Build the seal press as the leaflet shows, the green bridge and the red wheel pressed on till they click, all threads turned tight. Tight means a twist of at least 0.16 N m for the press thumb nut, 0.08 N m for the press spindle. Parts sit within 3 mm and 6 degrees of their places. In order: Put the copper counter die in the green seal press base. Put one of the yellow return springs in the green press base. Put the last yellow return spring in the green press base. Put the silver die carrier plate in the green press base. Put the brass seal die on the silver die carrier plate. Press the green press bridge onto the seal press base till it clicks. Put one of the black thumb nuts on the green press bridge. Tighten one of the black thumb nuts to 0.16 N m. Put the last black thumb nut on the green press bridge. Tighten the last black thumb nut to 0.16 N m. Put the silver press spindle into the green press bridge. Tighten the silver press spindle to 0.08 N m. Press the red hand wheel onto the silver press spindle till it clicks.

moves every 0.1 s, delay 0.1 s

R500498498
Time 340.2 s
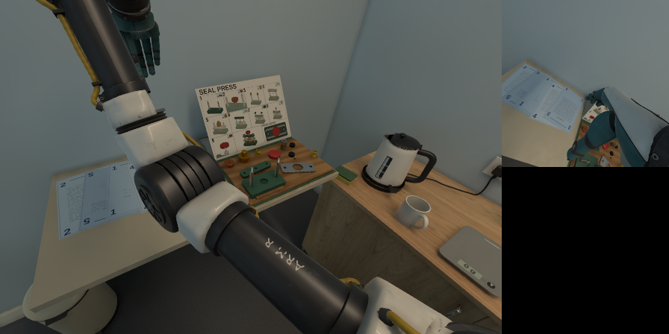C541 R444542357500600500457500590096t515488623i521606624m504606625r487607622l472604602e478557297 E474536

R500496498
R500491498e501492499
R500483498e502484498
R500475497501500500500e503476497
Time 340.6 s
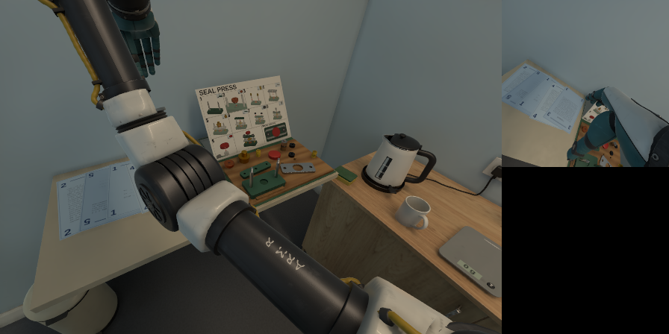C540 R444541358500600500457500590096t515488623i521606624m504606625r487607622l472604602e478557297 E474536

R500472497e503473498
R499472498e504472498
R499475499e504474498
R499477499e503476498
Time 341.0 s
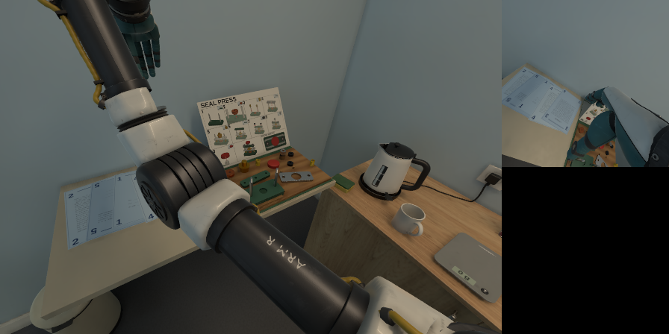C539 R443540361500600500457500590096t515488623i521606624m504606625r487607622l472604602e477555299 E474536

R500479499e503478498
R500478499e502477498
R500475499e502475498
R499475498e502474498
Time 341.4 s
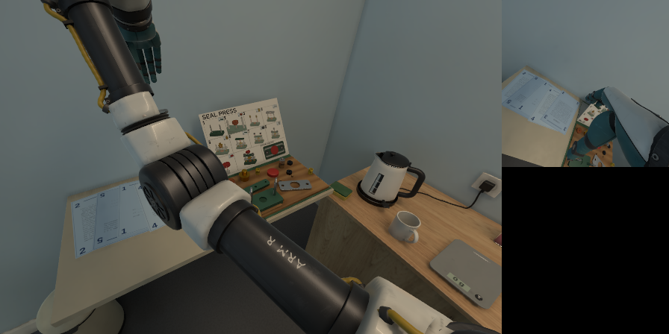C538 R442541363500600500457500590096t515488623i521606624m504606625r487607622l472604602e477555300 E474536

R499476498e502475499
R499481499e501481499
R499482499e501481499
R499479499e501478499
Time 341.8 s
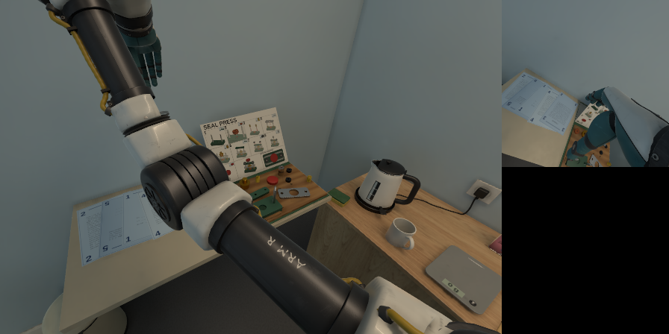C537 R441542364500600500457500590096t515488623i521606624m504606625r487607622l472604602e477556301 E474536

R499476498e501476499
R500477498500500500500e501477500
R500480498e501480500
R499485499e500485500
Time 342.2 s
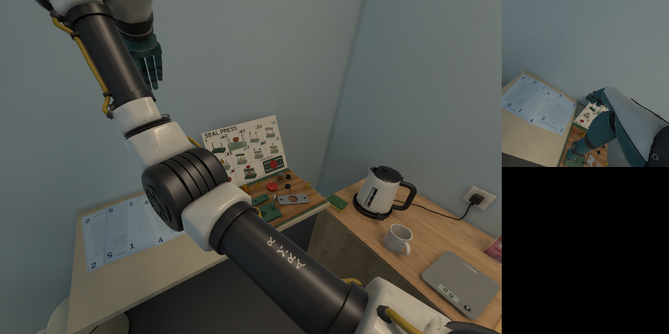C537 R441543365500600500457500590096t515488623i521606624m504606625r487607622l472604602e477555302 E474536

R499492499e500492499
hold
hold
hold
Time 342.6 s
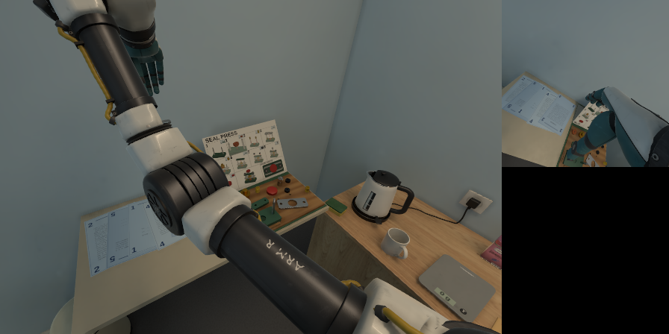C537 R440545366500600500457500590096t515488623i521606624m504606625r487607622l472604602e477558302 E474536

hold
hold
B500499501
B499496505
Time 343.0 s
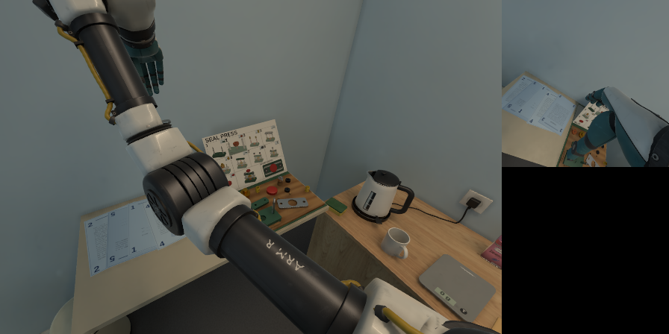C537 R440545366500600500457500590096t515488623i521606624m504606625r487607622l472604602e477557302 E474536

B497490512
B495483519
B494476527
B493470533
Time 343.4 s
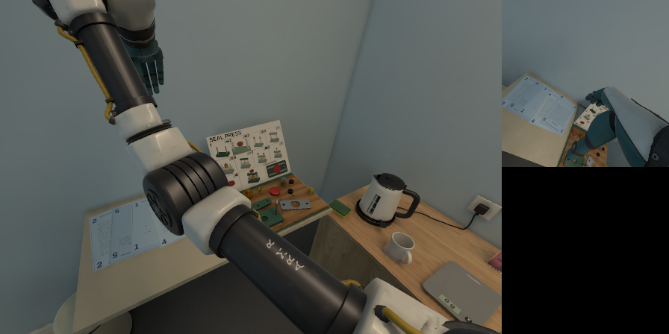C537 R441545365500600500457500590096t515488623i521606624m504606625r487607622l472604602e478557302 E474536

B491464539
B490460544
B490456550
B489452554
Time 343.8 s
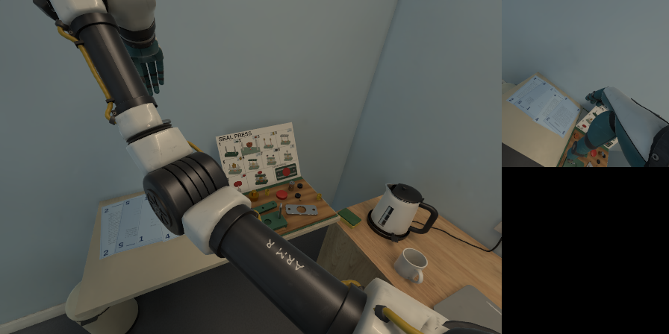C537 R440544366500600500457500590096t515488623i521606624m504606625r487607622l472604602e477557302 E474536

B488449557
B488447559
B488447560
B488446560
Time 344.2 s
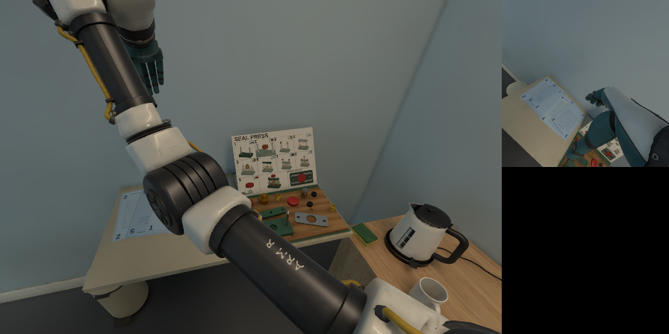C537 R440544366500600500457500590096t515488623i521606624m504606625r487607622l472604602e476557302 E474536

B488446560
B488448558
B489450556
B489454552
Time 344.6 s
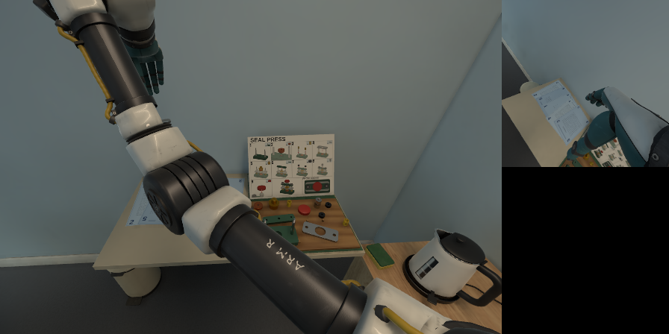C537 R440544366500600500457500590096t515488623i521606624m504606625r487607622l472604602e476557302 E474536

B490457548
B490462543
B492467537
B493472531
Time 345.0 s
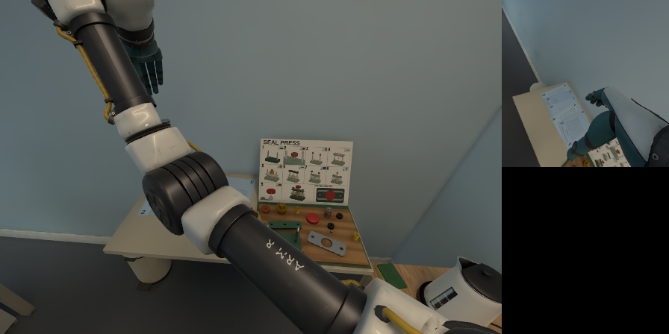C537 R440544366500600500457500590096t515488623i521606624m504606625r487607622l472604602e475557301 E474536

B495478524
B496485517
B498492510
hold
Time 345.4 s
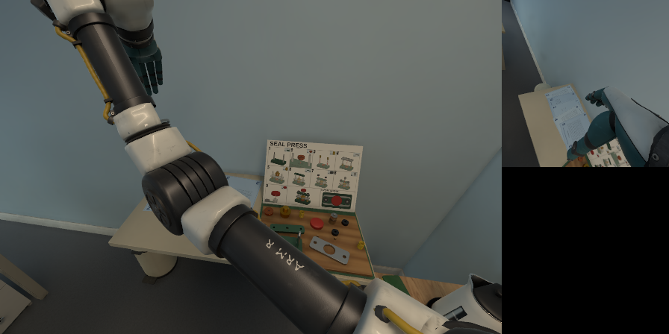C537 R440545366500600500457500590096t515488623i521606624m504606625r487607622l472604602e475557301 E474536

hold
hold
hold
hold
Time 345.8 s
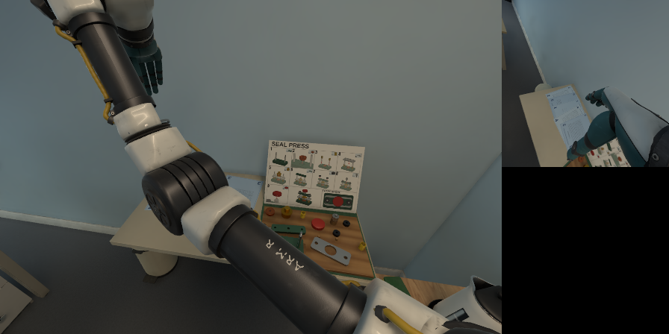C537 R440544366500600500457500590096t515488623i521606624m504606625r487607622l472604602e477557302 E474536

hold
hold
hold
hold
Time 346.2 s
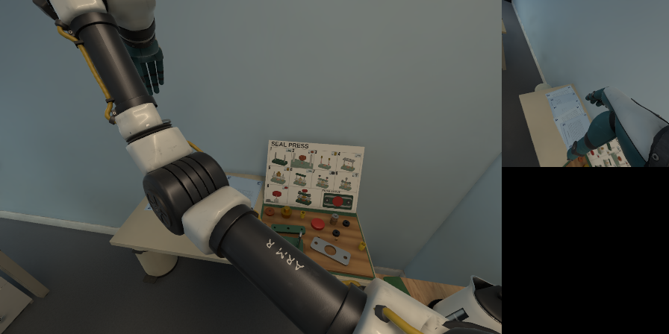C537 R440544366500600500457500590096t515488623i521606624m504606625r487607622l472604602e476557302 E474536

E493502
E471509
E443518
E423525
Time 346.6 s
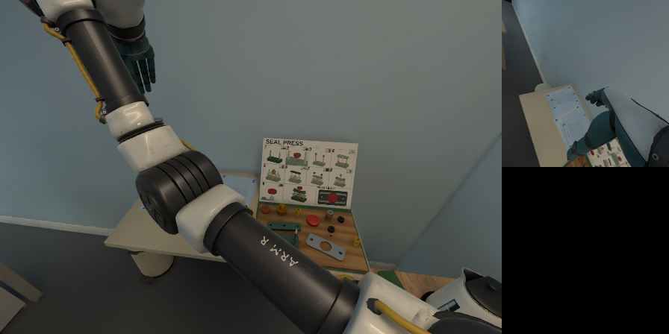C538 R433544362500600500452500588096t515488623i521606624m504606625r487607622l472604602e473557300 E471537

E423524
E446517
hold
hold
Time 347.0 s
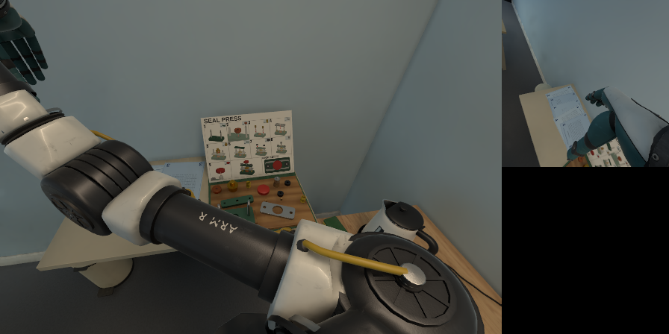C543 R395541337500600500428500570096t515488623i521606624m504606625r487607622l472604602e451554290 E454543

hold
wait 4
Rr500499500
Ri501500500m501500500r500480501l501492504
Ri502500500m502500500r501448487l503463506
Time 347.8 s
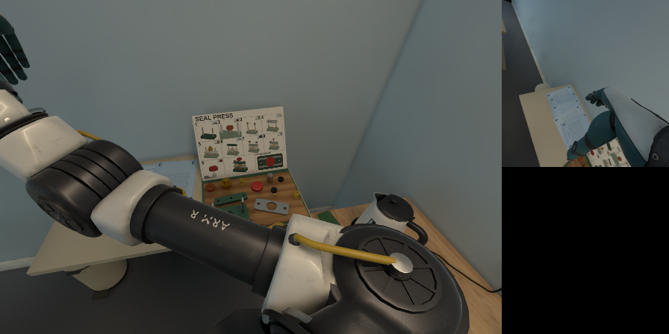C543 R394541336500600500428500569096t515488623i521606624m504606625r487606622l472604602e450554289 E453543

Ri502500500r502439457l507440486
Rr502461448l506449460
Rr502488463l506477456
Rr501499489l501496476
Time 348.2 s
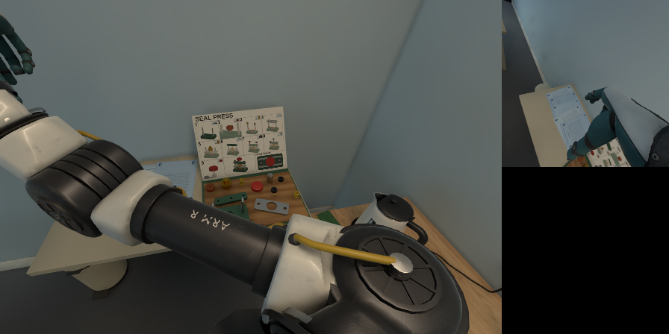C543 R394541336500600500428500569096t515488623i523605624m506606625r490540575l480539578e450554289 E453543

Rr500500498l500500492
Rr500500498
R501500500l500500498
R502505505499502500500r500500498l500500498
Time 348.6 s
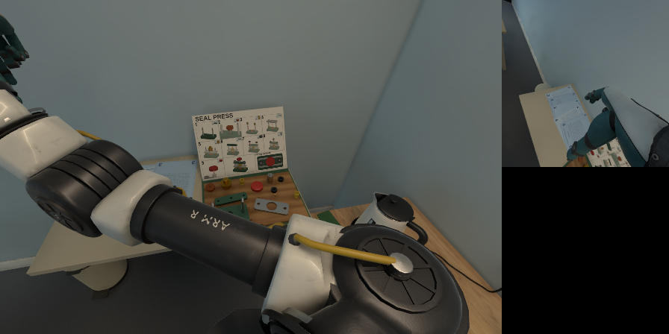C543 R394541336500600500427500569096t515488623i523606624m506606625r490540568l479538563e450554289 E453543

R505513513498504501500l500500498
R508522521496506502500
R511530528495508502500
R516538535495510502500l500501499
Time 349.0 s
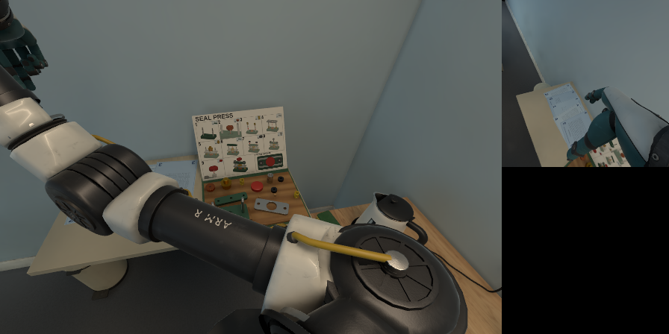C543 R396549344498600495433502574096t515488623i523606624m506606625r490540567l479538561e452560294 E453543

R520545540495512502500
R526553544494514502500
R533560546494515502500
R539563546495516502500
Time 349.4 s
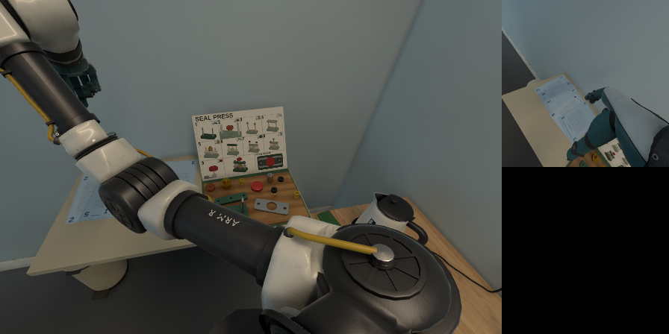C543 R405569360494599488446507584096t515488623i523606624m506606625r490540567l479539560e459574302 E453543

R546567545496518501500
R553568543497518500500
R559568539498518499500
R563565535500517498500
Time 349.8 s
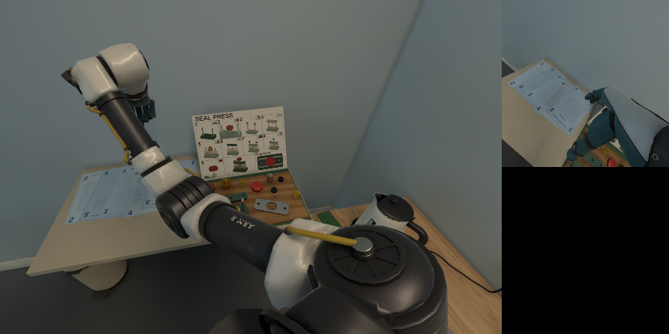C543 R425596378490598485467511594096t515488623i523606624m506606625r490540567l479539560e474594309 E453543

R565560530501517497500
R567555525502516497500
R568549521503514496500
R565542516504512496500
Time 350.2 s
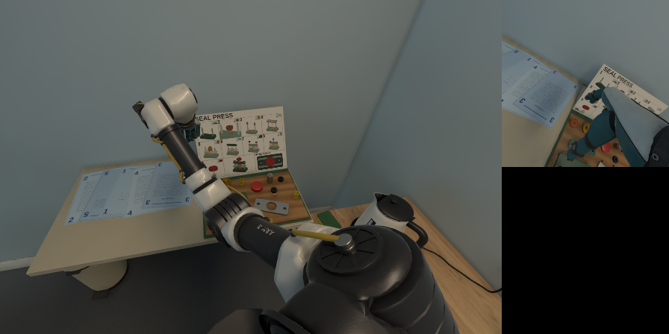C543 R450619389491599489488509599096t515488623i523606624m506606625r490540567l479539560e494611312 E453543

R561535512504510496500
R555528508504509496500
R550523505504507495500
R543518502504506496500
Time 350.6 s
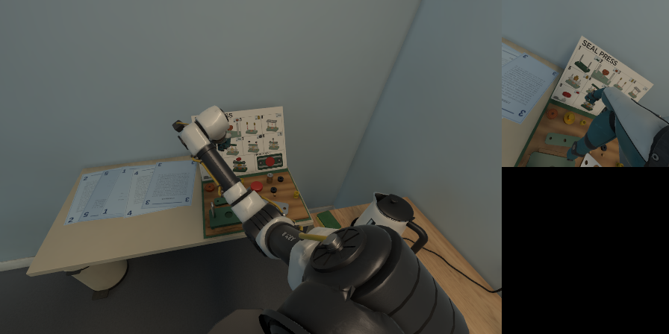C543 R472631393495600495501505600096t515488623i523606624m506606625r490540567l479539560e514619311 E453543

R535513501503504497500
R528509500502503497500
R521505499502502497500
R515503499
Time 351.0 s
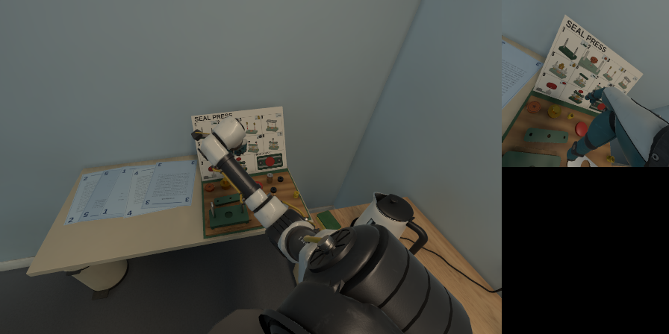C543 R484636394499600499506501600096t515488623i523606624m506606625r490540567l479539560e525622310 E453543

R508500499501501499500
R503499499
hold
hold
hold
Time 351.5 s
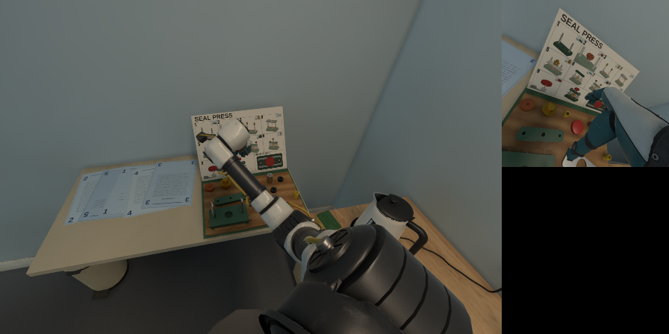C543 R486637394500600500507500600096t515488623i523606624m506606625r490540567l479539560e528622310 E453543

hold
R499497497
hold
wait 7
R491507501501494500500t500511501i500485501m500488500
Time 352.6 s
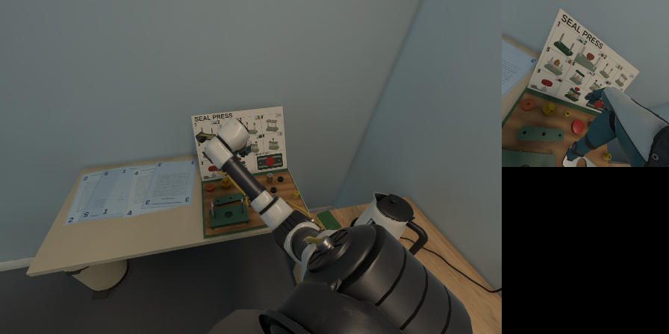C543 R486636394500600500507500600096t515488623i523606624m506606625r490540567l479539560e527622310 E453543

R482517503501487500500
R470529506501480500500t500514501i500488500m500488500
R464535508501476500500t500512500i501490500m500488500
R459540509502474501500t500511500i501495500m500488500
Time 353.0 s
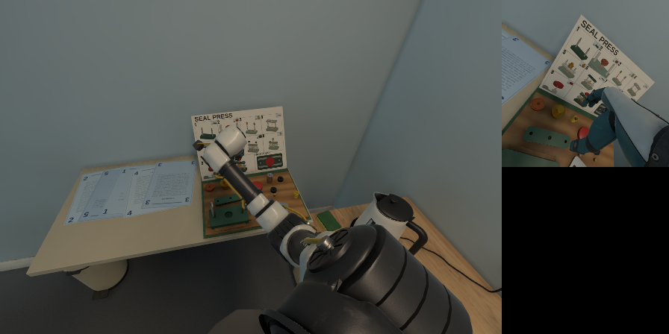C543 R478644396500600500488500599074t515502625i523589625m506592625r490540567l479539560e524623308 E453543

R459540510502474501500t500504500i500495500m500495500
R460540510502476501500i499500500
R461538509502477501500t500509500i499495500m500496500r500501498l500500499
R466533507502481501500t500503500i500499500m500498500r500500499l501500500
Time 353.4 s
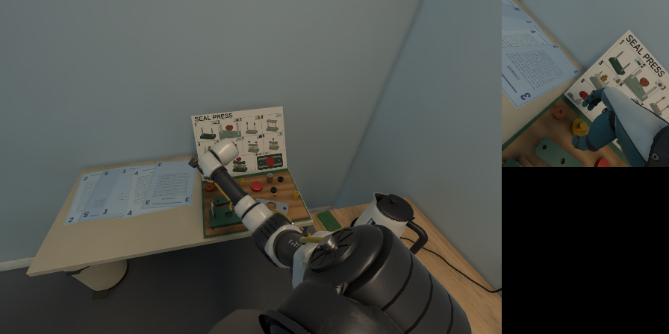C543 R463661400499600502456498590060t515509625i523584626m506584625r490540566l479539560e515622308 E453543

R474524505502486501500t501510499i500494500m500494499r500500499l500500499
R485513502501492501500t500498500i501501500m501501500r500500501l500500501
hold
R500498499m500502500
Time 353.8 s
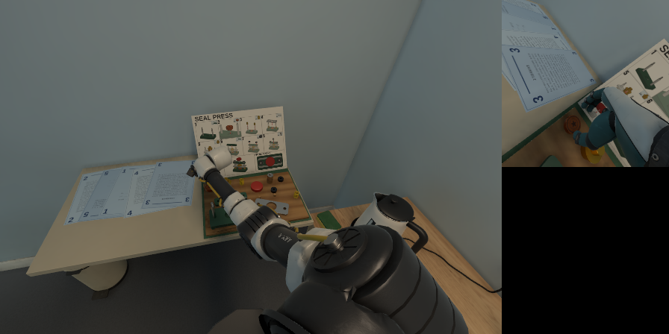C544 R454670402498600503441497581053t515514625i524581626m507582625r490540566l478539560e506618310 E453543

Ri500501500
Rt500499500
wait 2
R500505498
R500512498
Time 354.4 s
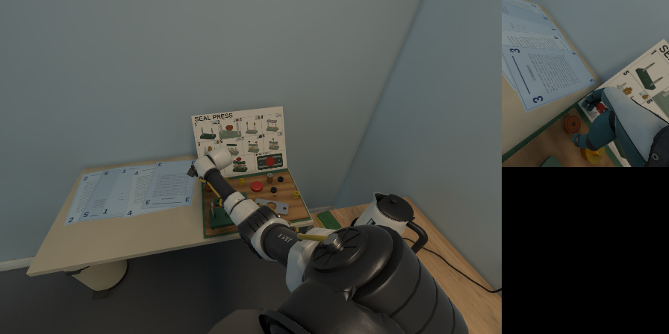C543 R454670402498600503441497581055t515512625i524582626m506582625r490540566l478539560e506618310 E453543

R500518498
R500517498
R500516498
R500513498
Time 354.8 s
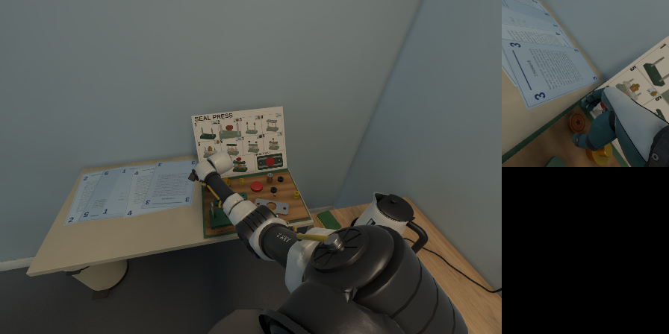C543 R454676402498600503441497581055t515512625i524582626m506582625r490540566l478539560e505618310 E453543

R500508499
hold
hold
R501497498
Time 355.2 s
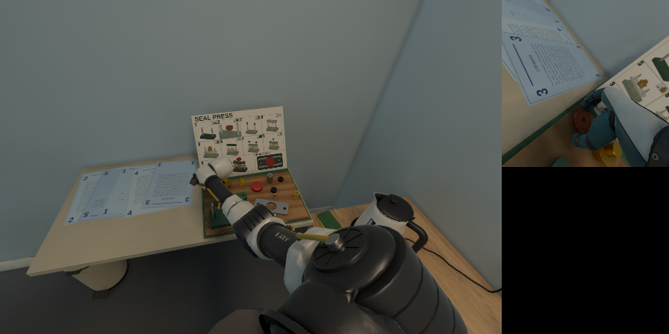C543 R454680402498600503441497581055t515512625i524582626m506582625r490540566l478539560e504617311 E453543

hold
hold
hold
Rt500506500i500494500m500494500
Rt500512500i500488500m500488500
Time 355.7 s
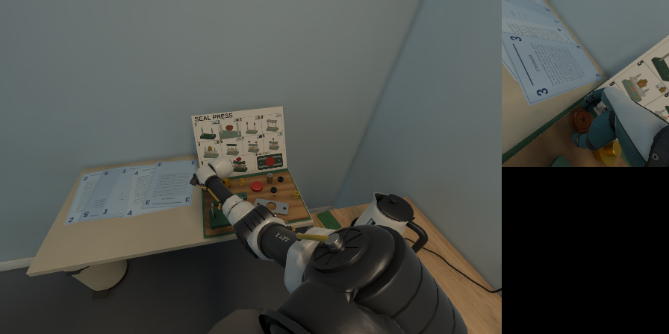C543 R454680402498600503441497581055t515512625i524582626m506582625r490540566l478539560e504617310 E453543

Rt500512500i500488500m500488500
Rt500505499i499497499m500498499r500500499l500500499
Rt501518495i499493498m500494497r500500497l501500498
Rt503534488i498484496m500486495l501500497
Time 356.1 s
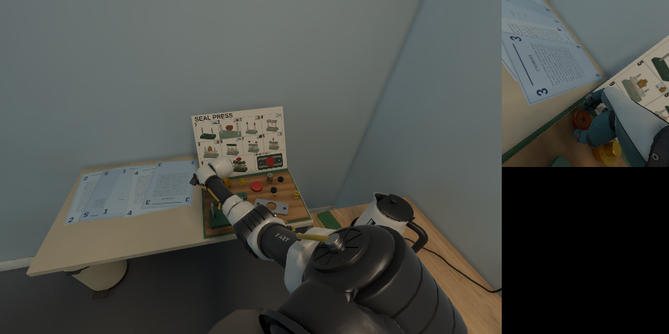C543 R455680402498600503441497581035t515522624i524573625m506572624r490540565l479539559e504617310 E453543

Rt505541483i498478494m499481493r500500497
Ri497478493r500500497l500500497
R500496499t505541482i497475492m499477491r500500497
R501488497500497500500t504538484i497476493m500479492r500500497l501501498
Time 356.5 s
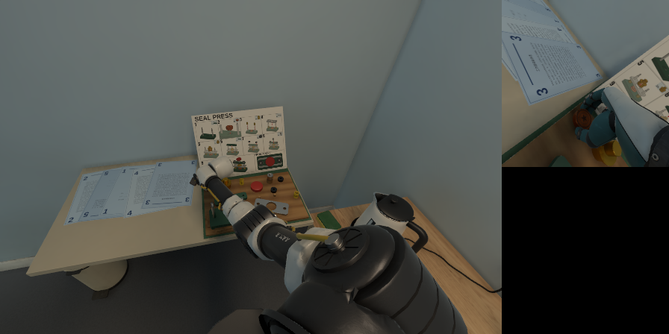C543 R455680402498600503441497581033t515524624i524573625m505572624r490540562l479540556e504617310 E453543

R504479493500495500500t503535487i498479494m501482494r500500497l501501498
R512476481500493500500t503530490i498483496m501486496l500501498
R520479468500493500500t502525493i498486497m500488497r500501497l500500498
R527483457500493500500t501519495i498489498m500491497l500500498
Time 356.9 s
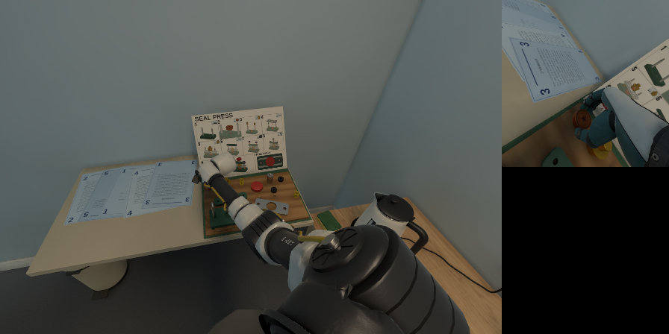C544 R459673396498600503435497576033t515523624i524572625m506571625r490540558l479541553e514623306 E453543

R530485452500493500500t501515496i498491498m500493498l500501498
R532487449500492500500t501513497i499492498r499501499
R532488449499491500500t501516497i499491498
R531490452499491500500t502523494i499487497m500489496r499502500
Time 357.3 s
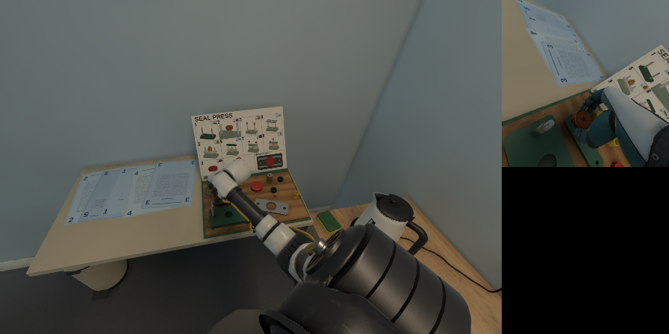C543 R470668378498600504428496569034t515522624i524572625m506571625r490541556l478542551e536630296 E453543

R528494456499491500500t502529491i498485496m500487495r500502500
R520504468499494500500
R511513481t502528491m500488496
R504513493t503527492r500500499
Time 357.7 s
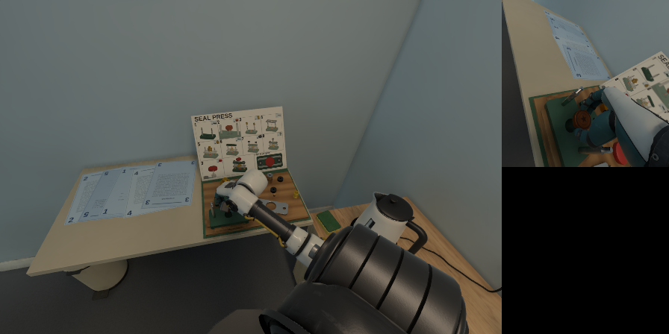C543 R478670365498600503422496563033t515522624i524571625m506571625r490543556l478542551e551630290 E453543

R500507498
R499500500t503526492i498487497
Rt502525493m499489497
Rt502524493i498488497
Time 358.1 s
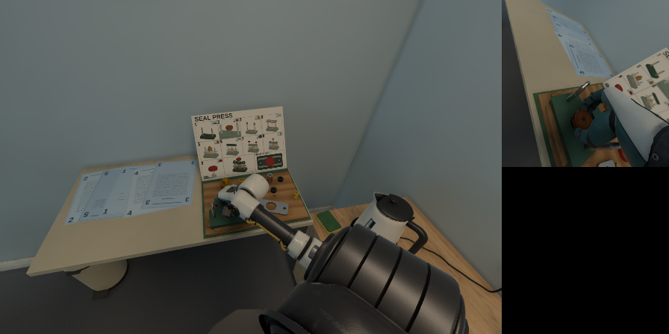C543 R479672365498600502423497563034t515522624i524571625m506571625r490543556l478542551e551630289 E453543

Rt502523494m500490497
Rt502522494
Ri498488497
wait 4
R499498500
hold
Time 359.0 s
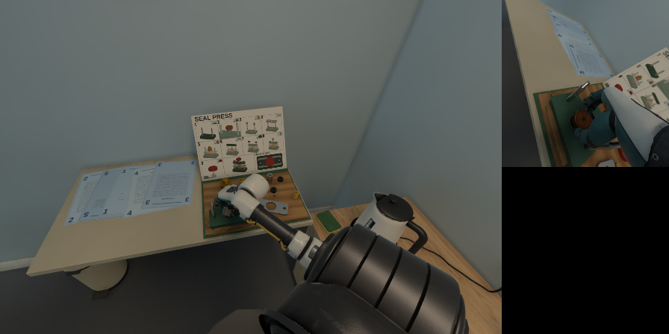C543 R479672365498600502423497563034t515522624i524572625m506571625r490543556l478542551e551630289 E453543

hold
hold
R499503499
R498507500500500501500
R498510500
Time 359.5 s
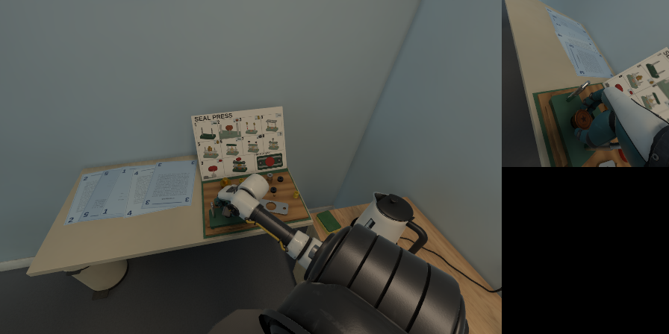C543 R478673365497600502423496563034t515522624i524572625m506571625r490543556l478542551e550630289 E453543

R498509500
R499506499
Rt501524493
Rt502526492i499488497m500489496
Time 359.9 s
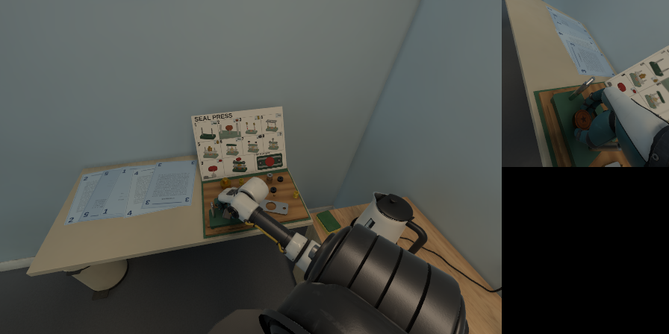C543 R478676366497600502423496563034t515521624i524571625m506570625r490543556l478542551e549631288 E453543

Rt502528492i499487497
Ri498486497m500488496
hold
Ri498487497
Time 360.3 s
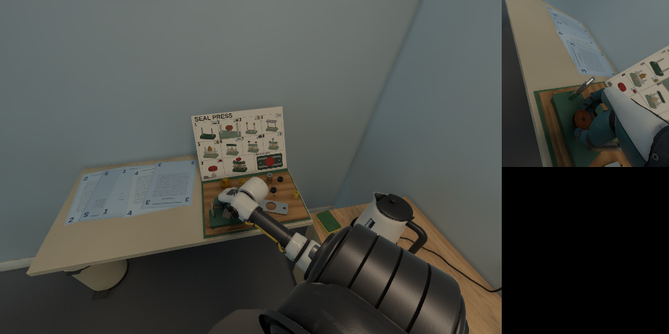C543 R478676366497600502423496563034t515522624i524571625m506570625r490543556l478542551e549631288 E453543

Rt502527492m499489496
Rt501525493i498488497
Rt501513498i499494499m500495499
Rt500500501i500499500m501500500
Rt500498500i500502500m501502500
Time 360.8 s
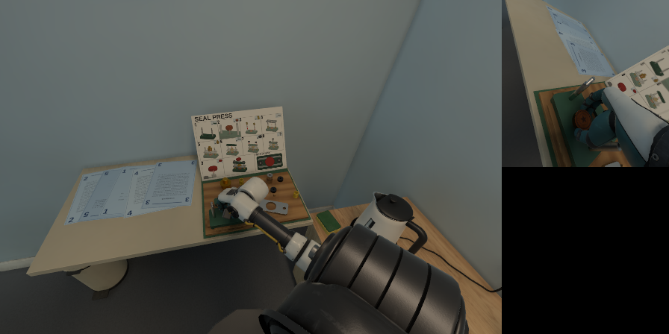C543 R478676366497600502423496563035t515521624i524571626m506571625r490543556l478542551e549631289 E453543

Rt500496500i500504500m500504500
Rt500492500i500508500m500508500r500499502l500499501
R500501499t500492500r500497503l501497503
Ri499503500m500504500r500498506l500498505
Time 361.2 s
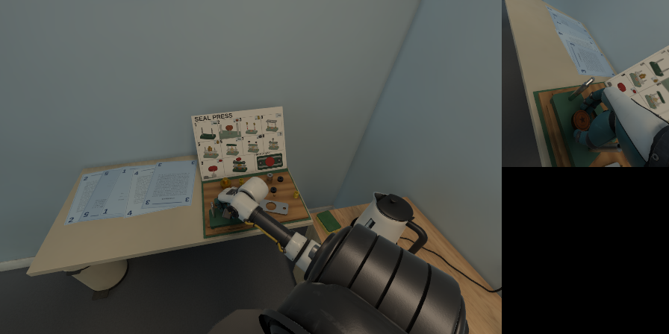C543 R478676366497600502423496563045t516517625i524578626m506577625r490542557l478541551e549631288 E453543

Rt499494500r500499504
Rl500500502
Rt499496500r500500502l501500502
R500495499
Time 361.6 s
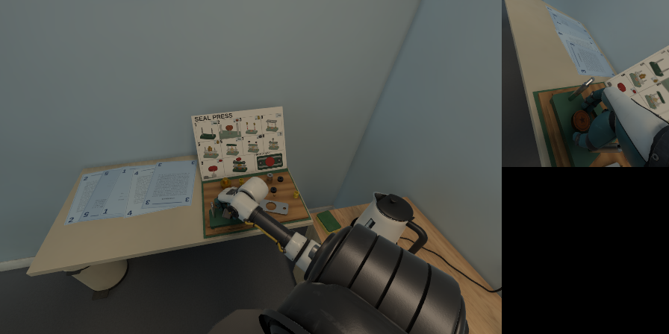C543 R478676366497600502423496563050t515514624i523579626m506579625r490540562l478539556e549631288 E453543

R500485499r500500502
R500474505500501499500t499500500r500500502l500500502
R499468515499502499500t500502500r500500502
R498470530499502499500t500503500r500500502l500500502
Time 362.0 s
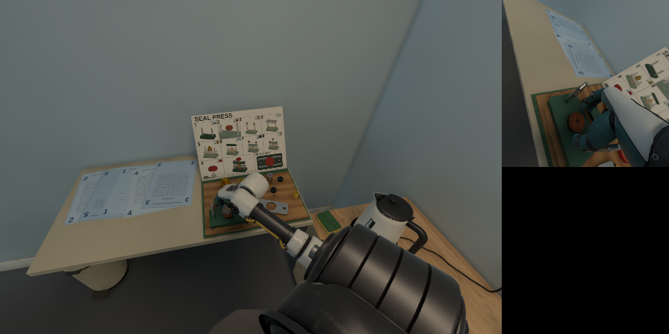C543 R478668368497600502423497564052t514512624i523579626m506579625r490540565l479539559e550629292 E453543

R497478543
R497486551500501499500
R497490555
R499493554500502500500
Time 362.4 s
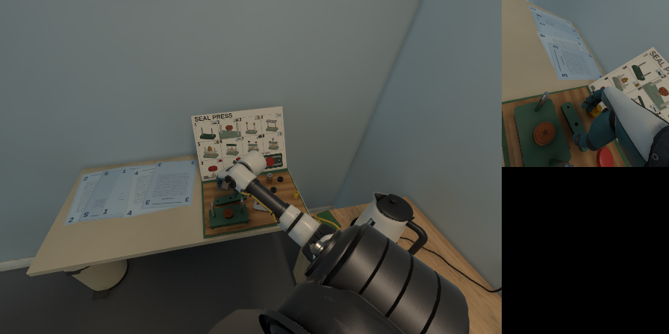C543 R477662386498600501424498565050t515514624i523579626m506579625r490540566l479539560e542624305 E453543

R502494554
R511501549500502499500
R521510541500503499500
R527516528500503499500
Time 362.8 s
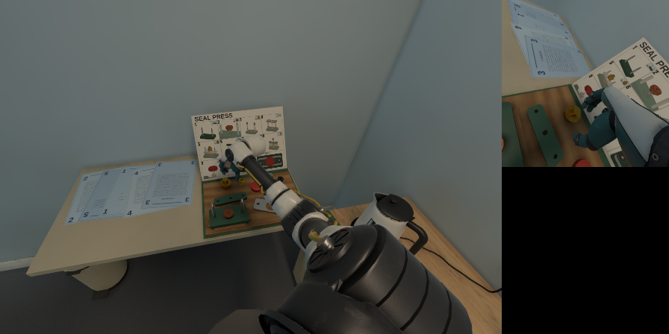C544 R481663405499600500426499567050t515514624i523579626m506579625r490540566l479539560e532616317 E453543

R527516516501503499500
R520512507501502499500
R510506501
hold
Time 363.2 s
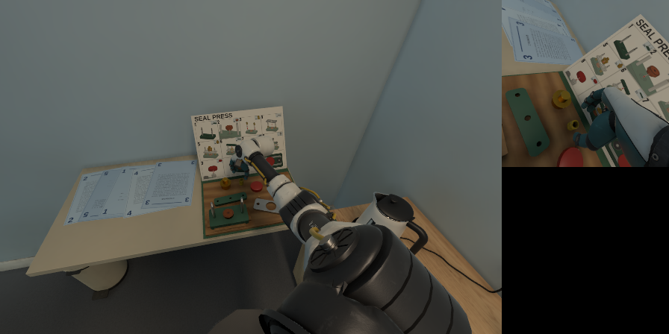C544 R489669410500600500428500569050t515514624i523579626m506579625r490540566l479539560e532613319 E453543

hold
hold
hold
hold
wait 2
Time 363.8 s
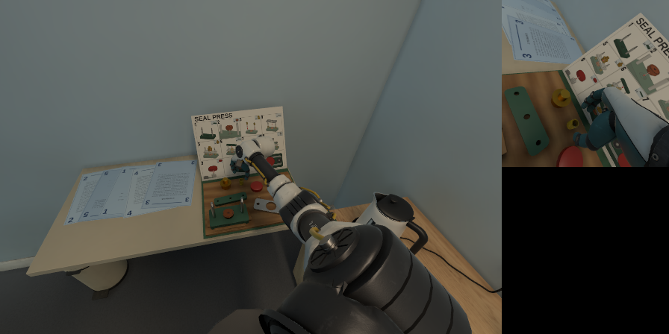C544 R489669410500600500428500569050t515514624i523579626m506579625r490540566l479539560e532613319 E453543

R501498497
hold
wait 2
R500501499t500505500i500495500m500495500
R500504498
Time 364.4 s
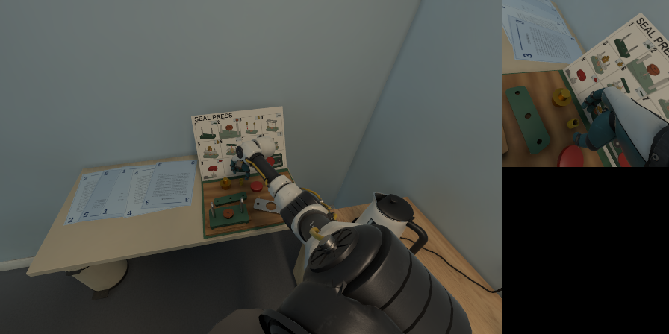C544 R489669410500600500428500569050t515514624i523579626m506579625r490540566l479539560e532614318 E453543

R499507498t500505500i500494500m500495500
R500508497t500501500i500499500m500499500
R500509498t501510499i500494499m500495499r500500499l500500499
R500511498t500502500i500499500m500498500r500500501l501500500
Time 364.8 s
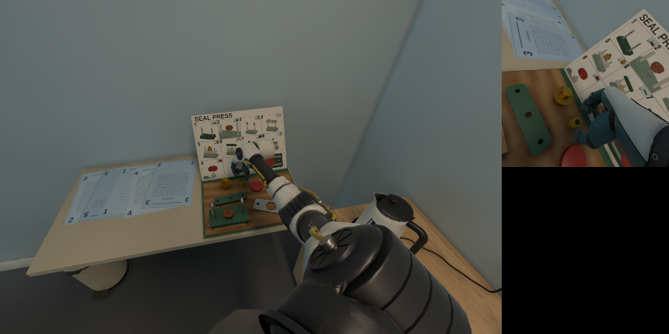C544 R489672410500600500428500569039t515519624i523573626m506574625r490540566l478539560e531614318 E453543

R500515498t501510498i500494499m500495499r500500499l501500499
R500517498t500497500i500502500m500501500r500500501l500500501
R500511498
Rm500502501
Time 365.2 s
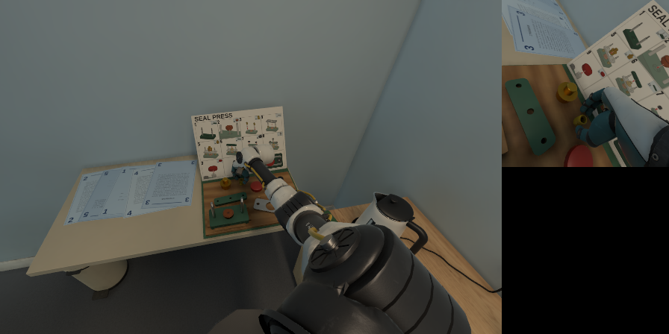C544 R489678410500600500428500569031t516525624i523570625m506571625r490540566l479539560e528614318 E453543

hold
hold
hold
Rt500511500i500489500m500489500
Rt500510498i500496499m500495498r500500499l501500499
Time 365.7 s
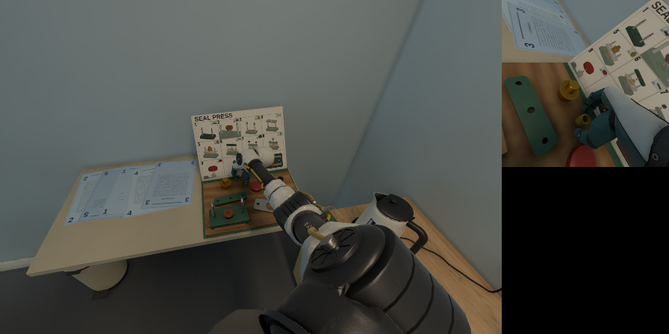C543 R489679410500600500428500569031t515524624i523570625m506569626r490540567l478539560e528614318 E453543

Rt500502500i500497500m500496500
Rt500501500i500496500m500496500
Rt500500501i500497501m500497501
Rt500502501i500496500m500497500
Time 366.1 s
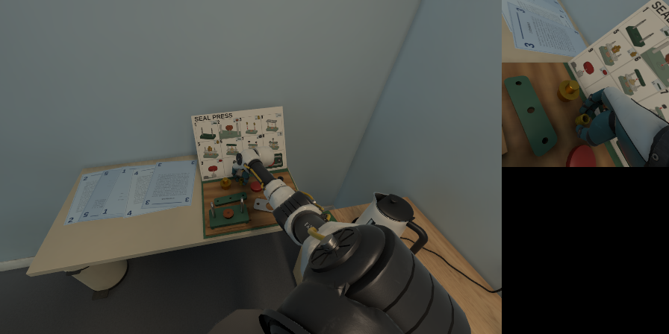C544 R489679410500600500428500569020t515529624i524564625m506563625r490540566l479539559e528614318 E453543

Rt500503501
Rt501512497i499493498m500493498r500500499
Rt502523492i498488496m499488495r500500497l500500498
Rl500500497
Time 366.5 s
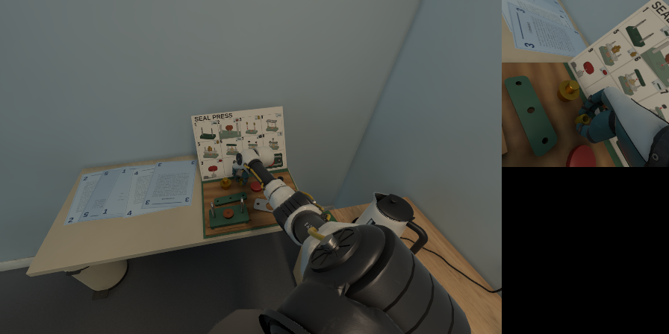C544 R489679410500600500428500569012t516533624i523560625m506561625r490540565l479539559e528614318 E453543

Rt501515494i499492497m500491496r500500497
Rt500511496i499494498m500493497r500500497l501501497
R500493498t500509497i499495499m500494498r500500497
R499484496t500509498r500500497l500501498
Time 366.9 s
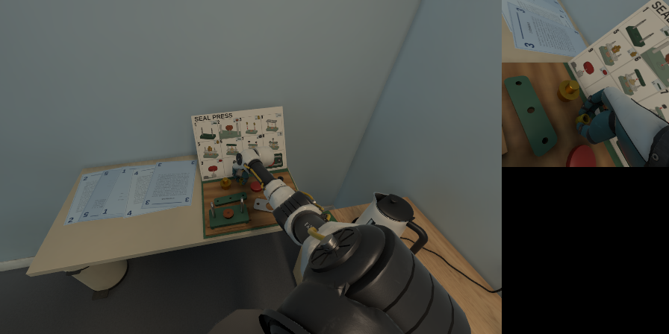C544 R489679410500600500428500569012t516533624i523560625m506560625r490540561l479540555e528614318 E453543

R496475490r500500497l500500498
R491471481t500508498i500496499m500495498l500500498
R486471470t500506498i500498499m500497498r500501498l500501498
R481471462t499504499i500499499m500498499
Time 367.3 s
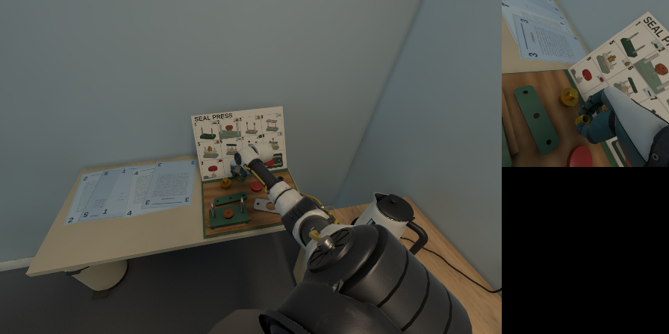C544 R487671405500600500428500569013t515532624i524560625m506560625r491540558l479540552e533616315 E453543

R479471457t499502499r499502500l500501500
R477471455t500504499m500497499r499501501l500500501
R477471455t501508498i499497499m500496498
R477471456t501511497i499496499m500494498r500501499
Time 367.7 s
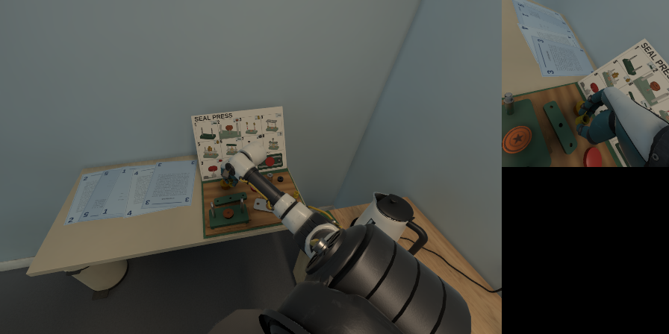C543 R478659388500600501428499570014t515531624i524560625m506560625r490542558l478541553e541623306 E453543

R477470455t501512497i499495499l500501499
R477470455m500493498r500501498
R478473457t501510497
R478477460t501507498i499496499m500495498l500500499
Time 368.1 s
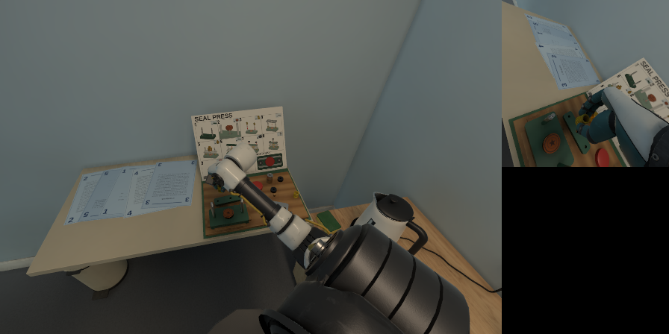C543 R469648371500600501428499570012t515532624i523560625m506560625r490543556l478542552e537628299 E453543

R482488467t500505498i500497499m500496498
R488502479t500503499i500499499m500497498r500500501l501499500
R495511490t500502500i500499500m500498499r500499502l501499502
Rt500505499m500497499r500499503
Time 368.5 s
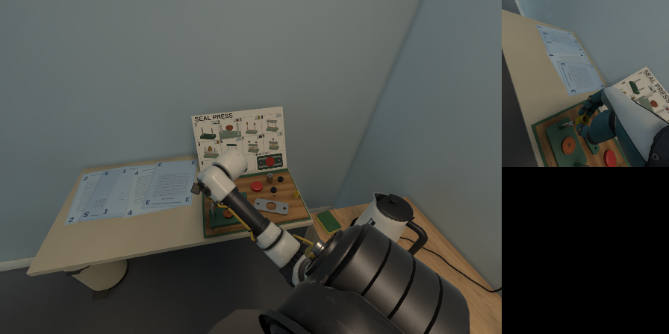C543 R465647362500600500428500570014t515530624i524560625m506560625r490542557l478541552e531633292 E453543

Rt501510497i499497499m500495498r500500501
Rt501509498m500496498r500501499l500500499
Rt501506498i499498499
Rt500505499m500496499
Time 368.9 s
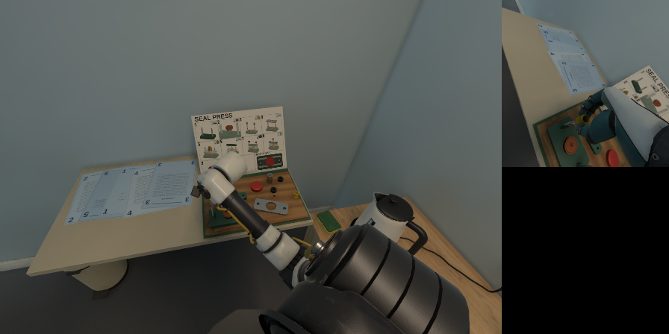C543 R465648362500600500428500569013t515532624i523560625m506560625r490543557l478541552e531633292 E453543

Rt500506499
Rt501509498i500496499m500495498r500500499
Rt501508498l500501499
Rt500506498i500497499m500496498
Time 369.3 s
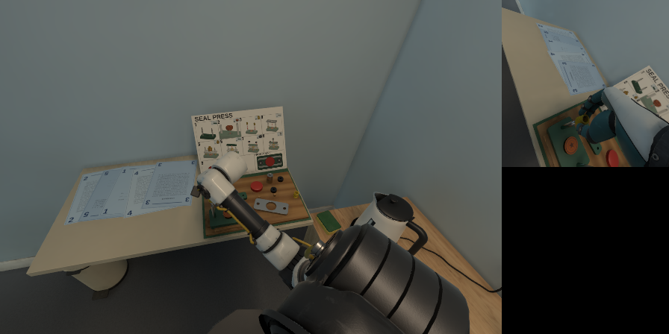C543 R465648362500600500428500569013t515531624i524560625m506560625r490543557l478541552e531633292 E453543

Rt500504499i499499500m500497499l501500501
R499499499t500503499i499500500m500498499r500499502l501499502
R499499500t500503499r500499503l501499503
Rt500502499r500499503
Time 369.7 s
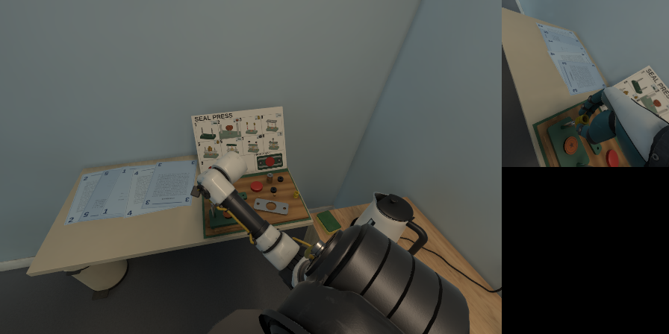C543 R465648362500600500428500569014t515531624i523560625m507560625r490542558l479541552e531633292 E453543

Rt500505499i500498499
Rt501508498i500497499m500496499
Rt501512497i499495499m499494498r500501498l500500499
R499499499t501512497l500501498
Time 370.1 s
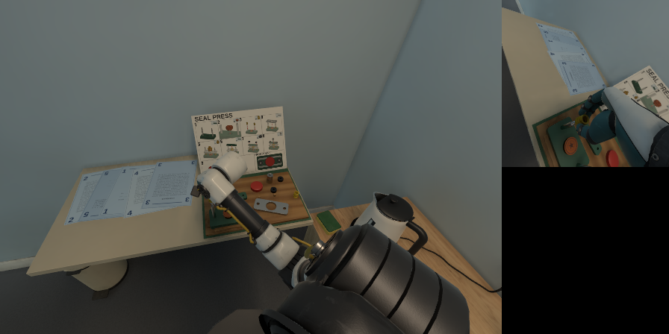C543 R465648362500600500428500569013t515531624i524560625m506560625r490542560l479541554e531633292 E453543

R499503499t501511497r500501497
R499507499499500500500t500508498m500495498l500501498
R499511499t500505499i500497499m500496498
R499513499t500503499m500497499l501500500
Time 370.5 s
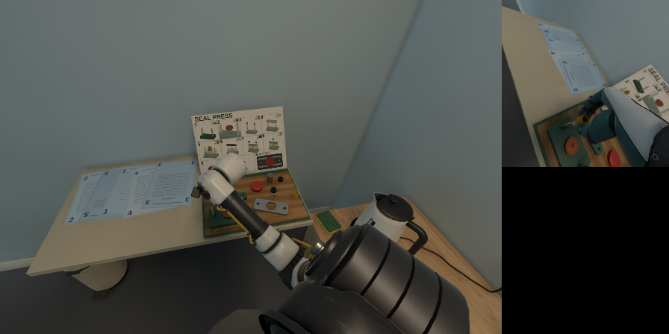C543 R464651362500600499428500569013t515531624i523560625m506560625r490543557l478542551e531633291 E453543

R499518499t500503499i500498499m500498499r500499501l501499502
R499522499t500502500i500499500r500499503
R499525499r500499503l500499503
R500526499t500505499
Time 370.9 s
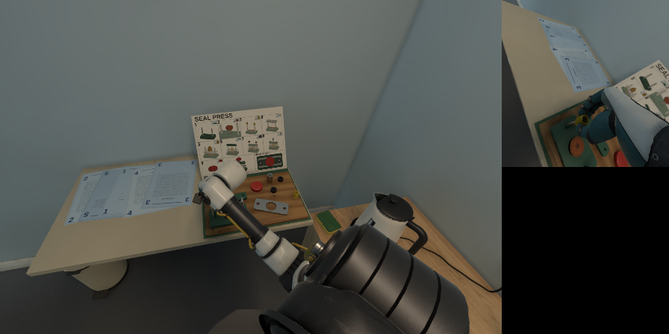C543 R464658362500600499428501569014t515530625i524560625m506560625r490542559l479541553e531634289 E453543

R500526499t500504499r500500502
R500526499t500503499l500500501
R499524499t500502500m500499500
R500521499r500499502l501499502
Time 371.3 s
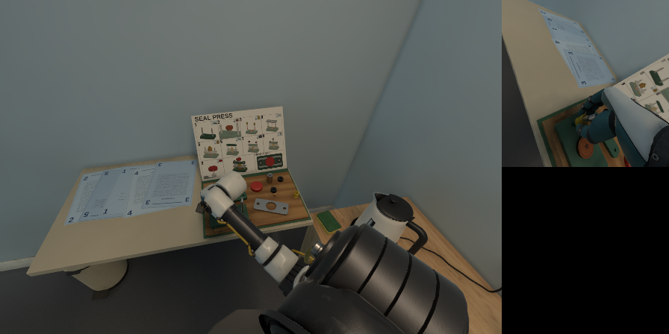C543 R464669362500600499428501569014t515530625i524560626m506560625r490541561l478540555e531635286 E453543

R500513498t500502500i500500499
hold
Rr499500501l500500501
Rt500501499
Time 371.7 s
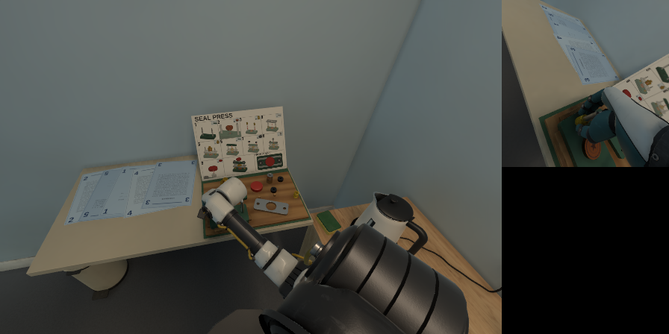C543 R464674362500600499428501569015t515530625i524560625m506560625r490541563l479539557e530636284 E453543

Rr500500501
hold
Rt501505499i500499500
Rm500498499r500500499l500500499
Rt501506499i499498500r500500497l500501498
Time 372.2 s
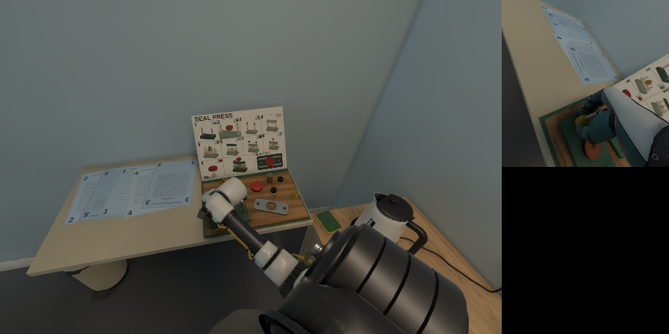C543 R464674362500600499428501569014t515530624i524560625m506560625r490541564l479539558e530636284 E453543

Rt500502500i500499500m500499500r500500499l500500499
R499499500t500499500i500500499m500500501r500500501l500500501
Rt500497500i500502500m500502500
Rt500495500i500505500m500504500
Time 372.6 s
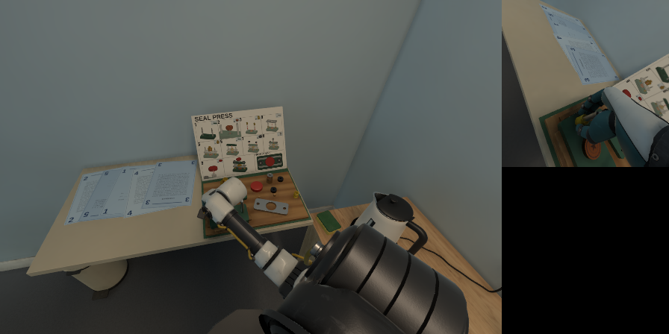C543 R464674362500600499428500569016t515529624i524561625m506561626r490541563l478540557e530636284 E453543

Rt500490500i500510501m500512500r500500501
Rt500493500m500510500r500500502l501500501
Rt500497500i500506500
Rl500500501
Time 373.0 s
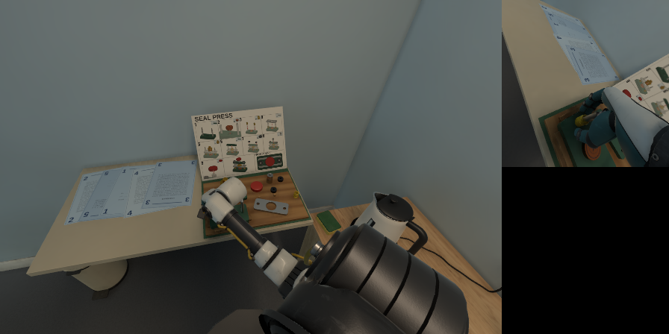C543 R464674362500600499428500569035t515521625i524571625m506572626r490541565l479540558e530636284 E453543

Rr500500501
Rl500499501
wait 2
R501493500500502500500
R504484503500504500500
R512480514500510500500
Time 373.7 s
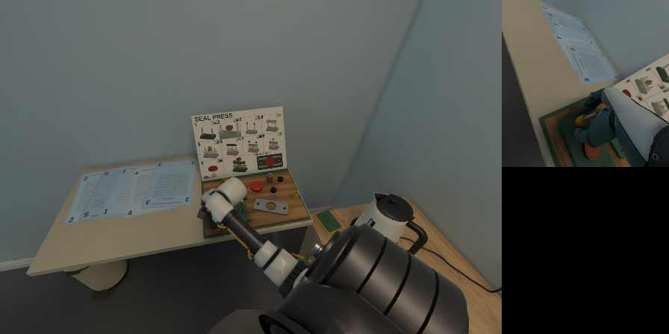C543 R464673363500600499429500571035t515521625i524572625m506572626r490540566l479539560e531635285 E453543

R523484528500516500500
R532492540500521500500
R537497545500522500500
R537498545501521500500
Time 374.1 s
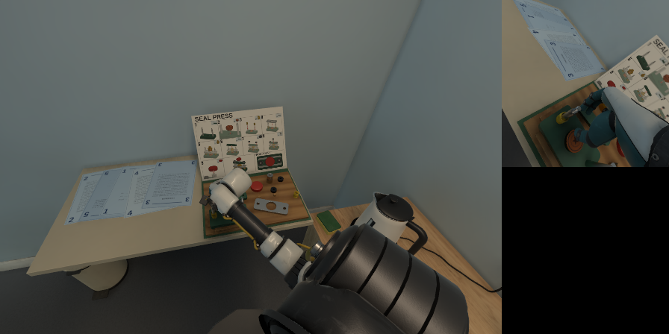C543 R474668374499600499446501584035t515521625i524572625m506572626r490540566l479539560e537632293 E453543

R538498545501521499500
R540498541501522499500
R544498537501523499500
R549499531501524500500
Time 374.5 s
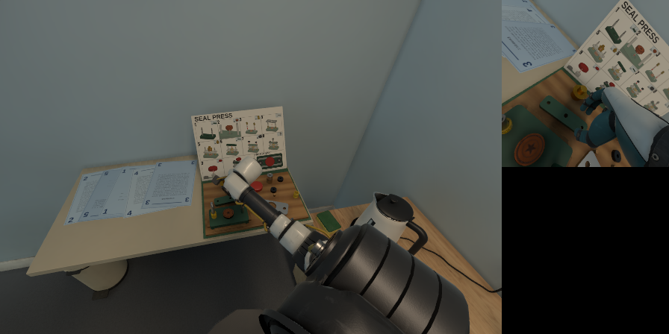C543 R487668389499600499468501595035t515522625i524572625m506572626r490540566l479539560e540627300 E453543

R553499524501524500500
R556499514500524499500
R558499505500523499500
R558499496500522499500
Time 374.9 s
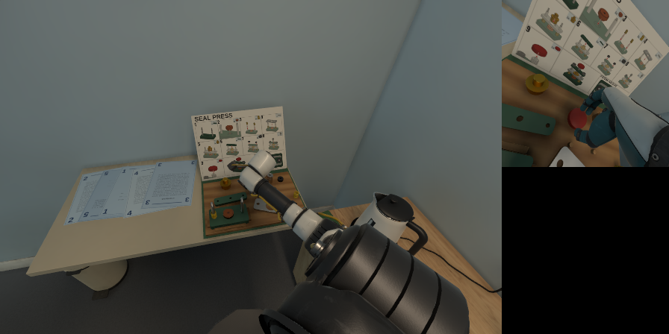C543 R509668400499600499503501600035t515522625i524572625m506572626r490540566l479539560e552621305 E453543

R558498488501521500500
R557498483501520500500
R556498482500520499500
R551499483499518499500
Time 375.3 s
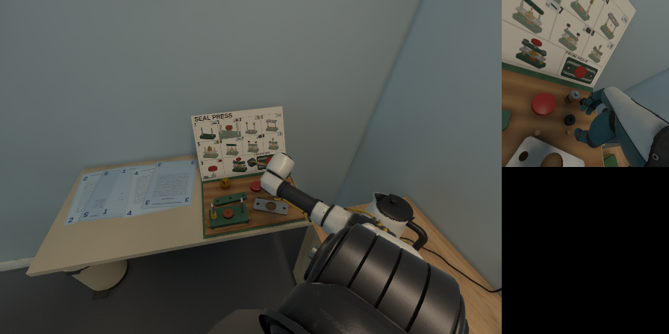C543 R532668395499600501531500595035t515522625i524572625m506572626r490540566l479539560e571611303 E453543

R543499486500516500500
R530499490500511500500
R514498495
R503498498
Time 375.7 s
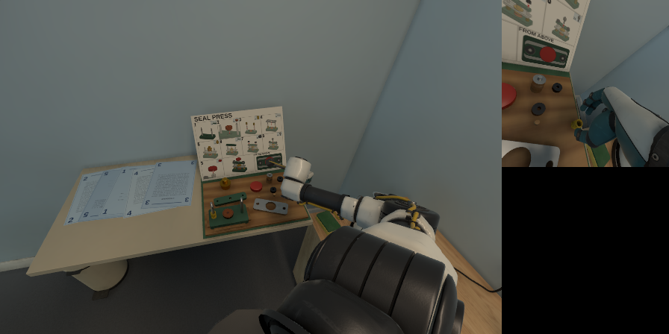C543 R546669391500600501547499588035t515522625i524572625m506572626r490540566l479539560e580600304 E453543

hold
hold
hold
R500505500
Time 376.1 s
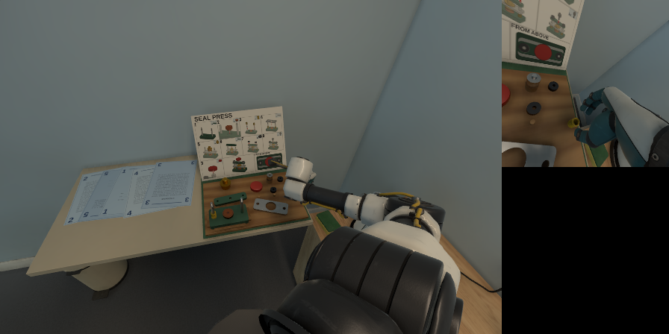C543 R547668391500600500548500588035t515522625i524572625m506572626r490540566l479539560e581599304 E453543

R500512500
R500518500
R499518500
R500517500
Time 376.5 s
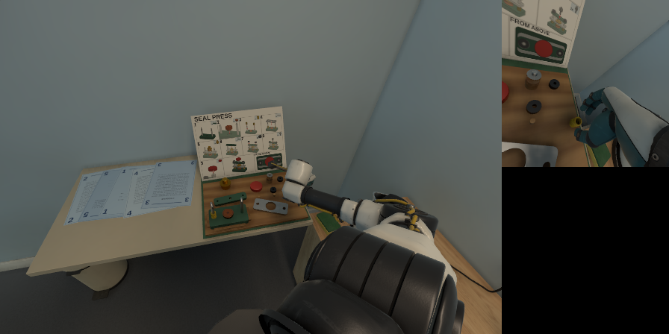C543 R548674391500600500548500588035t515522625i524572625m506572626r490540566l479539560e577607301 E453543

R500514500
R499509500
R499503499
hold
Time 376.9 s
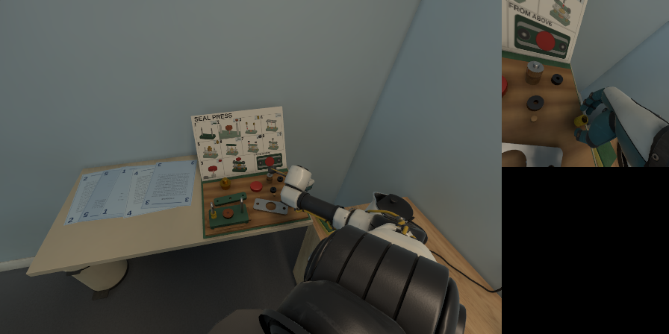C543 R548679391500600500548500588035t515522625i524572625m506572626r490540566l479539560e574611299 E453543

hold
hold
Rt500507500i500495500m500494500
Rt500511500i500489500
Rt500505499i500493500m500494499
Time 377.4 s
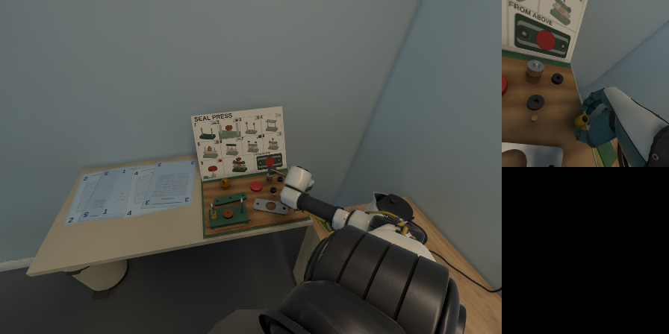C543 R548679391500600500548500588032t515523625i524571625m506571626r490540566l479539560e574611299 E453543

Rt500505500i500495500m500494500
Rt500504499m500497499
Rt501518494i498492497m500492496r500500498l500501498
Rt500502499i499498499m500498499r499500500l500501500
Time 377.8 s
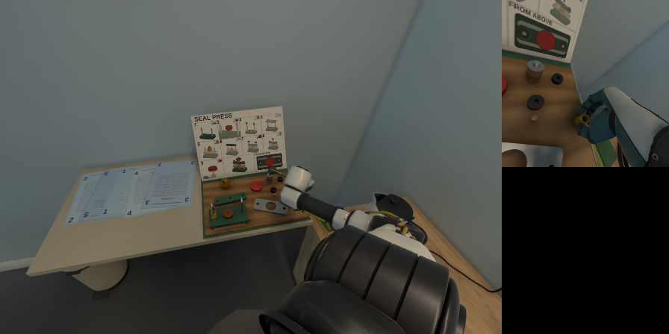C543 R548679391500600500548500588015t515532624i524562625m506563625r490540566l478539559e574611299 E453543

Rt500506498i499495498m500496499r500500499l501500499
R499497500t501515495i499491497m500492497r500500497l501500497
R497488499500499500500t503525491i498487496m500488496l501500497
R492478497r500500497l501500497
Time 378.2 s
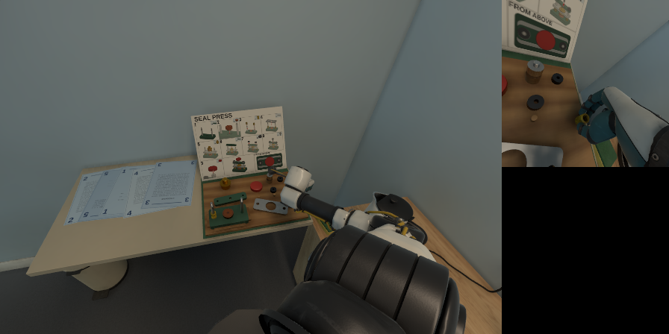C543 R548679391500600500548500588012t515533623i523561625m506561624r490540564l479539558e574611299 E453543

R482471492500498500500t502522491r500500497l500500498
R470472486500498500500t501518494i499490497m499491496l500500498
R458472482t501513496i499492498m499493497r500500497l500501498
R452472480500499500500t500509497i499494498m499495497l500501498
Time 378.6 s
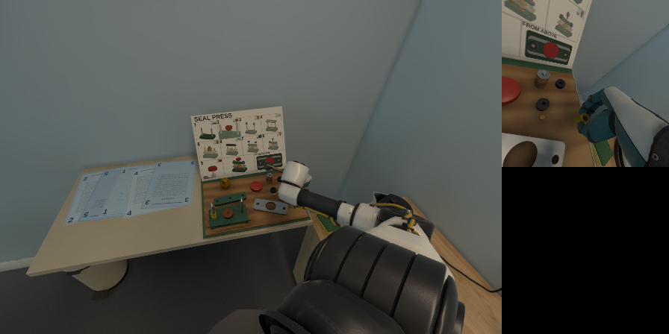C543 R540669388500600501546500589011t516534624i524561625m506561625r490540560l479539554e577607301 E453543

R449472479499499500500t500506498i499496499m500497498r500501497l500501498
R449472478499498500500t500504499i499497499m500498499
R448472478500498500500t500503499i499498499m500499500r499501499l500501499
R449472479500498499500t500505499i499497499m500498500r499502500l500501500
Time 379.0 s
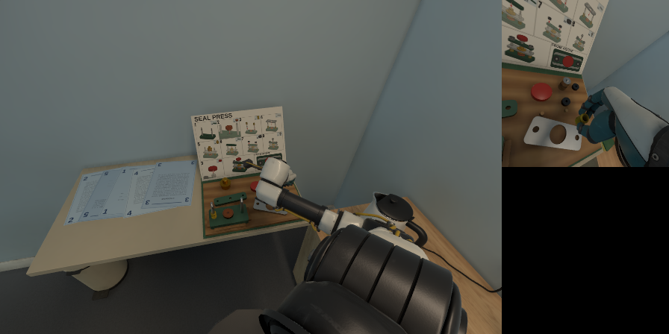C543 R523660381500600500545500589013t515533624i524561625m506561624r490541557l478541552e568616299 E453543

R448472479500498500500m500498499
R449472478500498500500t501508498i500496499m500496499
R451476479500498500500r500501499
R456481481499498500500i499495499l500500499
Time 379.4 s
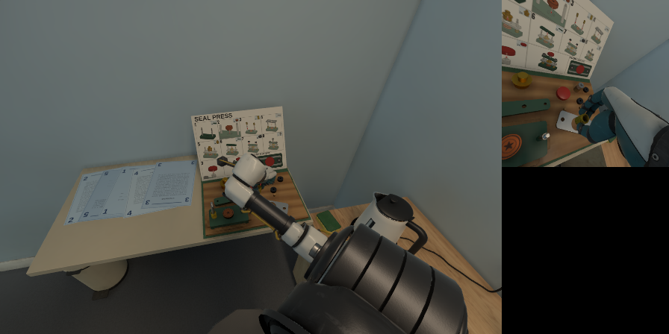C543 R504649373500600501543499590013t515533624i524561625m506561625r490543557l478542552e546629294 E453543

R468495486t500506498i499496499
R483508492t500505499m500497499l501500500
R494511496t500504499i500498499m500498499r500499501l501500501
Rt500503499m500499499r500499502l501499502
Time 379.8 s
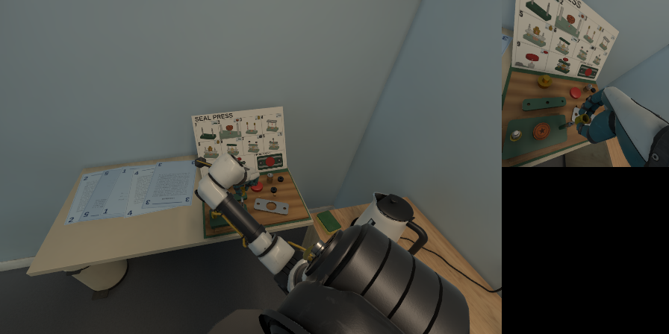C543 R492648367500600500541500591013t515532624i524561625m506561625r490543556l478542551e528634288 E453543

Rt500502500i500499500r500499503l500499503
R499499499t500503499r500499503
Rt500507498i499497499m500497499r500499501
Rt500506498m500498499l501500500
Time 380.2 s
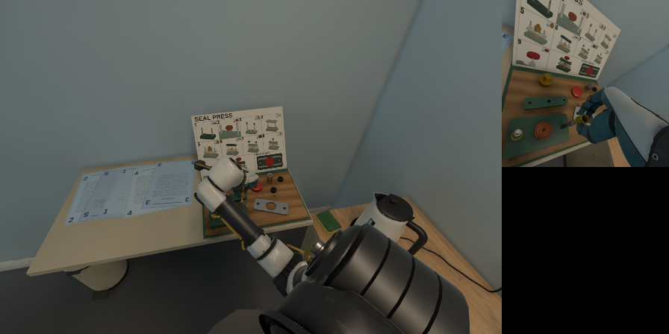C543 R491648367500600500541500591014t515532624i524561625m506561625r490542560l478541554e527634288 E453543

Rt500505499r500500499
Rt501507498i499496499m500497499l501500499
R500498499t501509498i499495499m500495499r500501498l500501498
R500500499501500500500r500501498
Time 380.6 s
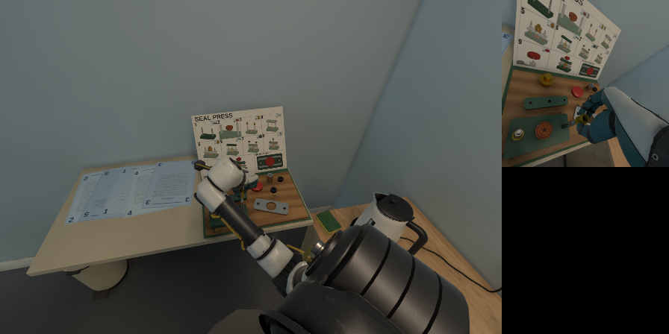C543 R491648367500600500541500591013t515532624i524561625m506561625r490541559l479541554e527634288 E453543

R500505499501500501500r500501498l500501498
R500509499501500501500t500506498i500496499m500497498
R500511499t500504499i500497499m500498499
R499514499t500503499i500498499m500499499r500500501l501499501
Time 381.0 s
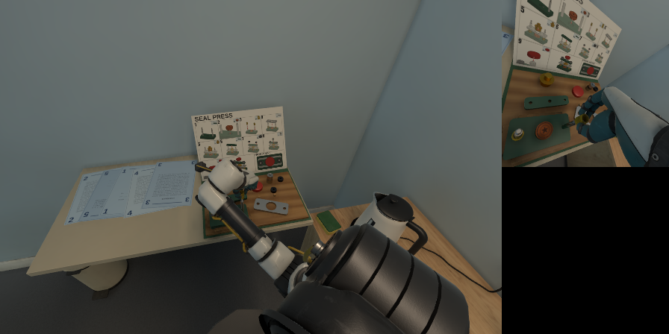C543 R491651367499600501541500591013t515532624i524561625m506560625r490543557l478542551e528635287 E453543

R499520499t500502500i500499500r500499503l501499503
R499524499m500499500r500499503l501499503
R500526499r500499503l500499503
R500526499t500502499m500499500r500499502
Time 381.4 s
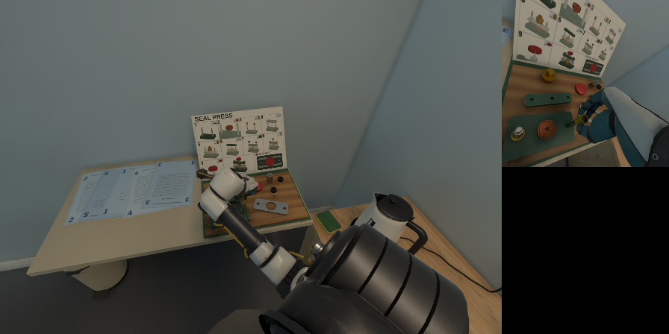C543 R491659367499600501541500591014t515532625i524561626m506561625r490542560l479541554e529636283 E453543

R500526499r500499502l500499502
R499525499r500500502
R499523499t500501500l500500502
R499518499m500499500r500500502
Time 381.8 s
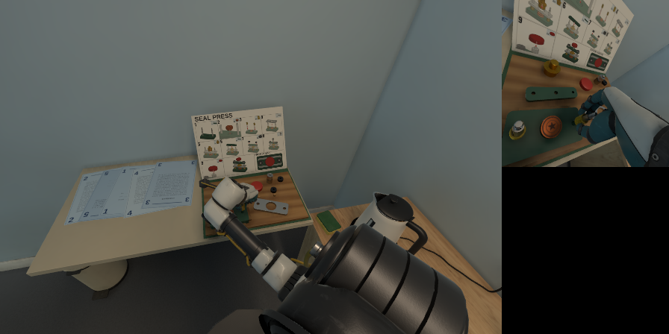C543 R491670367499600501541500591014t515531624i524561626m506561625r490541562l479539556e530637281 E453543

Ri499499500
hold
hold
R500499499
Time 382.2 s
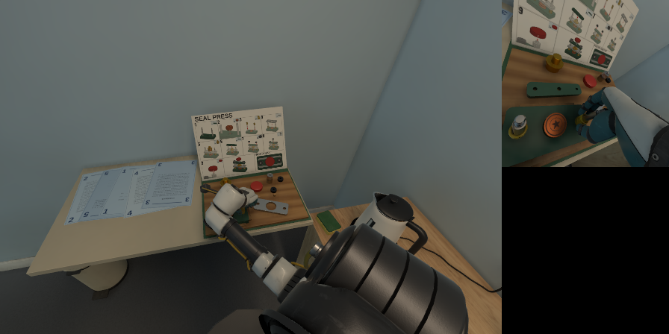C543 R491673367499600501541500591015t515531625i524561626m506561626r490541564l478540558e529637280 E453543

hold
Rl501500501
Rm500500499
hold
Rt500501500
Ri500499500m500500501
Rt500499500i500501500m500501501
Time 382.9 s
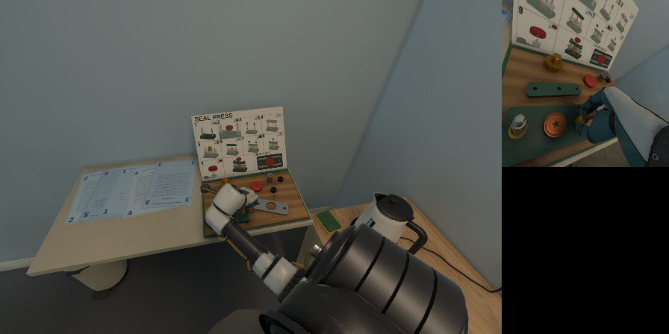C543 R491674367499600501541500591016t515531625i524561626m506562626r490541564l479540559e530637280 E453543

Rt500497500i500504500m500503500
Rt500494500i500506500m500505500
Rt500485500i500516500m500515500r500500501
Rt500480500i500522500m500521500
Ri500517499r500500501l500499501
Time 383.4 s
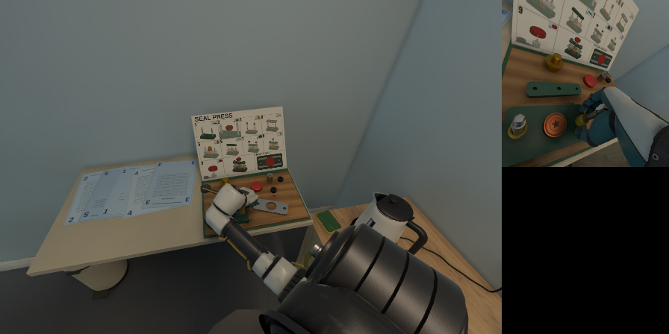C543 R491674367499600501541500591046t515516625i524578626m506577626r490541565l479540559e530637280 E453543

Ri500508499
hold
Rr500500501
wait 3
R500497499501499500500
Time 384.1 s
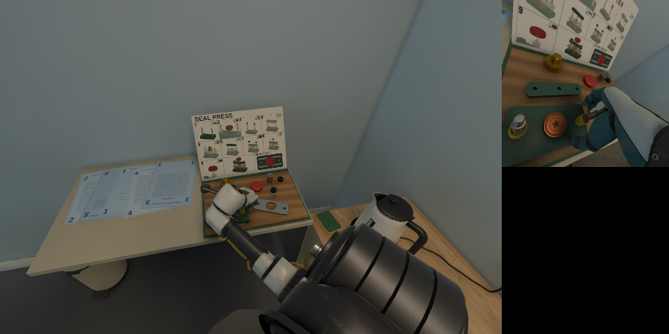C543 R491674367499600501541500591063t515508625i524586625m506586626r490540566l479539560e530637280 E453543

R502489500501497500500
R508482503500495499500
R523484510500493499500
R540493516500492499500
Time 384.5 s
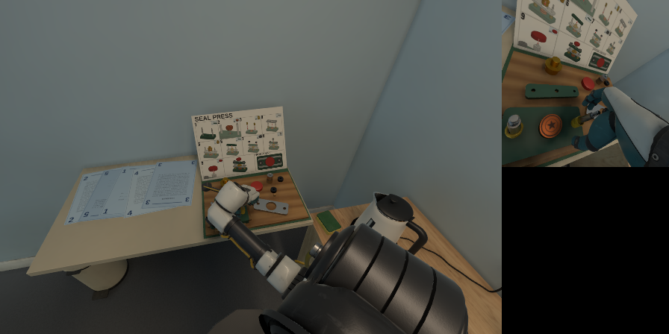C543 R495669369499600501536499593063t515508625i524586625m506586626r490540566l479539560e535636282 E453543

R551502519500491499500
R551504519500491499500
R542503516501493499500
R531501512501494500500
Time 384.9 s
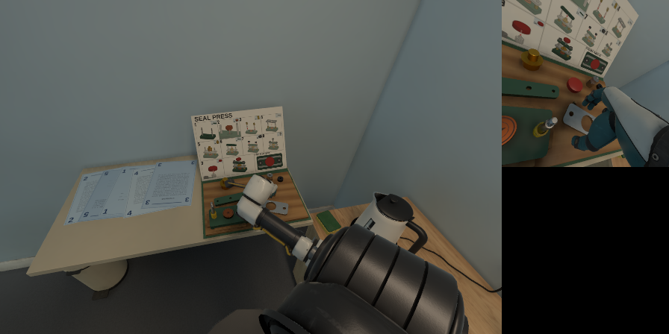C543 R513671376501600502525498597063t515508625i524586625m506586626r490541566l479539560e559626290 E453543

R516500506
hold
hold
hold
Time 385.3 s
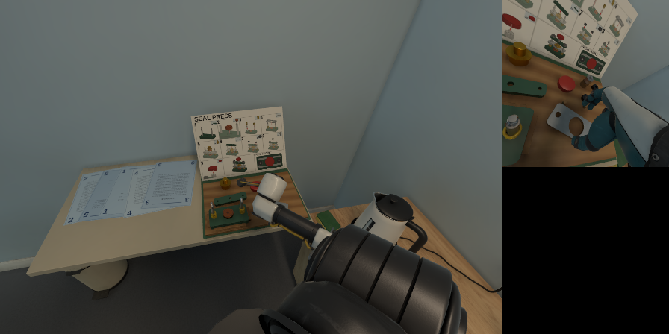C543 R518671378500600502522498598063t515508625i524586625m506586626r490541566l479539560e566622291 E453543

hold
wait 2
R499506500
R500513500
R500519500
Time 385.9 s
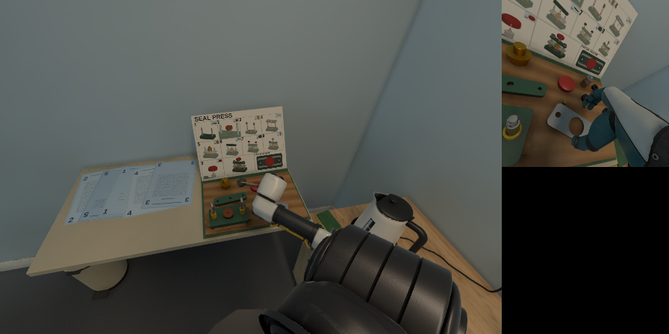C543 R518672378500600502522498598063t515508625i524586625m506586626r490541566l479539560e565622291 E453543

R499519500
R499517499
R499515499
R499509499
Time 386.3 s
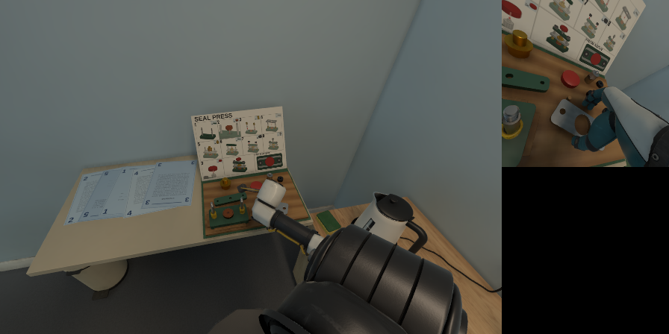C543 R518680378500600502522498598063t515508625i524586625m506586626r490541566l479539560e561626288 E453543

R499503499500500499500
hold
hold
hold
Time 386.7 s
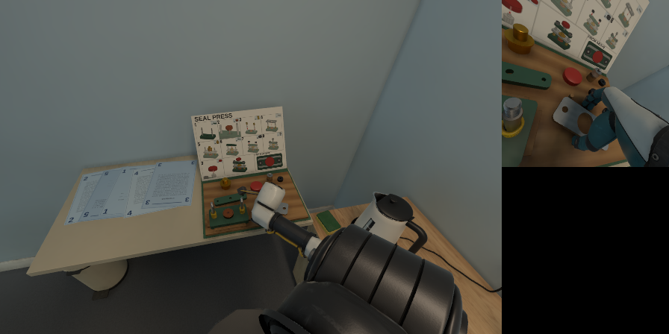C543 R518681378501600502522498598063t515508625i524586625m506586626r490540566l479539560e560626288 E453543

Rt501504500i500495500m500495500
hold
Ri500495500m500495500
Rt500504500i500495500m500495500
Rt500504500i500495500m500495500
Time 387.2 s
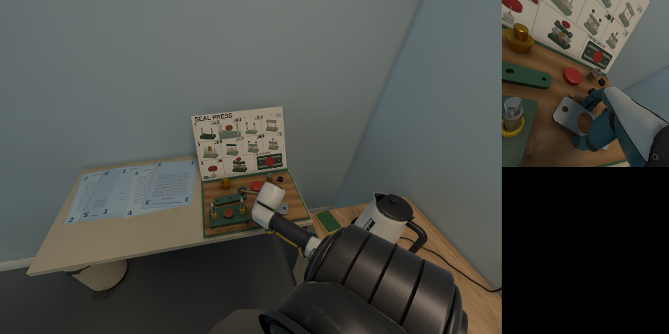C543 R518681378501600502522498598057t515509625i524581625m506581626r490540566l479539560e560626288 E453543

Ri500495500m500501500
Rt501500500i500498500
Rt501505500m500497499r500500499
Rt501509500i499497500m500493499r500500497l500501498
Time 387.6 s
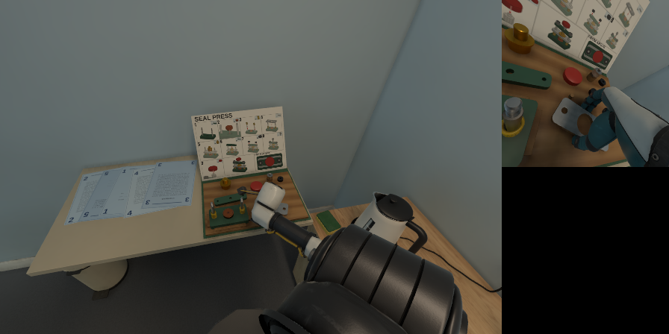C543 R518682378501600502522498598055t515508625i524577626m506580626r490540566l479539560e560626288 E453543

Rt501513499i499495499m500492498l501500497
Rm500495499r500500497l501500497
R500500500t501513499i500494499m500494499r500500497l501500497
R500494500500499500500t501514499
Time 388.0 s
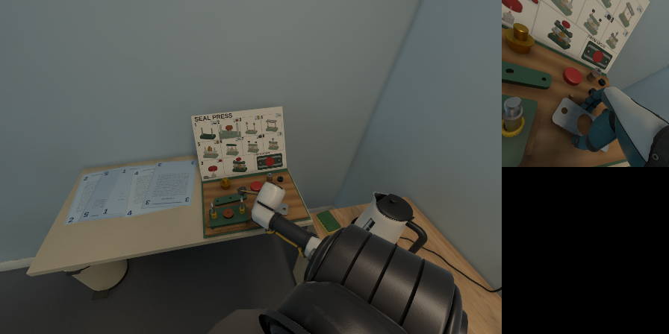C543 R518682378501600501522498598052t515509624i523576625m506576625r490540563l479539556e560626288 E453543

R499484501501496500500r500500497l500500498
R493473503501494500500t500514499l500500498
R485467506501493500500r499500497l500500498
R474464510500493500500
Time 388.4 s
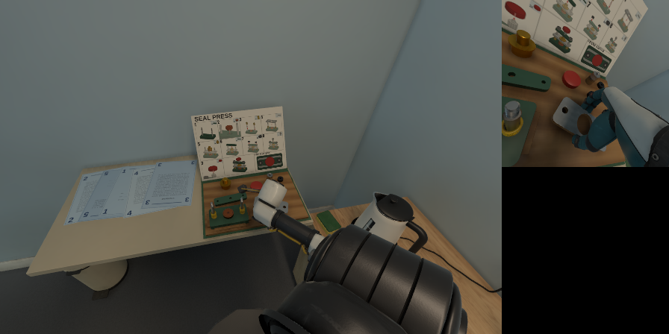C543 R518677379501600502518498598051t515510624i524576625m506576625r491540560l479539554e563624289 E453543

R464463514500492500500r500501498l500501499
R456462516500492500500
R453463515500492499500
R453463507500491499500t501513499r499501499l500501499
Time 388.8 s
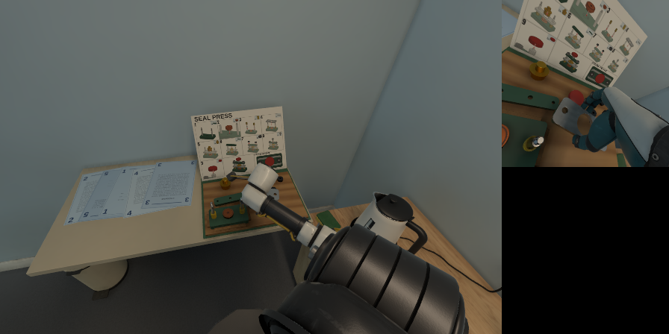C543 R505664384500600502508498600051t514510624i524576625m506577625r490541557l479540552e555625296 E453543

R454465495500490500500
R456469479500489500500
R461475465500489500500m500493498r500502499l500501499
R467482457500490500500
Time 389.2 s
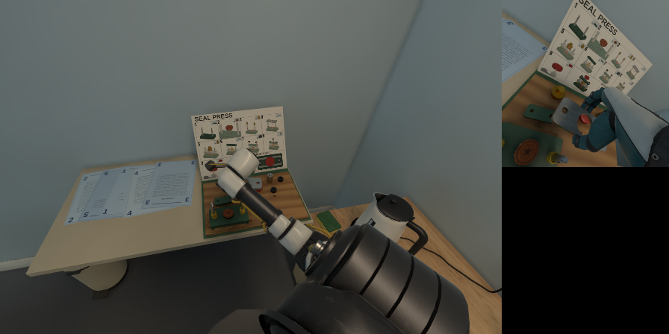C544 R486650381500600502493498600051t515510624i524576625m506577625r490542556l478541551e535630296 E453543

R472488455500490500500
R478497463500492500500
R486509477500495500500
R494513489
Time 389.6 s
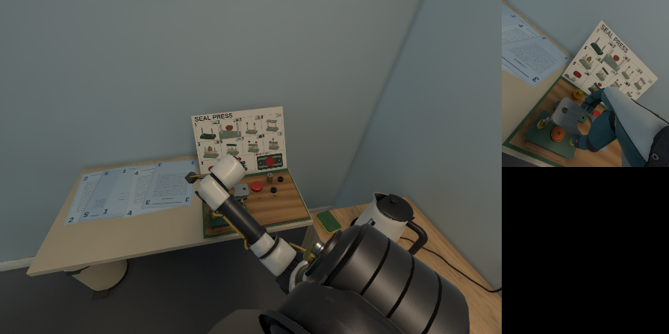C543 R476647367500600503481498598051t515510624i524576625m507576625r490543556l478542551e527635286 E453543

R498509496
hold
hold
hold
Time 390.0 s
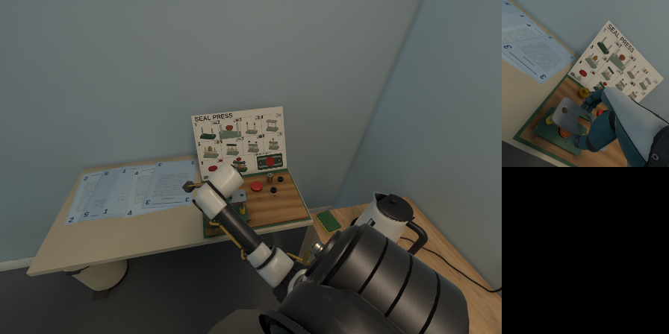C543 R475651365500600502481498598051t515510624i524576625m507576625r490543556l478542551e527636283 E453543

hold
hold
R499501500500501497500
R499505501500501495500
R498509500500501495500
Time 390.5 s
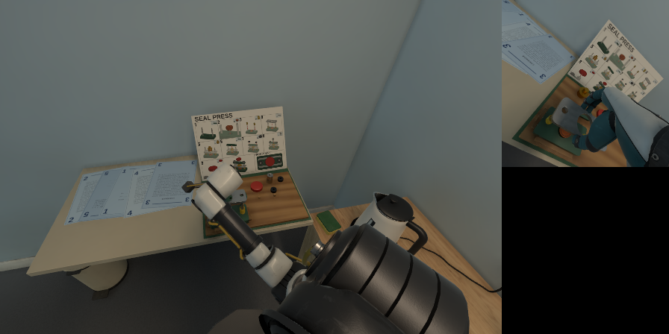C543 R475651365502600502481498598051t515510624i524576625m507576625r490543556l478542551e526636283 E453543

R499510500
R499510499
R500510499
R500510499
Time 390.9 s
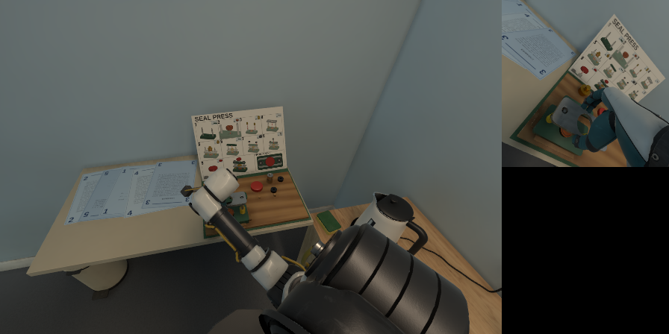C543 R475656366506600502482499598051t515510624i524576625m507576625r490543556l478542551e524636282 E453543

R500509499
R500506499
hold
hold
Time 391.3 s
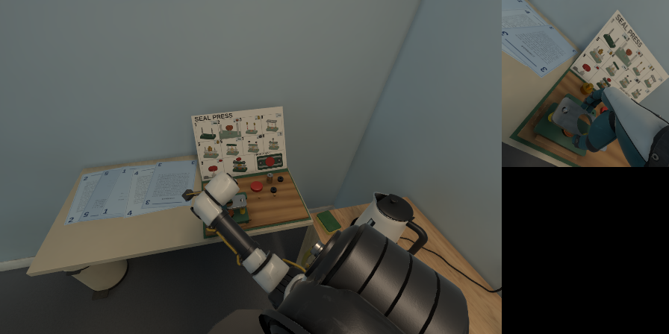C543 R475660366505600502482499598051t515510624i524576625m507576625r490543556l478542551e524637281 E453543

hold
R500503499
R500509499
R500514498
R499514498
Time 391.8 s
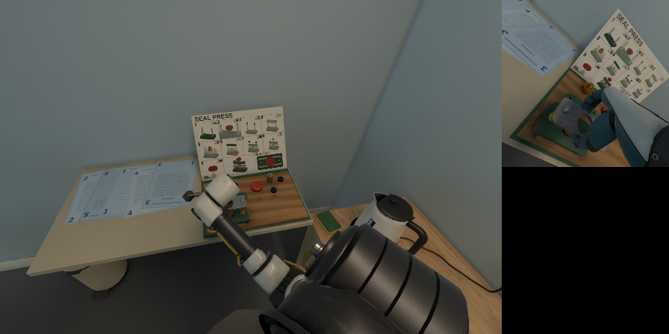C543 R475661366505600502482499598051t515510624i524576625m507576625r490543556l478542551e525637280 E453543

R499514499
R500513499
R500508499
hold
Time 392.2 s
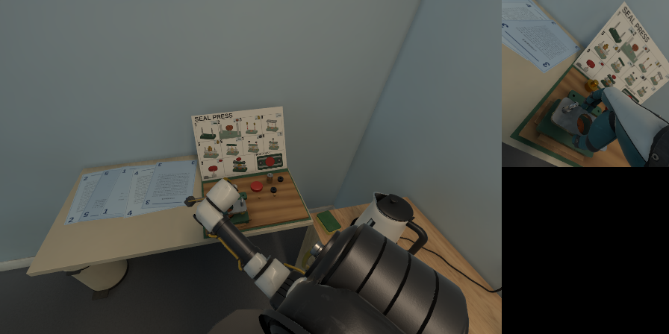C543 R475668366505600502482499598051t515510624i524576625m507576625r490543556l478542551e525637279 E453543

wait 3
Rt501507500i500497500m500497499
Rt501500500i500500501m500499500
Rt500498500i500502500m500502500
Rt500496500i500504500m500504500
Rt500495500i500510499m500510500r500499502l500499501
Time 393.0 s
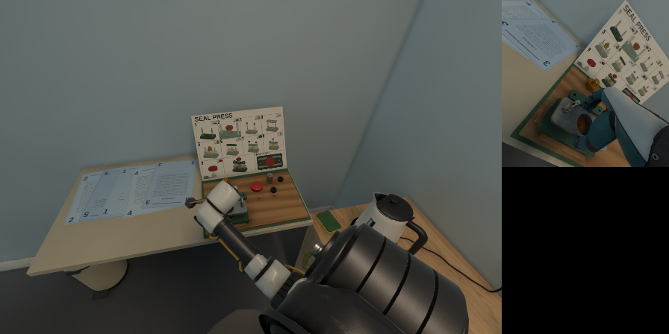C543 R475668366505600502482499598054t515508624i524577626m507577625r490543556l478542551e525637278 E453543

Ri500508500m500508500r500496504l501498505
Rt500501500r500499505l500499504
Rt500503500r500499503l501498504
Rr500501504l501499504
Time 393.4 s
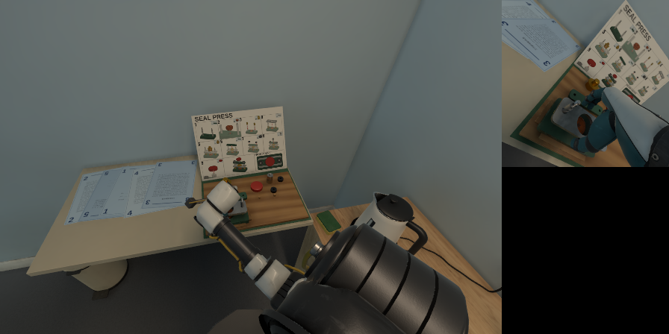C543 R475668366505600502482499598067t515504624i524586625m507586625r490541560l478540554e525637278 E453543

Rl501499504
R499494501t500501500r500500503l500500502
R499484505500500501500l500500502
R498480517r500500501l500500501
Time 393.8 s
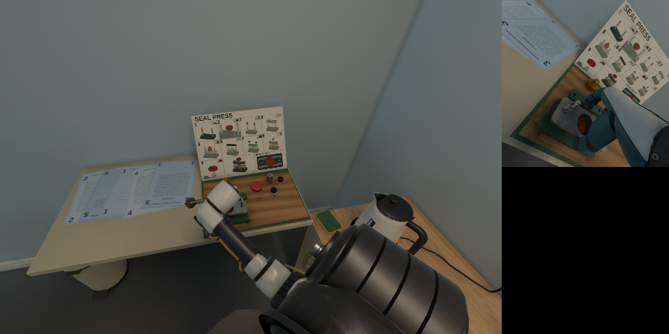C543 R475668366505600502482499598065t515507624i524587626m507587625r490541564l479539559e525637280 E453543

R497485535499500502500r500499501
R495493550
R495497557499500502500r500499501
R494499557
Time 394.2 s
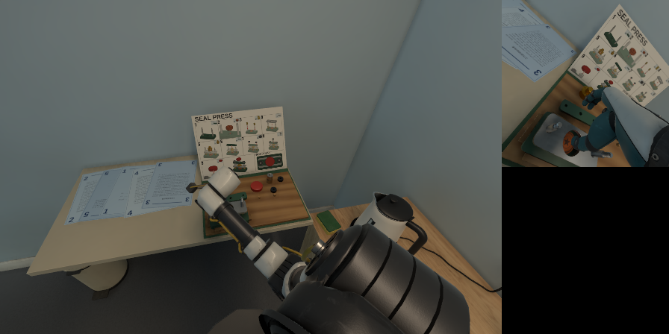C543 R474663378503600501482499598064t515507624i524587626m507587625r490540565l478539560e524633290 E453543

R495498557500500502500
R495498551
R496498542500500502500
R497498527
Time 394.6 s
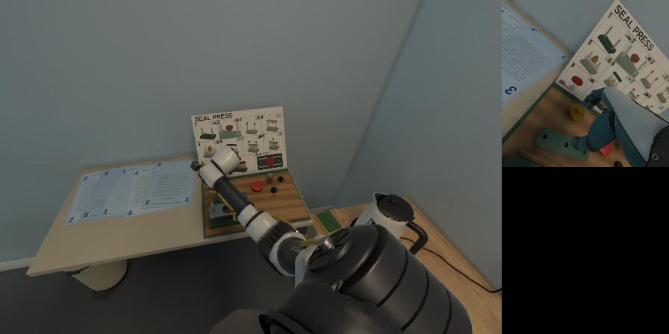C543 R472663401501600500481501598064t515507624i524587626m507587625r490540566l478539560e515622308 E453543

R499498512
hold
hold
hold
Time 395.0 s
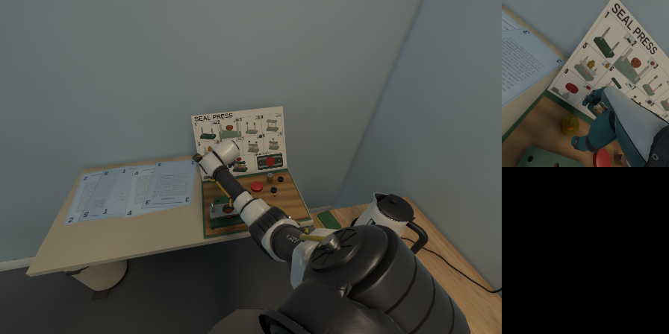C544 R472663406500600499481501598064t515507624i524587626m507587625r490540566l478539560e513620311 E453543

hold
hold
R500502499t500512500i500489500m500488500
R500506499
R500508498t500501500i500498500m500497500
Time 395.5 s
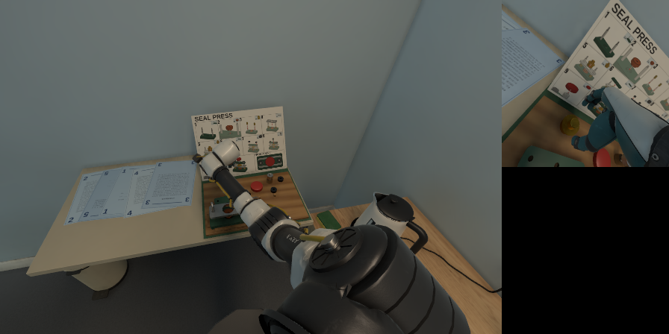C543 R472664406500600500481500598058t515510625i524584626m507584626r490540566l478539560e513620311 E453543

R500508498t501511498i499495499m499495498r500501499l501500499
R500510498t500503500i500497500m500498500r500501500l501500500
R500513498t499500500i500499500m500499500
R500514499t501513498i499492499m500492499r500500499l500500499
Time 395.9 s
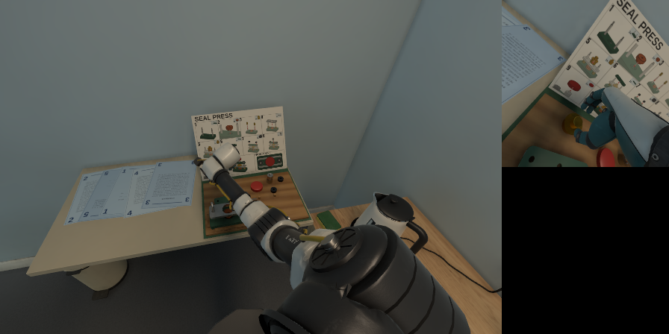C543 R472668406500600500481500598038t516521624i524575625m506575625r490540565l479539559e512620310 E453543

R500514499t500499500i500499500m500499500r500499500l500500501
R500509499t500497500l500500501
Rt499493501m500504501r500500501
hold
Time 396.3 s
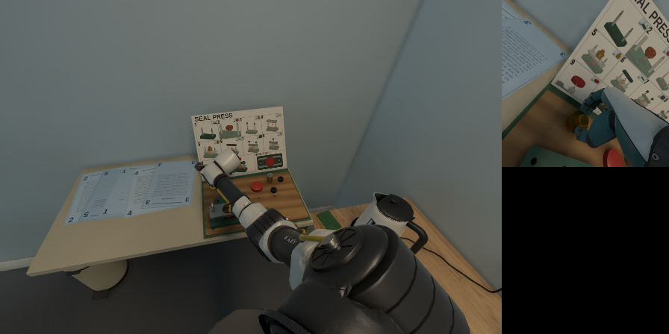C543 R472674406500600500481501598036t515522624i524573625m506573625r490540566l479539560e511620310 E453543

hold
hold
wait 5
Rt500513500i500488500m500488500
hold
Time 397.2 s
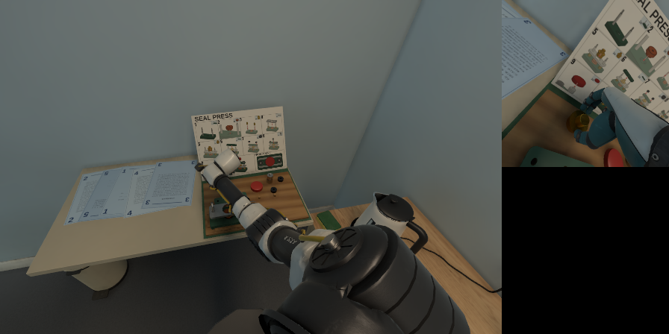C543 R472674406500600500481500598039t515520624i524574626m506574625r490540566l479539560e511620310 E453543

Rt500506500i500494500m500495500
Rt501511497i499495498m500496498r500500499l500500498
Rt503525491i498489496m499490495r500500497l500500497
Rt505538481i497482492m499483491l501500497
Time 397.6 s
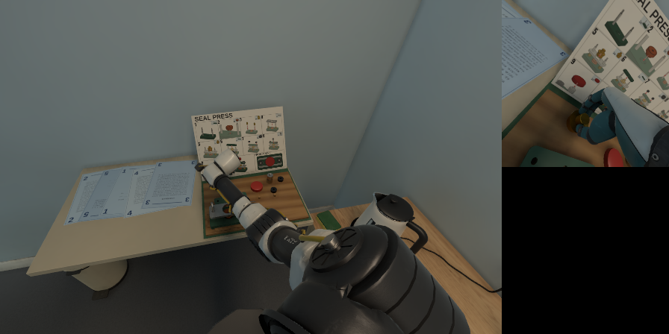C543 R472674406500600500481500598016t515531624i523563625m506563624r490540565l479539558e511620310 E453543

R500497499t505539479i497480492m499482491r500500497l501501497
Rt505539479i497478491m499481491r500500497
R501491497r500500497l500500498
R501481495t505536481i497479491r500500497l500500498
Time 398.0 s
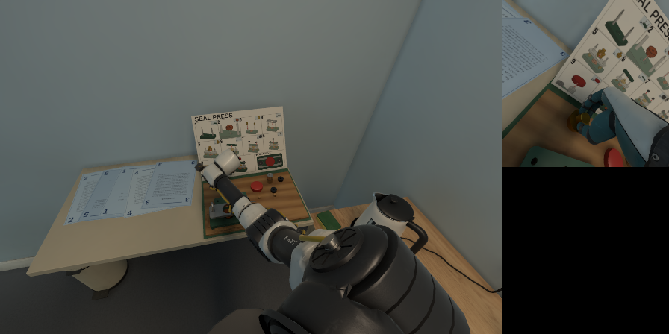C544 R472674406500600500481500598013t515534623i525563625m504562624r490540561l479540555e512620309 E453543

R502471487t504532485i496480492m502484493r500500497l500500498
R503464475t503527488i496482494m502486494l500501498
R506463461t502524490i496486495m501488494r500501498l500501498
R507462452t502521492i496487496m500489495
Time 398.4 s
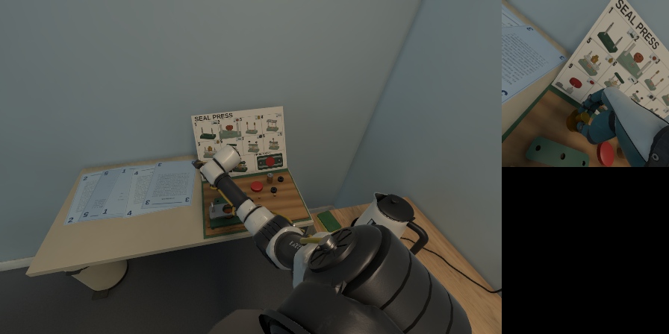C544 R473663398500600500482500598014t515534623i525563625m505563625r491540558l479541552e519625304 E453543

R508466446t501517494i497489496m501491496l500501499
R508472443t501516494r499501499l500501499
R508479443t501516495
R508485444t502518494i497488496r499501499
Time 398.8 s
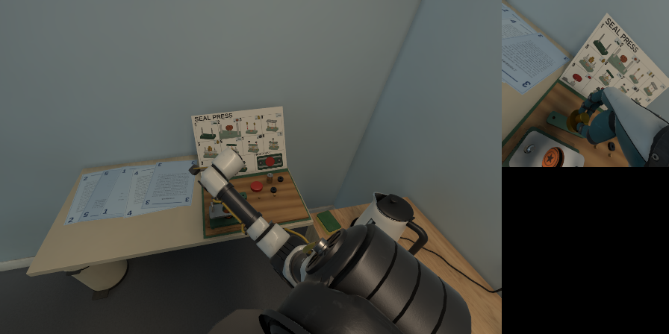C543 R476652378500600501482499598015t515532624i525563625m506562625r490541557l478542551e528632294 E453543

R506496454t502521492i497487495m500490495r500502499
R504509470t502522492
R501514485t503523491
R500509495t503525490i497486495m499489495
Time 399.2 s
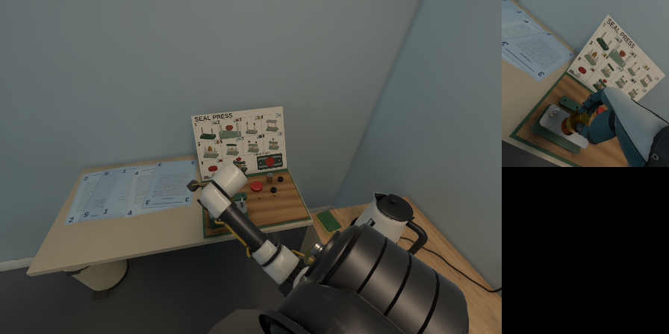C543 R478654365500600500481500598015t515532624i524562625m506562624r490543556l478542551e531636284 E453543

Rt503526490m499488495
Ri497485495
hold
Rt503524491
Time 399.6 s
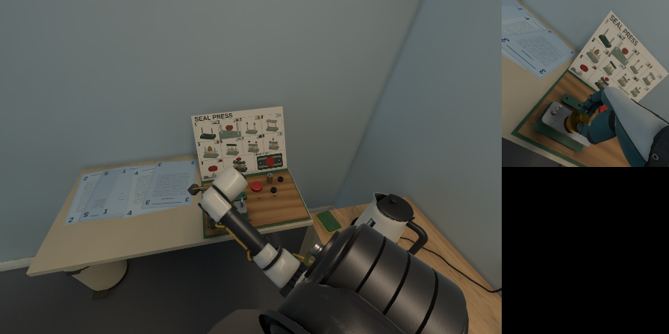C543 R478655365500600500481500598014t515533624i524563625m505562625r490543556l478542551e531636283 E453543

Rt503522491i497486495m501489495
Rt503521492i497487495m501490495
Rt503519493m500491496
Rt502519493i498488496
Rm500492496
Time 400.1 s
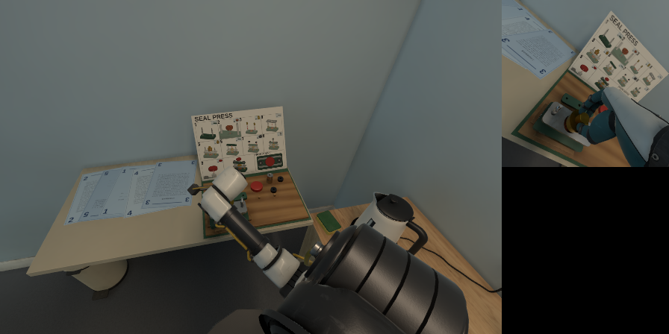C543 R478655365500600500481500598015t515532624i524563625m506562625r490543556l478542551e531636283 E453543

R500499498501499499500
R499503498m500491496
R499506497502500499500
R500507498t502520493i497487495
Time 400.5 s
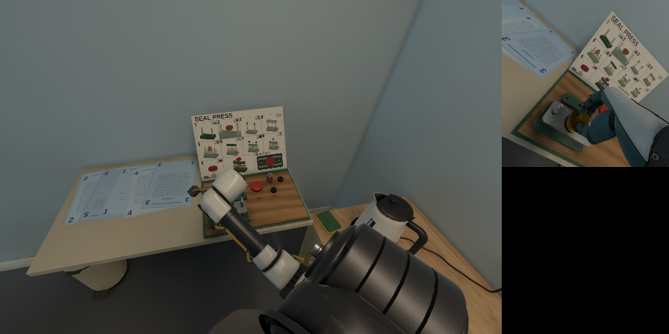C543 R478657364501600501481499598015t515532624i524563625m506562625r490543556l478542551e530636282 E453543

R500505498
R500502499
Rt503521492
Rm500490496
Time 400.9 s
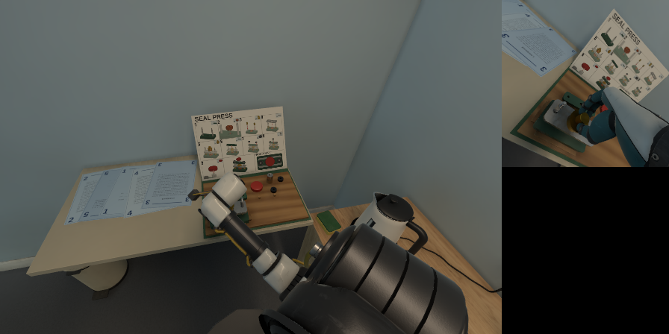C543 R478659364501600502481499598015t515532624i524563625m506562625r490543556l478542551e531637281 E453543

Rt503522492i497486495
Rt503523491m500490495
R500502499
R500507499
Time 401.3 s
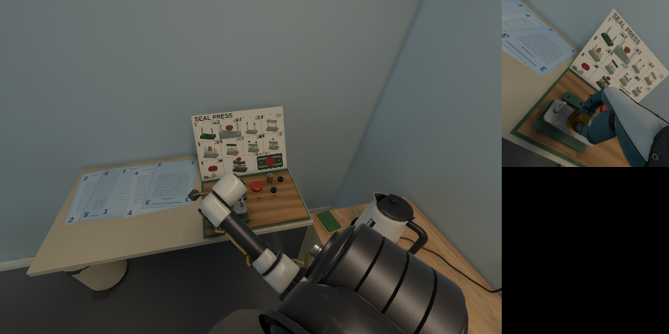C543 R478659364501600502481499598015t515532624i524563625m506562625r490543556l478542551e531637281 E453543

R500510498
R499509498
R499505499
hold
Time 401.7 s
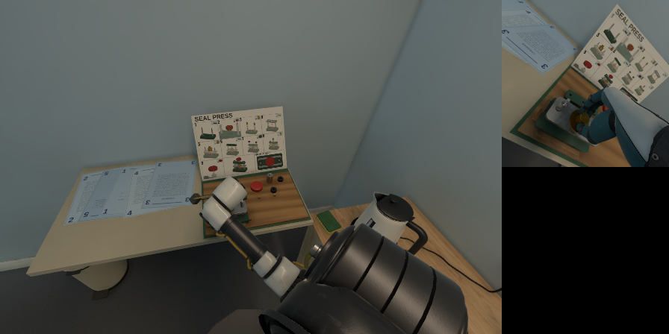C543 R478664364501600502481499598015t515532624i524563625m506562624r490543556l478542551e531637279 E453543

hold
hold
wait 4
R499498499
hold
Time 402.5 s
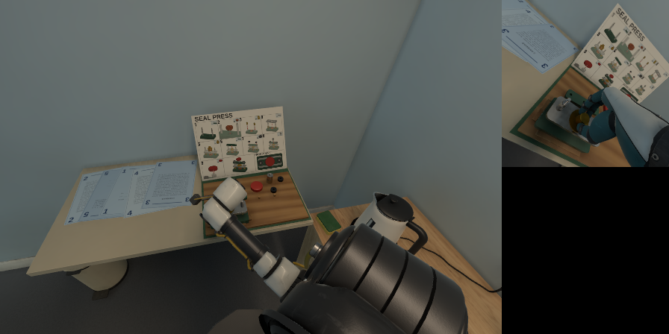C543 R478664364501600502481499598015t515532624i524563625m506562624r490543556l478542551e531637279 E453543

hold
hold
R500499499t501512497i499492498m500495498
Rt499500500i500499500m500499500
Rt500498500i500502500m500502500
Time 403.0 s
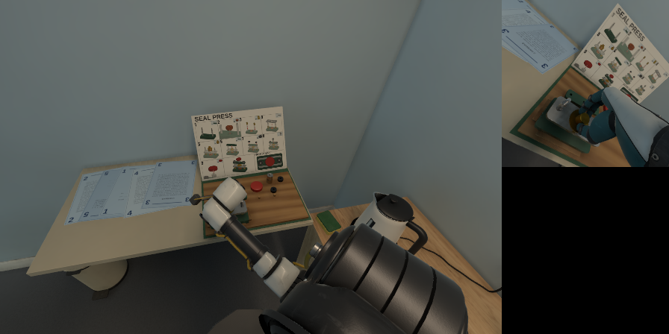C543 R478664365501600502481498598016t514531624i524563625m505562625r490543556l478542551e531637279 E453543

Rt500497500i500504500m500505500
Rt500490500i500511500m500511500r500499502l500499501
Rt501487500i500512500m501513500r500497503l500499503
Rt501491500i500507500m501508500r500499505l500499503
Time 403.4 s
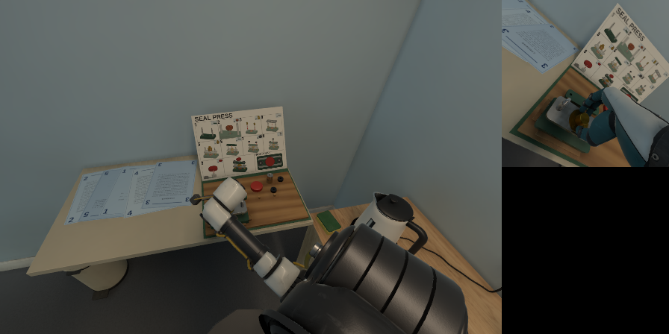C543 R478664365501600502481498598037t515521624i524574625m506573625r490542558l478541552e531637279 E453543

Rr500499503l501499505
Rr500500502l500500503
Rr500500502l500500503
Rr500500502
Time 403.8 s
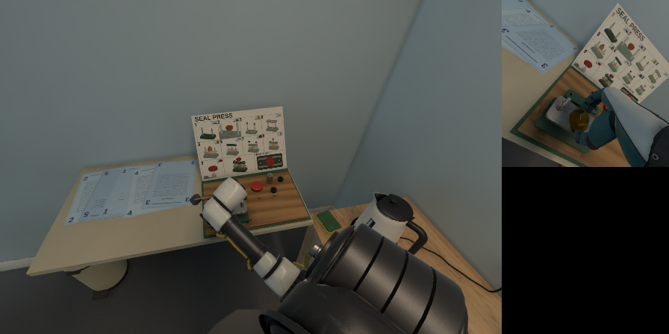C543 R478664365501600502481499598043t515518624i524576625m506576625r490541562l478540557e531637279 E453543

Rr500500502
R499493500500499500500r500500502l501500501
R499484501500498500500r500500502
R499476509500497500500r500500502
R500472523500497500500l500499501
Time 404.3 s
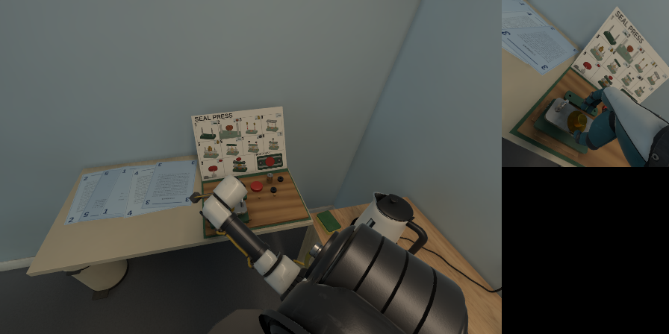C543 R478660366501600502479499598043t515518624i524576625m506576625r490541565l479540558e531636282 E453543

R500482536500497500500r500499501
R500501541500496501500
R499521539500496501500
R499533533501496501500
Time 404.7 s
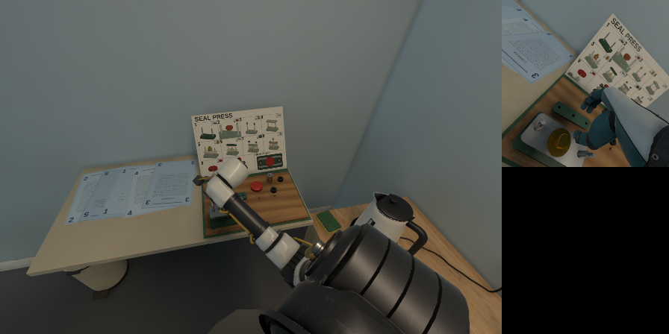C543 R478659380500600501474499597043t515518624i524576625m506576625r490540566l478539559e532631294 E453543

R499535524
R500529515
R500518507
R500509502
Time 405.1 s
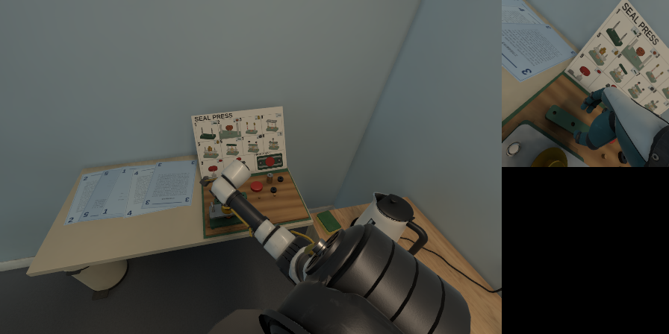C543 R478671388500600502472498596043t515518624i524576625m506576625r490540566l478539559e529630296 E453543

hold
R500499499500499500500
hold
R500498499500500500500
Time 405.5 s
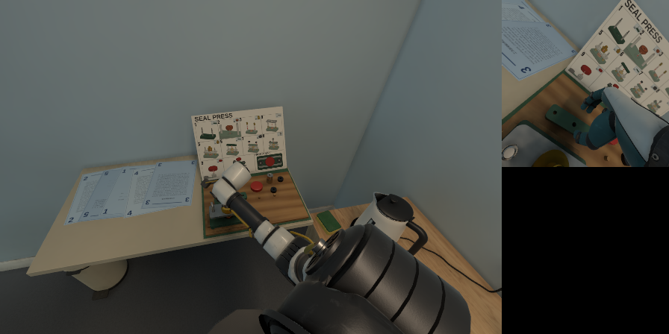C543 R478672388500600502472498596043t515518624i524576625m506576625r490540566l478539559e529630296 E453543

hold
hold
R500505499
R500512499
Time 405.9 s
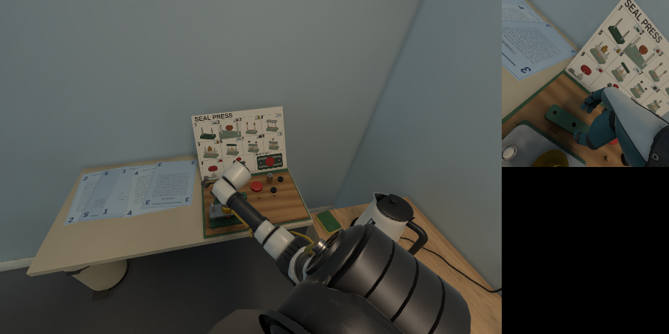C543 R478672388500600502472498596043t515518624i524576625m506576625r490540566l478539559e529630296 E453543

R500517499
R500518499
R499517498
R499514498
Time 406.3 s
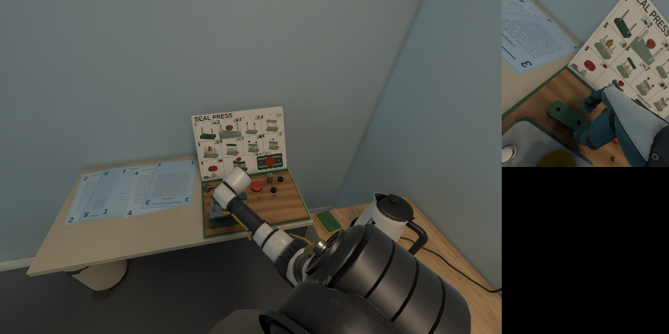C543 R478679388500600502472498596043t515518624i524576625m506576625r490540566l478539559e528631295 E453543

R500508498
hold
hold
hold
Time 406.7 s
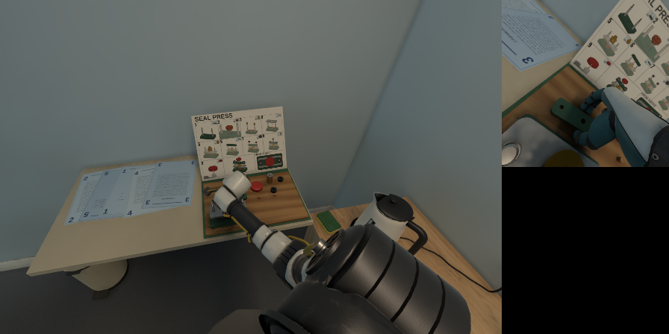C543 R478681388500600502472498596043t515518624i524576625m506576625r490540566l478539559e527631295 E453543

hold
Rt500505500i500495500m500496500
hold
Ri500495500m500496500
Rt500505500i500495500m500496501
R500500500i500495500m500496501
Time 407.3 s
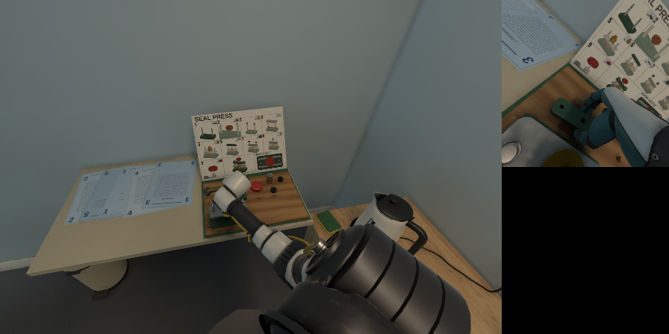C543 R478681388500600502472498596036t515520624i524571625m506572625r490540566l478539559e527631295 E453543

Rt500505500i499500500m500495500
Rt499500500m500494500
Rt500504499i500498499m500499499
Rt500508498i500495499m500497498r500500499l501500499
Rt501513498i500493499m500496498r500500497l501500497
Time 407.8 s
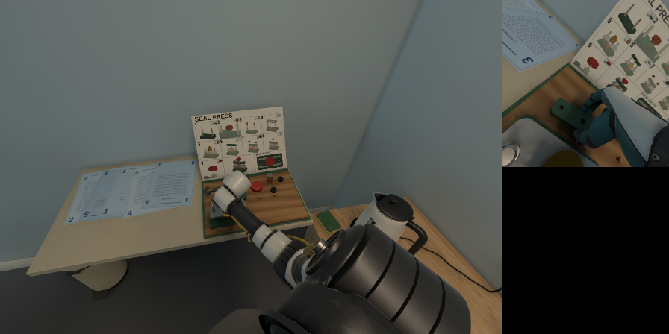C543 R478681388500600502472498596033t515520624i524568625m506568625r490540566l479539559e527631295 E453543

Rt501514497m500495498
Rr500500497l501500497
R500495499t501513498r500500497
R500485499500501500500r500500497l500500498
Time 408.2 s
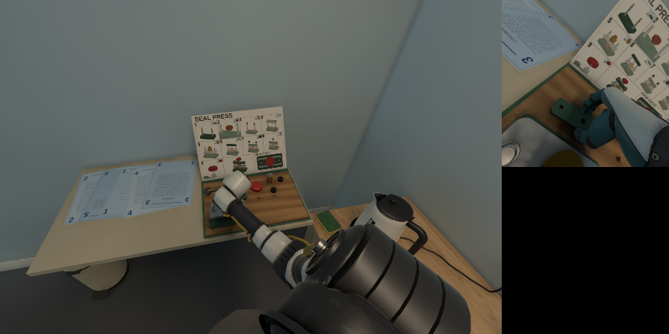C543 R478681388500600502472498596031t515521624i524568626m507568625r490540562l479539556e527631295 E453543

R497472498500502500500r500500497l500500498
R493459496501503500500
R491451490501503500500i499493498r500501498l500501498
R492448483500503500500
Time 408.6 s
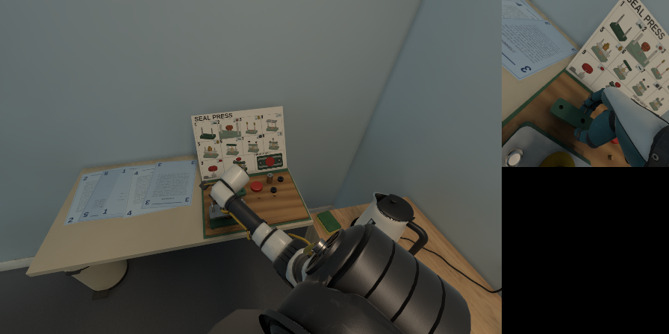C544 R477672387500600502475498597031t515521624i524568626m507568625r490540559l479539554e528631295 E453543

R495449474500502500500
R501454465500502500500r499501498l500501499
R505461459500503500500
R507467457
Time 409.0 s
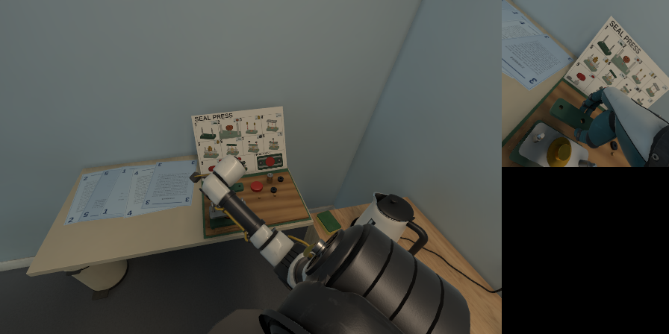C543 R476652375500600503479497598031t515521625i524568625m507568625r490541557l478541552e529633291 E453543

R506480464499502500500r500502499l500501499
R504498477
R501508489
R500507496
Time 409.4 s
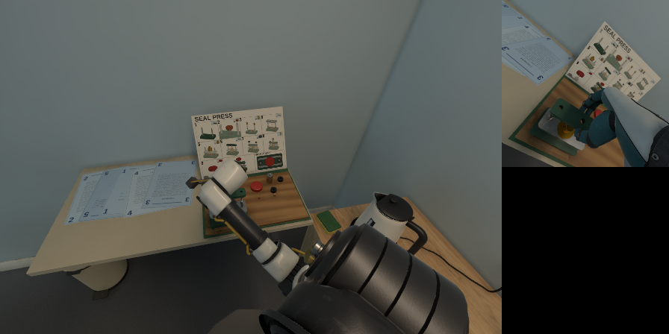C543 R478650366499600502480498598031t515521625i524568625m507568625r490543556l478542551e530635285 E453543

hold
hold
hold
R499497498
hold
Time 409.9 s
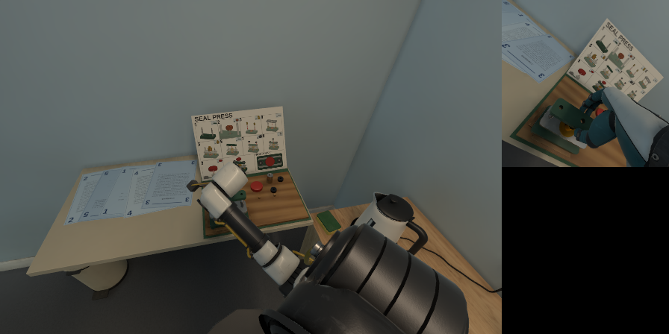C543 R478651365500600502480498598031t515521625i524568625m507568625r490543556l478542551e531635285 E453543

hold
hold
R500501499501501500500
R500505499502501500500
R500508499
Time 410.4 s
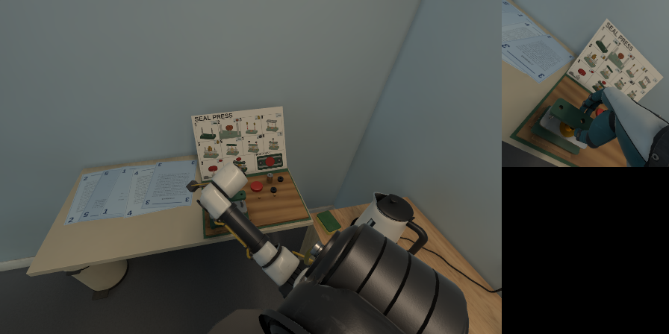C543 R478651365500600502481498598031t515521625i524568625m507568625r490543556l478542551e530635284 E453543

R499506499
R499503499
hold
hold
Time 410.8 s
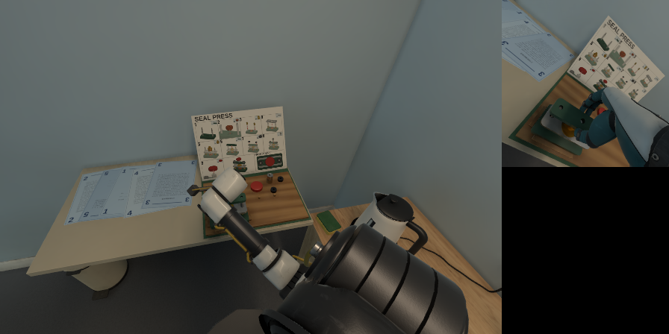C543 R478655365500600503481497598031t515521625i524568625m507568625r490543556l478542551e531636282 E453543

hold
R500504499
R500510499
R500510498
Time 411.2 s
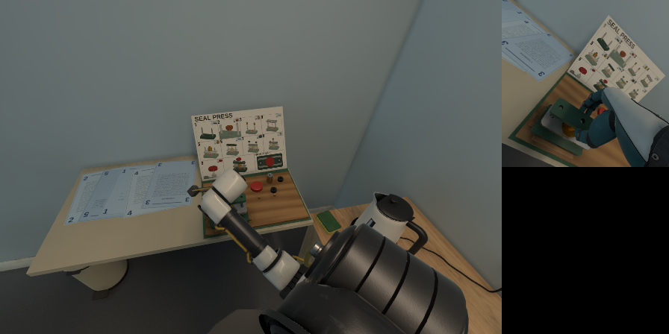C543 R478656365500600503481497598031t515521625i524568625m507568625r490543556l478542551e531636282 E453543

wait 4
Rt503521495i498488497m499491498r500500501l501500501
Rt504533489i497482494m499485495
Rt505535487i497481494m499484494
R500499499t505536487i498480493m499483493r500500499
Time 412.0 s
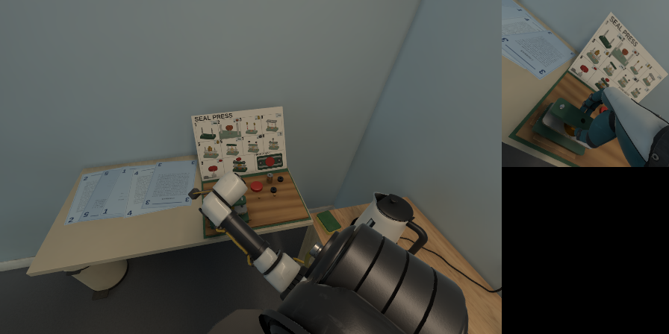C543 R478658365500600503481497598030t515523624i523568625m506568625r490543557l479542552e531636281 E453543

R500503499l500500499
R500507499
R499511499
R499514499
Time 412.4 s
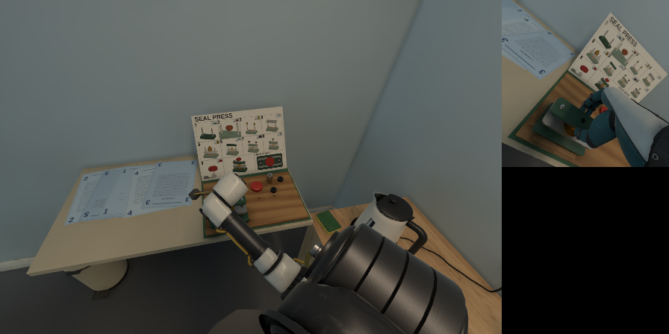C543 R478658366499600504481496598029t516523624i524567625m506567625r490543556l478542551e531636282 E453543

R499515499
R500513499t503536487i497481494m499483493
R500508499
R500502499
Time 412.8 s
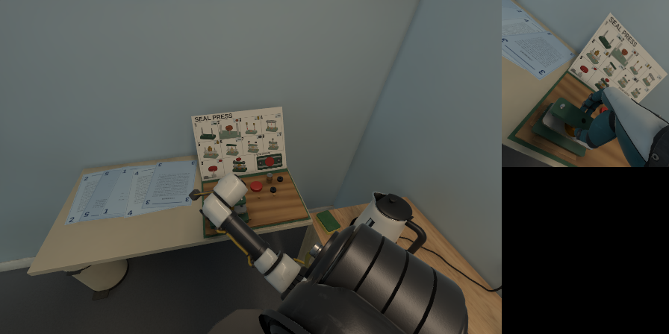C543 R477659367499600505481495598029t515522624i523567625m505567625r490543556l478542551e531637282 E453543

R500497499
R500493498
R500493498
hold
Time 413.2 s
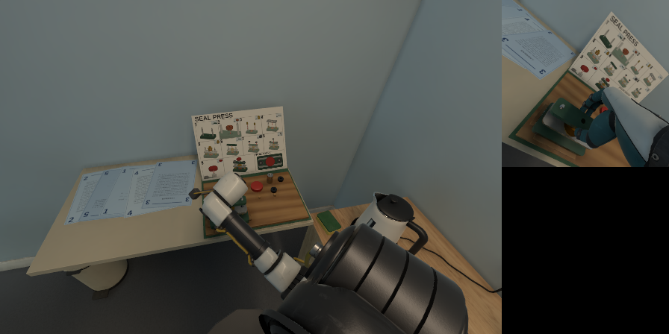C543 R478658365500600503481497598030t515522625i523567625m505567625r490543556l478542551e532636281 E453543

hold
R500495498t501519496i499490498m500491497
R500495499t500499500i500499500m500499500
Rt500498500i500502500m500502500
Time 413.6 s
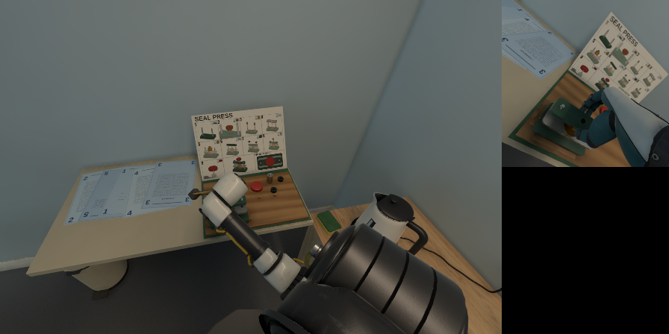C543 R478658365500600504481496598032t515521625i523568626m505568626r490543556l478542551e531636281 E453543

Rt500496499i500504499m500504499
Rt500493499i500509499m500509499r500499502l500499501
Rt500495500i500508500r500497503l501497503
Rt500498500r500498506l500499504
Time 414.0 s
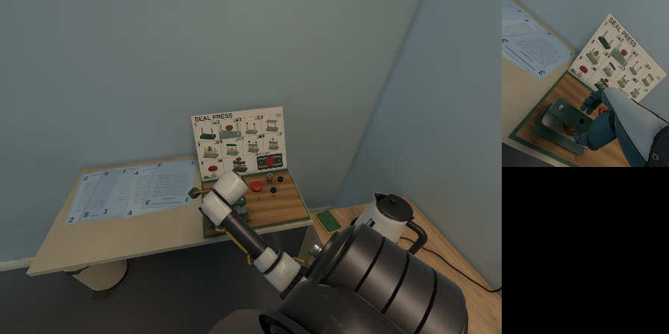C543 R478657366499600504481496598046t515514624i523576625m505576625r490541558l478540552e531636282 E453543

Rt500501500m501501500r500499504l500499503
Rt500502500r500500503l500501504
Rr500500502l501499504
R501493500500499500500r500500502l501499504
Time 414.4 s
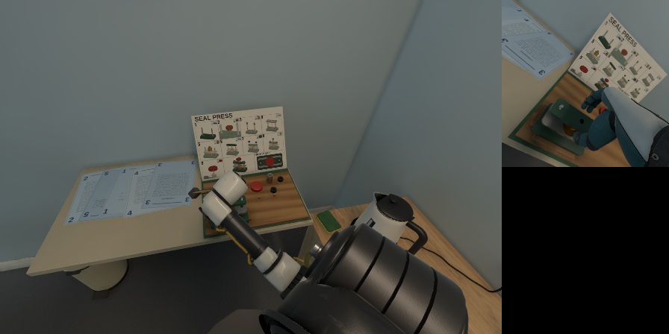C543 R478657366500600503481497598046t515516624i523577625m506577625r490540562l478540557e531636282 E453543

R504484502500496500500r500500502
R512479508500490500500r500500502
R521483515500482500500r500500502
R529489520500476500500
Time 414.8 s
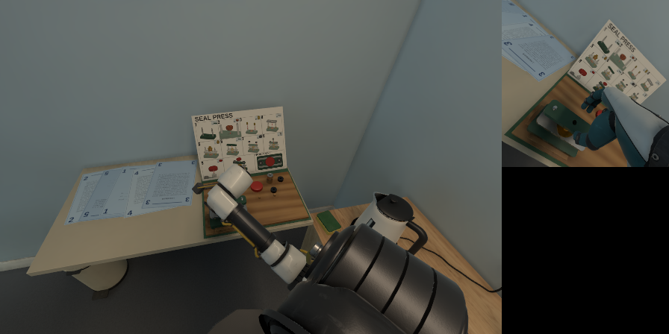C543 R482652369499600504469496595046t515516624i523577625m506577625r490540565l479539560e543632289 E453543

R532493522500474500500
R533496523500475500500
R533499524500475500500
R535505525499474501500
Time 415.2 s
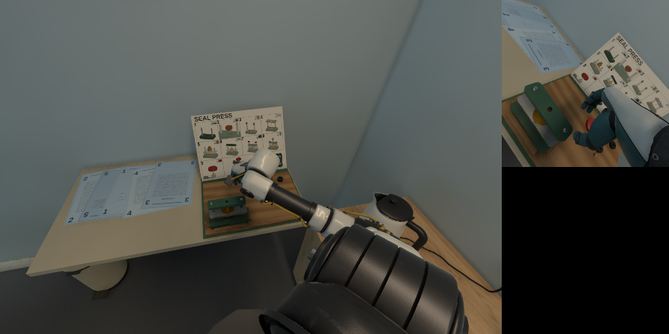C543 R494651377499600503440497580046t515516624i523577625m506577625r490540566l479539560e571609305 E453543

R538510527499474501500
R538516528500476501500
R535519527501479500500
R533522525501480500500
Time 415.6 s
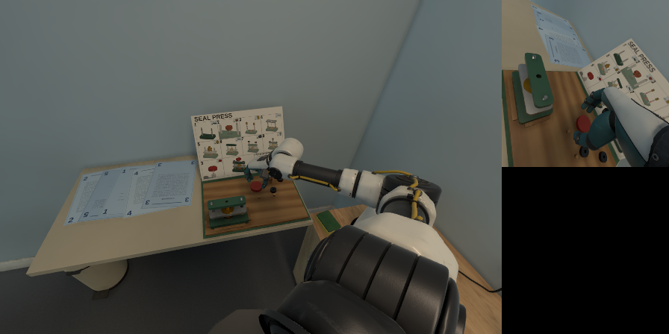C543 R509657388498600502417497556046t515516624i523577625m506577625r490540566l479539560e579591313 E453543

R531524522500481500500
R530526522500480500500
R527525519500482500500
R523522517500483500500
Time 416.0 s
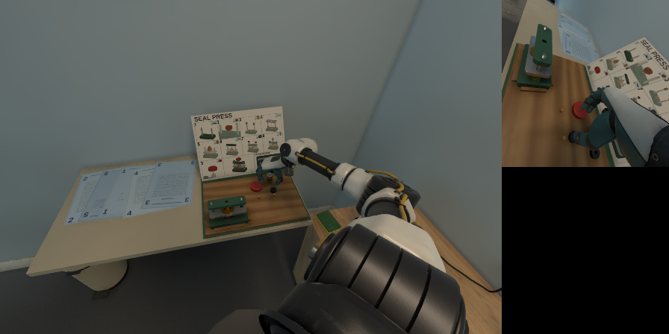C543 R521667397497600501406497534046t515516624i523577625m506577625r490540566l479539560e568598316 E453543

R515515510500488500500
hold
hold
hold
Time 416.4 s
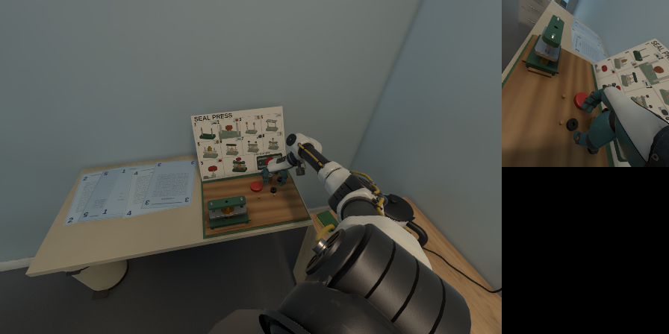C544 R524671399496600501403496524046t515516624i523577625m506577625r490540566l479539560e560601320 E453543

R501498498
hold
hold
hold
hold
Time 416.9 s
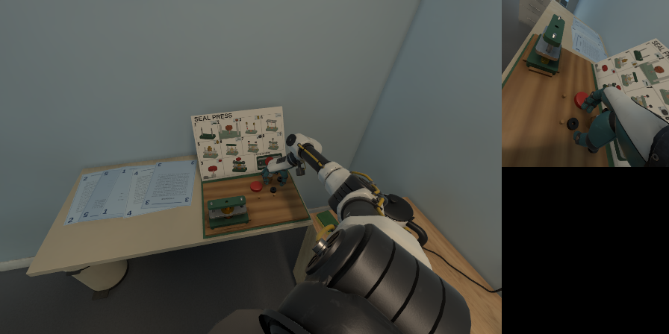C544 R525671400497600501403497524046t515516624i523577625m506577625r490540566l479539560e560601320 E453543

hold
R500497497
hold
hold
hold
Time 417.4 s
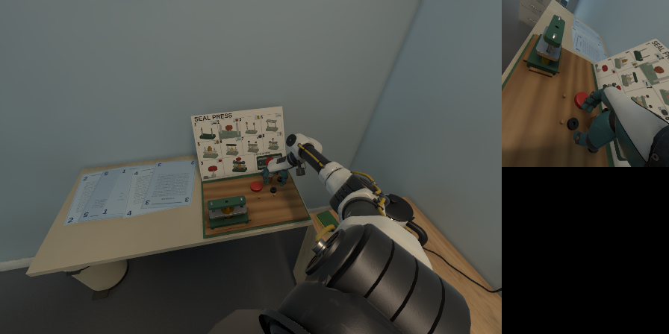C544 R525671399497600501403497524046t515516624i523577625m506577625r490540566l479539560e560601320 E453543

R499504498t500503500i500499500
R499511498t501512498i500494499m500495499r500501499l500500499
R499517498t500506500i500497500m500497500r500501500
R499518498t501514498i500492499m500493499r500501498l500500498
R499517498t499494501i501502501m500502501r500500501l500500501
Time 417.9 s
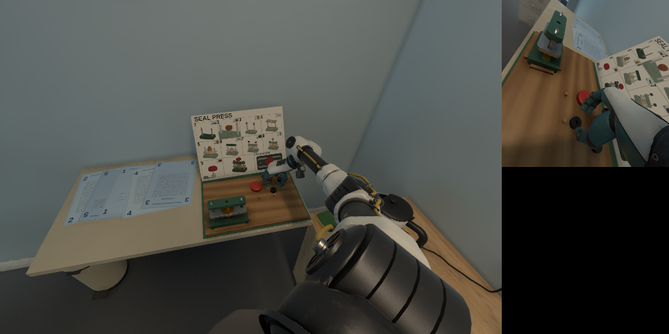C543 R525676399497600501403497524034t516524624i523573625m506574624r490541565l479539559e556603320 E453543

R499514498m500503501
R499507498
Ri500501500
hold
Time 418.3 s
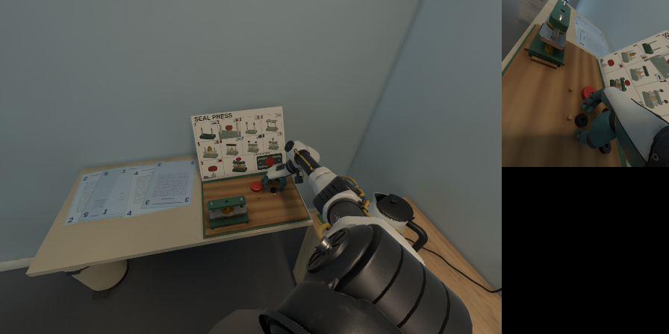C544 R524681399497600501403497524041t515519624i524575626m506575625r490540566l479539560e551604321 E453543

hold
hold
R500498498t500505500i500494500m500489500
hold
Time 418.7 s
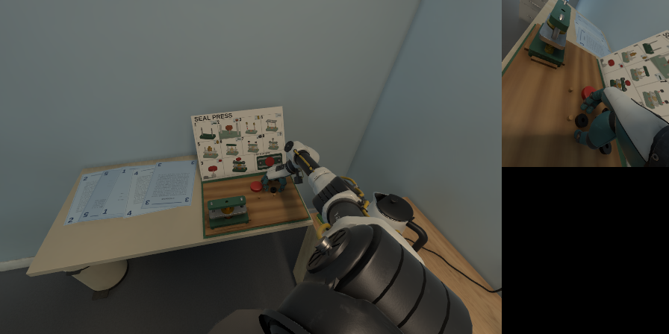C543 R524681399497600501403497524041t515519624i524575626m506575625r490540566l479539560e551604322 E453543

Rt500505500i500494500m500494500
Rt500505500i500494500m500498500
Rt500504500
Rt500505500
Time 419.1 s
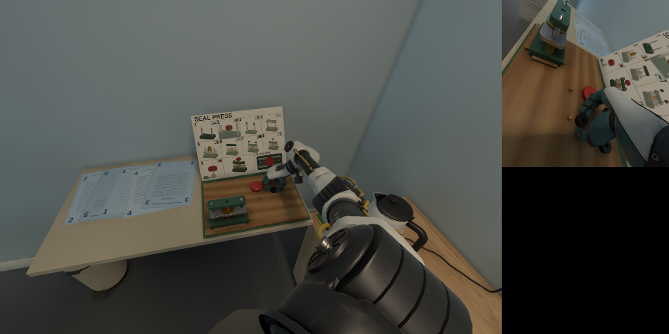C543 R525681400497600501403497524028t515523624i524567626m506566626r490541566l479539560e551604322 E453543

Ri500498499m500498499
Rt501510497i499495498m500495498r500500498l500500498
Rt502516495i499491497m499491497r500500497l501500497
Ri499492498
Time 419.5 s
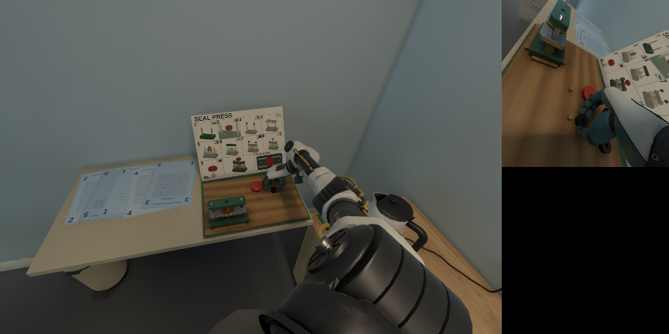C543 R525681400497600501403497524022t515527624i524564625m507564625r490541566l479539559e551604322 E453543

Rt501516496i499491498r500500497l501501497
Rr500500497
R498492497500499500500t501515496l500500498
R496483497500497500500t501512497i498493498m500495498r499500497l500500498
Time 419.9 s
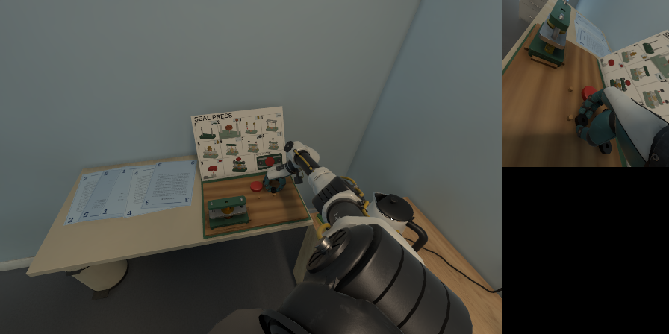C544 R525681399497600501403497524020t515528624i524563625m506563625r491541562l479540555e551604322 E453543

R488474495500492500500t501509498i498495499m501496499l500500498
R476471492500486500500t501506499i499496499m501497499r500501497l500501498
R463472487500481500500t501504499i499497499m500498499r500501498
R453472485500478500500t501503499m500499499r500502499
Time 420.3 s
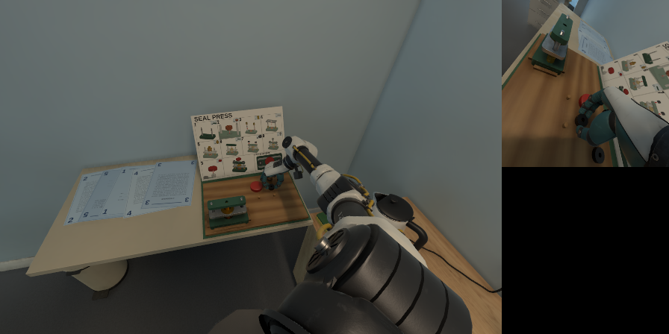C544 R518673398497600500401497512021t514527624i524563626m506563625r490541558l479540553e553604321 E453543

R448473483500477500500t501503500i500498500r500501501l500500501
R448473481500477500500r500500502l500500502
R449474477500477500500t501508498i499496499m500497499
R451473473500478500500r500500499l500500499
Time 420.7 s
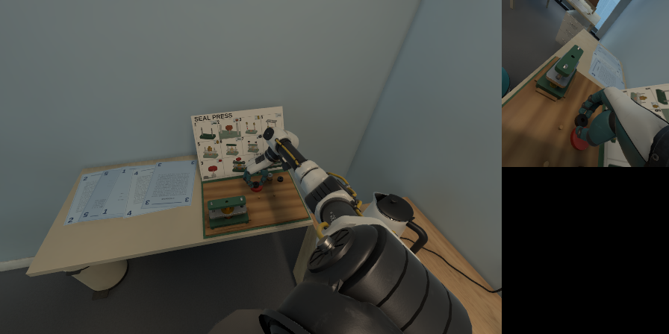C544 R502665392497600500401497485022t515526625i524563626m506563625r490542559l478540553e546605323 E453543

R455474469500479500500t500507499i499495499
R456474466500480500500t500505499m500497500r500500499l501500500
R459476463500481500500t500507499m500496500
R460476460499482500500t501506499i500496499m500497500r500500501
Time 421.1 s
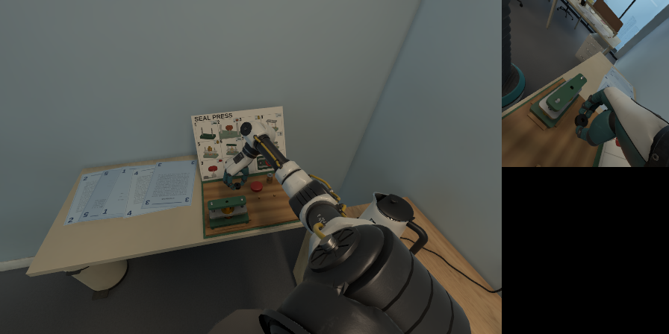C544 R484655382497600500409497458021t514526624i524563626m506563625r490542558l478540553e537609322 E453543

R462478460499481500500t501505499i500497499m500498499l500500501
R463481461499481500500t501504499r500500502
R471491470500485500500t500503499i499498499r500499502l500500502
R482504480r500499503l500499502
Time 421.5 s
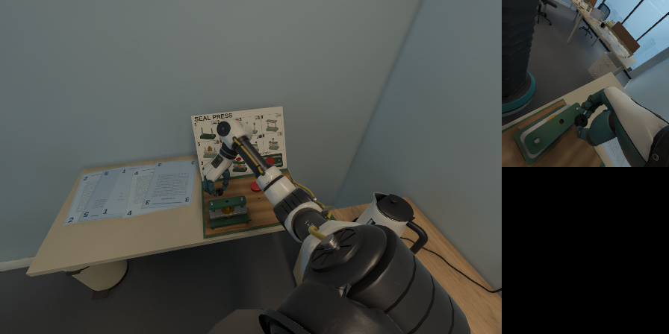C543 R468647366497600499425497434022t515526624i524563626m506563625r490542560l479540554e524614318 E453543

R493511490m500499500
R499508495t501503500r500500502l501499502
R500502498t501504500
R500499499500500500500m500498499
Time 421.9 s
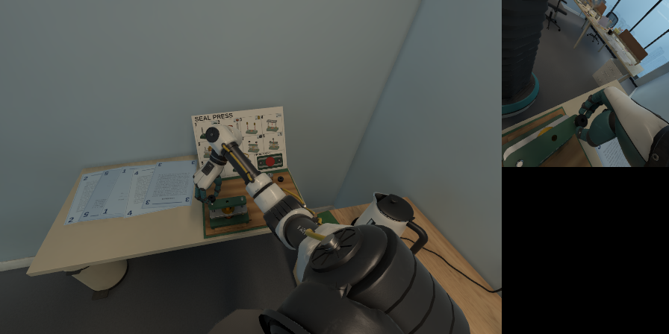C543 R465650362498600498427497431022t514525625i524563625m506563626r490541563l479539557e522616316 E453543

hold
Rt500503499
Rm500499500
Rr500500501
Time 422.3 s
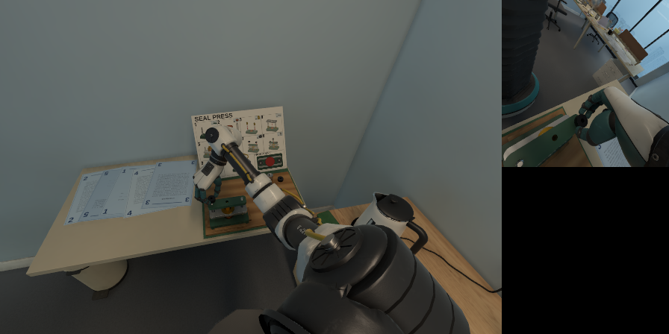C543 R465650362498600498427497431022t515525625i524563625m506563625r490541563l479539557e522616316 E453543

hold
Rl500500501
hold
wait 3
R500502498
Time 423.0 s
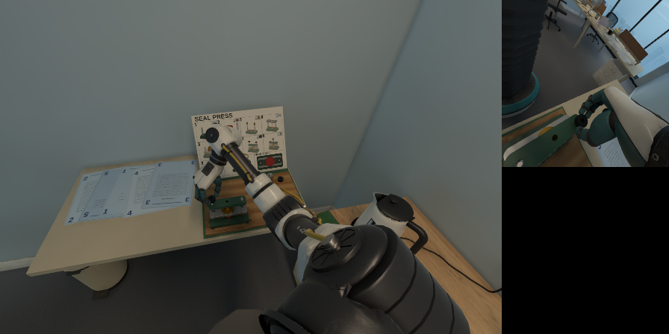C543 R465650362498600498427497431022t514525624i524563625m506563626r490541564l479539558e522616316 E453543

R499505497500500501500
R499508497t501503500
R499507498
R500505499
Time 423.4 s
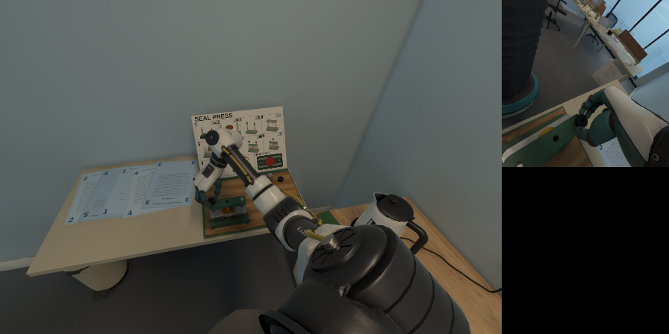C543 R464653362497600498427496431022t515525625i524563625m506563626r490541564l479539558e522616316 E453543

hold
R500499499501500500500
hold
hold
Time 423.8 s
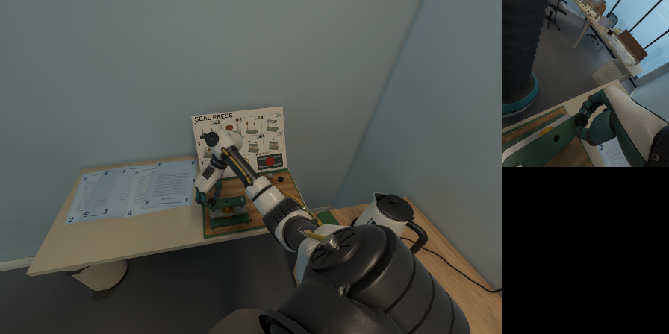C543 R464654362497600499427497431022t515526625i524563626m506563626r490541564l479539558e522617316 E453543

R500499499500514500500
R500499499500529500500
R501499499500544500500
R501498499500554500500
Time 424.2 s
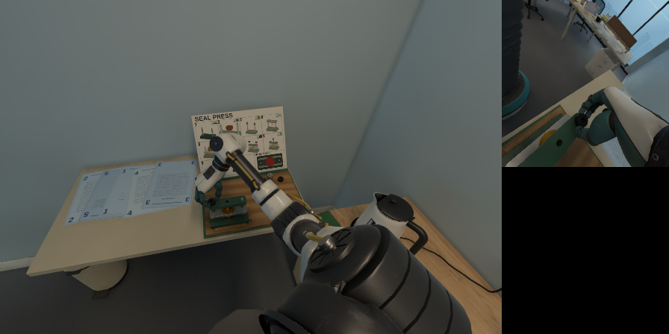C543 R464654362497600499409497458022t515526625i524563626m506563626r490541564l479539558e531620312 E453543

R501499499501559500500
R500499499501560501500
R500499499501558501500
R500499499501557500500
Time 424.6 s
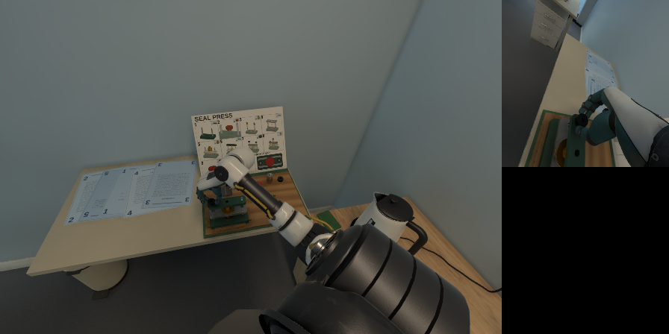C543 R464654363497600502406496533022t515526625i524563626m506563626r490541564l479539558e540628299 E453543

R500499499501556500500
R500499499501556500500
R500499499500557499500
R500499499500558499500
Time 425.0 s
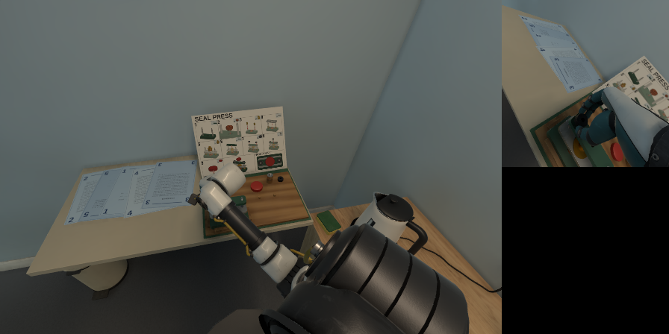C543 R465654363498600504453496588022t515526625i524563626m506563626r490541564l479539558e524636282 E453543

R500499499500560499500
R500499498500560498500
R499499498500561498500
R499499498500560499500
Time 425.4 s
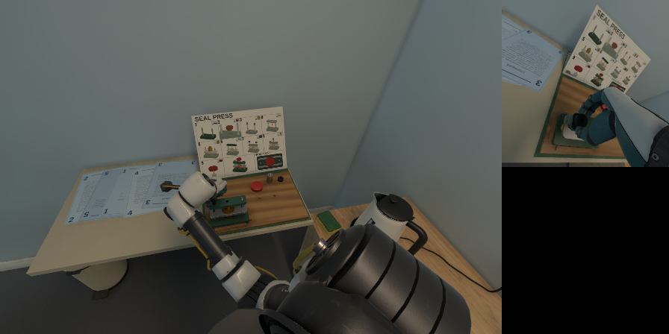C543 R465654363501600503530497595022t514526625i524563626m506562626r490541564l479539558e503634277 E453543

R499498498500555499500
R499498498499547499500
R499498499499532499500
R499498499499516499500
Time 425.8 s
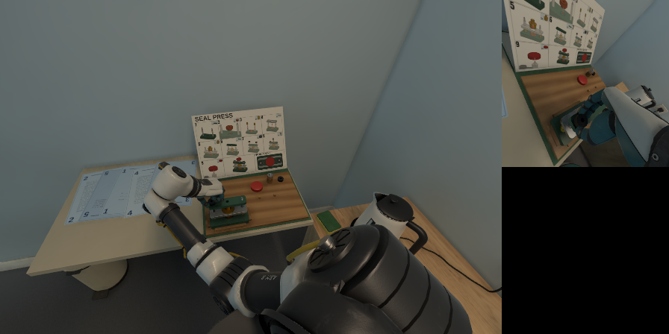C543 R465654363503600502578496563022t514525625i524563625m506562626r490541564l479539558e493628283 E453543

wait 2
R500498498500500500500
Rt501501500i500499500
Rt499500500i500501500m500501500
Rt500498500i500502500m500503500
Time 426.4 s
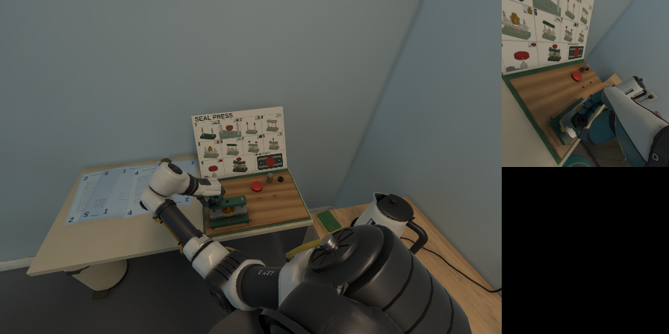C543 R465654362504600501583496556023t514525625i524563626m506563626r490541564l479539558e490626286 E453543

Rt500495500i500504500m500505500
Rt501493500i500509500m500509500
Rt501497500i500507500r500500501l500500501
Rt501500500
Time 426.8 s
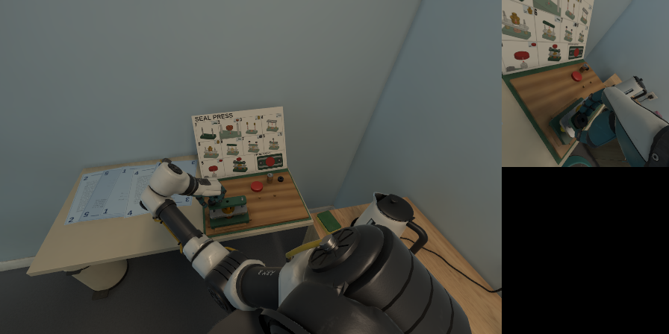C543 R465654362504600501583496556037t514519625i524571626m506572626r490541564l479539559e490626286 E453543

Rr500500501
Rt501502500
hold
R499497498500491500500
R498495498500478500500
R499494497500462500500r500499501
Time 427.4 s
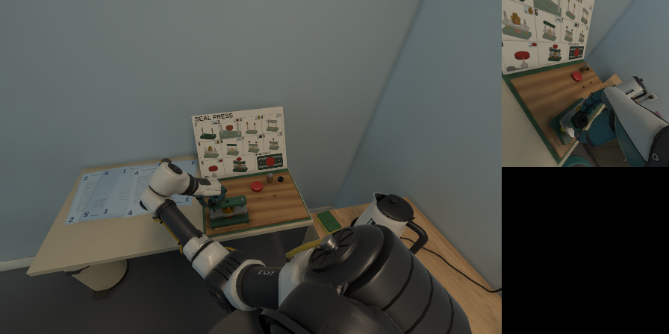C543 R465654362504600501578496562036t515521625i524572626m506573626r490541565l479539559e492627283 E453543

R500494498500450500500
R501495498500443500500
R502496499500440500500
R501498499501441501500
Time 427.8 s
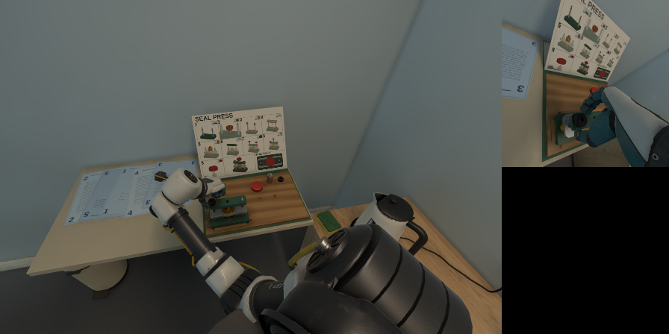C543 R465653362502600503524497597036t515521625i524572626m506573626r491540566l479539559e505635277 E453543

R501499499501441501500
R500499499500442501500
R500498499500443500500
R500498499500444500500
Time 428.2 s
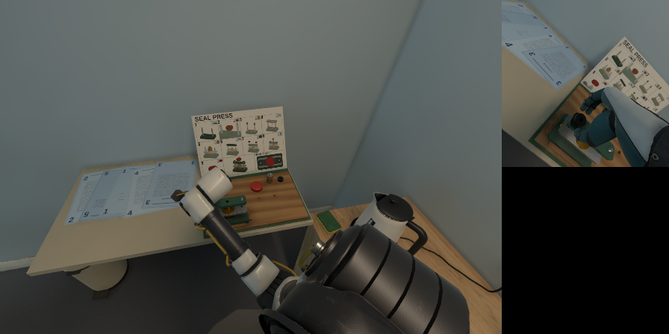C543 R465653362500600504458496590036t515521625i524572626m506573626r491540566l479539559e521636281 E453543

R500499499499445500500
R500499499498445501500
R500498500498444501500
R500498501499441501500
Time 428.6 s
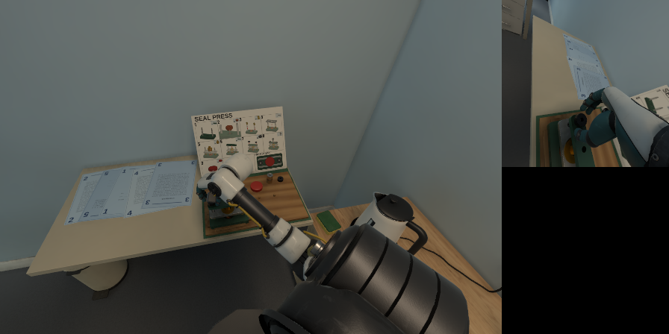C543 R465653362498600503405497530036t515521625i524572626m506573626r491540566l479539559e541626301 E453543

R500498501499440500500
R499499501499442500500
R499500500499449500500
R499501499498459501500
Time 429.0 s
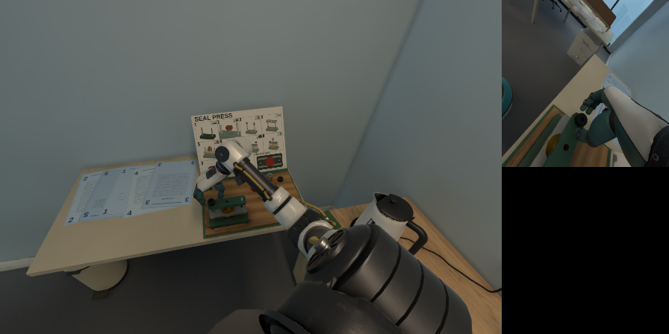C543 R465653362497600501407498463036t515521625i524572626m506573626r491540566l479539559e534620311 E453543

R500502498498476500500
R501502498499490500500
hold
R501499499
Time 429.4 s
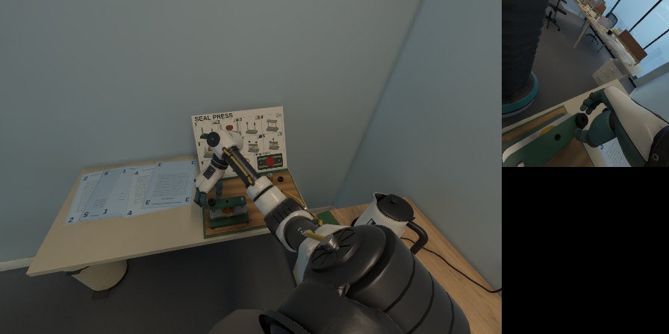C543 R465655362496600498428496431036t515521625i524572626m506573626r491540566l479539559e523617315 E453543

hold
hold
hold
hold
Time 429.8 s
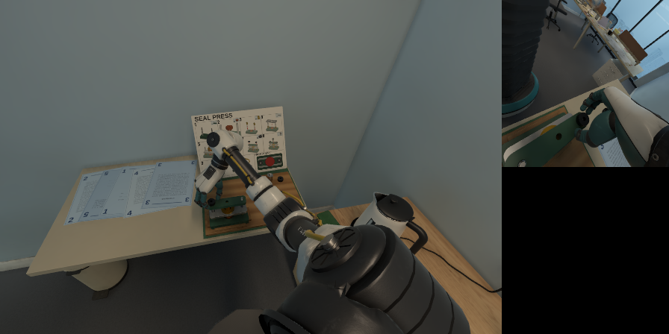C543 R465655362496600498428496431036t515521625i524572626m506573626r491540566l479539559e522617316 E453543

Rt500507500i500494500m500494500
hold
Rt500507500i500494500m500494500
Rt500504499i500498499m500498499
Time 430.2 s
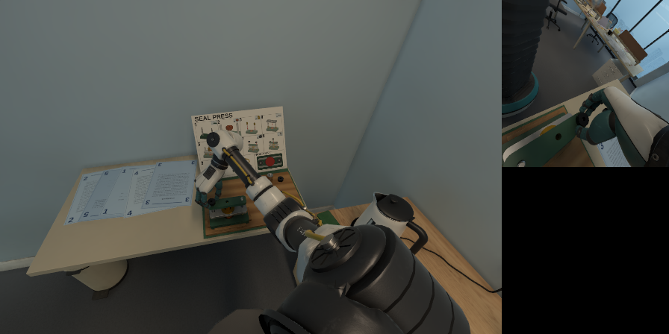C543 R465655362496600498427496431025t515527625i524567626m506568626r491540566l479539559e522617316 E453543

Rt500508498i499496499m500496498r500501498l500500499
Rt501513496i499493498m500494497r500500497l500500497
Rt501514496i499492498m500493498l501500497
Rr500500497
R500498498501503500500r500500497l501501498
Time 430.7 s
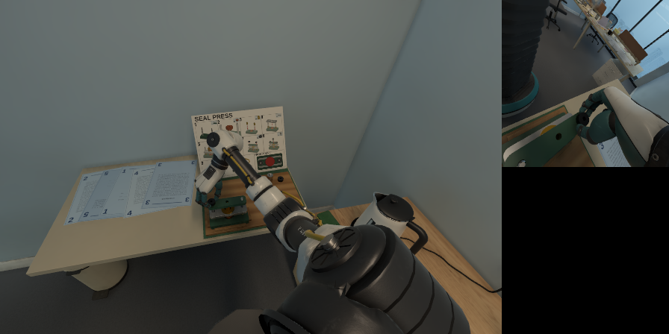C543 R465655362496600498427496431020t515530624i524566625m507566625r491540563l479539556e522617316 E453543

R500498498501515500500l500500498
R500498498500530500500r499500497l500500498
R500498498500545500500l500500498
R500498498500554500500r500501497l500501498
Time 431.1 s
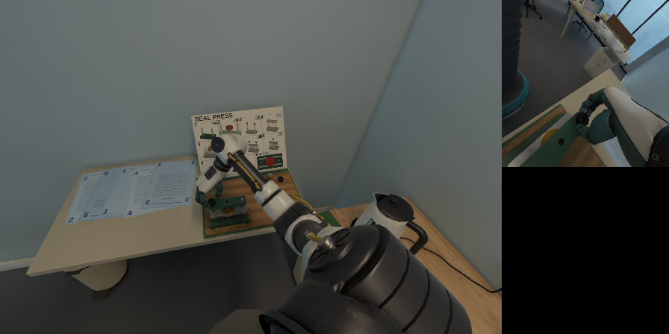C543 R465655362497600500409497459020t515530624i524565625m507566625r490540560l479539554e533620312 E453543

R500498497501559500500
R499498498500560501500
R499498498500559501500t501512497r500501498l500501499
R499498498500557500500
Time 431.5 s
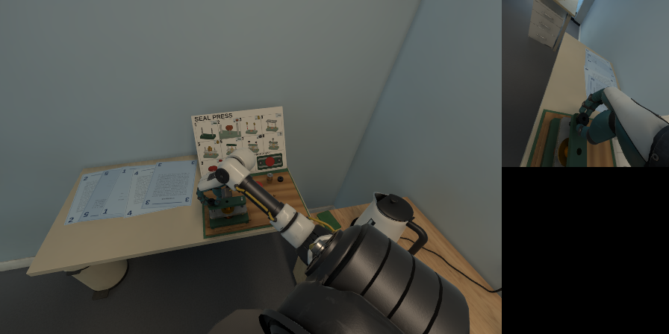C543 R465655362497600502407496535020t515530624i524565625m507566625r490541557l479541552e541628298 E453543

R498499498501555499500t502511497i499494499m499494498r499501499l500501499
R498499499501555499500t502510497m499495498r499502499
R499498499501556499500i499495499
R499499499500557499500t501509498m500496499
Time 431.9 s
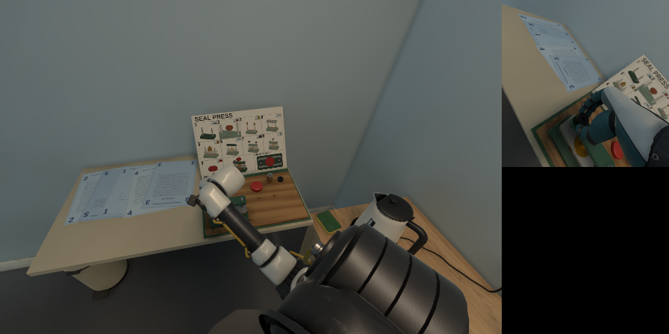C543 R465655362498600504454496588021t516529624i524565626m506565625r490543556l478542551e523637281 E453543

R499499499500559499500m500497499
R498499499499559499500
R498499499499561499500
R498499499499561498500t502508498i499496499m500498499
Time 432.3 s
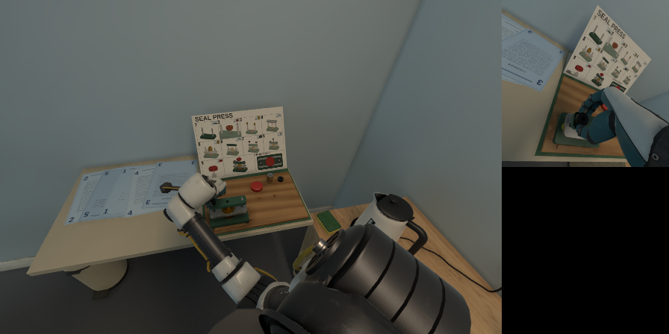C543 R465655362500600503530497595020t514529625i524565625m506565625r490543556l478542551e503634277 E453543

R498498499500555498500
R498498499500547498500t502507498i499497499m500499500r500500501
R499498499500532499500t503508498
R500498499499517499500m500498499
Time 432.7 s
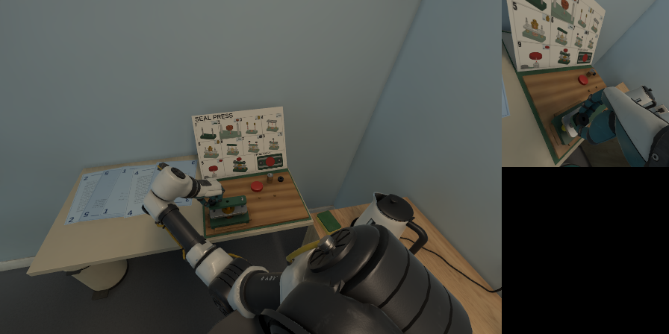C543 R465655362503600503580496560021t514529624i524565625m506565625r490543557l478542551e491627284 E453543

Rt503510498i499496499m500496499
Rt503512497i499495499r500500499
Rm500496499
Rt502509498i499496499m500497499
Rt500502500i500499500m500499500r500500501
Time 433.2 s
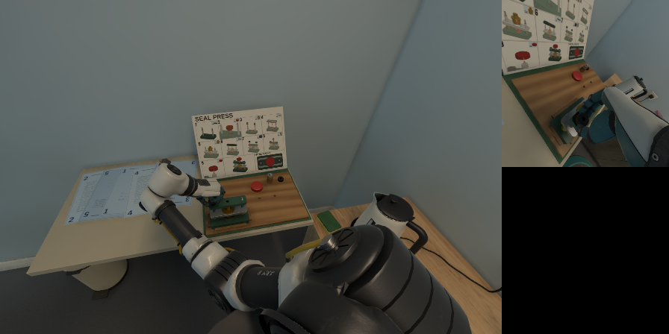C543 R465655362504600502583496556020t515529624i524565625m506565625r490543556l478542551e490626286 E453543

Rt500498500i500501500m500501500
Rt500497500i500504500m500504500
Rt500495500i500506500m500506500
Rt500494500i500506500m500506500r500500503l501498503
Rr500498506l501498506
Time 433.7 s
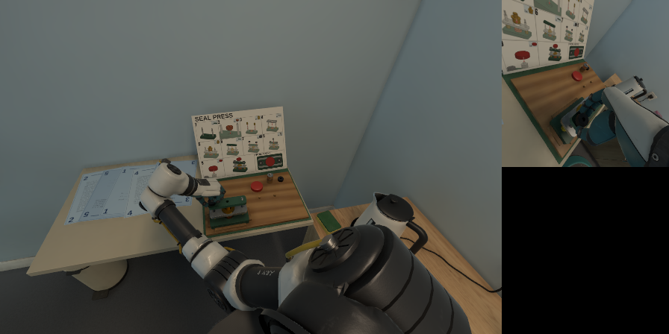C543 R465655362504600501583496556030t514524625i524570626m506570625r490543557l478541551e490626286 E453543

Rr500499504l500499504
Rr500500503l500500502
Rr500500502l500500502
R500498498500497500500r500500502
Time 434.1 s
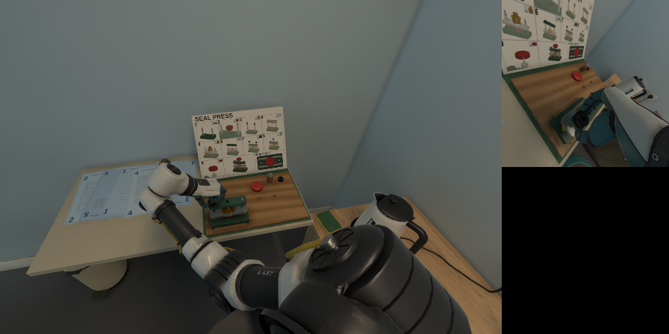C543 R465655362504600501583496556036t514521625i524572626m506572625r490542563l478540557e490626286 E453543

R500496498500485500500r500500502l500500502
R500494498500470501500r500499501
R501493498500455501500r500499501l500500501
R501494498500445500500r500499501
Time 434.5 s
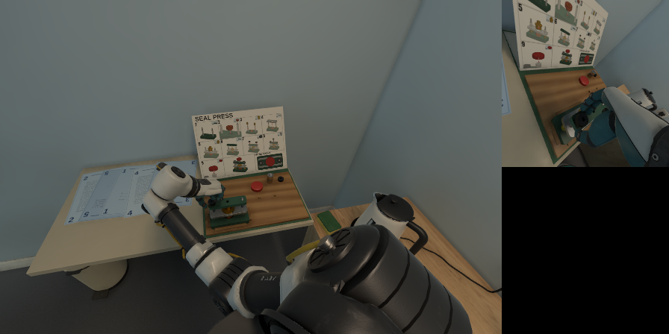C543 R465654362503600502566497575036t514521625i524572626m506572625r490541565l478539559e493628282 E453543

R502496498501440500500
R502497499501440500500
R501498499501441500500
R500498499500442500500
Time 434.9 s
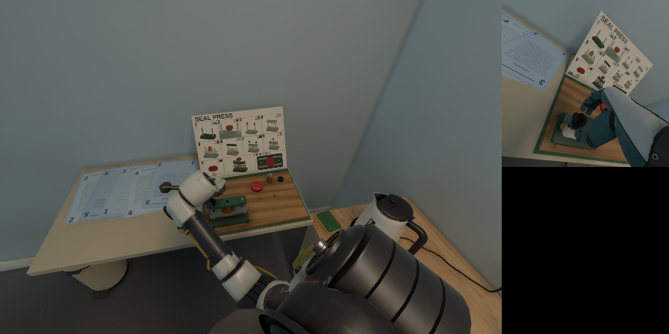C543 R465653362501600504494496600036t514521625i524572626m506572625r490540566l478539559e507635277 E453543

R500499499500443500500
R500498499500444501500
R500499499499445501500
R500499499499445500500
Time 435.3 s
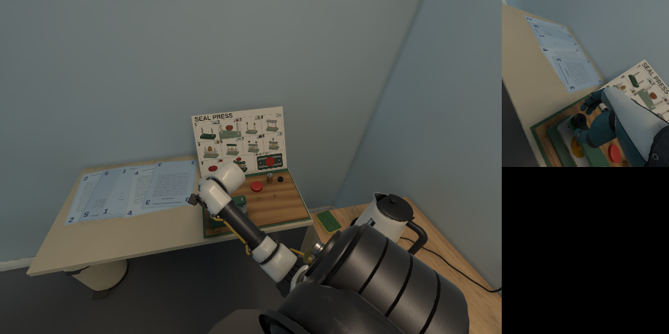C543 R465653362499600504422496563036t514521625i524572626m506572625r490540566l478539559e534633290 E453543

R500498500499443500500
R500498501499442500500
R500498501498441500500
R500499501498440500500
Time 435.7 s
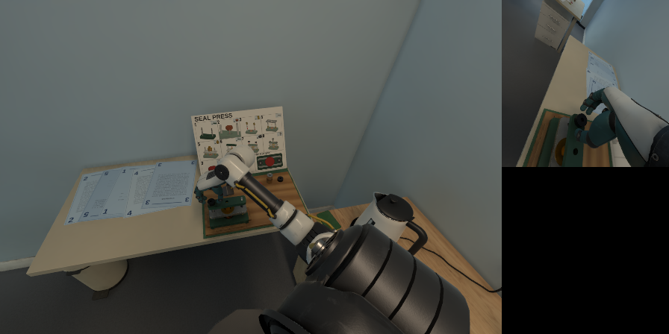C543 R465653362498600503400498501036t514521625i524572626m506572625r490540566l478539559e541625303 E453543

R500499500498445501500
R499501500498452501500
R499502499499468500500
R500502499
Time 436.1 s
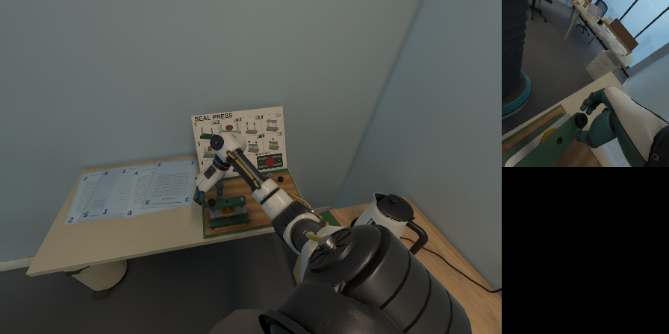C544 R465654362496600499425496434036t514521625i524572626m506572625r490540566l478539559e524617315 E453543

R501501498
R502499498500500500500
hold
hold
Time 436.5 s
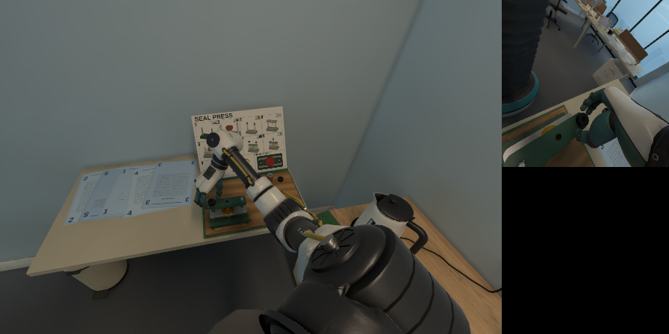C543 R465655362496600499428496431036t514521625i524572626m506572625r490540566l478539559e522617316 E453543

R499499499
Rt501506500i500494500m500495500
hold
Rt500506500i500494500m500495500
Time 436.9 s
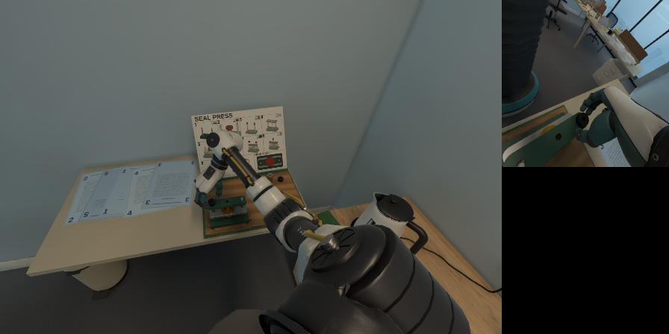C543 R465655362496600499427496431028t515525625i524568626m506569625r490540566l478539559e522617315 E453543

Rt500501500i500499500m500499500
Rt500505499i500497499m500497499l501500500
Rt501510497i499494498m500495498r500500497l501500498
Rt501515496i499492498m500493498
Rr500500497l501500497
Rr500500497
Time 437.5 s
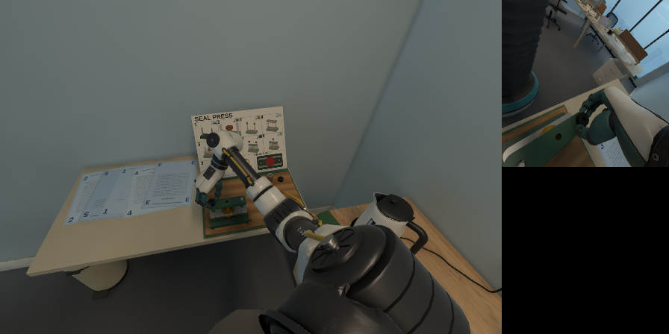C543 R465655362496600499427496431021t515529624i524565625m506565625r490540563l479539557e522617315 E453543

Rl500500498
R500498499500503500500r500500497l500500498
R500498498500515500500l500500498
R500498498500530500500r500501497l500501498
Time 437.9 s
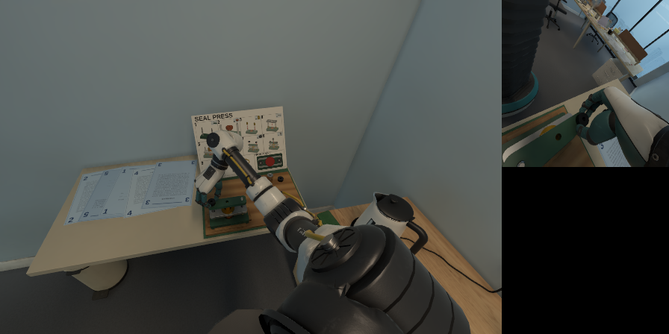C543 R465655362496600499426496433020t515529624i524565625m506565625r490540560l479540554e524618315 E453543

R501498498500545500500
R500498498500554500500
R500498498501558500500t502512497m500494498r500501498l500501498
R499498498501560500500
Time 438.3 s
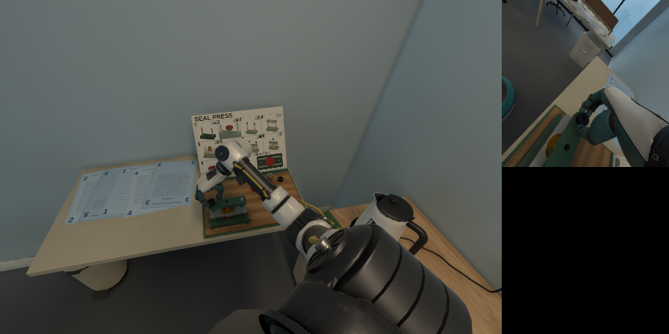C543 R465655362497600500401497487020t514530624i524565625m506565625r490541558l479541553e540624306 E453543

R499498498501559500500
R498498498500556501500t502511497r499502499
R498499498501555500500t503510497m500495498
R498499498501555500500i499494498
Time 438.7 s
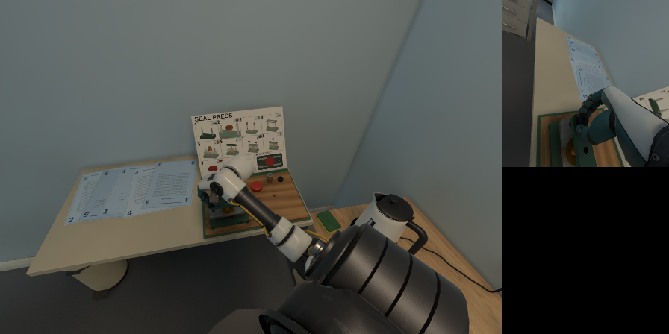C543 R465655362497600503419496559020t514530624i524565625m506565625r490543556l478541551e534634289 E453543

R498499498500557499500t502510497
R498498499500557499500t502511497
R498498499500558499500t502512497i498493498m500494498
R498498499500559499500
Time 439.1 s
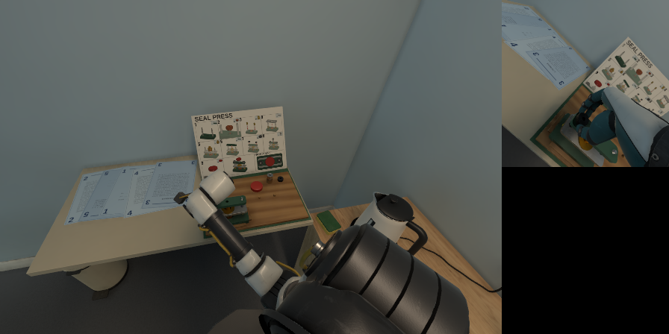C543 R465655362499600504472496596020t515529624i524564625m506565625r490543556l478541551e517637278 E453543

R498499499499561499500
R498499499499561499500
R499498499500556499500
R499498499500547499500
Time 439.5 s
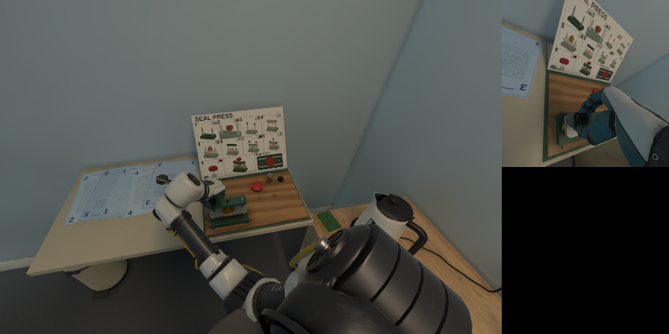C543 R465655362502600503556497583020t514529624i524564625m506565625r490543556l478541551e495630280 E453543

R499498499499532499500t504513497
R499498499499516499500
hold
R500498498
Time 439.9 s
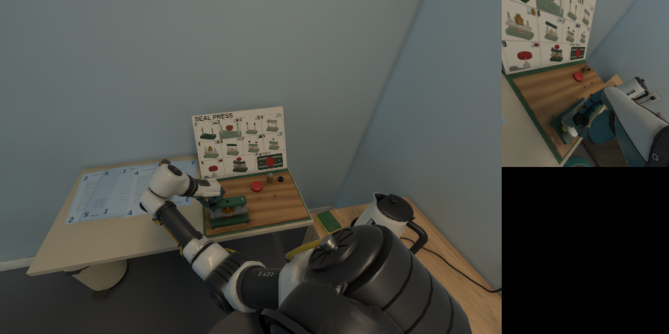C543 R465655362503600502582496556020t514529624i523564625m506565625r490543556l478541551e490626285 E453543

R500498498499500500500
hold
Rt502508498i499496499m500496499
Rt500502500i500499500m500499500
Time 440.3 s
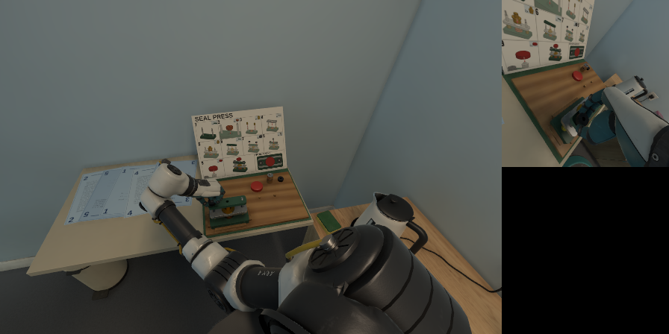C543 R465655362504600501582496556021t515529624i524565625m506565625r490543556l478541551e490626285 E453543

Rt500499500i500501500m500501500
Rt500497500i500503500m500503500
Rt500494500i500505500m500505500
Rt500493500i500507500m500507500r500499502l501498503
Rt500495500i500504500m500504500r500498506l501498505
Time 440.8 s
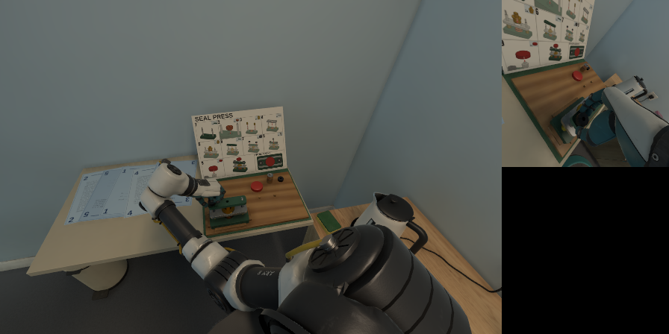C543 R465655362504600501582496556030t515524625i524569625m506569625r490543556l478541551e490626285 E453543

R500498499t500498500r500499504l500499504
R500498499500497500500r500499506l500500502
R500496499500485500500r500499505l500500502
R500494498500470500500r500498503
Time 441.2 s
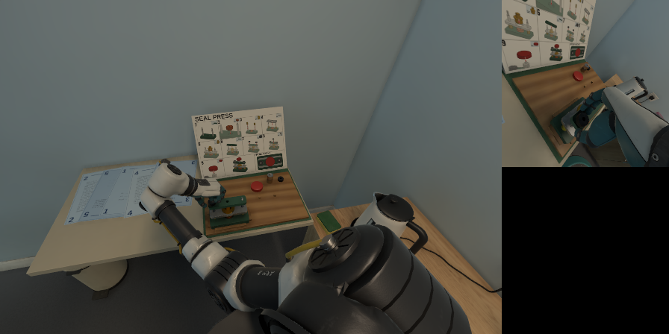C543 R464655362503600501578497562036t515521625i524572625m506572625r490541564l478540556e491627284 E453543

R501493497500455500500r500500502l500500502
R501494497500446500500
R502496498501441500500r500500501l501500502
R502497499501440500500
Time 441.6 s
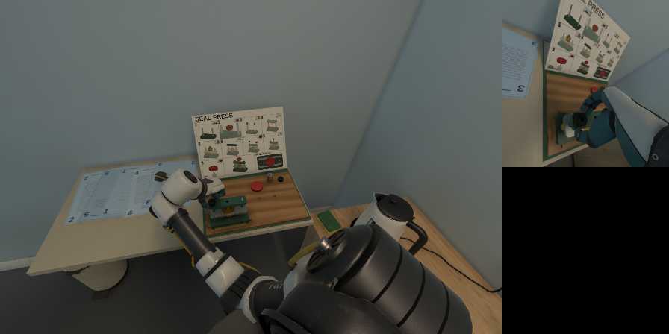C543 R465653362502600502534497594036t515521625i524572625m506572625r490540566l478539558e498632278 E453543

R501498499500440500500
R500498499500442500500
R500499500500443501500
R500499499500445501500
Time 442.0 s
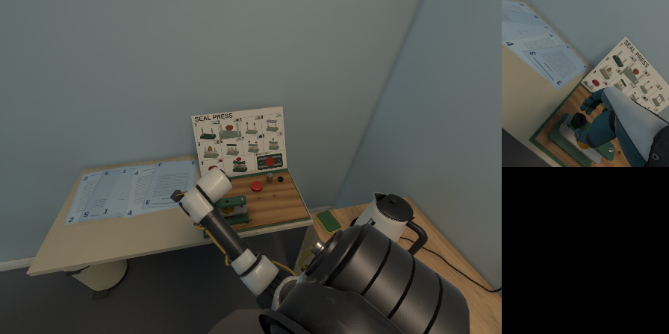C543 R465653362501600504457497590036t515521625i524572625m506572625r490540566l479539559e518637279 E453543

R500498499499445501500
R500498499499445500500
R500498500499443500500
R500499500499442500500
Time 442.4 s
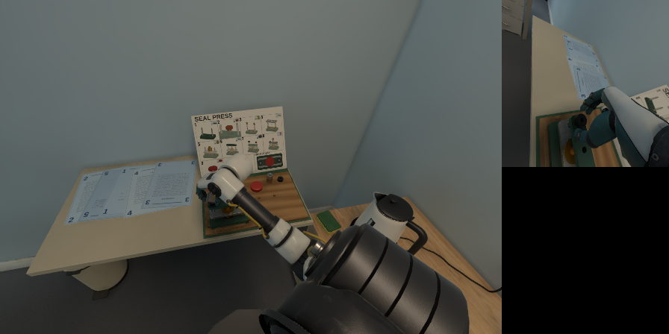C543 R464653362498600504408497539036t515521625i524572625m506572625r490540566l479539559e538630295 E453543

R500499501498440500500
R500498501498441500500
R499499501498445501500
R499501500498453501500
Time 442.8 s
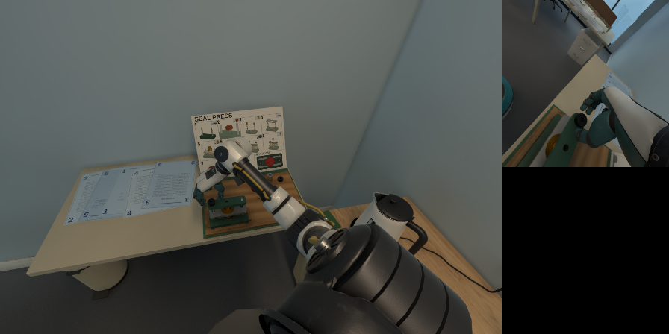C543 R465653362497600500411497455036t515521625i524572625m506572625r490540566l479539559e531620312 E453543

R500502499499467500500
R501502498
R501501498
R501500498500500500500
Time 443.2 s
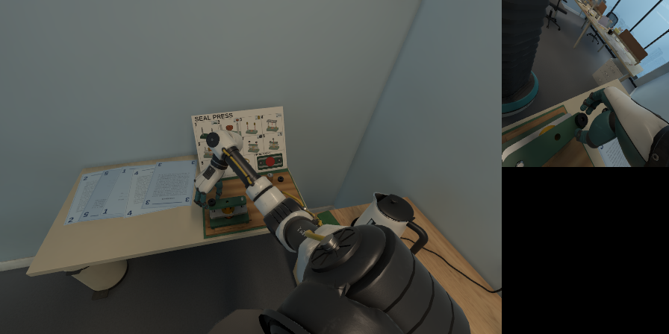C543 R465655362497600499427497431036t515521625i524572625m506572625r490540566l479539559e523617315 E453543

hold
hold
Rt500506500i500495500m500495500
hold
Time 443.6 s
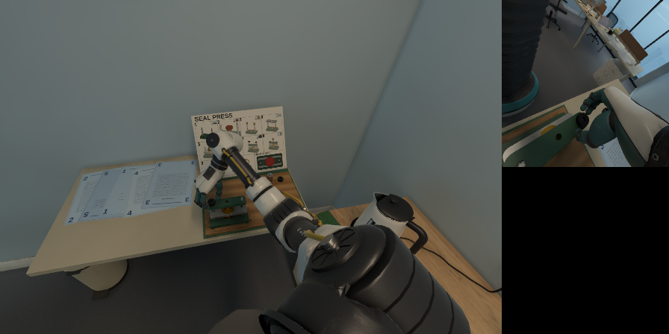C543 R465655362497600499427497431033t515522625i524571625m506571625r490540566l479539559e522617315 E453543

R500498499t500505500i500495500m500495500
Rm500498500
Rt500505499i500498499m500497499
Rt501510497i499495498m500495498r500500497l500500498
Rt501515496i499493498m500493497
Rt501513497r500500497l501500497
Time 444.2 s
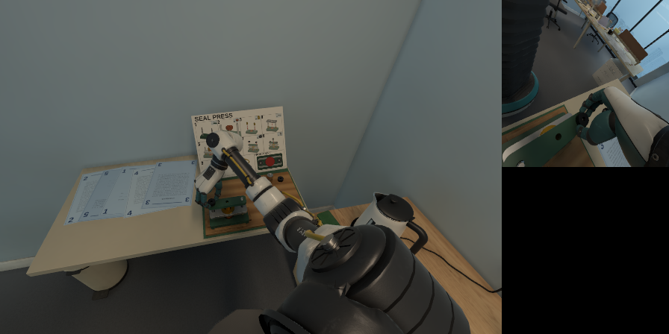C543 R465655362497600499427497431021t515529624i524566625m506566625r490540564l479539558e522617315 E453543

Ri499493499r500500497
Rr500500497l501501498
R500497498500503500500r500500497l500500498
R500498498500515500500r500500497l500500498
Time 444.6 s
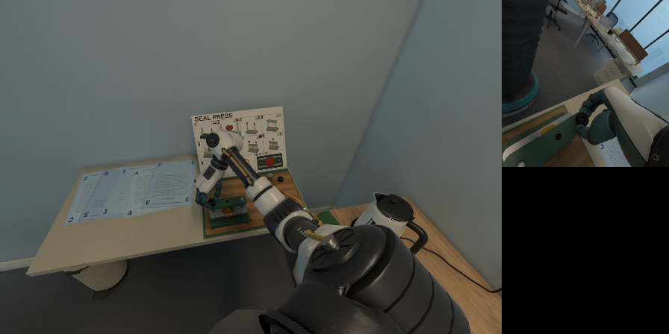C543 R465655362497600499427497432021t515529624i524565625m507565625r490540561l479540555e522617315 E453543

R500498498500530500500
R501498498500545500500t502513496m499494498r500501498l500501498
R501498498500555500500
R500498497501559500500
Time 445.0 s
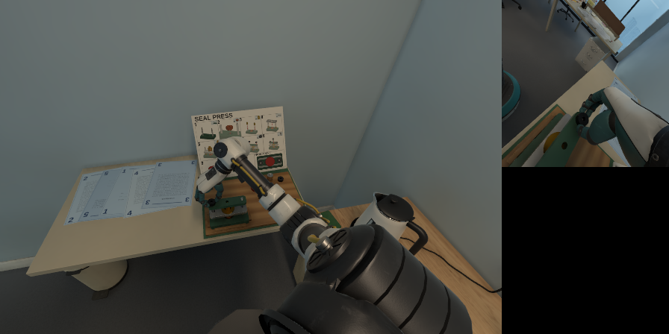C543 R465655362497600500405497468020t514530624i524565625m506565625r490540558l479540552e532620312 E453543

R499498497501559500500t502512497r500501499l500501499
R498498497501558501500
R498498498501556501500
R498498498501556500500t503512496r499501499
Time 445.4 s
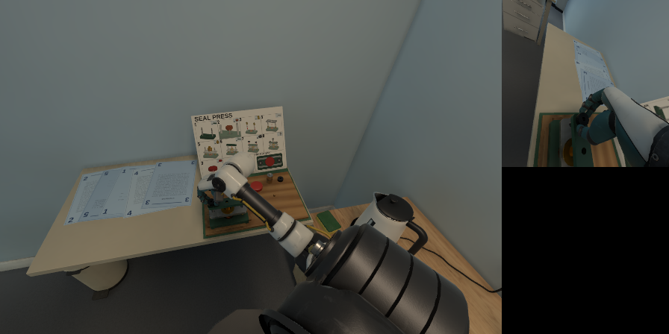C543 R464655362497600502410496544020t514529624i524565625m506565625r490541557l478542551e540628298 E453543

R498498498501555499500
R498499499500556499500
R498498499500557499500
R498498499500559499500
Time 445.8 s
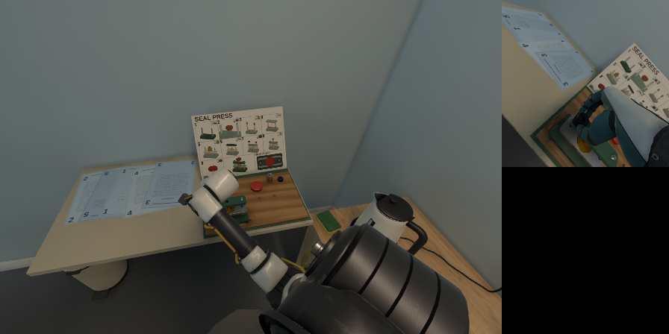C543 R465655362498600503462497593020t514529624i524565625m506565625r490542556l478542551e523637281 E453543

R498498499500560498500
R498498499500561498500
R498498499500561498500
R498498499500555499500
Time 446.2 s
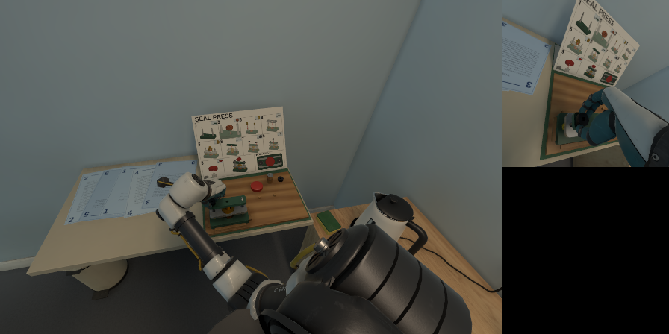C543 R465655362502600503548497587020t514529624i524565625m506565625r490542556l478542551e498632278 E453543

R498498499500547499500
R499497499500532499500
hold
R499497499499505499500
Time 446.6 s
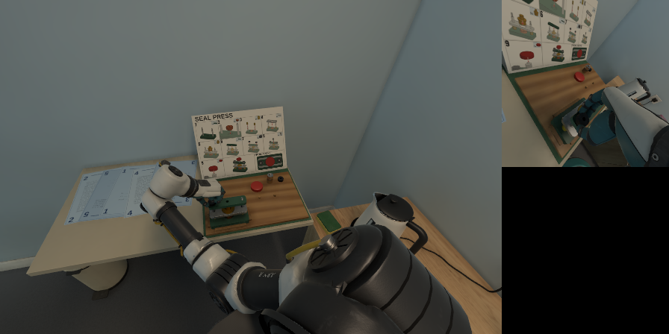C543 R465655362503600502582496557020t514529624i524565625m506565625r490542556l478542551e490626285 E453543

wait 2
Rt503509498i499496499m500496499r500501499
Rt501503500i500499500m500499500r500501500
Rt500499500i500501500m500501500r500499500
Rt500497500i500503500m500503500r500499500
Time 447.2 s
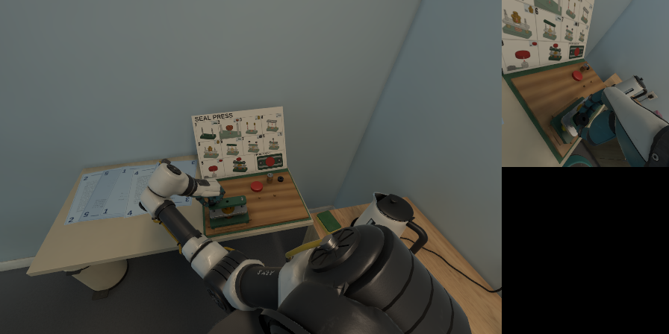C543 R464655362504600501583496556022t514528624i524566626m506566625r490543556l478542551e490626286 E453543

Rt500495500i500506500m500505500
R500499498t501494500i500506500m500506500r500498503l500500503
Rm500504500r500499506l500499504
Ri500501500r500500505l501497504
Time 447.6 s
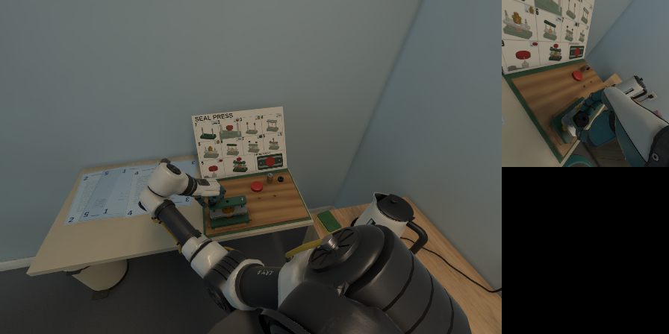C543 R464655362504600501583496556035t514522624i524572626m506572625r490540560l478541554e490626286 E453543

R501498499500497500500r500500503l501498504
R501496498500485500500r500500502l501499504
R501494498500470500500m501500500r500500502
R501493497500455500500r500500502
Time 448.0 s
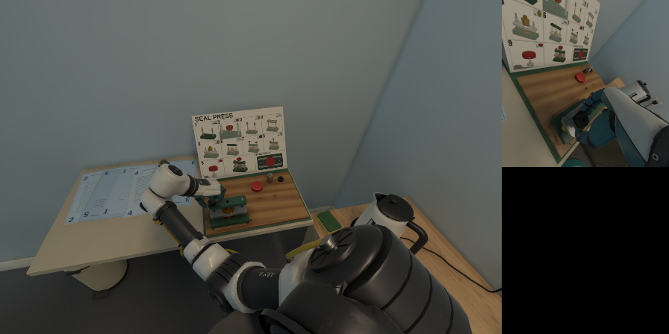C543 R465655362504600501576496565036t515521624i524572626m506573625r490540563l479539558e491627284 E453543

R501494498500445500500r500500502l500500501
R501496498501441500500r500500502
R501497499501439500500
R501498499500440501500
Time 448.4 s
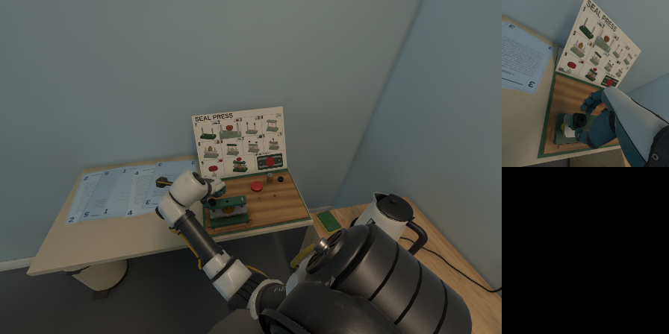C543 R465653362502600503514497599036t515521624i524572626m507573625r490540566l479539560e502634277 E453543

R501498500500442501500
R500499499500443500500
R500499499500444500500
R500499499499445500500
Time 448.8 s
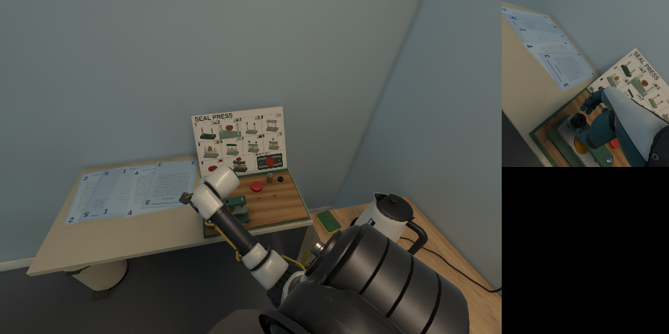C543 R465653362500600504434497575036t515521624i524572626m507573625r490540566l479539560e529635286 E453543

R500498499499445501500
R500498500499444501500
R500498500498442501500
R500499501498440500500
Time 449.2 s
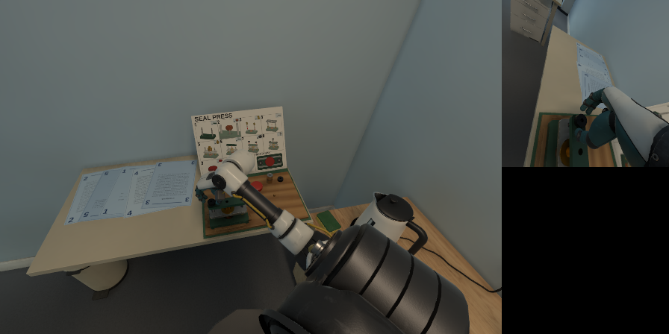C543 R464653362498600503401497511036t515521624i524572626m507573625r490540566l479539560e541625303 E453543

R500498501499439500500
R499499501499445500500
R499501499498453500500
R499502498498468500500
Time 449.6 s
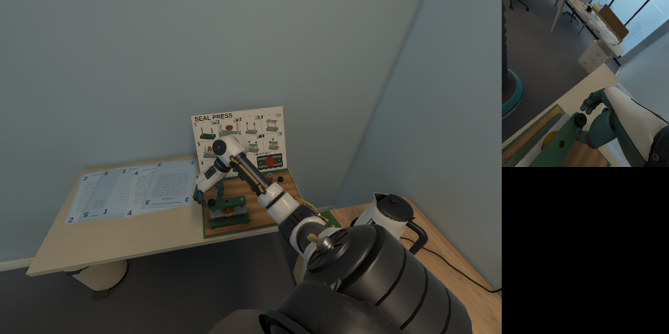C544 R465654362497600500418497442036t515521624i524572626m507573625r490540566l479539560e527618314 E453543

R500502498499484500500
R501501499
hold
R501499499500500500500
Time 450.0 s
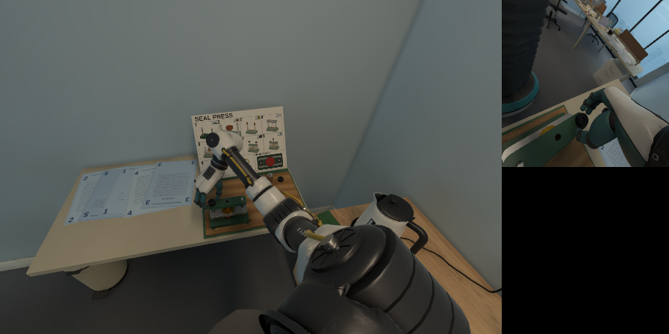C543 R465655362497600498427496431036t515521624i524572626m507573625r490540566l479539560e522617315 E453543

hold
hold
Rt500504500i500495500m500495500
hold
Rt500504500i500494500m500495500
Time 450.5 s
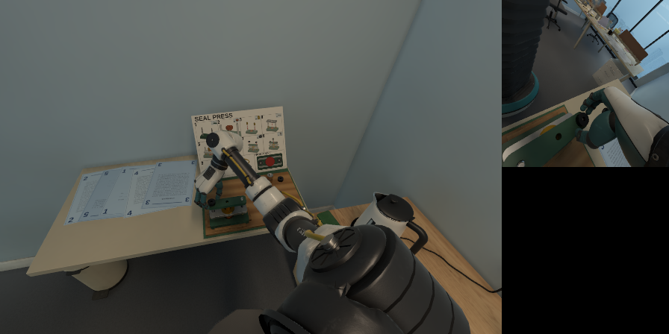C543 R465655362497600498428496431031t515523624i524569626m507570625r490540566l479539560e522617315 E453543

Rt500503500i500495500m500495500
Rt500503500
Rt500503501i500499500
R500498499t501500500i500497499
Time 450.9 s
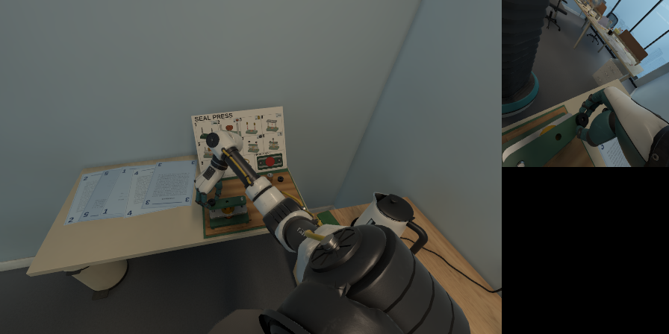C543 R465655362497600498428496431023t515527624i524566626m507565626r490540566l479539560e522617316 E453543

Rt501505498i499494498m499496498r500500499l500500499
Rt501511497i499492498m499494498r500500497l501500497
Rt501512497i499492498m499493498
Rt501512497i499491498m500493498r500500497l501501497
Rt501512497r500500497
R500498499500503500500r500500497l500500498
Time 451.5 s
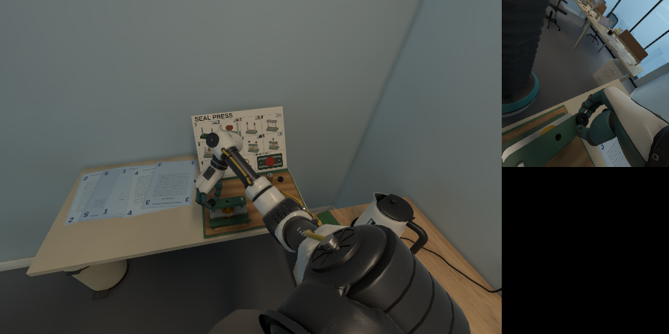C543 R465655362497600498428496431020t515529624i524564626m506564625r490540563l479539557e522617316 E453543

R501498499500515500500r500500497l500500498
R501498498501530500500t501511497i498493498m500494498l500500498
R501498498501545500500t501509498m500495498r500501497l500501498
R501498498501554500500t501508498i499494498l500501498
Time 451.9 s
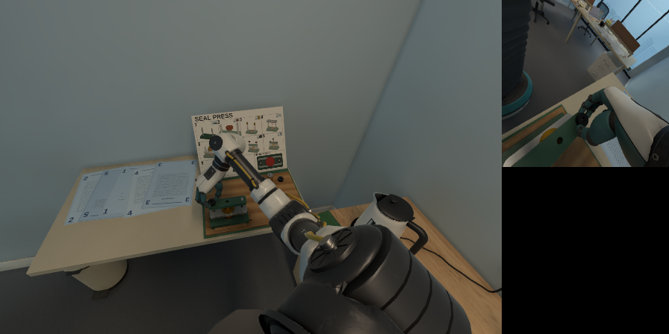C543 R465655362497600500413497451020t515529624i524564626m506564625r490540559l479540553e533620312 E453543

R501499498500560500500t501507498m500496498l500501498
R500498497500560500500r500501499
R499498497501558501500l500501499
R499498497501557501500t501511498i498492498m499493498r499501499
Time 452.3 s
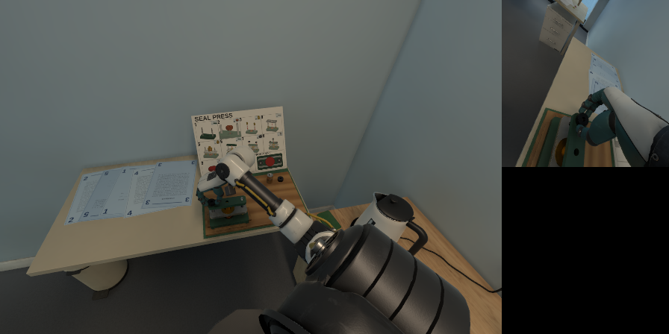C543 R465655362498600501403497525021t515528624i525564625m507564625r490541557l478541551e540628298 E453543

R499498498501557500500t502512497i498492498r499501499
R499498498500556500500t502513497r500501499
R499498498500557499500t502510497
R499498498501557499500t501509498i499493498m500495498
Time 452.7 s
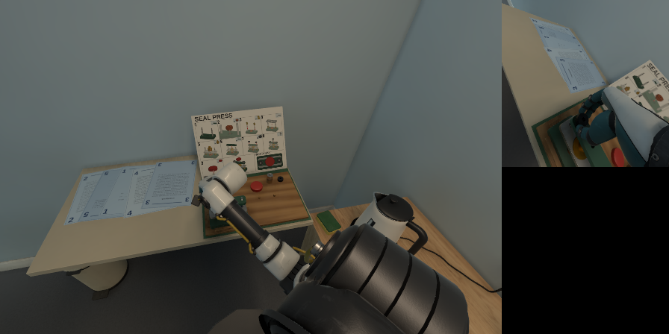C543 R465655362498600503446497584020t515529624i524564626m506564626r490542556l478542551e523636281 E453543

R499498498501559499500t501507498i499494498m500496498
R498498498501560499500
R498498498500561499500t501506499i499495499
R498498498500561499500t501508498
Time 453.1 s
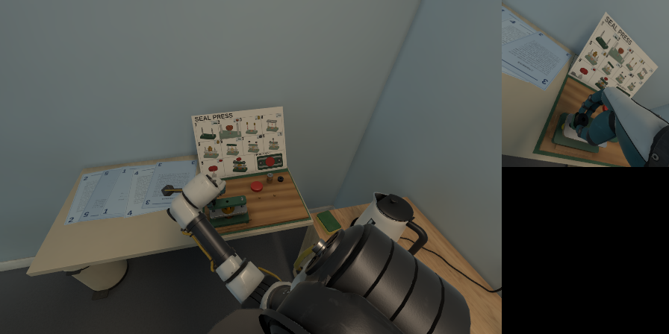C543 R465655362501600503520497598020t514528624i524564625m506564625r490543556l478542551e502634277 E453543

R498498498500555499500t502511497i499493498m500494498
R498498498500547499500
R499497498500533499500t502509498
R499497498500517500500m500494498
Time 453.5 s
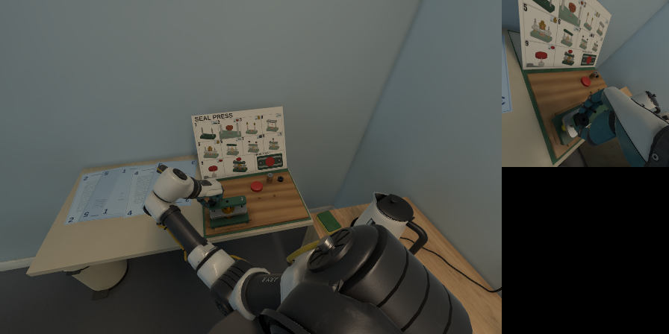C543 R465655362503600502573496568020t514529624i524564626m506564625r490543556l478542551e492628283 E453543

Ri498493498
hold
hold
Rt502506499i499495499m500496499
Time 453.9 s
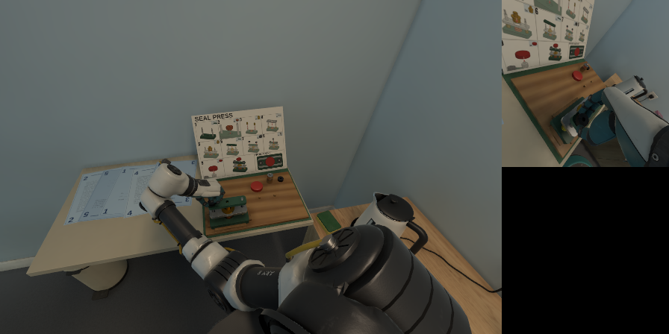C543 R465655362504600501583496556020t514529624i524564626m506564625r490543556l478542551e490626285 E453543

Rt500502500i500499500m500499500
Rt500499500i500501500m500501500
Rt500497500i500503500m500503500
Rt500494499i500506499m500506499r500500501
Rt500494500i500507499m500507499r500497503l500499501
Rr500498506l501498505
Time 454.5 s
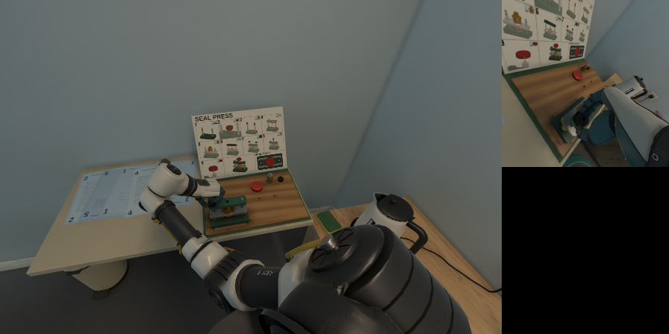C543 R464655362503600501583497556030t514524624i524570625m506570625r490542556l478542551e490626286 E453543

Rt501498501i500502500m500502500r500499504l500499504
R501498499500497500500r500500503l501499506
R501496499500485500500i500499500m500499500r500500502
R500494498500470500500r500500502l501499503
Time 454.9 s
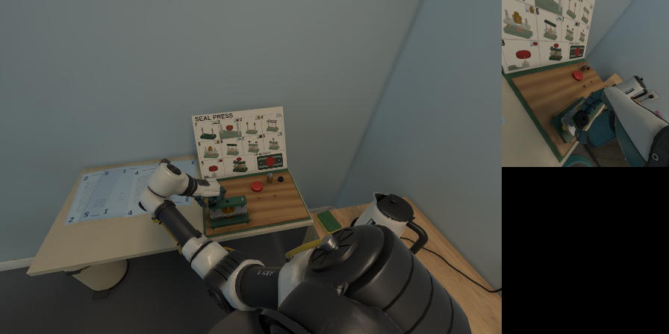C543 R464655362503600501582497557037t515521625i524573625m506573625r490540561l478540556e490626285 E453543

R501494497500455500500r500500502
R501494498501446500500r500500502l500500501
R502496498501441500500r500500502l500500501
R501497499501440500500r500500502
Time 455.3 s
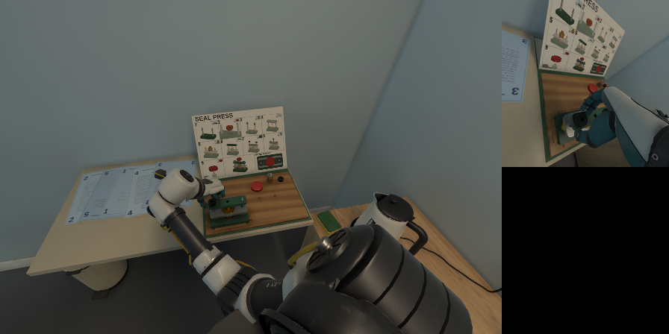C543 R465653362502600503533497594036t515521625i524572625m506572625r490540565l479539559e503634277 E453543

R501498499500441500500
R501498499500442500500
R500498499500443501500
R500499499500444501500
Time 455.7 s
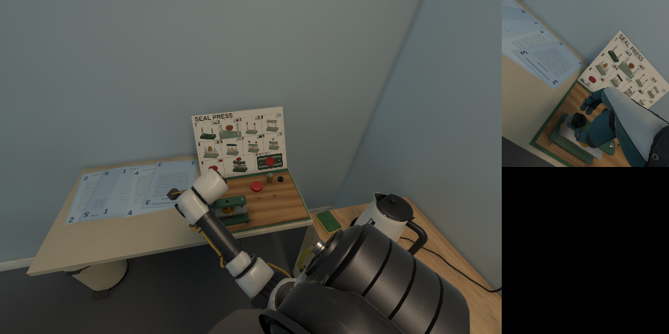C543 R465653362501600504458497590036t515521625i524572625m506572625r490540566l479539560e523636282 E453543

R500499499499444501500
R500499499499445500500
R500498500499444500500
R500498501499442500500
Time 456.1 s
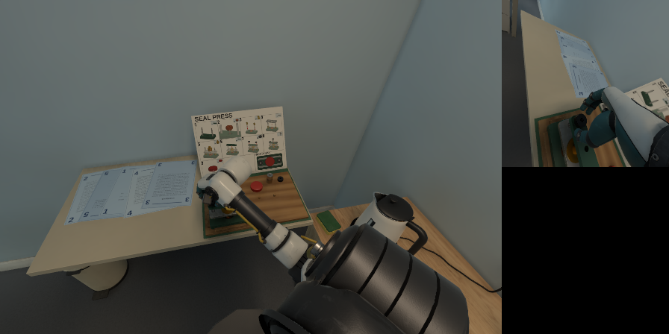C543 R464653362498600504408497538036t515521625i524572625m506572625r490540566l479539560e540628299 E453543

R500498501498441500500
R500498501498440500500
R499499500498445501500
R499501499498452501500
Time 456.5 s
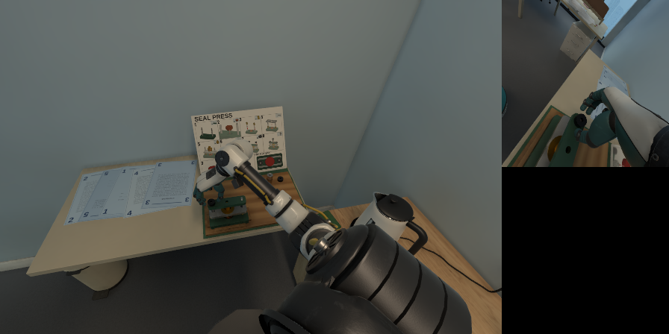C543 R465653362497600501404498472036t515521625i524572625m506572625r490540566l479539560e535621310 E453543

R499502499499468500500
R500502499500484500500
R501501498
R502500498
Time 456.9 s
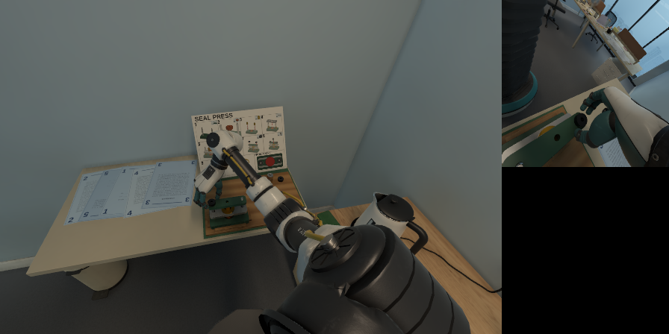C544 R465655362496600499427496432036t515521625i524572625m506572625r490540566l479539560e523617315 E453543

R501499499500500499500
hold
hold
Rt500506500i500495500m500495500
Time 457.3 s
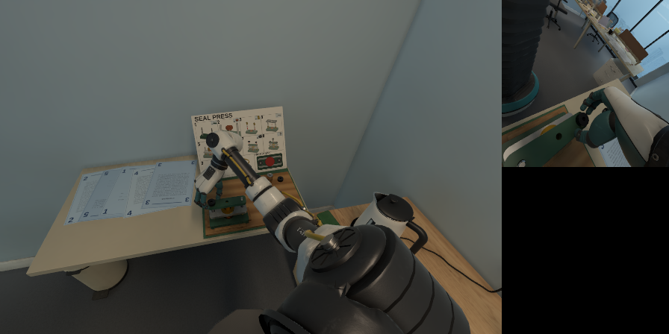C543 R465655362497600499428497431036t515521625i524572625m506572625r490540566l479539560e522617315 E453543

hold
Rt500506500i500495500m500495500
R500498498t500505500i500495500m500495500
Rt500504499i499499500m500499500
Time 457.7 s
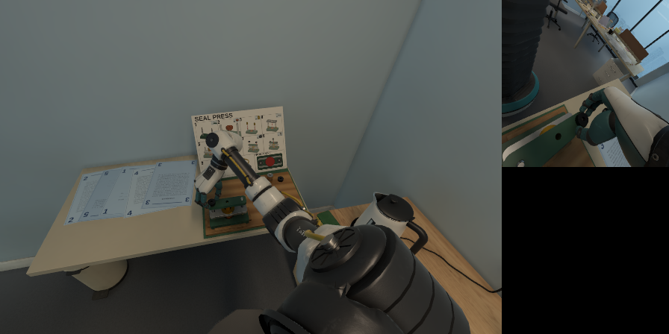C543 R465655362497600499427497431024t515527625i524567625m506567625r490540566l479539560e522617315 E453543

Rt500508498i499497499m500497499r500500498l500500498
Rt501513496i499494498m500495498r500500497
Rt501513496m500494497l501500497
Rt501513497i499493499m500494498r500500497
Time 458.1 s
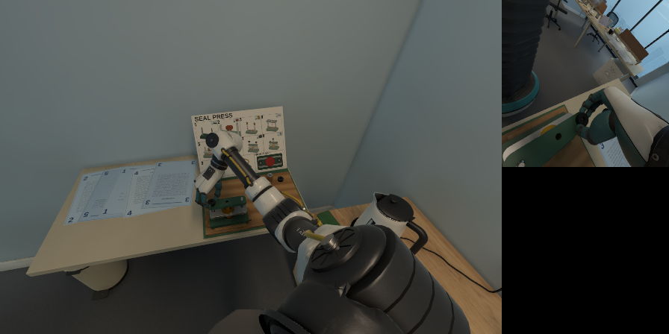C544 R465655362497600499427497431020t515530624i524565625m506565625r490540563l479539558e522617315 E453543

Rr500500497l501501497
R500498498500503500500t501513496r500500497
R500498498500515500500t501513496i499494498r500500497l500500498
R500498498500530500500t501511496i499495498m500496498r500500497l500500498
R500498498500545500500t501510498i499496499m500496499l500500498
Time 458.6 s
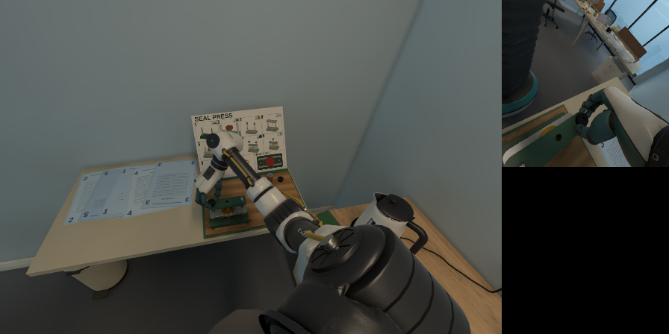C543 R465655362497600499423497436020t515530624i524565625m506564625r491540560l479540554e524618315 E453543

R500498498501555501500r499501498l500501498
R500498497501559501500t502513496i499495498m499495498
R499499497501560501500t502513496i499494498l500501499
R498499498500558501500t502510497i499495499r500501499
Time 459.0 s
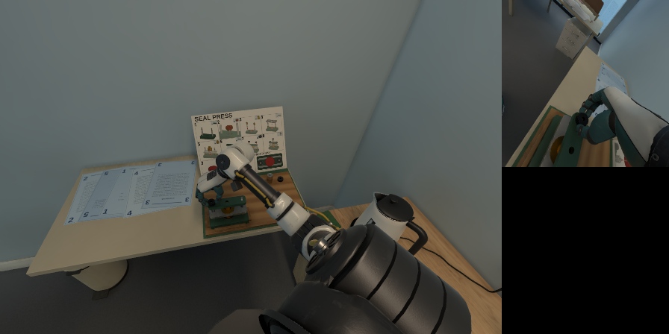C543 R465655362497600501400497507020t515530624i524565625m506565625r490541557l479541552e541626302 E453543

R498498498500556500500t502512497i499494499m500494498l500501499
R498498498500555500500r500502499
R498499498500556499500
R498499499501556499500
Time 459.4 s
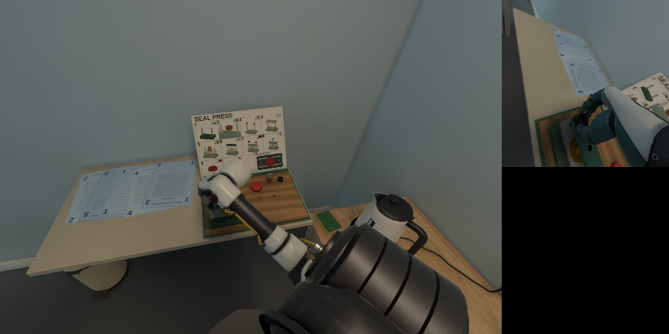C543 R465655362497600503432496573020t514530624i524565625m506565625r490542556l478542551e529635284 E453543

R498499499500557499500
R498499499500558499500t502511497m500495498
R498499499500559498500t502510497i499495498m500496498
R498499499500561498500
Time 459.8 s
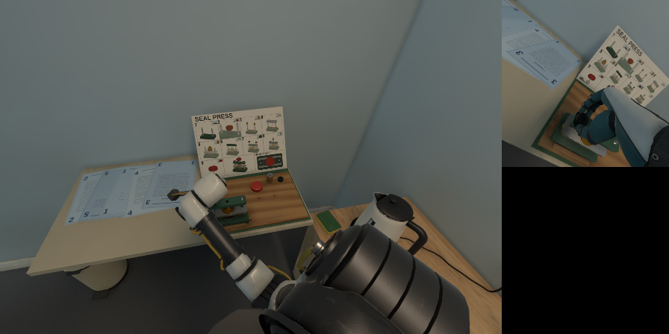C543 R465655362499600504490496599020t515530624i524565625m506565625r490543556l478542551e512636276 E453543

R498498499499562499500i500496499m500496499
R498498499499556499500t502512497i499495499m500495499
R498498499499547499500t502513496i499494498m500494498
R499498499500532498500t502514496i499493498
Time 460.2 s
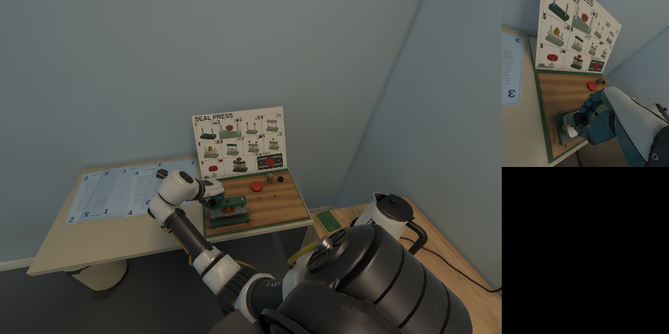C543 R465655362502600502563497578020t514530624i524565625m506565625r490543556l478542551e495630280 E453543

R499498499500516499500m500493497
R499497498499505499500
hold
hold
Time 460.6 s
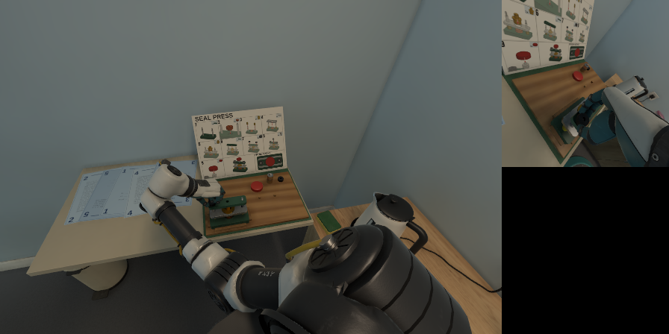C543 R464655362503600502583496556019t514530624i524565625m506565625r490543556l478542551e490626285 E453543

hold
Rt504513497
hold
hold
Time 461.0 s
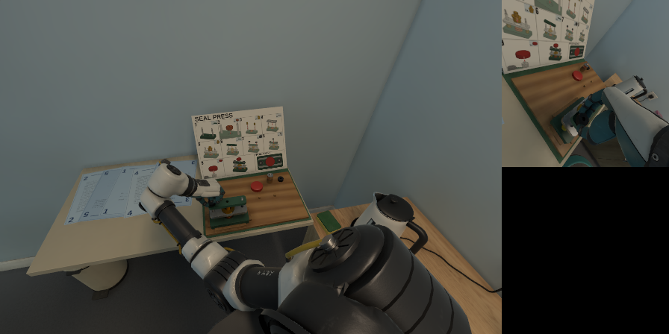C543 R464655362504600501583496556019t514530624i524565625m506565625r490543556l478542551e490626285 E453543

Rt502509498i499495499m500495499
Rt500503500i500498500m500499500
Rt500499500i500501500m500501500
Rt500497500i500503500m500503500
R499498499t500494499i500505499m500505499
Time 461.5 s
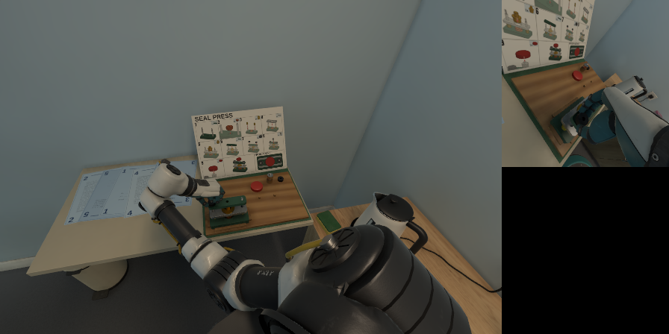C543 R464655362504600501583496556022t515529625i524567626m506567626r490543556l478542551e489626285 E453543

Rt500493500i500506500m500506500r500497503l500499501
Ri500504500m500504500r500498506l501498505
Rr500499505l500499504
R501498498500497500500r500500503l501498504
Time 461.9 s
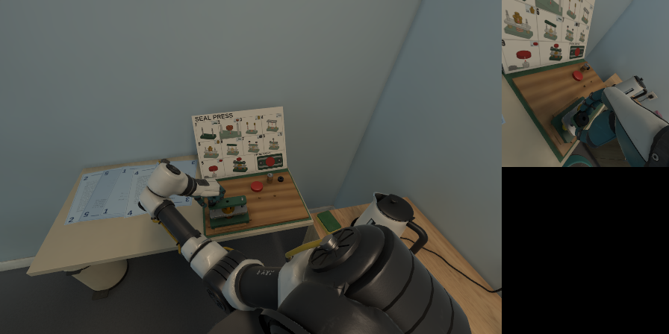C543 R464655362504600501583496556035t514522624i524572625m506573625r490540560l479540554e489626286 E453543

R501496498500485500500r500500502l500499504
R500494498500470500500r500500502
R501494497500455500500r500500502l500500502
R501494498500446500500r500500502l501500501
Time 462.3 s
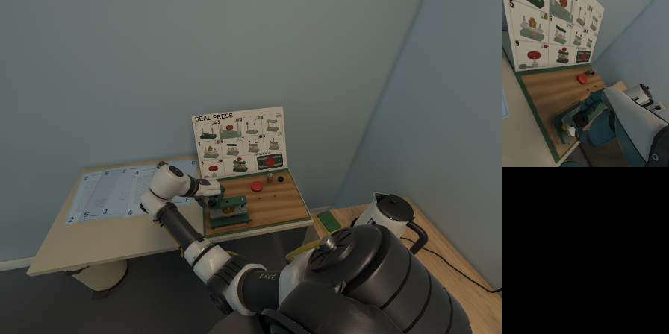C543 R464654362504600501571497571036t514522624i524573625m506573625r490540563l478539558e492628282 E453543

R502496498501441500500r500500502
R501497499501440501500r500500502
R501498499500441501500
R501498499500442500500
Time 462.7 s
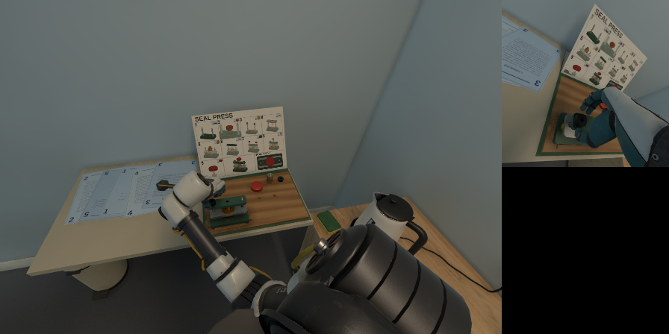C543 R464653362501600504495497600036t514522624i524573625m506573625r490540566l479539559e512636277 E453543

R500498499500443500500
R500499499500444500500
R500498499499444501500
R500499499499445501500
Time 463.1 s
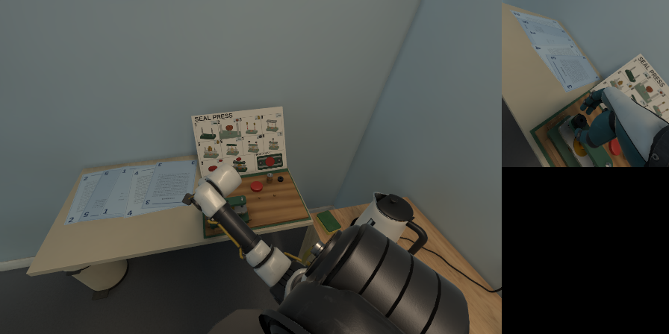C543 R464653362500600504435497576036t515522624i524573625m506573625r490540566l479539559e528635286 E453543

R500499500499444501500
R500499501499442500500
R501498501499440500500
R500498501498439500500
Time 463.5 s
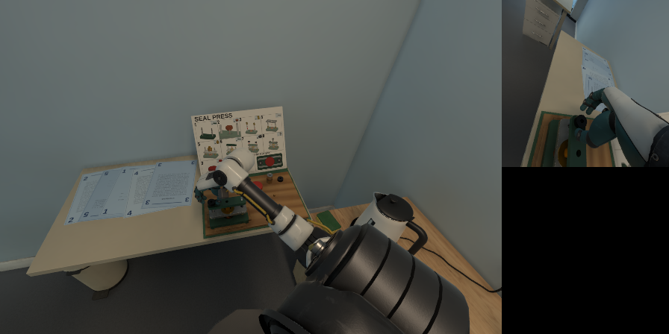C543 R464653362498600503401497511036t515522624i524573625m506573625r490540566l479539559e540626303 E453543

R499499500498445500500
R499501500498453500500
R500502499499468500500
R500502498
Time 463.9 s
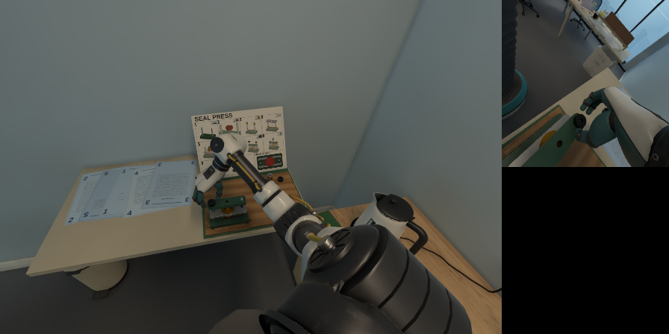C544 R464654362497600499422497437036t515522624i524573625m506573625r490540566l479539559e523617315 E453543

R501501498500495500500
hold
hold
hold
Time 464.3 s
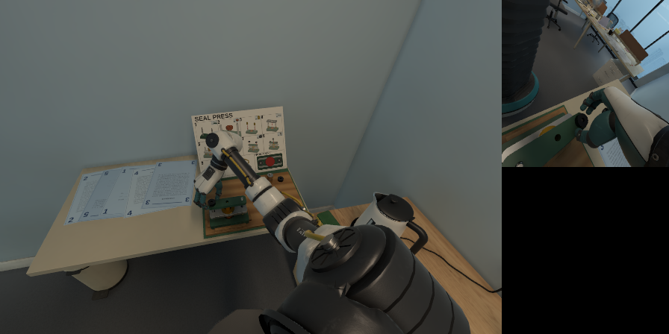C543 R464655362497600499428496431036t515522624i524573625m506573625r490540566l479539559e522617315 E453543

hold
hold
hold
hold
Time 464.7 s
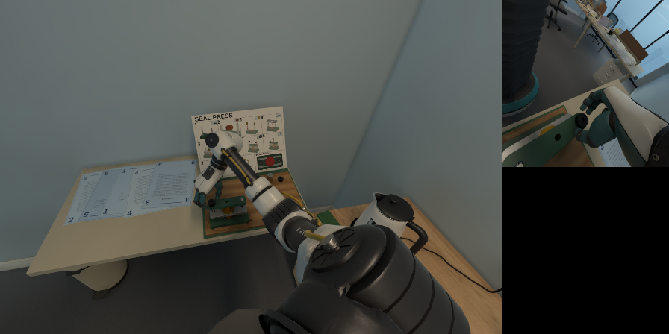C543 R464655362497600499428497431036t515522624i524573625m506573625r490540566l479539559e522617315 E453543

R501499499
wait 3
Rt501505500i499495500m500495500
hold
Rt500505500i500495500m500495500
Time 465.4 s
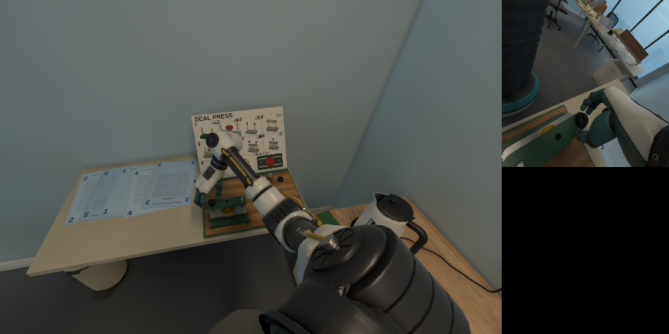C543 R465655362497600499428497431031t515523625i524570625m506570625r490540566l479539559e522617315 E453543

Rt500505500i500496500m500495500
Rt500502500i500499500m500499500
Rt501507498i500497499m500497499r500500499l500500499
Rt501512497i499495499m500495498r500500497l500500497
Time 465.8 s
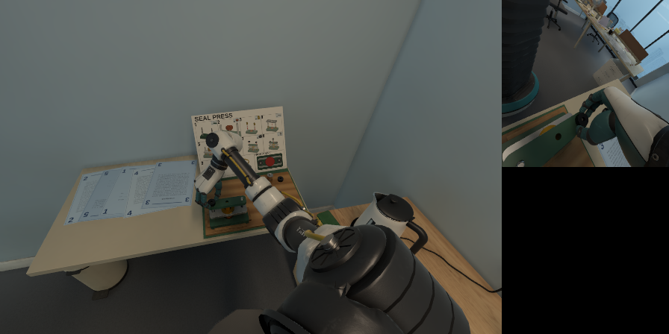C543 R465655362497600499428497431023t515527625i524566625m506566625r490540566l479539559e522617315 E453543

Rt501514496i499494498m500494497
Rm500495498r500500497l501500497
Ri499493498m500494498r500500497
R499497498500503500500r500500497l501501498
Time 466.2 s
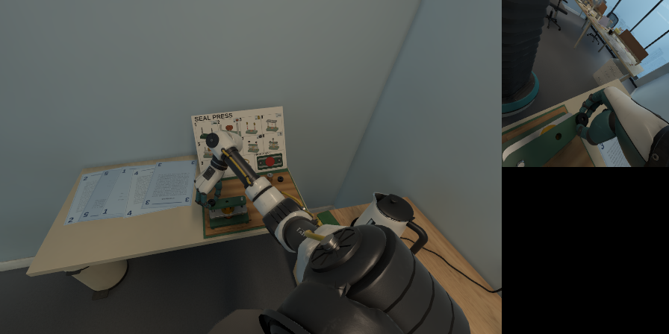C543 R465655362497600499428497431020t515530624i523565625m506565625r490540562l479539556e522617315 E453543

R500497498500515500500r500500497l500500498
R500498498500530500500
R501498498500545500500i499494499r500501497l500501498
R500498497501555500500
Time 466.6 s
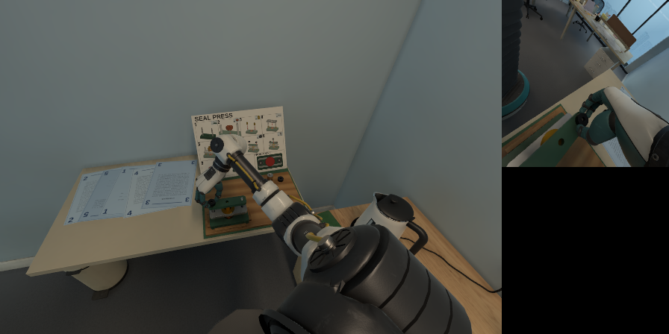C544 R465655362497600499409497459020t515529624i524565625m506564625r490540559l479540553e532620311 E453543

R500498497501559500500
R499498497501559501500r499501499l500501499
R499498498501558501500
R498498498501557501500
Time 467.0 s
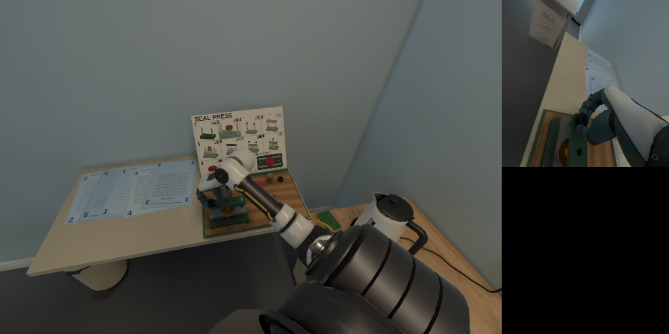C543 R464655362497600502406497535020t514529624i524564625m506564625r490542557l479541551e540629297 E453543

R498499498500556500500t503513496r500501499l500501499
R498498498500555499500
R498498498500556499500
R498498499500557499500
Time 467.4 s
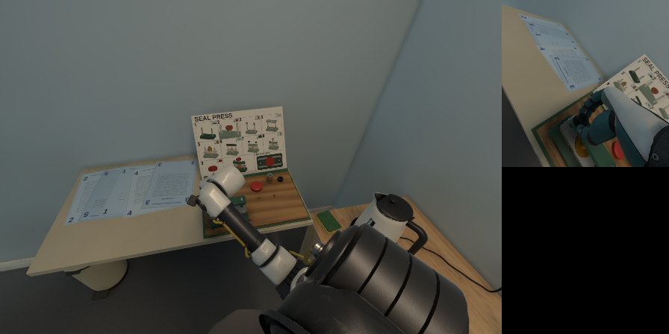C543 R464655362498600503454496589020t514530624i524564625m506565625r490542556l478542551e523637281 E453543

R498499499500559498500
R498499499500560498500
R498498499500561498500t504513497r500501500
R498498499500561499500
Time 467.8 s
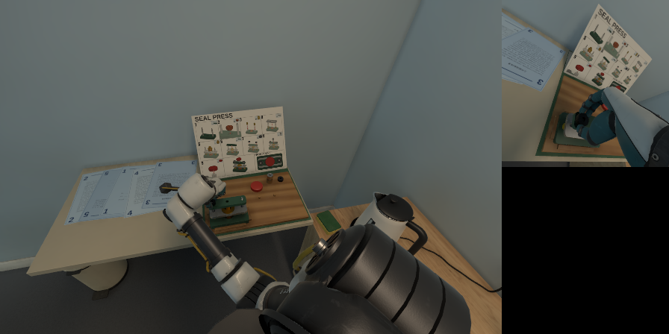C543 R465655362501600503520497598020t514530624i524564625m506564625r490542556l478542551e507635276 E453543

R498498499500556499500
R498498499500547499500
R498498499499532498500
R499498499499516499500
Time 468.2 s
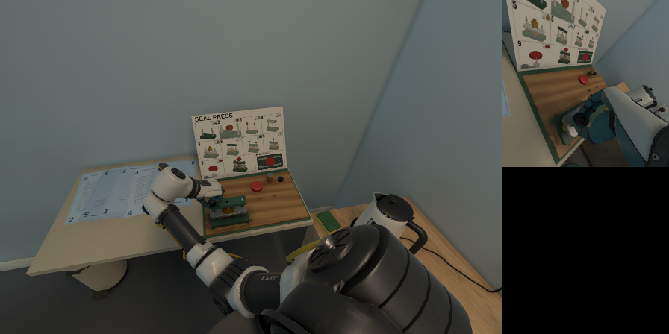C543 R464655362502600503577496563020t514530624i524564625m506564625r490543556l478542551e492628283 E453543

Rt504511497
Ri499495498m500495498
hold
Rt503508498i499496499m500496499
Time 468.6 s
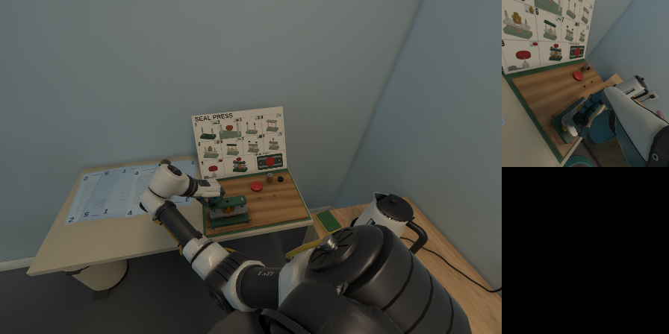C543 R464655362503600502582497557020t515530624i523565625m506565625r490543556l478542551e490626285 E453543

Rt500502500i500499500m500499500
Rt500499500i500501500m500501500
Rt500497500i500503500m500503500
Rt500494500i500505500m500505500
Rt500493500i500506500m500507500r500500503l500499501
Ri500504500m500505500r500498506l501498505
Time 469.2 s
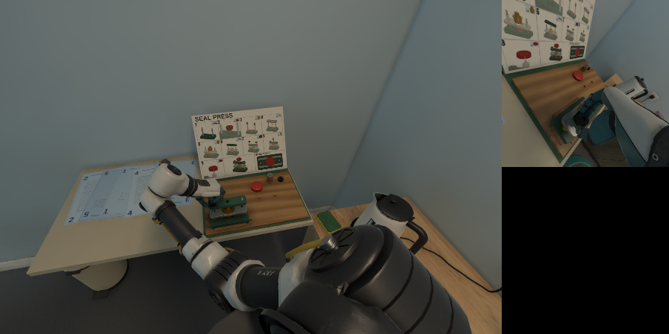C543 R464655362503600501582497557030t514525624i524570625m506569625r490543556l478542551e490626285 E453543

R500498498t501498500m500502500r500499504l501497505
R500497498500497500500r500498505l500498505
R500496498500485500500l500499504
R500494498500471500500r500498503l500501503
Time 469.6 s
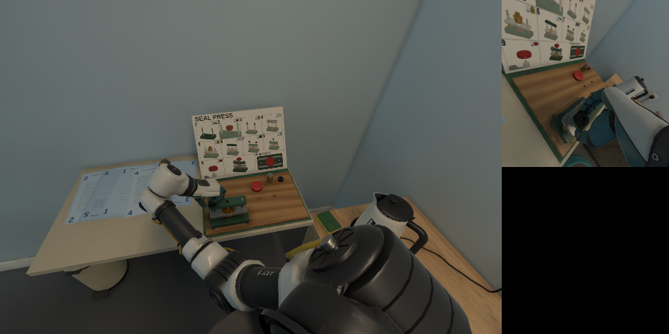C543 R464655362503600501581497559036t515521624i524572625m506573625r490541563l478539557e491627284 E453543

R501494497500455500500r500500502l501500502
R501494498500446500500r500500502
R502496498501441500500
R502497499501441500500
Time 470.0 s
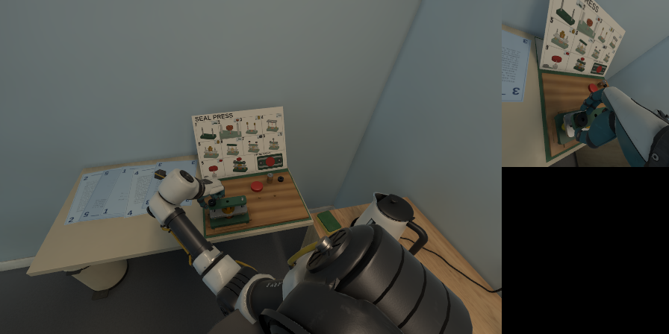C543 R464654362502600502533497594036t515521624i524572625m506573625r490540566l479539559e503634277 E453543

R501498499501441500500
R501498499500442500500
R500499499500443500500
R500499499499444501500
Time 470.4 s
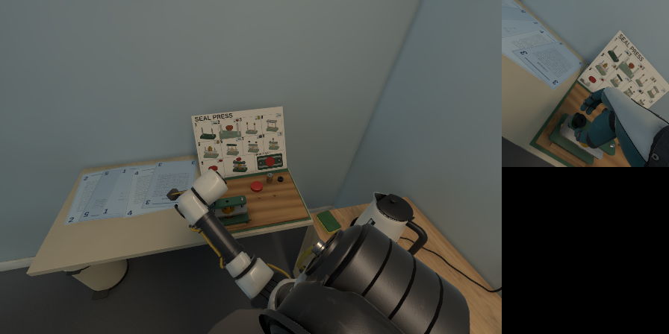C543 R465653362501600504458497591036t515521624i524572625m506573625r490540566l479539559e523636282 E453543

R500499499499444501500
R500498499499445501500
R500498500499444500500
R500498501499443500500
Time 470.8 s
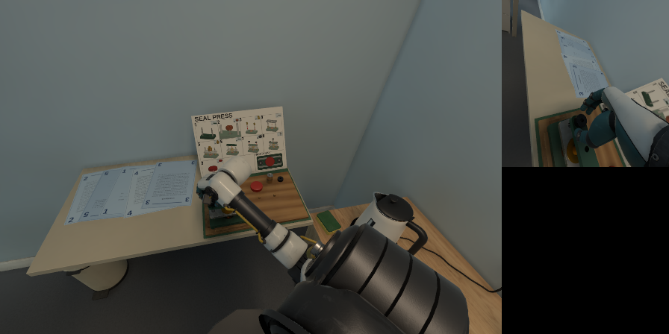C543 R464654362498600504411497546036t515521624i524572625m506573625r490540566l479539559e538631295 E453543

R500498501498440500500
R500499501498440501500
R499499500498444501500
R499501500499452501500
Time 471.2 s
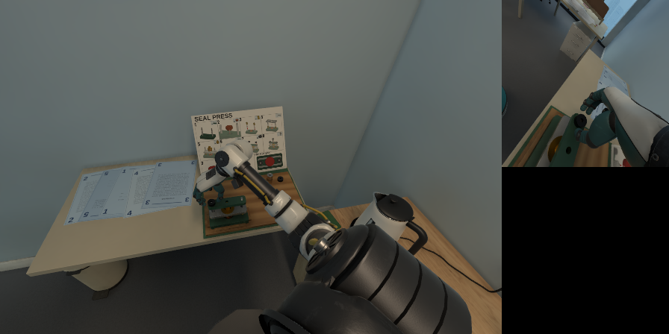C543 R464654362497600501407497463036t515521624i524572625m506573625r490540566l479539559e531620312 E453543

R499501499499468500500
R501502498
R501501498500496499500
hold
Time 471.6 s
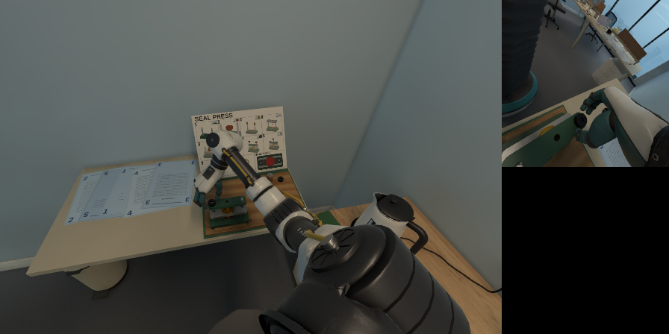C544 R464655362496600499427496432036t515521624i524572625m506573625r490540566l479539559e522617315 E453543

hold
R500499499500500500500
hold
hold
Rt499505500i500496500m500495500
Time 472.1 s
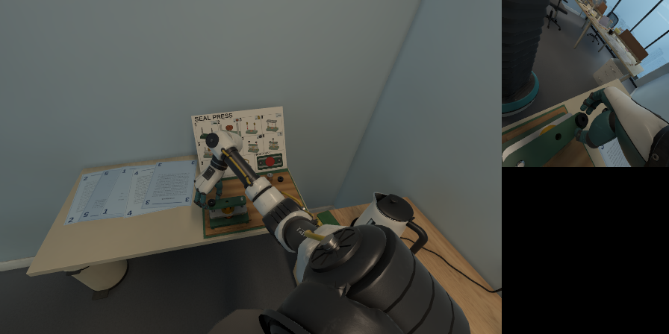C543 R465655362497600499428497431036t516521624i524572625m506573625r490540566l479539559e522617315 E453543

hold
Ri500496500m500495500
Rt500505500i500496500m500495500
Rt500505500i500496500
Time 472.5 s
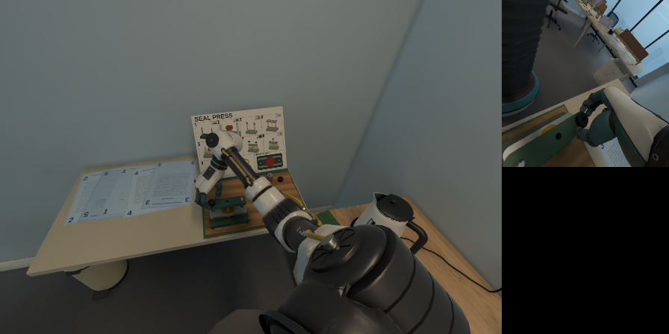C543 R465655363497600499428497431027t515525625i524567625m506567625r490540566l479539559e522617315 E453543

Rt500501500i501500500m500499500
Rt501505499i500499500m500498499r500500499l500500499
Rt501509497i499497499m500496498r500500497l500500498
Rt501514496i499494498m500494497l501500497
Rt501512497r500500497
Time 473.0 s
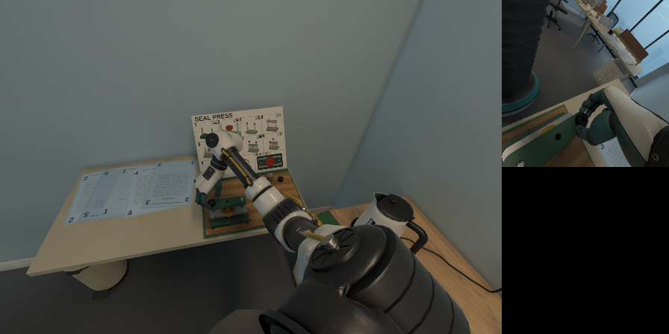C543 R465655362497600499428497431021t515529624i524566625m506565625r490540564l479539558e522617315 E453543

R500498498500503500500t501512497i499493499m500493498r500500497l501501497
R500498498500515500500r500500497
R500498498500530500500r500500497l500500498
R501498498500545500500t501513497r500500497l500500498
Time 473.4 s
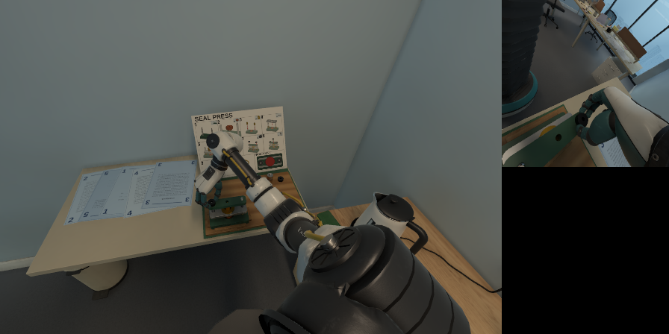C543 R465655362497600499420497440020t515529624i524564625m506564625r491540561l479540555e528619313 E453543

R501499497500554500500
R500499497501559501500
R499499497501560501500t502512497i499495498r499501498l500501498
R499498497501558501500t503511497m500494498
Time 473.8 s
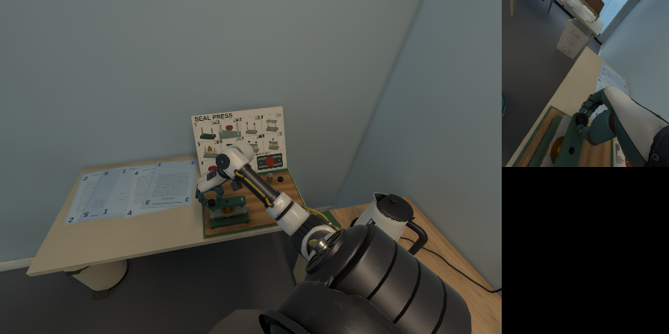C543 R465655362497600501400497497020t513529624i524564625m506564625r491540558l479540553e539624306 E453543

R498498498500556500500t504509498i499496499m500495498
R498499498500556500500t504510498m499494498r500502499l500501499
R498499498501556499500t504511497i499495499
R498499498501556499500
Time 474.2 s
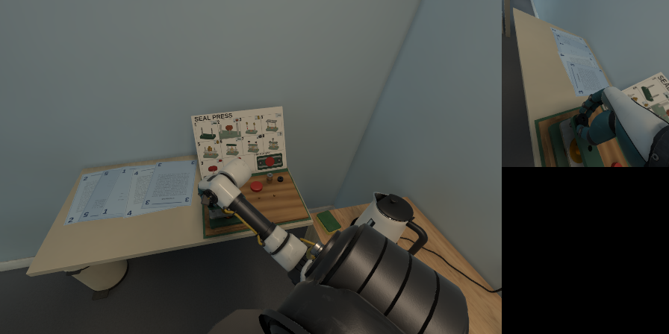C543 R464655362497600502425496566020t514529624i523564625m506564625r490541556l478541551e534634289 E453543

R498498498500557499500t503510497r500501500
R498498499500558499500
R498498499500560498500
R498498499500560498500
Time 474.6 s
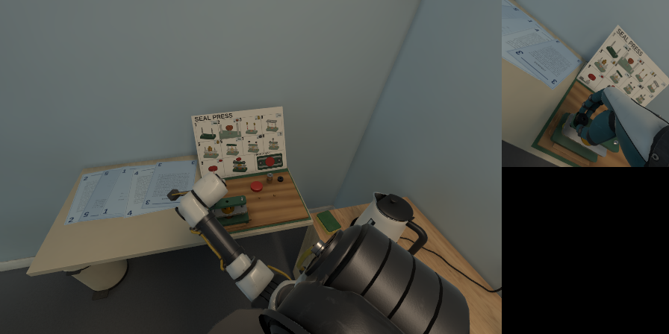C543 R465655362500600503500497600020t515529624i523565625m505564625r490543556l478542551e507635276 E453543

R498498499500561499500t502512497
R498498499500556499500i499494498m500494498
R498498499500547499500t503514497i499493498m500493498
R499497498499533499500t505513497m500492497
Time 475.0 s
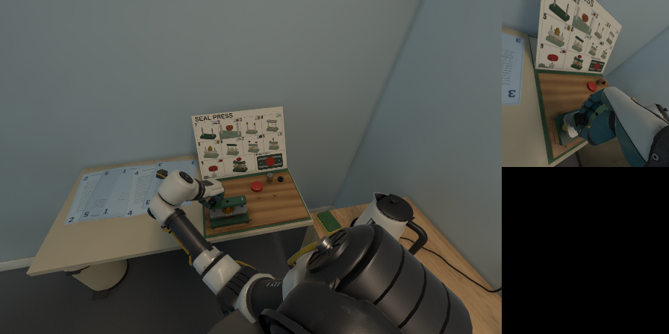C543 R465656363502600503563497578019t513529624i523564625m505564625r490543556l478542551e495630280 E453543

R500497498499516499500
Rt508510498i499495499m500493497
Rt508508498i499496499
Rt508507499i499497499m500494498
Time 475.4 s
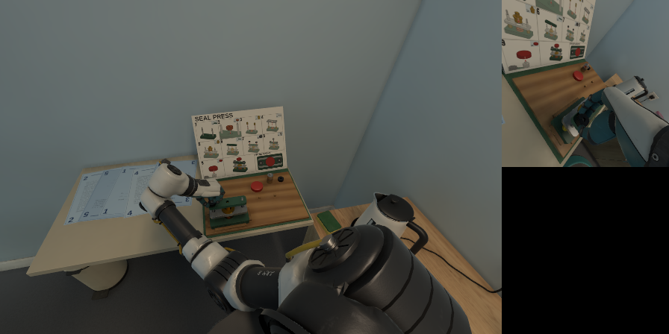C543 R464655362504600501582496557019t512530624i524564625m506565626r490543556l478542551e490626285 E453543

Rt505505499i499498499m500496499
R499498498t500502500i500499500m500499500
Rt498499500i500501500m500501500
Rt498497500i500503500m500503500
Rt499495500i500505500m500505500
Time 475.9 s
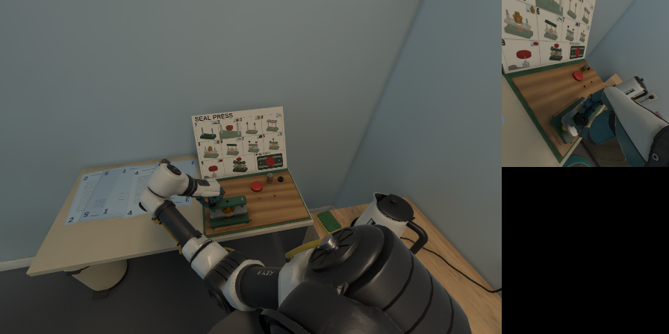C543 R464655362504600501582496557023t512528624i525566626m506567626r490543556l478542551e490626285 E453543

Rt501493500i499507500m500507499r500498503l500499501
Rt502495500i499505500m500504499r500498506l500498505
Rt503497500i499502500r500498505l500499504
R501498499500498500500m500499500l501499506
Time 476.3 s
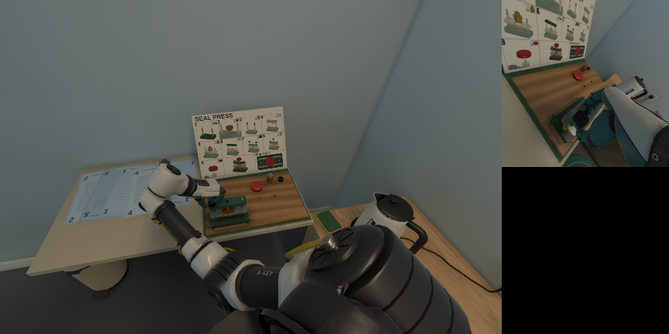C543 R464655362504600501582496557036t513522624i524573626m506573625r490541560l478540554e490626286 E453543

R501496499500487500500t501500500r500500502
R501494498500474500500r500500502l501499504
R501494497500460500500r500500502l500500502
R501494497501452500500r500500502
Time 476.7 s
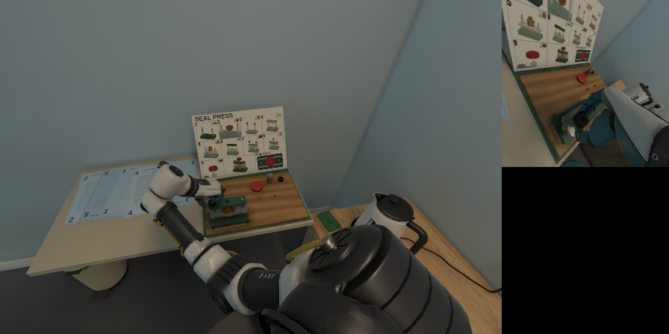C543 R464655362504600501572497569036t515521624i523573626m506572625r490540563l479539559e492628283 E453543

R501496498501447500500r500500502
R501498499500446500500
R501499499500446500500
R501500499500447501500
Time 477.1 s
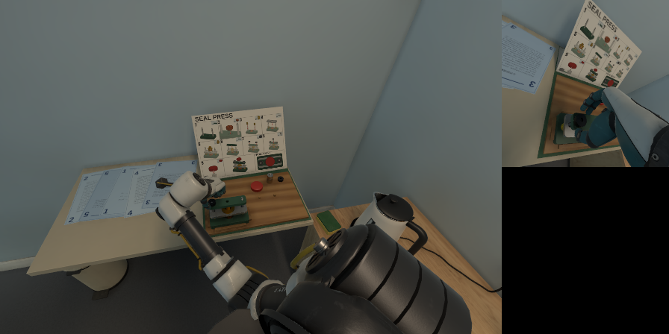C543 R464653362502600503515497599036t515521624i523573626m506572625r490540566l479539560e504635276 E453543

R500501499500454501500
R500503499500464501500
R499503499500480500500
R499503499500492500500
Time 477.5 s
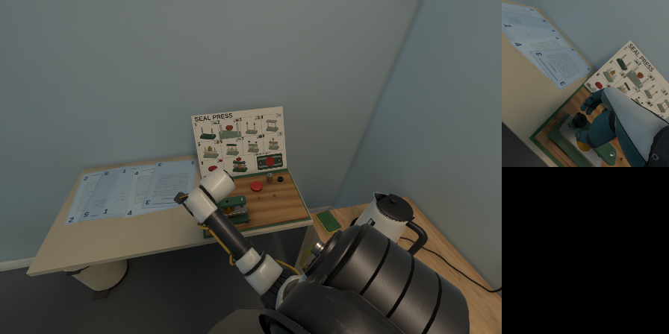C543 R464655362500600504451496587036t515521624i523573626m506572625r490540566l479539560e523636281 E453543

hold
hold
hold
hold
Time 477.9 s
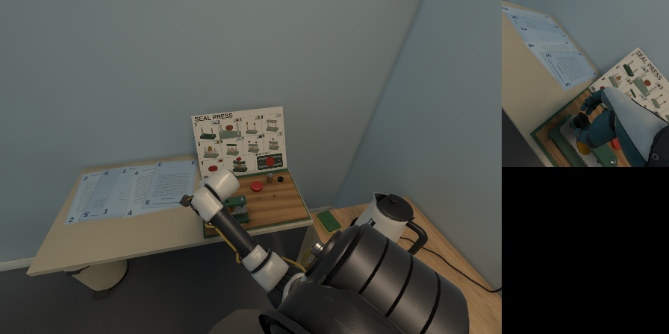C543 R464655362499600504449496586036t515521624i523573626m506572625r490540566l479539560e524636282 E453543

hold
R500499499
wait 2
R499499499t500501500i500498500m500499500
Rt500511500i500489500m500489500
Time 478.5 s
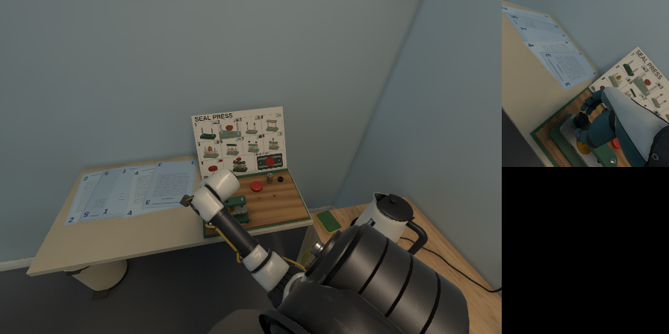C543 R465656362499600504449496586035t515521624i523572626m506572625r490540566l479539560e524636282 E453543

Rt501510498i500495499m500495499r500500499l500500499
Rt500504500i500498500m500496500r500500501l501500500
R500499499t501507499i500495499m500496499r499500500
Rt501508498i500494499r500500499l500500499
Rt501509498i500494499m500494498r500500497l500500498
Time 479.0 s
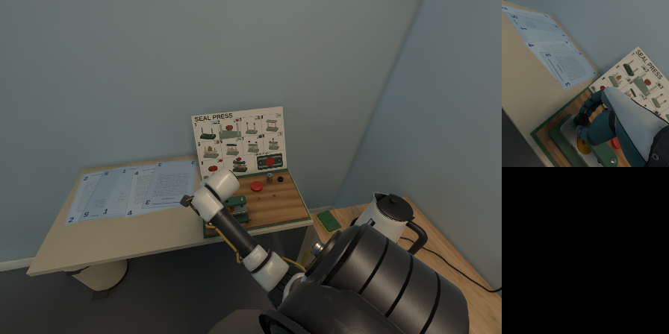C543 R464656362499600504449496586022t515528624i524565625m506565625r490540566l479539560e524636282 E453543

Rt501511497i499494499m500494498l500500497
Rt501512497m500493498r500501498
R500499499500503500500t501514496i499493498r500501498l500501498
R500499499500509500500t501515496i499492498m499492497
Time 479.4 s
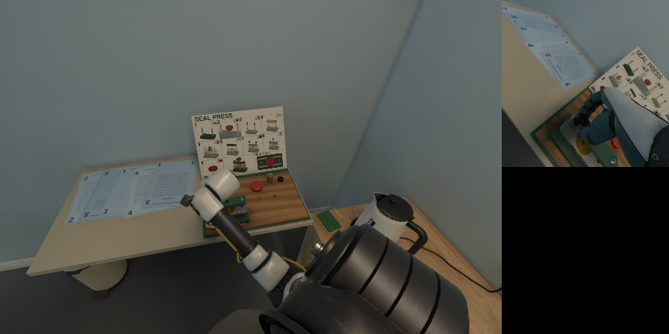C543 R465656362499600504450496586021t515528624i524564626m507565626r490541562l479539556e524636281 E453543

R499499498500515500500t501516496
R499499498500520500500t501517495i498491497m500491496r500501499
R499499499500523500500t502518494l500500499
R499499499500525500500t504518494i498491497m500490496r500500498
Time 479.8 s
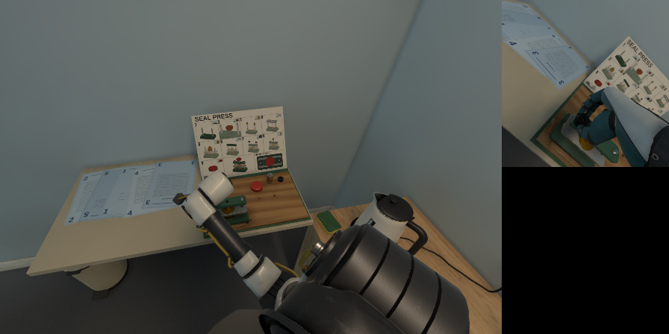C543 R464656362499600504468496595019t513529624i524563625m506565625r490541561l478540555e519637279 E453543

R500498499500522499500t506520494i498491497m499489496
R500498499500519499500
R501498499500513500500t509521493i498490497m499487495r500501499l501500499
R501498499500507500500t511522493
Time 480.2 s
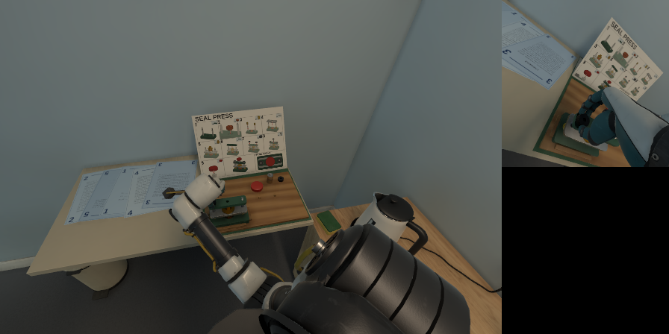C543 R464656362501600504495496600018t510530624i524562625m507565625r490541560l478540555e511636276 E453543

Rt511524492i498490497m499486494l500501499
Rt512525491i498489496m499485494
Rt512526491r499500499l500501499
R501498499500502500500t513527490i497488496m499484493r499500498
R501498499500506500500t513528489r500501498l500500499
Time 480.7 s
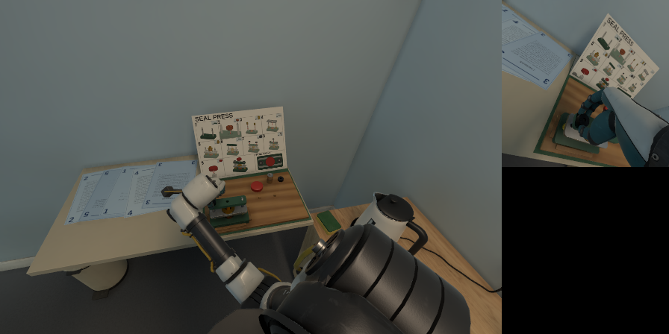C543 R464656362501600504498496600018t510530624i525561625m507565625r490542558l478541553e510636276 E453543

R500498499500511500500l500500499
R500499499500514500500t514526490r500501499l500500499
R500498499500514500500t514525491i497489496m498485494
Rt514524491m498486494
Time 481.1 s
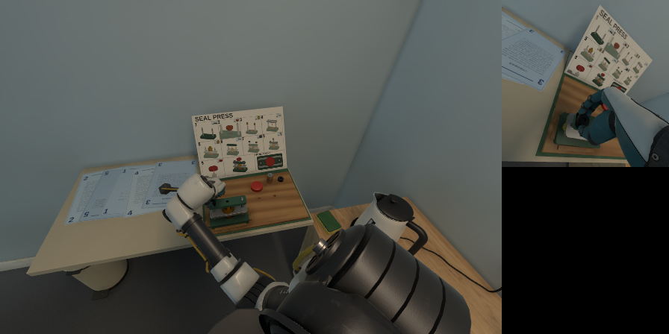C543 R464656362501600503511496599018t511530624i525561625m507565625r490543557l478541552e507635276 E453543

R501498499500504499500t514523492i497490496r500500499
Rt514522493m500487495l500501499
Rm500488495
Rt512521493
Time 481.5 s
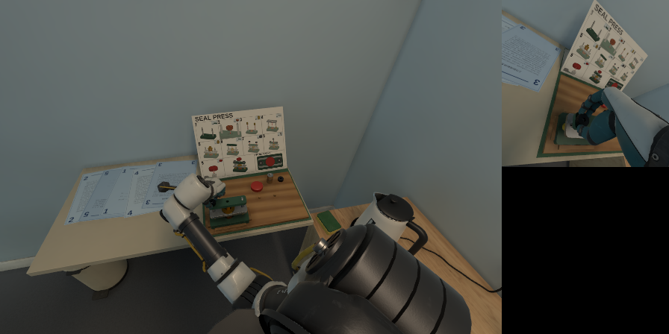C543 R465656362502600503516497599019t513529624i524562625m506564625r490543556l478542551e505635276 E453543

Rt506511497i499495498m500494498
Rt499500500i500501500m499500500l500499501
Rt500498500i500502500m500502500
R500499498t500496500i500504500m500504500
Rt502489500i500511500m500512500r500498502l501499502
Ri500512500m500509500r500499504l501499504
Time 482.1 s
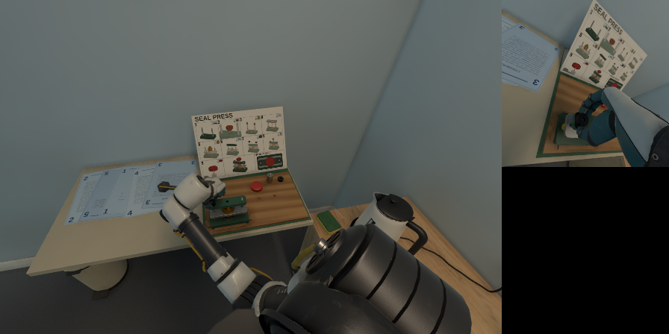C543 R465656362502600503517496598026t513525624i525566625m506568626r490543556l477541552e505635276 E453543

Rt502494500i499507500r500497505
Rt501499500r500499506l500500503
Rl500500503
Rr500501503l500500502
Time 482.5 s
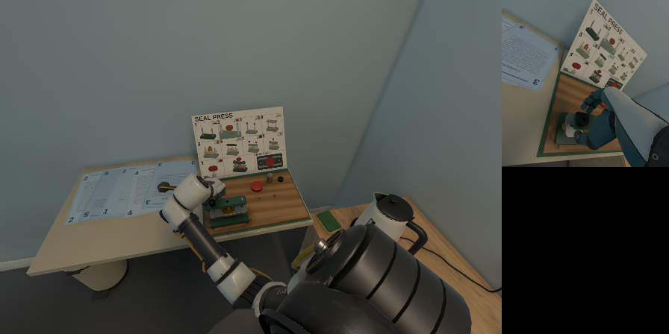C543 R465656362502600503517496598043t515518624i524576625m506576625r490540563l478540556e505635276 E453543

Rr500500502
Rr500500502l501500501
R501492501500499500500
R503484503500496500500r500500501
R512481513500493501500l500499501
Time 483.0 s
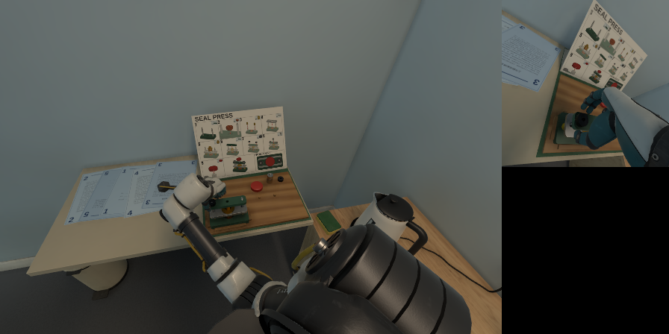C543 R465653363502600503515497599042t515518624i524576625m506576625r490540566l479540558e505635277 E453543

R524487526500490501500
R534494537500489500500
R538499541500490500500
R538500541501490500500
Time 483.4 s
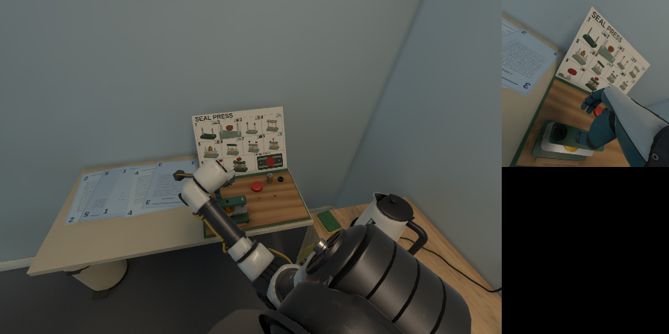C543 R476651375501600503502497600042t515518624i524576625m506576625r490540566l478539559e521633290 E453543

R538501540501490500500
R539503539500490500500
R540505537500490501500
R542508535500490501500
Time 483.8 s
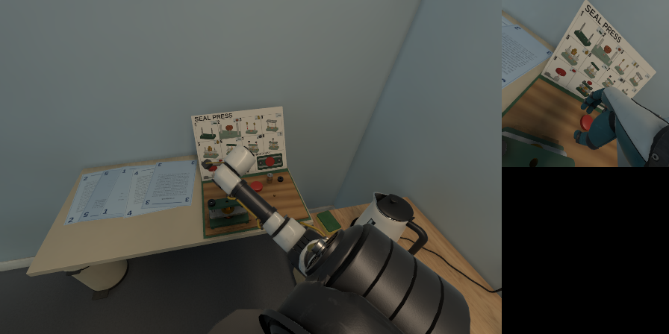C543 R491653391500600503488497599042t515518624i524576625m506576625r490540566l478539559e541625303 E453543

R543510534501490500500
R545512531501490500500
R545514529501490500500
R547517525500490501500
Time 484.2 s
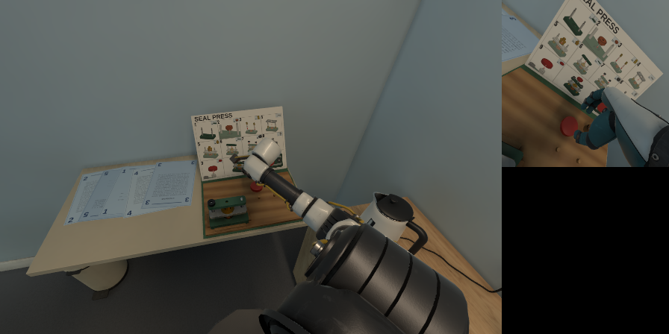C543 R505657402500600503477497597042t515518624i524576625m506576625r490540566l478539559e553617308 E453543

R547519523500490501500
R547520522501489500500
R546520521501489500500
R539518517501491500500
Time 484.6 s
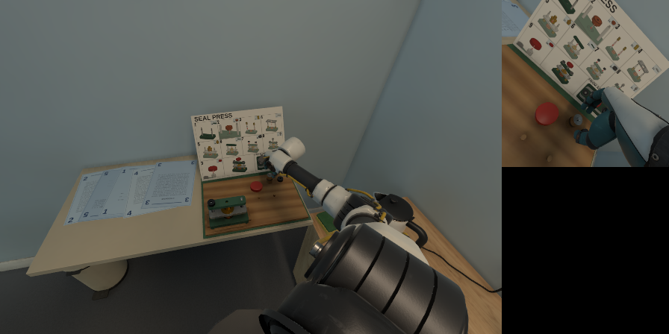C543 R525666412499600503461497592042t515518624i524576625m506576625r490540566l478539559e563607313 E453543

R529516512500494500500
R515510506
R506504502500499500500
hold
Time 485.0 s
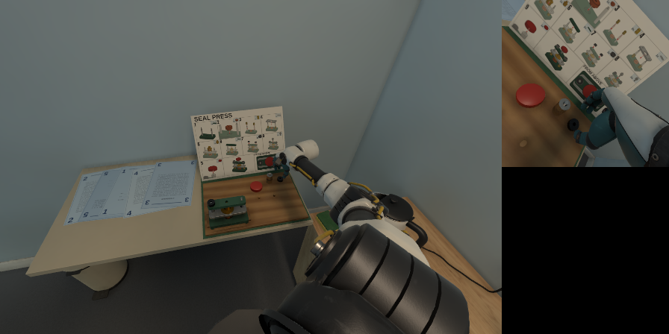C544 R534671416498600503456497590042t515518624i524576625m506576625r490540566l478539559e560606316 E453543

hold
hold
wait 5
R499504498
R499511498
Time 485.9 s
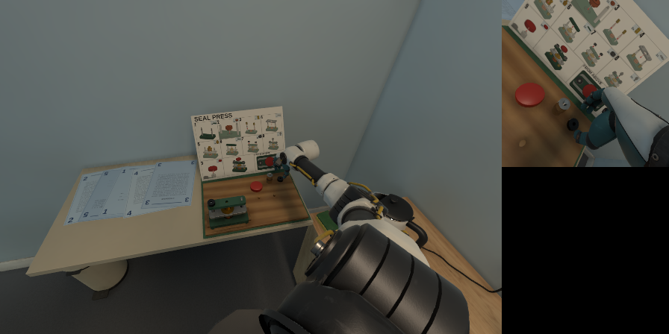C544 R534671416498600503456497590042t515518624i524576625m506576625r490540566l478539559e560606316 E453543

R499517498
R499518499
R499517499
R499514499
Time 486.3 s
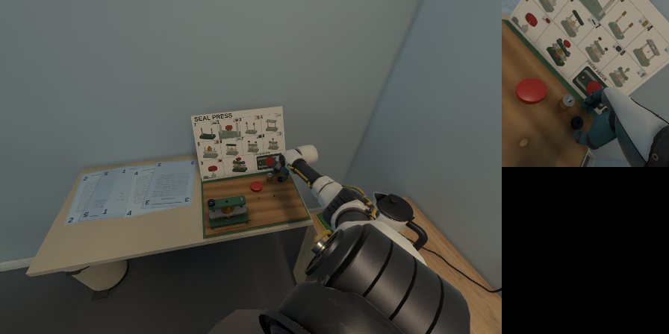C544 R534678416498600503456497590042t515518624i524576625m506576625r490540566l478539559e554609317 E453543

R499507498
R499502498
hold
hold
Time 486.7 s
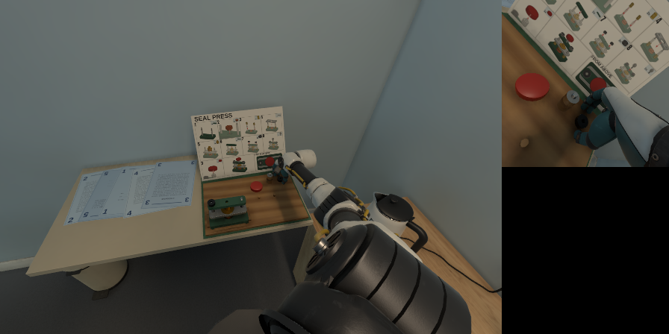C543 R534681416498600503456496590043t515518624i524576625m506576625r490540566l478539559e552609317 E453543

hold
Rt500506500i500495500m501494500
Rt501504499i500499500m500498499
Rt502519496i499492499m500492497r500500498l501500499
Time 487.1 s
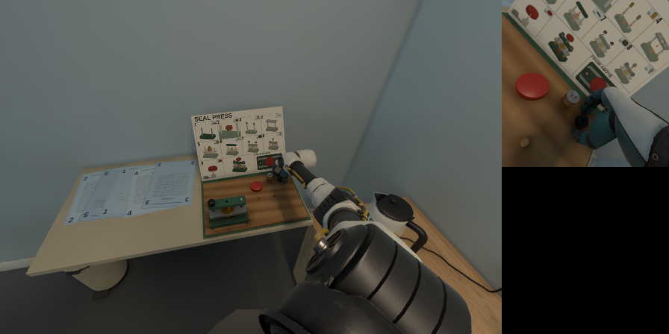C543 R534681417498600503456497590037t515520624i524573625m506572625r490540566l478539559e552609317 E453543

Rt503534489i498484496m499485494r500500497l501500497
Rt504540483i498479494m499480493r500500497
Ri498481494m500482494r500500497l501500497
Rt503533484i498479493m500481493r500500497
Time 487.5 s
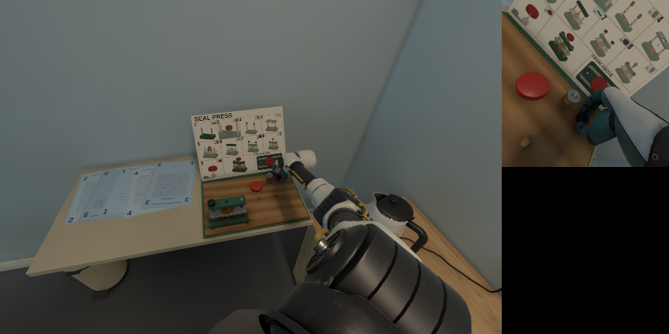C544 R533682416498600503456497590018t517534622i524568624m505567623r490540563l479539556e552610317 E453543

Rt503534483i497479493m500480492r500500497l500500498
R500495498t503533483r500500497l500500498
R500486498500497500500t503531486i497483495m500484494l500501498
R500474498500494500500t502527488i498486496m500486494r500501497l500501498
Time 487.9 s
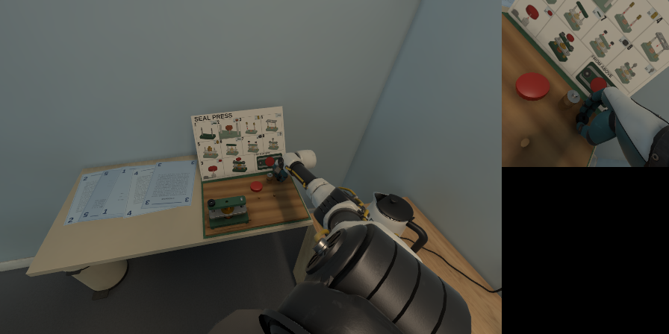C544 R534681416498600503455497589018t517533623i523566625m506566624r490540559l479540553e553609317 E453543

R498464497501491500500t501524490i498487496m500488495
R496461494500489500500t500520493i499489497m500490496l500501499
R491464488500484500500t500517494i499491497m500491496r499501499l500501499
R486469482500478500500t500515495i499492498m500492497
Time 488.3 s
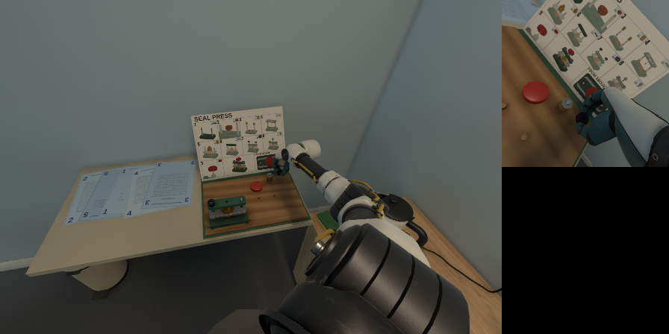C544 R532668415498600503443496582019t516532623i524566625m506566624r490541557l478541552e563603317 E453543

R480476475500471500500t500514495i499493498r500501499l500501499
R476480471499466500500t500515495r500502499
R472482468499464500500t500516494
R470483466500463501500t501520493i498491498m499491497
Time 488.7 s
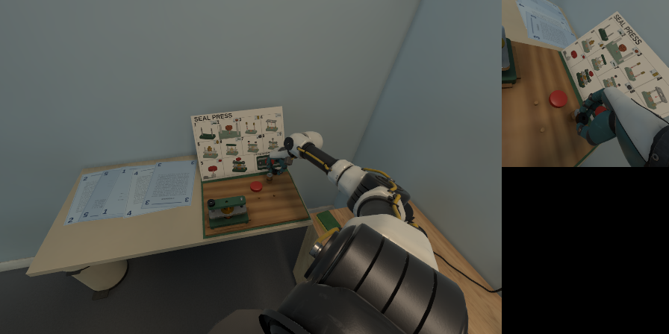C543 R525661406498600502418497557019t516532623i524566625m506566624r490543556l478542551e569597317 E453543

R470484465500463501500t501521492i498490497m499490496
R471484465499463501500t501522492i498489497m500489496
R470483466499463500500t501523491i498487496m500487495
R468483465499463500500
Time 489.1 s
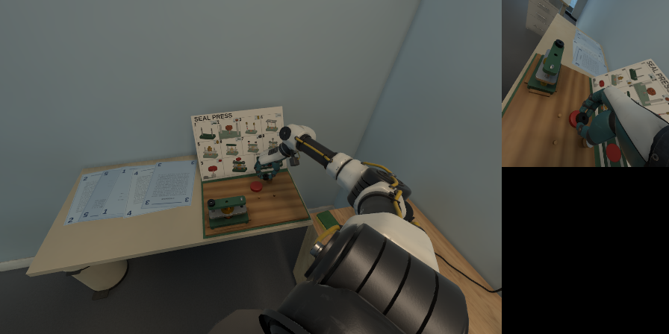C543 R513655392497600501400497506019t516532623i524566625m506566624r490543556l478542551e567595319 E453543

R468483464500463500500t501522492
R468483464500463501500t501521493i499489497m500489496
R469484464499463501500t500519493
R470485466499464500500t500518494i499491498m500490497
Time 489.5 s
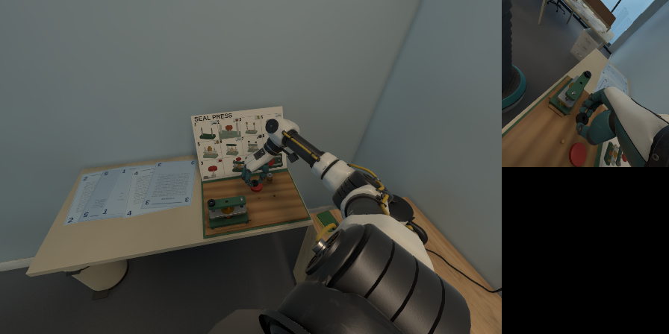C544 R503650380497600500407497464019t516532623i524566625m506565624r490543556l478542551e562599321 E453543

R473488470499466500500t500516495m500491497
R477493474500470500500t500515495i498492498
R483503481500480500500t500513496i498493498m500492497
R489512487t500512497i499495499m500493498
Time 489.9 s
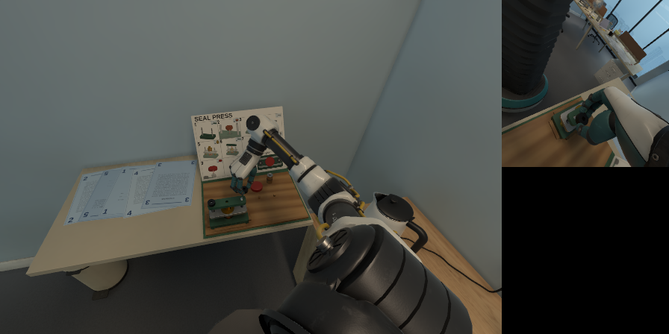C544 R493647369497600498432497427019t516531623i524566625m506565625r490543556l478542551e547607321 E453543

R495511493t500511497m500494498
R498505497499500500500t500512496
R500499499t499511497
Rt499510497i499495499
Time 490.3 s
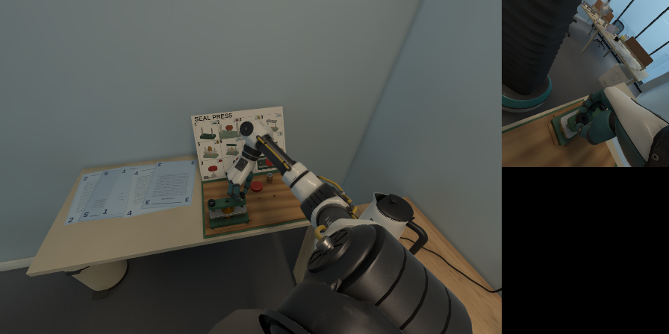C543 R491651367497600497433496426020t516531624i524566625m506566625r490543556l478542551e544609320 E453543

Rt500511497
hold
hold
R500502499
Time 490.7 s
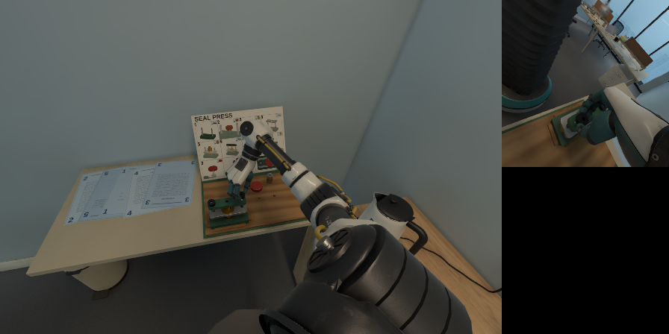C543 R491651367497600497433496426020t516531624i524566626m506566625r490543556l478542551e545609320 E453543

R500505499501500500500
R500508499
R500508499t500510497i499496499m500495498
R500505499
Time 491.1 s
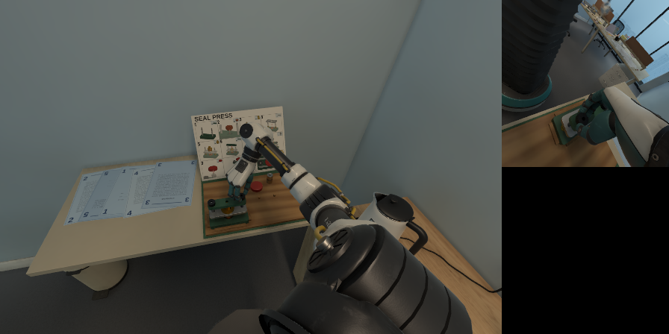C543 R492654368498600498433497426020t516531624i524566626m506566625r490543556l478542551e544610320 E453543

hold
Rt500511497i499495499m500494498
Rt500513496i499494498
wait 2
R500499498500514500500i499495499
R500499498500529500500
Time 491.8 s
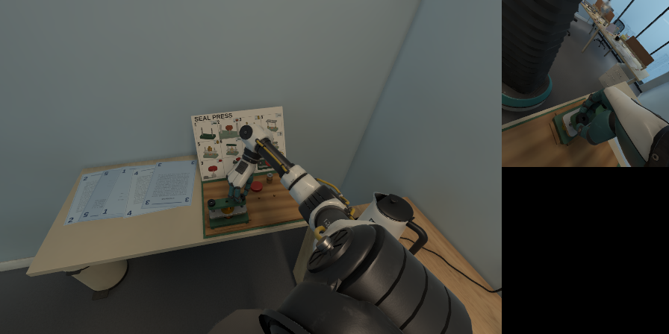C543 R492654368497600498432497427020t516531624i523566625m506565625r490543556l478542551e545610319 E453543

R501499498501542500500
R501499497501548500500
R500499497501549501500
R500500497500545501500
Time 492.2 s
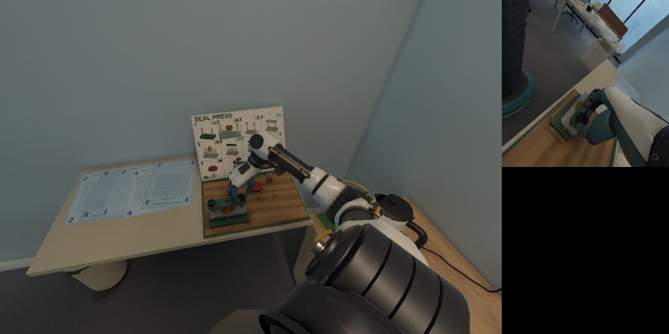C543 R492654368498600500404498473020t515531623i523566625m506566625r490543556l478542551e567602314 E453543

R499500498500541501500
R499500498500539500500t502511497m500492497
R498499497501539500500
R498499497501539501500
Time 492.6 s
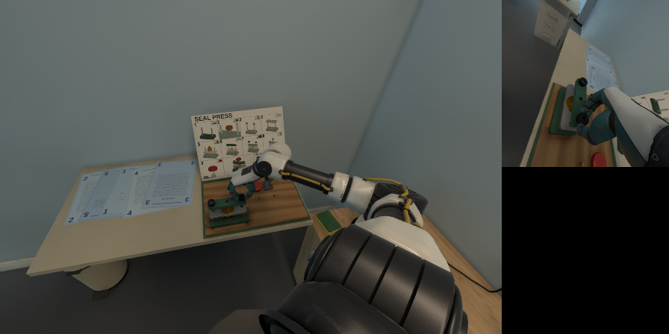C543 R492654367497600501402497520020t515531623i523566625m506566625r490543556l478542551e576597311 E453543

R498499497501541501500
R498499497500545500500
R497499498500550500500
R497499498501553500500
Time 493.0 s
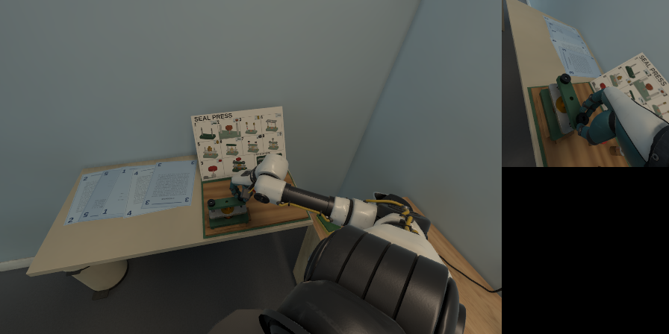C543 R491654367498600503426497568020t515531623i523567625m506566625r490543556l478542551e575608301 E453543

R497499498501555500500
R497500499500558499500
R497500499500560499500
R497499499500561499500
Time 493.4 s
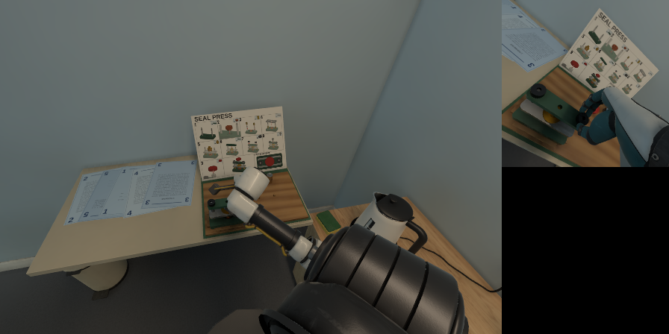C543 R491654367499600504489496599020t516531623i523567626m506566625r490543556l478542551e549632286 E453543

R497499499500561499500
R497499499500554499500
R497499499500544499500
R498499499500527499500
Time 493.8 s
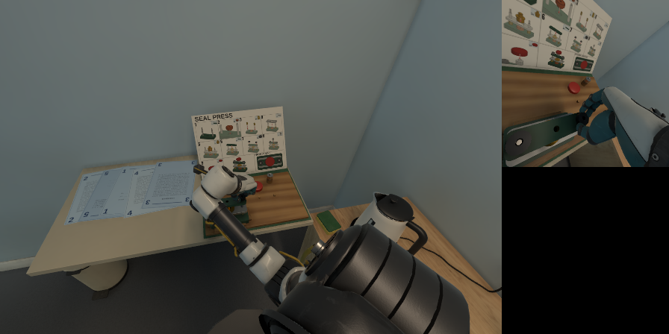C543 R491654367502600503567496574020t516532623i523567626m506566625r490543556l478542551e517634287 E453543

hold
hold
hold
Rt501506498i499497499m500496498
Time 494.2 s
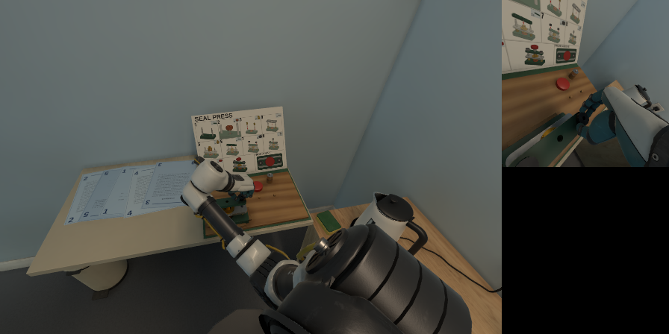C543 R491654367503600502578496562020t516531623i523567626m506567625r490543556l478542551e514633288 E453543

Rt500501500i500499500m500499500
Rt500498500i500502500m500502500
Rt500496500i500504500m500503500
Rt500493500i500505500m500505500r500499502l500499501
Rt500493501m500505500r500498504l500498504
Rt500495501i500501500m500503500r500497505l501497504
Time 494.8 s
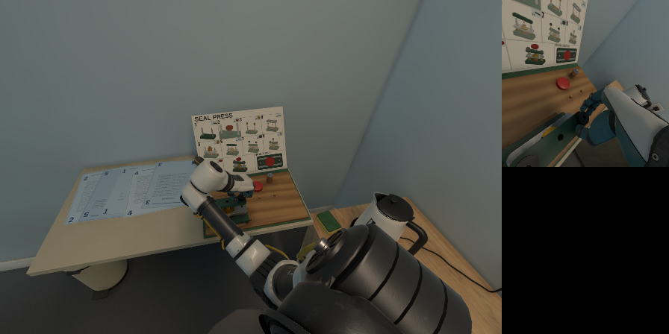C543 R490655367503600502578496562031t516526624i524572626m506572625r490542557l478541551e514633288 E453543

Rm501500500r500499506l501499505
R501497499500494500500t500498500
R502495499500481500500r500500504l500500503
R502494499500466500500
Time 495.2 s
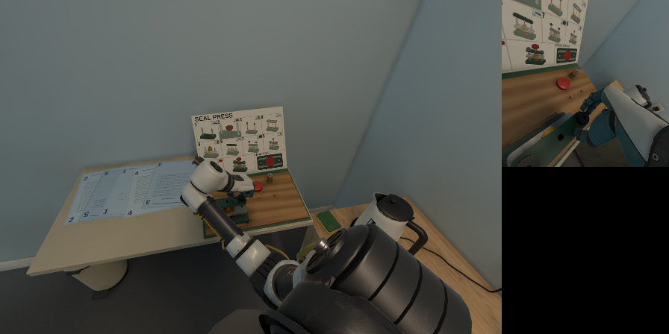C543 R491654367503600502575496566036t515522624i524573626m507573625r490541564l479540557e516634287 E453543

R502493499500452500500l500500502
R502494499500444500500r500500501
R501496499500440500500
R501498499500441500500
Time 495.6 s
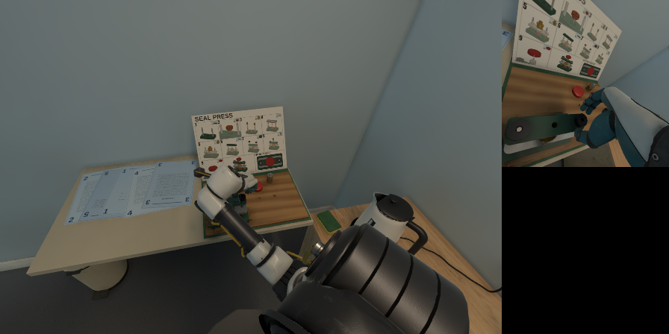C543 R491653367502600503531496595036t515521624i524573626m507573625r490540566l478539559e531635285 E453543

R500498498500444501500
R499498498500446501500
R499498498499448501500
R499498499499450501500
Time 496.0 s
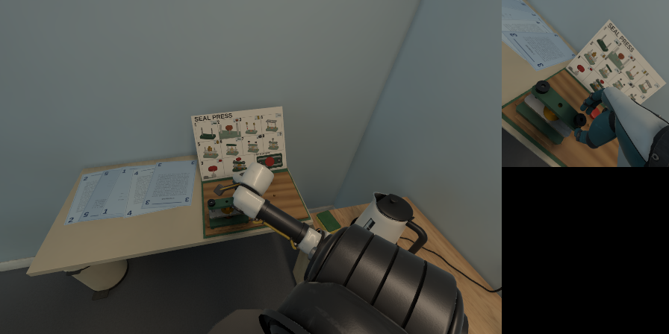C543 R491653367500600504457496590036t515521624i524573626m507573625r490540566l478540559e563623293 E453543

R499498500499453501500
R499499501499457501500
R499499502499460500500
R499498502499461500500
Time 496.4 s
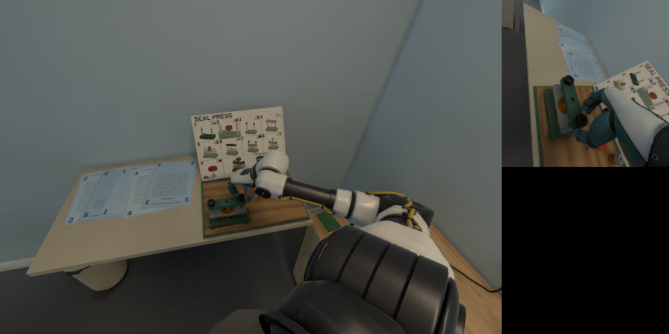C543 R491653367498600503412497547036t515521624i524573626m507573625r490540566l478540559e578599307 E453543

R499497502499462501500
R499497501500461501500
R500498500500459500500
R499499500500453500500
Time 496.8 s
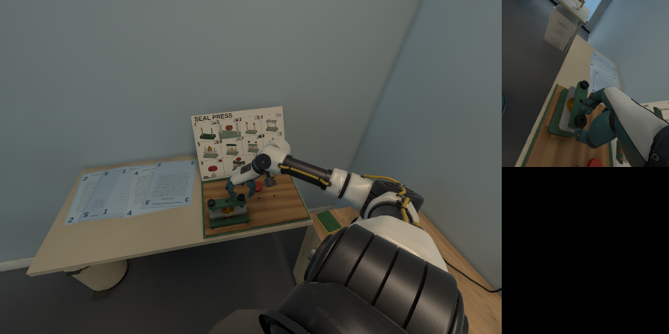C543 R491653367497600501400497498036t515521624i524573626m507573625r490540566l478540559e573598313 E453543

R499500500499451500500
R497501499499454500500
R498502499499463499500
R499503499500478499500
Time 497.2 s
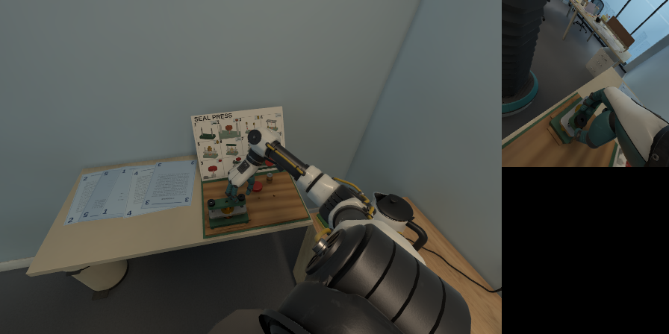C544 R491653367496600498424496436036t515521624i524573626m507573625r490540566l478540559e548609319 E453543

R501503499
hold
hold
hold
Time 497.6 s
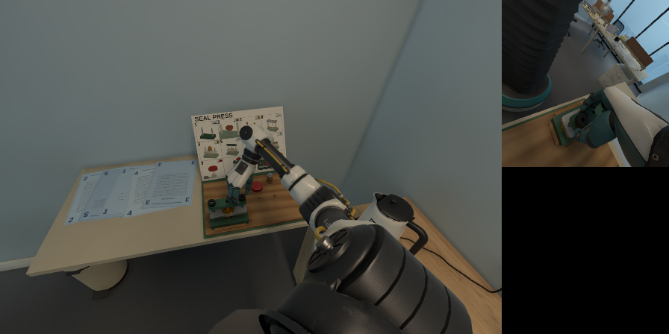C543 R491654367497600498433496426036t515521624i524573626m507573625r490540566l478540559e544610319 E453543

hold
Rt500502500i500496499m500498500
Rt500505500i500494499m500496500
Ri500495500m500496500
Rt500504500i500496500m500496500
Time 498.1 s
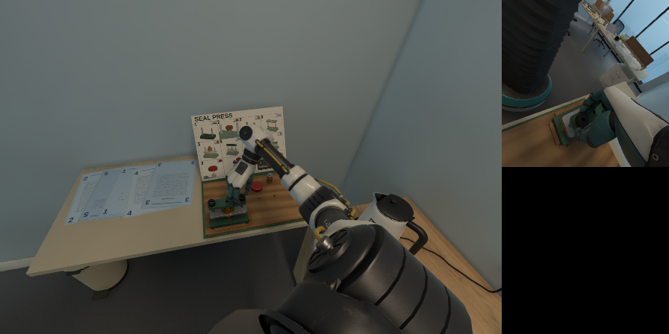C543 R491655367497600498433497426031t515523624i524569625m507571625r490540566l478540559e544610319 E453543

Rt500504500i500496500m500496500
Rm500496500
Rt500504499i500499500m500499500
Rt500508498i499497499m499498499r500500497l501500498
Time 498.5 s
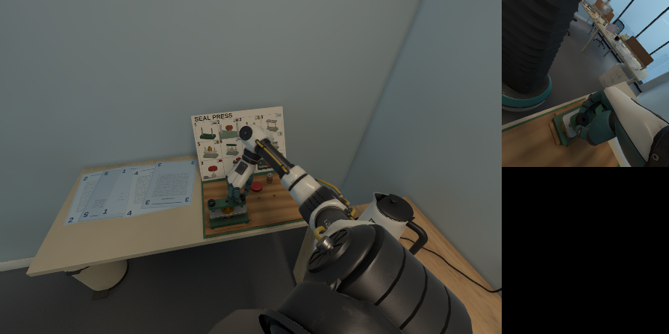C543 R491655367497600498432497426022t515528624i524565625m507566625r490540566l478540559e544610319 E453543

Rt500509498i499496499
Rt501510498i499494499m500496499r500500497l501500497
Rm500496499r500500497
R499498498500510500500t501510498m500495499r500500497l500500498
R500498499500523500500t501511497i500494498r500500497l500500498
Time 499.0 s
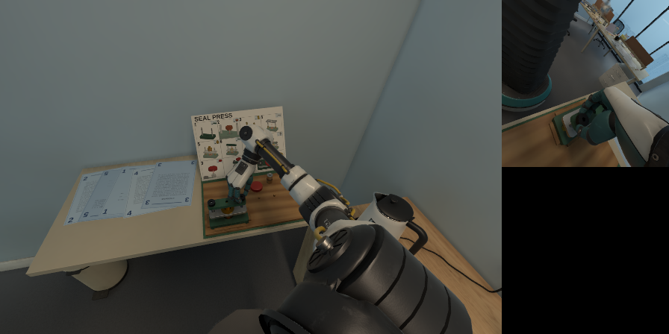C543 R491655367497600498432497427020t515529624i523564625m506564625r490540562l479540556e545610319 E453543

R501499499500538500500m500497499r500500497l500500498
R501499499501548500500l500501498
R500499498501551500500r500501497l500501498
R500498498501547501500i498493498m500495498l500501498
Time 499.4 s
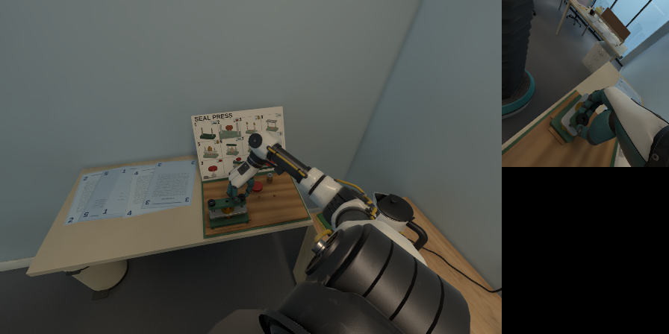C543 R491655368498600500405498470020t515530624i524564625m506565625r490540559l479540553e566604314 E453543

R499499498500543501500t502511497m500494498
R499499498500540501500t503512497r499501499l500501499
R498499498500539500500i499492498
R498498498501539500500r500502499
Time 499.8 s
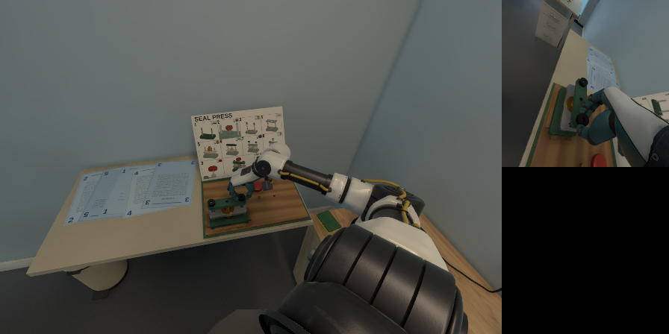C543 R491655367497600501403497526019t514530624i524564625m506565625r490541556l478542551e577599309 E453543

R498498498501541500500
R499499498501545500500t504512497i498494498
R499499498501550500500t504510497m500495498
R498499499501554499500t504509498
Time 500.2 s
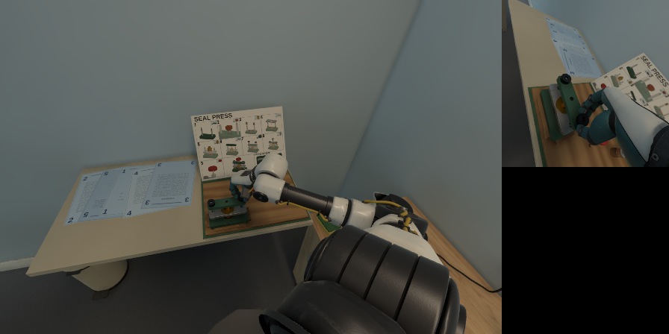C544 R491655367498600502425497567019t514530624i524564625m506565625r490543556l478542551e575609301 E453543

R498498499501556499500i499493498
R498499499500559499500t502511497i499492498
R498499499500560499500t502512497m500494498
R498499499500561499500
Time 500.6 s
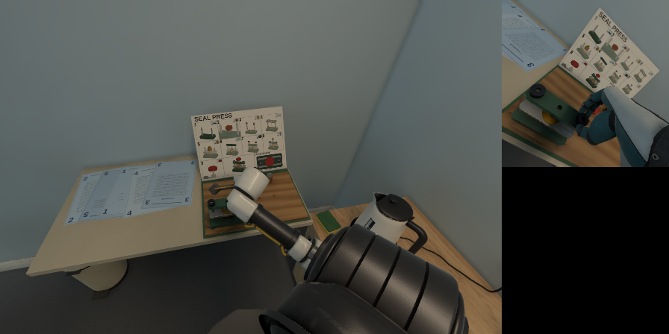C543 R491655367499600504489496599020t515529624i524564625m506565625r490543556l478542551e548632286 E453543

R498499498500560499500m500495498
R498498498499554499500
R498498498499544498500t503510497i499493498
R498498498499528498500t503509498
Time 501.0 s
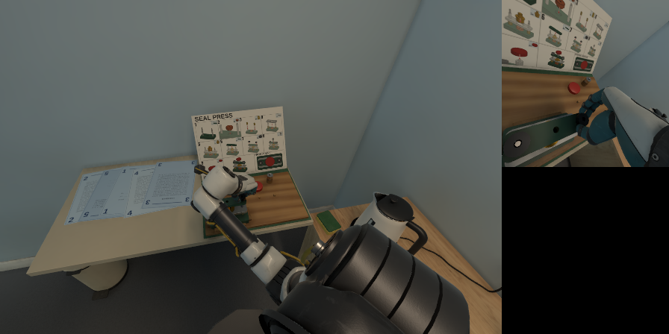C543 R491655367502600503566497575020t515530624i524564625m507565625r490543556l478542551e517634287 E453543

Rm500495498
hold
hold
R499498498500500500500t501505499i499496499m500497499
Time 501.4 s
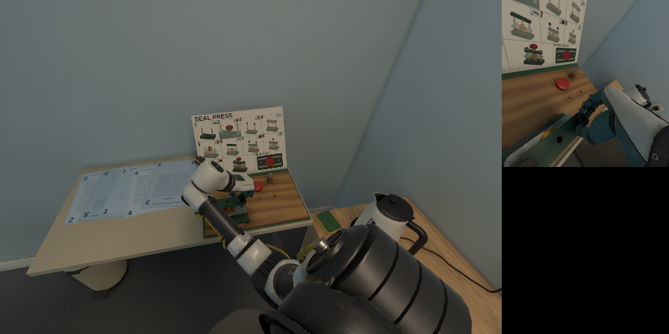C543 R491655367503600502578496562020t515529624i524564625m507565625r490543556l478542551e514633289 E453543

Rt500501500i500499500m500499500
Rt500498500i500502500m500502500
Rt500496500i500504500m500504500
Rt500493500i500507500m500507500r500499502l500499501
Ri499507500m500507500r500498504l501498503
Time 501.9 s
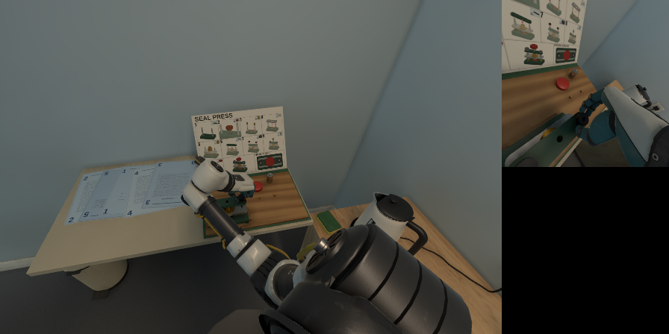C543 R491655367503600502578496562029t515525624i524569626m507570625r490543556l478541551e514633289 E453543

Ri500503500m500503500r500499503l501497504
Rr500499506l501499505
R500497499500494500500i500499500
R500495499500481500500l500500503
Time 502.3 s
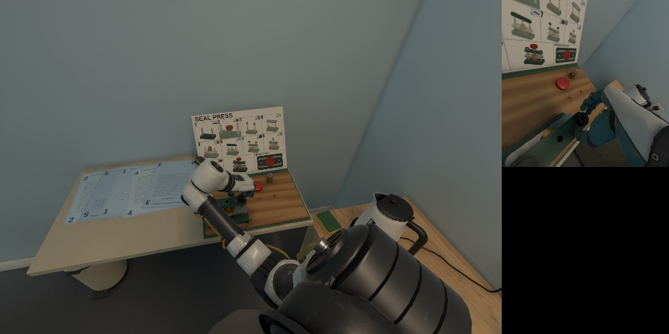C543 R491654367503600502577496564036t515521624i524572626m507573625r490541563l479539557e514633288 E453543

R500494498500465500500r500500502
R501494498500452500500r500500502l500500502
R502495498500444500500
R502496499500440500500
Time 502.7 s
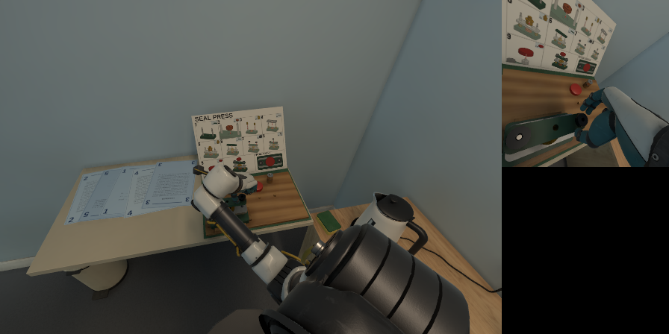C543 R491653367502600503531497595036t515521624i524572626m507573625r490541565l479539559e530635285 E453543

R501497499500440500500
R500498499500443501500
R499498499500446501500
R499498499499449501500
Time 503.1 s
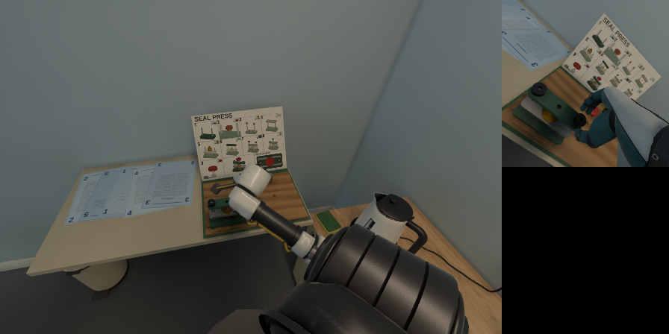C543 R491653367500600504457496590036t515521624i524572626m507573625r490541566l479539560e562623293 E453543

R498498499499449501500
R499498499499453501500
R499498501499458501500
R500498501499461501500
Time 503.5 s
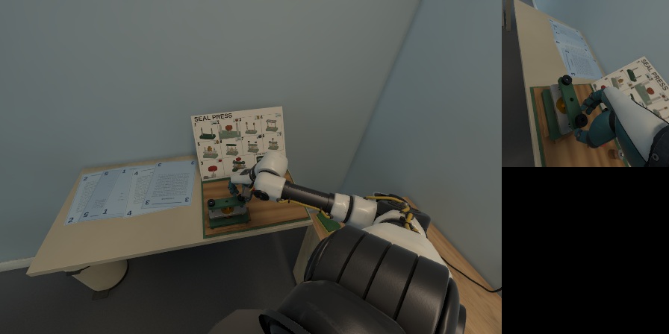C543 R491653367498600502412497547036t515521624i524572626m507573625r490541566l479539560e578600307 E453543

R499498502500462501500
R500498502500461500500
R499498501500460500500
R499498501499456500500
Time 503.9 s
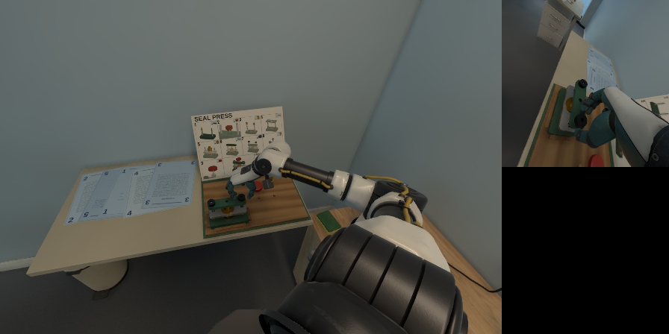C543 R491653367497600501400497497036t515521624i524572626m507573625r490541566l479539560e572599313 E453543

R499499500499451500500
R498500500499449500500
R498501499499454500500
R498502499500465499500
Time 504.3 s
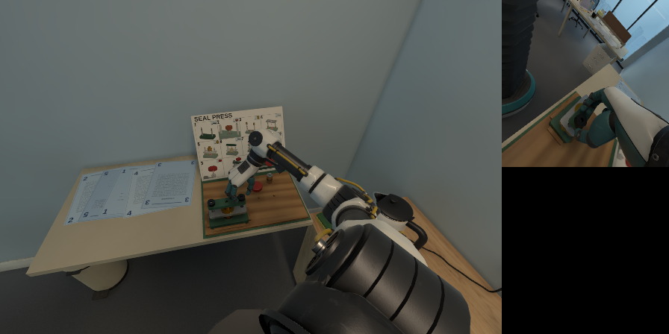C543 R491653367496600499417496444036t515521624i524572626m507573625r490541566l479539560e557607317 E453543

R500503499500481499500
R501503499
hold
R501499498
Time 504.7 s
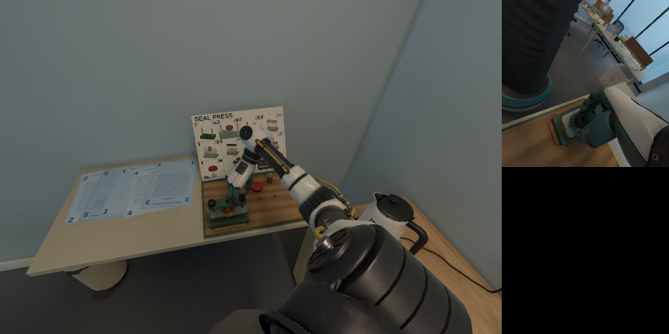C543 R491655368497600498433496426036t515521624i524572626m507573625r490541566l479539560e544610319 E453543

hold
hold
Rt500505500i500494500m500495500
hold
Rt500505500i500494500m500495500
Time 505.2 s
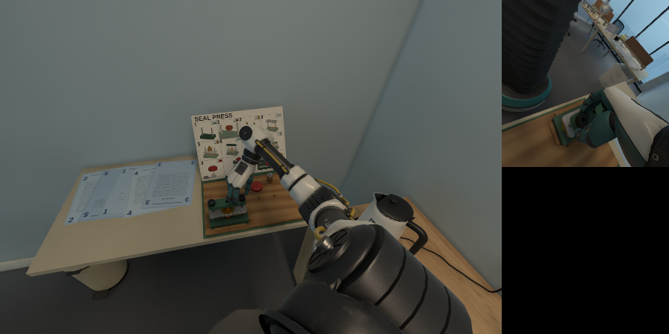C543 R491655367497600498432496426033t515522624i524571626m507571625r490541566l479539560e544610319 E453543

Rt500504500i500496500m500495500
Rt500502500m500499500
Rt500506499i499496499m499498499r500500499l500500499
Rt501507498r500500497l501500497
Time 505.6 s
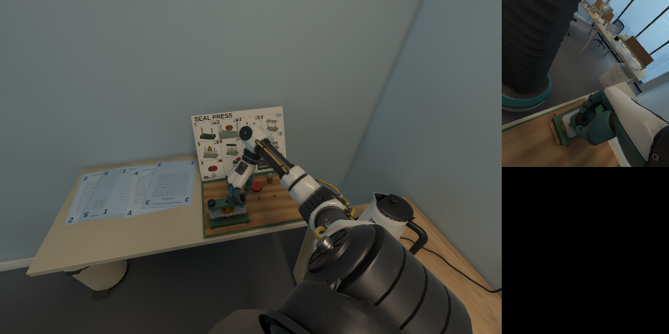C543 R491655367497600498432496426023t515527625i524565626m507566625r490541565l479539560e544610319 E453543

Rt501505498m500499499
R500498499500501500500t500507499i500495499m500497500r500500497l501500497
R500498499500512500500t500507499r499500497
R500498498500526500500t500508498i499494498m500496499l500500498
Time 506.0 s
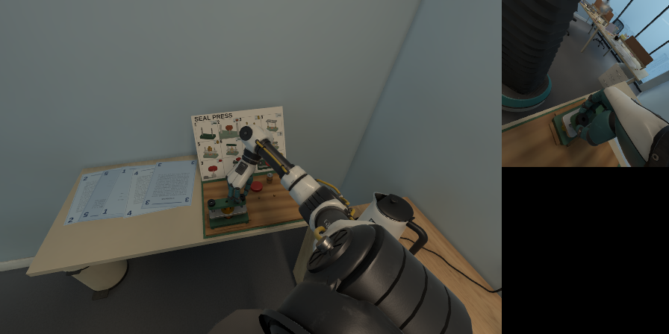C544 R491655367497600498429496430021t515528624i524564626m506564625r490541561l479539556e546610319 E453543

R501498498501541500500t501509497r500500497l500500498
R501499498501549500500t502508498l500501498
R500498498501550500500t503509498r500501497l500501498
R500498498500546501500t503512497i499492498m500494498l500501498
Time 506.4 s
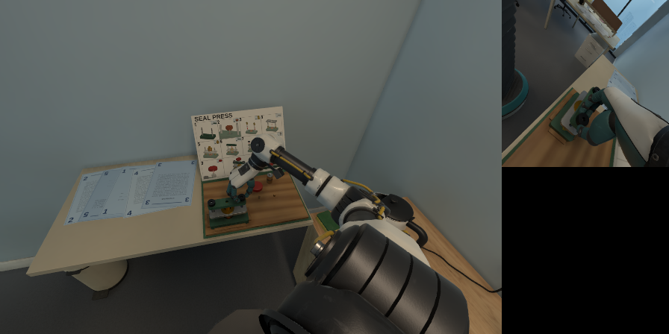C543 R491655367498600500402498481020t514529624i524564625m506565625r490541558l479540553e567603314 E453543

R499498498500542501500t503513497i499491498
R499499498501541500500r500501499l500501499
R498499498501540500500t503511497l500501499
R498498498501540501500t503510498i498493498m500495498r500501499
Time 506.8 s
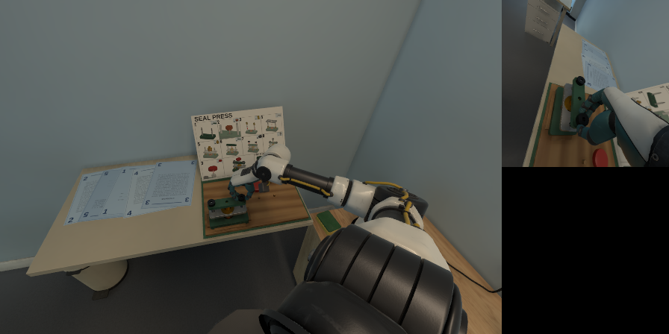C543 R491655367498600502406497534019t514529624i524563626m506564625r490542557l478541551e577600308 E453543

R498498498501543501500t504508498i499495498m500496498r499501499
R498498498501547500500t504506499m500497499
R498498498501551500500t504505499i499496499
R498498498501554499500t504507499i499494499r500500501
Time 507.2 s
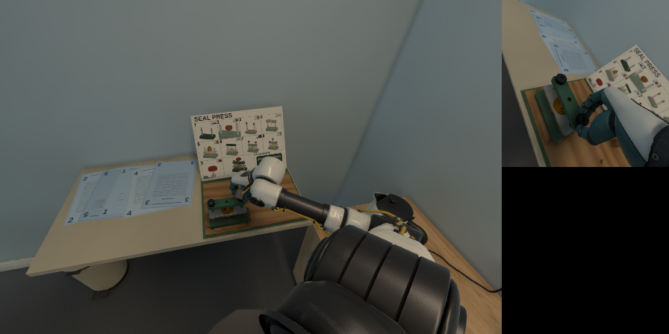C544 R491655367498600503442496581020t515529624i524564625m506565625r489543556l478542551e569617296 E453543

R498499499500557499500t503508498m500495498
R498499499500560499500t502507498r500501500
R498499499500562499500t502505499i499495499m500497499
R498499499500561499500t502504499i499496499r500500501l501500501
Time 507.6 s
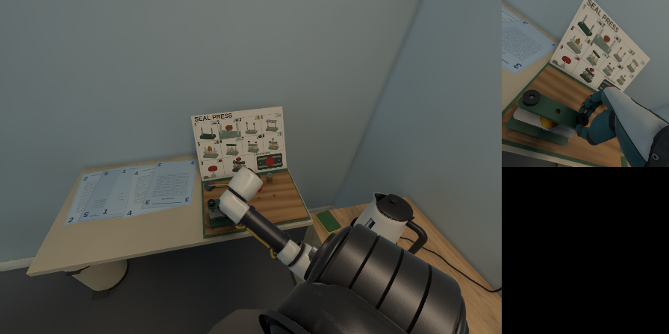C543 R491655367500600504505496600020t515529624i525564626m506565625r490543556l478542551e546633286 E453543

R498499499500558499500
R498498498500551499500r500499502l501499502
R498498498499540498500
R498498498499523499500t502506499
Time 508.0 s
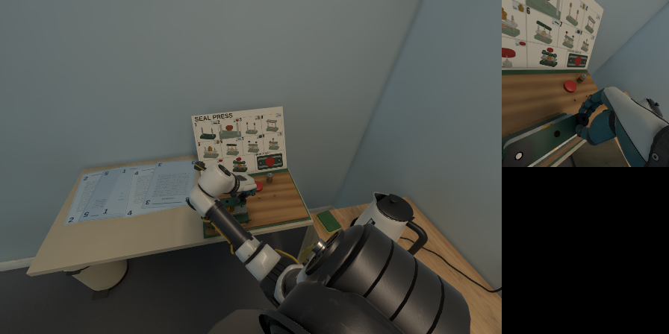C543 R491655368502600503570496572021t515528624i524564626m506565625r490542558l479541553e520635286 E453543

hold
Ri498495499r500500499
Rl500500499
Rt501504499i499496498
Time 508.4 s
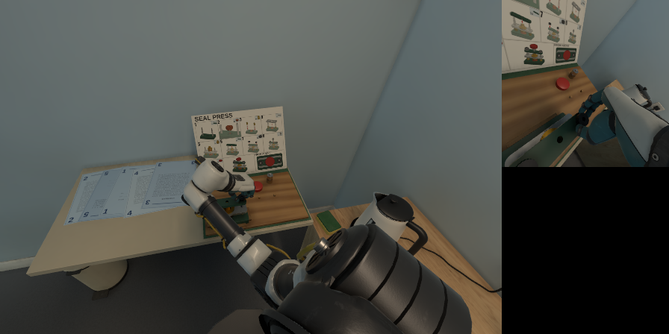C543 R491655367503600502578496562020t516529624i524564626m506565625r490542558l479541553e514633289 E453543

Rt500502499i500498499m500498499l500501500
Rt500499500i501500500m500501500r500500501l500500501
Rt500497500i500502500m500503500
Rt500495500i500504500m500504500
Rt500494500i499509499m500507499r500500502l500500502
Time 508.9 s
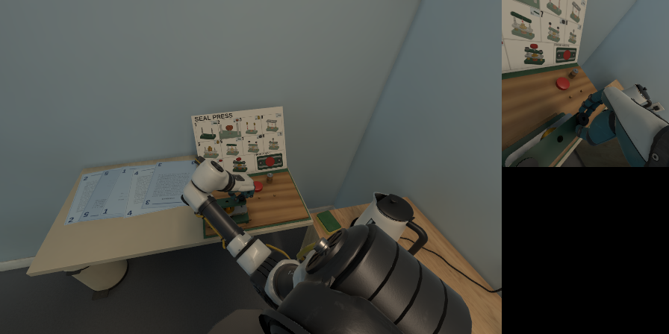C543 R491655367503600502578497562025t515527624i525567626m506568625r490542559l478541553e514633289 E453543

Rt500495500m500505500
Ri499503500m500502500r500500502
Ri500499500r500500502l500500502
R500497499500490500500
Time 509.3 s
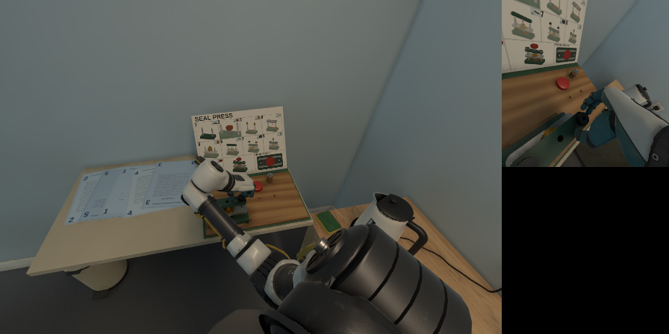C543 R491655367503600502578497562036t515522624i524573625m506573625r490542561l478541555e514633289 E453543

R500495499500476500500r500500502
R501494498500460500500r500500502l500500502
R502493498500449500500
R502494498501443500500r500499501l501500501
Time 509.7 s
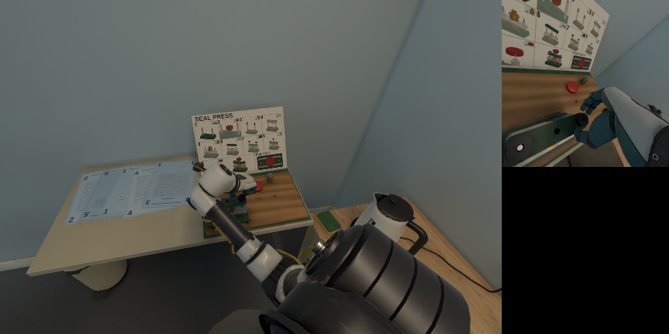C543 R491654367502600502552497586036t515521624i524573625m506573625r490542564l478540558e521635286 E453543

R501496499501440500500r500499501
R500498499500441500500l501499501
R500498499500442500500r500499501
R499498499500445501500
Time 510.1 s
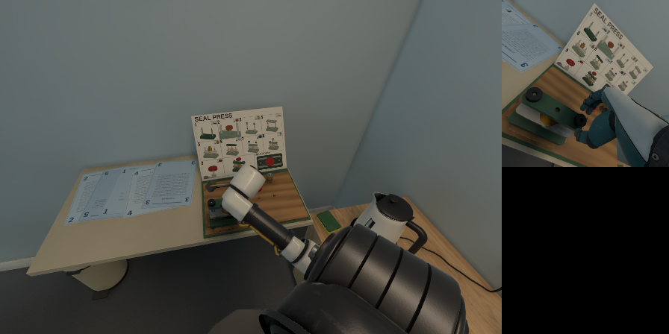C543 R491653368501600504468496595036t515521624i524573625m506573625r490541565l479540559e557627291 E453543

R499499499499447501500r500499501l500499501
R499498499499450501500r500500501
R500498500499455501500
R499498501499458501500
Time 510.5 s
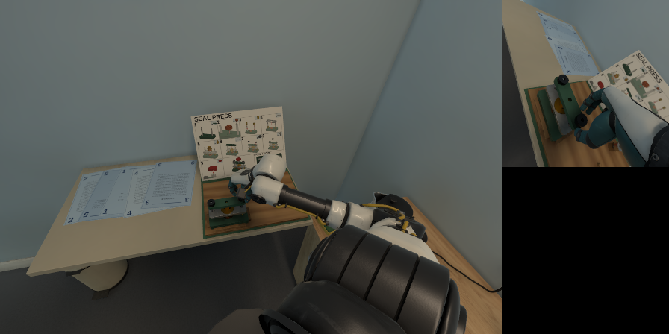C543 R491653367499600503420497560036t515521624i524573625m506573625r490540566l478539560e575608302 E453543

R499499502499461500500
R499498502499461500500
R500498501499461500500
R499498501499459501500
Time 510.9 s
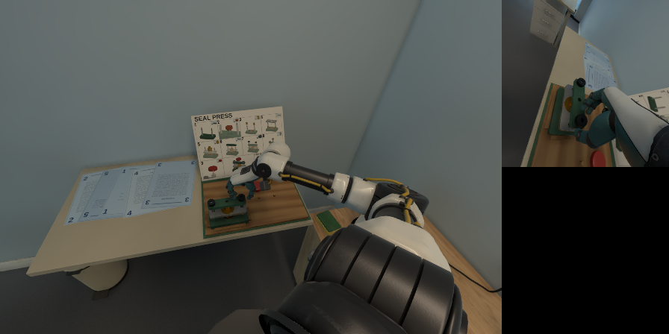C543 R491653367498600501400498505036t515521624i524573625m506573625r490540566l478539560e574598313 E453543

R499498500500454501500
R499499500500450500500
R498500500500451500500
R498502499499457500500
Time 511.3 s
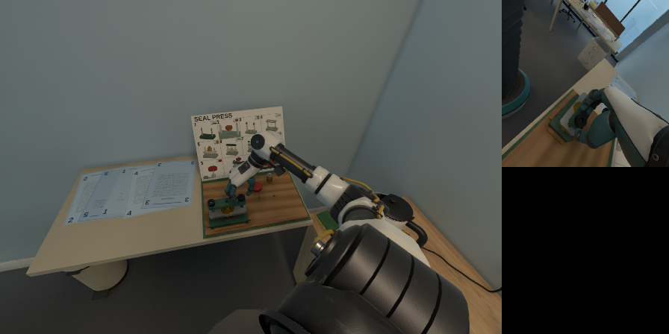C543 R491653368496600500416497446036t515521624i524573625m506573625r490540566l478539560e554608318 E453543

R498502499499471499500
R500503499
hold
hold
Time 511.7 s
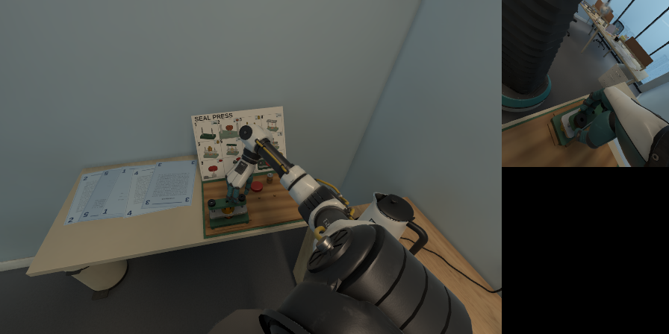C544 R491655367497600498433496426036t515521624i524573625m506573625r490540566l478539560e544610319 E453543

hold
hold
hold
Rt500504500i500495500m500495500
hold
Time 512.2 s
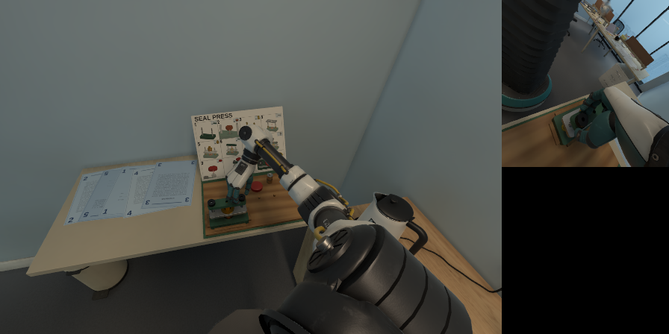C543 R491655368497600498432497426034t515522624i524571625m506571625r490540566l478539560e543610319 E453543

Rt500504500i500495500m500495500
Rt500503500i500495500m500495500
Rt499503500
Rt499503500
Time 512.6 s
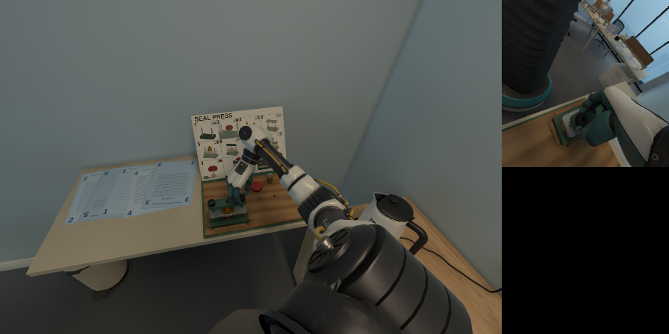C543 R491655368497600498432497426023t515527624i524565626m506565625r490540566l478539560e543610319 E453543

Rt500501500
Rt501506499i499496499m500497499r500500498l501501498
Rt501512497i499494498m500494498r500500497
Rt501513496i499493498m500494497r500500497l501500497
Rt501514496i499492498m500493497r500500497l501500497
Rr500500497
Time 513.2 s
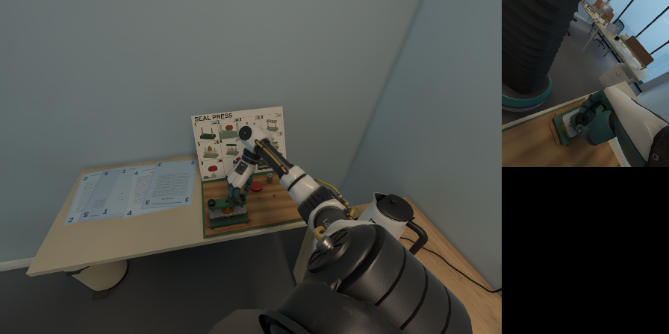C543 R491655368498600498432497426020t516529624i524564625m507564625r490540563l479539556e543610319 E453543

R500498498500505500500r500500497l500500498
R500498498500517500500m499493498r500500497l500500498
R501499498501532500500
R501499498501545500500r500501497l500501498
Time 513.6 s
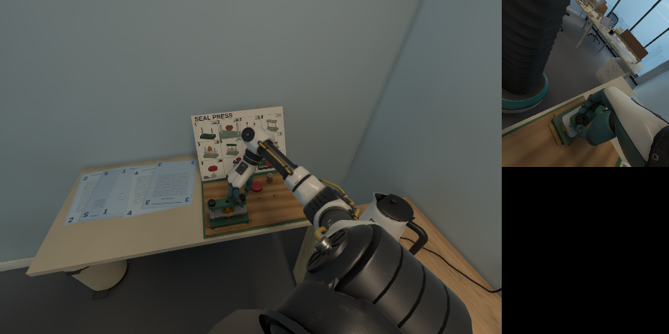C544 R491655367498600498423497436019t515529624i524564625m506563625r490540560l479540554e547610319 E453543

R501499498501550500500
R500499498500548501500t502512497m500494498l500501498
R500499498501544501500t503511497r499501499
R500499498501541501500l500501499
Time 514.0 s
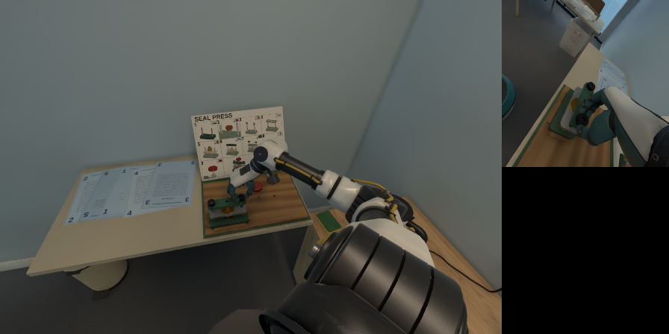C543 R491655368497600500400497494019t514529624i524564625m506563625r490541557l479541552e568603314 E453543

R499499498501540500500t503510498r500501499
R499499497500540500500i499494498m500494498r500501499
R499499497500541500500r500502499
R499499498501545500500t503509498m500495498
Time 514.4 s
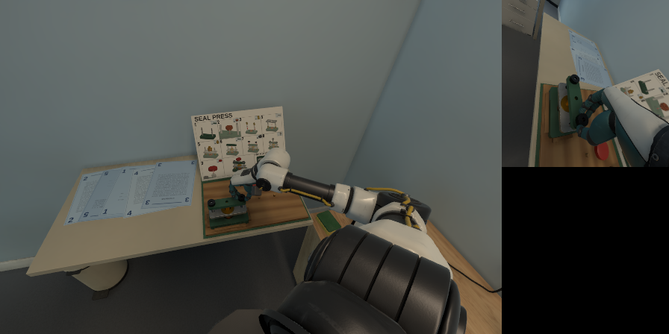C544 R491655367498600502414497551019t514529624i524564625m506564625r490543556l478542551e577603305 E453543

R498499498501549500500t503507498i499495499m500495498
R498499498501553500500
R498499498500555500500t503507498
R498499498500559499500
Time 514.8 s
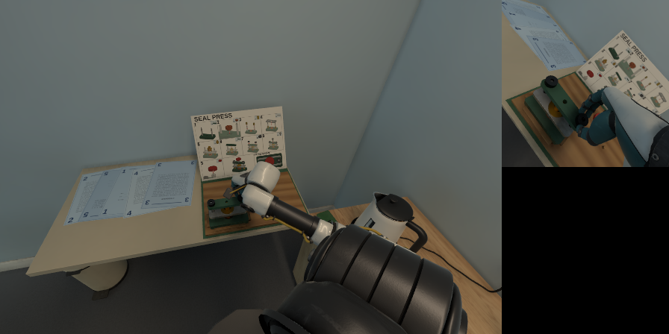C543 R491655367498600504465496593020t514529624i524564625m506564625r490543556l478542551e559626290 E453543

R498499498500560499500t503508498
R497499498500561499500t503509498i498494498
R497499498500560499500t503510498i498493498m500494498
R497499498500556499500t503511498
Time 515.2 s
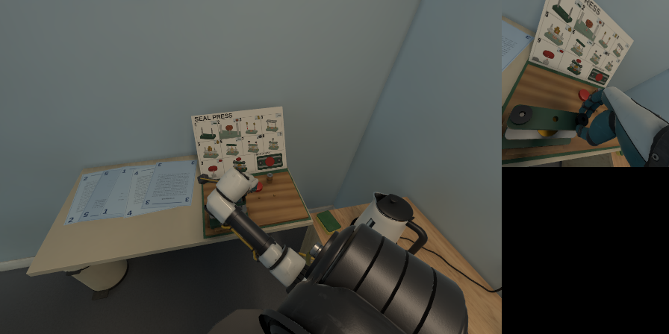C543 R491655368501600504532496595020t515529624i524564625m506564625r490543556l478542551e535635284 E453543

R497499498499548499500t503511497
R498498498499533499500
R498498499499517499500t502508498i499494498
Rt502507498m500495498
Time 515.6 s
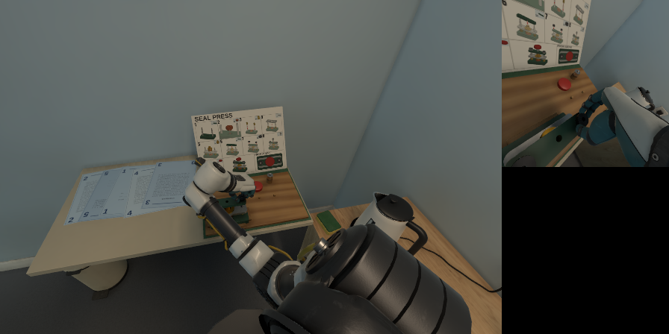C543 R491655367503600502578496562020t515529624i524564625m506564625r490543556l478542551e515633288 E453543

hold
Rt503508498
Rt502507499i499496499m500496499
Rt501502500i500499500m500499500
Rt500499500i500501500m500501500
R498499498t500497500i500503500m500503500
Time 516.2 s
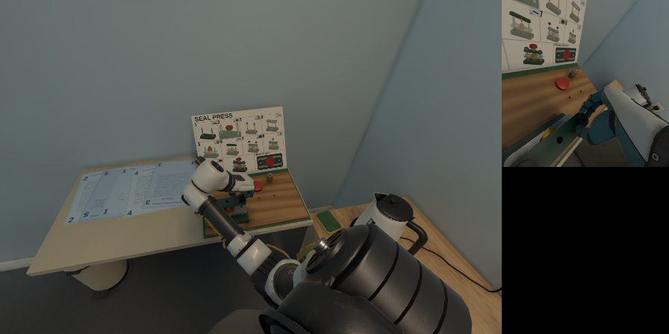C543 R491655368503600502579496562021t515528624i524565626m506565626r490543556l478542551e514633289 E453543

Rt500494500i500505500m500506500
Ri500507500m500508499r500499502l500500503
Rt500496500r500498506l500499503
Ri500502500m500502500r500499504l501498506
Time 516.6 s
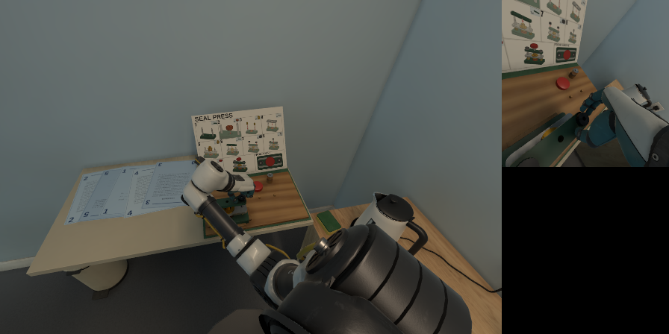C543 R491655367503600502578496562034t515523624i524571626m506572625r490543557l478541553e514633289 E453543

R500498499500497500500r500498506l500499503
R500496499500485500500m500499500l500500503
R500494498500470500500l500500502
R501493498500455500500r500500502
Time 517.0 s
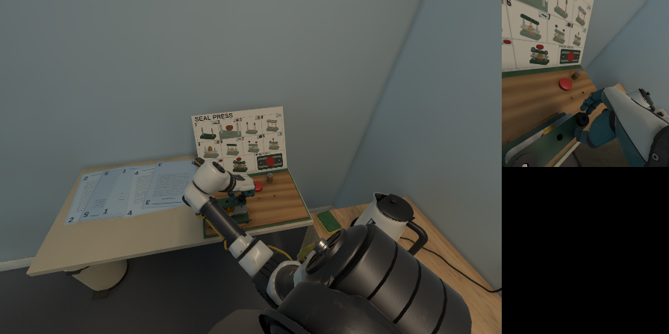C543 R491654367503600502566497575036t515521624i524572626m506573625r490540564l478540558e518634287 E453543

R502493498500445500500
R502495499501440500500l501500501
R501497499501439500500r500500501
R500498499500442501500l500499501
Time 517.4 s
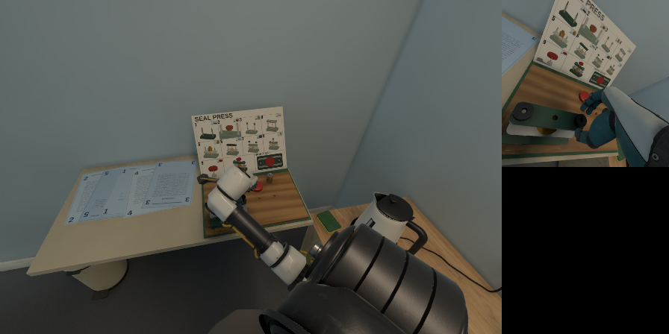C543 R491653368502600504497496600036t515521624i524572626m506573625r490540566l479540559e544633286 E453543

R500498498499444501500
R499498498499447501500
R499499499499448501500
R499498500499452501500l501500500
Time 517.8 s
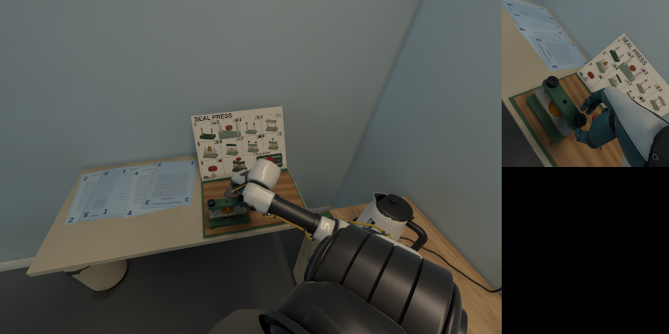C543 R491653367499600503431497573036t515521624i524572626m506573625r490540566l478539560e572612300 E453543

R499498501499456501500
R499498501500460501500
R499498502500461501500
R500498502500461500500
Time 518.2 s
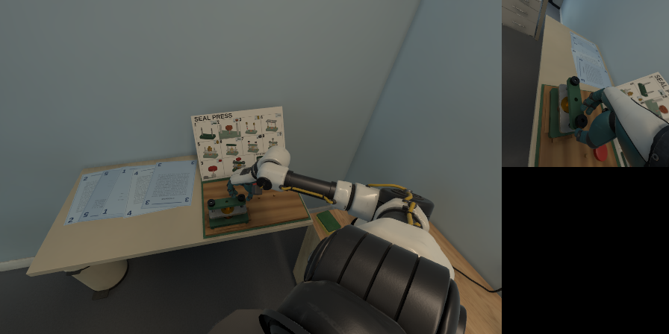C543 R491653367497600502405497531036t515521624i524572626m506573625r490540566l479539560e578598309 E453543

R500498501499460500500
R499498500499457500500
R499499500499452500500
R498499500500450500500
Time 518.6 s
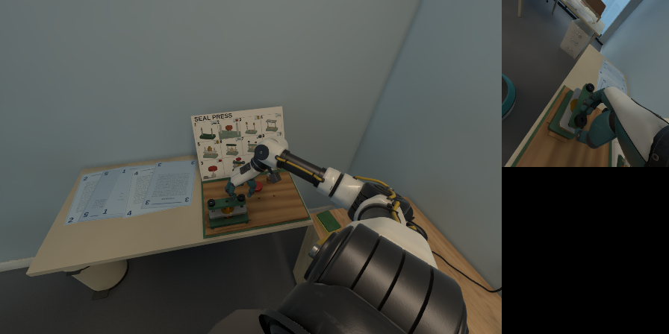C543 R491653367497600500403497477036t515521624i524572626m506573625r490540566l479539560e569601314 E453543

R498501500499453500500
R498502499499462499500
R499503499499478499500
R500502499
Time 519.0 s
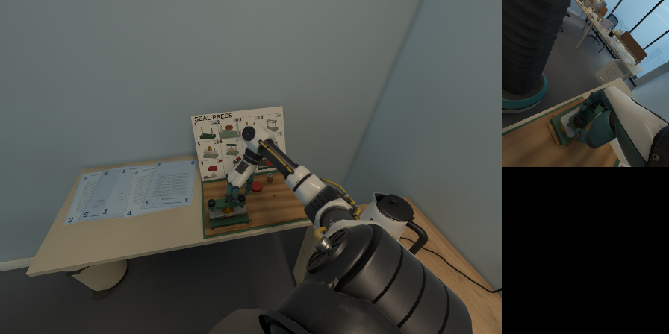C544 R491654367496600498430496429036t515521624i524572626m506573625r490540566l479539560e547610319 E453543

R502501499
hold
hold
hold
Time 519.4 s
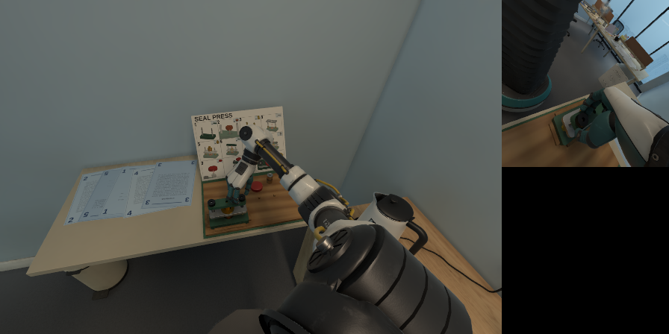C543 R491655368497600498433496426036t515521624i524572626m506573625r490540566l479539560e543610319 E453543

Rt500502500i500497500m500498500
Rt500504500i500494500m500495500
Rt500504500
Rt500504500i500495500m500495500
Rt500504500m500495500
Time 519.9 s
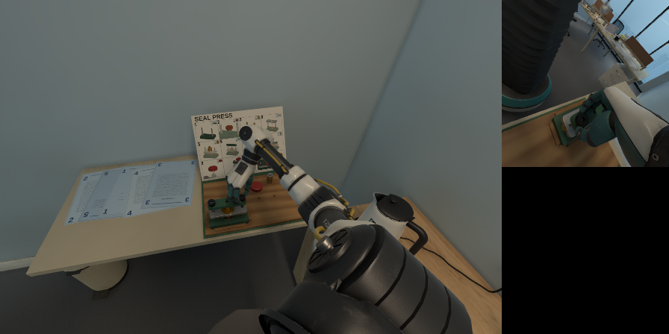C543 R491655367497600498432496426026t515526624i524566626m506567625r490540566l479539560e543610319 E453543

Ri500498500
Ri500497499m500500499
Rt501507498i499495498m500498498r500500498l500500498
Rt501512497i499493498m500495498r500500497
Rr500500497l501500497
Rt501507498i499495499m500498500r500500497
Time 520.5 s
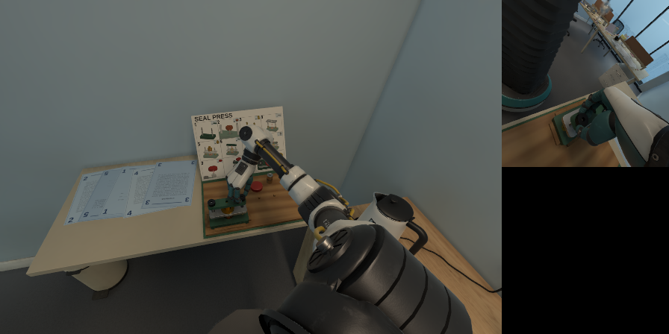C543 R491655368497600498432496426021t515528624i524564625m506564624r490540564l479539558e543610319 E453543

R500498498501509500500r500500497l501501497
R500498498501523500500t501508498m500498499r500500497
R501498498501539500500t501510498i499493499m500496499r500500497l500500498
R501498499500548500500t501509498r500500497l500500498
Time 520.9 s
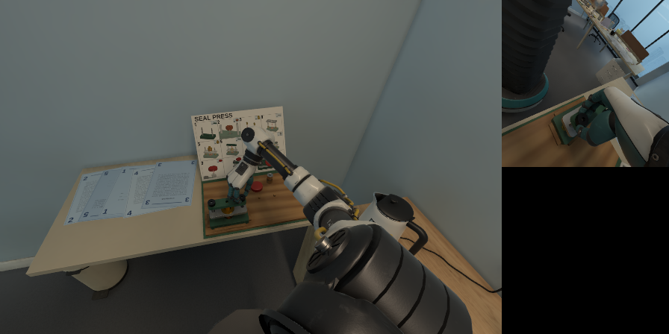C544 R491655367497600499424497435021t515528624i524564625m506564625r490540561l479540555e549610318 E453543

R500498498500550500500t501510498i499492498m500495499l500500498
R500499498500546501500t502511497m500494498r500501498l500501498
R499499498501543501500
R499499498501541500500t504510498i499493498m500495498l500501499
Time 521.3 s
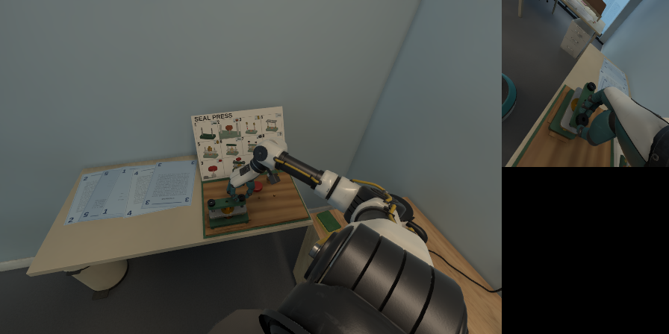C543 R491655367497600500400497499020t513529624i524563626m506564625r491540558l479540552e573600312 E453543

R499499498501541500500t504509498i499494498r499501499l500501499
R499499498501540501500t504508498
R499499498501542501500m500496498r500501499
R498499498501546500500i499495499m500496499r500502499
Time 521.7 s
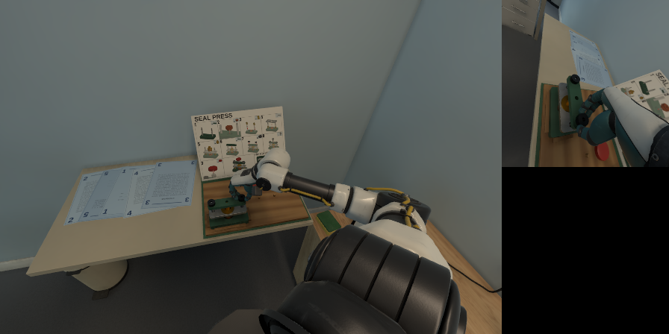C543 R491655367497600502410497544020t514529624i524563625m506564625r490541557l478541551e577601307 E453543

R498499498500550500500
R498498498500554500500t504510497i498493498m499494498
R498499499500557499500t504510498
R498499499500560499500t503509498
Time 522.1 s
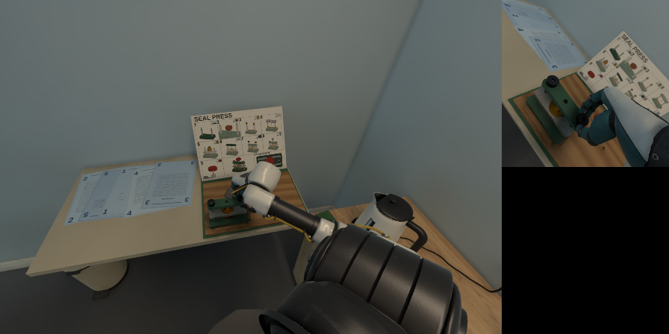C543 R491655367498600503463496593020t515529624i524564626m506565625r490543556l478542551e556628289 E453543

R498499499500560498500t502509498m500495498
R498499498500561498500
R497499498500559498500
R498499498500552499500
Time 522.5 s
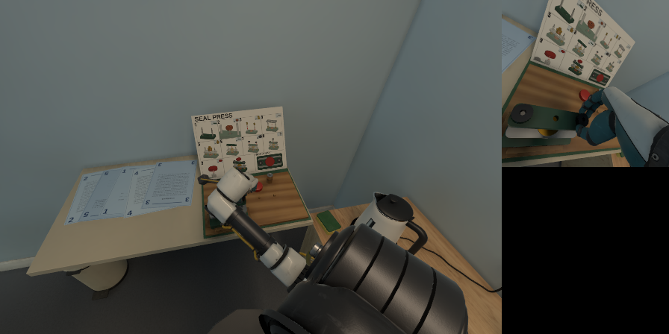C543 R491655368501600503530497595020t515529624i524564626m506564625r490543556l478542551e532636284 E453543

R498498498500542499500
R498498498500526499500
R498498498499512499500
hold
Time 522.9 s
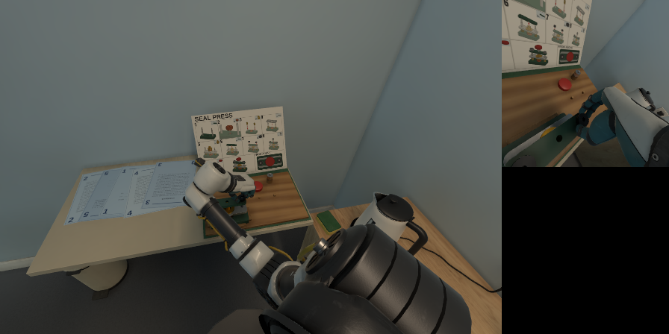C543 R491655367503600503578496563020t515529624i524564626m506564625r490543556l478542551e514633288 E453543

hold
Rt502507499i499495499m500496499
Rt500502500i500498500m500499500
Rt500499500i500501500m500501500
Rt500497500i500503500m500503500
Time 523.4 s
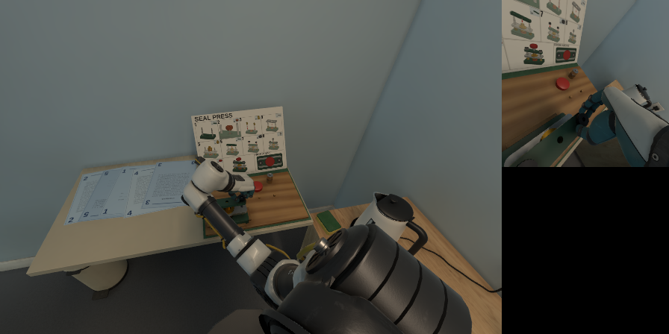C543 R491655367503600502578496562021t515529624i524565626m506565626r490543556l478542551e514633289 E453543

Rt500495499i500504499m500504499
Rt500494500i499508499m500506499r500498504l500500503
Ri500506499m500506499r500499504l500499503
Ri500503500m500503500r500498507l501498506
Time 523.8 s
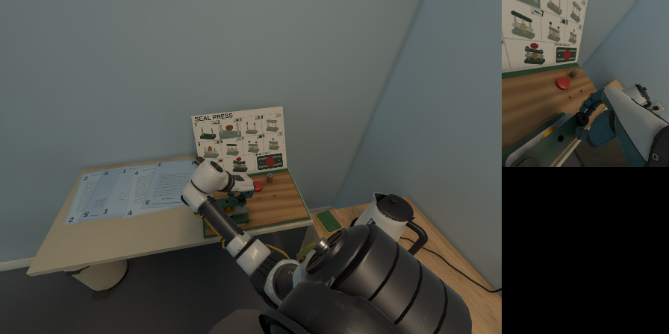C543 R491655367503600502578496562031t515524624i524570625m506570625r490542557l478542552e514633289 E453543

R500498499500498500500l500499503
R500496499500486500500i500499500m500499501r500500503l500500503
R501494499500472500500i500499500r500500502l500500502
R501494498500456500500r500500502
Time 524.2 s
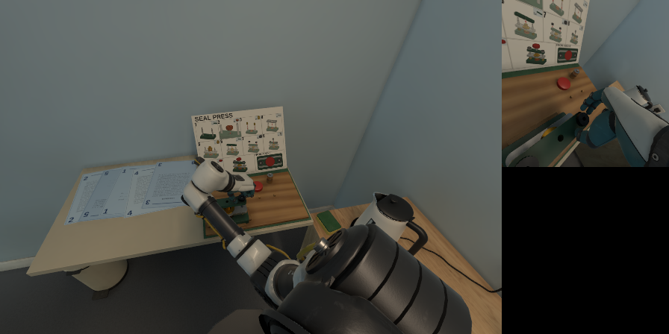C543 R491655367503600502575496566036t515522624i524573625m506573625r490540563l478540557e515633288 E453543

R502494498501446500500
R501495498501441500500r500500501l500500501
R501496499500440501500
R500498499500442501500
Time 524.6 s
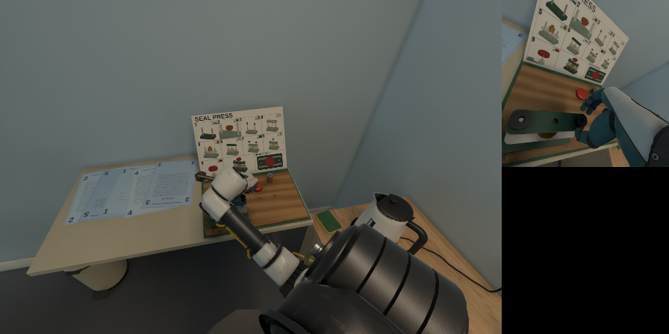C543 R491653368502600504509496600035t515522624i524572625m506572625r490540566l478540559e543633286 E453543

R500498499500443501500l501499501
R499499499500445500500
R499498499499448500500
R499498499499452501500
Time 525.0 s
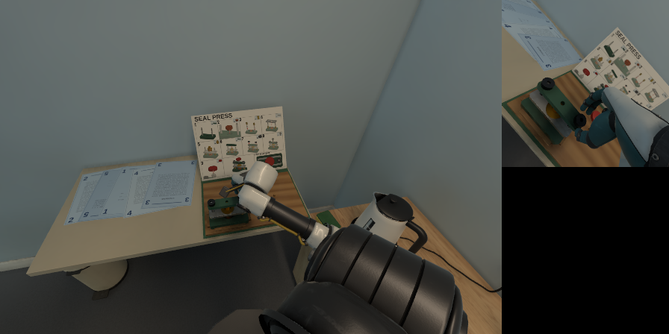C543 R491653367500600504439496579035t515522624i524572625m506572625r490540566l479539560e571613299 E453543

R499498500499456501500
R499499501499460501500
R499498502499461500500
R500498502499461500500
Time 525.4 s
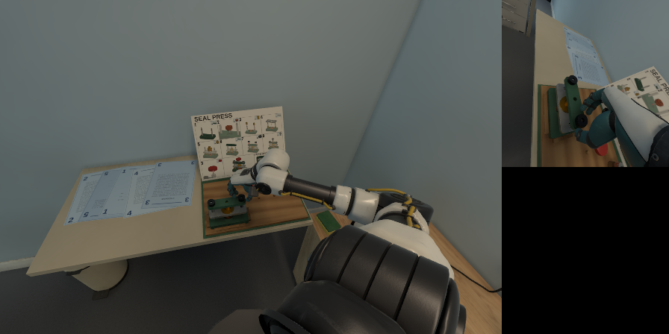C543 R491654367498600502405497533035t515522624i524572625m506572625r490540566l479539560e577598310 E453543

R500497501499461501500
R499498501499458501500
R499498501500453500500
R498500500500449500500
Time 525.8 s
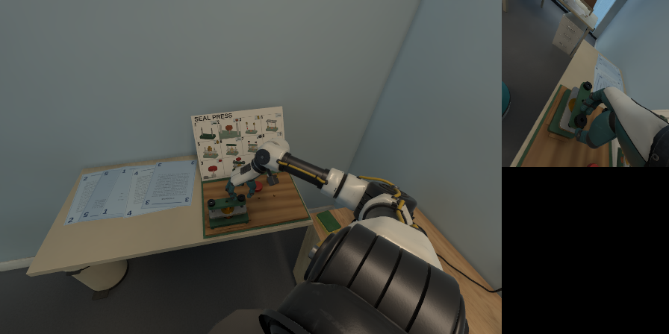C543 R491653368497600500402497479035t515522624i524572625m506572625r490540566l479539560e564604315 E453543

R498501499499452500500
R498502499499460500500
R499502499499476499500
R500502499
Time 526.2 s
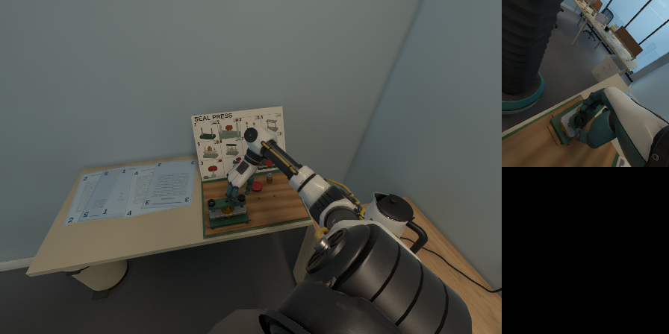C544 R491654367496600498427496432035t515522624i524572625m506572625r490540566l479539560e548610319 E453543

R501501498
hold
hold
hold
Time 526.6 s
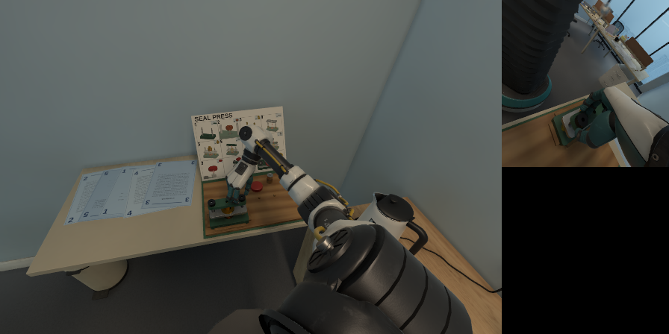C543 R491655367497600497433496426035t515522624i524572625m506572625r490540566l479539560e543610319 E453543

Ri500499500m501499500
Rt500504500i500495500m501495500
Rm500495500
Rt500504500i500495500m500495500
Rt500504500i500496500m500496500
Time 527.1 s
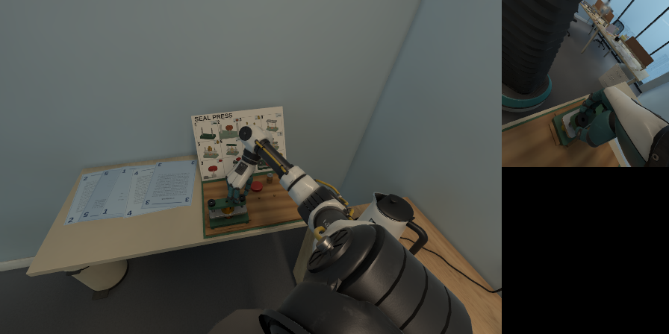C543 R491655367497600497433496426027t515525624i524568625m506568625r490540566l479539560e543610319 E453543

Ri500497500m500497500
Rt501500500i499500500m500499500
Rt501505499i499498500m500497499r500500499l500500499
Rt501511497i499495498m500495497r500500497l500500497
Rt501514496i500494498m499494497l501500497
R500498499r500500497
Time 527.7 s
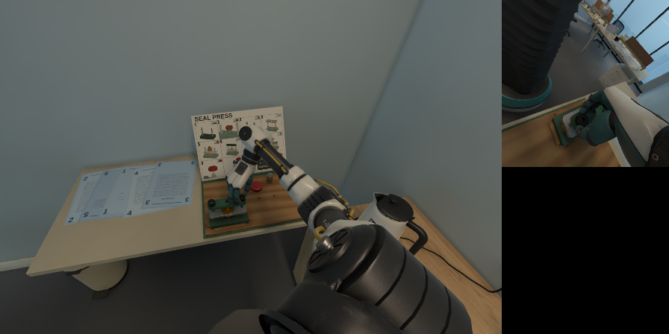C543 R491655367497600497433496426021t515528624i523564625m507564625r490540564l479539558e543611319 E453543

Rt501513497i499493499m500494499r500500497l501501497
hold
R500498498501509500500m500494498r500500497l500500498
R500498498501522500500i499493498r500500497l500500498
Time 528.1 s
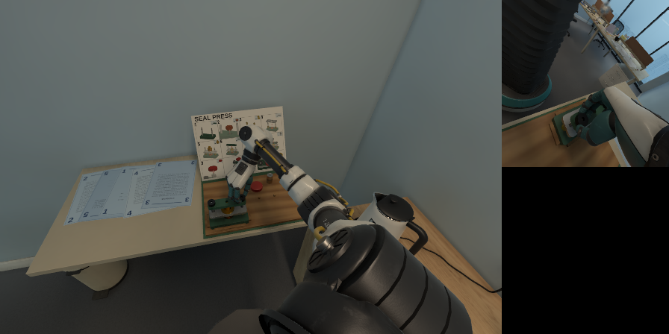C544 R491655367497600497433496426020t515528624i523564626m506563625r490540561l479540555e543610319 E453543

R501499498501537500500
R501499499500547500500t501511497i499494498m500496498r500501498l500501498
R501499498500550500500t501510498i499495499
R500499498500547500500l500501499
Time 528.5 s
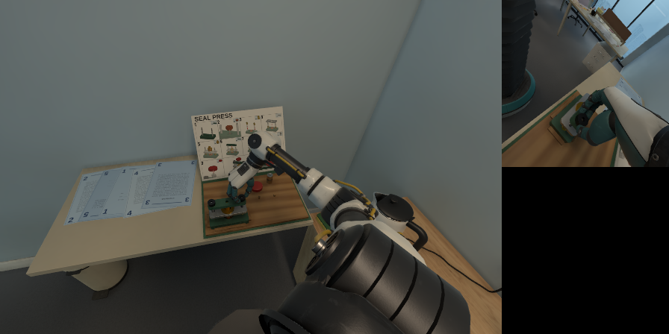C543 R491655368497600499408497460020t514528624i524564625m506563625r491540558l479540553e559607316 E453543

R500499498501543500500t502511497i499494498m500494498r499501499l500501499
R499499498501541501500t503510497m500494498
R499499498501540501500t503509498i499495498r499501499l500501499
R499499498501540501500i499494498r500501499
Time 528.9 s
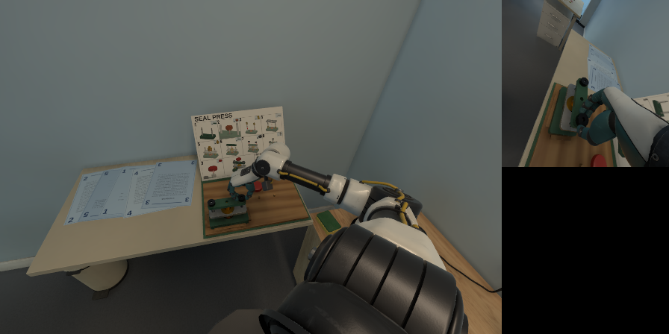C543 R491655367497600501403497524020t513529624i524564625m506564625r490542557l478541551e577599309 E453543

R498499498501542500500t504511497i499493498m500493498
R498499498501546500500t504512497r500501500
R498499498500549500500
R498499498500553500500
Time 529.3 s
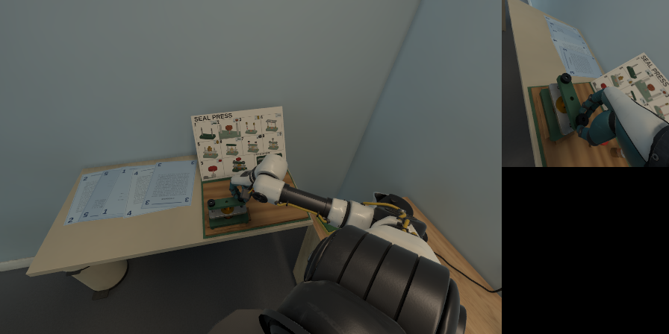C543 R491655367498600503426496567020t513529624i524564625m506564625r490542556l478542551e574610301 E453543

R498499499500557499500
R498499499500559499500
R498499498500561499500
R497499498500562499500
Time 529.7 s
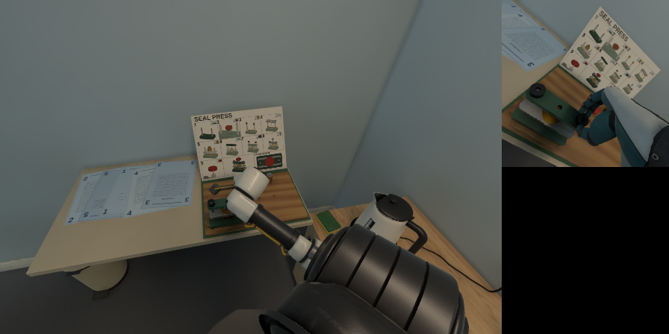C543 R491655368499600504498496600020t514529624i524564625m507564625r490543556l478542551e540634285 E453543

R497499499500560498500t504510497i499494498m499495498
R497499499500553498500
R497498499500544499500
R498498498500527499500t504512497m500494498
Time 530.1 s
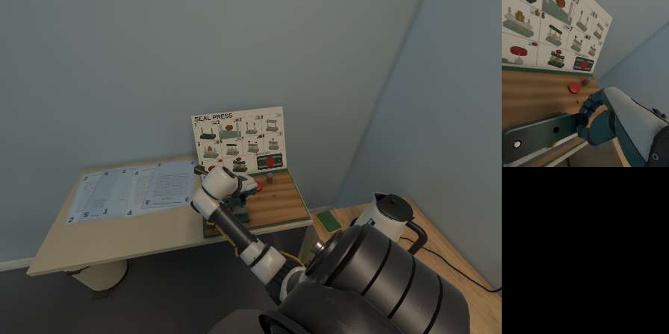C543 R491655368503600503567496575020t514529624i524564625m506564625r490543556l478542551e517634287 E453543

R498498498499513499500i499493498
hold
hold
Rt502509498i499494499m500494498
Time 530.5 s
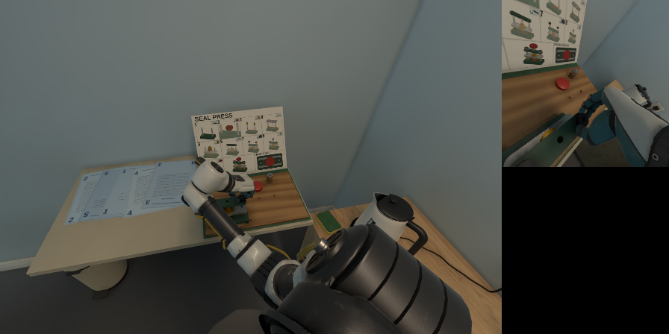C543 R491655367504600502579496562019t515529624i524564625m506564625r490543556l478542551e514633288 E453543

Rt501503499i499498499m500498499
Rt500499500i500501500m500501500
Rt500497500i500503500m500503500
Rt500495500i500504500m500504500
Rt500494501i500506500m500507500r500498504l500499501
Rm500507500r500499504l501498505
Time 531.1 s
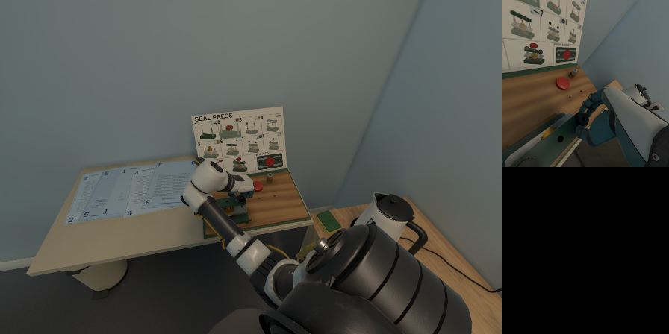C543 R491655367504600502579496562028t515525624i524568625m506569626r490543556l478542551e514633289 E453543

Rm500503499r500497504l500498504
R500498499500498500500r500499505l500500504
R500497499500487500500t501498500m500499500r500499505l500499504
R500495499500473500500r500501503l501499504
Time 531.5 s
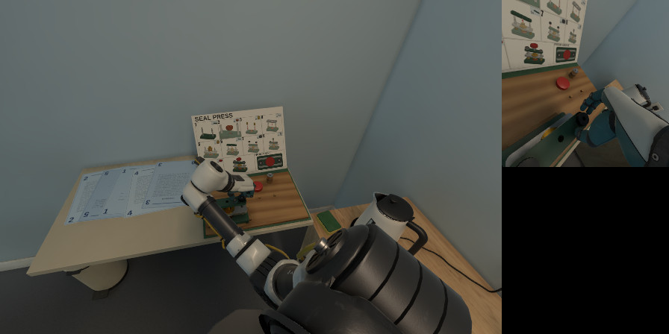C543 R491655367504600502577496563035t515522625i524572625m506573625r490540563l478540556e515633288 E453543

R501494499500458500500t500499500r500500502
R502493498500447500500
R502495498500441500500r500500501
R501496499500440501500
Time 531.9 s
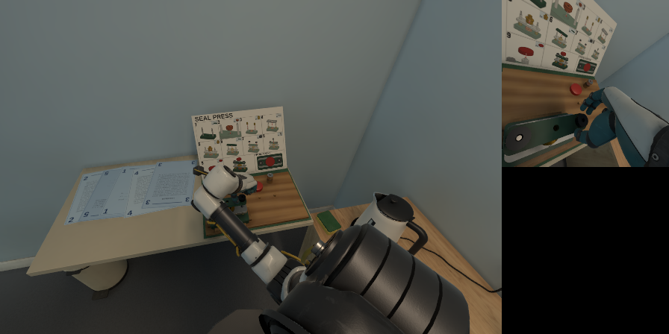C543 R491654367503600503530497595036t515521624i524572625m506573625r490540566l479539559e534635285 E453543

R500498499500442501500
R500498499500443501500
R499498498500446501500
R499498499499448501500
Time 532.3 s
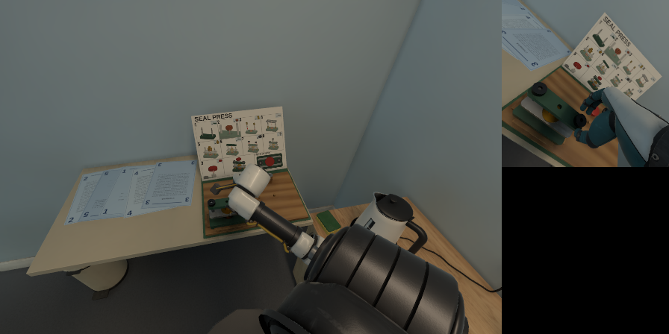C543 R491654367500600504456497590036t515521625i524572625m506573625r490540566l479539559e566620295 E453543

R499498499499451501500
R499498500499456501500
R499498501499459501500
R499498502499461500500
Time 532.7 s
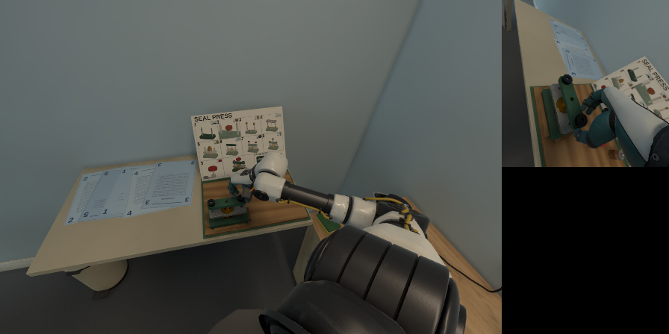C543 R491654367498600503411497546036t515521625i524572625m506573625r490540566l479539559e577599308 E453543

R500498502500461500500
R499498501500460501500
R499498501499458501500
R499498501499453500500
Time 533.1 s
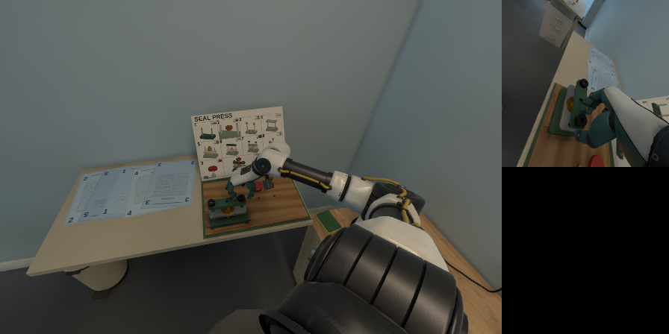C543 R491654367497600501400497495036t515521625i524572625m506573625r490540566l479539559e570601314 E453543

R499499500500449500500
R498501499500451500500
R498502499499459499500
R499503499499475499500
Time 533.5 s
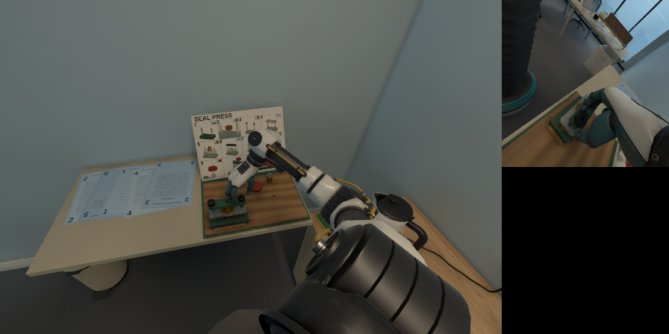C544 R491654367496600499422496437036t515521625i524572625m506573625r490540566l479539559e548610319 E453543

R500502499
hold
hold
R501499498
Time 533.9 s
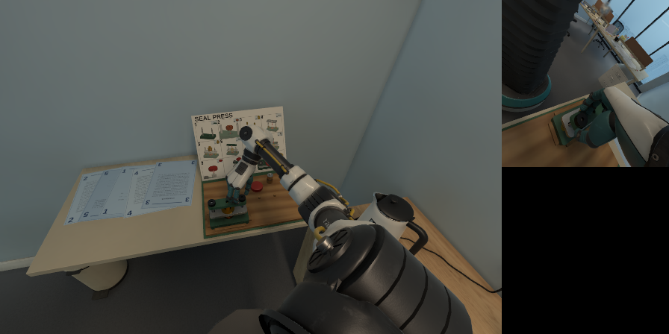C544 R491655368497600498433496426036t515521625i524572625m506573625r490540566l479539559e544610319 E453543

hold
hold
hold
Rt500506500i499495500m500495500
R500498499
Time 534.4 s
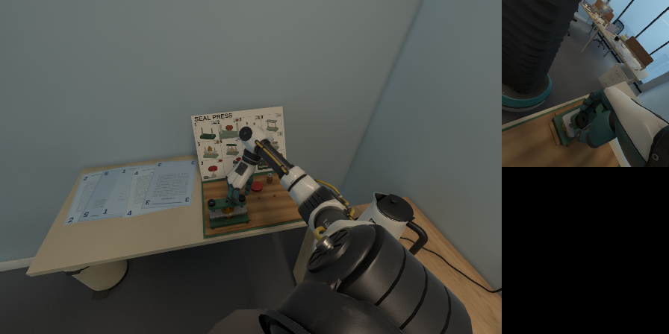C543 R491655367497600498432496426034t515522625i524571625m506571625r490540566l479539559e543611319 E453543

Rt500505500i500495500m500495500
Rt500505500i500495500m500495500
Rt500504499i500498499m500498499
Rt501509498i499497499m500497499r500500497l500501498
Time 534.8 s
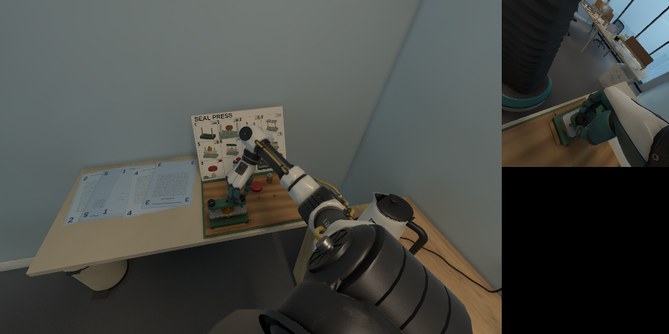C543 R491655368497600498432496426023t515527625i524566626m506566625r490540566l479539559e543610319 E453543

Rt501514496i499494498m500495498l501500497
Rr500500497l501500497
Rt501513496i499493498m500494498r500500497l501500498
Rt501511497i499494499m500496499r500500497l500500498
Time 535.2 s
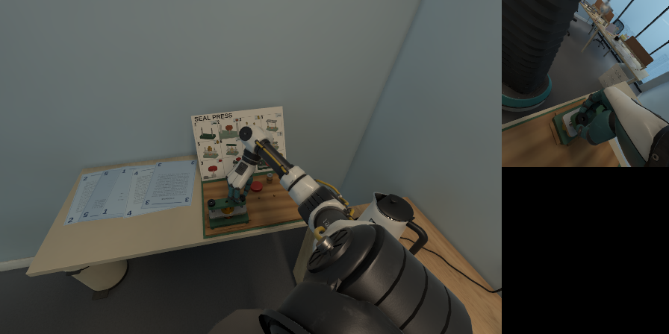C544 R491655368497600498432496426020t515529624i523565625m506565625r490540563l479539556e543610319 E453543

R499498498500502500500t501508498i500495499m500497499r500500497l500500498
R500498498500513500500r500500497l500500498
R500498498501528500500t501510498l500501498
R501499498501542500500i499496499r500501498l500501498
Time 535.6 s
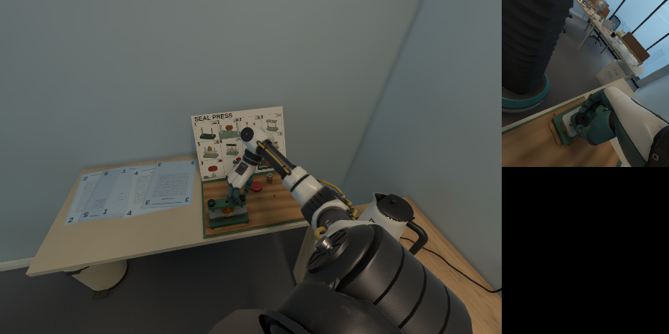C544 R491655367497600498425497434020t515529624i524565625m506564625r490540559l479540553e545610319 E453543

R501499498501550500500t502511497i499495499m500497499r500501498
R500498498500550500500t502512497m500496499l500501499
R499499498500545501500t503513496i498493498m500495498r499501499l500501499
R499499498500542501500m500494498l500501499
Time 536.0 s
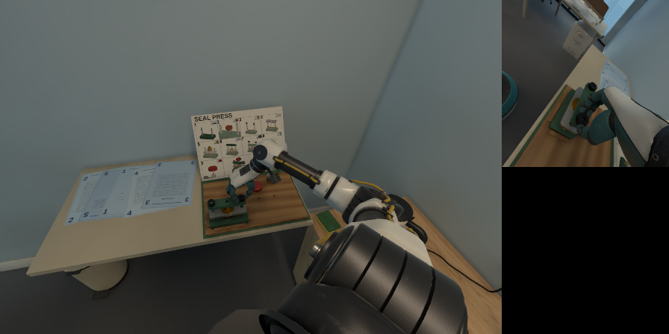C543 R491655368498600500400498497020t514530624i524565625m506565625r490541557l478541551e570602313 E453543

R498499498501540500500r500501499
R498499498501540500500r500502499
R498498498501540500500
R498498498501544500500
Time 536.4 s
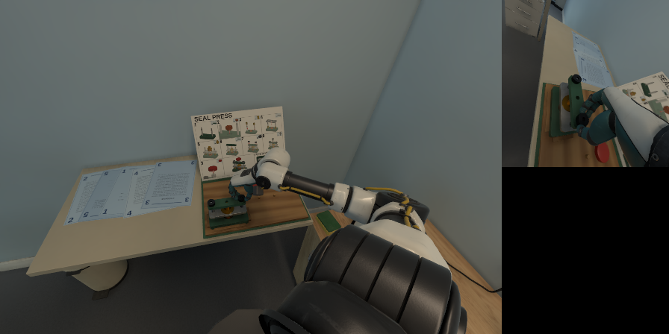C543 R491655367498600502409497542020t513529624i523564625m506564625r490543556l478542551e576601308 E453543

R498499499501548500500
R498499499501552500500
R498499499501554500500t505513497
R498499499501557499500
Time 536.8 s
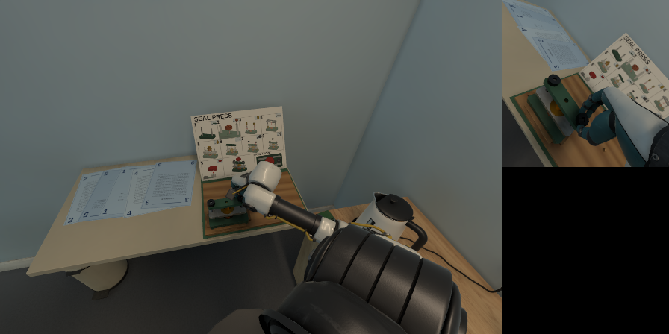C543 R491655367498600503451496587020t513530624i523565625m506564625r490543556l478542551e568618295 E453543

R498499499500560499500
R497499499500561498500
R497499500499562498500
R497498500499558498500
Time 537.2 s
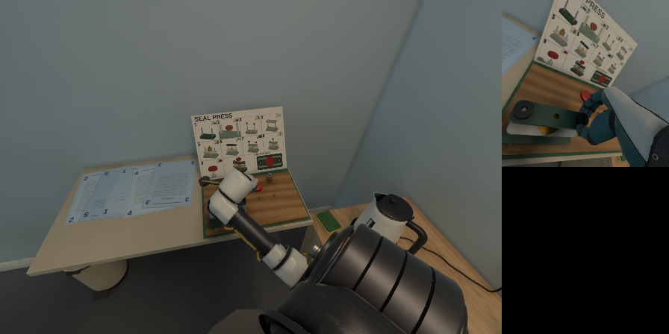C543 R491656367501600504527496596020t514529624i523565625m506564625r490543556l478542551e537635284 E453543

R497498500500550499500
R497498499500538499500t511513496m500495498
R497498499500521499500t508511498i499495499m500497499
Rt509509498i500496499m500498499
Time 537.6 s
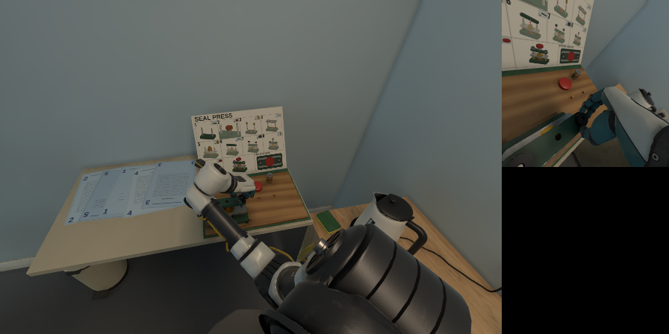C543 R491656367503600502576496565018t506531623i523565625m506563624r490543556l478542551e516634288 E453543

R496497500500502500500t510506499i500496499m500499500
Rt510505500i499497500m501500500
Rm500499500
Rt510502500i499498499m500501500r500499502l500499501
R496498501t509496501i500503500m500505501r500496503l501497503
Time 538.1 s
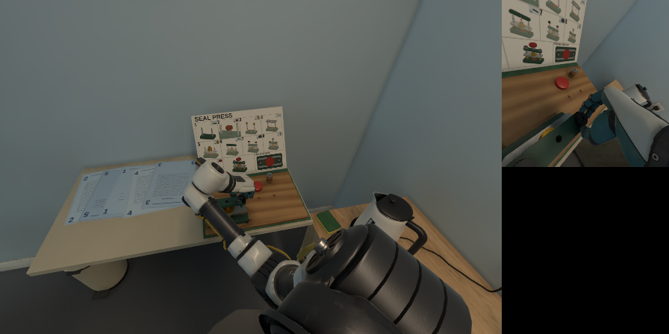C543 R491656367504600502578496562018t506531623i524566626m506563625r490543556l478542551e514633288 E453543

Rt509492501i500506500m500508501r500498508l501498507
Rt510491501i500506500m500507500r500499505l501499505
Rt510493501r500500503
Rt510496501m500502500r500500502l500500502
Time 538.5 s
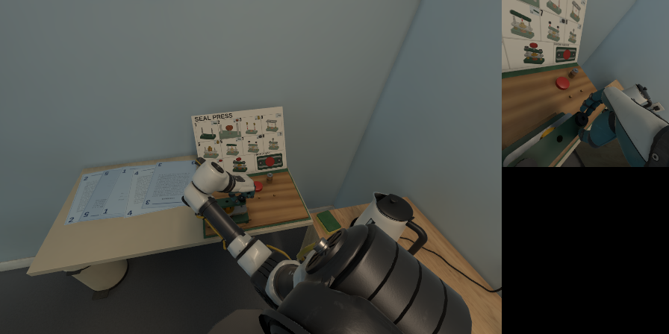C543 R491656367503600502578496562033t508523624i524571626m506571625r490540563l479539557e514633289 E453543

Rt511498501r500500502
R498498500500499500500t511500500r500500502l500500502
R498496500500489500500t512502500r500500502
R497494500500475500500t512502500
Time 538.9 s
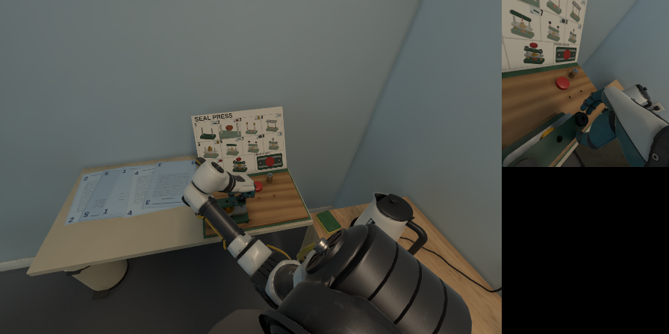C543 R491656367503600502577496563039t511518624i524573625m506572625r490540565l479539559e515634288 E453543

R498493500500460500500t512503500
R500493499500448499500t506504500
R501495498500441499500t495502500
R501496498500439500500t493501500
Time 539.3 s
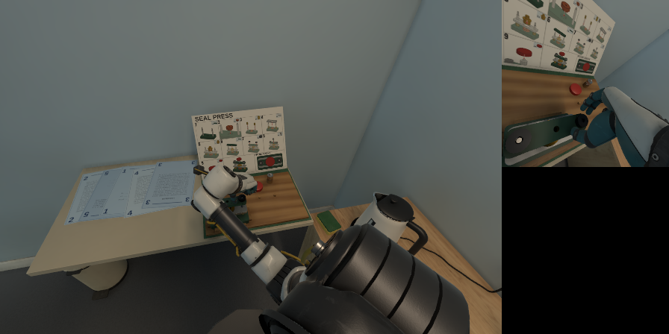C543 R491654368502600503542496591037t523521624i524573625m506572625r490540566l479539560e527636284 E453543

R501498498500441500500t494500500
R501499498500443500500
R500499498499445500500
R499498499499447500500
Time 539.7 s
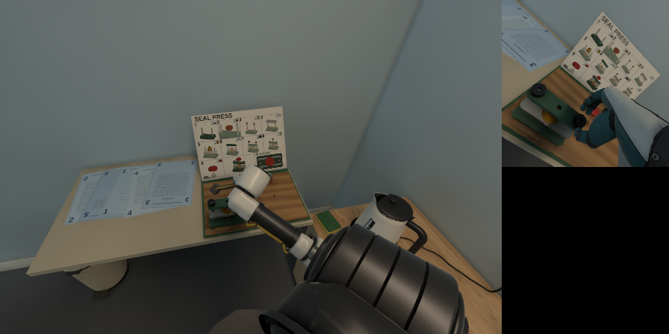C543 R491654368500600505466496594036t515522624i524573625m506572625r490540566l479539560e558627291 E453543

R499498500499450500500
R499499500499455500500
R500499501499459500500
R500499502500461500500
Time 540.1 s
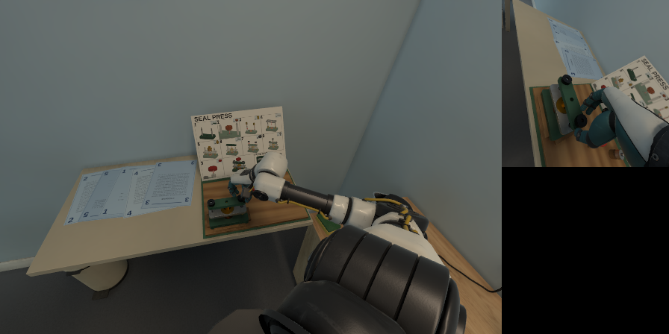C543 R491654367498600502412497548036t515522624i524573625m506572625r490540566l479539560e577600308 E453543

R500498502500460500500
R500498501500460500500
R499498501499458501500
R499499501499453500500
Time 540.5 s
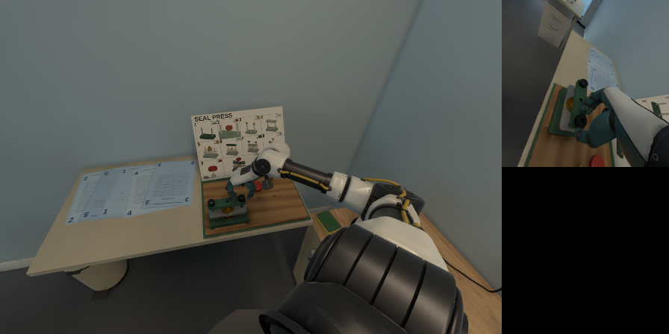C543 R491654367498600501400498504036t515522624i524573625m506572625r490540566l479539560e573599312 E453543

R499499500499449500500
R498500499500451500500
R498502499499458500500
R499503499499473499500
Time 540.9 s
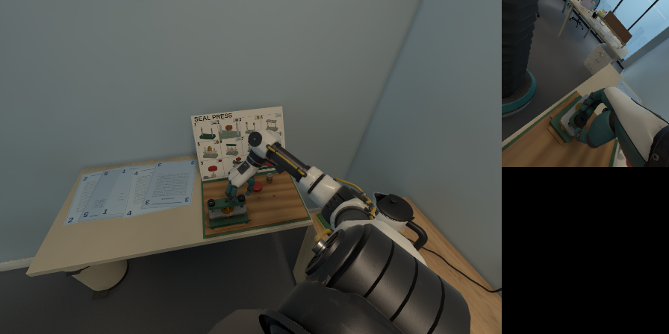C544 R491654368496600499421496438036t515522624i524573625m506572625r490540566l479539560e548610319 E453543

R500503498
hold
hold
hold
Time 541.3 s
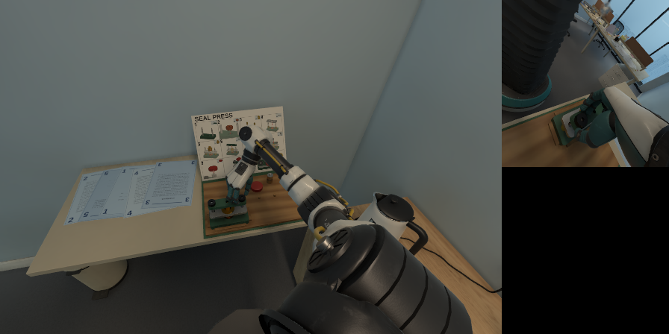C544 R491655367497600498433496426036t515522624i524573625m506572625r490540566l479539560e543611319 E453543

hold
hold
Rt500505500i500495500m500495500
hold
Rt500505500i500495500m500495500
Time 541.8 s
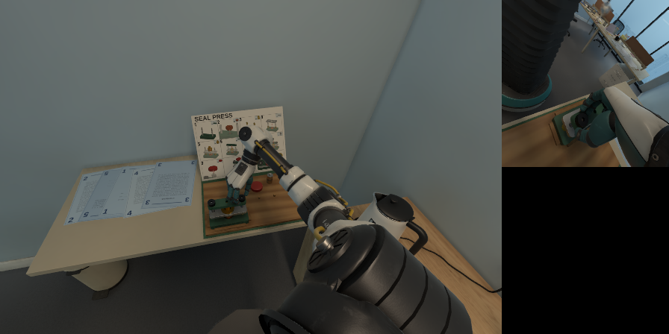C543 R491655367497600498433496426028t515525624i524569625m506569625r490540566l479539560e543611319 E453543

Rt500504500i500495500m500495500
Rt500501500i500499500m500499500
Rt500505499i500499499m500499499r500500499l500500499
Rt500507498i499498499m500499499r500500497l500500498
Rt500506498l501500497
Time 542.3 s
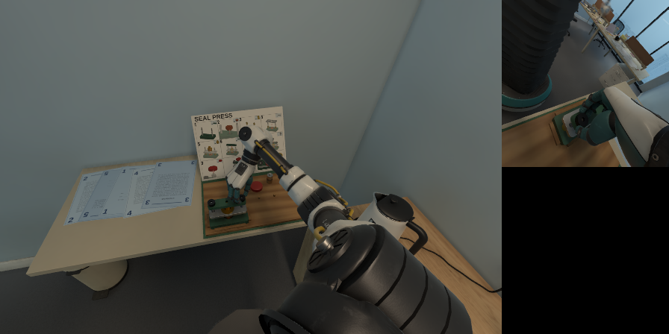C543 R491655368497600498433497426023t515527624i524566625m506565625r490540566l478539559e543611319 E453543

R500499499500506500500t501506498i500496499m500497499r500500497
R500498498501519500500t501507498m500496499r500500497l501501498
R501499498501534500500t501508498i500495499l500501498
R501498498501546500500t501509498i499495499m500496499r500501497l500501498
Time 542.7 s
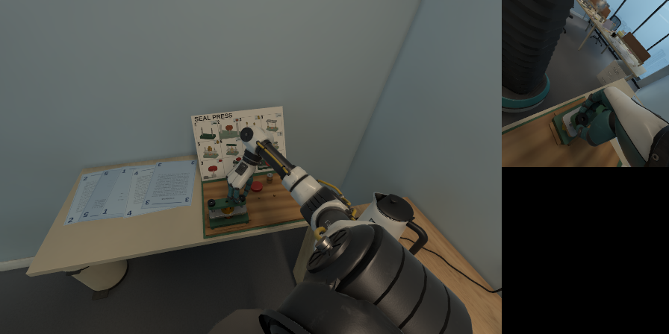C544 R491656368498600498426497433021t515529624i524565625m506565625r490540562l479539556e547610318 E453543

R501498498500551500500t502510498l500500498
R500498498500549501500t502511497i499494498m500495498r500501498l500501498
R499499498501545501500t502512497i499493498m500494497r500501498l500501498
R499499498501542501500
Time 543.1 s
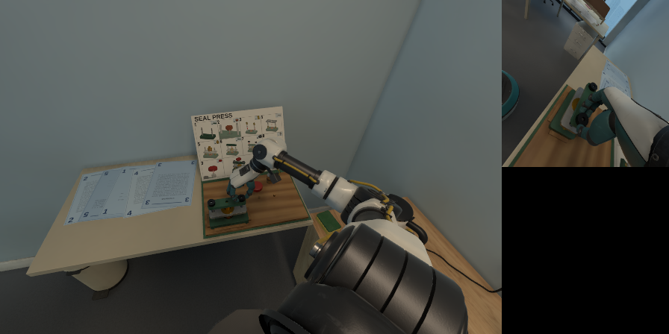C543 R491656368497600500400497496020t514530624i524565625m506565625r490541559l479541553e572601312 E453543

R499498497501541501500r500501498l500501498
R498498498501540501500
R498498498501542500500
R498498498500546500500
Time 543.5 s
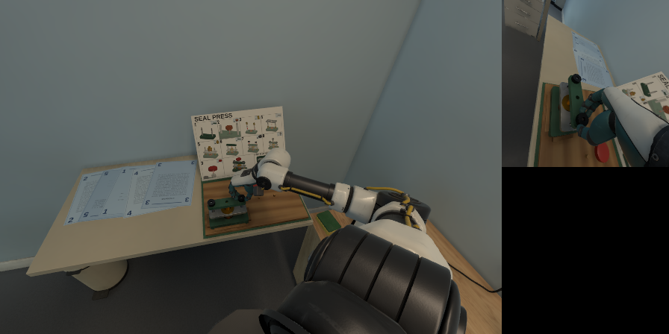C543 R491656367497600502412497547020t514529624i524565625m507565624r490542557l478542551e576605304 E453543

R498498498501549500500t505512497m499494498r499501499
R497498498501553500500
R497498498501557500500t512511497
R496498498500559500500t515512497i498491498m500495499
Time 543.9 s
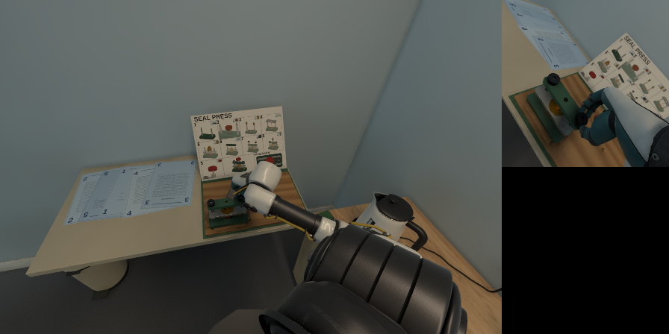C544 R491656367499600504451496587018t507531623i524565625m506563624r490543556l478542551e565621293 E453543

R494497497500561500500t510511498i498493499
R493498498500561500500
R493498499500561499500t506508498
R494498500500555499500t509504500i499495498m500498499
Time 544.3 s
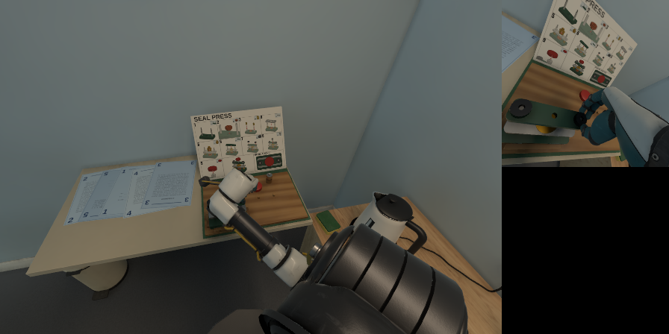C543 R491656367501600503535496594013t505534622i524565625m506561624r490543556l478542551e526636284 E453543

R494498500500546499500t511501501i499496499m500499500
R495498500500529499500t510500501i500497499r500500501l500500501
R497498500500514500500t510500501i500498499m500499499r500499502l501499502
Rt505503500i500499500m500497499r500499502
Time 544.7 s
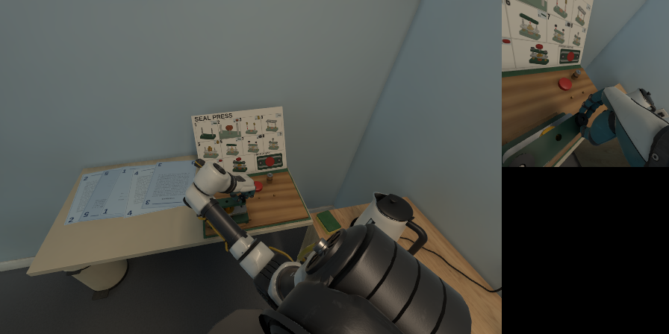C543 R491655367503600502576496565019t508530623i524565625m506564625r490543556l478542551e515633288 E453543

Rt504505499i499498500m500495498r500499502l501499502
Rt504509498i499496499m500493497r501500500l500500501
Rt502506499i500497499m500496498r500500499l500500499
Rt500501500i501500500m500499500r500500499l500500499
Rt500498500i500502500m500502500
Rt501496500i500505500m500504500
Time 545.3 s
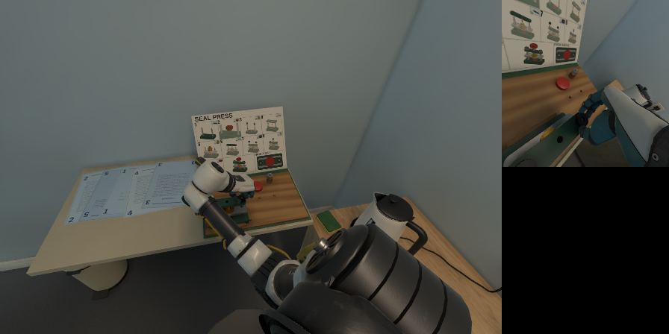C543 R491655367503600502578496562019t508530623i525565625m506564625r490542558l478541552e514633289 E453543

Rt502492500i500507500m500508500r500500501l500500501
Rt505492501i500505500m500507500r500498503
Rt506493501i499503500m500504500r500497504l501498503
Rt507495501l501498504
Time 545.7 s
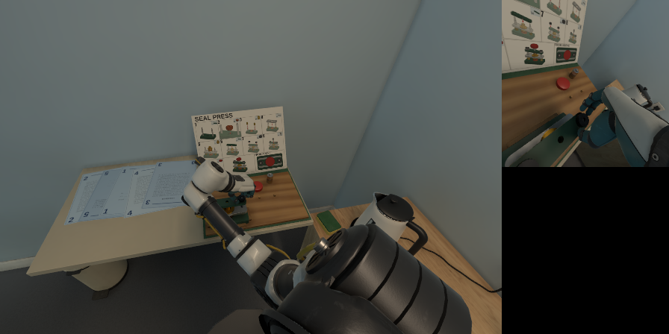C543 R491655368503600502578496562033t510523624i525572625m506572625r490541559l478541553e514633289 E453543

R499498499500496500500t506496500r500500502
R499496499500485500500t505497500r500500502
R500495499500472499500t502499500r500500502l500500502
R501494498500460499500t498502500r500500502
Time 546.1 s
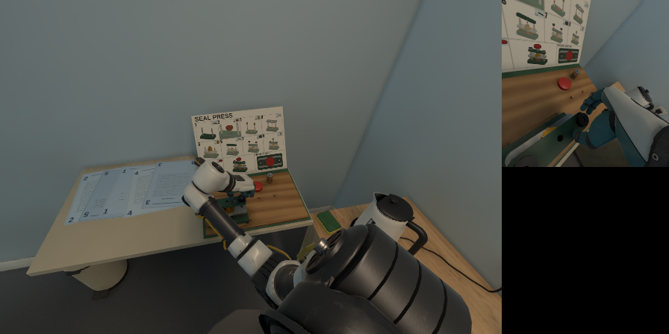C543 R491655368503600502574497568039t518518624i524573625m506573625r490539563l479539557e516634288 E453543

R501494498500453500500t497503500l500500502
R501496498500449501500r500501501
R501498499500448501500r500501501
R501499499500449500500r500501501
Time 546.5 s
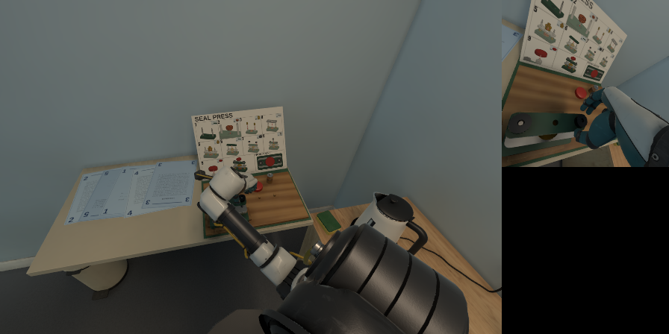C543 R491654368502600503524497597037t516521624i524573625m506573625r490539565l478539559e532635285 E453543

R500499499500451500500
R499501499500458501500
R499503499500469501500
R499503499500483501500
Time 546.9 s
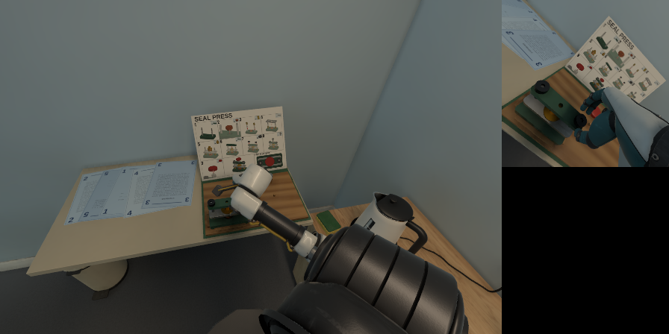C543 R491654367500600504457496590037t515521624i524573625m506573625r490540566l478539559e563623293 E453543

R499502499
hold
hold
hold
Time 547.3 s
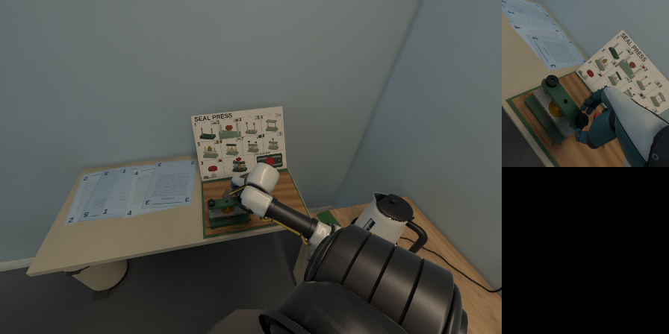C543 R491655367499600504448496585037t515521624i524573625m506573625r490540566l478539559e565621294 E453543

hold
hold
R499500500
hold
hold
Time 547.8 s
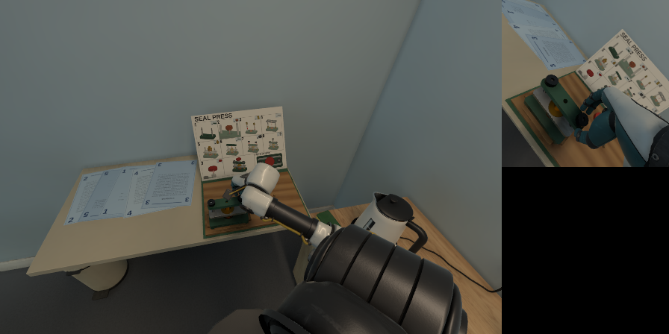C543 R491656367499600504449496586037t515521624i524573625m506573625r490540566l478539559e565621294 E453543

hold
Rt500509500i500491500m500491500
Rt500503500i500498500m500499500
Rt501514497i499493498m500494498r500500498l500501499
Rt502524492i498487496m500490496r500500497l501500497
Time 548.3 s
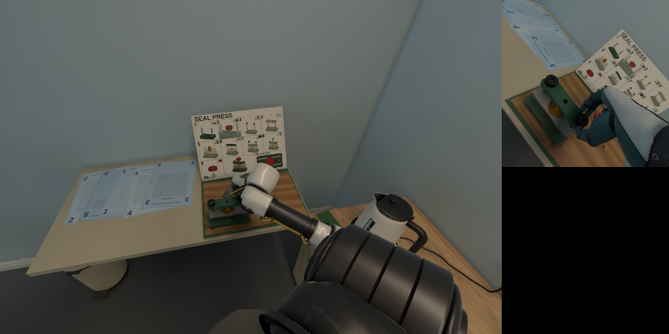C543 R491656367499600504449496586028t515526624i524570626m506569625r490540566l478539559e565621294 E453543

Rt503532487i498483494m500486494r500500497l501501497
Ri498482495r500500497
Rt503533486i498481494m499489496r500500497l501500498
Rr500500497l500500498
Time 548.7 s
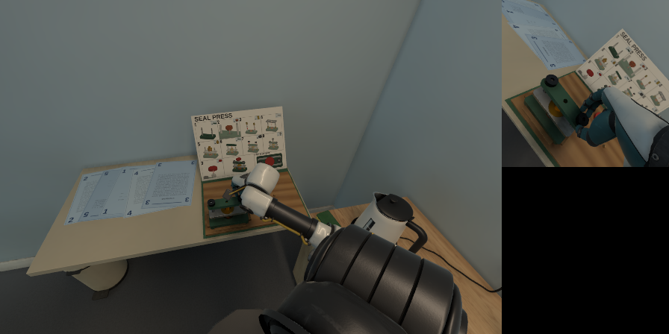C543 R491656367499600504449496586024t516528624i523570625m506564623r490540562l479540556e565621294 E453543

Rr500500497l500500498
Rr500501497l500500498
R499499500500502500500
R499499500500508500500r500501498l500501498
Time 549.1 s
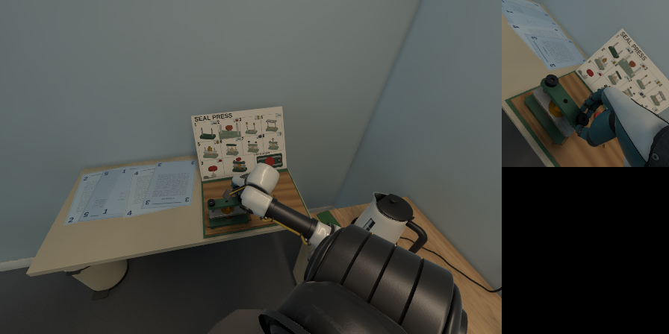C543 R491656367499600504449496586024t515528624i523570625m505564623r490540559l479540554e565621294 E453543

R498499500500516500500
R498499499500523500500
R498499499500528500500r499501499l500501499
R497498499500530500500
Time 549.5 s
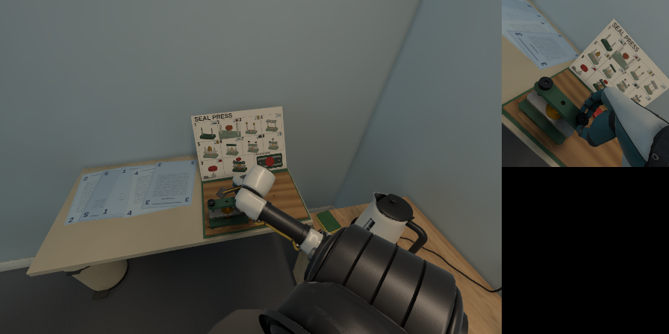C543 R491656367499600503470496595020t513530623i523567625m505563623r491541557l479541552e554629288 E453543

R497498500500528499500t507534485i498480494m500486494r499501499
R497498500500524499500
R498498500501519499500t512532486m500484493r500501500
hold
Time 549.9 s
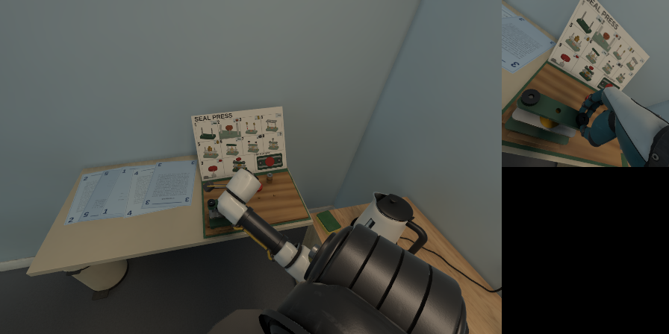C543 R491656367501600503501497600016t507532622i524564625m506563623r490542556l478542551e542634285 E453543

R499498499500504500500t516533486i497484494
hold
Rt517532487i497485495
Rt517530488i496486495m499485494
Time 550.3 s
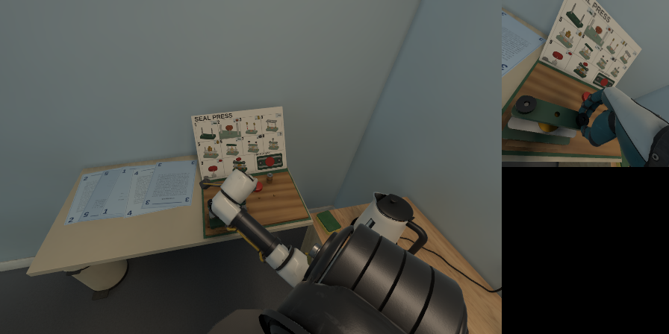C543 R491656367501600504510496599016t506532622i525563625m507564624r490543556l478542551e539635284 E453543

R498498499500505500500
R498498500500510500500t517528488i497486495m498486494
R498499500500514500500t516528489i497487496
R499499500500515499500
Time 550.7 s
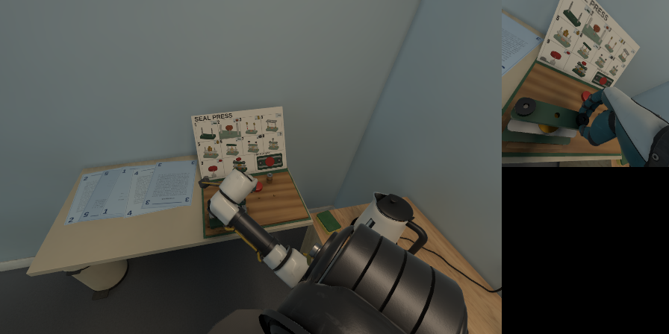C543 R491656367501600504517496598018t510531623i524563625m506564624r490543556l478542551e535635283 E453543

R499499500500511499500m500486494
R499499500500506500500
Rt513527489m501489495
hold
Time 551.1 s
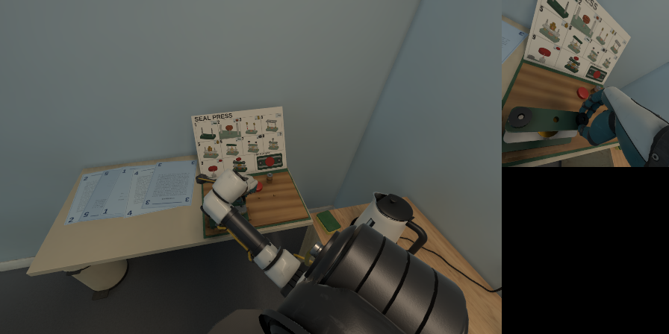C543 R491656367502600504529496596017t511531623i524565625m505563624r490543556l478542551e531636283 E453543

hold
Rt508517495i499491497m500493497
Rt501503500i500498500m500499500
Rt500498500i500502500m500502500
Rt500497500i499504500m500503500
Rt502492500i499508500m500508500r500499501l500499501
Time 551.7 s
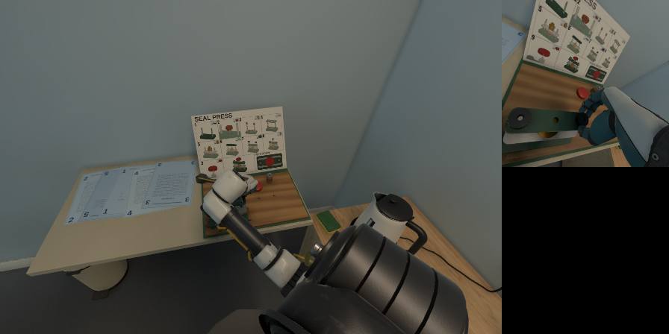C543 R491656367502600504529496596022t510529624i524566626m506565624r490543556l478542551e531636283 E453543

Rt504488500i500509500m500513500r500498504l500499504
Rm500509501l500499503
Rt502496501m500503501r500499507l501499505
R500498499l501499504
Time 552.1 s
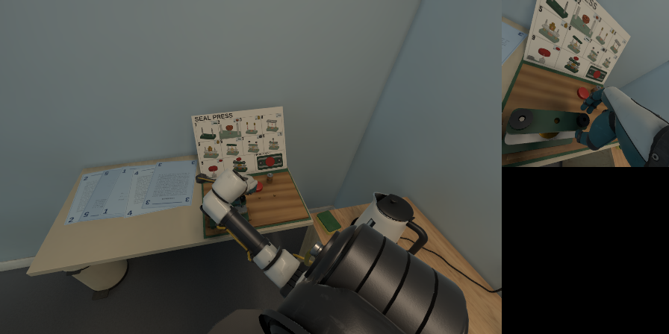C543 R491656367502600503529496596042t514518624i524575626m506576625r490541559l478540554e531636283 E453543

Rt501501500r500500504l501499504
R500495500500499500500t501501500r500500502l500500502
R502487502500497500500l500500501
R505482508500492500500
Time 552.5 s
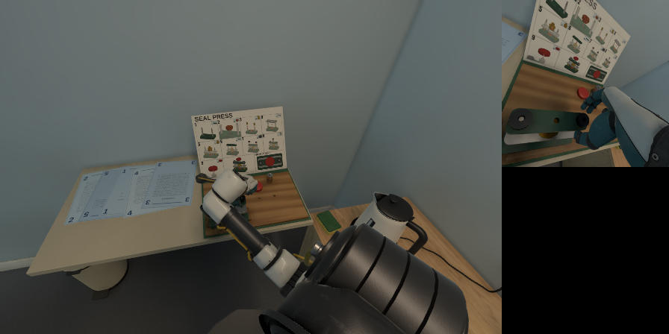C543 R491656368502600503529496596042t515518624i524576626m506576625r490540565l479539559e531636284 E453543

R512484518500484500500
R518492528499477500500
R525498537499471500500
R528502542499469500500
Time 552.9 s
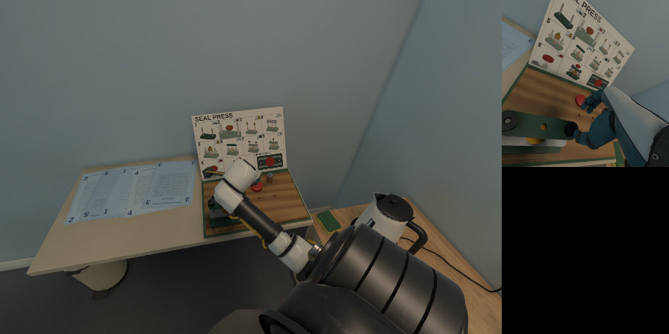C543 R495651374501600503511497599042t515518624i524576626m506576625r490540566l478539559e544631292 E453543

R530505545499468500500
R529508545498469500500
R529511545499470500500
R527513543500473501500
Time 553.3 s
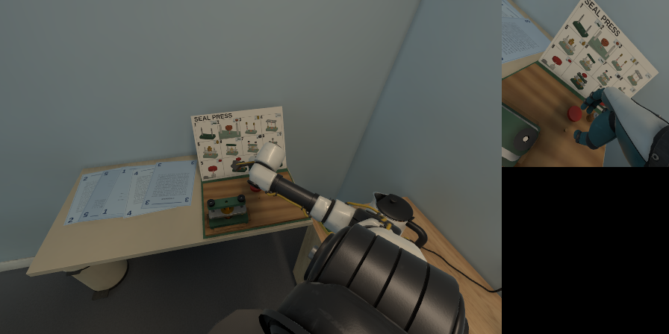C543 R507654392501600501465500594042t515518624i524576626m506576625r490540566l478539559e568607309 E453543

R526514540500476501500
R524515536500479501500
R521514532500481500500
R517512526500484500500
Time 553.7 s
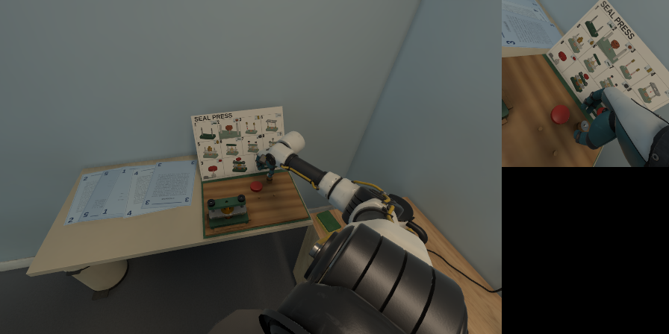C543 R517660408500600500438500578042t515518624i524576626m506576625r490540566l478539559e562604316 E453543

R509507516500489500500
R504502506
hold
hold
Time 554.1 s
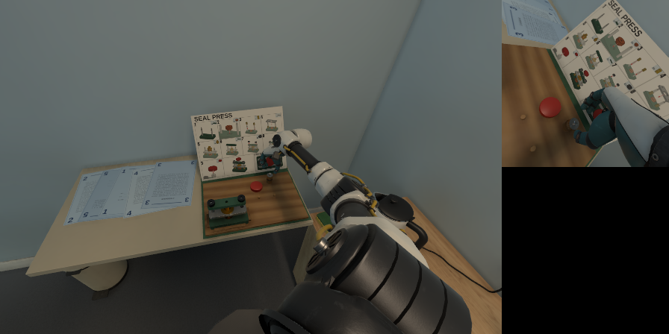C544 R521663413500600499428500570042t515518624i524576626m506576625r490540566l478539559e556603320 E453543

hold
hold
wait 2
R499497498
R499497497
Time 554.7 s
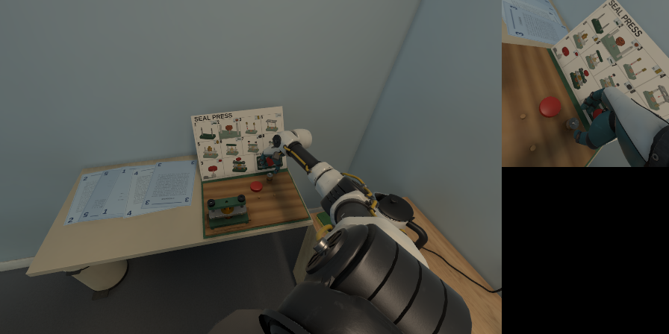C544 R521663413500600500428500570042t515518624i524576626m506576625r490540566l478539559e556603320 E453543

hold
hold
hold
R500505498
R500513498501499500500
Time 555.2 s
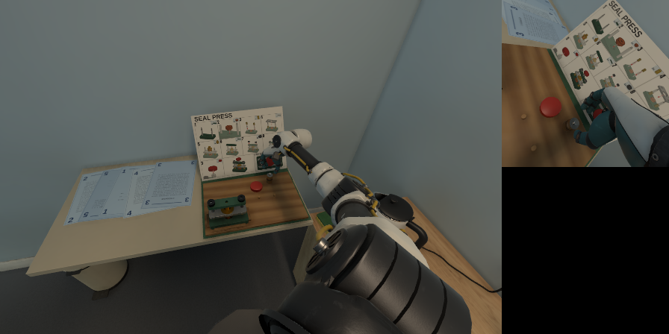C544 R521663413500600500428500570042t515518624i524576626m506576625r490540566l478539559e556604320 E453543

R499520498
R499520499
R499519498
R499516498
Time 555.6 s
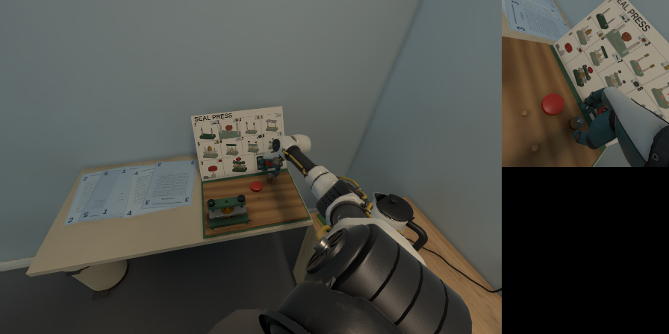C544 R521671413500600500428500569042t515518624i524576626m506576625r490540566l478539559e551606320 E453543

R499509498
hold
hold
R500498498
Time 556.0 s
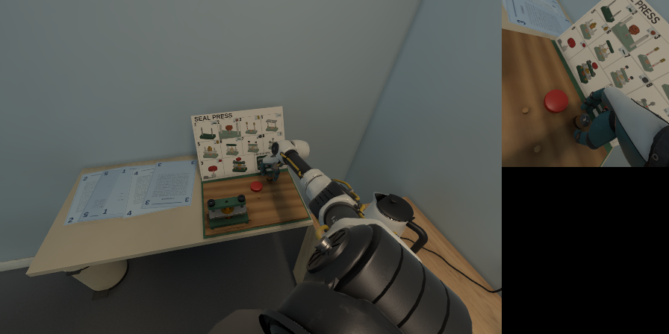C544 R521675413500600500428500569042t515518624i524576626m506576625r490540566l478539559e549607320 E453543

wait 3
Rt500511500i500488500m500488500
Rt501511498i500494499m500495499
Rt500503500i500496500m500497500
Rt500502500i500496500m500496500
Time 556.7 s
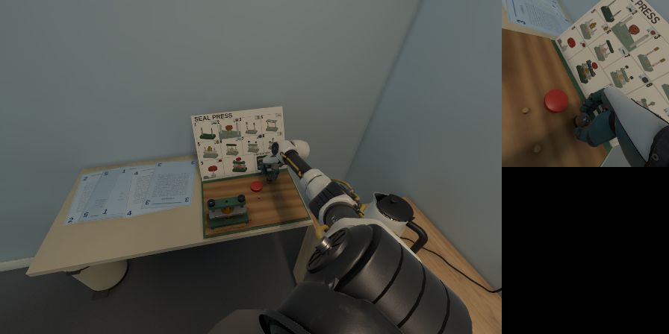C544 R521675413500600500428500569026t516527624i524568625m506569625r490540566l478539559e549607320 E453543

Ri500496500m500496500
Rt500503500m500496500
Rt501511497i499494498m500495498
Rt502522493i498489497m500490496r500500497l501500497
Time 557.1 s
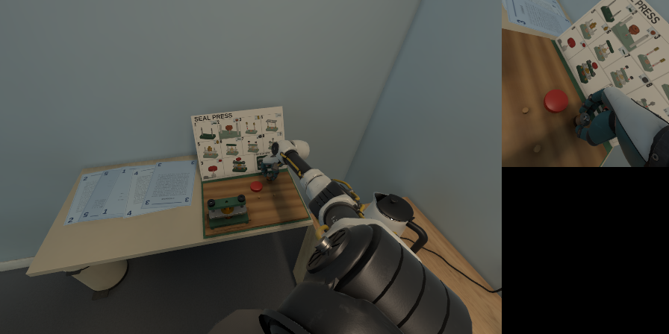C544 R521675413500600500428500569022t515528624i524565625m506565625r490540566l478539559e549607320 E453543

Rt502527489i498486495m500487494
Rt502525491r500500497
Rt502523492i498486496m499488495r500500497l501500498
Rt502521493i498488497m499489496l501501498
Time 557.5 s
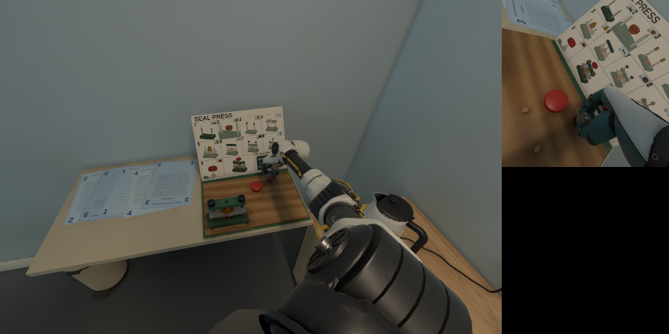C544 R521675413500600500428500569018t515530624i524563625m506564624r490540562l479539556e549607320 E453543

R500491498500499500500t501518494i499490497m500492497r500500497l500500498
R500482498500496500500t501514496i499492498m500494498l500500498
R499472497500494500500t501510497i499494498m500496498r500501497l500500498
R496467494500492500500t500507498i499496499m500497499l500501498
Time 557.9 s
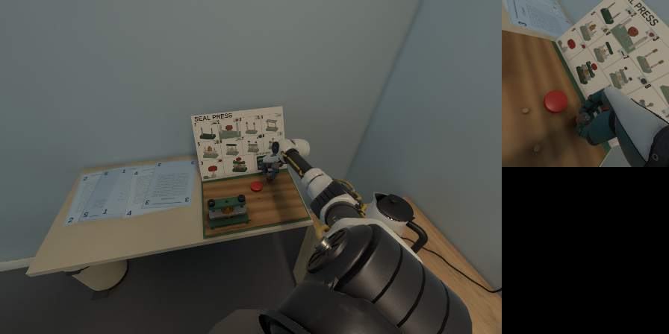C544 R521671413500600500426500567019t515530624i524563625m506564625r490540559l479540553e552605320 E453543

R490467487500487500500t500505499i500497499m500498499
R485471480500480500500r500501499l500501499
R478476474500473500500t501508498i499495499m500496499l500501499
R473479468500469500500t501509498r499501499
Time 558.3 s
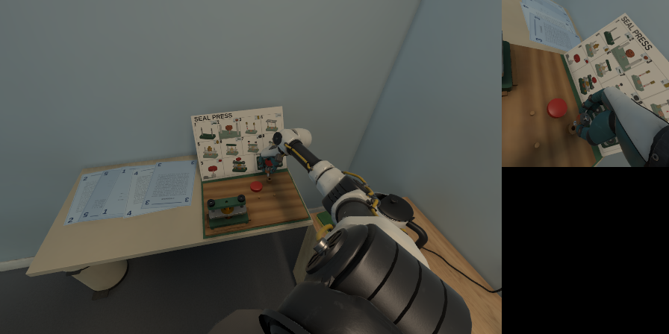C544 R517660408500600501414500551020t515528624i524563625m506564625r490542557l478541552e558601320 E453543

R468481464499467500500t501510498i499494499m500495499r499501499
R467481462499467500500
R465481461499467500500t501508498i499495498m500496498r500501499
R465481460500466500500t501506499i499496499m500497499r500501500
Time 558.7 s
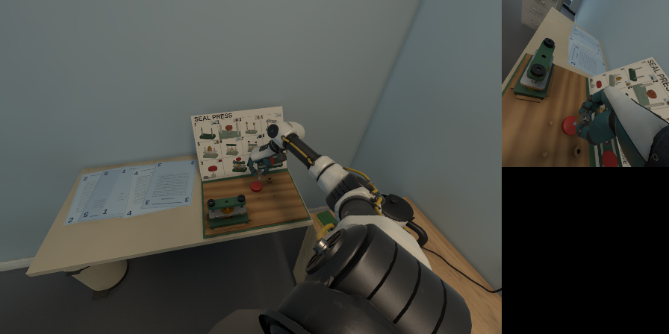C544 R505654395501600501401500511019t515529624i524563626m506564625r490542556l478541551e558601321 E453543

R465481460500467501500t501505499i500497499m500498499r500500501l501500501
R465480459499467501500t500504499i500498499m500499499r500499503l501499502
R464480459499466500500t500503500m500499500r500499503l501499503
R464481460499466500500i499499500r500499503l500499503
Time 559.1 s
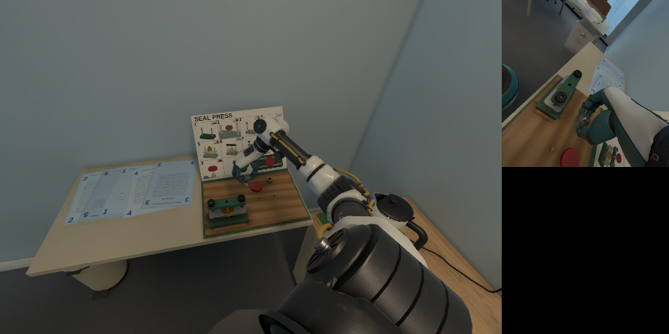C544 R492647380500600501405500468020t515528624i524563625m506564625r490542558l479541553e550605321 E453543

R467484463500468500500t501506499i499497500
R471488468500472500500t501505498
R479497476500479500500t501503499i500497499
R487508484499489500500t500502499i500498499r500500501l501500501
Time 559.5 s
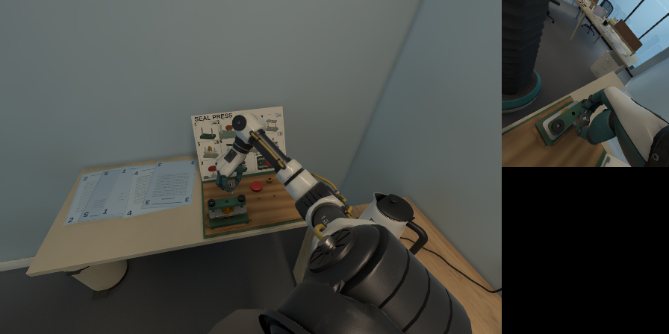C543 R482642369500600501423501436020t515528625i524564626m506564626r490541560l478540555e540609321 E453543

R494513491m500499499
Rr500499502l501500501
Rt500506499i499497499m500498499
Rt501510498i499495499m500496499r500500499l500500499
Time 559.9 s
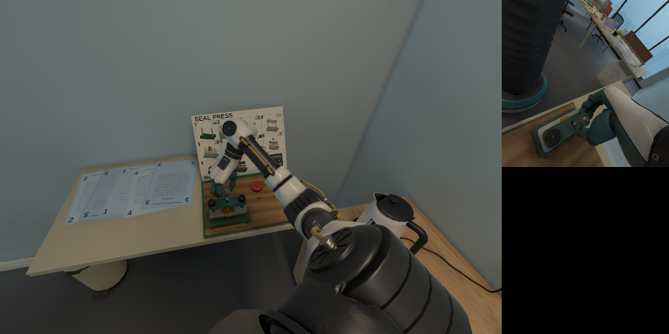C543 R478646365500600500430500429021t515527624i524564625m506564625r490541562l479540556e535613319 E453543

Rt501512497i499494498m500495498r500500497l500500498
Rt501511497
Rt501508498i499495499m500496499r500501497l500501498
Rm500497499r500501497l500501498
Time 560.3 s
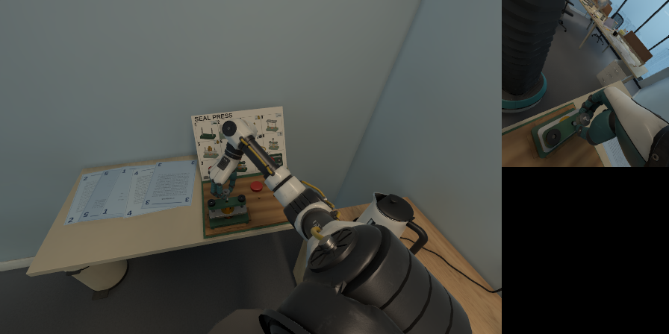C543 R478646365500600500430500429019t515529624i524563625m506564625r490541560l479540554e535613319 E453543

Rl500501498
R500499499t501506499i500496499m500497499r500501499
R499502498499500501500t500504499m500498499
R499506498497500502500i500497499r500500501l501499501
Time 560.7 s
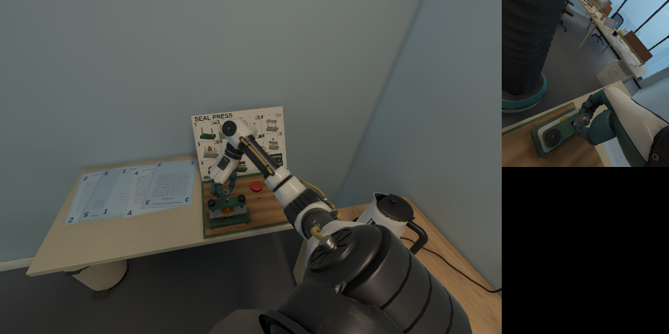C543 R478646365500600500430500429020t516528624i524563626m506564625r490542557l478541552e535613319 E453543

R499509498t500503499i499498499m500499499r500499503l501499502
R499509499m500499500r500499503l501499503
R499505499t501505499
R500501498t501509498i500496499m500497499l500500501
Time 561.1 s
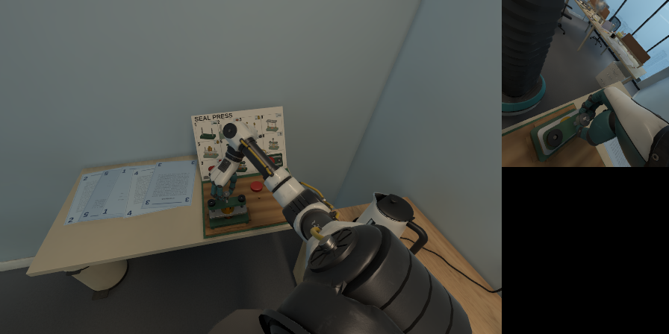C544 R478650365498600497430497429021t515528624i524563625m506564625r490541560l479540554e534613319 E453543

Rt501512497i499494498m500495498r500501498l500501498
hold
Rr500501497l500501498
Rl500501498
Rr499501498
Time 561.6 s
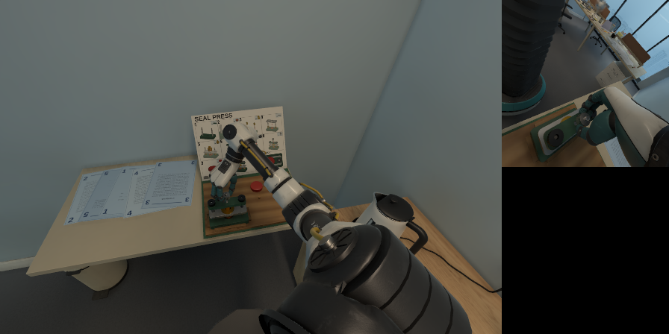C543 R478650365498600498430497429019t515529624i524563625m506564625r490542557l478542552e534613319 E453543

hold
hold
R500499499500513500500
R500499499500528500500
R501499498501544500500
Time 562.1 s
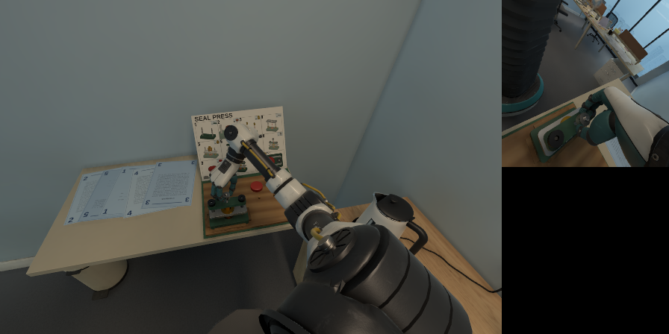C543 R478650365498600498419497441019t516529624i524563625m506563625r490543556l478542551e540614317 E453543

R501499498501551500500
R500499498500554500500
R500499498500554501500t502511497i499493498m500494498
R499499498500553501500
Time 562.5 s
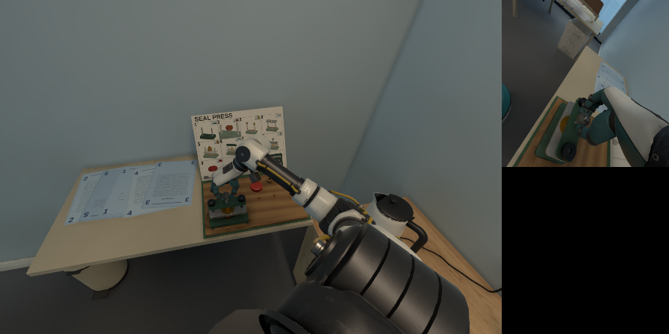C543 R478650365498600500400498506019t515529624i524563625m506564625r490543556l478542551e559613310 E453543

R499499498501552501500
R499499498501552500500
R499499498501553500500
R499499499500555500500
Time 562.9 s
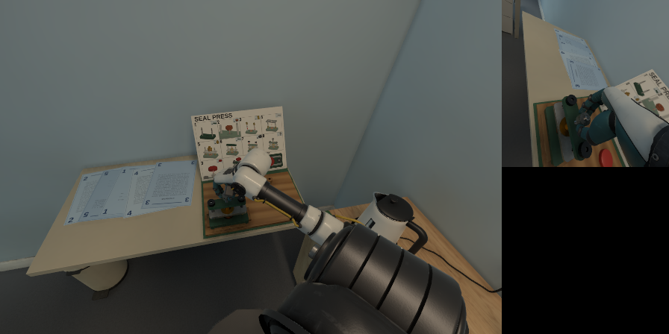C543 R478650365497600502426497567019t515529624i524563625m506564625r490543556l478542551e555625297 E453543

R499499499500556500500
R499499499500557499500
R499499498500559498500
R499499499500560498500
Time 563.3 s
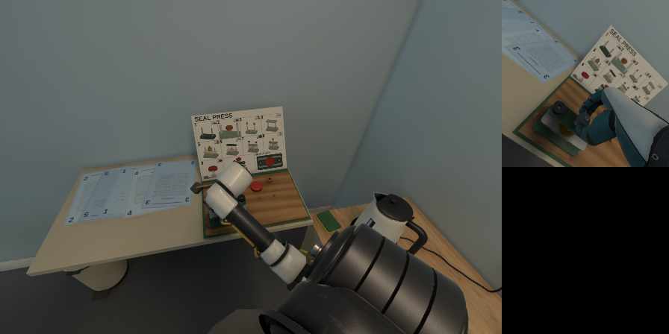C543 R478650365498600503491497600019t516529624i524563625m506564625r490543556l478542551e527636283 E453543

R499499499500561499500
R499499499500559499500
R499499499500553499500
R499499499500542499500
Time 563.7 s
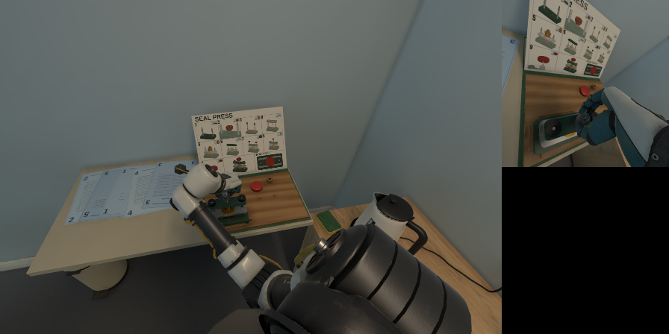C543 R478651365501600503556497583019t516529624i524563625m506564625r490543556l478542551e510634283 E453543

R499498498500526499500
hold
hold
hold
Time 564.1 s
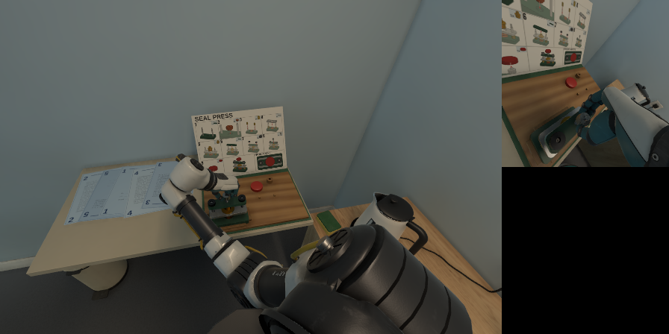C543 R478650365502600502578497562019t515529624i524563625m506564625r490543556l478542551e501630287 E453543

Rt501505499i500497499m500497499
R499499498t499500500i500499500m500499500
Rt500498500i500502500m500502500
Rt500496500i500504500m500504500
R500499499t500493500i500507500m500507500r500499502l500499501
Rt500495500i499506500m500507500r500498504l500500503
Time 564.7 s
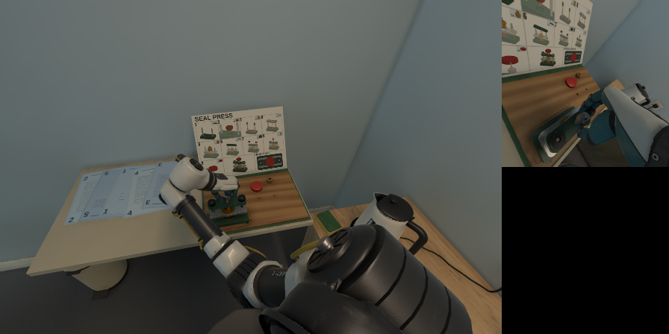C543 R478651365502600502578497562026t515526624i524567625m506568625r490543557l478542551e501630287 E453543

Rm500504500r500499503l500499504
Ri500501500m500501500r501497504
R500498498500493500500m500499500r501498504l501497504
R500498498500480500500l501498503
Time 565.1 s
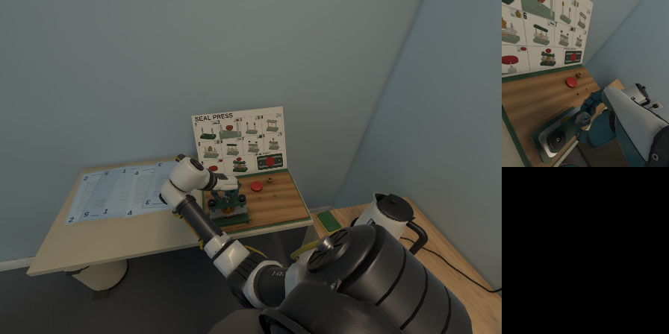C543 R478651365502600502578497563035t515522624i524572625m506573625r490539562l478540555e502631287 E453543

R501499498500464500500r500500502l501499503
R501498498501451500500
R502498498501444500500r499501501
R502497498501441500500
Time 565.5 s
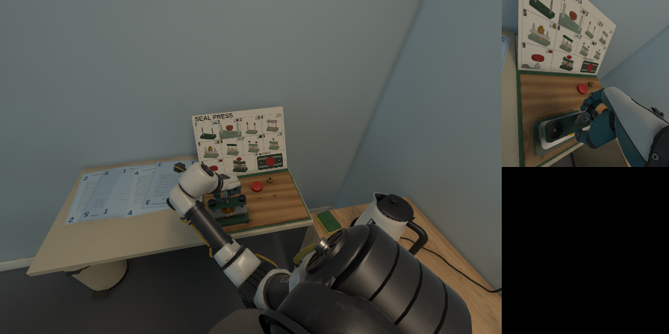C543 R478651365501600502547497588035t515522624i524572625m506572625r491539564l479539559e510634282 E453543

R501498499500441500500r500501501
R500498500500442501500
R500498500500442501500r500500501
R500498499500444501500
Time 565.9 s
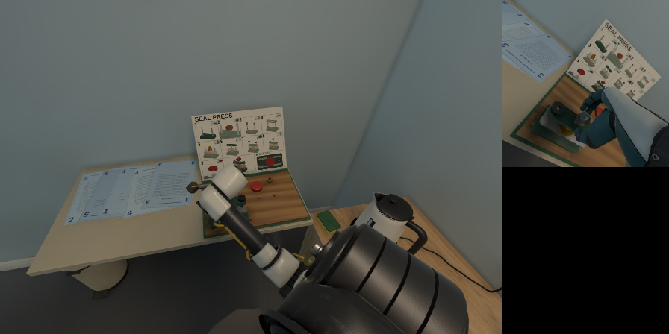C543 R478651365499600503462497593035t515522624i524572625m506572625r490540565l479539559e542633289 E453543

R499498499499446500500
R499498499499447500500
R499498500499448501500
R500498500499448501500
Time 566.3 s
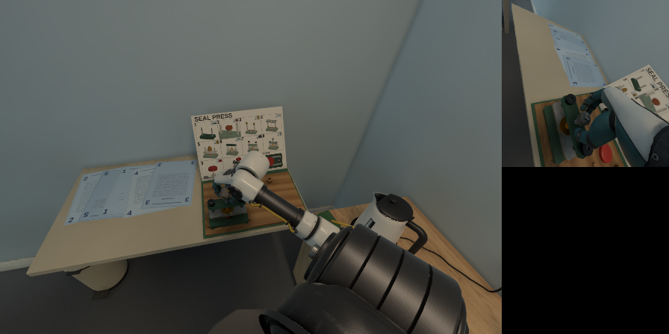C543 R478651364498600502411498545035t515522624i524572625m506572625r490540566l479539559e560617304 E453543

R500497501499448501500
R499497501499448500500
R498497501499446500500
R498498500499447500500
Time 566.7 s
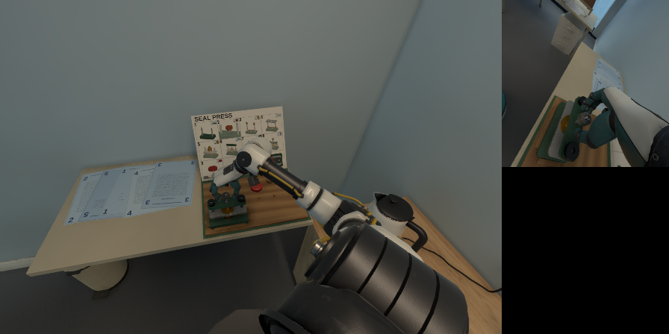C543 R478651365498600500403498478035t515522624i524572625m506572625r490540566l479539559e550614314 E453543

R498498500499454500500
R499497499499467500500
R500497498499482500500
R501497498
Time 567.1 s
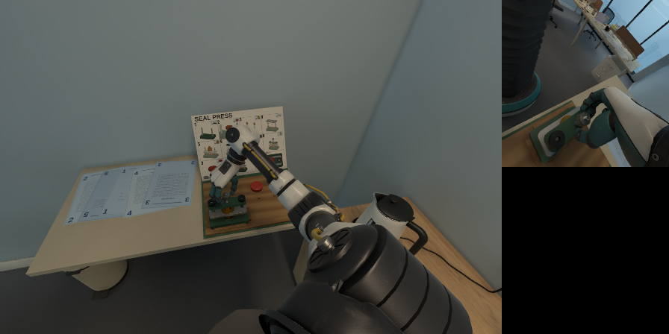C544 R478651365497600498428497430035t515522624i524572625m506572625r490540566l479539559e535613318 E453543

hold
R500498499
Rt500504500i500495500m500495500
hold
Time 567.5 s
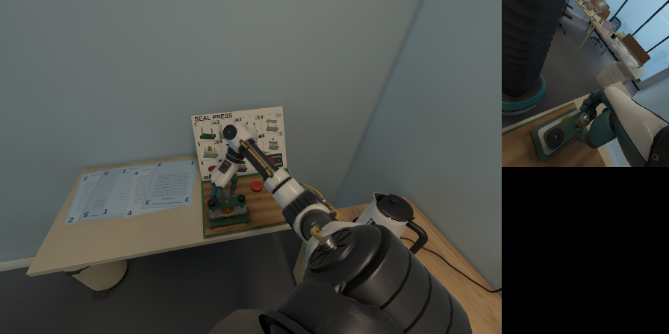C543 R478651365497600498430497429034t515522624i524572625m506572625r490540566l479539559e533613319 E453543

Ri500495500m500494500
Rt500503501i500495500m500496500
Rm500497500
Rt500504500
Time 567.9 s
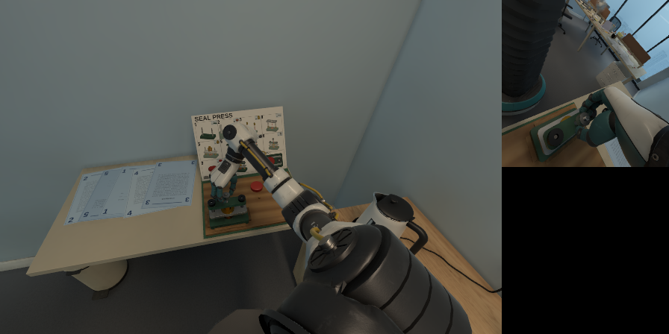C543 R478651365498600498430497429023t515526625i524565625m506565626r490540566l479539559e534613319 E453543

Rt500503499m500498499
Rt500509498i499496499m500495498r500501498l500501498
Rt501513496i499493498m500493497r500500497l501500497
Rr500500497l501500497
R500498499500502499500t501513497i499492498m500493498r500500497l501500497
R500498498500514499500t501512497r500500497
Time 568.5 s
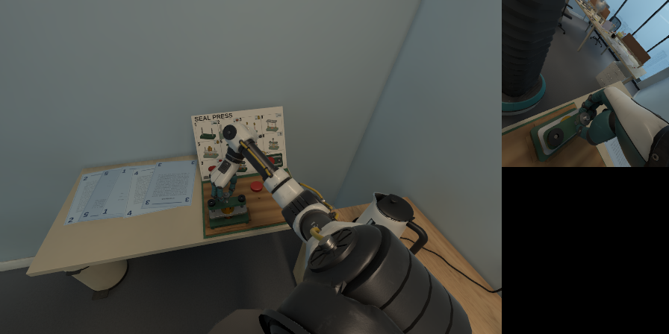C543 R478651365498600498430497429019t515529624i524564625m506563625r490540563l479539557e534613319 E453543

R501498498500528500500r500500497l500500498
R502499498501542500500t500511497i499494498m499494498r500500497l500500498
R502499498501551500500t500507499i499496499m499496499l500501498
R501499498500554500500t501505499i499497499m500497499r500501498
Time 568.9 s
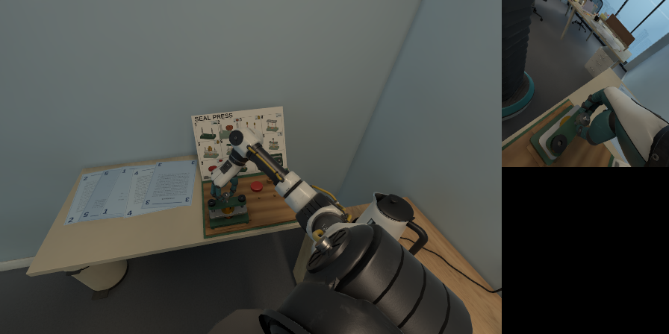C543 R478651365498600499408498462019t515529624i524563625m506563625r490540559l479539553e551614314 E453543

R501499498500554501500t501504499i499498499r499502500l500501500
R500499498501552501500t502502499m500497499l500500501
R500499498501551500500i499498500r500501502l500500502
R499499498501552500500t502504499i499495499m500495498r500500502
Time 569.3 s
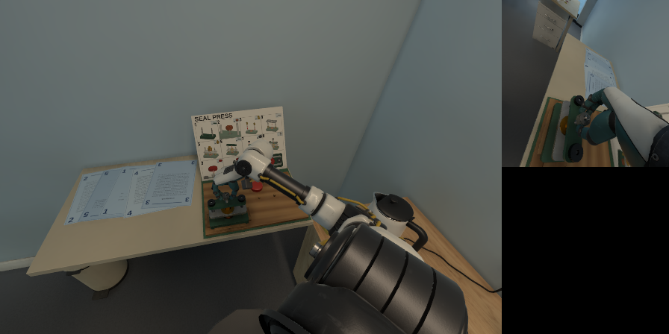C543 R478651365497600501405497531021t515528624i524564625m506564626r490541559l478540553e561617304 E453543

R499499498500553500500t501509498i499493498m500493497r500500501
R499499498501555500500t501512497i499492498m499492497r500501498l500501499
R500499498500556499500l500501498
R499499498500558499500r500501497
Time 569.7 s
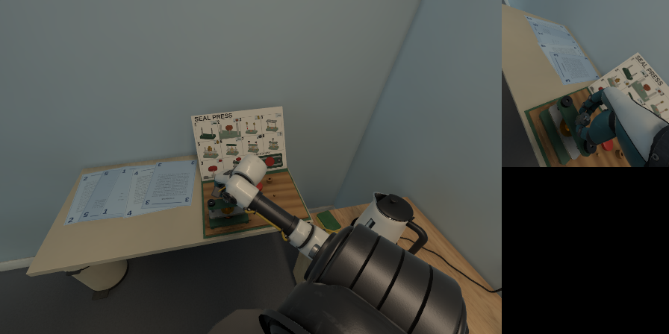C543 R478651365497600502439496579019t515529624i524563625m506563625r490542560l478541554e549629292 E453543

R499499498500558499500l500501498
R499499498500559498500t501509498i499494498m500494498r500501498
R499499498500560498500t501508498i499495498
R499499498500559498500t501507498m500495498
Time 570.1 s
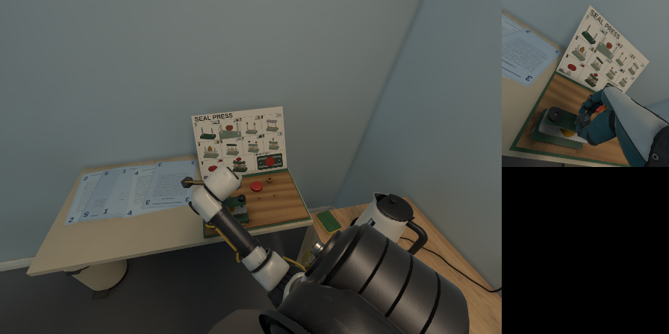C543 R478651365499600503521497598019t515529624i524563625m506563625r490543556l478542551e515636281 E453543

R499498498500552499500t501507499
R499498498500542499500i499495499
R499498498500526499500t501510498i499494499m500494498
hold
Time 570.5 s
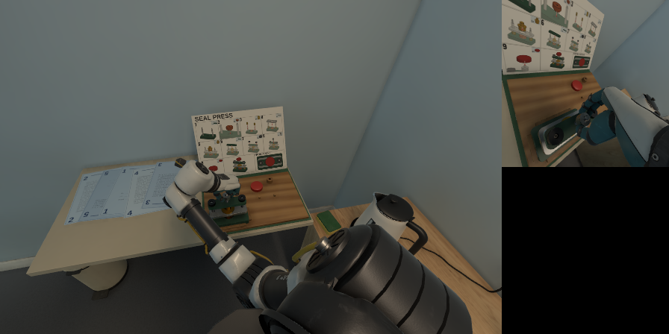C543 R478651365502600503575497566020t515528624i524563625m506563625r490543556l478542551e502631286 E453543

Rt501508498i499496499m500495498
Rt501505499m500496499
Rt501503499i499497499r500499501l501499501
Rt500502499i500498499m500498499
Rt500501500i500499500m500499500r500501500l500501500
Rt500498500i500502500m500502500r500501499l499501499
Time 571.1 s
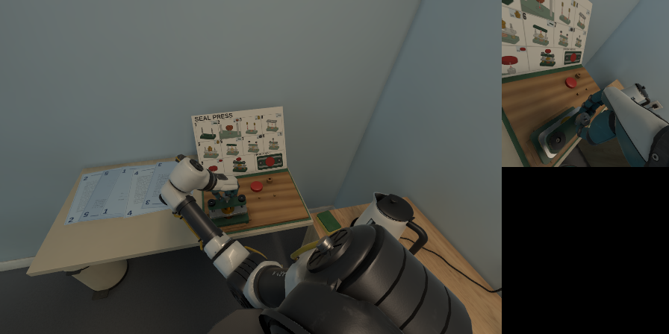C543 R478651365503600503578496562021t515528624i524564626m506564626r490543557l478542552e501630286 E453543

Rt500496500i500504500m500504500
Rt500492500i500508499m500508499r500499502l500499502
Rt500495500m500507499r500498504l500499503
Rt500498500i500504500m500504500r500497504l501498505
Ri500501500r500499505l501499503
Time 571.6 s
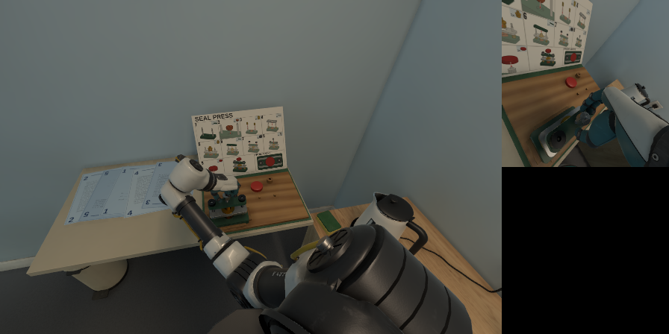C543 R478651365503600503578496562035t515521624i524572625m506572625r490541559l477541554e501630287 E453543

R500498499500493500500i500499500m500499500l501498504
R500498498500480500500r500500504
R501499498500464500500l501499503
R501499498500451500500
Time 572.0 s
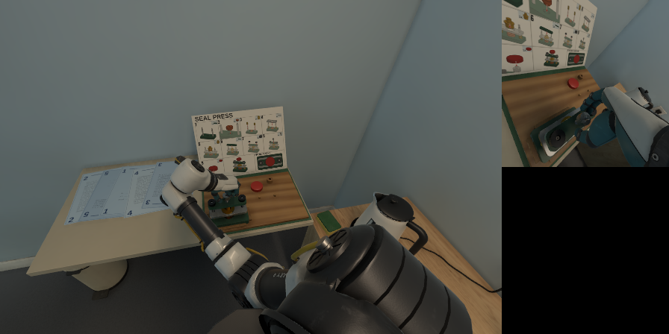C543 R478651365502600503567497574035t515522624i524572625m506572625r490540564l478539558e506633283 E453543

R502498499500444500500r500500501
R501497499500441500500
R501498499500441501500
R500498499500442501500
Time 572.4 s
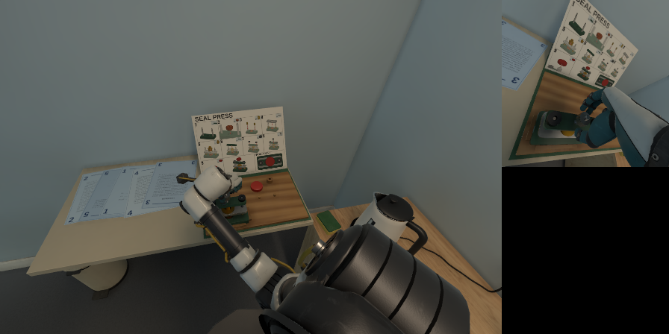C543 R478651365501600503500497600035t515522624i524572625m506572625r491540566l479539560e527636283 E453543

R500498499500443501500
R500498499500444501500
R500498499499446501500
R500498499499447501500
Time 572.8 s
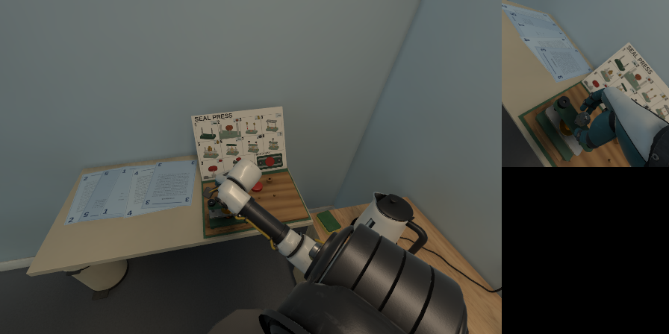C543 R478651365499600503432497573035t515522624i524572625m506572625r491540566l479539560e554625296 E453543

R499498500499447500500
R499498501499448501500
R499498501499449501500
R499497501499448501500
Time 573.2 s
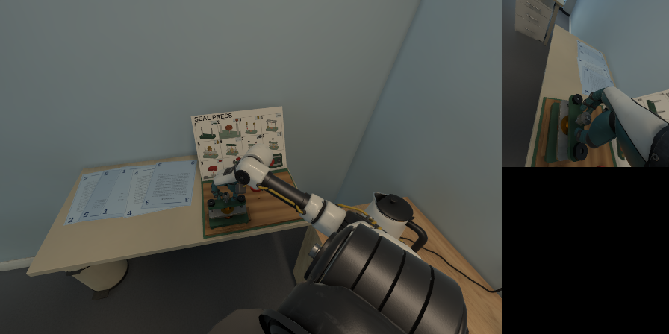C543 R478651364498600501401498512035t515522624i524572625m506572625r491540566l479539560e559613310 E453543

R499497501499446500500
R498497500499447500500
R498498499499453500500
R498498499499466500500
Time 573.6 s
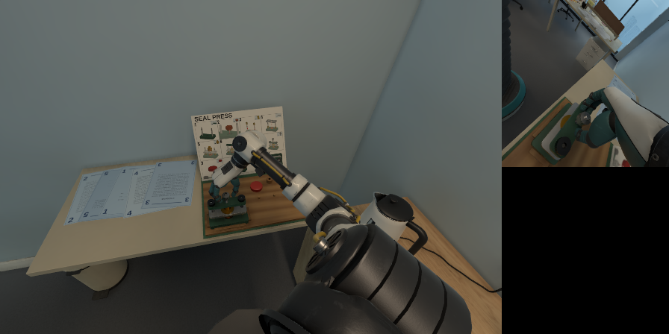C543 R478651365497600499416497446035t515522624i524572625m506572625r491540566l479539560e540614317 E453543

R500497499
R501497498499495499500
hold
hold
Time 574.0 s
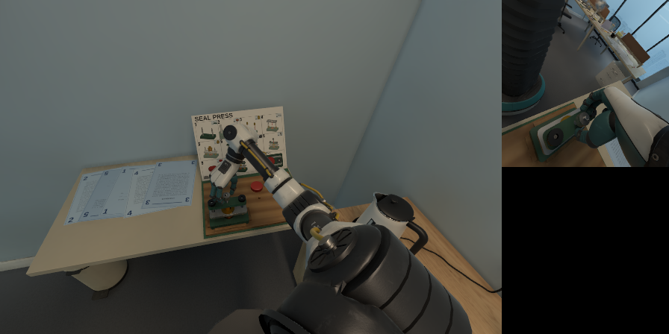C543 R478651365498600498430497429035t515522624i524572625m506572625r491540566l479539560e534613319 E453543

Rt500505500i500496500m500495500
hold
Rt500504500i500496500m500495500
Rt500504500i500496500m500496500
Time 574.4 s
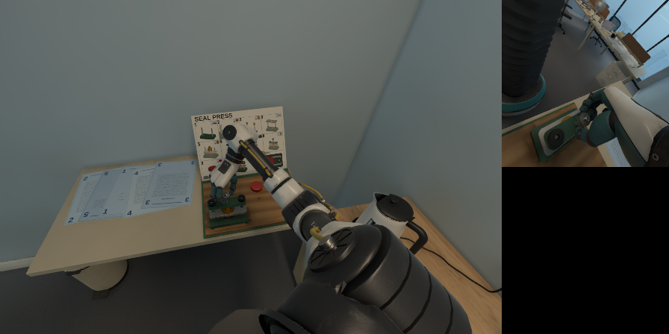C543 R478651365498600497430497429028t515525624i524569625m506568625r491540566l479539560e534613319 E453543

R500498499t500501500i500498500m500499500
Rt500504499i499499500m500498499l500500499
Rt501509497i499497499m500496498r499500497l500500498
Rt501515496i499495498m500493497l500500497
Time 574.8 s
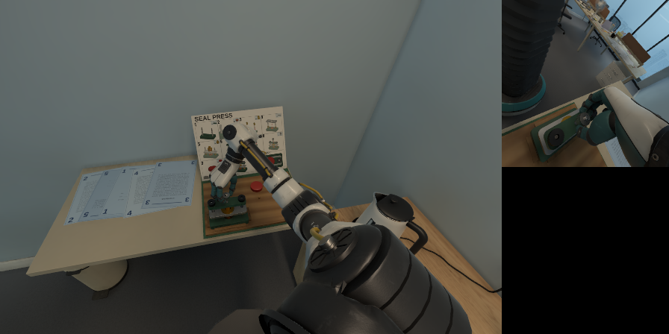C543 R478651365498600497430497429021t515529624i523565625m506565625r490540565l479539559e533613319 E453543

Rt501513496r500500497l501500497
Rt501513497i499494499m500493498r500500497
R499498498501502500500l501501498
R500498498501513500500r500500497l500500498
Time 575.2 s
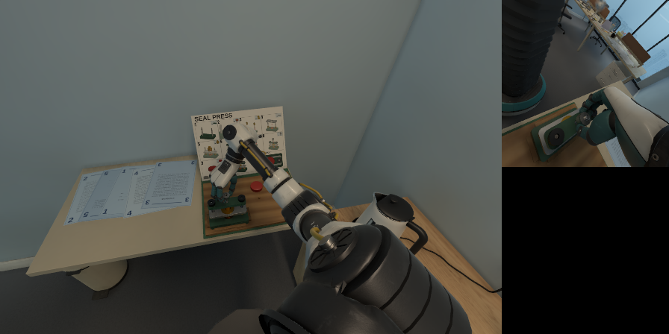C544 R478651365498600497429497429019t516529624i523564625m506563625r490540561l479539555e534613318 E453543

R500498499500528500500t500514496l500500498
R501499499500542500500r500501497l500500498
R501499498500551500500
R501499498501554500500
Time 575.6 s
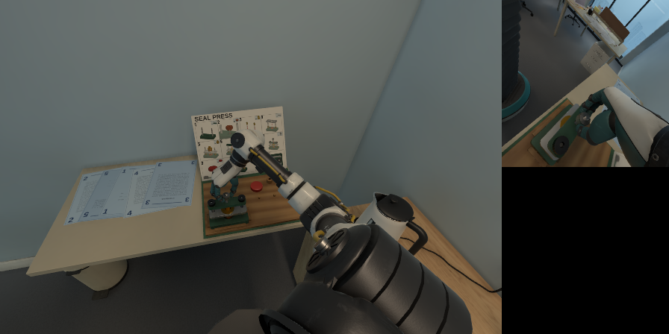C543 R478651365498600499404498471019t515530624i523564625m506564625r490541558l479539553e550614314 E453543

R500499498501553501500r500501498l500501499
R499499498501552500500
R499499498501552500500
R499499498500552500500t502513496r499502499l500501499
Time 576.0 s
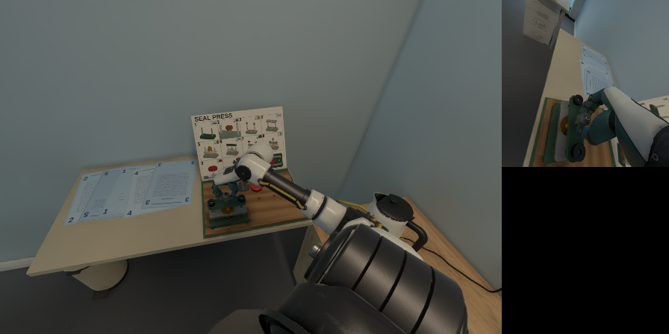C543 R478651365497600501405497531019t514530624i523564625m506564625r490542556l478540552e561615307 E453543

R499499499501553500500
R499499499501555500500
R499499499500557499500
R499499499500558499500
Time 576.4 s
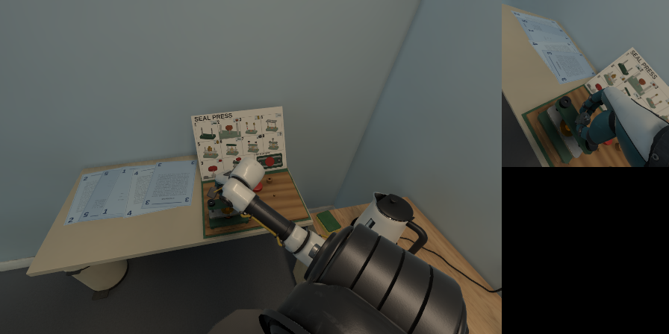C543 R478651365497600503455496589019t515530624i523564625m506564625r490543556l478541551e542633288 E453543

R499499499500559498500
R499499499500559498500
R499499499499560498500
R499499499499559499500
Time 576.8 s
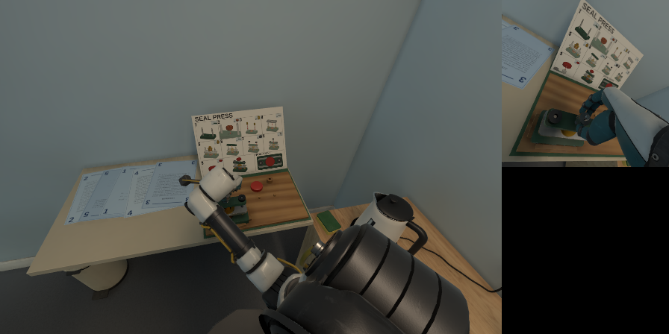C543 R478651365499600503531497595019t515530624i523564625m506564625r490543556l478541551e515636281 E453543

R499498499500552498500
R499498498500542498500
R499498498500525499500
hold
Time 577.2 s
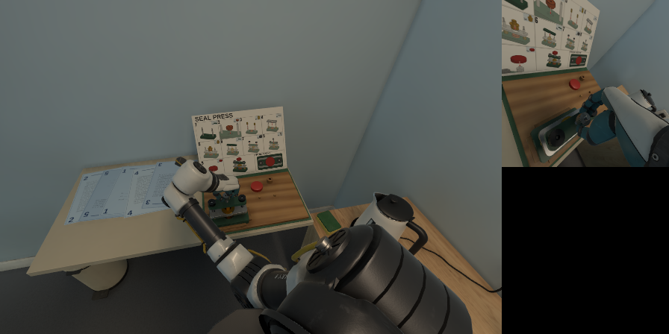C543 R478651365502600503575496566019t515529624i523564625m506564625r490543556l478541551e504632285 E453543

R500498498499502500500
hold
hold
Rt501507498i500497499m500497498
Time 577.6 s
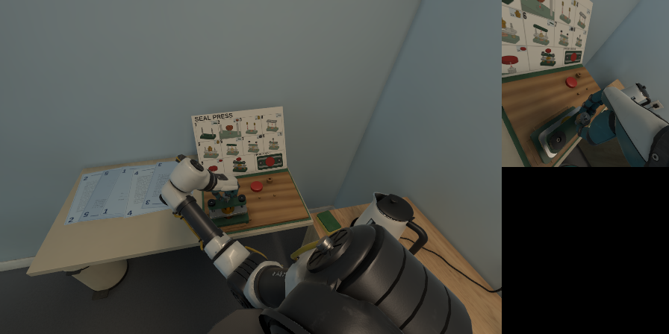C543 R478651365502600502578497562019t515530624i523564625m506564625r490543556l478541551e501631286 E453543

Rt499500500i500499500m500499500
Rt500498500i500502500m500502500
Rt500496500i500504500m500504500
Rt500494500i500506500m500507500r500499502l500500501
Ri500505500r501496504l501497503
Rr500499505l501498505
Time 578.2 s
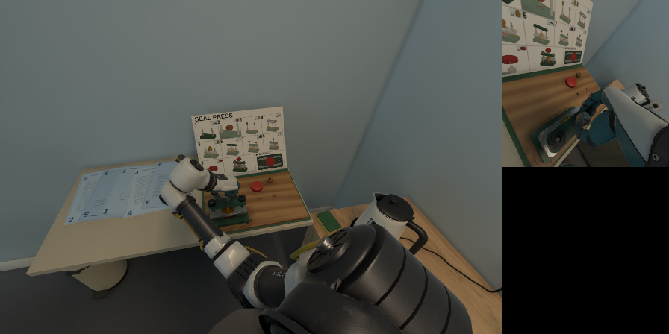C543 R478651365502600502578497562031t515524624i524570625m506570625r490542557l478541552e501630287 E453543

Rr500499503l501499503
R500498499500493500500r500501504l500500502
R500498499500480500500l500500502
R500499498500464500500r500501503
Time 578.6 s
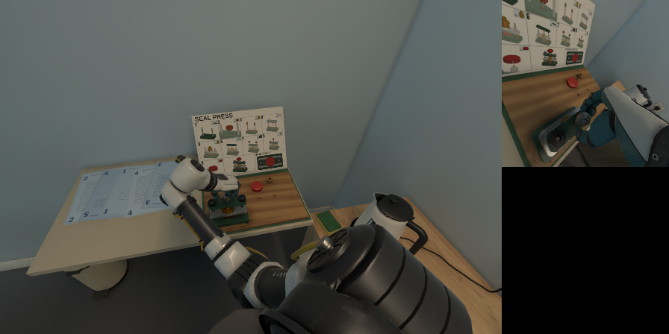C543 R478651365502600502575497567034t515522624i524572625m506572625r490541562l478539556e502631286 E453543

R501499498500452500500r500500502l501500502
R502498498500444500500
R502497499501441500500r500499501l500500502
R501498499501441501500r500499501
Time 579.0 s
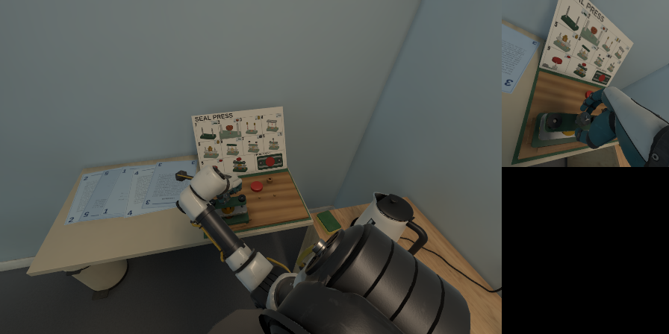C543 R478651365501600503510497600034t515522624i524572625m506572625r490541565l479539559e521636281 E453543

R500498499500442501500l500500501
R500498499500443501500
R500498499500445501500
R500498499499446501500
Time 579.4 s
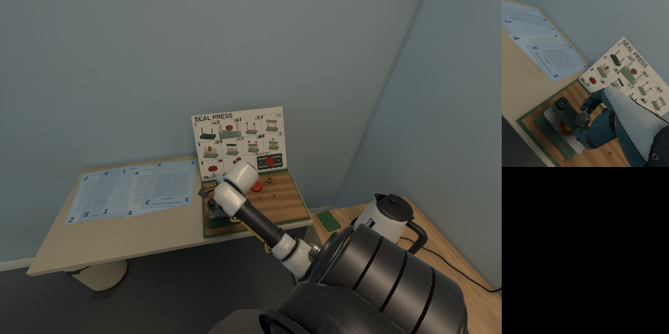C543 R478651365499600503439497579034t515522624i524572625m506572625r490540566l478539560e549629292 E453543

R499498499499447500500
R499498500499447500500
R499498501499448501500
R499497502499448501500
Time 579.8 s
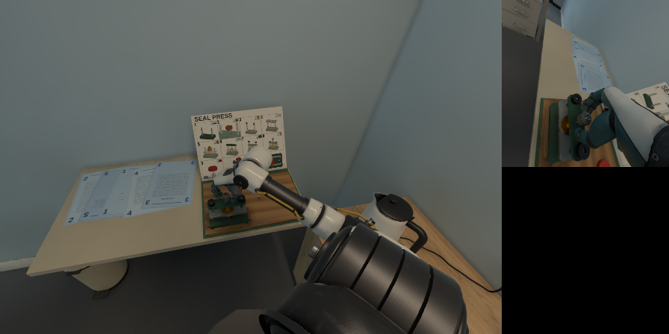C543 R478651364498600501404498529034t515522624i524572625m506572625r490540566l478539560e560618304 E453543

R499497501499447501500
R499498500499445501500
R498498500499447500500
R498497500499454500500
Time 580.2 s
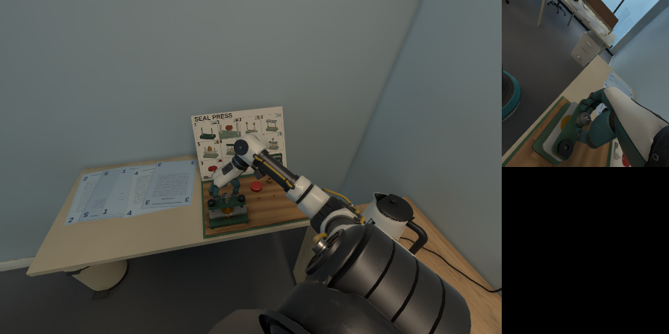C543 R478651365497600499408497460034t515522624i524572625m506572625r490540566l478539560e550614314 E453543

R498497499499467500500
R500497498499483499500
R501498498
hold
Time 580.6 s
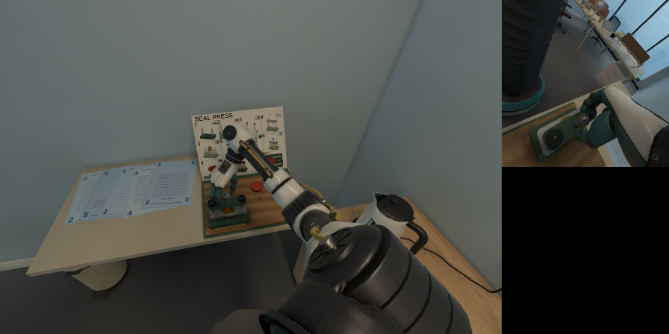C544 R478651364498600498430497429034t515522624i524572625m506572625r490540566l478539560e534614318 E453543

hold
R500498499500500500500
hold
Rt500504500i500496500m500495500
hold
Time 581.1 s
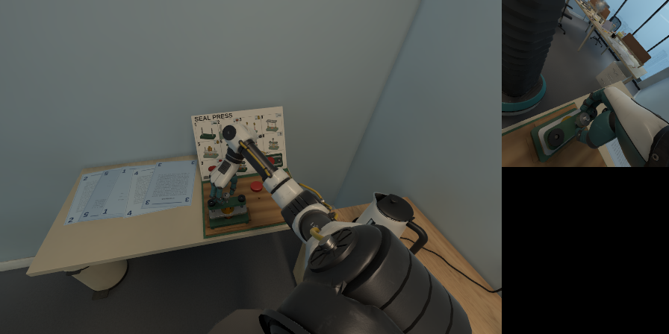C543 R478651365498600497430497429033t515523624i524571625m506571625r490540566l478539560e533613319 E453543

R500498499i500495500m500495500
Rt500503500i500495500m500495500
hold
Rt500503500
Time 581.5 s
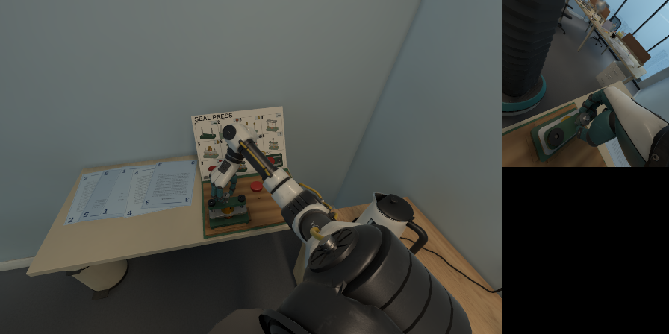C543 R478651365498600497430497429023t515527624i524565625m506565626r490540566l478539560e533613319 E453543

Rt500501500
Rt501507498i499496499m500496498r500500499l500500499
Rt501512497i499494498m500493497r500500497l501500497
Rt501514496i499493498m500493497
Rt501514496i499492498m500492497r500500497l501501497
Rr500500497
R500498498501507500500l500500498
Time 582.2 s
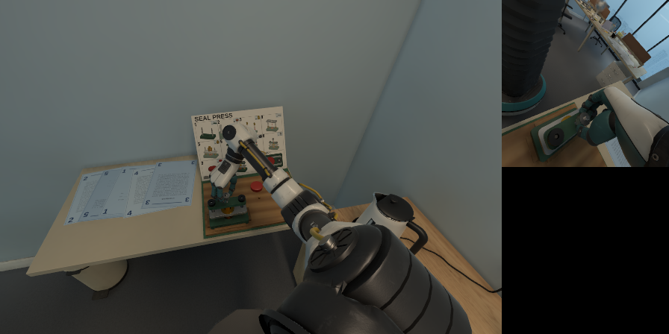C543 R478651365498600497430497429019t515529624i524563625m506563625r490540562l479540556e533613319 E453543

R500498498501521500500r500500497l500500498
R501498498501536500500
R501499498500547500500r500501497l500501498
R501499498500552500500
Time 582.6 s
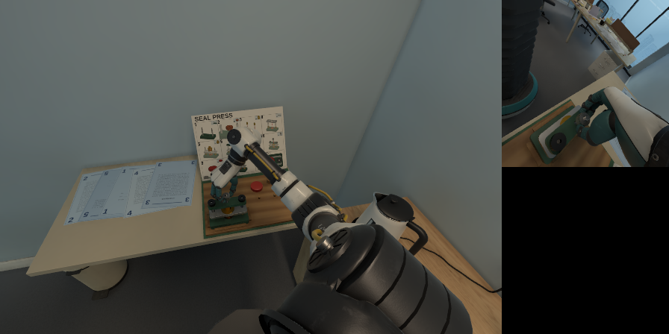C543 R478651365498600499411498454019t515529624i524563625m506563625r490540559l479540554e548614315 E453543

R501499498500554501500
R501499498501553501500r499501499l500501499
R500499497501552501500
R499499497501552500500
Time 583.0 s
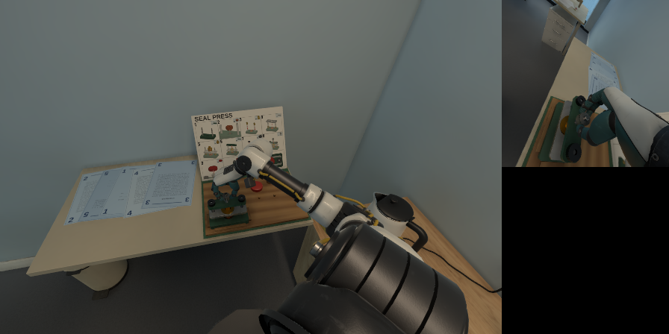C543 R478651365497600500401497514019t515529624i524563625m506563625r490541557l478541552e560614308 E453543

R499499498500553500500t502513497r500501499l500501499
R499499498500554500500
R499499498500556499500
R499499498501557499500
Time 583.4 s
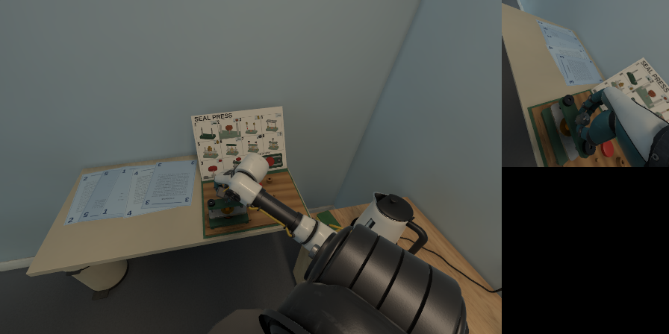C543 R478651365497600502432497574019t515529624i524563625m506563625r490542556l478542551e552627294 E453543

R499499498500558499500t502511497i499493498m500494498r500501500
R499499498500559499500t502510497i499494498
R498499498500560498500t502509497
R498499498500561498500t502508498i499495498m499495498
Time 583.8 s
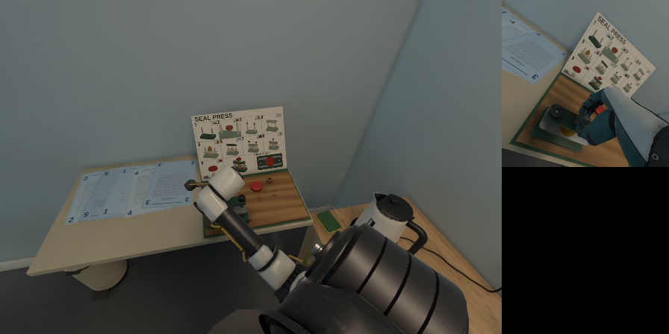C543 R478651365499600503512497599019t515529624i524564625m507563625r490543556l478542551e518636281 E453543

R498498498500555499500t501510497i499494498
R498498499500548499500t502513497i499493498m500493498
R498498499500533499500i499492498
R498498498500518499500t502514496
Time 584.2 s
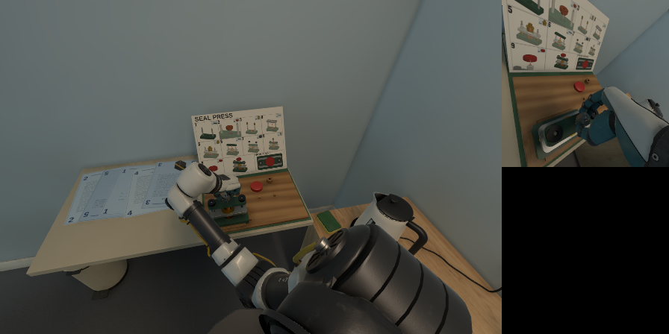C543 R478651365502600503572497569019t515529624i524563625m506563625r490543556l478542551e503631286 E453543

Rt503514496
Rt503512497i498493498
Rt503511497i498494498
Rt502508498i499495499m500495498
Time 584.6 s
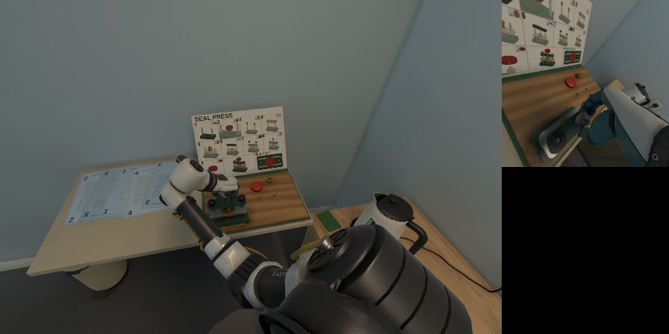C543 R478651365503600503579496562019t515529624i524563625m506563626r490543556l478542551e501631286 E453543

Rt500503500i500498500m500498500
Rt500499500i501501500m500501500
Rt500497500i500503500m500503500
Rt500495500i500505500m500505500
Rt500494500i499507499m500508499r500498503l501498503
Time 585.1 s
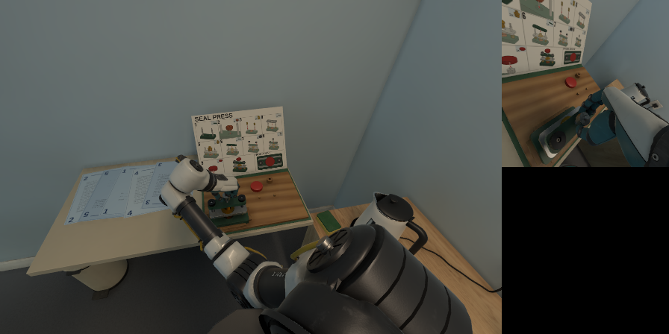C543 R478651365503600503579496562023t515527624i525566626m506565626r490543556l478542551e501631286 E453543

Rt500496500i500505500m500507499r500499503l501497504
Rm500503499r500498506l500499503
R501498499500497500500r500500504l500499502
R501498499500486500500m500499500r500500504l500500502
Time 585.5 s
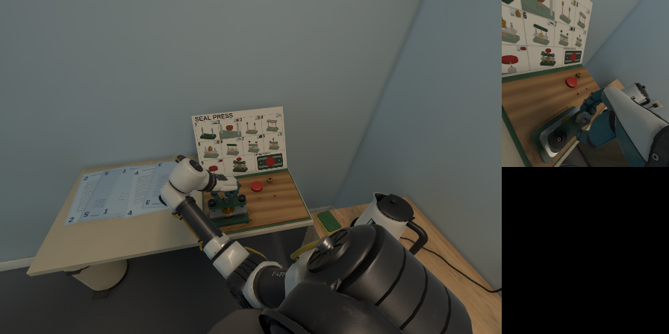C543 R478651365503600503578496562035t515522624i524572626m506573625r490541561l478540555e501631286 E453543

R501499498500472500500r500500502
R501499498500457500500r500500502l500500502
R501498498500447500500r500500502
R501498499500442500500l500500502
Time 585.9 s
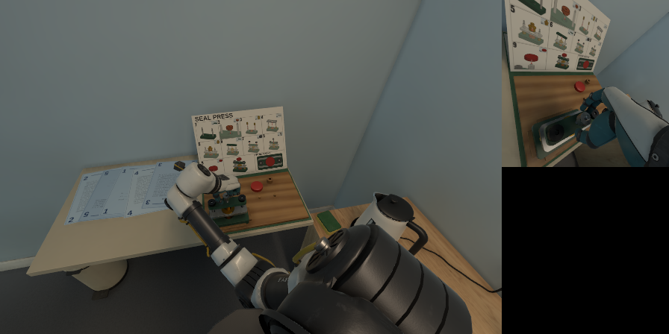C543 R478652365502600503547497588035t515522624i524572626m506572625r490541564l478540557e512635281 E453543

R501498499500440500500r500499501l501500502
R501498499500441500500r500499501
R500498499500442501500
R500498499500444501500
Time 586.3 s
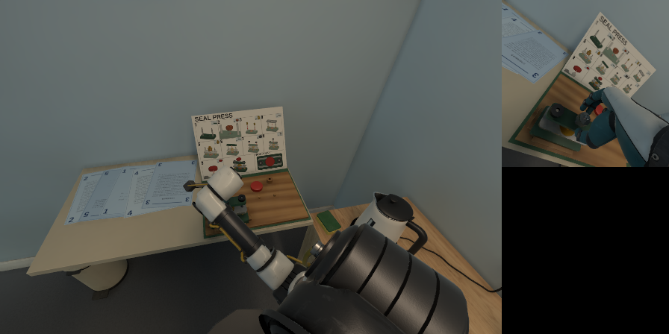C543 R478651365500600503481497598035t515522624i524572626m506572625r490540566l479539559e531636284 E453543

R500498499499445501500
R500498499499446501500
R499498500499448501500
R499498500499448501500
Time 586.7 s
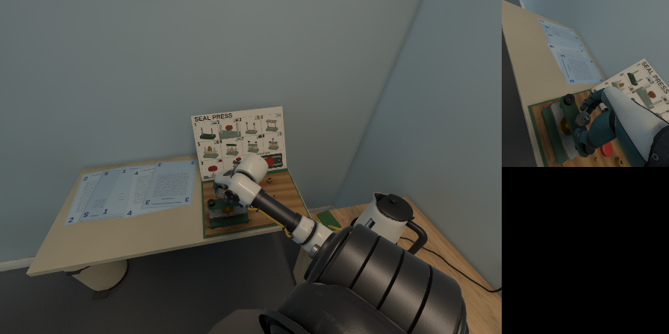C543 R478651364498600502415497552035t515522624i524572626m506572625r490540566l479540559e559619302 E453543

R499498501499449501500
R499497501499448500500
R499498501499447500500
R498497500499445500500
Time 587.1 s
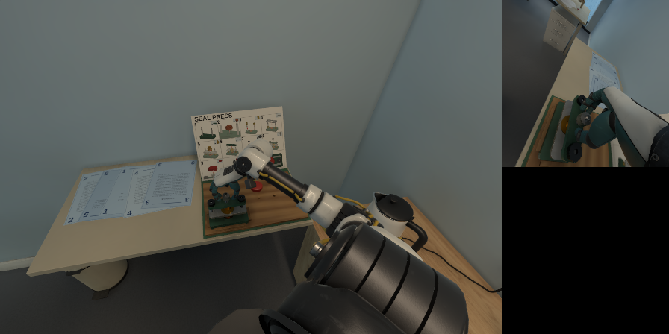C543 R478651365498600500401498487035t515522624i524572626m506572625r490540566l479540559e552614313 E453543

R498498499499450501500
R498497499499459500500
R500497499499475499500
hold
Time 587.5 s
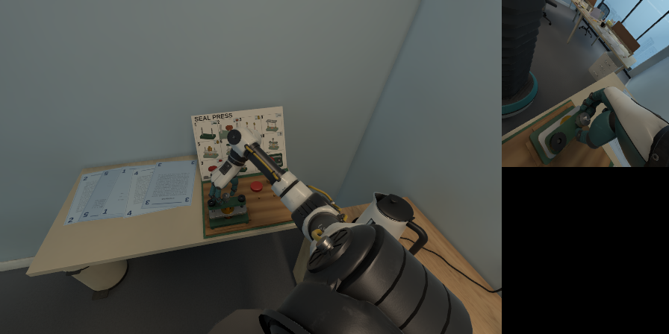C544 R478652365497600499424497436035t515522624i524572626m506572625r490540566l479540559e537614317 E453543

R501498498
R501498498500500500500
hold
hold
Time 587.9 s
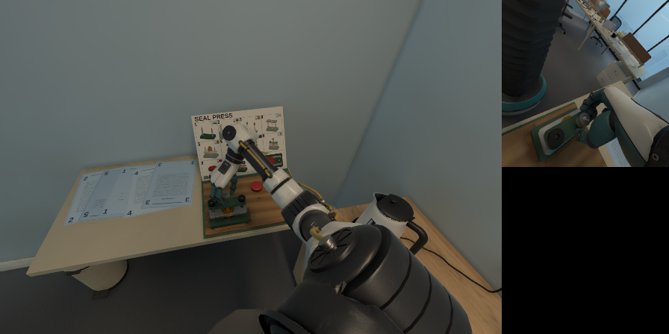C543 R478651365498600498430497429035t515522624i524572626m506572625r490540566l479540559e533614319 E453543

Rt500504500i499494499m500496500
hold
Rt500504500i500495500m500496500
Rt500503500i500497500m500496500
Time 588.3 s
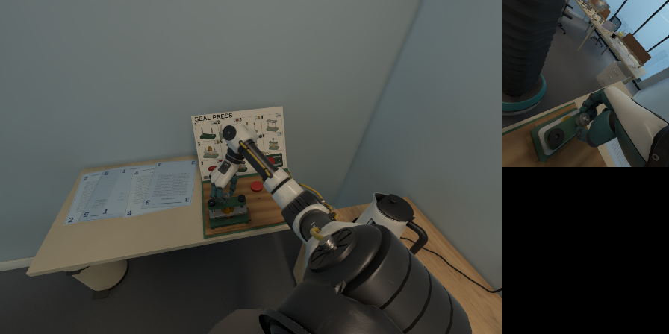C543 R478651365498600498430497429027t515525624i524567625m506568625r490540566l479540559e533614318 E453543

Rt500503500i500497500m500496500
Rt500503500i500498500m500497500
Rt500501500m500499500
Rt501507498i499497499m500497499r500500498l500500499
Rt501513496i499494498m500495497r500500497l500500497
Rt501514496i499494498m500494497r500500497
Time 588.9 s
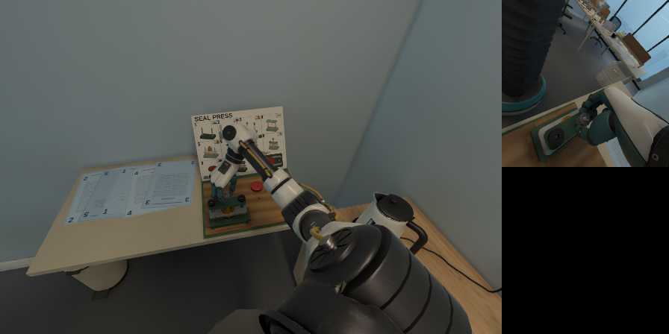C543 R478651365498600498430497429021t515528624i524564625m506565625r490540566l479540559e533614319 E453543

Rt501514496i499493498m499493498r500500497l501501498
R499498499r500500497l501501498
R499498499500508500500r500500497l501501498
R500498499500521500500m500494498r500500497l500500498
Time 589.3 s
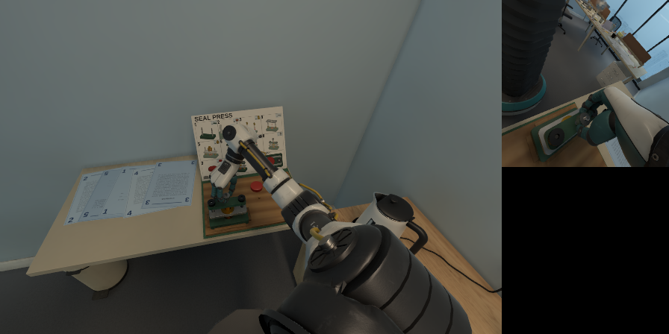C543 R478651365498600498430497429019t515529624i523563625m506563625r490540561l479541555e533614319 E453543

R501499499501536500500
R501499498501547500500r500501497l500500498
R501499498501553500500
R501499498500554501500
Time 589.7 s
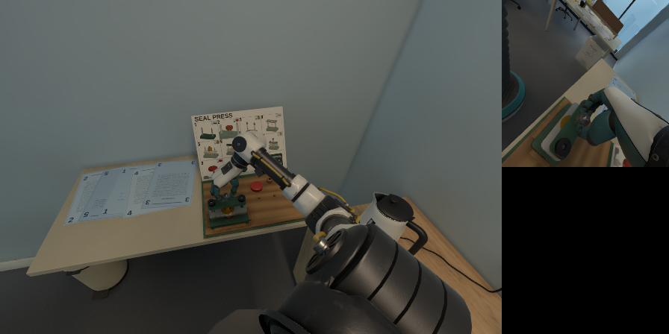C543 R478651365498600499405498470019t515529624i523564625m506564625r490541558l479541553e548614315 E453543

R500499498500553501500r499501499l500501499
R500499498500552500500
R499499498501552500500
R499499498501553500500r500501499l500500499
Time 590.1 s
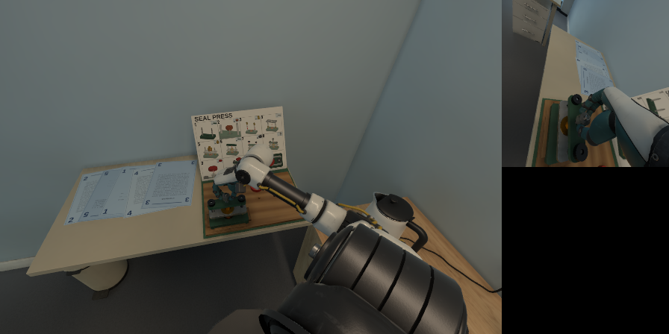C543 R478651365497600500408497539019t515530623i524564625m506564625r490542557l478542552e561616306 E453543

R499499498501554500500
R499499499500556499500
R499499499500557499500
R499499498500558498500
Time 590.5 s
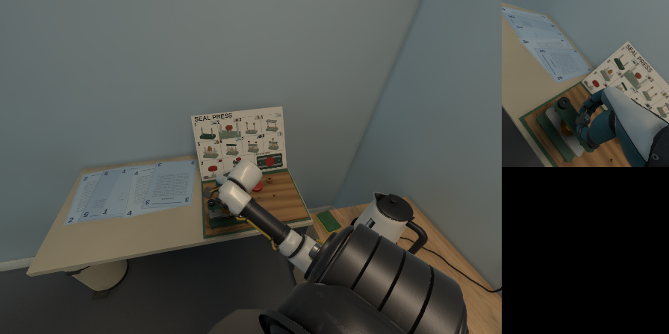C543 R478651365497600503464497593019t515529624i524564625m506564625r490542556l478542551e539634286 E453543

R499499498500559498500
R499499499500560498500
R499499499500560499500
R498498499500556499500
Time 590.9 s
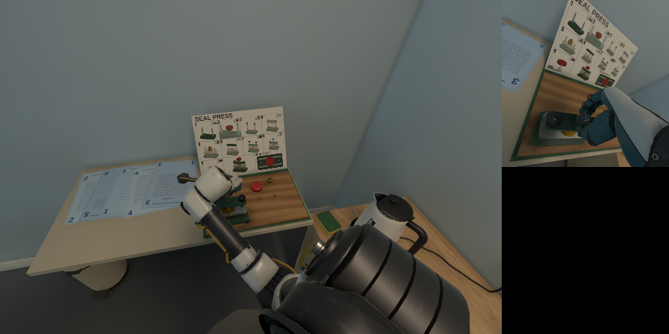C543 R478652365500600503540497592019t515529624i524564625m506564625r490542556l478542551e512635281 E453543

R499498499500548499500
R499498498499534499500
R499498498499518499500
hold
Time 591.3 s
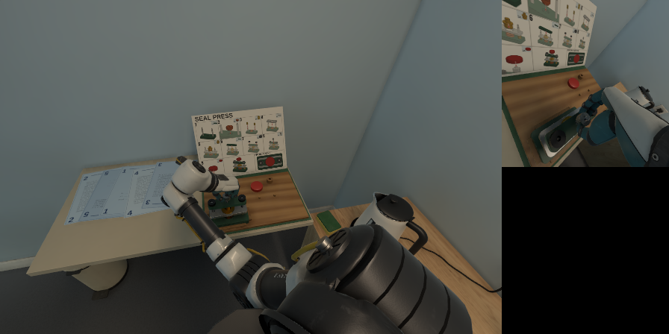C543 R478652365502600503577497564019t514529623i523563625m506564625r490542556l478542551e503631286 E453543

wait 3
Rt502510498i499495499m500495498
Rt501503499i500498499m500498499
Rt500499500i500501500m500501500
Rt500497500i500503500m500503500
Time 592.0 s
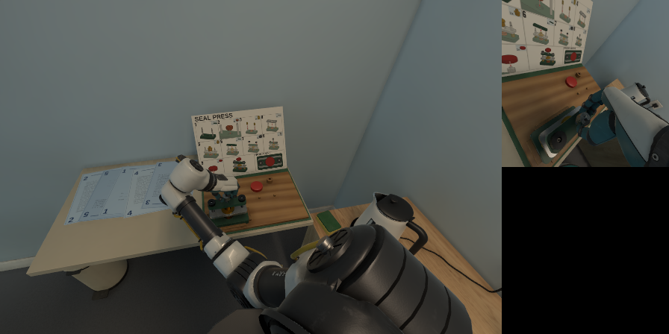C543 R478651365502600502579497562021t514529624i524565625m506565625r490542556l478542551e501630287 E453543

Rt500495500i500504500m500504500
Rt500494500i500506500m500506500r500500503l500499504
Rr500499504l500499503
Rt501498501r500498507l501498505
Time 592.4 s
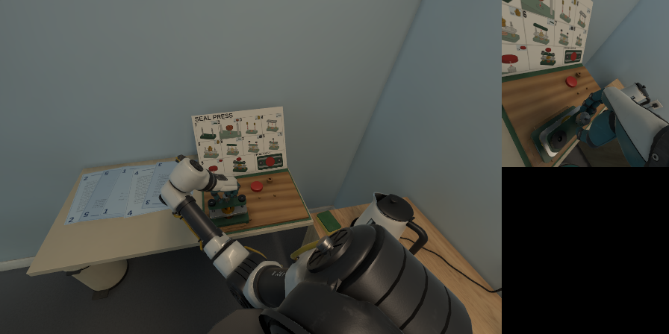C543 R478651365502600502578497562033t514523624i524571625m506571625r490542559l478541553e501630287 E453543

R501498499500498500500r500500504l500500503
R500498499500486500500r500500503l500501503
R500499498500472500500r500500502l500500502
R501499498500457500500r500500502
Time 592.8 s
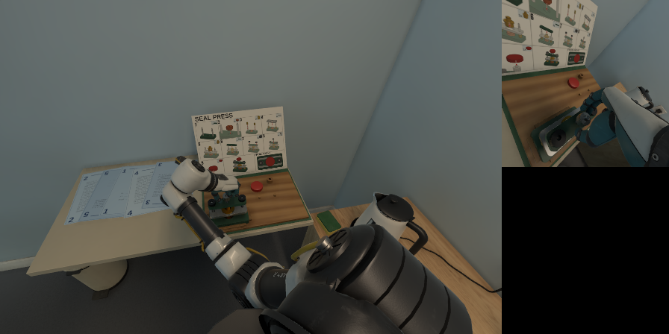C543 R478652365502600502567497574035t515522625i524572625m506572625r490541564l478540557e504632284 E453543

R502498498501447500500r500500502
R502498499501442500500l501500501
R501498499501441500500r500499501
R501498499500441500500
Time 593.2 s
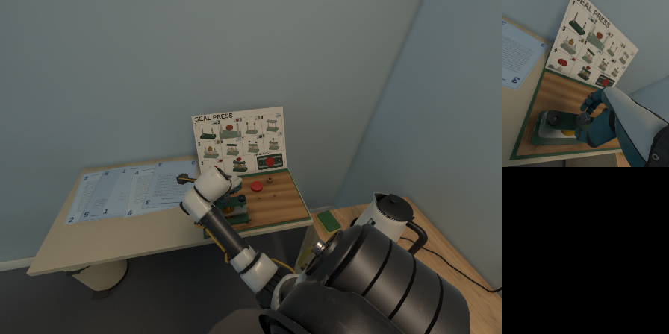C543 R478652365501600503501497600035t515522625i524572625m506572625r490541566l479540559e523636282 E453543

R500498499500442501500l500499501
R500498499499444501500
R500498499499444501500
R500498499499446501500
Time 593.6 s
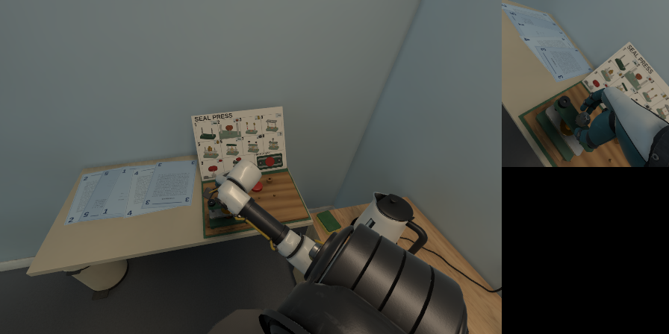C543 R478652365499600503432497573035t515522625i524572625m506572625r490540566l478539560e551628294 E453543

R499498500499447501500
R499498500499448501500
R499498501499449501500
R499498501499448501500
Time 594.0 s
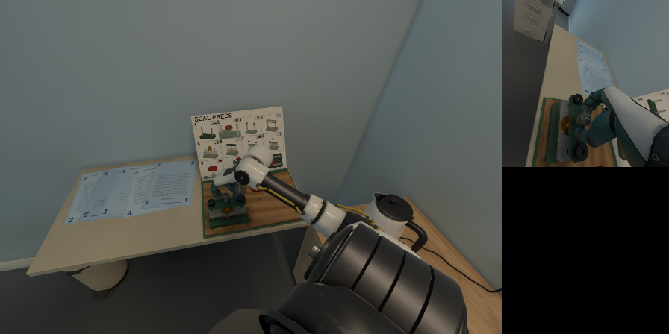C543 R478652364498600501402498521035t515522625i524572625m506572625r490540566l478539560e560616305 E453543

R499497501499446500500
R499497500499445500500
R498497500499450500500
R498497499499459500500
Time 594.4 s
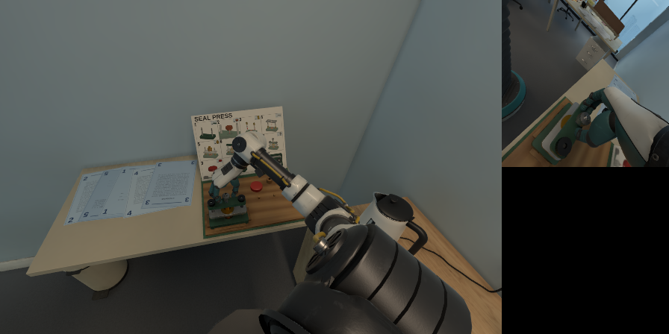C543 R478652365498600499412498453035t515522625i524572625m506572625r490540566l478539560e547614315 E453543

R499497499499475500500
hold
hold
hold
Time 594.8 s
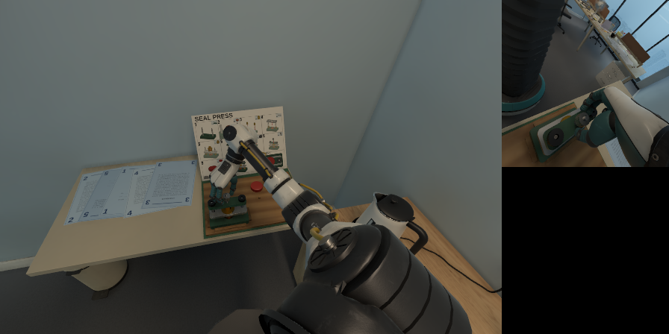C544 R478651365498600497430497429035t515522625i524572625m506572625r490540566l478539560e534614318 E453543

hold
hold
Rt500506500i500496500m500495500
hold
Rt500506500i500496500m500495500
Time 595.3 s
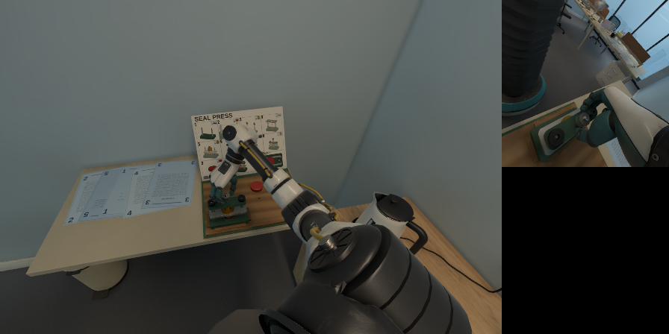C543 R478651365498600497429497429029t515525625i524570625m506570625r490540566l478539560e533614318 E453543

Ri500496500m500495500
Rt500500499i500496500
Rt500504499i500499500m500499500
Rt501510497i499498499m500498498r500500498l501501498
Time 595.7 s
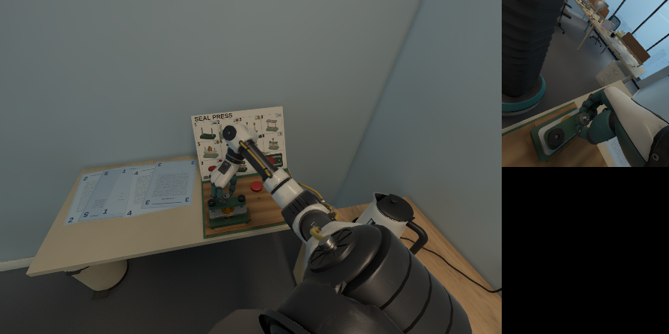C543 R478651365498600497429497429022t515527624i524565625m506565626r490540566l478539560e533614318 E453543

R500499498501499500500t501516496i499496498m500495497r500500497
R500499498500502500500i499495499r500500497l501500497
R500498498500513500500t501515496i499494499m500494498r500500497l501500498
R500498498500528500500r500500497l500500498
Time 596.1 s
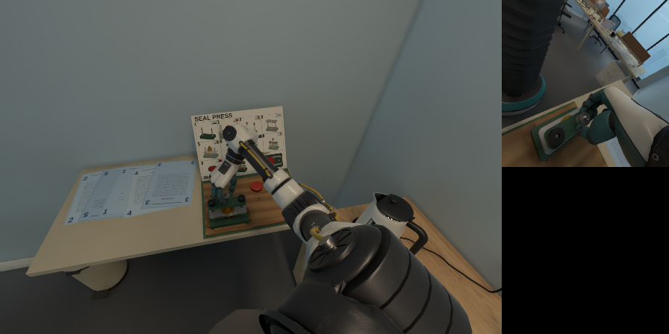C544 R478652365498600497426497433019t515530624i523565625m506564624r490540562l479539556e535614318 E453543

R500499498501542500500r500500497l500500498
R500499498501551500500r500500497l500500498
R500499497500554500500r500501497l500501498
R500499497500553501500
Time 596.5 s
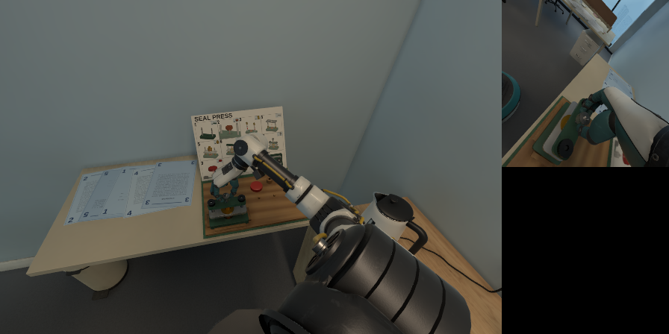C543 R478652365498600499402498480019t515530624i523565625m506564625r490540559l479540554e550614314 E453543

R499499498501552501500t502514496r500501498l500501498
R499499498501552500500
R498499498501552500500
R498499498501553500500t503514496r499501499l500501499
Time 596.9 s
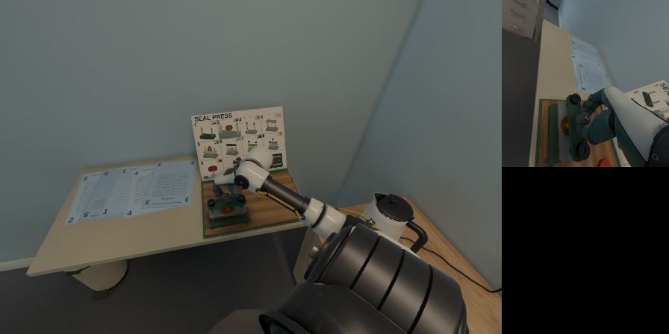C543 R478652364497600501416497554019t514530624i523565625m506565625r490541557l478541552e558621300 E453543

R498499499501554500500
R498499499500556499500
R498499499500557499500r500502499
R498499499500559498500
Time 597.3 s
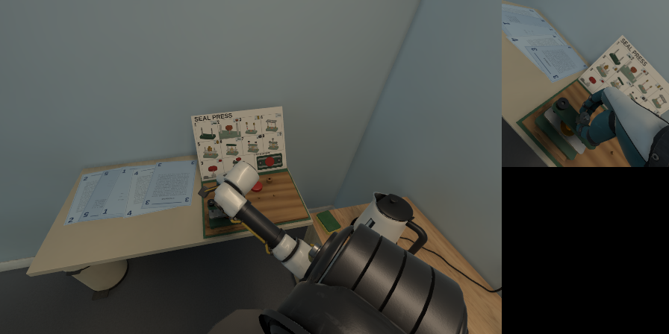C543 R478652365497600503464497593019t515530624i523565625m506565625r490542556l478542551e542633288 E453543

R498499499500559498500
R498499499500560498500
R498499499500558499500
R498498499500552499500
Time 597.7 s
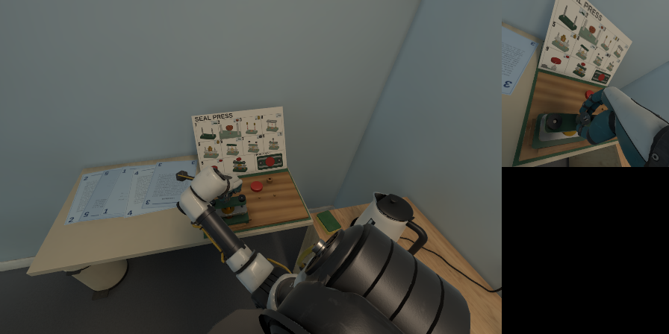C543 R478652365500600503549497587019t515530624i523565625m506564625r490543556l478542551e510635282 E453543

R499498499500542499500
R499498499499525499500
R499498499499511499500
hold
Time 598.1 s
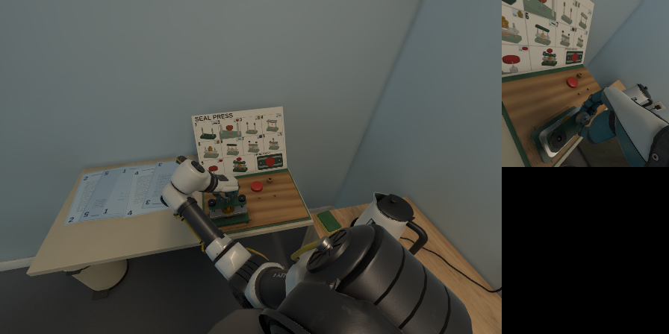C543 R478652365502600503578497562019t514530624i523565625m506564625r490543556l478542551e502631286 E453543

hold
Rt502510497i500496498m500496498
Rt501503499i500498499m500498499
Rt500499500i500501500m500501500
Rt500497500i500503500m500503500
Rt500495500i500505500m500505500
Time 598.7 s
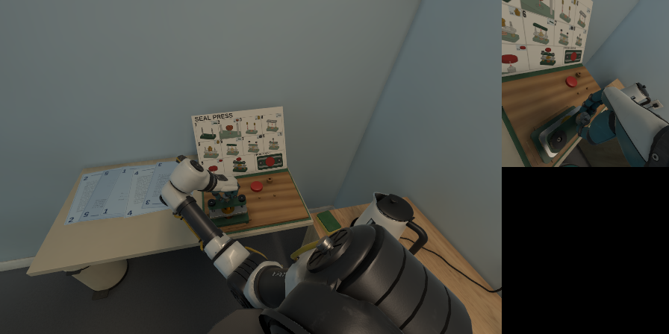C543 R478652365502600502578497562021t514529624i524566625m506565625r490543556l478542551e501631287 E453543

Rt500493500i500506500m500506500r500498504l501498503
Ri500503500l500499503
Rt501497500r500498506l500498505
R500498499500498500500l500499503
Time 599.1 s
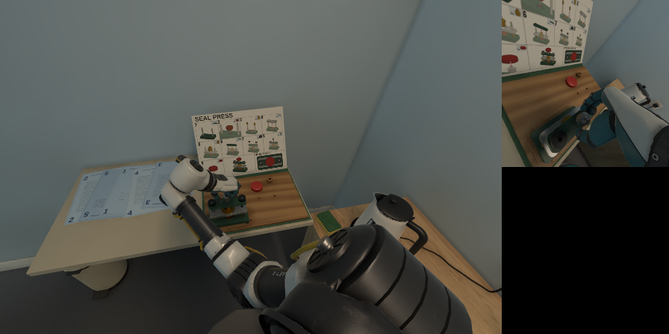C543 R478652365502600502578497562034t514522624i524572625m506572625r490541559l478541554e501630287 E453543

R500498498500486500500r500500504
R501499498500472500500r500500502l501500502
R501499498500457500500r500500502
R502498499500447500500r500500502
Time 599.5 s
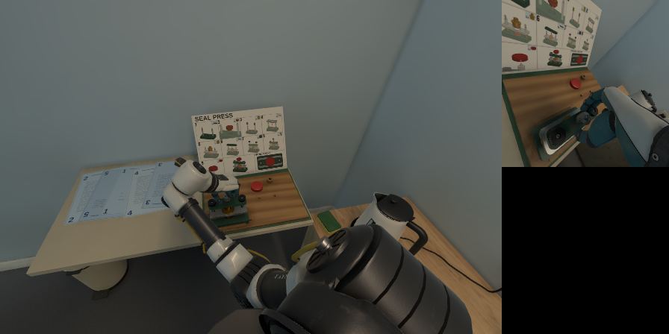C543 R478652365502600502567497574035t515522624i524571625m506572625r490541564l478539557e505632284 E453543

R502498499501442500500l500500502
R501498499501440500500
R500498499501441501500r500499501
R500498499500442501500
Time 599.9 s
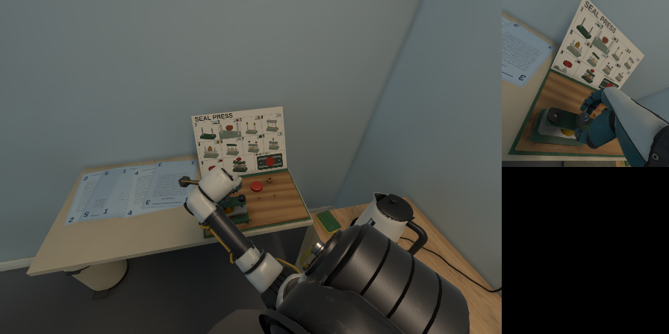C543 R478652365501600503501497600035t515521624i524571625m506572625r490541566l478539559e524636281 E453543

R500498499499443500500
R500498499499445500500
R500498499499447501500
R500498499499447501500
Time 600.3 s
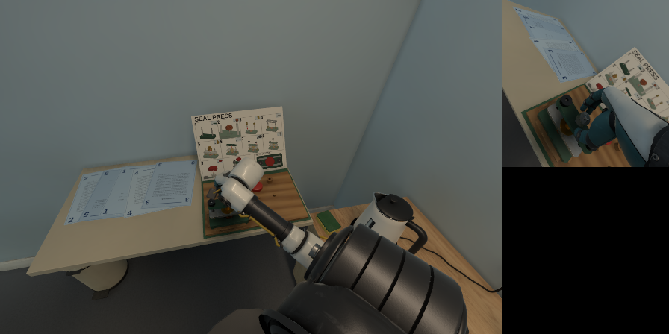C543 R478652365499600503432498573035t515521624i524571625m506572625r490540566l478539560e551628294 E453543

R499498500499448501500
R499498501499448501500
R499498501499448501500
R499497501499446501500
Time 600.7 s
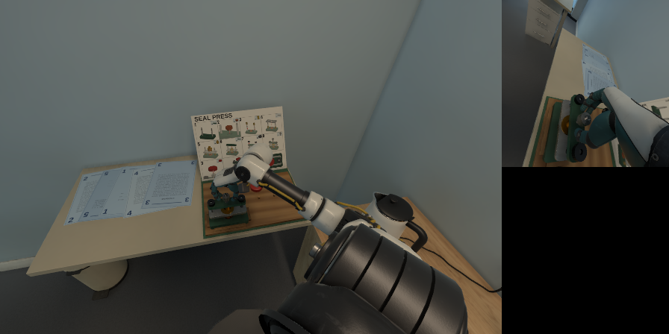C543 R478652364498600501401498513035t515521624i524571625m506572625r490540566l478539560e559615308 E453543

R498497501499446500500
R498497500499450500500
R498497499499459500500
R499497499499475500500
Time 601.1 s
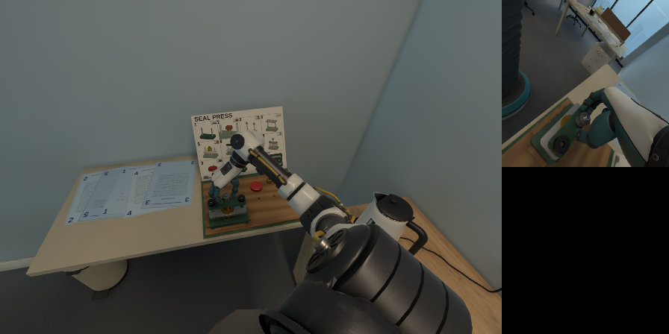C543 R478652365497600499416497446035t515521624i524571625m506572625r490540566l478539560e542614316 E453543

hold
R501498498
R502498498500500499500
hold
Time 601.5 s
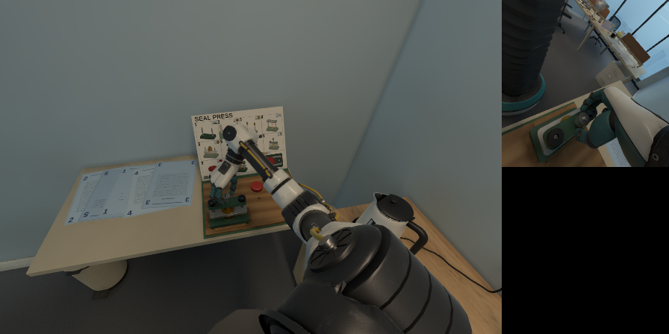C543 R478652365497600498430497429035t515521624i524571625m506572625r490540566l478539560e534614318 E453543

hold
Rt500504500i500497500m500496500
hold
Rt500504500i500497500m500496500
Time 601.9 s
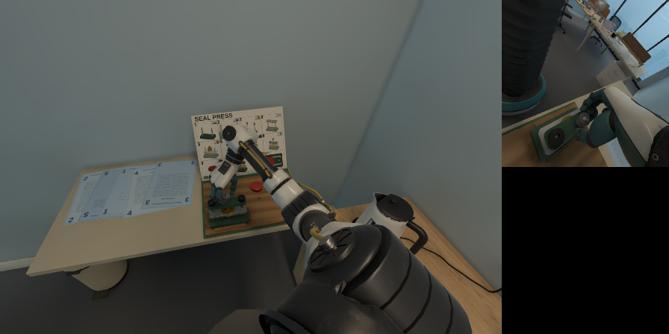C543 R478652365498600498430497429031t515523624i524570625m506570625r490540566l478539560e533614318 E453543

Rt500504500i500497500m500496500
Ri500497500m500496500
Rt500503500i500497500m500496500
Rt499500500i500501500m500501500
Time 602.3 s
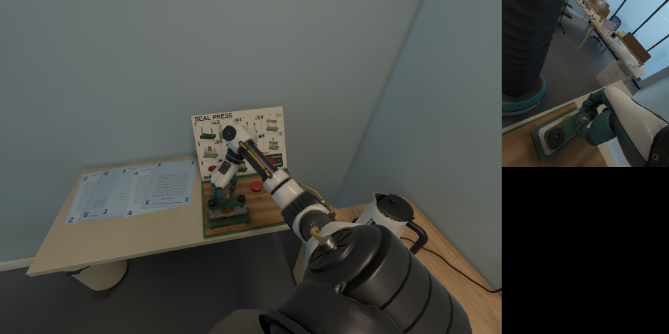C543 R478652365498600498430497429023t515527624i524566625m506565625r490540566l478539560e533614318 E453543

Rt500505499i500499500m500499499r500500499l501500499
Rt501511497i499496499m500496498r500500497l501500497
Rt501515496i499494499m500494498
Rt501513496r500500497l501500497
Rt501514496i500494498m500493498r500500497
R499498498500507500500r500500497l500500498
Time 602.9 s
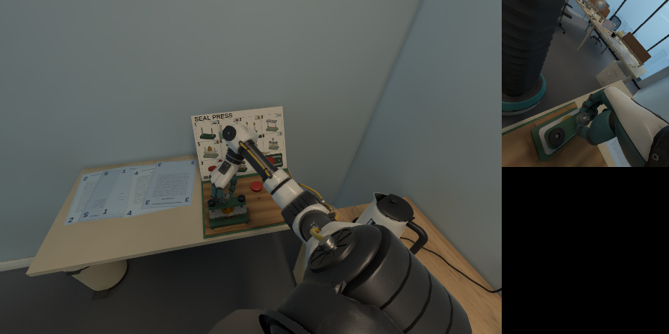C544 R478652365498600498430497429020t515530624i523565625m506564624r490540563l479539557e533614318 E453543

R499498498500520500500r500500497l500500498
R500499498501535500500i499495499r500500497l500500498
R501499498501547500500
R501499498500554500500r500501498l500501498
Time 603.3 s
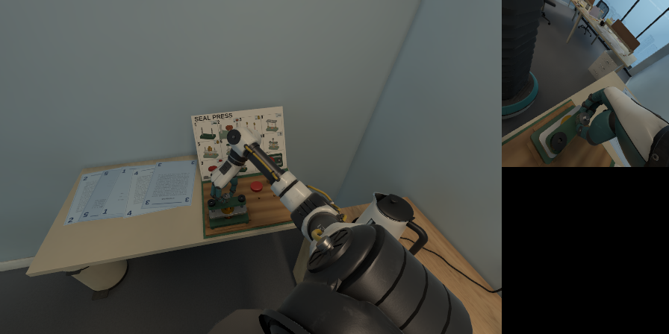C544 R478652365498600498415498447019t515530624i524564624m506564624r490539559l479540554e542614316 E453543

R500499498500554501500
R500499498501553501500
R499499498501552500500r499501499l500501499
R499499498501552500500
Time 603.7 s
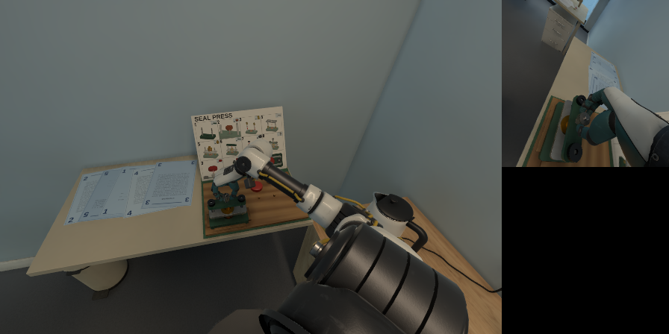C543 R478652365497600500401497514019t515530624i524565625m506564625r490540558l479541552e560614308 E453543

R499499498501553500500
R499499498501554500500r500502499
R498499499500555499500
R498499499500556499500
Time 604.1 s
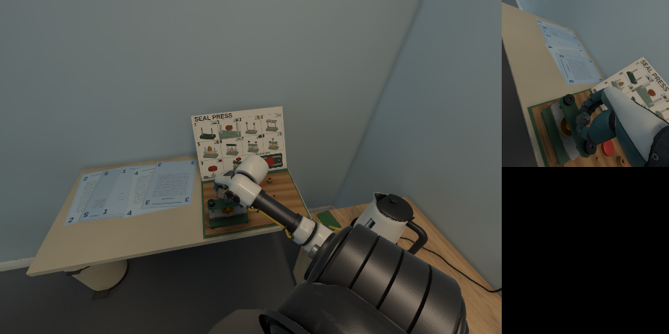C543 R478652365497600502433496574019t515530624i524565625m506564625r490542557l478541551e552627294 E453543

R498499499500558499500
R499499499500560499500
R498499499500560498500
R498499499500560498500
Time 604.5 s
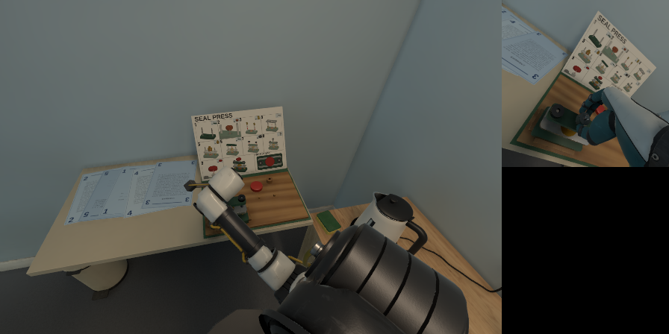C543 R478652365498600503512497599019t515530624i524565625m506564625r490543556l478541551e518636281 E453543

R498499499500556498500
R499498499500548499500
R499498499499533499500
R499498499499517499500t503513496
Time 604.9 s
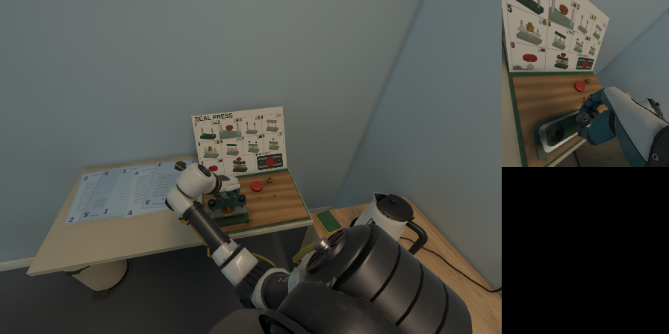C543 R478652365501600503568497573019t514530624i524564625m506564625r490543556l478541551e505632284 E453543

hold
hold
hold
Rt502507498i499497499m500496498
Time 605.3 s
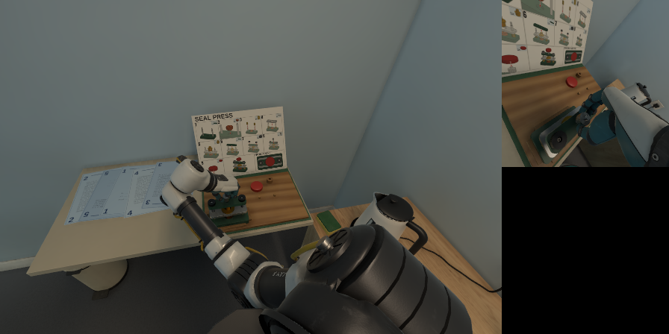C543 R478652365502600503578497562019t515530624i524564625m506564625r490543556l478541551e501631287 E453543

Rt499500500i500499500m500499500
Rt500498500i500502500m500502500
Rt500496500i500504500m500504500
Rt500494500i500506500m500506500r500499502l500499501
Rm500506500r500497503l500499504
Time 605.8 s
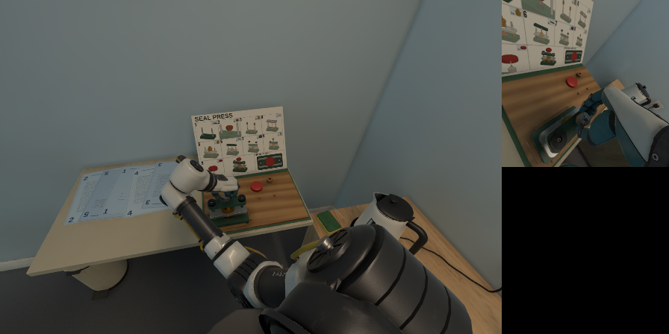C543 R478652365502600502578497562024t515527624i524567625m506567625r490543556l478541551e501631286 E453543

Rm500503500r500498506l500499503
Rr500499504l501499505
R500499498500493500500l501499504
R501499498500480500500r500500502l501499504
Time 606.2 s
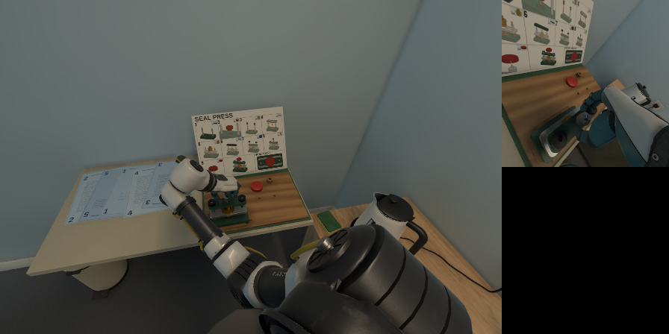C543 R478652365502600502578497563034t514522624i524571625m506572625r490540562l478540556e502631286 E453543

R501499498500464500500r500500502l500500502
R502498498500451500500r500500502
R501498498500444500500r500500502l500500501
R502498499501441500500r500500502
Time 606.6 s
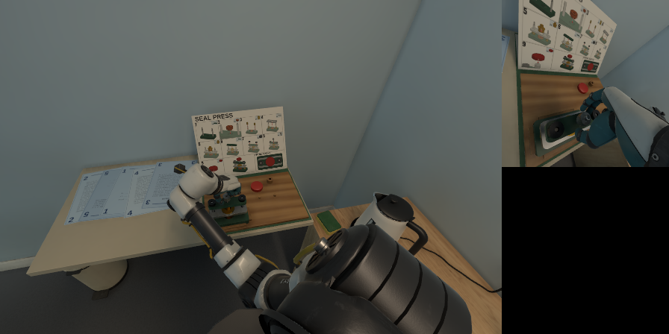C543 R478652365501600502547497588034t514522624i524571625m506572625r490540564l478539559e510635282 E453543

R501498500501441501500
R501498499500442501500
R500498499500443501500
R499498499500444500500
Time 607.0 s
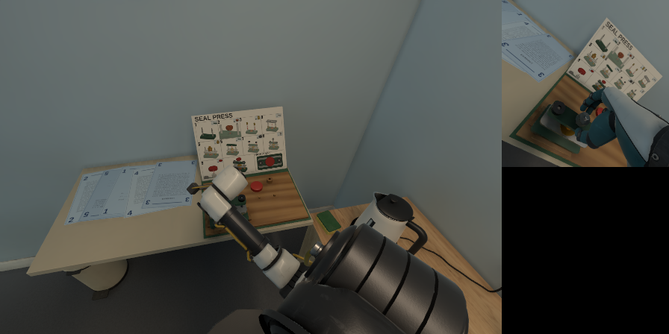C543 R478652365499600503463497593034t514522624i524571625m506572625r490540566l478539560e542633288 E453543

R499498499499445500500
R499498499499447501500
R500498500499448501500t501500500
R500498501499448501500
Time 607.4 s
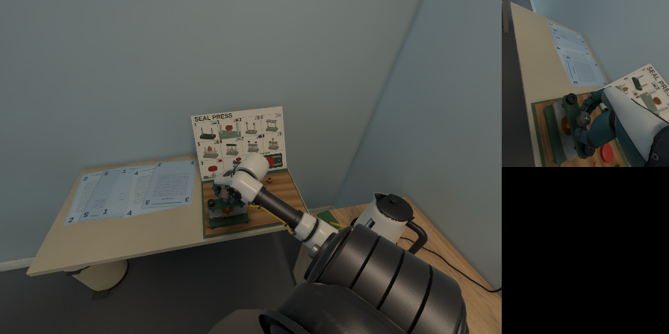C543 R478652364498600502411498545034t514522624i524571625m506572625r490540566l479539560e560618303 E453543

R499497501499449501500
R499497501499447501500
R499498501499445500500
R498498500499447500500
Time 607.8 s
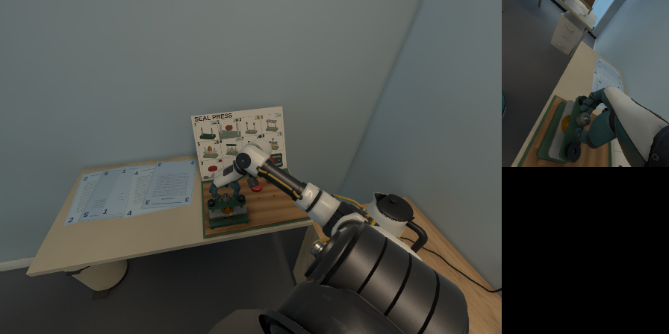C543 R478652365497600500403497478034t515522624i524571625m506572625r490540566l479539560e550614314 E453543

R498497499499454500500
R499497499499467500500
R500497499499483499500
hold
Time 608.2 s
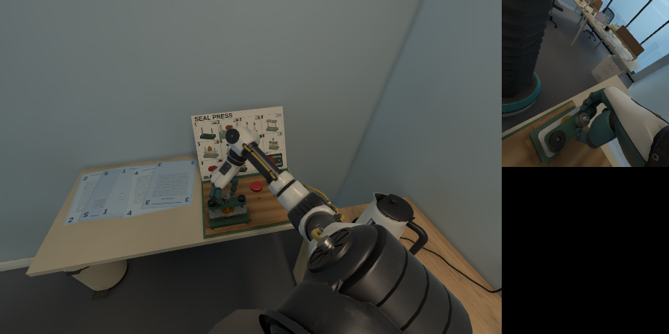C544 R478652365497600498428497430034t515522624i524571625m506572625r490540566l479539560e534614318 E453543

hold
hold
R500498499500500500500
hold
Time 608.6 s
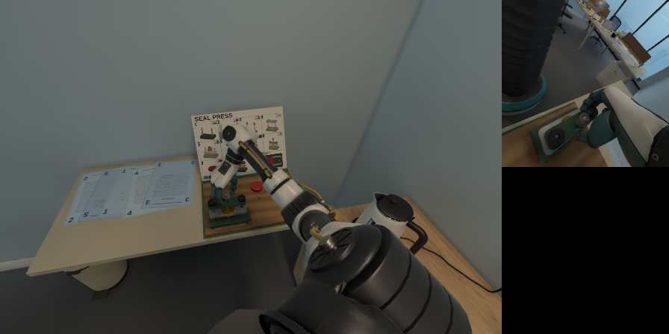C543 R478652365498600497430497429034t515522624i524571625m506572625r490540566l479539560e533614318 E453543

Rt500504500i500496500m500496500
hold
Ri500496500m500496500
Rt500503500i500496500m500496500
Ri500496500m500496500
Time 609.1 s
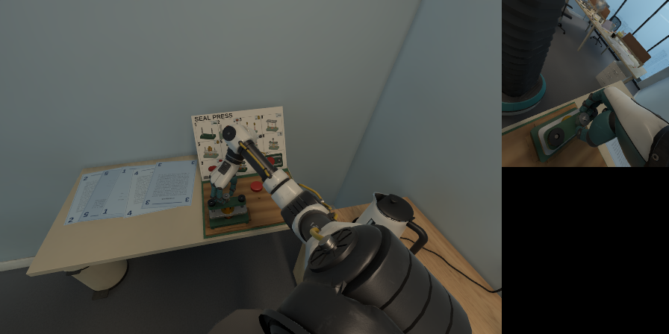C543 R478652365498600497430497429027t515526624i524567625m506568625r490540566l479539560e533614318 E453543

Rt500503500
Rt500501500i499500500m500499500
Rt500507499i499497499m500498499r500500499l500500498
Rt501512497i499494498m500495498r500500497l501500497
Rt501514496i499493498m500494498
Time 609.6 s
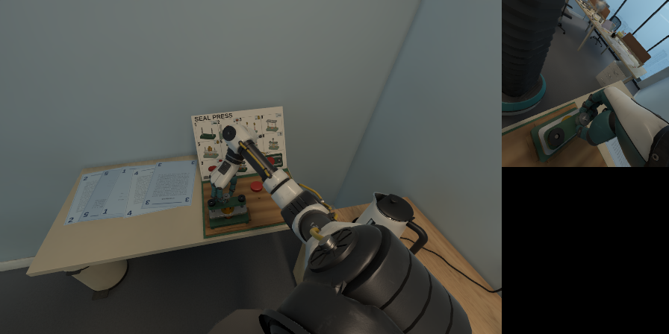C543 R478652365498600497430497429021t515528624i523565625m506564625r490540565l478539559e533614318 E453543

Rt501514496i499492498m499493498r500500497l501501497
Rr500500497
R500499498500507500500r500500497l500500498
R500499498500521500500r500500497l500500498
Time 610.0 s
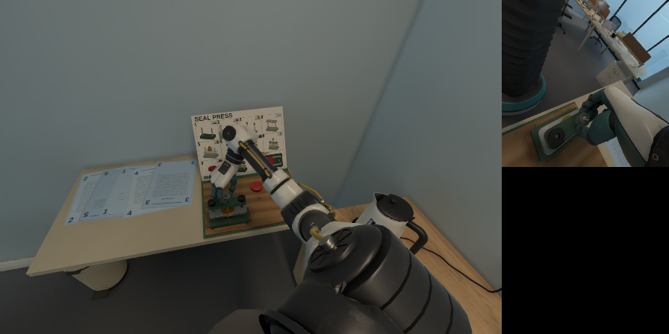C543 R478652365498600497428497431019t515529624i524564625m506563625r490540561l479540555e534614318 E453543

R501499498501536500500
R501499498501547500500t501514496r500501497l500501498
R501499498501553500500
R500499498500554501500
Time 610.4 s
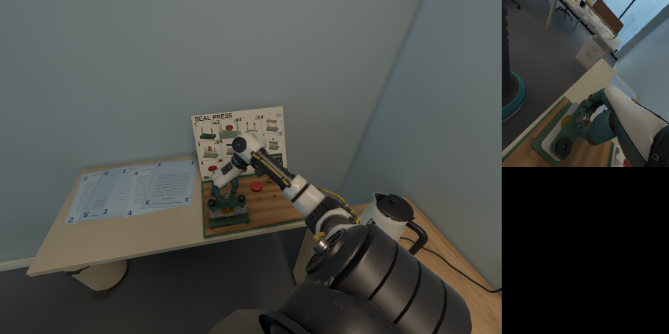C543 R478652365498600499402498479019t515529624i524564625m505563625r490541558l479541552e553614313 E453543

R500499498500553501500i499492498r500501499l500501499
R499499498500552500500
R499499498501552500500
R499499498501553500500r499501499
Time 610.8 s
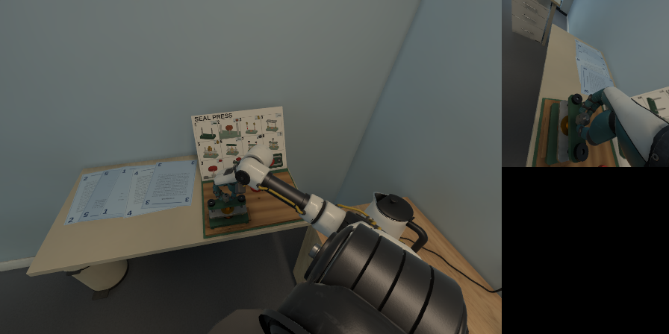C543 R478652365497600500408497539019t514529624i524564625m505563625r490541557l478541552e560616305 E453543

R499499498501554500500
R499499498500555499500t502512497i499493498r500502499l500500499
R499499498500556499500
R498499498500558499500t502511497m501494498
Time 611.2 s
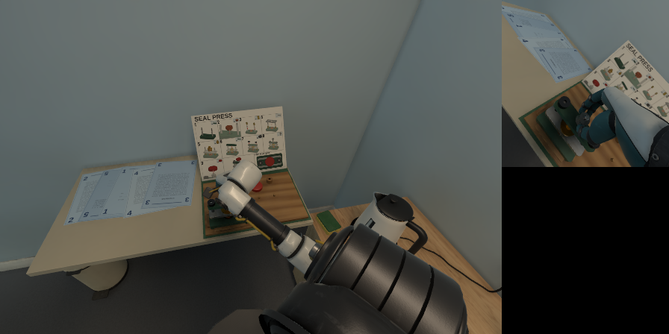C543 R478652365498600502464497593019t514529624i524564625m505563625r490543556l478542551e539634286 E453543

R498499498500560499500m501495498
R498499498500560498500t502510497i498494498m500495498
R498499499500560498500
R498499499500556498500
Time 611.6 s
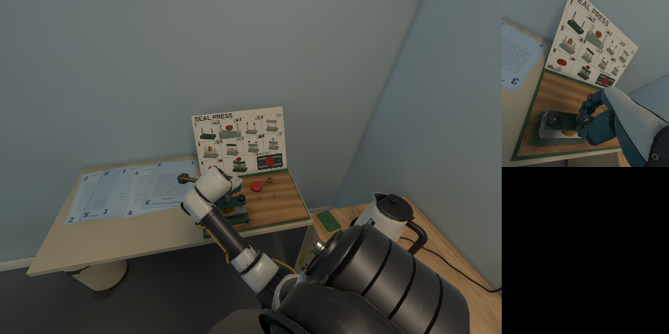C543 R478652365500600503540497591019t515529624i524564625m506563625r490543556l478542551e512635281 E453543

R498499499500548499500t502512497i499493498m500494498
R499498498500534499500t503514497
R499498498500517499500t503514496i499492498
hold
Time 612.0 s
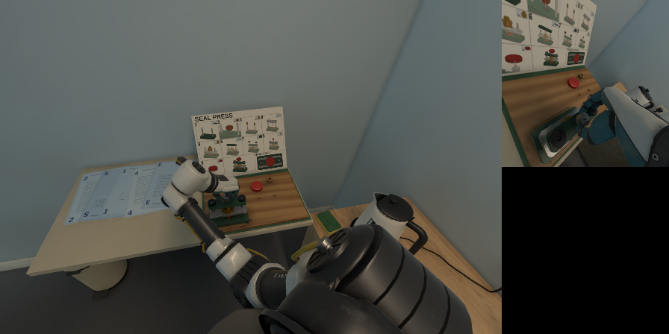C543 R478652365502600503578496563019t515529624i524564625m506563625r490543556l478542551e502631286 E453543

hold
Rt502509497i499494498m500495498
Rt501503499i500498499m500498499
Rt500499500i500501500m500501500
Rt500497500i500503500m500503500
Rt500495500i500505500m500505500
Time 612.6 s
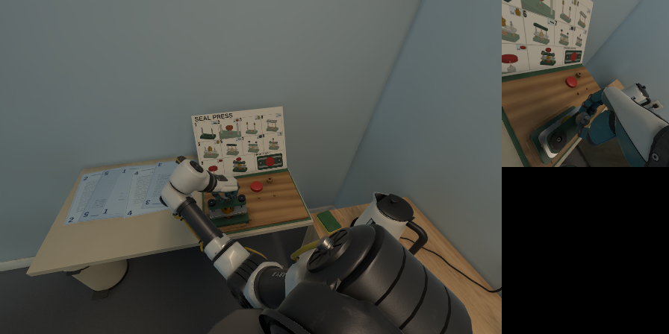C543 R478652365503600503578496562021t515528624i524565625m506565625r490543556l478542551e501631286 E453543

Rt500494500i499507500m500507500r500498504l500499503
Ri499505500
Ri500502500r500498507l501498506
R500498499500498500500t500499501r500499504l501499503
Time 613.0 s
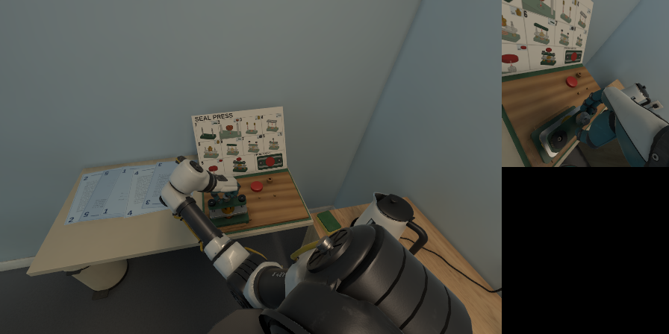C543 R478652365503600502578496562035t515522624i523572625m506572625r490541559l478540553e501631286 E453543

R500498499500487500500r500500504
R500499498500473500500m500499500r500500502l500500502
R501499498500457500500r500500502
R502499498500447500500r500500502
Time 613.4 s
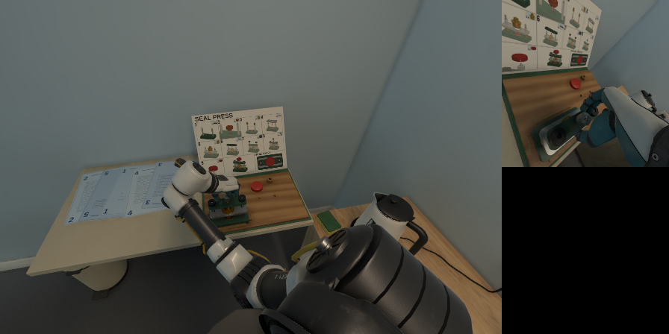C543 R478652365502600503562497579035t514521625i524572625m506572625r490541564l478539557e508634282 E453543

R502498499500442500500l500500502
R501498499500440501500r500499501
R500497499500441501500l501500501
R500498499500443501500
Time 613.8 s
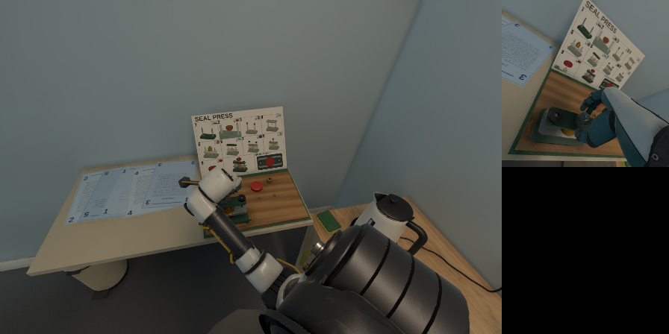C543 R478652365500600503490497599035t514521625i524572625m506572625r490540566l478539559e531636283 E453543

R500498499500444500500
R500498499500445500500
R500498499499446501500
R500498499499447501500
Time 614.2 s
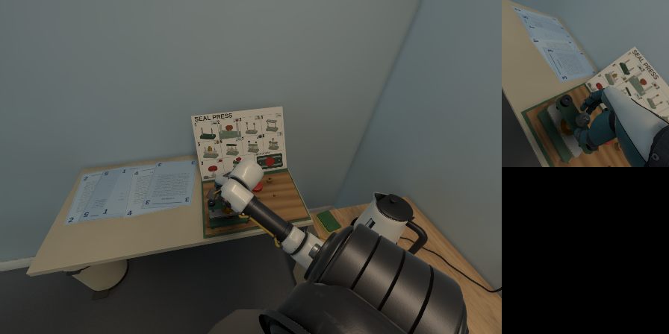C543 R478652365499600503432497573035t514521625i524572625m506572625r490540566l479539559e551628293 E453543

R500498500499448501500
R499498501499448501500
R499498501499448501500
R498498501499447500500
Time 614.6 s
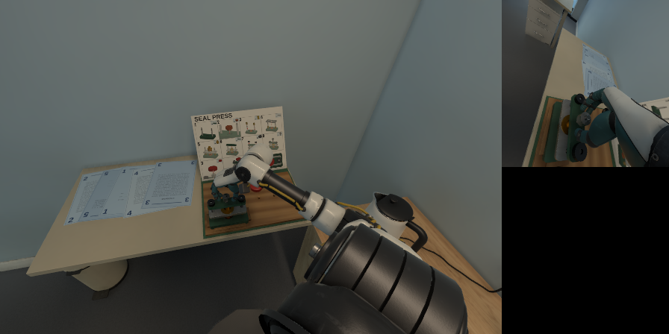C543 R478652364498600501401498512035t514521625i524572625m506572625r490540566l479539559e559615308 E453543

R498497500499446500500
R498497500499450500500
R499497499499458500500
R499498499499475500500
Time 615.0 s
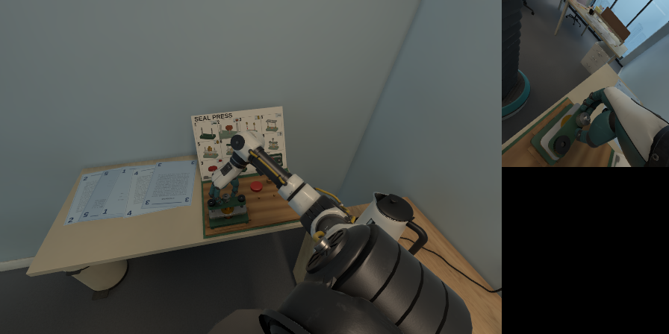C543 R478652365497600499416497446035t514521625i524572625m506572625r490540566l479539559e542614316 E453543

R500497498499489499500
hold
hold
hold
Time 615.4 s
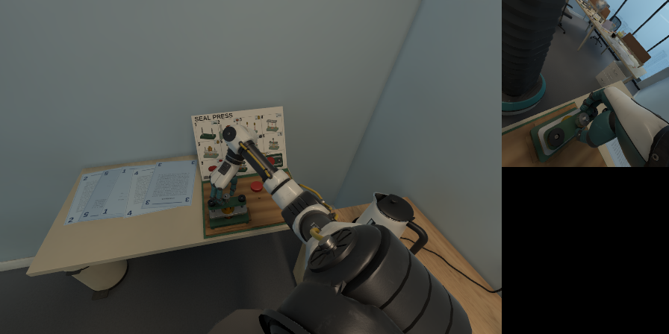C543 R478652365498600498430497429035t514521625i524572625m506572625r490540566l479539559e534614318 E453543

hold
Rt501506500i500495500m500495500
hold
Rt500506500i500495500m500495500
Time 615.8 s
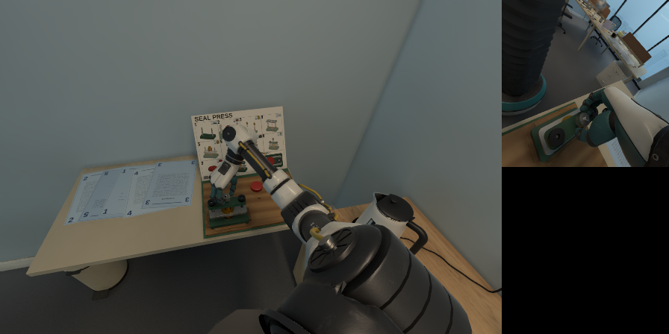C543 R478652365498600498430497429029t515525625i524569625m506569625r490540566l479539559e533614318 E453543

R500499499t500502500m500499500
Rt500505498m500498499r500500499
Rt501510497i499497499m500496498r500500497l500500498
Rt501515495i499494498m500494497
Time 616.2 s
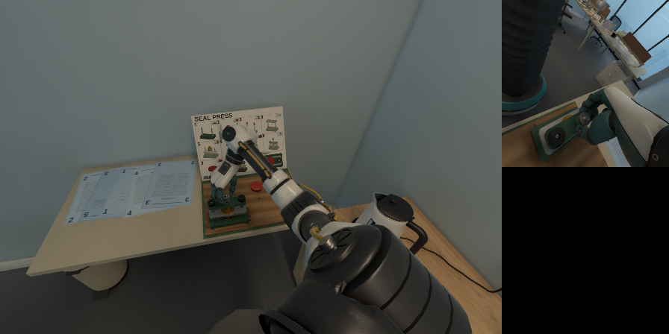C543 R478652365498600498430497429022t515528624i524566625m506566625r490540566l479539559e533614318 E453543

Rt501512497i499496499m500495499r500500497l501500497
Rt501512497i499495499m500495499r500500497
Rt501513497r500500497l500500498
R499498498500502500500t501514496m500494498r500500497l500500498
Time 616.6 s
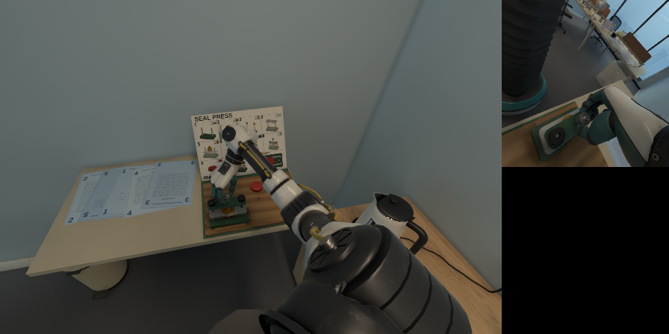C544 R478652365498600498430497429020t515530624i523565625m506564625r491540562l479539556e533614318 E453543

R500498498500514500500r500500497l500500498
R500498498500528500500m500495498l500501498
R500498498501542500500r499501498l500501498
R500498498501551500500
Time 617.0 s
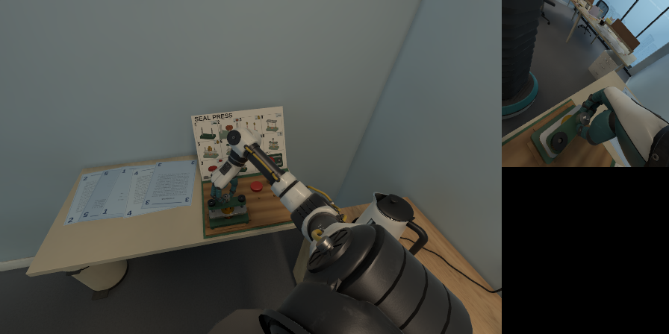C544 R478652365498600498411498454019t515530624i523565625m506564625r490540558l479540553e544614315 E453543

R500498497501554501500
R500498497500553501500r500501499l500501499
R499498498500552501500
R498498498501552500500
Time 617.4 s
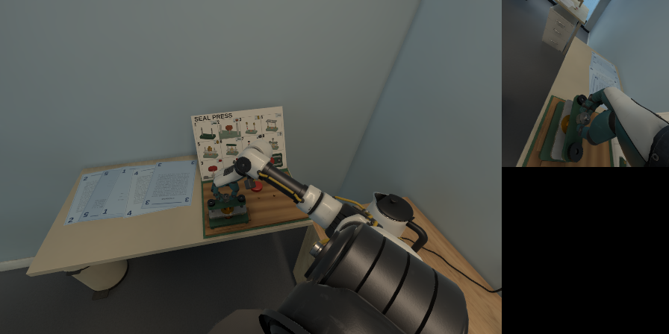C544 R478652364497600500403498523019t514530624i524565625m506565625r490541557l478541552e560615306 E453543

R498498498501552500500i499494498r500502499l500501499
R498498498501553500500
R498498499501555500500
R498498499501557499500
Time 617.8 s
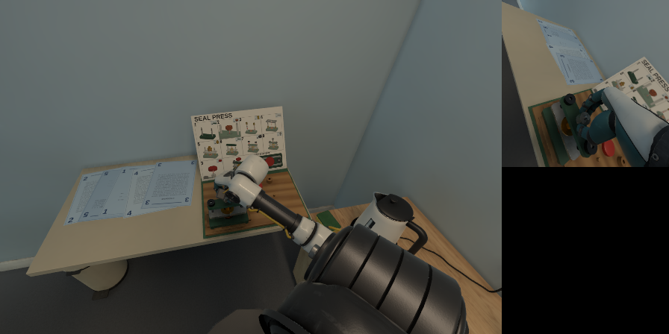C543 R478652364497600502440496580019t514530624i523565625m506565625r490543556l478542551e549630291 E453543

R498498499500557499500
R498498499500558499500
R498498499500559499500
R498498499500560498500t503513496
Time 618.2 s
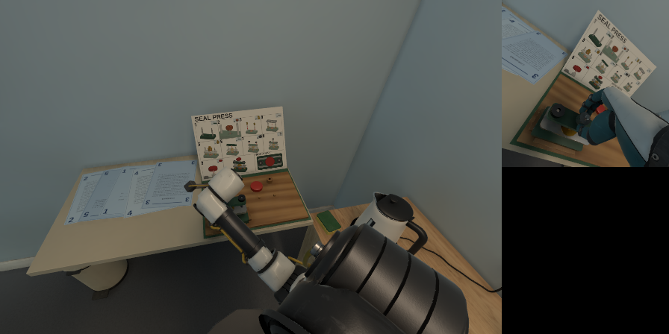C543 R478652365498600503502497600019t514530624i523565625m506565625r490543556l478542551e528636282 E453543

R498498499499559498500
R498498499499552498500
R499498499500542499500
R499497499500525499500
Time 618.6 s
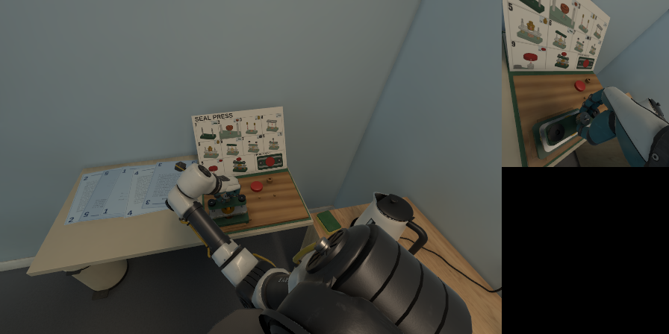C543 R478653365501600503568497573019t515530624i523565625m506565625r490543556l478542551e506633283 E453543

hold
R499497499499503499500
hold
hold
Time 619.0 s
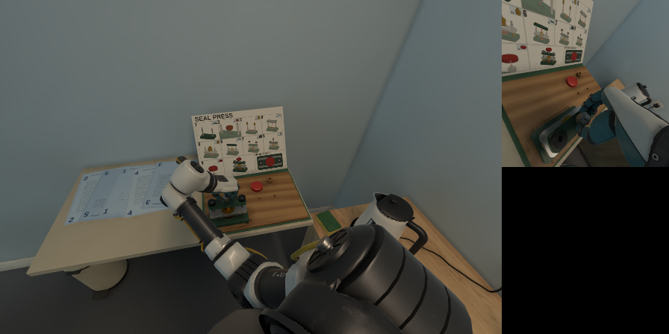C543 R478653365502600502579497562019t514530624i523565625m506565625r490543556l478542551e501631286 E453543

hold
Rt502507499i500497500m500497499
Rt500499500i500499500m500499500
Rt500498500i500502500m500502500
Rt500496500i500504500m500504500
Rt500494500i500506500m500506500r500499502l500499501
R500499498t501495500i500504500m500505500r500497503l501498504
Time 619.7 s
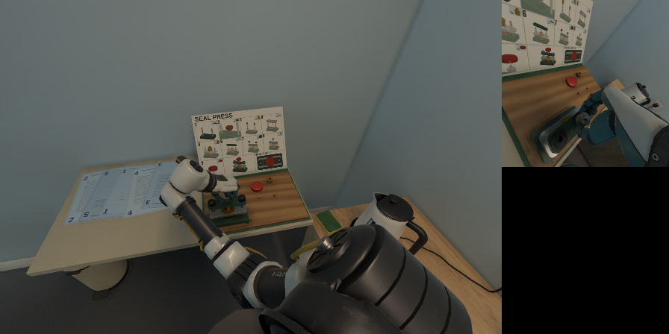C543 R478652365503600502579497562026t514526624i524568625m506568625r490543556l478542551e501630286 E453543

Rr500498506l500499503
Ri500501500r500499504l501498505
R500499498500492500500l500500503
R500499498500479500500r500500502l500500503
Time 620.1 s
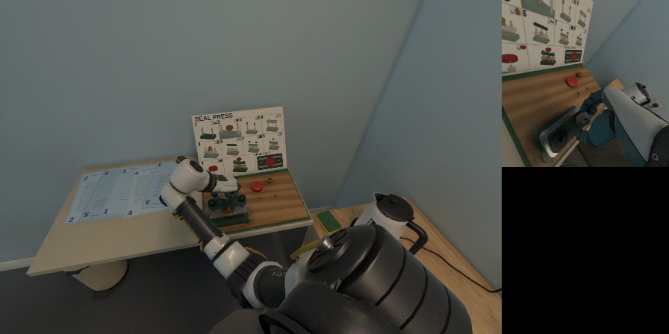C543 R478652365503600502578497562034t515523624i524571625m506572625r490540562l479540556e502631286 E453543

R501499498500464500500r500500502l500500502
R502498499500452500500r500500502
R502498499500444500500r500500502
R501498499500441501500r500500502l501500501
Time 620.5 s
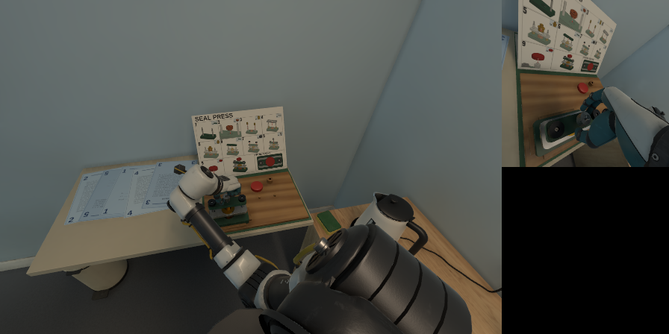C543 R478653365502600502547497588034t515522624i524572625m506572625r490540564l478540558e510635281 E453543

R501498499500440501500
R500498499500441501500l500499501
R500498499500442500500
R500498499500444501500
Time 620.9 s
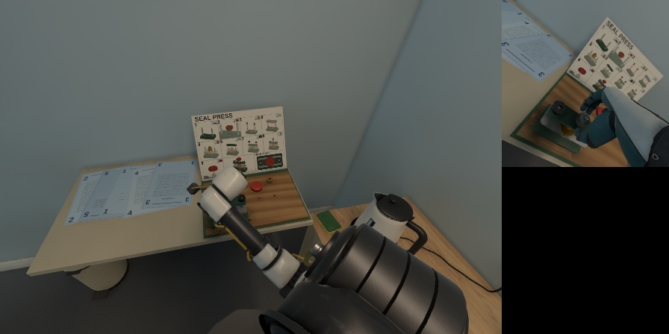C543 R478653365500600503472497596034t515522624i524572625m506572625r490540566l479539559e534635285 E453543

R500498499500446501500
R500498499499447501500
R499498500499448501500
R499498501499448501500
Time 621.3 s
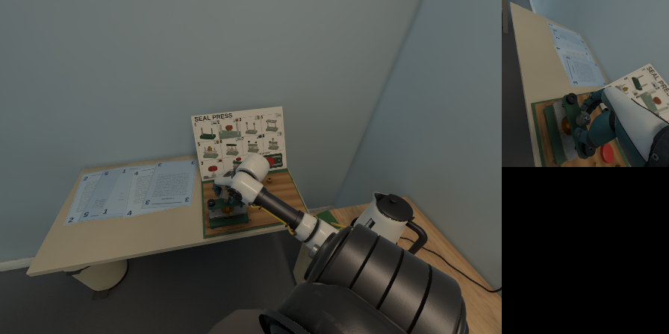C543 R478653364498600502411498545034t515522624i524572625m506572625r490540566l478539560e559618303 E453543

R499498501499448501500
R499498501499447500500
R499497501499446500500
R498497500499448500500
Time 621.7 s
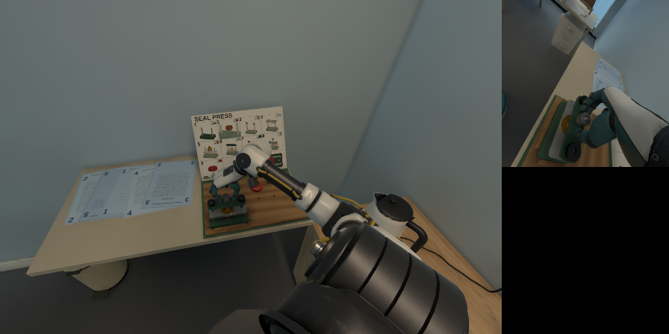C543 R478653365498600500401498486034t515522624i524572625m506572625r490540566l478539560e554614311 E453543

R498497499499454500500
R499498498499467500500
R500498499499482499500
R501498499
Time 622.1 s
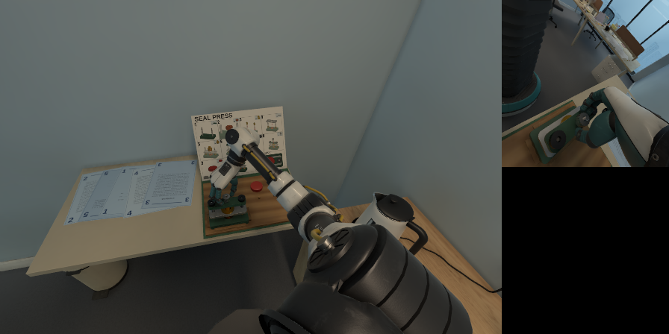C544 R477652365497600498426497432034t515522624i524572625m506572625r490540566l478539560e536614318 E453543

hold
hold
hold
hold
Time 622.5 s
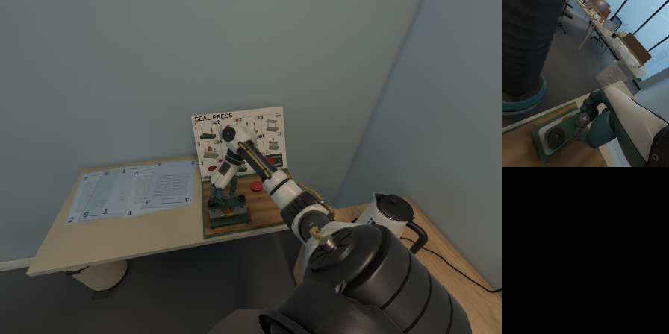C543 R478652365498600498430497429034t515522624i524572625m506572625r490540566l478539560e533614318 E453543

Rt500504500i500496500m500495500
hold
Ri500496500m500495500
Rt500503500i500496500m500495500
Ri500496500
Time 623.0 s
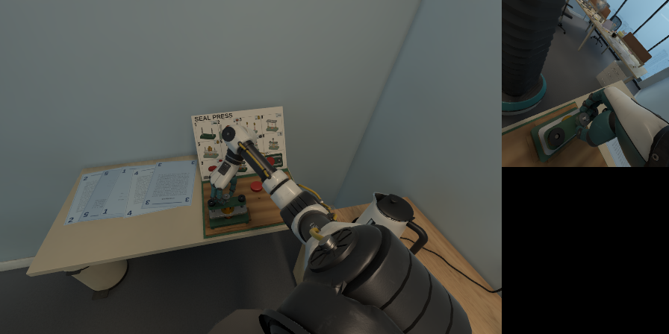C543 R478652365498600498430497429025t515526624i524567625m506567625r490540566l478539560e533614318 E453543

Rt500503500
Rt500502500i500499500
Rt500508498i499497499m500497498r500500498l501501498
Rt501513496i499494498m500494497r500500497
Rt501514496l501500497
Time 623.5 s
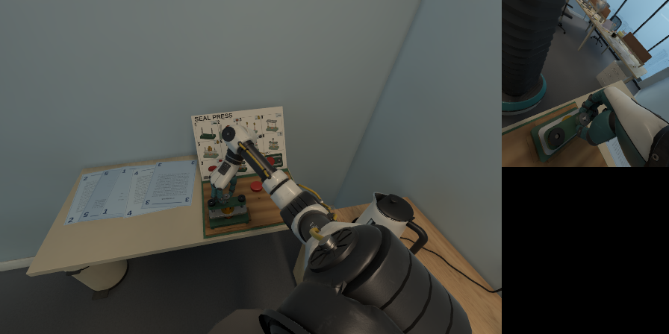C543 R478652365498600498430497429020t515529624i524564625m506564624r490540564l479540558e533614318 E453543

Rt501514496i499493498m500493498r500500497l500500497
Rr500500497
R500498498500508500500r500500497l500500498
R501498498500521500500r500500497l501501498
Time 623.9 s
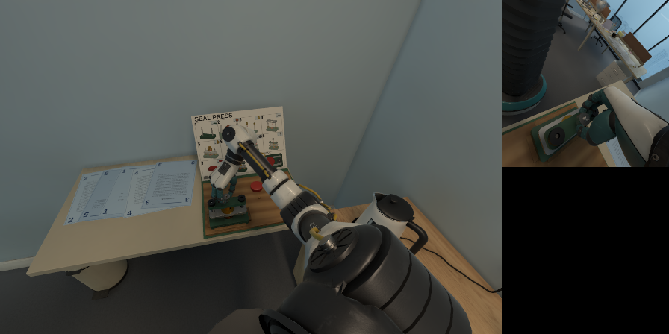C544 R478652365498600498428497431019t515529624i524563625m507563625r491540560l479540555e534614318 E453543

R501498498501536500500
R501498498501547500500r500501498l500501498
R501498498501553501500
R501498498500554501500
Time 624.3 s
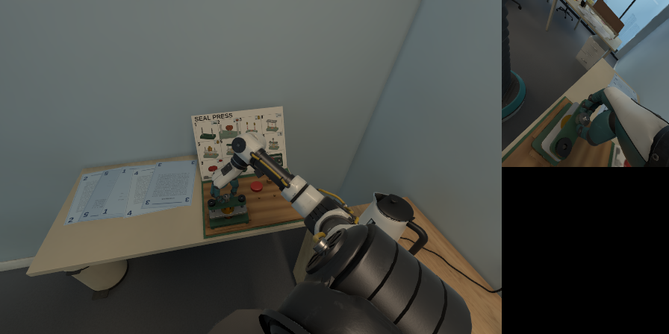C543 R478652365498600499404498471019t515529624i524564625m507563625r491540558l479541553e547614314 E453543

R500498497500553501500r499501499l500501498
R500499497500552500500
R499499497501553500500
R499498498501553500500t503513496m499492497r500501499
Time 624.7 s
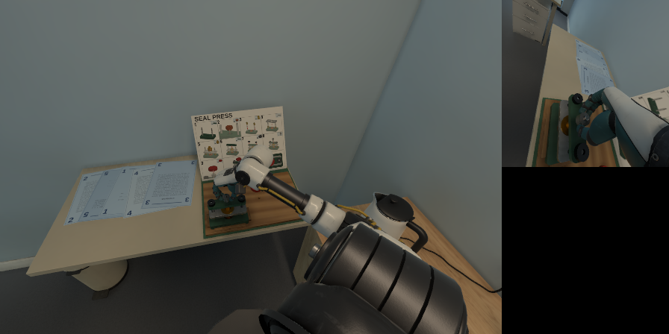C544 R478652364497600500408497539019t514529624i524564625m507564625r490541557l478542551e560616305 E453543

R499498498501554500500
R499498498501555499500
R499498498500557499500
R498498498500558499500
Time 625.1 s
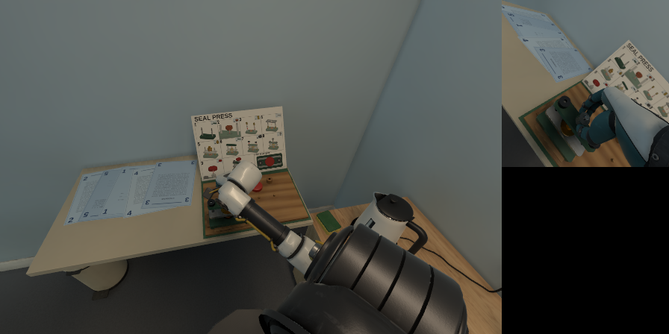C543 R478652365498600503455497589019t515529624i524564625m506563625r490542556l478542551e545631289 E453543

R498498498500560499500
R498498498500560499500
R498498499500560498500t506513497r500501500
R499498499500556498500
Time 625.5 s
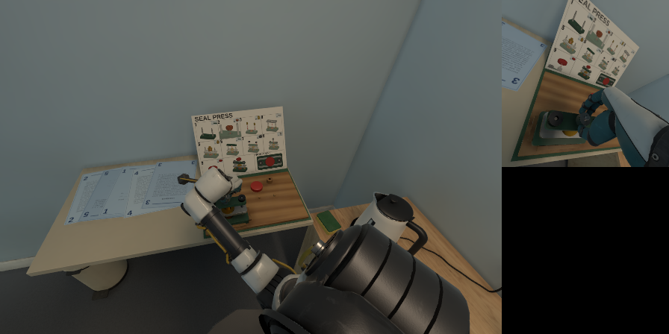C543 R478653365500600503540497592018t511530623i524563625m506564625r490542556l478542551e513635281 E453543

R498498498500549499500
R499498498500534499500
R499498498500518499500t510513497
hold
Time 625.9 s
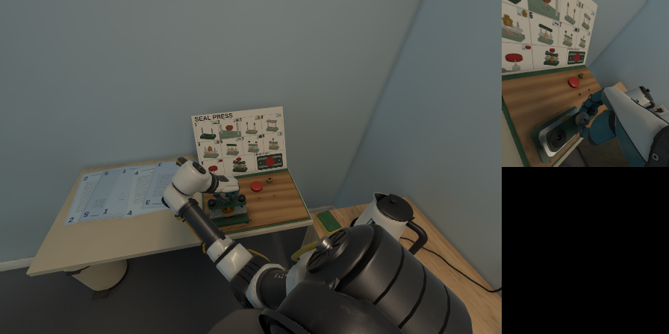C543 R478653365502600503578497563018t510530623i524564625m506562625r490543556l478542551e502631286 E453543

R498498499t511511497m500495498
Rt511510498i499495499
Rt508507499i499496499m500496499
Rt499503499i500498499m500498499
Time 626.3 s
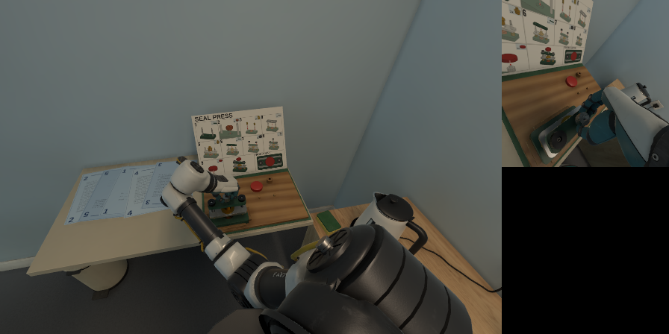C543 R478653365503600503578496562019t515529624i524564625m506563625r490543556l478542551e502631286 E453543

Rt496500500i500501500m500501500
Rt496498500i500503500m500503500
Rt497496500i500505500m500504500
Rt501493500i500507500m500507500r500499502l500498504
Rt503495500i499504500m500507500r500498506l500499503
Rm500504500r500499504l500498506
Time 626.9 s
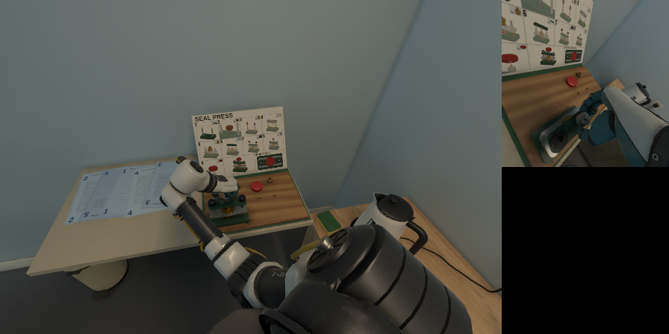C543 R478653365503600502578496562029t511525624i524570625m506569625r490543557l478541552e501631286 E453543

R500498499500498500500t502499500
R500498498500488500500m500499500r500500502l500500503
R500498498500476500500l501500502
R501499498500463500500r500500502
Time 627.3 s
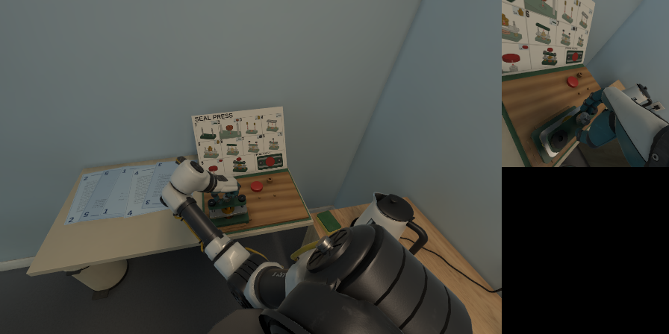C543 R478653365502600502572497569035t514522624i523572625m506572625r490541562l478539558e504632284 E453543

R502498498500455500500r500500502
R502499498500450500500r500500502l500500501
R501498499500449500500
R500498499500449501500r500499501
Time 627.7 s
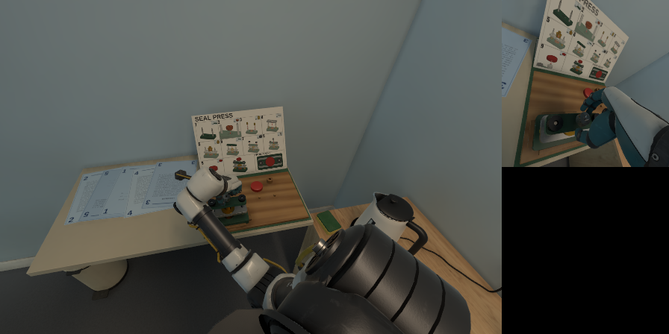C543 R478653365501600503521497598034t514522624i523572625m506572625r490541564l479539559e520636280 E453543

R500498499500450501500r500499501
R500498499500456501500r500499501
R500498499500465501500
R500498499500479501500
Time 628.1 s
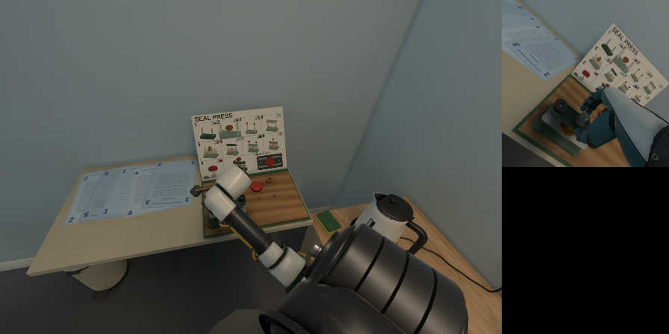C543 R478653365499600503461497592034t514522624i523572625m506572625r490540566l479539559e541633287 E453543

hold
hold
R498499499500500500500
hold
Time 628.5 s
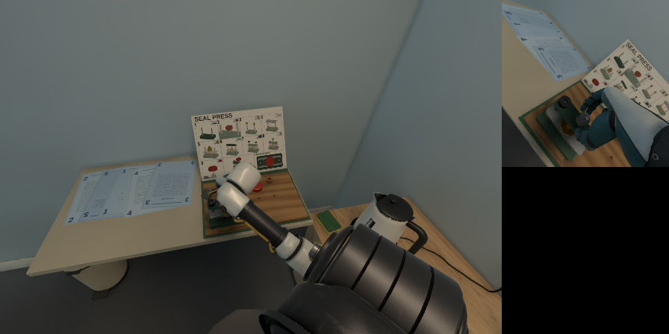C543 R478652364498600503449497586034t514522624i523572625m506572625r490540566l479539559e544632289 E453543

hold
hold
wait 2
R500499500
hold
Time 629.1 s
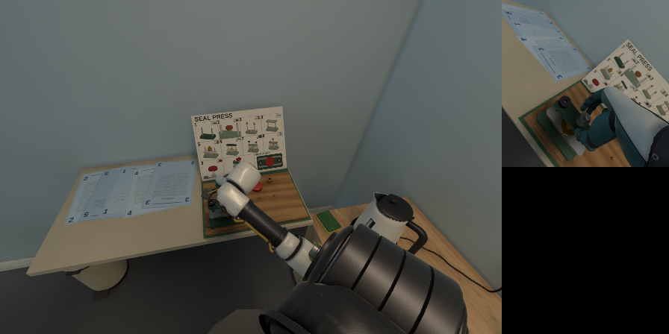C543 R478653364498600503449497586034t514522624i523572625m506572625r490540566l479539559e544632289 E453543

hold
hold
Rt501505500i500495500m500494500
Rt501502500i500499500m500499500
Rt501512498i500495499m500495498r500500499l500500499
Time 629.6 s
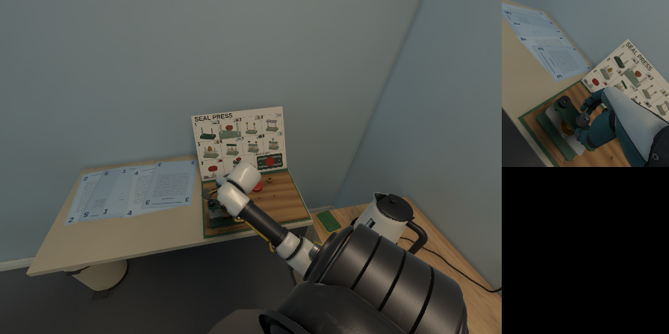C543 R478653365498600503449497586032t515523624i523570625m506570625r490540566l479539559e545632289 E453543

Rt500503500i500496500m500495500r499500500l501500500
Rt500502501m500496501r500500501
Rt500496501i500502501m500497501r500500501l500500501
Rt501509498i500497499m500497498r500500499l500500499
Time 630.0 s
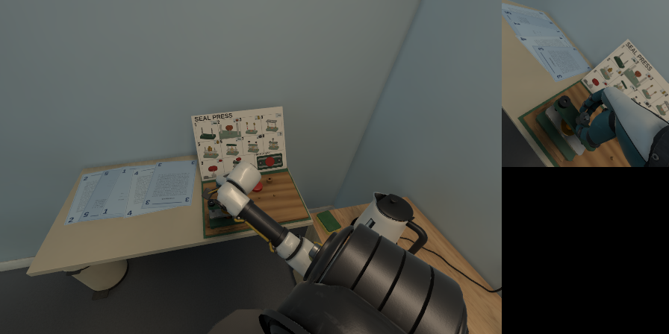C543 R478653365498600503449497586023t515527624i523567626m506565626r490540566l479539560e545632289 E453543

Rt502520494i499491497m500492496r500500497l500500497
Rt502522493i499490497m500491496
Rt501518494i499492498m500492497r500500497l501501497
Rt501519493i499490497m500490496r500500497
Rr500500497l501501498
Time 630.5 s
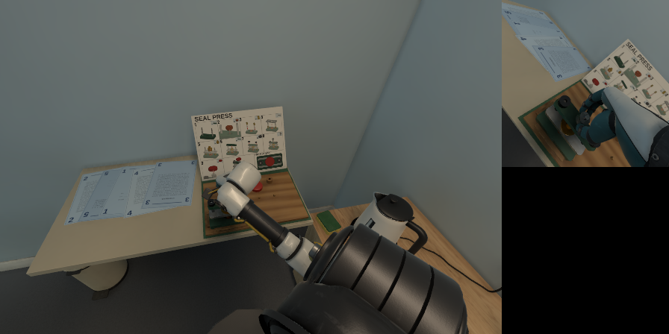C543 R478653365498600503449497586019t516531624i524565625m506564625r490540562l479540556e545632289 E453543

Rt501520493i498489497r500500497l500500498
hold
R499498499500501500500t501521493m499489496r500501497l500500498
R499498499500506500500
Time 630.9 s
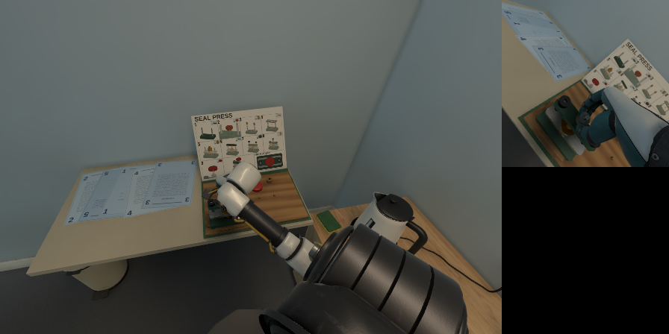C543 R478653365498600503449497586018t516531624i524565625m506564625r490540559l479540553e544632289 E453543

R499498499500513500500
R499498499500521500500r499501499l500501499
R499498499500525500500t504523491i498489496m500488495
R499498499500528499500t506526490i498488496m500487494r500501499l500501499
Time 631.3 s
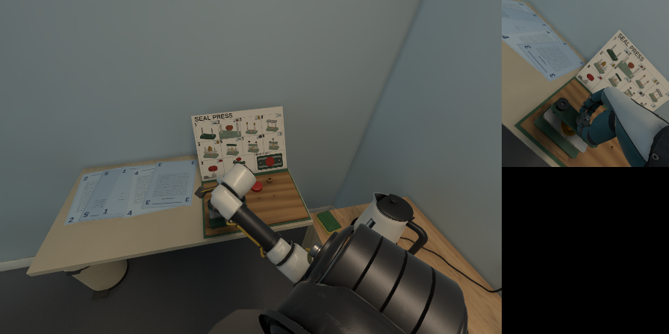C543 R478653365498600503467497594018t512531624i524564625m506564625r490541557l478541552e539634286 E453543

R499498499500528499500t508528489i498488496m500486494r500501499
R499498499500525499500i498488496r500502499
R500498499500520500500t512528489
R500498499500512500500
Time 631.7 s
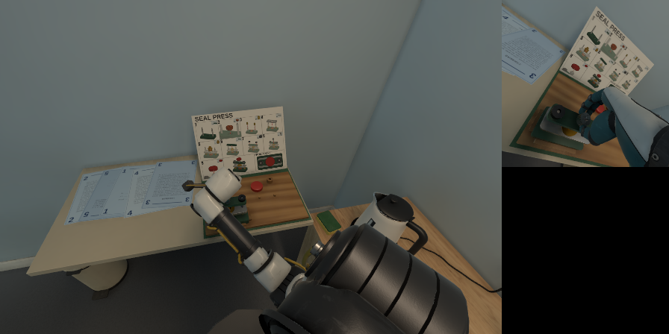C543 R478653365500600503502497600016t507532623i525562624m506564625r490543556l478542551e524637281 E453543

Rt516527489m499485493
Rt517526490i497491497
hold
Rt518525491m499486494
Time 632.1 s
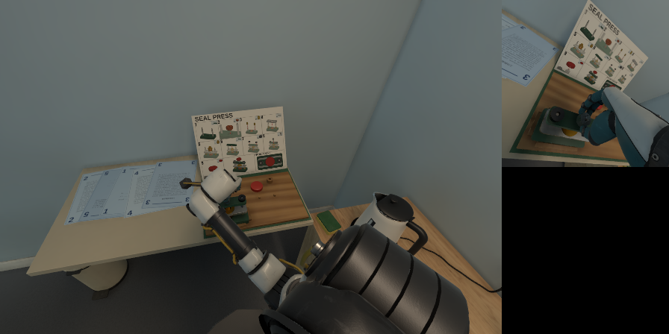C543 R478653365500600503506497600016t507532623i525562624m506564625r490543556l478542551e522637281 E453543

Rt510513497i498495499m500493498
R499498499500501500500t498500500i500499500m500501501
Rt497498499i501500499m501504500
Rt498496499i501502499m500506500
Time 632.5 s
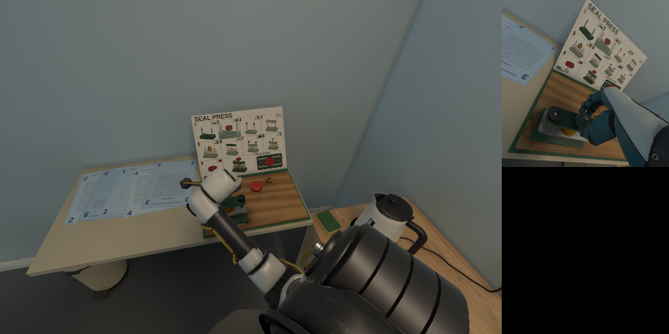C543 R478653365500600503507497600019t507530623i525564625m506564625r490543556l478542551e522637281 E453543

Rt502489500i500509500m500512500r500499502l500499501
Rt505477501i499523500m500522500r500497503l500499503
Rt506478501i499522501m500520500r500499505l500499503
Rt505486501m500512500r500499503l501499506
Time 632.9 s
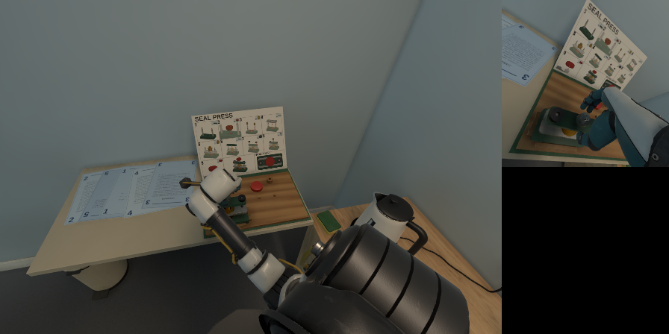C543 R478653365500600503507497600061t512509624i524585625m506586625r490541559l478540554e522637281 E453543

Rr500500502
Rr500500502l501499504
Rt501500500r500500502
Rr500500502
R501493501r500500502
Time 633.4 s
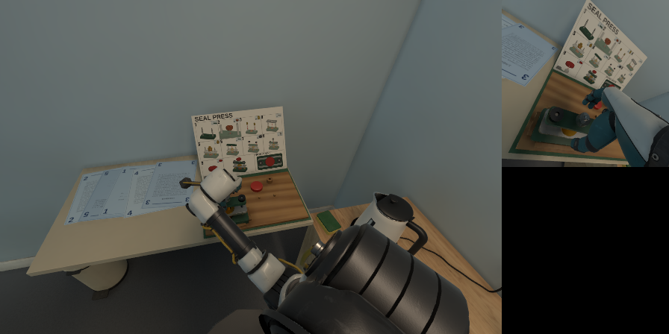C543 R478653365500600503507497600070t515504625i524589626m506589625r490541563l479539559e522637281 E453543

R504484505r500500502
R512479516r500500502
R522483531
R531494544
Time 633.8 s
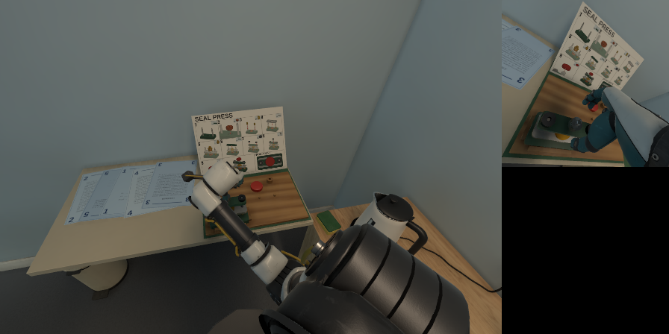C543 R482647371500600503507497600070t515504624i524589626m506589625r490541565l479539559e527634289 E453543

R535505549
R534516547
R531526542500500500500
R528534539
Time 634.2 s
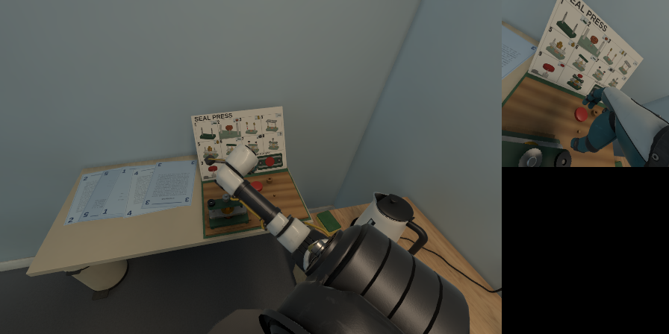C543 R493651387500600502507498600070t515504624i524589626m506589625r490541565l479539559e539628299 E453543

R526539536500500500500
R523538532
R519533527
R513523518
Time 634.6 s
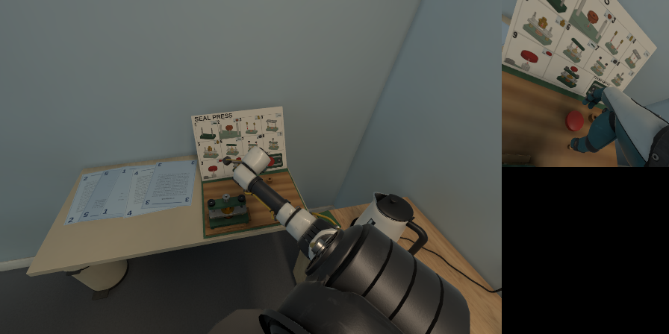C543 R504667402500600501507499600070t515504624i524589626m506589625r490541565l479539559e542623306 E453543

R506511508
hold
hold
hold
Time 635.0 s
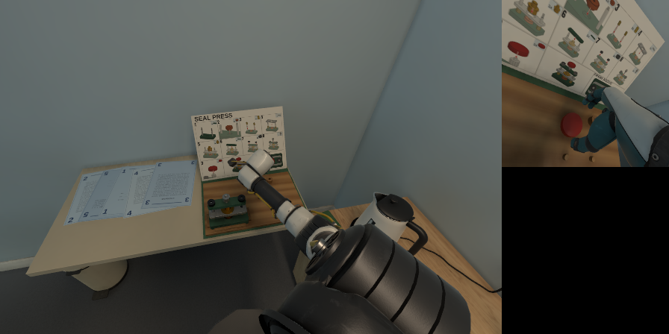C543 R506670405500600502507498600070t515504624i524589626m506589625r490541565l479539559e541623306 E453543

hold
hold
R499506499
R499512499
R499517498
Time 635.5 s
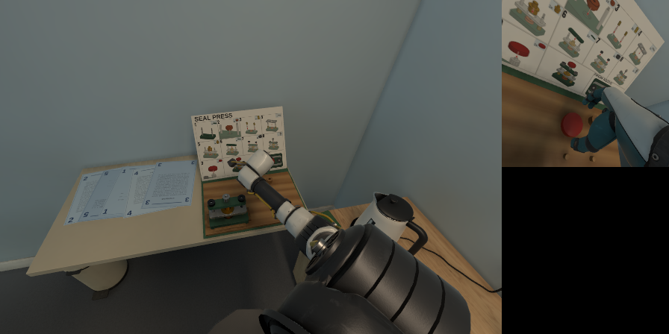C543 R506672405500600502507498600070t515504624i524589626m506589625r490541565l479539559e540623306 E453543

R499517499
R500517499
R499514499
R499508498
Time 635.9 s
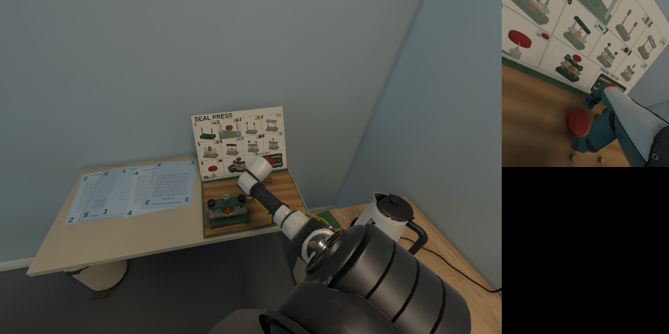C543 R506679405500600502507498600070t515504624i524589626m506589625r490541565l479539559e537624305 E453543

hold
R500499499
hold
R500498499
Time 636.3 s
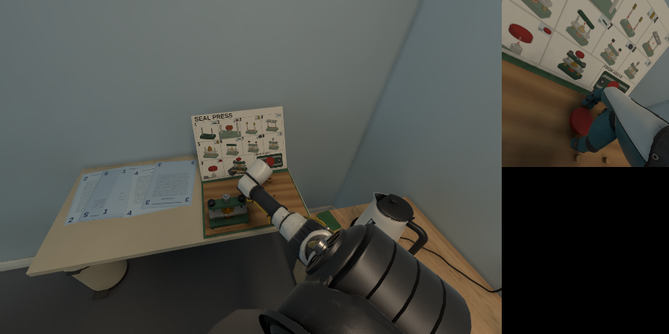C543 R506681404500600502507498600070t515504624i524589626m506589625r490541565l479539559e537625305 E453543

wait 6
R500497499
hold
hold
hold
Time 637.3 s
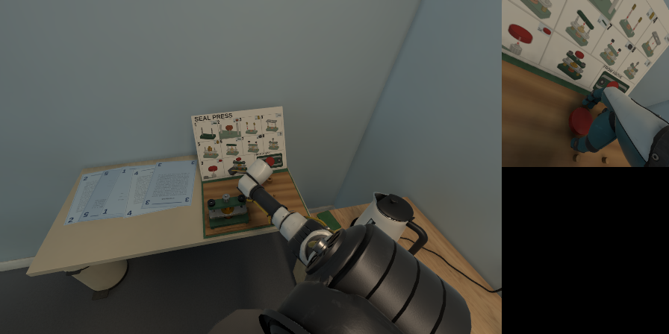C543 R506681404500600502507498600070t515504624i524589626m506589625r490541565l479539559e537625305 E453543

Rt500506500i499495500m500494500
Rt500504500i499499500m500498500
Rt501519499i499491500m500491499r500500499l500500499
Rt500504500i500496500m500495500r500499501l500500501
Rt500503500i500496500m500495500l500500501
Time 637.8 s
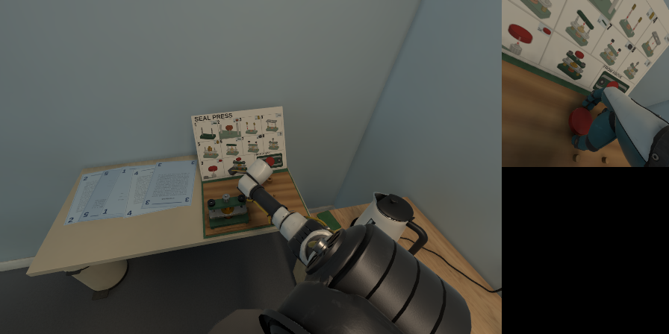C543 R506681404500600502507498600058t515512624i523585626m506585625r490541565l479539559e537625305 E453543

Rt500508499i500496500m500496500r499500500l501500500
Rt502525495i499488499m500489498r500500497l500500498
Rt503539488i499481497m500482495l501500497
R500499499t503533490i499483497m500483495r500500497
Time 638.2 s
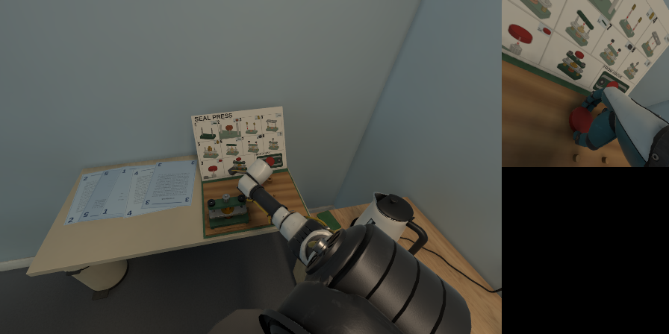C543 R506680405500600502507498600048t515518624i523581626m506580625r490540564l479539558e537625305 E453543

Rt502528493i499484497m500485496r500500497l501501497
R500498499t501519496i499488498m500489498r500500497
R499489498t500514498i499492499m500492499r500500497l500500498
R498478496t500510498i499494499m500494499r500500497l500500498
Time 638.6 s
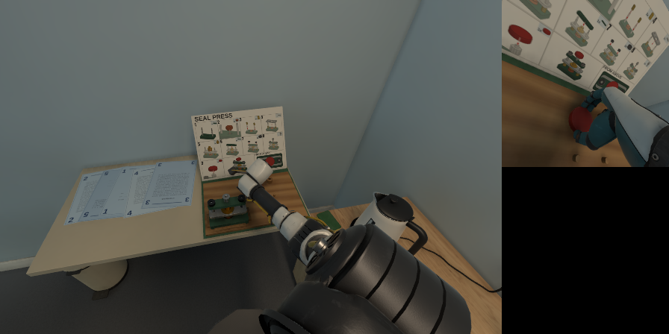C543 R506680405500600502507498600047t515518624i524580625m506580625r490540561l479540555e537625305 E453543

R494467490t500508499i499496500m500496499l500500498
R489462483t501506499i500497500r500501498l500501498
R484458476t501505500i500497500m500497500
R481454473t501505500i500497500r499502500l500501500
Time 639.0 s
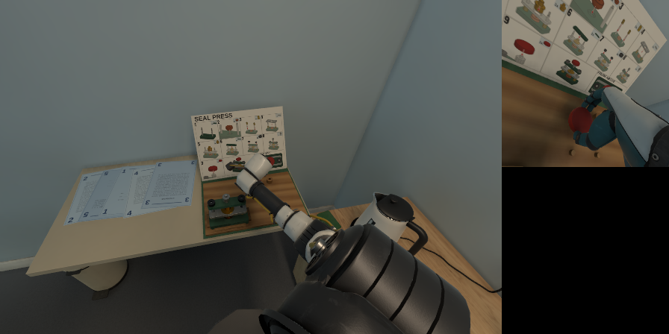C543 R503668400500600502507498600049t515516624i524581625m506580625r490540558l479540552e542624304 E453543

R478453470t500507500l500500501
R477453468t500509499i499496500m500496499
R475457466r500501499l500500499
R474460464t500508499
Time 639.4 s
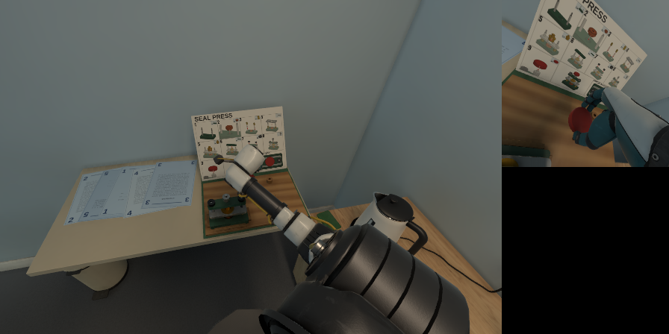C543 R495651389500600503507497600049t515516625i524581626m506580625r490542558l478541553e541626302 E453543

R471467460t500507499
R469472457l501500500
R469481457r500500501l501500501
R472489461
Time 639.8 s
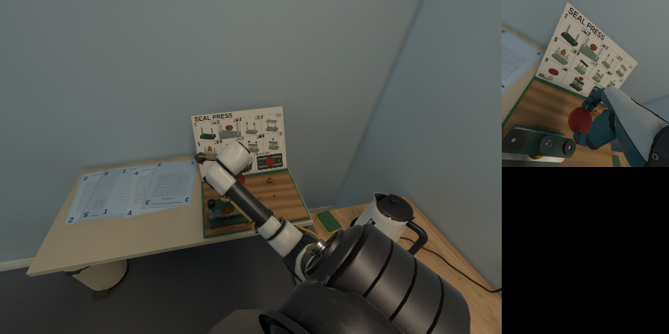C543 R485640374500600503507497600049t515516625i523580626m506580625r490542557l478541552e527632294 E453543

R479502472
R489512485
R496513495
hold
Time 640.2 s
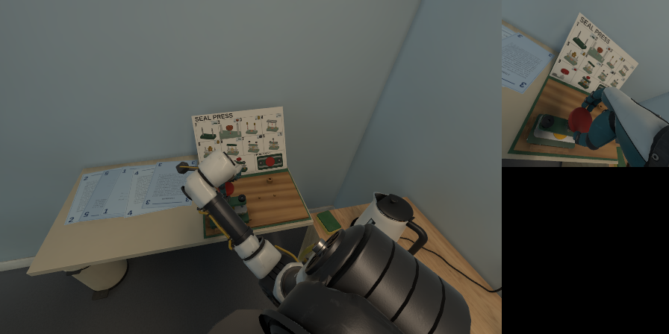C543 R478640366500600502507498600049t515516625i523580626m506580625r490542558l479541553e519634287 E453543

Rr500500499
hold
hold
hold
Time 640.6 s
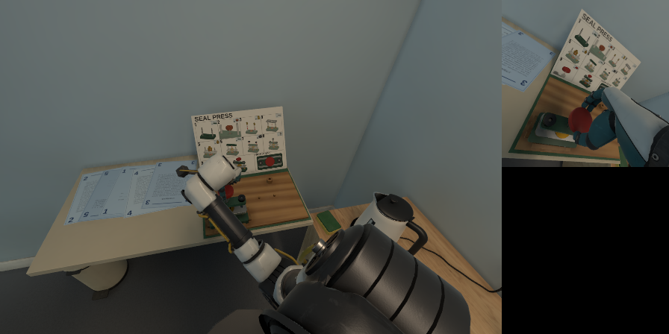C543 R478642365500600502507498600049t515516625i523580626m506580625r490542558l479541553e519635285 E453543

hold
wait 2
R499503498501500499500
R499507497501500497500
R500511496
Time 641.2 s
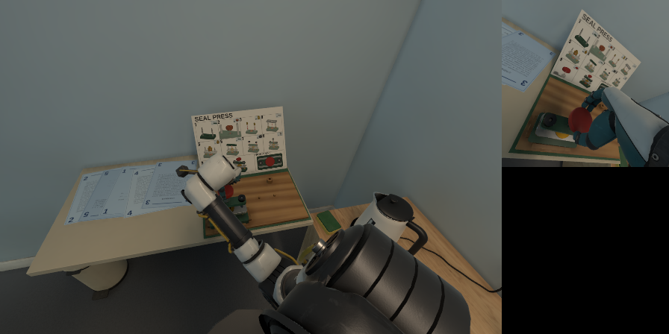C543 R478643365500600502507498600049t515516625i523580626m506580625r490542558l479541553e519635285 E453543

R500510498
R500508498
Rt501511498i500494499m500494499l500500499
Rt501513498i500494499m500494499r500501499l500501499
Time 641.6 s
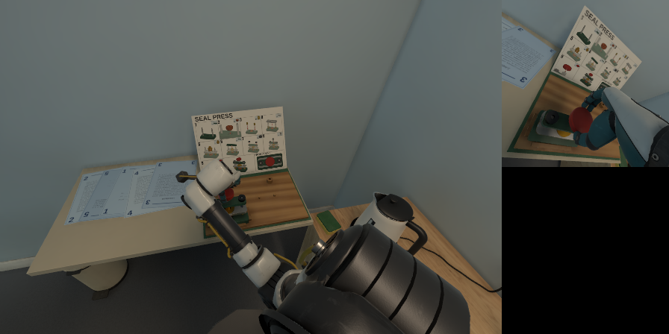C543 R478647365503600503507497600049t515516624i523581626m506580625r490542558l479541553e519636283 E453543

Rt501514498m500494499l500501499
Rt501513499r500501499
Rt501512499l500500499
hold
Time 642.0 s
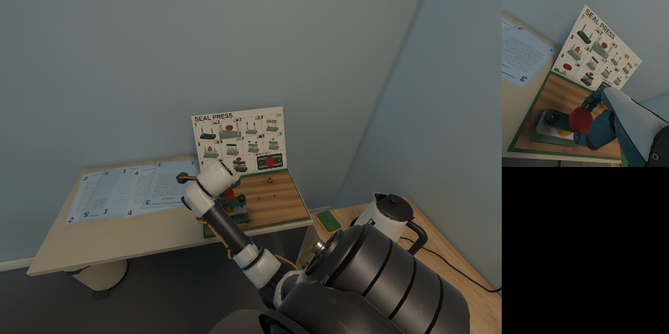C543 R478647365503600503507497600049t515516624i524580625m506580625r490543557l478542552e519636283 E453543

Rt501510499i499496500m500495500
Rt501509499m500496500
Rt502519496i499491499m500491498r500499501l501500501
Rt503533491i499484497m500484495
Rt504543485i498478496m499479493
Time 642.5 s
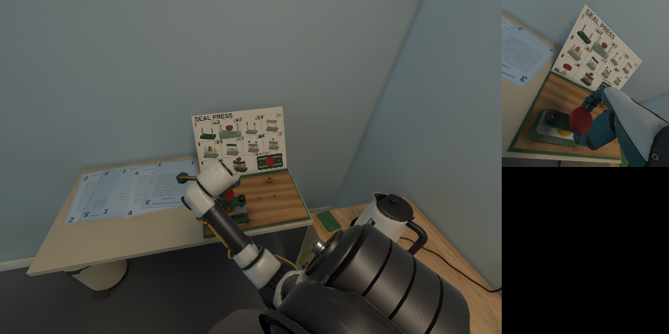C543 R478647365503600503507497600047t516517624i524580625m506579625r490543557l479542552e519636283 E453543

Rt504541486i498479496r500500499
Rt504539487i498480497m500481495l500500499
Rt503536489i499482497m500483495
R500501500t502531492i499485498m500485497r499501499
R500505500t501525494i499487498m500488497
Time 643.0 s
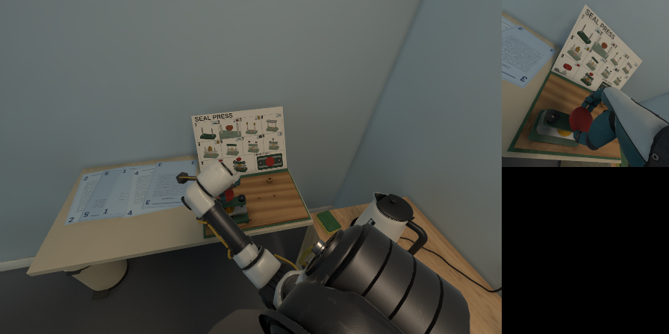C543 R478647365503600503507497600047t516517624i524580625m506579625r490543556l478542551e519636283 E453543

R499509500t501521496i499490499m501490498
R499513500t501518496i499491499m501492498
R499513499t501518497i499492500
Rt501523496i499490499m500491499
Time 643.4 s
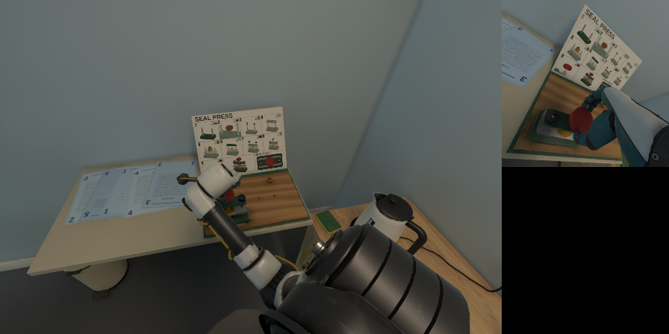C543 R478648366502600504507496600048t515516624i524579625m506579624r489543556l478542551e519636283 E453543

Rt502532492i499486498m500486497
R500508500t503538488i498482497m500482496
hold
R500507500t503537489i498484497m500483496
R500504500t502535490m500484496
R500501500t502532492i499486498m500486497
R500498500t501528493i499488498m500488498
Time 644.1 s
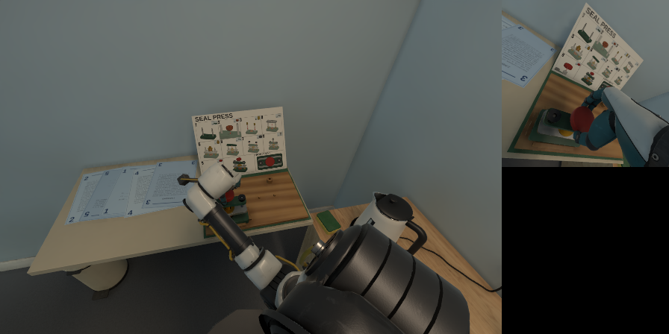C543 R478649365502600503507497600047t516517624i524578625m506579624r489543556l478542551e520636283 E453543

R500495499t501525494i499490498m500489498
R499495499t501523496i499491499m500490499
Rt500521496i499492499m500491498
Rt500520496
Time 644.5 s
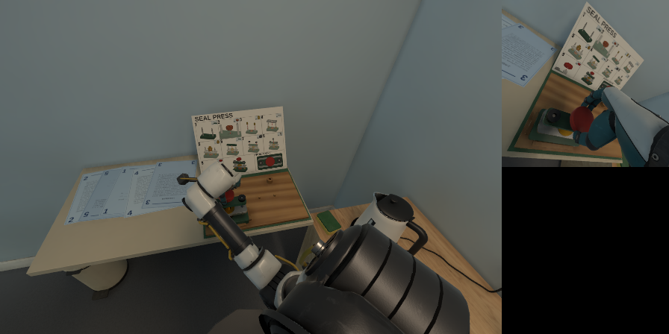C543 R478648365503600502507498600047t516516624i524579625m506579625r489543556l478542551e519636282 E453543

Rt500519496i499493499m500492498
Rt500522496i498491499m500490498
Rt500511498i499495499m500495499
Rt501500500i501500500m500499500
Rt500498500i501502500m500502500
R500496499t500496500i500504500m500504500
Rt500490500i499510500m500511500r500499502l500499501
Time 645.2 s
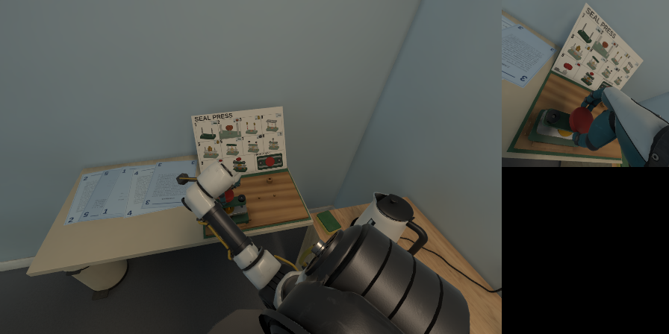C543 R478648365503600503507497600052t516513625i525581625m506581625r489543556l478542551e519636282 E453543

Rt499480499i499517500m500517500r500498505l501497503
Rt499485500i500512500m500512500r500499504l501498505
Rt499493500r501497504
Rr501498504l500500502
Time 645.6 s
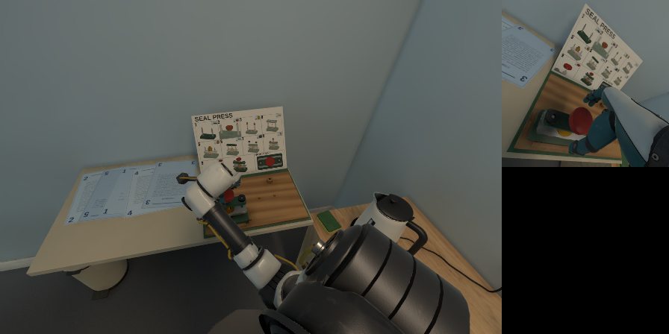C543 R478647365503600503507497600086t515495624i524596625m506596625r490541561l479539555e519636282 E453543

Rt500502500l500501503
Rt500501500r500500502
Rr500500502l500500502
R499494499
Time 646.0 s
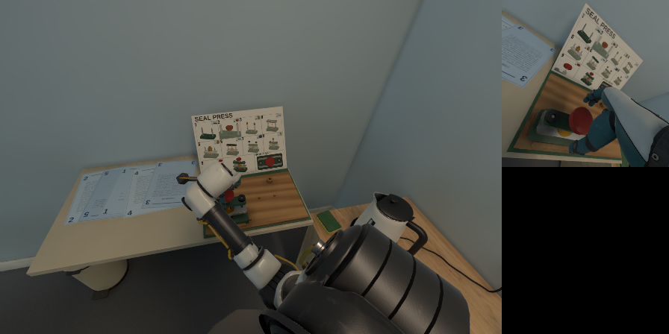C543 R478648365503600503507497600084t515497625i524597625m506597625r491539564l478540558e519636282 E453543

R499486499r499501501l500499501
R501477500
R505472500
R511468501
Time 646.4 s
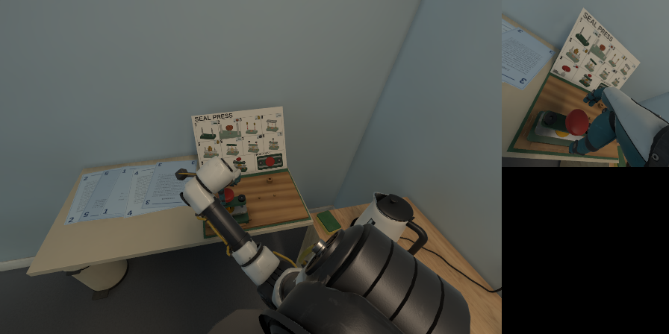C543 R478642365503600503507497600085t515497624i524597625m506597625r490540566l478539559e518635284 E453543

R516467502
R519469503
R517474502
R511482501
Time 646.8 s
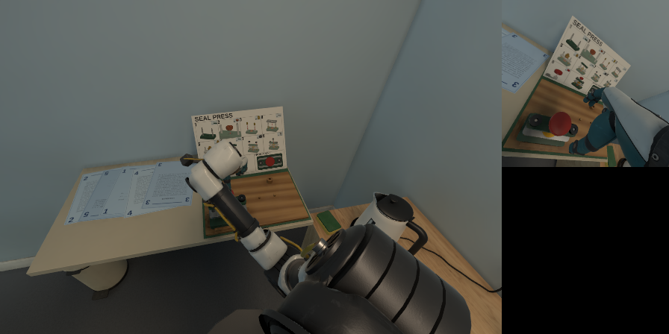C543 R484631366503600503507497600085t515497624i524597625m506597625r490540566l478539559e522633292 E453543

R504490499
hold
hold
hold
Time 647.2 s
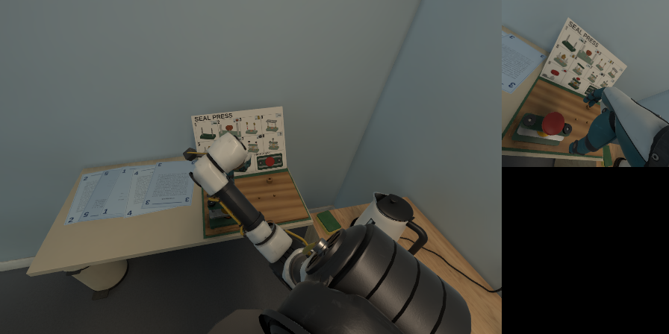C543 R486628366503600503507497600085t515497624i524597625m506597625r490540566l478539559e525631296 E453543

hold
hold
hold
hold
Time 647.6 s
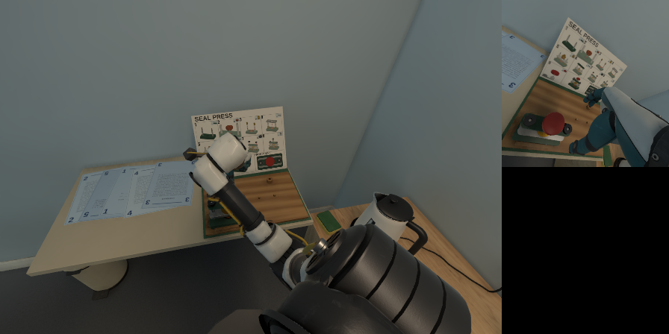C543 R486628366503600503507497600085t515497624i524597625m506597625r490540566l478539559e525631296 E453543

R499498499
hold
hold
hold
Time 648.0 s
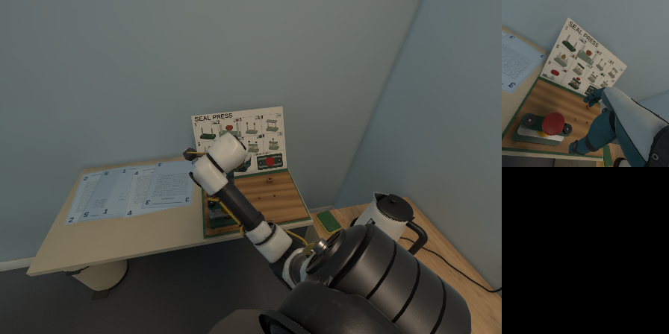C543 R486628366503600503507497600085t515497624i524597625m506597625r490540566l478539559e525631296 E453543

done
